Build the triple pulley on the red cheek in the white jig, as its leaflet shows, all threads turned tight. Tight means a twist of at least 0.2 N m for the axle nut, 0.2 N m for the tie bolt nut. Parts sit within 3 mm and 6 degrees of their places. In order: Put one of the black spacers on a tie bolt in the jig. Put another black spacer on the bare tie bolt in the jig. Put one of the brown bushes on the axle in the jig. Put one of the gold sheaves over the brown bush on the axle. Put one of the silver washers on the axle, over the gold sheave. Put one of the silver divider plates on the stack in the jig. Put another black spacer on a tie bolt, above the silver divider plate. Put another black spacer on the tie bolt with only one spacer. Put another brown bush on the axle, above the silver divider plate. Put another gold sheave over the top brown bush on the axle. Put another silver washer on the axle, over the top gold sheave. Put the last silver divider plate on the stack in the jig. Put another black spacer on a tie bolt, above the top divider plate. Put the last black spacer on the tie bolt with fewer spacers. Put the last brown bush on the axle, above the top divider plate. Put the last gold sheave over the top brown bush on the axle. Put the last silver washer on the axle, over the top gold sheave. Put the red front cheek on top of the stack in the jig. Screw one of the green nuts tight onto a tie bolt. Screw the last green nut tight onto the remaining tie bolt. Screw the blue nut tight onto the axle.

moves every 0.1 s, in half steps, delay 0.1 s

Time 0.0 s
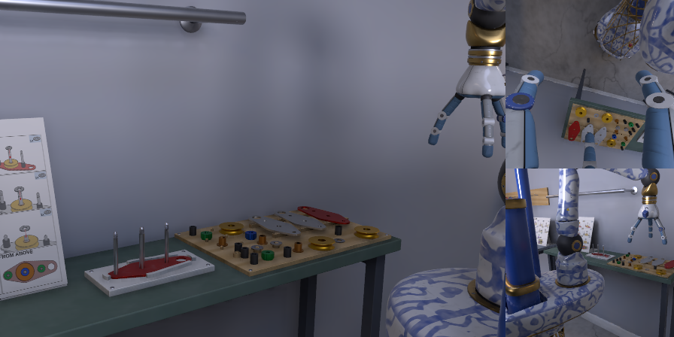C512 R608542526500600500409500459142t500418647i571541647m429541647e601458448

hold
B503502503
B510507511
B520514522
B529520533
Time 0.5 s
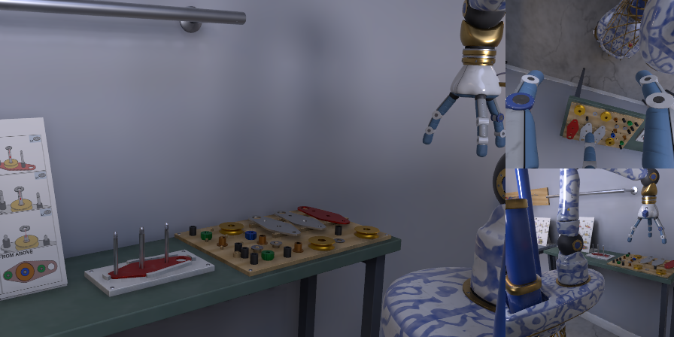C512 R603542528499600501410500457142t500418647i571541647m429541647e599458449

B536524540
B540528545
B541529547
B538527544
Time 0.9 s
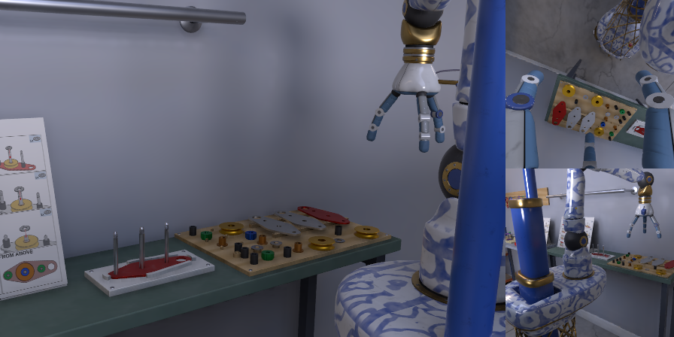C512 R575542537499600500415500447142t500418647i571541647m429541647e582458457

B534524538
B527519530
B518512520
hold
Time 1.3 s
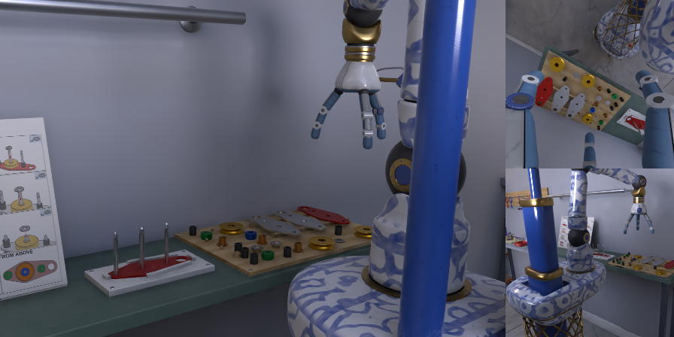C512 R552542540500600500421500439142t500418647i571541647m429541647e564458463

hold
hold
hold
hold
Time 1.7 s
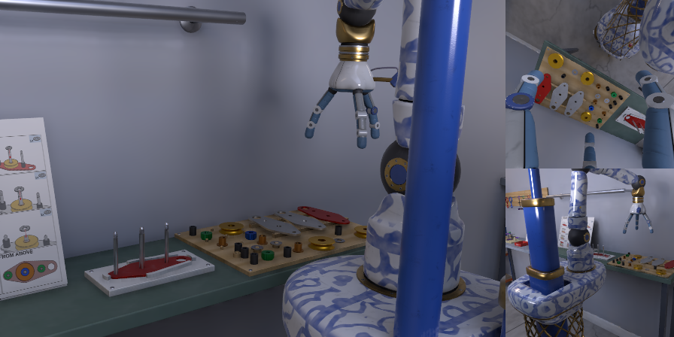C512 R549542541499600500422500438142t500418647i571541647m429541647e562458464

hold
R490514493500510500500t500503500i497499500m503498500
R481528486500520500500t500509500i493496500m508496500
R474534481500524500500t500512500i490494500m510494500
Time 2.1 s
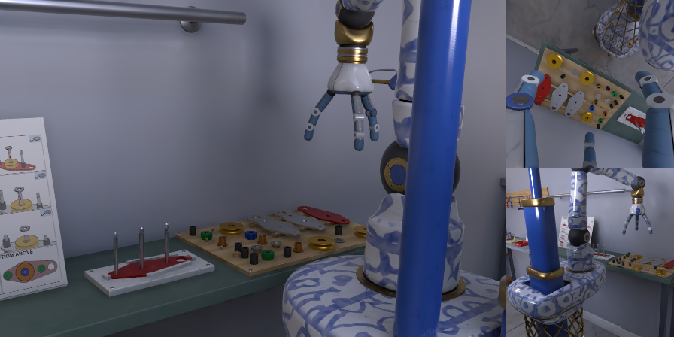C512 R548543540499600500420500440142t500419647i570541647m430540647e562458464

R473534480500526500500t500510500i491494500m509495500
R473536480500526500500t500508500i491495500m509495500
R473538480500526500500t500506500i491495500m509495500
R472536481500526500500t500505500i491495500m509495500
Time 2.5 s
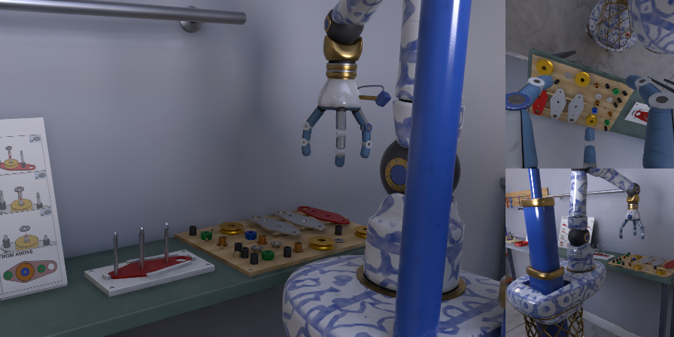C512 R542552536500600500409500458116t500433647i557533647m443533647e561458463

R472536481500526500500t500506500i491495500m509495500
R470536483500526500500t500507500i491495500m509495500
R470536483500528500500t500508500i491494500m509494500
R470534483500528500500t500508500i490494500m510494500
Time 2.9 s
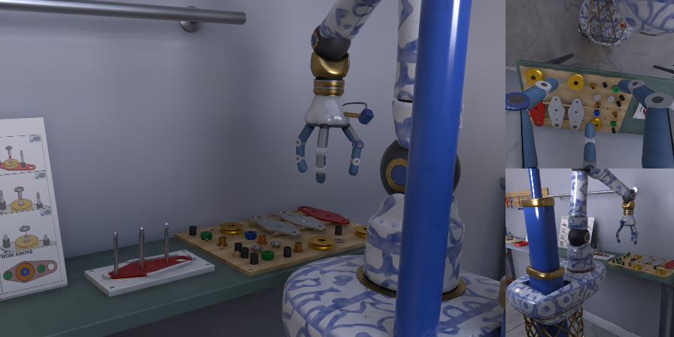C512 R536560532500600500403500476095t500441647i546527647m454527647e559458464

R469534484502526501500t500508500i490494500m510494500
R469536484500526503500t500508500i490494500m510494500
R469536484499526502500t500508500i489494500m511494500
R466534485500526500500t500510500i489494500m511494500
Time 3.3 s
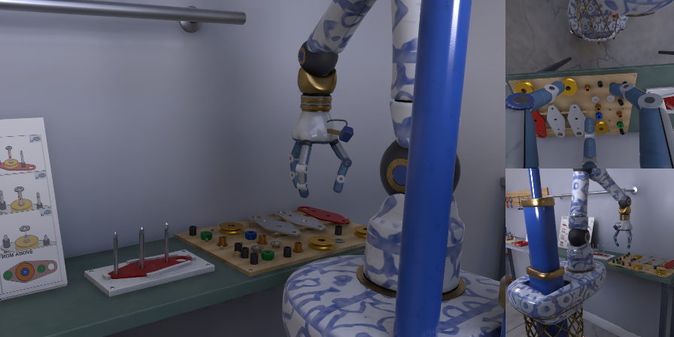C512 R530567529500600500400500496070t500451647i535520647m465520647e556459466

R465534486500526500500t500512499i489494499m511494499
R465534486502526501500t500512499i488493499m511493499
R468534486502526501500t500513500i495497500m505497500
R467532488500528500500t500512500i496498500m504497500
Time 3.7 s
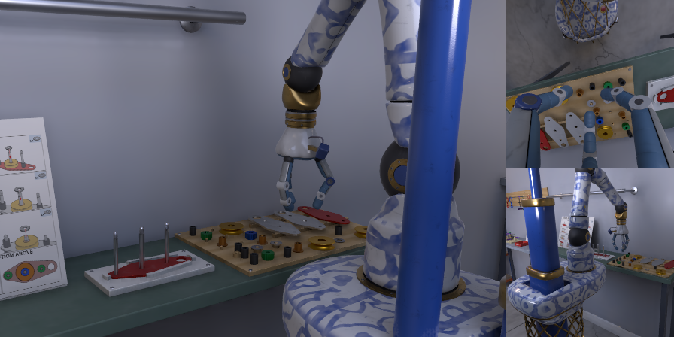C512 R523574526500600500401500512045t500463646i524514647m476514647e551460470

R466532489500528500500t500511500i497498500m504498500
R463534490502526501500t500502499i494497498m506497498
R464532488500526503500t500511495i482489491m518490491
R463532490499526502500t500504500i499500500m501500500
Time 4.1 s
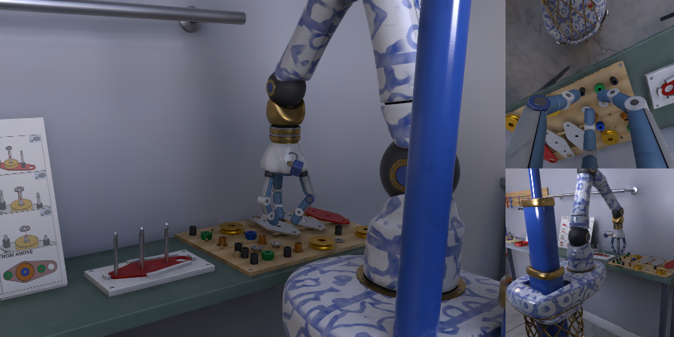C512 R516581523501600500405500531029t500476646i519511646m482510646e545461473

R463532492500526500500t500508498i493496497m507496497
R464532491502526501500t500495503i508505505m492505505
R466528492502524501500t500499501i502501502m498501502
R470524493500516500500t500498502i506504503m493504503
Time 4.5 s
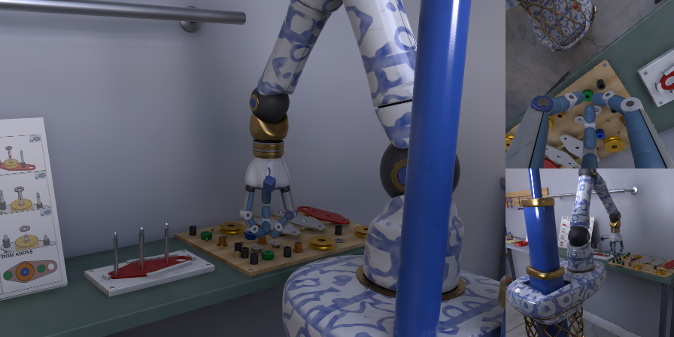C512 R508588521500600500414500551017t500480645i513508645m487508645e537464476

R475520494499508502500m496502501
R487510498
R496502499
Ri501500500
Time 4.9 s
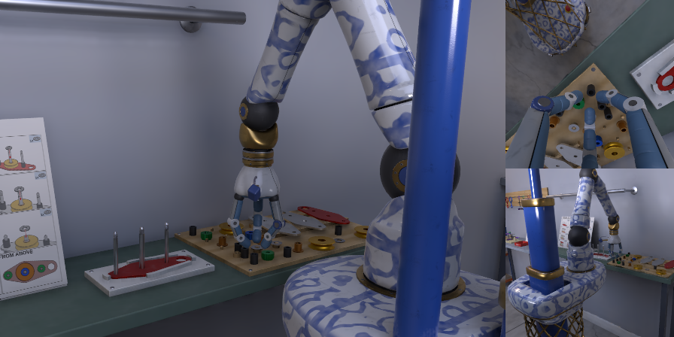C512 R503592520500600500417500556024t500480647i517510646m482510647e532466478

R500500500
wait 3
R500502497
R498508496501502498500
R500522497
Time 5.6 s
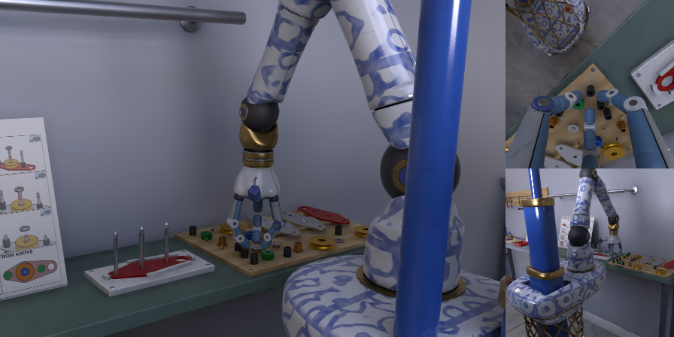C512 R503592520500600500417500556025t500480647i518510646m482510647e532466478

R500536500
R500536500
R500526500
R501512498
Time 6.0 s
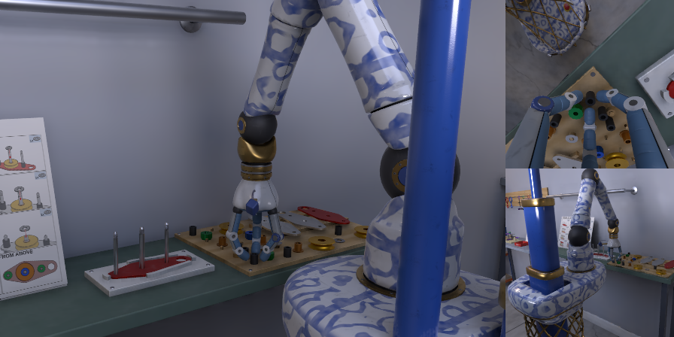C512 R503599520500600500418500557025t500480647i518510646m482510647e528469481

R501504498
R500500500
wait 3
Rt500503500i498499500m502499500
Rt500505500i496498500m504498500
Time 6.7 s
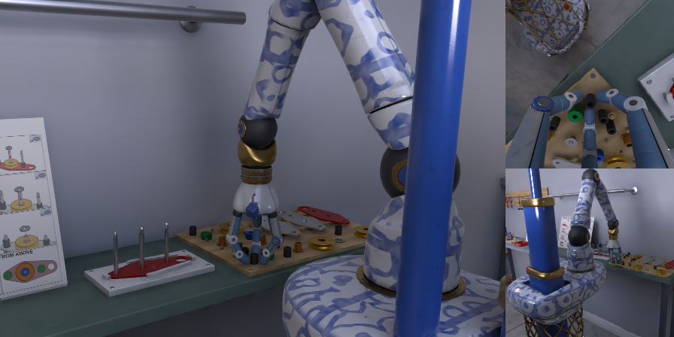C512 R503600520500600500418500557025t500480647i518510646m482510647e527470482

Rt500505500
Rt500505500i496497500m504497500
Rt500505500i496497500m504497500
Rt500505500i496497500m504497500
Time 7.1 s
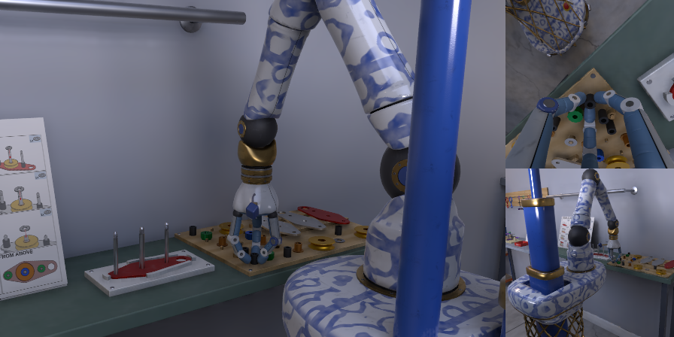C512 R503600520500600500418500557016t500485647i514508647m486508647e527470482

Rt500500499i500500499m505498500
Rt500503498i496497498m504498498
Rt500507496i490494495m508495495
Rt500509496i488493494m509495494
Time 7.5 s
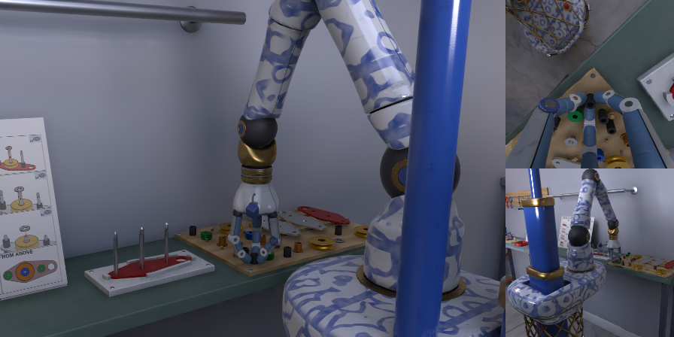C512 R503600520500600500418500557012t500486647i513507647m489506647e527470482

R500498500
R500482500
R496460499
R480438493500502500500
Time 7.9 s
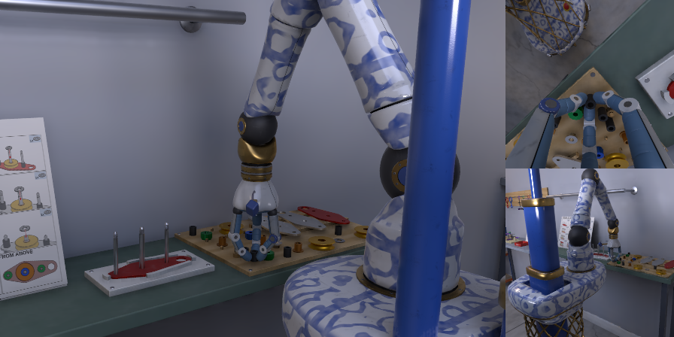C512 R503597520500600500418500557010t500487646i513507647m489506646e528469481

R458426486500506500500
R432428477500508500500t500509496i487492493m510495494
R414436471500510500500t500510495i486491491m512494493
R405446467500510500500t500511495i485491491
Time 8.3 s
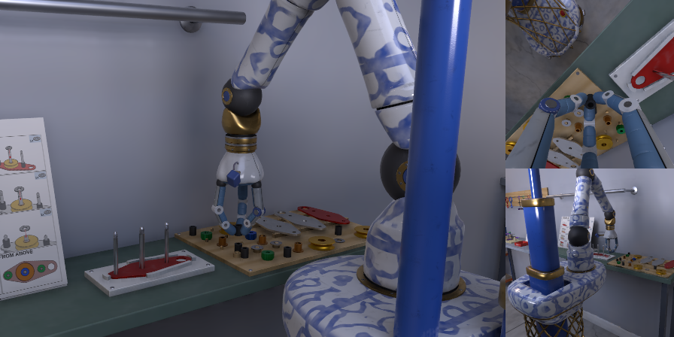C512 R493583516500600501420500560010t500488646i513507647m489506646e533465473

R402454464500510500500
R395464464499510502500
R393476463499510502500
R392488461499510502500
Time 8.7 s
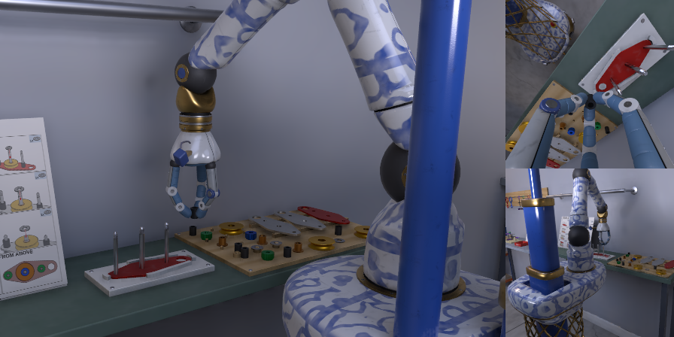C512 R472574508500600500425500566010t500488646i512507647m489506646e528466469

R392496461500508500500e435534487
R395500464500508500500e434538485
R401504466500508503500
R425510474500506503500
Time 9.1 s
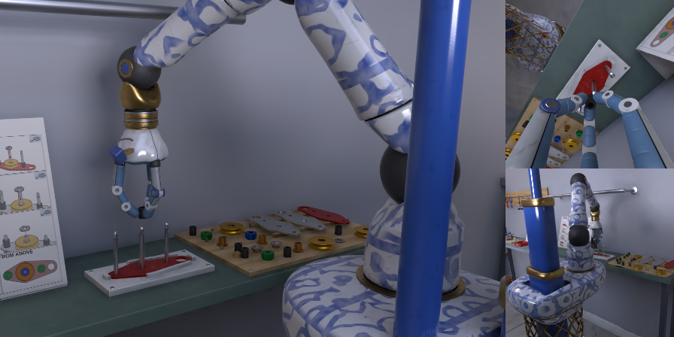C512 R450573500501600500429501571010t500488646i512507647m489506646e515473467

R449514482500504503500
R474510491
R491504498t500509496i488492493m510496495
Rt500507497i490493494m508497496
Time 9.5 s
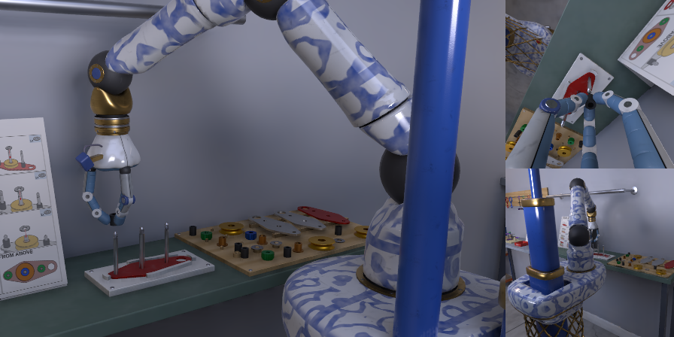C512 R440575497500600500431500573010t500488646i512507647m489506646e507479466

hold
hold
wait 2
R501500498
R504502495
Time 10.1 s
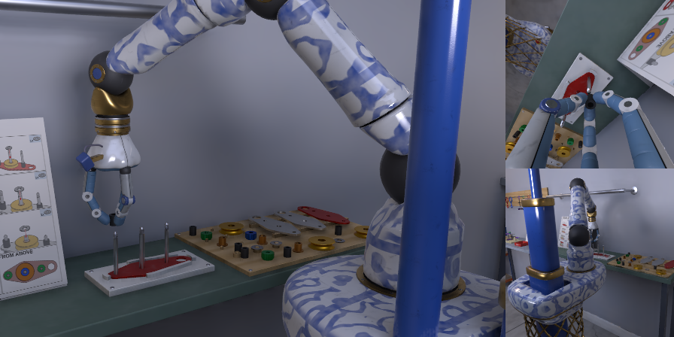C512 R440575497500600500431500572010t500488647i513507647m489506646e507479466

R506506495
R504508498
R501508498
R500508500
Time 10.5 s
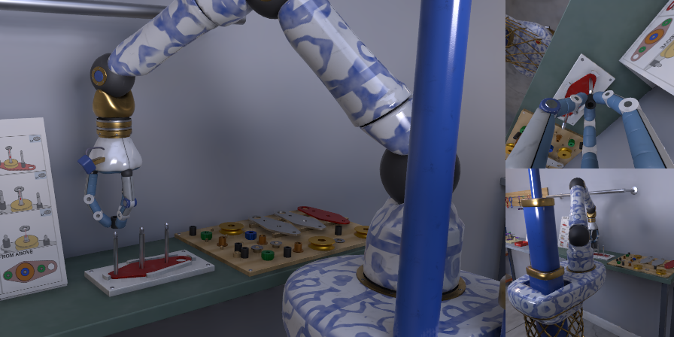C512 R441576496500600500431500572010t500488647i513507647m489506646e507478466

R500510500
R500510500
R500508500
R500508500
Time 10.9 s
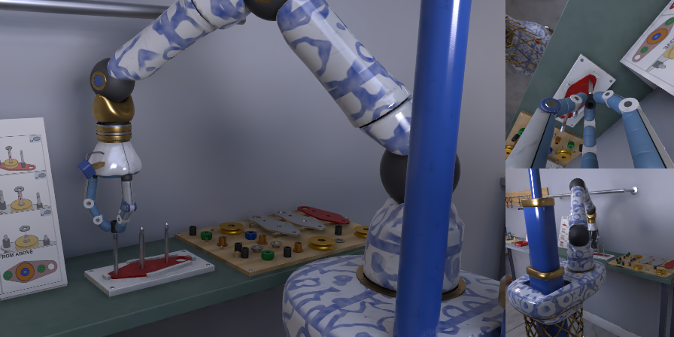C512 R441578496500600500431500572010t500488647i513507647m489506646e507479466

R502506501t501508496i488492493m507497496
hold
R500500500
hold
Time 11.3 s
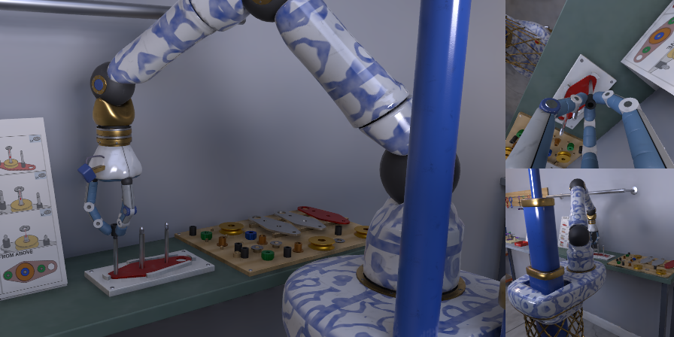C512 R441579496500600500431500572010t500488646i513507647m489506646e506479466

hold
R502522501
R502546501t501508496i487492493m508496496
R500562500t501509496
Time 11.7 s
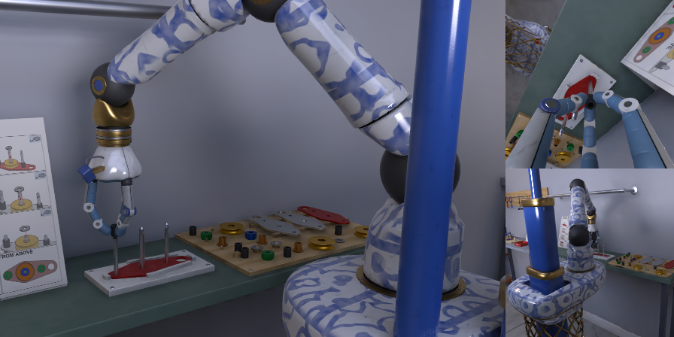C512 R441581496500600500431500572010t500488646i513507647m489506646e506480466

R500562500t501509495i486491492m509495495
R502552501t501510495i485490491m511494495
R502540501t501511495m512494494
R501528498t501510495
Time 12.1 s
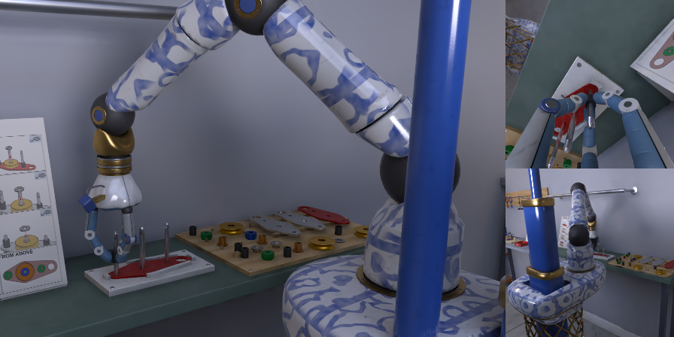C512 R441593496500600500431500573010t500488646i512507647m489506646e501485467

R501520498t501510495
hold
hold
R500500500
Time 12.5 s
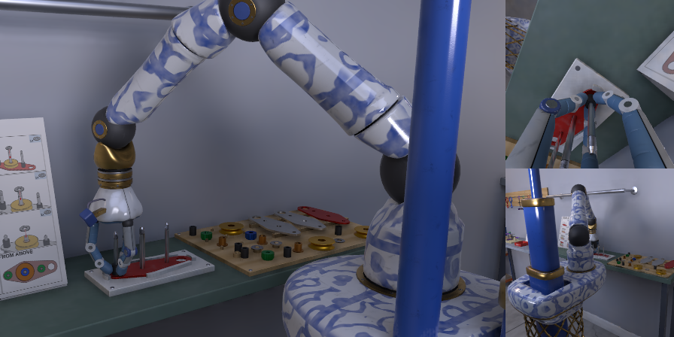C512 R441598496500600500431500573010t500488646i512507647m489506646e499487468

hold
Rt501508496i489492493m508496495
Rt500503499i496497498m503499499
R500500500500498500500t500499500i501500500m499500500
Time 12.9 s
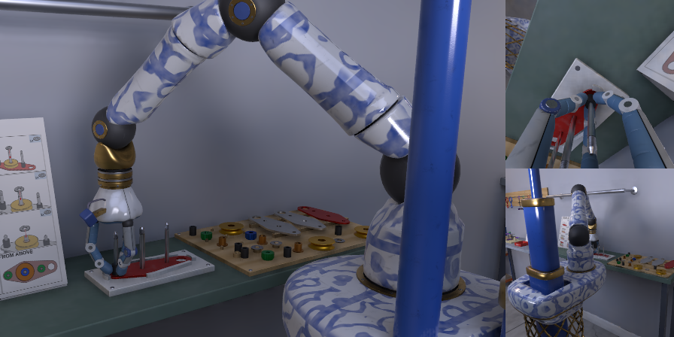C512 R441598496500600500431500573010t500488646i513507647m489506646e499487468

Rt500499500i501501500m499501500
Rt500498500i501501500m498501500
R500498500t500498500i502501500
R500494500t500494500i505503500m495503500
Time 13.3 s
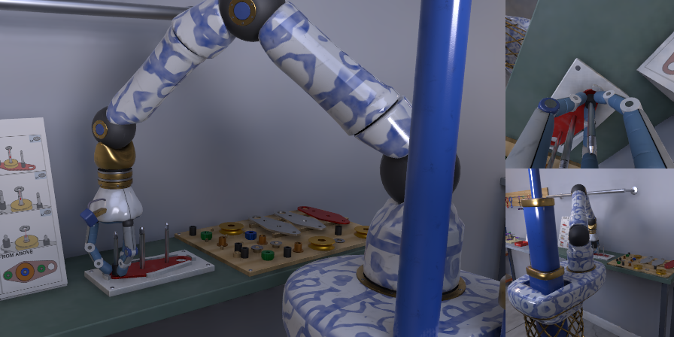C512 R441598496500600500431500572014t500486647i514508647m487507646e499487468

R500476500t500494500i506503500
R500452500i503502500
R500424500
R505406504498498499500i499500500m499501500
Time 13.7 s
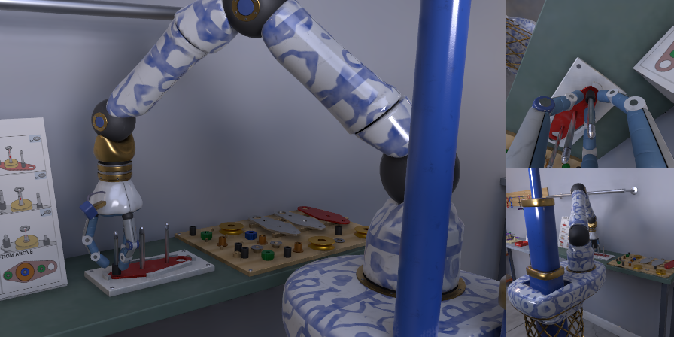C512 R441593496500600500431500572025t500480647i519511647m483509646e501484467

R524410518500494497500
R548428536500488497500
R572460551498482499500
R587486560500478500500
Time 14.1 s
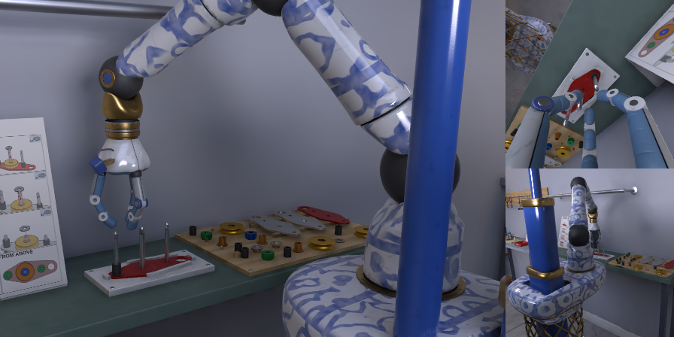C512 R446575500500600500427500569025t500479647i518511647m482510646e510476468

R594500565500478500500e546474519
R594506565500478497500
R592520564500478497500
R589536561500478497500
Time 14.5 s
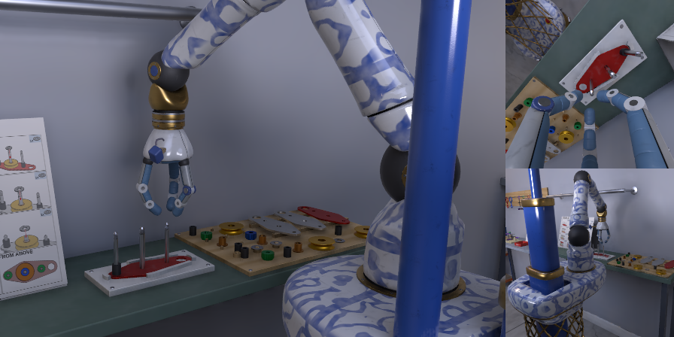C512 R464574513500600500417500556025t500479647i518511647m482510646e521470472

R586548559500478500500
R580556557500478500500
R576560552501478498500
R570558547501480498500
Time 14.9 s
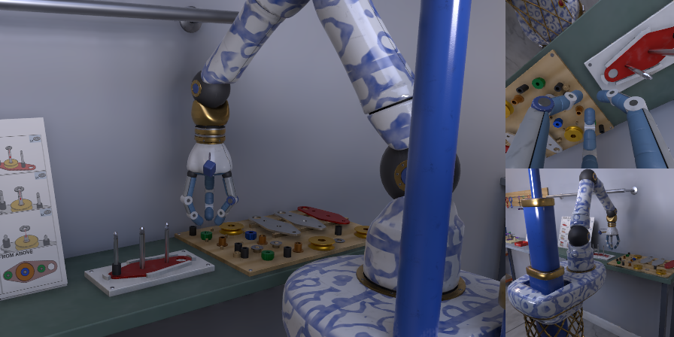C512 R482584526500600500409500542025t500479647i518511647m482510646e525470480

R557548537500484500500
R540536527500492500500
R519518514
R506506505
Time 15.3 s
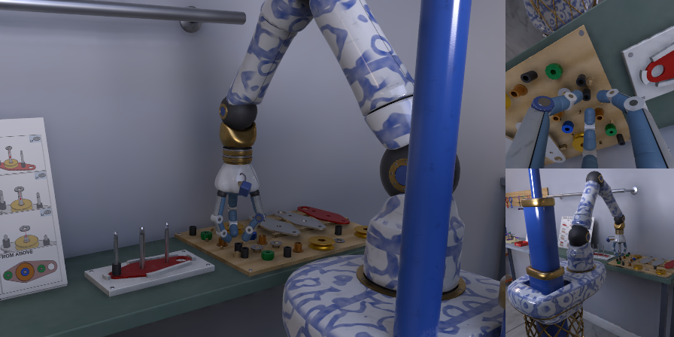C512 R493593533500600499405500532025t500479647i518511647m482510646e525473488

hold
hold
hold
R500498500500498500500
hold
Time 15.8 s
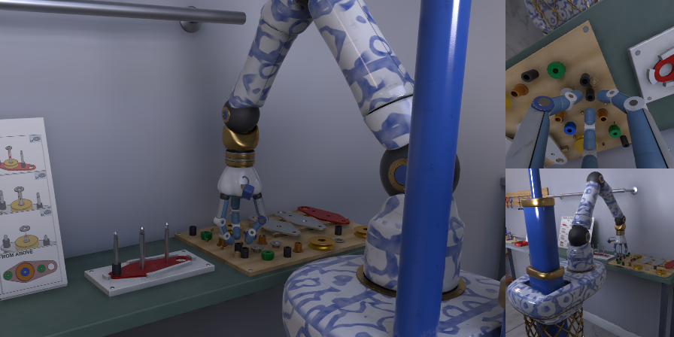C512 R494595534500600500405500532025t500479647i518511647m482510646e525473488

R500500500500500500500
hold
hold
R500502500500504500500
R500506500500508500500
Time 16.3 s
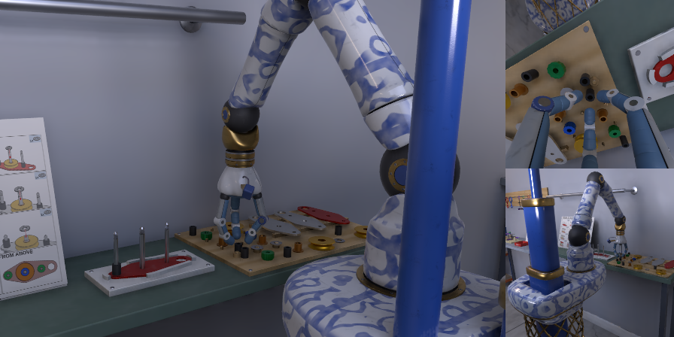C512 R494595534500600500405500531025t500479647i518511647m482510646e525473488

R500514500
R500520500
R500518500
R501514498
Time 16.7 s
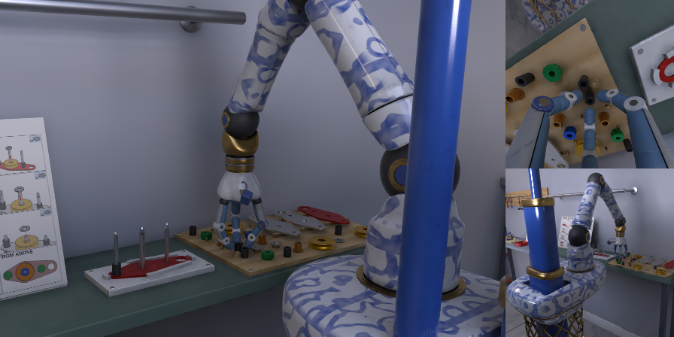C512 R494598534500600500406500535025t500479647i518511647m482510646e524475490

R501508498
hold
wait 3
Rt500506500i496497500m504498500
hold
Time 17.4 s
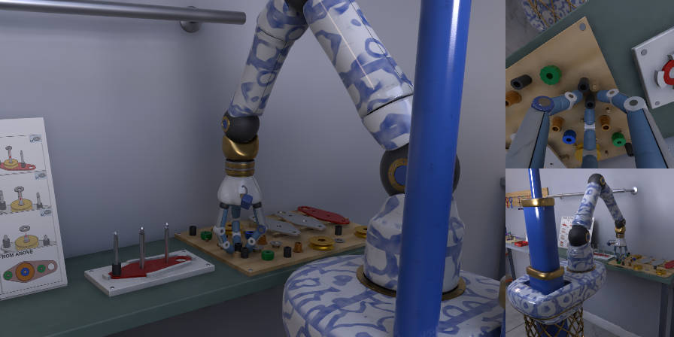C512 R495599534500600500406500535025t500479647i518511647m482510646e523475490

Rt500506500i495497500m504498500
Rt500506500i495497500m504497500
Rt500506500i495497500m504497500
Rt500501500i499499500m504497500
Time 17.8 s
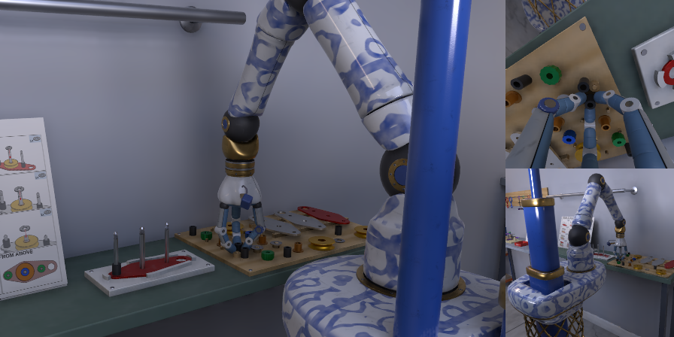C512 R495599534500600500406500535014t500486647i513508647m486508647e523475490

Rt500503498i496497497m503498498
Rt500508496i490494494m508495495
Rt500512494i485491491m513493492
Rt500512493m513493492
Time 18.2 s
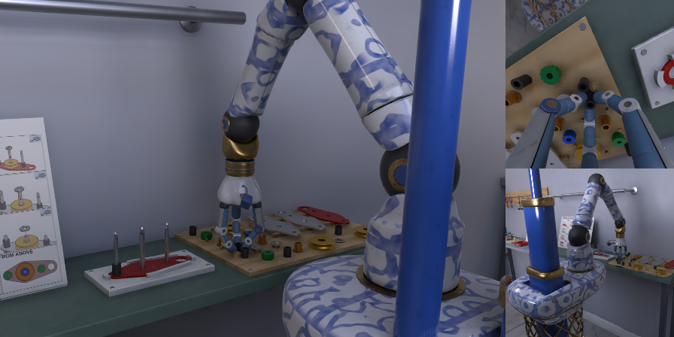C512 R495599534500600500406500535011t500487647i512507647m488507647e523475490

R500490500t500511494
R500472500
R491450496500496500500
R478432486500490500500
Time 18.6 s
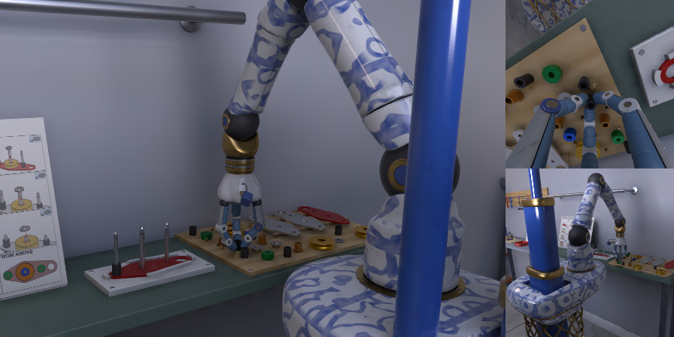C512 R494597534500600500406500534010t500489646i512507647m489506646e524474489

R458426473500482500500
R438430459500478500500
R423440450500474500500
R418450446498474499500e485496466
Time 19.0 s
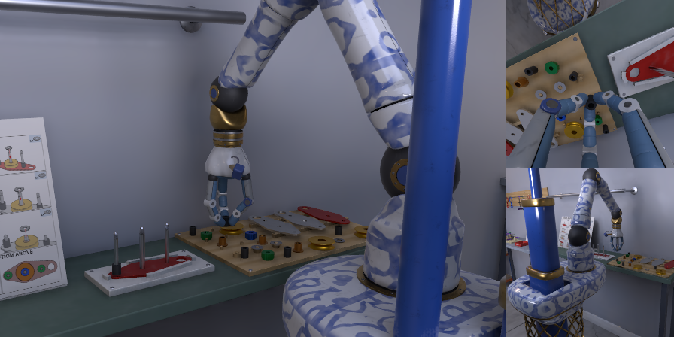C512 R487583529500600500403500524010t500489646i512507647m489506646e528469481

R415462444498474499500
R416476442500474500500
R427492451500478500500
R446508465499488502500
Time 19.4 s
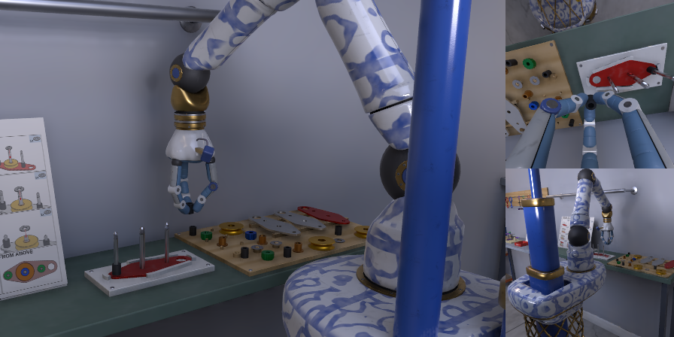C512 R469574517500600500400500505010t500489646i512507647m489506646e524469476

R467514480499494502500
R487508490
hold
Ri485490491m512495493
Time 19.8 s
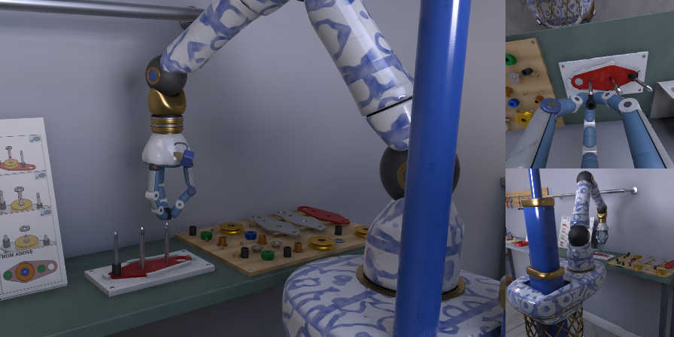C512 R462576512500600500400500499010t500489646i512507647m489506646e520471475

hold
hold
hold
hold
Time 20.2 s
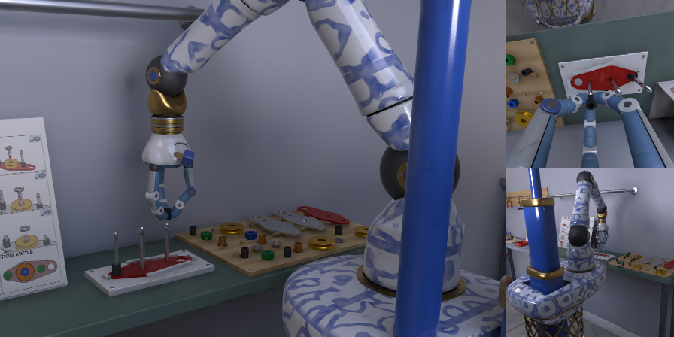C512 R462576512500600500400500499010t500489646i512507647m489507646e520471475

R499502504
R498508506
R499514504
R499520502
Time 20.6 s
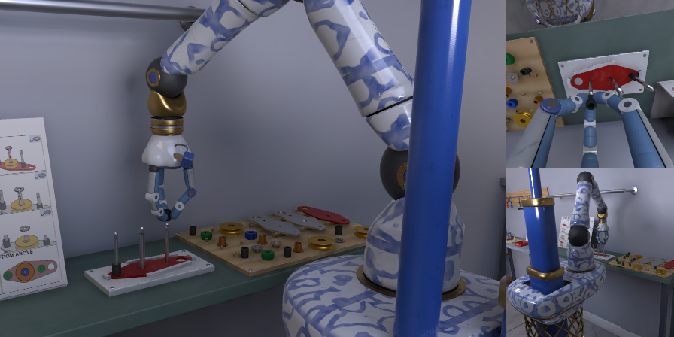C512 R461577512500600500400500499010t500489646i512507647m489507645e520472476

R500528500
R500538500
R501550498
R500562500
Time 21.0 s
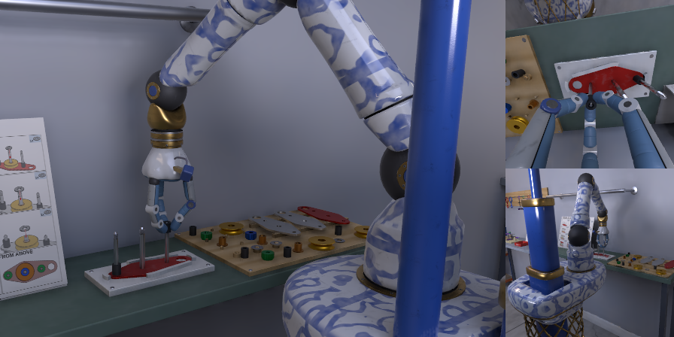C512 R461584513500600500400500499010t500489646i513507647m489507645e517474477

R500560500
R502550501
R503536500
R500526500
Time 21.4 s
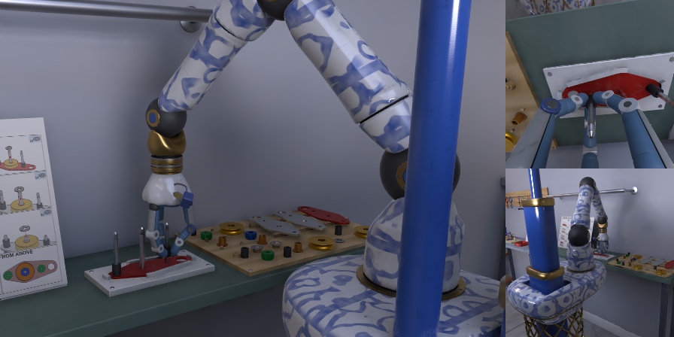C512 R461595512500600500400500499010t500489646i513507647m489507645e512478480

hold
R500504500t501510495i484492490m511494494
hold
hold
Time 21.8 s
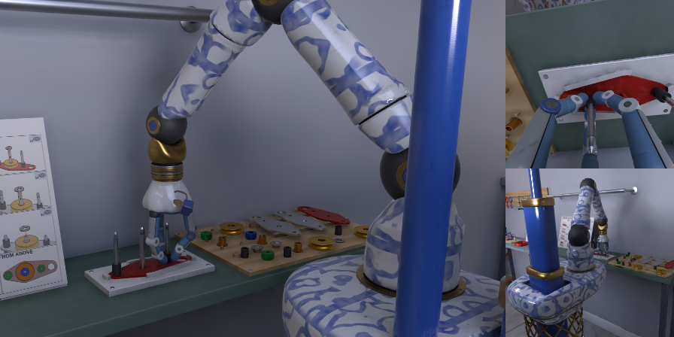C512 R461598512500600500400500499010t500489646i512507647m489507645e511480481

Rt500505498i492495496m506497497
Rt500499500i500500501m501500500
Ri501500500m499501500
Rt500499500i501501500m499501500
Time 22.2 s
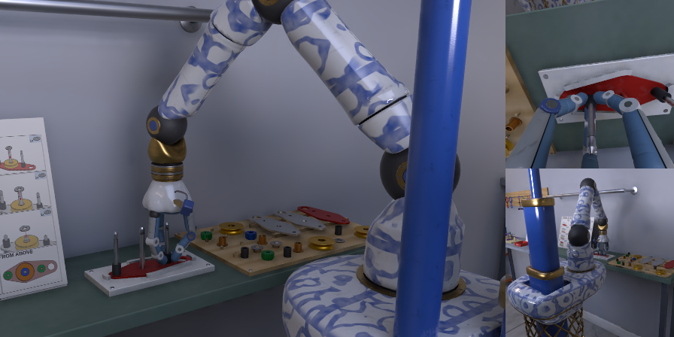C512 R461598513500600500400500499012t500487647i513508647m488507646e511480481

R500500500t500498499i502501499m499501499
R500494500t500497500i502501500m498501500
R500474500t500493500i505502500m495503500
R500452500i503502500
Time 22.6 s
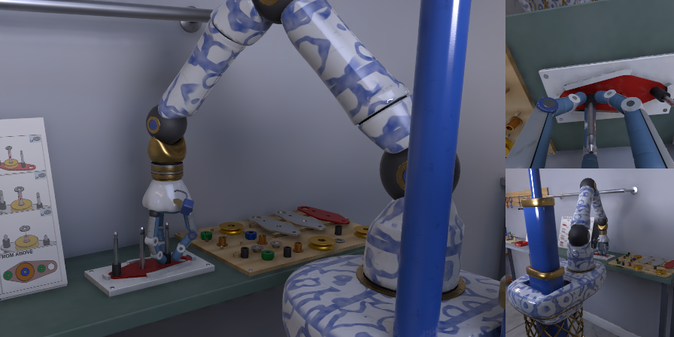C512 R461597512500600500400500499017t500485646i515509647m486508646e511479481

R500424500m497501501
R502406504
R516406522
R534428545
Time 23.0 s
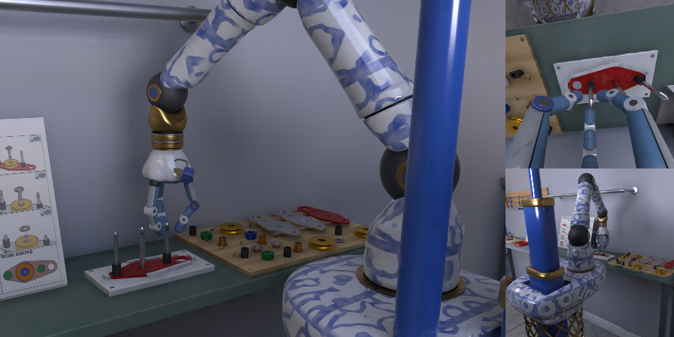C512 R462581513499600500400499499025t500480646i518510647m482510647e517474477

R549478564498504499500
R558522576
R559550579501504498500
R560560577501504498500e490524543
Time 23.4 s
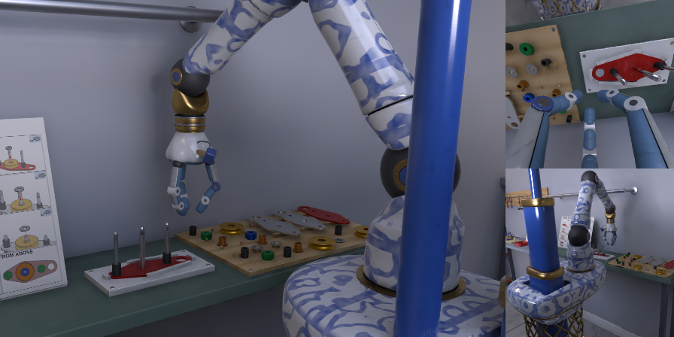C512 R472578527500600500400500501025t500480646i518510647m483510647e523471481

R558564573500504500500e488528546
R553560567500504500500
R541548553
R530536537503502500500
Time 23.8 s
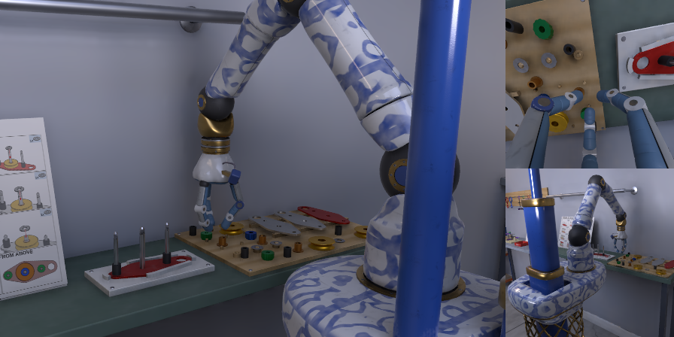C512 R483591542500600499400500503025t500480646i518510647m483510647e521477491

R516518519
hold
R500500500500500500500
hold
hold
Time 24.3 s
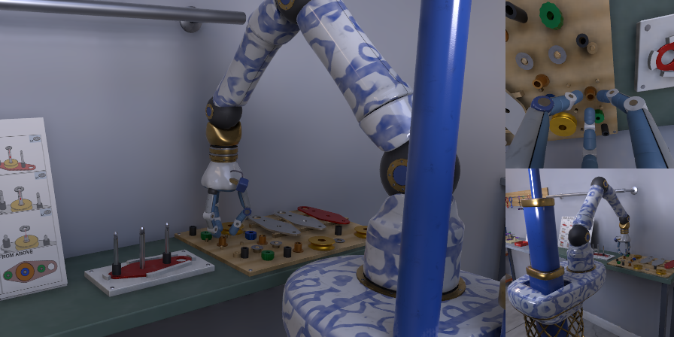C512 R486595545500600500400500504025t500480646i518510647m483510647e521479495

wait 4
R500498500
hold
hold
hold
R500512500
R500524500
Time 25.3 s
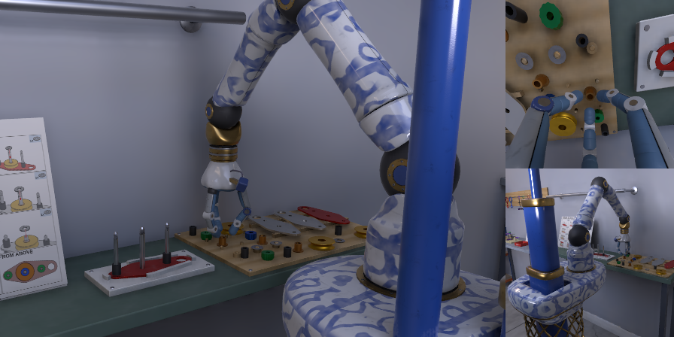C512 R486595545500600500400500504025t500480646i518511647m483510647e521479495

R498526499
R500518500
hold
R500502500
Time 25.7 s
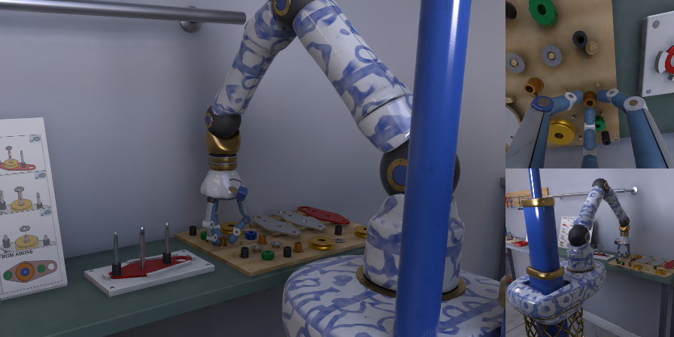C512 R486599545500600500400500504025t500480646i518510647m483510647e519482497

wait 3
Rt500505500i496497500m505497500
hold
Rt500505500i495497500
Rt500505500i495497500m505497500
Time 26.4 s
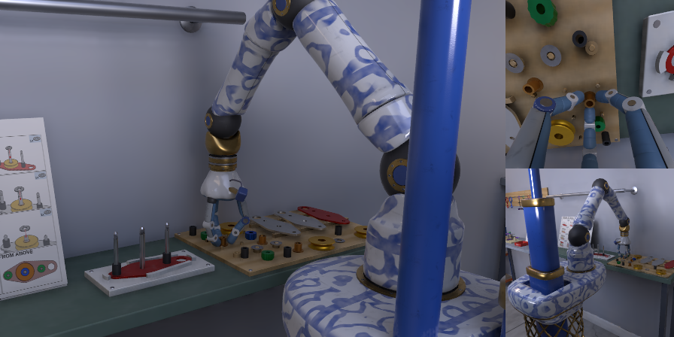C512 R485599545500600500400500504019t500483647i516509647m485508647e519482497

Rt500505500i495497500m505497500
Rt500500499i499500500m503499500
Rt500503498i494497497m505497497
Rt500507496i490494494m510494494
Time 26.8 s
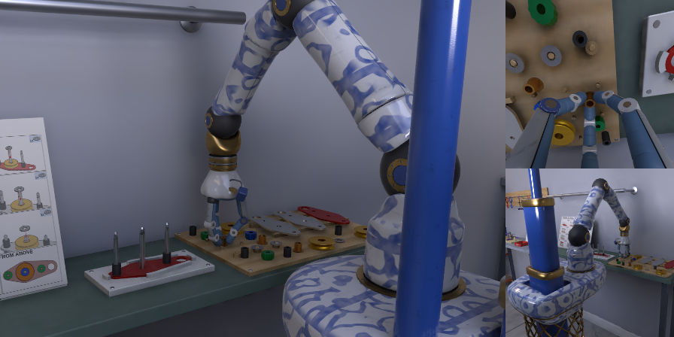C512 R485599545500600500400500504013t500486647i513507648m488507648e519482497

Rt500511495i486492492m512493492
Ri487493492
R500490500
R500472500t500509496
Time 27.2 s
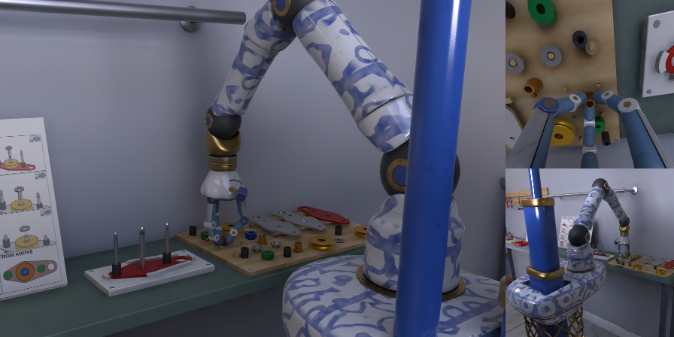C512 R485599545500600500400500504011t500486646i512507647m489506647e519482497

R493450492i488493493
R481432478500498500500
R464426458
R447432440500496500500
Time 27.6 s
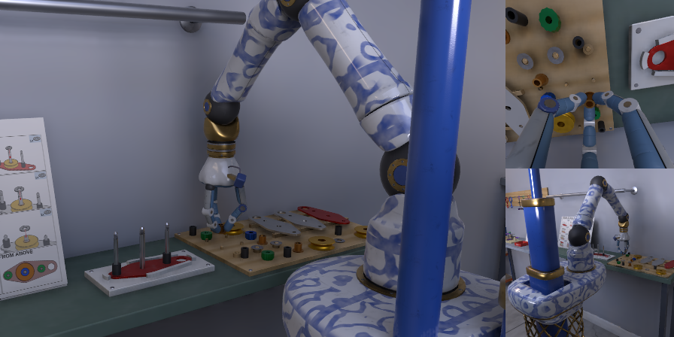C512 R484590543500600500400500504010t500486646i512507646m489506646e522477492

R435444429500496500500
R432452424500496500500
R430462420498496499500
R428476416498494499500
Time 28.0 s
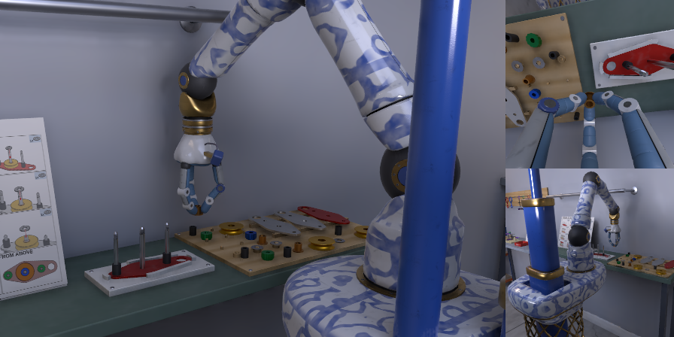C512 R473579531500600501400500501010t500486646i512507646m489506646e522472482

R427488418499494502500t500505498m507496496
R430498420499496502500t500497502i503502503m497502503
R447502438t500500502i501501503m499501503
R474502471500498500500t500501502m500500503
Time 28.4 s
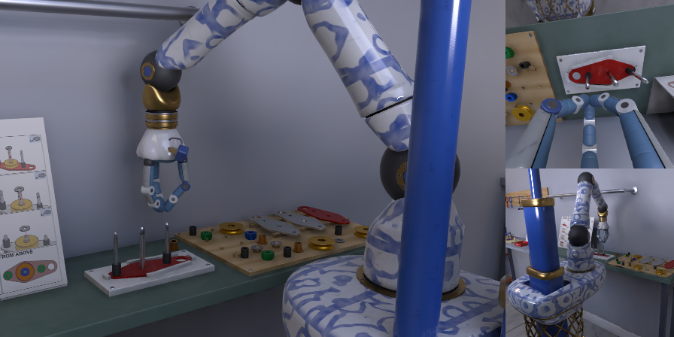C512 R459574514500600500400500498000t500492644i506503643m494503644e518473476

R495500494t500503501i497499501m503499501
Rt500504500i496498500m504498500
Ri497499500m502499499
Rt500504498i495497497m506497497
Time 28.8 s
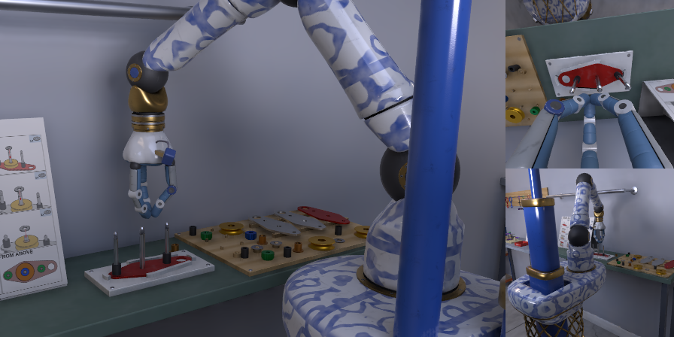C512 R454575508500600500400500497000t500492647i507504647m493504648e517473475

Rt500501498i499499497m503499497
Rt500492499i507504499m494503499
Rt500484500i514508500m486508500
Rt500483500i515508500m485509500
hold
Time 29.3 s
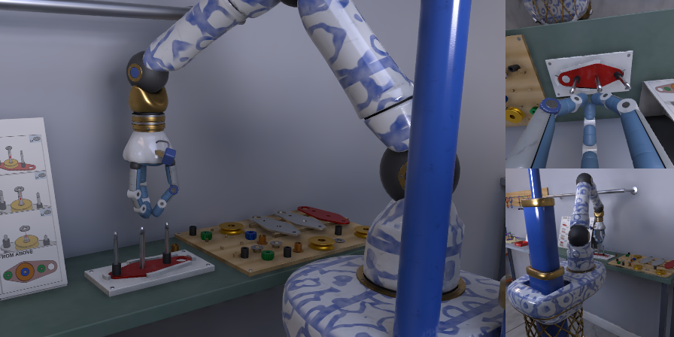C512 R454575508500600500400500496011t500485646i512507646m489506646e517473475

Ri505503500
hold
hold
hold
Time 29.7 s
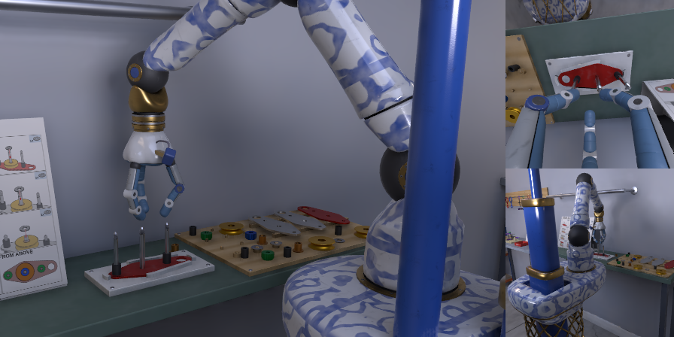C512 R454575508500600500400500496035t500474646i522513646m478513646e517473475

hold
hold
hold
R503500500
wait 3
R514492521t500503500i498499500m503498500
R532488544498498499500t500504500i497498500m504498500
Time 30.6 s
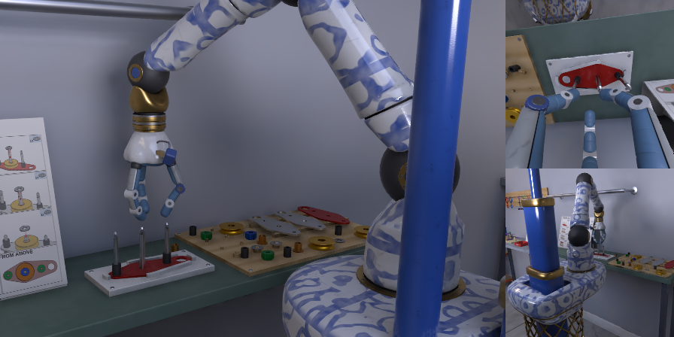C512 R454575508500600500400500496035t500474646i522513646m478513646e517473475

R547494568498496499500t500504500m504498500
R550510580500496500500t500501500i499500500m501499500
R537536580500496500500t500504499i495497498m506497498
R519560574500494500500t500499500i500501500m500499500
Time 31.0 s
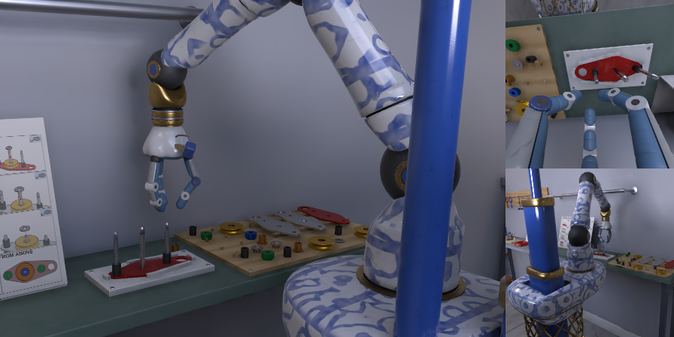C512 R462574521500600500400500494028t500478646i519511646m481511646e520473480

R501574563t500503499i496498499m505497498
R493576550500496500500t500500501i501500501m498501501
R489562534t500502500i499499500m502499500
R488546523502498501500t500505498i494496497m506497497
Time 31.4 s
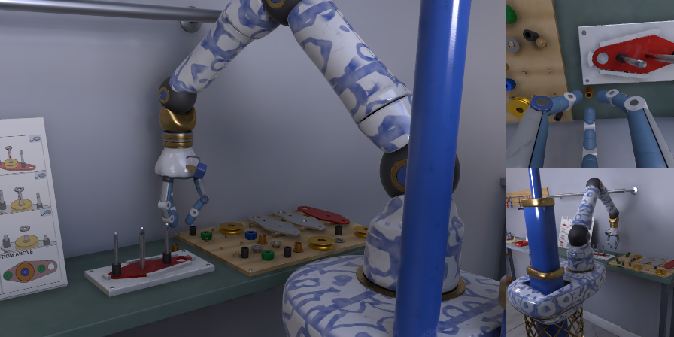C512 R464588534500600499400500491022t500480646i517510645m485509645e514481490

R493524512t500500501i500500501m499501501
R498508503m497502501
R500500500t500497501
Rt500499500i502501501
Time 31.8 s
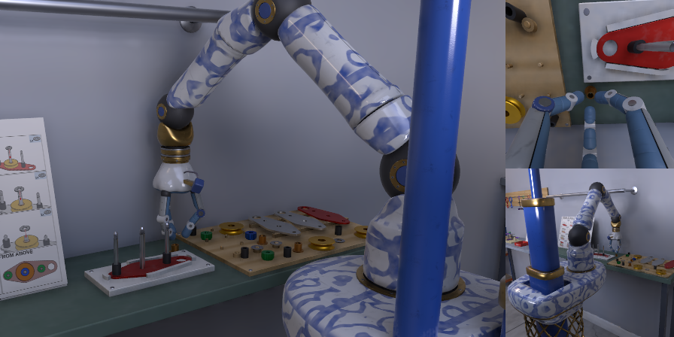C512 R462594537500600499400500490021t500481647i516509646m485509646e512486493

hold
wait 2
R498502503
R494508505
R495524504
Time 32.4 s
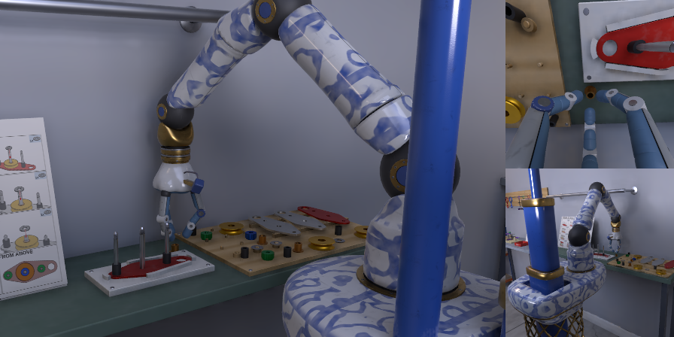C512 R462594537500600500400500490024t500480646i517510647m483510646e511486494

R499536502
R500536500
R500526500
R501514498
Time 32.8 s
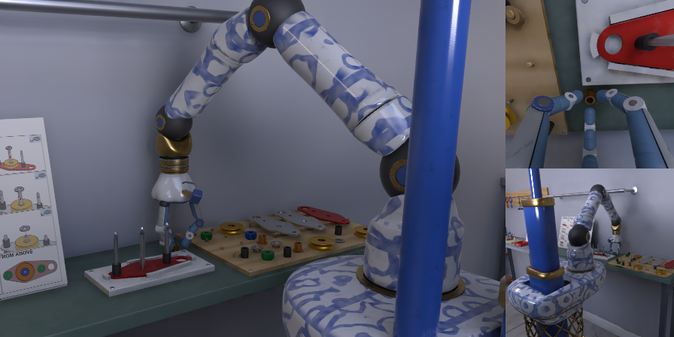C512 R461600538500600499400500490025t500480646i517510647m482510646e509489495

hold
hold
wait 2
Rt500505500i496498500m504498500
hold
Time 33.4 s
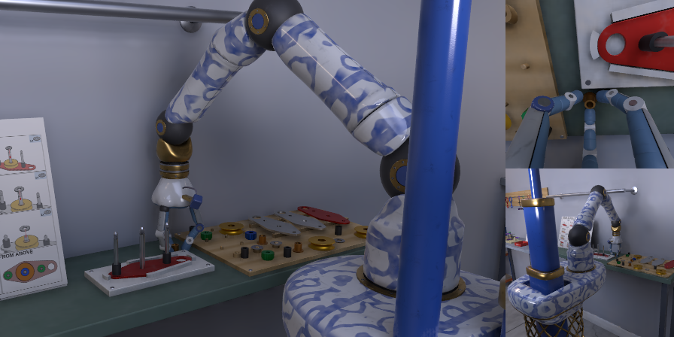C512 R461602538500600500400500490024t500480647i517510646m483510646e509490496

Rt500505500i496497500m504498500
Rt500505500i496497500m504497500
Rt500505500i496497500m504497500
Rt500505500i496497500m504497500
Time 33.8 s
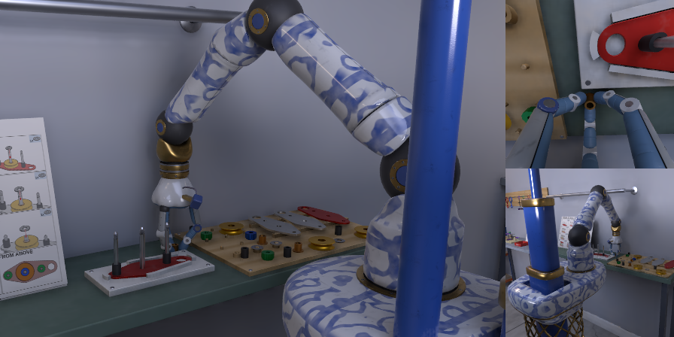C512 R461602538500600499400500490014t500486647i513508647m487508647e509490496

Rt500502498i497498498m503498498
Rt500506496i492495495m507496495
Rt500509494i488493492m512493492
Rt500510495i488493493
R500492500
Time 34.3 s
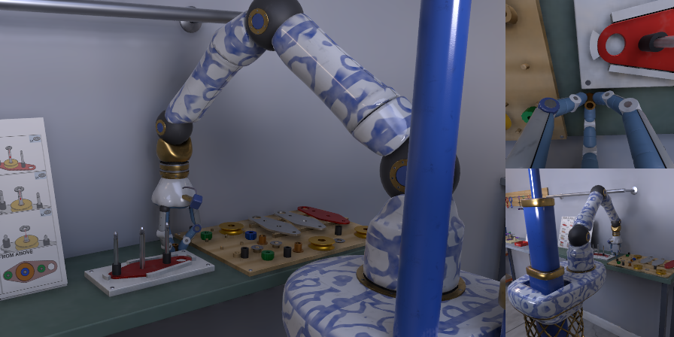C512 R461602538500600499400500490011t500487646i512507646m488507646e509490496

R500476500
R501456498
R506436492501500498500
R512422481
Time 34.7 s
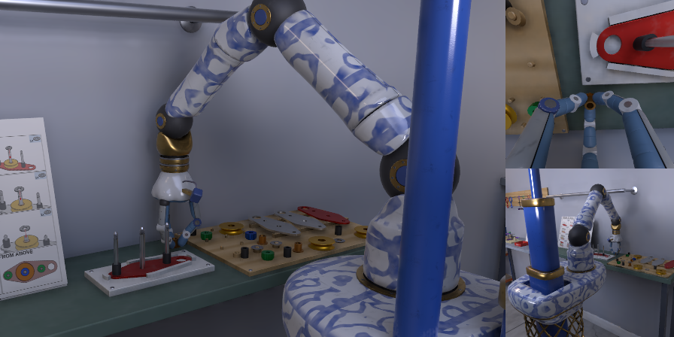C512 R461598538500600500400500490011t500487646i512507646m488507646e510487495

R521416466500500500500
R517420450
R506430435
R485448424
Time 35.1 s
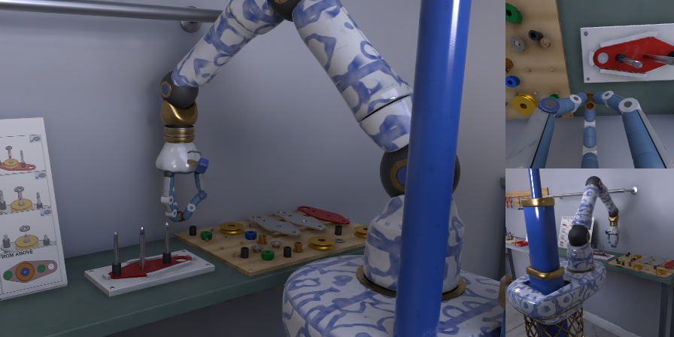C512 R465581531499600501400500490011t500487646i512507646m488507646e518477487

R461474421
R449492422e478502463
R445502424
R453506435500502500500
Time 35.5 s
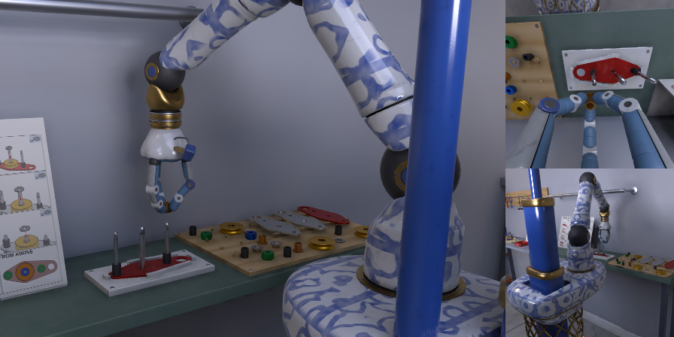C512 R458574515500600500400500490011t500487646i512507646m488507646e519473478

R466512455
R479512474
R491506488
hold
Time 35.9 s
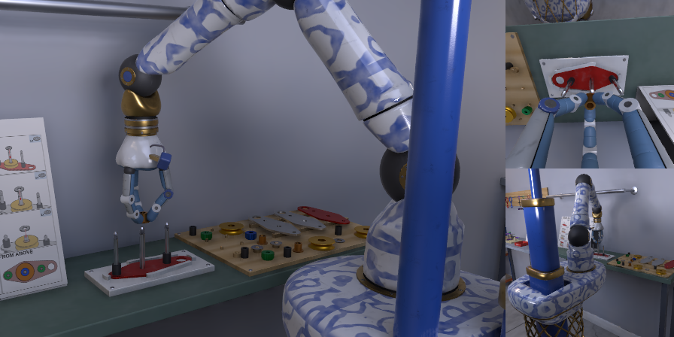C512 R451576505500600500400500491011t500487646i512507646m488507646e515475474

hold
hold
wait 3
R502504501
R503508500
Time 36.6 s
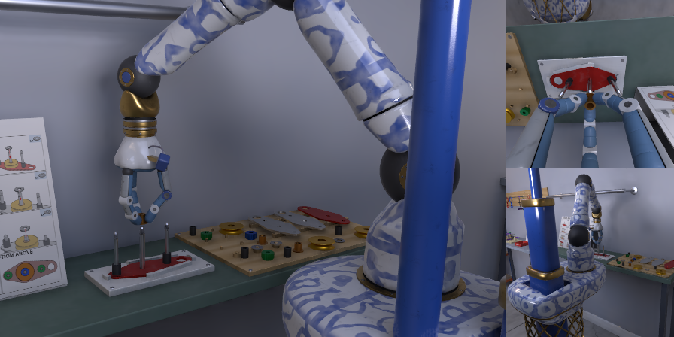C512 R451576504500600500400500491011t500487646i512507646m488507646e515475474

R501514498
R501518498
R500528500
R502538501
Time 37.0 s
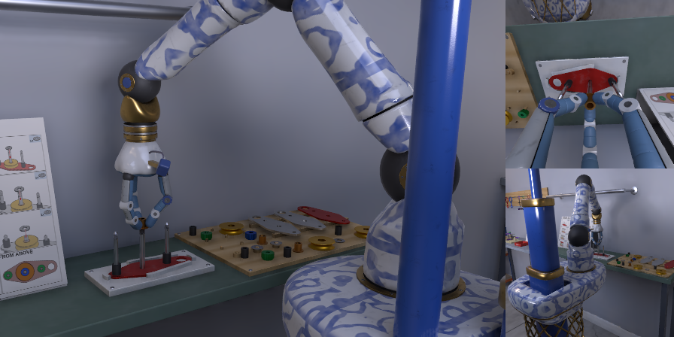C512 R451579504500600500400500491011t500487646i512507646m488507646e514475474

R500552500
R500560500
R501560498
R503550500
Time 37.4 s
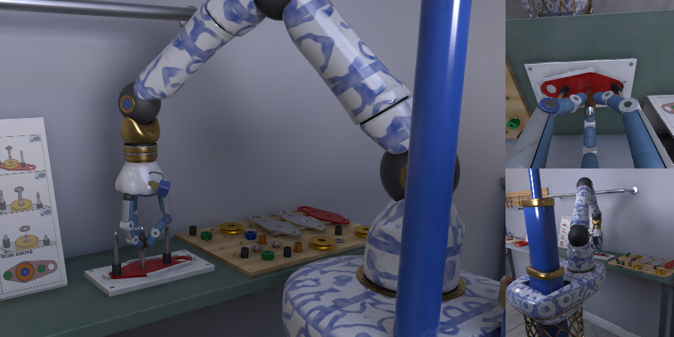C512 R451589504500600500400500491011t500487646i512507646m488507646e510479476

R502536501
R500524500
R500512500
hold
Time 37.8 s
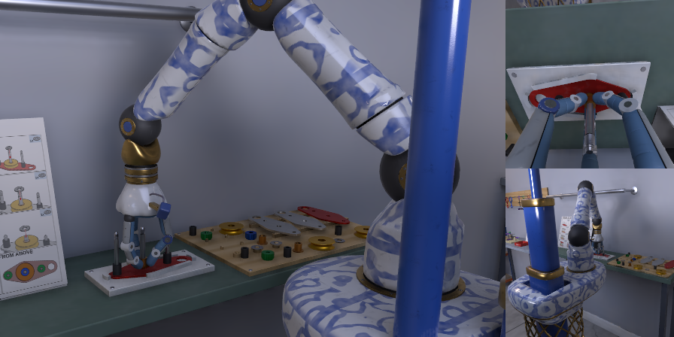C512 R451598504500600500400500491011t500487646i512507646m488507646e506483478

hold
Rt500507497i491495495m509495495
R500502500500498500500t500502499i497498499m503498499
Rt500499500i501500500m499500500
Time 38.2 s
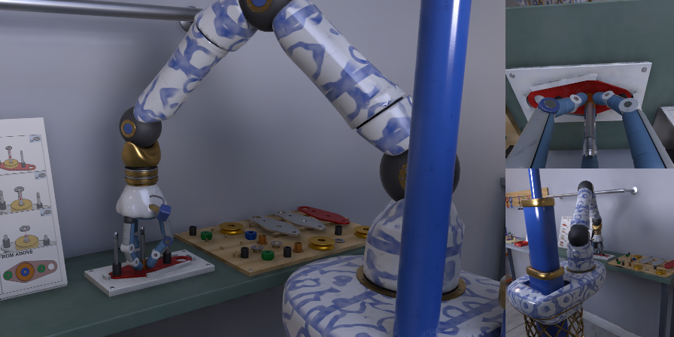C512 R451598504500600500400500491011t500487646i512507646m488507646e506483478

Rt500499500i501501500m499501500
R500500500t500498500i502501500m498501500
R500496500t500498500i502501500m498502500
R500478500t500494500i506503500m495503500
R500454500t500488500i510506500m490506500
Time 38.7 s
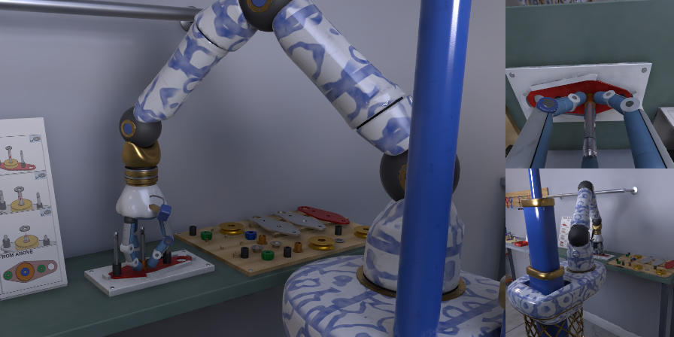C512 R451598504500600500400500490016t500484646i514508646m486508646e506483478

R500426500t500484500i514508500m486508500
R503410502t500482500i516509500m484509500
R520408510t500485500i514508500m486508500
R542422521
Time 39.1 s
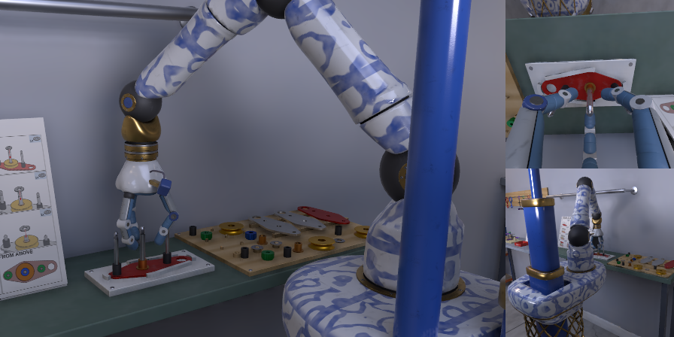C512 R451587504500600500400500490041t500471646i524514646m476514646e512477476

R568452533498500499500
R586482542
R597500547
R600506547
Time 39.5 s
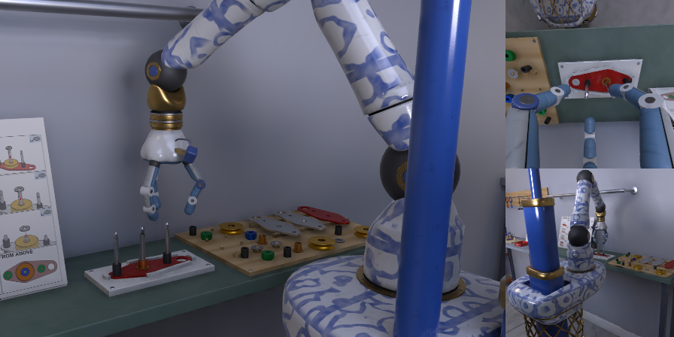C512 R464574511499600500400499490066t500459646i536520646m464521646e524469475

R598512546
R600520547
R598524546
R596528545
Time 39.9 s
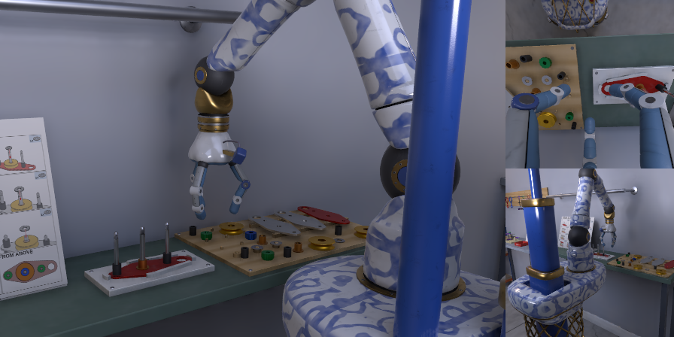C512 R484576521499600500400499490067t500459646i536521646m464521646e533466477

R595528546
R595530546
R595532543e510504523
R595532543
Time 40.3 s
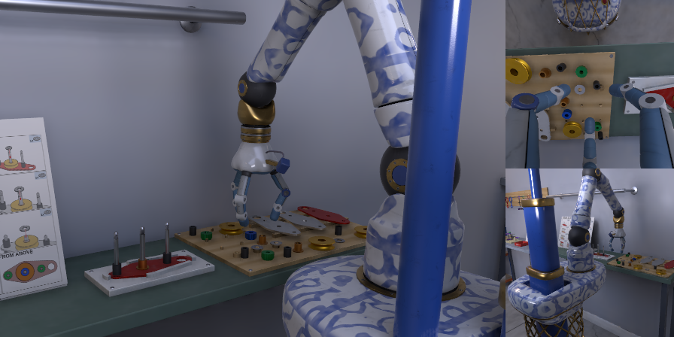C512 R504582530499600500400499490067t500459646i536521646m464521646e539465481

R592532544
R594532545
R592532544
R586528539
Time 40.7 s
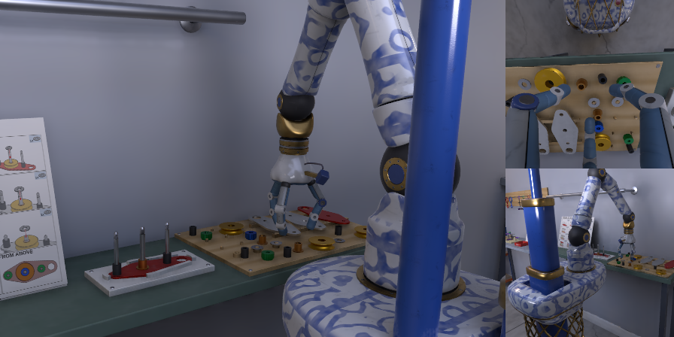C512 R521589539500600500400500490067t500459646i536521646m464521646e541467488

R569522531
R549516522
R526508512
hold
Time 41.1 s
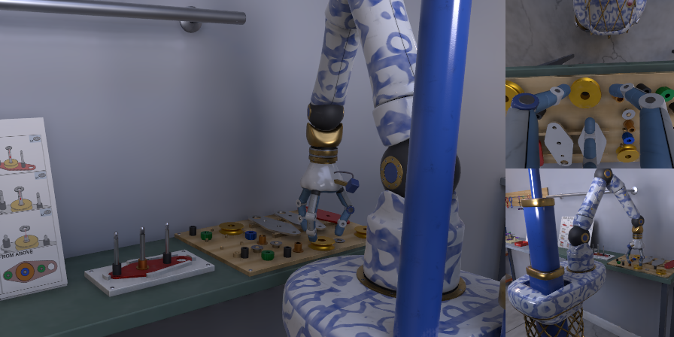C512 R537594546500600500400500490067t500459646i536521646m464521646e545470496

hold
hold
hold
hold
hold
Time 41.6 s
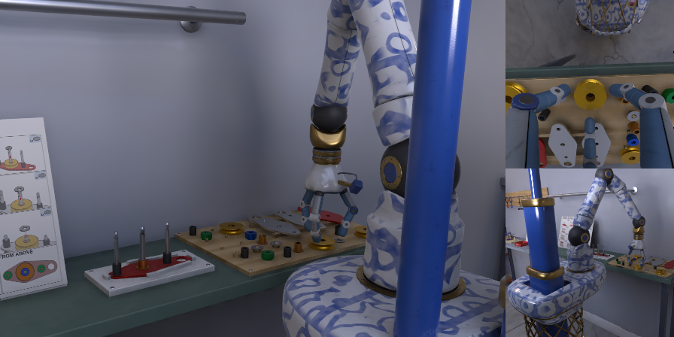C512 R539595547500600500400500490067t500459646i536521646m464521646e546470496

R499502502
R499504502
R499508502
R499510502
R500510500
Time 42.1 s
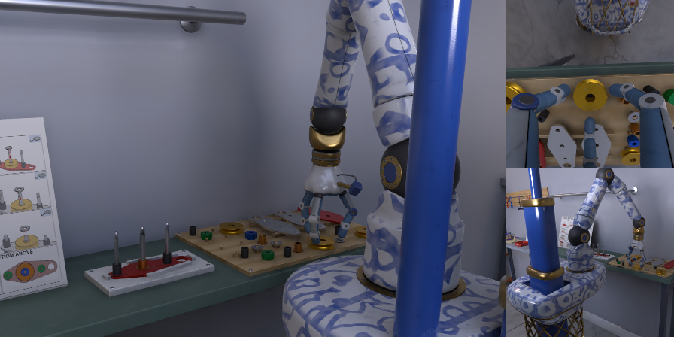C512 R539596548500600500400500490067t500459646i536521646m464521646e545470497

R500510500
R501512498
R500512500
R500510500
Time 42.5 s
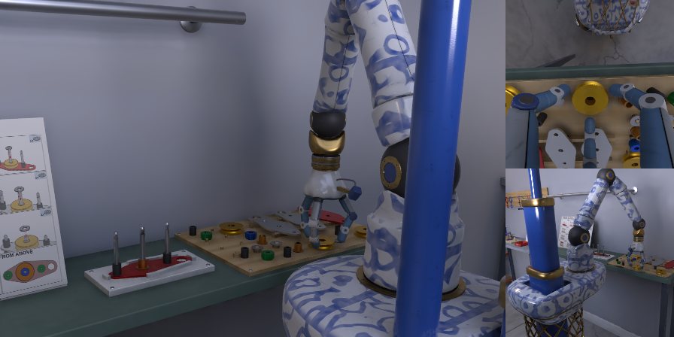C512 R539598548500600500400500490067t500459646i536521646m464521646e545471498

R500510500
R500510500
R500512500
R500500500i500500501
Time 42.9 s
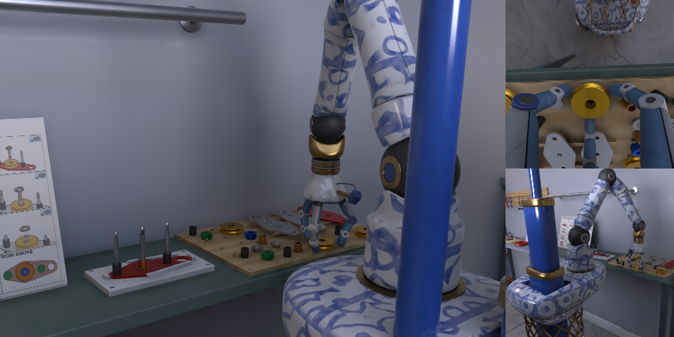C512 R539600548500600500400500490067t500459646i536521646m464521646e545472500

Rm500500501
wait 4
Rt500502500i498499500m502499500
Rt500505500i495498500m504497500
hold
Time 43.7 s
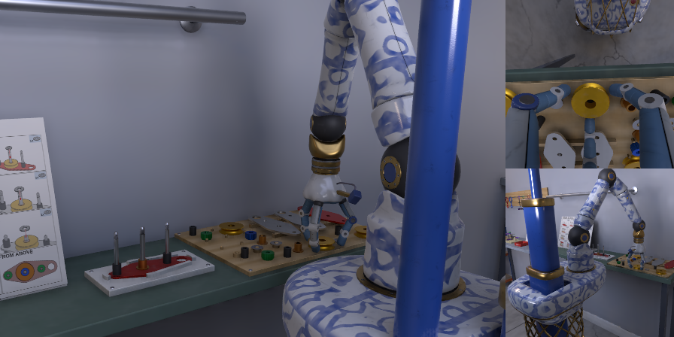C512 R539600548500600500400500490066t500460646i536520647m464521647e545472500

Rt500505500i495497500m504497500
Rt500505500i496497500m505498500
Rt500505500i495497500m505498500
Rt500505500m505498500
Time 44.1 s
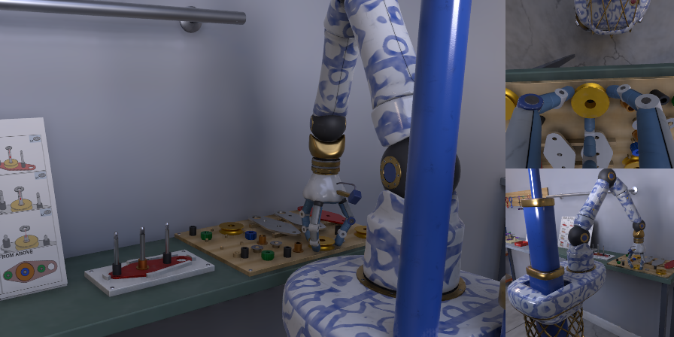C512 R539600548500600500400500490055t500466647i531518647m469518647e545472500

Rt500499500i495497500m504497500
Rt500502499i496498499m503498499
Rt500507498i490494497m508495497
Rt500512496i487492495m512493495
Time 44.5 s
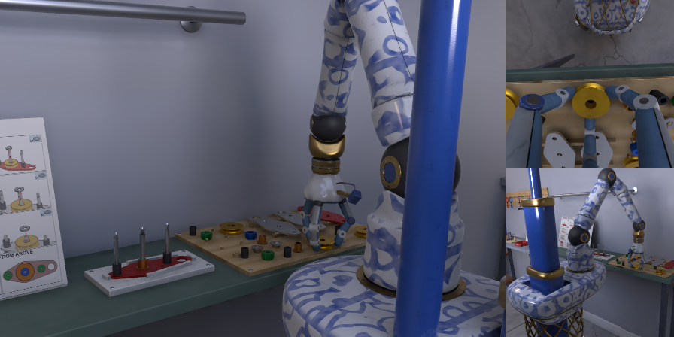C512 R539600548500600500400500490051t500467646i530517647m472517647e545472500

Ri487492495m513493495
R500498500m512493496
R500484500
R498466499
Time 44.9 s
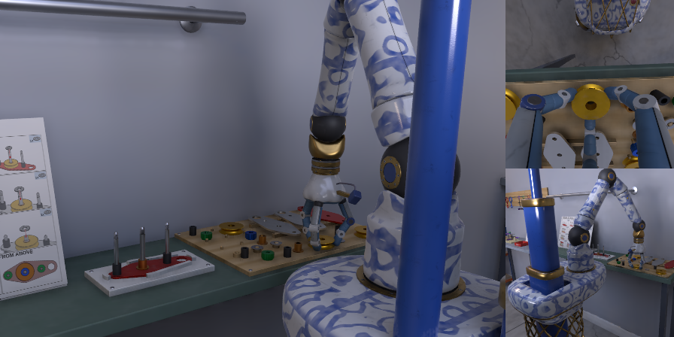C512 R539600548500600500400500490046t500470645i528516646m473516646e545472500

R483448492
R463438482
R436444469
R417460461
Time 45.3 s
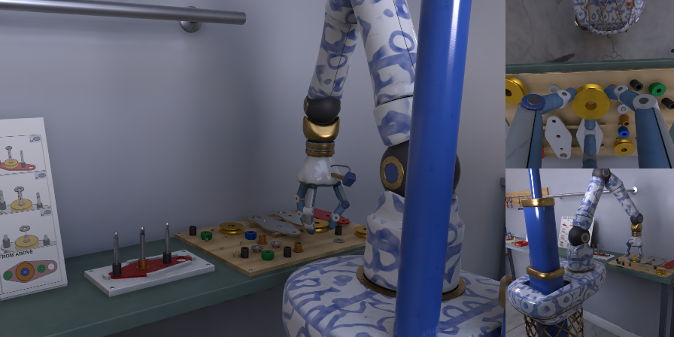C512 R535591546500600501400500490046t500470645i528516646m473516646e545468492

R405472457
R404476455
R402478454
R402478454
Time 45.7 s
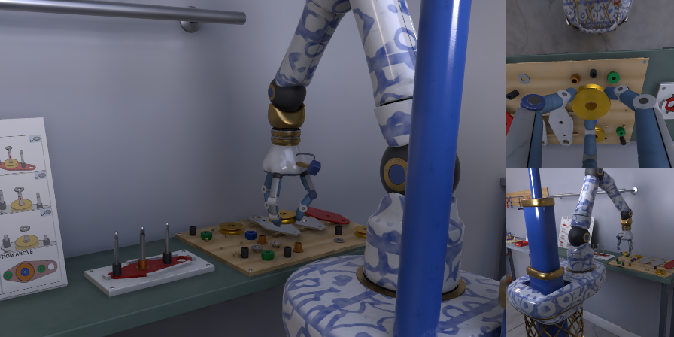C512 R515583536501600501400501490046t500470645i528516646m473516646e542465484

R402480454
R402478454
R405480454
R403482453
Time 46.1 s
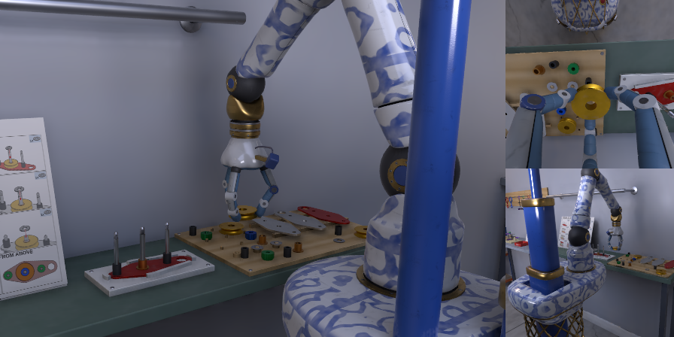C512 R494579526501600501400501490046t500470645i528516646m473516646e537465479

R405484454
R403486453
R402490454m511492496
R402496454
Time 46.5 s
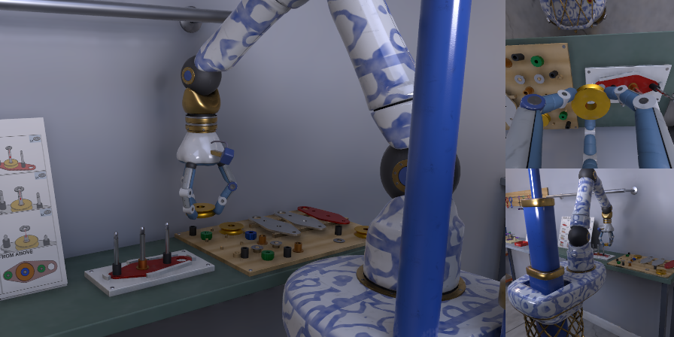C512 R474575516501600500400501490046t500470645i528516646m473516646e530467477

R406500455500502500500
R412504457e447526488
R431510466
R452514477
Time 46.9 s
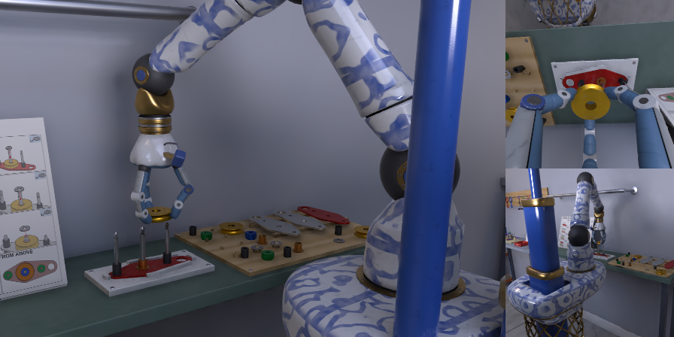C512 R455576506502600500400502491046t500470646i528516646m473516646e519472476

R476510489
hold
hold
hold
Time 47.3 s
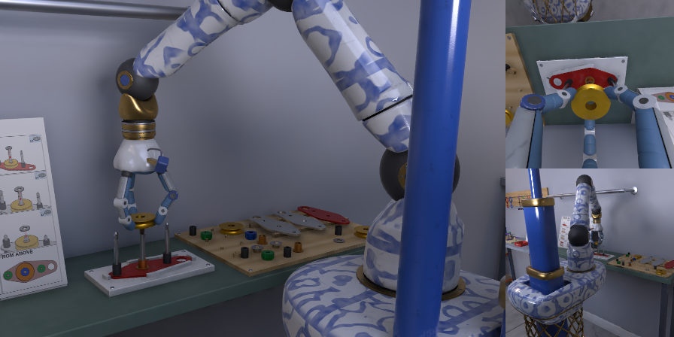C512 R451578504501600500400501491046t500470646i528516646m473516646e514475475

hold
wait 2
R502502501500500503500
R503510502
R503532502
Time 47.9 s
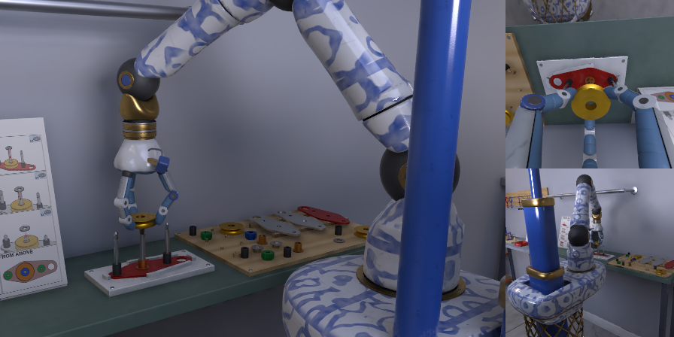C512 R451578504500600500400500491046t500470646i528516646m473516646e514475475

R502554501500498500500
R500562500
R501558498
R501544498
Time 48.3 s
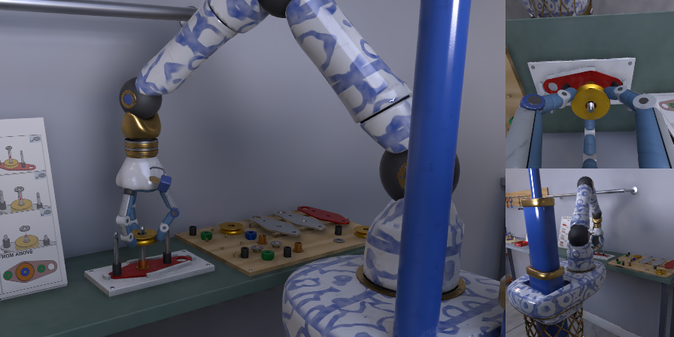C512 R451586505500600500400500490046t500470646i528516646m473516646e511478477

R500528500
R500512500
hold
hold
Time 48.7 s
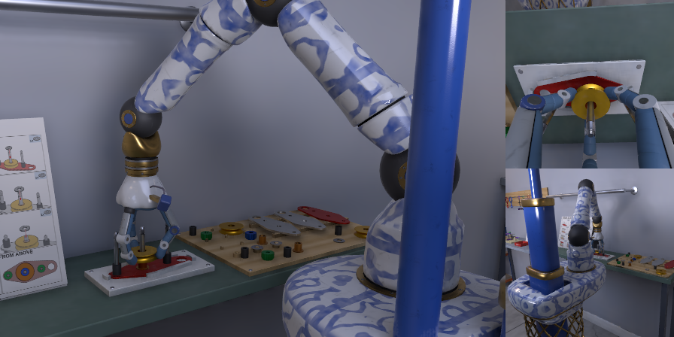C512 R451594505500600500400500490046t500470646i528516646m473516646e508481478

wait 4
R500500500
R499502502
R499504502
R500506503
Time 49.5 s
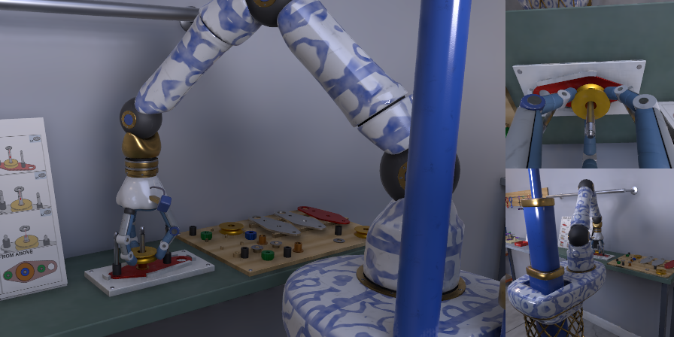C512 R451595505500600500400500490046t500470646i528516646m473516646e508481478

R502508501
R500500500
R500498500
hold
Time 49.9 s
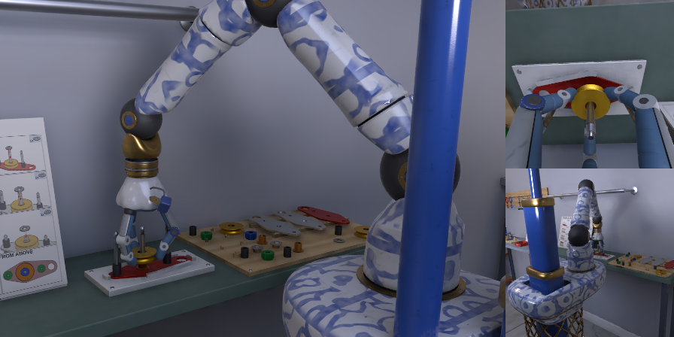C512 R451595505500600500400500490046t500470645i527516645m473515646e508481478

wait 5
R500502500
hold
R500504500
hold
R500502500
R500498500
hold
R499498502
R502496501
hold
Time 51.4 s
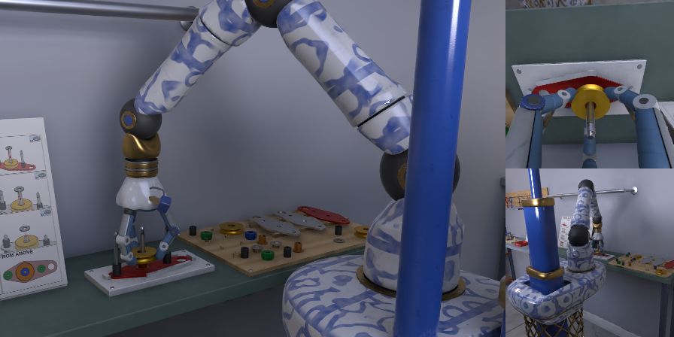C512 R451595505500600500400500490046t500470645i527516645m473515646e508481478

R502500501i489492497m511492496
hold
R500502500
R500502500
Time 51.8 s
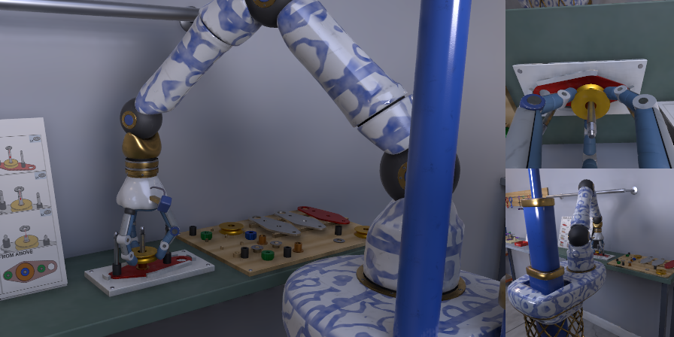C512 R451595505500600500400500490046t500470645i528516646m473515646e508481479

hold
R500504500
R501502498
R502500497
R502500497
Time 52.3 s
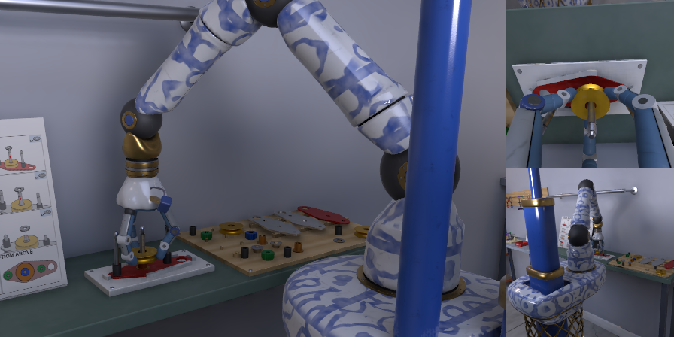C512 R451595505499600500400499491046t500470645i527515646m473515646e508481479

R501498498
R498496496
R497498498
hold
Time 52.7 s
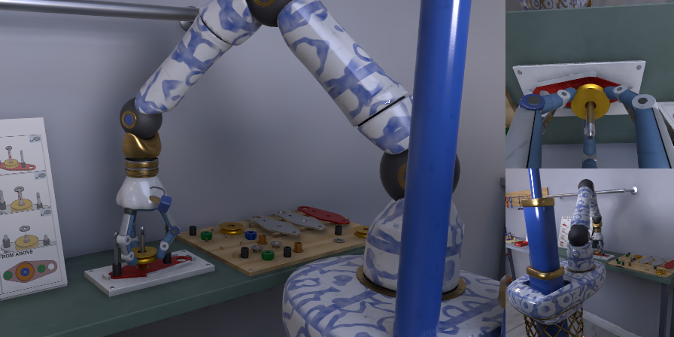C512 R451594504500600500400500490046t500470645i528515646m473515646e508481478

R499502502
R500502500
R500502500
hold
R502502501
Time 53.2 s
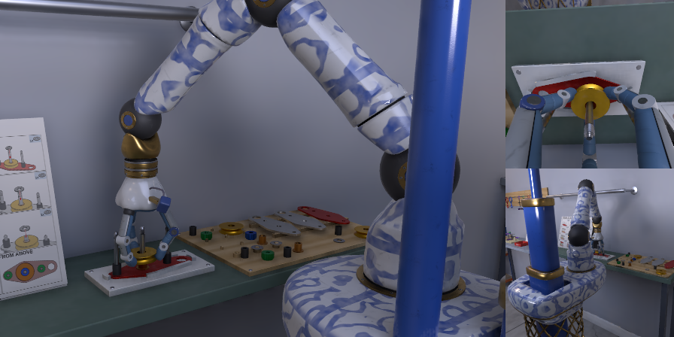C512 R451595504500600500400500490046t500470645i528515646m473515646e508481478

hold
R499500502
R496498502
R499498502
R500496503
R501496506
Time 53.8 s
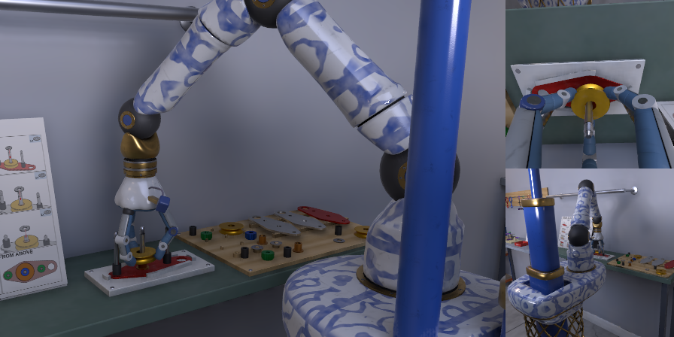C512 R450595505500600500400500490046t500470645i528515646m473515646e508481478

R499498504
R500502500
R500502500
R500502500
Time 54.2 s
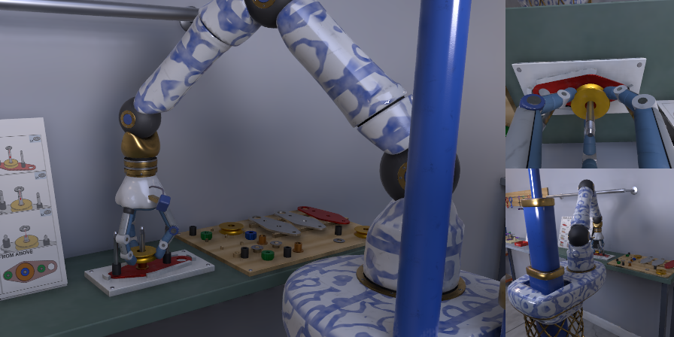C512 R450594505500600500400500490046t500470645i528515646m473515646e508481479

R500502500
R500504500
R501502498
R501500498
R502498501
hold
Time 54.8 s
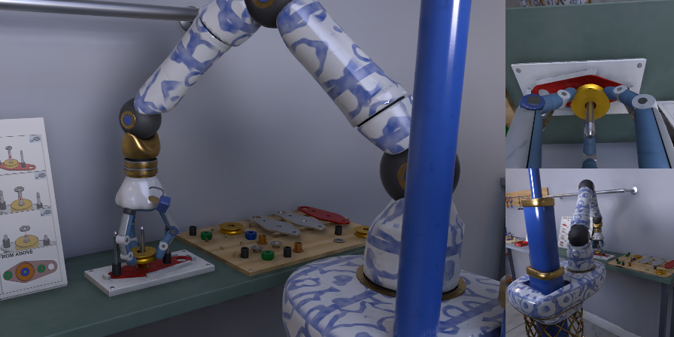C512 R451595505500600500400500490046t500470645i528515646m473515646e508481479

R503498500
R504496501
hold
R502500501
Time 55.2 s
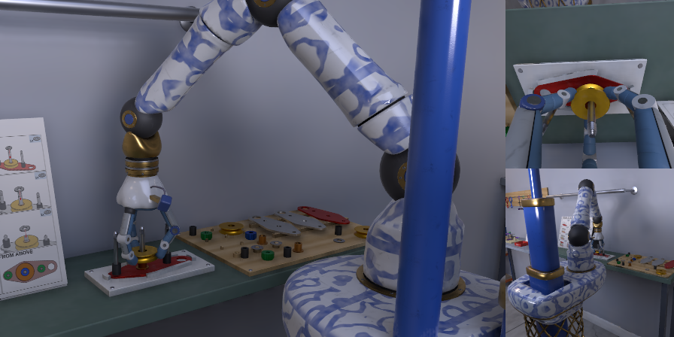C512 R451594505500600500400500490046t500470645i528515646m473515646e508481479

R501502498
R501504498
hold
R500502500t500509498i489492495m511493496
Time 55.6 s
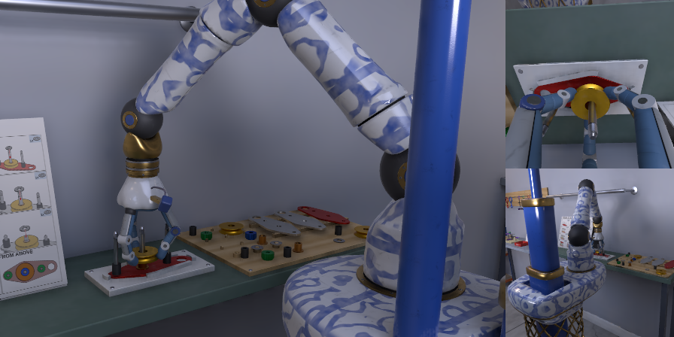C512 R451595505500600500400500490046t500470645i528515646m473515646e508481479

R499504502
R500502500
R501498498
hold
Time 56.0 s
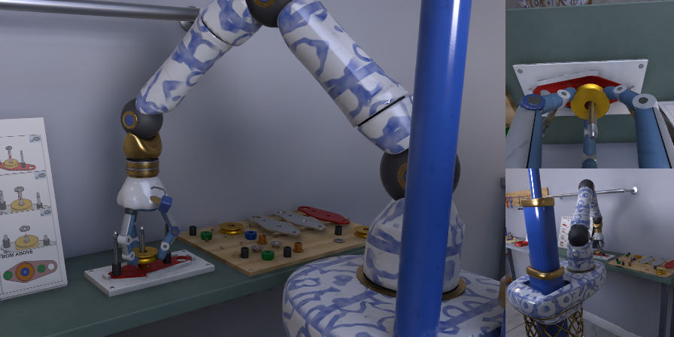C512 R451595505500600500400500490046t500469646i528515646m473515646e508481479

R503498500
R502496497
hold
R501500498
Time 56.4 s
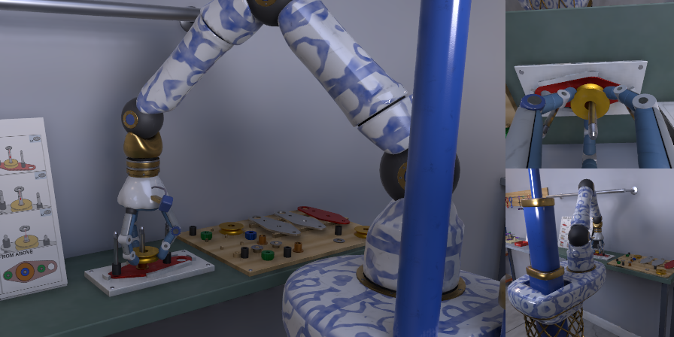C512 R452594505500600500400500490046t500469646i528515646m473515646e509481478

R500502500
R500502500
R500502500
R500504500
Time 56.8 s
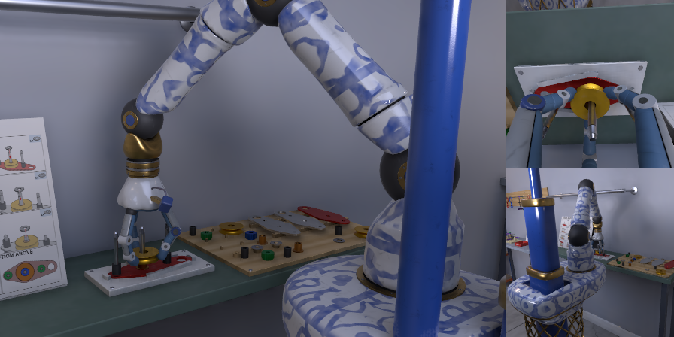C512 R452595505500600500400500490046t500469646i528515646m473515646e508481478

hold
R499502502
hold
R500498497
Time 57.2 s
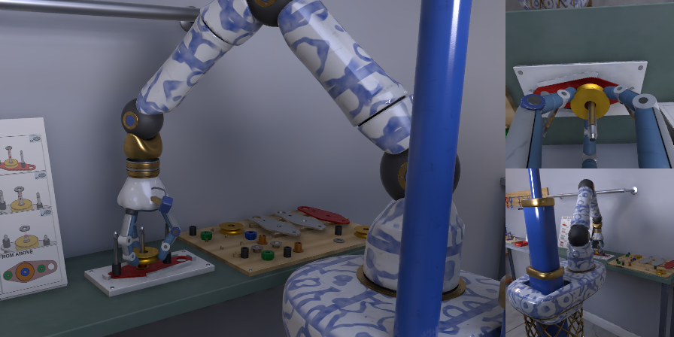C512 R451595505499600500400500490046t500469646i528515645m473515645e508481478

R500500497
R498498499
R497496498
R498498499t500510497i489494496m510492496
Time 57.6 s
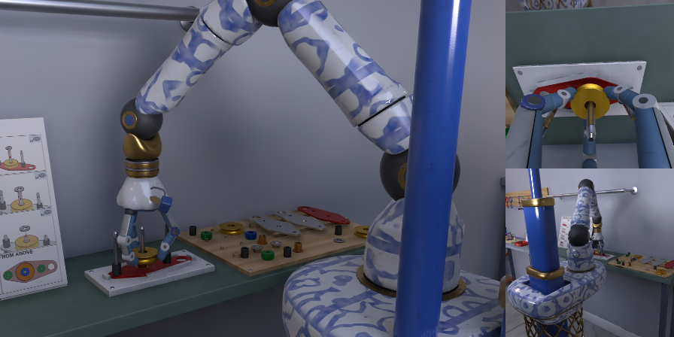C512 R451594504500600500400500490046t500469646i528515646m473515646e508481478

R500502500
hold
R500502500
hold
R501502498
hold
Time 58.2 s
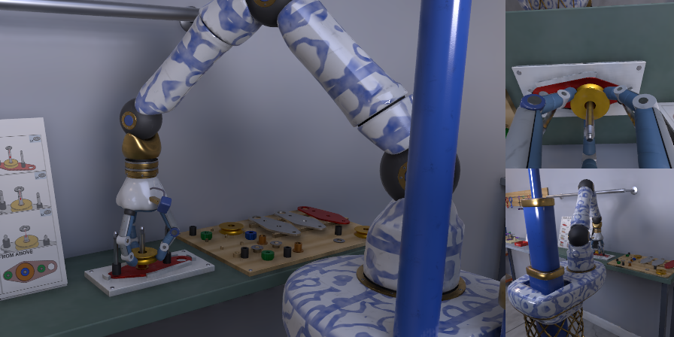C512 R451595504500600500400500490046t500469646i527515645m473514645e508481478

R500500500
R497498500
hold
R496498499
R497496500
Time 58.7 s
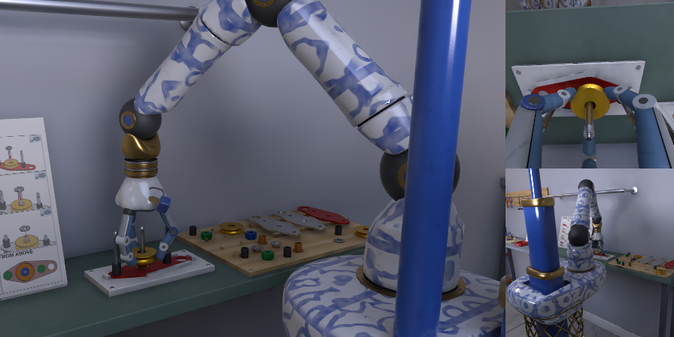C512 R451595504500600500400500490046t500469646i527515646m473514646e508481478

hold
R500500500
R500502500
R500502500i490492497m510494497
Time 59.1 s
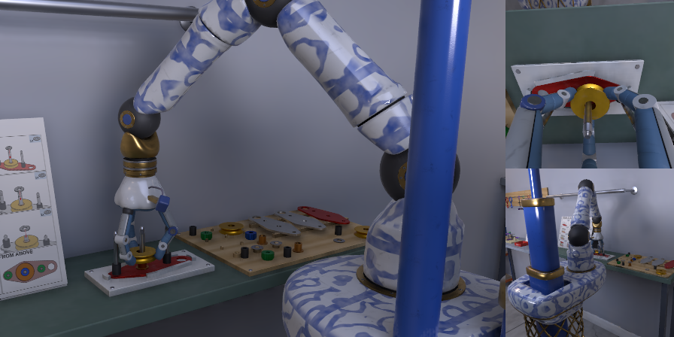C512 R450594504500600500400500490046t500469646i527515646m473514646e508481478

R500502500
R500504500
hold
R502502501
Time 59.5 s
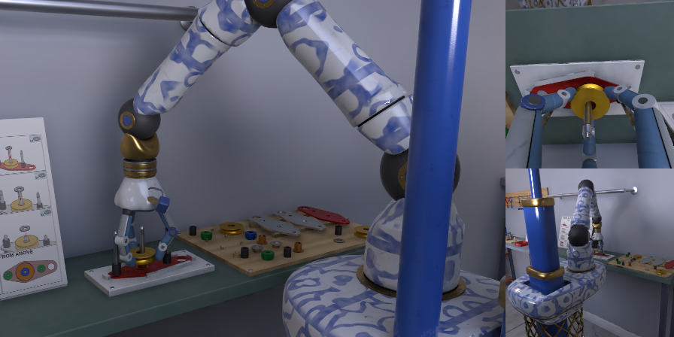C512 R450595504500600500400500491046t500470646i528515646m473515646e508481478

R500500503
R500498503
R499498504
R499496504
hold
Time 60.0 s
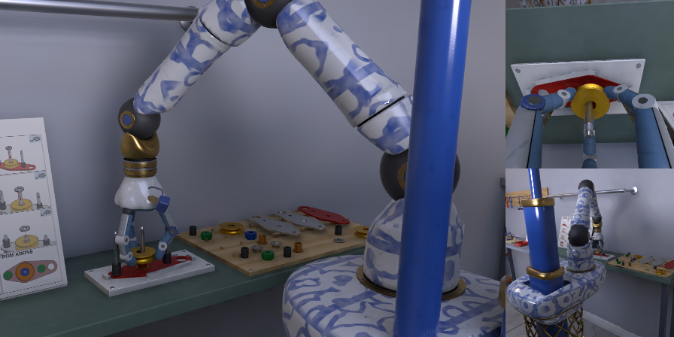C512 R450594505500600500400500490046t500470646i528515646m473515646e508481479

hold
R500502500
hold
R500504500i488493496m509492497
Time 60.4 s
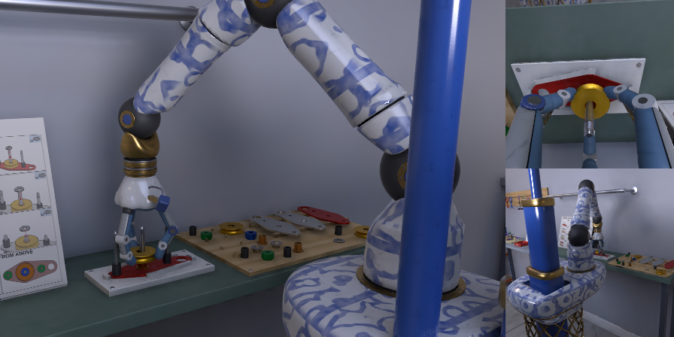C512 R450595505500600500400500490046t500470646i528515646m473515646e508481479

hold
hold
hold
R503500502
R503498502
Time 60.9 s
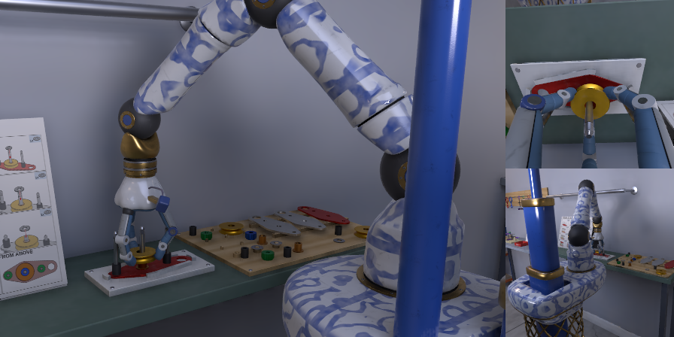C512 R450595505500600500400500490046t500470646i528515646m473515646e508481479

R500498503
R502496504
R503496502i490492496m511493496
hold
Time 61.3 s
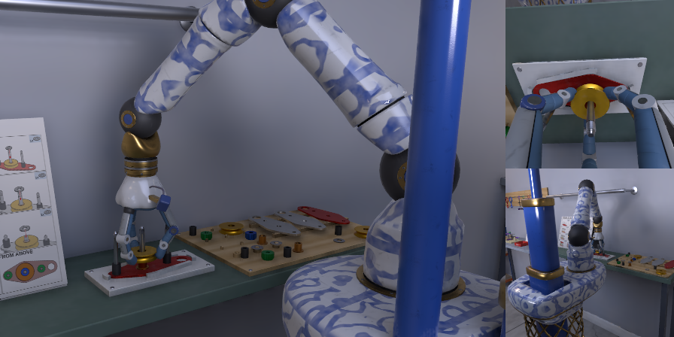C512 R451594506500600500400500490046t500470646i527515646m473514646e508481479

R502502501
hold
R500504500
hold
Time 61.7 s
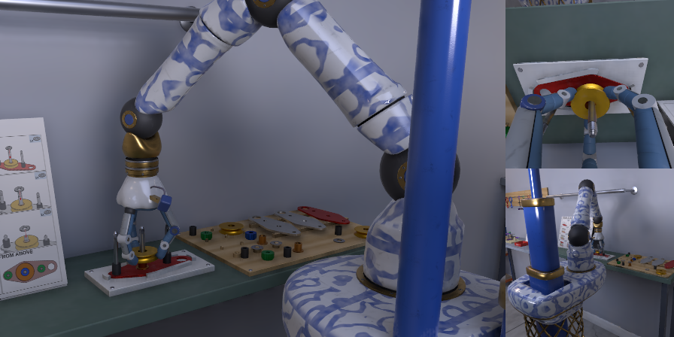C512 R451594506500600500400500490046t500470646i528515646m473515646e508481479

R500504500
R500502500
R501500498
R502498497
hold
R501498498
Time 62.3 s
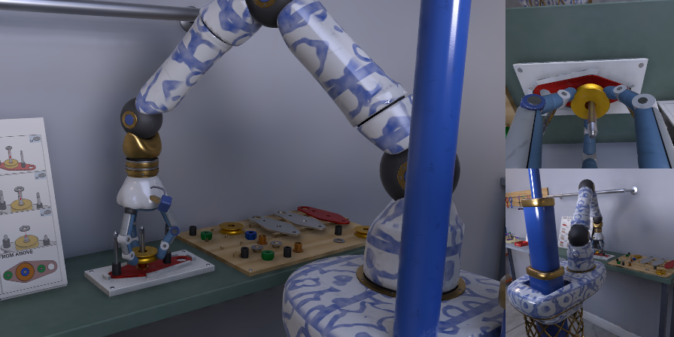C512 R451594505500600500400500490046t500470646i528515646m473515646e508481479

R503496500i489494496m509492496
R503498500
hold
R500502500
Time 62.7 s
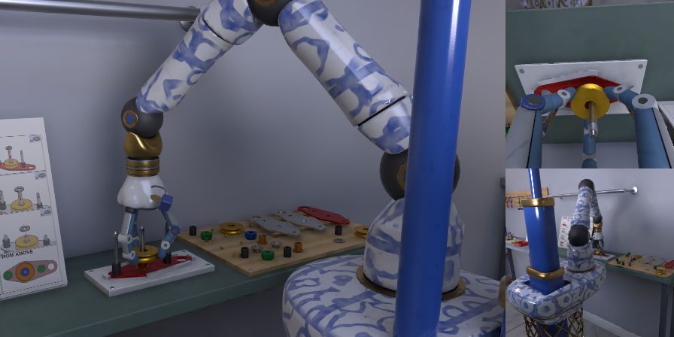C512 R451594505500600500400500490046t500470646i528515646m473514646e509481479

R500502500
R500504500
hold
R500504500
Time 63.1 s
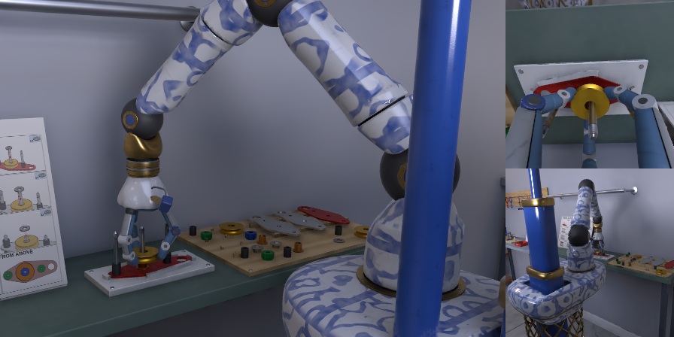C512 R451595505500600500400500490046t500470646i527515646m473514646e508481479

R500502500
R501500498
R502500497i490493496m511494496
R500498497
R500496497
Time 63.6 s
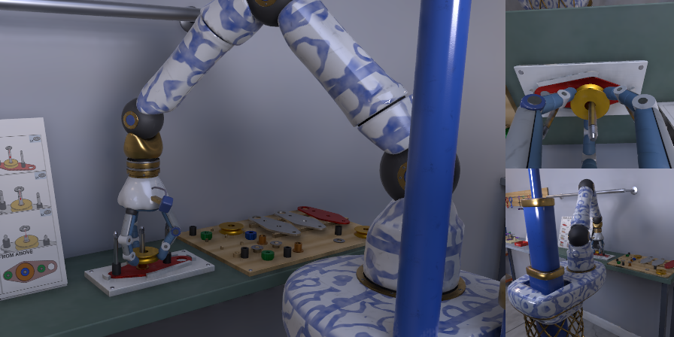C512 R452595505500600500400500490046t500470646i527515646m473514646e509481479

hold
R501500498
hold
R498502499
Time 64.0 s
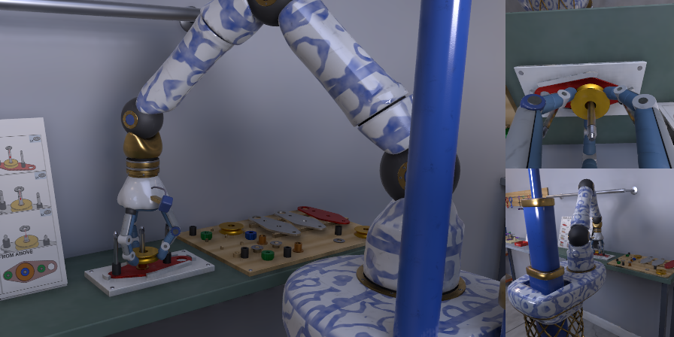C512 R452594504500600500400500490046t500470646i528515646m473515646e509480478

R500502500
R500504500
hold
R502502501
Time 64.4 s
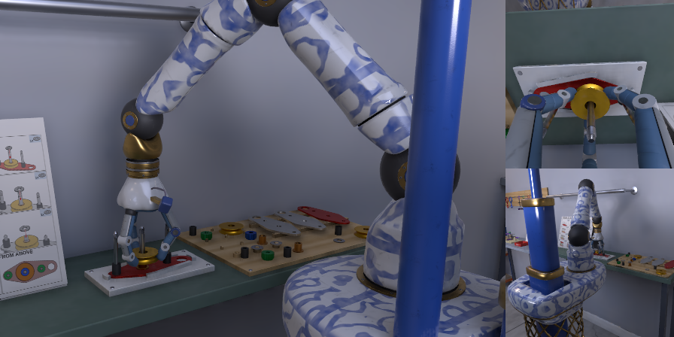C512 R451595504499600500400499490046t500470646i528515646m473515646e508481478

R500500500
R497498498
R498498499
R497496500
hold
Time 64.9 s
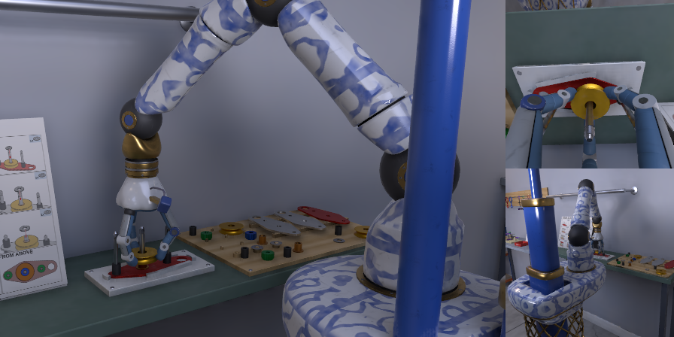C512 R451594504500600500400500490046t500470646i528515646m473515646e508481478

hold
R500502500
hold
R500502500
R500502500
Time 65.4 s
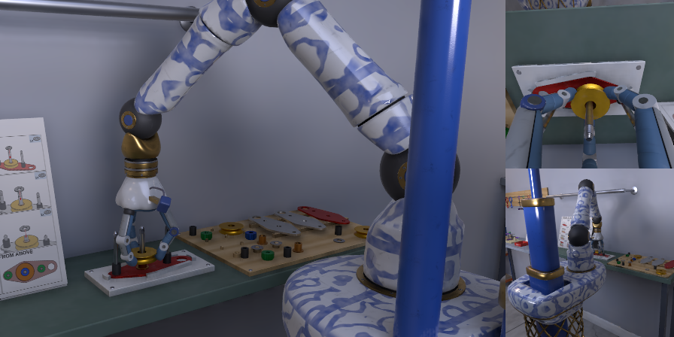C512 R451595504500600500400500490046t500470646i528515646m473515646e508481478

hold
R500504500t500510497m509492497
R501502498
R500500500
R499498502
R499500502
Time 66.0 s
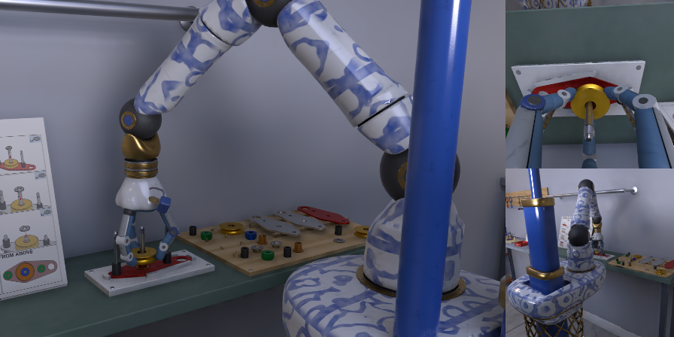C512 R451595504500600500400500490046t500470646i528515646m473515646e508481478

R500502500
R500502500
R500504500
Rm511493496
R499500502
R499500504
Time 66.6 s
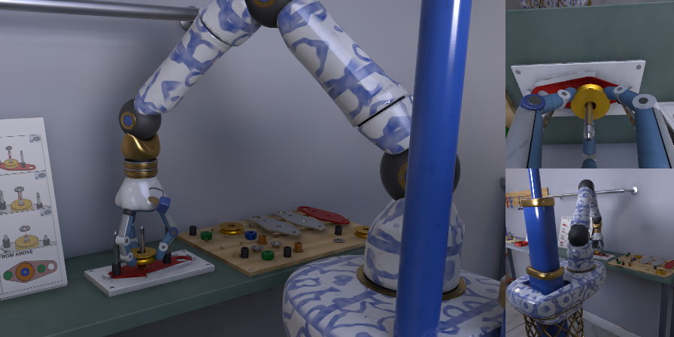C512 R451595504500600500400500490046t500470646i527515646m473515646e508481479

R500500503
R503496502
R504498501
hold
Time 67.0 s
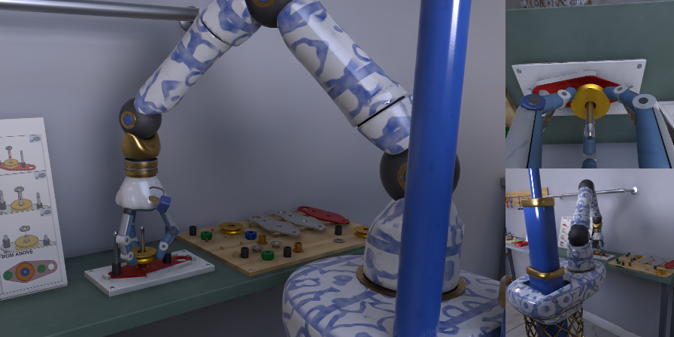C512 R451594505500600500400500490046t500470646i528515646m473515646e508481479

hold
hold
R500494500
R500490500
R500492500501502498500
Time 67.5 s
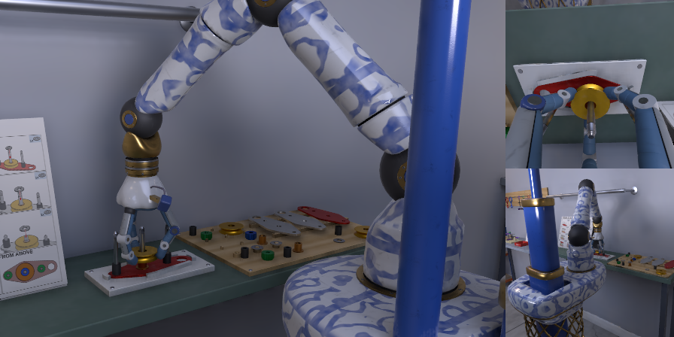C512 R451594505500600500400500490046t500470646i528515646m473515646e508481479

R500496500
R500498500500500500500
hold
hold
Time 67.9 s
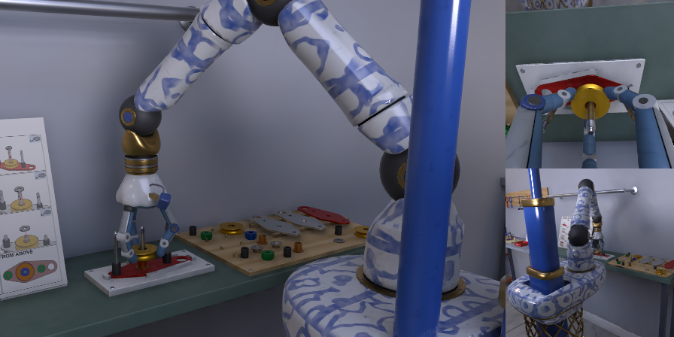C512 R451593505500600500400500491046t500470646i528515646m473515646e509480478

hold
R500500500
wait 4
R498500499
R498502499498498499500i490492497m511493496
R500506500
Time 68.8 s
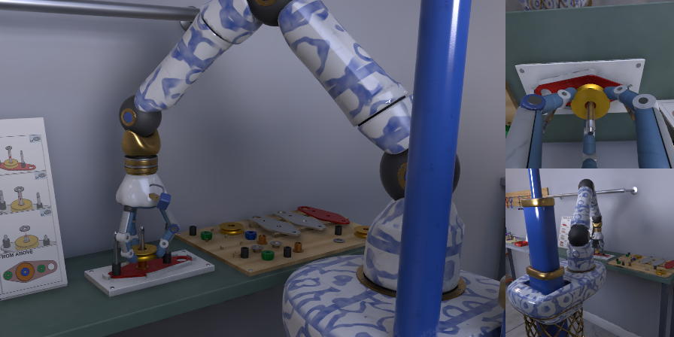C512 R451593505500600500400500491046t500470646i528515646m473515646e509480478

R502510501500500500500
R500510500
R500508500
R500508500
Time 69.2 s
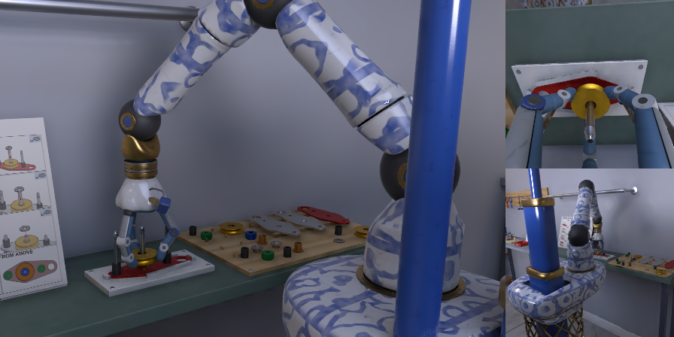C512 R451595505500600500400500491046t500470646i528515646m473515646e508482479

R500508500
R500508500
R500508500
R502510501
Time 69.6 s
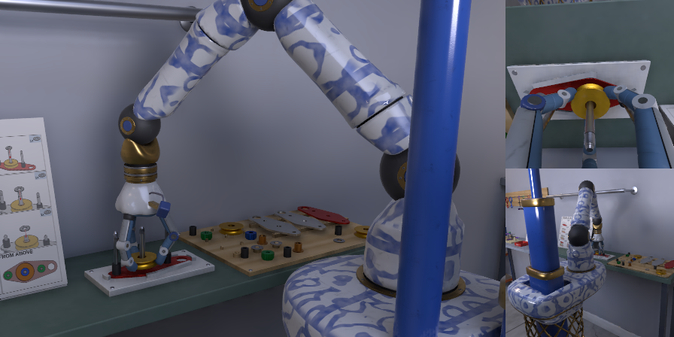C512 R451597505500600500400500491046t500470646i528515646m473515646e507482479

R500508500
hold
R500498500
hold
Ri489494496m509493497
hold
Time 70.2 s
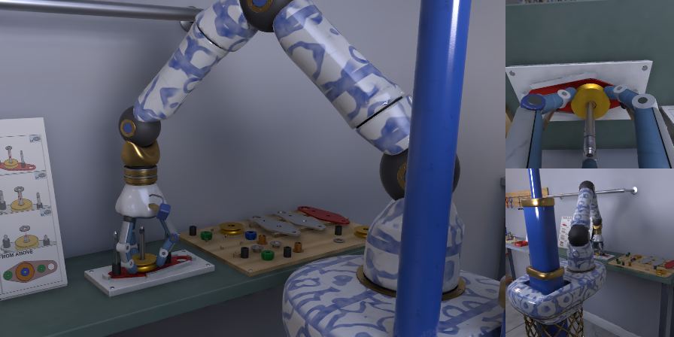C512 R451598505500600500400500491046t500470646i528515646m474515646e506483479

hold
hold
R503500500t500505498i494496498m505496498
Rt500499500i500499500m501500500
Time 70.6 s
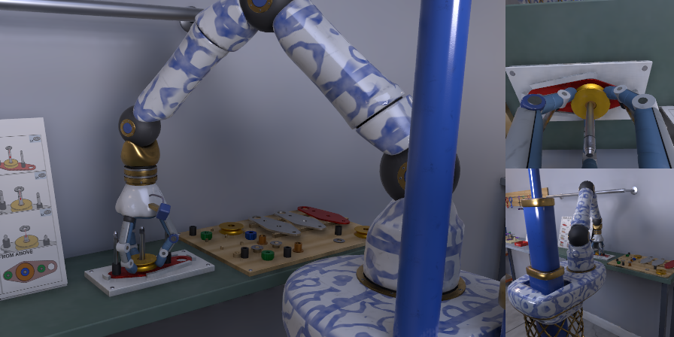C512 R451598505500600500400500491046t500470646i528515646m473515646e506483479

R500500500i501500500m499500500
Rt500499500i501501500m499501500
R500500500500498500500t500498500i502502500m498501500
Rt500498500i502502500m497502500
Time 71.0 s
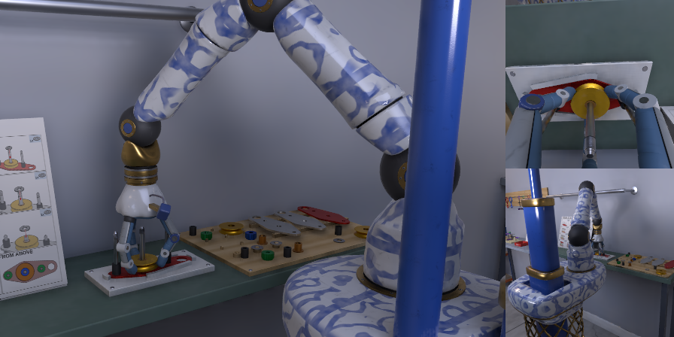C512 R451598505500600500400500490049t500467646i530516646m473515646e506483479

Rt500493500i505504500m493504501
R500496500m492505501
R500480500t500496500i503502500m491506501
R499460502i501501500m491506501
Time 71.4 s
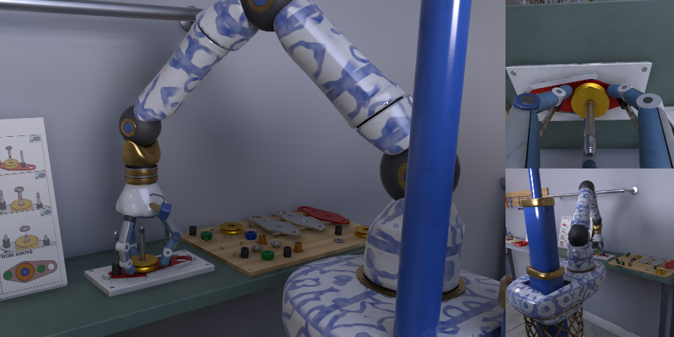C512 R451597505500600500401500490060t500461646i534519647m469518646e507482479

R499436502m497502500
R500418500m501499500
R500414500m503498500
R500422500
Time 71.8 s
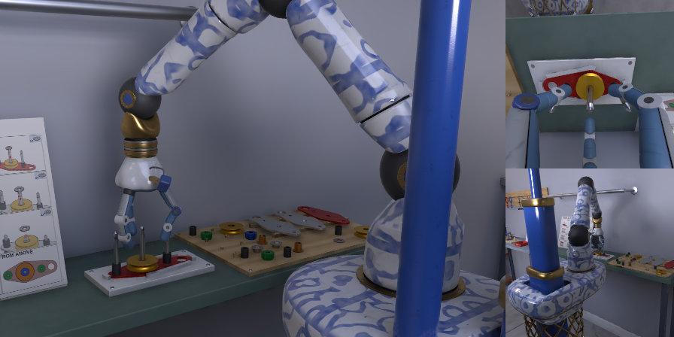C512 R451583505500600500401500490065t500461646i534520647m464521647e512478477

R499452502
R500482500
hold
hold
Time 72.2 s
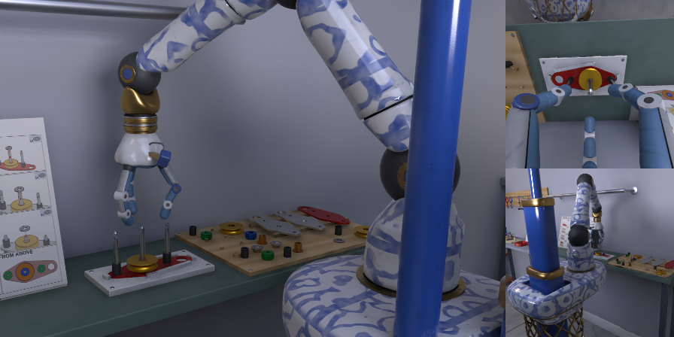C512 R451575505500600500401500490063t500461646i534520647m466520647e516474476

R523490512500496500500t500505500i495497500m505497500
R548482529500492500500t500510500i490495500m510494500
R573486542499490502500t500511500i490494500m510494500
R587496550498488499500t500501500i498499500m502499500
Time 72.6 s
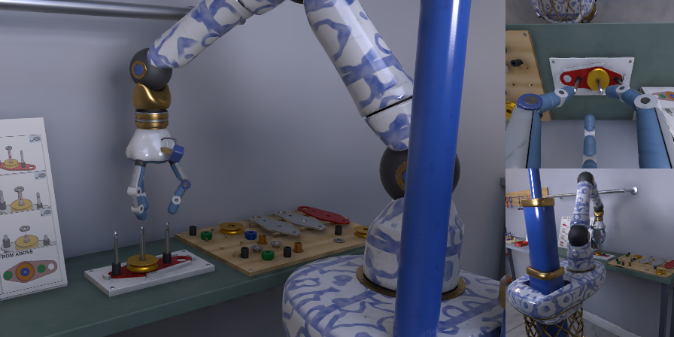C512 R455573507500600500401500487054t500465646i531518647m469518647e519472476

R592508554498488499500t500505499i494496498m506496498
R592518554498488499500t500504500i496498500m504498500
R590530553500488500500t500503500i496498499m504498499
R586540549501486498500t500505498i492496497m508496497
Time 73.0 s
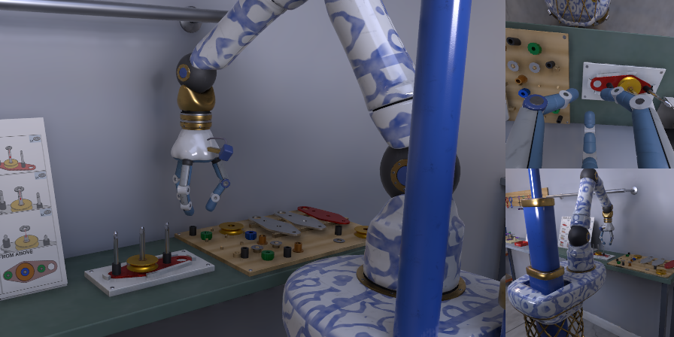C512 R476575520499600499403499477037t500473646i523513646m477513646e529468479

R584548548501486498500t500499500i501500500m499500500
R582552547501488498500t500503499i497498499m503498499
R578552543500488500500t500499501i503501502m497502502
R573550539500488500500i499500500m501500500
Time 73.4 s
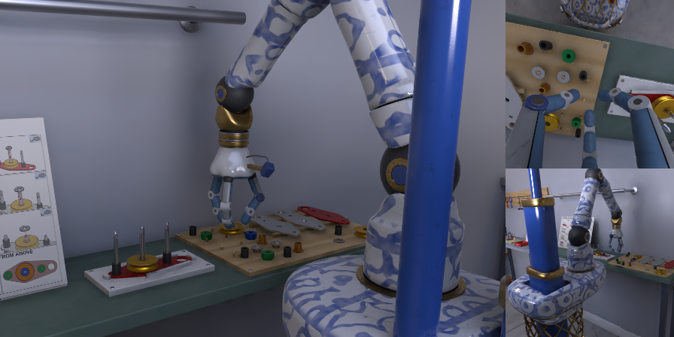C512 R493586530500600500405500468032t500475645i520511645m480511645e533468485

R556542532t500504499i494497498m506497498
R539530522501496498500t500499500i500500501m500500501
R520516513t500503499i496498499m504497499
Rt500498501i504503502m495503502
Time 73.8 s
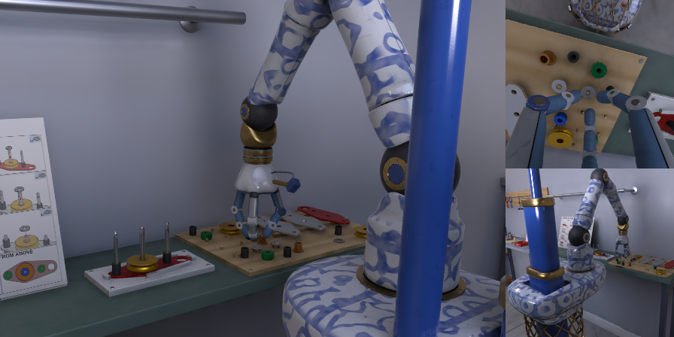C512 R504594536500600500407500463028t500476645i518511645m482511645e535471492

Rm496502501
hold
Rt500499501i502501501
hold
hold
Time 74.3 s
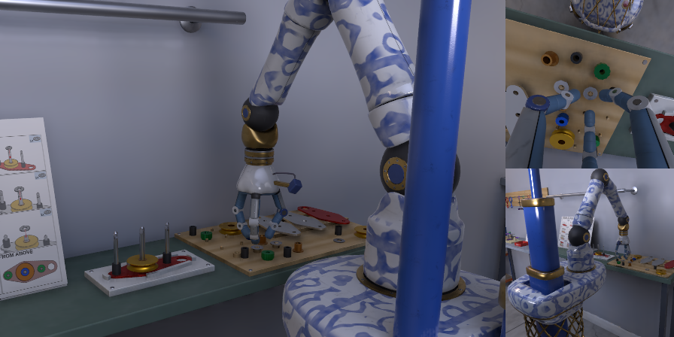C512 R504594536500600500407500463034t500474647i521513647m478512646e535471492

R501502498500496500500
R500506497500494500500
R500518497
R501526498500498500500
R500526500e484512511
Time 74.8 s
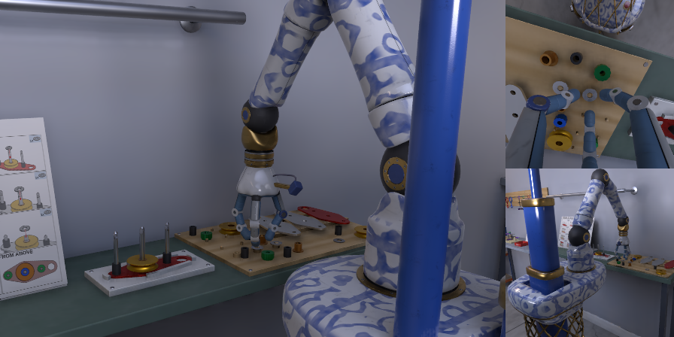C512 R504595536500600500408500461035t500474647i522513647m478512646e534472493

R500520500
hold
hold
R500500500
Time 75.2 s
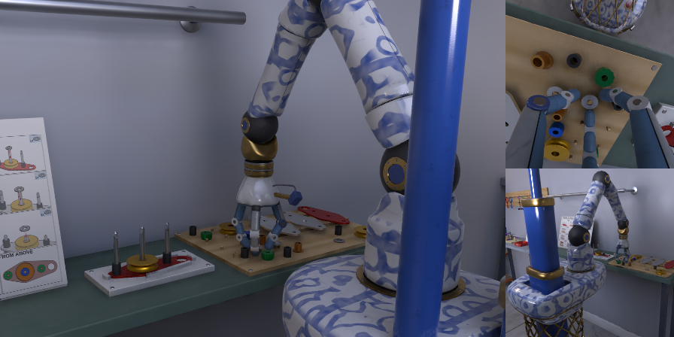C512 R504600536500600500408500460035t500474647i522513647m478512646e532473495

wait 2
Rt500503500i497498500m502499500
Rt500505500i496497500m504498500
Rt500505500i495497500
Rt500505500i495497500m504498500
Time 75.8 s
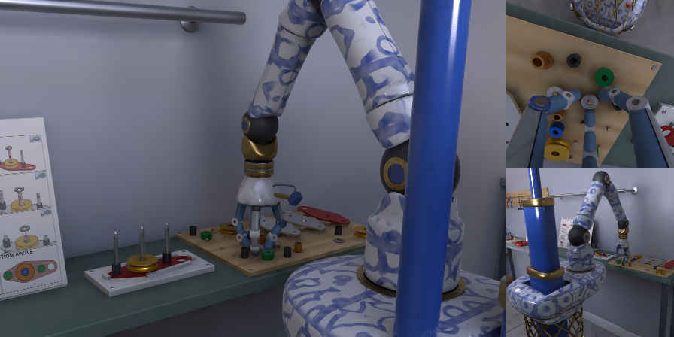C512 R504600536500600500408500460031t500477647i520512647m479512646e532474495

Rt500505500i495497500m504498500
Rt500505500i495497500m504498500
Rt500502499i498498499m501499499
Rt500504497i494496496m506496497
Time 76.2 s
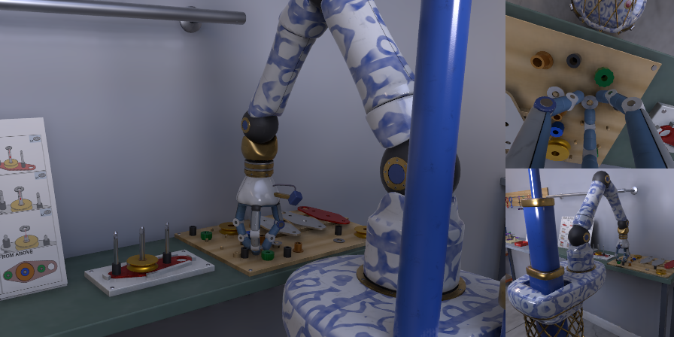C512 R504600536500600500408500460022t500482647i516510647m483510647e532473495

Rt500505497i493496495
R500496500i493496497
R500488500
R500474500i495497498
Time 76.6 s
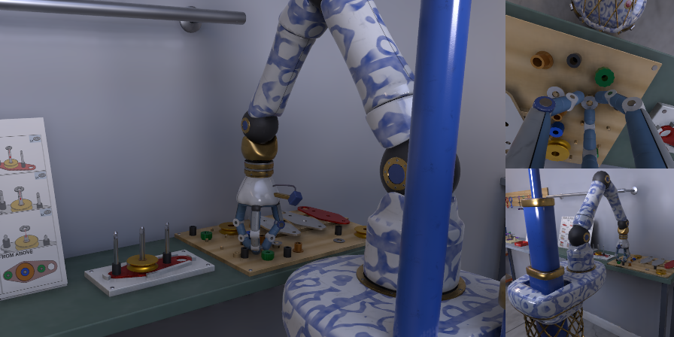C512 R504600536500600500408500460021t500482646i515509646m483510646e532473495

R497462498i494497497
R481448488500502500500
R461440478500504500500
R440444467500506500500
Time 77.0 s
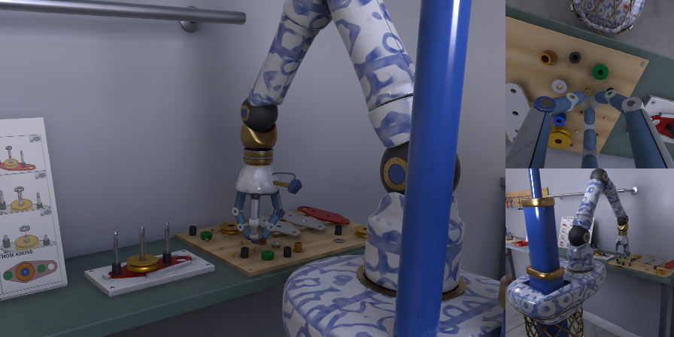C512 R503592535500600500408500461021t500482646i515509646m483510646e535470491

R426452459500508500500
R416458452500508500500
R413462450500508500500
R410468450499508502500
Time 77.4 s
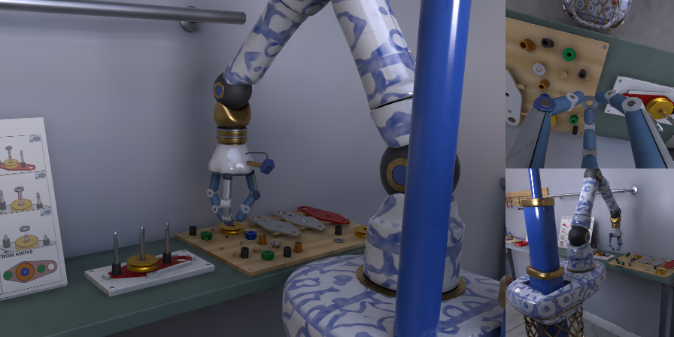C512 R488582527500600501406500465021t500482646i515509646m483510646e533468483

R410472450499508502500
R410482450499508502500
R409490447500508500500
R413498450500508500500
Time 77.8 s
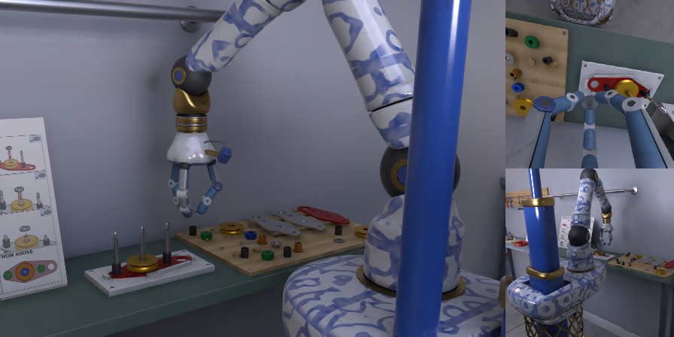C512 R470576516500600500404500471021t500482646i515509646m483510646e527469479

R420504453499508502500i495496498m507497497
R438510463
R458514476
R478510489
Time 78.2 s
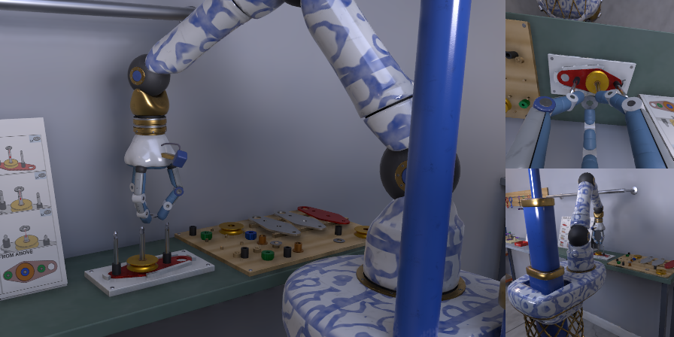C512 R455576507500600500403500476021t500482646i515509646m483510646e517474478

hold
hold
hold
hold
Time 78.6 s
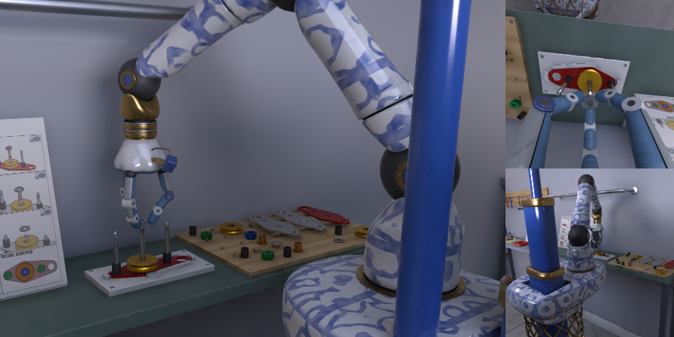C512 R451578505500600500403500476021t500482646i516509647m483510646e515475478

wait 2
R501500498500502500500
R501502498
R501506498
R503508500
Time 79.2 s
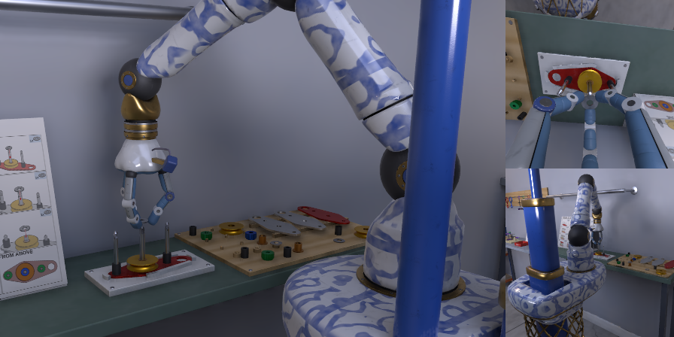C512 R451578505500600500403500477021t500482646i516509647m484510646e516475477

R500510500
R500510500
R500510500
R500510500t500504499i493497497
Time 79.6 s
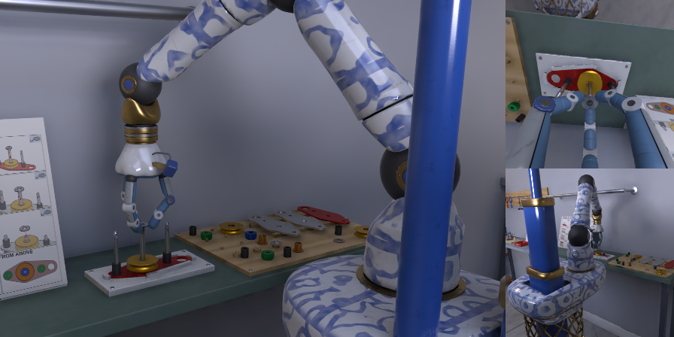C512 R451580505500600500403500477021t500482646i516509647m484510646e515475478

R500510500
R500510500
R500508500
R499508502
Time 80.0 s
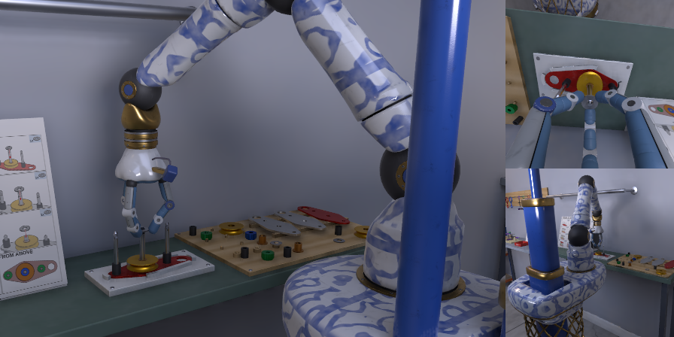C512 R451582504500600500403500477021t500482647i516509647m483510646e514476478

R500508503
R504506501
R504502498m505496498
R500502497501500498500
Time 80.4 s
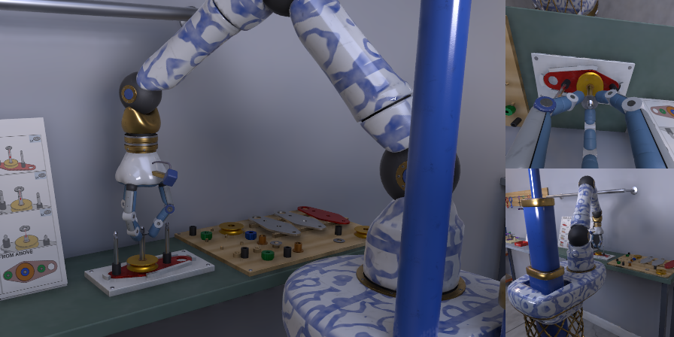C512 R451584505500600500403500477021t500482647i516509647m484510646e513477479

R497502500
R500502503
hold
R501500498
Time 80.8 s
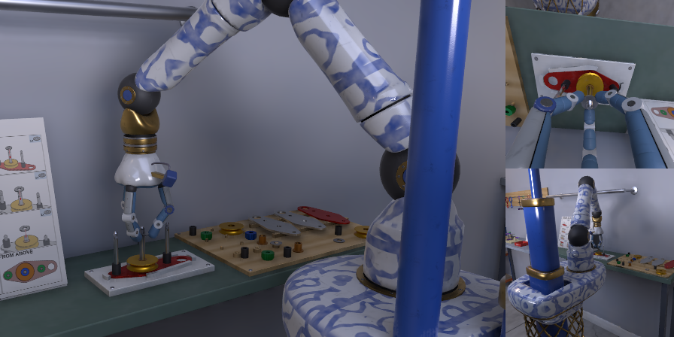C512 R451584505500600500403500477021t500482647i515510647m483509646e513477478

hold
R500502500
hold
hold
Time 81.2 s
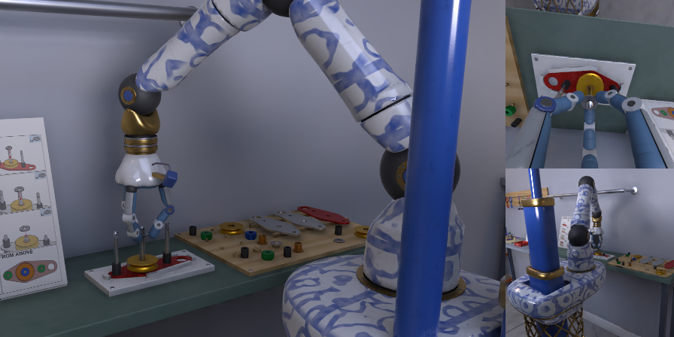C512 R451584504500600500403500477021t500482647i515510647m483509646e513477478

hold
Rt500504498i495495497m507497497
hold
hold
R500518500
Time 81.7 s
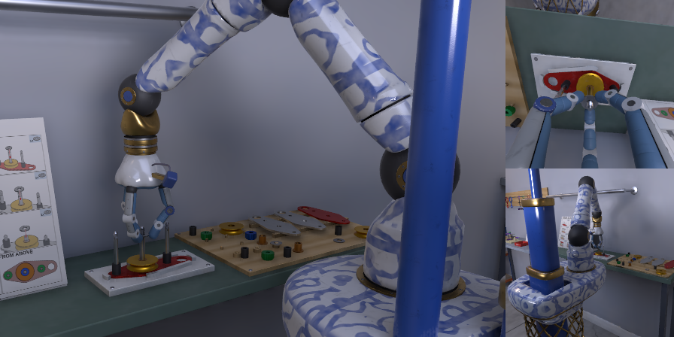C512 R451584505500600500403500477021t500482647i516509647m483510646e513477478

R502536501
R502540501i494498497m505496497
R500532500
R500524500e487510498
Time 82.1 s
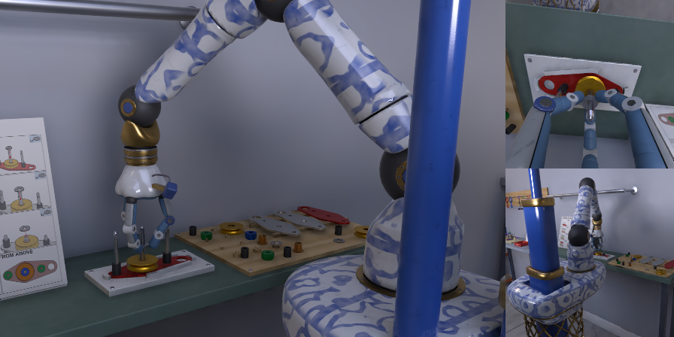C512 R451590505501600500403501477021t500482647i516509646m484510646e511479480

R500518500
R500510500
hold
hold
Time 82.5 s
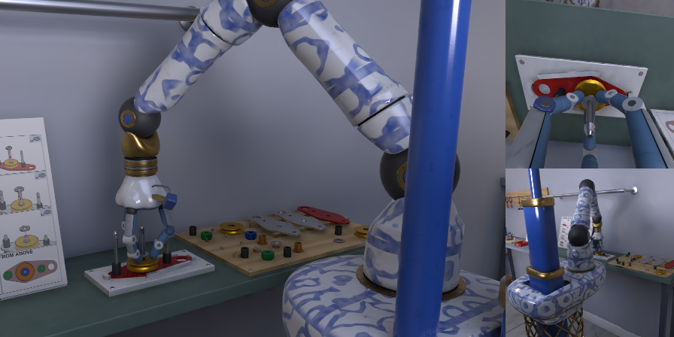C512 R451594505500600500403500477021t500482646i516509646m483509646e508481479

Ri496497498m504498498
R502500501499498502500t500501500i499499500m501499500
Rt500499500i501500500m499500500
Rt500498500i501501500m499500500
R500500500t500498500i502501500m498501500
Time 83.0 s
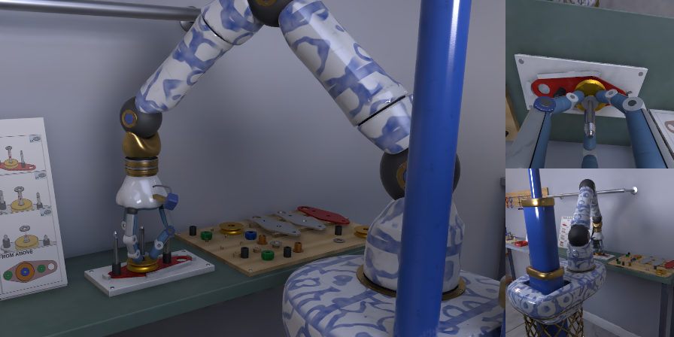C512 R451594505500600500403500476023t500481647i516510646m482510646e509481480

R500494500t500497500i502501500m498501500
R500476500t500493500i505503500m495503500
R500452500t500488500i510505500m490506500
R500422500t500485500i514508500m486508500
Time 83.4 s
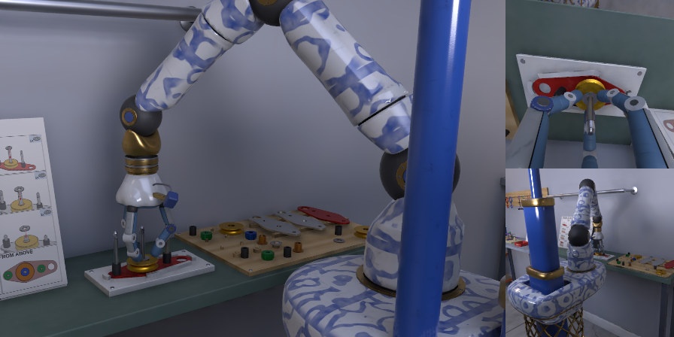C512 R451592505500600500403500476029t500478647i519511646m480511646e510480479

R506406505500496500500t500483500i516509500m484510500
R530420530500482500500t500482500i517510500m483510500
R557448557498466499500t500483500i516509500m484510500
R575476573498458499500t500488500m490506500
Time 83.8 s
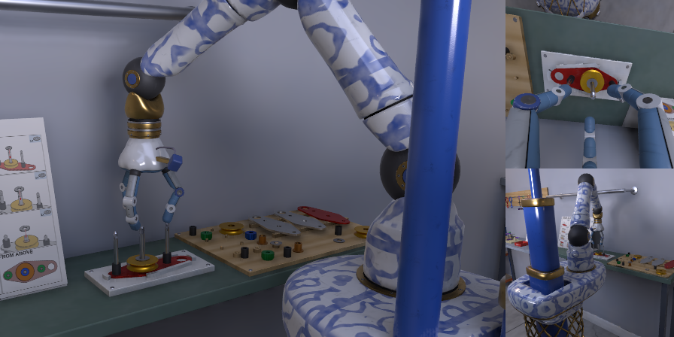C512 R452577505499600500404499473062t500461647i533519647m466520646e518473478

R580494577501456498500
R583506579501454498500
R580514580498454499500i501501500
R580520580498454499500
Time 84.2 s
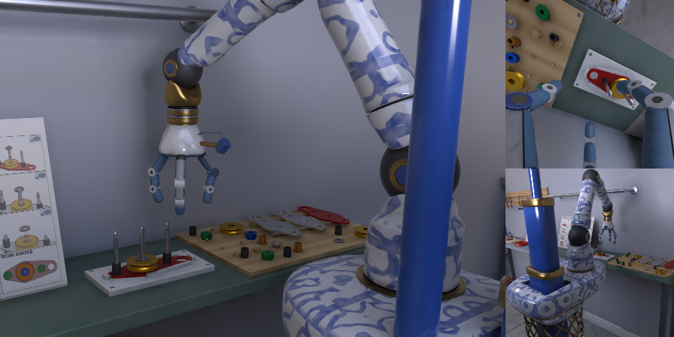C512 R469573523499600500418500442091t500446647i546526647m454527646e527470483

R581526578500454500500
R580530577501454498500
R580532577501454498500
R578536576500454500500e520516543
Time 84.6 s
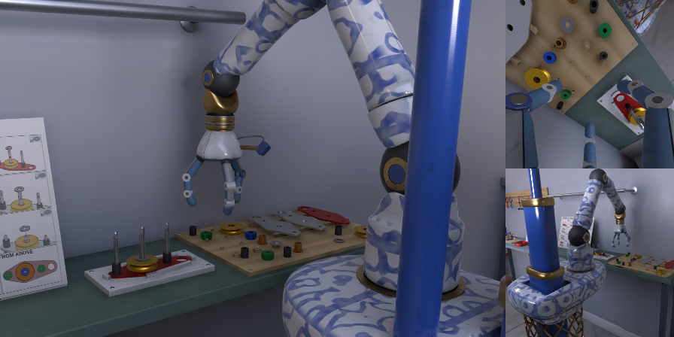C512 R486578540500600499442499419092t500446647i546527647m454527646e534471492

R578536576502454501500
R578536576502454501500
R580536577500454500500
R575536573500456500500
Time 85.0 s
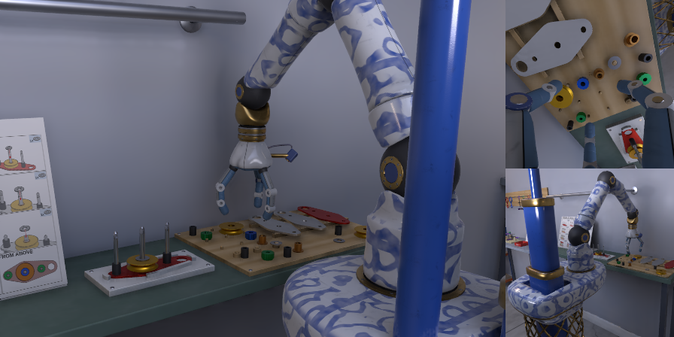C512 R502586556500600499472499404092t500446647i546527647m454527646e539475502

R571536568503458500500
R555528553503470500500
R541518538503484500500
R522510521500494500500
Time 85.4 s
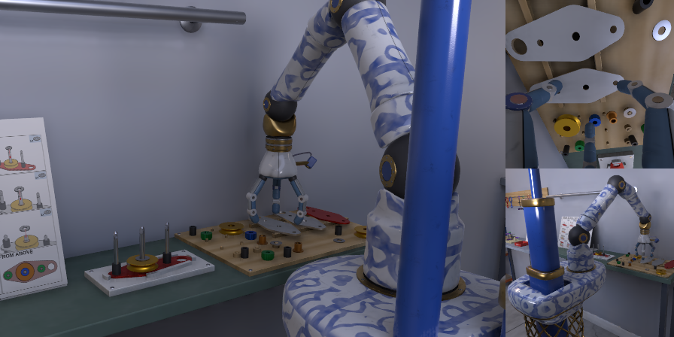C512 R515592569500600500498500400092t500446647i546527647m454527646e546482513

R508502506500498500500
R500500500
hold
hold
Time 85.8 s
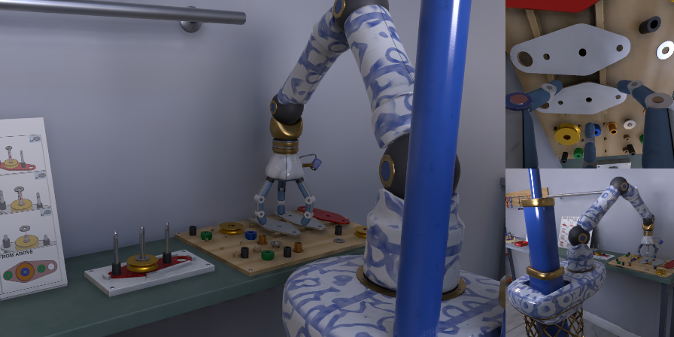C512 R519594573500600500503500400092t500446647i546527647m454527646e547483515

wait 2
R497502500
R494506501
R496516502
R499522502
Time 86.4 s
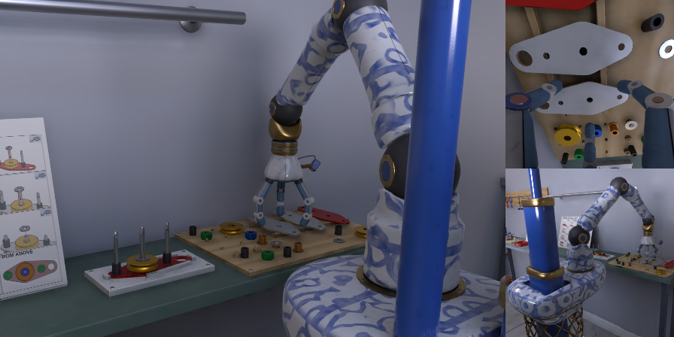C512 R518595573500600500503500400092t500446647i546527647m454527646e547483515

R500522500
R498518499
hold
R500502500
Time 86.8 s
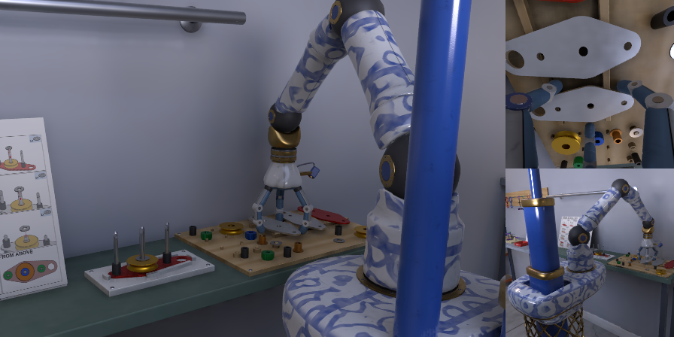C512 R518599573500600500503500400092t500446647i546527647m454527646e546486517

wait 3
Rt500505500i496497500m504497500
hold
Ri496497500m504497500
Rt500505500i496498500m505497500
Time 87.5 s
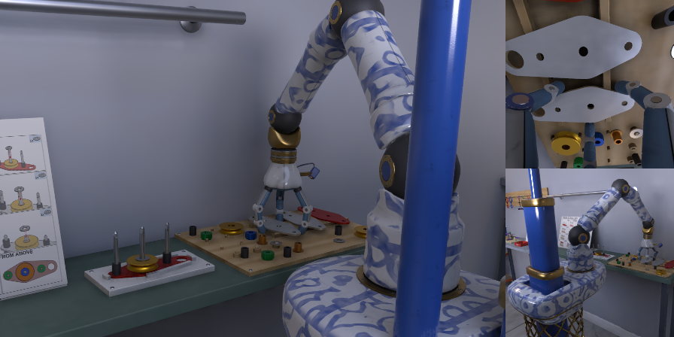C512 R518599573500600500503500400084t500450647i544525647m457525646e546486517

Rt500505500i495498500
Rt500505500m504498500
Rt500502500m504498500
Rt500506499i491495499m510494499
Rt500510498i486492497m516491497
Rt500511498i485492497m516491497
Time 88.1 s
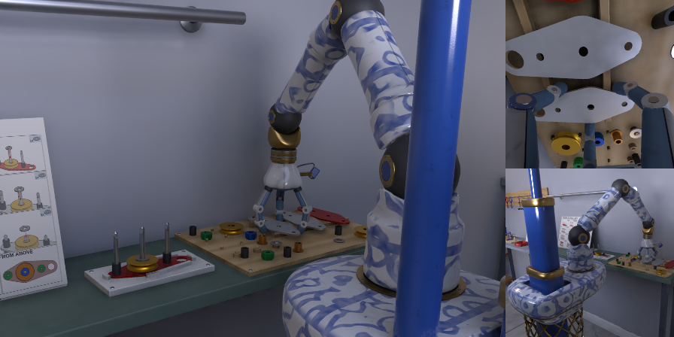C512 R518599573500600500503500400078t500454647i541523647m459524647e546486517

R501496498i487495498m516491497
R500492500i488497498
R500480500i488498498m515491497
R500466500i487499498
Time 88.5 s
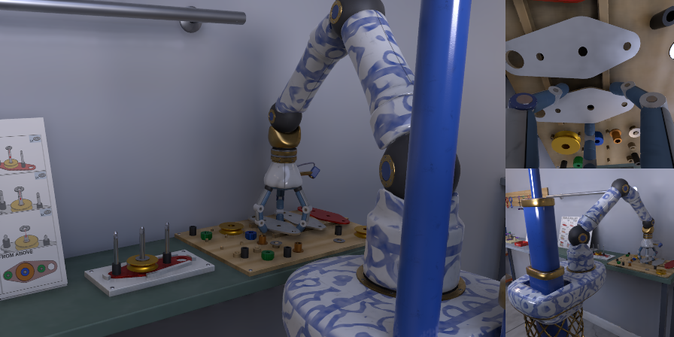C512 R518599573500600500503500400074t500456646i539520646m459524647e546485517

R490452487501508498500
R468440466501526498500
R445442444500542500500
R433454430500550500500
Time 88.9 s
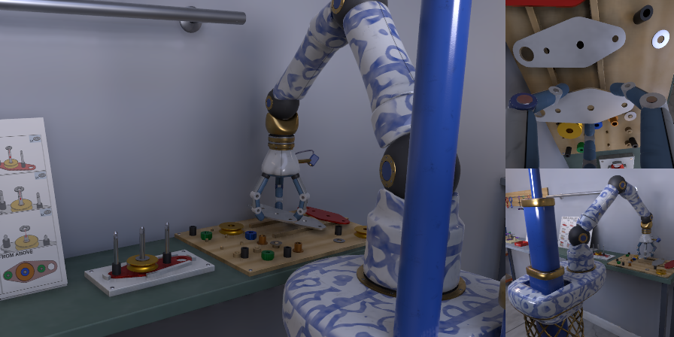C512 R515590570500600500494500400074t500457646i538521646m458524646e545480511

R426464422500554500500
R421470419500554500500
R421472419499554502500t500507499i487499498m516490497
R421474419499554502500
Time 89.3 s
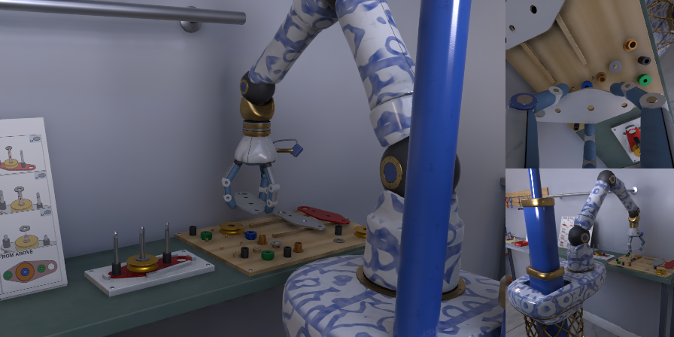C512 R500582554500600501458501409074t500457646i538521646m458524646e539473499

R419474417500556500500
R419476417498554499500
R419482417497554500500
R421490416499554502500
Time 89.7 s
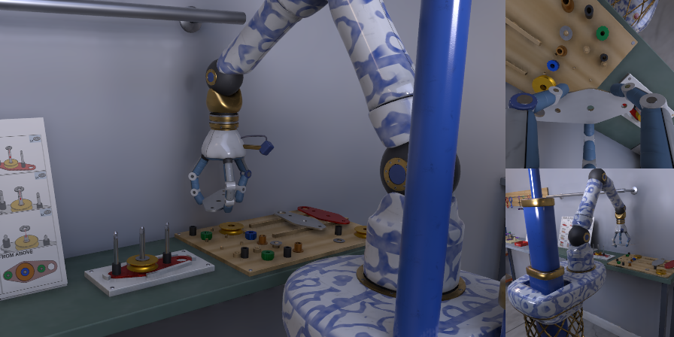C512 R484576536500600501426501432074t500457646i537522646m458523646e533470489

R419496415500556500500e461502458
R419500415500554500500
R419500417500554500500
R424500421500552503500
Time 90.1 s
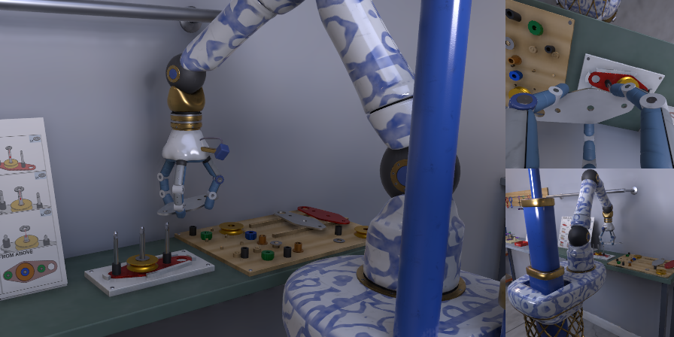C512 R467575518501600500406501466074t500457646i537522646m458523646e525471480

R434506431500542503500i488499498m517492497
R451512448500526500500
R472512471500512500500
R488506489
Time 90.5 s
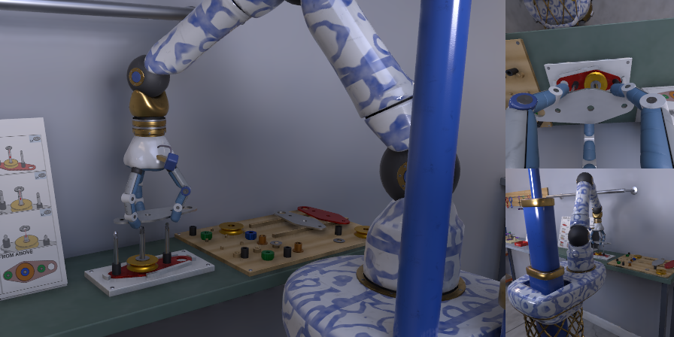C512 R454577504501600500400501495074t500457646i537522646m458523646e517473475

R500500497499502502500
R500498500499500502500
hold
hold
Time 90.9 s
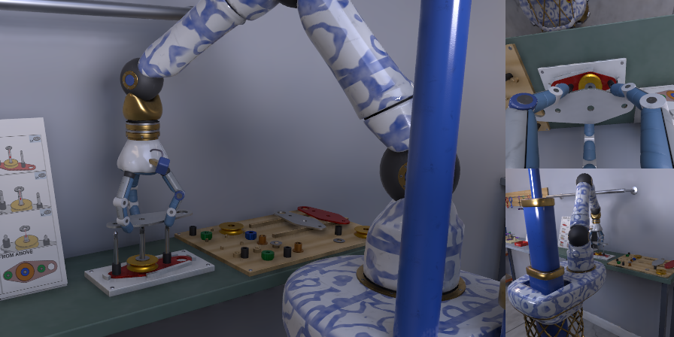C512 R452577502500600500400500498074t500457646i537522646m458524646e516474475

hold
Rt499506499i489500498
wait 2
R502502501
R502504501500498500500
R502506501
R502506501
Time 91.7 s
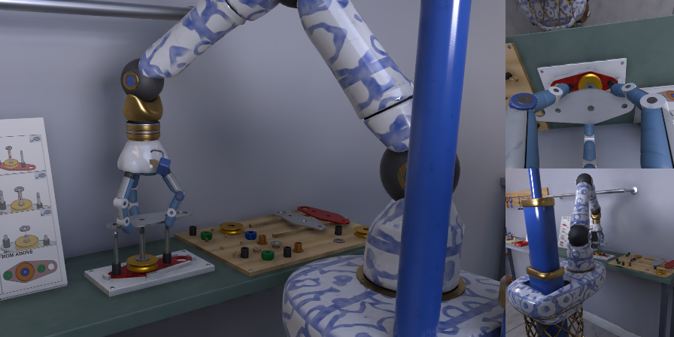C512 R452578503500600500400500497074t500457646i537522646m458524646e516474475

R502508501
R500510500
R500510500
R501510498
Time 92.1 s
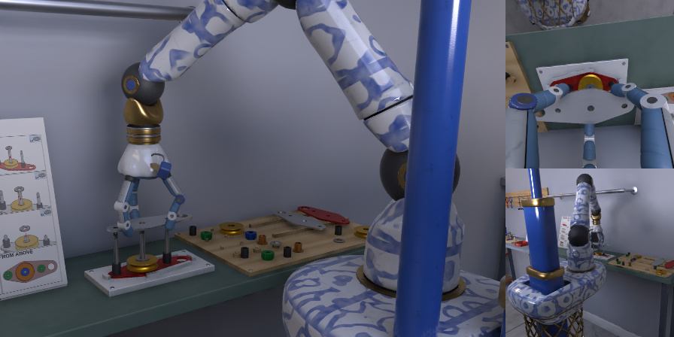C512 R452580503500600500400500496074t500457646i537522646m458524646e515474475

R502510501
R500510500
R500510500
R499508502
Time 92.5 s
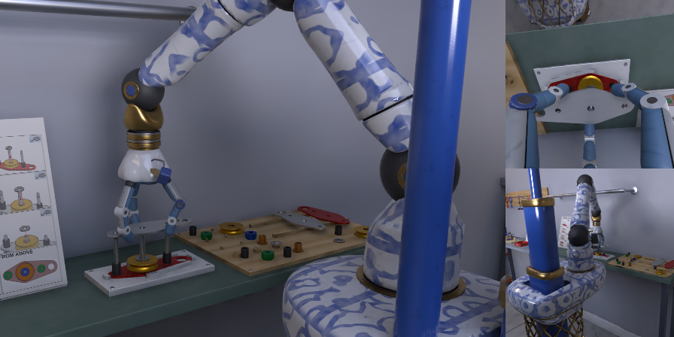C512 R452582503500600500400500496074t500457646i537523646m458524646e515475476

R502508501
R503506500
R504502498
R500500497
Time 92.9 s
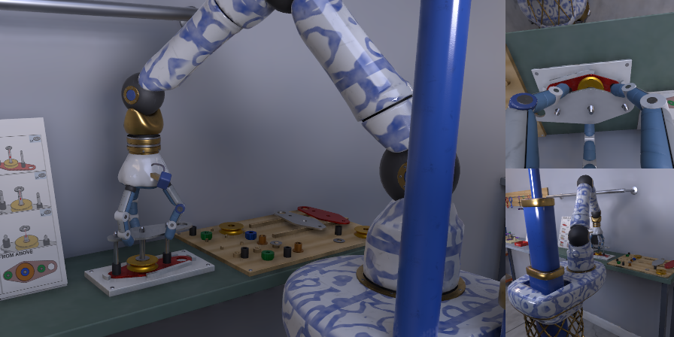C512 R453584503500600500400500496074t500457646i537523646m458524646e514476476

R498500499t499505499i488499498m518492497
R500500503t499505499
R503500502t499505499
R501500498t499505499
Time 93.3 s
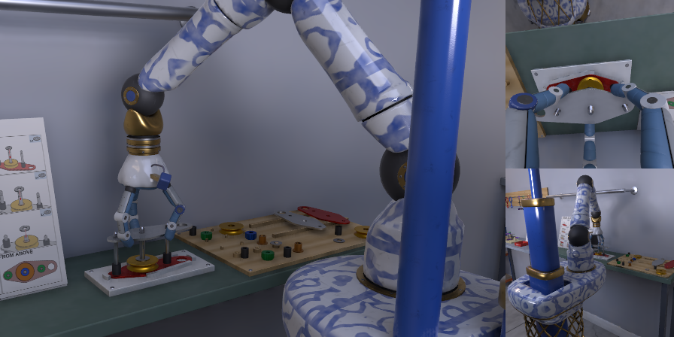C512 R453584503500600500400500496074t500457646i537523646m458524646e514476476

Rt499505499
R498500499t499505499
R500500500t499505499
Rt499505499
Rt499505499
Rt499505499
R500500500t499505499
Rt499505499
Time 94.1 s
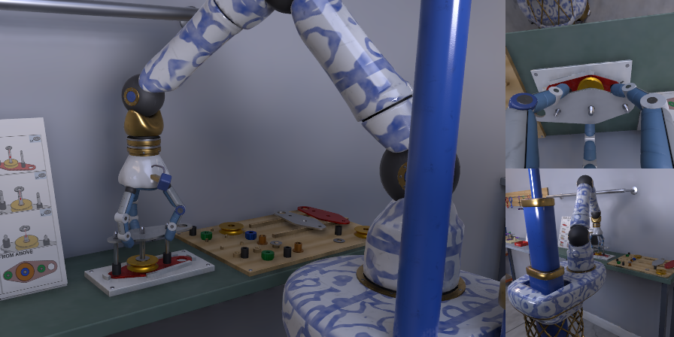C512 R453584503500600500400500496074t500457646i537523646m458525646e514476476

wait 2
R502520501
R502540501
R500546500
R500538500
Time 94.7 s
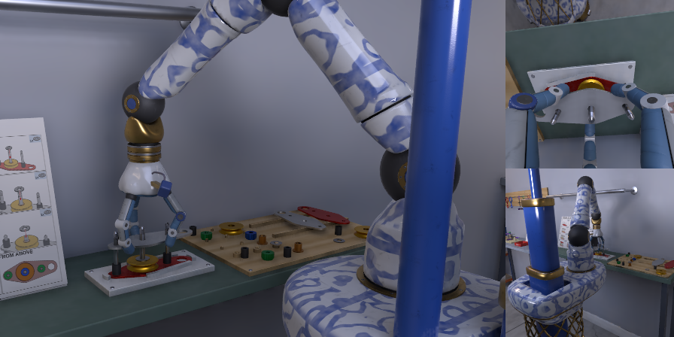C512 R453589503500600500400500496074t500457646i537523646m458525646e512477477

R500526500
R502520501
R500510500
hold
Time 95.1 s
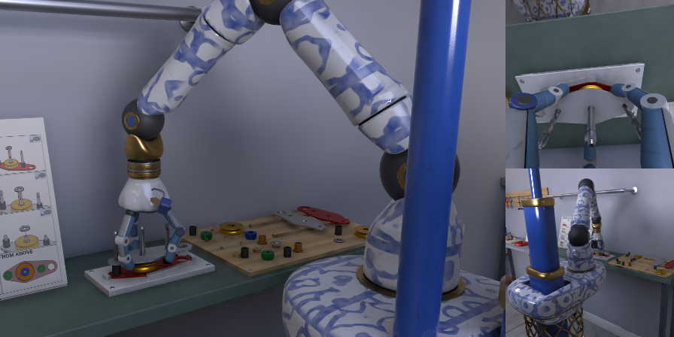C512 R453595503500600500400500496074t500457646i537523646m458525646e509480478

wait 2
Rt500504499i492499499m512494498
R500500500501498498500t500501500i498500500m504498500
Rt500499500i501500500m499500500
Rt500498500i501501500m499501500
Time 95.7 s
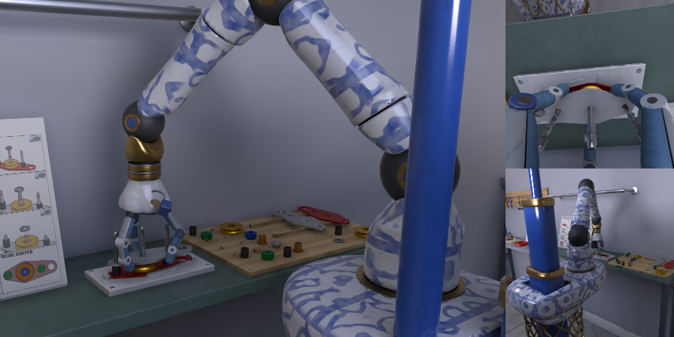C512 R452595503500600500400500496075t500457646i538523646m457525646e509480478

Rt500498500i502501500m499501500
R500496500t500498500i502502500m499501500
R500482500t500493500i506504500m496503500
R500464500i505503500
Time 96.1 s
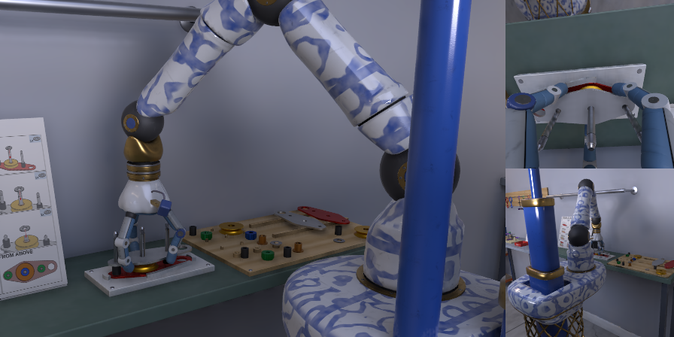C512 R452595503500600500400500496079t500454646i540523646m455526646e509480478

R500442500m498501500
R500426500m501499500
R500422500m502498500
R500430500
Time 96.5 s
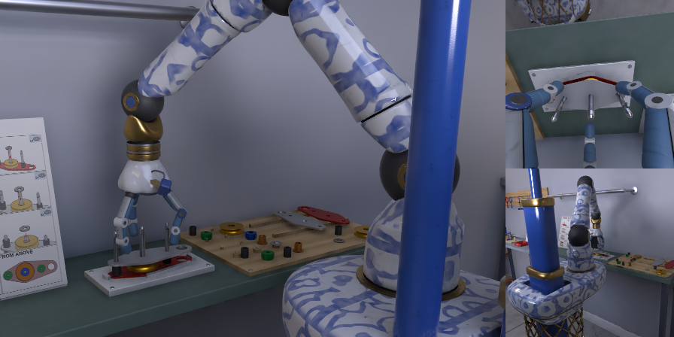C512 R453584503500600501400500495089t500448646i544526646m453527646e514476476

R500456500
Rm501500500
hold
hold
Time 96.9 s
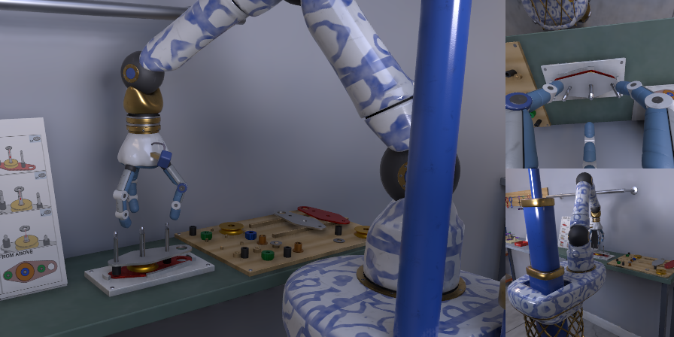C512 R453575503500600501400500495088t500448646i544526646m454526646e518473475

hold
R516492509t500503500i498498500m503498500
R533484520499502502500t500509500i493495500m507496500
R553486530499506502500t500512500i490493500m510494500
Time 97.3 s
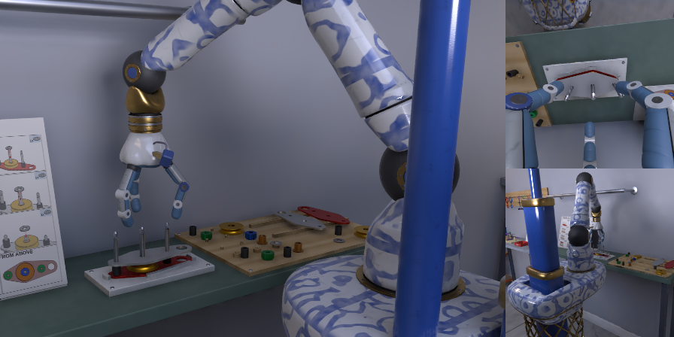C512 R455574504500600501400500496085t500450646i543526646m456526646e518472475

R565494536500508500500t500512500i490494500m510494500
R573498539500506500500t500511500i490494500m510494500
R576500542500506500500t500511500i490494500m510494500
R576508542500506497500t500511500i490495500m510494500
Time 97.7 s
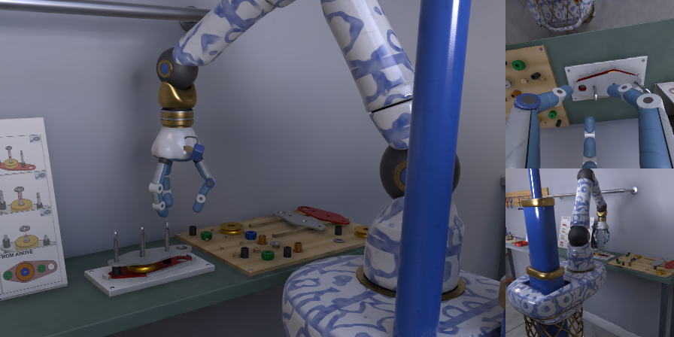C512 R468573512499600500400499500057t500464646i532518646m467519647e526468475

R572520541500506497500t500511500i490495500m510494500
R567532537498508499500t500510500i490495500m510494500
R564542535500508500500t500502500i497498499m504498499
R560550533501506498500t500500501i500499500m501499500
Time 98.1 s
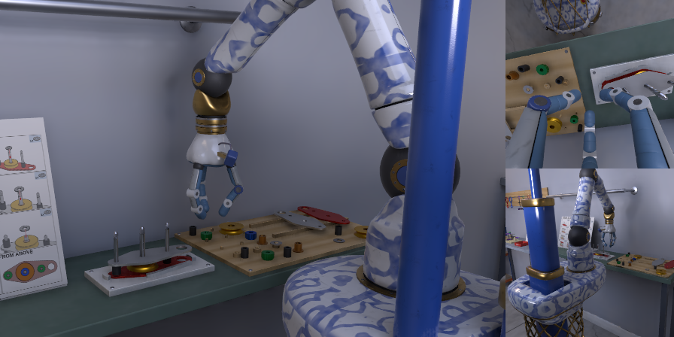C512 R483578520500600499400500505031t500477646i520512646m479512647e532466478

R554554531501506498500t500500501i500499500m501500500e490510520
R547552528500506500500t500505498i495497498m506497498
R540548523500506500500t500503499i499500500m501499500
R532538517t500502499i499500500m501499499
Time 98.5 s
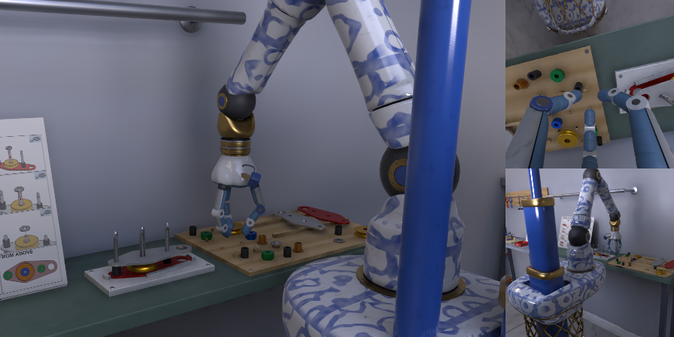C512 R493589526500600499400500510026t500479646i519510645m482511646e531468483

R522526511t500504499i496498499m504497498
R512514507t500498501i501501501m499501501
Rt500502499i497498499m504498499
Rt500498502i501501502m498501502
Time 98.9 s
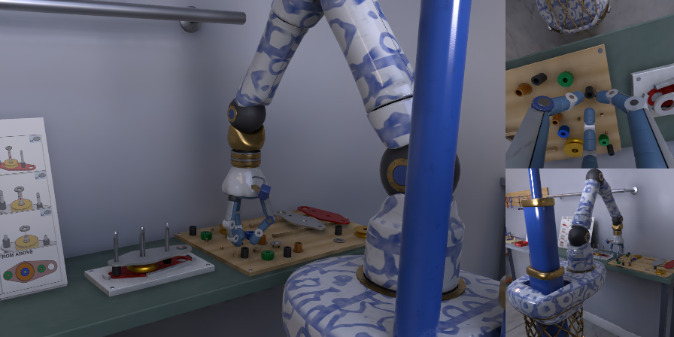C512 R497594528500600500401500511024t500480646i517510645m483510645e530470487

Rt500502500i498499500m502499500
Rt500506498i493496497m506496497
Rt500499500i501500500m499501500
Ri502501501m498502501
hold
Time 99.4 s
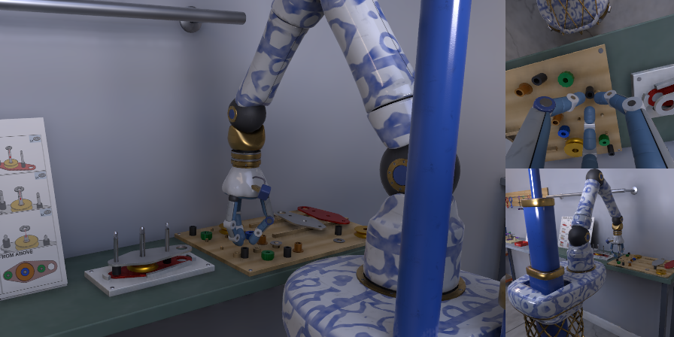C512 R498594528500600500401500511016t500484645i514508644m486508644e530470486

hold
R502502497
R504506495
R502514497
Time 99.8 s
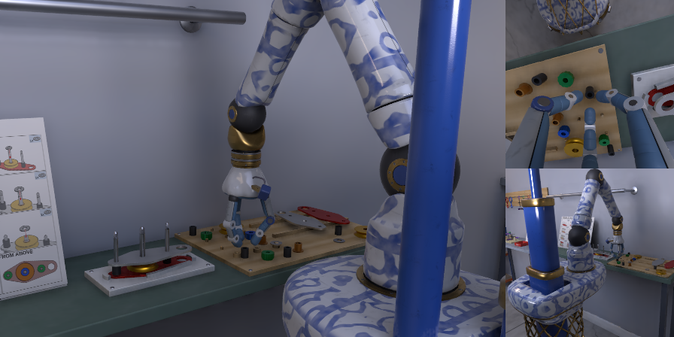C512 R498594528500600500401500511024t500480646i517510646m483510646e530470486

R501522498
R500522500
R500516500
R500508500
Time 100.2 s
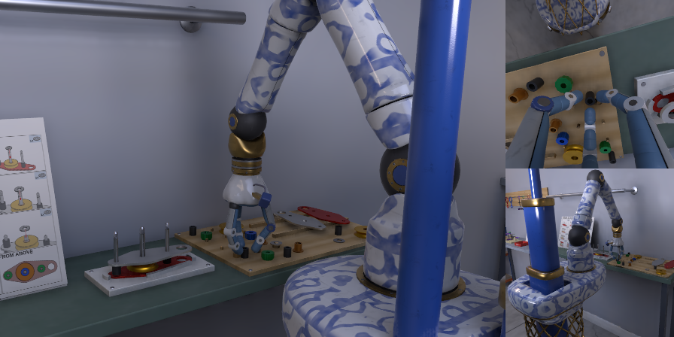C512 R498598528500600500401500511024t500480646i517510646m483510646e528472488

hold
hold
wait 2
Rt500504500i496498500m503498500
hold
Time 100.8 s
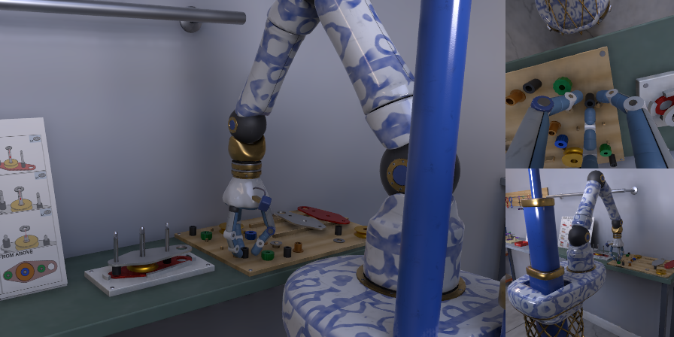C512 R498599528500600500401500511024t500480646i517510646m483510646e528472489

Rt500505500i496498500m503498500
Rt500505500i496498500m503498500
Rt500504500i496498500m503498500
Rt500499500i496497500m504498500
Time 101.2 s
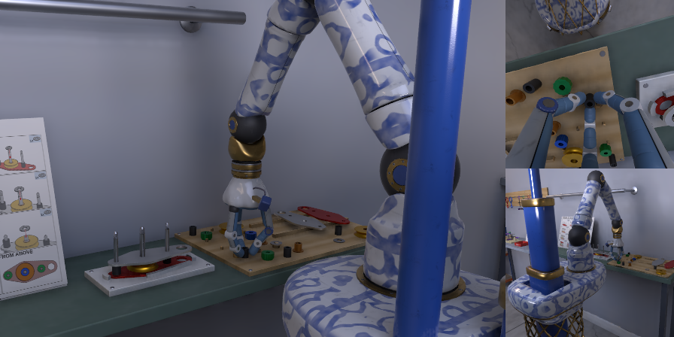C512 R498599528500600500401500511014t500485647i513508647m486508646e528472489

Rt500499500i500500499m504498500
Rt500504499i497498498m502498499
Rt500509497i492495496m506496496
Rt500510496i489494495m508495495
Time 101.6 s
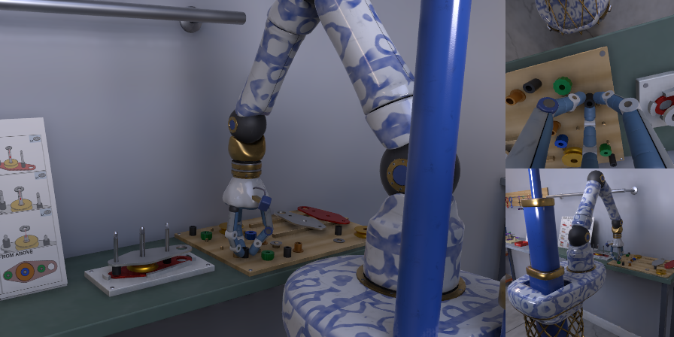C512 R498599528500600500401500511013t500485647i513507647m488507647e528472489

R500490500
R500472500m508495495
R491450496
R475432486500498500500
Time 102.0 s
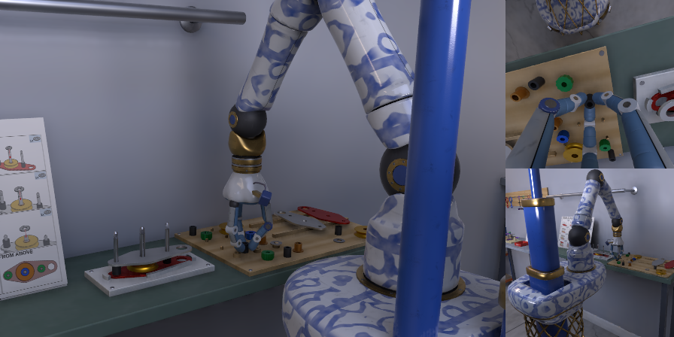C512 R498595528500600500401500511011t500487647i511507647m488507646e529471487

R452426474500496500500
R430430463500494500500t500509495i489493493m511494494
R415442457500494500500t500510494i487492492m512493493
R408450453500494500500t500511495m513493493
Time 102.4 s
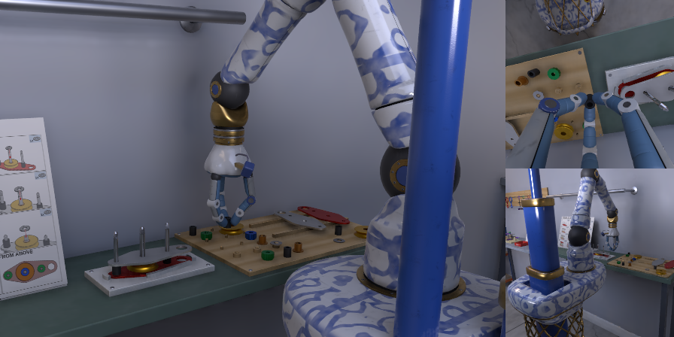C512 R487580522500600500400500508010t500487646i511507646m488507646e532467479

R406462449500492500500
R404478448500492500500
R401490449500494500500t500510495
R399496447499494502500
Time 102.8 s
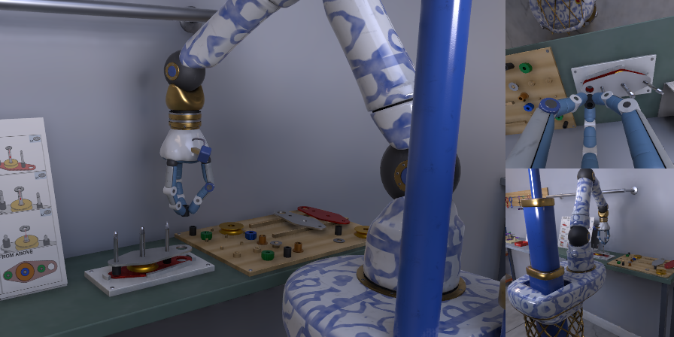C512 R467574511500600501400500503010t500487646i511506646m488507646e527468475

R401500449499494502500
R406502449499494502500
R418508456500494500500
R440512467
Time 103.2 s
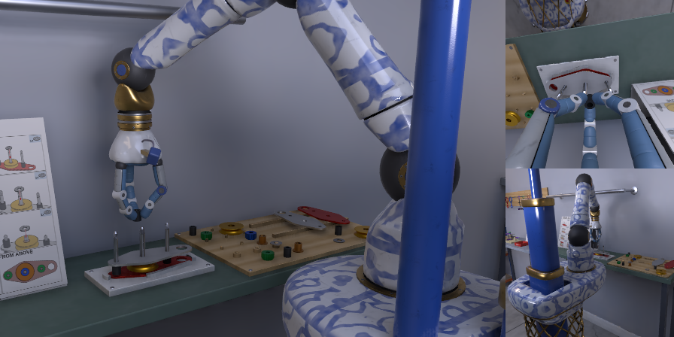C512 R447573500501600500400501498010t500487646i511506646m488507646e516474474

R464512481500498503500
R486506492t500507496i491495495m509495495
hold
hold
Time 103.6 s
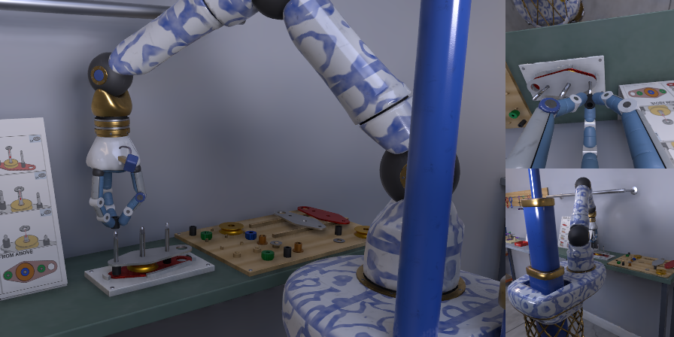C512 R441575497500600500400500497010t500487646i511507646m488507646e510478474

Rt500507497
hold
hold
hold
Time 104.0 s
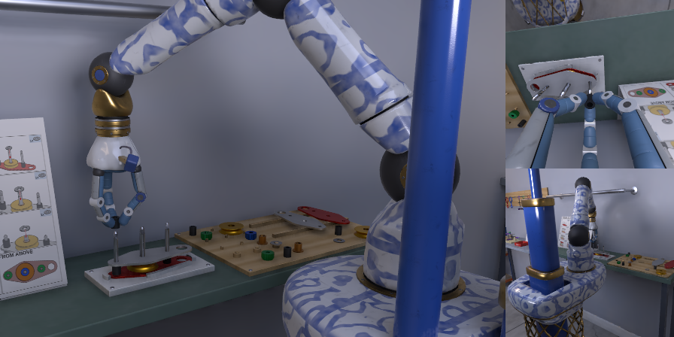C512 R441575497500600500400500497011t500487646i511507646m488507646e510478474

R503504500
R503508500
R501514498
R501520498
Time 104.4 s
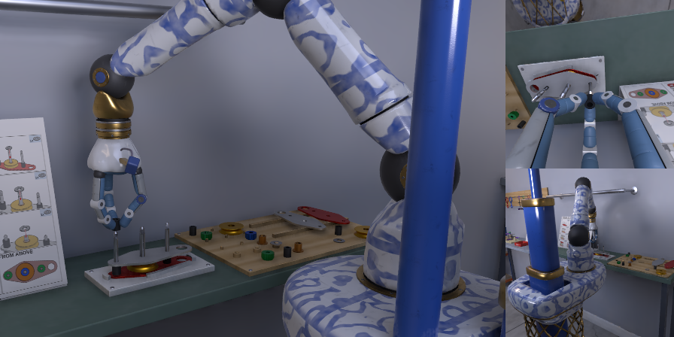C512 R441577496500600500400500497011t500487646i511507646m488507646e510478474

R500530500
R500538500
R500548500e481516498
R502550501
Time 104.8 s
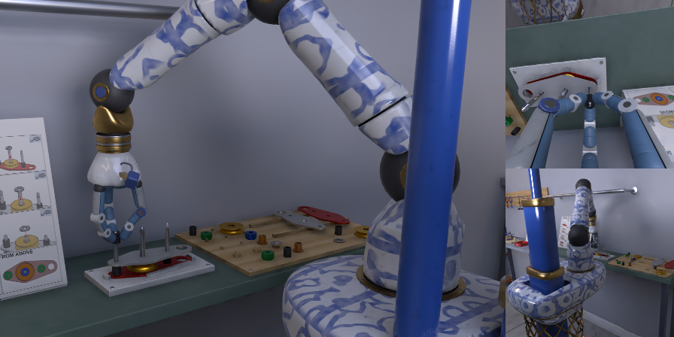C512 R441583496500600500400500497011t500487646i511506646m488507646e508480474

R501542498
R502528501t500508496i489494494m510494494
Ri491495495m509495495
R502504501
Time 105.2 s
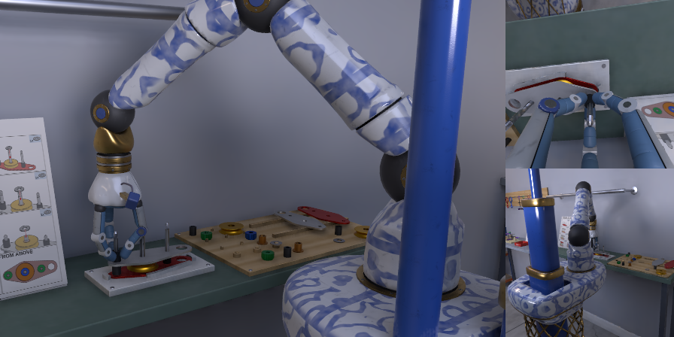C512 R441591496500600500400500497010t500487646i511507646m488507646e504483475

Ri490495495m509494495
Rt500507497i491495495
R500500500t500505497i492496496m507495496
Rt500502499i497498499m503498499
Rt500499500i501500500m500501500
Rt500499500i501501500m499501500
Rt500498500i502501500m498501500
R500500500t500498500i502501500m498501500
R500494500t500495500i505503500m496502500
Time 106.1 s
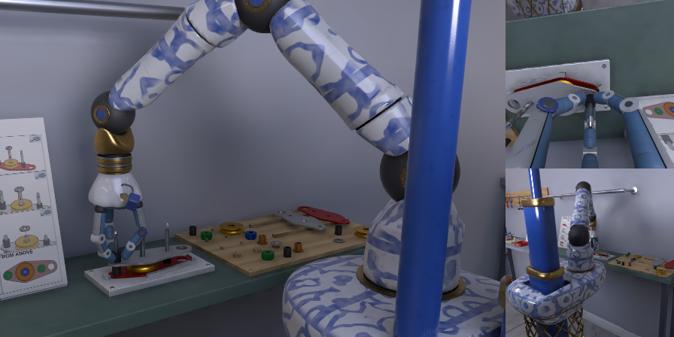C512 R441591496500600500400500497015t500485646i513508647m486508646e504483475

R500476500i504502500
R500452500
R506424502t500498500
R517412508500498500500
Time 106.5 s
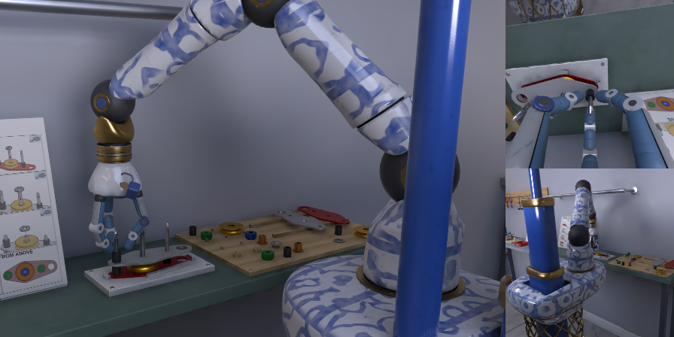C512 R441585496500600500400500497023t500480646i517510647m483510646e506481474

R550432523
R584464535498498499500
R602488544498498499500
R606498545
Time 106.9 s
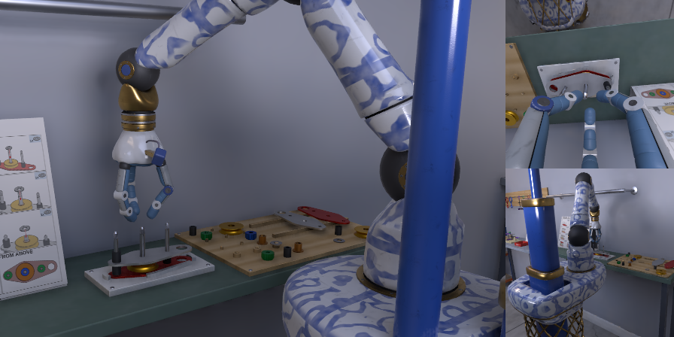C512 R453573502499600500400499496024t500479646i517510647m483510646e517473474

R606506545500498497500
R605514543
R603524542498496499500
R603532542
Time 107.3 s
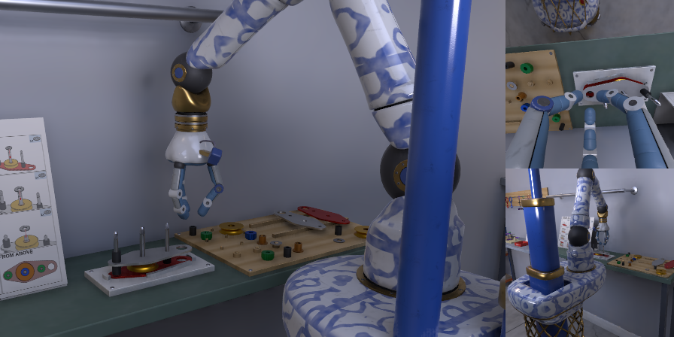C512 R475575511499600500400499494024t500479646i517510647m483510646e530466475

R600538543501498498500
R600540543501498498500
R597542540
R599542541501498498500
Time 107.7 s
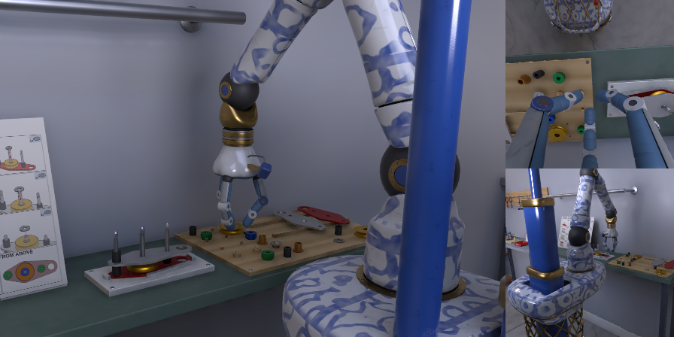C512 R496583520499600500400499492024t500479646i517510647m483510646e537465478

R596542539501498498500
R588540536
R570532530500498500500
R552522521
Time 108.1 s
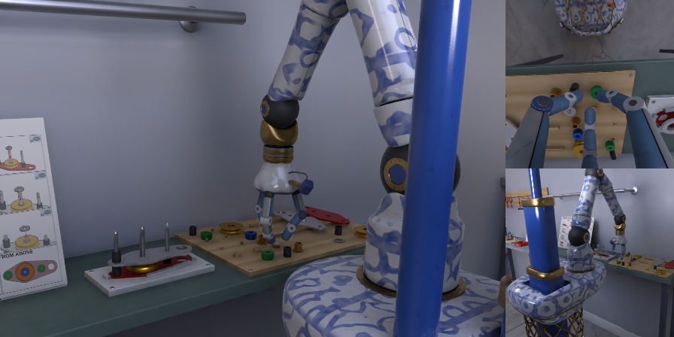C512 R513591527499600500400499491024t500479646i517510647m483510646e540466484

R527512510
hold
R500500500
hold
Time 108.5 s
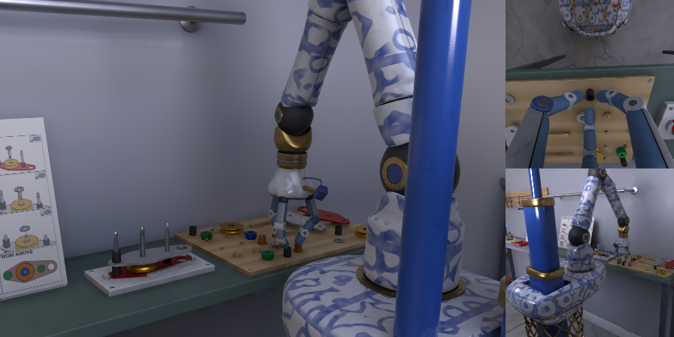C512 R520594531499600500400499490024t500479646i517510647m483510646e542467487

hold
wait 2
R499502502
R499506502
R499514502e484508508
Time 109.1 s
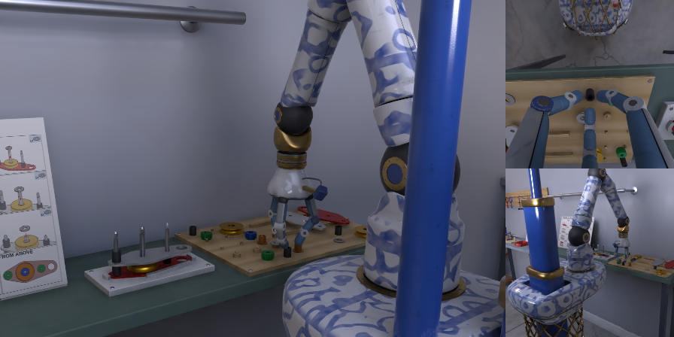C512 R520594531499600500400499490024t500479646i517510647m483510646e541467487

R500520500e482510511
R500520500e486510512
R500516500e492508511
R500508500501500498500e497504508
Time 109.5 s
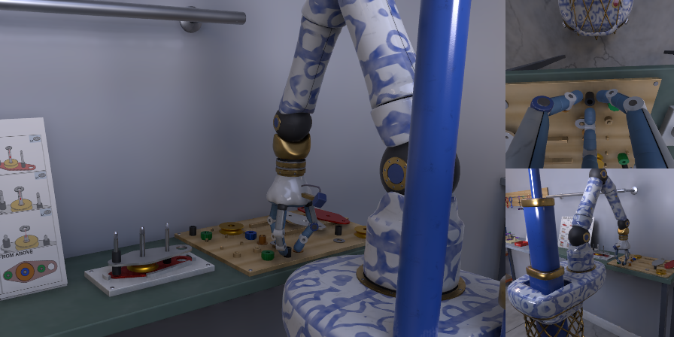C512 R519598531500600500400500490024t500479646i517510647m483510646e539468489

Re500502503
R500500500500500500500
hold
hold
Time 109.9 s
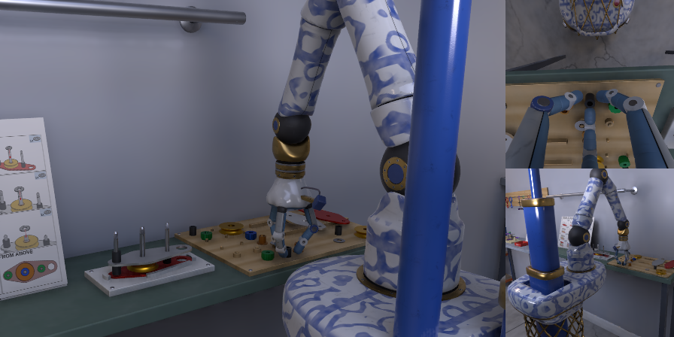C512 R519599531500600500400500490024t500479646i517510647m483510646e538469490

Rt500502500i497498500m501499500
Rt500504500i496497500m503498500
Rt500504500i496497500
Rt500504501i495497500m503498501
Rt500504500i495498499m504498500
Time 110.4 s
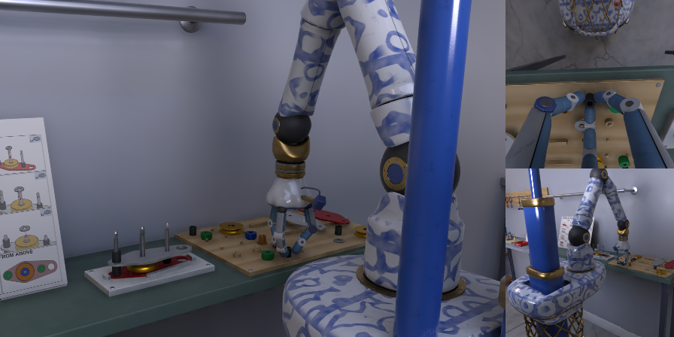C512 R519599531500600500400500490017t500483646i514508647m485509646e538469490

Rt500505500i495497500m504498500
Rt500501500i499500500m505497500
Rt500504498i495497497m505497497
Rt500508496i490494493m510494494
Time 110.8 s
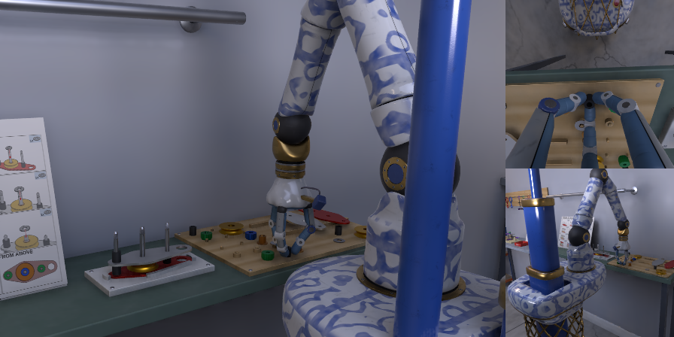C512 R519599531500600500400500490013t500485647i512507648m487508648e538469490

hold
R500496500t500508496
R500482500i491494495
R498466499
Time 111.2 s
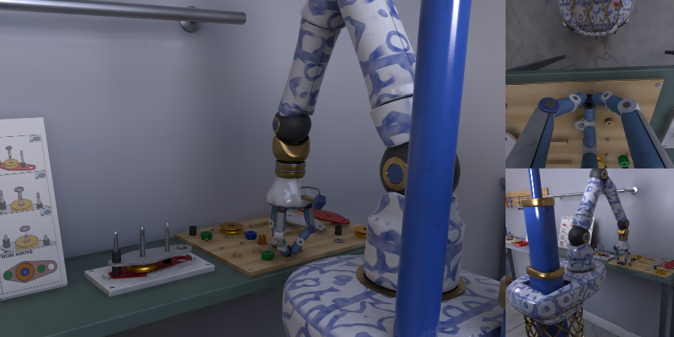C512 R519598531500600500400500490011t500486647i510506646m488507646e538469490

R484448495
R463438490
R436440482
R416452475t500509496i489493494m511494494
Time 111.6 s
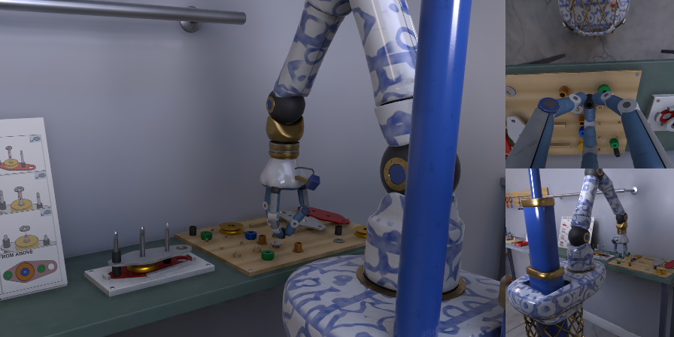C512 R514587529500600501400500490011t500486646i510506646m488507646e541465483

R406462472t500510495i488492493m512493493
R403468473t500511494i488491492m513493492
R402470471
R400470470m512493493
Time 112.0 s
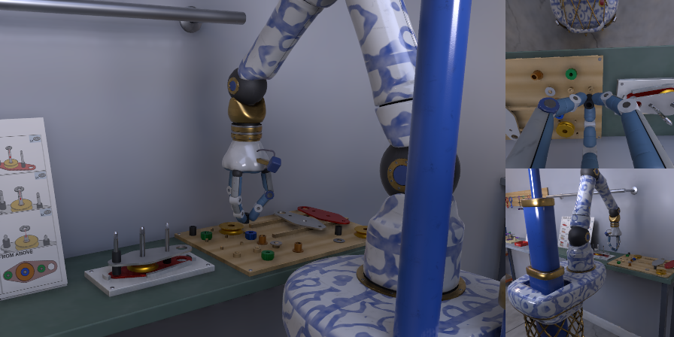C512 R495579523500600500400500490010t500486646i510506646m489507646e538464478

R401472469
R401476469
R404484471
R412492474
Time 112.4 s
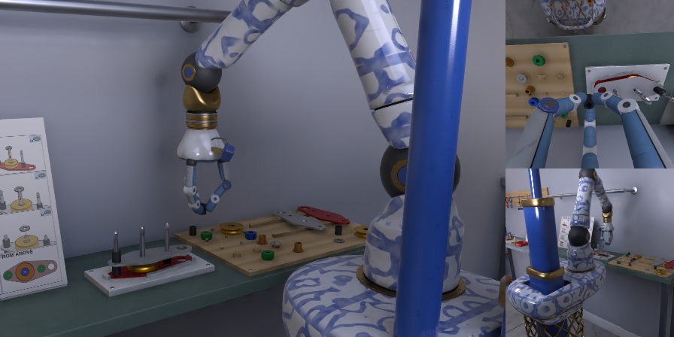C512 R475574516501600500400501490010t500486646i510506646m489507646e531467477

R431506479
R455514486
R478512493
hold
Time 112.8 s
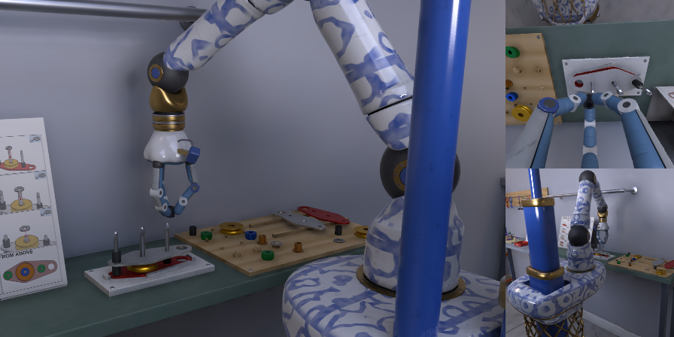C512 R462575513501600500400501490010t500486646i510506646m489507646e522471478

hold
hold
hold
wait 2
R498504499
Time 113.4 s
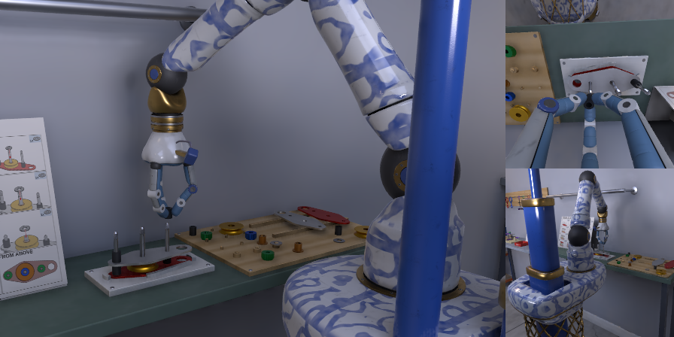C512 R461575512500600500400500490010t500486646i510506646m489507646e522471478

R496508499
R497514500
R500520500
R501530498
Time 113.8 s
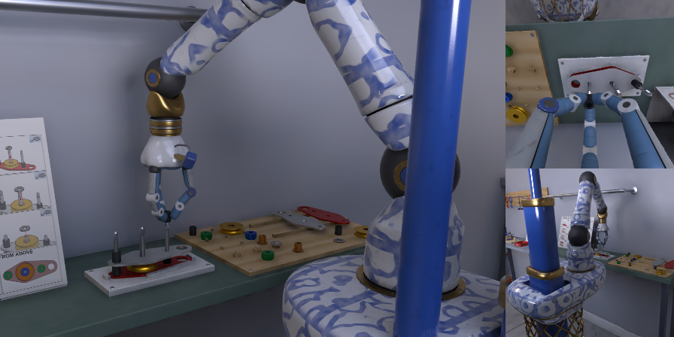C512 R461577512500600500400500490010t500486646i510506646m489507646e521472479

R500540500t500511495i489490493
R500548500
R500550500e476518505
R501540498
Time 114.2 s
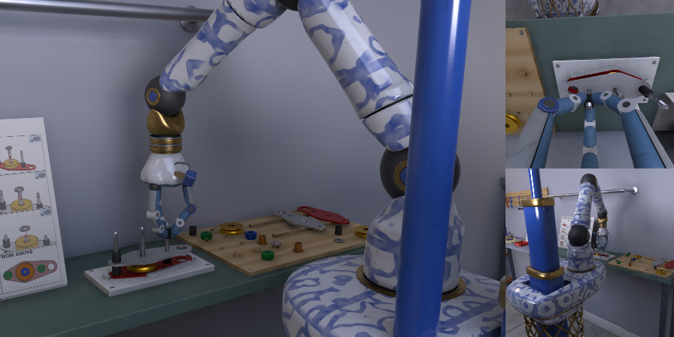C512 R461586512500600500400500490010t500486646i511505646m489507646e518475481

R503528500
R502514501
R500504500500502500500
R500500500
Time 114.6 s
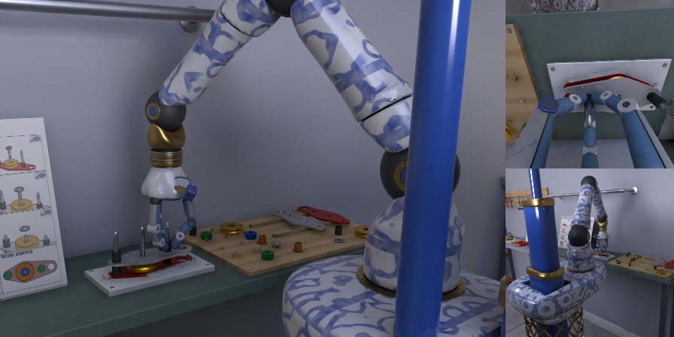C512 R461592512500600500400500490010t500486646i511505646m489507646e515477481

hold
Rt500508496i491493494m508494495
Rt500503499i497498499m503498499
Rt500499500i501500500m499500500
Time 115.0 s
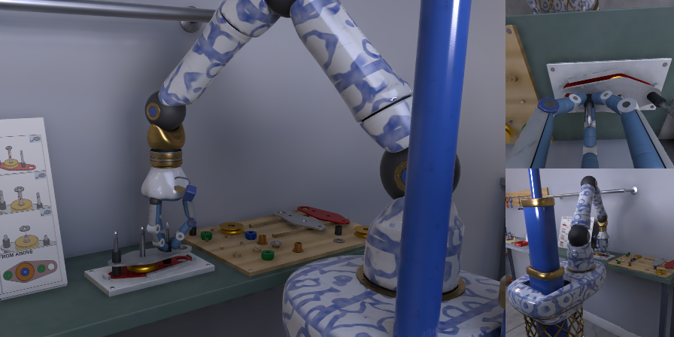C512 R461592512500600500400500491010t500486646i511506646m489507646e515477481

R500500500500498500500t500499500i501501500m499501500
R500500500t500498500i502501500m499501500
Rt500498500i502501500m498501500
R500494500t500495500i505503500m496502500
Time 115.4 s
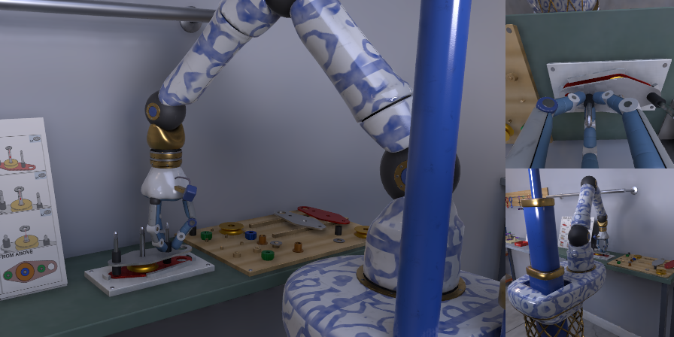C512 R461592512500600500401500490015t500484647i513507647m487508646e515477481

R500476500t500496500
R500452500
R503426502m498501500
R511414506i501501500
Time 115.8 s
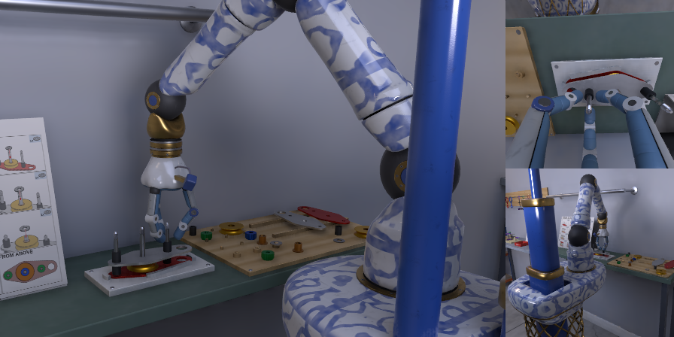C512 R461585512500600500401500490024t500480647i517509647m483510646e517475480

R544434518
R576468532
R596502539
R600520540
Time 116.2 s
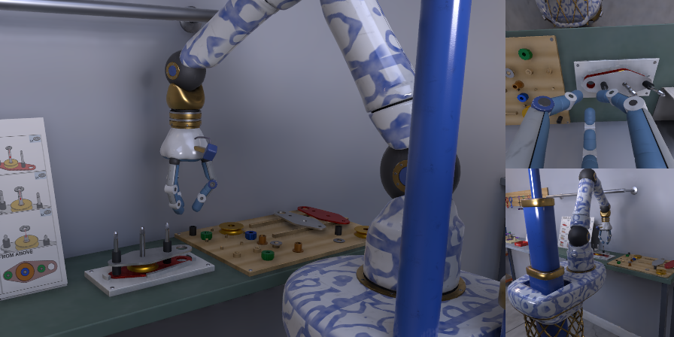C512 R469574516500600500400500490025t500479647i518510647m482510646e527469478

R599530541
R599534541
R597536540
R596538539
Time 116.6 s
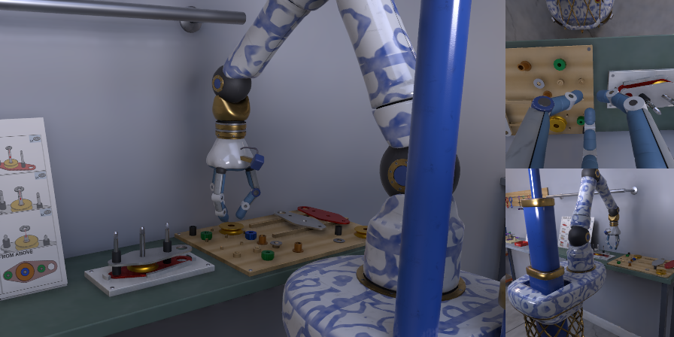C512 R492580526500600500401500490025t500479647i518510647m482510646e535466480

R597538540
R597538540
R594538538
R585534533
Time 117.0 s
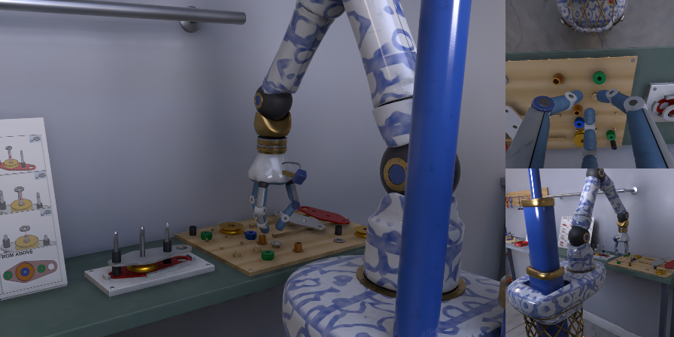C512 R510588533500600500401500490025t500479647i518510647m482510646e539467486

R568526529
R550518520
R527510510
hold
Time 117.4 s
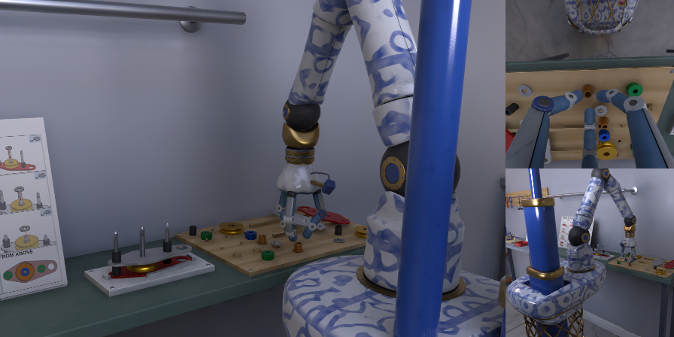C512 R525594540500600500401500490025t500479647i518510647m482510646e543468492

hold
hold
hold
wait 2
R500512500
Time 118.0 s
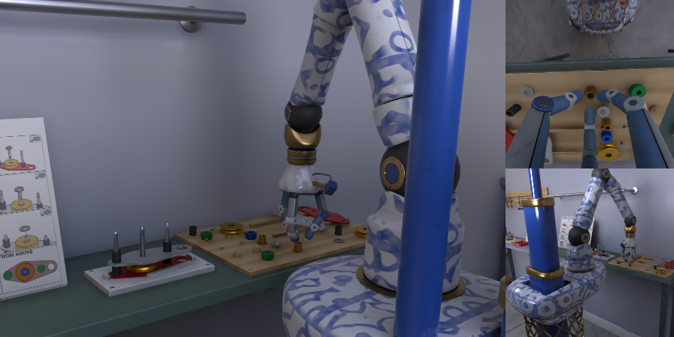C512 R526594540500600500401500490025t500479647i518510647m482510646e543468492

R500526500
R501526498e485512516
R501518498
R500510497
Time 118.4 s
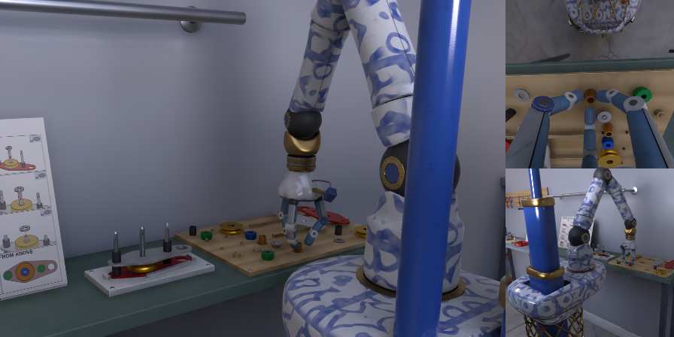C512 R526598540500600500401500490025t500479647i518510647m482510646e541470495

hold
hold
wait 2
Rt500506500i496498500m504498500
hold
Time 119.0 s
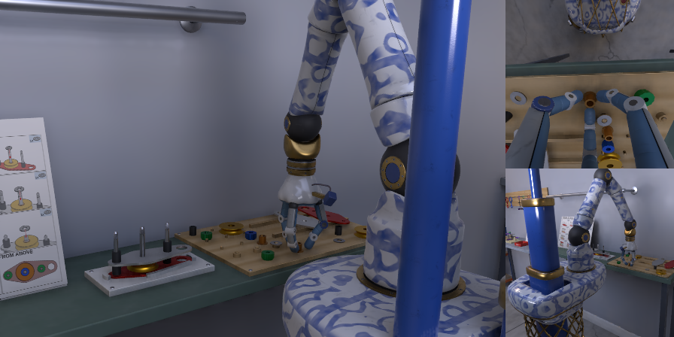C512 R526599540500600500401500490025t500479647i518510647m482510646e540471495

Rt500506500i496498500m504498500
Rt500506500i495497500m504497500
Rt500506500m504497500
Rt500501500i499500500m504497500
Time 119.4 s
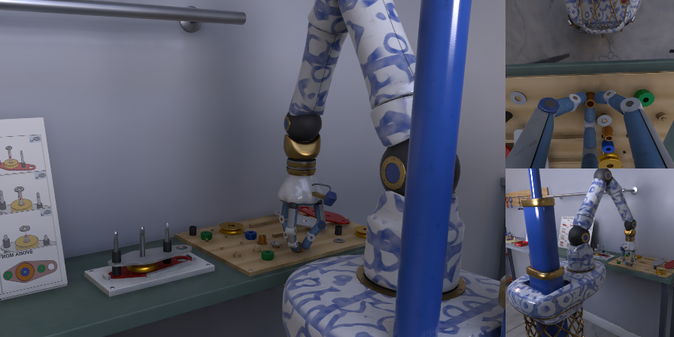C512 R526599540500600500401500490014t500486647i514508647m486508647e540471495

Rt500504498i496497498m504498498
Rt500507496i491494495m508495495
Rt500508495i490494494m508495494
Rm508495495
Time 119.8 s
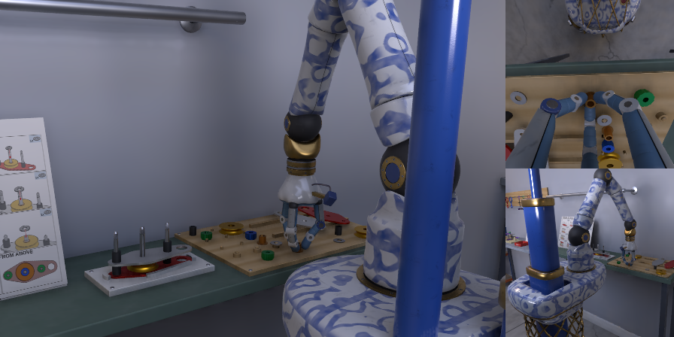C512 R526599540500600500401500490012t500488647i513507647m488507647e540471495

R500488500i491495495
R500470500t500507497
R486450495
R464438485
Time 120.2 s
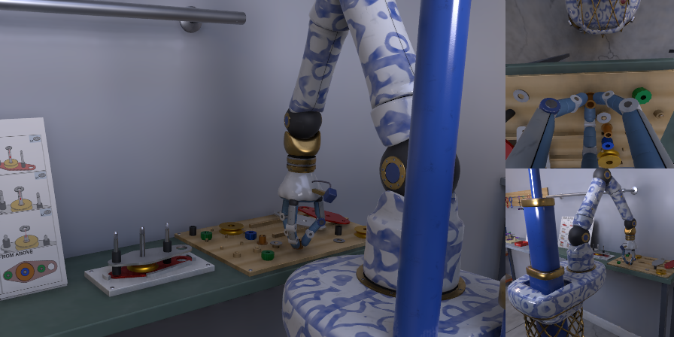C512 R526596540500600500401500490011t500488646i512507646m488507646e541469493

R436438472
R414450461t500509496i490494494m510495495
R402462457t500510495i489493493m511494494
R396468455i488493493m512494494
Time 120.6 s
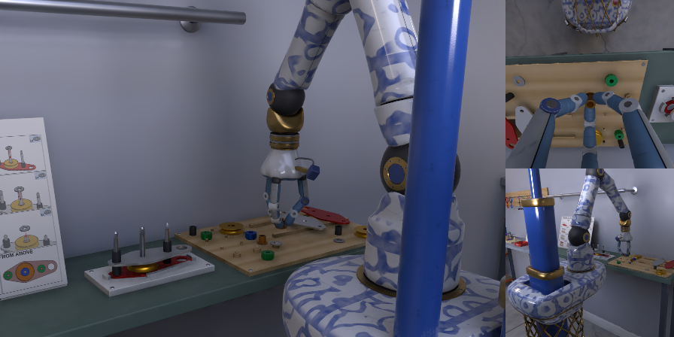C512 R514585534500600501401500490011t500488646i512507646m488507646e541465484

R396472455
R398472453
R396474452
R396474452
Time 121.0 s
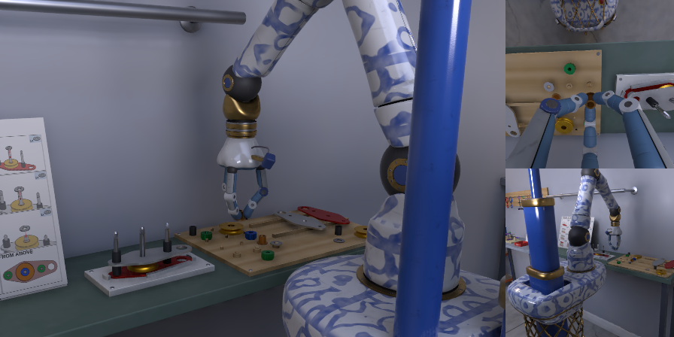C512 R493578524501600500400501490010t500488646i512507646m488507646e536465479

R395480454
R393486453
R396492452
R399498455
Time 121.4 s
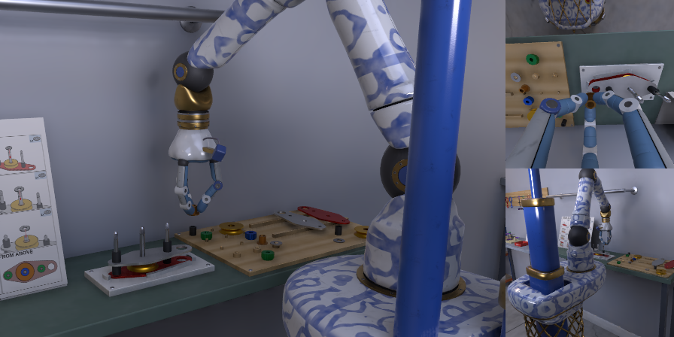C512 R471574514501600500401501490010t500488646i512507646m488507646e528468477

R413504460
R434512471
R463512482m511493493
R485508494
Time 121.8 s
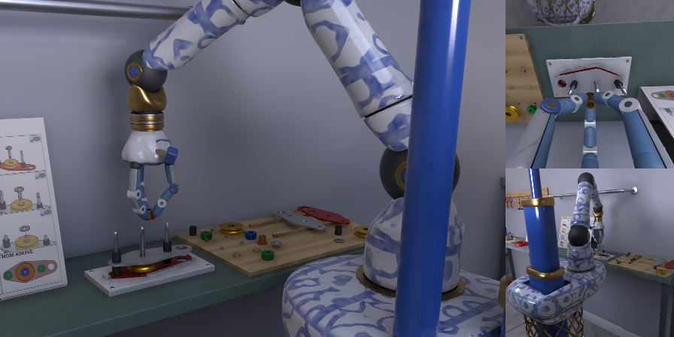C512 R453575506501600500400501490010t500488646i512507646m488507646e517474477

hold
hold
R500498500
hold
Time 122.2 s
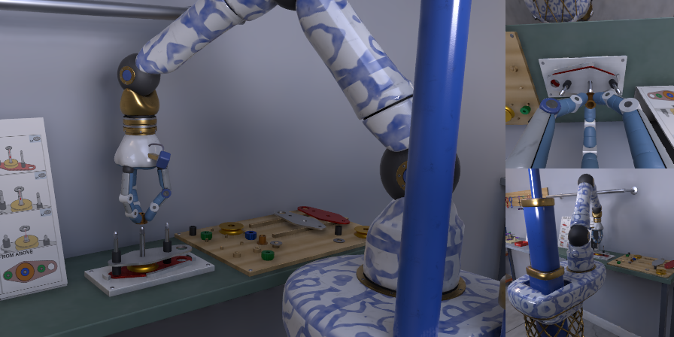C512 R451576505500600500401500490010t500488646i512507646m488507646e516474477

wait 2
R503504500500502500500
R504508498
R503514500
R500520500
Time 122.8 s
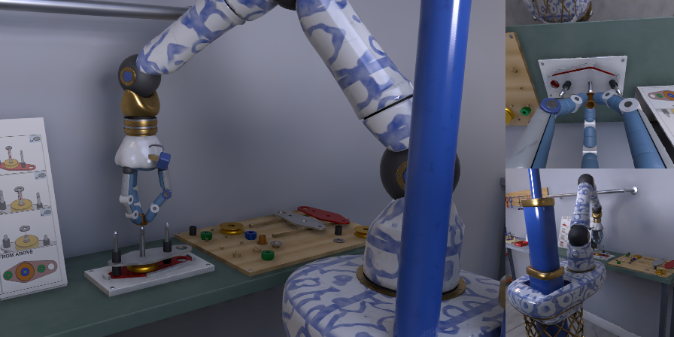C512 R451576505500600500400500491010t500488646i512507646m488507646e516474477

R500530500
R501538498
R500548500
R500552500
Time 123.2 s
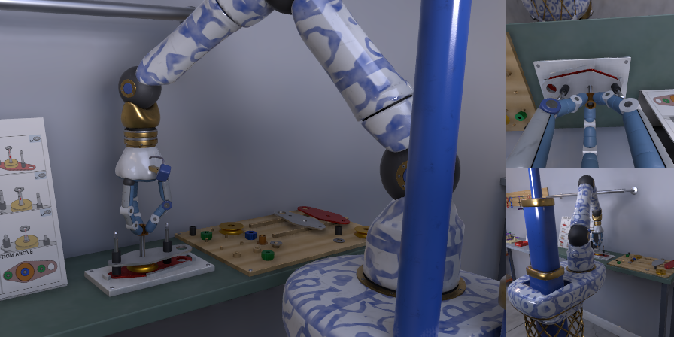C512 R451582504500600500400500491010t500488646i512507646m488507646e514476478

R500542500
R500528500
R500514500
hold
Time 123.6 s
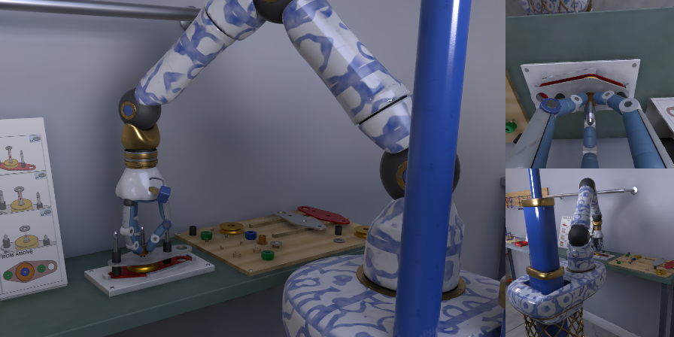C512 R451591505500600500400500491010t500488646i512507646m488507646e510480480

hold
Rt500507497i491495496m508495496
R500500500502498501500t500502499i497498499m503498499
Rt500499500i501500500m499500500
Rt500499500i501501500m499501500
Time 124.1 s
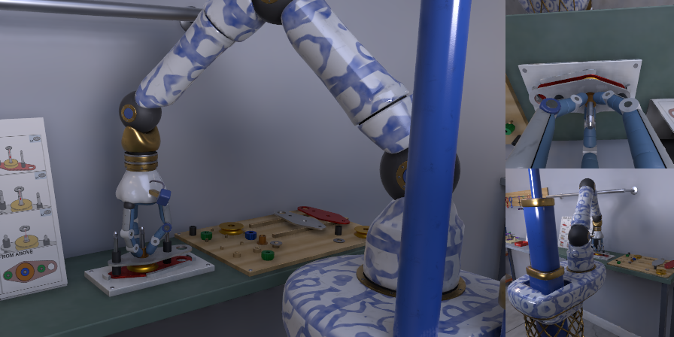C512 R451592505500600500400500490011t500488647i512507647m488507646e510480480

R502498501t500498499i502501499m499501499
R502494501t500498499m498501499
R500476500t500493500i505503500m495503500
R500452500t500488501i509505501m490506501e516482485
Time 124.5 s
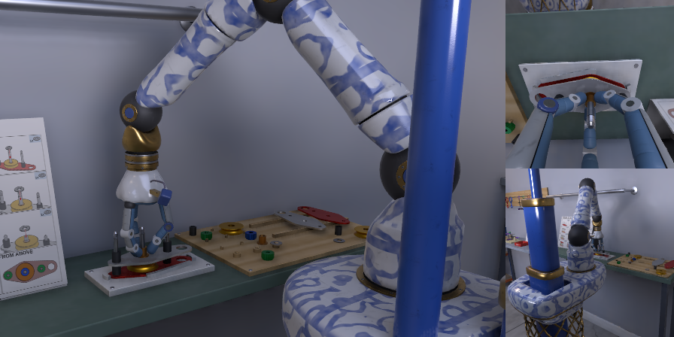C512 R451591505500600500400500490016t500485646i514508646m486508646e510479480

R504426501t500484501i514508501m486508501
R512410507t500483500i516509500m484509501
R545430524t500484500i514508500m485508500
R576462542498500499500m491505500
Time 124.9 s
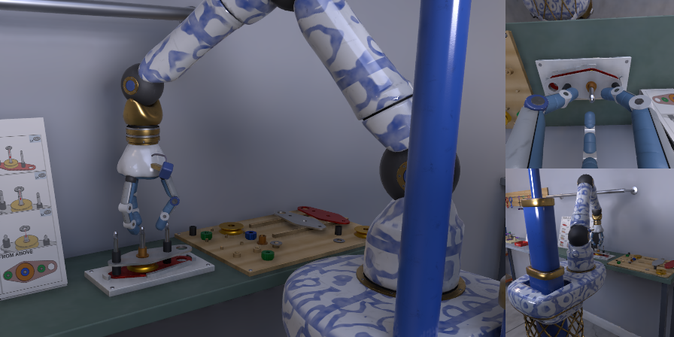C512 R452577505499600501401499490046t500469647i527515647m473516647e516474476

R596486552
R601498555
R601506555
R599512554
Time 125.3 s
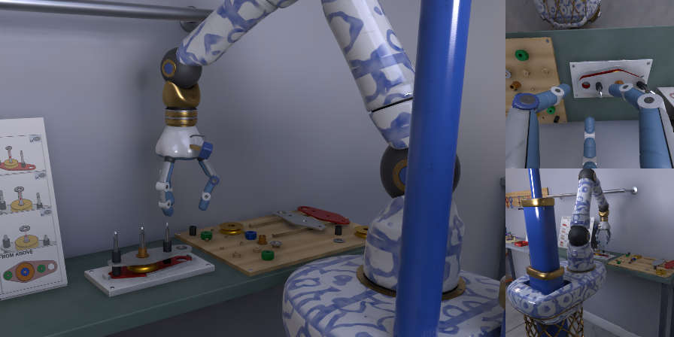C512 R470573515499600500401499490066t500459647i535520647m465520647e528468477

R599516554
R598518553
R598520553
R599520554
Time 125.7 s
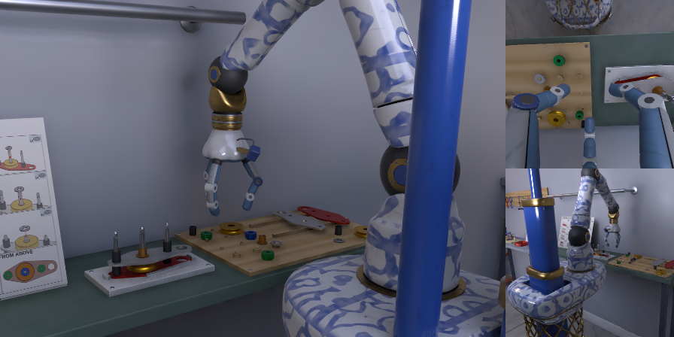C512 R490576526499600500401499490066t500458647i536520647m464520647e536465480

R599520554
R598522553
R596524552
R596524552
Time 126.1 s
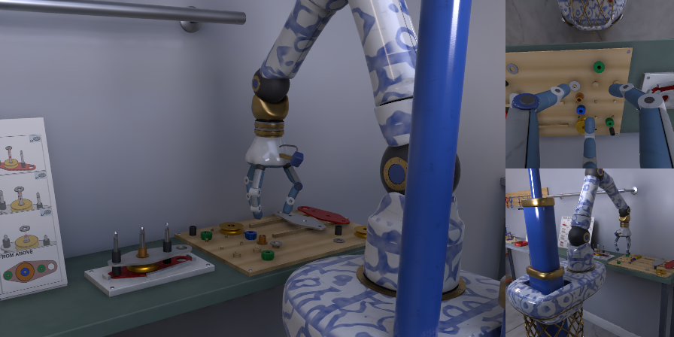C512 R511580538499600500401499490066t500458647i536520647m464520647e542465485

R598522553
R598522553e517514538
R598524553500500500500e517516540
R598524553
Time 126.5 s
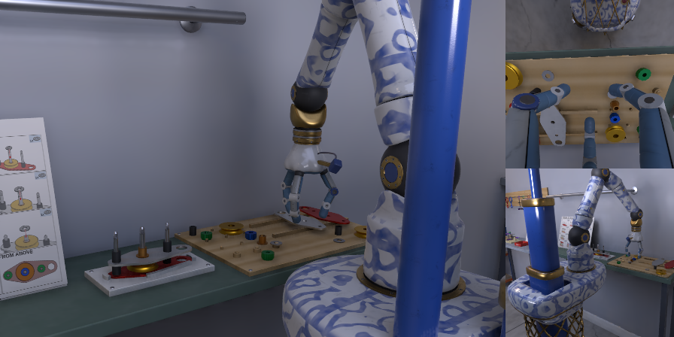C512 R531585549499600500401499490066t500458647i536520647m464520647e546468492

R598524553
R596522552
R594522551
R588520546
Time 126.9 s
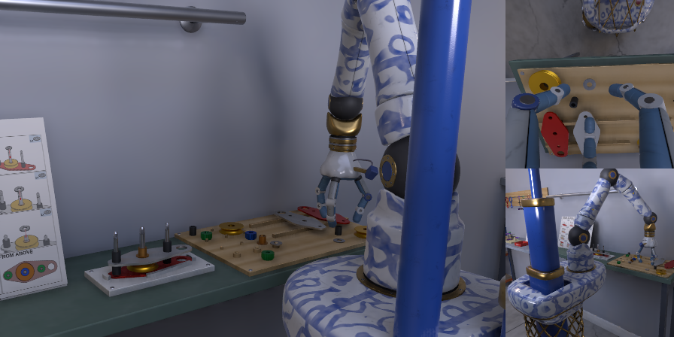C512 R551590561499600500401499490066t500458647i536520647m464520647e552472502

R570516537
R550512527
R526506515
R509502504
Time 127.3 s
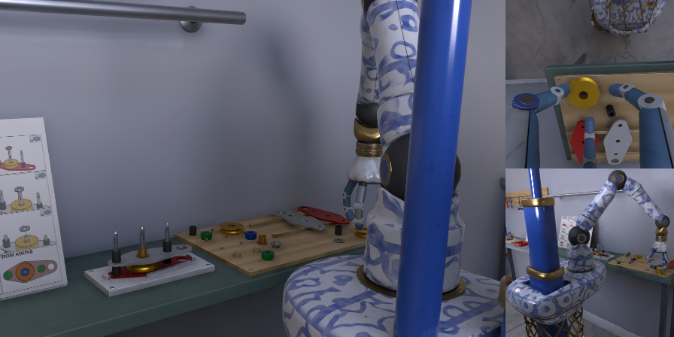C512 R566594569499600500401499490066t500458647i536520647m464520647e558477510

hold
hold
hold
hold
hold
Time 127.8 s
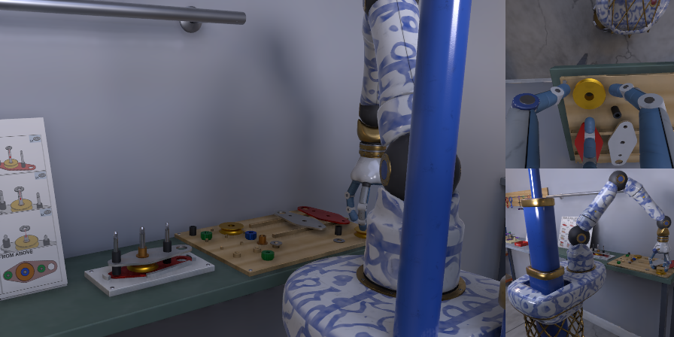C512 R567594570499600500401499490066t500458647i536520647m464520647e559477510

R502502501
R500508503
R500516503
R500524500
R500524500
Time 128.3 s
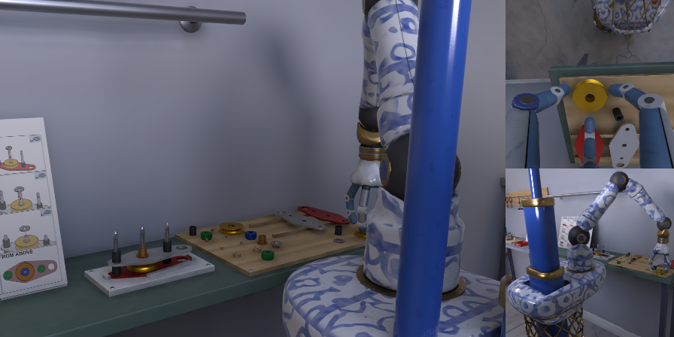C512 R567597570499600500401499490066t500458647i536520647m464520647e559478511

R500518500
R500508500
hold
hold
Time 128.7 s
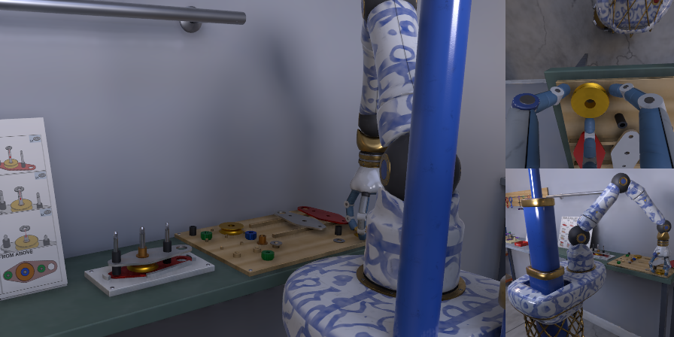C512 R567600570499600500401499490066t500458647i536520647m464520647e559480513

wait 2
Rt500506500i495497500m504498500
hold
Rt500506500m504498500
Rt500506500i495497500m504497500
Rt500506500i495497500m504497500
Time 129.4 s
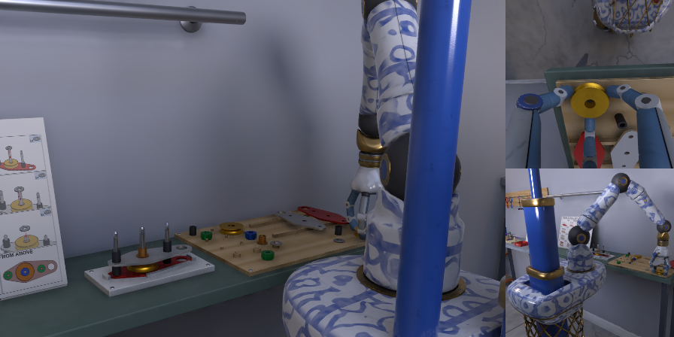C512 R567600570499600500401499490057t500464647i531518647m468519647e559480513

R500500500t500506500m504497500
Rt500503499i497498499m503499499
Rt500506497i492495497m508496497
Rt500510496i486492495m513493495
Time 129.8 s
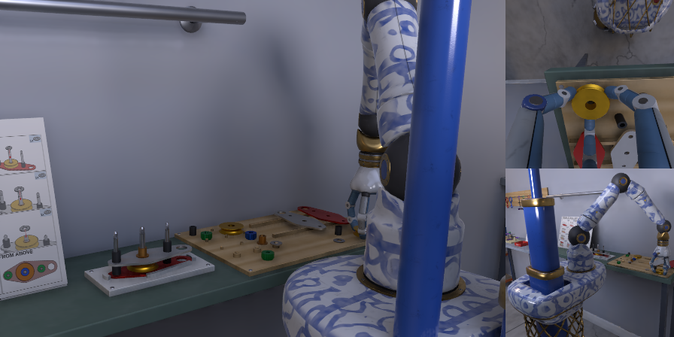C512 R567600570499600500401499490050t500469647i529517647m470517647e559480513

Rt500511496i485492494m514492495
R500490500t500509497i486493495
R500472500500500497500
R489454494
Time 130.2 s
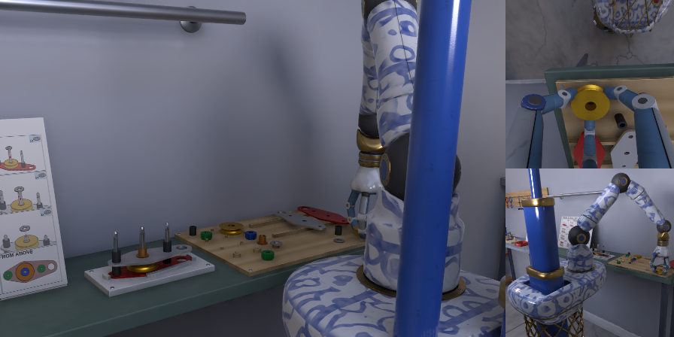C512 R567599570499600500401499490047t500471646i527516646m472516646e559480513

R469442484500500500500
R447446470
R424460458
R410474450
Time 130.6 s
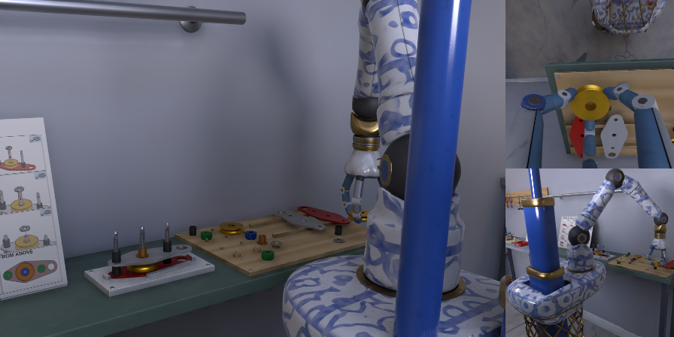C512 R562589567500600501401500490046t500471646i527516646m472516646e556474505

R406480449
R406484449
R406486449
R404484448
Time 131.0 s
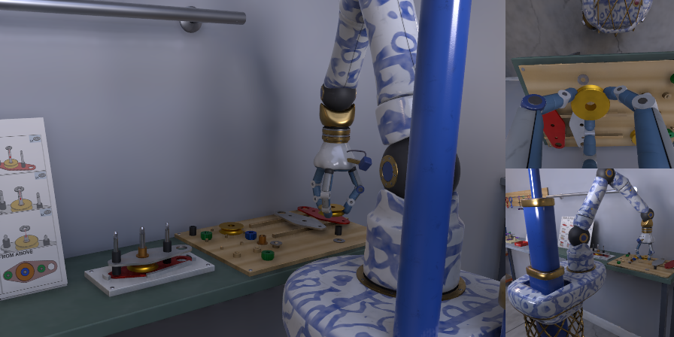C512 R543585556500600501401501490046t500471646i527516646m472516646e550469495

R404484448
R404484448
R404484448
R405486447
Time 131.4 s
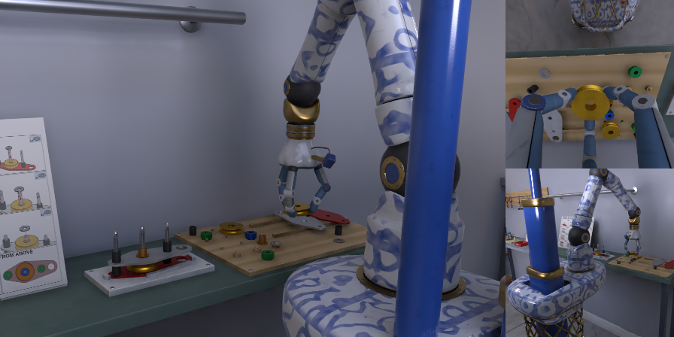C512 R523581545500600500401501490046t500471646i527516646m472516646e545466488

R407486448
R406484449i486494495m514494496
R406484449
R406486449e466504482
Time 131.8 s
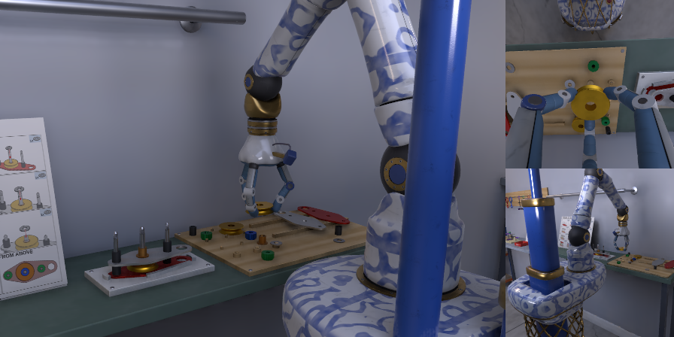C512 R503578534501600500401501490046t500471646i527516646m472516646e540465483

R406488449
R406488449
R404490448
R404492448
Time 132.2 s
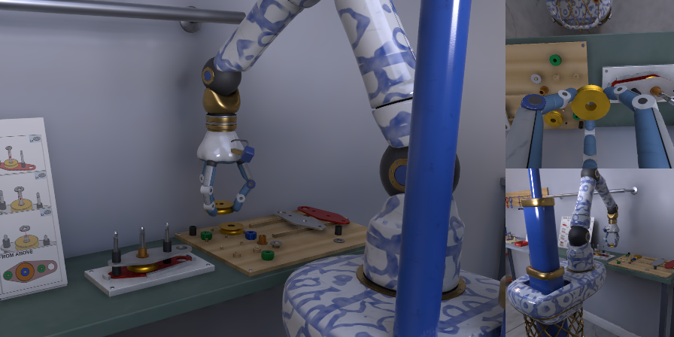C512 R483576523501600500401501490046t500471646i527516646m472517646e532466479

R404496448
R408500449
R410504450502500501500
R422508457
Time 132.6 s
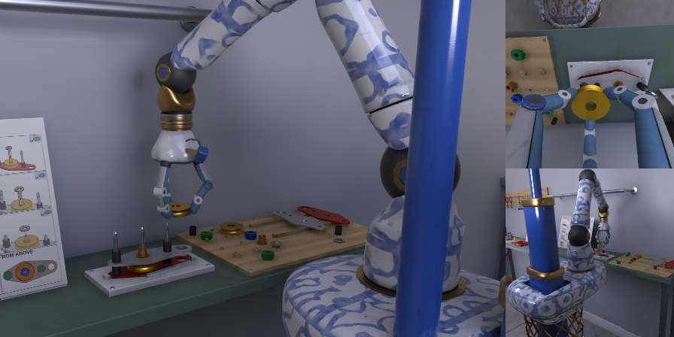C512 R464575512501600500401501490046t500471646i527516646m472517646e523470478

R444512468
R468512483
Rt500508498i485495495m514493495
R498500499
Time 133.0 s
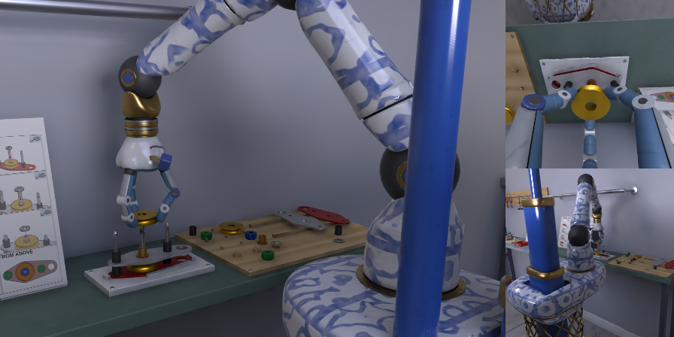C512 R451577505501600500401501490046t500471646i527516646m472517646e515475477

hold
hold
hold
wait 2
R503502500
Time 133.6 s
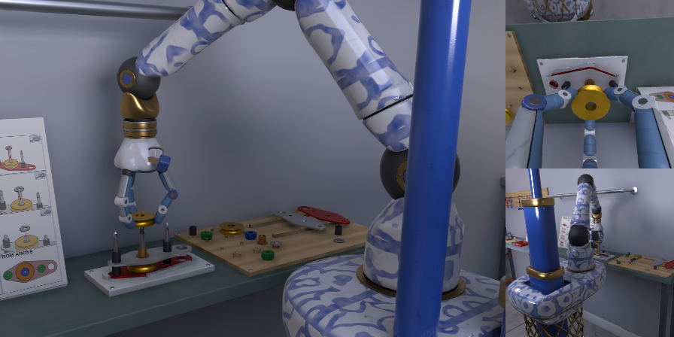C512 R451577504500600500401500490046t500471646i527517646m472517646e515475477

R504508501
R504524501
R503538500
R500542500
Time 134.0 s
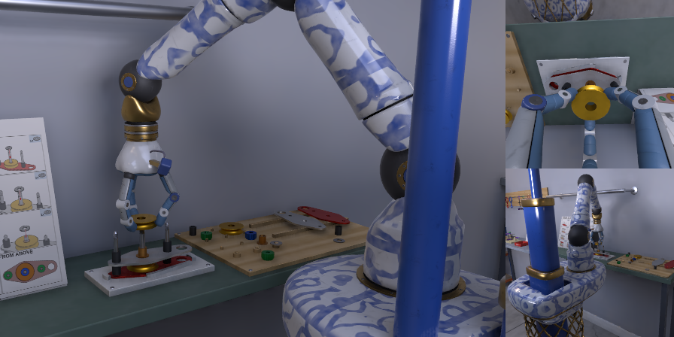C512 R451579505500600500401500490046t500471646i527517646m472517646e515475477

R500536500
R502526501
R503518500
R501510498
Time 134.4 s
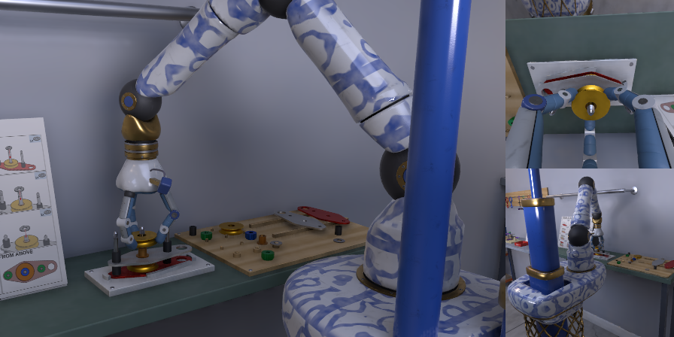C512 R451587505500600500401500490046t500471646i527517646m472517646e512478479

R500502500
Rt500507498i485494495m515494495
hold
hold
hold
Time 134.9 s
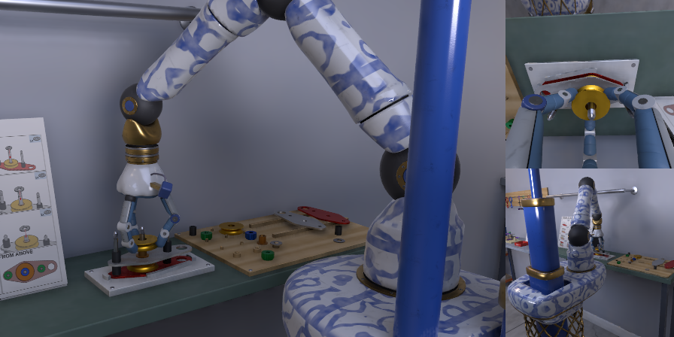C512 R451588505500600500401500490046t500471646i527517646m472517646e511478479

hold
R500500500
hold
R499502502
R500506500
R500510500
R500498500
R500498500
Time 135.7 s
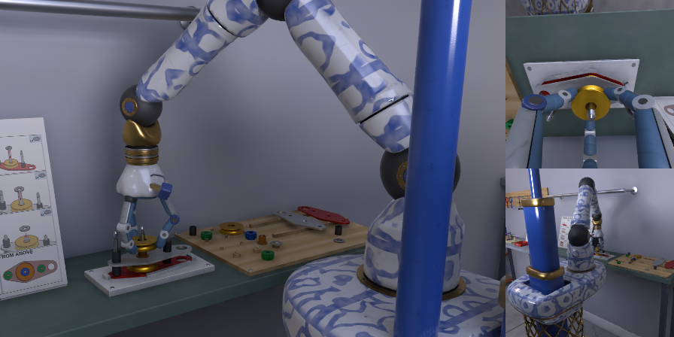C512 R451589505500600500401500490046t500471646i527516646m472517646e511478479

hold
hold
hold
hold
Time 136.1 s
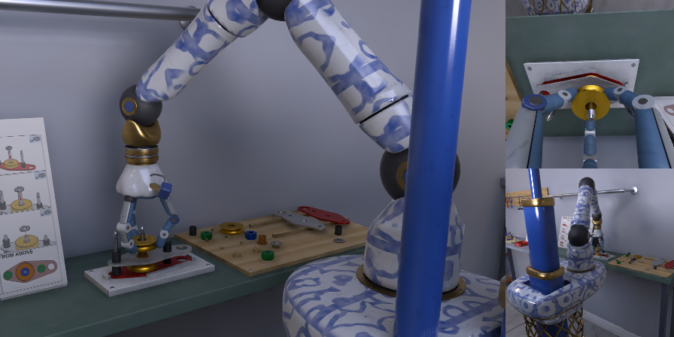C512 R451589505500600500400500490046t500471646i527516646m472517646e511478479

R500494500
R500490500
hold
hold
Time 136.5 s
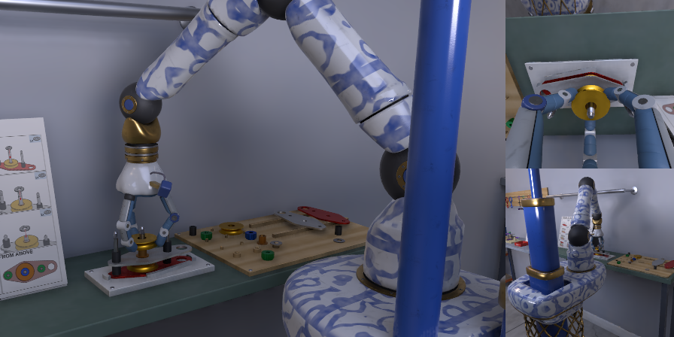C512 R451588505500600500401500490046t500471646i527516646m472517646e512478479

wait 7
R502502501
R502508501
R500510500
R500510500
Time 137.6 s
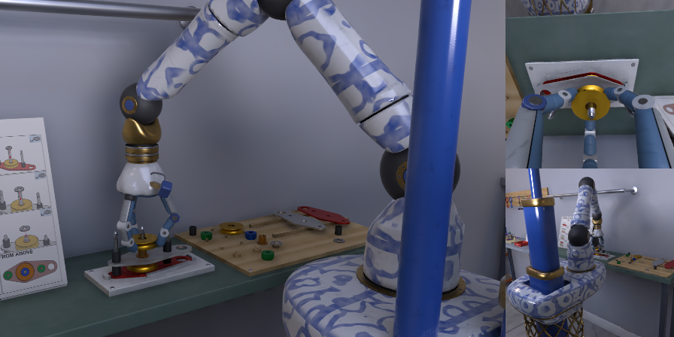C512 R451588505500600500401500490046t500471646i527516646m472517646e511478479

R500500500
R500498500
hold
hold
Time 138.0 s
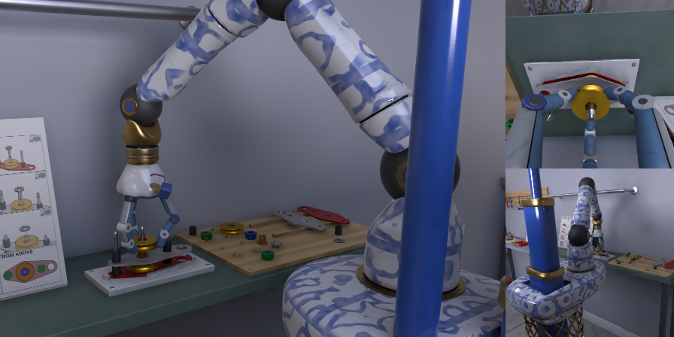C512 R451589505500600500400500490046t500471646i527516646m472517646e511478479

hold
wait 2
R501500498499502502500
R501502498
R500502500
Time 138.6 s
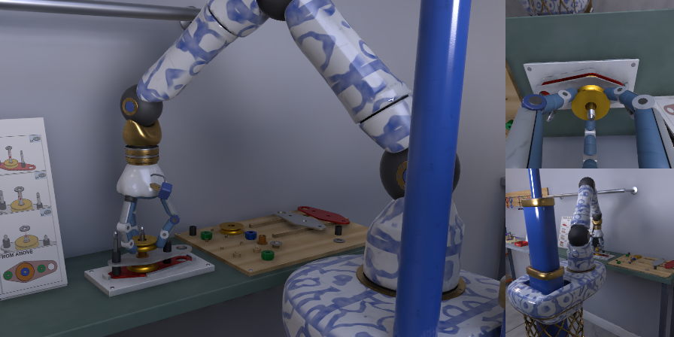C512 R451589505500600500400499491046t500471646i527516646m472517646e511478479

R500502500
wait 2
R500500500
hold
R502498501
R501496498
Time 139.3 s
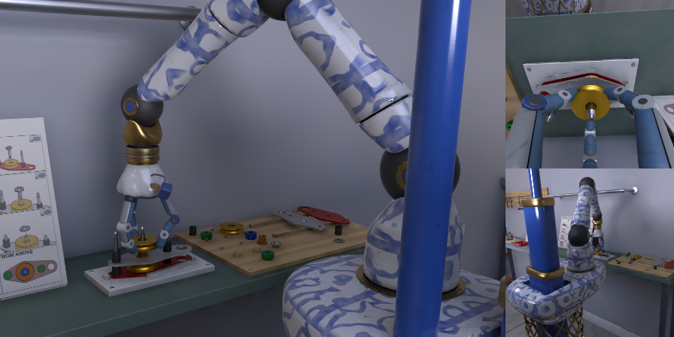C512 R451589505499600500400499491046t500471646i527516646m472517646e512478479

hold
R501500498
R500502500
R500502500
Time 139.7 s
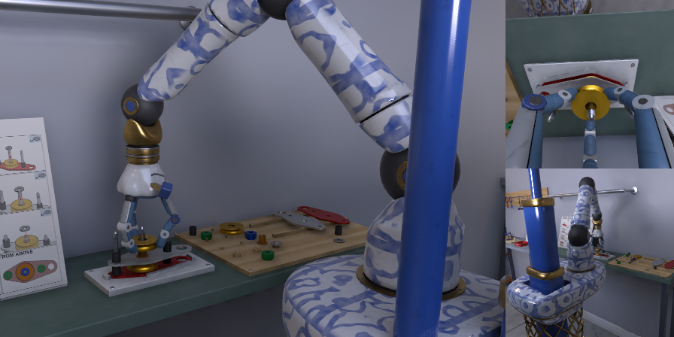C512 R452589504499600500400499491046t500471646i527516646m472517646e512478479

R500502500
hold
R500502500
R500504500
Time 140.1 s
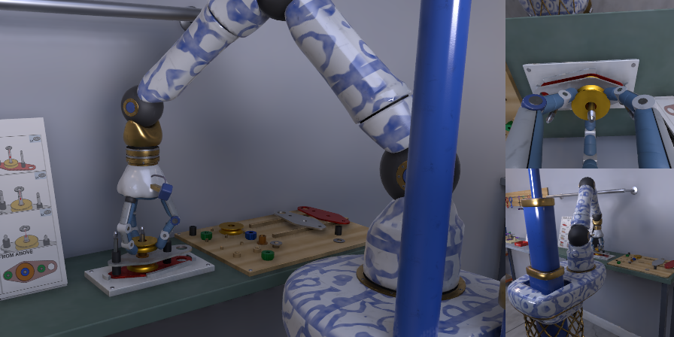C512 R451589504499600500400499491046t500471646i527516646m472517646e511478479

hold
R501502498
R501502498
R500502500
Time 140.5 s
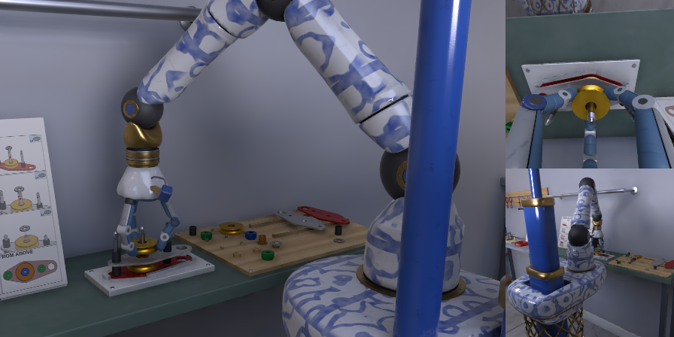C512 R451590504499600500400499491046t500471646i527516646m472517646e511479479

R500502500
R500502500
R500504500
hold
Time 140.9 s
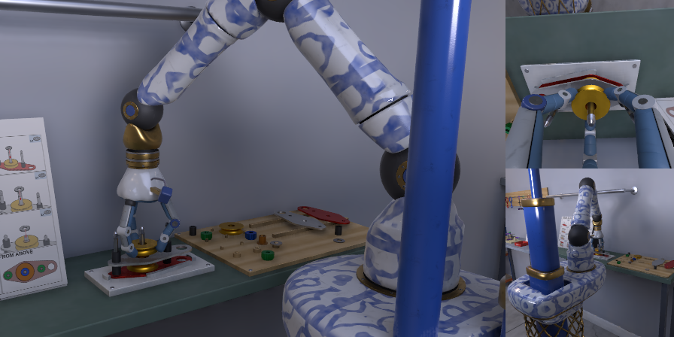C512 R451591504499600500400499491046t500471646i527516646m472517646e511479479

R502502501
R502502501
R500502500
R500502500
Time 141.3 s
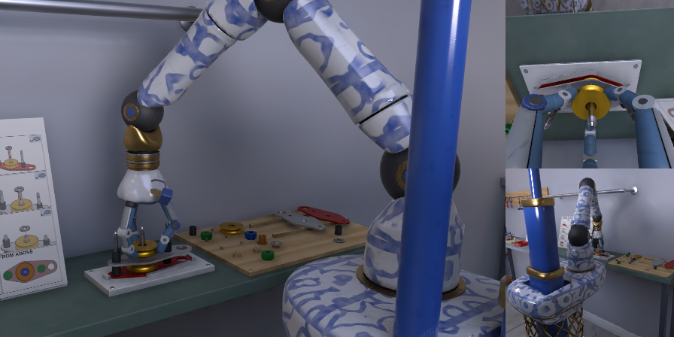C512 R452591504499600500400499491046t500471646i527516646m472517646e511479480

R500502500
R501502498
R500502500
R500502500
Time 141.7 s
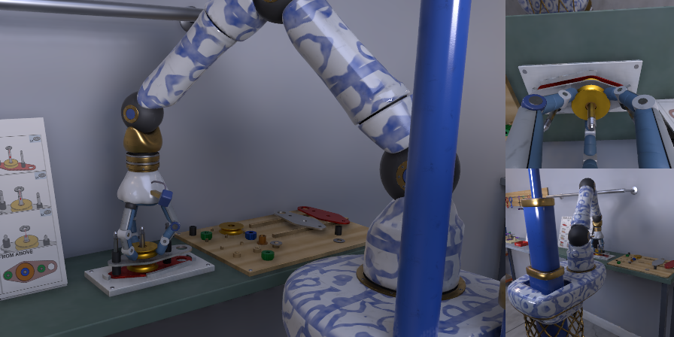C512 R452592504499600500400499491046t500471646i527516646m472517646e510479480

R500502500
R500502500
R500502500
R500504500
hold
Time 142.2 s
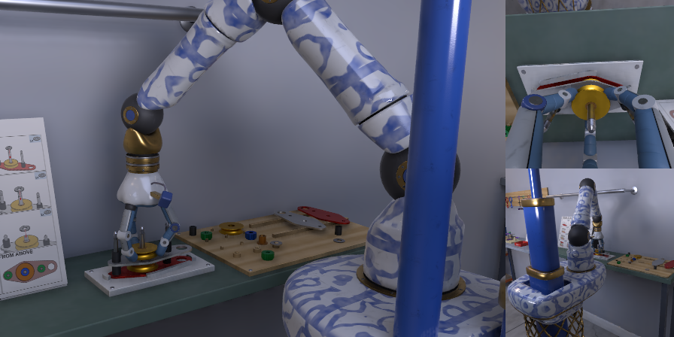C512 R451592504499600500400499491046t500471646i527516646m472517646e510480480

hold
R502504501498500499500
R502504501497498500500
hold
R501502498499500502500
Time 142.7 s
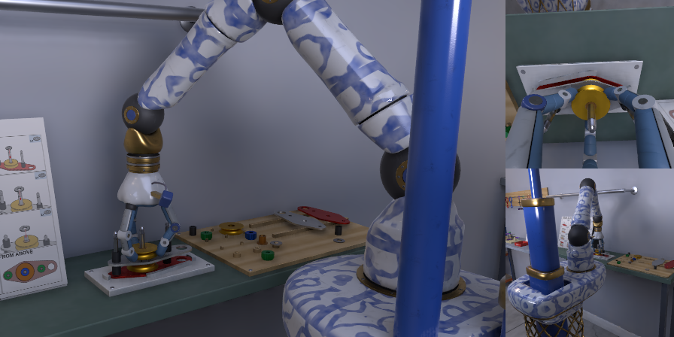C512 R451592504499600499400499490046t500471646i527516646m472517646e510480480

R500500500500500500500
hold
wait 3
Rm514492495
R500500500501500498500
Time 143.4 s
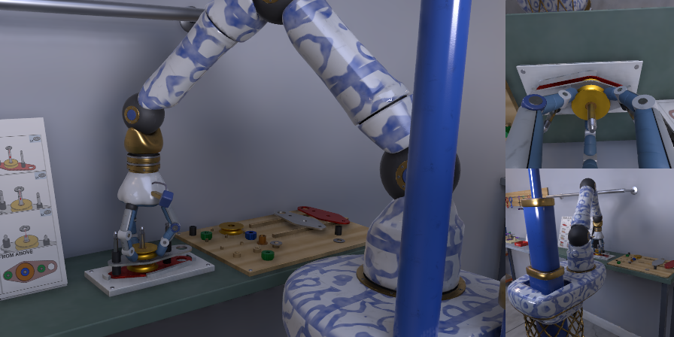C512 R451592504499600499400499490046t500471646i527516646m472517646e510480480

R500502500
R500504500501500498500
hold
R500500500500500500500
R500500500499500502500
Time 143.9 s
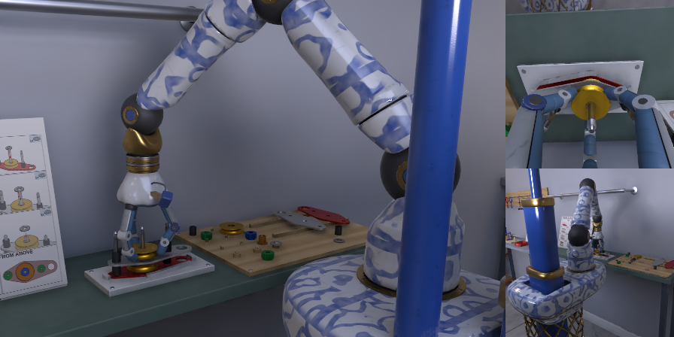C512 R451592504500600499400500490046t500471646i527516646m472517646e510480480

hold
hold
hold
hold
Rt500505499i490495497m510495497
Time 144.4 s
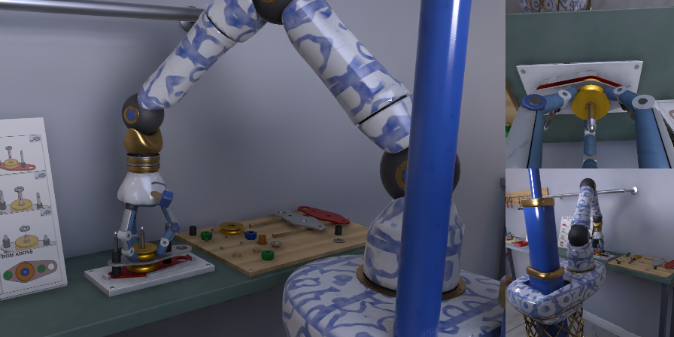C512 R451592504499600499400499490046t500471646i527516646m472516646e510480480

R500500500501500498500t500501500i497499499m503499499
Rt500499500i501500500m499500500
Rt500499500i501501500m499501500
Rt500498500i502501500m499501500
Rt500498500i502502500m498501500
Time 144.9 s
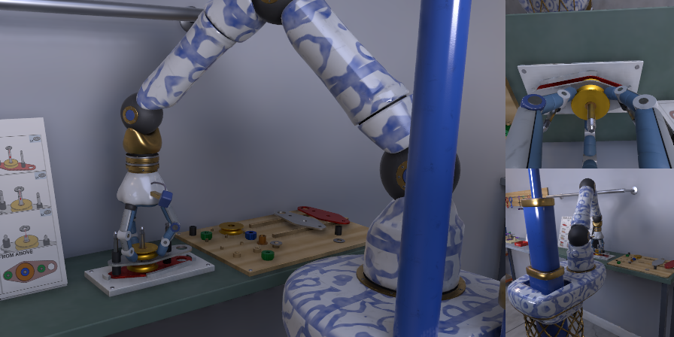C512 R451592504500600500400500490049t500469646i528517646m471517646e510480480

R500500500500498500500t500492500i506503500m494503500
R500496500t500492500i507504501m493504501
R500484500t500494500i507503501m493504501
R500468500t500498500i502501500m498501500
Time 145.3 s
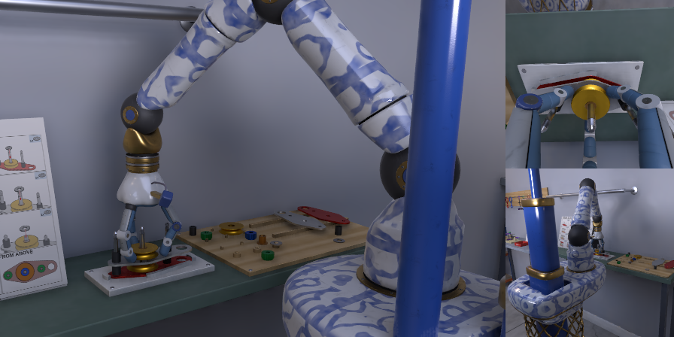C512 R451592504500600499401500489060t500462647i532519646m466520646e510480480

R500452500m501499500
R500440500i499499500
R500434500m502499500
R500440500
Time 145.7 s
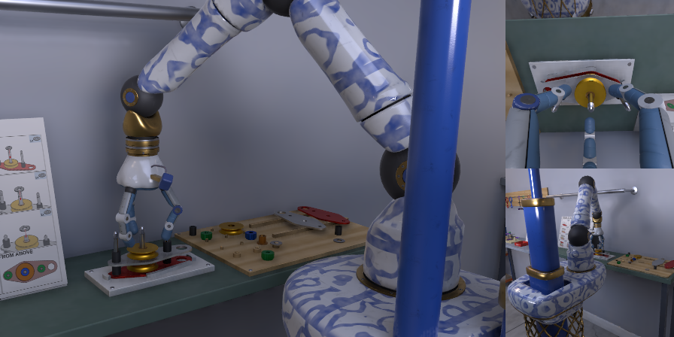C512 R451583504499600500401499489065t500460647i535520646m465520647e514476478

R500462500
hold
hold
hold
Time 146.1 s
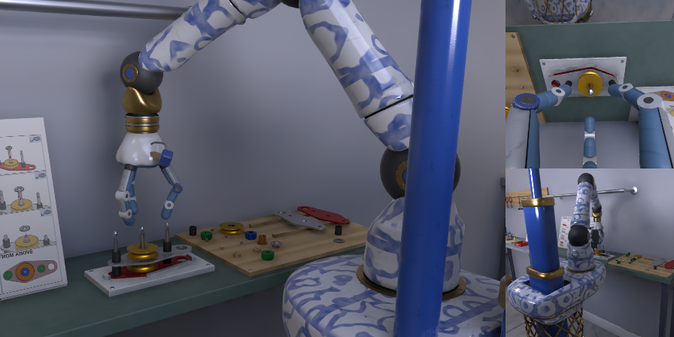C512 R451575504500600500401500489064t500460647i535520647m466520647e517474477

R524492515501504498500t500503500i497498500m502499500
R547484530501508498500t500508500i492496500m507496500
R571484545500512500500t500512500i489494500m510494500
R585494553500514500500t500511500i490494500m510494500
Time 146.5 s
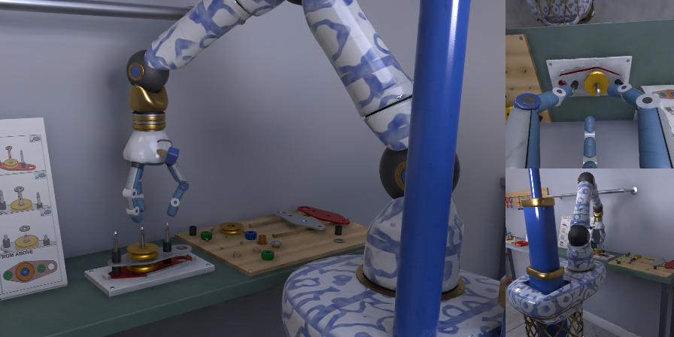C512 R456573507500600500400500492058t500463647i532518647m467519647e520472477

R593506557500516500500t500503499i496497499m504498499
R593512557500514500500t500506498i491495497m508495497
R589522554498514499500t500499500i499500500m500499500
R588530556500514497500t500504500i495497499m504497499
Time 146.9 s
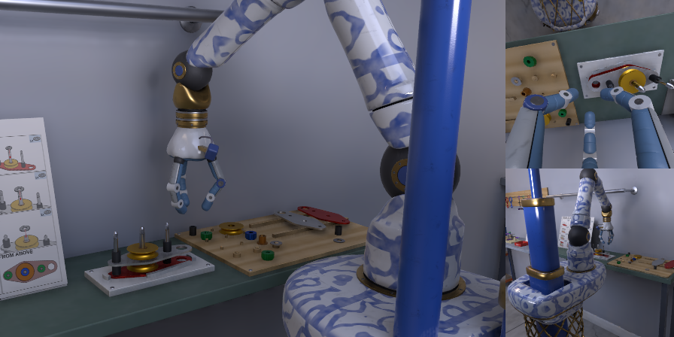C512 R474574519499600500400499502038t500473646i522513646m477514646e529468479

R587536555501514498500t500506498i493496497m508496497
R586540552501514498500t500499500i500500501m500501500
R586542552500516500500t500502499i497498499m503498499
R585544553500516500500t500497502i506503502m495502503
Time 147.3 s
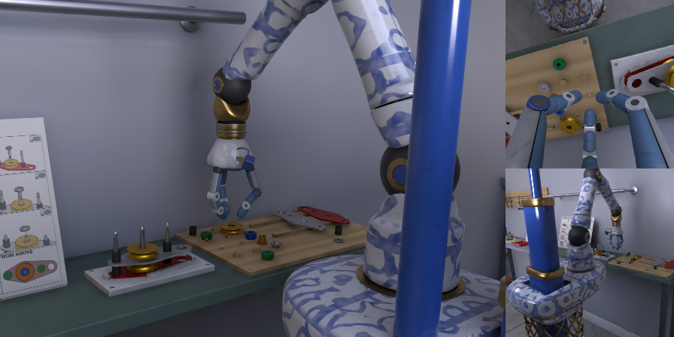C512 R492581530500600500401500512025t500478645i516510644m483510644e534468484

R580544550501514498500
R574542545501512498500m497502502
R561534535501508498500
R544522525
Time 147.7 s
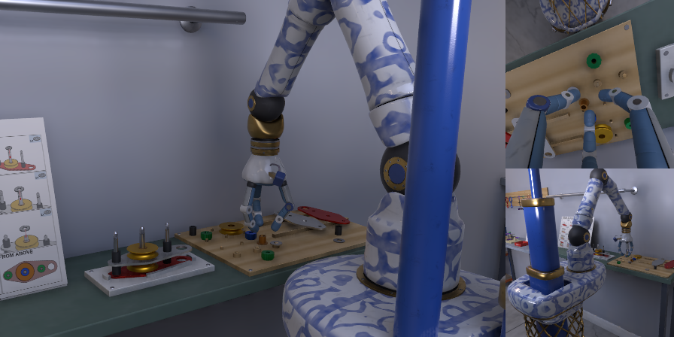C512 R509591541500600500403500523034t500475646i521512646m478512646e536470492

R523512512500502500500
hold
hold
hold
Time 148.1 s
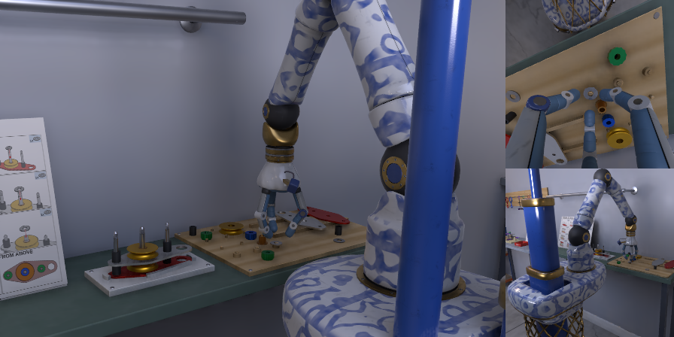C512 R515594545500600499403500524034t500475647i522512646m478512647e537472495

hold
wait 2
R500502500
R500506497
R500518497
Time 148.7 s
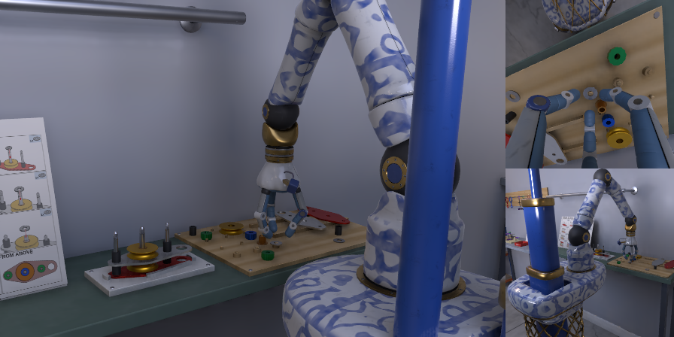C512 R514594545500600500403500525034t500475647i522512646m478512647e537472495

R500526500
R500526500
R500518500
R501510498
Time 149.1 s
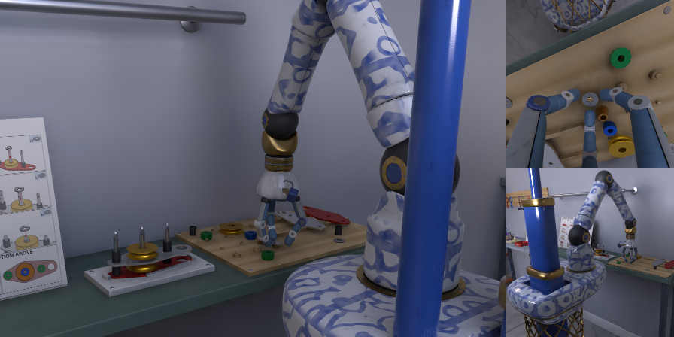C512 R514599544500600500403500525034t500475647i522512646m478512647e536474498

R500504500
hold
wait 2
Rt500505500i497498501m504498500
hold
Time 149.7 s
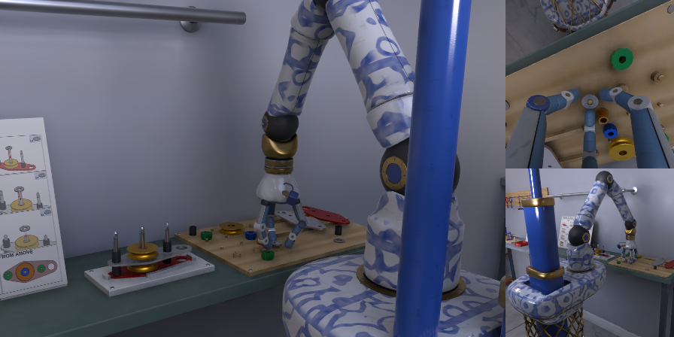C512 R514600544500600500403500525034t500475647i522512646m478512647e535474499

Rt500505500i496498500m504498500
Rt500505500i495497500m504497500
Rt500505500i495497500m504497500
Rt500505500i495498500m504497500
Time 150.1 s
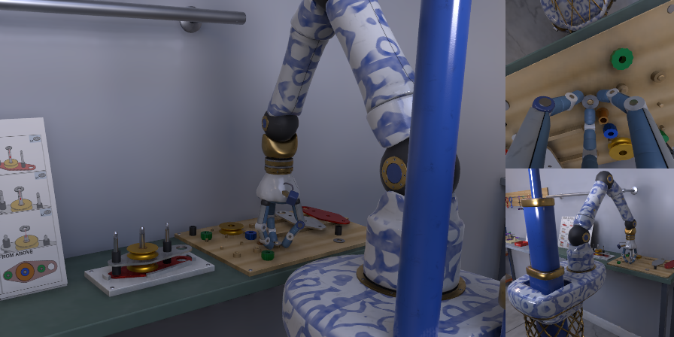C512 R514600544500600500403500525024t500481647i518510647m483510647e535474499

Rt500502499i496498498m503498498
Rt500505497i493496496m507496496
R500498500501500498500
R500492500i494496497m507497497
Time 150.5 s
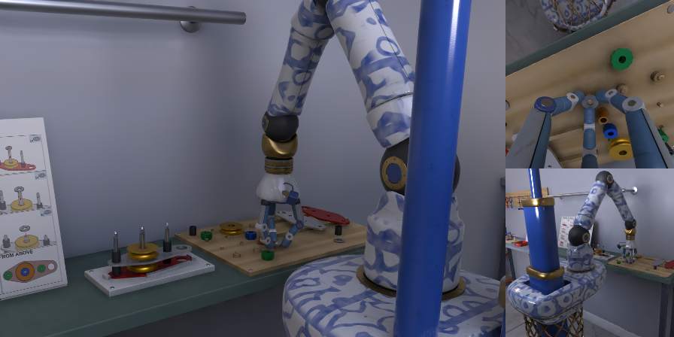C512 R514600544500600500403500525021t500482647i516510647m484509647e535474499

R500482500
R500470500
R489456494
R470444483500496500500
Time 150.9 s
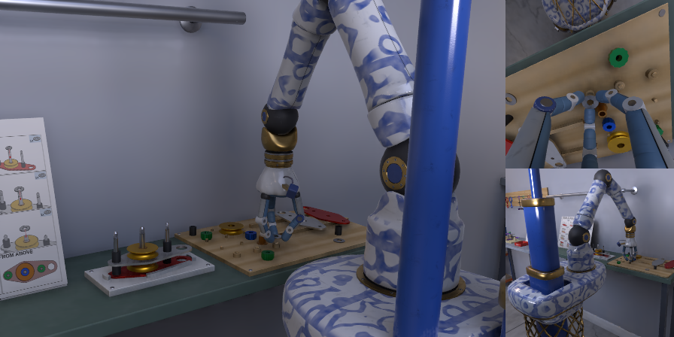C512 R514595544501600500403500525021t500482646i517509647m484509646e536472496

R447442468500492500500
R428452456500490500500
R416464449500488500500
R411470446500488500500
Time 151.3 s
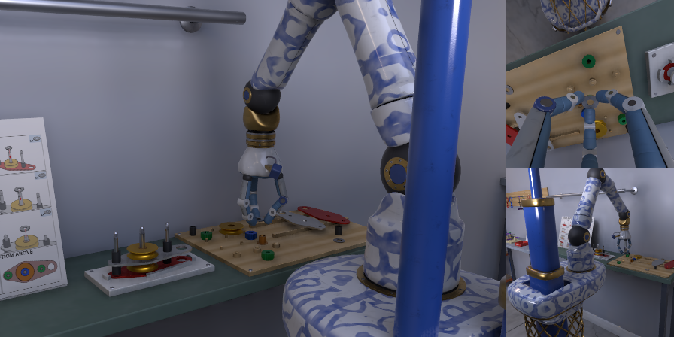C512 R505585538500600501402500520021t500482646i517509647m484509646e536468488

R412470447499488502500e474498471
R412472447497488500500
R408474446499488502500
R408478446500490500500
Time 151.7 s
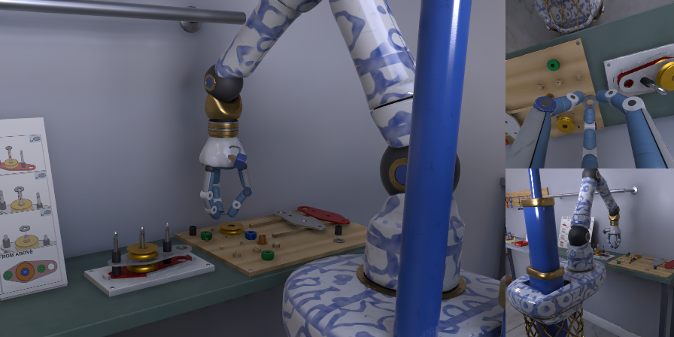C512 R484578525501600500401501510021t500482646i517509647m484509646e532467481

R411484446500490500500
R409490445500488500500
R411496446499488502500
R415502447499490502500
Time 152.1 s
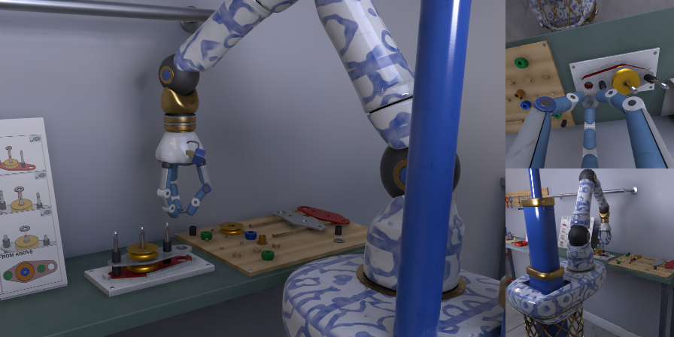C512 R465575514501600501400501502021t500482646i517509647m484509646e524470478

R430506457499492502500
R447512468
R469512482
R488506493502498501500
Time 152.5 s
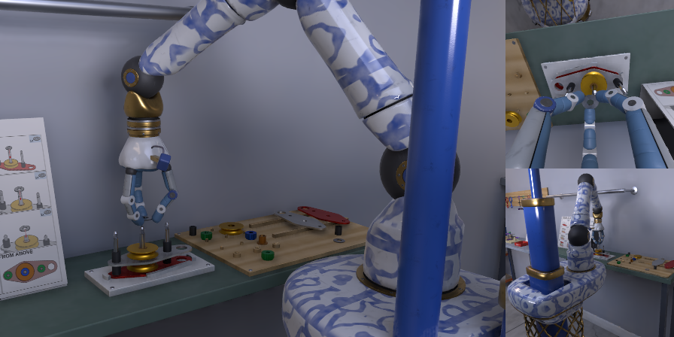C512 R452577505501600500400501498021t500482646i517509647m484509646e516474477

hold
R502500501
R500500500499500502500
hold
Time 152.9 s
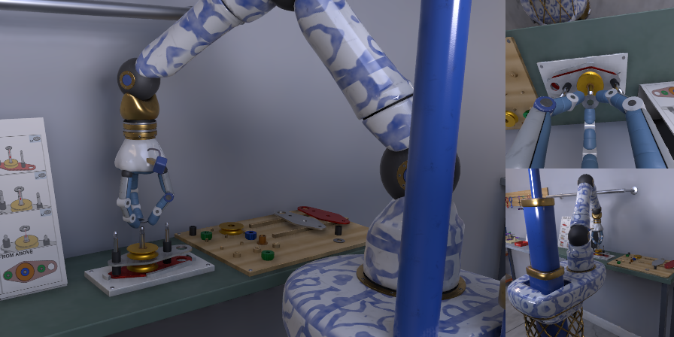C512 R451578505500600501400500497021t500482646i517509647m484509646e515475477

hold
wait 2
R501504498
R501506498
R501508498
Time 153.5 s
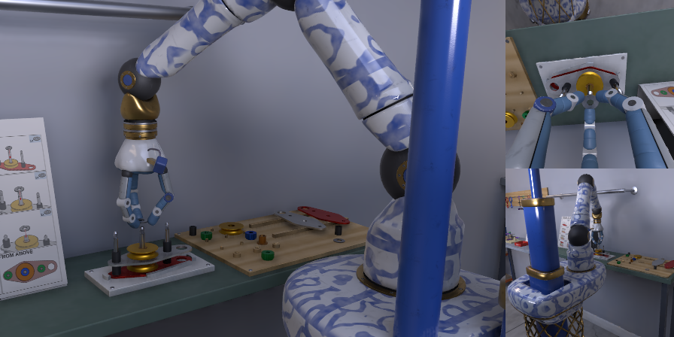C512 R451578505500600500400500497021t500482646i517509647m484509646e515475477

R500510500
R500510500
R500510500
R500510500
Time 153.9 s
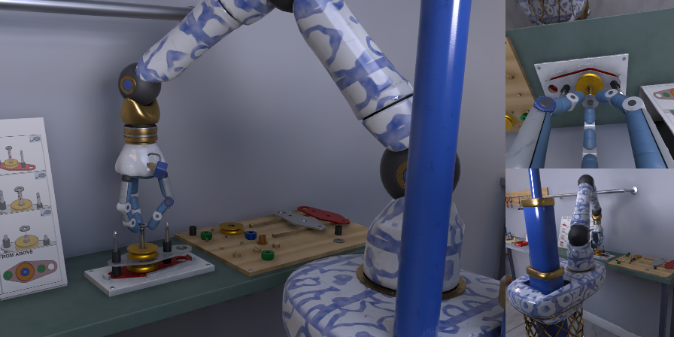C512 R451580505500600500400500497021t500482646i517509647m484509646e514475477

R500510500
R500510500
R499510502
R498510503
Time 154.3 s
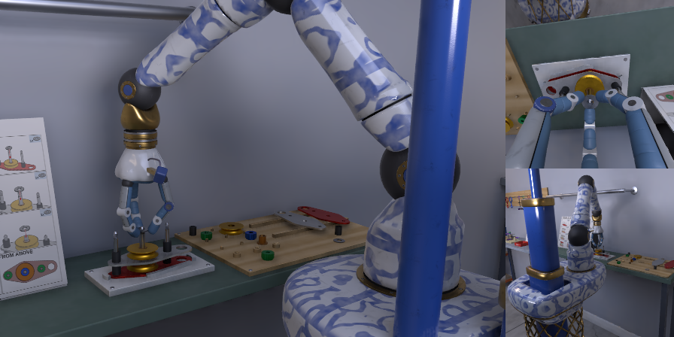C512 R451582505500600500400500497021t500482646i517509647m484509646e514476478

R500508503
R504504498m505496497
hold
R498502499
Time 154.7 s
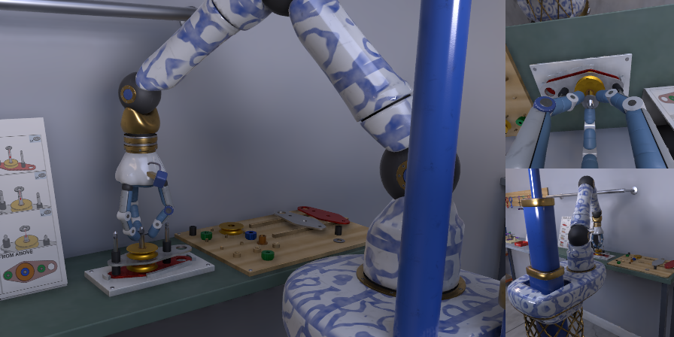C512 R451584505500600500400500497021t500482646i517509647m484509646e513477478

hold
R500502503
R503500502
R502500497
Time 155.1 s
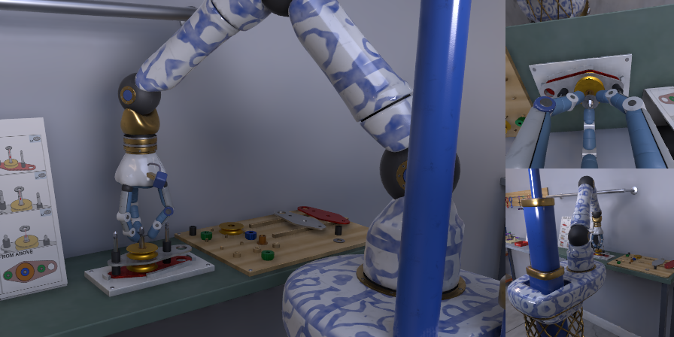C512 R451584505500600500400500497021t500482646i517510647m483509646e513477478

R501500496
R498502499i495495497m506498498
R499502502
hold
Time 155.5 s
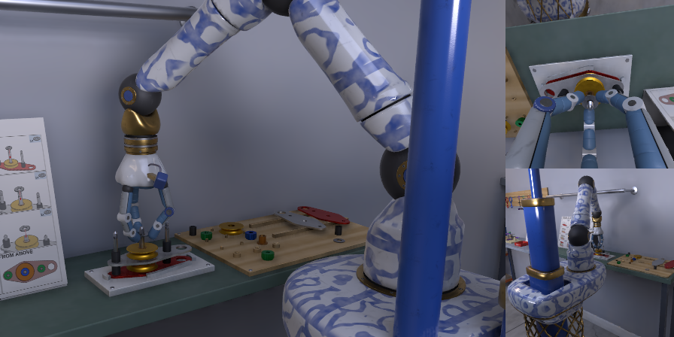C512 R451584504500600500400500497021t500482646i516509647m483509646e513477478

hold
hold
hold
hold
R500510500i493497497m505496497
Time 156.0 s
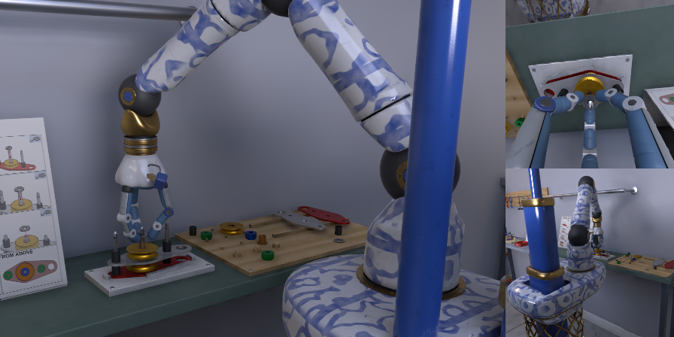C512 R451584505500600500400500497021t500482646i517509646m484510646e513477478

R501518498
R500520500
R500514500
R502508501
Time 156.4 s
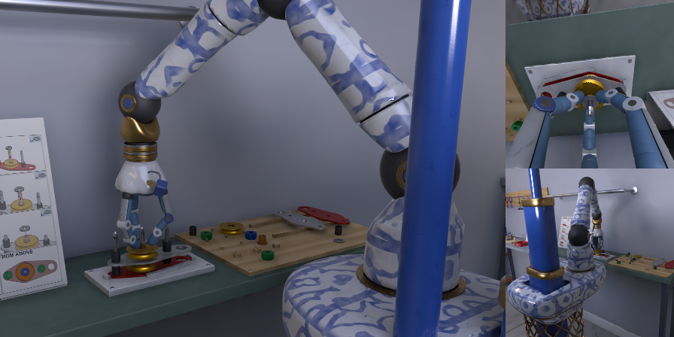C512 R451588505500600500400500497021t500482646i517509646m483509646e512478479

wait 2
R500500500
Rt500503498i496497498m505498498
Rt500501500i499499500m502499500
Rt500499500i501500500m499500500
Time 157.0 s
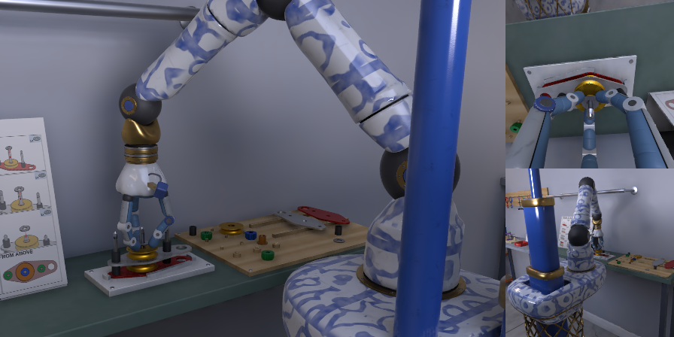C512 R451588505500600500400500497021t500482646i516509646m483509646e511478479

Rt500499500i501501500m499501500
Rt500498500i502501500m498501500
R500500500t500498500i502501500m498501500
R500494500t500494500i506503500m495503500
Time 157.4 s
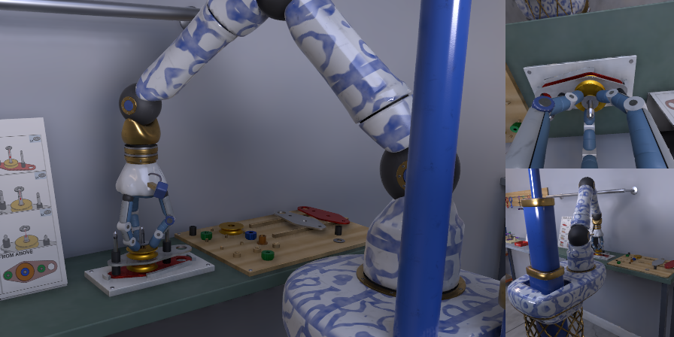C512 R451588505500600500400500497024t500480646i518510646m482510646e511478479

R500474500t500489500i512507500m490506500
R502452501500498500500t500484500i514508500m486509500
R513432512498492499500t500482500i515509500m484510500
R530426527498482499500t500482500i515509500m484510500
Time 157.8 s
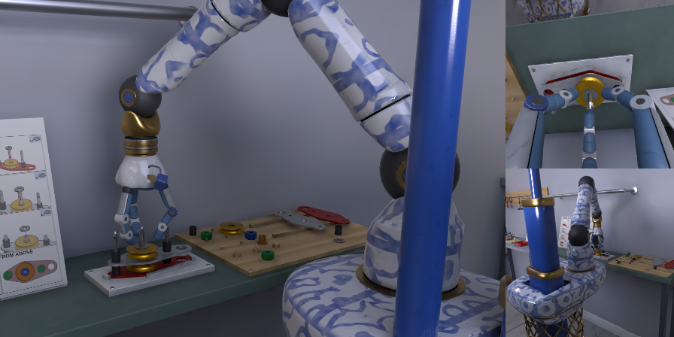C512 R451583505500600500400500496046t500469647i527516646m473515646e513476478

R553448550498470499500t500482500i516509500m484509500
R573478569500462500500t500488500i511506500m489506500
R583496579500456500500
R584502578498456499500
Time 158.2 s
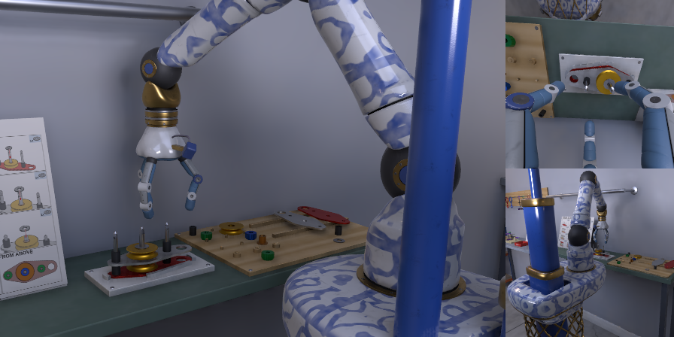C512 R461573514500600500403500477088t500448647i545526647m455526647e523471480

R584510578500456497500
R584516578501456498500
R584520578500454500500
R584522578500454500500
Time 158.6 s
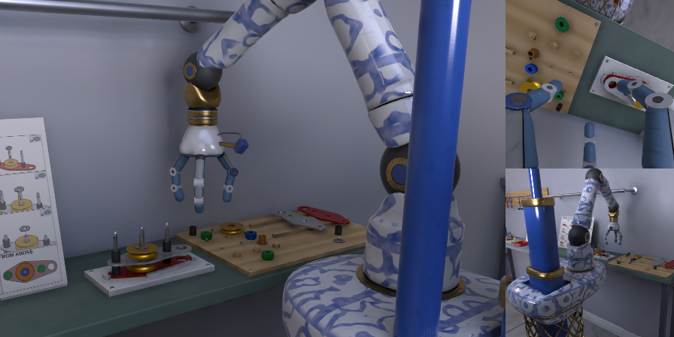C512 R478575531500600500415500447092t500446647i546527646m453527647e531470487

R584526578501456498500e522510537
R583528577501456498500e521514538
R581528575500456500500
R584528578500454500500
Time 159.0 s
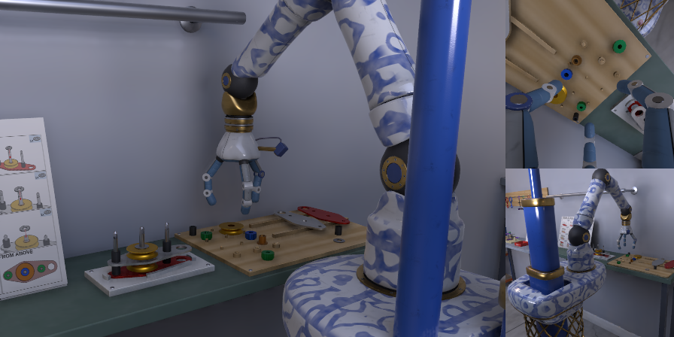C512 R495580547500600500436500423092t500446647i546527646m453527647e537471495

R583528577500456500500
R582528574501456498500
R581528575501456498500
R581528575500454500500
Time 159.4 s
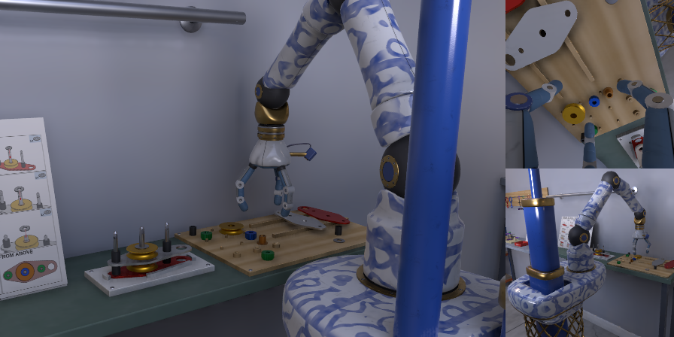C512 R513586563500600499464500407092t500446647i546527646m453527647e544476506

R579530574502456501500
R576528569502460501500
R559520554503472500500
R543514540501482498500
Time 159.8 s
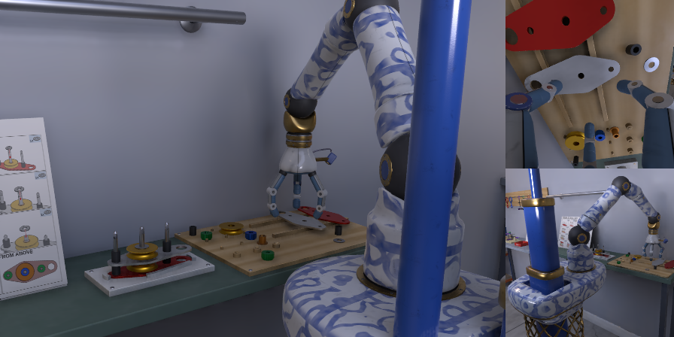C512 R529592579500600499495499400092t500446647i546527646m453527647e553484517

R522506521
hold
R502500501
hold
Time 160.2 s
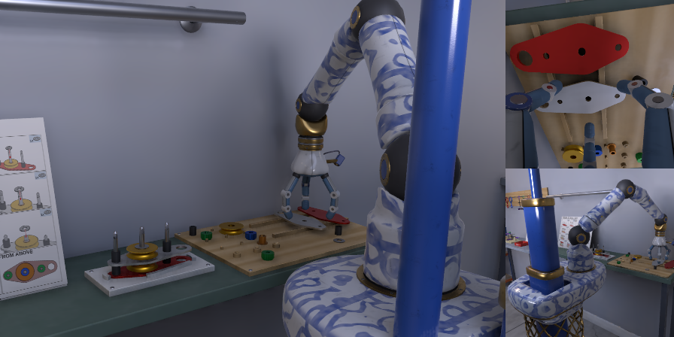C512 R535594585501600500503500400092t500446647i546527646m453527647e556487520

hold
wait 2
R497502500
R495506504502498501500
R496516502
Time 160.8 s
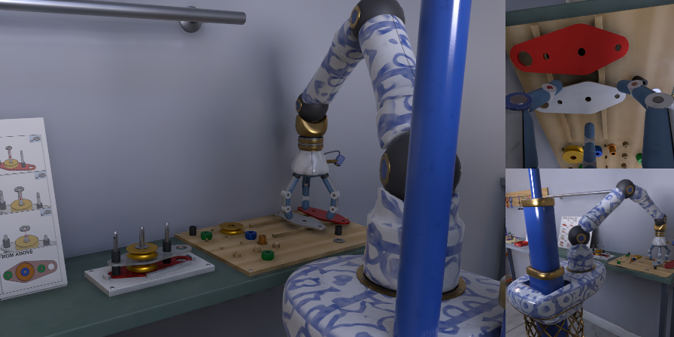C512 R535594585501600500503500400092t500446647i546527646m453527647e556487520

R499524502
R500524500
R500518500
hold
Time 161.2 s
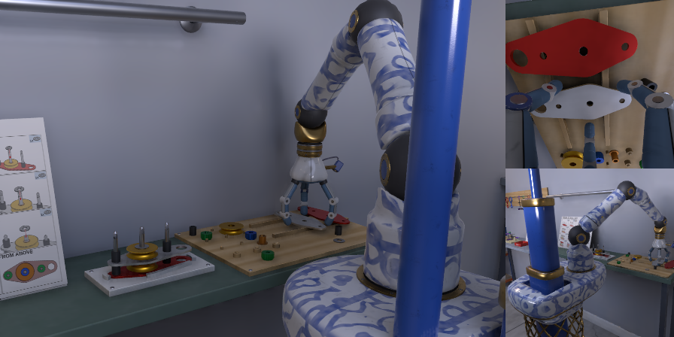C512 R534598585500600500503500400092t500446647i546527646m453527647e556489522

hold
R500500500
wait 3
Rt500505500i495498500m505498500
hold
Rt500505500i495498500
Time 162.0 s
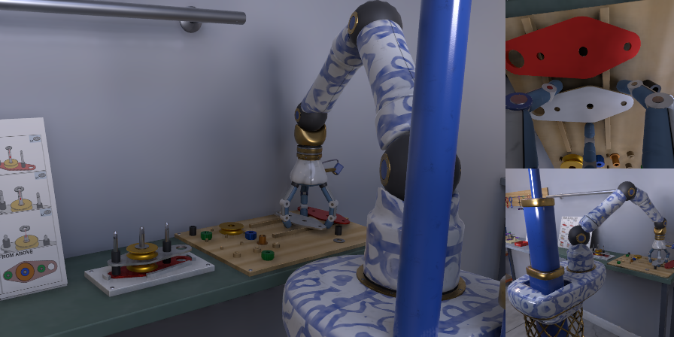C512 R534599585500600501503501400090t500447647i546526646m454526647e556490522

Rt500505500i496497500m504497500
Rt500505500i496497500m504497500
Rt500505500i496497500m504497500
Rt500501500i499500500m501499500
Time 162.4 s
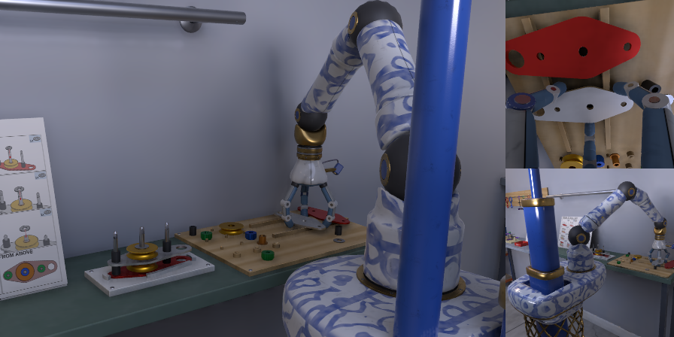C512 R534599585500600501503501400079t500453647i541523647m458524647e556490522

Rt500505499i494497499m507496499
Rt500509498i488494498m513492498
Rt500512498i485492497m516490497
R500498500i487494498m516490497
R500492500497500500500i488496498m517490497
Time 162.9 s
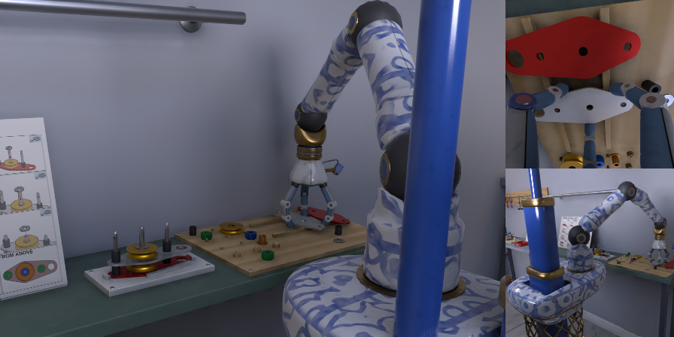C512 R534599585500600501503501400074t500456646i538520646m459524647e556490522

R500480500i488498498m515491497
R500466500500500500500
R488454489500508500500m515490497
R468444469500522500500e478460463
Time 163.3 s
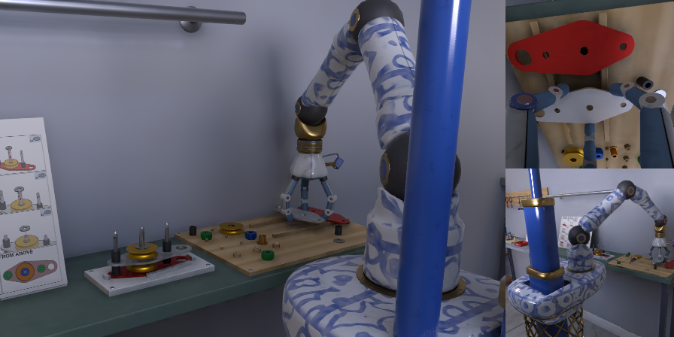C512 R534594585500600500503500400073t500457646i537520646m458524646e556489521

R448448449500532500500e466454452
R433460433500538500500i488499498
R425470427500544500500
R420476423500544500500
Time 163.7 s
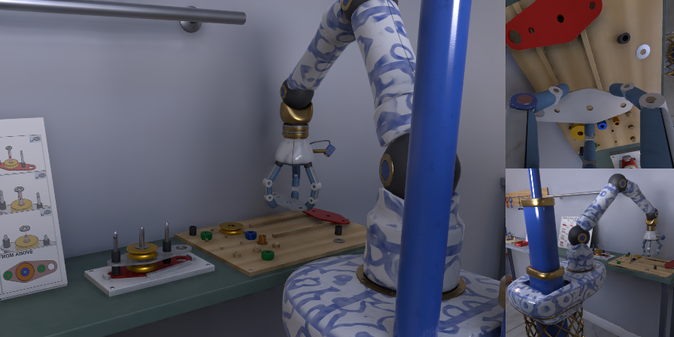C512 R522585573500600500479500402073t500457646i537521646m458524646e550480512

R421478421498544499500
R421478421497544500500
R420478423499544502500
R420480423500542500500t500508499i488499498
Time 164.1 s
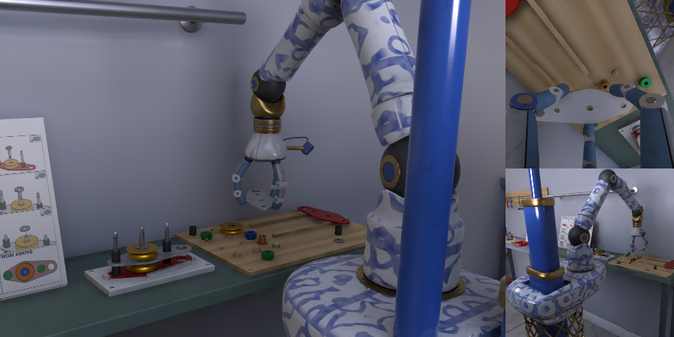C512 R506581557500600500449500414073t500457646i536521646m457524646e543473501

R420480420498544499500
R420480420498544499500
R421484421499544502500
R419484422499544502500
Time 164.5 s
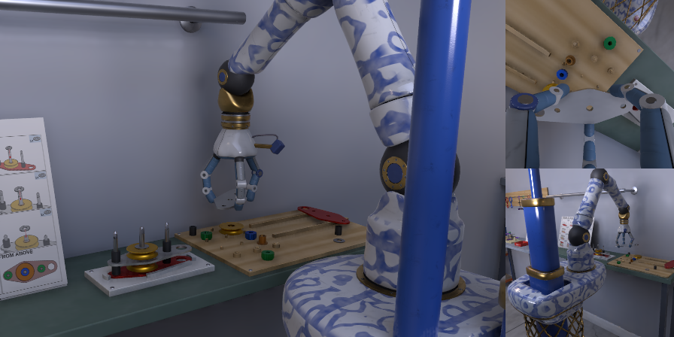C512 R490577540501600500425501434073t500457646i536522646m457524646e536470492

R419488422500544500500
R420494423500542500500
R421498421500542500500
R420500420500544500500t499507498m517491497
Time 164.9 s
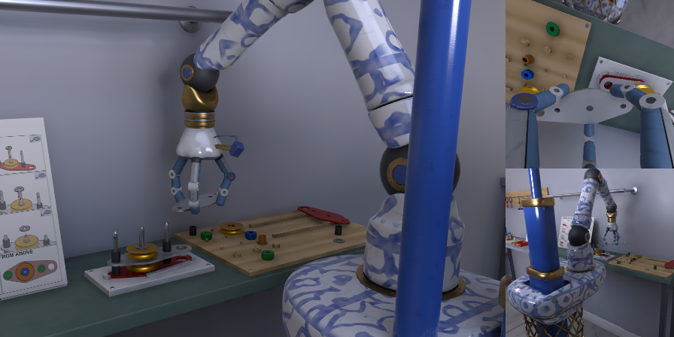C512 R473575524500600500408500461073t500457646i536522646m457524646e530469484

R421500421500544500500
R423502425500542503500
R435506437500534503500
R453512452499520502500
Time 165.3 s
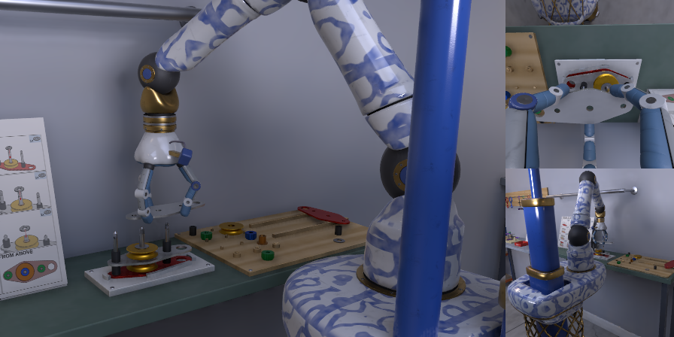C512 R457575507500600500400500490073t500457646i536522646m457524646e521471479

R472512471499510502500
Rt499506499i489499498m517491497
hold
hold
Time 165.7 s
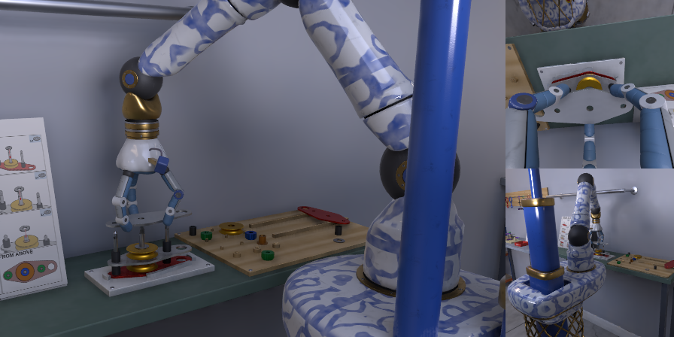C512 R452577502500600500400500498073t500457646i536522646m457524646e517474477

hold
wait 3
R500500500500498500500
R500502500
R502506501501498498500
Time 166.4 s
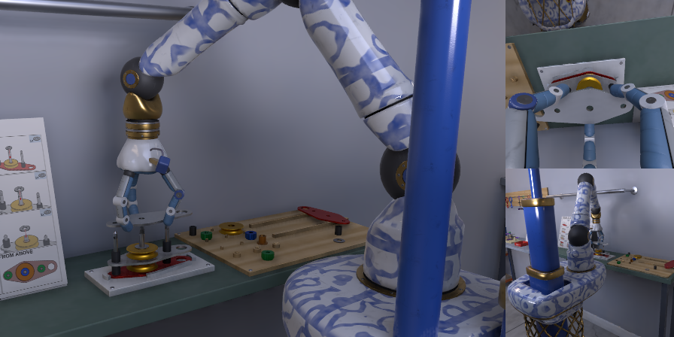C512 R452577502500600500400500497073t500457646i536522646m457524646e517473477

R502508501
R500510500500498500500
R500510500
R500508500
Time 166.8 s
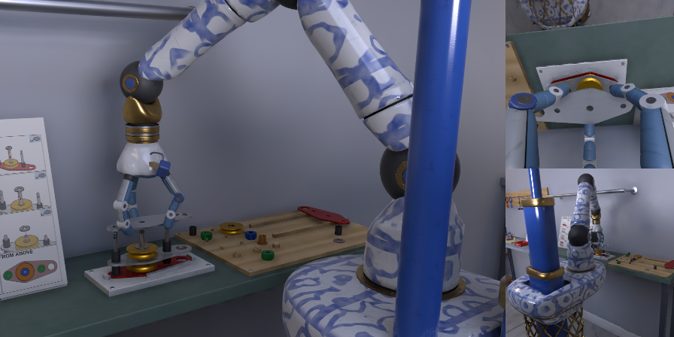C512 R452579502500600500400500495073t500457646i536522646m457524646e516474477

R501508498
R501510498
R500510500
R499508502
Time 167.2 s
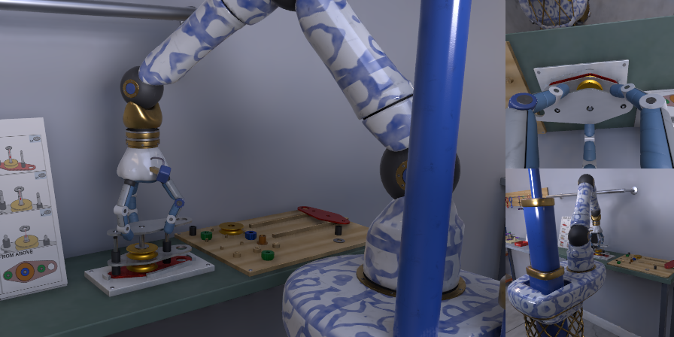C512 R452581502500600500400500495073t500457646i536522646m457524646e516475477

R499508502t499506499m518492497
R502508501
R506506499
R504502498
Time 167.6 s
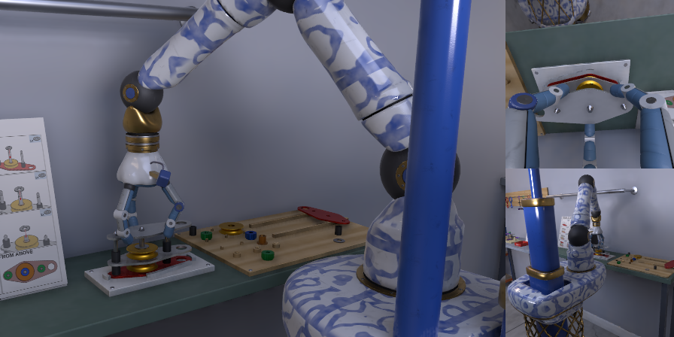C512 R452583503500600500400500495073t500457646i536522646m457525646e515475478

R497500498
R497500500
R500500503
R503500502
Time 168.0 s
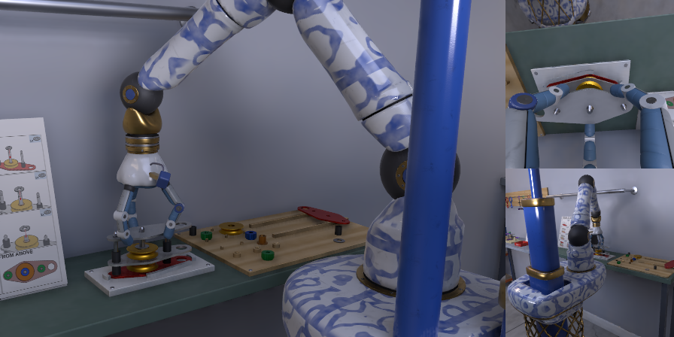C512 R452583502500600500400500495073t500457646i536522646m457525646e514476478

R502500497
R501500496
R498502499
R499502502
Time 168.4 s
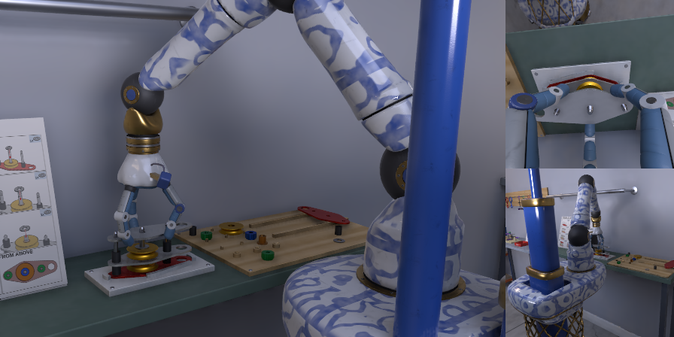C512 R452584502500600500400500495073t500457646i536522646m457525646e515475478

hold
hold
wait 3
R500512500
R500526500
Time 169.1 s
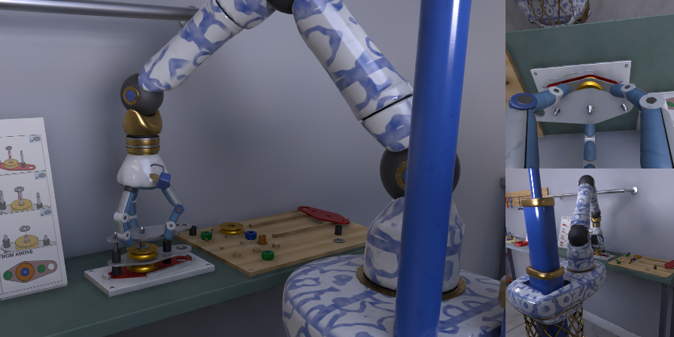C512 R452584502500600500400500495073t500457646i536522646m457525646e514476478

R500528500
R503520500
Rt499505499i489500498m518489496
R500504500t499504500i488500498m517490497
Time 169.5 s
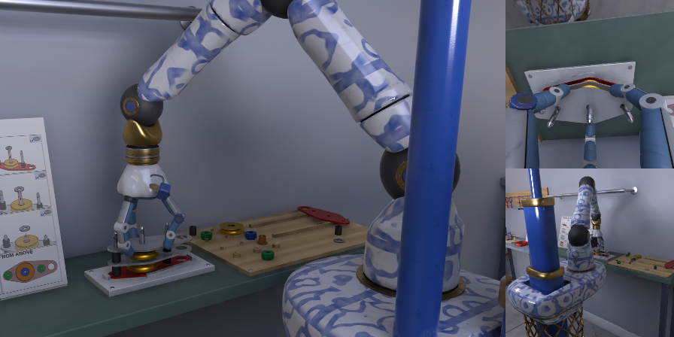C512 R452589502500600500400500495072t500458646i536522646m458526646e512477479

Rt499504500
Rt499504500m516490497
hold
R500500500500500500500
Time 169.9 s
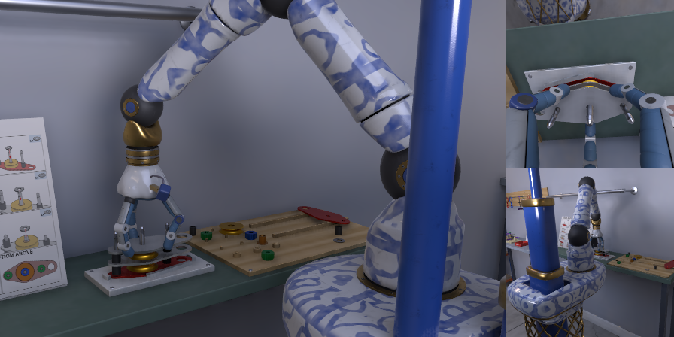C512 R452589502500600500400500495072t500458646i536521646m458525646e512478479

hold
hold
Rt499505499i489500498
R500500500t499505499m516490497
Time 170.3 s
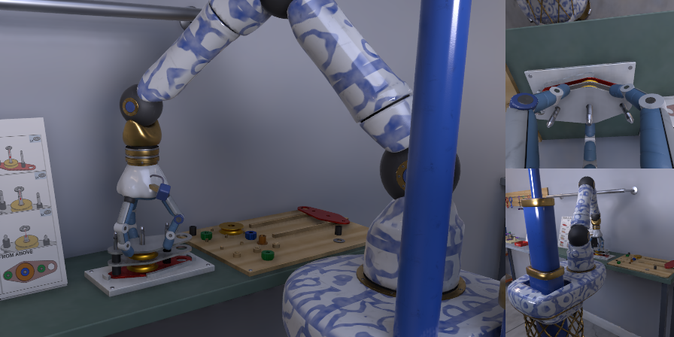C512 R452589502500600500400500495072t500458646i535521646m458525646e512478479

Rt499505499
Rt500507499i490493498m516490498
Rt500504499
Ri492495498m515492498
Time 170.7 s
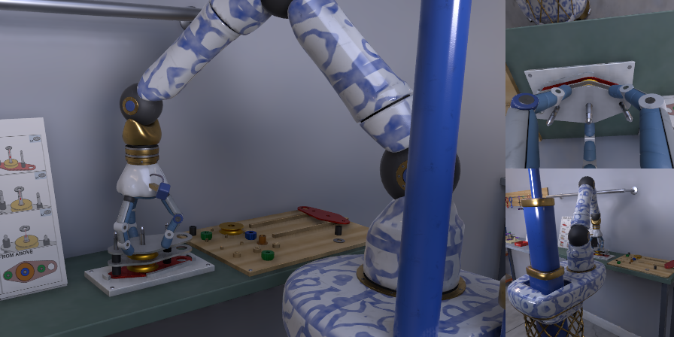C512 R452588502500600500400500495068t500461646i534519646m459524646e512477479

R503506500t500502499i496499499m507496499
R503508500t500501500i500502500m499500500
R504508501t500499500i501503500m499501500
R503508500t500498500i502503501m499501500
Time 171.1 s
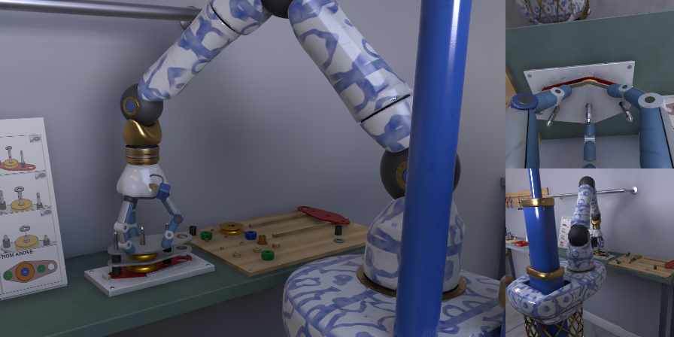C512 R452588502500600500400500495069t500461645i534519645m457524646e512477479

Rt500496500i503503501m499501500
R500500500t500495501i503503501m497502500
R502486501t500488501i510506500m494504500
R502464501t500487501i509506500
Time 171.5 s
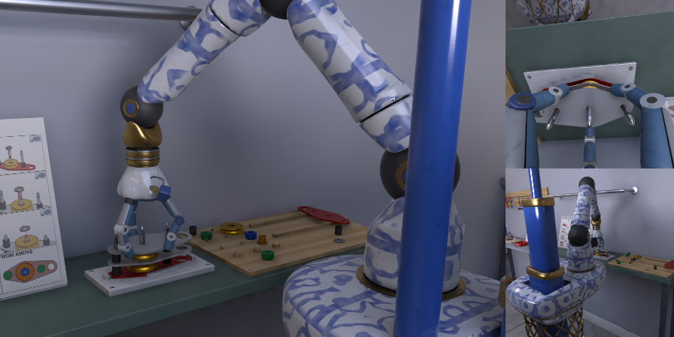C512 R452589502500600500400500495076t500456646i537522646m456526646e512478479

R500442500t500492500i507504500
R497426500t500498500i502501500m500500501
R500438500t500501500m502499500
R500468500m503498500
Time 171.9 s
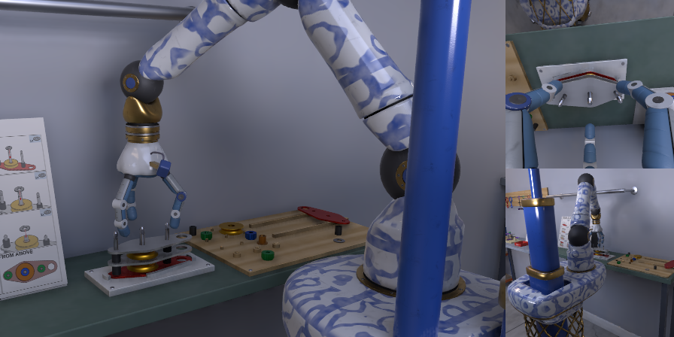C512 R452576502500600500400500495092t500447646i545526646m452528646e517474477

Rt500501500m503498500
hold
hold
R517494510t500506500i494496500m505497500
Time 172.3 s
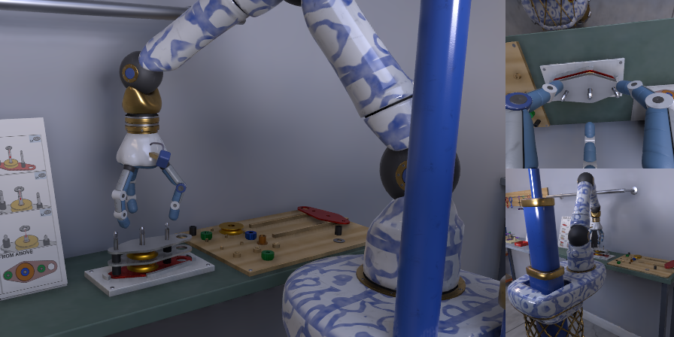C512 R452575502500600500400500495089t500448646i545526646m455526646e518473476

R540486527t500512500i489494500m510494500
R566484545499498502500t500512500i489494500m510494500
R584492558t500512500i490494500m510494500
R595500563498498499500t500511500i490494500m510494500
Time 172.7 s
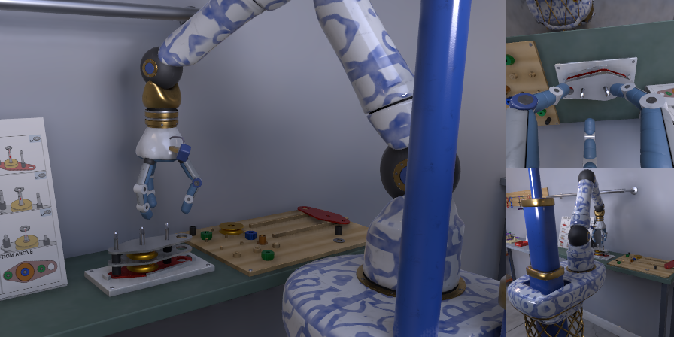C512 R462572509499600500400499494067t500459646i535521646m464521646e523470477

R598504566t500511500i490494500m510494500
R598508566t500511500i490494500m510494500
R595514563t500511500i491494500m510494500
R595520563501498498500t500501500i499499500m502499500
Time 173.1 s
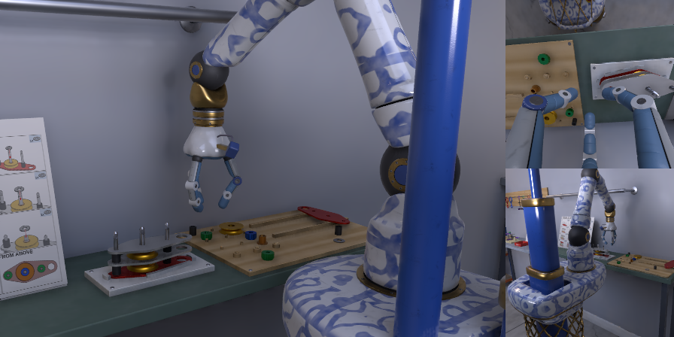C512 R482574523499600500400499494040t500473646i524514646m475515647e533466480

R595522563t500505499i494496498m507496498
R597524565t500503500i497499500m503498500
R597526565m504498500
R595528563500498500500t500500501i500500501m500500501
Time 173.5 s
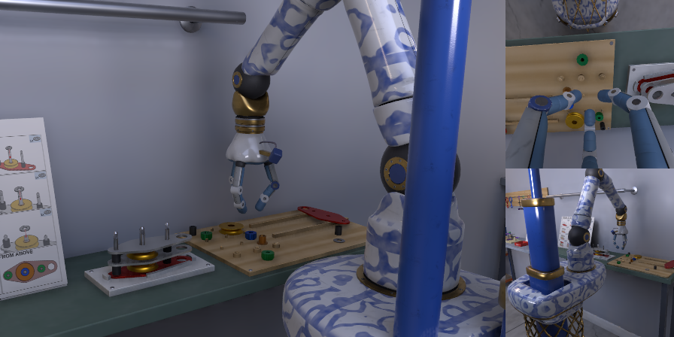C512 R499578535500600500400500493029t500478646i520511645m480511646e539466484

R595528561t500504499i496497499m505497498
R596528562t500501500i499499500m501499500
R593528562501498498500t500504499i496498499m504498499
R593528562t500506498i492496497m508495497
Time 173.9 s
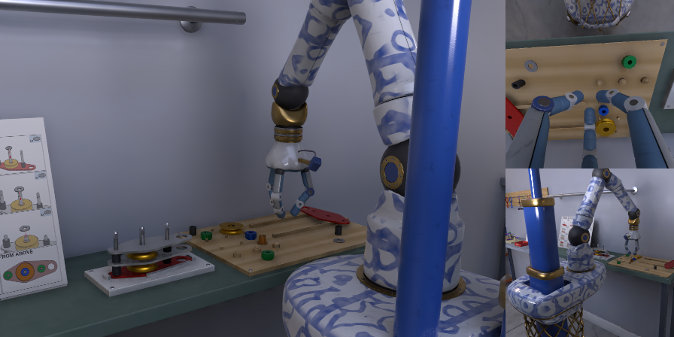C512 R521585550499600499400499492023t500480646i517510646m483510646e544468493

R593528562t500499501i501501501m499501501
R593528562t500497501e520526547
R590526560501498498500e522528547
R577522550i502501501
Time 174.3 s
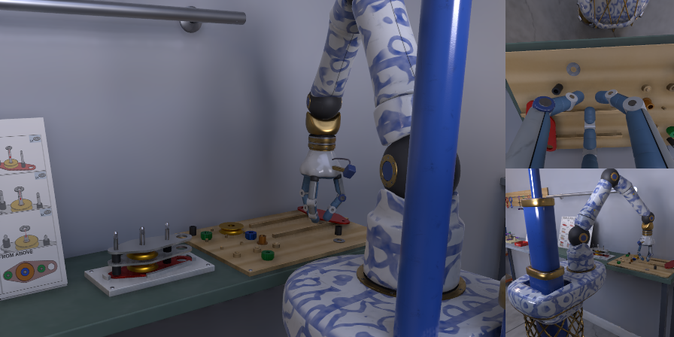C512 R540591563500600499400499491022t500481646i517510646m484510646e549473503

R558516539
R535510524
R513504510
hold
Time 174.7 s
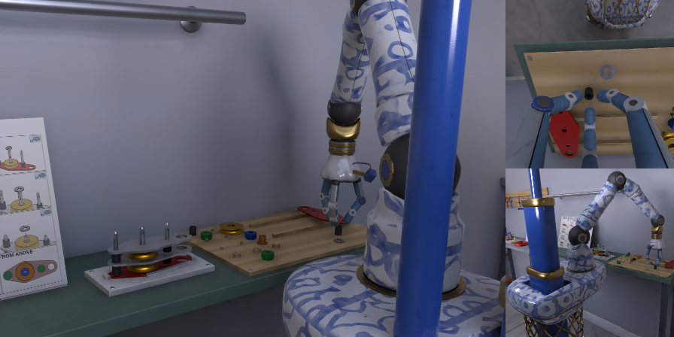C512 R551594570500600500401500490025t500480646i518510647m483510647e553477510

hold
hold
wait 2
R501512498
R501524498
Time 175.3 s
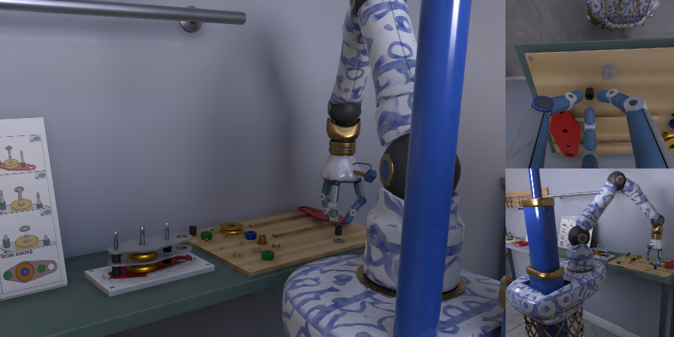C512 R551594570500600500401500490025t500480646i518510647m483510647e553477510

R503526500
R500518500
R500510500
hold
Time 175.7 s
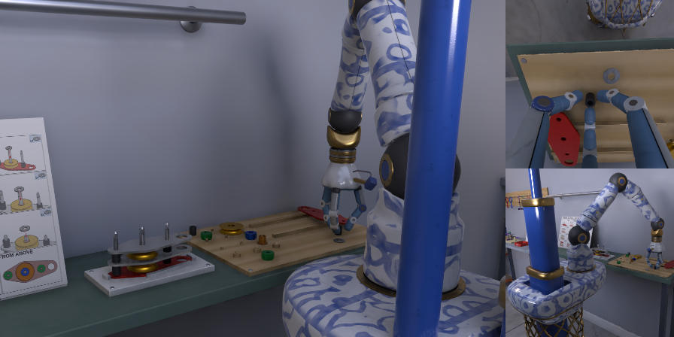C512 R551598570500600500400500490025t500480646i518510647m483510647e553479512

hold
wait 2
Rt500505500i495497500m504497500
hold
Rt500505500i495497500m505497500
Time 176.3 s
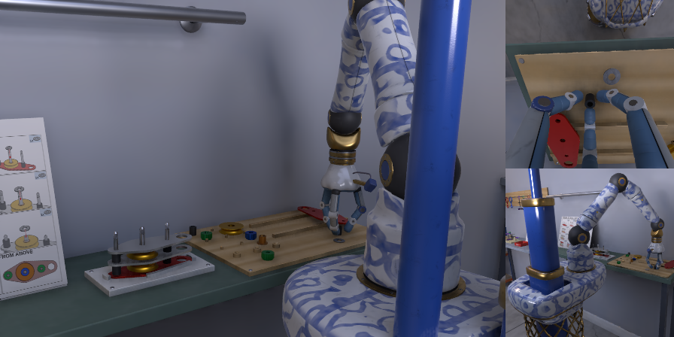C512 R551599570500600500400500490023t500481647i517510647m483510647e553480512

Rt500505500i495497500m505497500
Rt500505500i495497500m505497500
Rt500501500i498499499m502499499
Rt500504498i493496496m507496496
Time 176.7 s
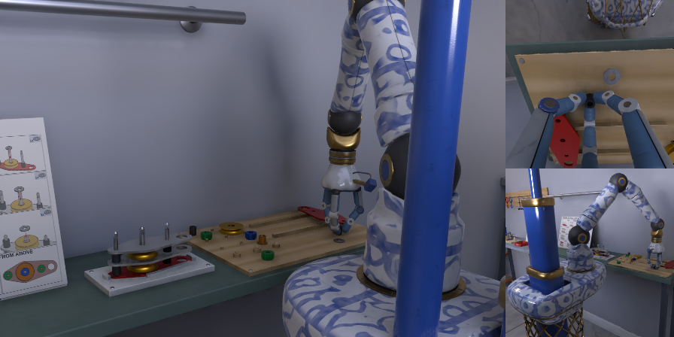C512 R551599570500600500400500490013t500486647i512507648m487507648e553480512

Rt500508495i488493492m512494492
Rt500511494i486492491m514492491
Rm513493492
R500490500
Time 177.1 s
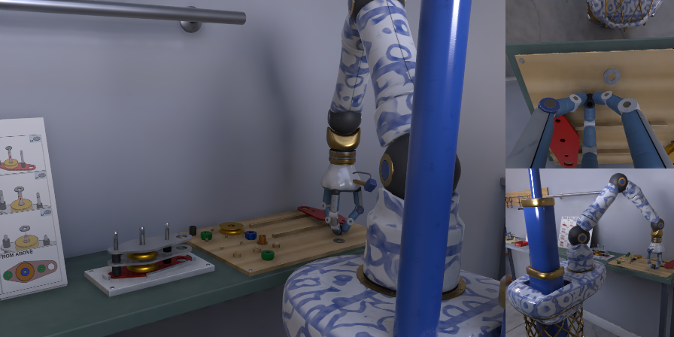C512 R551599570500600500400500490010t500487646i511507647m489506646e553480512

R500470500
R486452492
R464440478
R439444462
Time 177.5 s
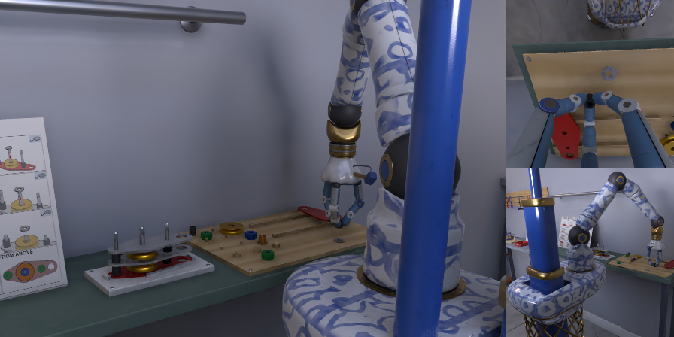C512 R550593569500600500400500490010t500487646i511507646m489506646e553477509

R420458447
R407472441
R404478438
R404480438
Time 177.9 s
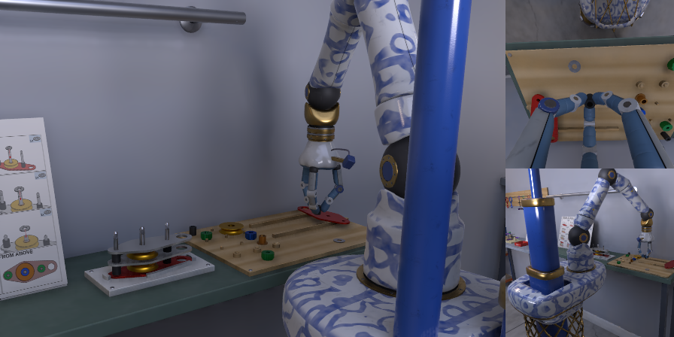C512 R535584559500600501400500490010t500487646i511507646m489506646e548470498

R402482437
R401482436
R402482437
R402482437
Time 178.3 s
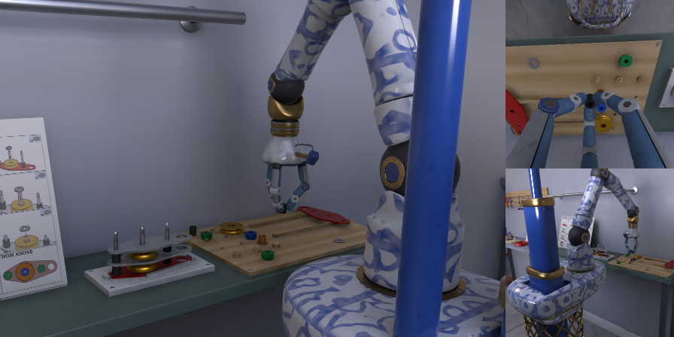C512 R515580546501600500401501490010t500487646i511507646m489506646e543467489

R401482439
R401482439
R402482437
R402484437
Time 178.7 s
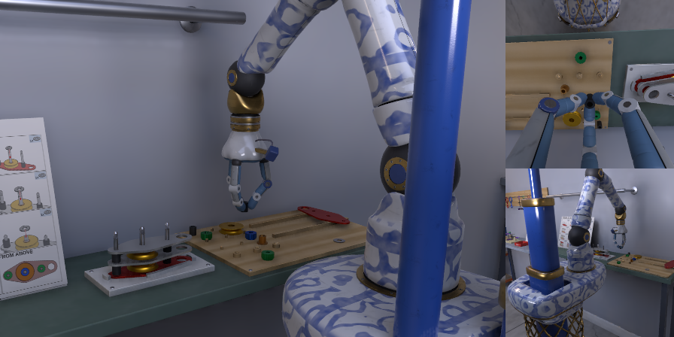C512 R494577533501600500401501490010t500487646i511507646m489506646e538466484

R402484437
R404488438i487491492m512495494
R402492437
R401496436
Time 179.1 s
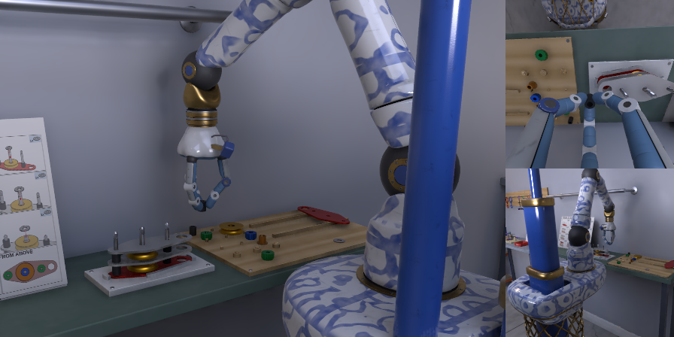C512 R474573519501600500401501490010t500487646i511506646m489506646e530468481

R402498437
R404500438
R405502439500502503500
R421508449e449528482
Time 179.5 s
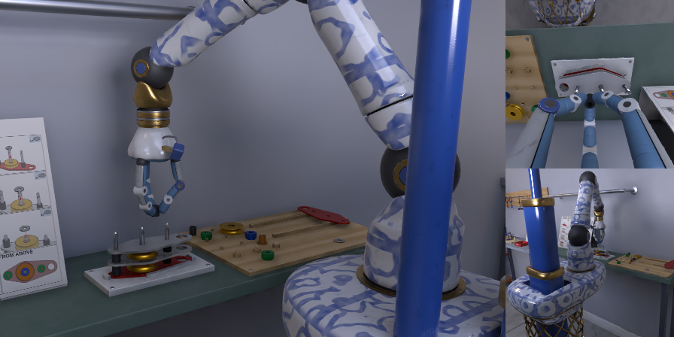C512 R454573506501600500401501490010t500487646i512506646m489506646e520473479

R442512461
R464512475
hold
R498502499
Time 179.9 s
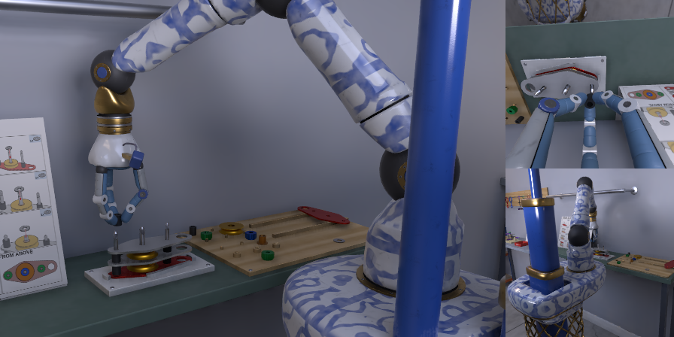C512 R441575497500600500400500491010t500487646i512506646m489506646e511478476

hold
hold
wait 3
R500502500
R501508498
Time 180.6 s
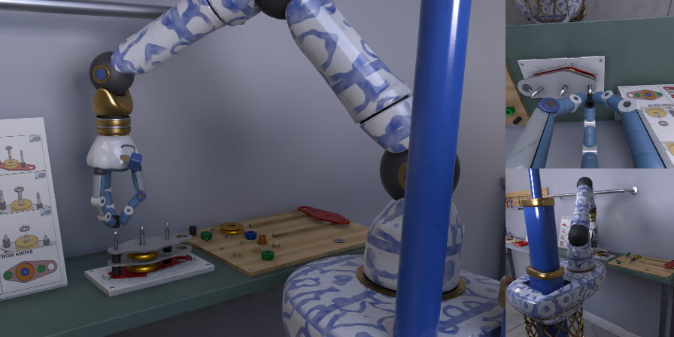C512 R440575497500600500400500491010t500487646i512506646m489506646e511478476

R501514498i486493492m512494494
R501518498
R500524500
R500526500
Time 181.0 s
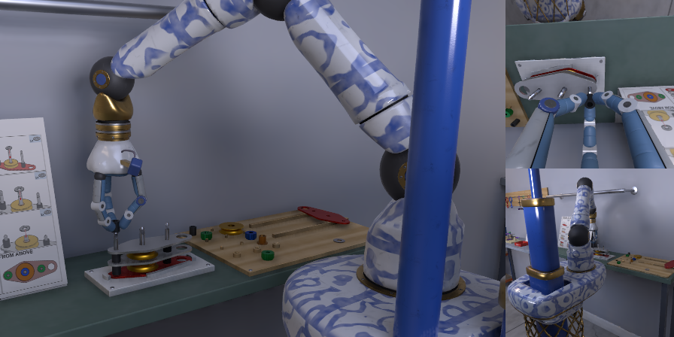C512 R441577497500600500400500491010t500487646i511507646m489506646e510479476

R502528501
R502526501
R500522500
R500516500
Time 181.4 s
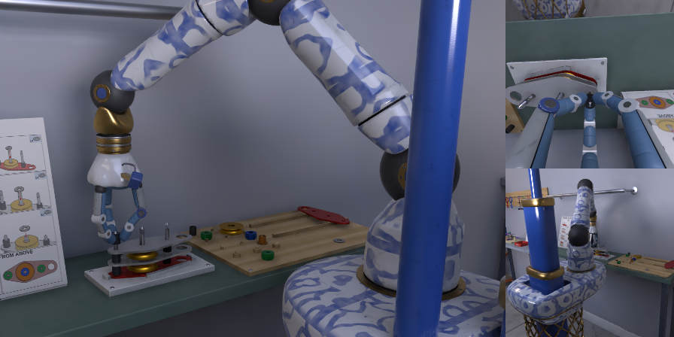C512 R441583497500600500400500491010t500487646i511507646m489506646e508480477

hold
R500502500
hold
hold
R500500500501498498500t500505498i493496497m506497497
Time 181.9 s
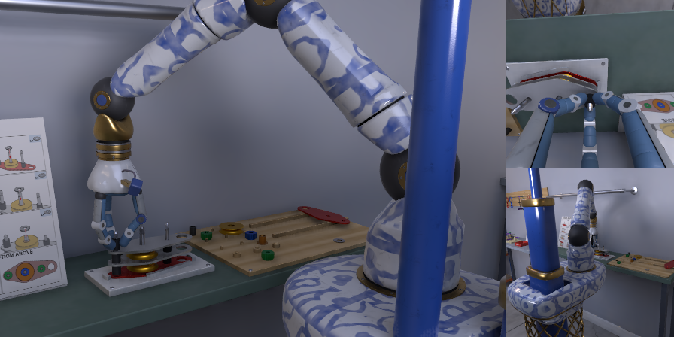C512 R440586497500600500400500491010t500487646i511507646m489506646e507481477

Rt500499500i499500500m501500500
Ri501500500m499500500
Rt500498500i501501500m499501500
R500498500i502501499m498501499
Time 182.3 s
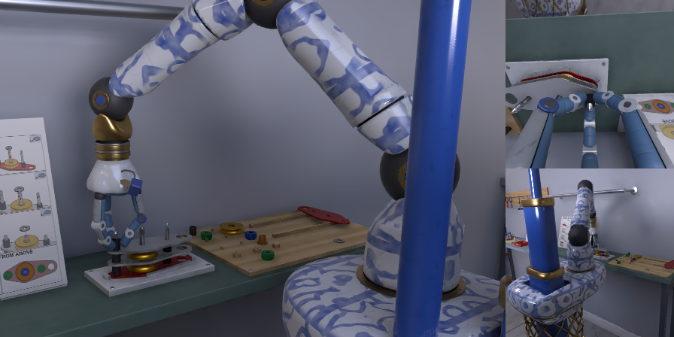C512 R440586497500600500400500490012t500486646i512507647m488507647e507481477

R500494500t500497500m498502500
R500476500t500495500i505503500m495503500
R503458502i504502500
R517442518500510500500
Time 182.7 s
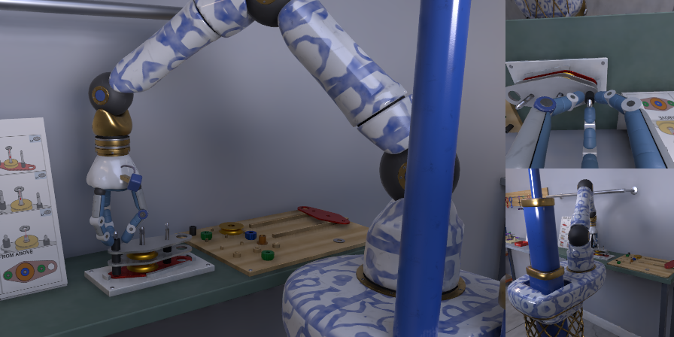C512 R440582497500600500400500490021t500481646i516509646m484509647e508481477

R531438536502524501500
R551458558502536501500
R567482575502544501500
R571498583502548501500
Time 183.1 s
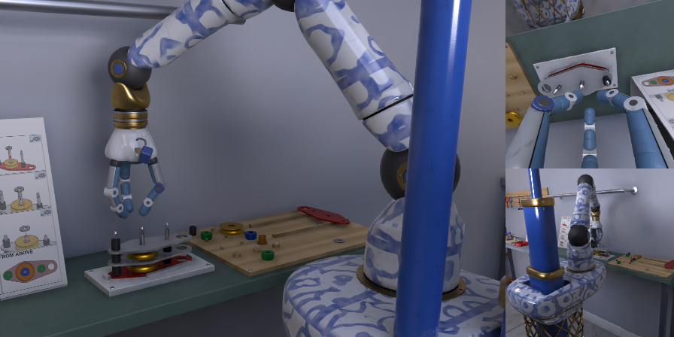C512 R448573505499600501400499509025t500480646i517510646m482510647e515475477

R571502585502550501500
R563510587502548501500
R552520591503548502500
R538532596502550504500
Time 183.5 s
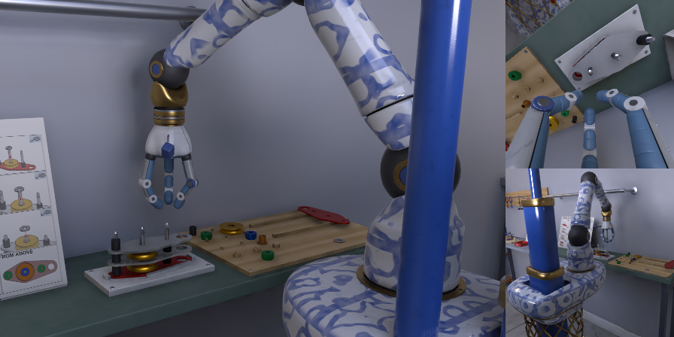C512 R462574524498600502410497543025t500480646i517510646m482510647e521473481

R527542598502550504500
R520550597502548504500
R514552595503548502500
R509550589502546504500
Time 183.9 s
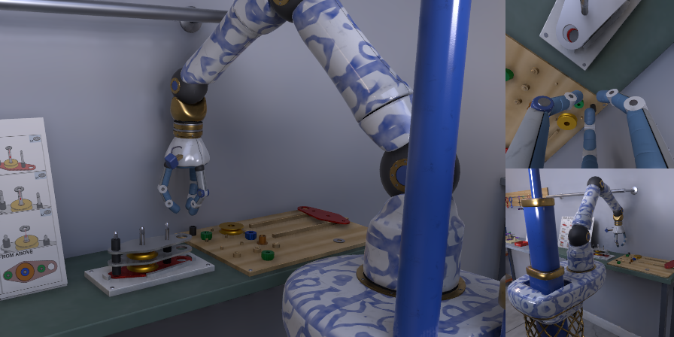C512 R467583544497600503431495572025t500480646i517510646m482510647e518478490

R507548585502542504500
R504540565502530504500
R502530547503518502500
R499516524
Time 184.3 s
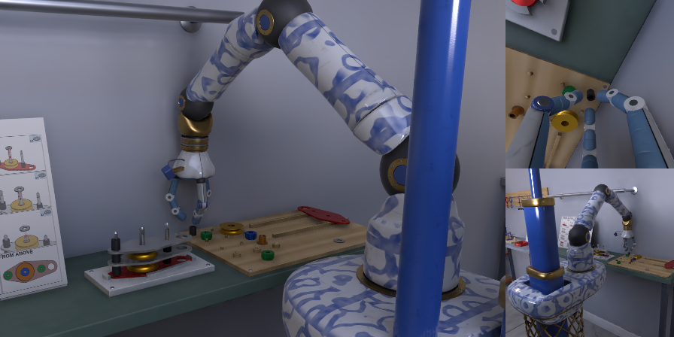C512 R468592560496600504452494588025t500480646i518510646m482510647e513489500

R498504509
hold
R499500502
hold
hold
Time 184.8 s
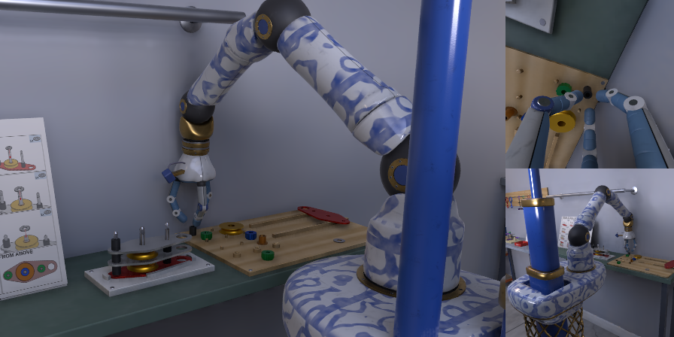C512 R468593562496600507453492588025t500480646i518509646m482510647e512490501

Ri500501501
Ri500502501
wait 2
R501502498497504500500
R502506497497508500500
R502516497i499501499
R500524497
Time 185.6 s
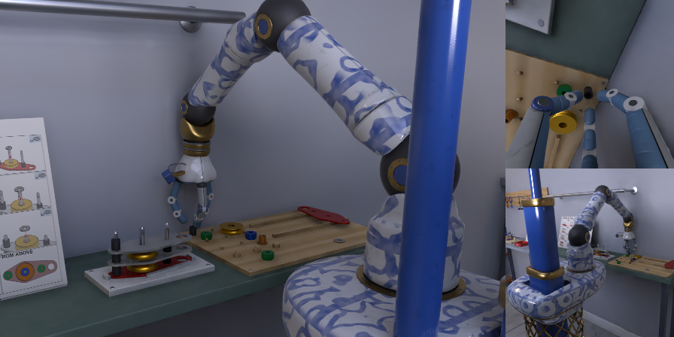C512 R468594561495600506456492590025t500480646i518511647m482510647e512490501

R501524498
R500518500i501499500
R500510500
hold
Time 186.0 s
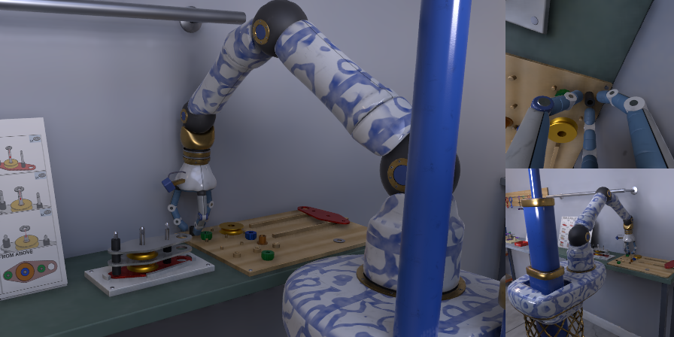C512 R469599561496600506457493590025t500480646i517510646m482510647e511493503

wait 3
Rt500505500i496498500m504497500
hold
Rt500505500i496498500m505497500
Rt500505500i496498500m505498500
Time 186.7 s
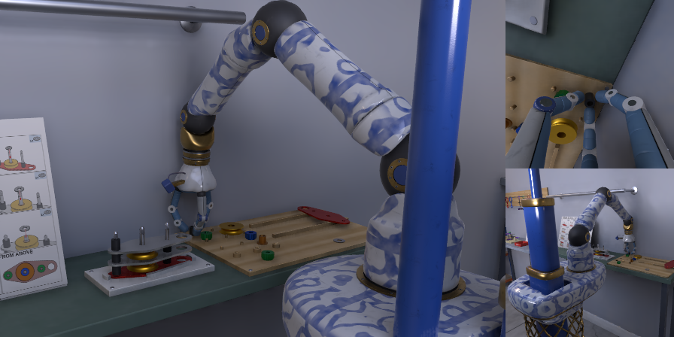C512 R469599561496600506456493590019t500483646i516509646m484509647e511493503

Rt500505500i496498500m505498500
Rt500499500i499500500m505497500
Rt500501499i499499499m501499499
Rt500506497i494496496m506496496
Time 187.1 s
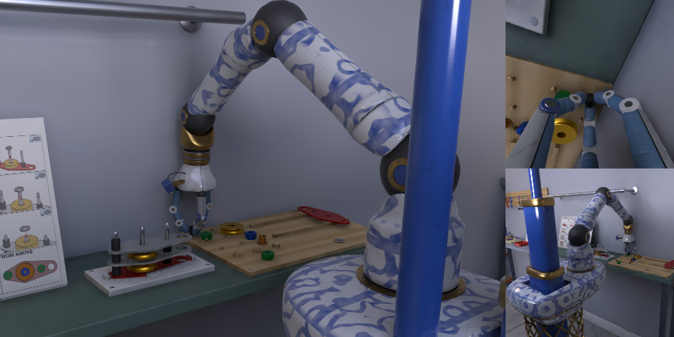C512 R468599561496600506456493590013t500486647i513508647m488507648e511493503

Rt500510496i489493494m509495494
Rm510495495
R500490500i490494495
R500474500m509494495
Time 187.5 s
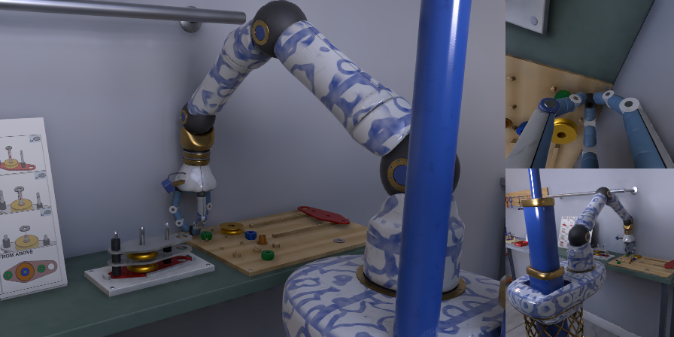C512 R469599561496600506456493590011t500487647i513507646m490507646e511493503

R500456490m508494495
R499444474498498499500
R498438449498496499500
R498434426498496499500
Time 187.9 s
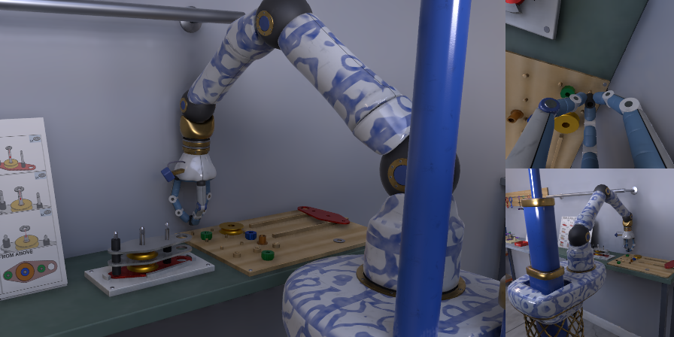C512 R469591559496600505456493589011t500487647i513507646m490506646e513488499

R497440410498494499500t500510495i489493494m510493494
R496448402497494498500t500511495i487492494m512492493
R493458400497494498500t500512494i487492493m512491492
R489464397497494498500
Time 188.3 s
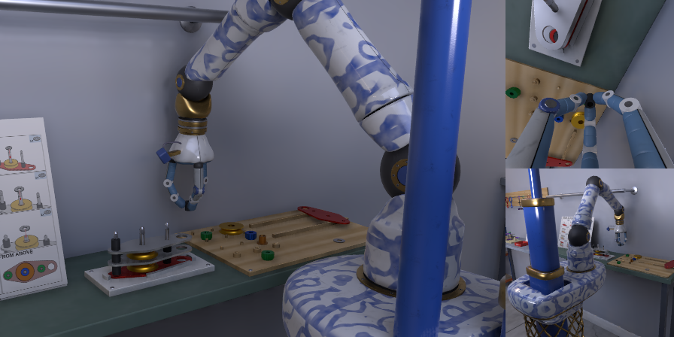C512 R468579542496600505452494588010t500487647i512507646m490506646e518477487

R481472398497494498500
R473484405497494498500
R471498421
R476510442498498499500t500508496i491494495m507494495
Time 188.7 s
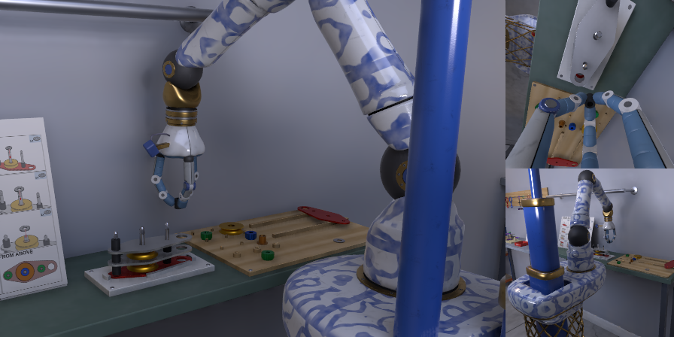C512 R465573521497600504449495586010t500487647i512507646m490506646e522470476

R485514466
Rt500509496
Ri492494495
hold
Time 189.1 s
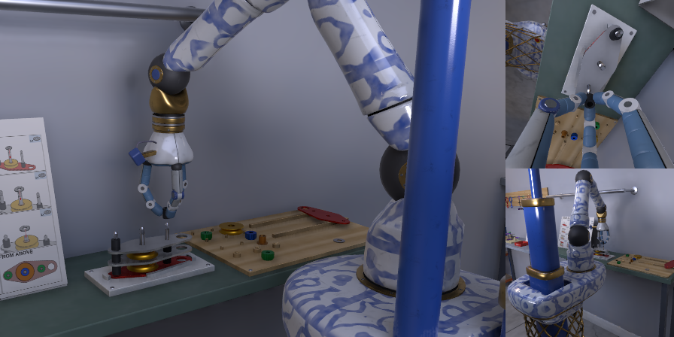C512 R461575512497600503448496585011t500487647i512507646m489506646e521470473

hold
hold
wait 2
R501500498
R500504497
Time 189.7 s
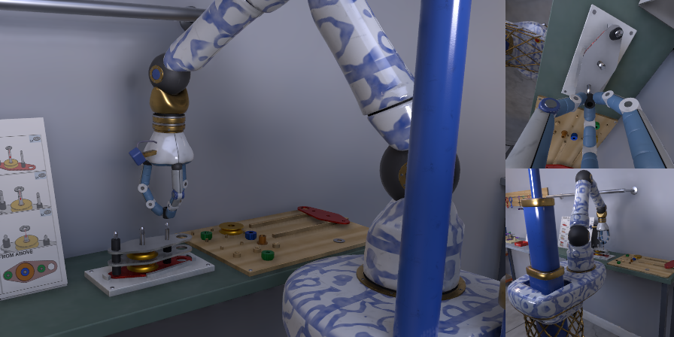C512 R461575512497600503448496585011t500487647i512507646m489506646e521470473

R498506499
R497508500
R500508500
R500508500
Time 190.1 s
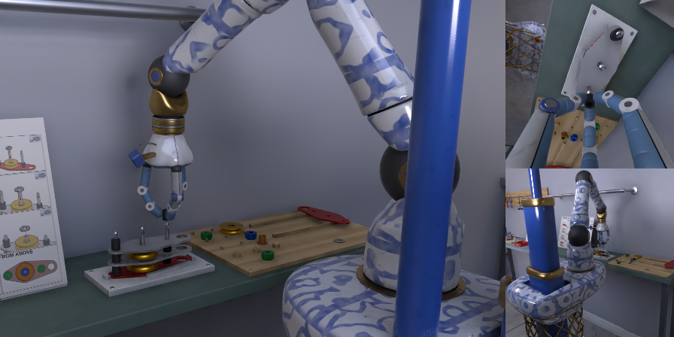C512 R461576512497600503448496585011t500487647i512507646m489506646e520471474

R500508500
R500508500
R500506500
hold
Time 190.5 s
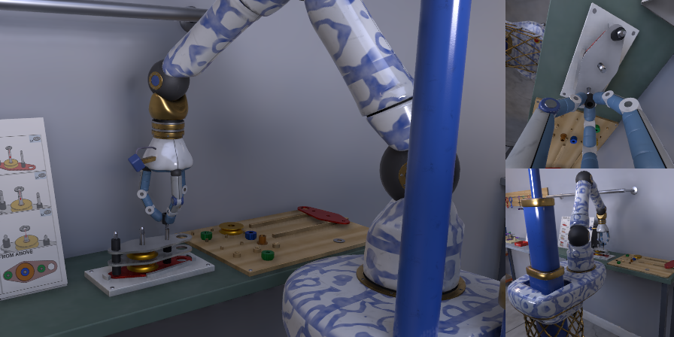C512 R461578512497600503448496585011t500487647i512507646m489506646e520471474

R500500500i492493495m507493496
hold
hold
R500518500
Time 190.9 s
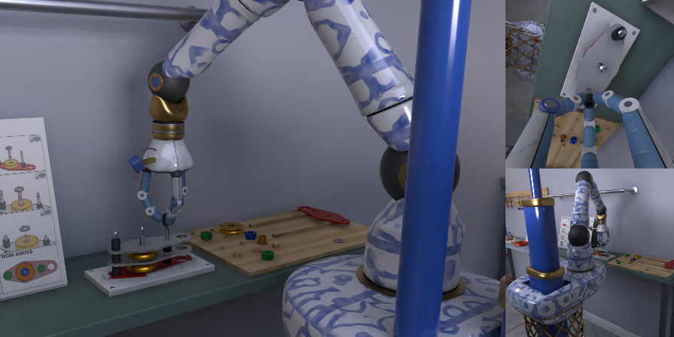C512 R461578512497600503448496585011t500487647i512507646m489506646e520471474

R500534500
R500536500
R501526498
R501514498
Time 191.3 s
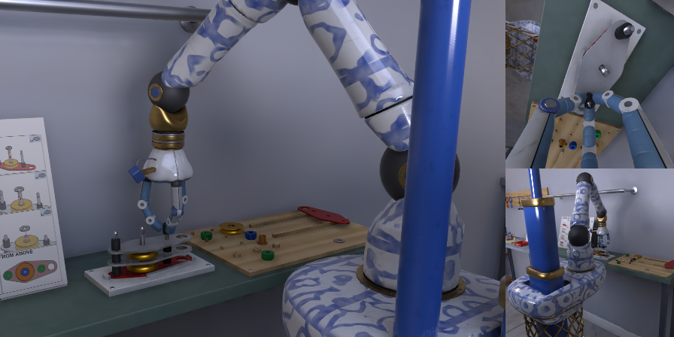C512 R461584512498600503448496585011t500487647i512507646m489506646e517473475

hold
hold
hold
Rt500505498i496497498m504497498
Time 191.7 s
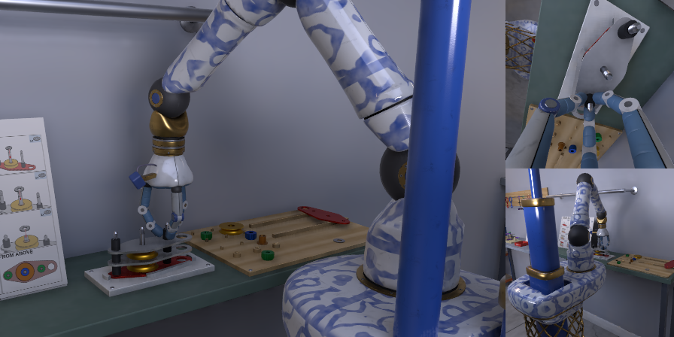C512 R461585512497600503448496585011t500487647i512507646m488506646e517474475

Rt500499500i500499500m501500500
R500500500500498500500i501500500m499500500
Rt500498500i501500500m499500500
R500498500t500498500i502501500m498501500
R500494500t500497500i503501500m497501500
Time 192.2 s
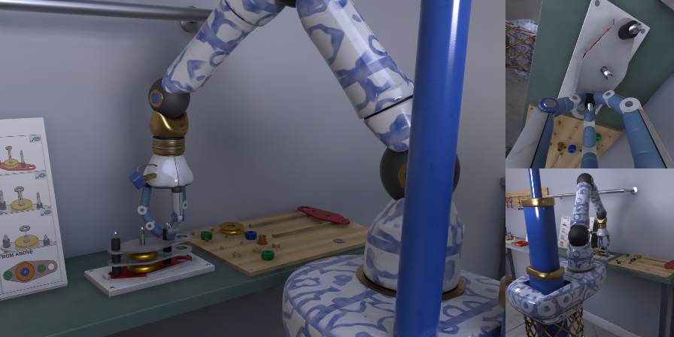C512 R461586512497600503447496585014t500485647i513508647m487507647e517474476

R500476500t500495500i505503500m495503500
R502458501i503502500
R516444512500502500500
R532442527498506499500m499501500
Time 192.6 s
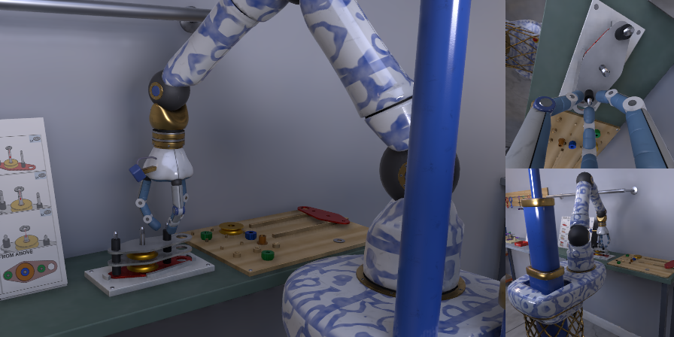C512 R461581512497600503447496585023t500480647i517510646m483509647e519472475

R554468545498508499500
R571502558498510499500
R579526564497510498500
R579534564497510498500e505504526
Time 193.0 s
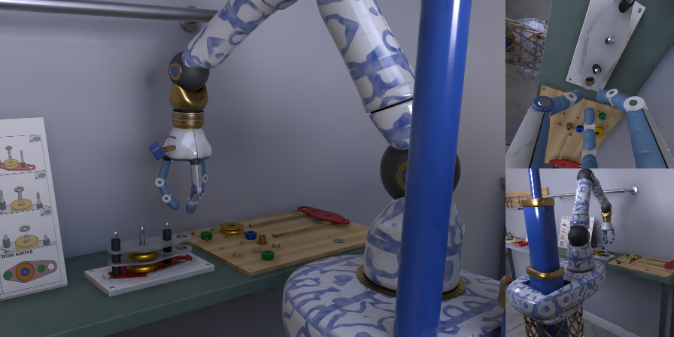C512 R471574521497600502451497587025t500479647i517510647m482510647e526469476

R577538560500510497500
R576540559500510497500
R577542560500510497500
R576544562498510499500
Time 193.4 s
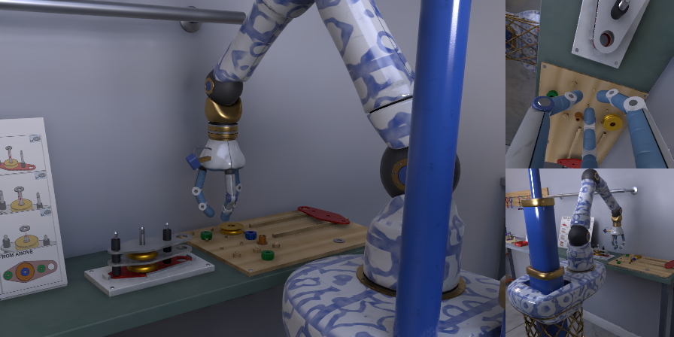C512 R487582534499600501458499591025t500479647i517510647m482510647e527470483

R573542557500510500500
R565536553501510498500
R553530542
R537522530501504498500
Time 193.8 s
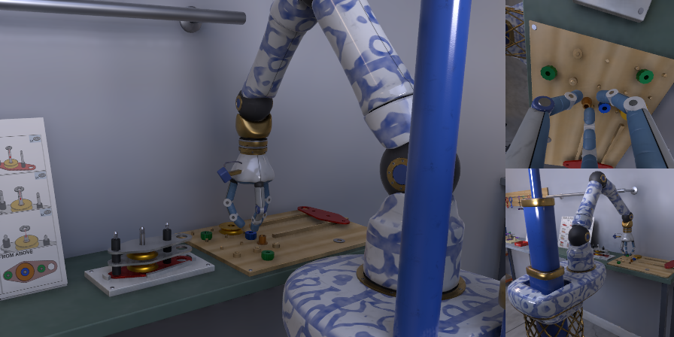C512 R502591546500600500465500593025t500479647i517510647m482510647e528474492

R521510516500502500500
hold
R500500500
hold
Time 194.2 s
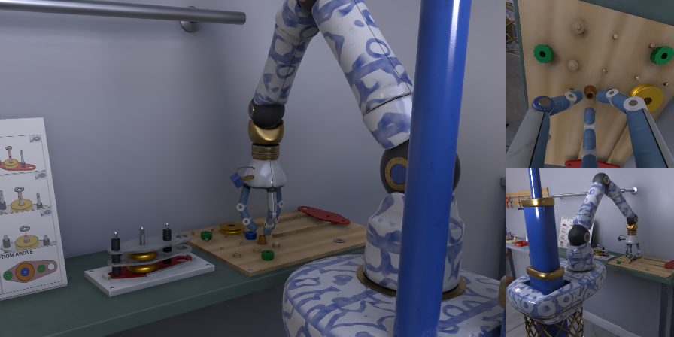C512 R507594550500600500466500594025t500479647i517510647m482510647e529475496

hold
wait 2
R500512500500504500500
R500524500500508500500
R500526500
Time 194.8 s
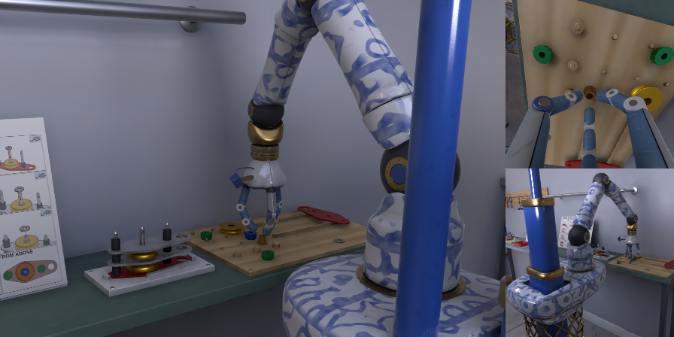C512 R507595550500600500467500594025t500479647i517510647m482510647e528476496

R500518500
R501510498
hold
R500500500
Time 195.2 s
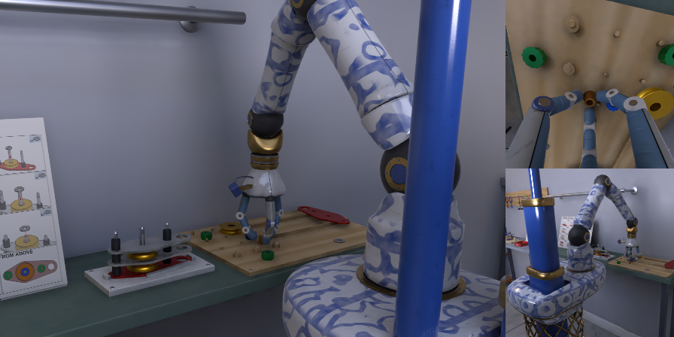C512 R507599550500600500469500595025t500479647i517510647m482510647e527478498

hold
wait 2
Rt500506500i496497500m505498500
hold
Rt500506500i496497500m505497500
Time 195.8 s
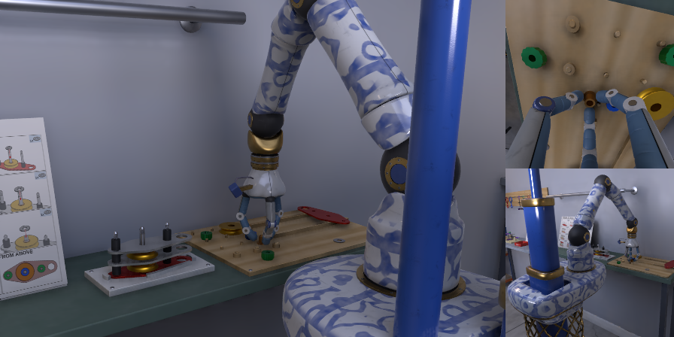C512 R507599550500600500469500595021t500482647i516509647m484509647e527478498

Rt500506500i495498500m505497500
Rt500506500i495498500m505497500
Rt500502499i499499499m502499499
Rt500505497i495496497m506496496
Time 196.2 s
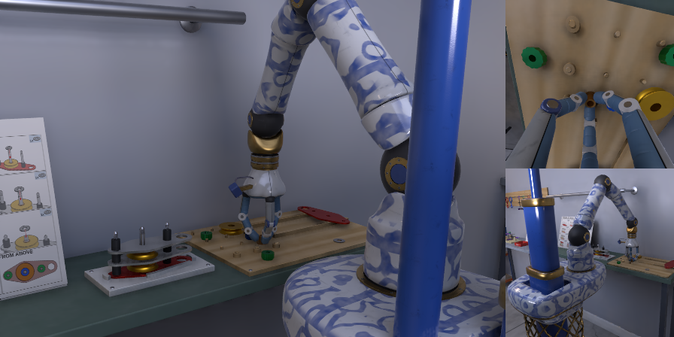C512 R507599550500600500469500595012t500487648i513508648m488507648e527478498

Rt500508495i490493494m511494493
Rt500511494i487492492m514492492
hold
R500490500m512493493
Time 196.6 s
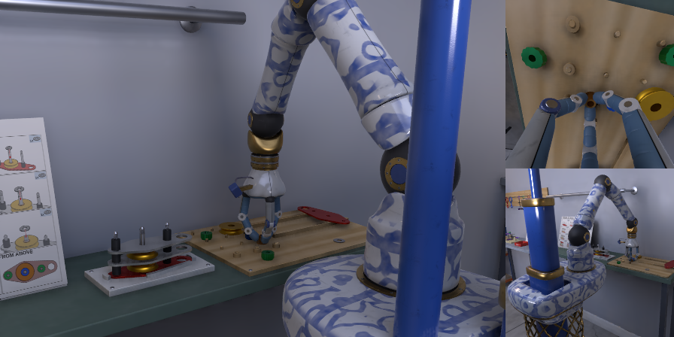C512 R507599550500600500469500595010t500488647i512507646m489507647e527478498

R500474500
R492454494
R478440483500496500500
R458438466500494500500
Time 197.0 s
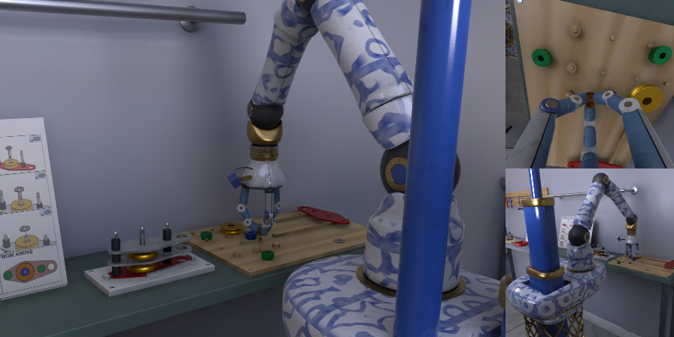C512 R506592549500600500469500595010t500488647i512507646m489507647e528475495

R439446452500492500500
R426456442500490500500
R421464439498490499500
R421468436498490499500
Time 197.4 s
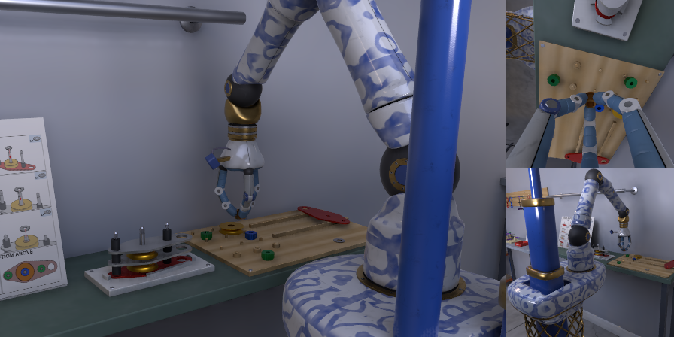C512 R493582539500600501463499593010t500488647i512507646m489507647e529470486

R419468437500490500500
R419472437500490500500
R419476435499490502500
R419480435499490502500
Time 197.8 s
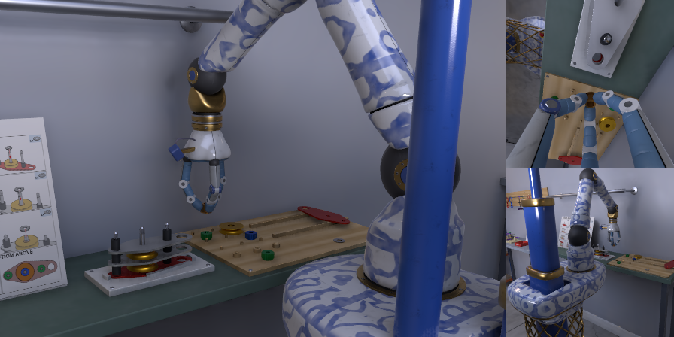C512 R476575525501600501456500590010t500488647i512507646m489507647e526469478

R419486435499490502500
R419496435500490500500
R421502439500490500500
R434506448
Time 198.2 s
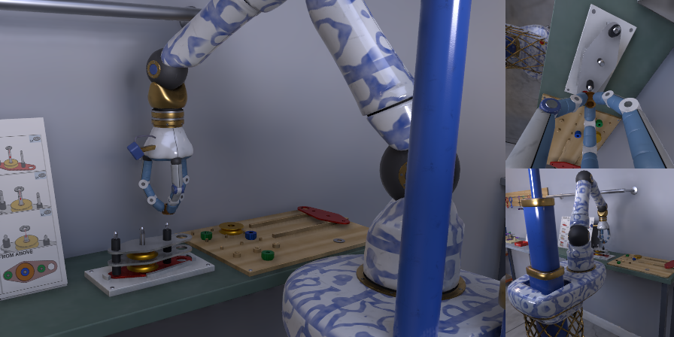C512 R462573513500600501451500587010t500488647i512507646m489507647e520471474

R453512462499496502500
R472512477
hold
hold
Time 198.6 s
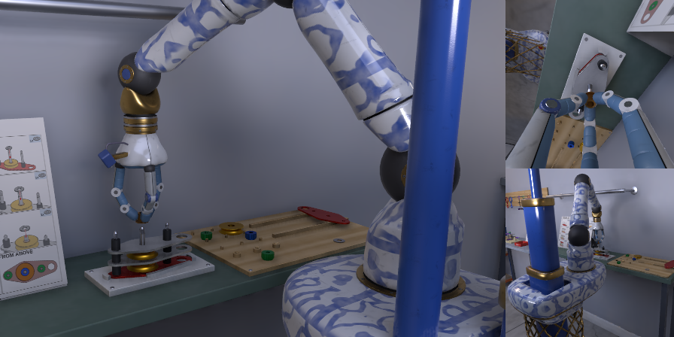C512 R451575504500600500448500585010t500488647i512507646m489507647e514474472

hold
R500500500
hold
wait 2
R503504500
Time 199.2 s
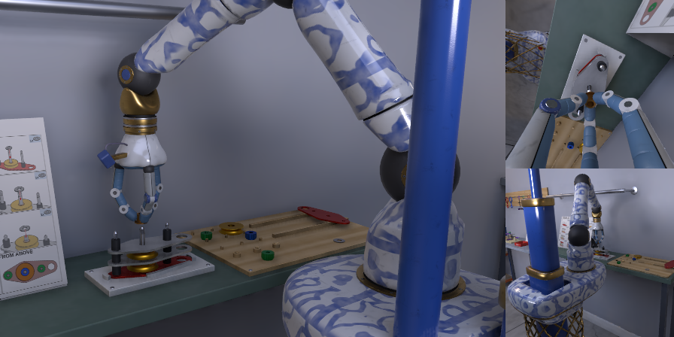C512 R451575504500600500448500585010t500488647i512507646m489507647e514474472

R503508500
R502514501
R500518500
R500520500
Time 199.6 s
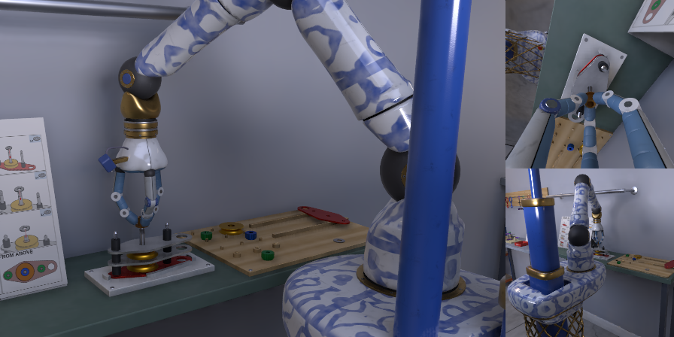C512 R451578504500600500448500585010t500488647i512507646m489507647e514475472

R500520500
R500524500
R500528500
R500526500
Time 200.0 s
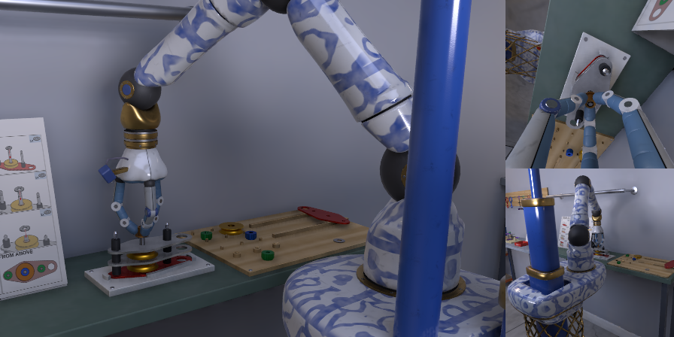C512 R451582504500600500448500585010t500488647i512507646m489507647e512476473

R500520500
R501512498
hold
hold
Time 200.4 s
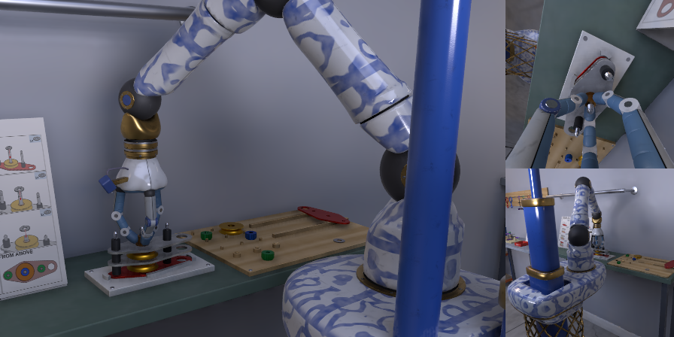C512 R451586504500600500448500585010t500488646i512507646m489507647e510478474

hold
Rt500505498i494496497m506496497
Rt500499500i499500500m501500500
R500502500i501500500m499500500
R500502500500498500500t500498500i501501500m499501500
R500500500t500498500i502501500m498501500
R500494500t500497500i502501500
R500476500t500491500i507504500m493504500
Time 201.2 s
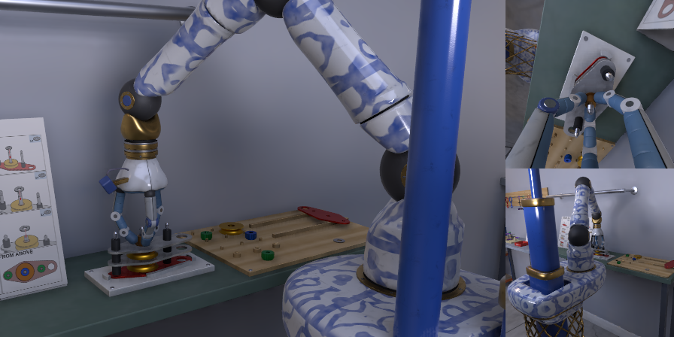C512 R451586504500600500447500585015t500486647i514509647m487508647e510478474

R502456504t500487500i512506500m489506500
R514440518500504500500t500483500i515508500m485508500
R530436537500508500500t500482500i517509500m484509500
R549456562500510500500t500486500i512507500m487507500
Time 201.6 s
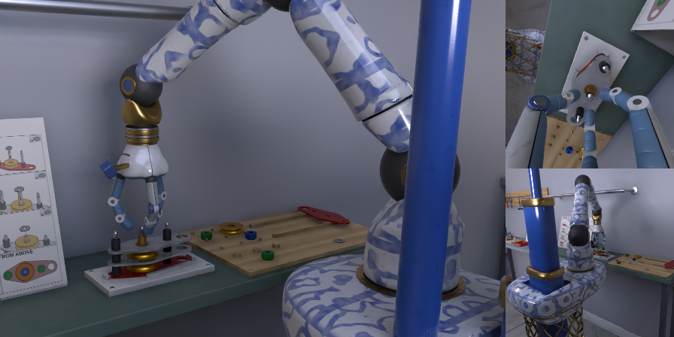C512 R452578505500600500448500585039t500473647i524514647m477513647e514475473

R561482578498512499500
R565502586498514499500e514500525
R566510592501516498500
R562520591501516498500
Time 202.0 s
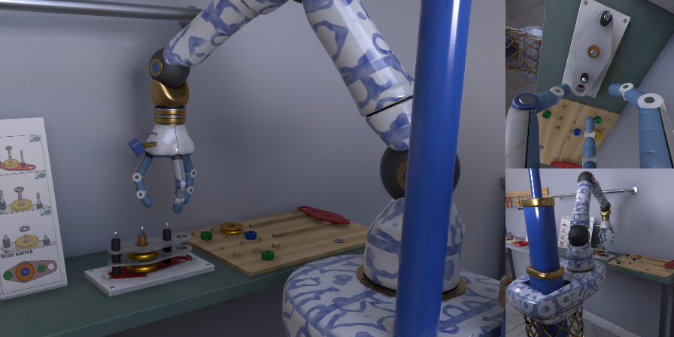C512 R463573520500600500455500589066t500459647i536520647m465520647e520472477

R558530593501514498500
R552538591500514500500
R550542590500514500500
R547544590502514501500
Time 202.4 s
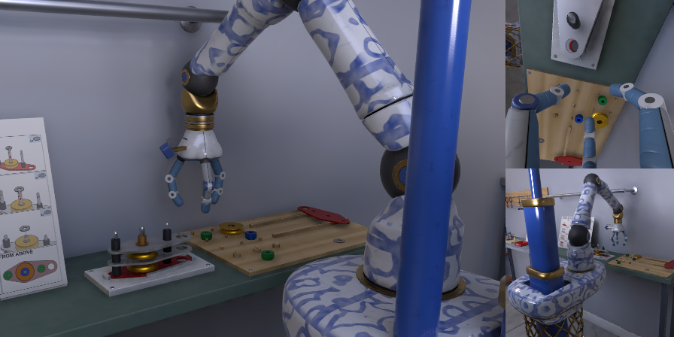C512 R475579540500600499465501594067t500459647i536521647m464520647e520475486

R546546589503514500500
R545546586503514500500
R540544580500512500500
R532536564502510501500
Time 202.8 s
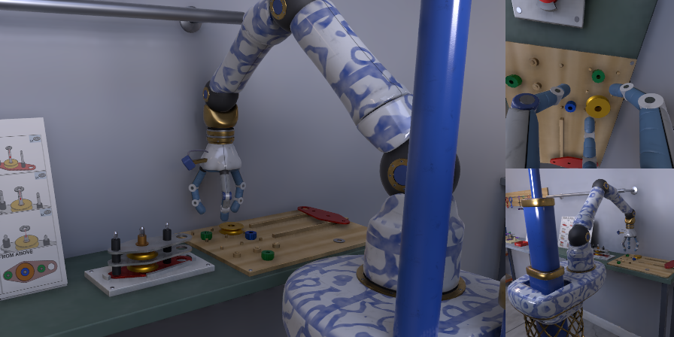C512 R484587556500600500474500596067t500459647i536521647m464520647e518483499

R522524547
R512512524
hold
hold
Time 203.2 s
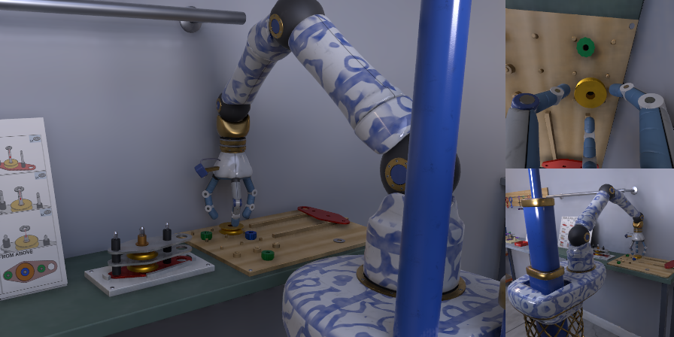C512 R490594569500600500479500598067t500459647i536521647m464520647e519489506

hold
hold
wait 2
R500502500498504499500
R498506499498508499500
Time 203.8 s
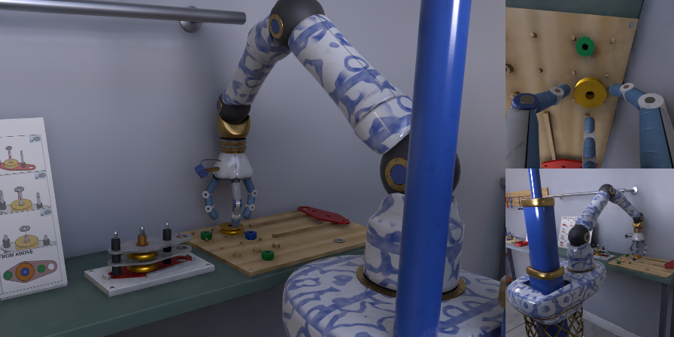C512 R490594569500600500479500598067t500459647i536521647m464520647e519489506

R498516499500506500500
R500524500
R500526500
R500518500
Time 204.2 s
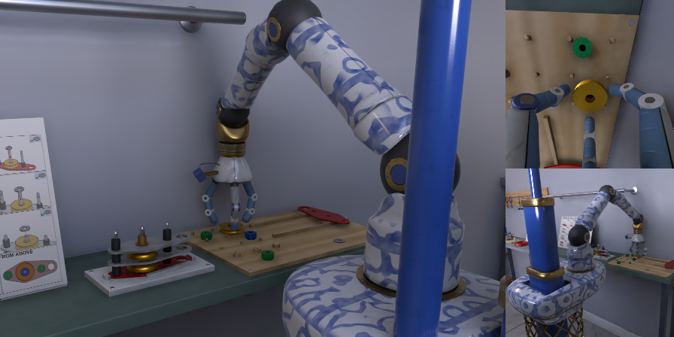C512 R489597569500600500483500599067t500459647i536521647m464520647e518491507

R501508498
hold
R500500500
hold
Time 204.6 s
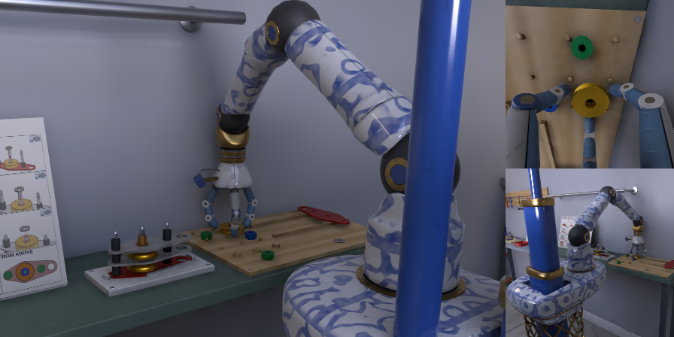C512 R489599569500600500483500599067t500459647i536521647m464520647e517492508

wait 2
Rt500505500i495498500m505497500
hold
Rt500505500i496497500m505497500
Rt500506500i496497500m506497500
Rt500506500i496497500m506497500
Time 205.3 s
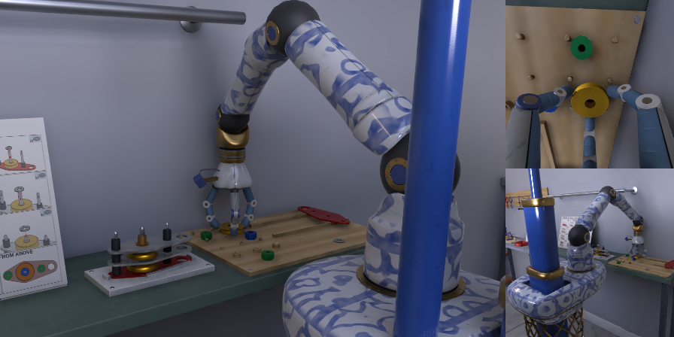C512 R489599569500600500483500599059t500463647i532519647m468518647e517492508

Rt500506500i495497500m506497500
Rt500502499i497499499m504498498
Rt500506497i492496497m509495496
Rt500510496i487493495m513492494
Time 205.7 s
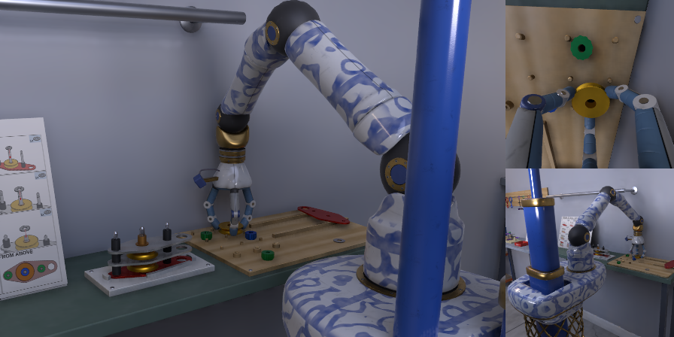C512 R489600569500600500483500599050t500467647i530517647m472516648e517492508

Rt500512496i486492495m513492495
R500490500t500510497
R500474500
R496454489
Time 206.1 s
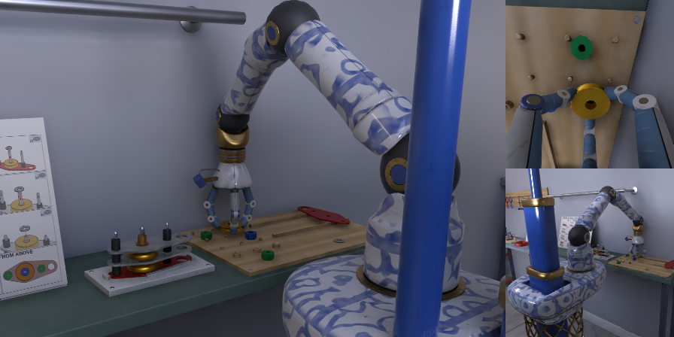C512 R489599569500600500483500599046t500470646i528516646m474515646e517492507

R488436473500496500500
R476434449500490500500
R464444428500486500500
R456456412498484499500
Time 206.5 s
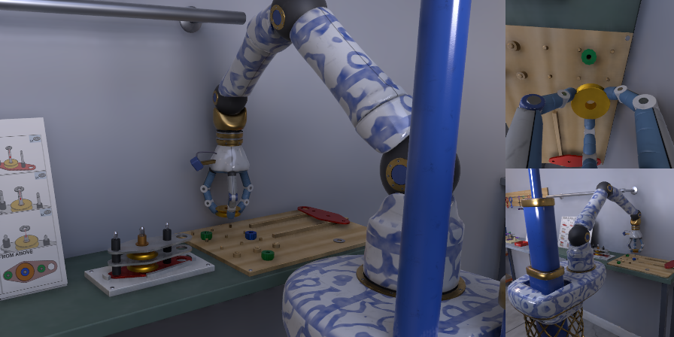C512 R487588563500600500480500598046t500470646i528516646m474515646e519485501

R452464407498486499500
R453468405498486499500
R452470407499484502500
R449472407499484502500
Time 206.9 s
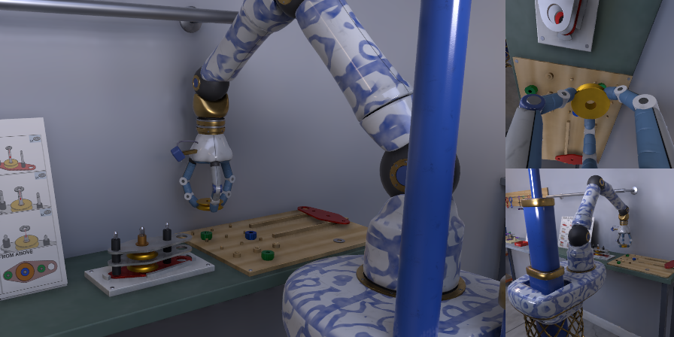C512 R478580544500600501469500595046t500470646i528516646m474515646e520476488

R445476407498486499500
R441484409498486499500
R436492412498484499500
R433498415498484499500
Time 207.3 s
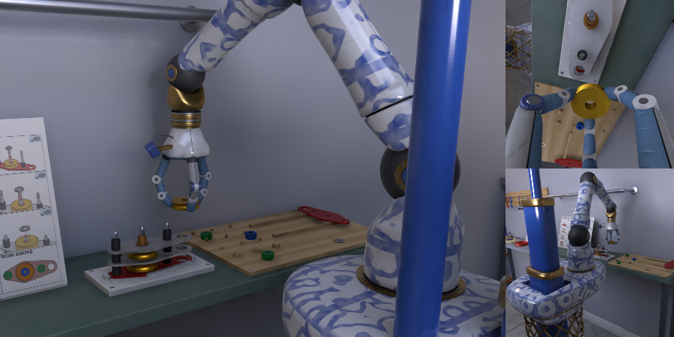C512 R467575525500600501459500591046t500470646i528516646m474515646e520472479

R435502419500486500500
R444506431499488502500
R460510450
R477512470499496502500
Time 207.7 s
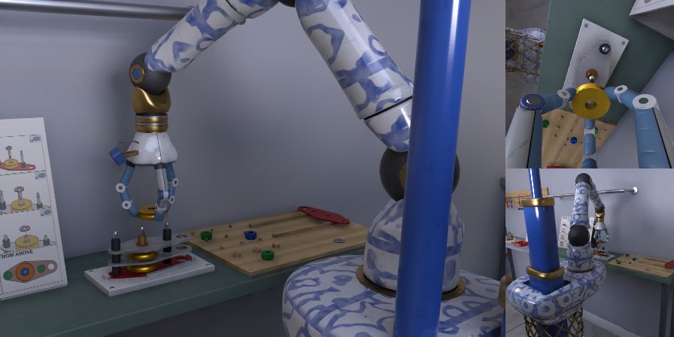C512 R454575508501600500450500587046t500470646i528516646m474515646e515474473

hold
R500500497
hold
hold
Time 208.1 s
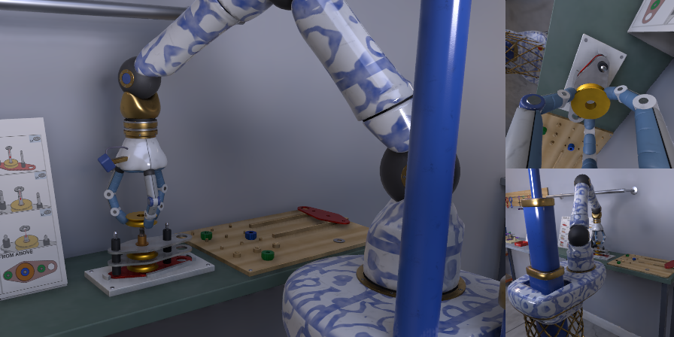C512 R451577504500600500448500586046t500470646i528516646m474515646e514475472

hold
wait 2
R502502501
R502506501
R502516501
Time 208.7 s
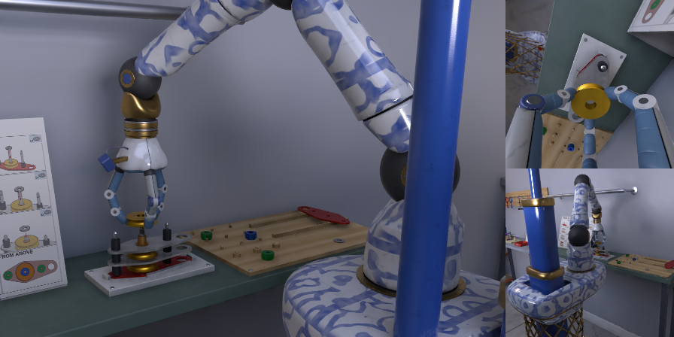C512 R451577504500600500448500586046t500470646i528516646m474515646e514475472

R502524501
R502524501
R500516500
R500508500i488491495m513494496
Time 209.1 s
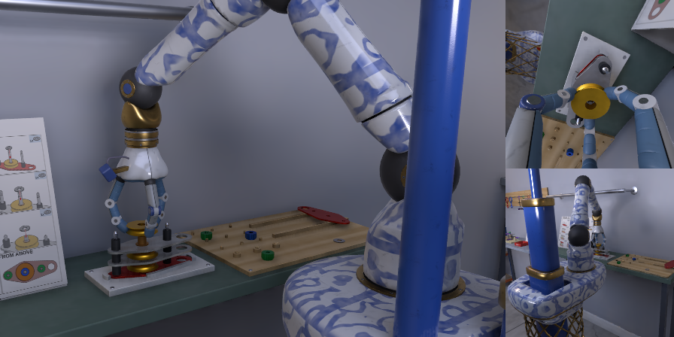C512 R451582505500600500448500586046t500470646i528516646m474515646e512476473

hold
hold
hold
Ri486493495m512493496
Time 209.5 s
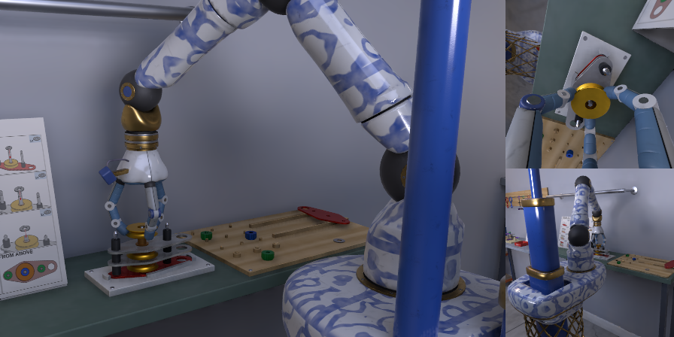C512 R451582504500600500448500586045t500470646i528515646m475515646e512476473

hold
hold
R500502500
R500506500
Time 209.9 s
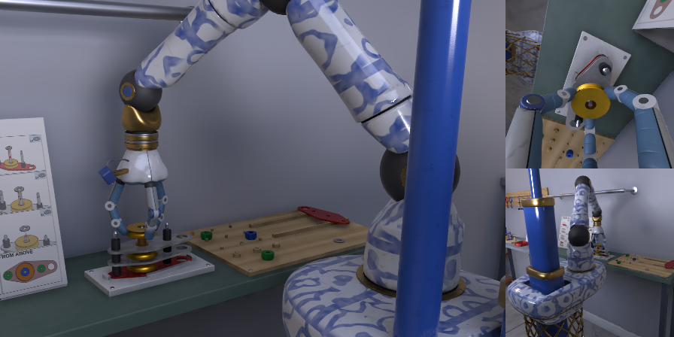C512 R451582505500600500448500586046t500470646i528516646m474515646e512476473

R502508501
R502508501
R501510498
R501510498
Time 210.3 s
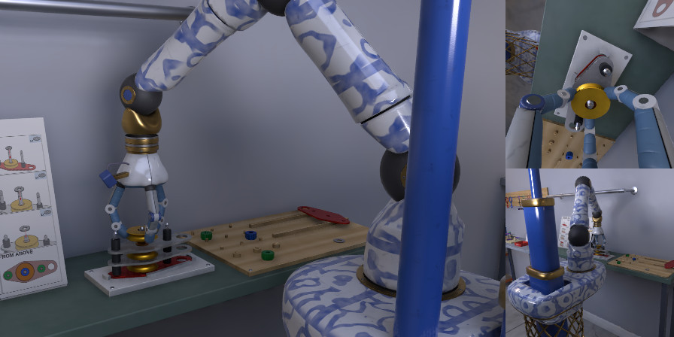C512 R451584505500600500448500586046t500470646i528516646m474515646e511477474

R500510500
R500510500
R500508500
hold
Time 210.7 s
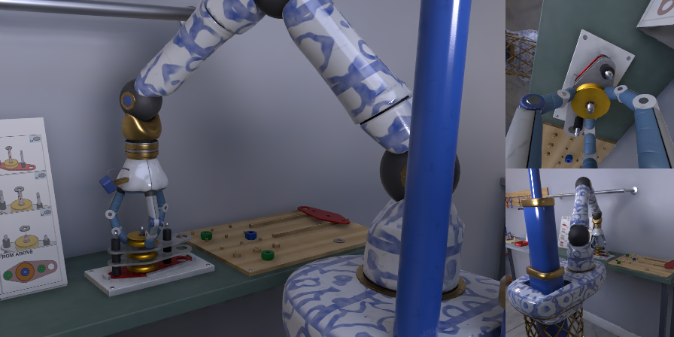C512 R451587504500600500448500586046t500470646i528516646m474515646e510478474

hold
Rt500504499i493496498m506496498
Rt500499500i499500500m501500500
Ri501500500m499501500
Rt500499500i501501500m499501500
Rt500498500i502501500m498501500
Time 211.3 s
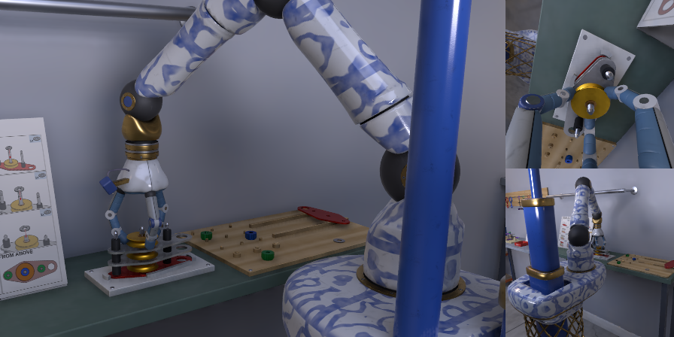C512 R451587504500600500448500586049t500468646i529516646m473516646e510478474

Rt500497500i502501500m498501500
Rt500494500i506503500m492504500
R500494500i506504500m491505500
R500478500i506504500m492505500
R500456500i502502500m497502500
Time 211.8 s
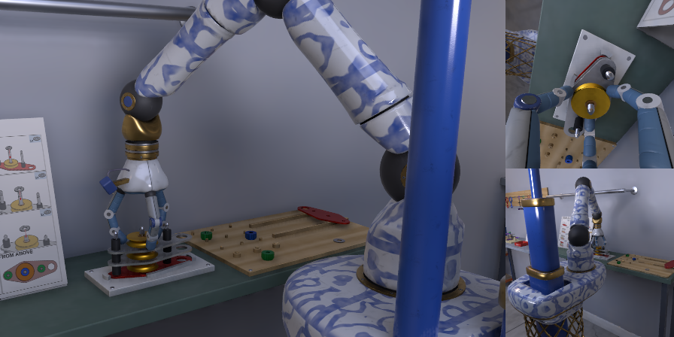C512 R451586504500600500448500586060t500462646i534519646m467519646e510478474

R500436500i499500500m501500500
R500428500t500499501
R500452500
R500482500m501499500
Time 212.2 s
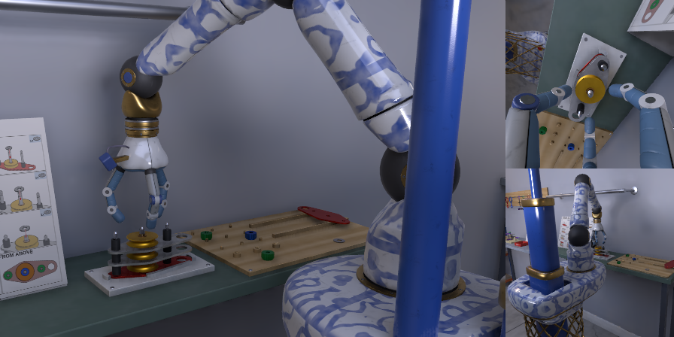C512 R451575504499600500448500586064t500461646i535520646m465521646e515474472

hold
hold
Ri500500501
Rt500494502i505503502m495503502
Rt500480504i517510504m483510504
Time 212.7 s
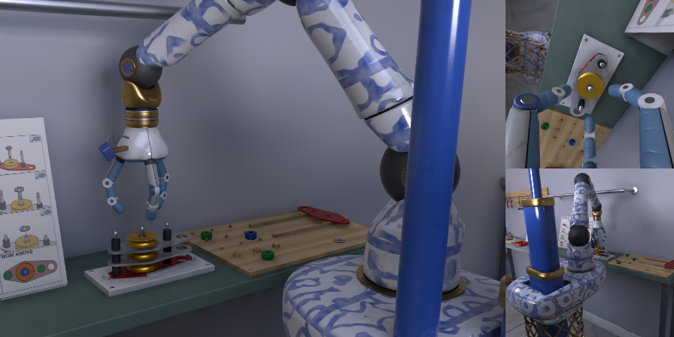C512 R451572504500600500448500586064t500460647i535520646m466520646e516473472

Rt500467502i528516502m472516502
Rt500468498i530517498m469518498
Ri521512496
Rt500487497
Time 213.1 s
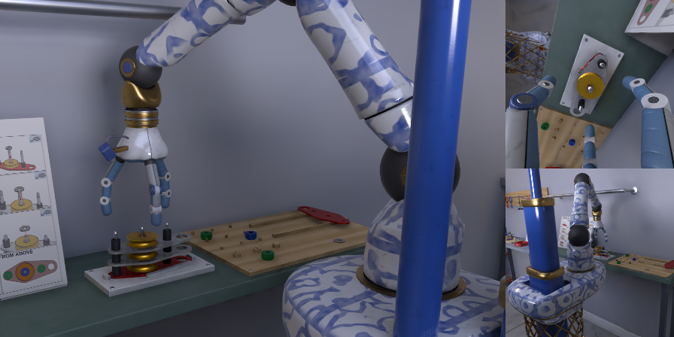C512 R451572504500600500448500586123t500430650i560535650m440535650e516473472

Rt500493498
hold
Rt500500499
R506500505501498498500t500508500i496498500m503498500
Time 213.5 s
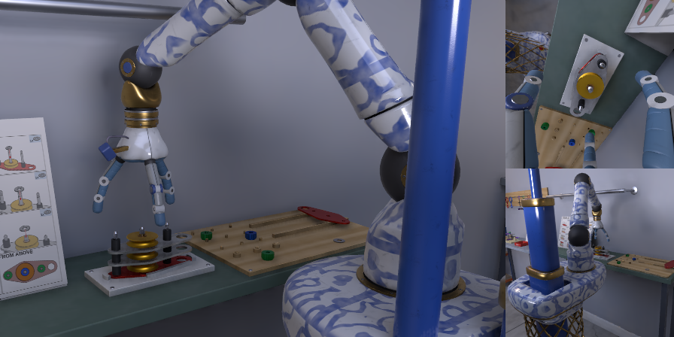C512 R451572504500600500448500586142t500417646i570541646m430541647e516473472

R526500515501494498500t500514500i491495500m508495500
R551500526500492500500t500513500i489494500m510494500e524484501
R571498535500490500500t500509500i490494500m509495500
R578498539500488500500t500506500i490494500m509495499
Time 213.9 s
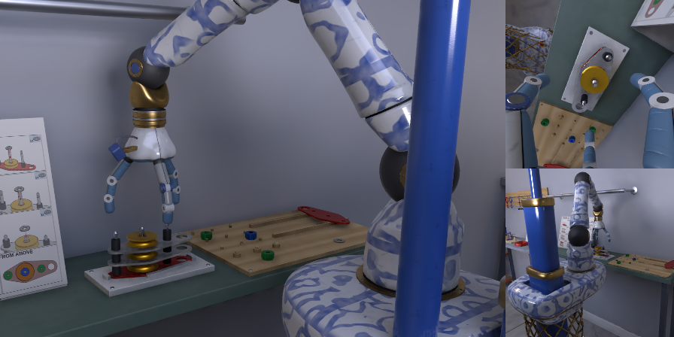C512 R455573506500600500446500584131t500428647i564537647m435537647e518472472

R580500543498486499500t500504500i490494500m509495499
R583502542498486499500t500504500i490494500m509495500
R583506542500488500500t500505500i490494500m510494500
R583510542501488498500t500507500i490494500m511494500
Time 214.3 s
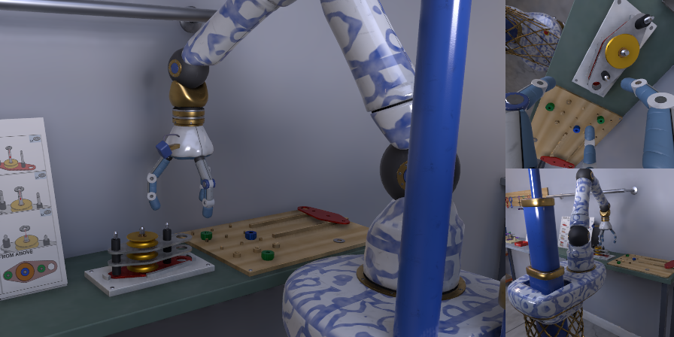C512 R473573516500600500438500578105t500436647i550529647m448530646e527467474

R582516541500486497500t500508500i490494499m510494500
R580520543500486497500t500509500i490494495m510494497
R580522543500488500500t500509500i490494491m510494493
R580524543500488500500t500509500i489494488m510494490
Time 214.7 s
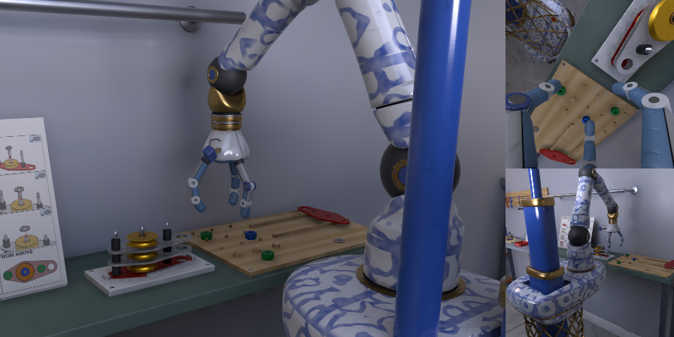C512 R490576525500600500430500572081t500445647i538522645m460523646e534465477

R582526541500486500500t500509498i490494491m511494489
R580526540500486497500t500511492i491495494m510494492
R578526539501488498500t500512489i497499498m508496496
R577528540501488498500t500512489i497498499m502499499
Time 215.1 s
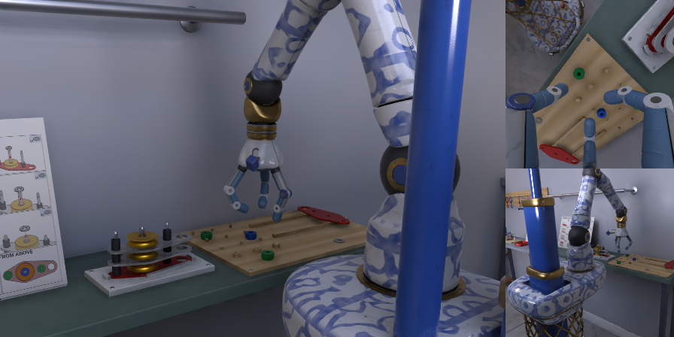C512 R507581534500600500424500565052t500458644i525515634m473515634e538465482

R580528540500486500500t500511493i498499500m502499500
R580528540500486500500t500508497
R580528540501488498500t500500502i498499499m503498499
R579530541501488498500t500493503i499500500m501499500
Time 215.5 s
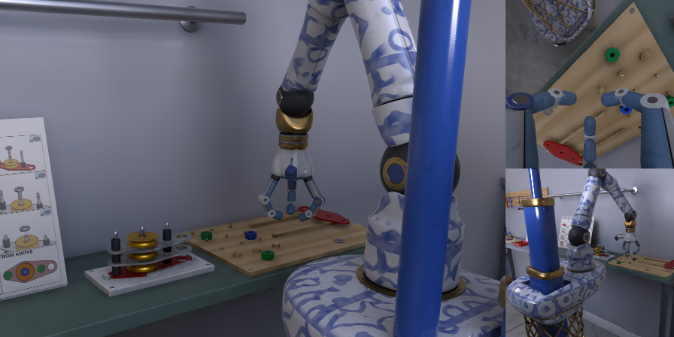C512 R523587542500600500418500557038t500472633i523513633m477513633e541467489

R579528541500486500500t500499499
R576528539500486500500t500505497
R571526535501488498500t500504497
R562522531501492498500t500504499
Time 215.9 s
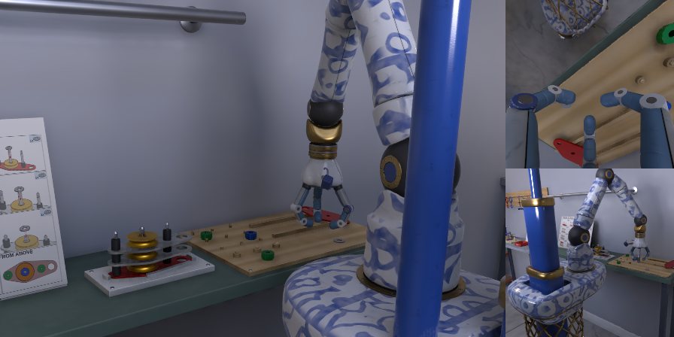C512 R539593551500600500413500549037t500471634i522513633m478512633e546470498

R548516523501494498500e511514526
R532510517e505510516
R514504508e502504507
Re502502501
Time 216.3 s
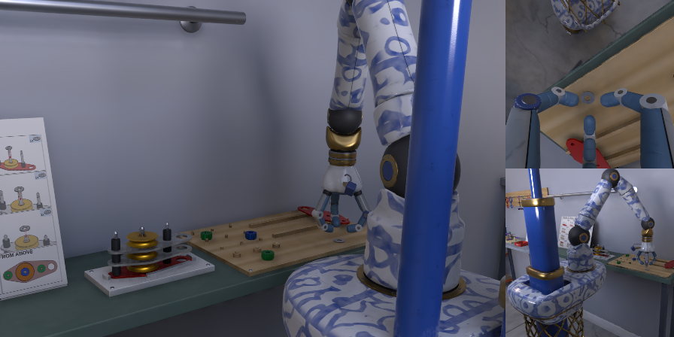C512 R549597557500600500410500544035t500474633i522513633m478512633e549473504

R501500498500500500500
hold
hold
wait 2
R499500502
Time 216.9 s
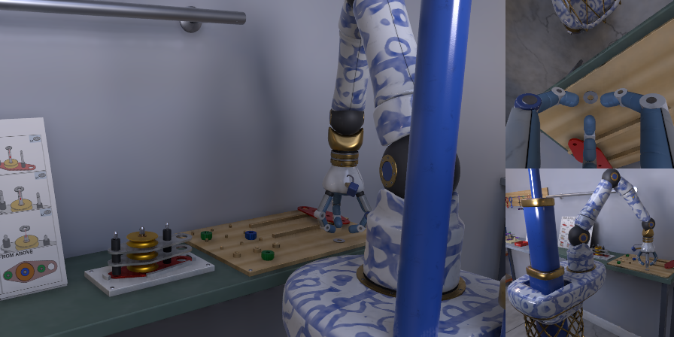C512 R550597557500600500410500545035t500474633i522513633m478512633e550474504

R499504504
R500506507
R499508504
R499510502
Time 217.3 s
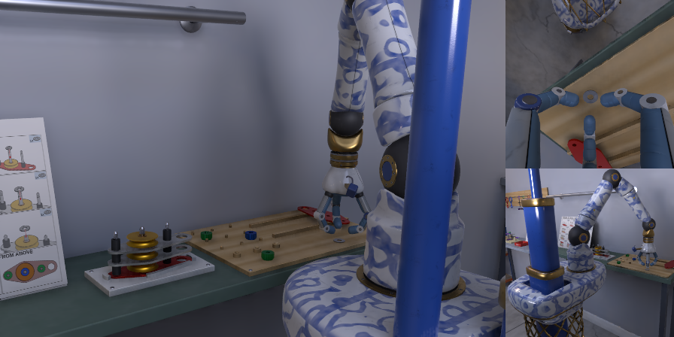C512 R550598558500600500410500545035t500474633i522513633m478512633e549474505

R500510500
R500510500
R500510500
R500510500
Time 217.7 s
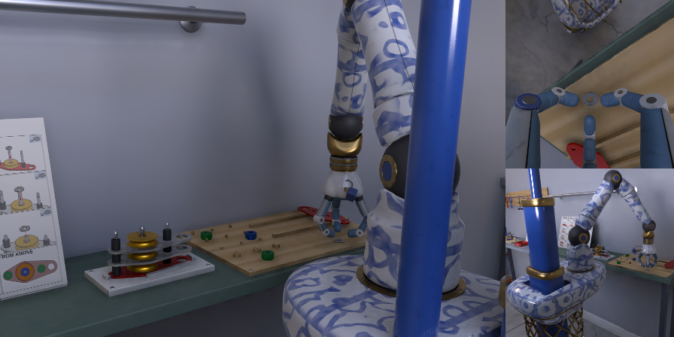C512 R550600558500600500410500545035t500474633i522513633m478512633e549475506

R500510500
R500510500
R500508500
R500508500
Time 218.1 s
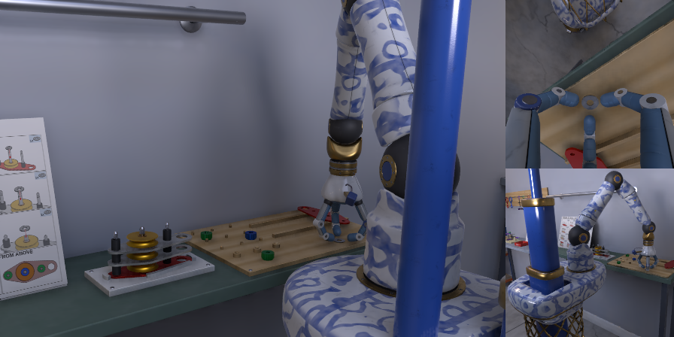C512 R550603558500600500410500545035t500474633i522513633m478512633e549476508

R501510498
R501510498
R500500500
hold
Ri501500500
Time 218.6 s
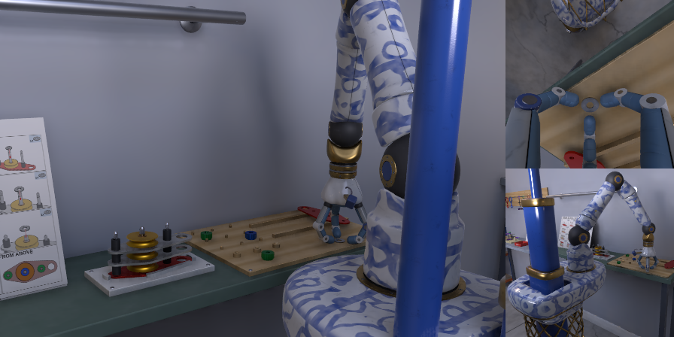C512 R550604558500600500410500545035t500475633i521513633m478512633e549477508

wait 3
Rt500501500i499499500m501500500
Rt500505500i496497500m504498500
hold
Rt500504500i496498500m504497500
Rt500503500i496498500m504497500
Rt500503500i496498500m504498500
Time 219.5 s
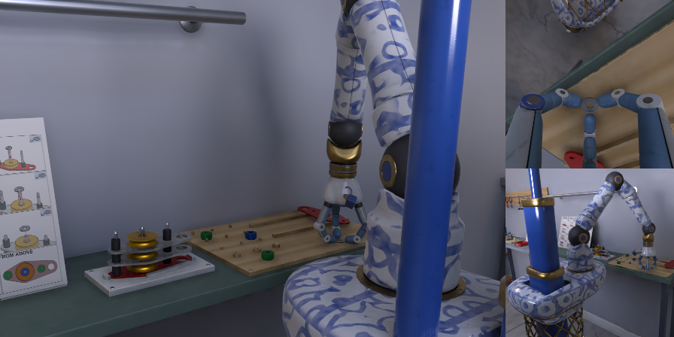C512 R550604558500600500410500545026t500479633i519510632m482511632e549477508

Rt500503500i496498500m504498500
Rt500504500i496498500m504498500
Rt500500499i499499499m501499499
R500502500t500502498i496498497m504498497
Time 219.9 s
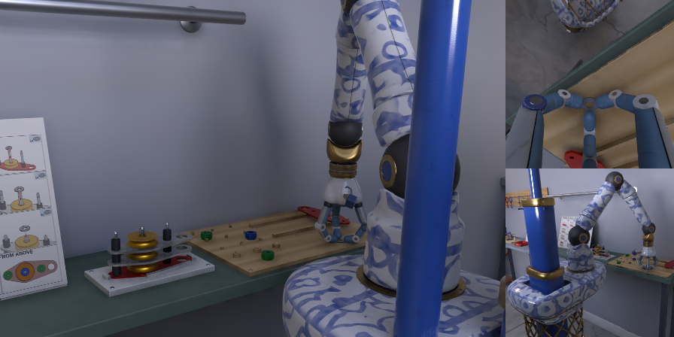C512 R550604558500600500410500545020t500482633i516509633m485509633e549477508

Rt500502497i495497496m505497496
Rt500503498
Ri495498497
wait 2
R500496500
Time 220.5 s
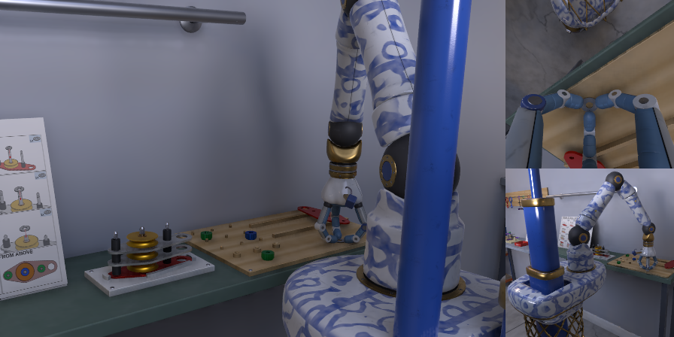C512 R550604558500600500410500545020t500481632i516509632m485508632e549477508

R500490500
R500486500
R500480500
R498470499
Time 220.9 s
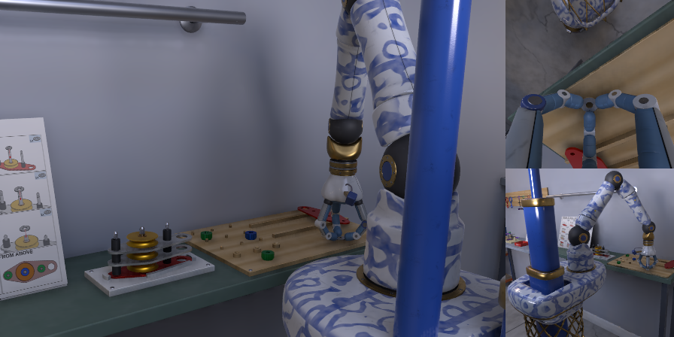C512 R550602558500600500411500545020t500481632i516509632m485508632e549476507

R492462497500498500500
R469456484500494500500
R444456471500490500500
R423464460500488500500
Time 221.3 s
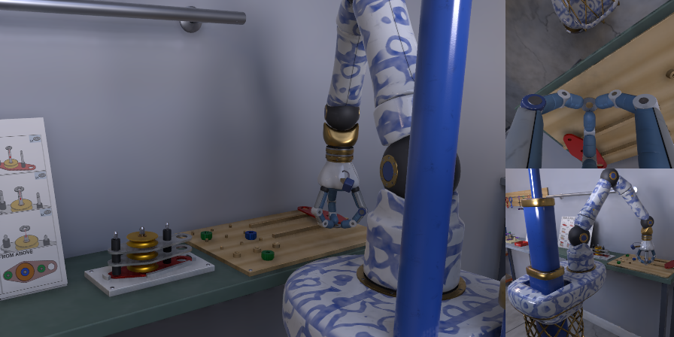C512 R546594556500600501409500542020t500481632i516509632m485508632e549472502

R412472454500488500500
R407478451497488500500
R404480451497486500500
R404482451499486502500
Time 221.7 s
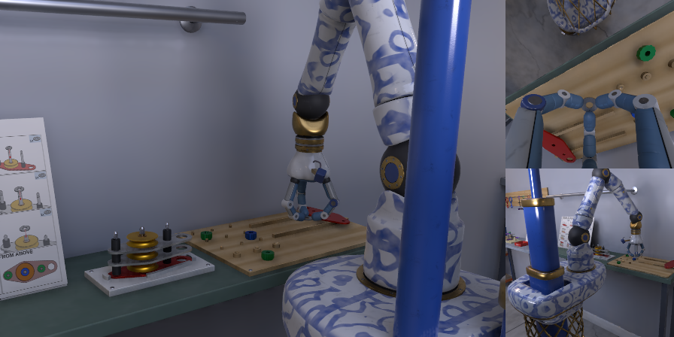C512 R528588546501600500406500534020t500481632i516509632m485508632e544468492

R404480451500486500500
R406480449500488500500
R406480449499488502500
R407482451499486502500
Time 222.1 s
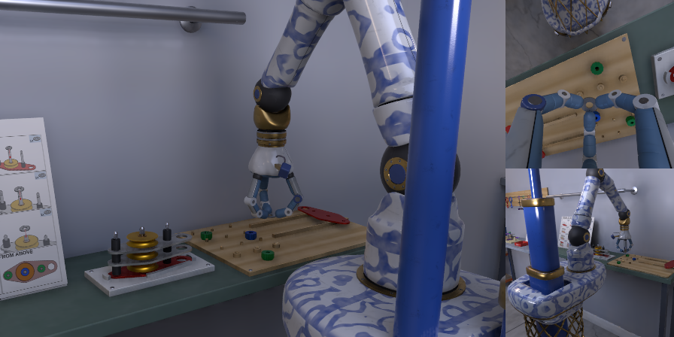C512 R508584535501600501403501525020t500481632i516509632m485508632e539466485

R407482451499486502500
R404484451499486502500
R404484451499486502500
R404486451500488500500
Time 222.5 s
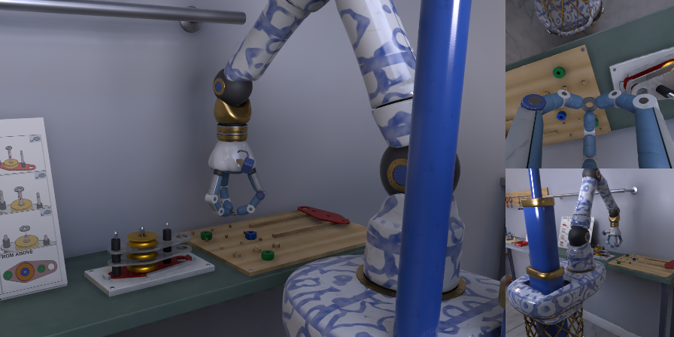C512 R488580524500600500401500515020t500481632i516509632m485508632e534466481

R406488449500488500500
R404492448499486502500
R406498449499486502500
R409502452499488502500
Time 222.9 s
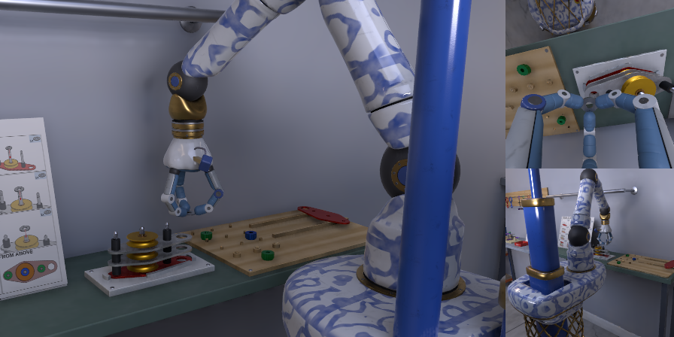C512 R469578514501600500400501506020t500481632i516509632m485508632e526469479

R414504455500488503500
R435510467500492503500
R456514475
R478510489500498500500
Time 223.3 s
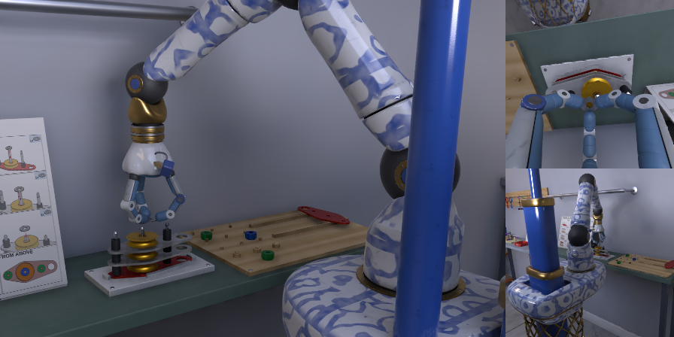C512 R453580505501600500400501499020t500481632i516509632m485508632e517474479

hold
R500500500
hold
hold
hold
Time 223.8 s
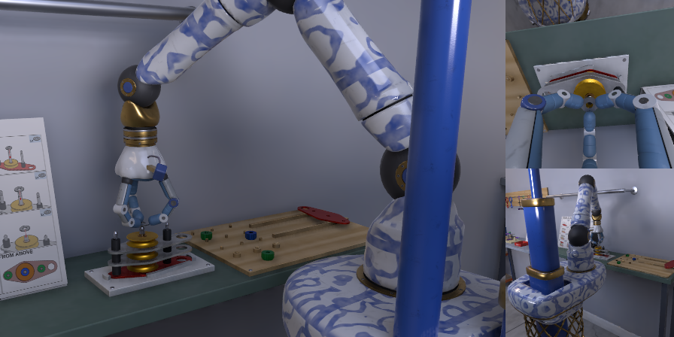C512 R451581504501600500400501498020t500481632i516509632m485508632e515476479

hold
R500504503499500502500
R499508504
R499512504
R499514502
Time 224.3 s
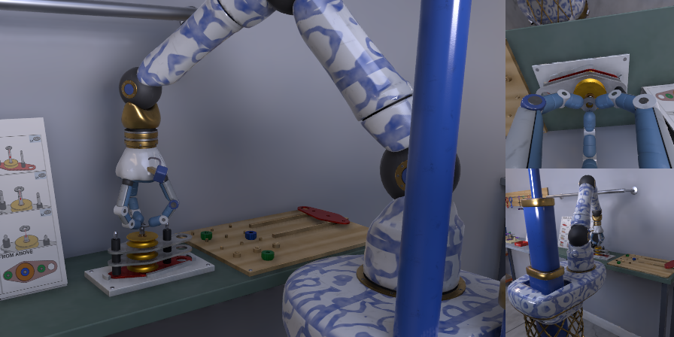C512 R451582505500600500400500498020t500481632i516509632m485508632e515476479

R500516500
R500518500
hold
hold
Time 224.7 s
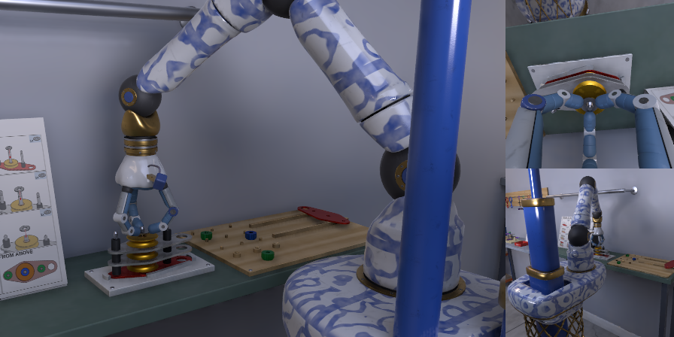C512 R451585505500600500400500498020t500481632i516509632m485508632e513477480

hold
Rt500501500i497499499m502499499
Rt500499500i499500500m501500500
Ri501501500m499501500
Rt500498500i502501500m498501500
Rt500497500i503501500m497501500
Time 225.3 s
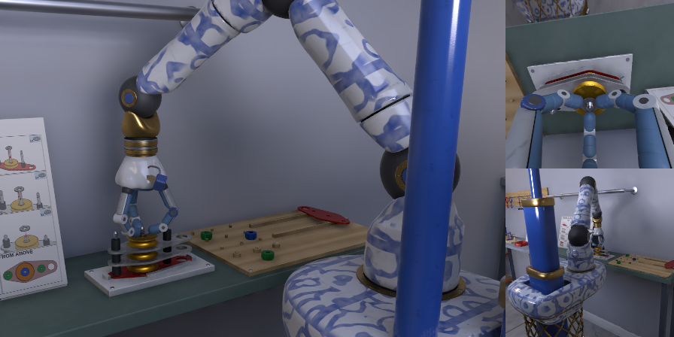C512 R451585505500600500400500498020t500481633i516509633m485509633e513477480

R500496500t500495500i505503500m494503500
R500480500m495503500
R500460500t500497500
R500442500
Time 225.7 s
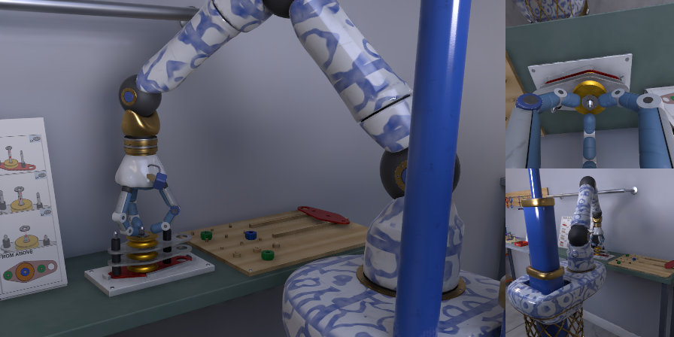C512 R451584505500600500400500498030t500476633i520511632m480511632e514477480

R500436500i501501500
R500456500
hold
hold
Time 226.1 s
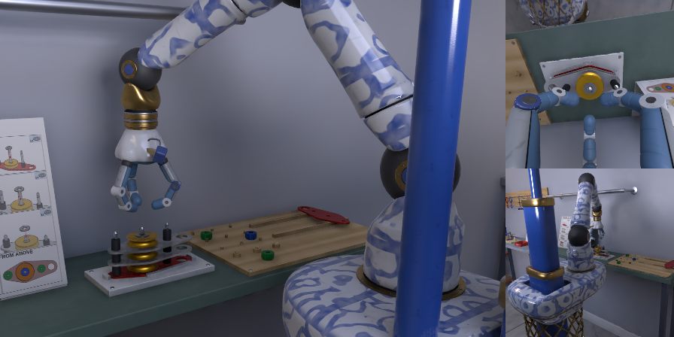C512 R451573505500600500400500498034t500475633i522512633m479512633e518473478

hold
hold
Rt500494506i506503506m494504506
Rt500481512i521512514m479513514
Rt500461515i534519515m466520515
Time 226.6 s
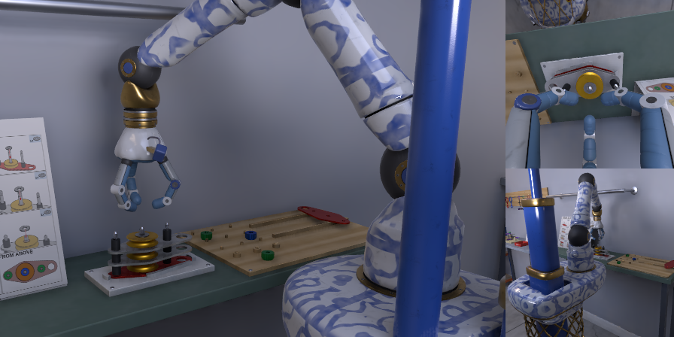C512 R451573505500600500400500498041t500471636i525514636m476514636e518473478

Rt500455509i539522508m461522508
Rt500464502i527516502
Rt500479498i518511498m482510498
hold
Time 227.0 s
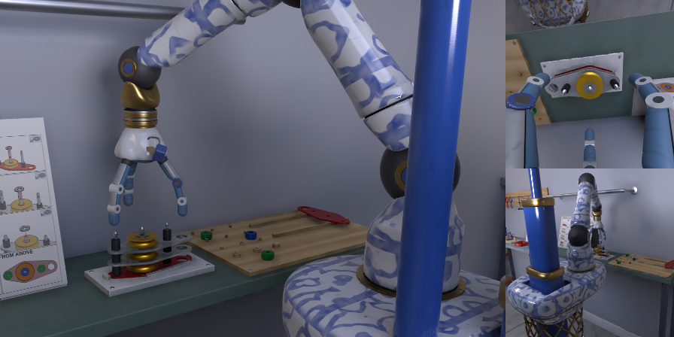C512 R451573505500600500400500498135t500423648i565537648m436537648e518473478

Rt500497499
R505500504502498501500t500505500i498499500m502499500
R523500520502488501500t500511500i492496500m508496500
R544498541500480500500t500512500i490494500m510494500
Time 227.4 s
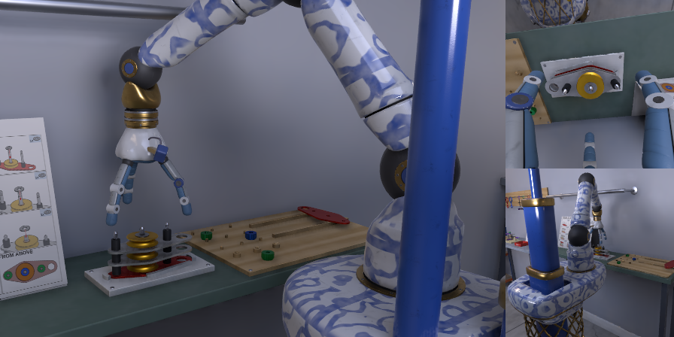C512 R451573505499600500400499497142t500421647i569540647m431540647e518473478

R566500559498472499500t500510499i491495499m509495499
R577500570498466499500t500507499i491495499m509495499e537486518
R581500575500464500500t500505500i491495500m509495500
R581502573501464498500t500505500i490494500m510494500
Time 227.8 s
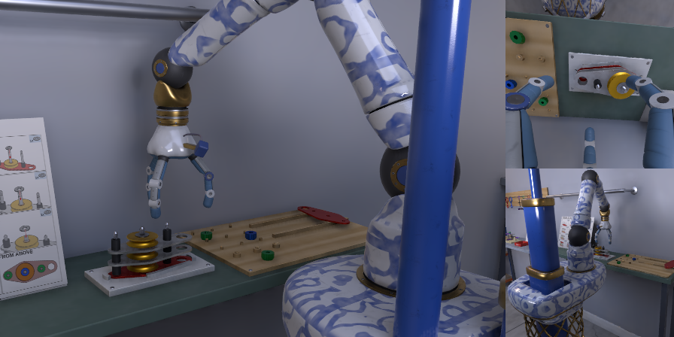C512 R465573518499600500403499475115t500434647i557533647m444533647e525471481

R582508574501464498500t500505500i496497500m505497500
R581512573500462500500t500507500i496497500m504498500
R581516573500462500500t500508500i497498500m503498500
R581518573501464498500t500499500i495497500m505497500
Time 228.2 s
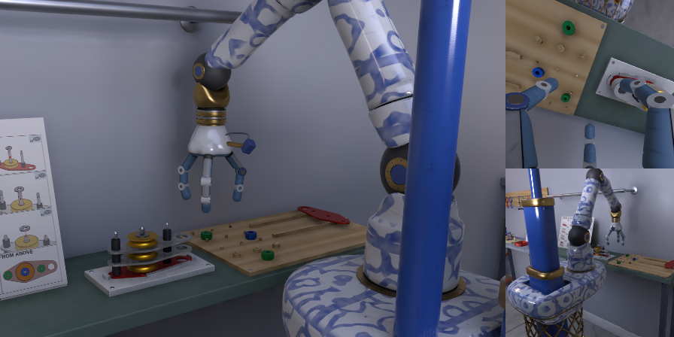C512 R480574532499600500412499453101t500440647i550529647m450529647e532469487

R579520571501464498500t500498500i498499500m502499500
R581520573501464498500t500502500
R579520574500464500500t500503500i497499500m502499500
R579522574500464500500t500506500i492496500m507496500
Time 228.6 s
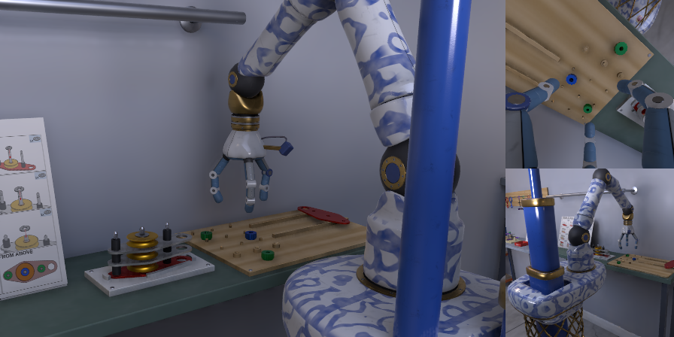C512 R498579549500600500429500429094t500443647i547527647m454527647e538471494

R581524573500462500500t500501500i499500500m501500500
R581522573501462498500t500501500i503501500m498501500
R579522571501464498500
R577522570501464498500i503501500
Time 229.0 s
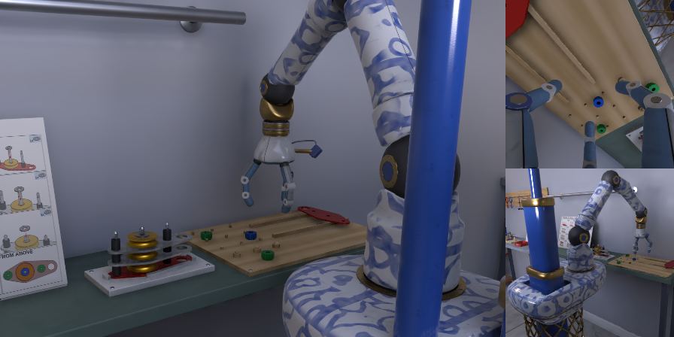C512 R515584565500600500451500413090t500445647i545526647m455526647e545475504

R577524570502464501500
R581524573502464501500
R581524573502464501500
R579522571501464498500
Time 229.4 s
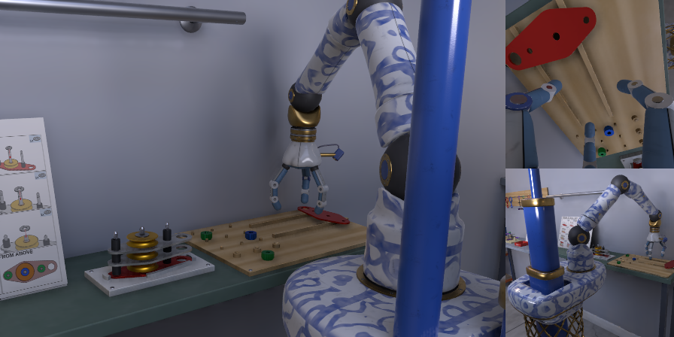C512 R529588578499600500472499404092t500445647i547527647m454527647e553482514

R576522569501464498500e533544542
R569520564503468500500e538546539
R556518552502476501500e542542531
R541512536502488501500e539532522
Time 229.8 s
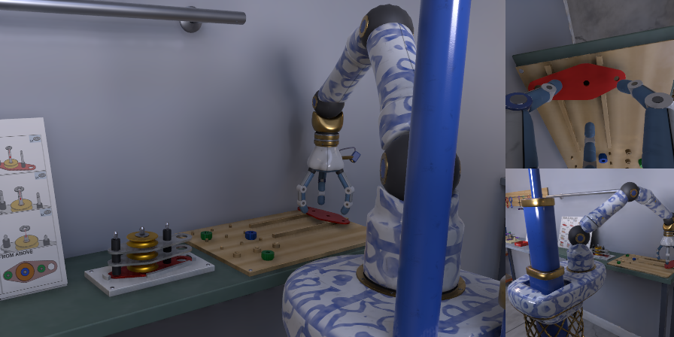C512 R546593594500600500499500400092t500445647i547527647m454527647e561491524

R521506518e522516511
R508502506501498498500e508506503
hold
hold
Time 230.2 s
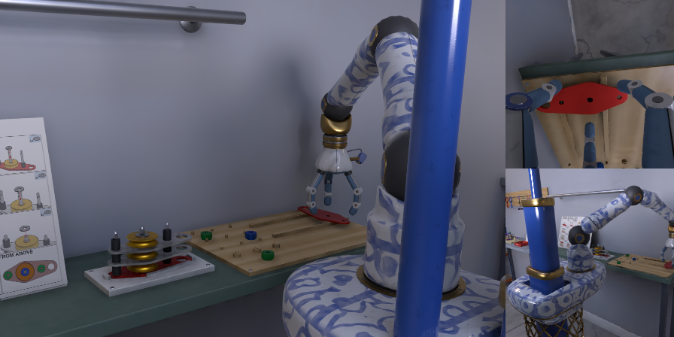C512 R550594598500600500504500400092t500445647i547527647m454527647e567496527

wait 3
R497502500
R497506500500498500500
R497516500e512510507
R498524499e516514509
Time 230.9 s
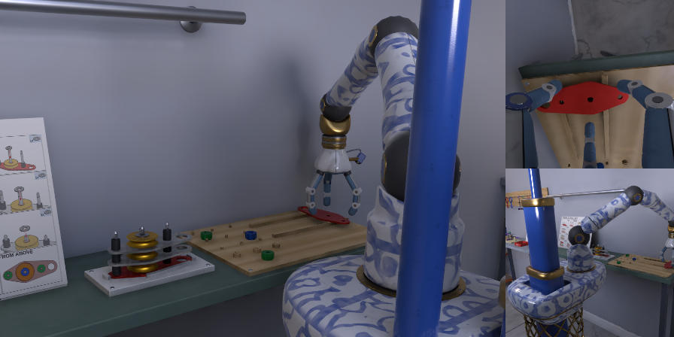C512 R550595598500600500504500400092t500445647i547527647m454527647e566496527

R500524500
R498516499
R500508500
R500504500
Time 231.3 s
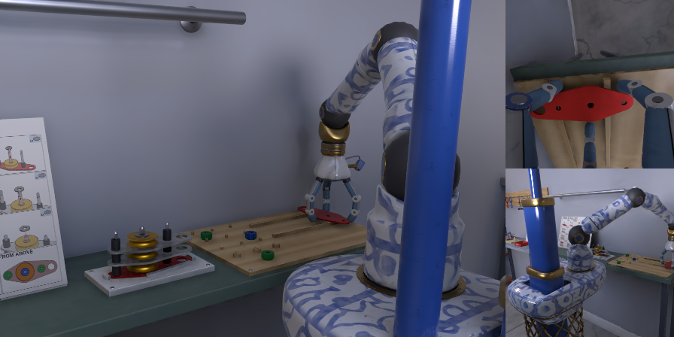C512 R550599598500600500504500400091t500446647i547527647m454527647e568499528

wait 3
Rt500505500i496498500m504497500
hold
Ri496498500m504498500
Rt500505500i496498500m504498500
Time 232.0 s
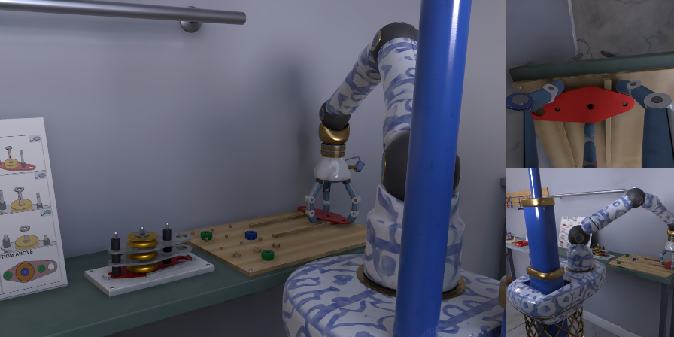C512 R550599598500600500504500400085t500450647i545525647m456525647e568499529

Rt500505500i496498500m504498500
Rt500505500i496498500m504498500
Rt500501500i499500500m501499500
Rt500505499i494497499m507496499
Rt500509498i488494498m513492498
Rt500512498i485492497m516490497
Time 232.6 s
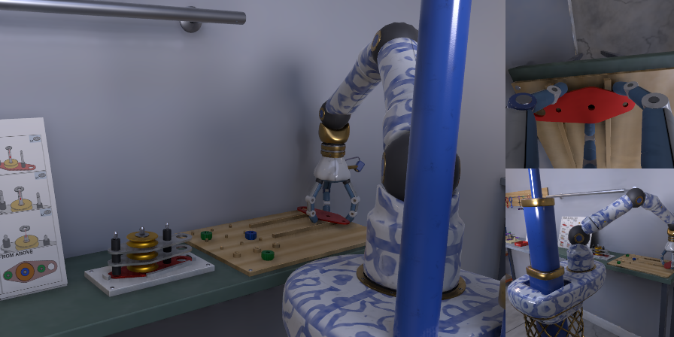C512 R550599598500600500504500400077t500454647i541523647m459524647e568499529

R500496500
R500492500i487495498m517490497
R500482500i487496498m516491497
R500468500i487497498
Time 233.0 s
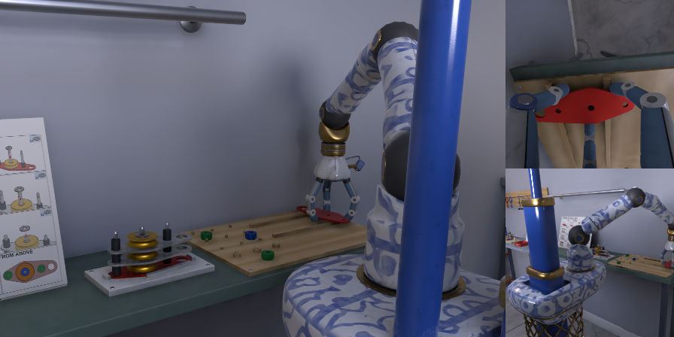C512 R550598598500600500505500400073t500457646i539520646m459524647e568499528

R490454490500506500500i488498498
R470446473500518500500
R449450452500528500500i487499498
R432462437499532502500
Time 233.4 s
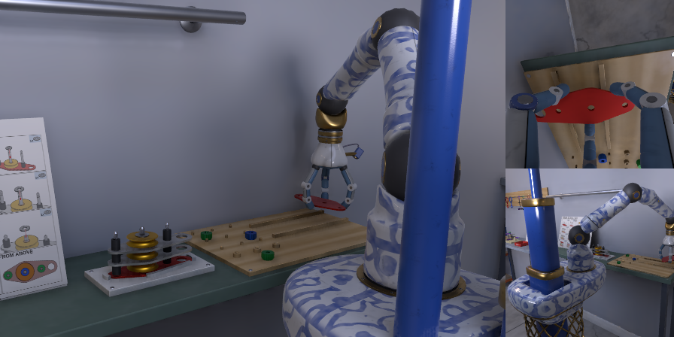C512 R547591595500600500499500400073t500457646i538520646m459524647e567493525

R425474427499536502500
R422480424500536500500
R420482423498538499500
R421482426497536500500t500507498i487499498m516490497
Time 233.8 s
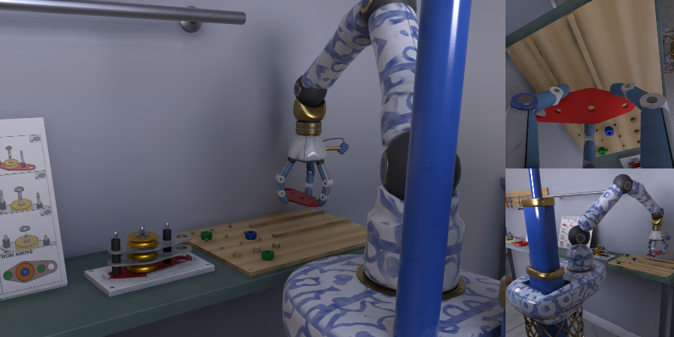C512 R530584579500600501471501404073t500458646i538521646m458524646e559482515

R421484426499536502500
R422484424499536502500
R422484424497536500500
R421484426498538499500
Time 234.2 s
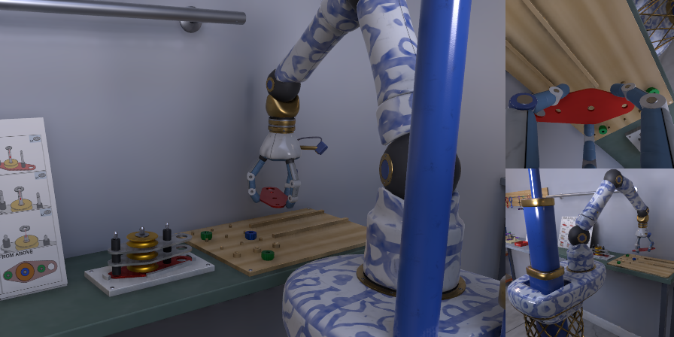C512 R514581563499600501447500415074t500458646i537522646m457523646e551475506

R421484426498536499500
R420484423499536502500
R422484424499536502500
R422484427500536500500
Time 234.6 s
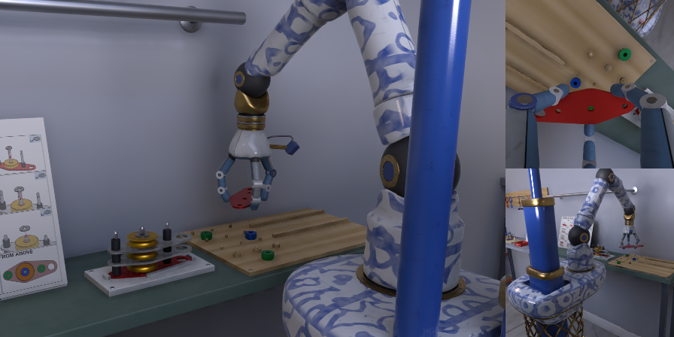C512 R499578549500600500428500430074t500458646i537522646m457523646e544471497

R421486426500538500500
R422490424499538502500
R422492424499536502500t499506499i488499498m517492497
R421496426500536500500
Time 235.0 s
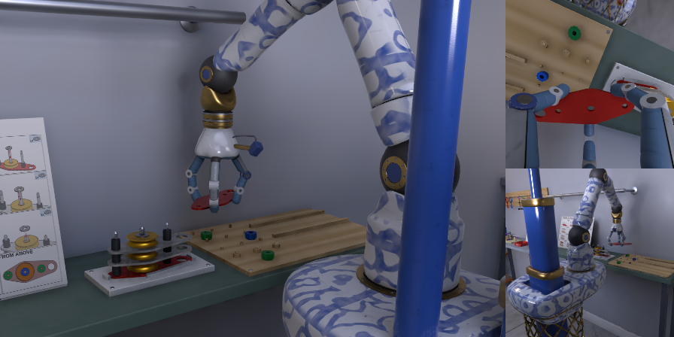C512 R481575531500600501411500455074t500458646i537522646m457523646e537469490

R421498426500536500500
R420500423499536502500
R423500425499536502500
R425500429500534500500
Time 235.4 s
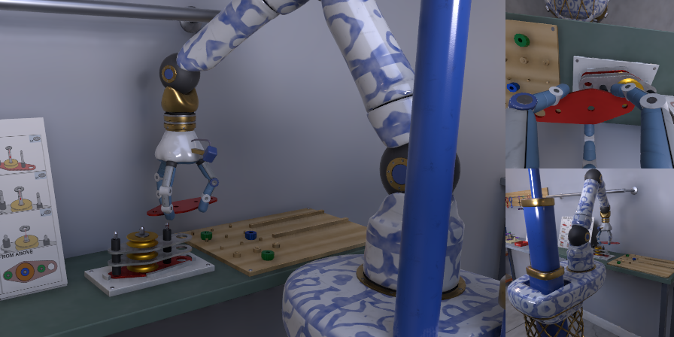C512 R465575515500600500402500480074t500458646i537522646m457524646e528470485

R437506441500528500500
R454512455499516502500
R475512474499508502500
R488506489
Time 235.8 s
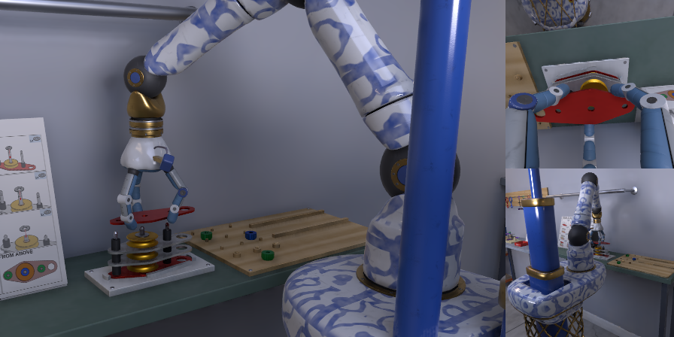C512 R453577503500600500400500497074t500458646i537522646m457524646e520473482

hold
hold
R502498501
hold
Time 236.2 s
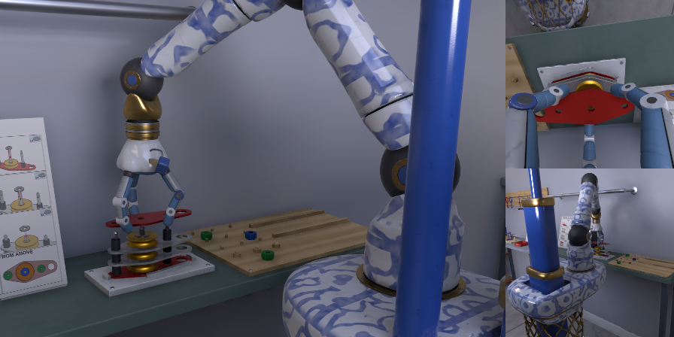C512 R452577502500600500400500497074t500458646i537522646m457524646e519474482

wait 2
R502500501
R503502502500498500500
R503506502
R502508501t499506499i488499498m518492497
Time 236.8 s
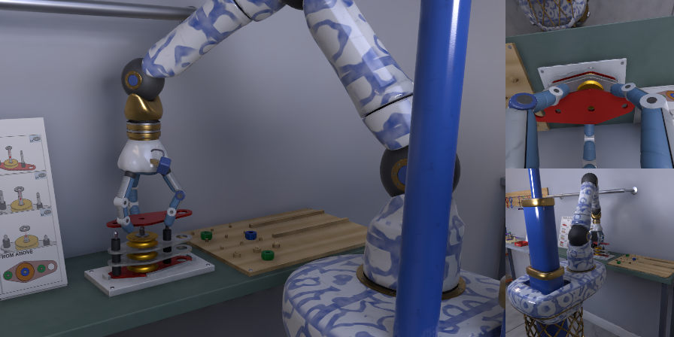C512 R453578503500600500400500497074t500458646i537522646m457524646e519474482

R500510500
R500510500
R500510500
R502508501
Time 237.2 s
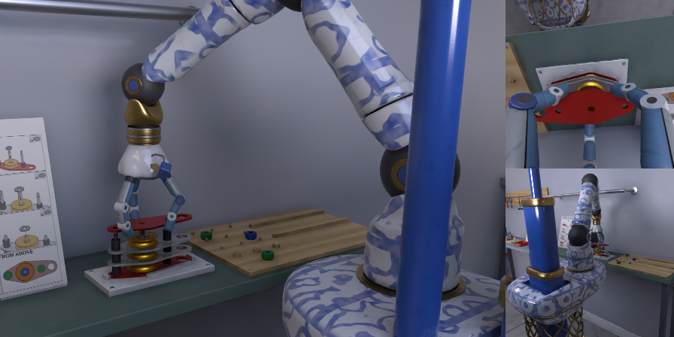C512 R453580503500600500400500497074t500458646i537522646m458524646e518474482

R501508498
R500510500
R500510500
R500510503
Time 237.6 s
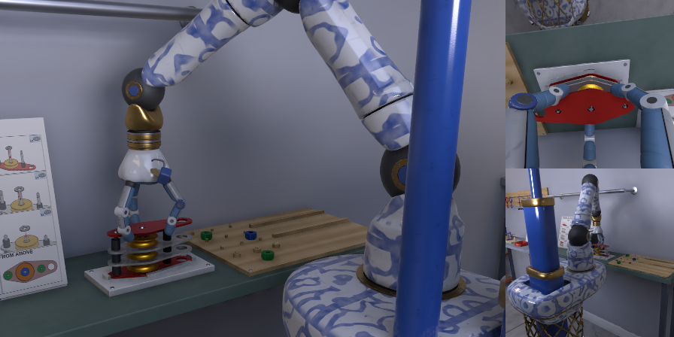C512 R453582503500600500400500497074t500458646i537522646m458524646e518475483

R502508501
R503506500
R502502497
R500500497
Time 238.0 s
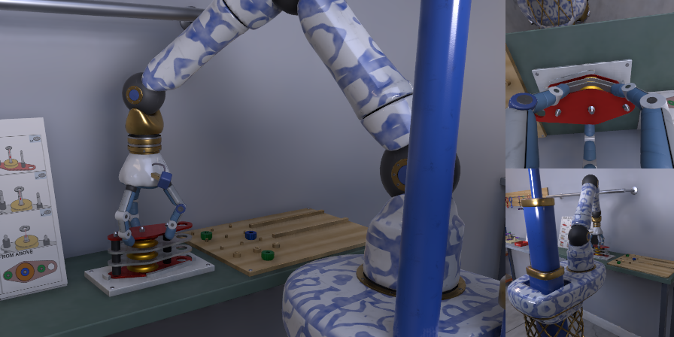C512 R453584503500600500400500497074t500458646i537522646m458524646e517476483

R496500499
R500500503
R503500502
R502500497
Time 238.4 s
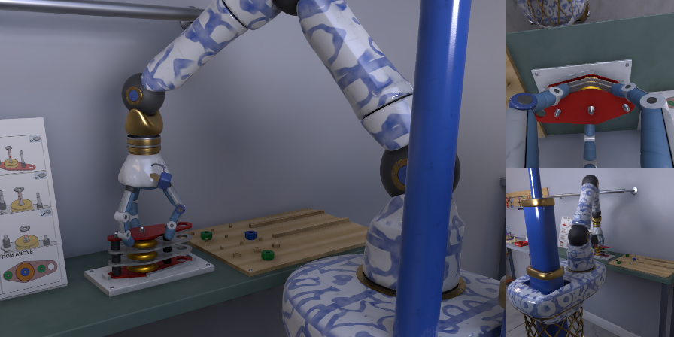C512 R453584503500600500400500497074t500458646i537522646m458524646e517476483

hold
R498502499t499505500m518492497
R499502502t499505500
hold
Rt499505499
Rt499505499
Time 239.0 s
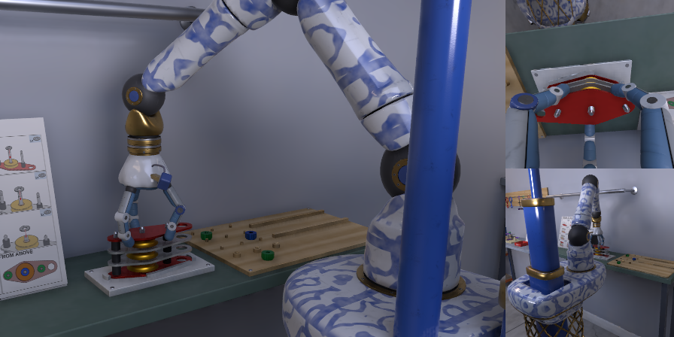C512 R453584503500600500400500497074t500458646i537522646m458524646e517476483

Rt499505499
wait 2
Rt500503500i493499500m510496499
R500502500500498500500t500501500i499500500m501500500
Rt500499500i501500500m499500500
Rt500498500i501501500m499501500
R500500500t500497500i502501500m499501500
R500494500t500497500i502502500m498501500
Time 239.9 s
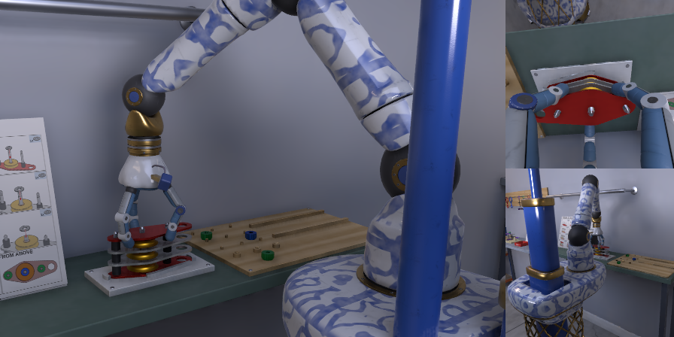C512 R453584503500600500400500496077t500456646i539523646m456525646e517476483

R500482500t500493500i506504500m495503500
R500470500i505503500m496502500
R502458501t500495500i504502500m499501500
R502454501m502499500
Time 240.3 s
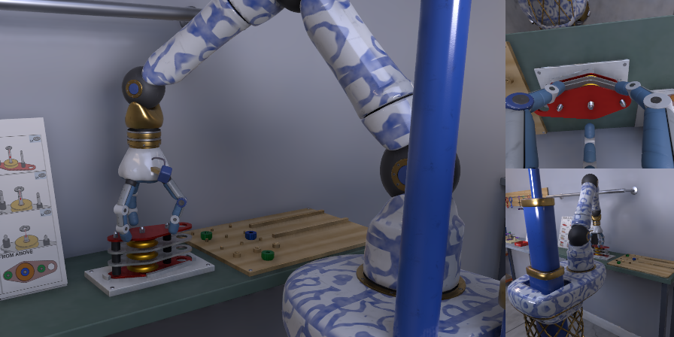C512 R453580503500600500400500496089t500449647i544526646m452528646e518475482

R500468500m503498500
hold
hold
R500500500
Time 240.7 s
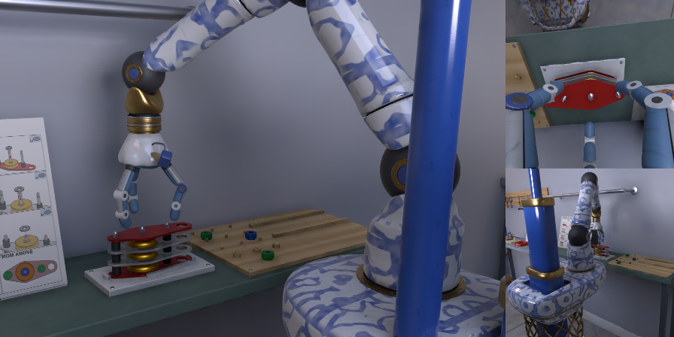C512 R453575503500600500400500496088t500448647i544526646m454526646e520473481

R506498502500498500500t500503500i498498500m503499500
R526490512500488500500t500508500i493495500m507496500
R550482523500478500500t500512500i490494500m511494500
R576486532500470500500t500512500i490494500m510494500
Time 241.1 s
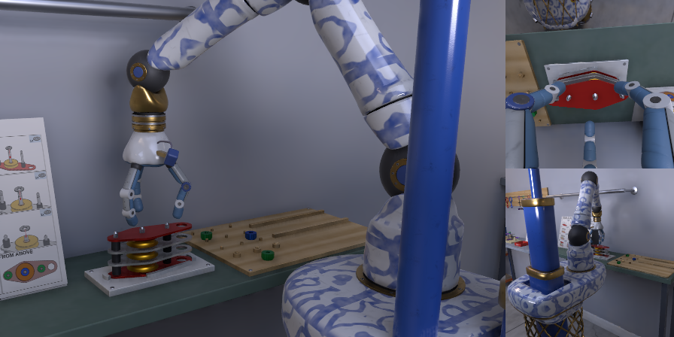C512 R456573504500600500401500490079t500453647i541523646m458524646e522472481

R590496537500464500500t500512500i490494500m510494500
R597506540500462500500t500512500i490494500m510494500
R594514541500462497500t500512500i490494500m510494500
R593528539500462497500t500505500i491495500m509495500
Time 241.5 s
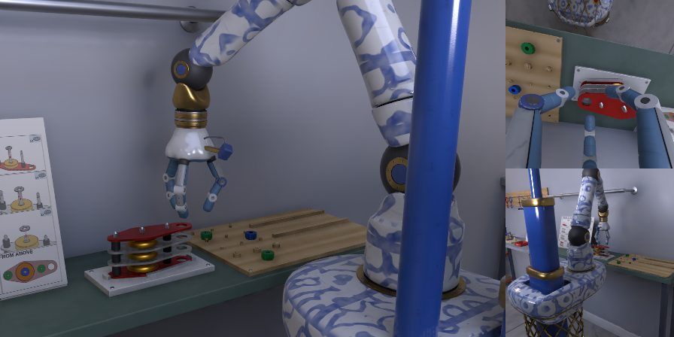C512 R475573512499600500406499465050t500468647i529517647m471517647e534466481

R588540539500462497500t500504500i496498500m504498500
R587548537500462500500
R584550535500462500500t500506498i495497498m505497498
R580554533500462500500t500502499i498499499m502499499
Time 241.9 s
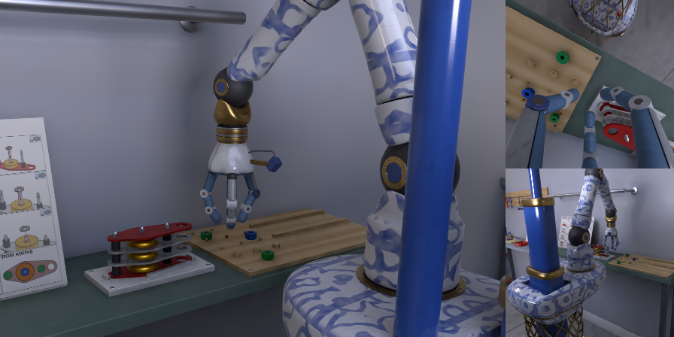C512 R493582521499600500419499441038t500474647i523513647m476514647e541465484

R573552529501466498500t500505499i493496498m507496498
R561544525501476498500t500498501i501501501m499500501
R544532518501486498500
R523518510
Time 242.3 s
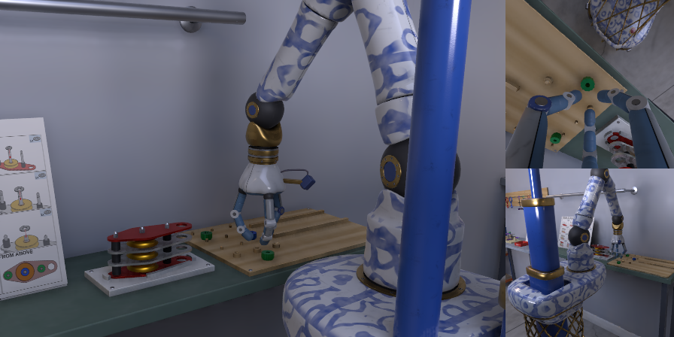C512 R506591526499600500433500426028t500478646i519511645m481511645e544467490

R506506505500498500500
hold
hold
hold
hold
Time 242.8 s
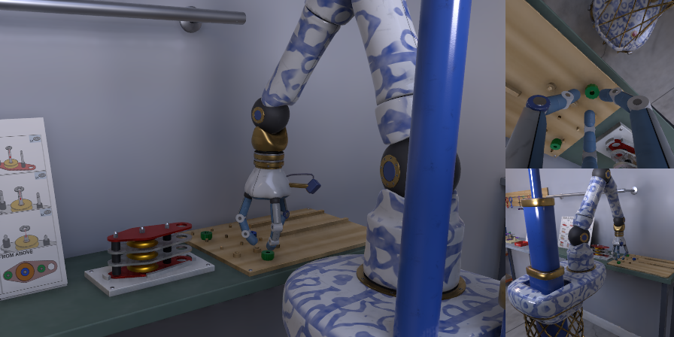C512 R509594527500600500435500424034t500475646i521513646m478512646e545468492

hold
R504502495
R509506492
R508516493
R502524497
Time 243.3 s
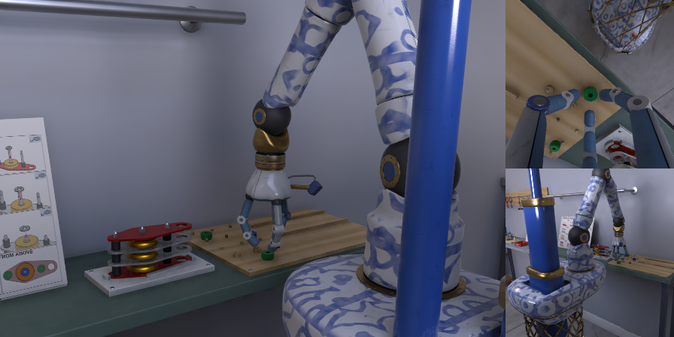C512 R510595526500600500435500424034t500475646i522513646m478512646e545468492

R500524500
R500518500
hold
hold
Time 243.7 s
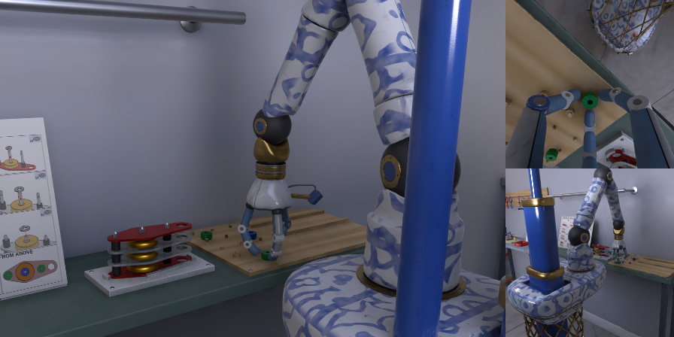C512 R510599526500600500435500424034t500475646i522513646m478512646e543469495

R500500500
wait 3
Rt500504500i496498500m504498500
hold
Rt500504500i496498500m504498500
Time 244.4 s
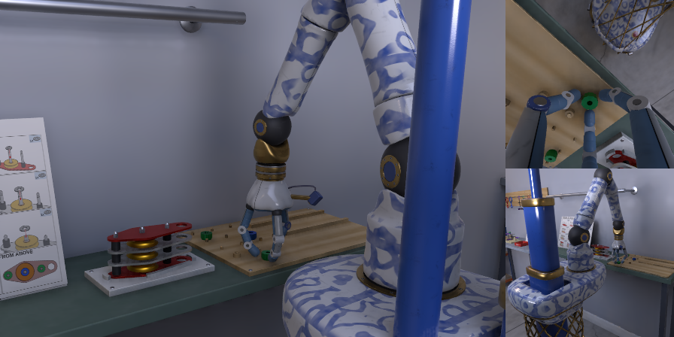C512 R510599526500600500435500424031t500477646i520512646m480511647e543470495

Rt500504500i496497500m504498500
Rt500504500i496497500m504498500
Rt500504500i496497500m504498500
Rt500502499i496498498m504498498
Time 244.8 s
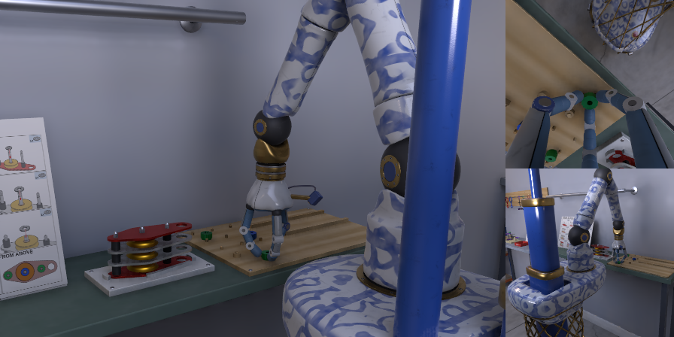C512 R510599526500600500435500424023t500481647i517510647m483510647e543470495

Rt500506497i491495495m509495495
Rt500510495i486492492m513492492
Ri487493493
R500490500
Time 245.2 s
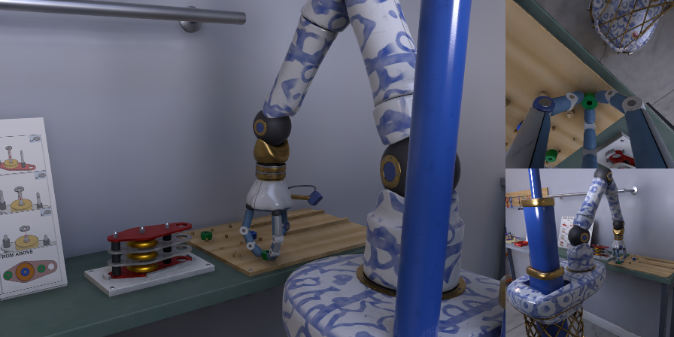C512 R510599526500600500435500424020t500481646i516509646m485509646e543470495

R500474500
R490454497501488498500
R473438492501468498500m511493494
R450434487500446500500
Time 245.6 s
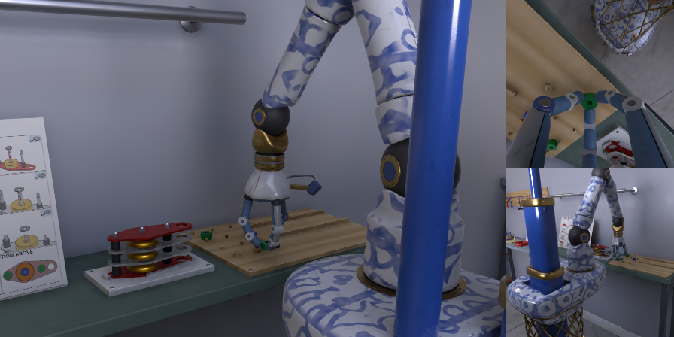C512 R509594526500600500437500422020t500481646i516509646m485509646e545467492

R427442481499430502500
R411452476497420500500
R404458475498418499500
R402464474500418500500
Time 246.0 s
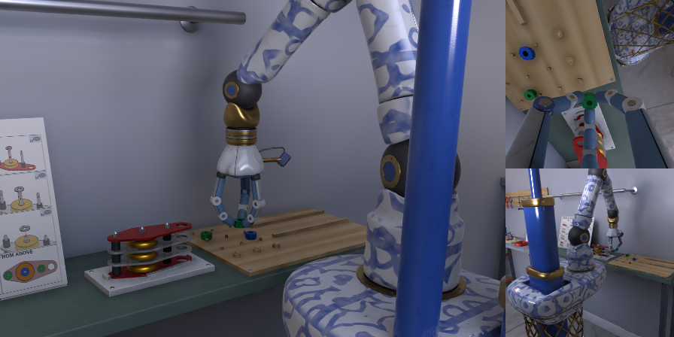C512 R493581521500600500487500401020t500481646i516509646m485509646e545465487

R400468473499416502500
R403476473499420502500
R405484474499422502500e456528522
R420498477500438500500
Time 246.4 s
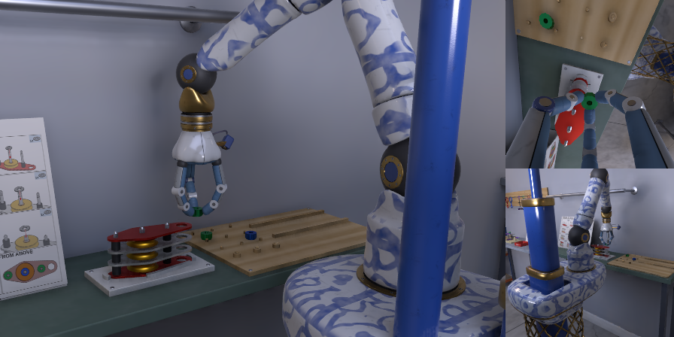C512 R475575516501600500538500408020t500481646i516509646m485509646e538469491

R440510483500462500500
R466514492500484503500
R487508498
hold
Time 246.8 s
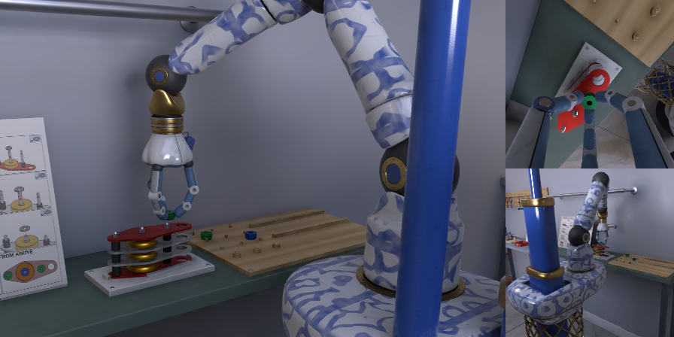C512 R461576513500600500565500424020t500481646i516509646m485509646e530474495

hold
hold
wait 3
R498500499
R498502496
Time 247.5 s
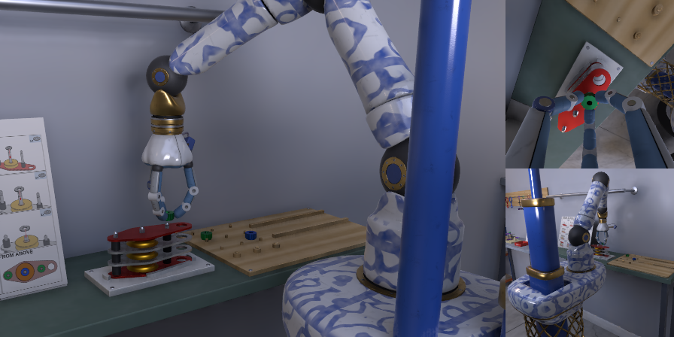C512 R461576513500600501565501424020t500481646i516509646m485509646e530474495

R498506496
R498508499
R500510500
R500510500
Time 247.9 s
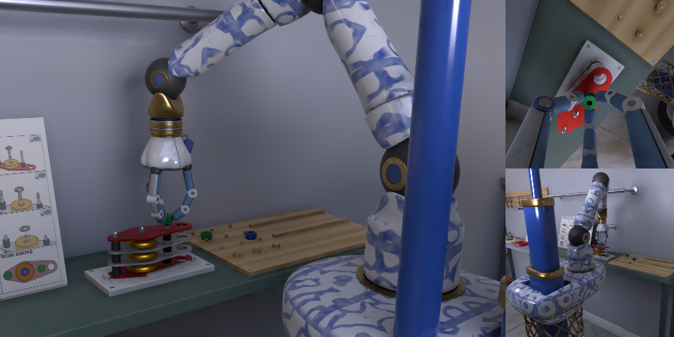C512 R461577512500600501565501424020t500481646i516509646m485509646e530475495

R500510500
R500510500t500510495i487494494m510493495
R500496500
hold
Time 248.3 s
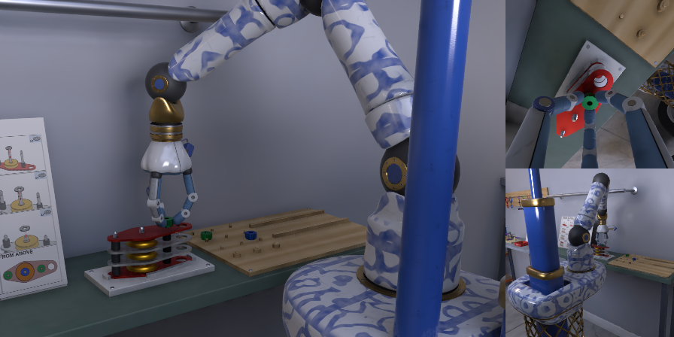C512 R461579512500600501565501424020t500482646i516509646m485509646e529475496

hold
hold
hold
hold
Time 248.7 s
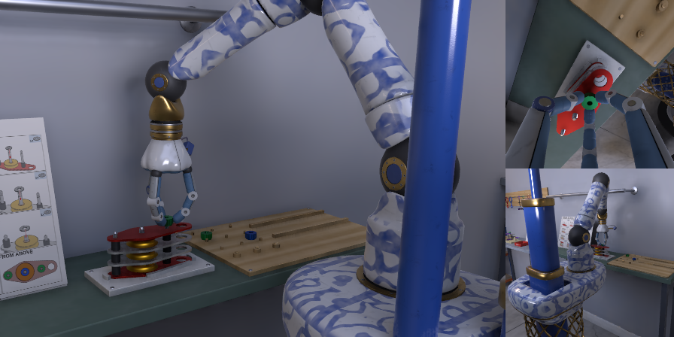C512 R461578512500600501565501424020t500482646i515509646m484509646e529475496

R500500500500548500500
R500500500500598500500
R500500497500622500500
R500500500500624500500
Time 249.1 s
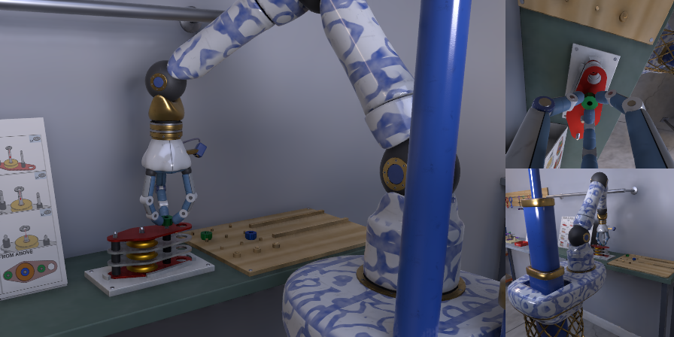C512 R461578512500600500526500404020t500482646i515509646m484509646e528474493

R500498500501622498500
R500498500501622498500t500508497i488494494
R500500500500622500500
R500500500502622501500
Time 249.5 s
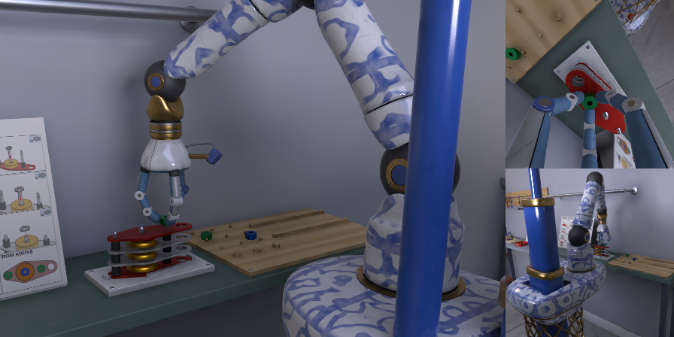C512 R461578512500600500442500419020t500482646i515509646m484508646e525473488

R500500500503622500500
R500500500500622500500
R500500500500622500500
R500498500502622501500t500509496i489493494m511495495
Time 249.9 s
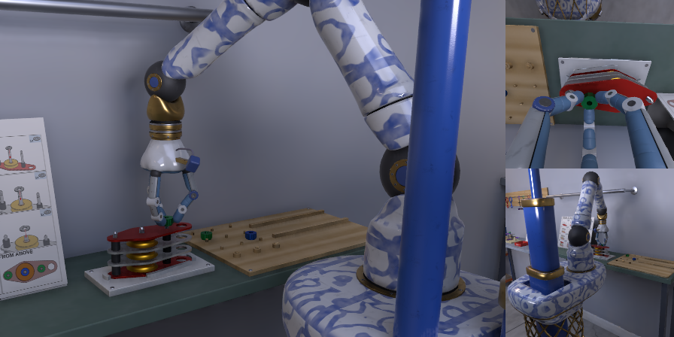C512 R461579512500600500400500494020t500481646i515509646m484508646e523473483

R500498500503622500500
R500500500502622501500
R500500500502622501500
R500500500502622501500
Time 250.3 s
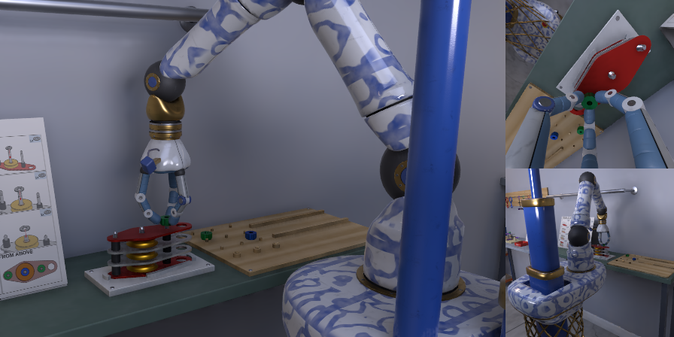C512 R461579512500600500432500574020t500482646i516509646m484509646e520472479

R500498500500622500500
R500500500502622501500
R502500501502622501500
R501500498502620501500
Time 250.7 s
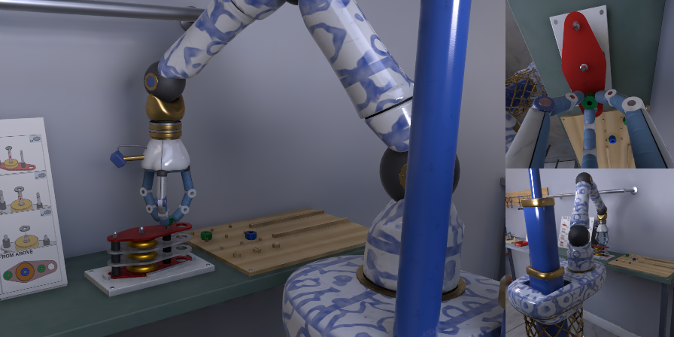C512 R461579512500600500514500599020t500482646i516509646m484509646e517473474

R500498500502622501500
R500498500502622501500
R500498500502624501500
R500500500502622501500
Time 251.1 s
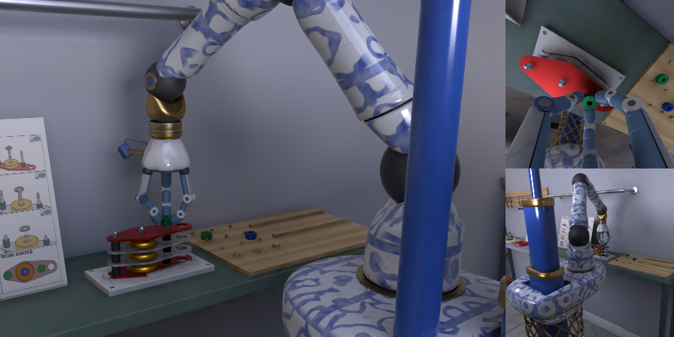C512 R461578512500600500585500552020t500482646i516509646m484509646e515473469

R500500500502622501500
R500500500502614501500
R500500500500574500500
hold
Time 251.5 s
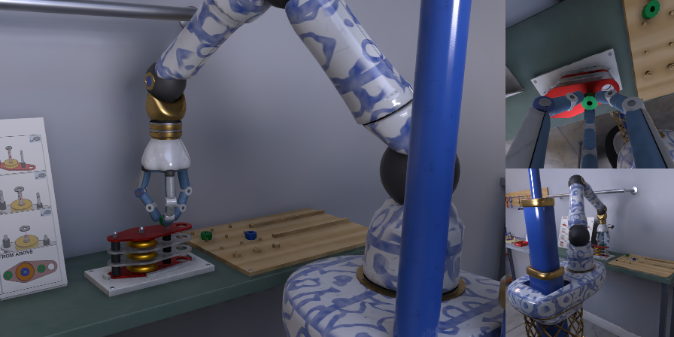C512 R461579512500600500596500472020t500482646i516509646m484509646e512475464

R502498501500504500500
hold
R500500500500500500500t500507497i491496496m508495496
Rt500502499i497499499m503498499
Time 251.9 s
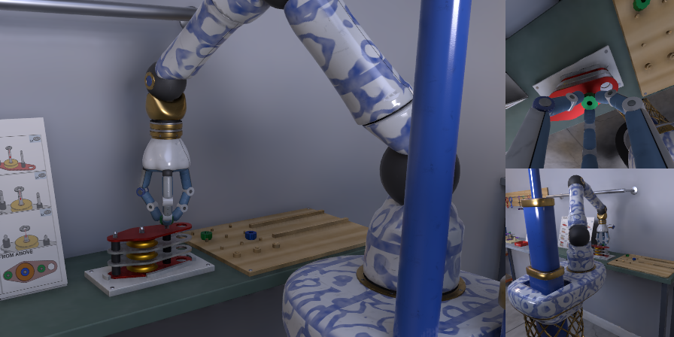C512 R461579512500600500594500467020t500482646i516509646m484509646e511475463

Rt500499500i501500500m499500500
Ri501500500m499501500
Rt500498500i501501500m499501500
Rt500498500i502501500m498501500
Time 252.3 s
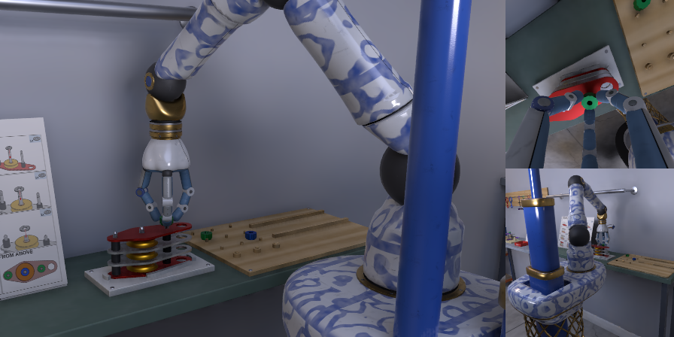C512 R461579512500600500594500467024t500480646i517510647m483510647e511475463

Rt500498500
Rt500499500
Ri501501500m499501500
Rt500499500i501501500m499501500
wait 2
R500498500500492500500
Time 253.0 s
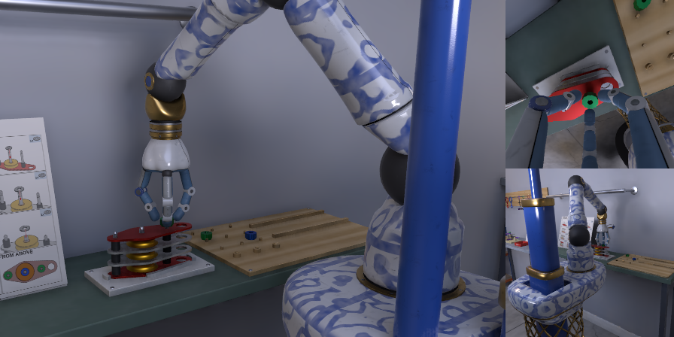C512 R461579512500600500594500467030t500477646i520511647m480511647e511475463

R500498500500450500500
R500496500498406499500
R503498500498384499500
R500500500498380499500
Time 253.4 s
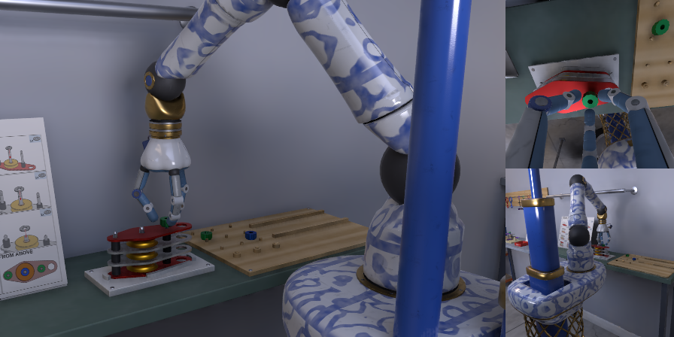C512 R461578512500600500599500511030t500477646i520512647m480511647e512474465

R500500500500378500500
R500500500500378500500
R503500500498378499500
R500500500498378499500
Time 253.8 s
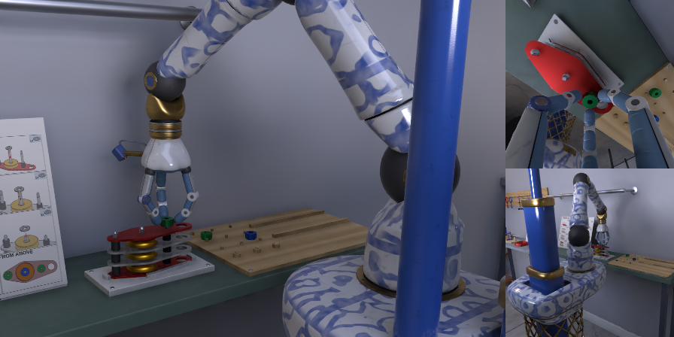C512 R461578512500600501554499584030t500477646i520512647m480511647e516473470

R499500502498378499500
R500500500498378499500
R500500500498378499500
R500500500497376500500
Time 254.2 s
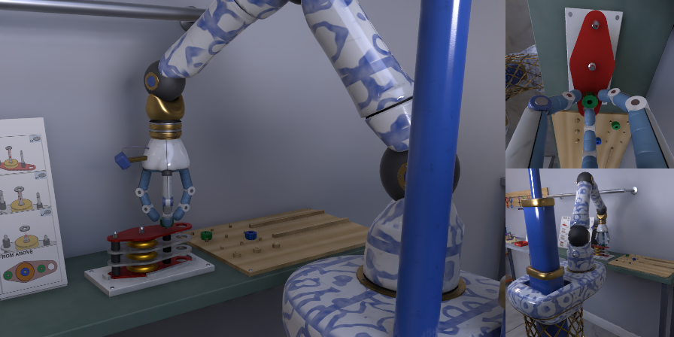C512 R461578512500600501470499595030t500477646i520512647m480511647e519472475

R500500500497376500500e510500517
R502500501498378499500
R500500500498378499500
R500500500498380499500
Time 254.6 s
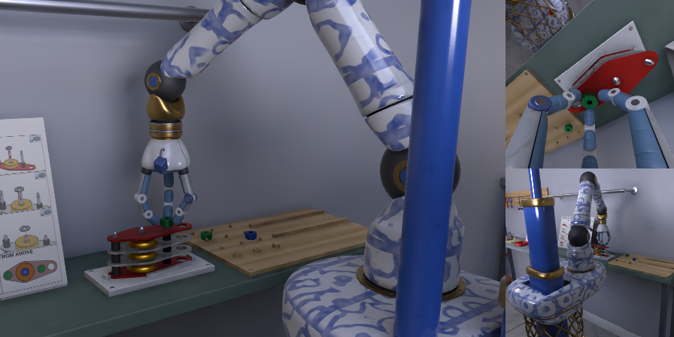C512 R461578512500600500407500536030t500477646i520512647m480511647e521472479

R500500500498378499500
R501500498498376499500
R500500500497378500500
R500500500499378502500
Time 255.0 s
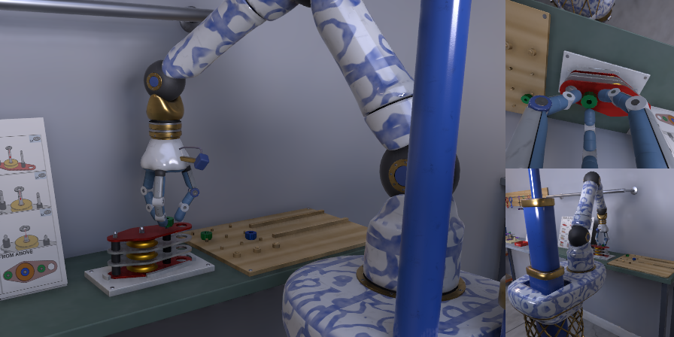C512 R461578512501600500413501451030t500477646i520512647m480511647e523473484

R500500500500378500500
R501500498500376500500
R500500500498378499500
R500500500497378500500
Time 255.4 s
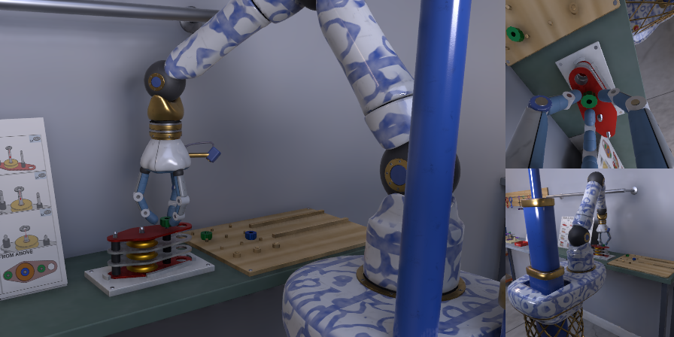C512 R461578512500600500483500401030t500477646i520512647m480511647e526473489

R500502500497378500500
R500504500500386500500
R500504500500426500500
hold
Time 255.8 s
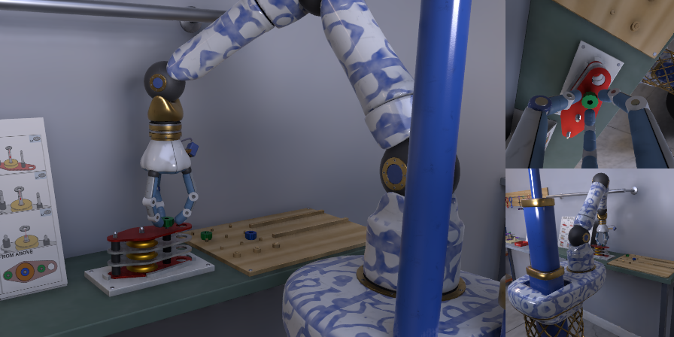C512 R461579512501600500561500421030t500477646i520512647m480511647e529475495

hold
hold
Rt500504500i496497500m504498500
hold
Rt500504500i496497500m504497500
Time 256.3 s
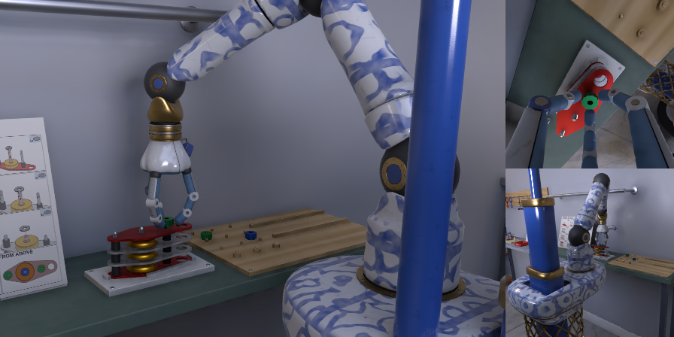C512 R461579512500600500565500424029t500478646i519511647m481511647e529476496

Rt500504500i499500500m504497500
Rt500499500m505497500
Rt500502499i496497498m503499498
Rt500506498i490494496m507496496
Rt500508497i489493495m508496495
R500500500500526500500i490494495
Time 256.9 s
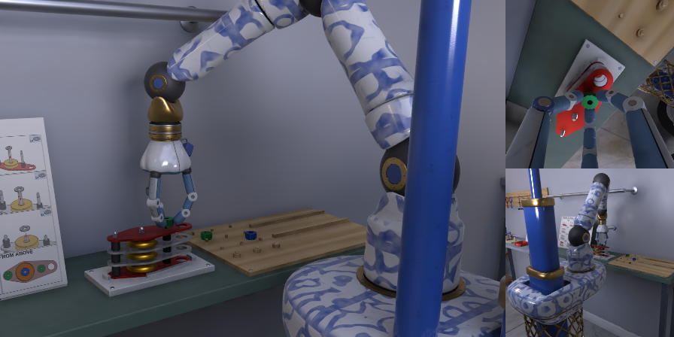C512 R461579512500600500565500424022t500480647i517510647m485509647e529476496

R500500500500572500500
R500500500502608501500m507495496
R501500498502622501500t500507497i489495495m509494496
R501498498500624500500t500508496i488494494m510493495
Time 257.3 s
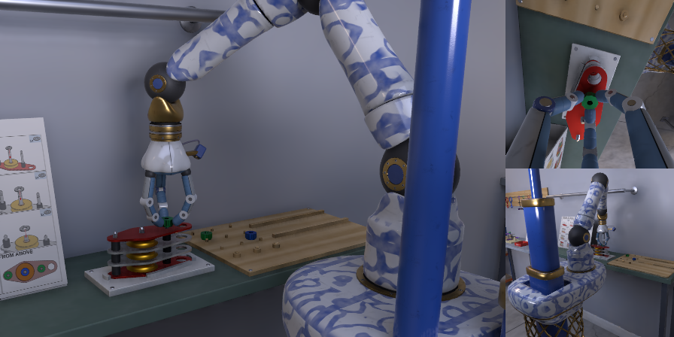C512 R461579512500600500526500403021t500481646i517509647m485509646e528475493

R500498500500622500500t500510495i487494493m511493494
R500500500501624498500i487494494
R501498498501622498500t500510496
R501498498500622500500
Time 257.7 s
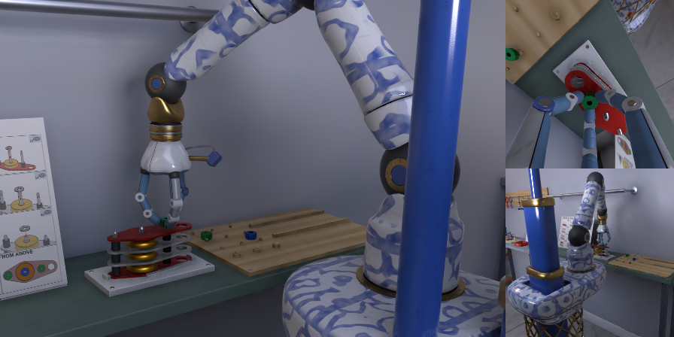C512 R461579512500600500441500419020t500481646i516509646m485508646e525473488

R501498498502622501500
R500500500502624501500
R500500500500622500500
R501498498500622500500
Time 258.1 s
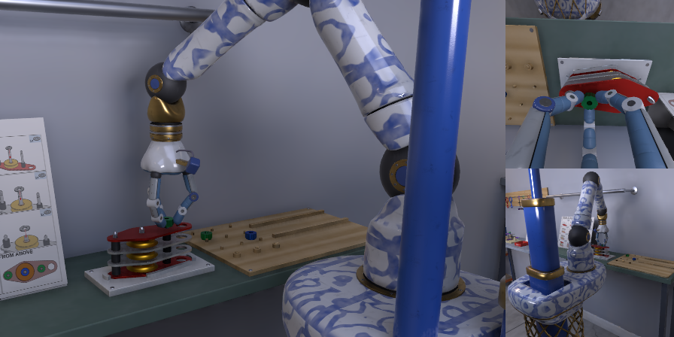C512 R461579512500600500400500495020t500481646i515509646m485508646e522473483

R501498498500622500500
R500498497500622500500i489492494m512493494
R500498500501622498500
R500498500503622500500
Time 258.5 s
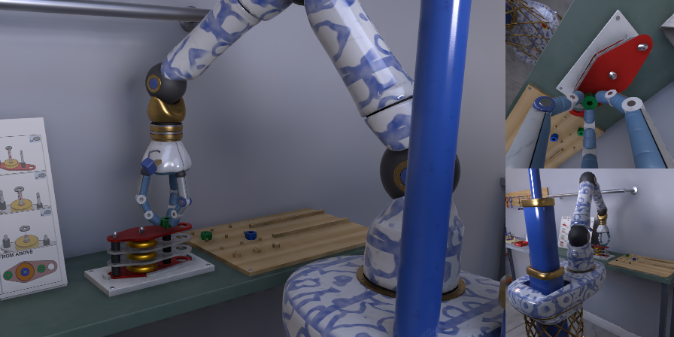C512 R461579512500600500433500574020t500482646i516509647m484509646e520473478

R500498500502622501500
R500498500502622501500
R500498500502622501500
R498498499503622500500
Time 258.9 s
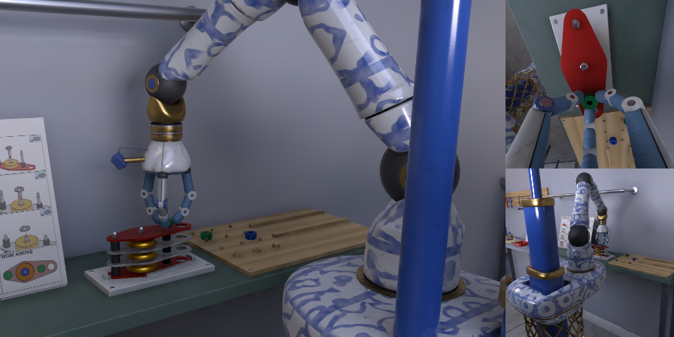C512 R461579512500600500514500599020t500482646i516509647m485509646e517473474

R500498500502622501500
R500498500502622501500e481506468
R500498500502622501500
R500498500500622500500
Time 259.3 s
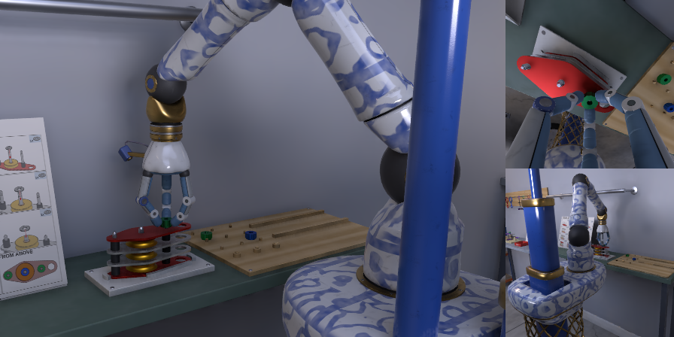C512 R461580512500600500586500552020t500481646i516508647m485509646e514474468

R500496500500624500500i487494494
R500496500502598501500
R500496500503548500500
R502498501500514500500
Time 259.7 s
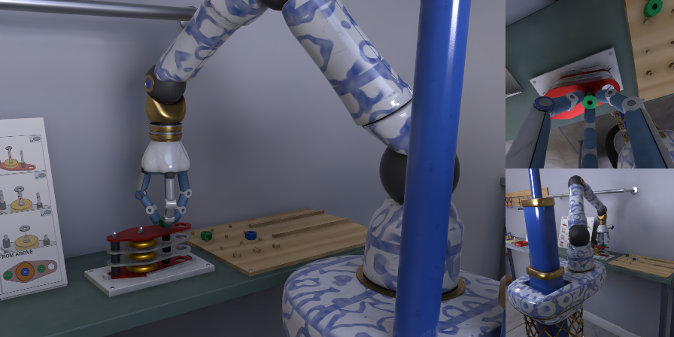C512 R461580512500600500596500473020t500481646i516509647m485509646e510476463

Rt500508496i489494495m509494495
Rt500507497i491495496m507495496
Rt500503498i495498498m504497498
Rt500501500i499500500m501500500
Rt500499500i501500500m500501500
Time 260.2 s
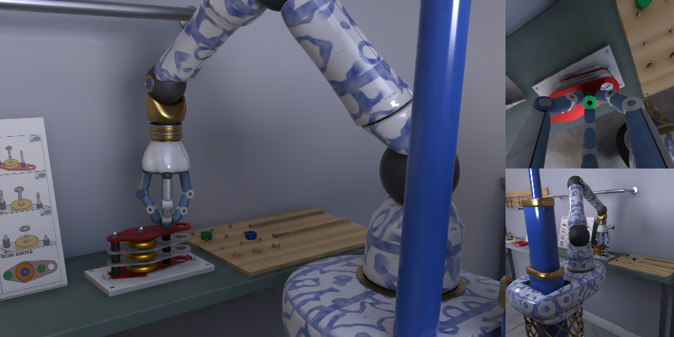C512 R461580512500600500594500467022t500481646i517509647m484509647e510476462

Rt500499500i502501500m499501500
R500498500501498498500t500498499m499501499
Rt500498500i502502500m498501500
R500498500500474500500t500497500i502502500m498501500
R501498498498428499500t500499500i502501500m497501500
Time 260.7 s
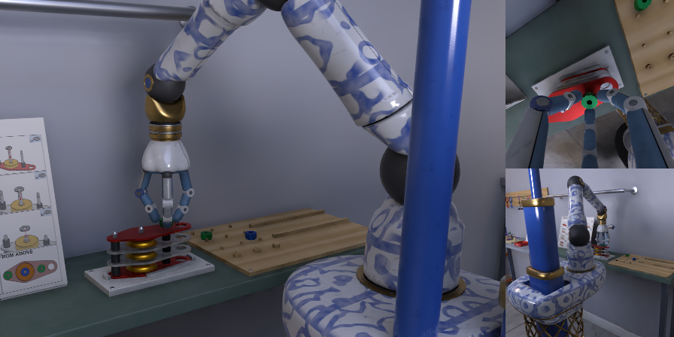C512 R461579512500600500595500469027t500478646i519511647m482510647e510476462

R501498498498392499500t500499500m498501500
R500498500498380499500
R500500500497380500500
R500498500497378500500
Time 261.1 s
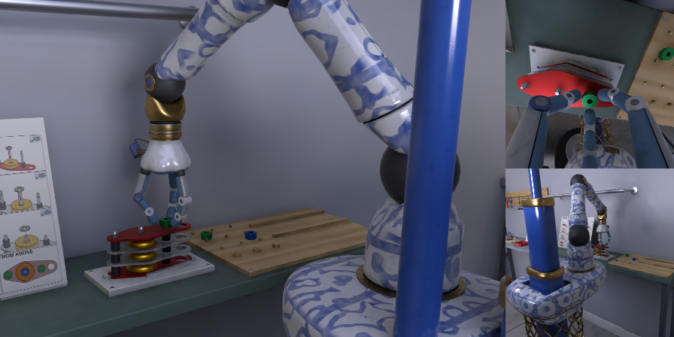C512 R461579512501600500590499543030t500477646i520511647m480511647e513474467

R502500501498378499500
R500500500500378500500
R500500500497378500500
R500498500497378500500
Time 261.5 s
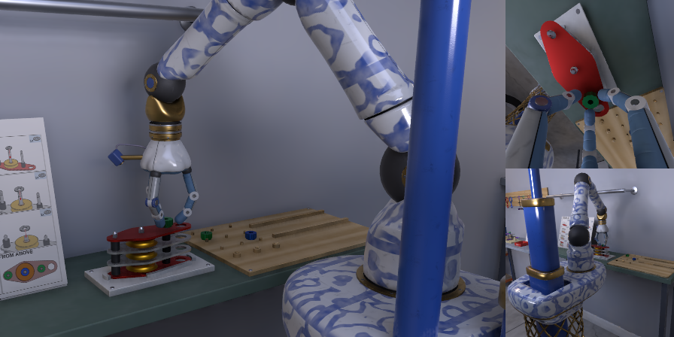C512 R461579512500600501523499597030t500477646i520511647m480511647e516473472

R500500500498378499500
R500500500500378500500
R500500500498378499500
R502500501498378499500
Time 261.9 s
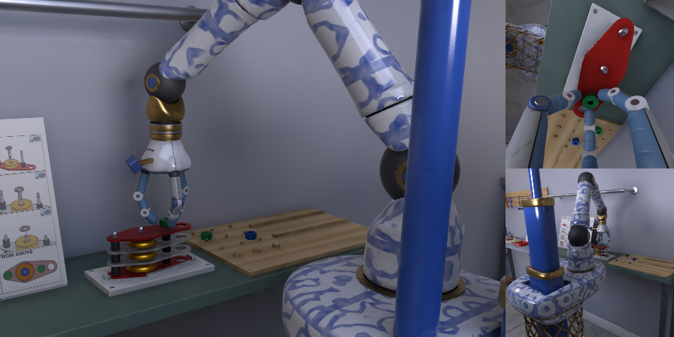C512 R461579512500600501449500586030t500477646i520511647m480511647e519472477

R500500500497378500500
R500500500497378500500
R500500500498378499500
R500500500500378500500
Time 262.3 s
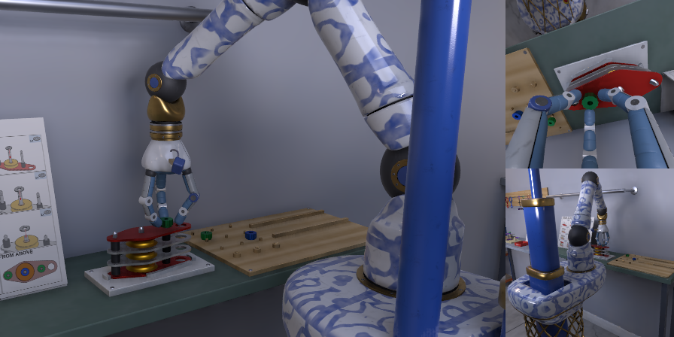C512 R461579512500600500400500504030t500477646i520511647m480511647e522472482

R500500500499378502500
R500500500498380499500
R500500500498378499500e508504519
R500500500500378500500
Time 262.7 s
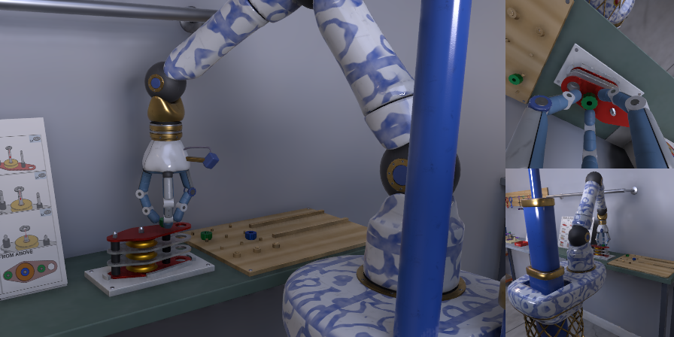C512 R461579512500600500434500425030t500477646i520511647m480511647e525473487

R501500498499378502500
R500500500497378500500
R502500501498378499500
R500502500500378500500
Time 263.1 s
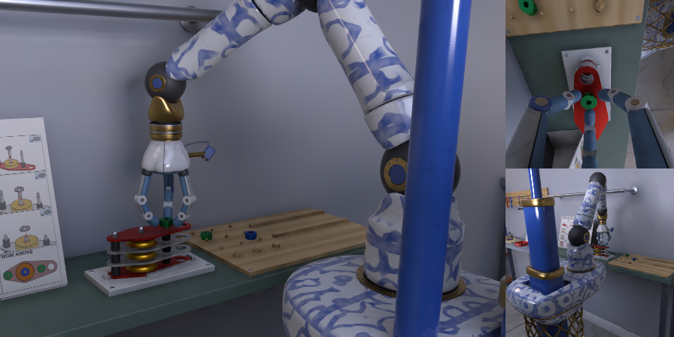C512 R461579512500600500516500401030t500477646i520511647m480511647e527474492

R501502498499402502500
R500502500499450502500
hold
hold
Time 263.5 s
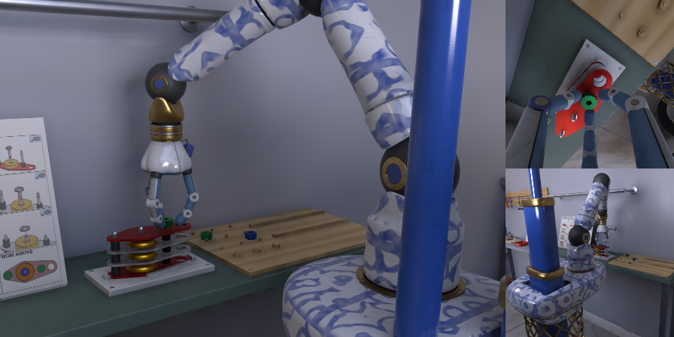C512 R461579512500600500565500424030t500477646i520511647m480511647e529476496

R500500500500500500500
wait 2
Rt500505500i494497499m505497500
hold
Rt500505500
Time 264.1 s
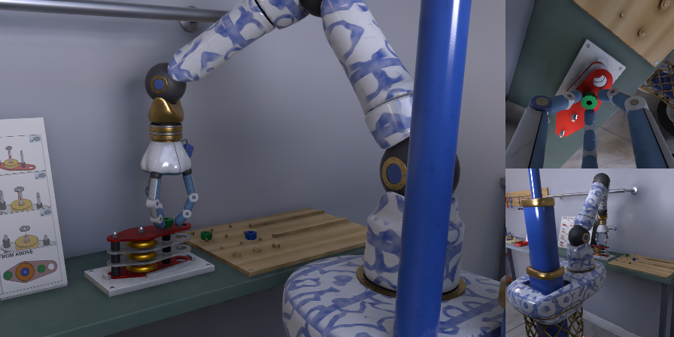C512 R461579512500600500565500424029t500478647i520511647m481511647e529476496

Rt500499500i499500500m505497500
Rt500503499i497498499m503498499
Rt500507497i492495496m508496496
Rt500509496i490494495m509495494
Rm508495495
R502500501500526500500
R502498501501574498500t500507497
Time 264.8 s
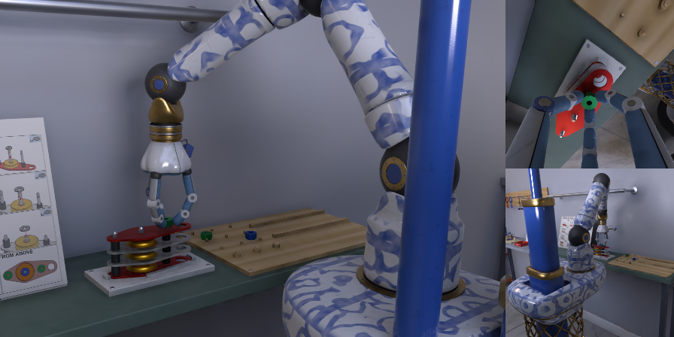C512 R461580512500600500565500424021t500481646i516509646m485509646e529476496

R500498500501610498500
R500498500502622501500t500508497i490494495m510494495
R500498500502622501500t500509496i489494494m511493494
R501498498501622498500t500510496i488493494m512493494
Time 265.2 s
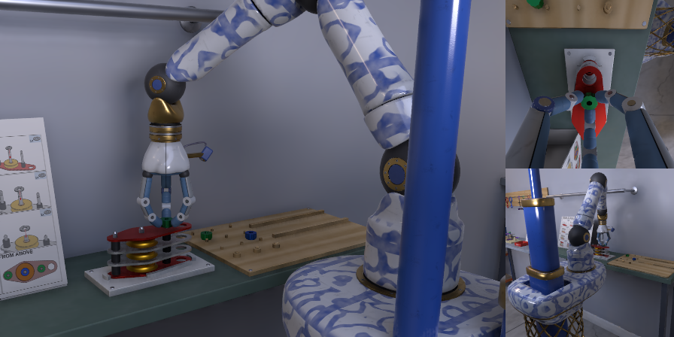C512 R461580512500600500504500400021t500481646i516509646m485509646e527474492

R500498500501624498500
R500498500500624500500
R502498501502624501500
R503498500502622501500
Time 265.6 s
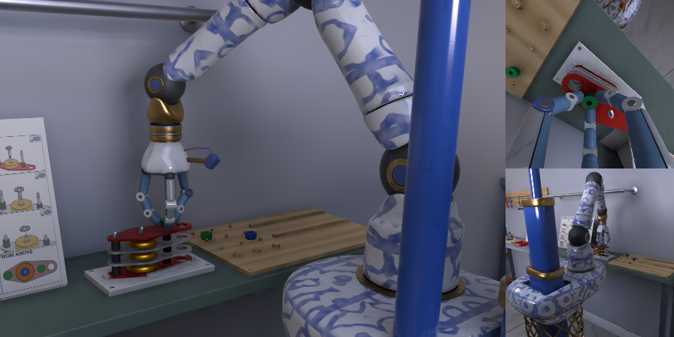C512 R461580512500600500425500434020t500481646i516509646m485509646e524473487

R501498498501622498500
R501498498500622500500
R500498500500622500500
R501498498502622501500m511491494
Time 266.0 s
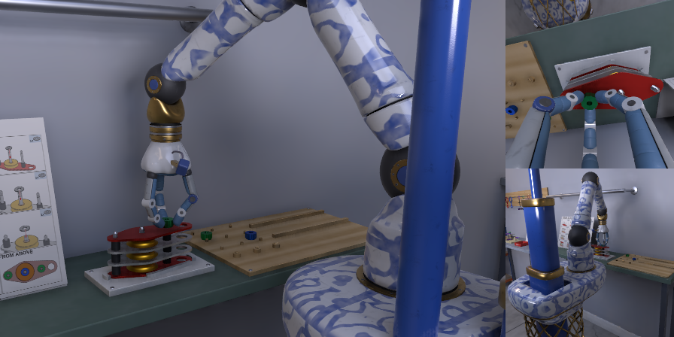C512 R461580512500600500401500516020t500481646i516509646m485509646e521473482

R501498498503624500500
R501498498500622500500
R500498500500622500500
R500498500502622501500
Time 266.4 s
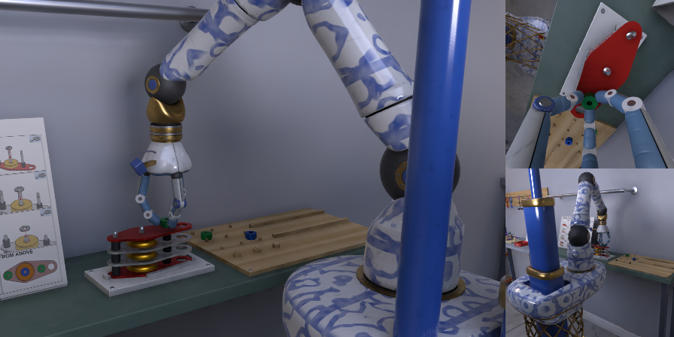C512 R461580512500600500441500581020t500481646i516509646m485509647e519473477

R498498499503622500500
R498498499502622501500
R500498500502622501500
R500498500502624501500
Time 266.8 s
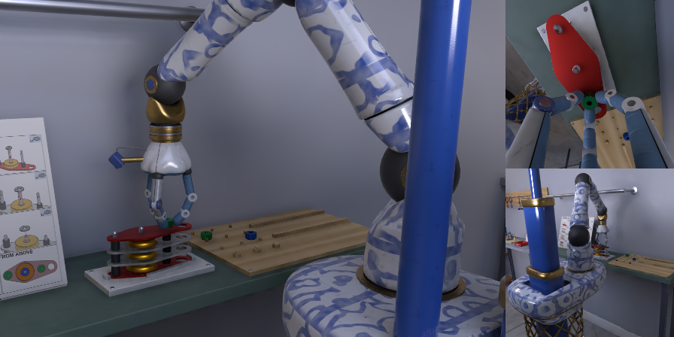C512 R461580512500600500524500597020t500481646i516509646m485509647e516473472

R500498500502622501500
R500496500502622501500e482508467
R500496500502624501500
R500496500503622500500
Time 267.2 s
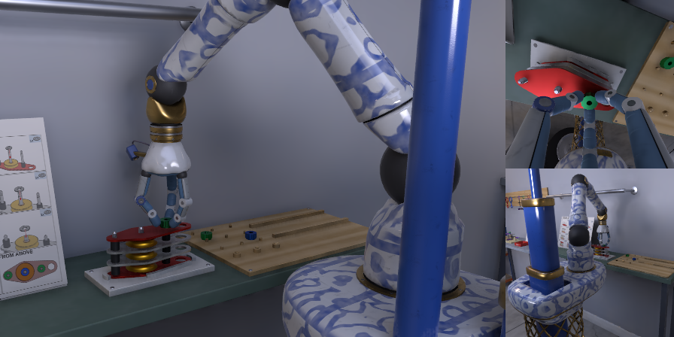C512 R461580512500600500595500532020t500481646i516509646m485508647e513475467

R502498501501596498500
R500496500500548500500
hold
Rt500507497i491495496m508495496
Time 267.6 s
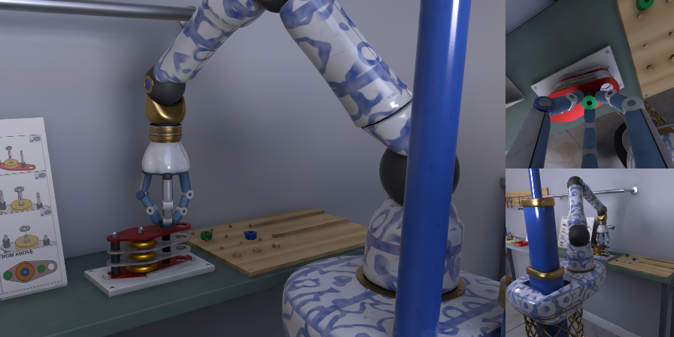C512 R461580512500600500594500467020t500481646i516509646m485508647e509476462

hold
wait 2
R502494501
hold
hold
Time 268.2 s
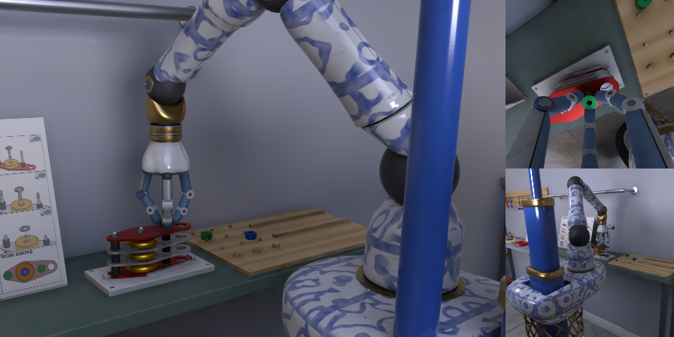C512 R461580512500600500594500467021t500481647i516509647m485509647e510476462

hold
Rt500503499i496497498m504497498
Rt500500499i499500500m501500500
Rt500499500i501501500m499500500
Rt500498500i501501500m499501500
Rt500498500i502501499m498501499
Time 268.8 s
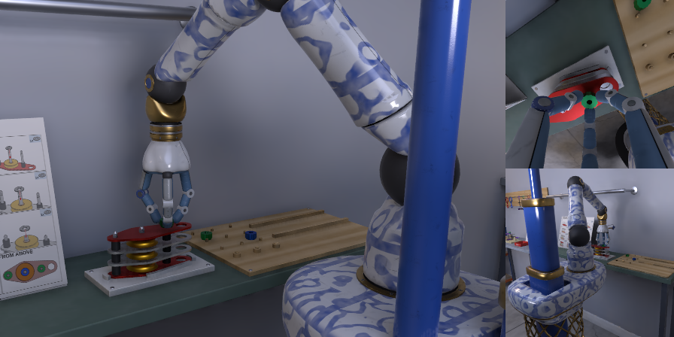C512 R461579512500600500594500467023t500480647i517510647m484509647e510476462

R501500498500492500500t500497500i502501500m498501500
R501498498500450500500t500498500i502501500m498501500
R500496500500406500500i502501500m497502500
R500496503498384499500
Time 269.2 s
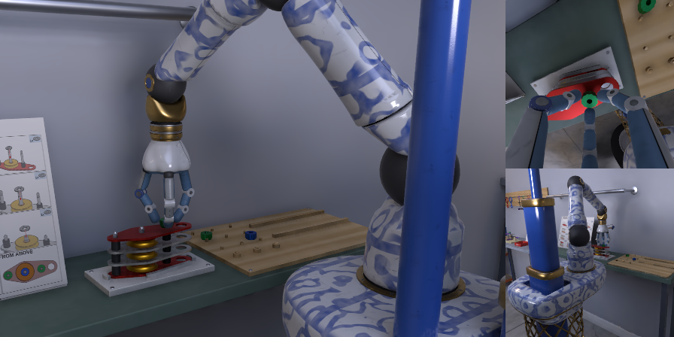C512 R461579512500600500598500480028t500477647i519511647m482510647e511476463

R500500500498380499500
R500500500498378499500
R500500500498376499500
R500500500498378499500
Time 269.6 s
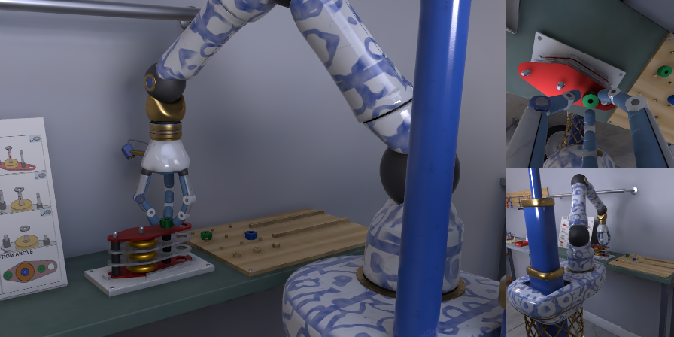C512 R461579512500600500579500561031t500477647i520511647m480512647e514474468

R500500500497378500500
R502500501497378500500
R502500501500376500500
R500500500500376500500
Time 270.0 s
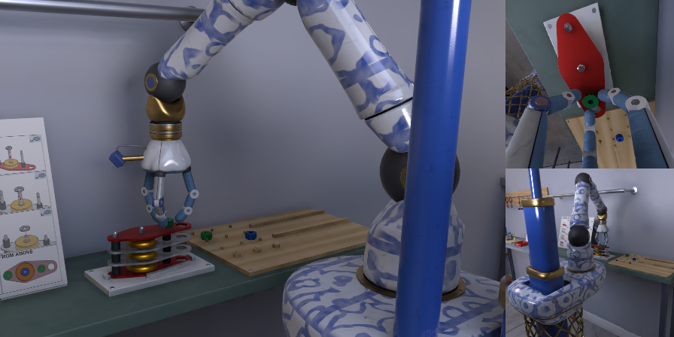C512 R461579512500600500503500600031t500477647i520512647m479512647e517473474

R500500500498378499500
R500500500498378499500
R500500500498378499500
R500498500498378499500
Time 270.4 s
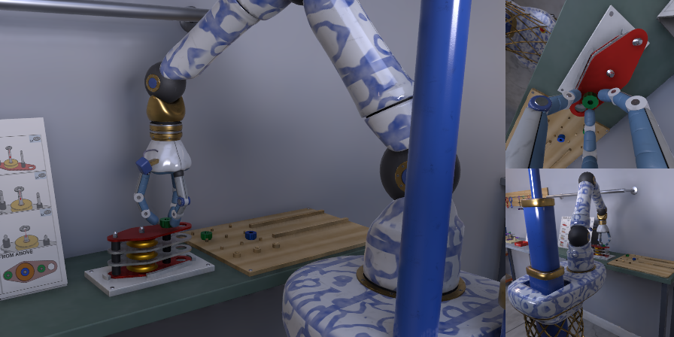C512 R461579512500600501424500565031t500477647i520512647m479512647e520473478

R500500500498378499500
R500500500497378500500
R500500500497378500500
R500500500500376500500
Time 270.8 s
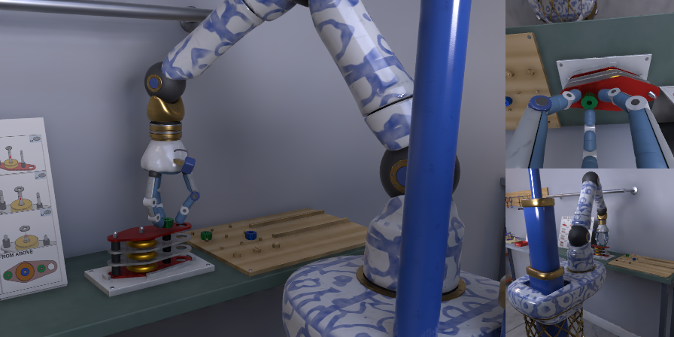C512 R461579512500600500402500483031t500477647i520512647m479512647e523473483

R500500500500378500500e510502517
R501500498498380499500
R500500500498378499500
R502500501500376500500
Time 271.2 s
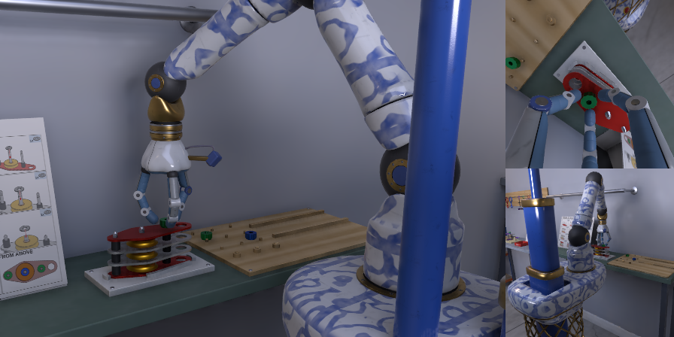C512 R461579512500600500442500419031t500477647i520512647m479512647e525473488

R502500501499376502500
R500502500497376500500
R500502500500386500500
R500502500500426500500
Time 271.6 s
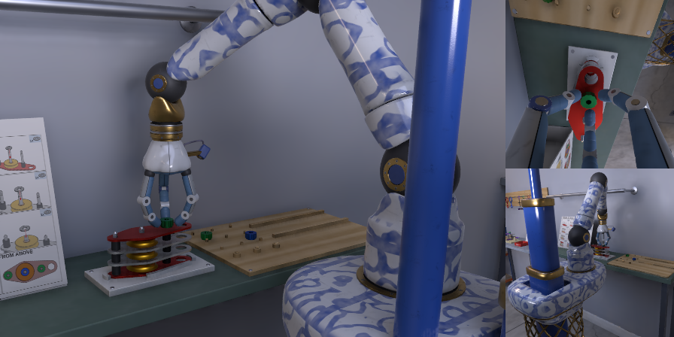C512 R461579512500600500537500407031t500477647i520512647m479512647e528475494

hold
hold
hold
hold
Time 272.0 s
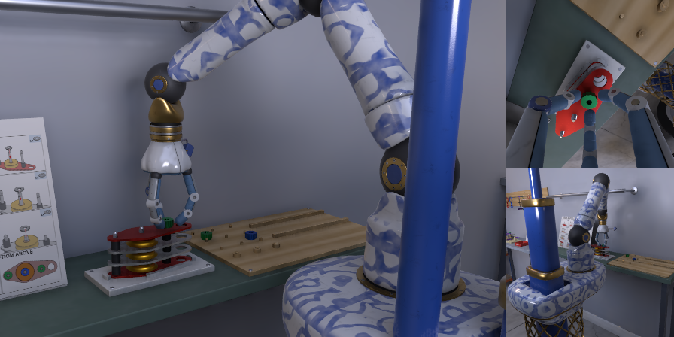C512 R461579512500600500565500424031t500477647i520512647m479512647e529476496

hold
R500500500
R500502500
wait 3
Rt500505500i495497500m505497500
hold
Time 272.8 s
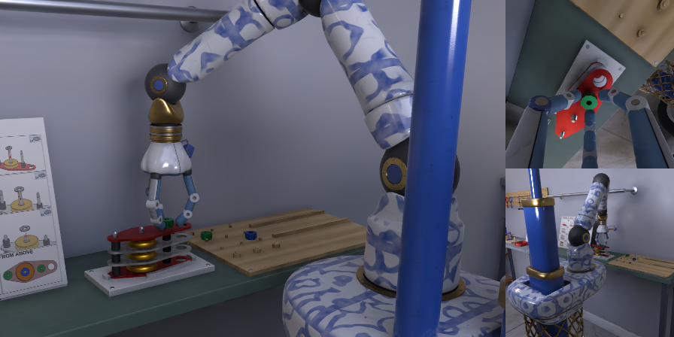C512 R461580512500600500565500424031t500477647i520512647m479512647e529476496

Rt500505500
Rt500500499m505497500
Rt500500499i500500499m505497499
Rt500503499i497498499m502498499
Rt500508498i492496497m506497497
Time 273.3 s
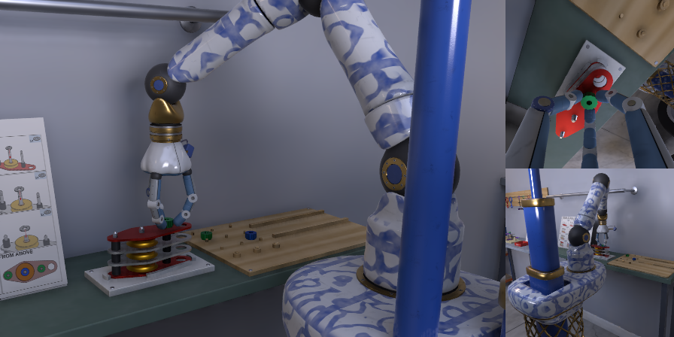C512 R461580512500600500565500424023t500479647i517510647m485509647e529476496

Rt500510497i489494495m508495495
R500500500500526500500
R500500500500572500500
R500500500500608500500
R500500500502620501500t500509496i490494495m509494495
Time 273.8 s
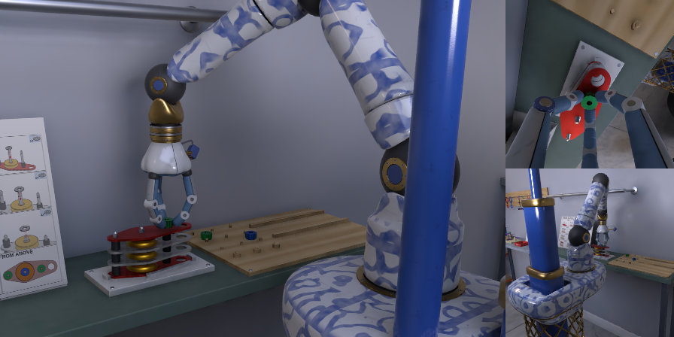C512 R461580512500600500554500416021t500481647i516509647m485509647e528475495

R500498500500622500500t500510496i488493494m511493494
R501498498501624498500t500511495i487492493m512493493
R500500500501622498500
R500498500500622500500
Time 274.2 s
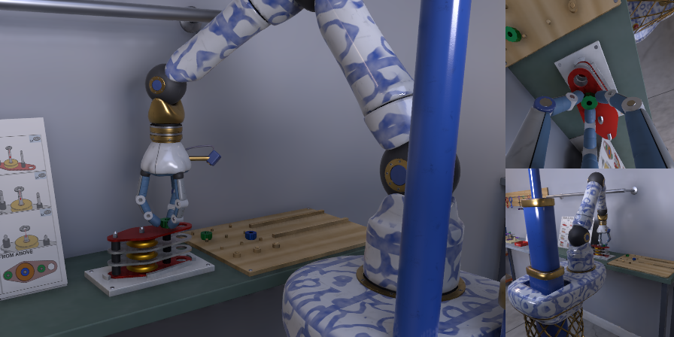C512 R461580512500600500461500408020t500481647i516509647m485509646e525474489

R502498501502622501500m511492494
R502498501503622500500
R500498500500622500500
R500498500500624500500
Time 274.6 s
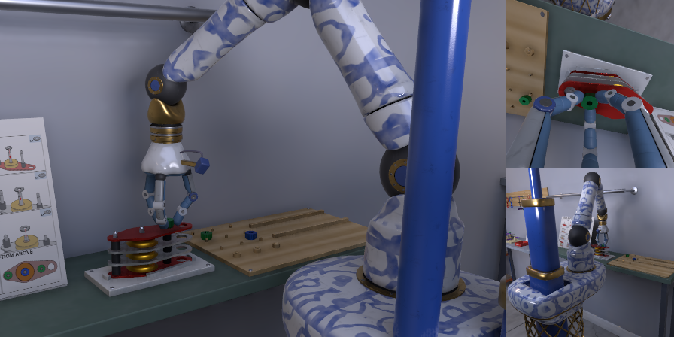C512 R461580512500600500404500471020t500481647i516509647m485509646e523473484

R500498500500622500500
R501498498502622501500
R501498498502624501500
R500498500500624500500
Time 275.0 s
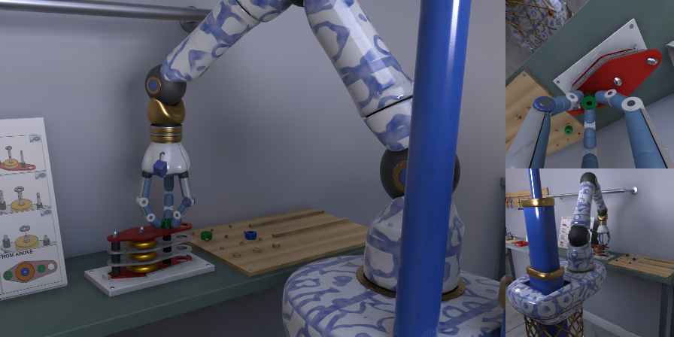C512 R461580512500600500418500557020t500481647i515509646m485509646e520473479

R500498500500622500500
R500498500503622500500
R500498500503622500500
R500498500502624501500e483504470
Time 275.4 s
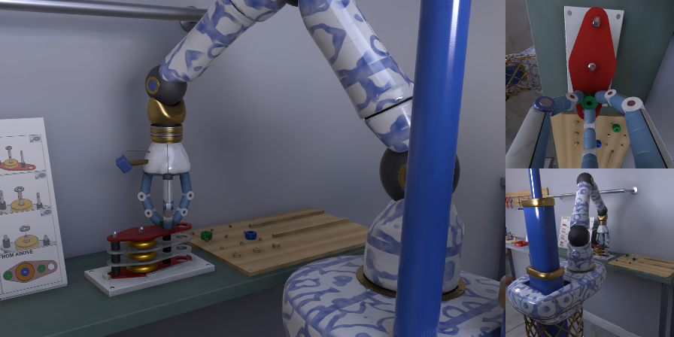C512 R461580512500600500491500600020t500481647i515509646m485509646e517473475

R500498500502624501500
R500498500502624501500
R500496500502622501500
R500496500502622501500
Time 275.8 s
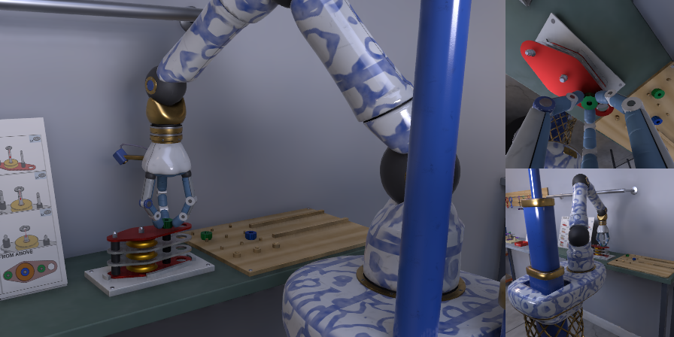C512 R461580512500600500573500569020t500481647i515509646m485509646e514474469

R500498500500622500500
R500498500500622500500
R500496500502596501500
R500496500502548501500
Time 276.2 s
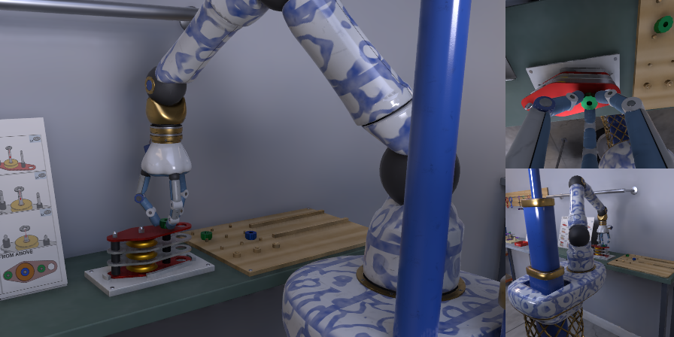C512 R461580512500600499599500488020t500481647i515509646m485509646e510476464

R502498501500514500500
Rt500509496i490493494m510493494
R500496500t500507497i492494496m508494496
Rt500505498i494496497m506496497
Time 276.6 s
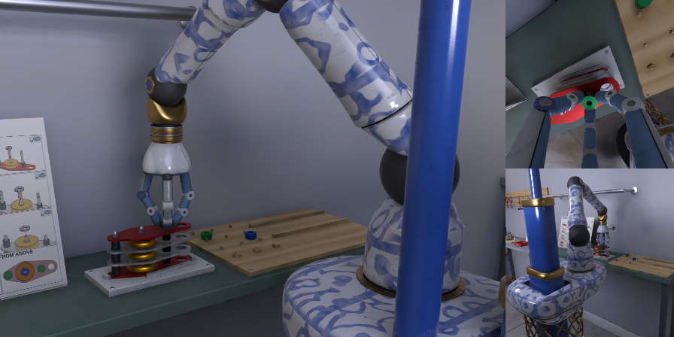C512 R461580512500600500594500467020t500481647i516509647m485509646e509477462

Rt500502499i498499499m502499499
R500498500501498498500t500499500i500501500m499500500
Rt500499500i501500500m499500500
R500498500t500498500i501500500m499501500
Rt500498500i502501500m498501500
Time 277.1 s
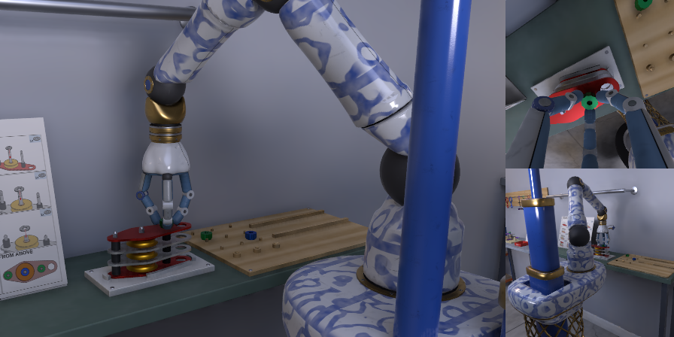C512 R461580512500600500595500467024t500480647i517510647m483510647e509477462

R500498500500488500500t500497499i503501499m497502499
R500498500500446500500t500498500
R501498498498404499500t500499500i502501500m498501500
R502498501498384499500
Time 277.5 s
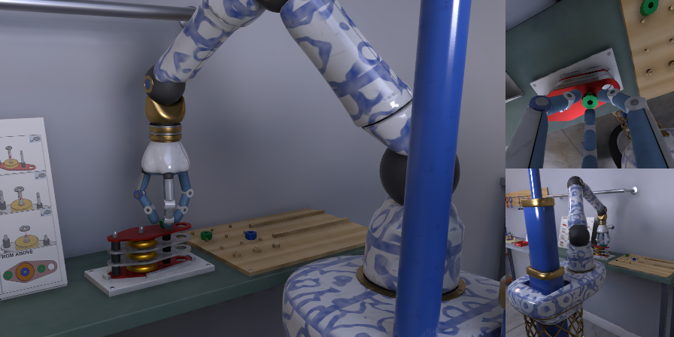C512 R461580512500600501599500483029t500477646i519511646m481511646e510476463

R500498500498380499500
R500500500498376499500
R500500500497376500500
R502498501497378500500
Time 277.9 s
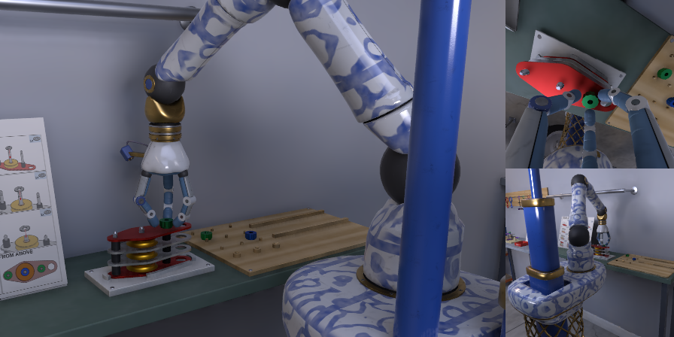C512 R461580512501600501577499564031t500477647i520512647m480512647e514474468

R502500501498378499500
R500500500498378499500
R498500499498378499500
R500500500497378500500
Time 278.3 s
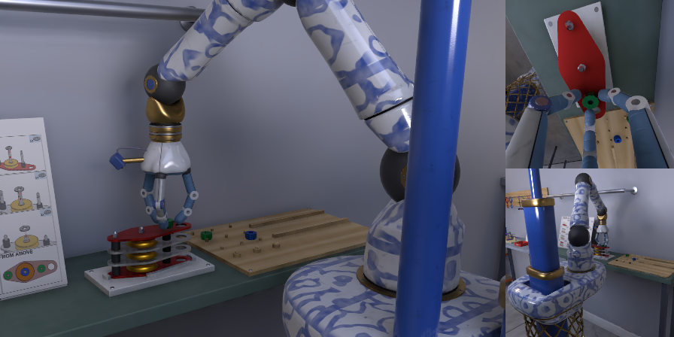C512 R461580512500600500510500599031t500477647i520512647m480512647e517473474

R500500500497376500500
R502500501498378499500
R500500500500378500500
R500500500498378499500e510500517
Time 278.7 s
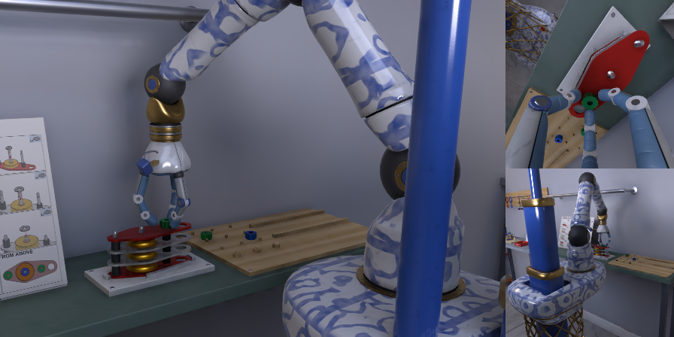C512 R461580512500600500422500563031t500477647i520512647m480512647e520473479

R500500500498376499500
R500500500497378500500
R500500500497378500500
R502500501500376500500
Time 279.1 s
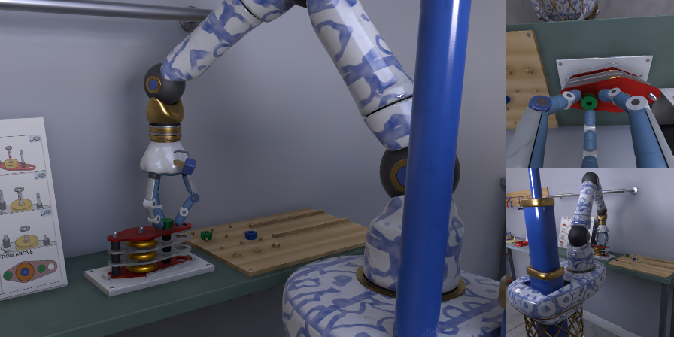C512 R461580512500600500402500480031t500477647i520512647m480512647e522473483

R500500500500376500500
R500498500498378499500
R499498502498380499500
R500500500497376500500
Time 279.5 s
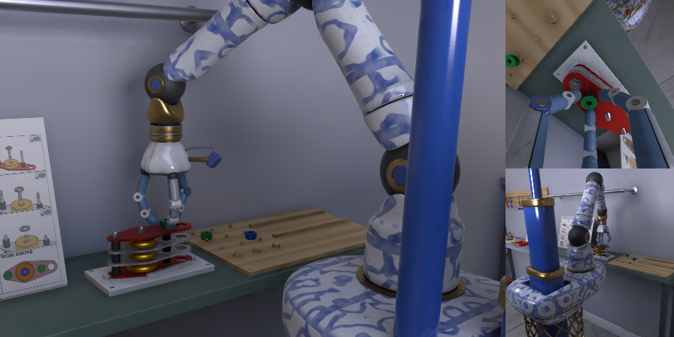C512 R461580512500600500453500412031t500477647i520512647m480512647e525474488

R501502498499376502500
R500502500499378502500
R500502500500390500500
R500502500500432500500
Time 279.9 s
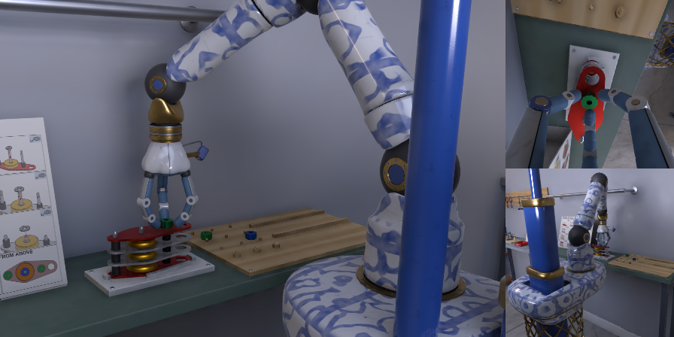C512 R461580512500600500540500408031t500477647i520512647m480512647e528475494

hold
hold
hold
R500500500500500500500t500504500i497498500m503498500
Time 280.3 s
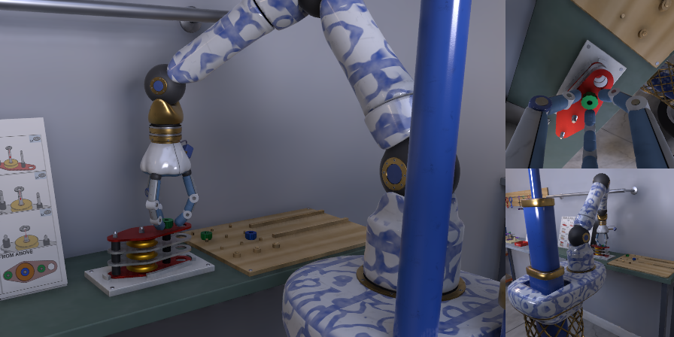C512 R461580512500600500565500424031t500477647i520512647m480512647e529476496

Rt500505500i495497500m504497500
Rt500505500m505497500
Rt500501500i495497500m505497500
Ri500500499m505497500
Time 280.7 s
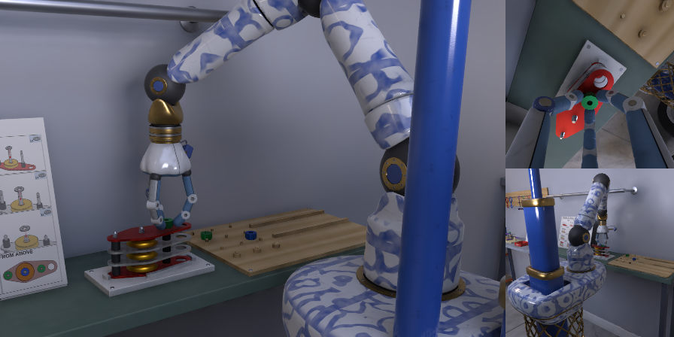C512 R461580512500600501565500424023t500480647i517510647m484509647e529476496

Rt500505498i495497497m504498498
Rt500512495i487493493m511494493
Rt500514494i483491491m514492491
Ri484491492
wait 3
R500498500500510500500
R500500500500546500500
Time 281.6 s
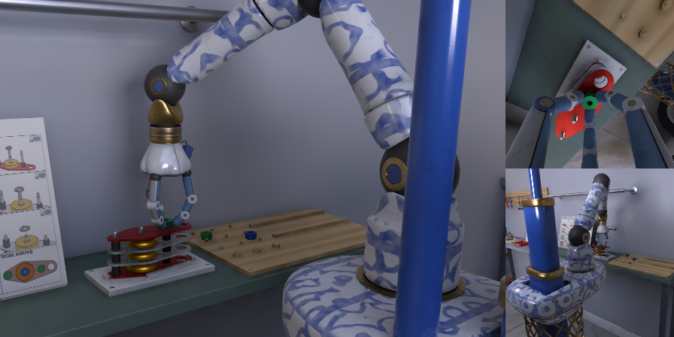C512 R461580512500600501565500424020t500482647i516509646m486509646e528476496

R500502500500582500500
R500502500500600500500t500513494i484491492m514491492
R500502500500604500500t500514493i482490490m516490490
R500504500500604500500t500516492i480488489m518489489
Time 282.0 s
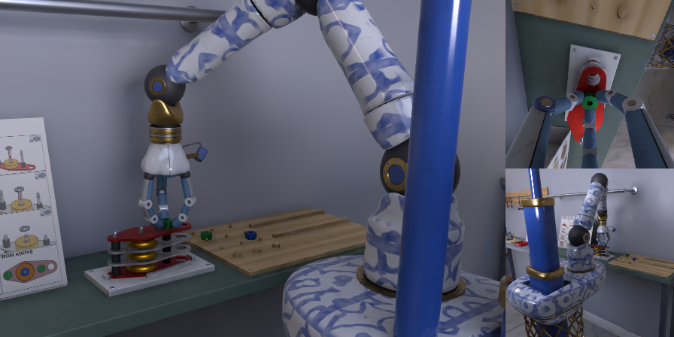C512 R461580512500600500522500402020t500482647i516509646m486509646e527475493

R501502498500604500500t500517492i480488488m519488488
R501502498501604498500
R501502498501604498500
R500502500500604500500
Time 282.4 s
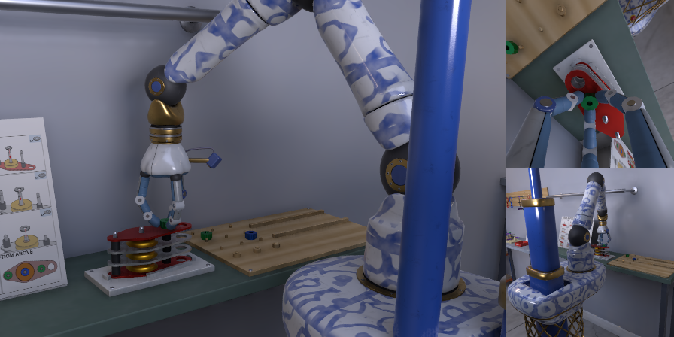C512 R461581512500600500449500414019t500482646i516509646m486508646e524474489

R500504500500602500500
R500502500500602500500
R501502498500604500500
R501502498500604500500
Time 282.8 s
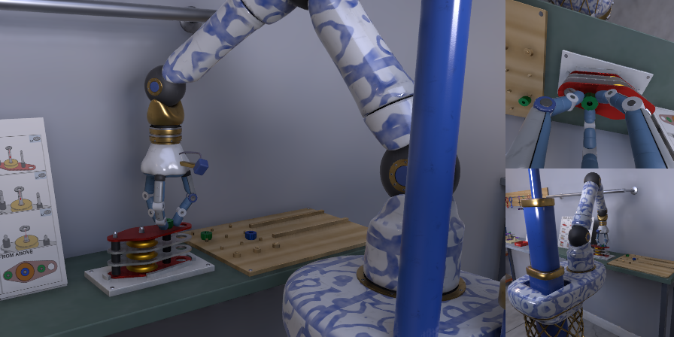C512 R461581513500600500404500471019t500482646i516509646m486508646e522474485

R501502498501600498500
R498502499501580498500
R498504499500558500500
R500502500500530500500
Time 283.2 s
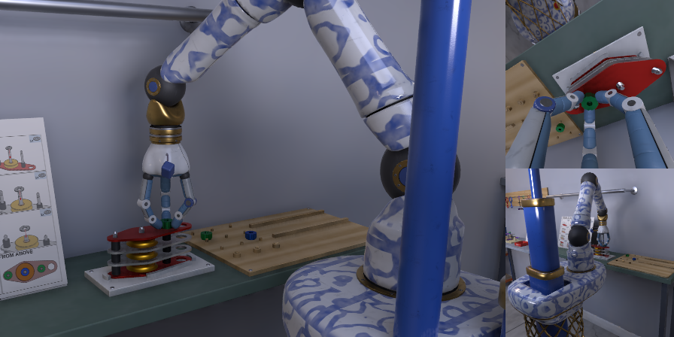C512 R461581513500600500408500539019t500482646i516509646m485508646e520473481

hold
hold
R498502499500504500500
R498504499502524501500
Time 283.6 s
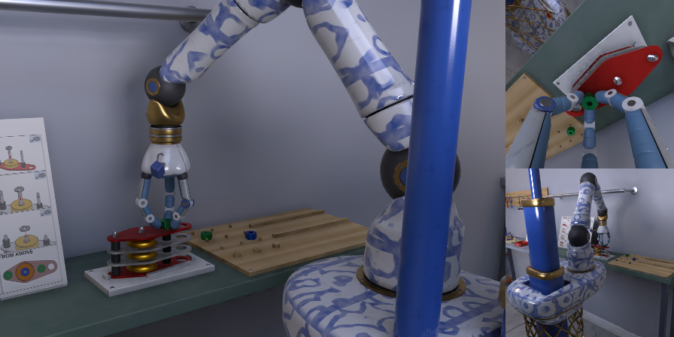C512 R461581513500600500414500551019t500482646i516509646m485508646e519473480

R498502499502546501500
R498502499500556500500
R498502499500558500500
R498504499500558500500
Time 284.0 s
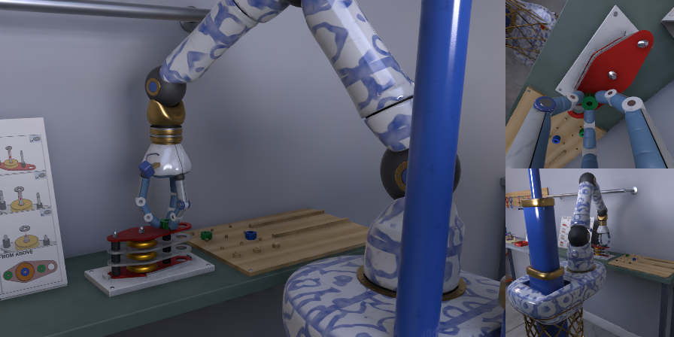C512 R461581513500600500431500573019t500482646i515509646m485508646e519473479

R498502499502558501500
R498502499502558501500
R498502499500556500500
R497502500500544500500
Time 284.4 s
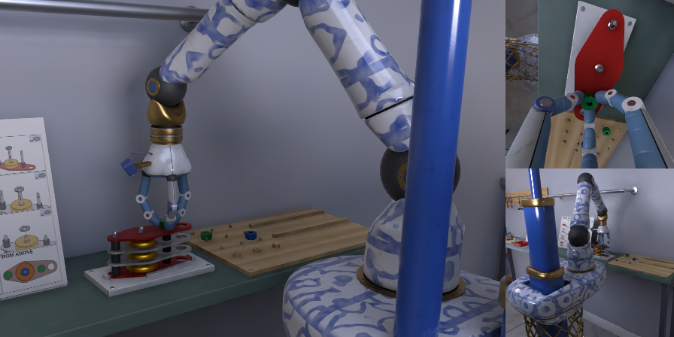C512 R461581512500600500468500595019t500482646i515509646m485508646e518473476

R497504500500532500500
R498504499500518500500
hold
Ri482488489
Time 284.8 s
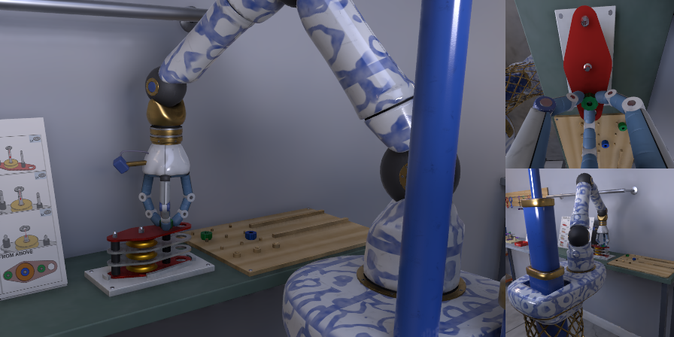C512 R461581512500600500492500600019t500482646i515509646m485508646e517474475

hold
R498502499501504498500
R498502499501524498500
R498504499502544501500
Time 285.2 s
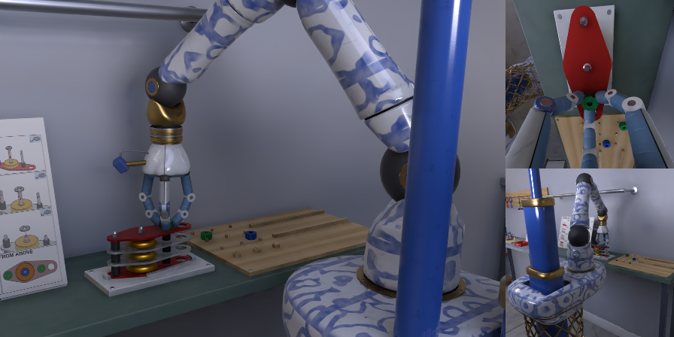C512 R461581512500600500494500600019t500482646i516509646m485508646e516474475

R500504500502554501500
R499502502500558500500
R497502500500560500500
R497504500500558500500
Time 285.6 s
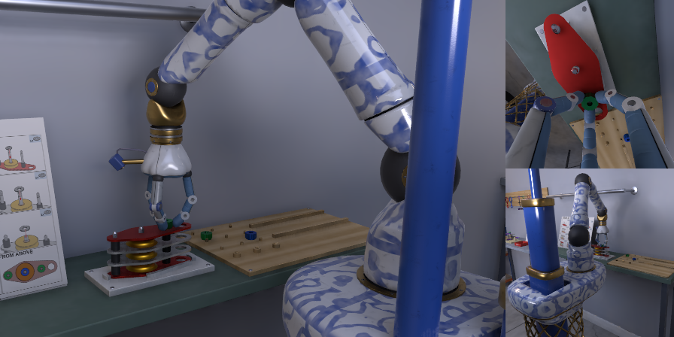C512 R461581512500600500530500595019t500482646i516509646m485508646e515474472

R500504500503558500500
R499502502503556500500
R499502502500546500500
R499504502500532500500
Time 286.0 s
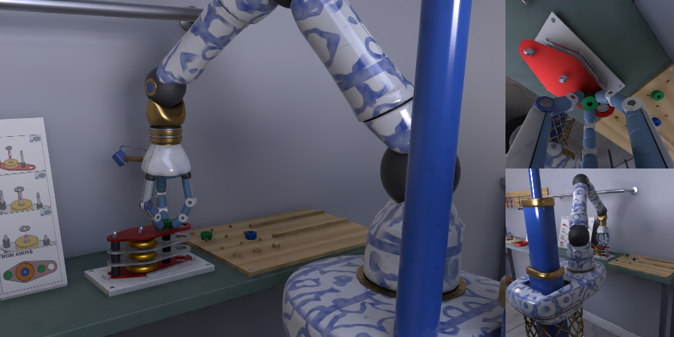C512 R461581512500600501567499575019t500482646i516509646m485508646e514474470

R499504502500516500500
hold
hold
R499504502500504500500
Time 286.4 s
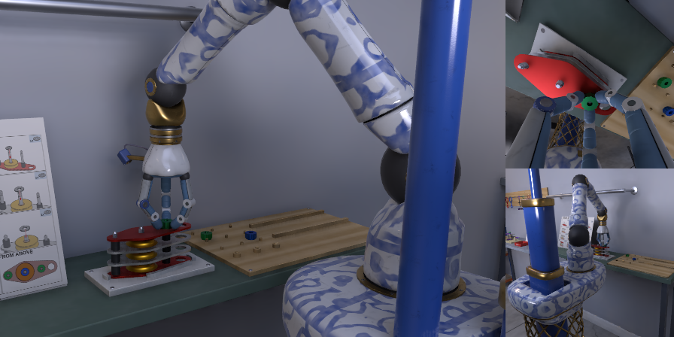C512 R461581512500600500577500563019t500482646i516509646m485508646e513475469

R499502502500524500500
R499502502501546498500
R499504502501556498500
R499504502502558501500
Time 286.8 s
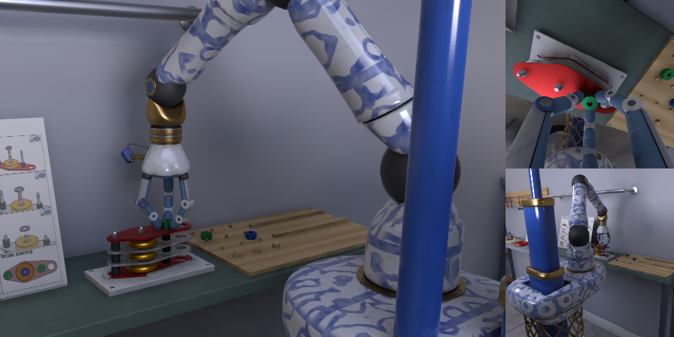C512 R461581512500600500587500549019t500482646i516509646m485508646e512475468

R499502502502558501500
R499502502500558500500
R499504502500558500500
R499502502501556498500
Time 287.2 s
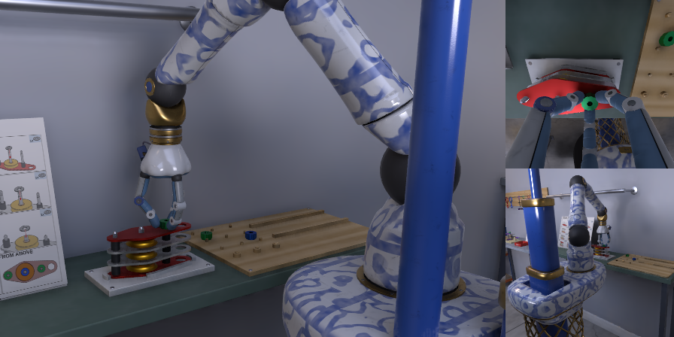C512 R461581512500600500600500509019t500482646i516509646m485508646e511476465

R499502502501546498500
R499504502500532500500
R500502503502516501500
hold
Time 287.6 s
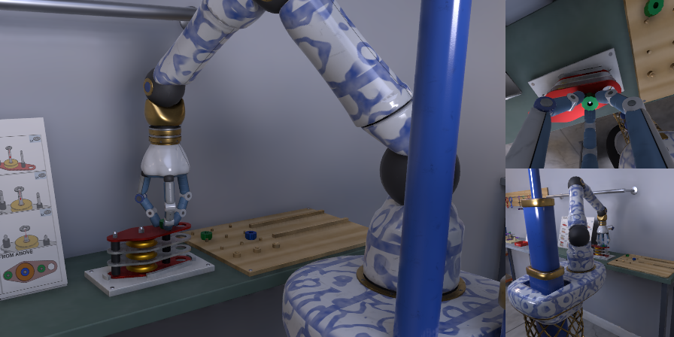C512 R461581512500600500597500476019t500482646i516509646m486509646e509477463

hold
R500504503498498499500t500512494i487491493m514491492
Rt500504498i496497498m504497498
Rt500499500i501500500m499500500
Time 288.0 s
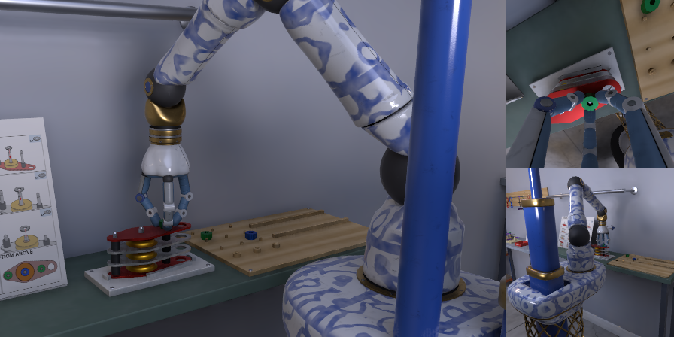C512 R461581512500600500596500473019t500482646i516509646m486509646e509477463

Rt500499500i501500500m499500500
Rt500498500i502501500m499501500
Rt500497500i502501500m499501500
Rt500496500i503502500m498501500
R500502500500490500500t500496500i502501500m498501500
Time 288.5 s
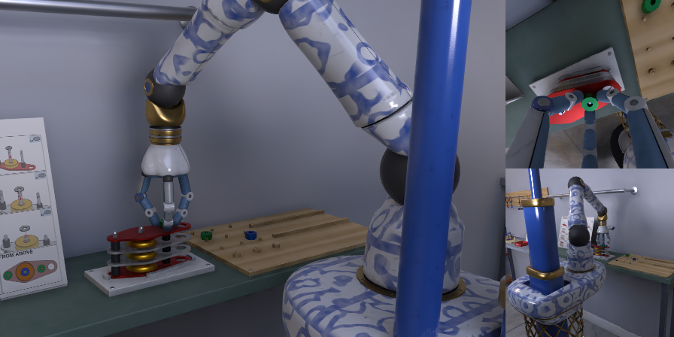C512 R461581512500600500596500473024t500480646i518510646m483510646e509477463

R500500500500454500500m498502500
R500498500498414499500t500498501m498502500
R502498501498394499500m499501500
R502498501498390499500
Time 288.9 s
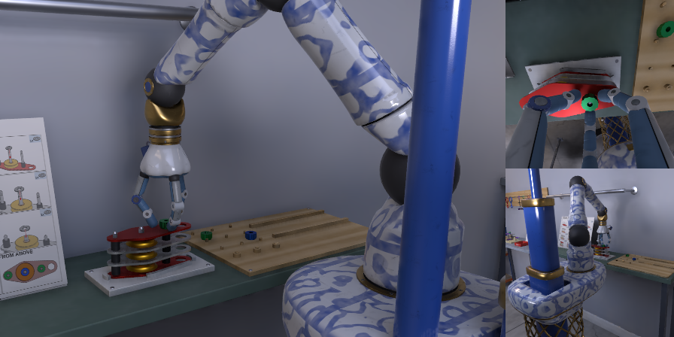C512 R461581512500600500599500514030t500476646i520511646m481512646e510476465

R500498500500390500500t500501500
R500500500498388499500
R500500500498388499500
R502498501497390500500m499500500
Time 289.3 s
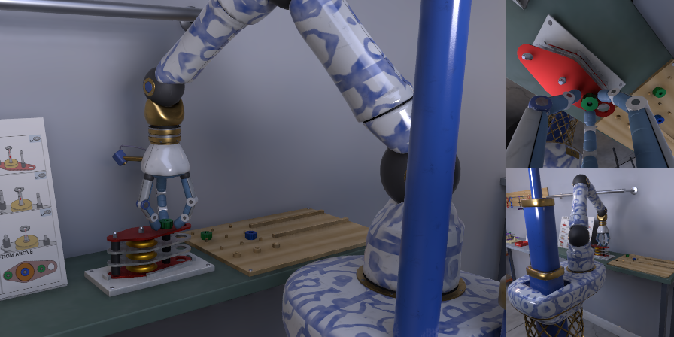C512 R461581512501600500559499581030t500477647i520511646m481512646e513475470

R502498501497390500500
R500500500497390500500
R500500500497390500500
R500498500498390499500
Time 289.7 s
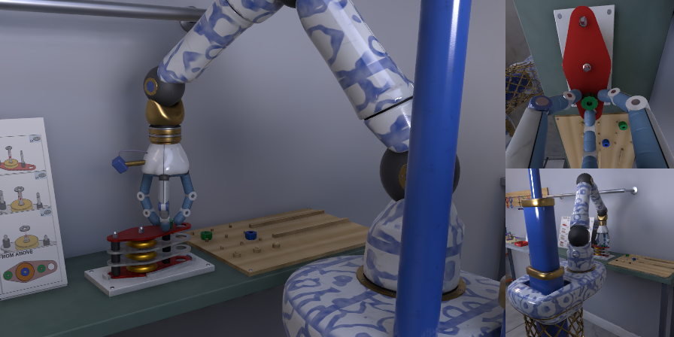C512 R461581512500600500484500599030t500477647i520511646m480512646e517474475

R500498500500390500500
R500498500499392502500
R500500500497390500500
R502500501498390499500
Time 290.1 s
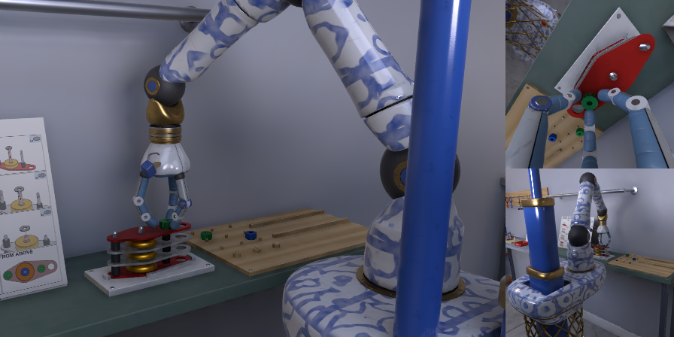C512 R461580513500600500418500557030t500477647i520511646m480512646e519473479

R500502500498388499500
R500502500498398499500
R500502500498434499500
R500500500500474500500
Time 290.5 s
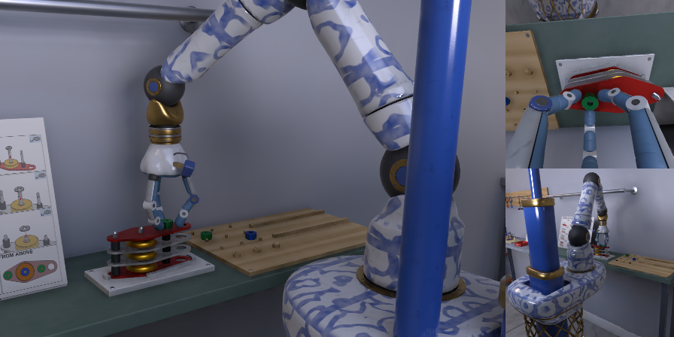C512 R461581513501600500401501486030t500477647i520511646m480512646e522474484

hold
hold
R501498498499502502500t500503500i498499501m501499501
Rt500505500i496498500m503498500
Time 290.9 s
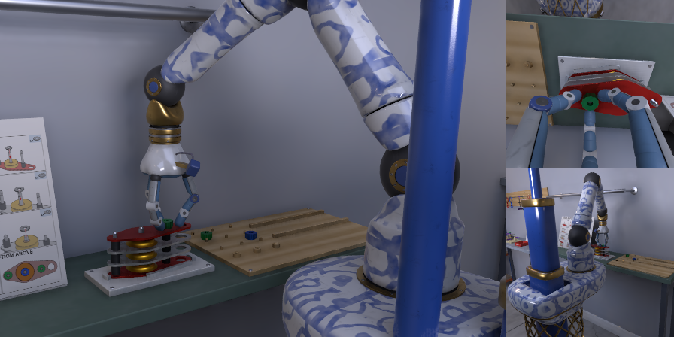C512 R461581513501600500402501481030t500477647i520511646m480512646e522474485

Rt500505500m504498500
Rt500505500i495497500m505497500
Rt500501500i498499500
Rt500504498i495497498m504497498
Rt500511495i487493493m512493493
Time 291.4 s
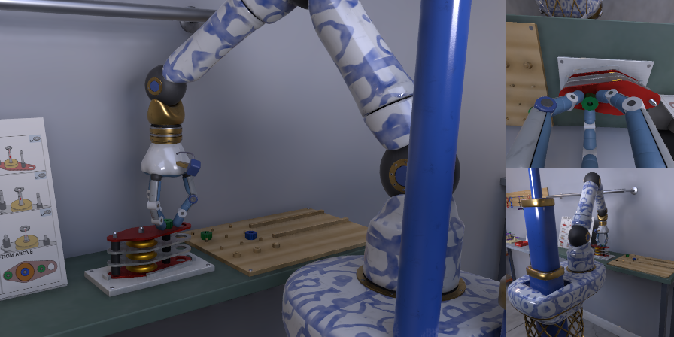C512 R461580512500600500402500482023t500481647i517510647m483510647e522473485

Rt500517491i481489488m519489488
Ri480489487m519489488
hold
R500498500500504500500i481489488
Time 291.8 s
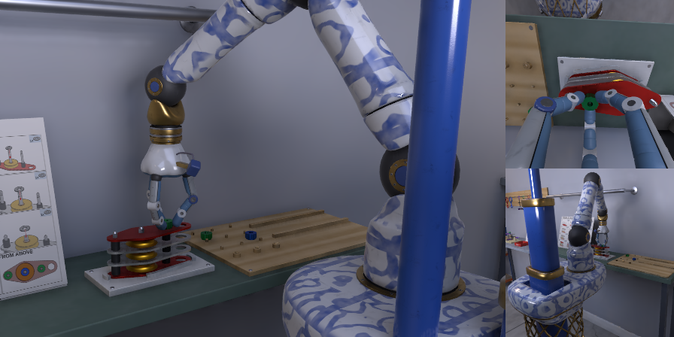C512 R461581513500600500402500482020t500483646i516509646m484509646e522473485

R500498500500524500500
R500500500500546500500
R500502500500556500500
R500502500500558500500
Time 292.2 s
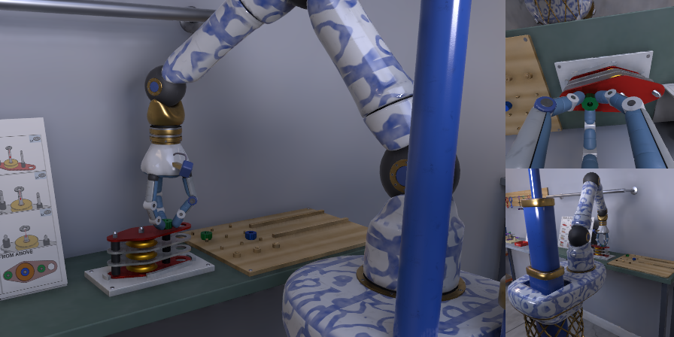C512 R461581512500600500400500503019t500483646i516509646m484509646e522473484

R500502500500558500500
R500504500500560500500
R500502500500558500500
R500502500500556500500
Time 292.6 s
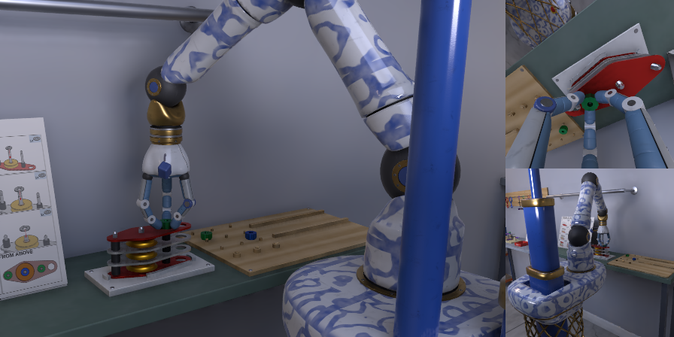C512 R461581512500600499411500545019t500483646i516508646m485509646e520473482

R500502500501546498500
R500502500501534498500
R500502500500518500500
hold
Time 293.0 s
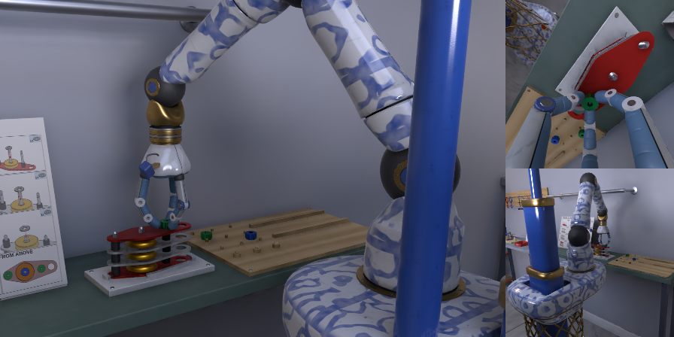C512 R461581512500600499428501569019t500483646i516508646m485509646e519473480

hold
R500502500500504500500i481490489m517488490
R500504500502524501500
R500502500503544500500
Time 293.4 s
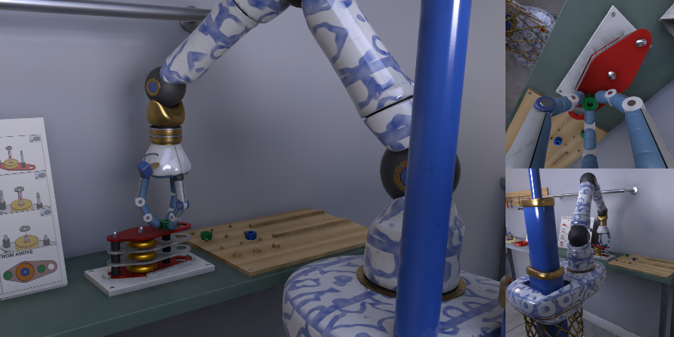C512 R461581512500600499431500572019t500483646i515509646m484509646e519473480

R502502501503556500500
R502504501500558500500
R502502501500558500500
R502502501500558500500
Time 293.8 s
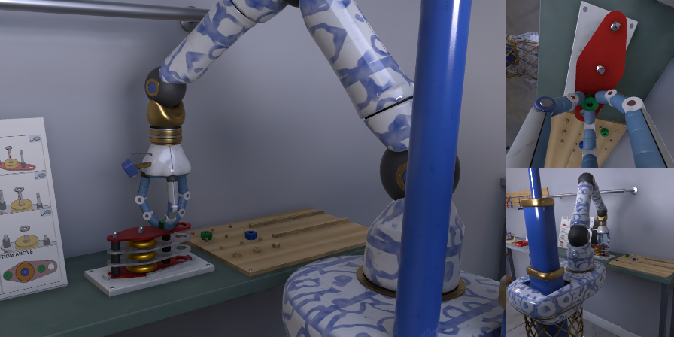C512 R461581512500600500464500593019t500483646i515509646m484509646e518473477

R502502501502558501500
R502504501502558501500
R502504501501548498500
R502502501500534500500
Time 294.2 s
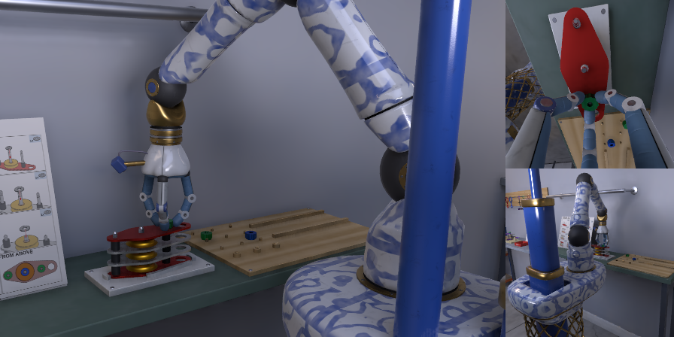C512 R461581512499600500505500600019t500483646i515509646m484509646e517473475

R502502501500518500500
hold
hold
R502502501500504500500
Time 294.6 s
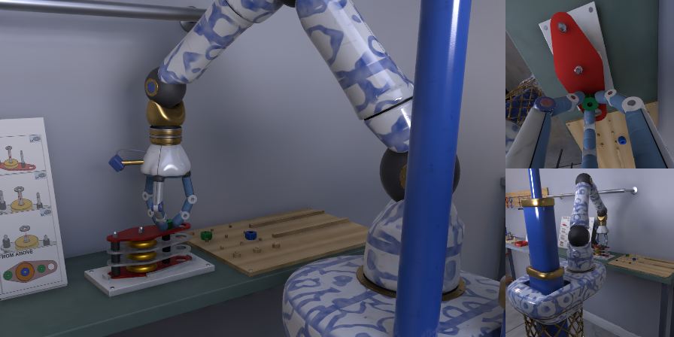C512 R461581512500600500517500599019t500483646i515509646m484509646e516474474

R502502501500522500500
R502504501500544497500
R502504501501556498500
R502502501500560500500
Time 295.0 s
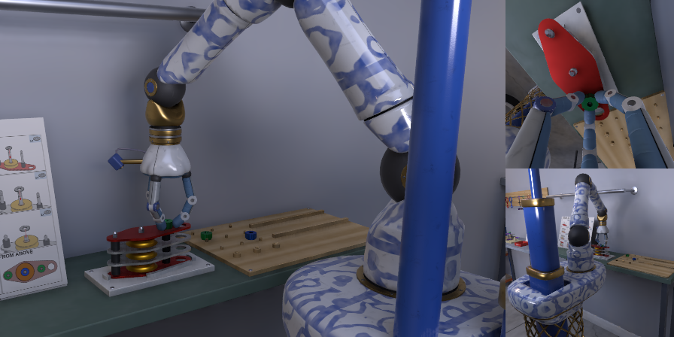C512 R461581512500600500537500593019t500483646i516508646m484509646e515474473

R502502501500558500500
R502504501500558500500
R502504501501558498500
R502502501501558498500
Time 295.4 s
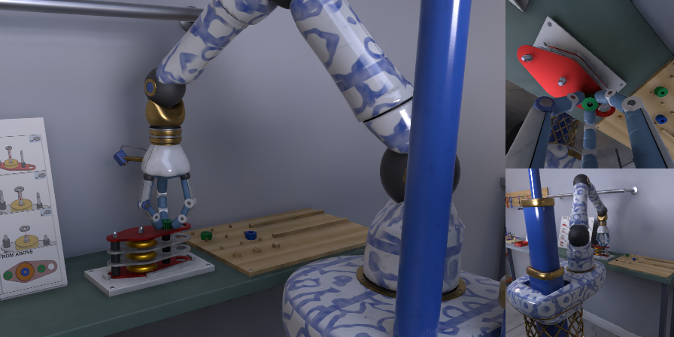C512 R461581512500600500572500569019t500483646i516508646m485509646e514474471

R502502501500548500500
R502502501502534501500
R502502501501518498500
R502502501501506498500i479492489
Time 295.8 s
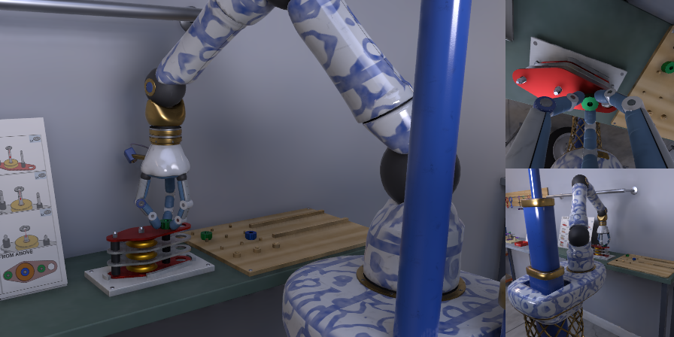C512 R461581512500600500590500544020t500483646i516507646m485510646e513475469

hold
hold
R502504501500504500500m516487490
R502502501500524500500
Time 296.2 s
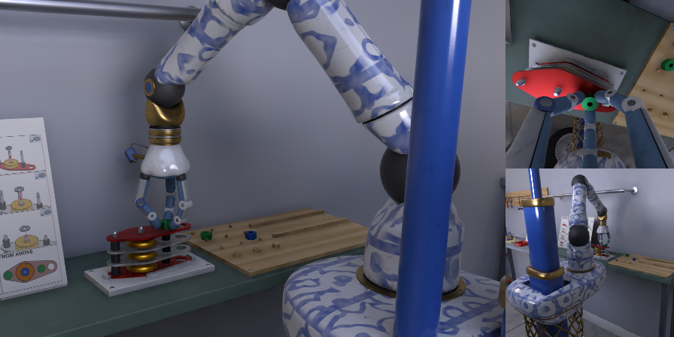C512 R461581512500600500590500543019t500483646i516508646m485509646e512475468

R502502501500546500500
R502504501500558500500
R502504501500564500500
R502502501500562500500i479493489m515485489
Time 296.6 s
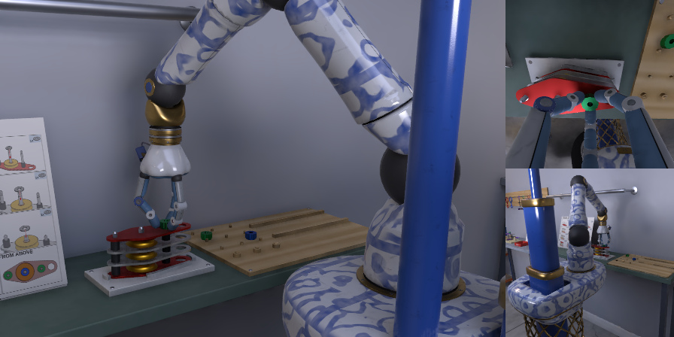C512 R461581512500600500599500511020t500482646i516507646m485510646e511475467

R502502501500560500500
R502502501500550500500i478495489m515484489
R500502500501538498500
R501502498501520498500
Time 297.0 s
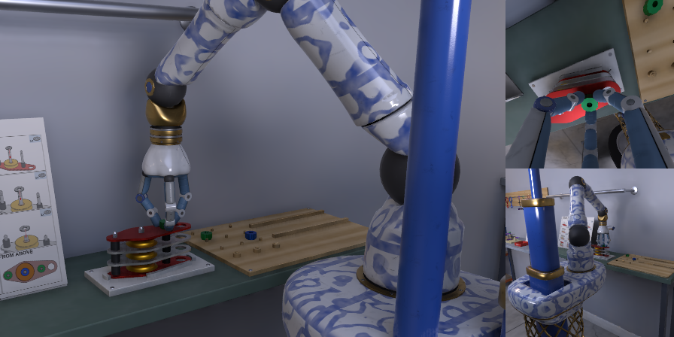C512 R461581513500600499596500472020t500483646i516505645m484511646e510476465

Rt501515493i478498490m516482488
hold
R500502500
Rt501514493i477499489m517485488
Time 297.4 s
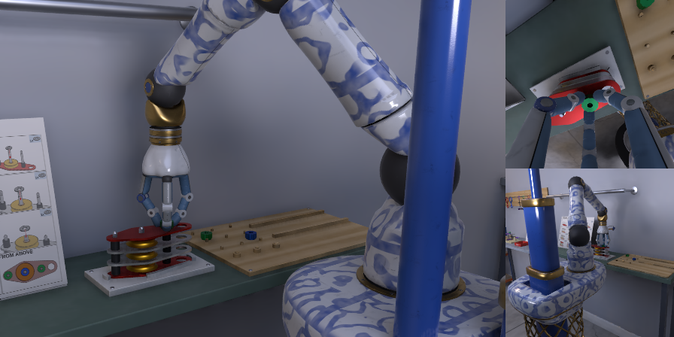C512 R461581512500600500595500467019t500484646i516506646m483508646e509477464

Rt500508497i488497495m510492495
Rt500501500i499500500m501499500
R500502500502500501500t500499500i501500500m500501500
Rt500498500i501501500m499501500
Rt500498500i501501500m498501500
Rt500497500i501502500m498501500
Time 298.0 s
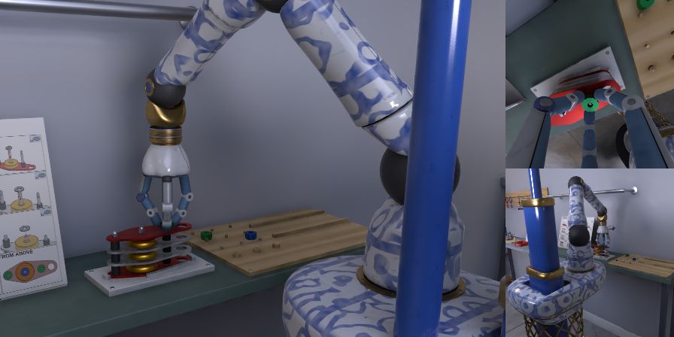C512 R461581512500600500595500467023t500482646i518506646m482510646e509477463

Ri502502500m497501500
R500502500500498500500
R500502500500480500500t500498500
R500498500498440499500t500497500i501501500m498501501
R501496498498406499500m498501501
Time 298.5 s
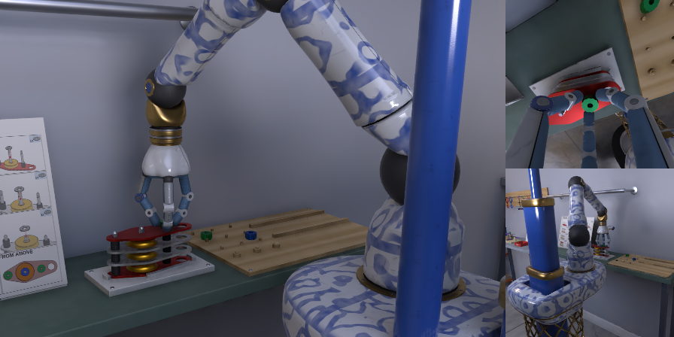C512 R461581513500600500596500472027t500480646i520508646m480510646e510476464

R501496498500392500500t500499500m499501501
R501496498500392500500i500502500m501500500
R500496500498392499500t500500501
R500498500498392499500i500502501
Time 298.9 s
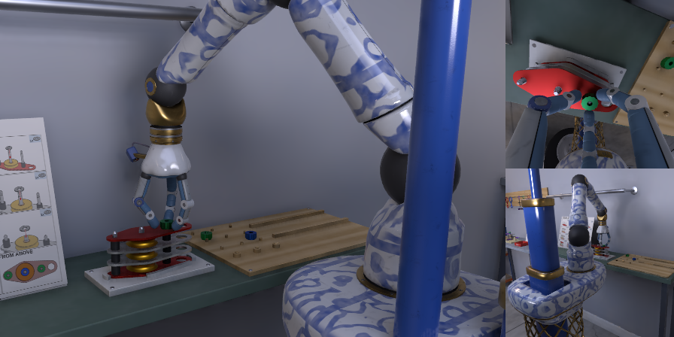C512 R461581512500600500591500542030t500478646i520509646m478511647e513475468

R500500500500392500500t500499501i500502501m501500500
R500500500500412500500
R500500500498452499500i500501500
R500500500497486500500
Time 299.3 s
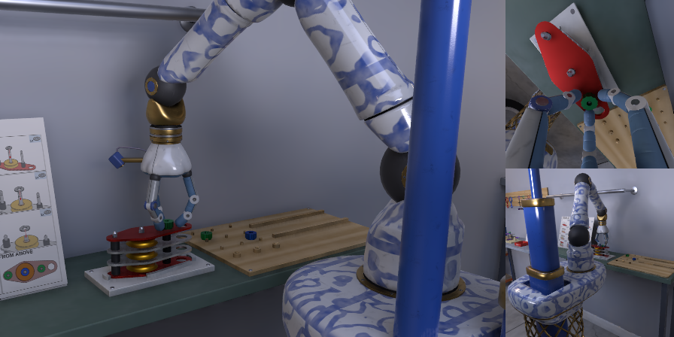C512 R461581512500600501535499594030t500477647i520511647m480511646e516473473

hold
R501500498500500500500
R501498498t500506500i496497500m504498500
hold
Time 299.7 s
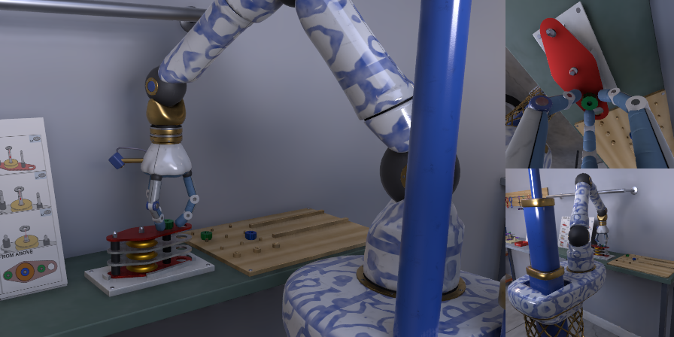C512 R461581512500600500533500594030t500477647i520512647m480511646e516474473

R502498501t500506500i495497500m504498500
Rt500501500i495498500m504498500
Rt500504498i496498498m503499499
Rt500512495i487493493m512494494
Rt500519491i479488487m520489488
Rt500521489i476486484m523487485
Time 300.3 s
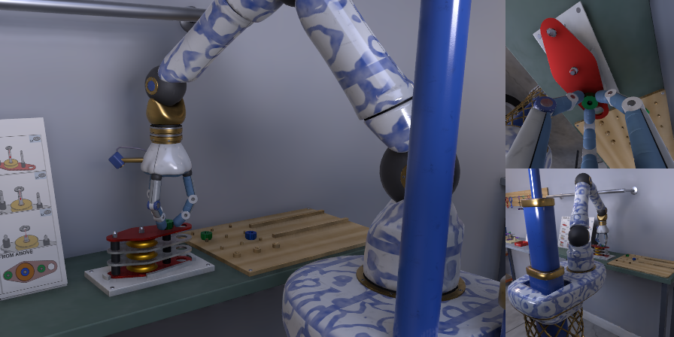C512 R461580512500600500533500594020t500483647i516509647m484509646e516473473

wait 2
R502498501500506500500t500514493i484490490m516491491
R502500501500522500500
R500500500502526501500
R500500500502516501500m515490491
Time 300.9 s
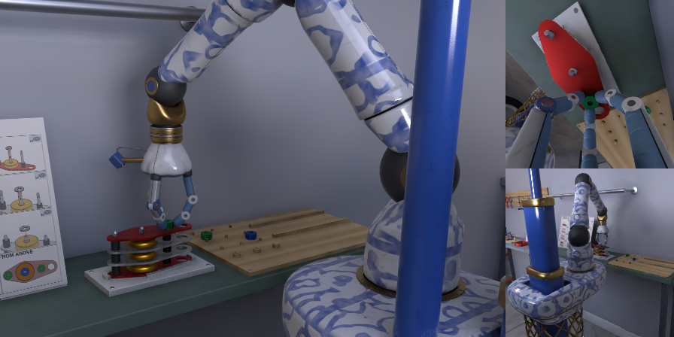C512 R461581512500600500539500592019t500483647i516508646m485509646e516474473

R500500500500506500500
Rt500516492i479491488m516487489
Rt500518491i477490487m518486488
R500500500500506500500t500519490i475489485m520484486
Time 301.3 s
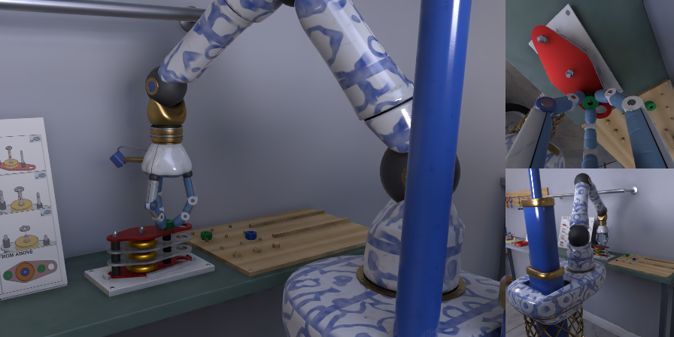C512 R461581512500600500546500589019t500483647i517508646m486510646e516473472

R500502500500518500500
R500502500500522500500
Ri474490485
Rm518482487
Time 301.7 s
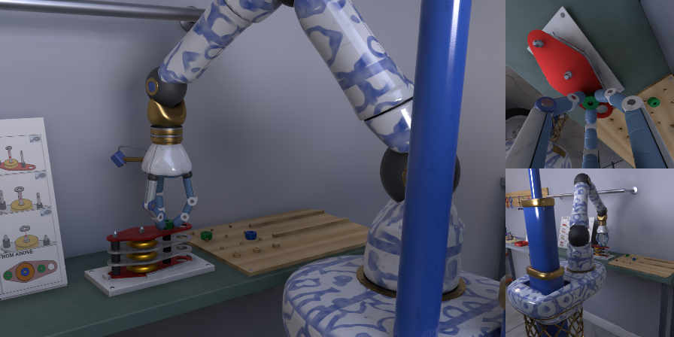C512 R461581512500600500554500584019t500483646i517507646m487511646e515474472

hold
hold
R499502502501504498500i473491485m517481487
R499502502501512498500
R500502500500514500500
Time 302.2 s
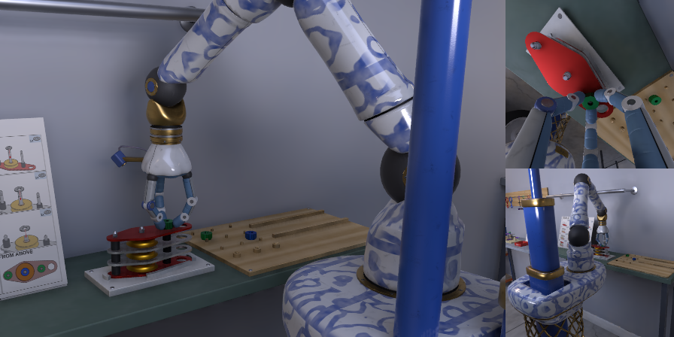C512 R461581512500600500556500583019t500483646i517507646m486511646e515474472

Ri473493485m517480486
R502502501500504500500
hold
Rt501519490i472494485m516479486
Rt500511495i485495493m511489493
Rt500501500i498500500m501499500
R499502502498500499500t500499500i501500500m499500500
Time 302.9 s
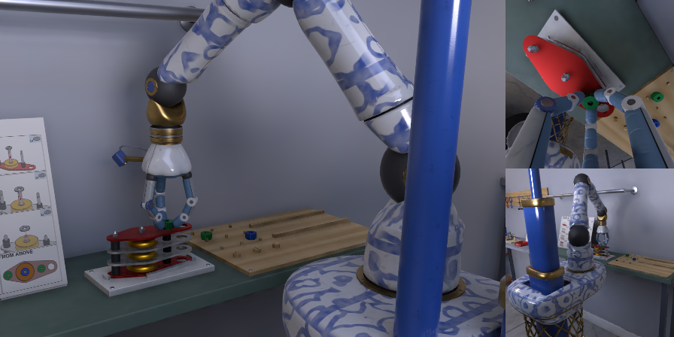C512 R461581512500600500560500580020t500483647i518506646m487511646e515474471

R499502502t500499500i501501500m498500500
R499502502500498500500t500499499i501502499m498500499
Rt500498500i502502500m498501500
R500500500t500494499i504504500m494502500
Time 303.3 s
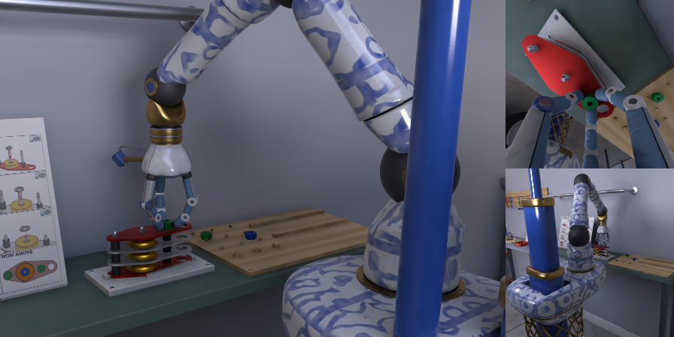C512 R461581512500600500559500580025t500480647i520507646m484512646e515474472

R500498500500498500500t500493500i502504501m493501501
R500488500m495500501
R502472501500498500500t500499500i500502500
R505460514500482500500
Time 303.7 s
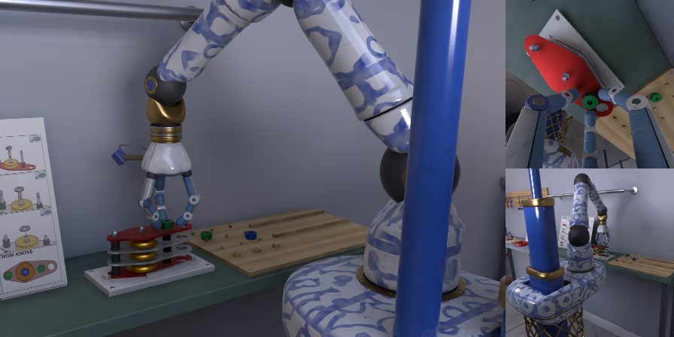C512 R461579512500600500559500581035t500473647i522511647m478513646e515474472

R514462535498450499500i500501500
R521478556498426499500
R525500566498418499500
R527518568498414499500
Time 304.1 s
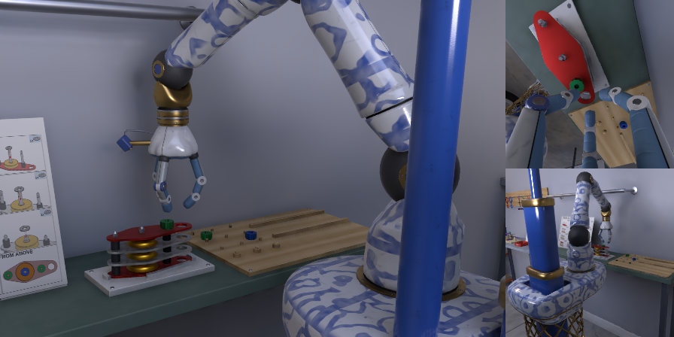C512 R464573520500600500524500597035t500474646i522512647m478513647e519472475

R527528565499414502500
R525534564499414502500
R525538564500414500500
R523540562500414500500
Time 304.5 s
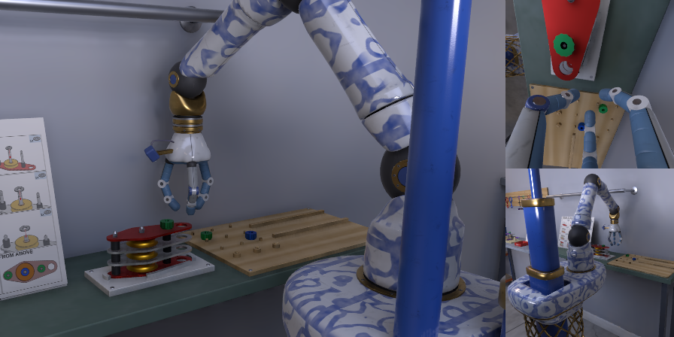C512 R469579534500600500464501593035t500474646i522512647m478513647e520475485

R526542559499414502500
R526542559499414502500
R524542558500416500500
R521538553500428500500
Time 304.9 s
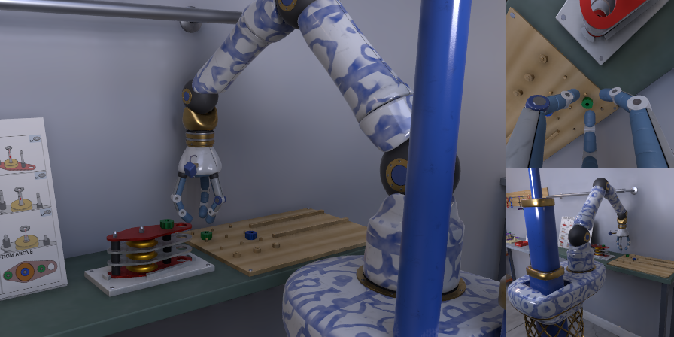C512 R474588547501600499416501554035t500474646i522512647m478513647e521481497

R518532543500452500500
R512522531500474500500
R506510515502488501500
hold
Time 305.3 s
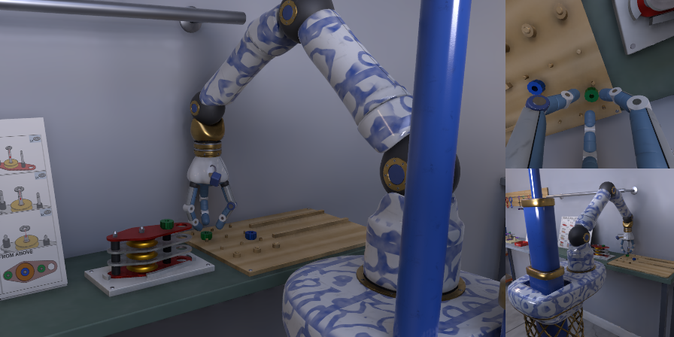C512 R477594555501600499403501526035t500474646i522512647m478513647e523486506

hold
R500500500500502500500
hold
hold
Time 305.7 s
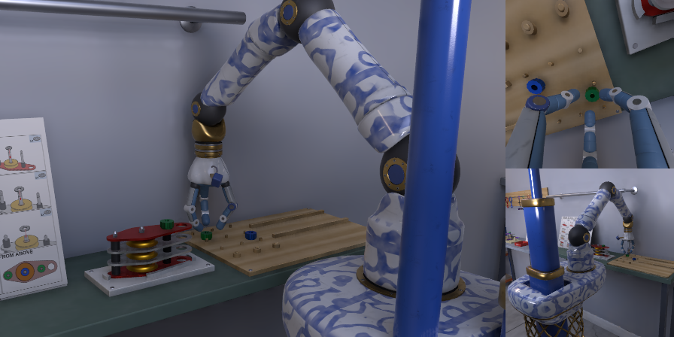C512 R477594555500600500403500526035t500474646i522512647m478513647e523486506

hold
R496502499
R494506498500498500500
R494516498
R498522499
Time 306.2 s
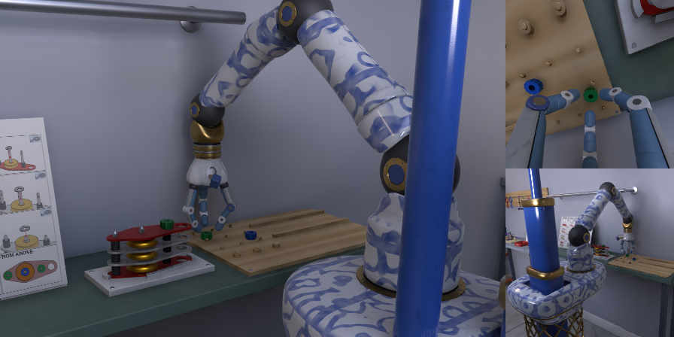C512 R476595555500600500403500525035t500474646i522512647m478513647e522487506

R500522500
R500518500
hold
hold
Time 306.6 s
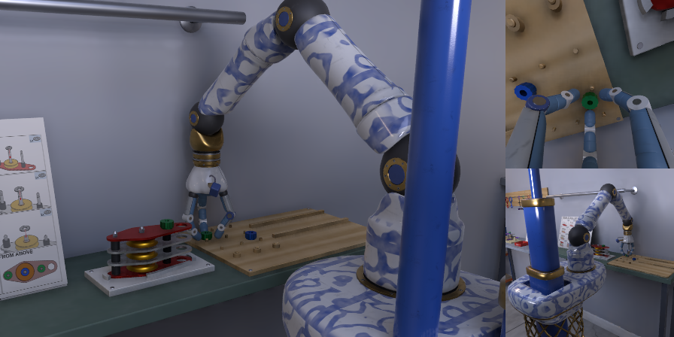C512 R476599555501600500403501525035t500474646i522512647m478513647e521489508

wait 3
Rt500505500i495497500m504497500
hold
Ri495497500m504497500
Rt500505500i495497500m505497500
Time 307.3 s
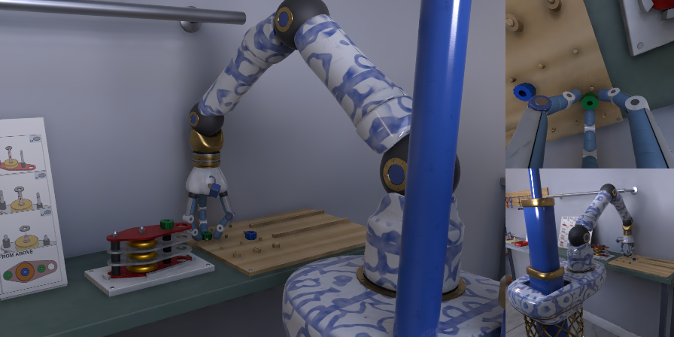C512 R476599555500600500403500525028t500478646i519511647m480511647e521489508

Ri495497500m505497500
Rt500499500i499500500m502499500
Rt500503498i494497497m505497497
Rt500508496i489494493m511494494
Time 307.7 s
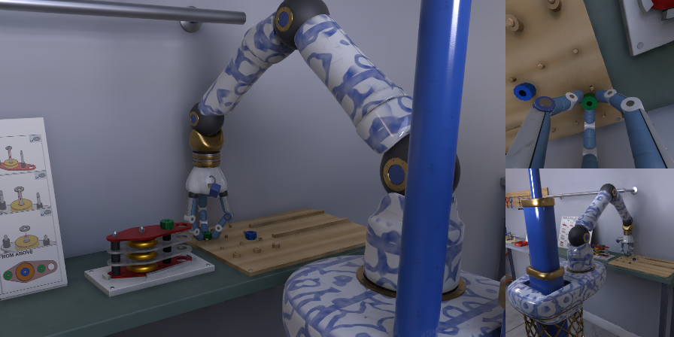C512 R476599555500600500403500525023t500480647i516509648m483510648e521489508

Rt500512495i485492491m514492492
hold
R500490500i487492493
R500472500m514494493
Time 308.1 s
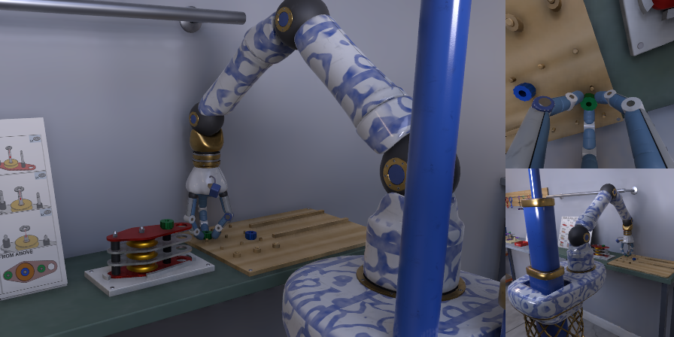C512 R476599555500600500403500525020t500481646i514509646m484508646e521489508

R498452493499486502500i488492494
R492438477499458502500
R487434460500434500500
R479442444500418500500
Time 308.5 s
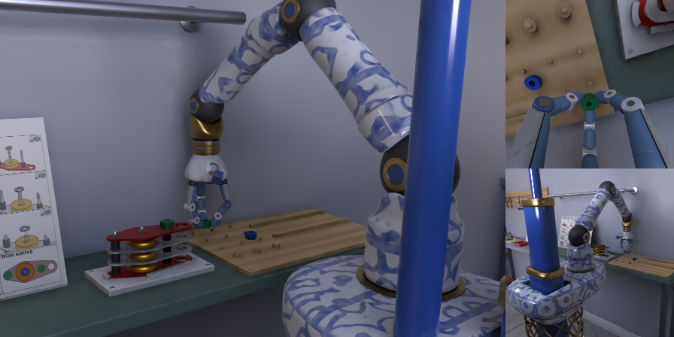C512 R476593554500600500402500518020t500481646i515508646m484509646e524485505

R476452432498408499500
R474458428498406499500
R472462427497406500500
R469466427497408500500
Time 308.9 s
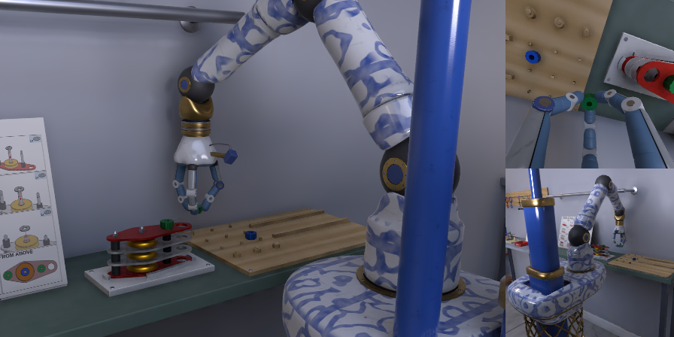C512 R471580540500600501413500450020t500481646i515508646m484509646e529477499

R464472428498408499500
R455480429498406499500
R449488432497406500500
R443494433499406502500
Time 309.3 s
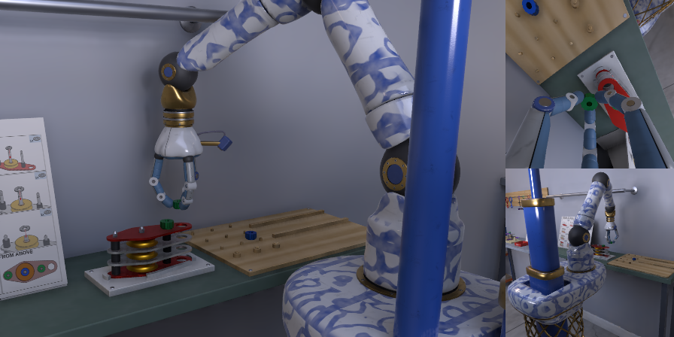C512 R464574524501600500464500407020t500481646i515508647m484509646e529475495

R443498433499406502500
R442500434499406502500
R442502434499406502500
R442502434499408502500
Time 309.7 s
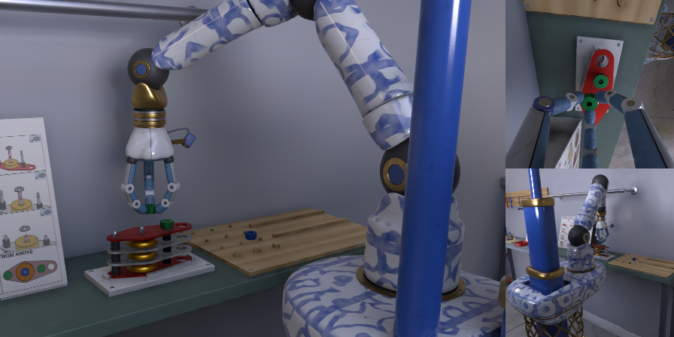C512 R452573510500600500531500405020t500481646i515508647m484509646e525478496

R449506442500424500500i487492493m512492493
R459512454500450500500
R474512471499474502500
R490506487499490502500
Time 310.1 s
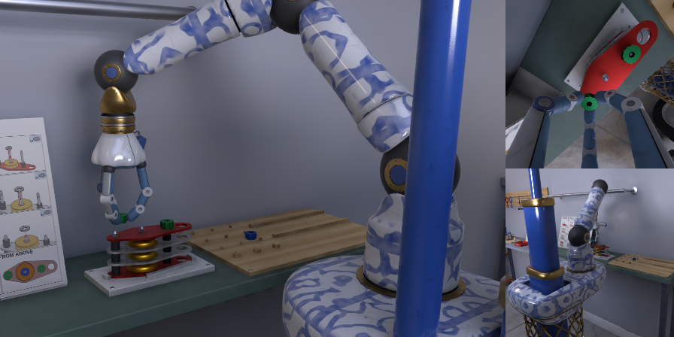C512 R442575498501600500575500434020t500481646i515508646m484509646e517483496

hold
R500500500
hold
hold
hold
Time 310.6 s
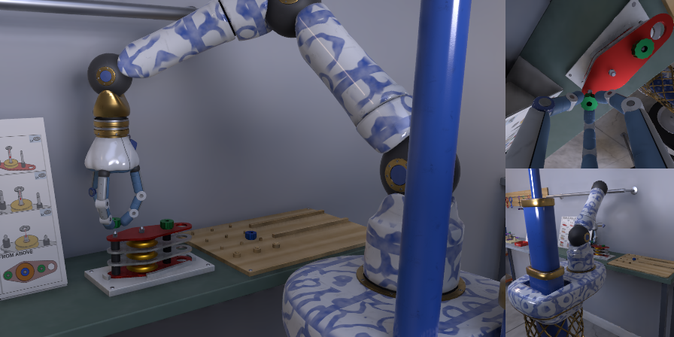C512 R440576496500600500578500438020t500481646i515508646m484509646e516484496

hold
R502500501
R502502504
R502506504
R502508501
R500508500
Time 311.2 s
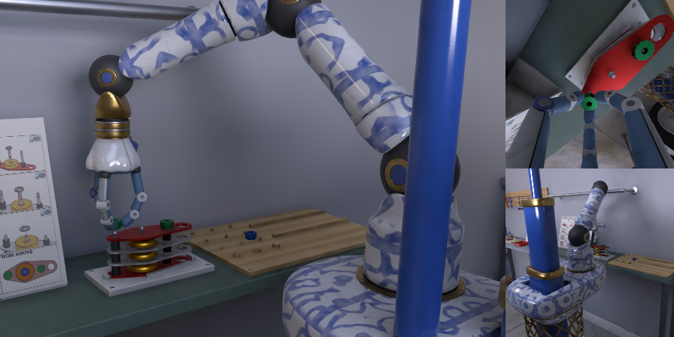C512 R440576497500600500578500438020t500481646i515508646m484509646e516484497

R500510500
R500510500
R501510498i487491493m513494494
R501510498
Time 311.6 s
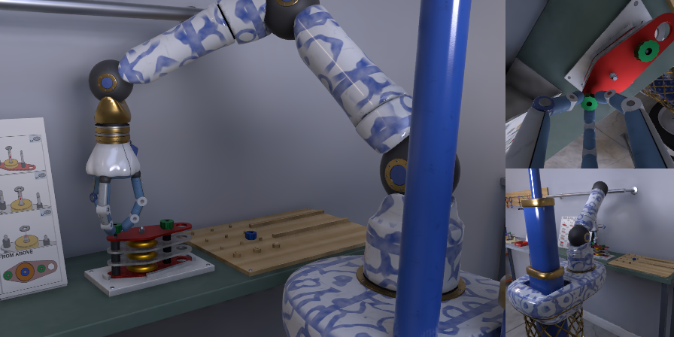C512 R440578497500600500578500438020t500481646i515508646m484509646e515485497

R500510500
R500506500
R500498500
hold
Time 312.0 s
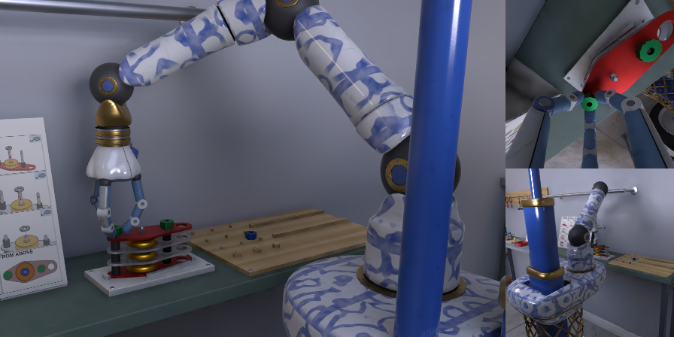C512 R440579497500600500578500438020t500482646i515508646m484509646e515485497

R500500500
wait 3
R500500500500548500500
R500500500502598501500
R500500500503622500500t500509496i487492493m511492494
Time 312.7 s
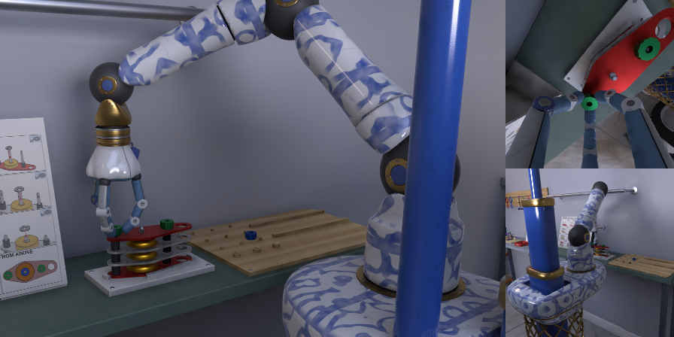C512 R440579497500600500576500436020t500482646i515508647m484509646e515485496

R500500500501624498500
R500500500500622500500
R499500502500624500500
R500500503500622500500
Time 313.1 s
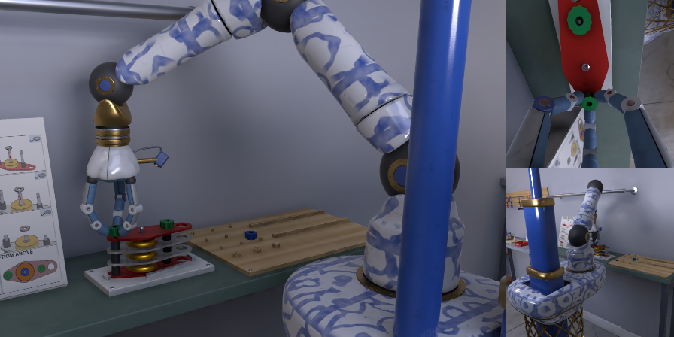C512 R440579497500600500490500400020t500481646i516508647m485509646e513482490

R500500503501622498500
R502500501503624500500
R502500501503622500500
R502500501500622500500i487493493m510492494
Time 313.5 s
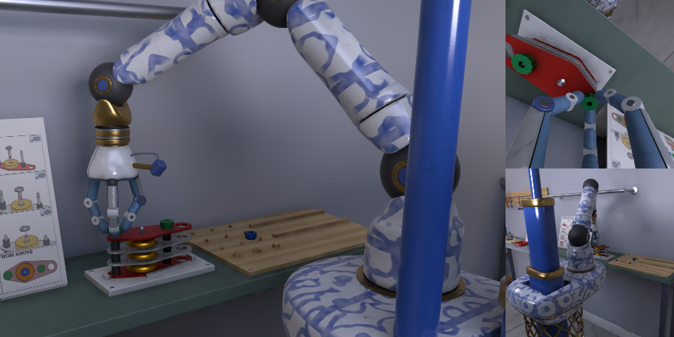C512 R440579497500600500417500445020t500482646i516508647m485510646e511480484

R502500501500622500500
R502500501502624501500
R502500501503624500500
R502498501500622500500
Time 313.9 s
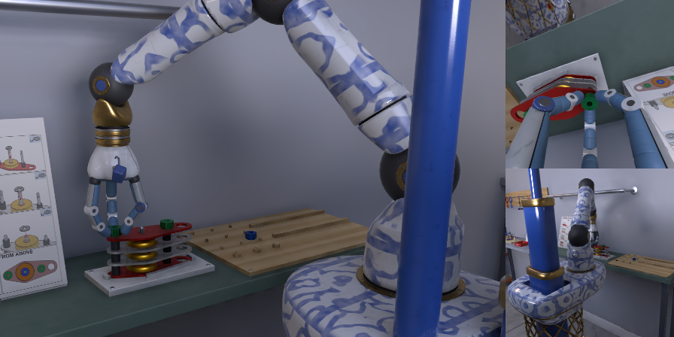C512 R440580497500600500404500530020t500482646i516508646m485509646e510480478

R502500501500622500500
R502500501502622501500
R502498501503622500500
R502498501501624498500
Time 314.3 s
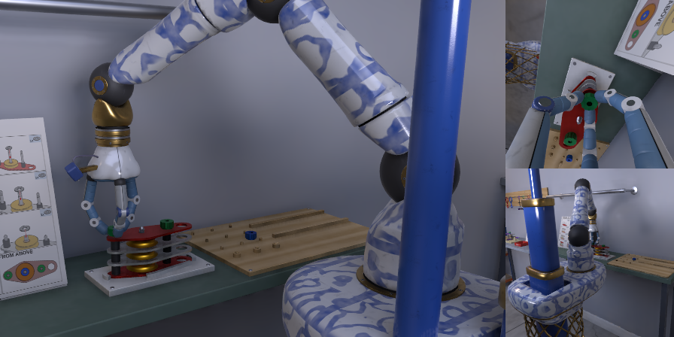C512 R440580497500600500452500588020t500481646i516508646m485509646e508480472

R500498500500622500500
R500498500502622501500
R500498500502622501500
R500498500502622501500
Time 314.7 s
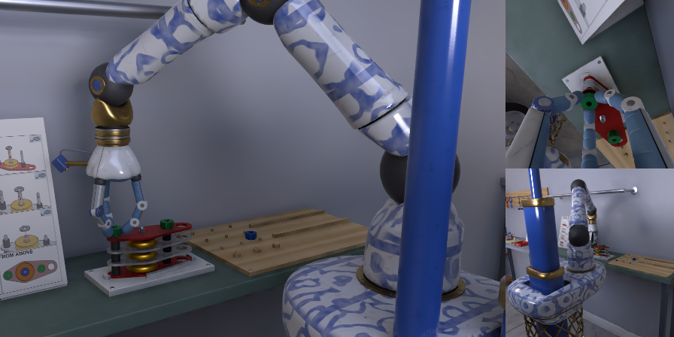C512 R440580497500600499548500587020t500481646i515508646m484509646e505480466

R500498500502624501500
R500498500503622500500
R500498500501614498500
R500498500500572500500
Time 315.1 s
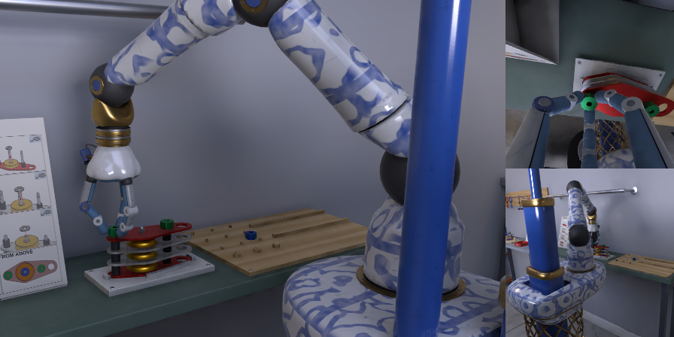C512 R440580497500600500598500518020t500481646i515508646m484509646e503482460

R500498500502528501500
hold
R499498502500500500500
hold
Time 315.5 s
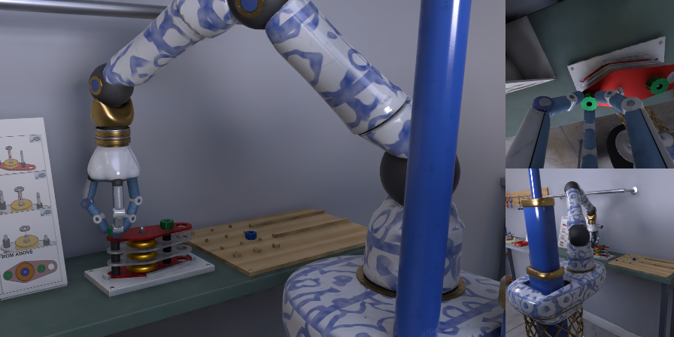C512 R440580497500600500599500485020t500481646i515508646m484509646e502482458

hold
R500498500t500507497i491495495m508494496
Rt500502499i497498499m503498499
Rt500499500i501500500m499500500
Ri501500500m499501500
R500498500500498500500t500498500i501501500m499501500
R500498500500490500500t500497500i502501500m498501500
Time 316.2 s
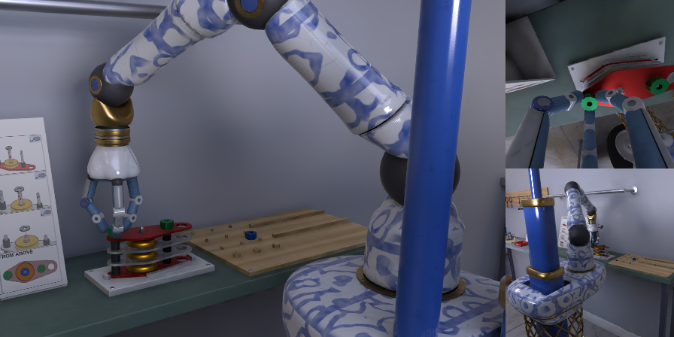C512 R440580497500600500599500486024t500480646i517509647m482510647e502483458

R500498500500452500500t500498500
R502498501498408499500
R502498501498384499500i502501500
R500498500500378500500
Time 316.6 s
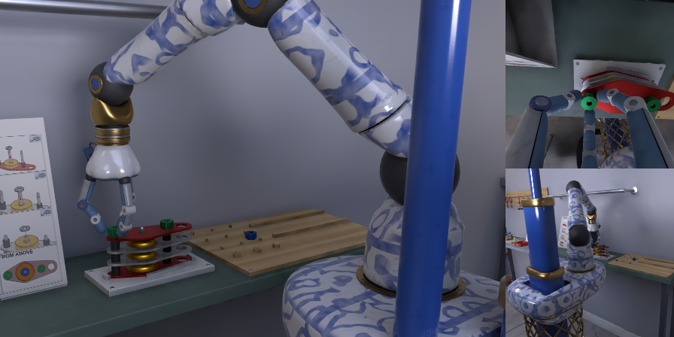C512 R440579497500600500595500530028t500478646i518510647m480511647e503482461

R501498498500378500500t500499501
R501500498498376499500
R500500500498378499500t500499500
R500500500498378499500
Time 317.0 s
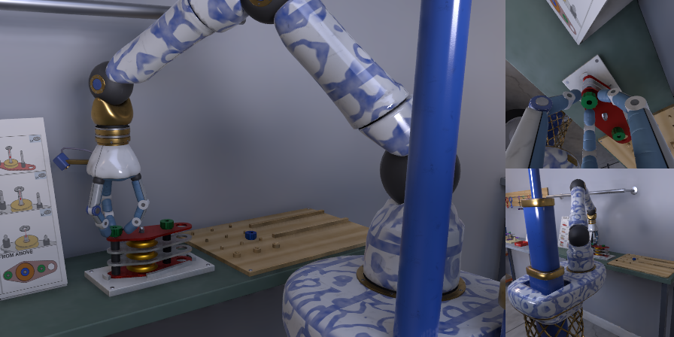C512 R440579497500600500538500593030t500477647i520511647m480511647e506480466

R500500500498378499500m500501500
R500500500497378500500
R500500500497376500500
R502500501498376499500
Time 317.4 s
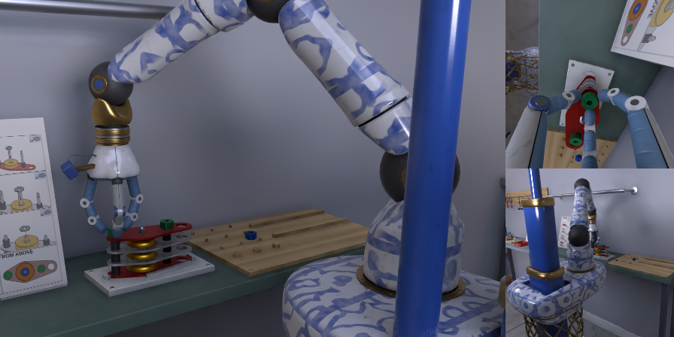C512 R440579497500600500452500588030t500477646i520511647m480512647e508480472

R500500500500378500500
R500500500500378500500
R500500500498378499500
R500500500498378499500
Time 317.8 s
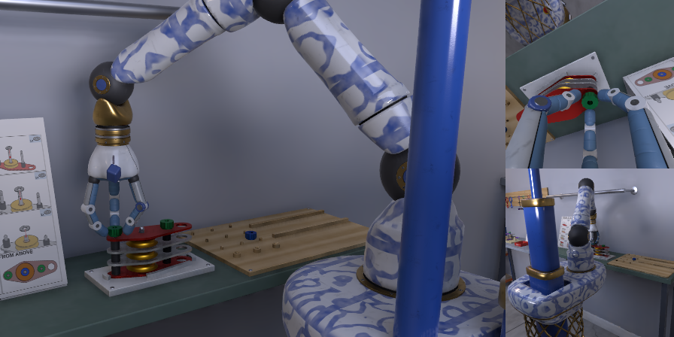C512 R440579497500600500402500518030t500477646i520511647m480512647e510479478

R500500500498378499500
R501500498498378499500
R500500500498378499500
R500500500497378500500
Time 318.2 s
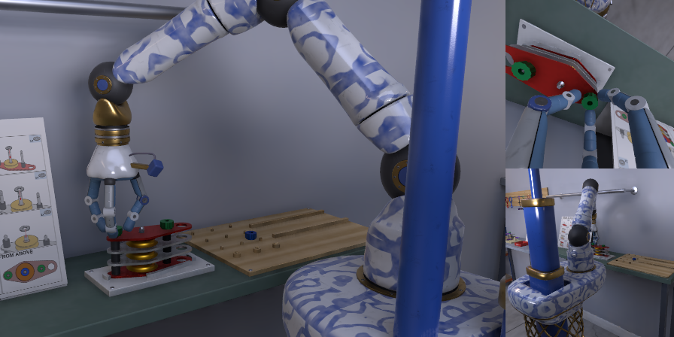C512 R440579497500600500424500435030t500477646i520511647m480512647e512481484

R500500500499378502500
R500500500499376502500
R501500498500378500500
R501500498500378500500
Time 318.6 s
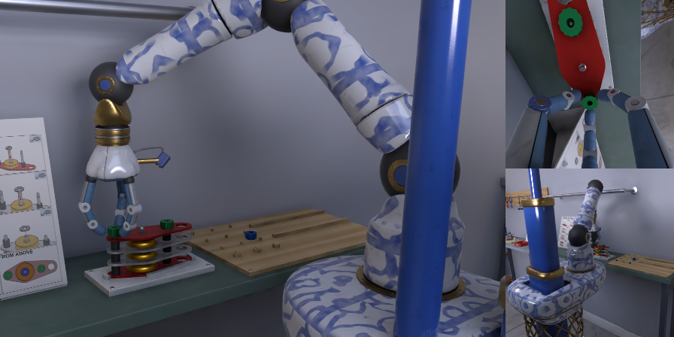C512 R440579497500600500491500400030t500477646i520511647m480512647e513482491

R501502498500378500500
R500504500498384499500
R499502502498426499500
R500500500499472502500
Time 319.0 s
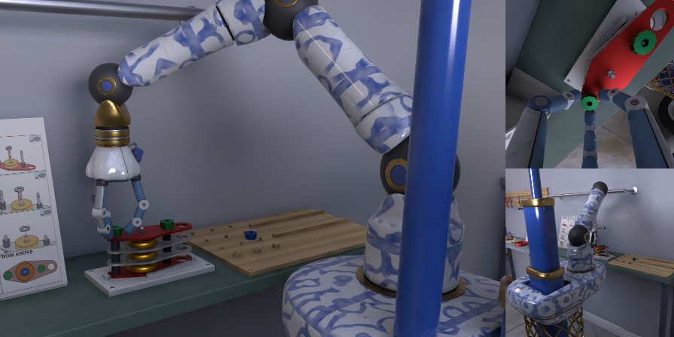C512 R440580497500600500570500429030t500477646i520511647m480512647e515485497

hold
hold
Rt500502500i497498500m503498500
Rt500504500i495497500m505497500
Rt500504500
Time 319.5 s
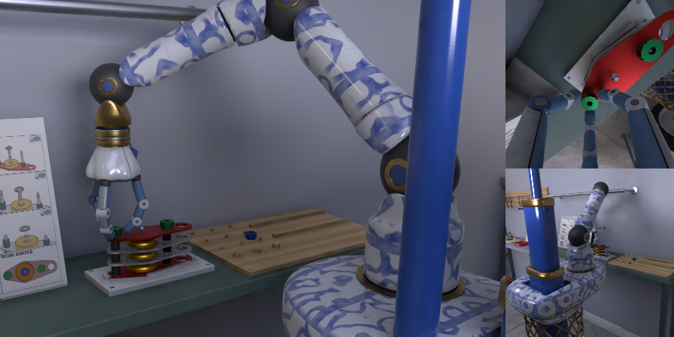C512 R440580497500600500579500438029t500477646i519511647m481512647e515486498

Rt500504500i495497499m505497499
Rt500501500i497499499m501499499
Rt500504498i493496496m506496497
Rt500507497i488493494m510494495
Rt500509495i486492492m513492493
R500500500500508500500t500509496
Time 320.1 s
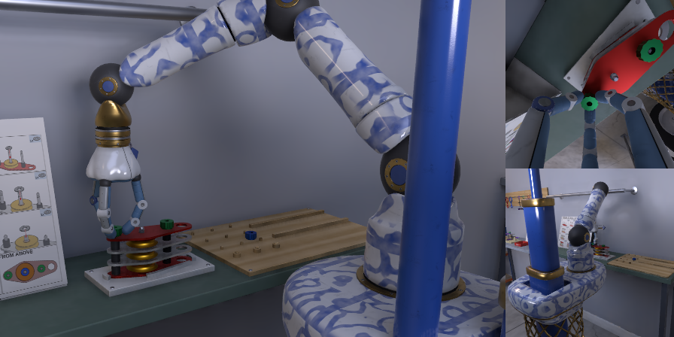C512 R440580497500600500578500438021t500481646i516509647m485509647e515486498

R500500500501550498500t500505498i490495496m508495496
R500498503501596498500
R500498500501620498500t500506498i490495496m509495496
R502498501502622501500t500507497i489494494m510494495
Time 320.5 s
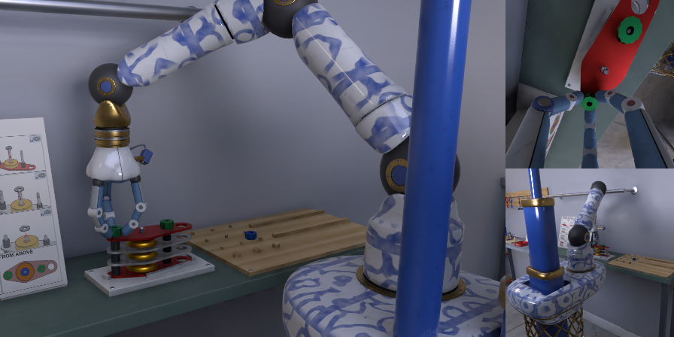C512 R440580497500600500543500410021t500481646i516509647m485509646e514484495

R502500501502622501500t500508496i488493493m512493494
R502498501503622500500t500509496i487493493
R500498503501622498500
R502498501500624500500
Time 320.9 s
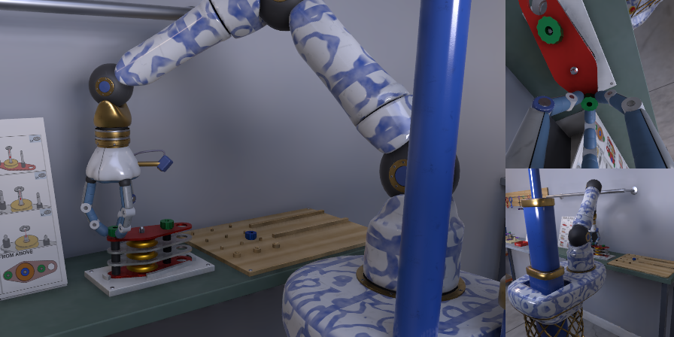C512 R440580497500600500468500405020t500481646i515509647m485509647e513482489

R502498501502624501500m512492493
R502498501503622500500
R500498500500622500500
R502498501500622500500
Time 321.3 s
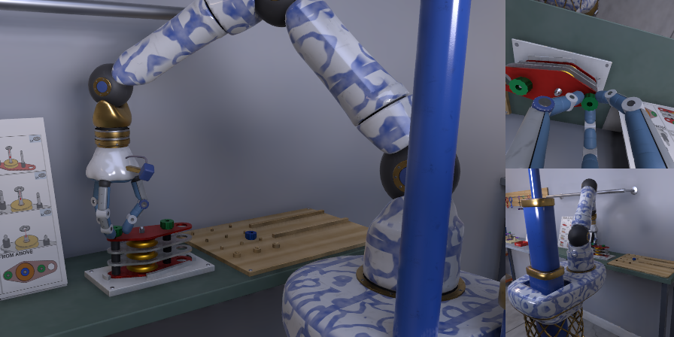C512 R440580497500600500403500476020t500482646i516509647m485509646e511480483

R502498501502622501500
R502498501503624500500
R502498501502624501500
R500498500500622500500
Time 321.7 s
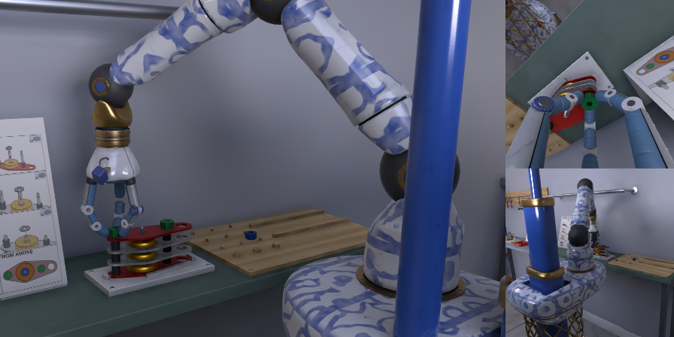C512 R440580497500600500414500550020t500481646i516509647m485509646e509480477

R500496500500622500500
R500498500503622500500
R500498500503624500500
R500496500502622501500
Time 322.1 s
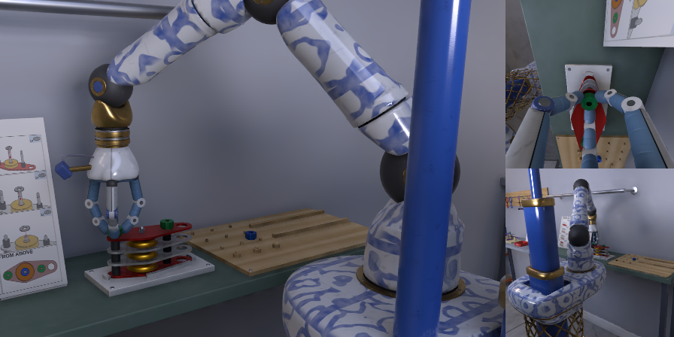C512 R440580497501600500496500600020t500481646i516508647m485509646e507480471

R500496500502622501500
R500496500502622501500
R500498500502620501500
R500498500502622501500
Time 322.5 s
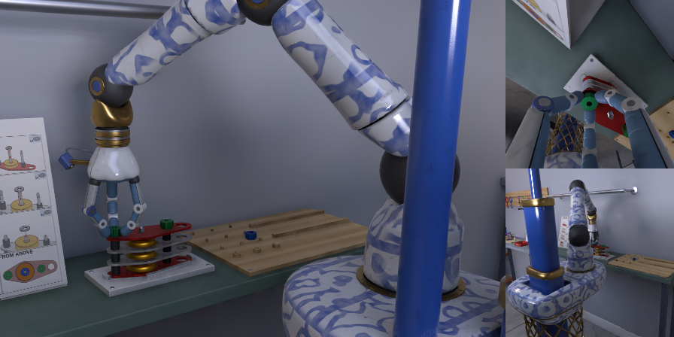C512 R440580497500600500574500567020t500481646i516509647m485509646e505481466

R500496500503624500500e486510462
R500496500503614500500
R500498500502572501500
R500496500500530500500
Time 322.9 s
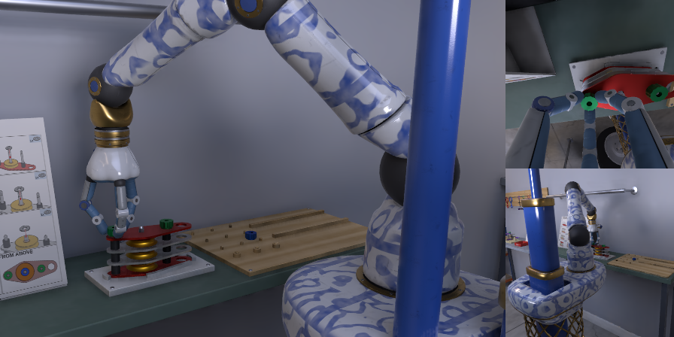C512 R440580497500600500600500491020t500481646i516509647m485509646e502483459

hold
Rt500508496i488494494m511494495
Rt500509496i487493493m512493494
Rt500505498i493496497m506497497
Rt500500501i500499500m500499500
R502498501500498500500t500499500i501500500m499500500
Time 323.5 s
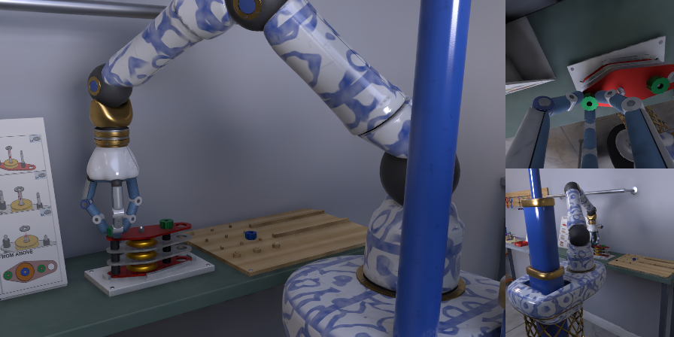C512 R440580497501600500599499485021t500481646i516509647m485509646e502483458

R502498501t500498500i501501500m499500500
Rt500498499i502501499m499500499
Rt500498500m499501499
R500498500500474500500t500499500i502501500
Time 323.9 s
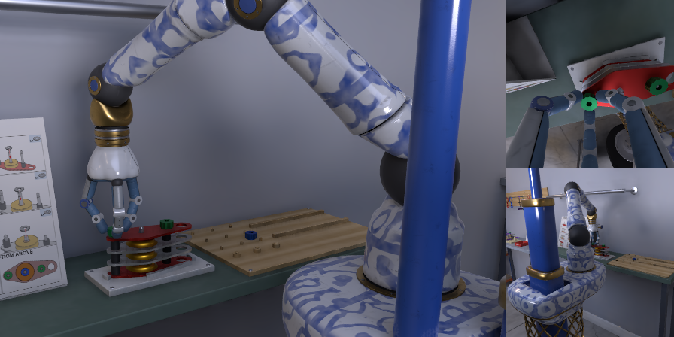C512 R440580497500600500599500486025t500479646i517510647m482510647e502483458

R500498500500428500500
R500498500500392500500i502501500m499501500
R500498500498378499500i502501500
R500498500498378499500
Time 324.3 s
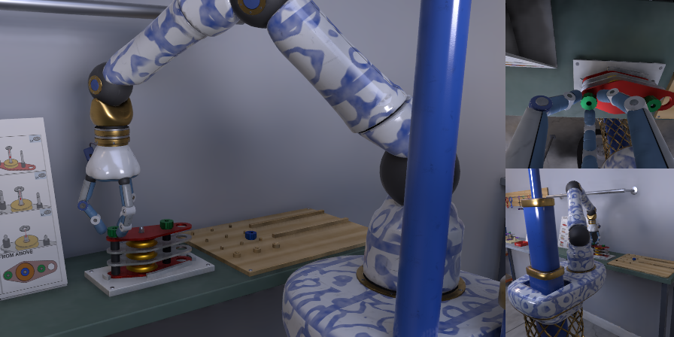C512 R440580497500600500596500529028t500478646i519510647m481511646e503482461

R500500500498376499500t500499500i501501500
R501500498498378499500
R500500500498378499500
R500500500497378500500m499500500
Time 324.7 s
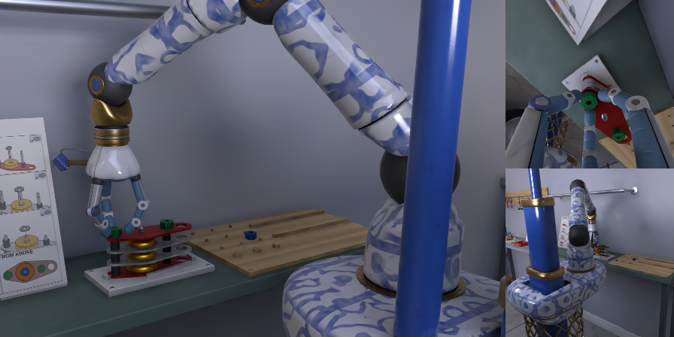C512 R440580497500600501538499593030t500477646i520512647m480512646e506480467

R502500501497378500500
R502500501498378499500
R500500500498378499500
R500500500498378499500
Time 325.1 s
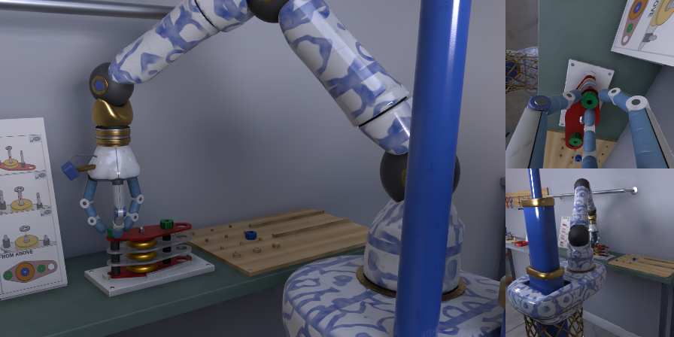C512 R440580497500600500452500588031t500477646i520512647m480512646e508480473

R500500500498378499500
R500500500498380499500
R500500500498380499500
R500500500497378500500
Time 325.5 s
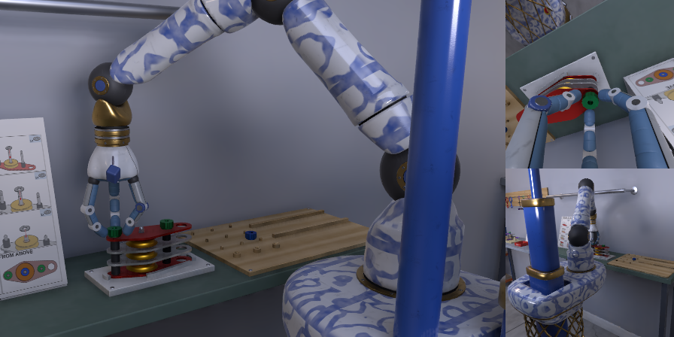C512 R440580497500600500402500518031t500477646i520512647m480512646e510480479

R500500500497378500500
R500500500500378500500
R500500500500378500500
R500500500498378499500
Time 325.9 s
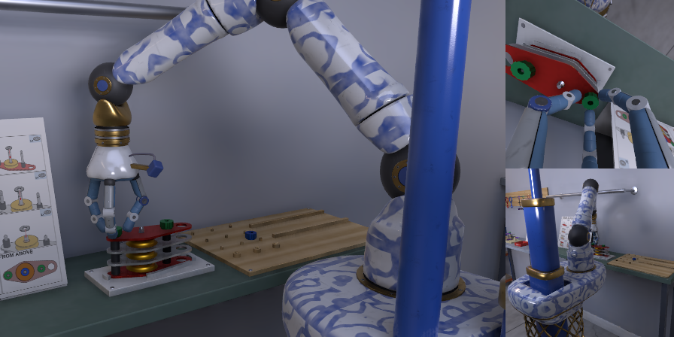C512 R440580497500600500424500435031t500477646i520512647m480512646e512481485

R500500500498378499500
R500500500497378500500
R500500500499378502500
R500500500499378502500
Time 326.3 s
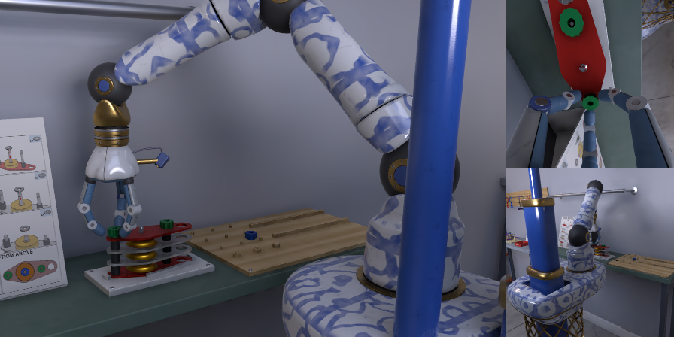C512 R440580497500600500502500400031t500477646i520512647m480512646e513483491

R500502500500378500500
R500502500500406500500
R500502500500452500500
hold
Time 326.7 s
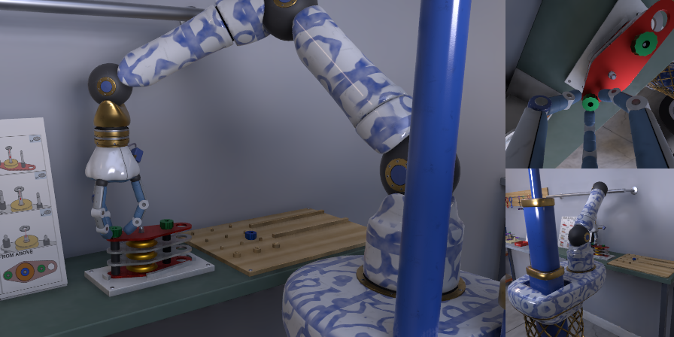C512 R440580497500600500574500433031t500477646i520512647m480512646e515486497

hold
hold
Rt500504500i496498500m504498500
hold
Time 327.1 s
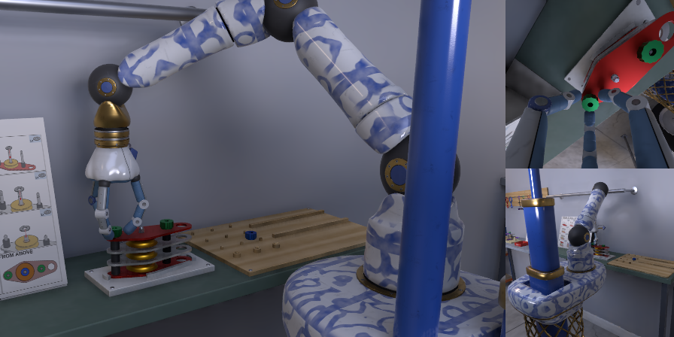C512 R440580497500600500578500438031t500477646i520512647m480512646e515486498

Rt500504500i496498500m504498500
Rt500504500i496497500m504498500
Rt500504500i499500500m500500499
Rt500501500i498499499m502499499
Rt500503498i493496497m507496497
Rt500507496i489493494m512493494
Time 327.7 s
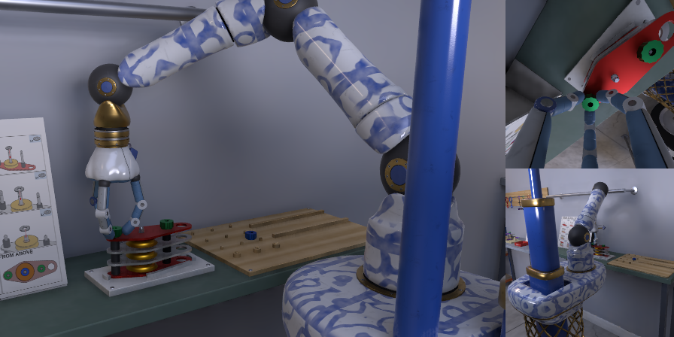C512 R440580497500600500578500437022t500482646i516510647m483510647e515486498

Rt500509495i487492493m514492493
Rm513493494
R502498501500526500500i488494494
R502498501500572500500t500508497m512493494
R500498500500608500500
R500498500500620500500
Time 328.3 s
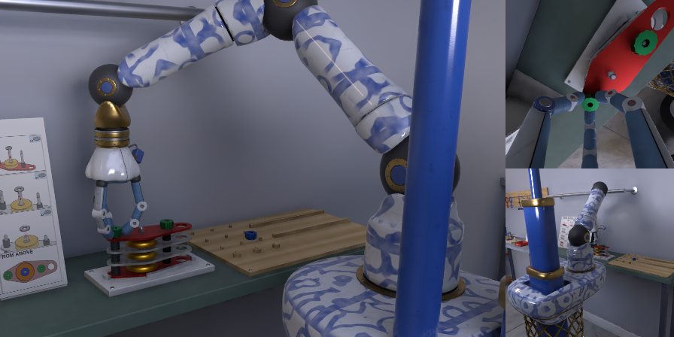C512 R440580497500600500562500421020t500483646i516509646m484510646e514485496

R500498500501624498500
R500498500501624498500
R500498500503624500500
R500498500502622501500
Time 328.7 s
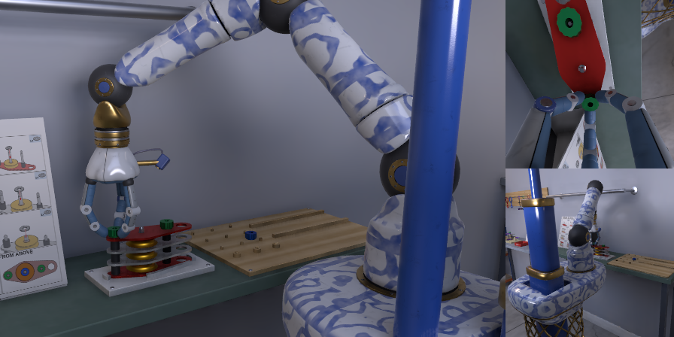C512 R440580497500600500479500402020t500483646i516509646m484510646e513483490

R500498500502622501500
R499498502500622500500
R499498502501624498500i486495494
R499498502501622498500
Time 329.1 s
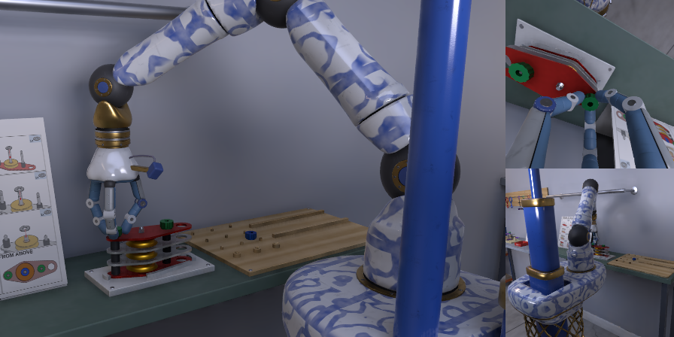C512 R440580497500600500411500455020t500482646i517508646m484509646e511481484

R500498500502622501500t500509496m510492495
R499498502502622501500
R500498503502624501500
R500498503503622500500
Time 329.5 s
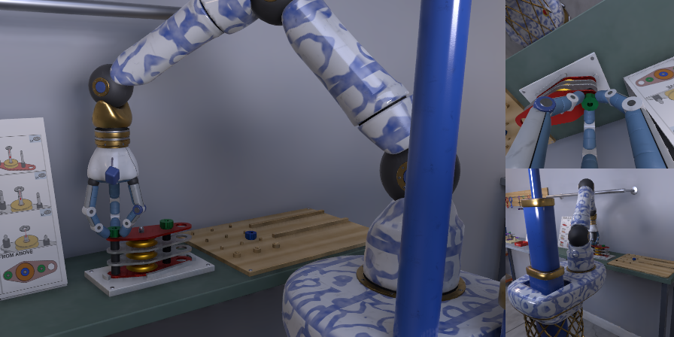C512 R440580497500600500409500541020t500482646i516509646m484509646e509480478

R502498501503622500500
R502498501502622501500
R502498501502622501500
R502498501502624501500i488495494m512494494
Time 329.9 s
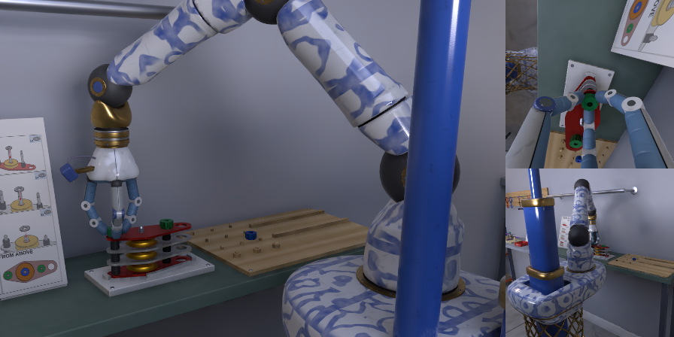C512 R440580497500600500473500596020t500482646i516509646m483508647e507480472

R502498501500624500500
R500498503502622501500
R500498503503622500500
R502498501503622500500
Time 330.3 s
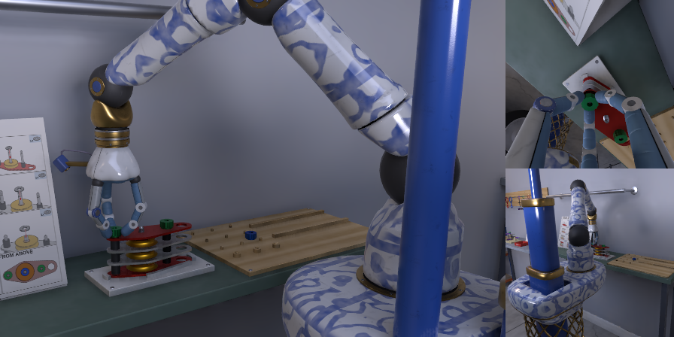C512 R440580497500600500558500581020t500482646i516509646m483509647e505481466

R502498501502624501500
R502498501502622501500e486510465
R502498501500596500500
R500498500500548500500
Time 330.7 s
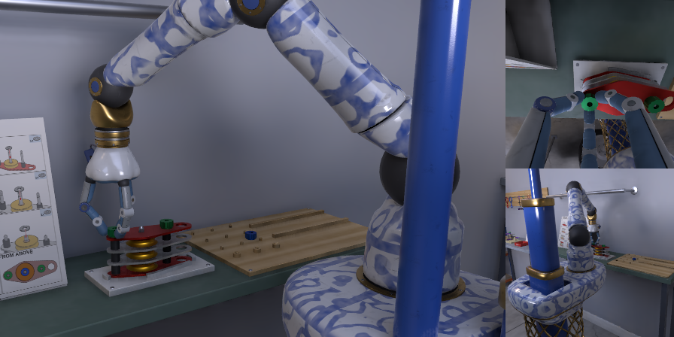C512 R440580497500600500600500506020t500482646i515509646m483509647e502482460

hold
hold
Rt500507497i491495496m509495496
Rt500502499i497498499m503498499
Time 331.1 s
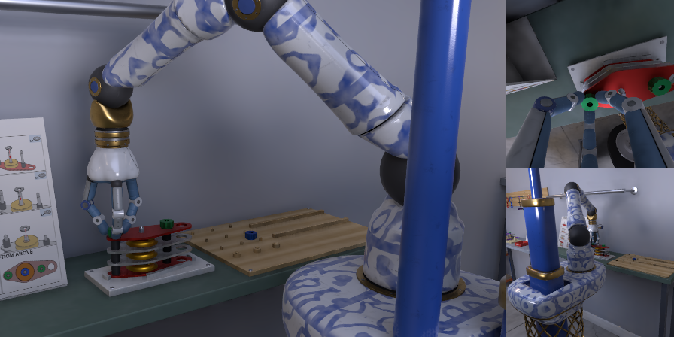C512 R440581497500600499599500485020t500483646i515509646m483509647e501483458

Rt500499500i501500500m499500500
R502496501501498498500t500498500i501501500m499500500
Rt500498500i502501500m499501500
R500500500500490500500t500498500i502501500m499501499
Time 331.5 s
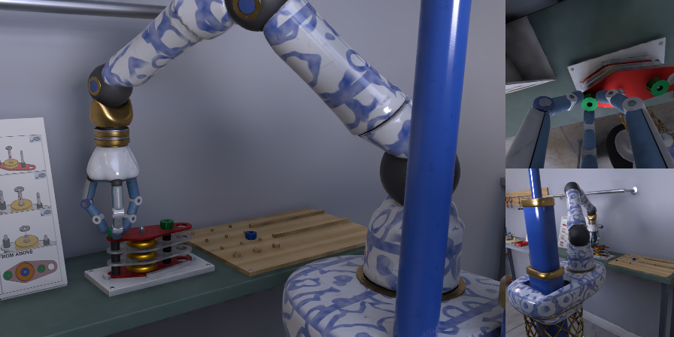C512 R440580497501600500599499486024t500481646i516510647m481510648e501483458

R500498500500452500500t500497500i503502500m499501499
R500496500500408500500t500498500
R500496500498384499500m499501500
R500500500498378499500
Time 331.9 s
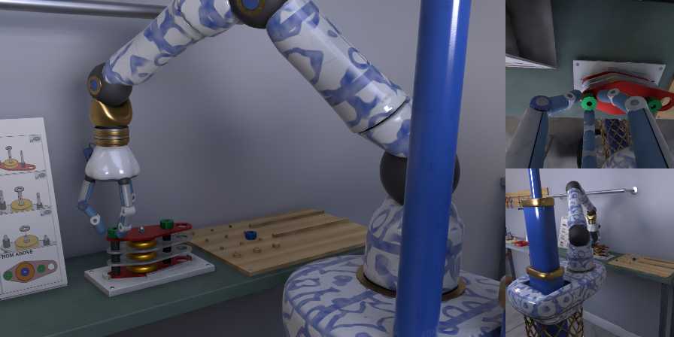C512 R440580497500600500595500530029t500478646i519512647m480511647e503482460

R500500500498378499500t500499500
R501500498498378499500
R503500500498378499500
R502500501497376500500
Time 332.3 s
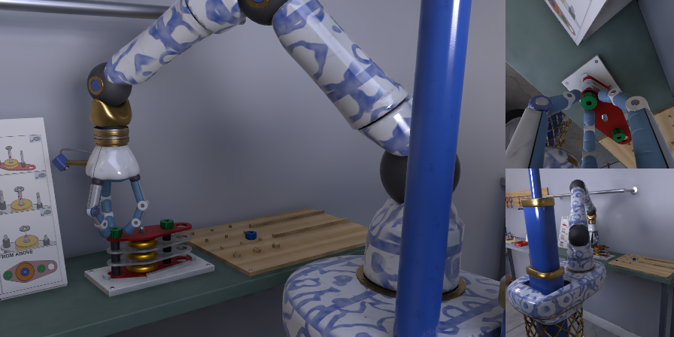C512 R440580497501600501538499593030t500477646i520512647m479511647e505481466

R500498500497378500500i501500500
R500498500498378499500
R500500500498378499500
R500500500498376499500
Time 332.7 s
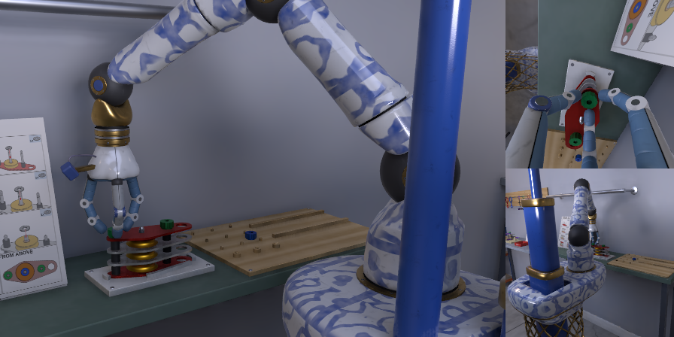C512 R440580497500600500452500587031t500477646i520512647m479511647e507480472

R500500500498378499500
R500500500498378499500
R500500500498380499500
R500500500498378499500
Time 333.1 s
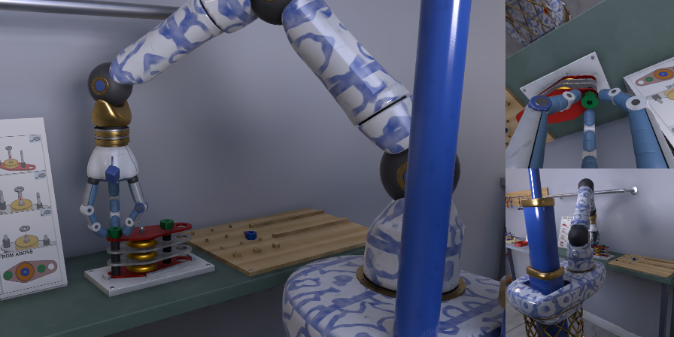C512 R440580497500600500402500519031t500477646i520512647m479511647e509480478

R500500500498376499500
R500500500497378500500
R500500500497376500500
R502500501498378499500
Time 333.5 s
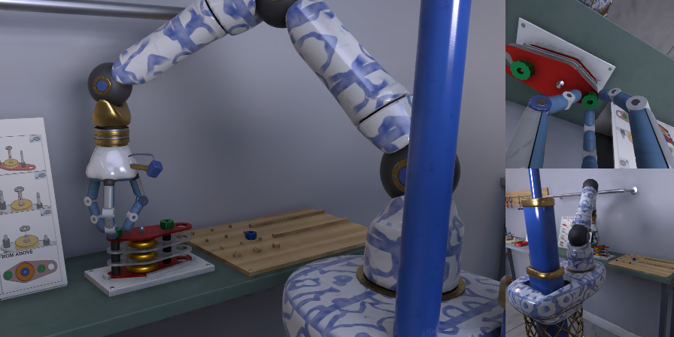C512 R440580497500600500424500435031t500477646i520512647m479511647e511481484

R500498500500378500500
R500498500500378500500
R501500498498378499500
R501502498498378499500
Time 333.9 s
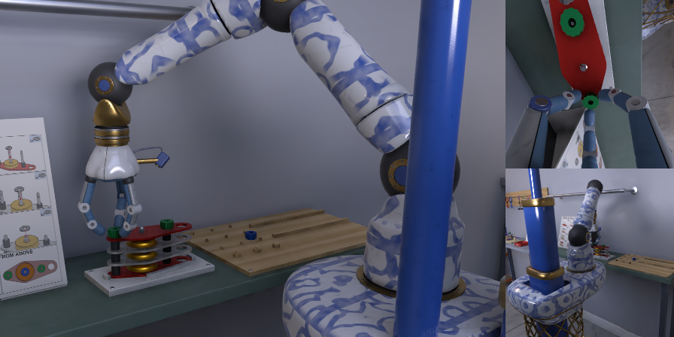C512 R440579497500600501502501400031t500477646i520512647m479511647e513482490

R500502500497378500500
R500502500497386500500
R500502503499426502500
R500502500500472500500
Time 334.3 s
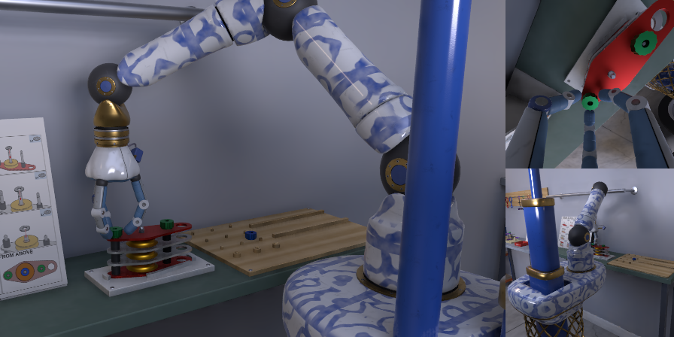C512 R440580497501600500575500434031t500477646i520512647m479511647e514485497

hold
hold
Rt500503500i497498500m503499500
Rt500505500i495497500m505498500
hold
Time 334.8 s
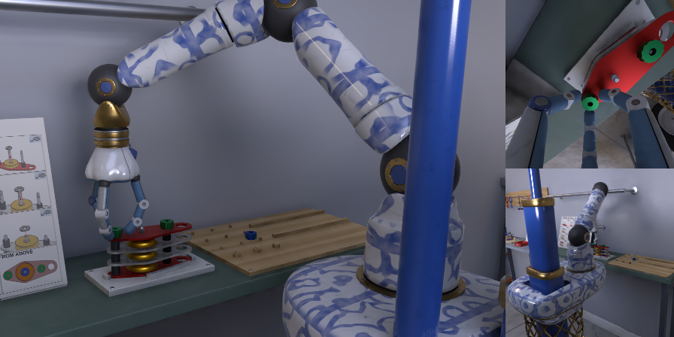C512 R440580497501600500578500438030t500477646i520512647m480511647e514486498

Rt500505500i495497500m505497500
Rt500505500i499499500m501500500
Rt500503498i495497497m505497497
Rt500506496i490494494m510494494
Rt500509495i486492492m514492492
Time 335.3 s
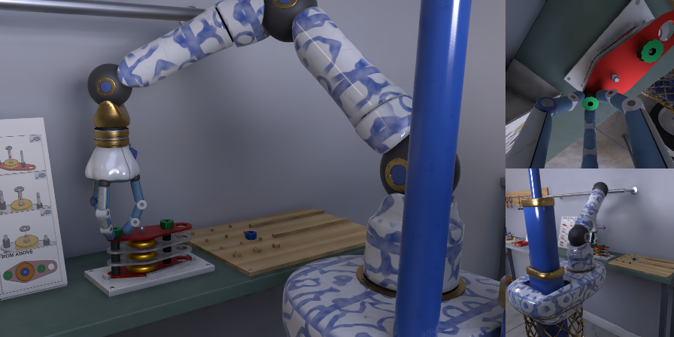C512 R440580497501600500578500438022t500482647i517510647m483510647e515486498

R500498500500508500500m513493494
R500498500502548501500m512493494
R500498500502594501500i487493494
R500498500502618501500
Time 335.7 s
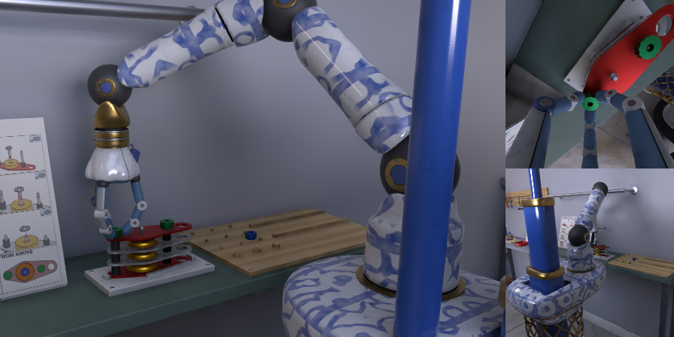C512 R440580497500600500569500428020t500483646i516509646m484510646e514485497

R500498500500622500500
R500498500500624500500
R500498500502624501500
R500498500503622500500
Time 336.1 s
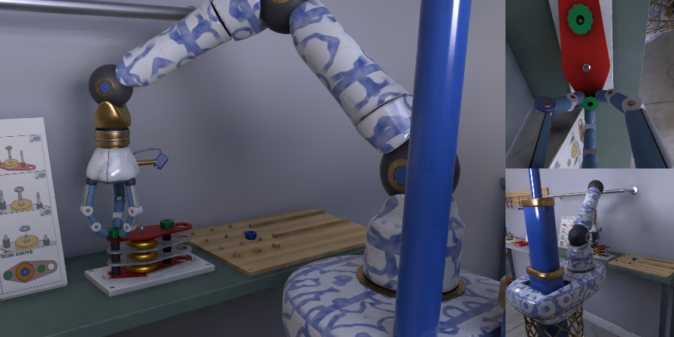C512 R440580497500600500490500400020t500483646i517509647m485510646e513483491

R500498500500622500500i486494493m511492494
R500498500500624500500
R500498500502622501500
R499498502503622500500
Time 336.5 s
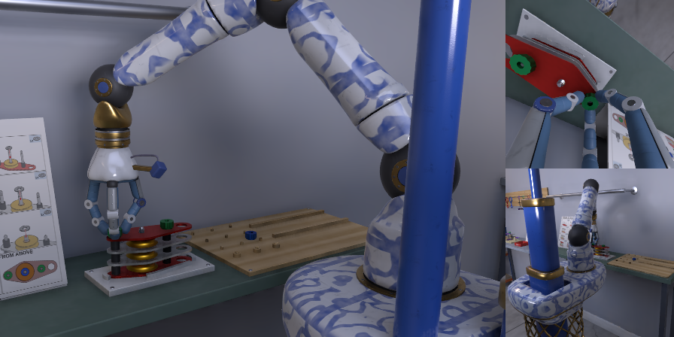C512 R440580497500600500416500445020t500482646i516509647m485509646e511481484

R499498502502622501500
R499498502502622501500
R500498500502622501500
R499498502500622500500
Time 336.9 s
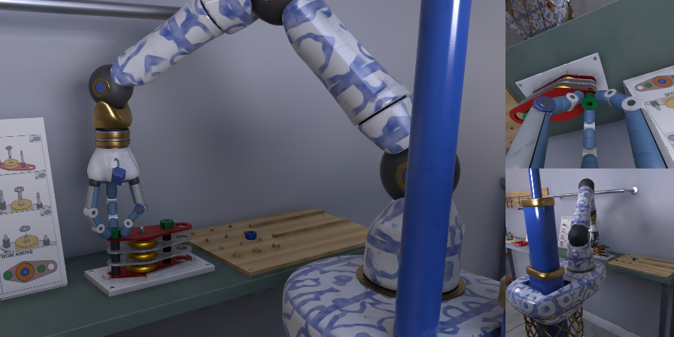C512 R440580497500600500405500530020t500482646i516508646m484509646e509480478

R499498502500624500500i487495494m511494495
R500498503502622501500
R502498501502622501500
R502498501502622501500
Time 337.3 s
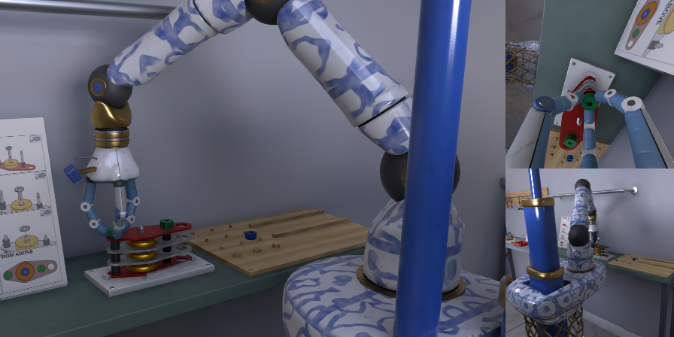C512 R440580497500600500463500593020t500482646i516508646m484509646e507480472

R500498500502622501500
R500498500502622501500
R500498500502624501500
R500498500502622501500
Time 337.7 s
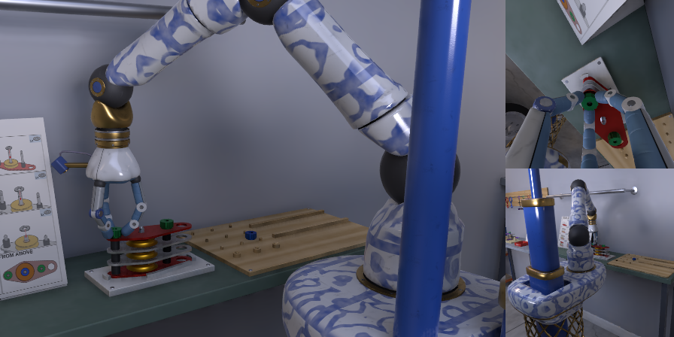C512 R440580497500600500548500587020t500482646i516509646m484509647e505481467

R502496501502622501500e485510464
R500496503502624501500
R500496500502614501500
R500498500500572500500
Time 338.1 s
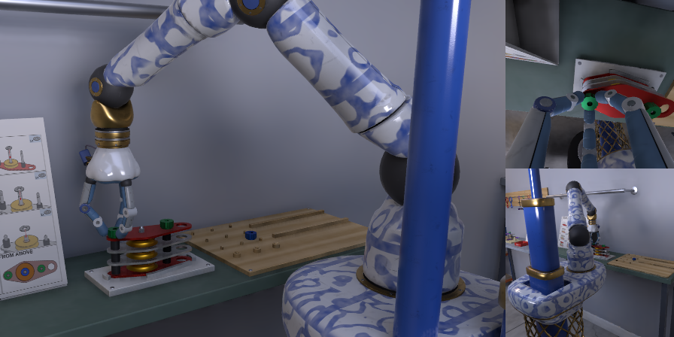C512 R440581497500600500598500518020t500482646i515509646m484509647e502482460

R500498500500528500500m512493493
hold
hold
hold
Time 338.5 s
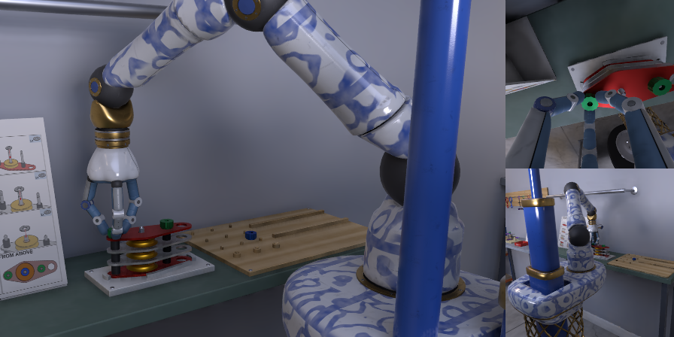C512 R440581497500600500599500485020t500482646i515509646m484509646e501483457

hold
R500494500
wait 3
Rt500505498i494497497m506496497
Rt500499500i499500500m501500500
Ri501500500m499500500
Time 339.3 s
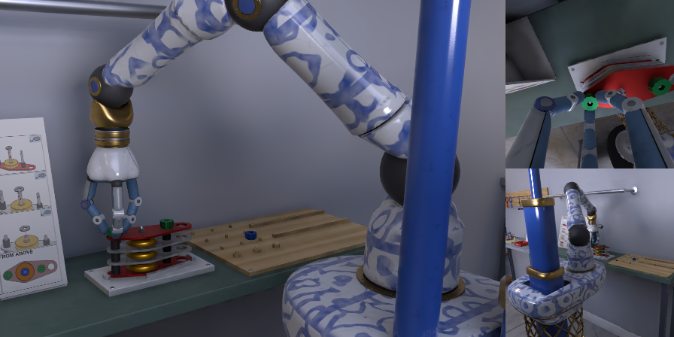C512 R440580497500600500599500485021t500482646i516509647m484509646e502483457

Rt500498500i501501500m499501500
R502498501t500498500i502501500m499500499
R502498501501490498500t500497500i502501500m498501499
R502498501501450498500i502501500
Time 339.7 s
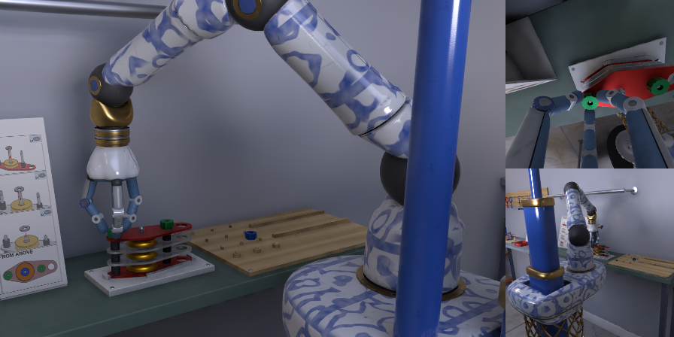C512 R440580497500600500599500485025t500480646i517511647m481511647e502483457

R500498500498408499500
R502498501498386499500t500499500i502501500
R500498500498378499500t500499500
R500500500498378499500
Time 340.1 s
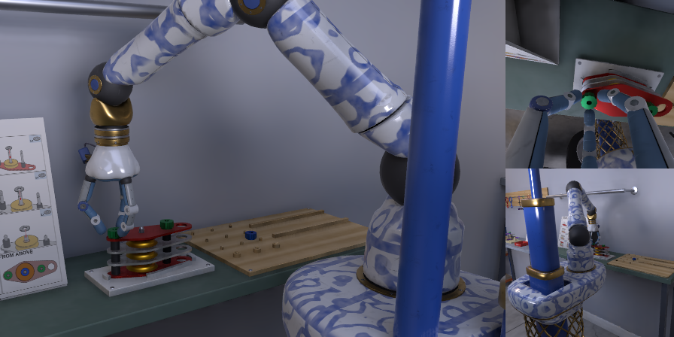C512 R440580497500600500596500529029t500478646i519511647m480511646e503482461

R500500500498378499500
R502500501498376499500
R503500500498378499500
R500500500498378499500
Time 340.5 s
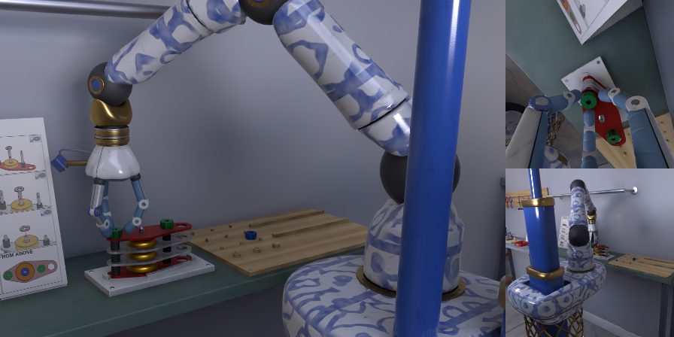C512 R440580497500600500527499596031t500477647i520512647m480511646e506480467

R500500500498376499500
R500500500498376499500
R500500500497378500500
R500500500497378500500
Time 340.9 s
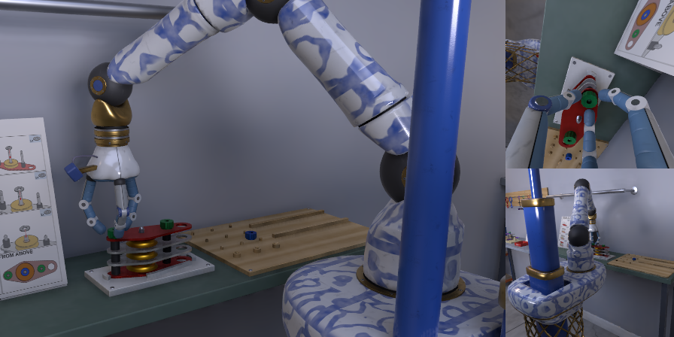C512 R440580497500600501442500582031t500477647i520512647m480511646e508480473

R500500500498378499500
R500500500498378499500
R500500500498378499500
R500500500498378499500
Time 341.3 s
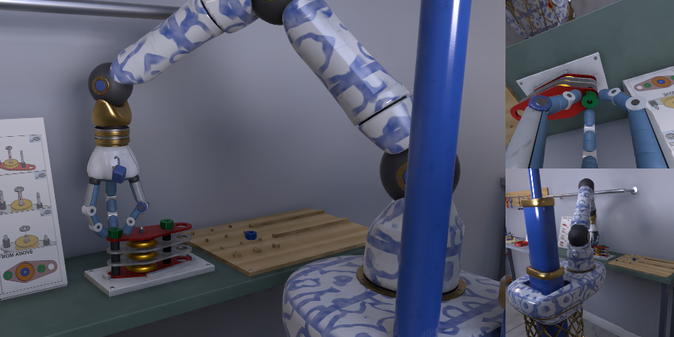C512 R440580497500600500400500507031t500477647i520512647m480511646e510480479

R501500498500378500500
R501500498500378500500
R500500500498378499500
R500500500498380499500
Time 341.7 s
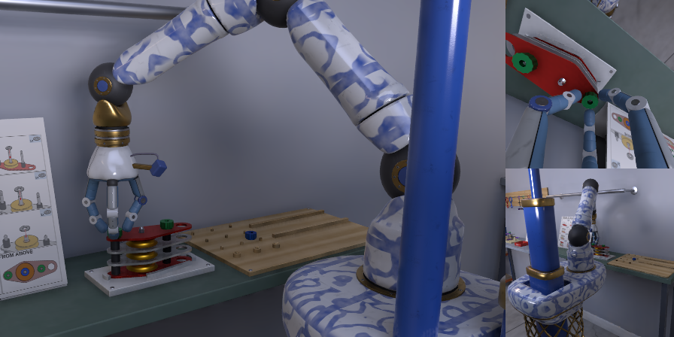C512 R440580497500600501432500427031t500477647i520512647m480511646e512481485

R500500500498378499500
R501498498497378500500
R502500501497378500500
R502502501500378500500
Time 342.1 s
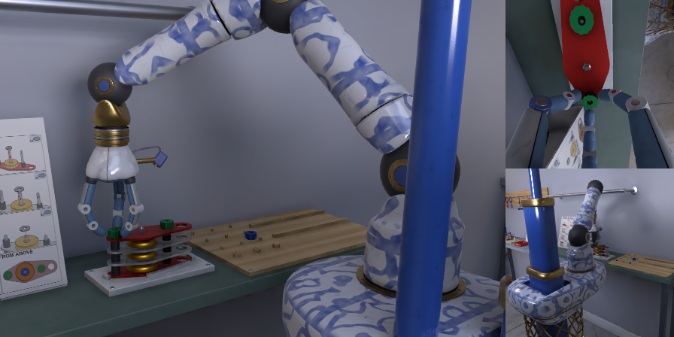C512 R440579497500600500513500401031t500477647i520512647m480511646e513483492

R500504500500386500500
R500502500500428500500
hold
R501500498500496500500
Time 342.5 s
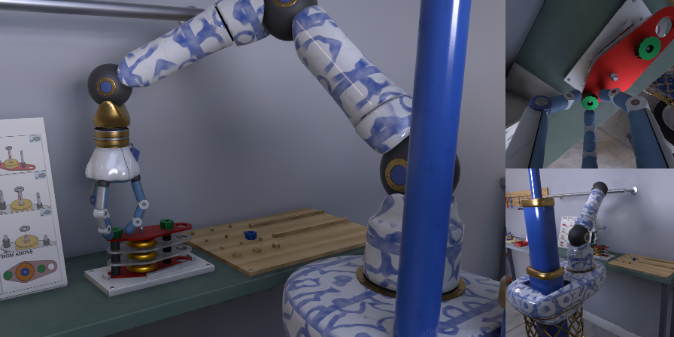C512 R440580497500600501577500436031t500477647i520512647m480511646e515485497

hold
Rt500503500i497498499m502499500
R500500500t500505500i495497499m504498500
R500500500499500502500
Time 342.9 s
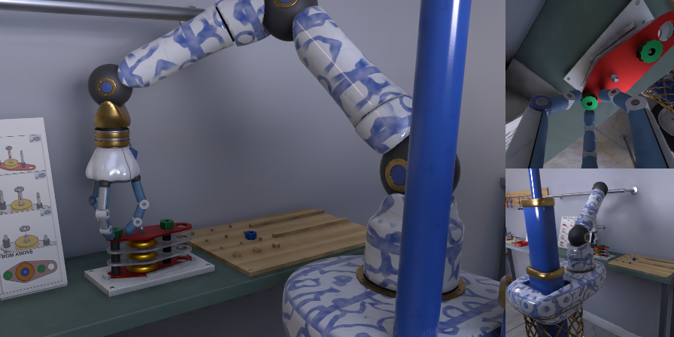C512 R440580497500600501578500438028t500478647i519511647m480511646e515485497

Rt500505500i496497500m504498500
Rt500499500i501500500m501500500
Rt500506498i493496497m507496497
Rt500512494i486492492m514492492
Rt500517491i480488488m519489488
Rt500516492
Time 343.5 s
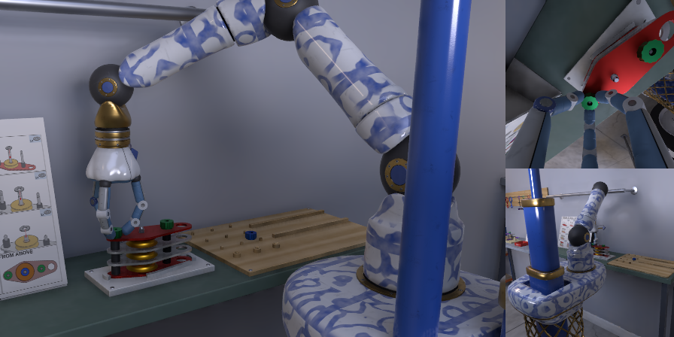C512 R440580497500600500578500438020t500482646i516509646m484509646e515485497

hold
Rm518489490
R500500500500508500500
R500500500500544500500
R500502500500584500500
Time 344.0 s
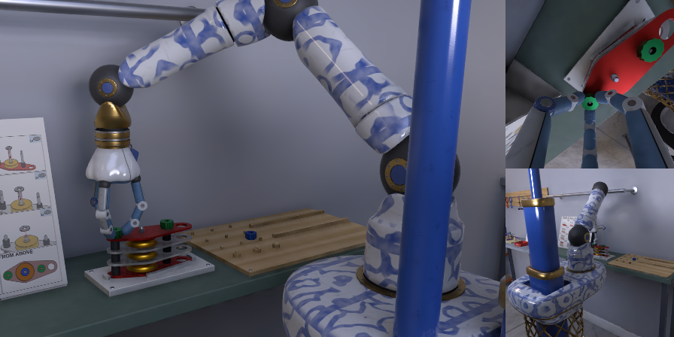C512 R440580497500600500575500434019t500483646i515509646m484509646e515485497

R500502500501606498500
R500502500501610498500
R500504500500610500500
R500502500502610501500
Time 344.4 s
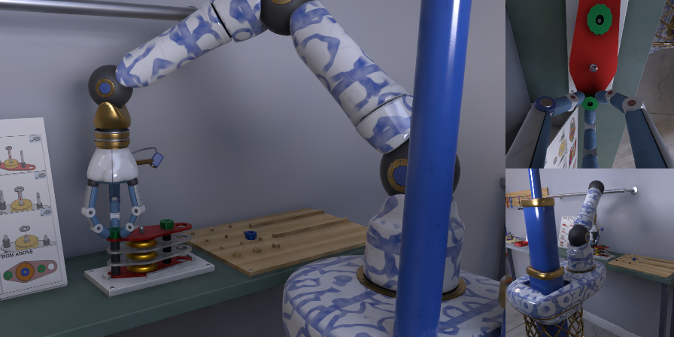C512 R440580497500600500510500401019t500483646i516509646m485509645e513483492

R500502500501610498500
R500502500501612498500
R500502500500610500500i481491489m517489490
R500502500502610501500
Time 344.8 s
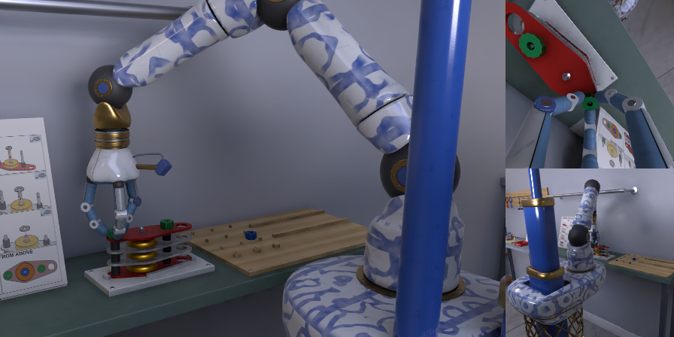C512 R440581497500600500436500423019t500483646i516508646m485509645e512482487

R500502500502610501500
R500502500500608500500
R499502502500588500500
R499502502501564498500
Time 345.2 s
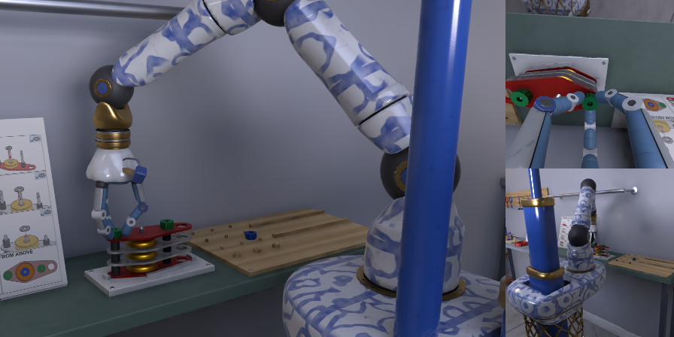C512 R440581497500600500401500489019t500483646i516508646m485510645e510480481

R500502500501536498500i480491489m516487490
R500502500500512500500
hold
hold
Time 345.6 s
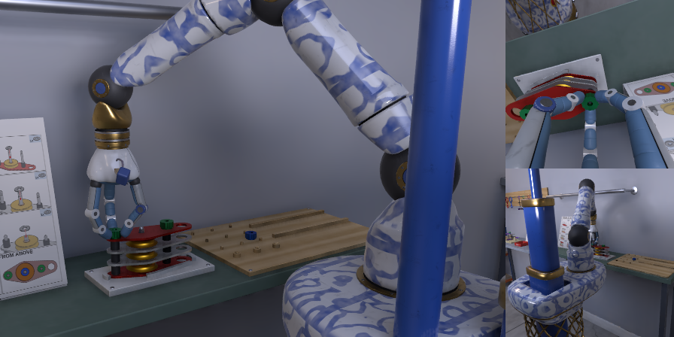C512 R440581497500600500401500511019t500483646i516508646m485510645e509480479

R500502500500510500500i479492489m515486490
R500502500502530501500
R500502500502544501500
R499502502500550500500
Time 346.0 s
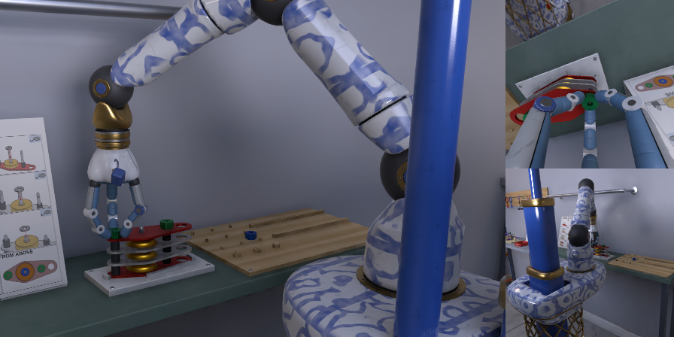C512 R440581497500600500403500525019t500483646i516508646m485510645e509480478

R499502502500544500500
R499504502500536500500
R500504500500522500500i479494489m514486490
R500502500500510500500
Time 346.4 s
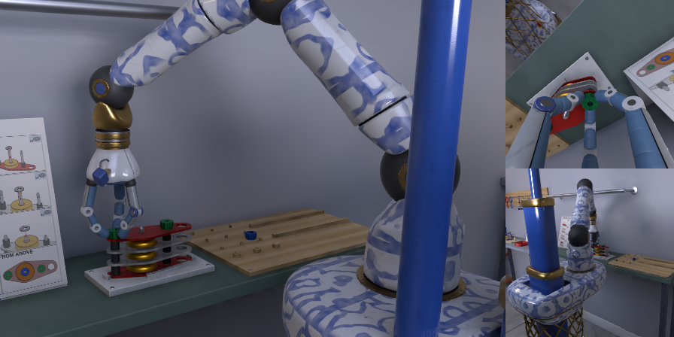C512 R440581497500600500414500552019t500483646i516508646m485510645e508480476

hold
hold
R499504502500506500500
R499504502500518500500t501515492i478495489m514485490
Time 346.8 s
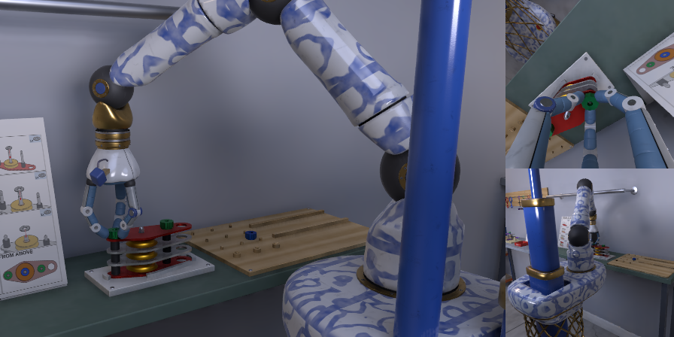C512 R440581497500600500416500554020t500483646i516508646m485510645e508480476

R500502500500526500500
R500502500501528498500
R499502502501524498500
R499502502500520500500t501515492m513484490
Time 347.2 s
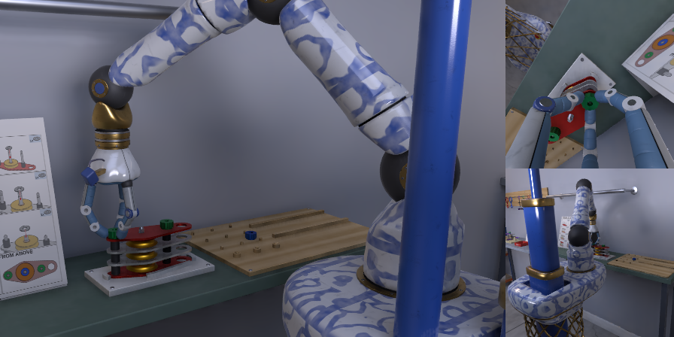C512 R440581497500600500426500567020t500482646i516508646m485510645e508480475

R500502500500514500500
hold
Rt501515492i477496488m513483490
hold
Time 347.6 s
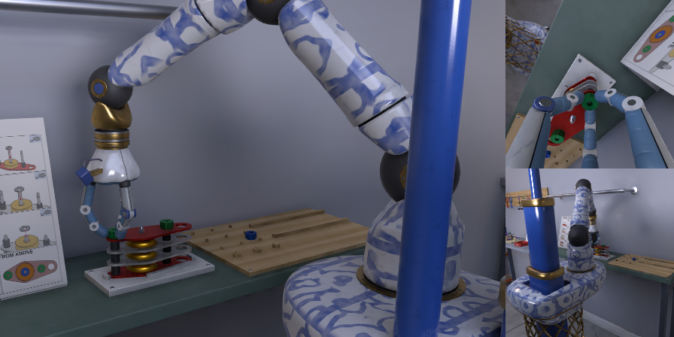C512 R440581497500600500431500573020t500482646i516508646m485510645e508480474

hold
R502502501500500500500t500508497i489497496m507492496
Rt500501500i500500501m501500500
R500502500500498500500t500499500i501501500m499500500
Rt500498500i501501500m498500500
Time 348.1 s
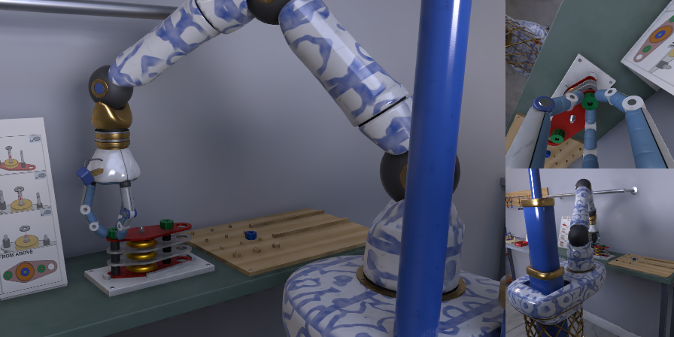C512 R440581497500600500431500573022t500481646i518507646m485511646e508480474

R500502500500498500500t500498499i501501499m498500499
R502502501500498500500t500498500i502502500m498501500
R502500501t500497500i502502500m497502500
R499494502500498500500m498501500
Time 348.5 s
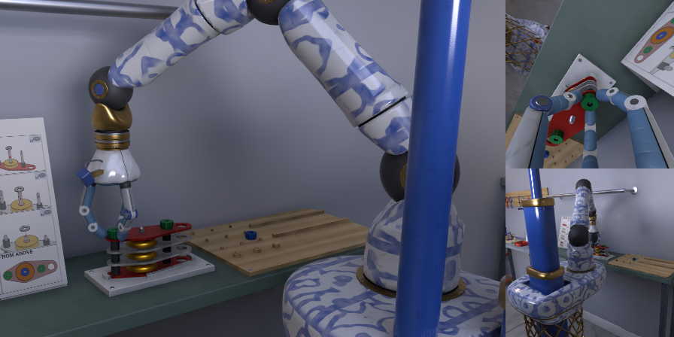C512 R440581497500600500430500571026t500479646i520509646m483511645e508480475

R502476504500496500500m497501500
R510458510500492500500t500499500i501501500m498500500
R536458535500478500500t500499500i501502500m498500501
R563472559500464500500t500499500m498500501
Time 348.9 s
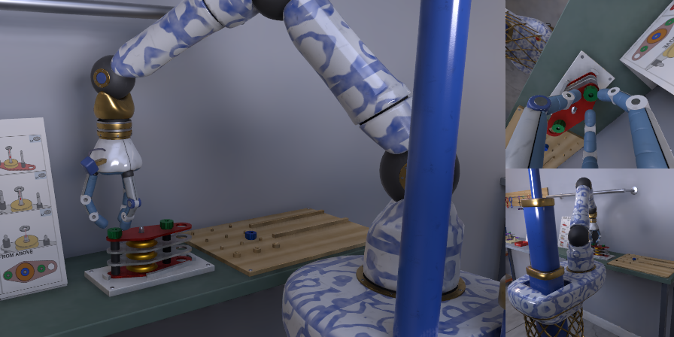C512 R442575498500600500427500568031t500476646i521510646m480512645e510478475

R579486579500456500500t500499500
R582496581498454499500
R582504581498454499500i501501500
R583510579498454499500
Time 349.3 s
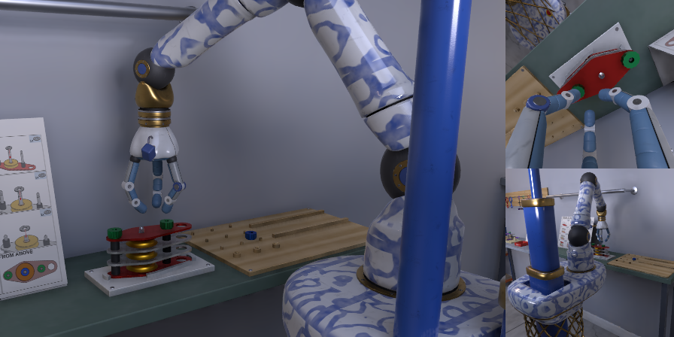C512 R458573515499600500409499542033t500475646i521512646m479512646e520473480

R581520578501454498500
R579530579501454498500
R579536579500452500500
R578540576500452500500
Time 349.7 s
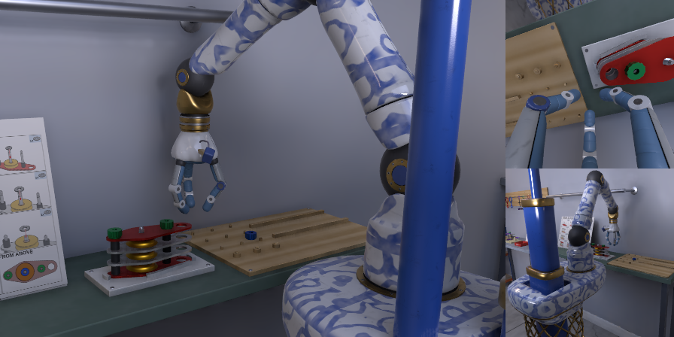C512 R474578531500600500400500510034t500475646i522513646m479512646e528472488

R578544573500452500500
R576546572501454498500
R573546572501456498500
R569544569500458500500
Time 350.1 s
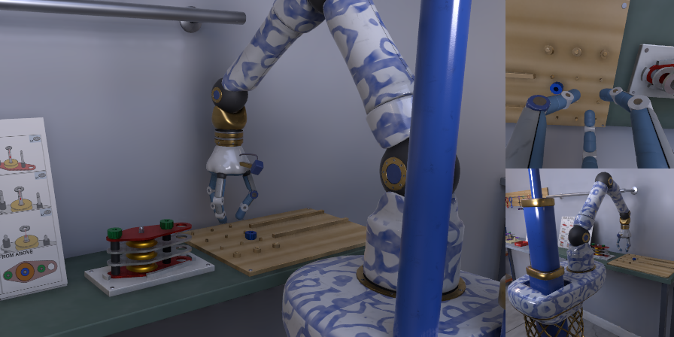C512 R490587547500600500403500476034t500475646i522513646m479512646e533475498

R555536553500470500500
R540526537500482500500
R521512518503492500500
R508504506
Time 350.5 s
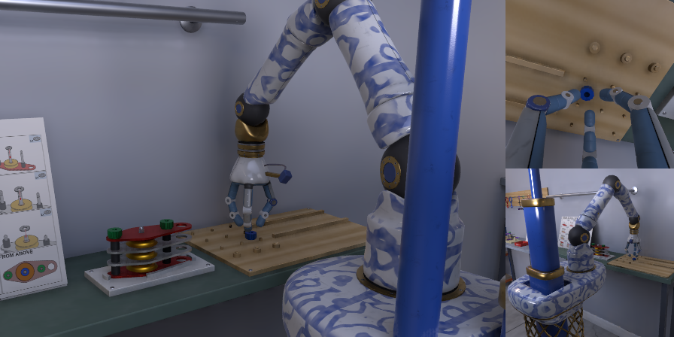C512 R500594557500600499410499457034t500475646i522513646m479512646e538480508

hold
hold
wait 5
R500502500
hold
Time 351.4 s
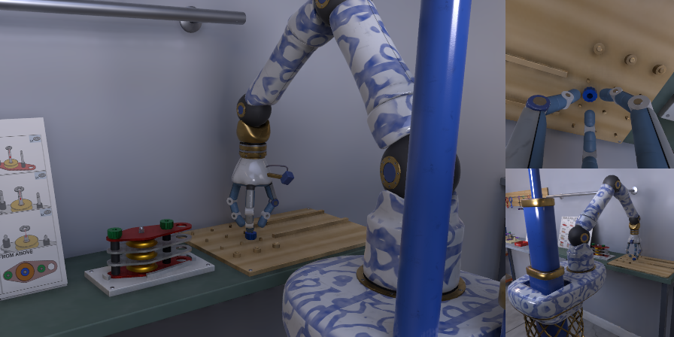C512 R501594558500600501410500457034t500475646i522513646m479512646e538480508

hold
hold
R500512500498500499500
R500524500
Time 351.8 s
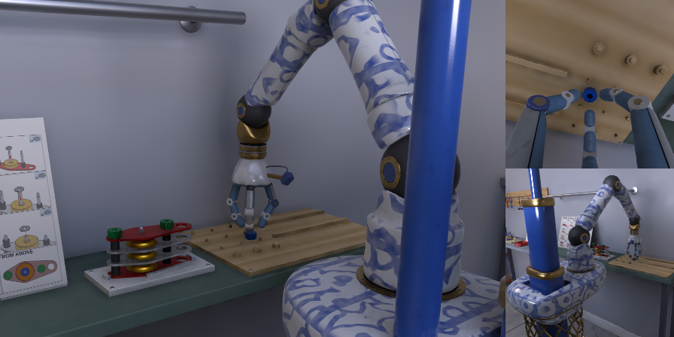C512 R501595558500600501410500457034t500475646i522513646m479512646e538480508

R500526500
R501518498
R500510500
R500504500
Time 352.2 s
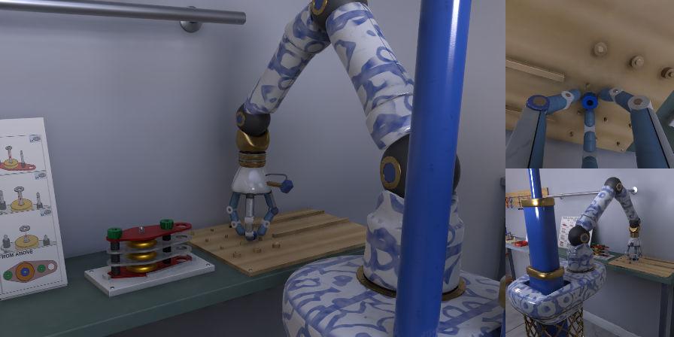C512 R501599558500600500410500457034t500475646i522513646m479512646e537482510

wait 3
Rt500502500i498499500m502499500
Rt500504500i496498500m504498500
hold
Rt500504500i496498500m504498500
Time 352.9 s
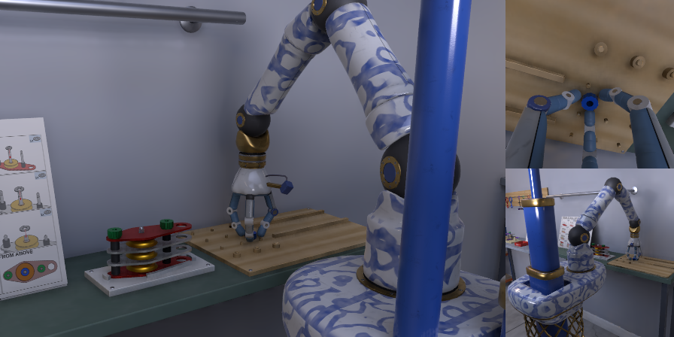C512 R501600558500600500410500457031t500477646i521512646m480512646e537483510

Rt500504500i496498500m504498500
Rt500504500m504498500
Rt500499500i499499500m501499500
Rt500503499i495497498m505497498
Rt500507497i490494495m510494495
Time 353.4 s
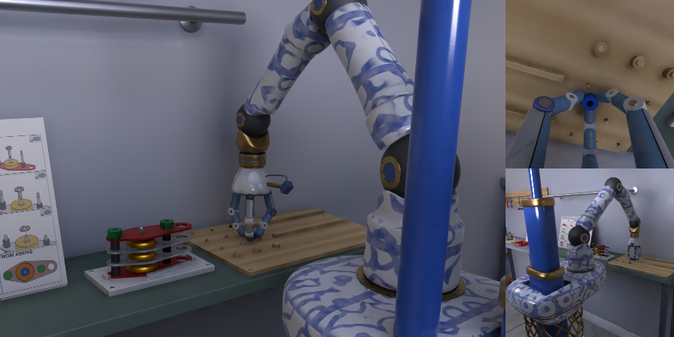C512 R501600558500600500410500457023t500480647i517510647m484510647e537483510

Rt500511495i487493493m513492492
R500496500m513493493
R500482500
R498464499500496500500m512493494
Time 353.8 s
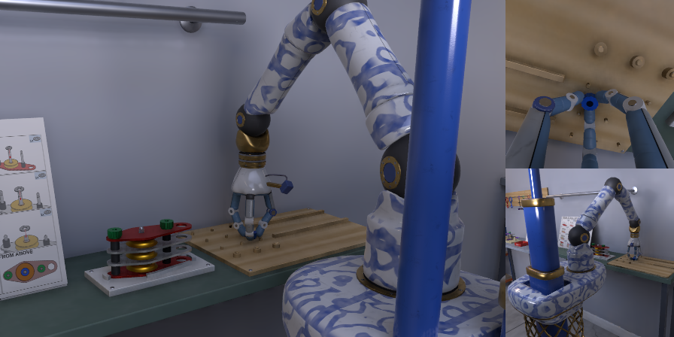C512 R501600558500600500410500457020t500482646i516509646m485509646e537482510

R487446488500478500500
R473438472499460502500
R453440452499440502500
R439450437500428500500
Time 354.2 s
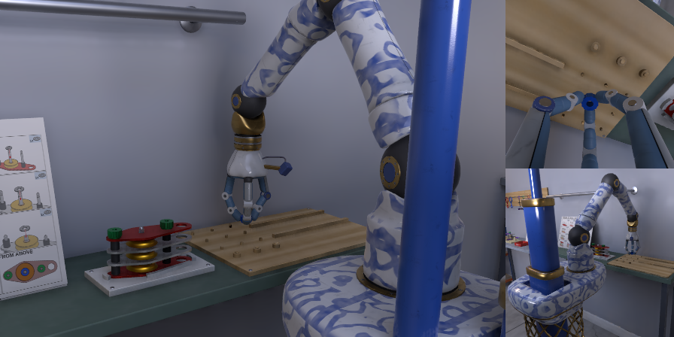C512 R497588554500600500420500440020t500482646i516509646m485509646e539478506

R429460427500422500500
R428466426498420499500
R428468426497418500500
R428470426497420500500
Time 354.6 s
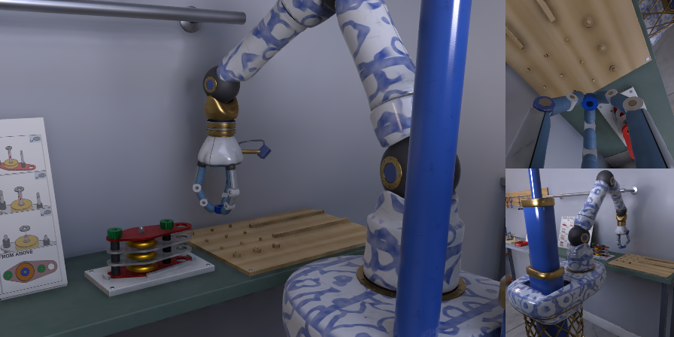C512 R483580539500600500465501406020t500482646i516509646m485509646e538474499

R427472423499420502500
R427476423499422502500
R426482425499420502500
R426490425499420502500
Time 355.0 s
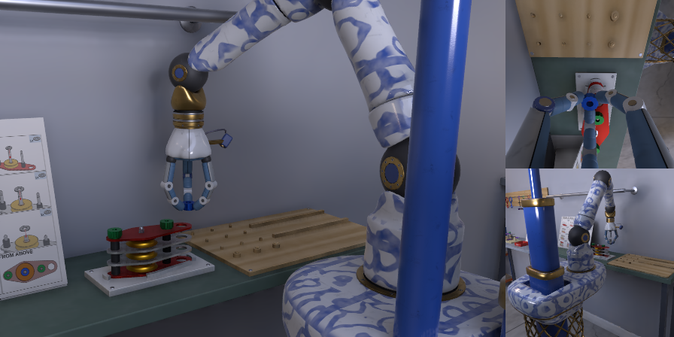C512 R468574523500600500522500402020t500482646i516509646m485509646e535473496

R429498427500424500500
R434504431500432500500
R449510447499454502500
R466514465499474502500
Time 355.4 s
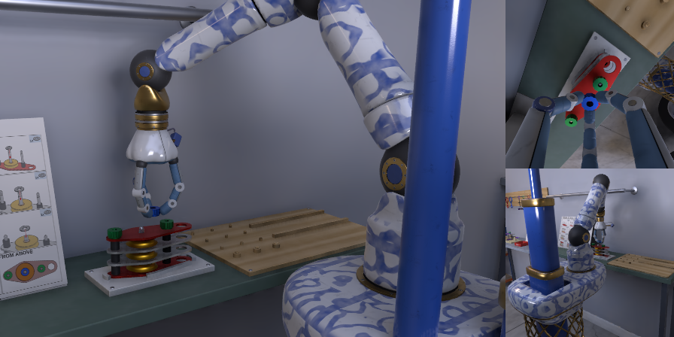C512 R454574508500600500568500426020t500482646i516509646m485509646e527477497

R483508482
R493504492
hold
hold
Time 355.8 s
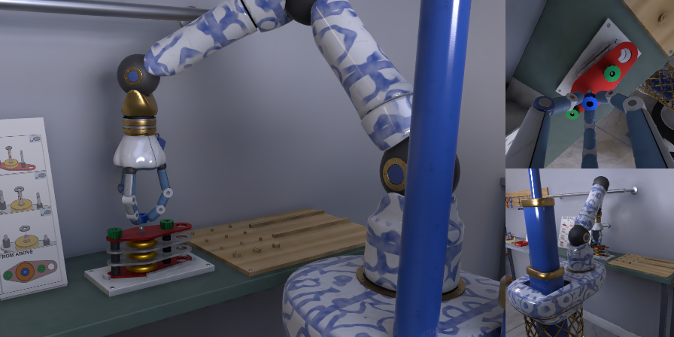C512 R450576504500600500573500431020t500482646i516509646m485509646e524479497

R502498501
hold
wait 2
R500502500i489492494
R500506500
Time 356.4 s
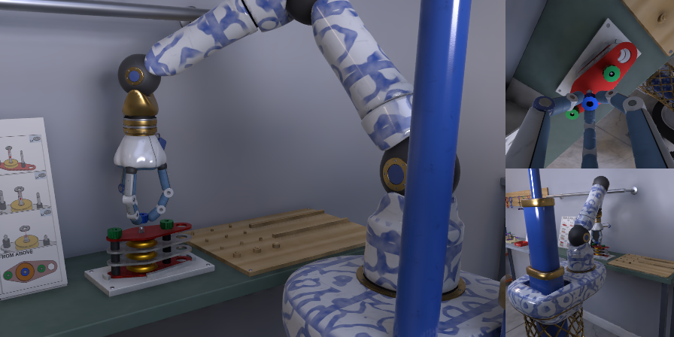C512 R451576504500600500573500431020t500482646i516509646m485509646e524479497

R500508500
R500510500
R500510500
R500510500
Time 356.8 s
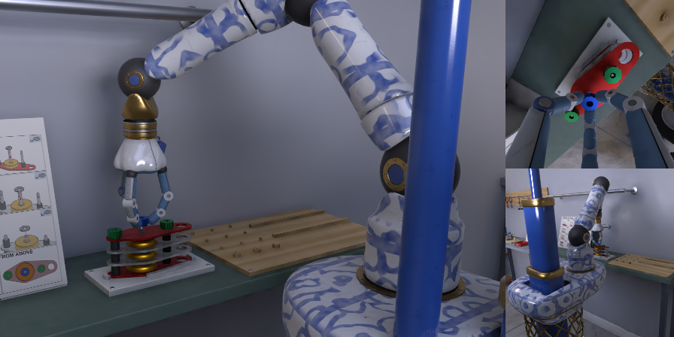C512 R451578505500600500573500431020t500482646i516509646m485509646e523479497

R501510498
R501510498
R500506500
R500500500
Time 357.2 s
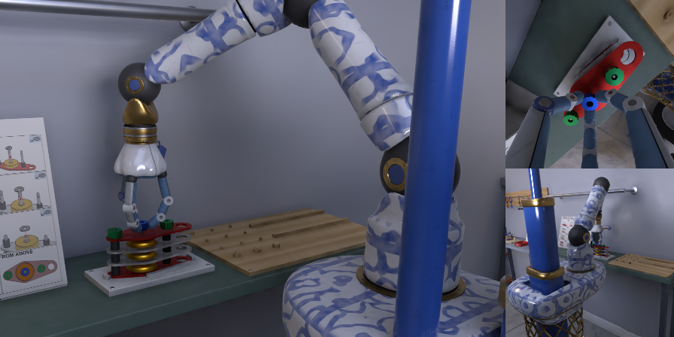C512 R451579504500600500573500431020t500482646i516508646m485509646e523480498

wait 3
R500500500
hold
R500500500500502500500i488494494m511493494
R500500500500540500500
R500500500500588500500
R500500500501614498500
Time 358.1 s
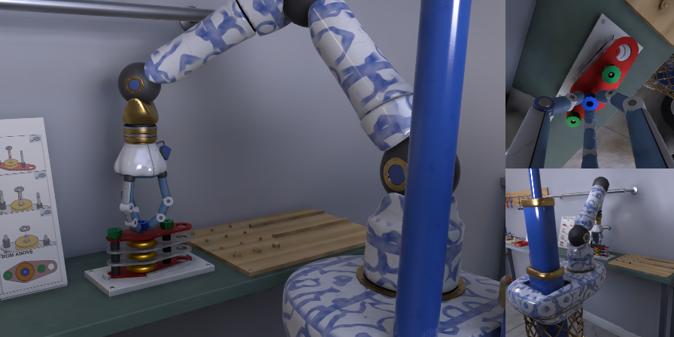C512 R450579504500600500558500419020t500482646i516509646m485509646e522480497

R500500500501622498500t500508496i489494495m510493494
R500500500500622500500
R503500500500624500500
R502500501501624498500
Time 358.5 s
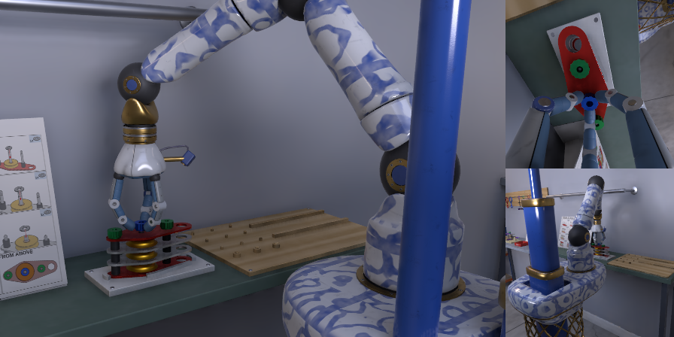C512 R450579504500600500475500403020t500481646i516508646m485509646e520478491

R500500500501622498500
R500500500500622500500
R501500498500622500500
R501498498501622498500
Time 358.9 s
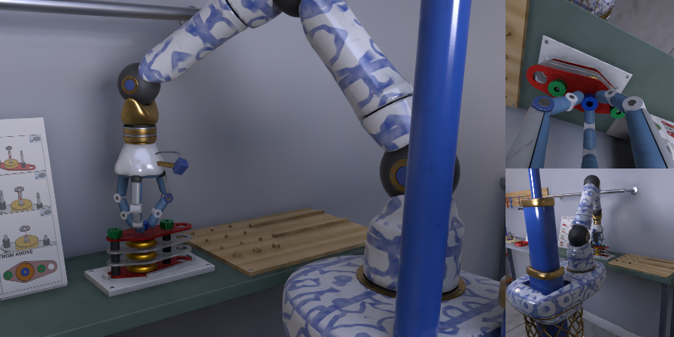C512 R450580505500600500414500449020t500481646i516509646m485508646e518476485

R501498498501622498500
R501500498503622500500
R500500500502622501500
R500498500502624501500
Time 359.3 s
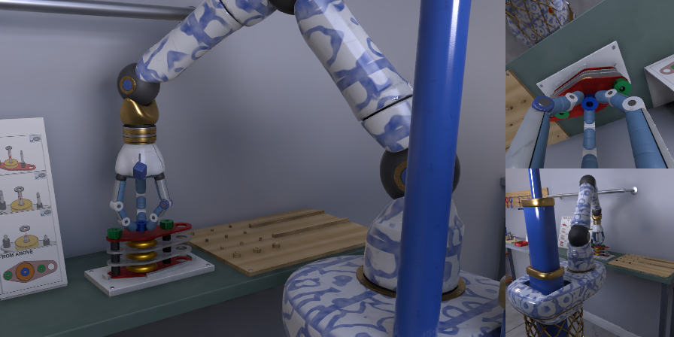C512 R451580504500600500406500533020t500482645i516509646m485509646e515476480

R500498500500624500500
R500498500500624500500
R500498500503622500500
R500498500503622500500
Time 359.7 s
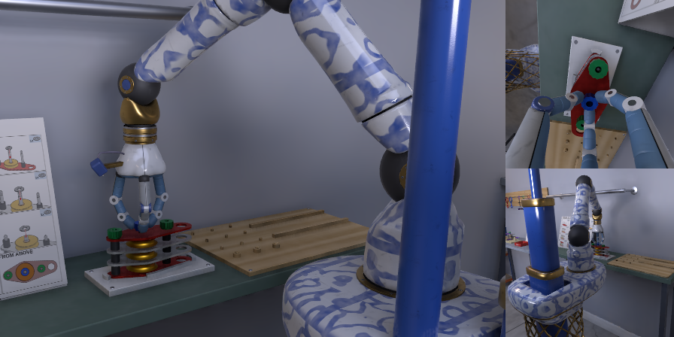C512 R451580504500600499477501597020t500481646i516509646m485509646e513476474

R500498500502622501500
R500498500502622501500
R500498500502622501500
R500498500500622500500
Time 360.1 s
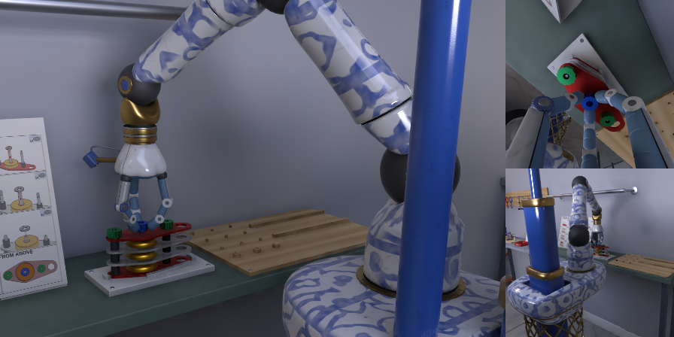C512 R451580504500600500561500580020t500481646i516509646m485509646e511476469

R500498500500624500500
R500498500501624498500
R500498500503618500500
R499498502503580500500
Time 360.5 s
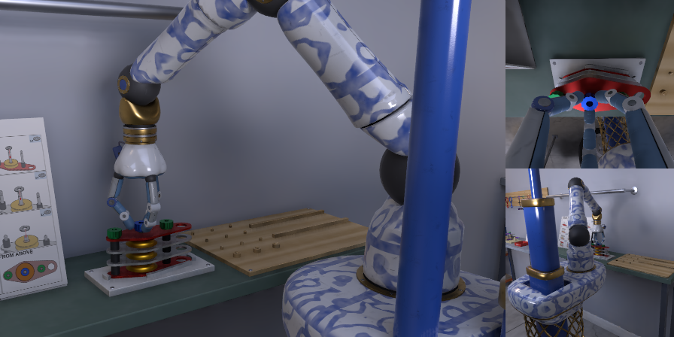C512 R451580504500600499599500513020t500481646i516509646m485509646e508478463

R500498500500536500500
R500498500500508500500
hold
hold
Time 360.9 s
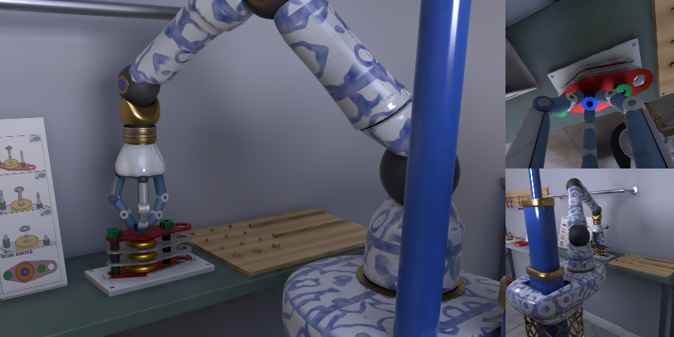C512 R451580504500600500597500477020t500482645i516509646m485509646e506479461

Rt500507497i491496495m509494495
Rt500503499i496498498m504497498
Rt500499500i501500500m499500500
Ri501500500m499501500
Rt500498500i501501500m499501500
R502498501500490500500i501501500m499501500
R502496501500450500500
R500494500498408499500i501500500
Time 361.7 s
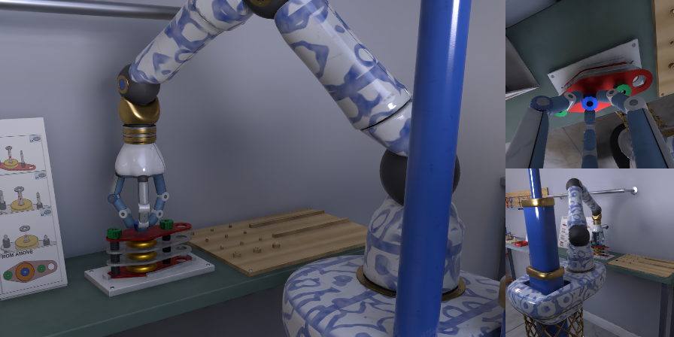C512 R451580504500600500598500480025t500479646i518510646m482510646e507479461

R500494500498384499500
R500494500498380499500
R500496500499378502500t500499500i501501500m499500500
R500500500497376500500m498501500
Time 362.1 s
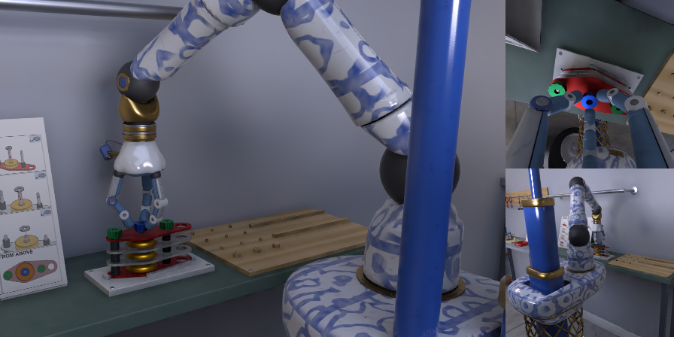C512 R451578504500600500586500552026t500479646i519510646m482511646e509477466

R502500501498378499500t500498500i501501500
R502500501500378500500
R500500500499376502500
R500500500497378500500t500499500i501501500
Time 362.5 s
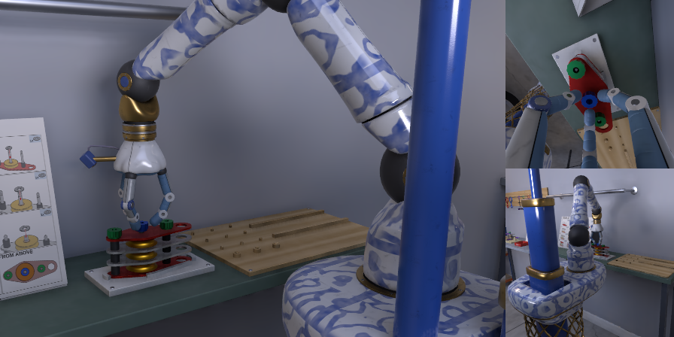C512 R451578505500600500514500599029t500477646i520511646m480511646e512476471

R500498500498378499500t500500501
R500498500498378499500
R501500498498378499500
R500500500497378500500
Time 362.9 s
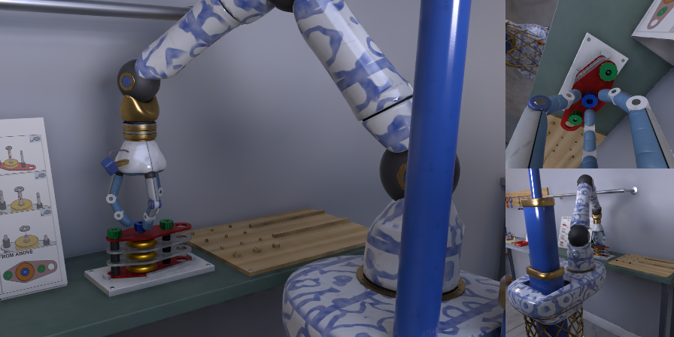C512 R451578504500600500432500573031t500477647i520512646m480511646e515475477

R500500500499378502500
R500500500500376500500
R501500498500376500500e507502518
R500500500498378499500
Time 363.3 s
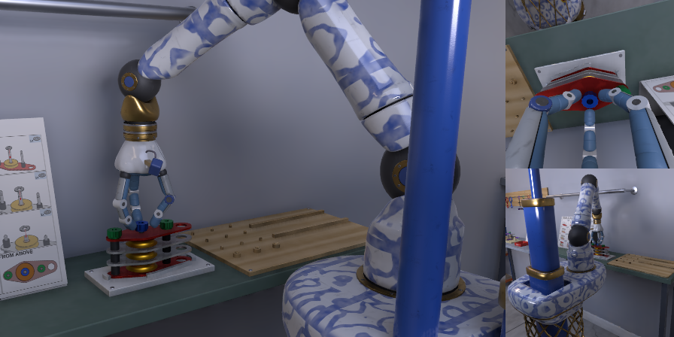C512 R451578504500600500400500494031t500477647i520512646m480511646e517476482

R500500500498378499500
R500500500498376499500
R500500500499378502500
R500500500499380502500
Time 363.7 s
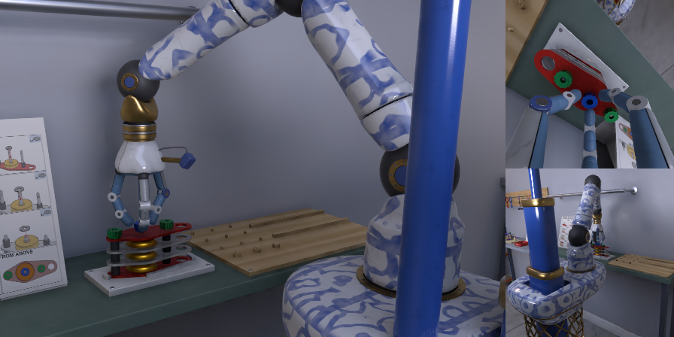C512 R451578504501600500442500418031t500477647i520512646m480512646e519477487

R502500501499378502500
R500502500500378500500
R500504500500376500500
R500506500498384499500
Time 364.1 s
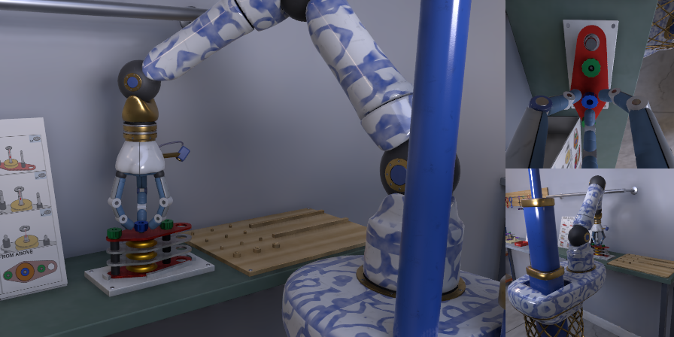C512 R451578505500600500526500403031t500477647i520512646m480512646e521478493

R500504500497428500500
R501502498499472502500
R501500498
hold
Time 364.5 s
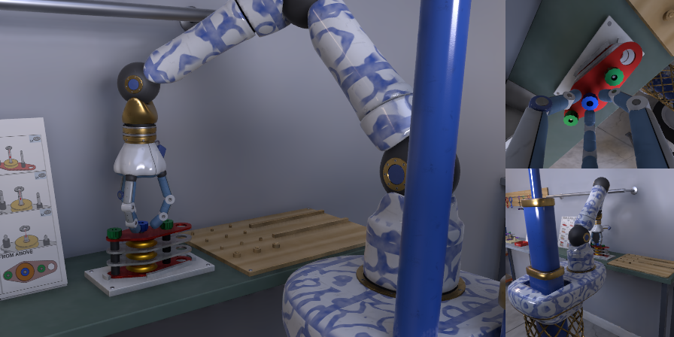C512 R450579504500600500573500431031t500477647i520512646m480512646e523480498

Rt500503500i498499500m502499500
Rt500505500i496498500m504498500
Rt500505500
Rt500506500i496498500m504498500
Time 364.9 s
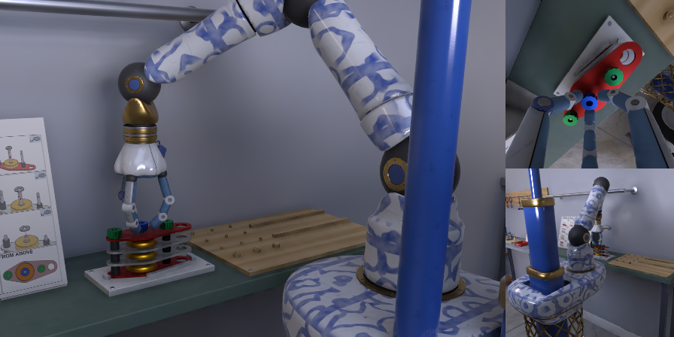C512 R451579504500600500573500431025t500480647i518511646m482510646e523480498

Rt500500499i496498500m504498500
Rt500502499i500499500m500499500
Rt500506497i496497497m505497497
Rt500511496i491495495m509495495
R500500500500508500500t500512495i488493494m512493493
R500500500501550498500
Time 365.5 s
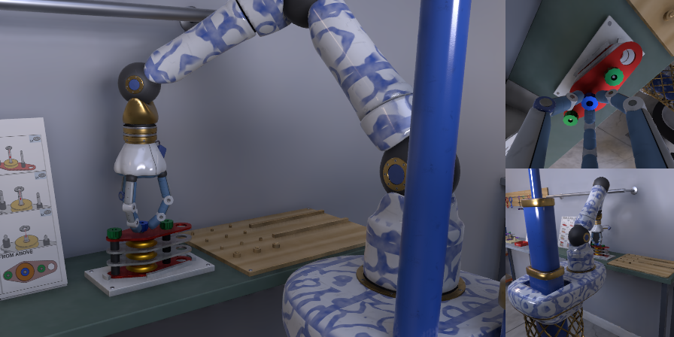C512 R450579504500600500573500431021t500482647i516509646m484509646e523480498

R500500500501594498500
R502498501503618500500
R502498501502622501500
R503498500500624500500
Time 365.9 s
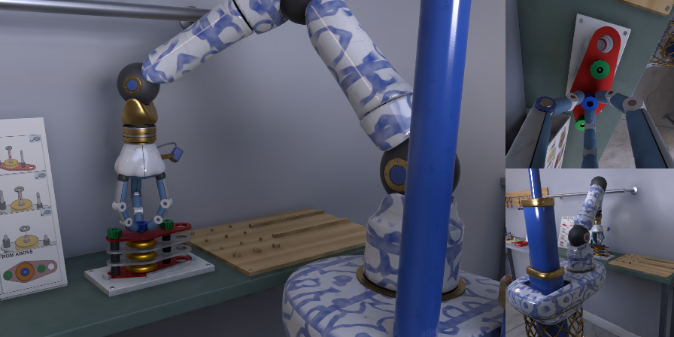C512 R450579505500600500536500407020t500482647i516509646m485510646e521478493

R500498500500624500500
R500498500501624498500
R500498500501624498500
R500498500503622500500
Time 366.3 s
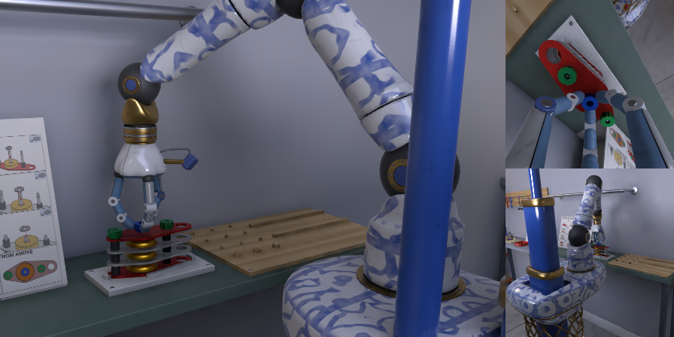C512 R451579505500600500440500420020t500482647i516509646m485510646e519477487

R500498500502622501500
R500498500502622501500i488494494m510491495
R500498500500624500500
R500498500500622500500
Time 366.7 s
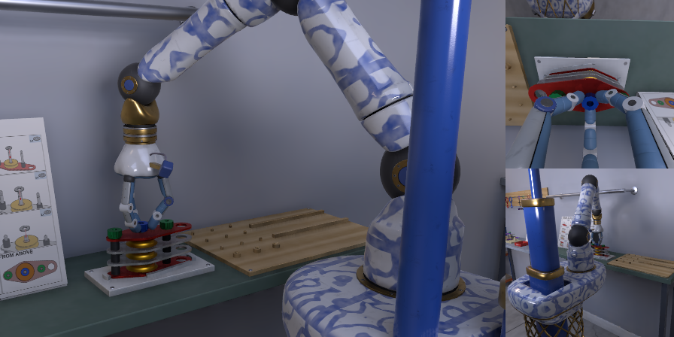C512 R451580504500600500400500495020t500482647i516509646m485510646e516476482

R500498500502622501500
R500498500503622500500
R500498500503622500500
R500498503502624501500
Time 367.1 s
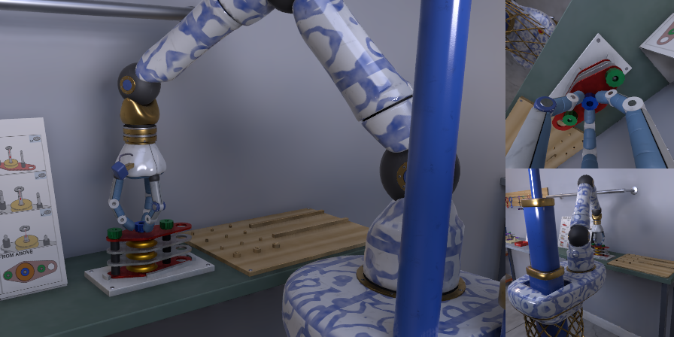C512 R451580504500600500433500574020t500482647i516509646m484509646e514476476

R502498501502622501500
R502498501502622501500
R500498500502622501500
R500498500502622501500
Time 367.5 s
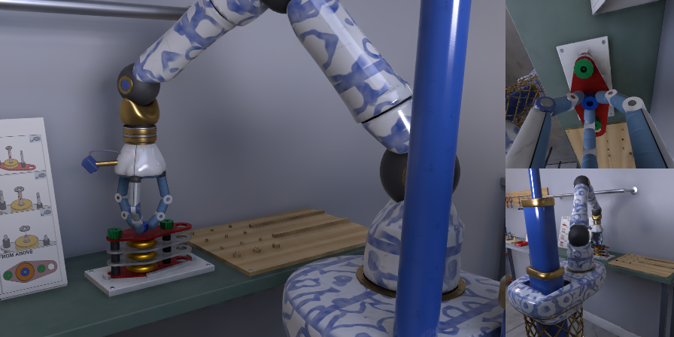C512 R451580504500600500516500599020t500482647i516509646m484509646e512476471

R500498500502624501500
R500496500502624501500
R502496501500622500500
R502498501500622500500m512493493
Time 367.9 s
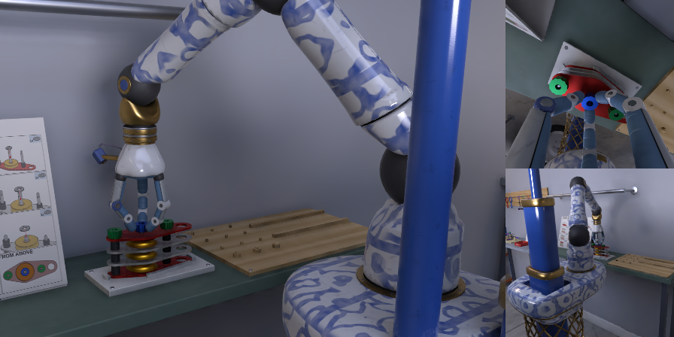C512 R451580504500600500586500550020t500482647i516509646m484509646e509477465

R500496500502614501500
R500496500503572500500
R500496500501530498500
hold
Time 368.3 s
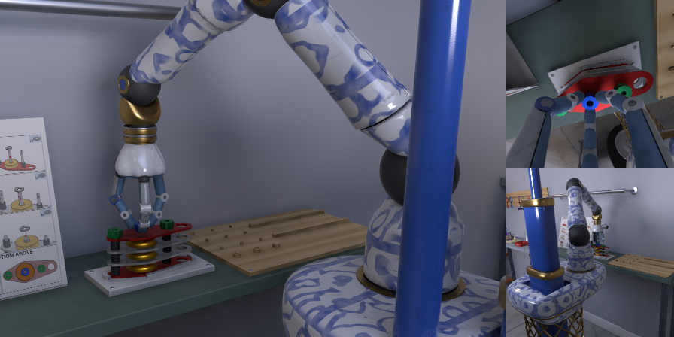C512 R451580504500600500598500479020t500482647i516509646m485509646e506479461

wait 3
R502494501
hold
Rm511491494
hold
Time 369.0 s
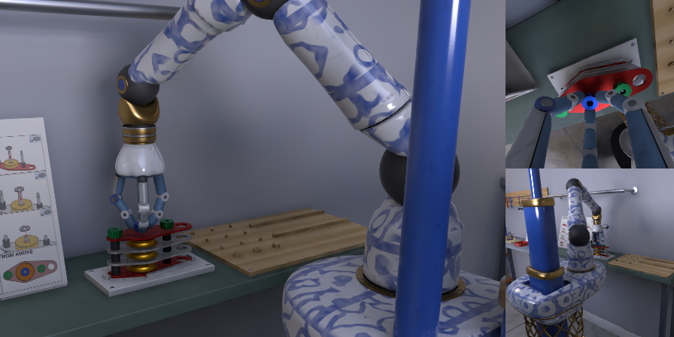C512 R451580504501600500597499476020t500482647i516509646m485509646e506479460

hold
Rt500505498i494497497m506496497
R500494500500498503500t500501500i500499500m501500500
Rt500499500i501500500m500501500
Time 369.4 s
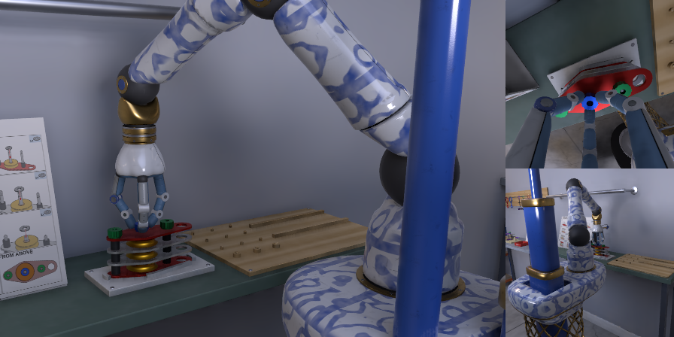C512 R451580505501600500597499476020t500482647i516509646m484509646e506479460

Rt500498500i501501500m499501500
Rt500498499i502501499m499501499
R502500501498492499500t500497499i502501499m498501499
R502498501500452497500t500497500i503501500m498501499
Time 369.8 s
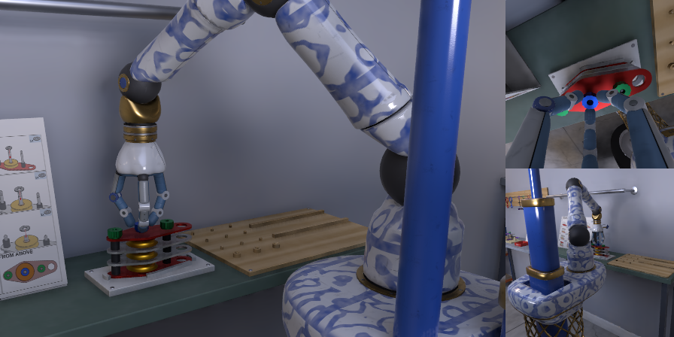C512 R450579505499600500597501477025t500480647i518511646m482511647e507478460

R500494500501408498500i501501500
R500494497500382500500m499500500
R501494498498378499500t500499500
R502498501498378499500i501500501
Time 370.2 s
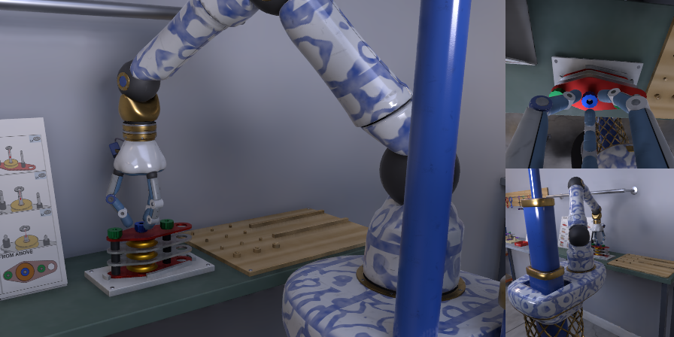C512 R451578505500600501595500531029t500477647i519511646m480512646e509477464

R500500500498378499500
R500500500498378499500
R500498500498376499500
R502500501497378500500
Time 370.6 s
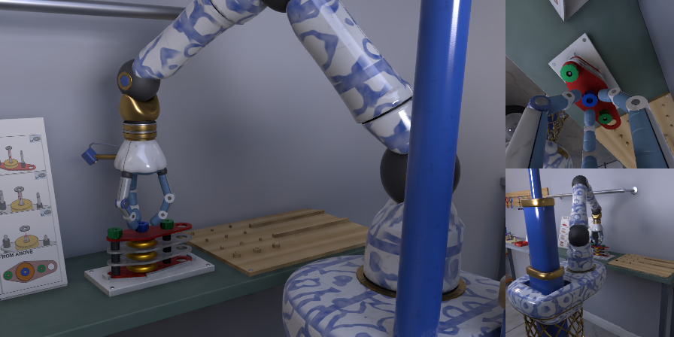C512 R451578504500600501536499593031t500477647i520512647m480511646e512476470

R500500500497376500500e510498520
R500500500498378499500
R500500497500378500500
R500500500498378499500
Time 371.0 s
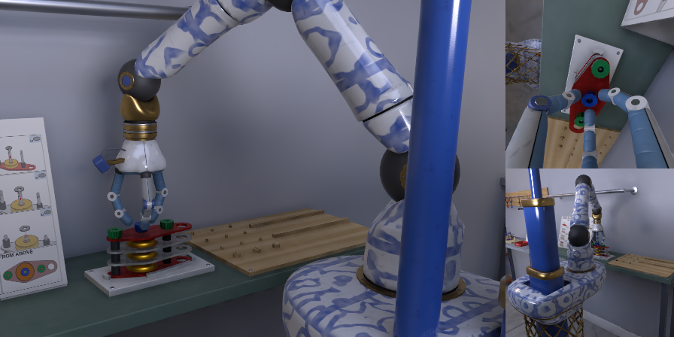C512 R451578505500600500450500586031t500477647i520512647m480511646e514475474

R502500501498378499500
R500500500498378499500
R500500500499380502500
R500498500497378500500
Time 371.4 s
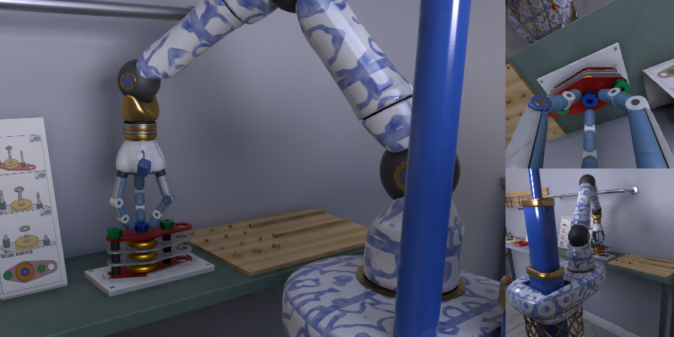C512 R451578505500600500401500516031t500477647i520512647m480511646e516475480

R500500500498378499500
R500500500500378500500
R501500498500378500500
R501500498500376500500
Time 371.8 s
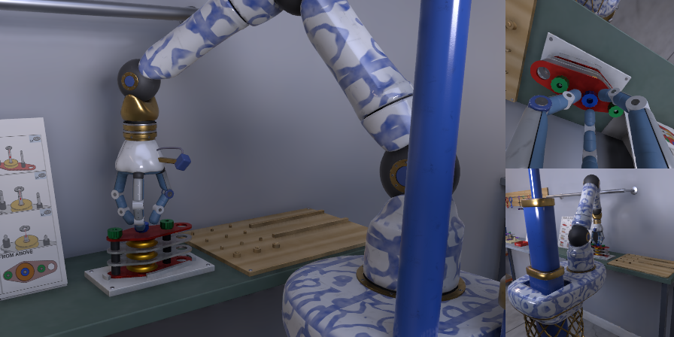C512 R451578505500600500425500434031t500477647i520512647m480511646e519476485

R500500500498376499500
R500502500498378499500
R500504500499378502500
R500506500499378502500
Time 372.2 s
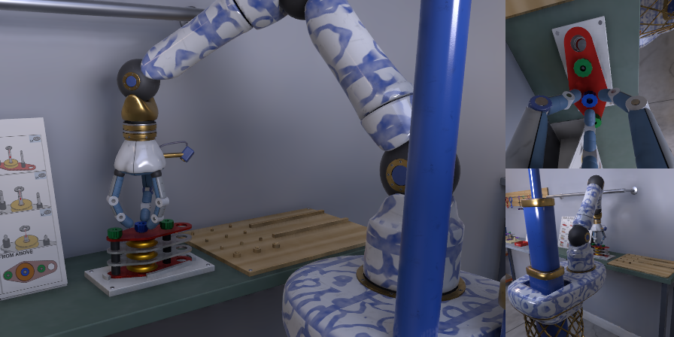C512 R451578505500600500504500400031t500477647i520512647m480511646e521477491

R500506500500386500500
R500504500500426500500
hold
hold
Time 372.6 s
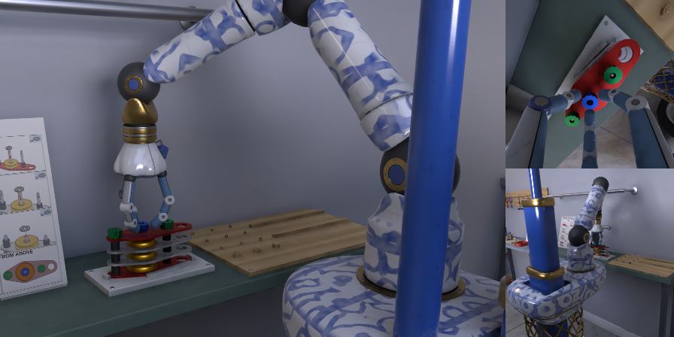C512 R451579505500600500571500430031t500477647i520512647m480511646e522480497

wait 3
R500500500
R500502500
hold
hold
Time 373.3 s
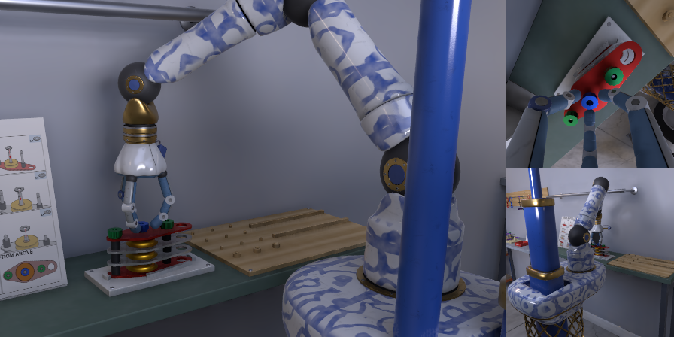C512 R451579505500600500572500431031t500477647i520512647m480511646e523480497

hold
Rt500505500i495497500m503498501
hold
Rt500505500i495497500m504498500
Rm505497500
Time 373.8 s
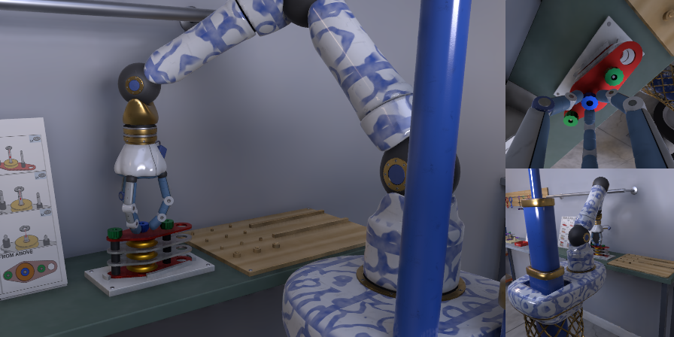C512 R451580505500600500572500431024t500480647i517510647m482510647e522480497

Rt500500499i499500500m505497500
Rt500503498i495497497m504498498
Rt500507497i490494495m507496495
Rt500509497i489494495m508495495
R500500500500526500500
R500500500500572500500
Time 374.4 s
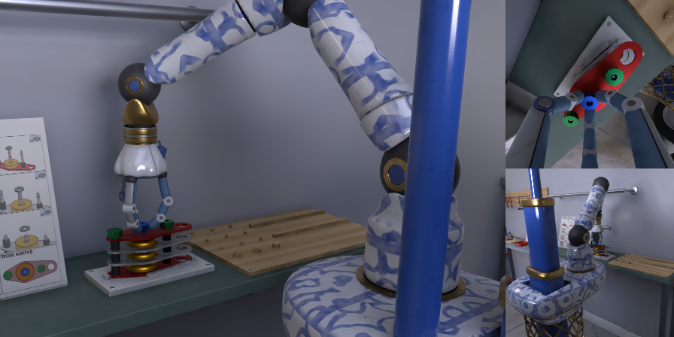C512 R451580505500600500571500430021t500482646i516509647m484509646e522480497

R500500500500608500500t500507497
R501500498500620500500t500508497i489493495m510494495
R500500500501622498500t500509496i488493493m511494494
R500500500501624498500t500510496i487492493m512493494
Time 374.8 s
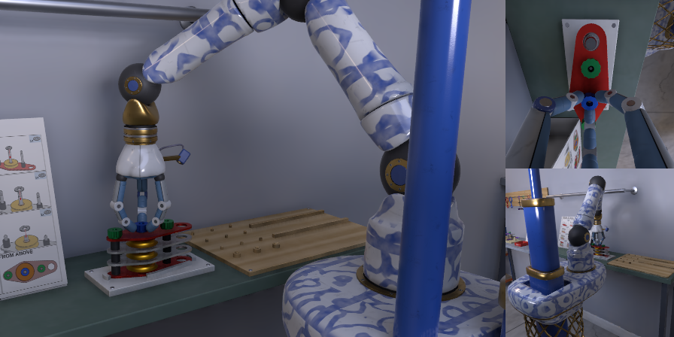C512 R451580505500600500504500400020t500481647i516509647m484509646e521478492

R500500500500624500500
R500500500500622500500
R500498500500622500500
R501498498501624498500
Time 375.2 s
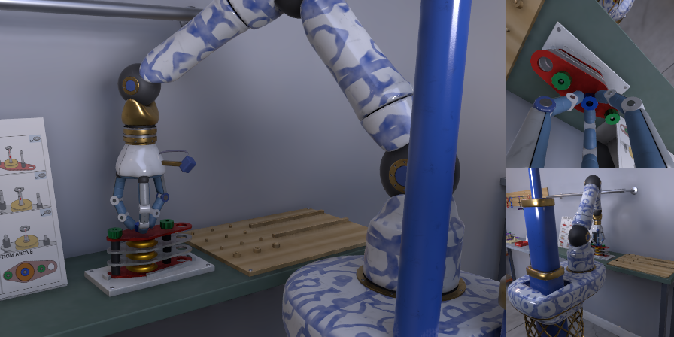C512 R451580505500600499425500434020t500482647i516508647m485509646e518477487

R501500498503624500500
R500500500503622500500
R500498500502622501500
R500498500500622500500
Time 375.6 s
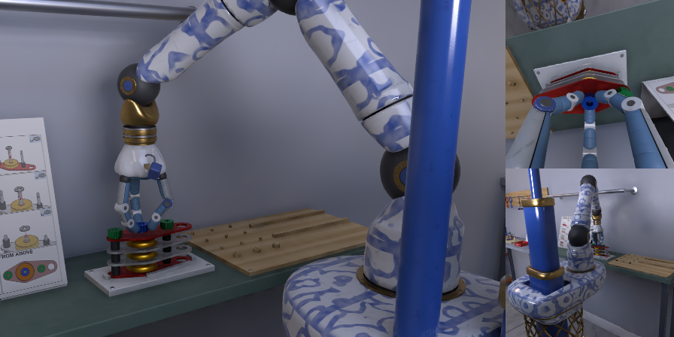C512 R451580505500600500401500517020t500482647i516509647m485509646e516476481

R500498500500622500500
R500498500502624501500
R500498500502624501500
R500498500502622501500
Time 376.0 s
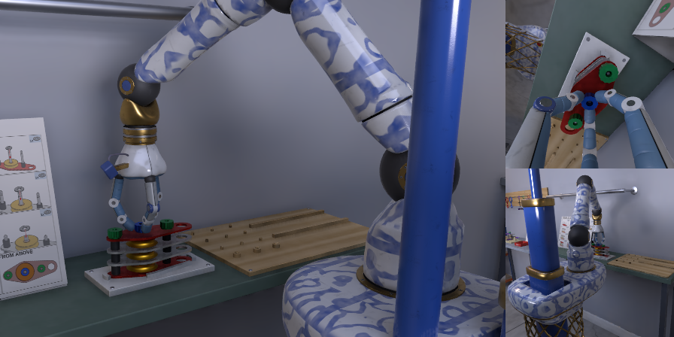C512 R451580504500600500451500587020t500482647i516509647m484509646e514476476

R500498500502622501500
R500498500502620501500
R500498500500622500500
R500498500500624500500i487493493m512492493e484506465
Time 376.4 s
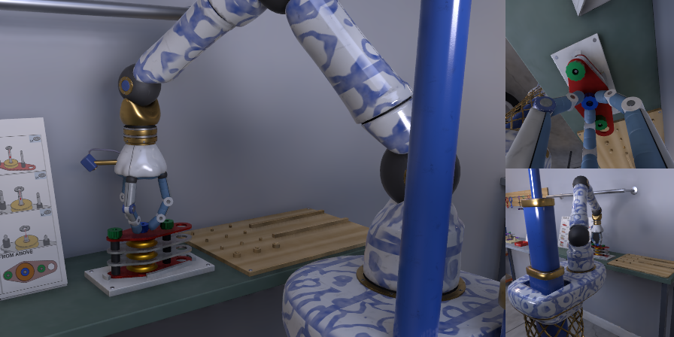C512 R451580504500600500536500593020t500482647i516509647m484509646e511476470

R500498500503622500500
R500498500503622500500
R500498500502622501500
R500496500502624501500
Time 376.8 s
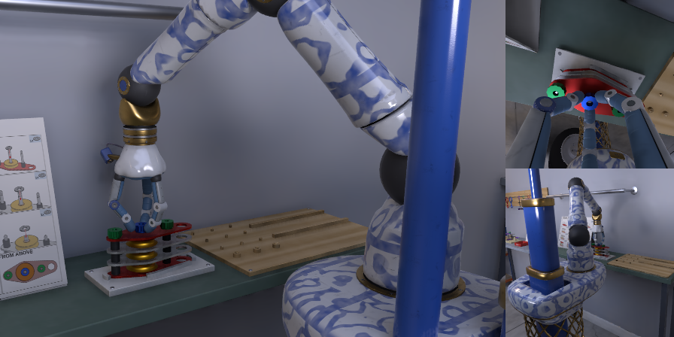C512 R451580504500600500595500531020t500482647i516509647m484509646e508478464

R500496500500596500500
R500496500500548500500
hold
Rt500508496i489494494m510493494
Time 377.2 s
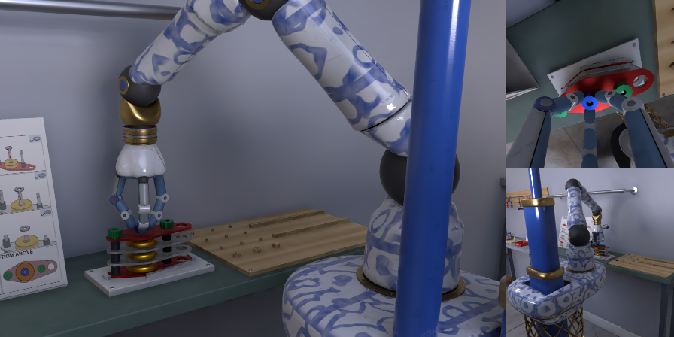C512 R451580504500600500597500477020t500482647i516509647m484509646e506479459

R500498500500500500500t500507497i491495496m508494496
Rt500504499i495497498m504497498
R500496500501500498500t500500501i500499500m501500500
Rt500499500i501500500m499500500
Rt500498499i501501499m499501499
Rt500498499i501501499m498501499
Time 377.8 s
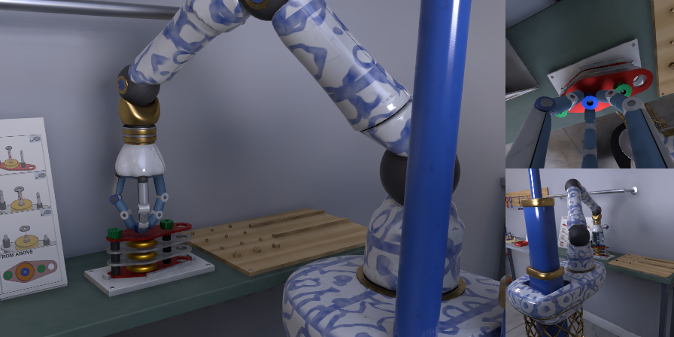C512 R451580504500600500597500477023t500481648i517510647m483510647e506479459

Rt500497500i502501500m498501500
R500498500500472500500i503501500m497501500
R500496500500426500500t500498500i502501500m498501500
R502494501498394499500
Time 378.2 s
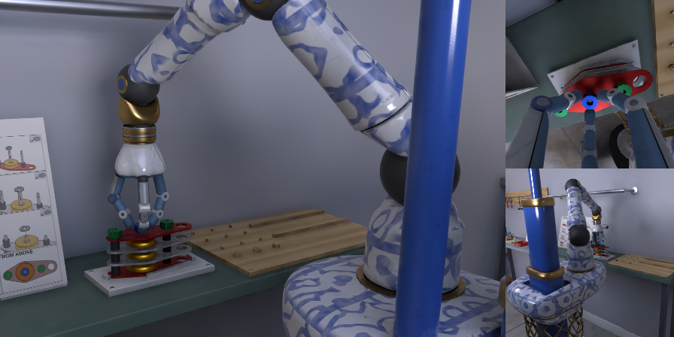C512 R450580504500600500599500484028t500478647i519511647m481511647e506479459

R503494500498380499500
R502496501498376499500
R500498500498378499500
R500500500498378499500
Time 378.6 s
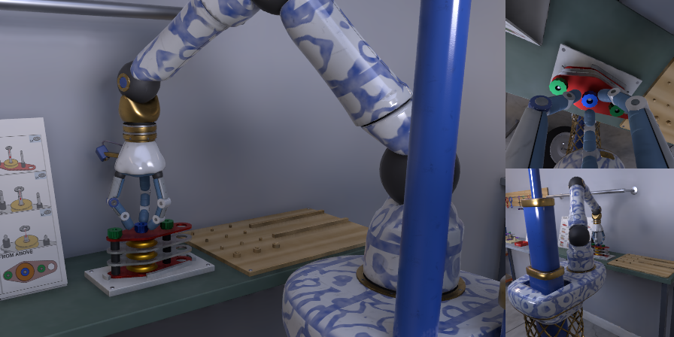C512 R451579504500600500579500561030t500477647i520511647m480512646e509477465

R500500500497378500500
R500500500497380500500
R500500500498378499500
R500500500498376499500
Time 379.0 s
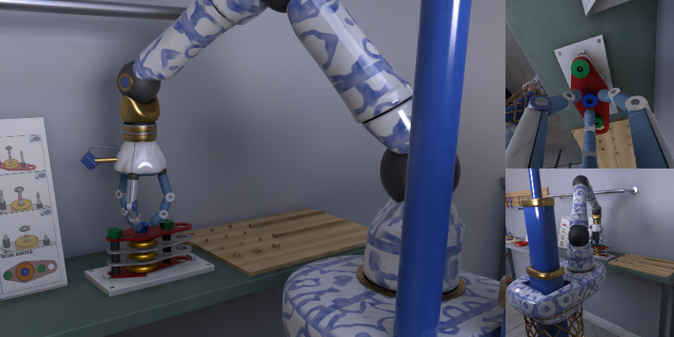C512 R451579504500600500503500600030t500477647i520511647m480512646e512476471

R502500501498378499500
R502500501498378499500
R500500500498378499500
R500500500497378500500
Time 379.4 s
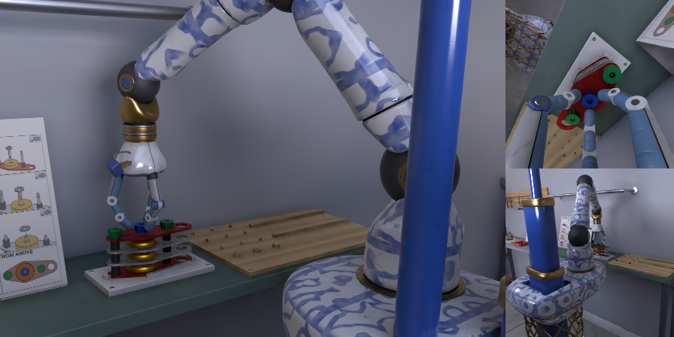C512 R451579505500600500424500565030t500477647i520511647m480512646e514475476

R500500500497378500500
R501500498500378500500
R501500498500376500500
R500500500498378499500
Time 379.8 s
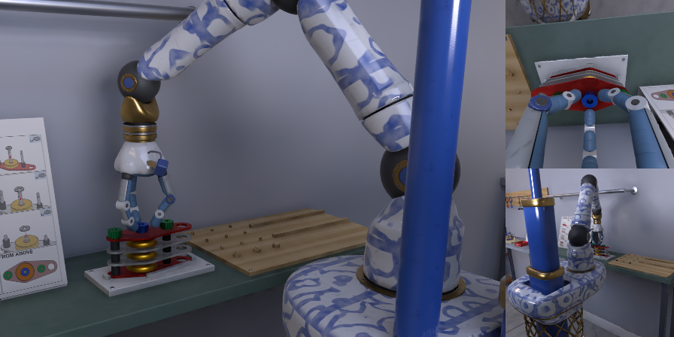C512 R451579504500600500401500483030t500477647i520511647m480512646e517476482

R499500502498380499500
R500500500497378500500e509504522
R501500498499376502500
R500500500500378500500
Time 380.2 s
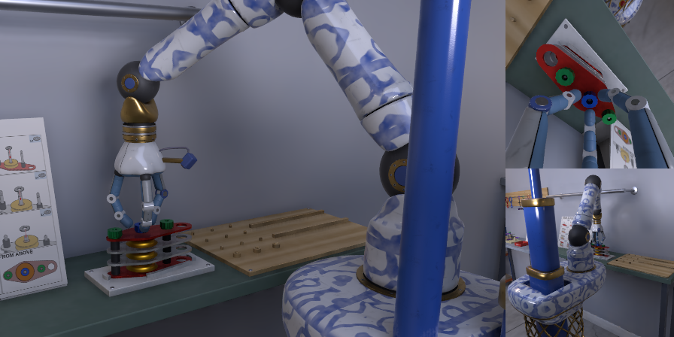C512 R451579504500600500451500413030t500477647i520511647m480512646e519477487

R500502500500378500500
R500504500498378499500
R500506500498376499500
R500506500499404502500
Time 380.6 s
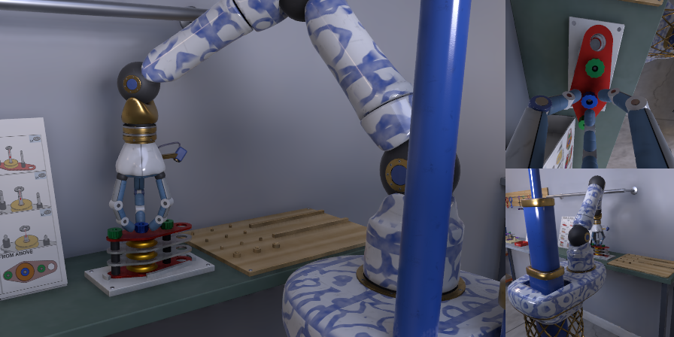C512 R451579504500600500536500407030t500477647i520511647m480512646e521478493

R500502500499452502500
hold
R500500500500498500500
hold
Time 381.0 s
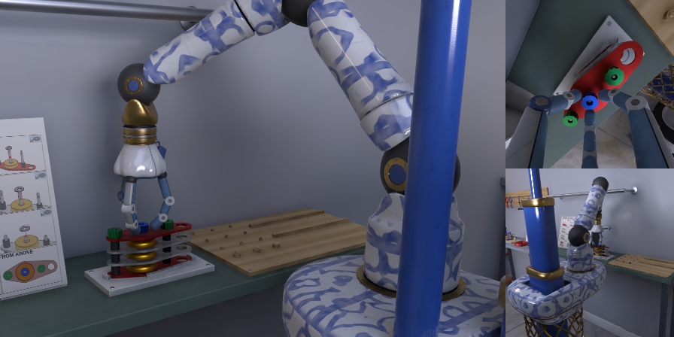C512 R451580504500600500572500431030t500477647i520511647m480512646e522480496

hold
Rt500505500i495497500m504498500
hold
Rt500505500m504498500
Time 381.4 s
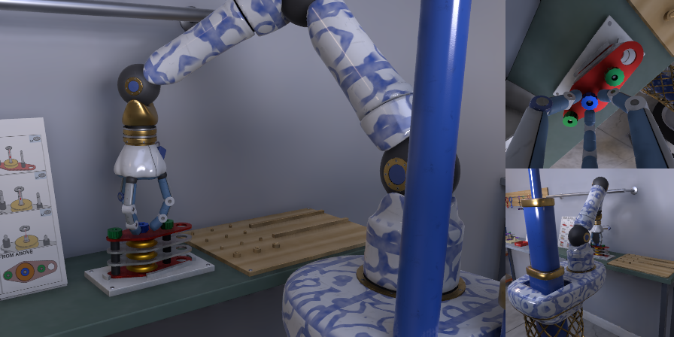C512 R451580504500600500573500431027t500479647i518510647m481511646e522480496

Rt500500499i499500500m504498500
Rt500500499m504498500
Rt500503499i497498498m502499499
Rt500507498i492495496m505497497
Rt500509497i489494495m508495496
R500500500500526500500m508495496
R500500500500574500500
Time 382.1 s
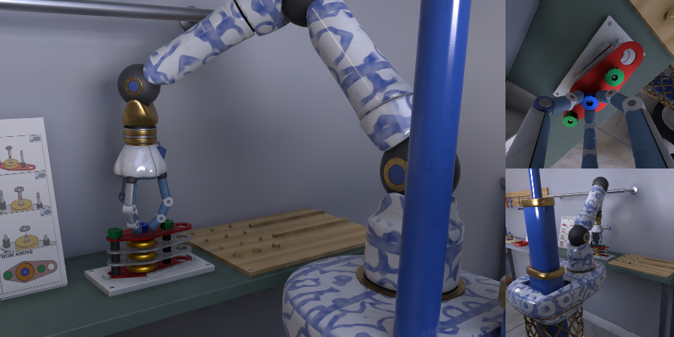C512 R451580504500600500573500431021t500481646i516509647m484509646e522480496

R501500498500610500500
R501498498501622498500t500508497i489493495m509494495
R500500500501622498500t500509496i488493494m510494494
R500500500503622500500t500511496i488493494m512493494
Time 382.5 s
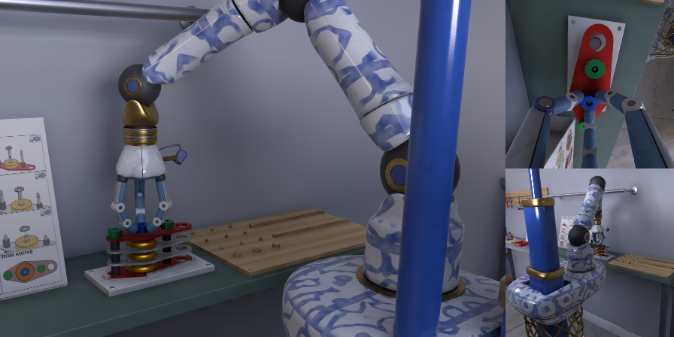C512 R451580504500600500514500401020t500481647i516509646m484509646e520478492

R502498501502624501500m511494494
R502498501500624500500
R501498498500622500500m511493494
R501498498501620498500
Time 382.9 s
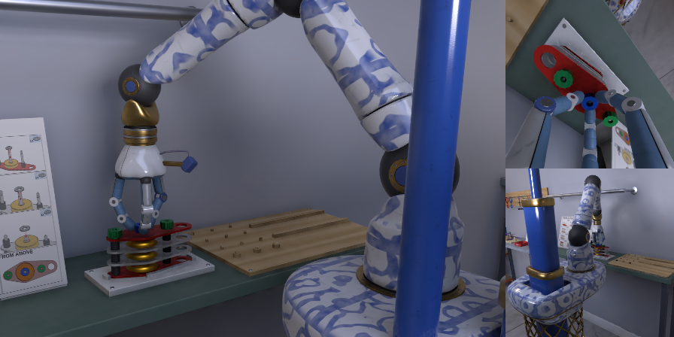C512 R451580505500600500432500427020t500482647i515509647m485509646e518477486

R500498500502622501500
R500498500502622501500
R500498500502622501500
R500500500500622500500
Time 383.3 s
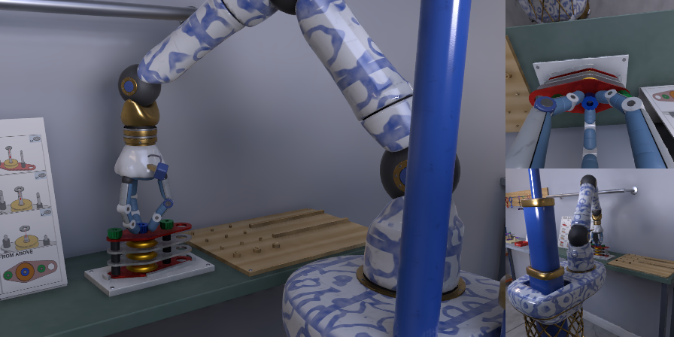C512 R451580504500600500400500506020t500482647i516509647m485509646e516476480

R500498500500622500500
R500498500500624500500
R500498500503622500500
R500498500503620500500
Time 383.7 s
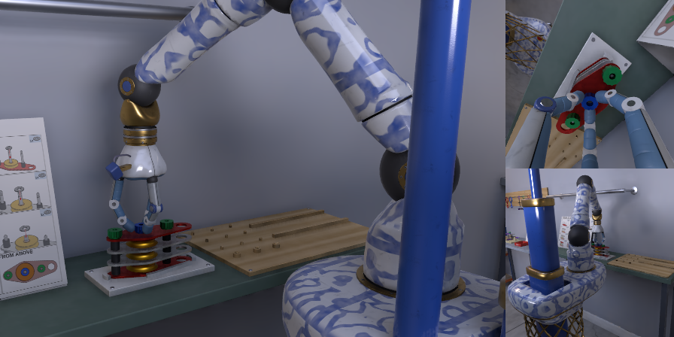C512 R451580504500600499442500582020t500482647i516509647m485509646e513476475

R500498500502622501500
R502498501502622501500
R500498500502622501500
R500498500502622501500
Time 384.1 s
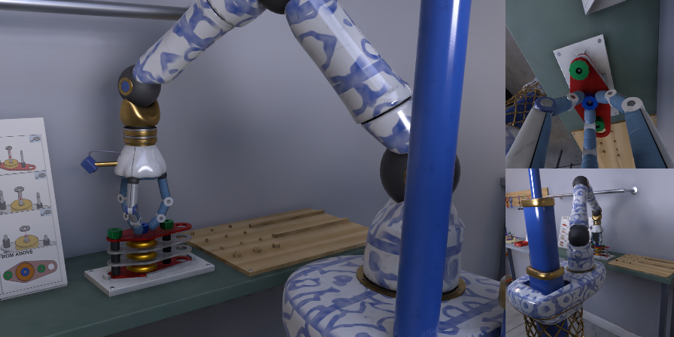C512 R451580504500600500526500597020t500482647i516509647m485509646e511476470

R500498500502622501500
R502498501500622500500
R500496500500624500500
R500496500503624500500
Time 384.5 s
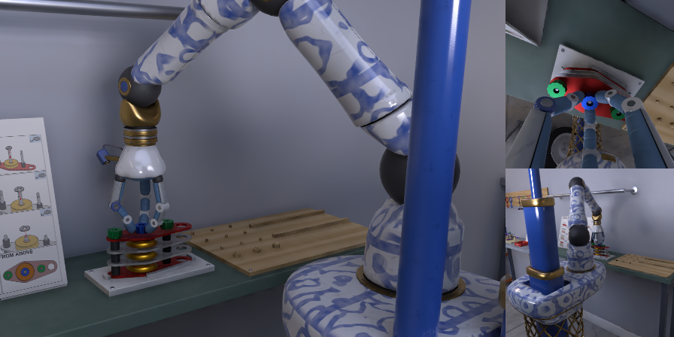C512 R451581504500600500591501542020t500482647i516509647m485509646e508478464

R500496500503596500500
R500496500500548500500
hold
Rt500507496i491494495m507494496
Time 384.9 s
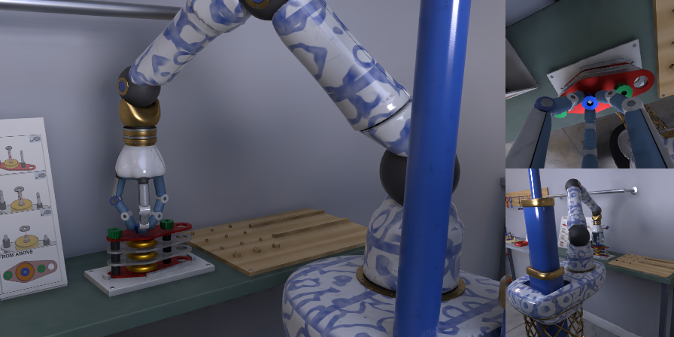C512 R451581504500600500597500477020t500482647i516509647m485509646e506479459

hold
hold
Rt500507497
R500494500
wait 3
Rt500504498i495497498m504497498
Rt500501500i499500500m501500500
Rt500499500i501500500m499500500
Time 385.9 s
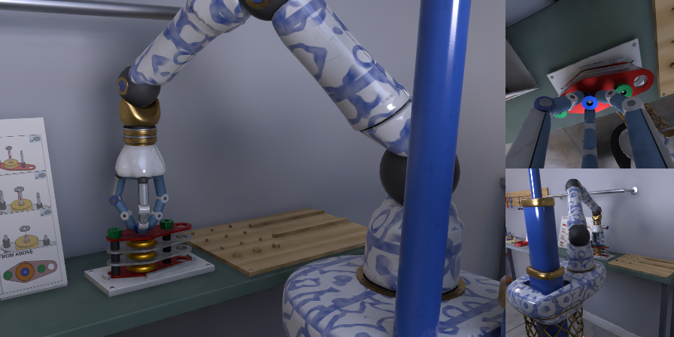C512 R451580504500600500597500477021t500482647i516509647m484509646e506479460

R502496501t500498500i501501500m499501500
Rt500497499i502501499m498501499
R502500501501492498500t500497500i502501500m498501500
R500498500501450498500i503501500m498501500e503498502
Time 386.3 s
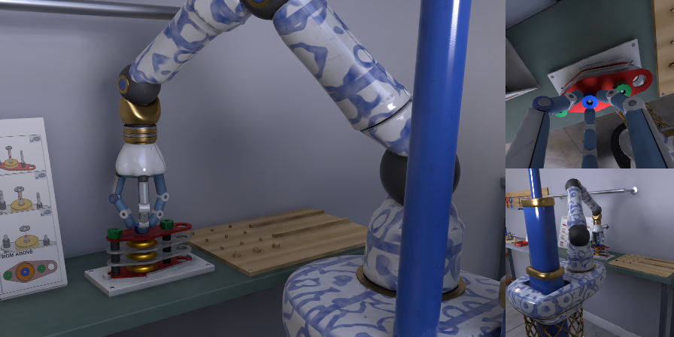C512 R451580505500600500597500477025t500479647i518510647m482510647e506479460

R500494500500406500500i502501500
R501492498498384499500t500499500
R502494501498378499500
R500498500498376499500
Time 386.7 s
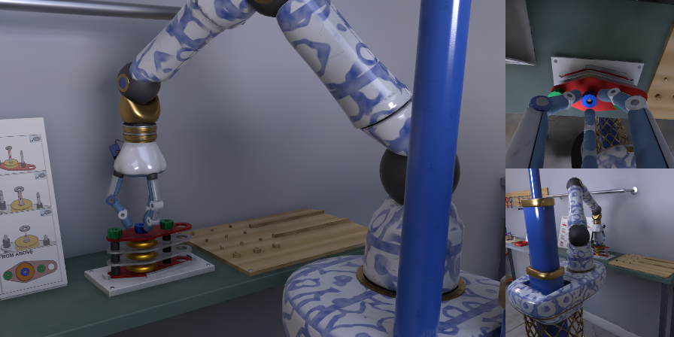C512 R451579505500600500595500531030t500477647i520511647m480511647e508478462

R500500500498378499500
R500500500498378499500
R500500500497376500500
R500500500497378500500
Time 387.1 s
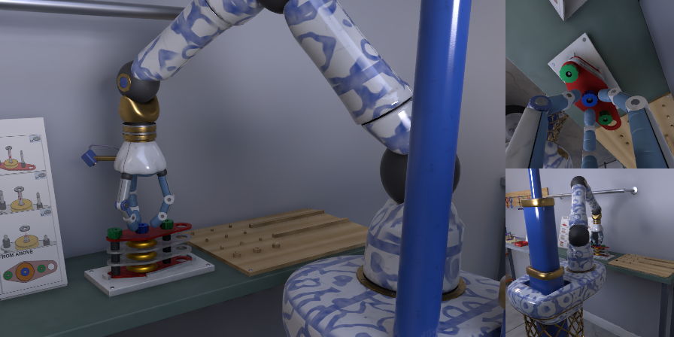C512 R451579504500600501536499593030t500477647i520512647m480511647e511476468

R502500501498380499500
R500500500498378499500
R500500500498376499500
R500500500498378499500
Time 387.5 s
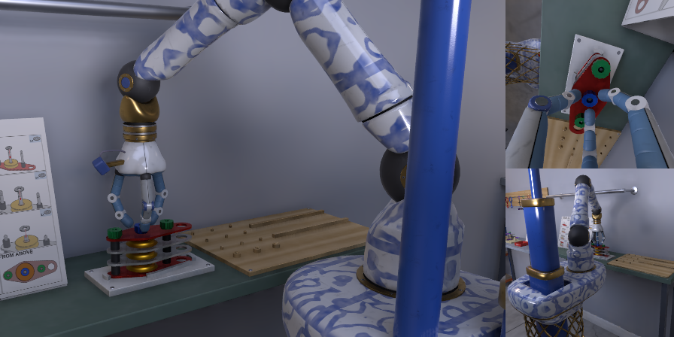C512 R451579504500600500450500586030t500477647i520512647m480511647e513475474

R501500498498378499500
R502500501498378499500
R502500501497378500500
R500500500497378500500
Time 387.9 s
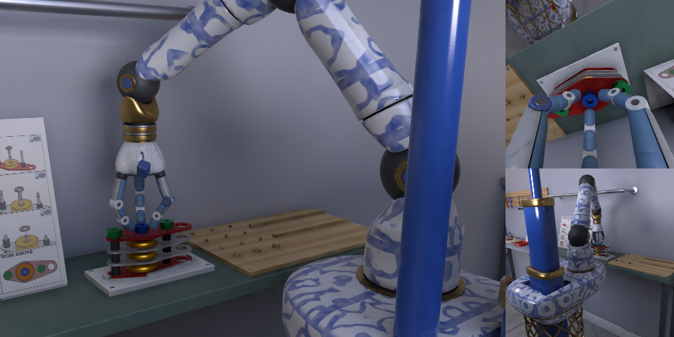C512 R451579505500600500401500516030t500477647i520512647m480511647e516475479

R500500500500378500500
R500500500500378500500e508502519
R501500498498378499500
R501500498498378499500
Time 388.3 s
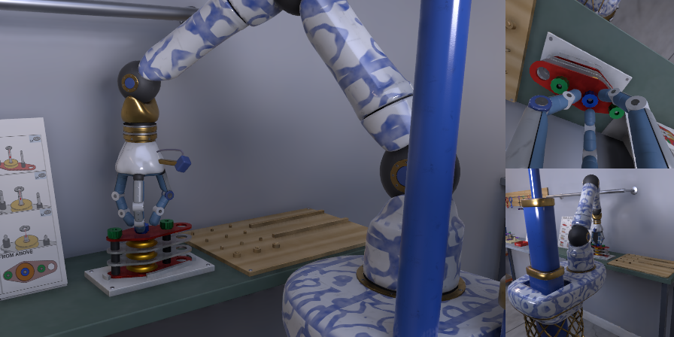C512 R451579505500600501425500434030t500477647i520512647m480511647e518476484

R500500500499376502500
R500500500499376502500
R500502500500378500500
R500506500498378499500
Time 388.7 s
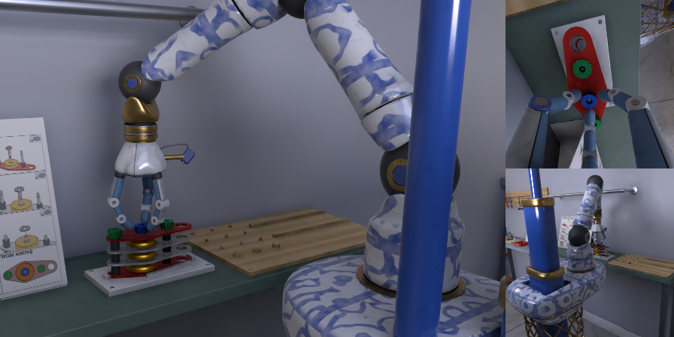C512 R451579504500600500504500400030t500477647i520512647m480511647e520477490

R500506500498386499500
R500504500500426500500
hold
R500500500499496502500
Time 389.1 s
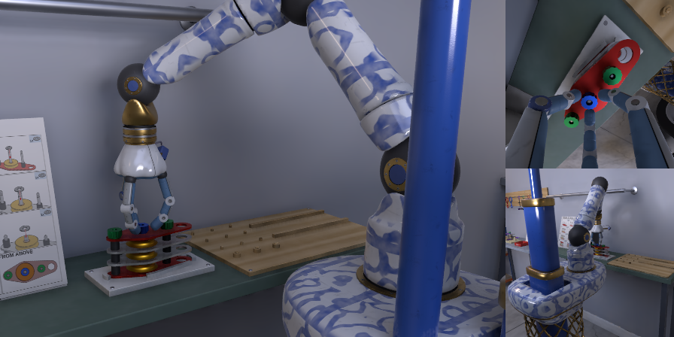C512 R451580505500600500571500430030t500477647i520512647m480511647e522479496

R500500500
hold
hold
hold
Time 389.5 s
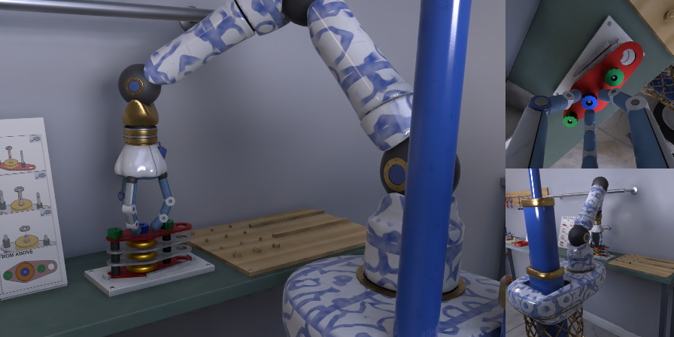C512 R451580504500600500572500431030t500477647i520512647m480511647e522479496

R500500500
R500502500
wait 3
Rt500505500i495497500m504497500
hold
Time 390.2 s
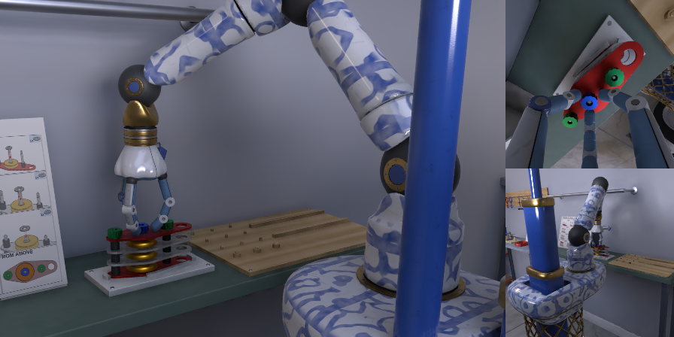C512 R451580504500600500572500431030t500477647i520512647m480511647e522480496

Rt500505500i495497500m504497500
Rt500501500i495497500m505498500
Rt500504498i494497497m505498498
Rt500510495i487493492m512493493
Rt500516492i480489487m519489488
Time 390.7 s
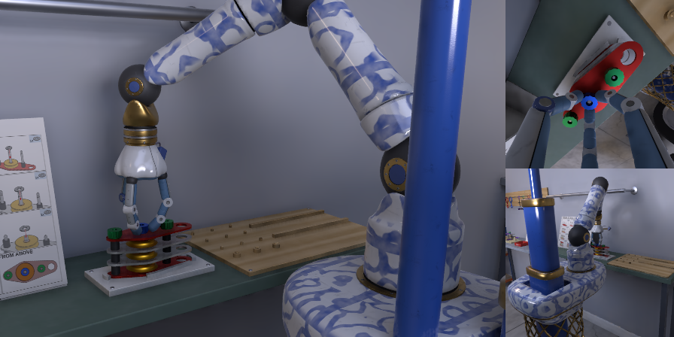C512 R451580504500600500572500431022t500480647i516509647m484509647e522479496

Rt500517492i479488487m520489487
Ri480488488m519489488
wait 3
R501498498500522500500
R500500500501560498500
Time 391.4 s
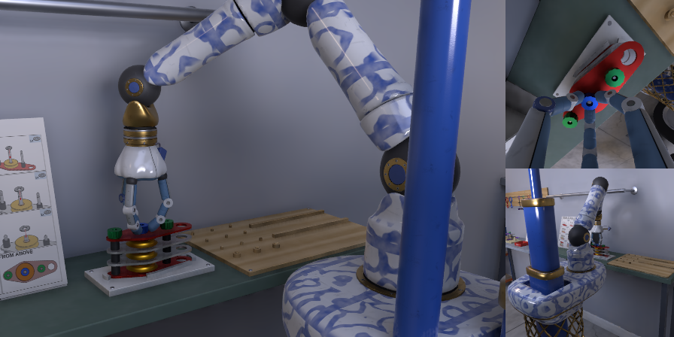C512 R451580505500600500571500430019t500482646i515509646m485509646e522480496

R500502500501590498500
R500502500500600500500
R502502501500600500500
R502502501501602498500
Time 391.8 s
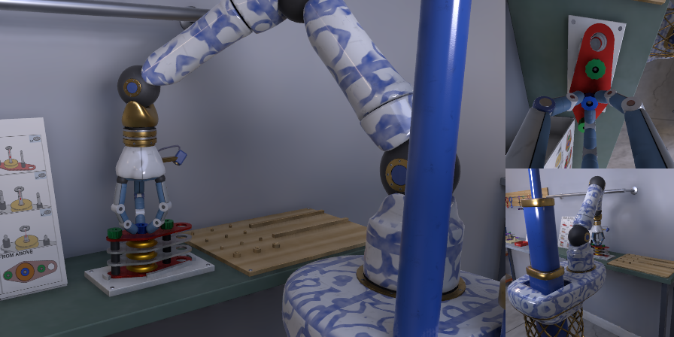C512 R451581504500600500516500401019t500482646i516508646m485509646e520478492

R503502500501602498500
R503502500502602501500
R503502500502602501500i480489488m518488489
R500502500501600498500
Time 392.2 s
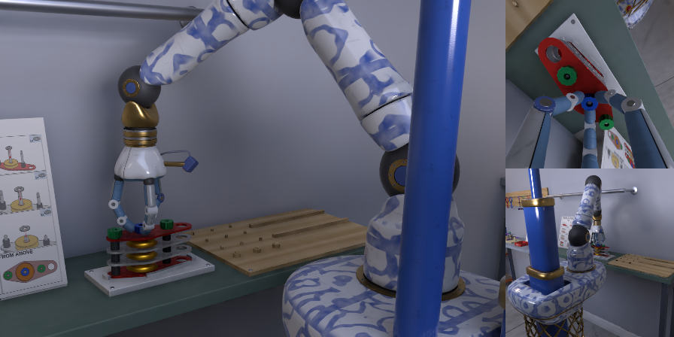C512 R451581504499600500446500416019t500482646i515509646m485509646e518477487

R500502500501602498500
R502502501500602500500
R503502500500602500500
R503502500500600500500
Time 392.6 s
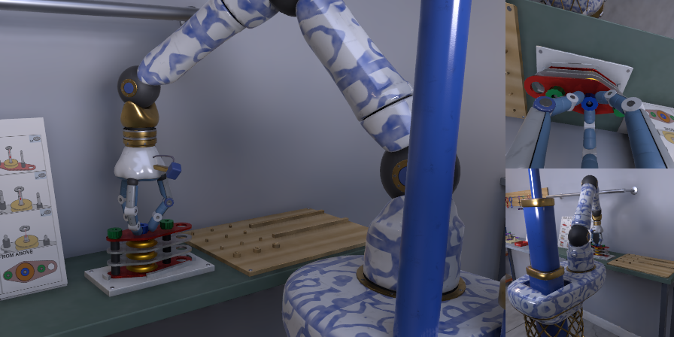C512 R451581504500600500403500474019t500482646i515509646m485509646e516476482

R501502498503590500500
R501502498501572498500
R502502501500546500500
hold
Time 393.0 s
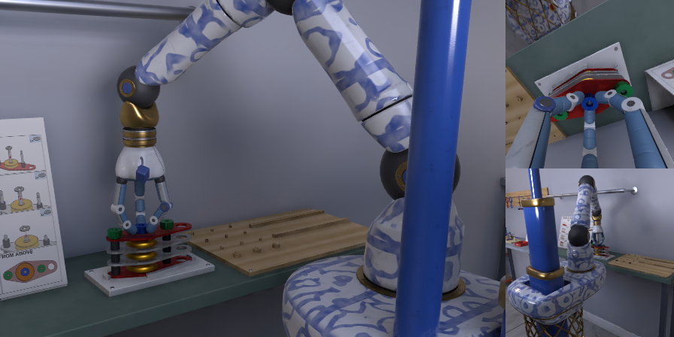C512 R451581504500600500405500532019t500482646i515509646m485509646e514476478

R503502500500504500500
hold
hold
R501502498500508500500
R500502500500526500500
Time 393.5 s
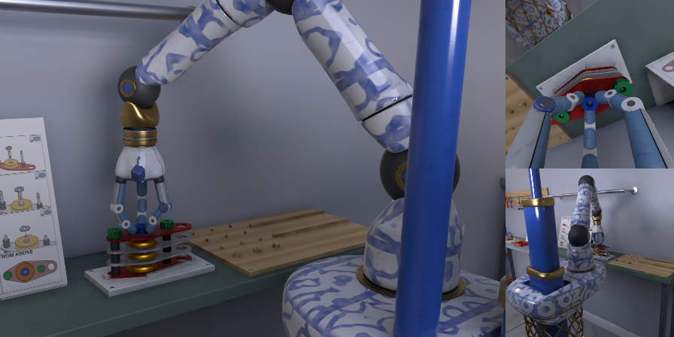C512 R451581504500600500407500537019t500482646i515509646m485509646e514476478

R500502500501538498500t500515493m518487488
R503502500501542498500
R501502498500538500500
R503502500500530500500
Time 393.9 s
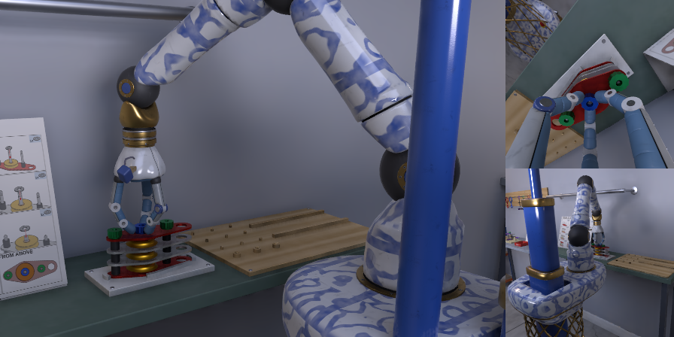C512 R451581504500600500420500560019t500482646i516508646m485509646e513476477

R500502500500520500500
Ri478491488m516485489
R501502498
hold
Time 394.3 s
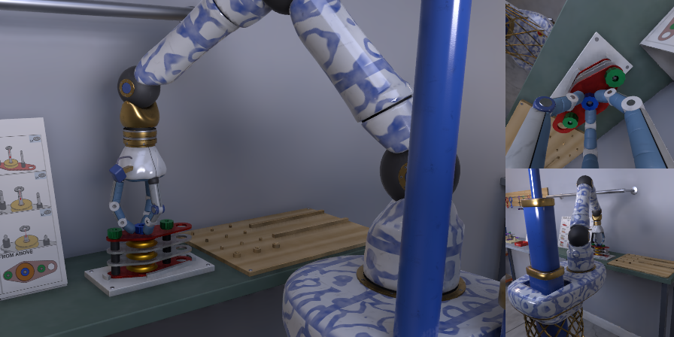C512 R451581505500600500428500569019t500482646i516508646m486510646e513476476

hold
R500502500500502500500
R501502498500514500500
R501502498500526500500i477492488m516484489
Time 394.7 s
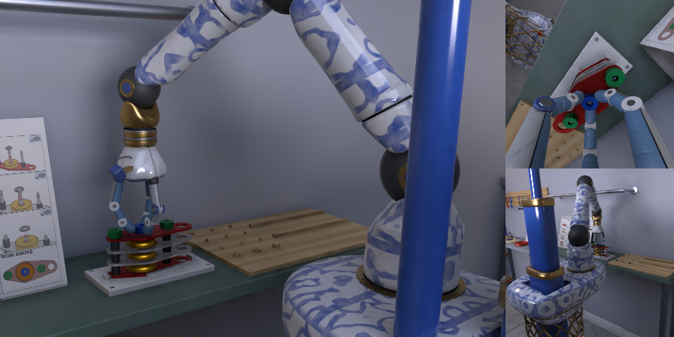C512 R451581505500600500429500570019t500482646i516508646m486510646e513476476

R501504498501526498500
R500502500501520498500
R500502500500512500500
Ri477494488m515482489
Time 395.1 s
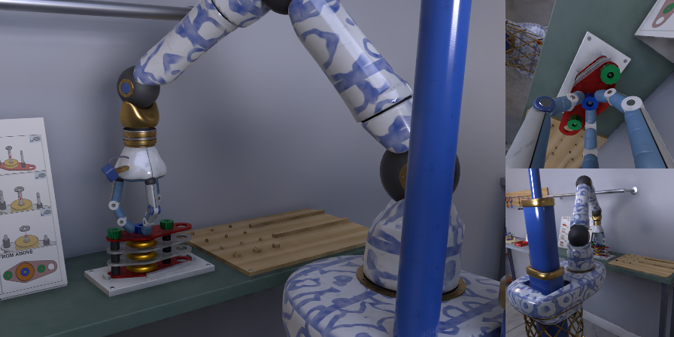C512 R451581505500600500441500581020t500482646i517507646m486510646e513476475

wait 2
Ri478493489m515483489
Rt500507497i489497496m507492496
R501502498500498500500t500499500i499500500m500500501
Ri501501500m499500500
Rt500499500i501501500m498500500
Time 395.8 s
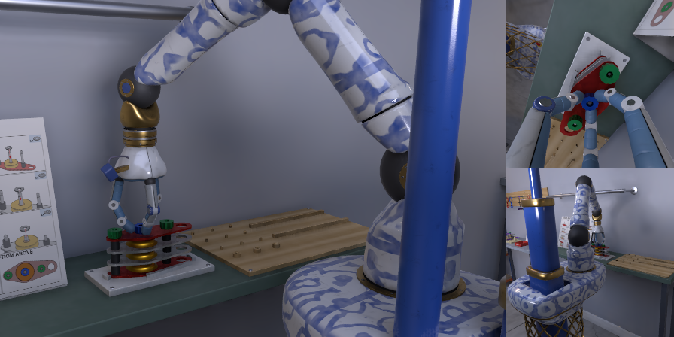C512 R451581504500600500442500581021t500481646i517507647m486511646e513476475

R500504500501498498500t500498500i502501500m498500499
Rt500497500i503502500m497501500
R500502500500496500500t500490500i509507500m491503500
R502496501t500484500i514510500m488505500
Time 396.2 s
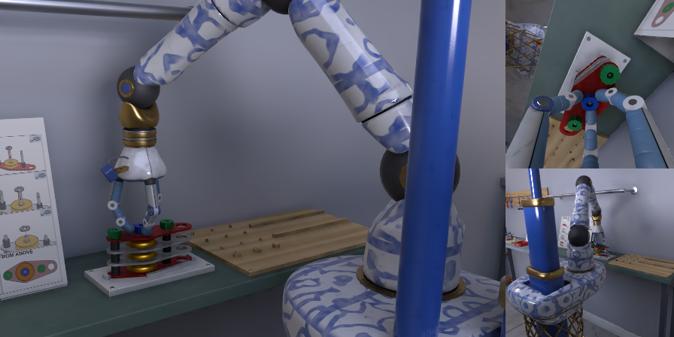C512 R451581504500600501441500581024t500480646i518508646m484512646e513476474

R502480501t500483500i514511500m488505500
R504462495500494500500t500493500i507505500m493503500
R524450478500470500500t500501500i500501500m498500500
R548450459498440499500t500504500i497498500
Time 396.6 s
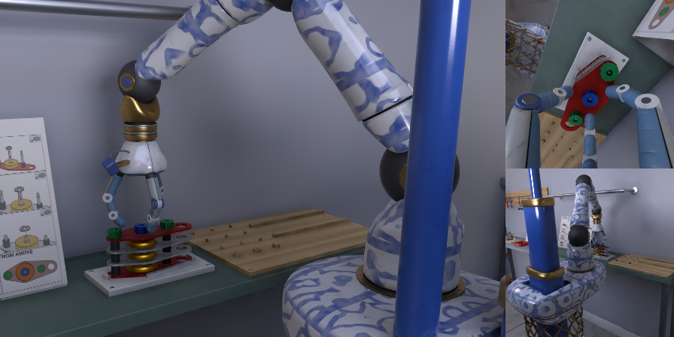C512 R451577504500600500439500579056t500463646i532518646m471517646e515475474

R569462441498420499500
R579476431498412499500
R580482430498412499500
R577486433500416497500
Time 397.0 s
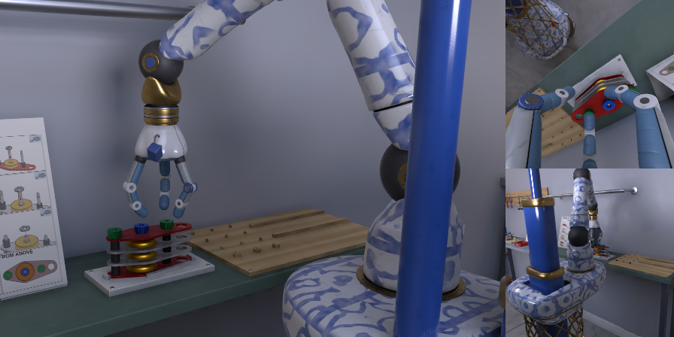C512 R464569493499600500408499539051t500466646i529517646m471516646e529466469

R562490447500432497500
R544492461498450499500
R524496478497472498500
hold
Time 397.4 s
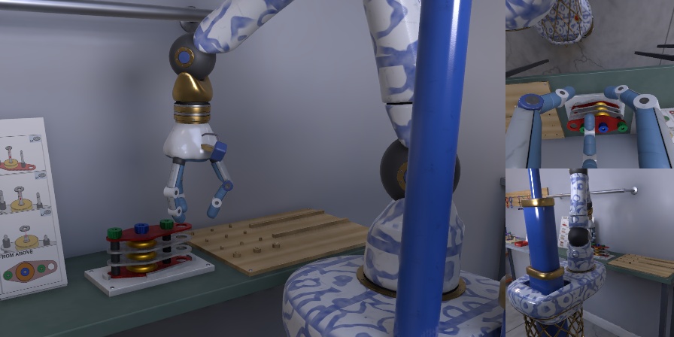C512 R476567483499600501400499495050t500467646i529516646m471516646e543461463

hold
hold
hold
hold
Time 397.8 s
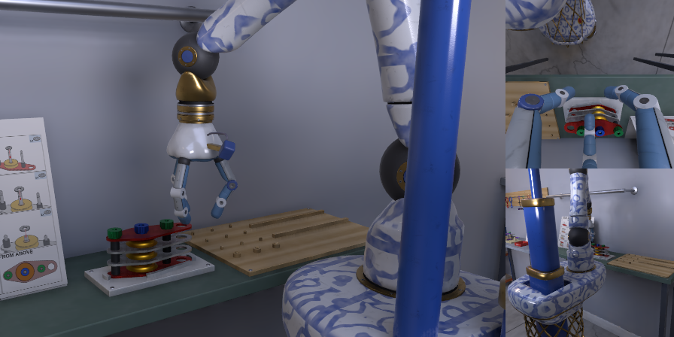C512 R478567481500600500401500487050t500467646i529516646m471516646e543460463

hold
hold
hold
hold
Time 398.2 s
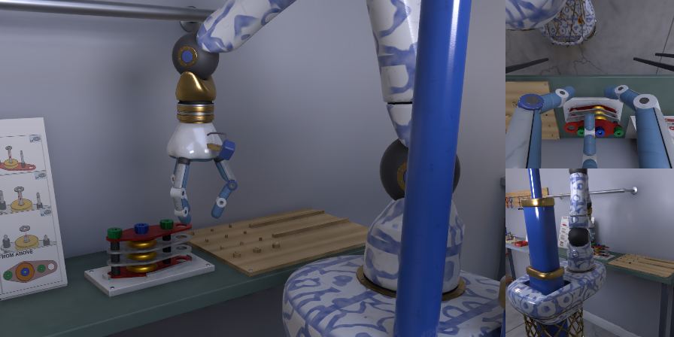C512 R478567481500600500401500487050t500467646i529516646m471516646e543460463

hold
hold
hold
hold
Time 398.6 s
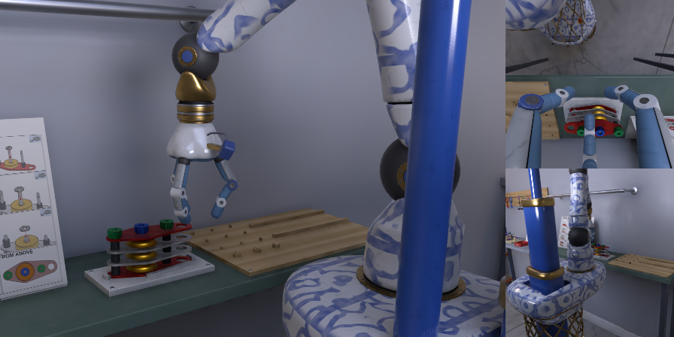C512 R478567481500600500401500487050t500467646i529516646m471516646e543460463

done
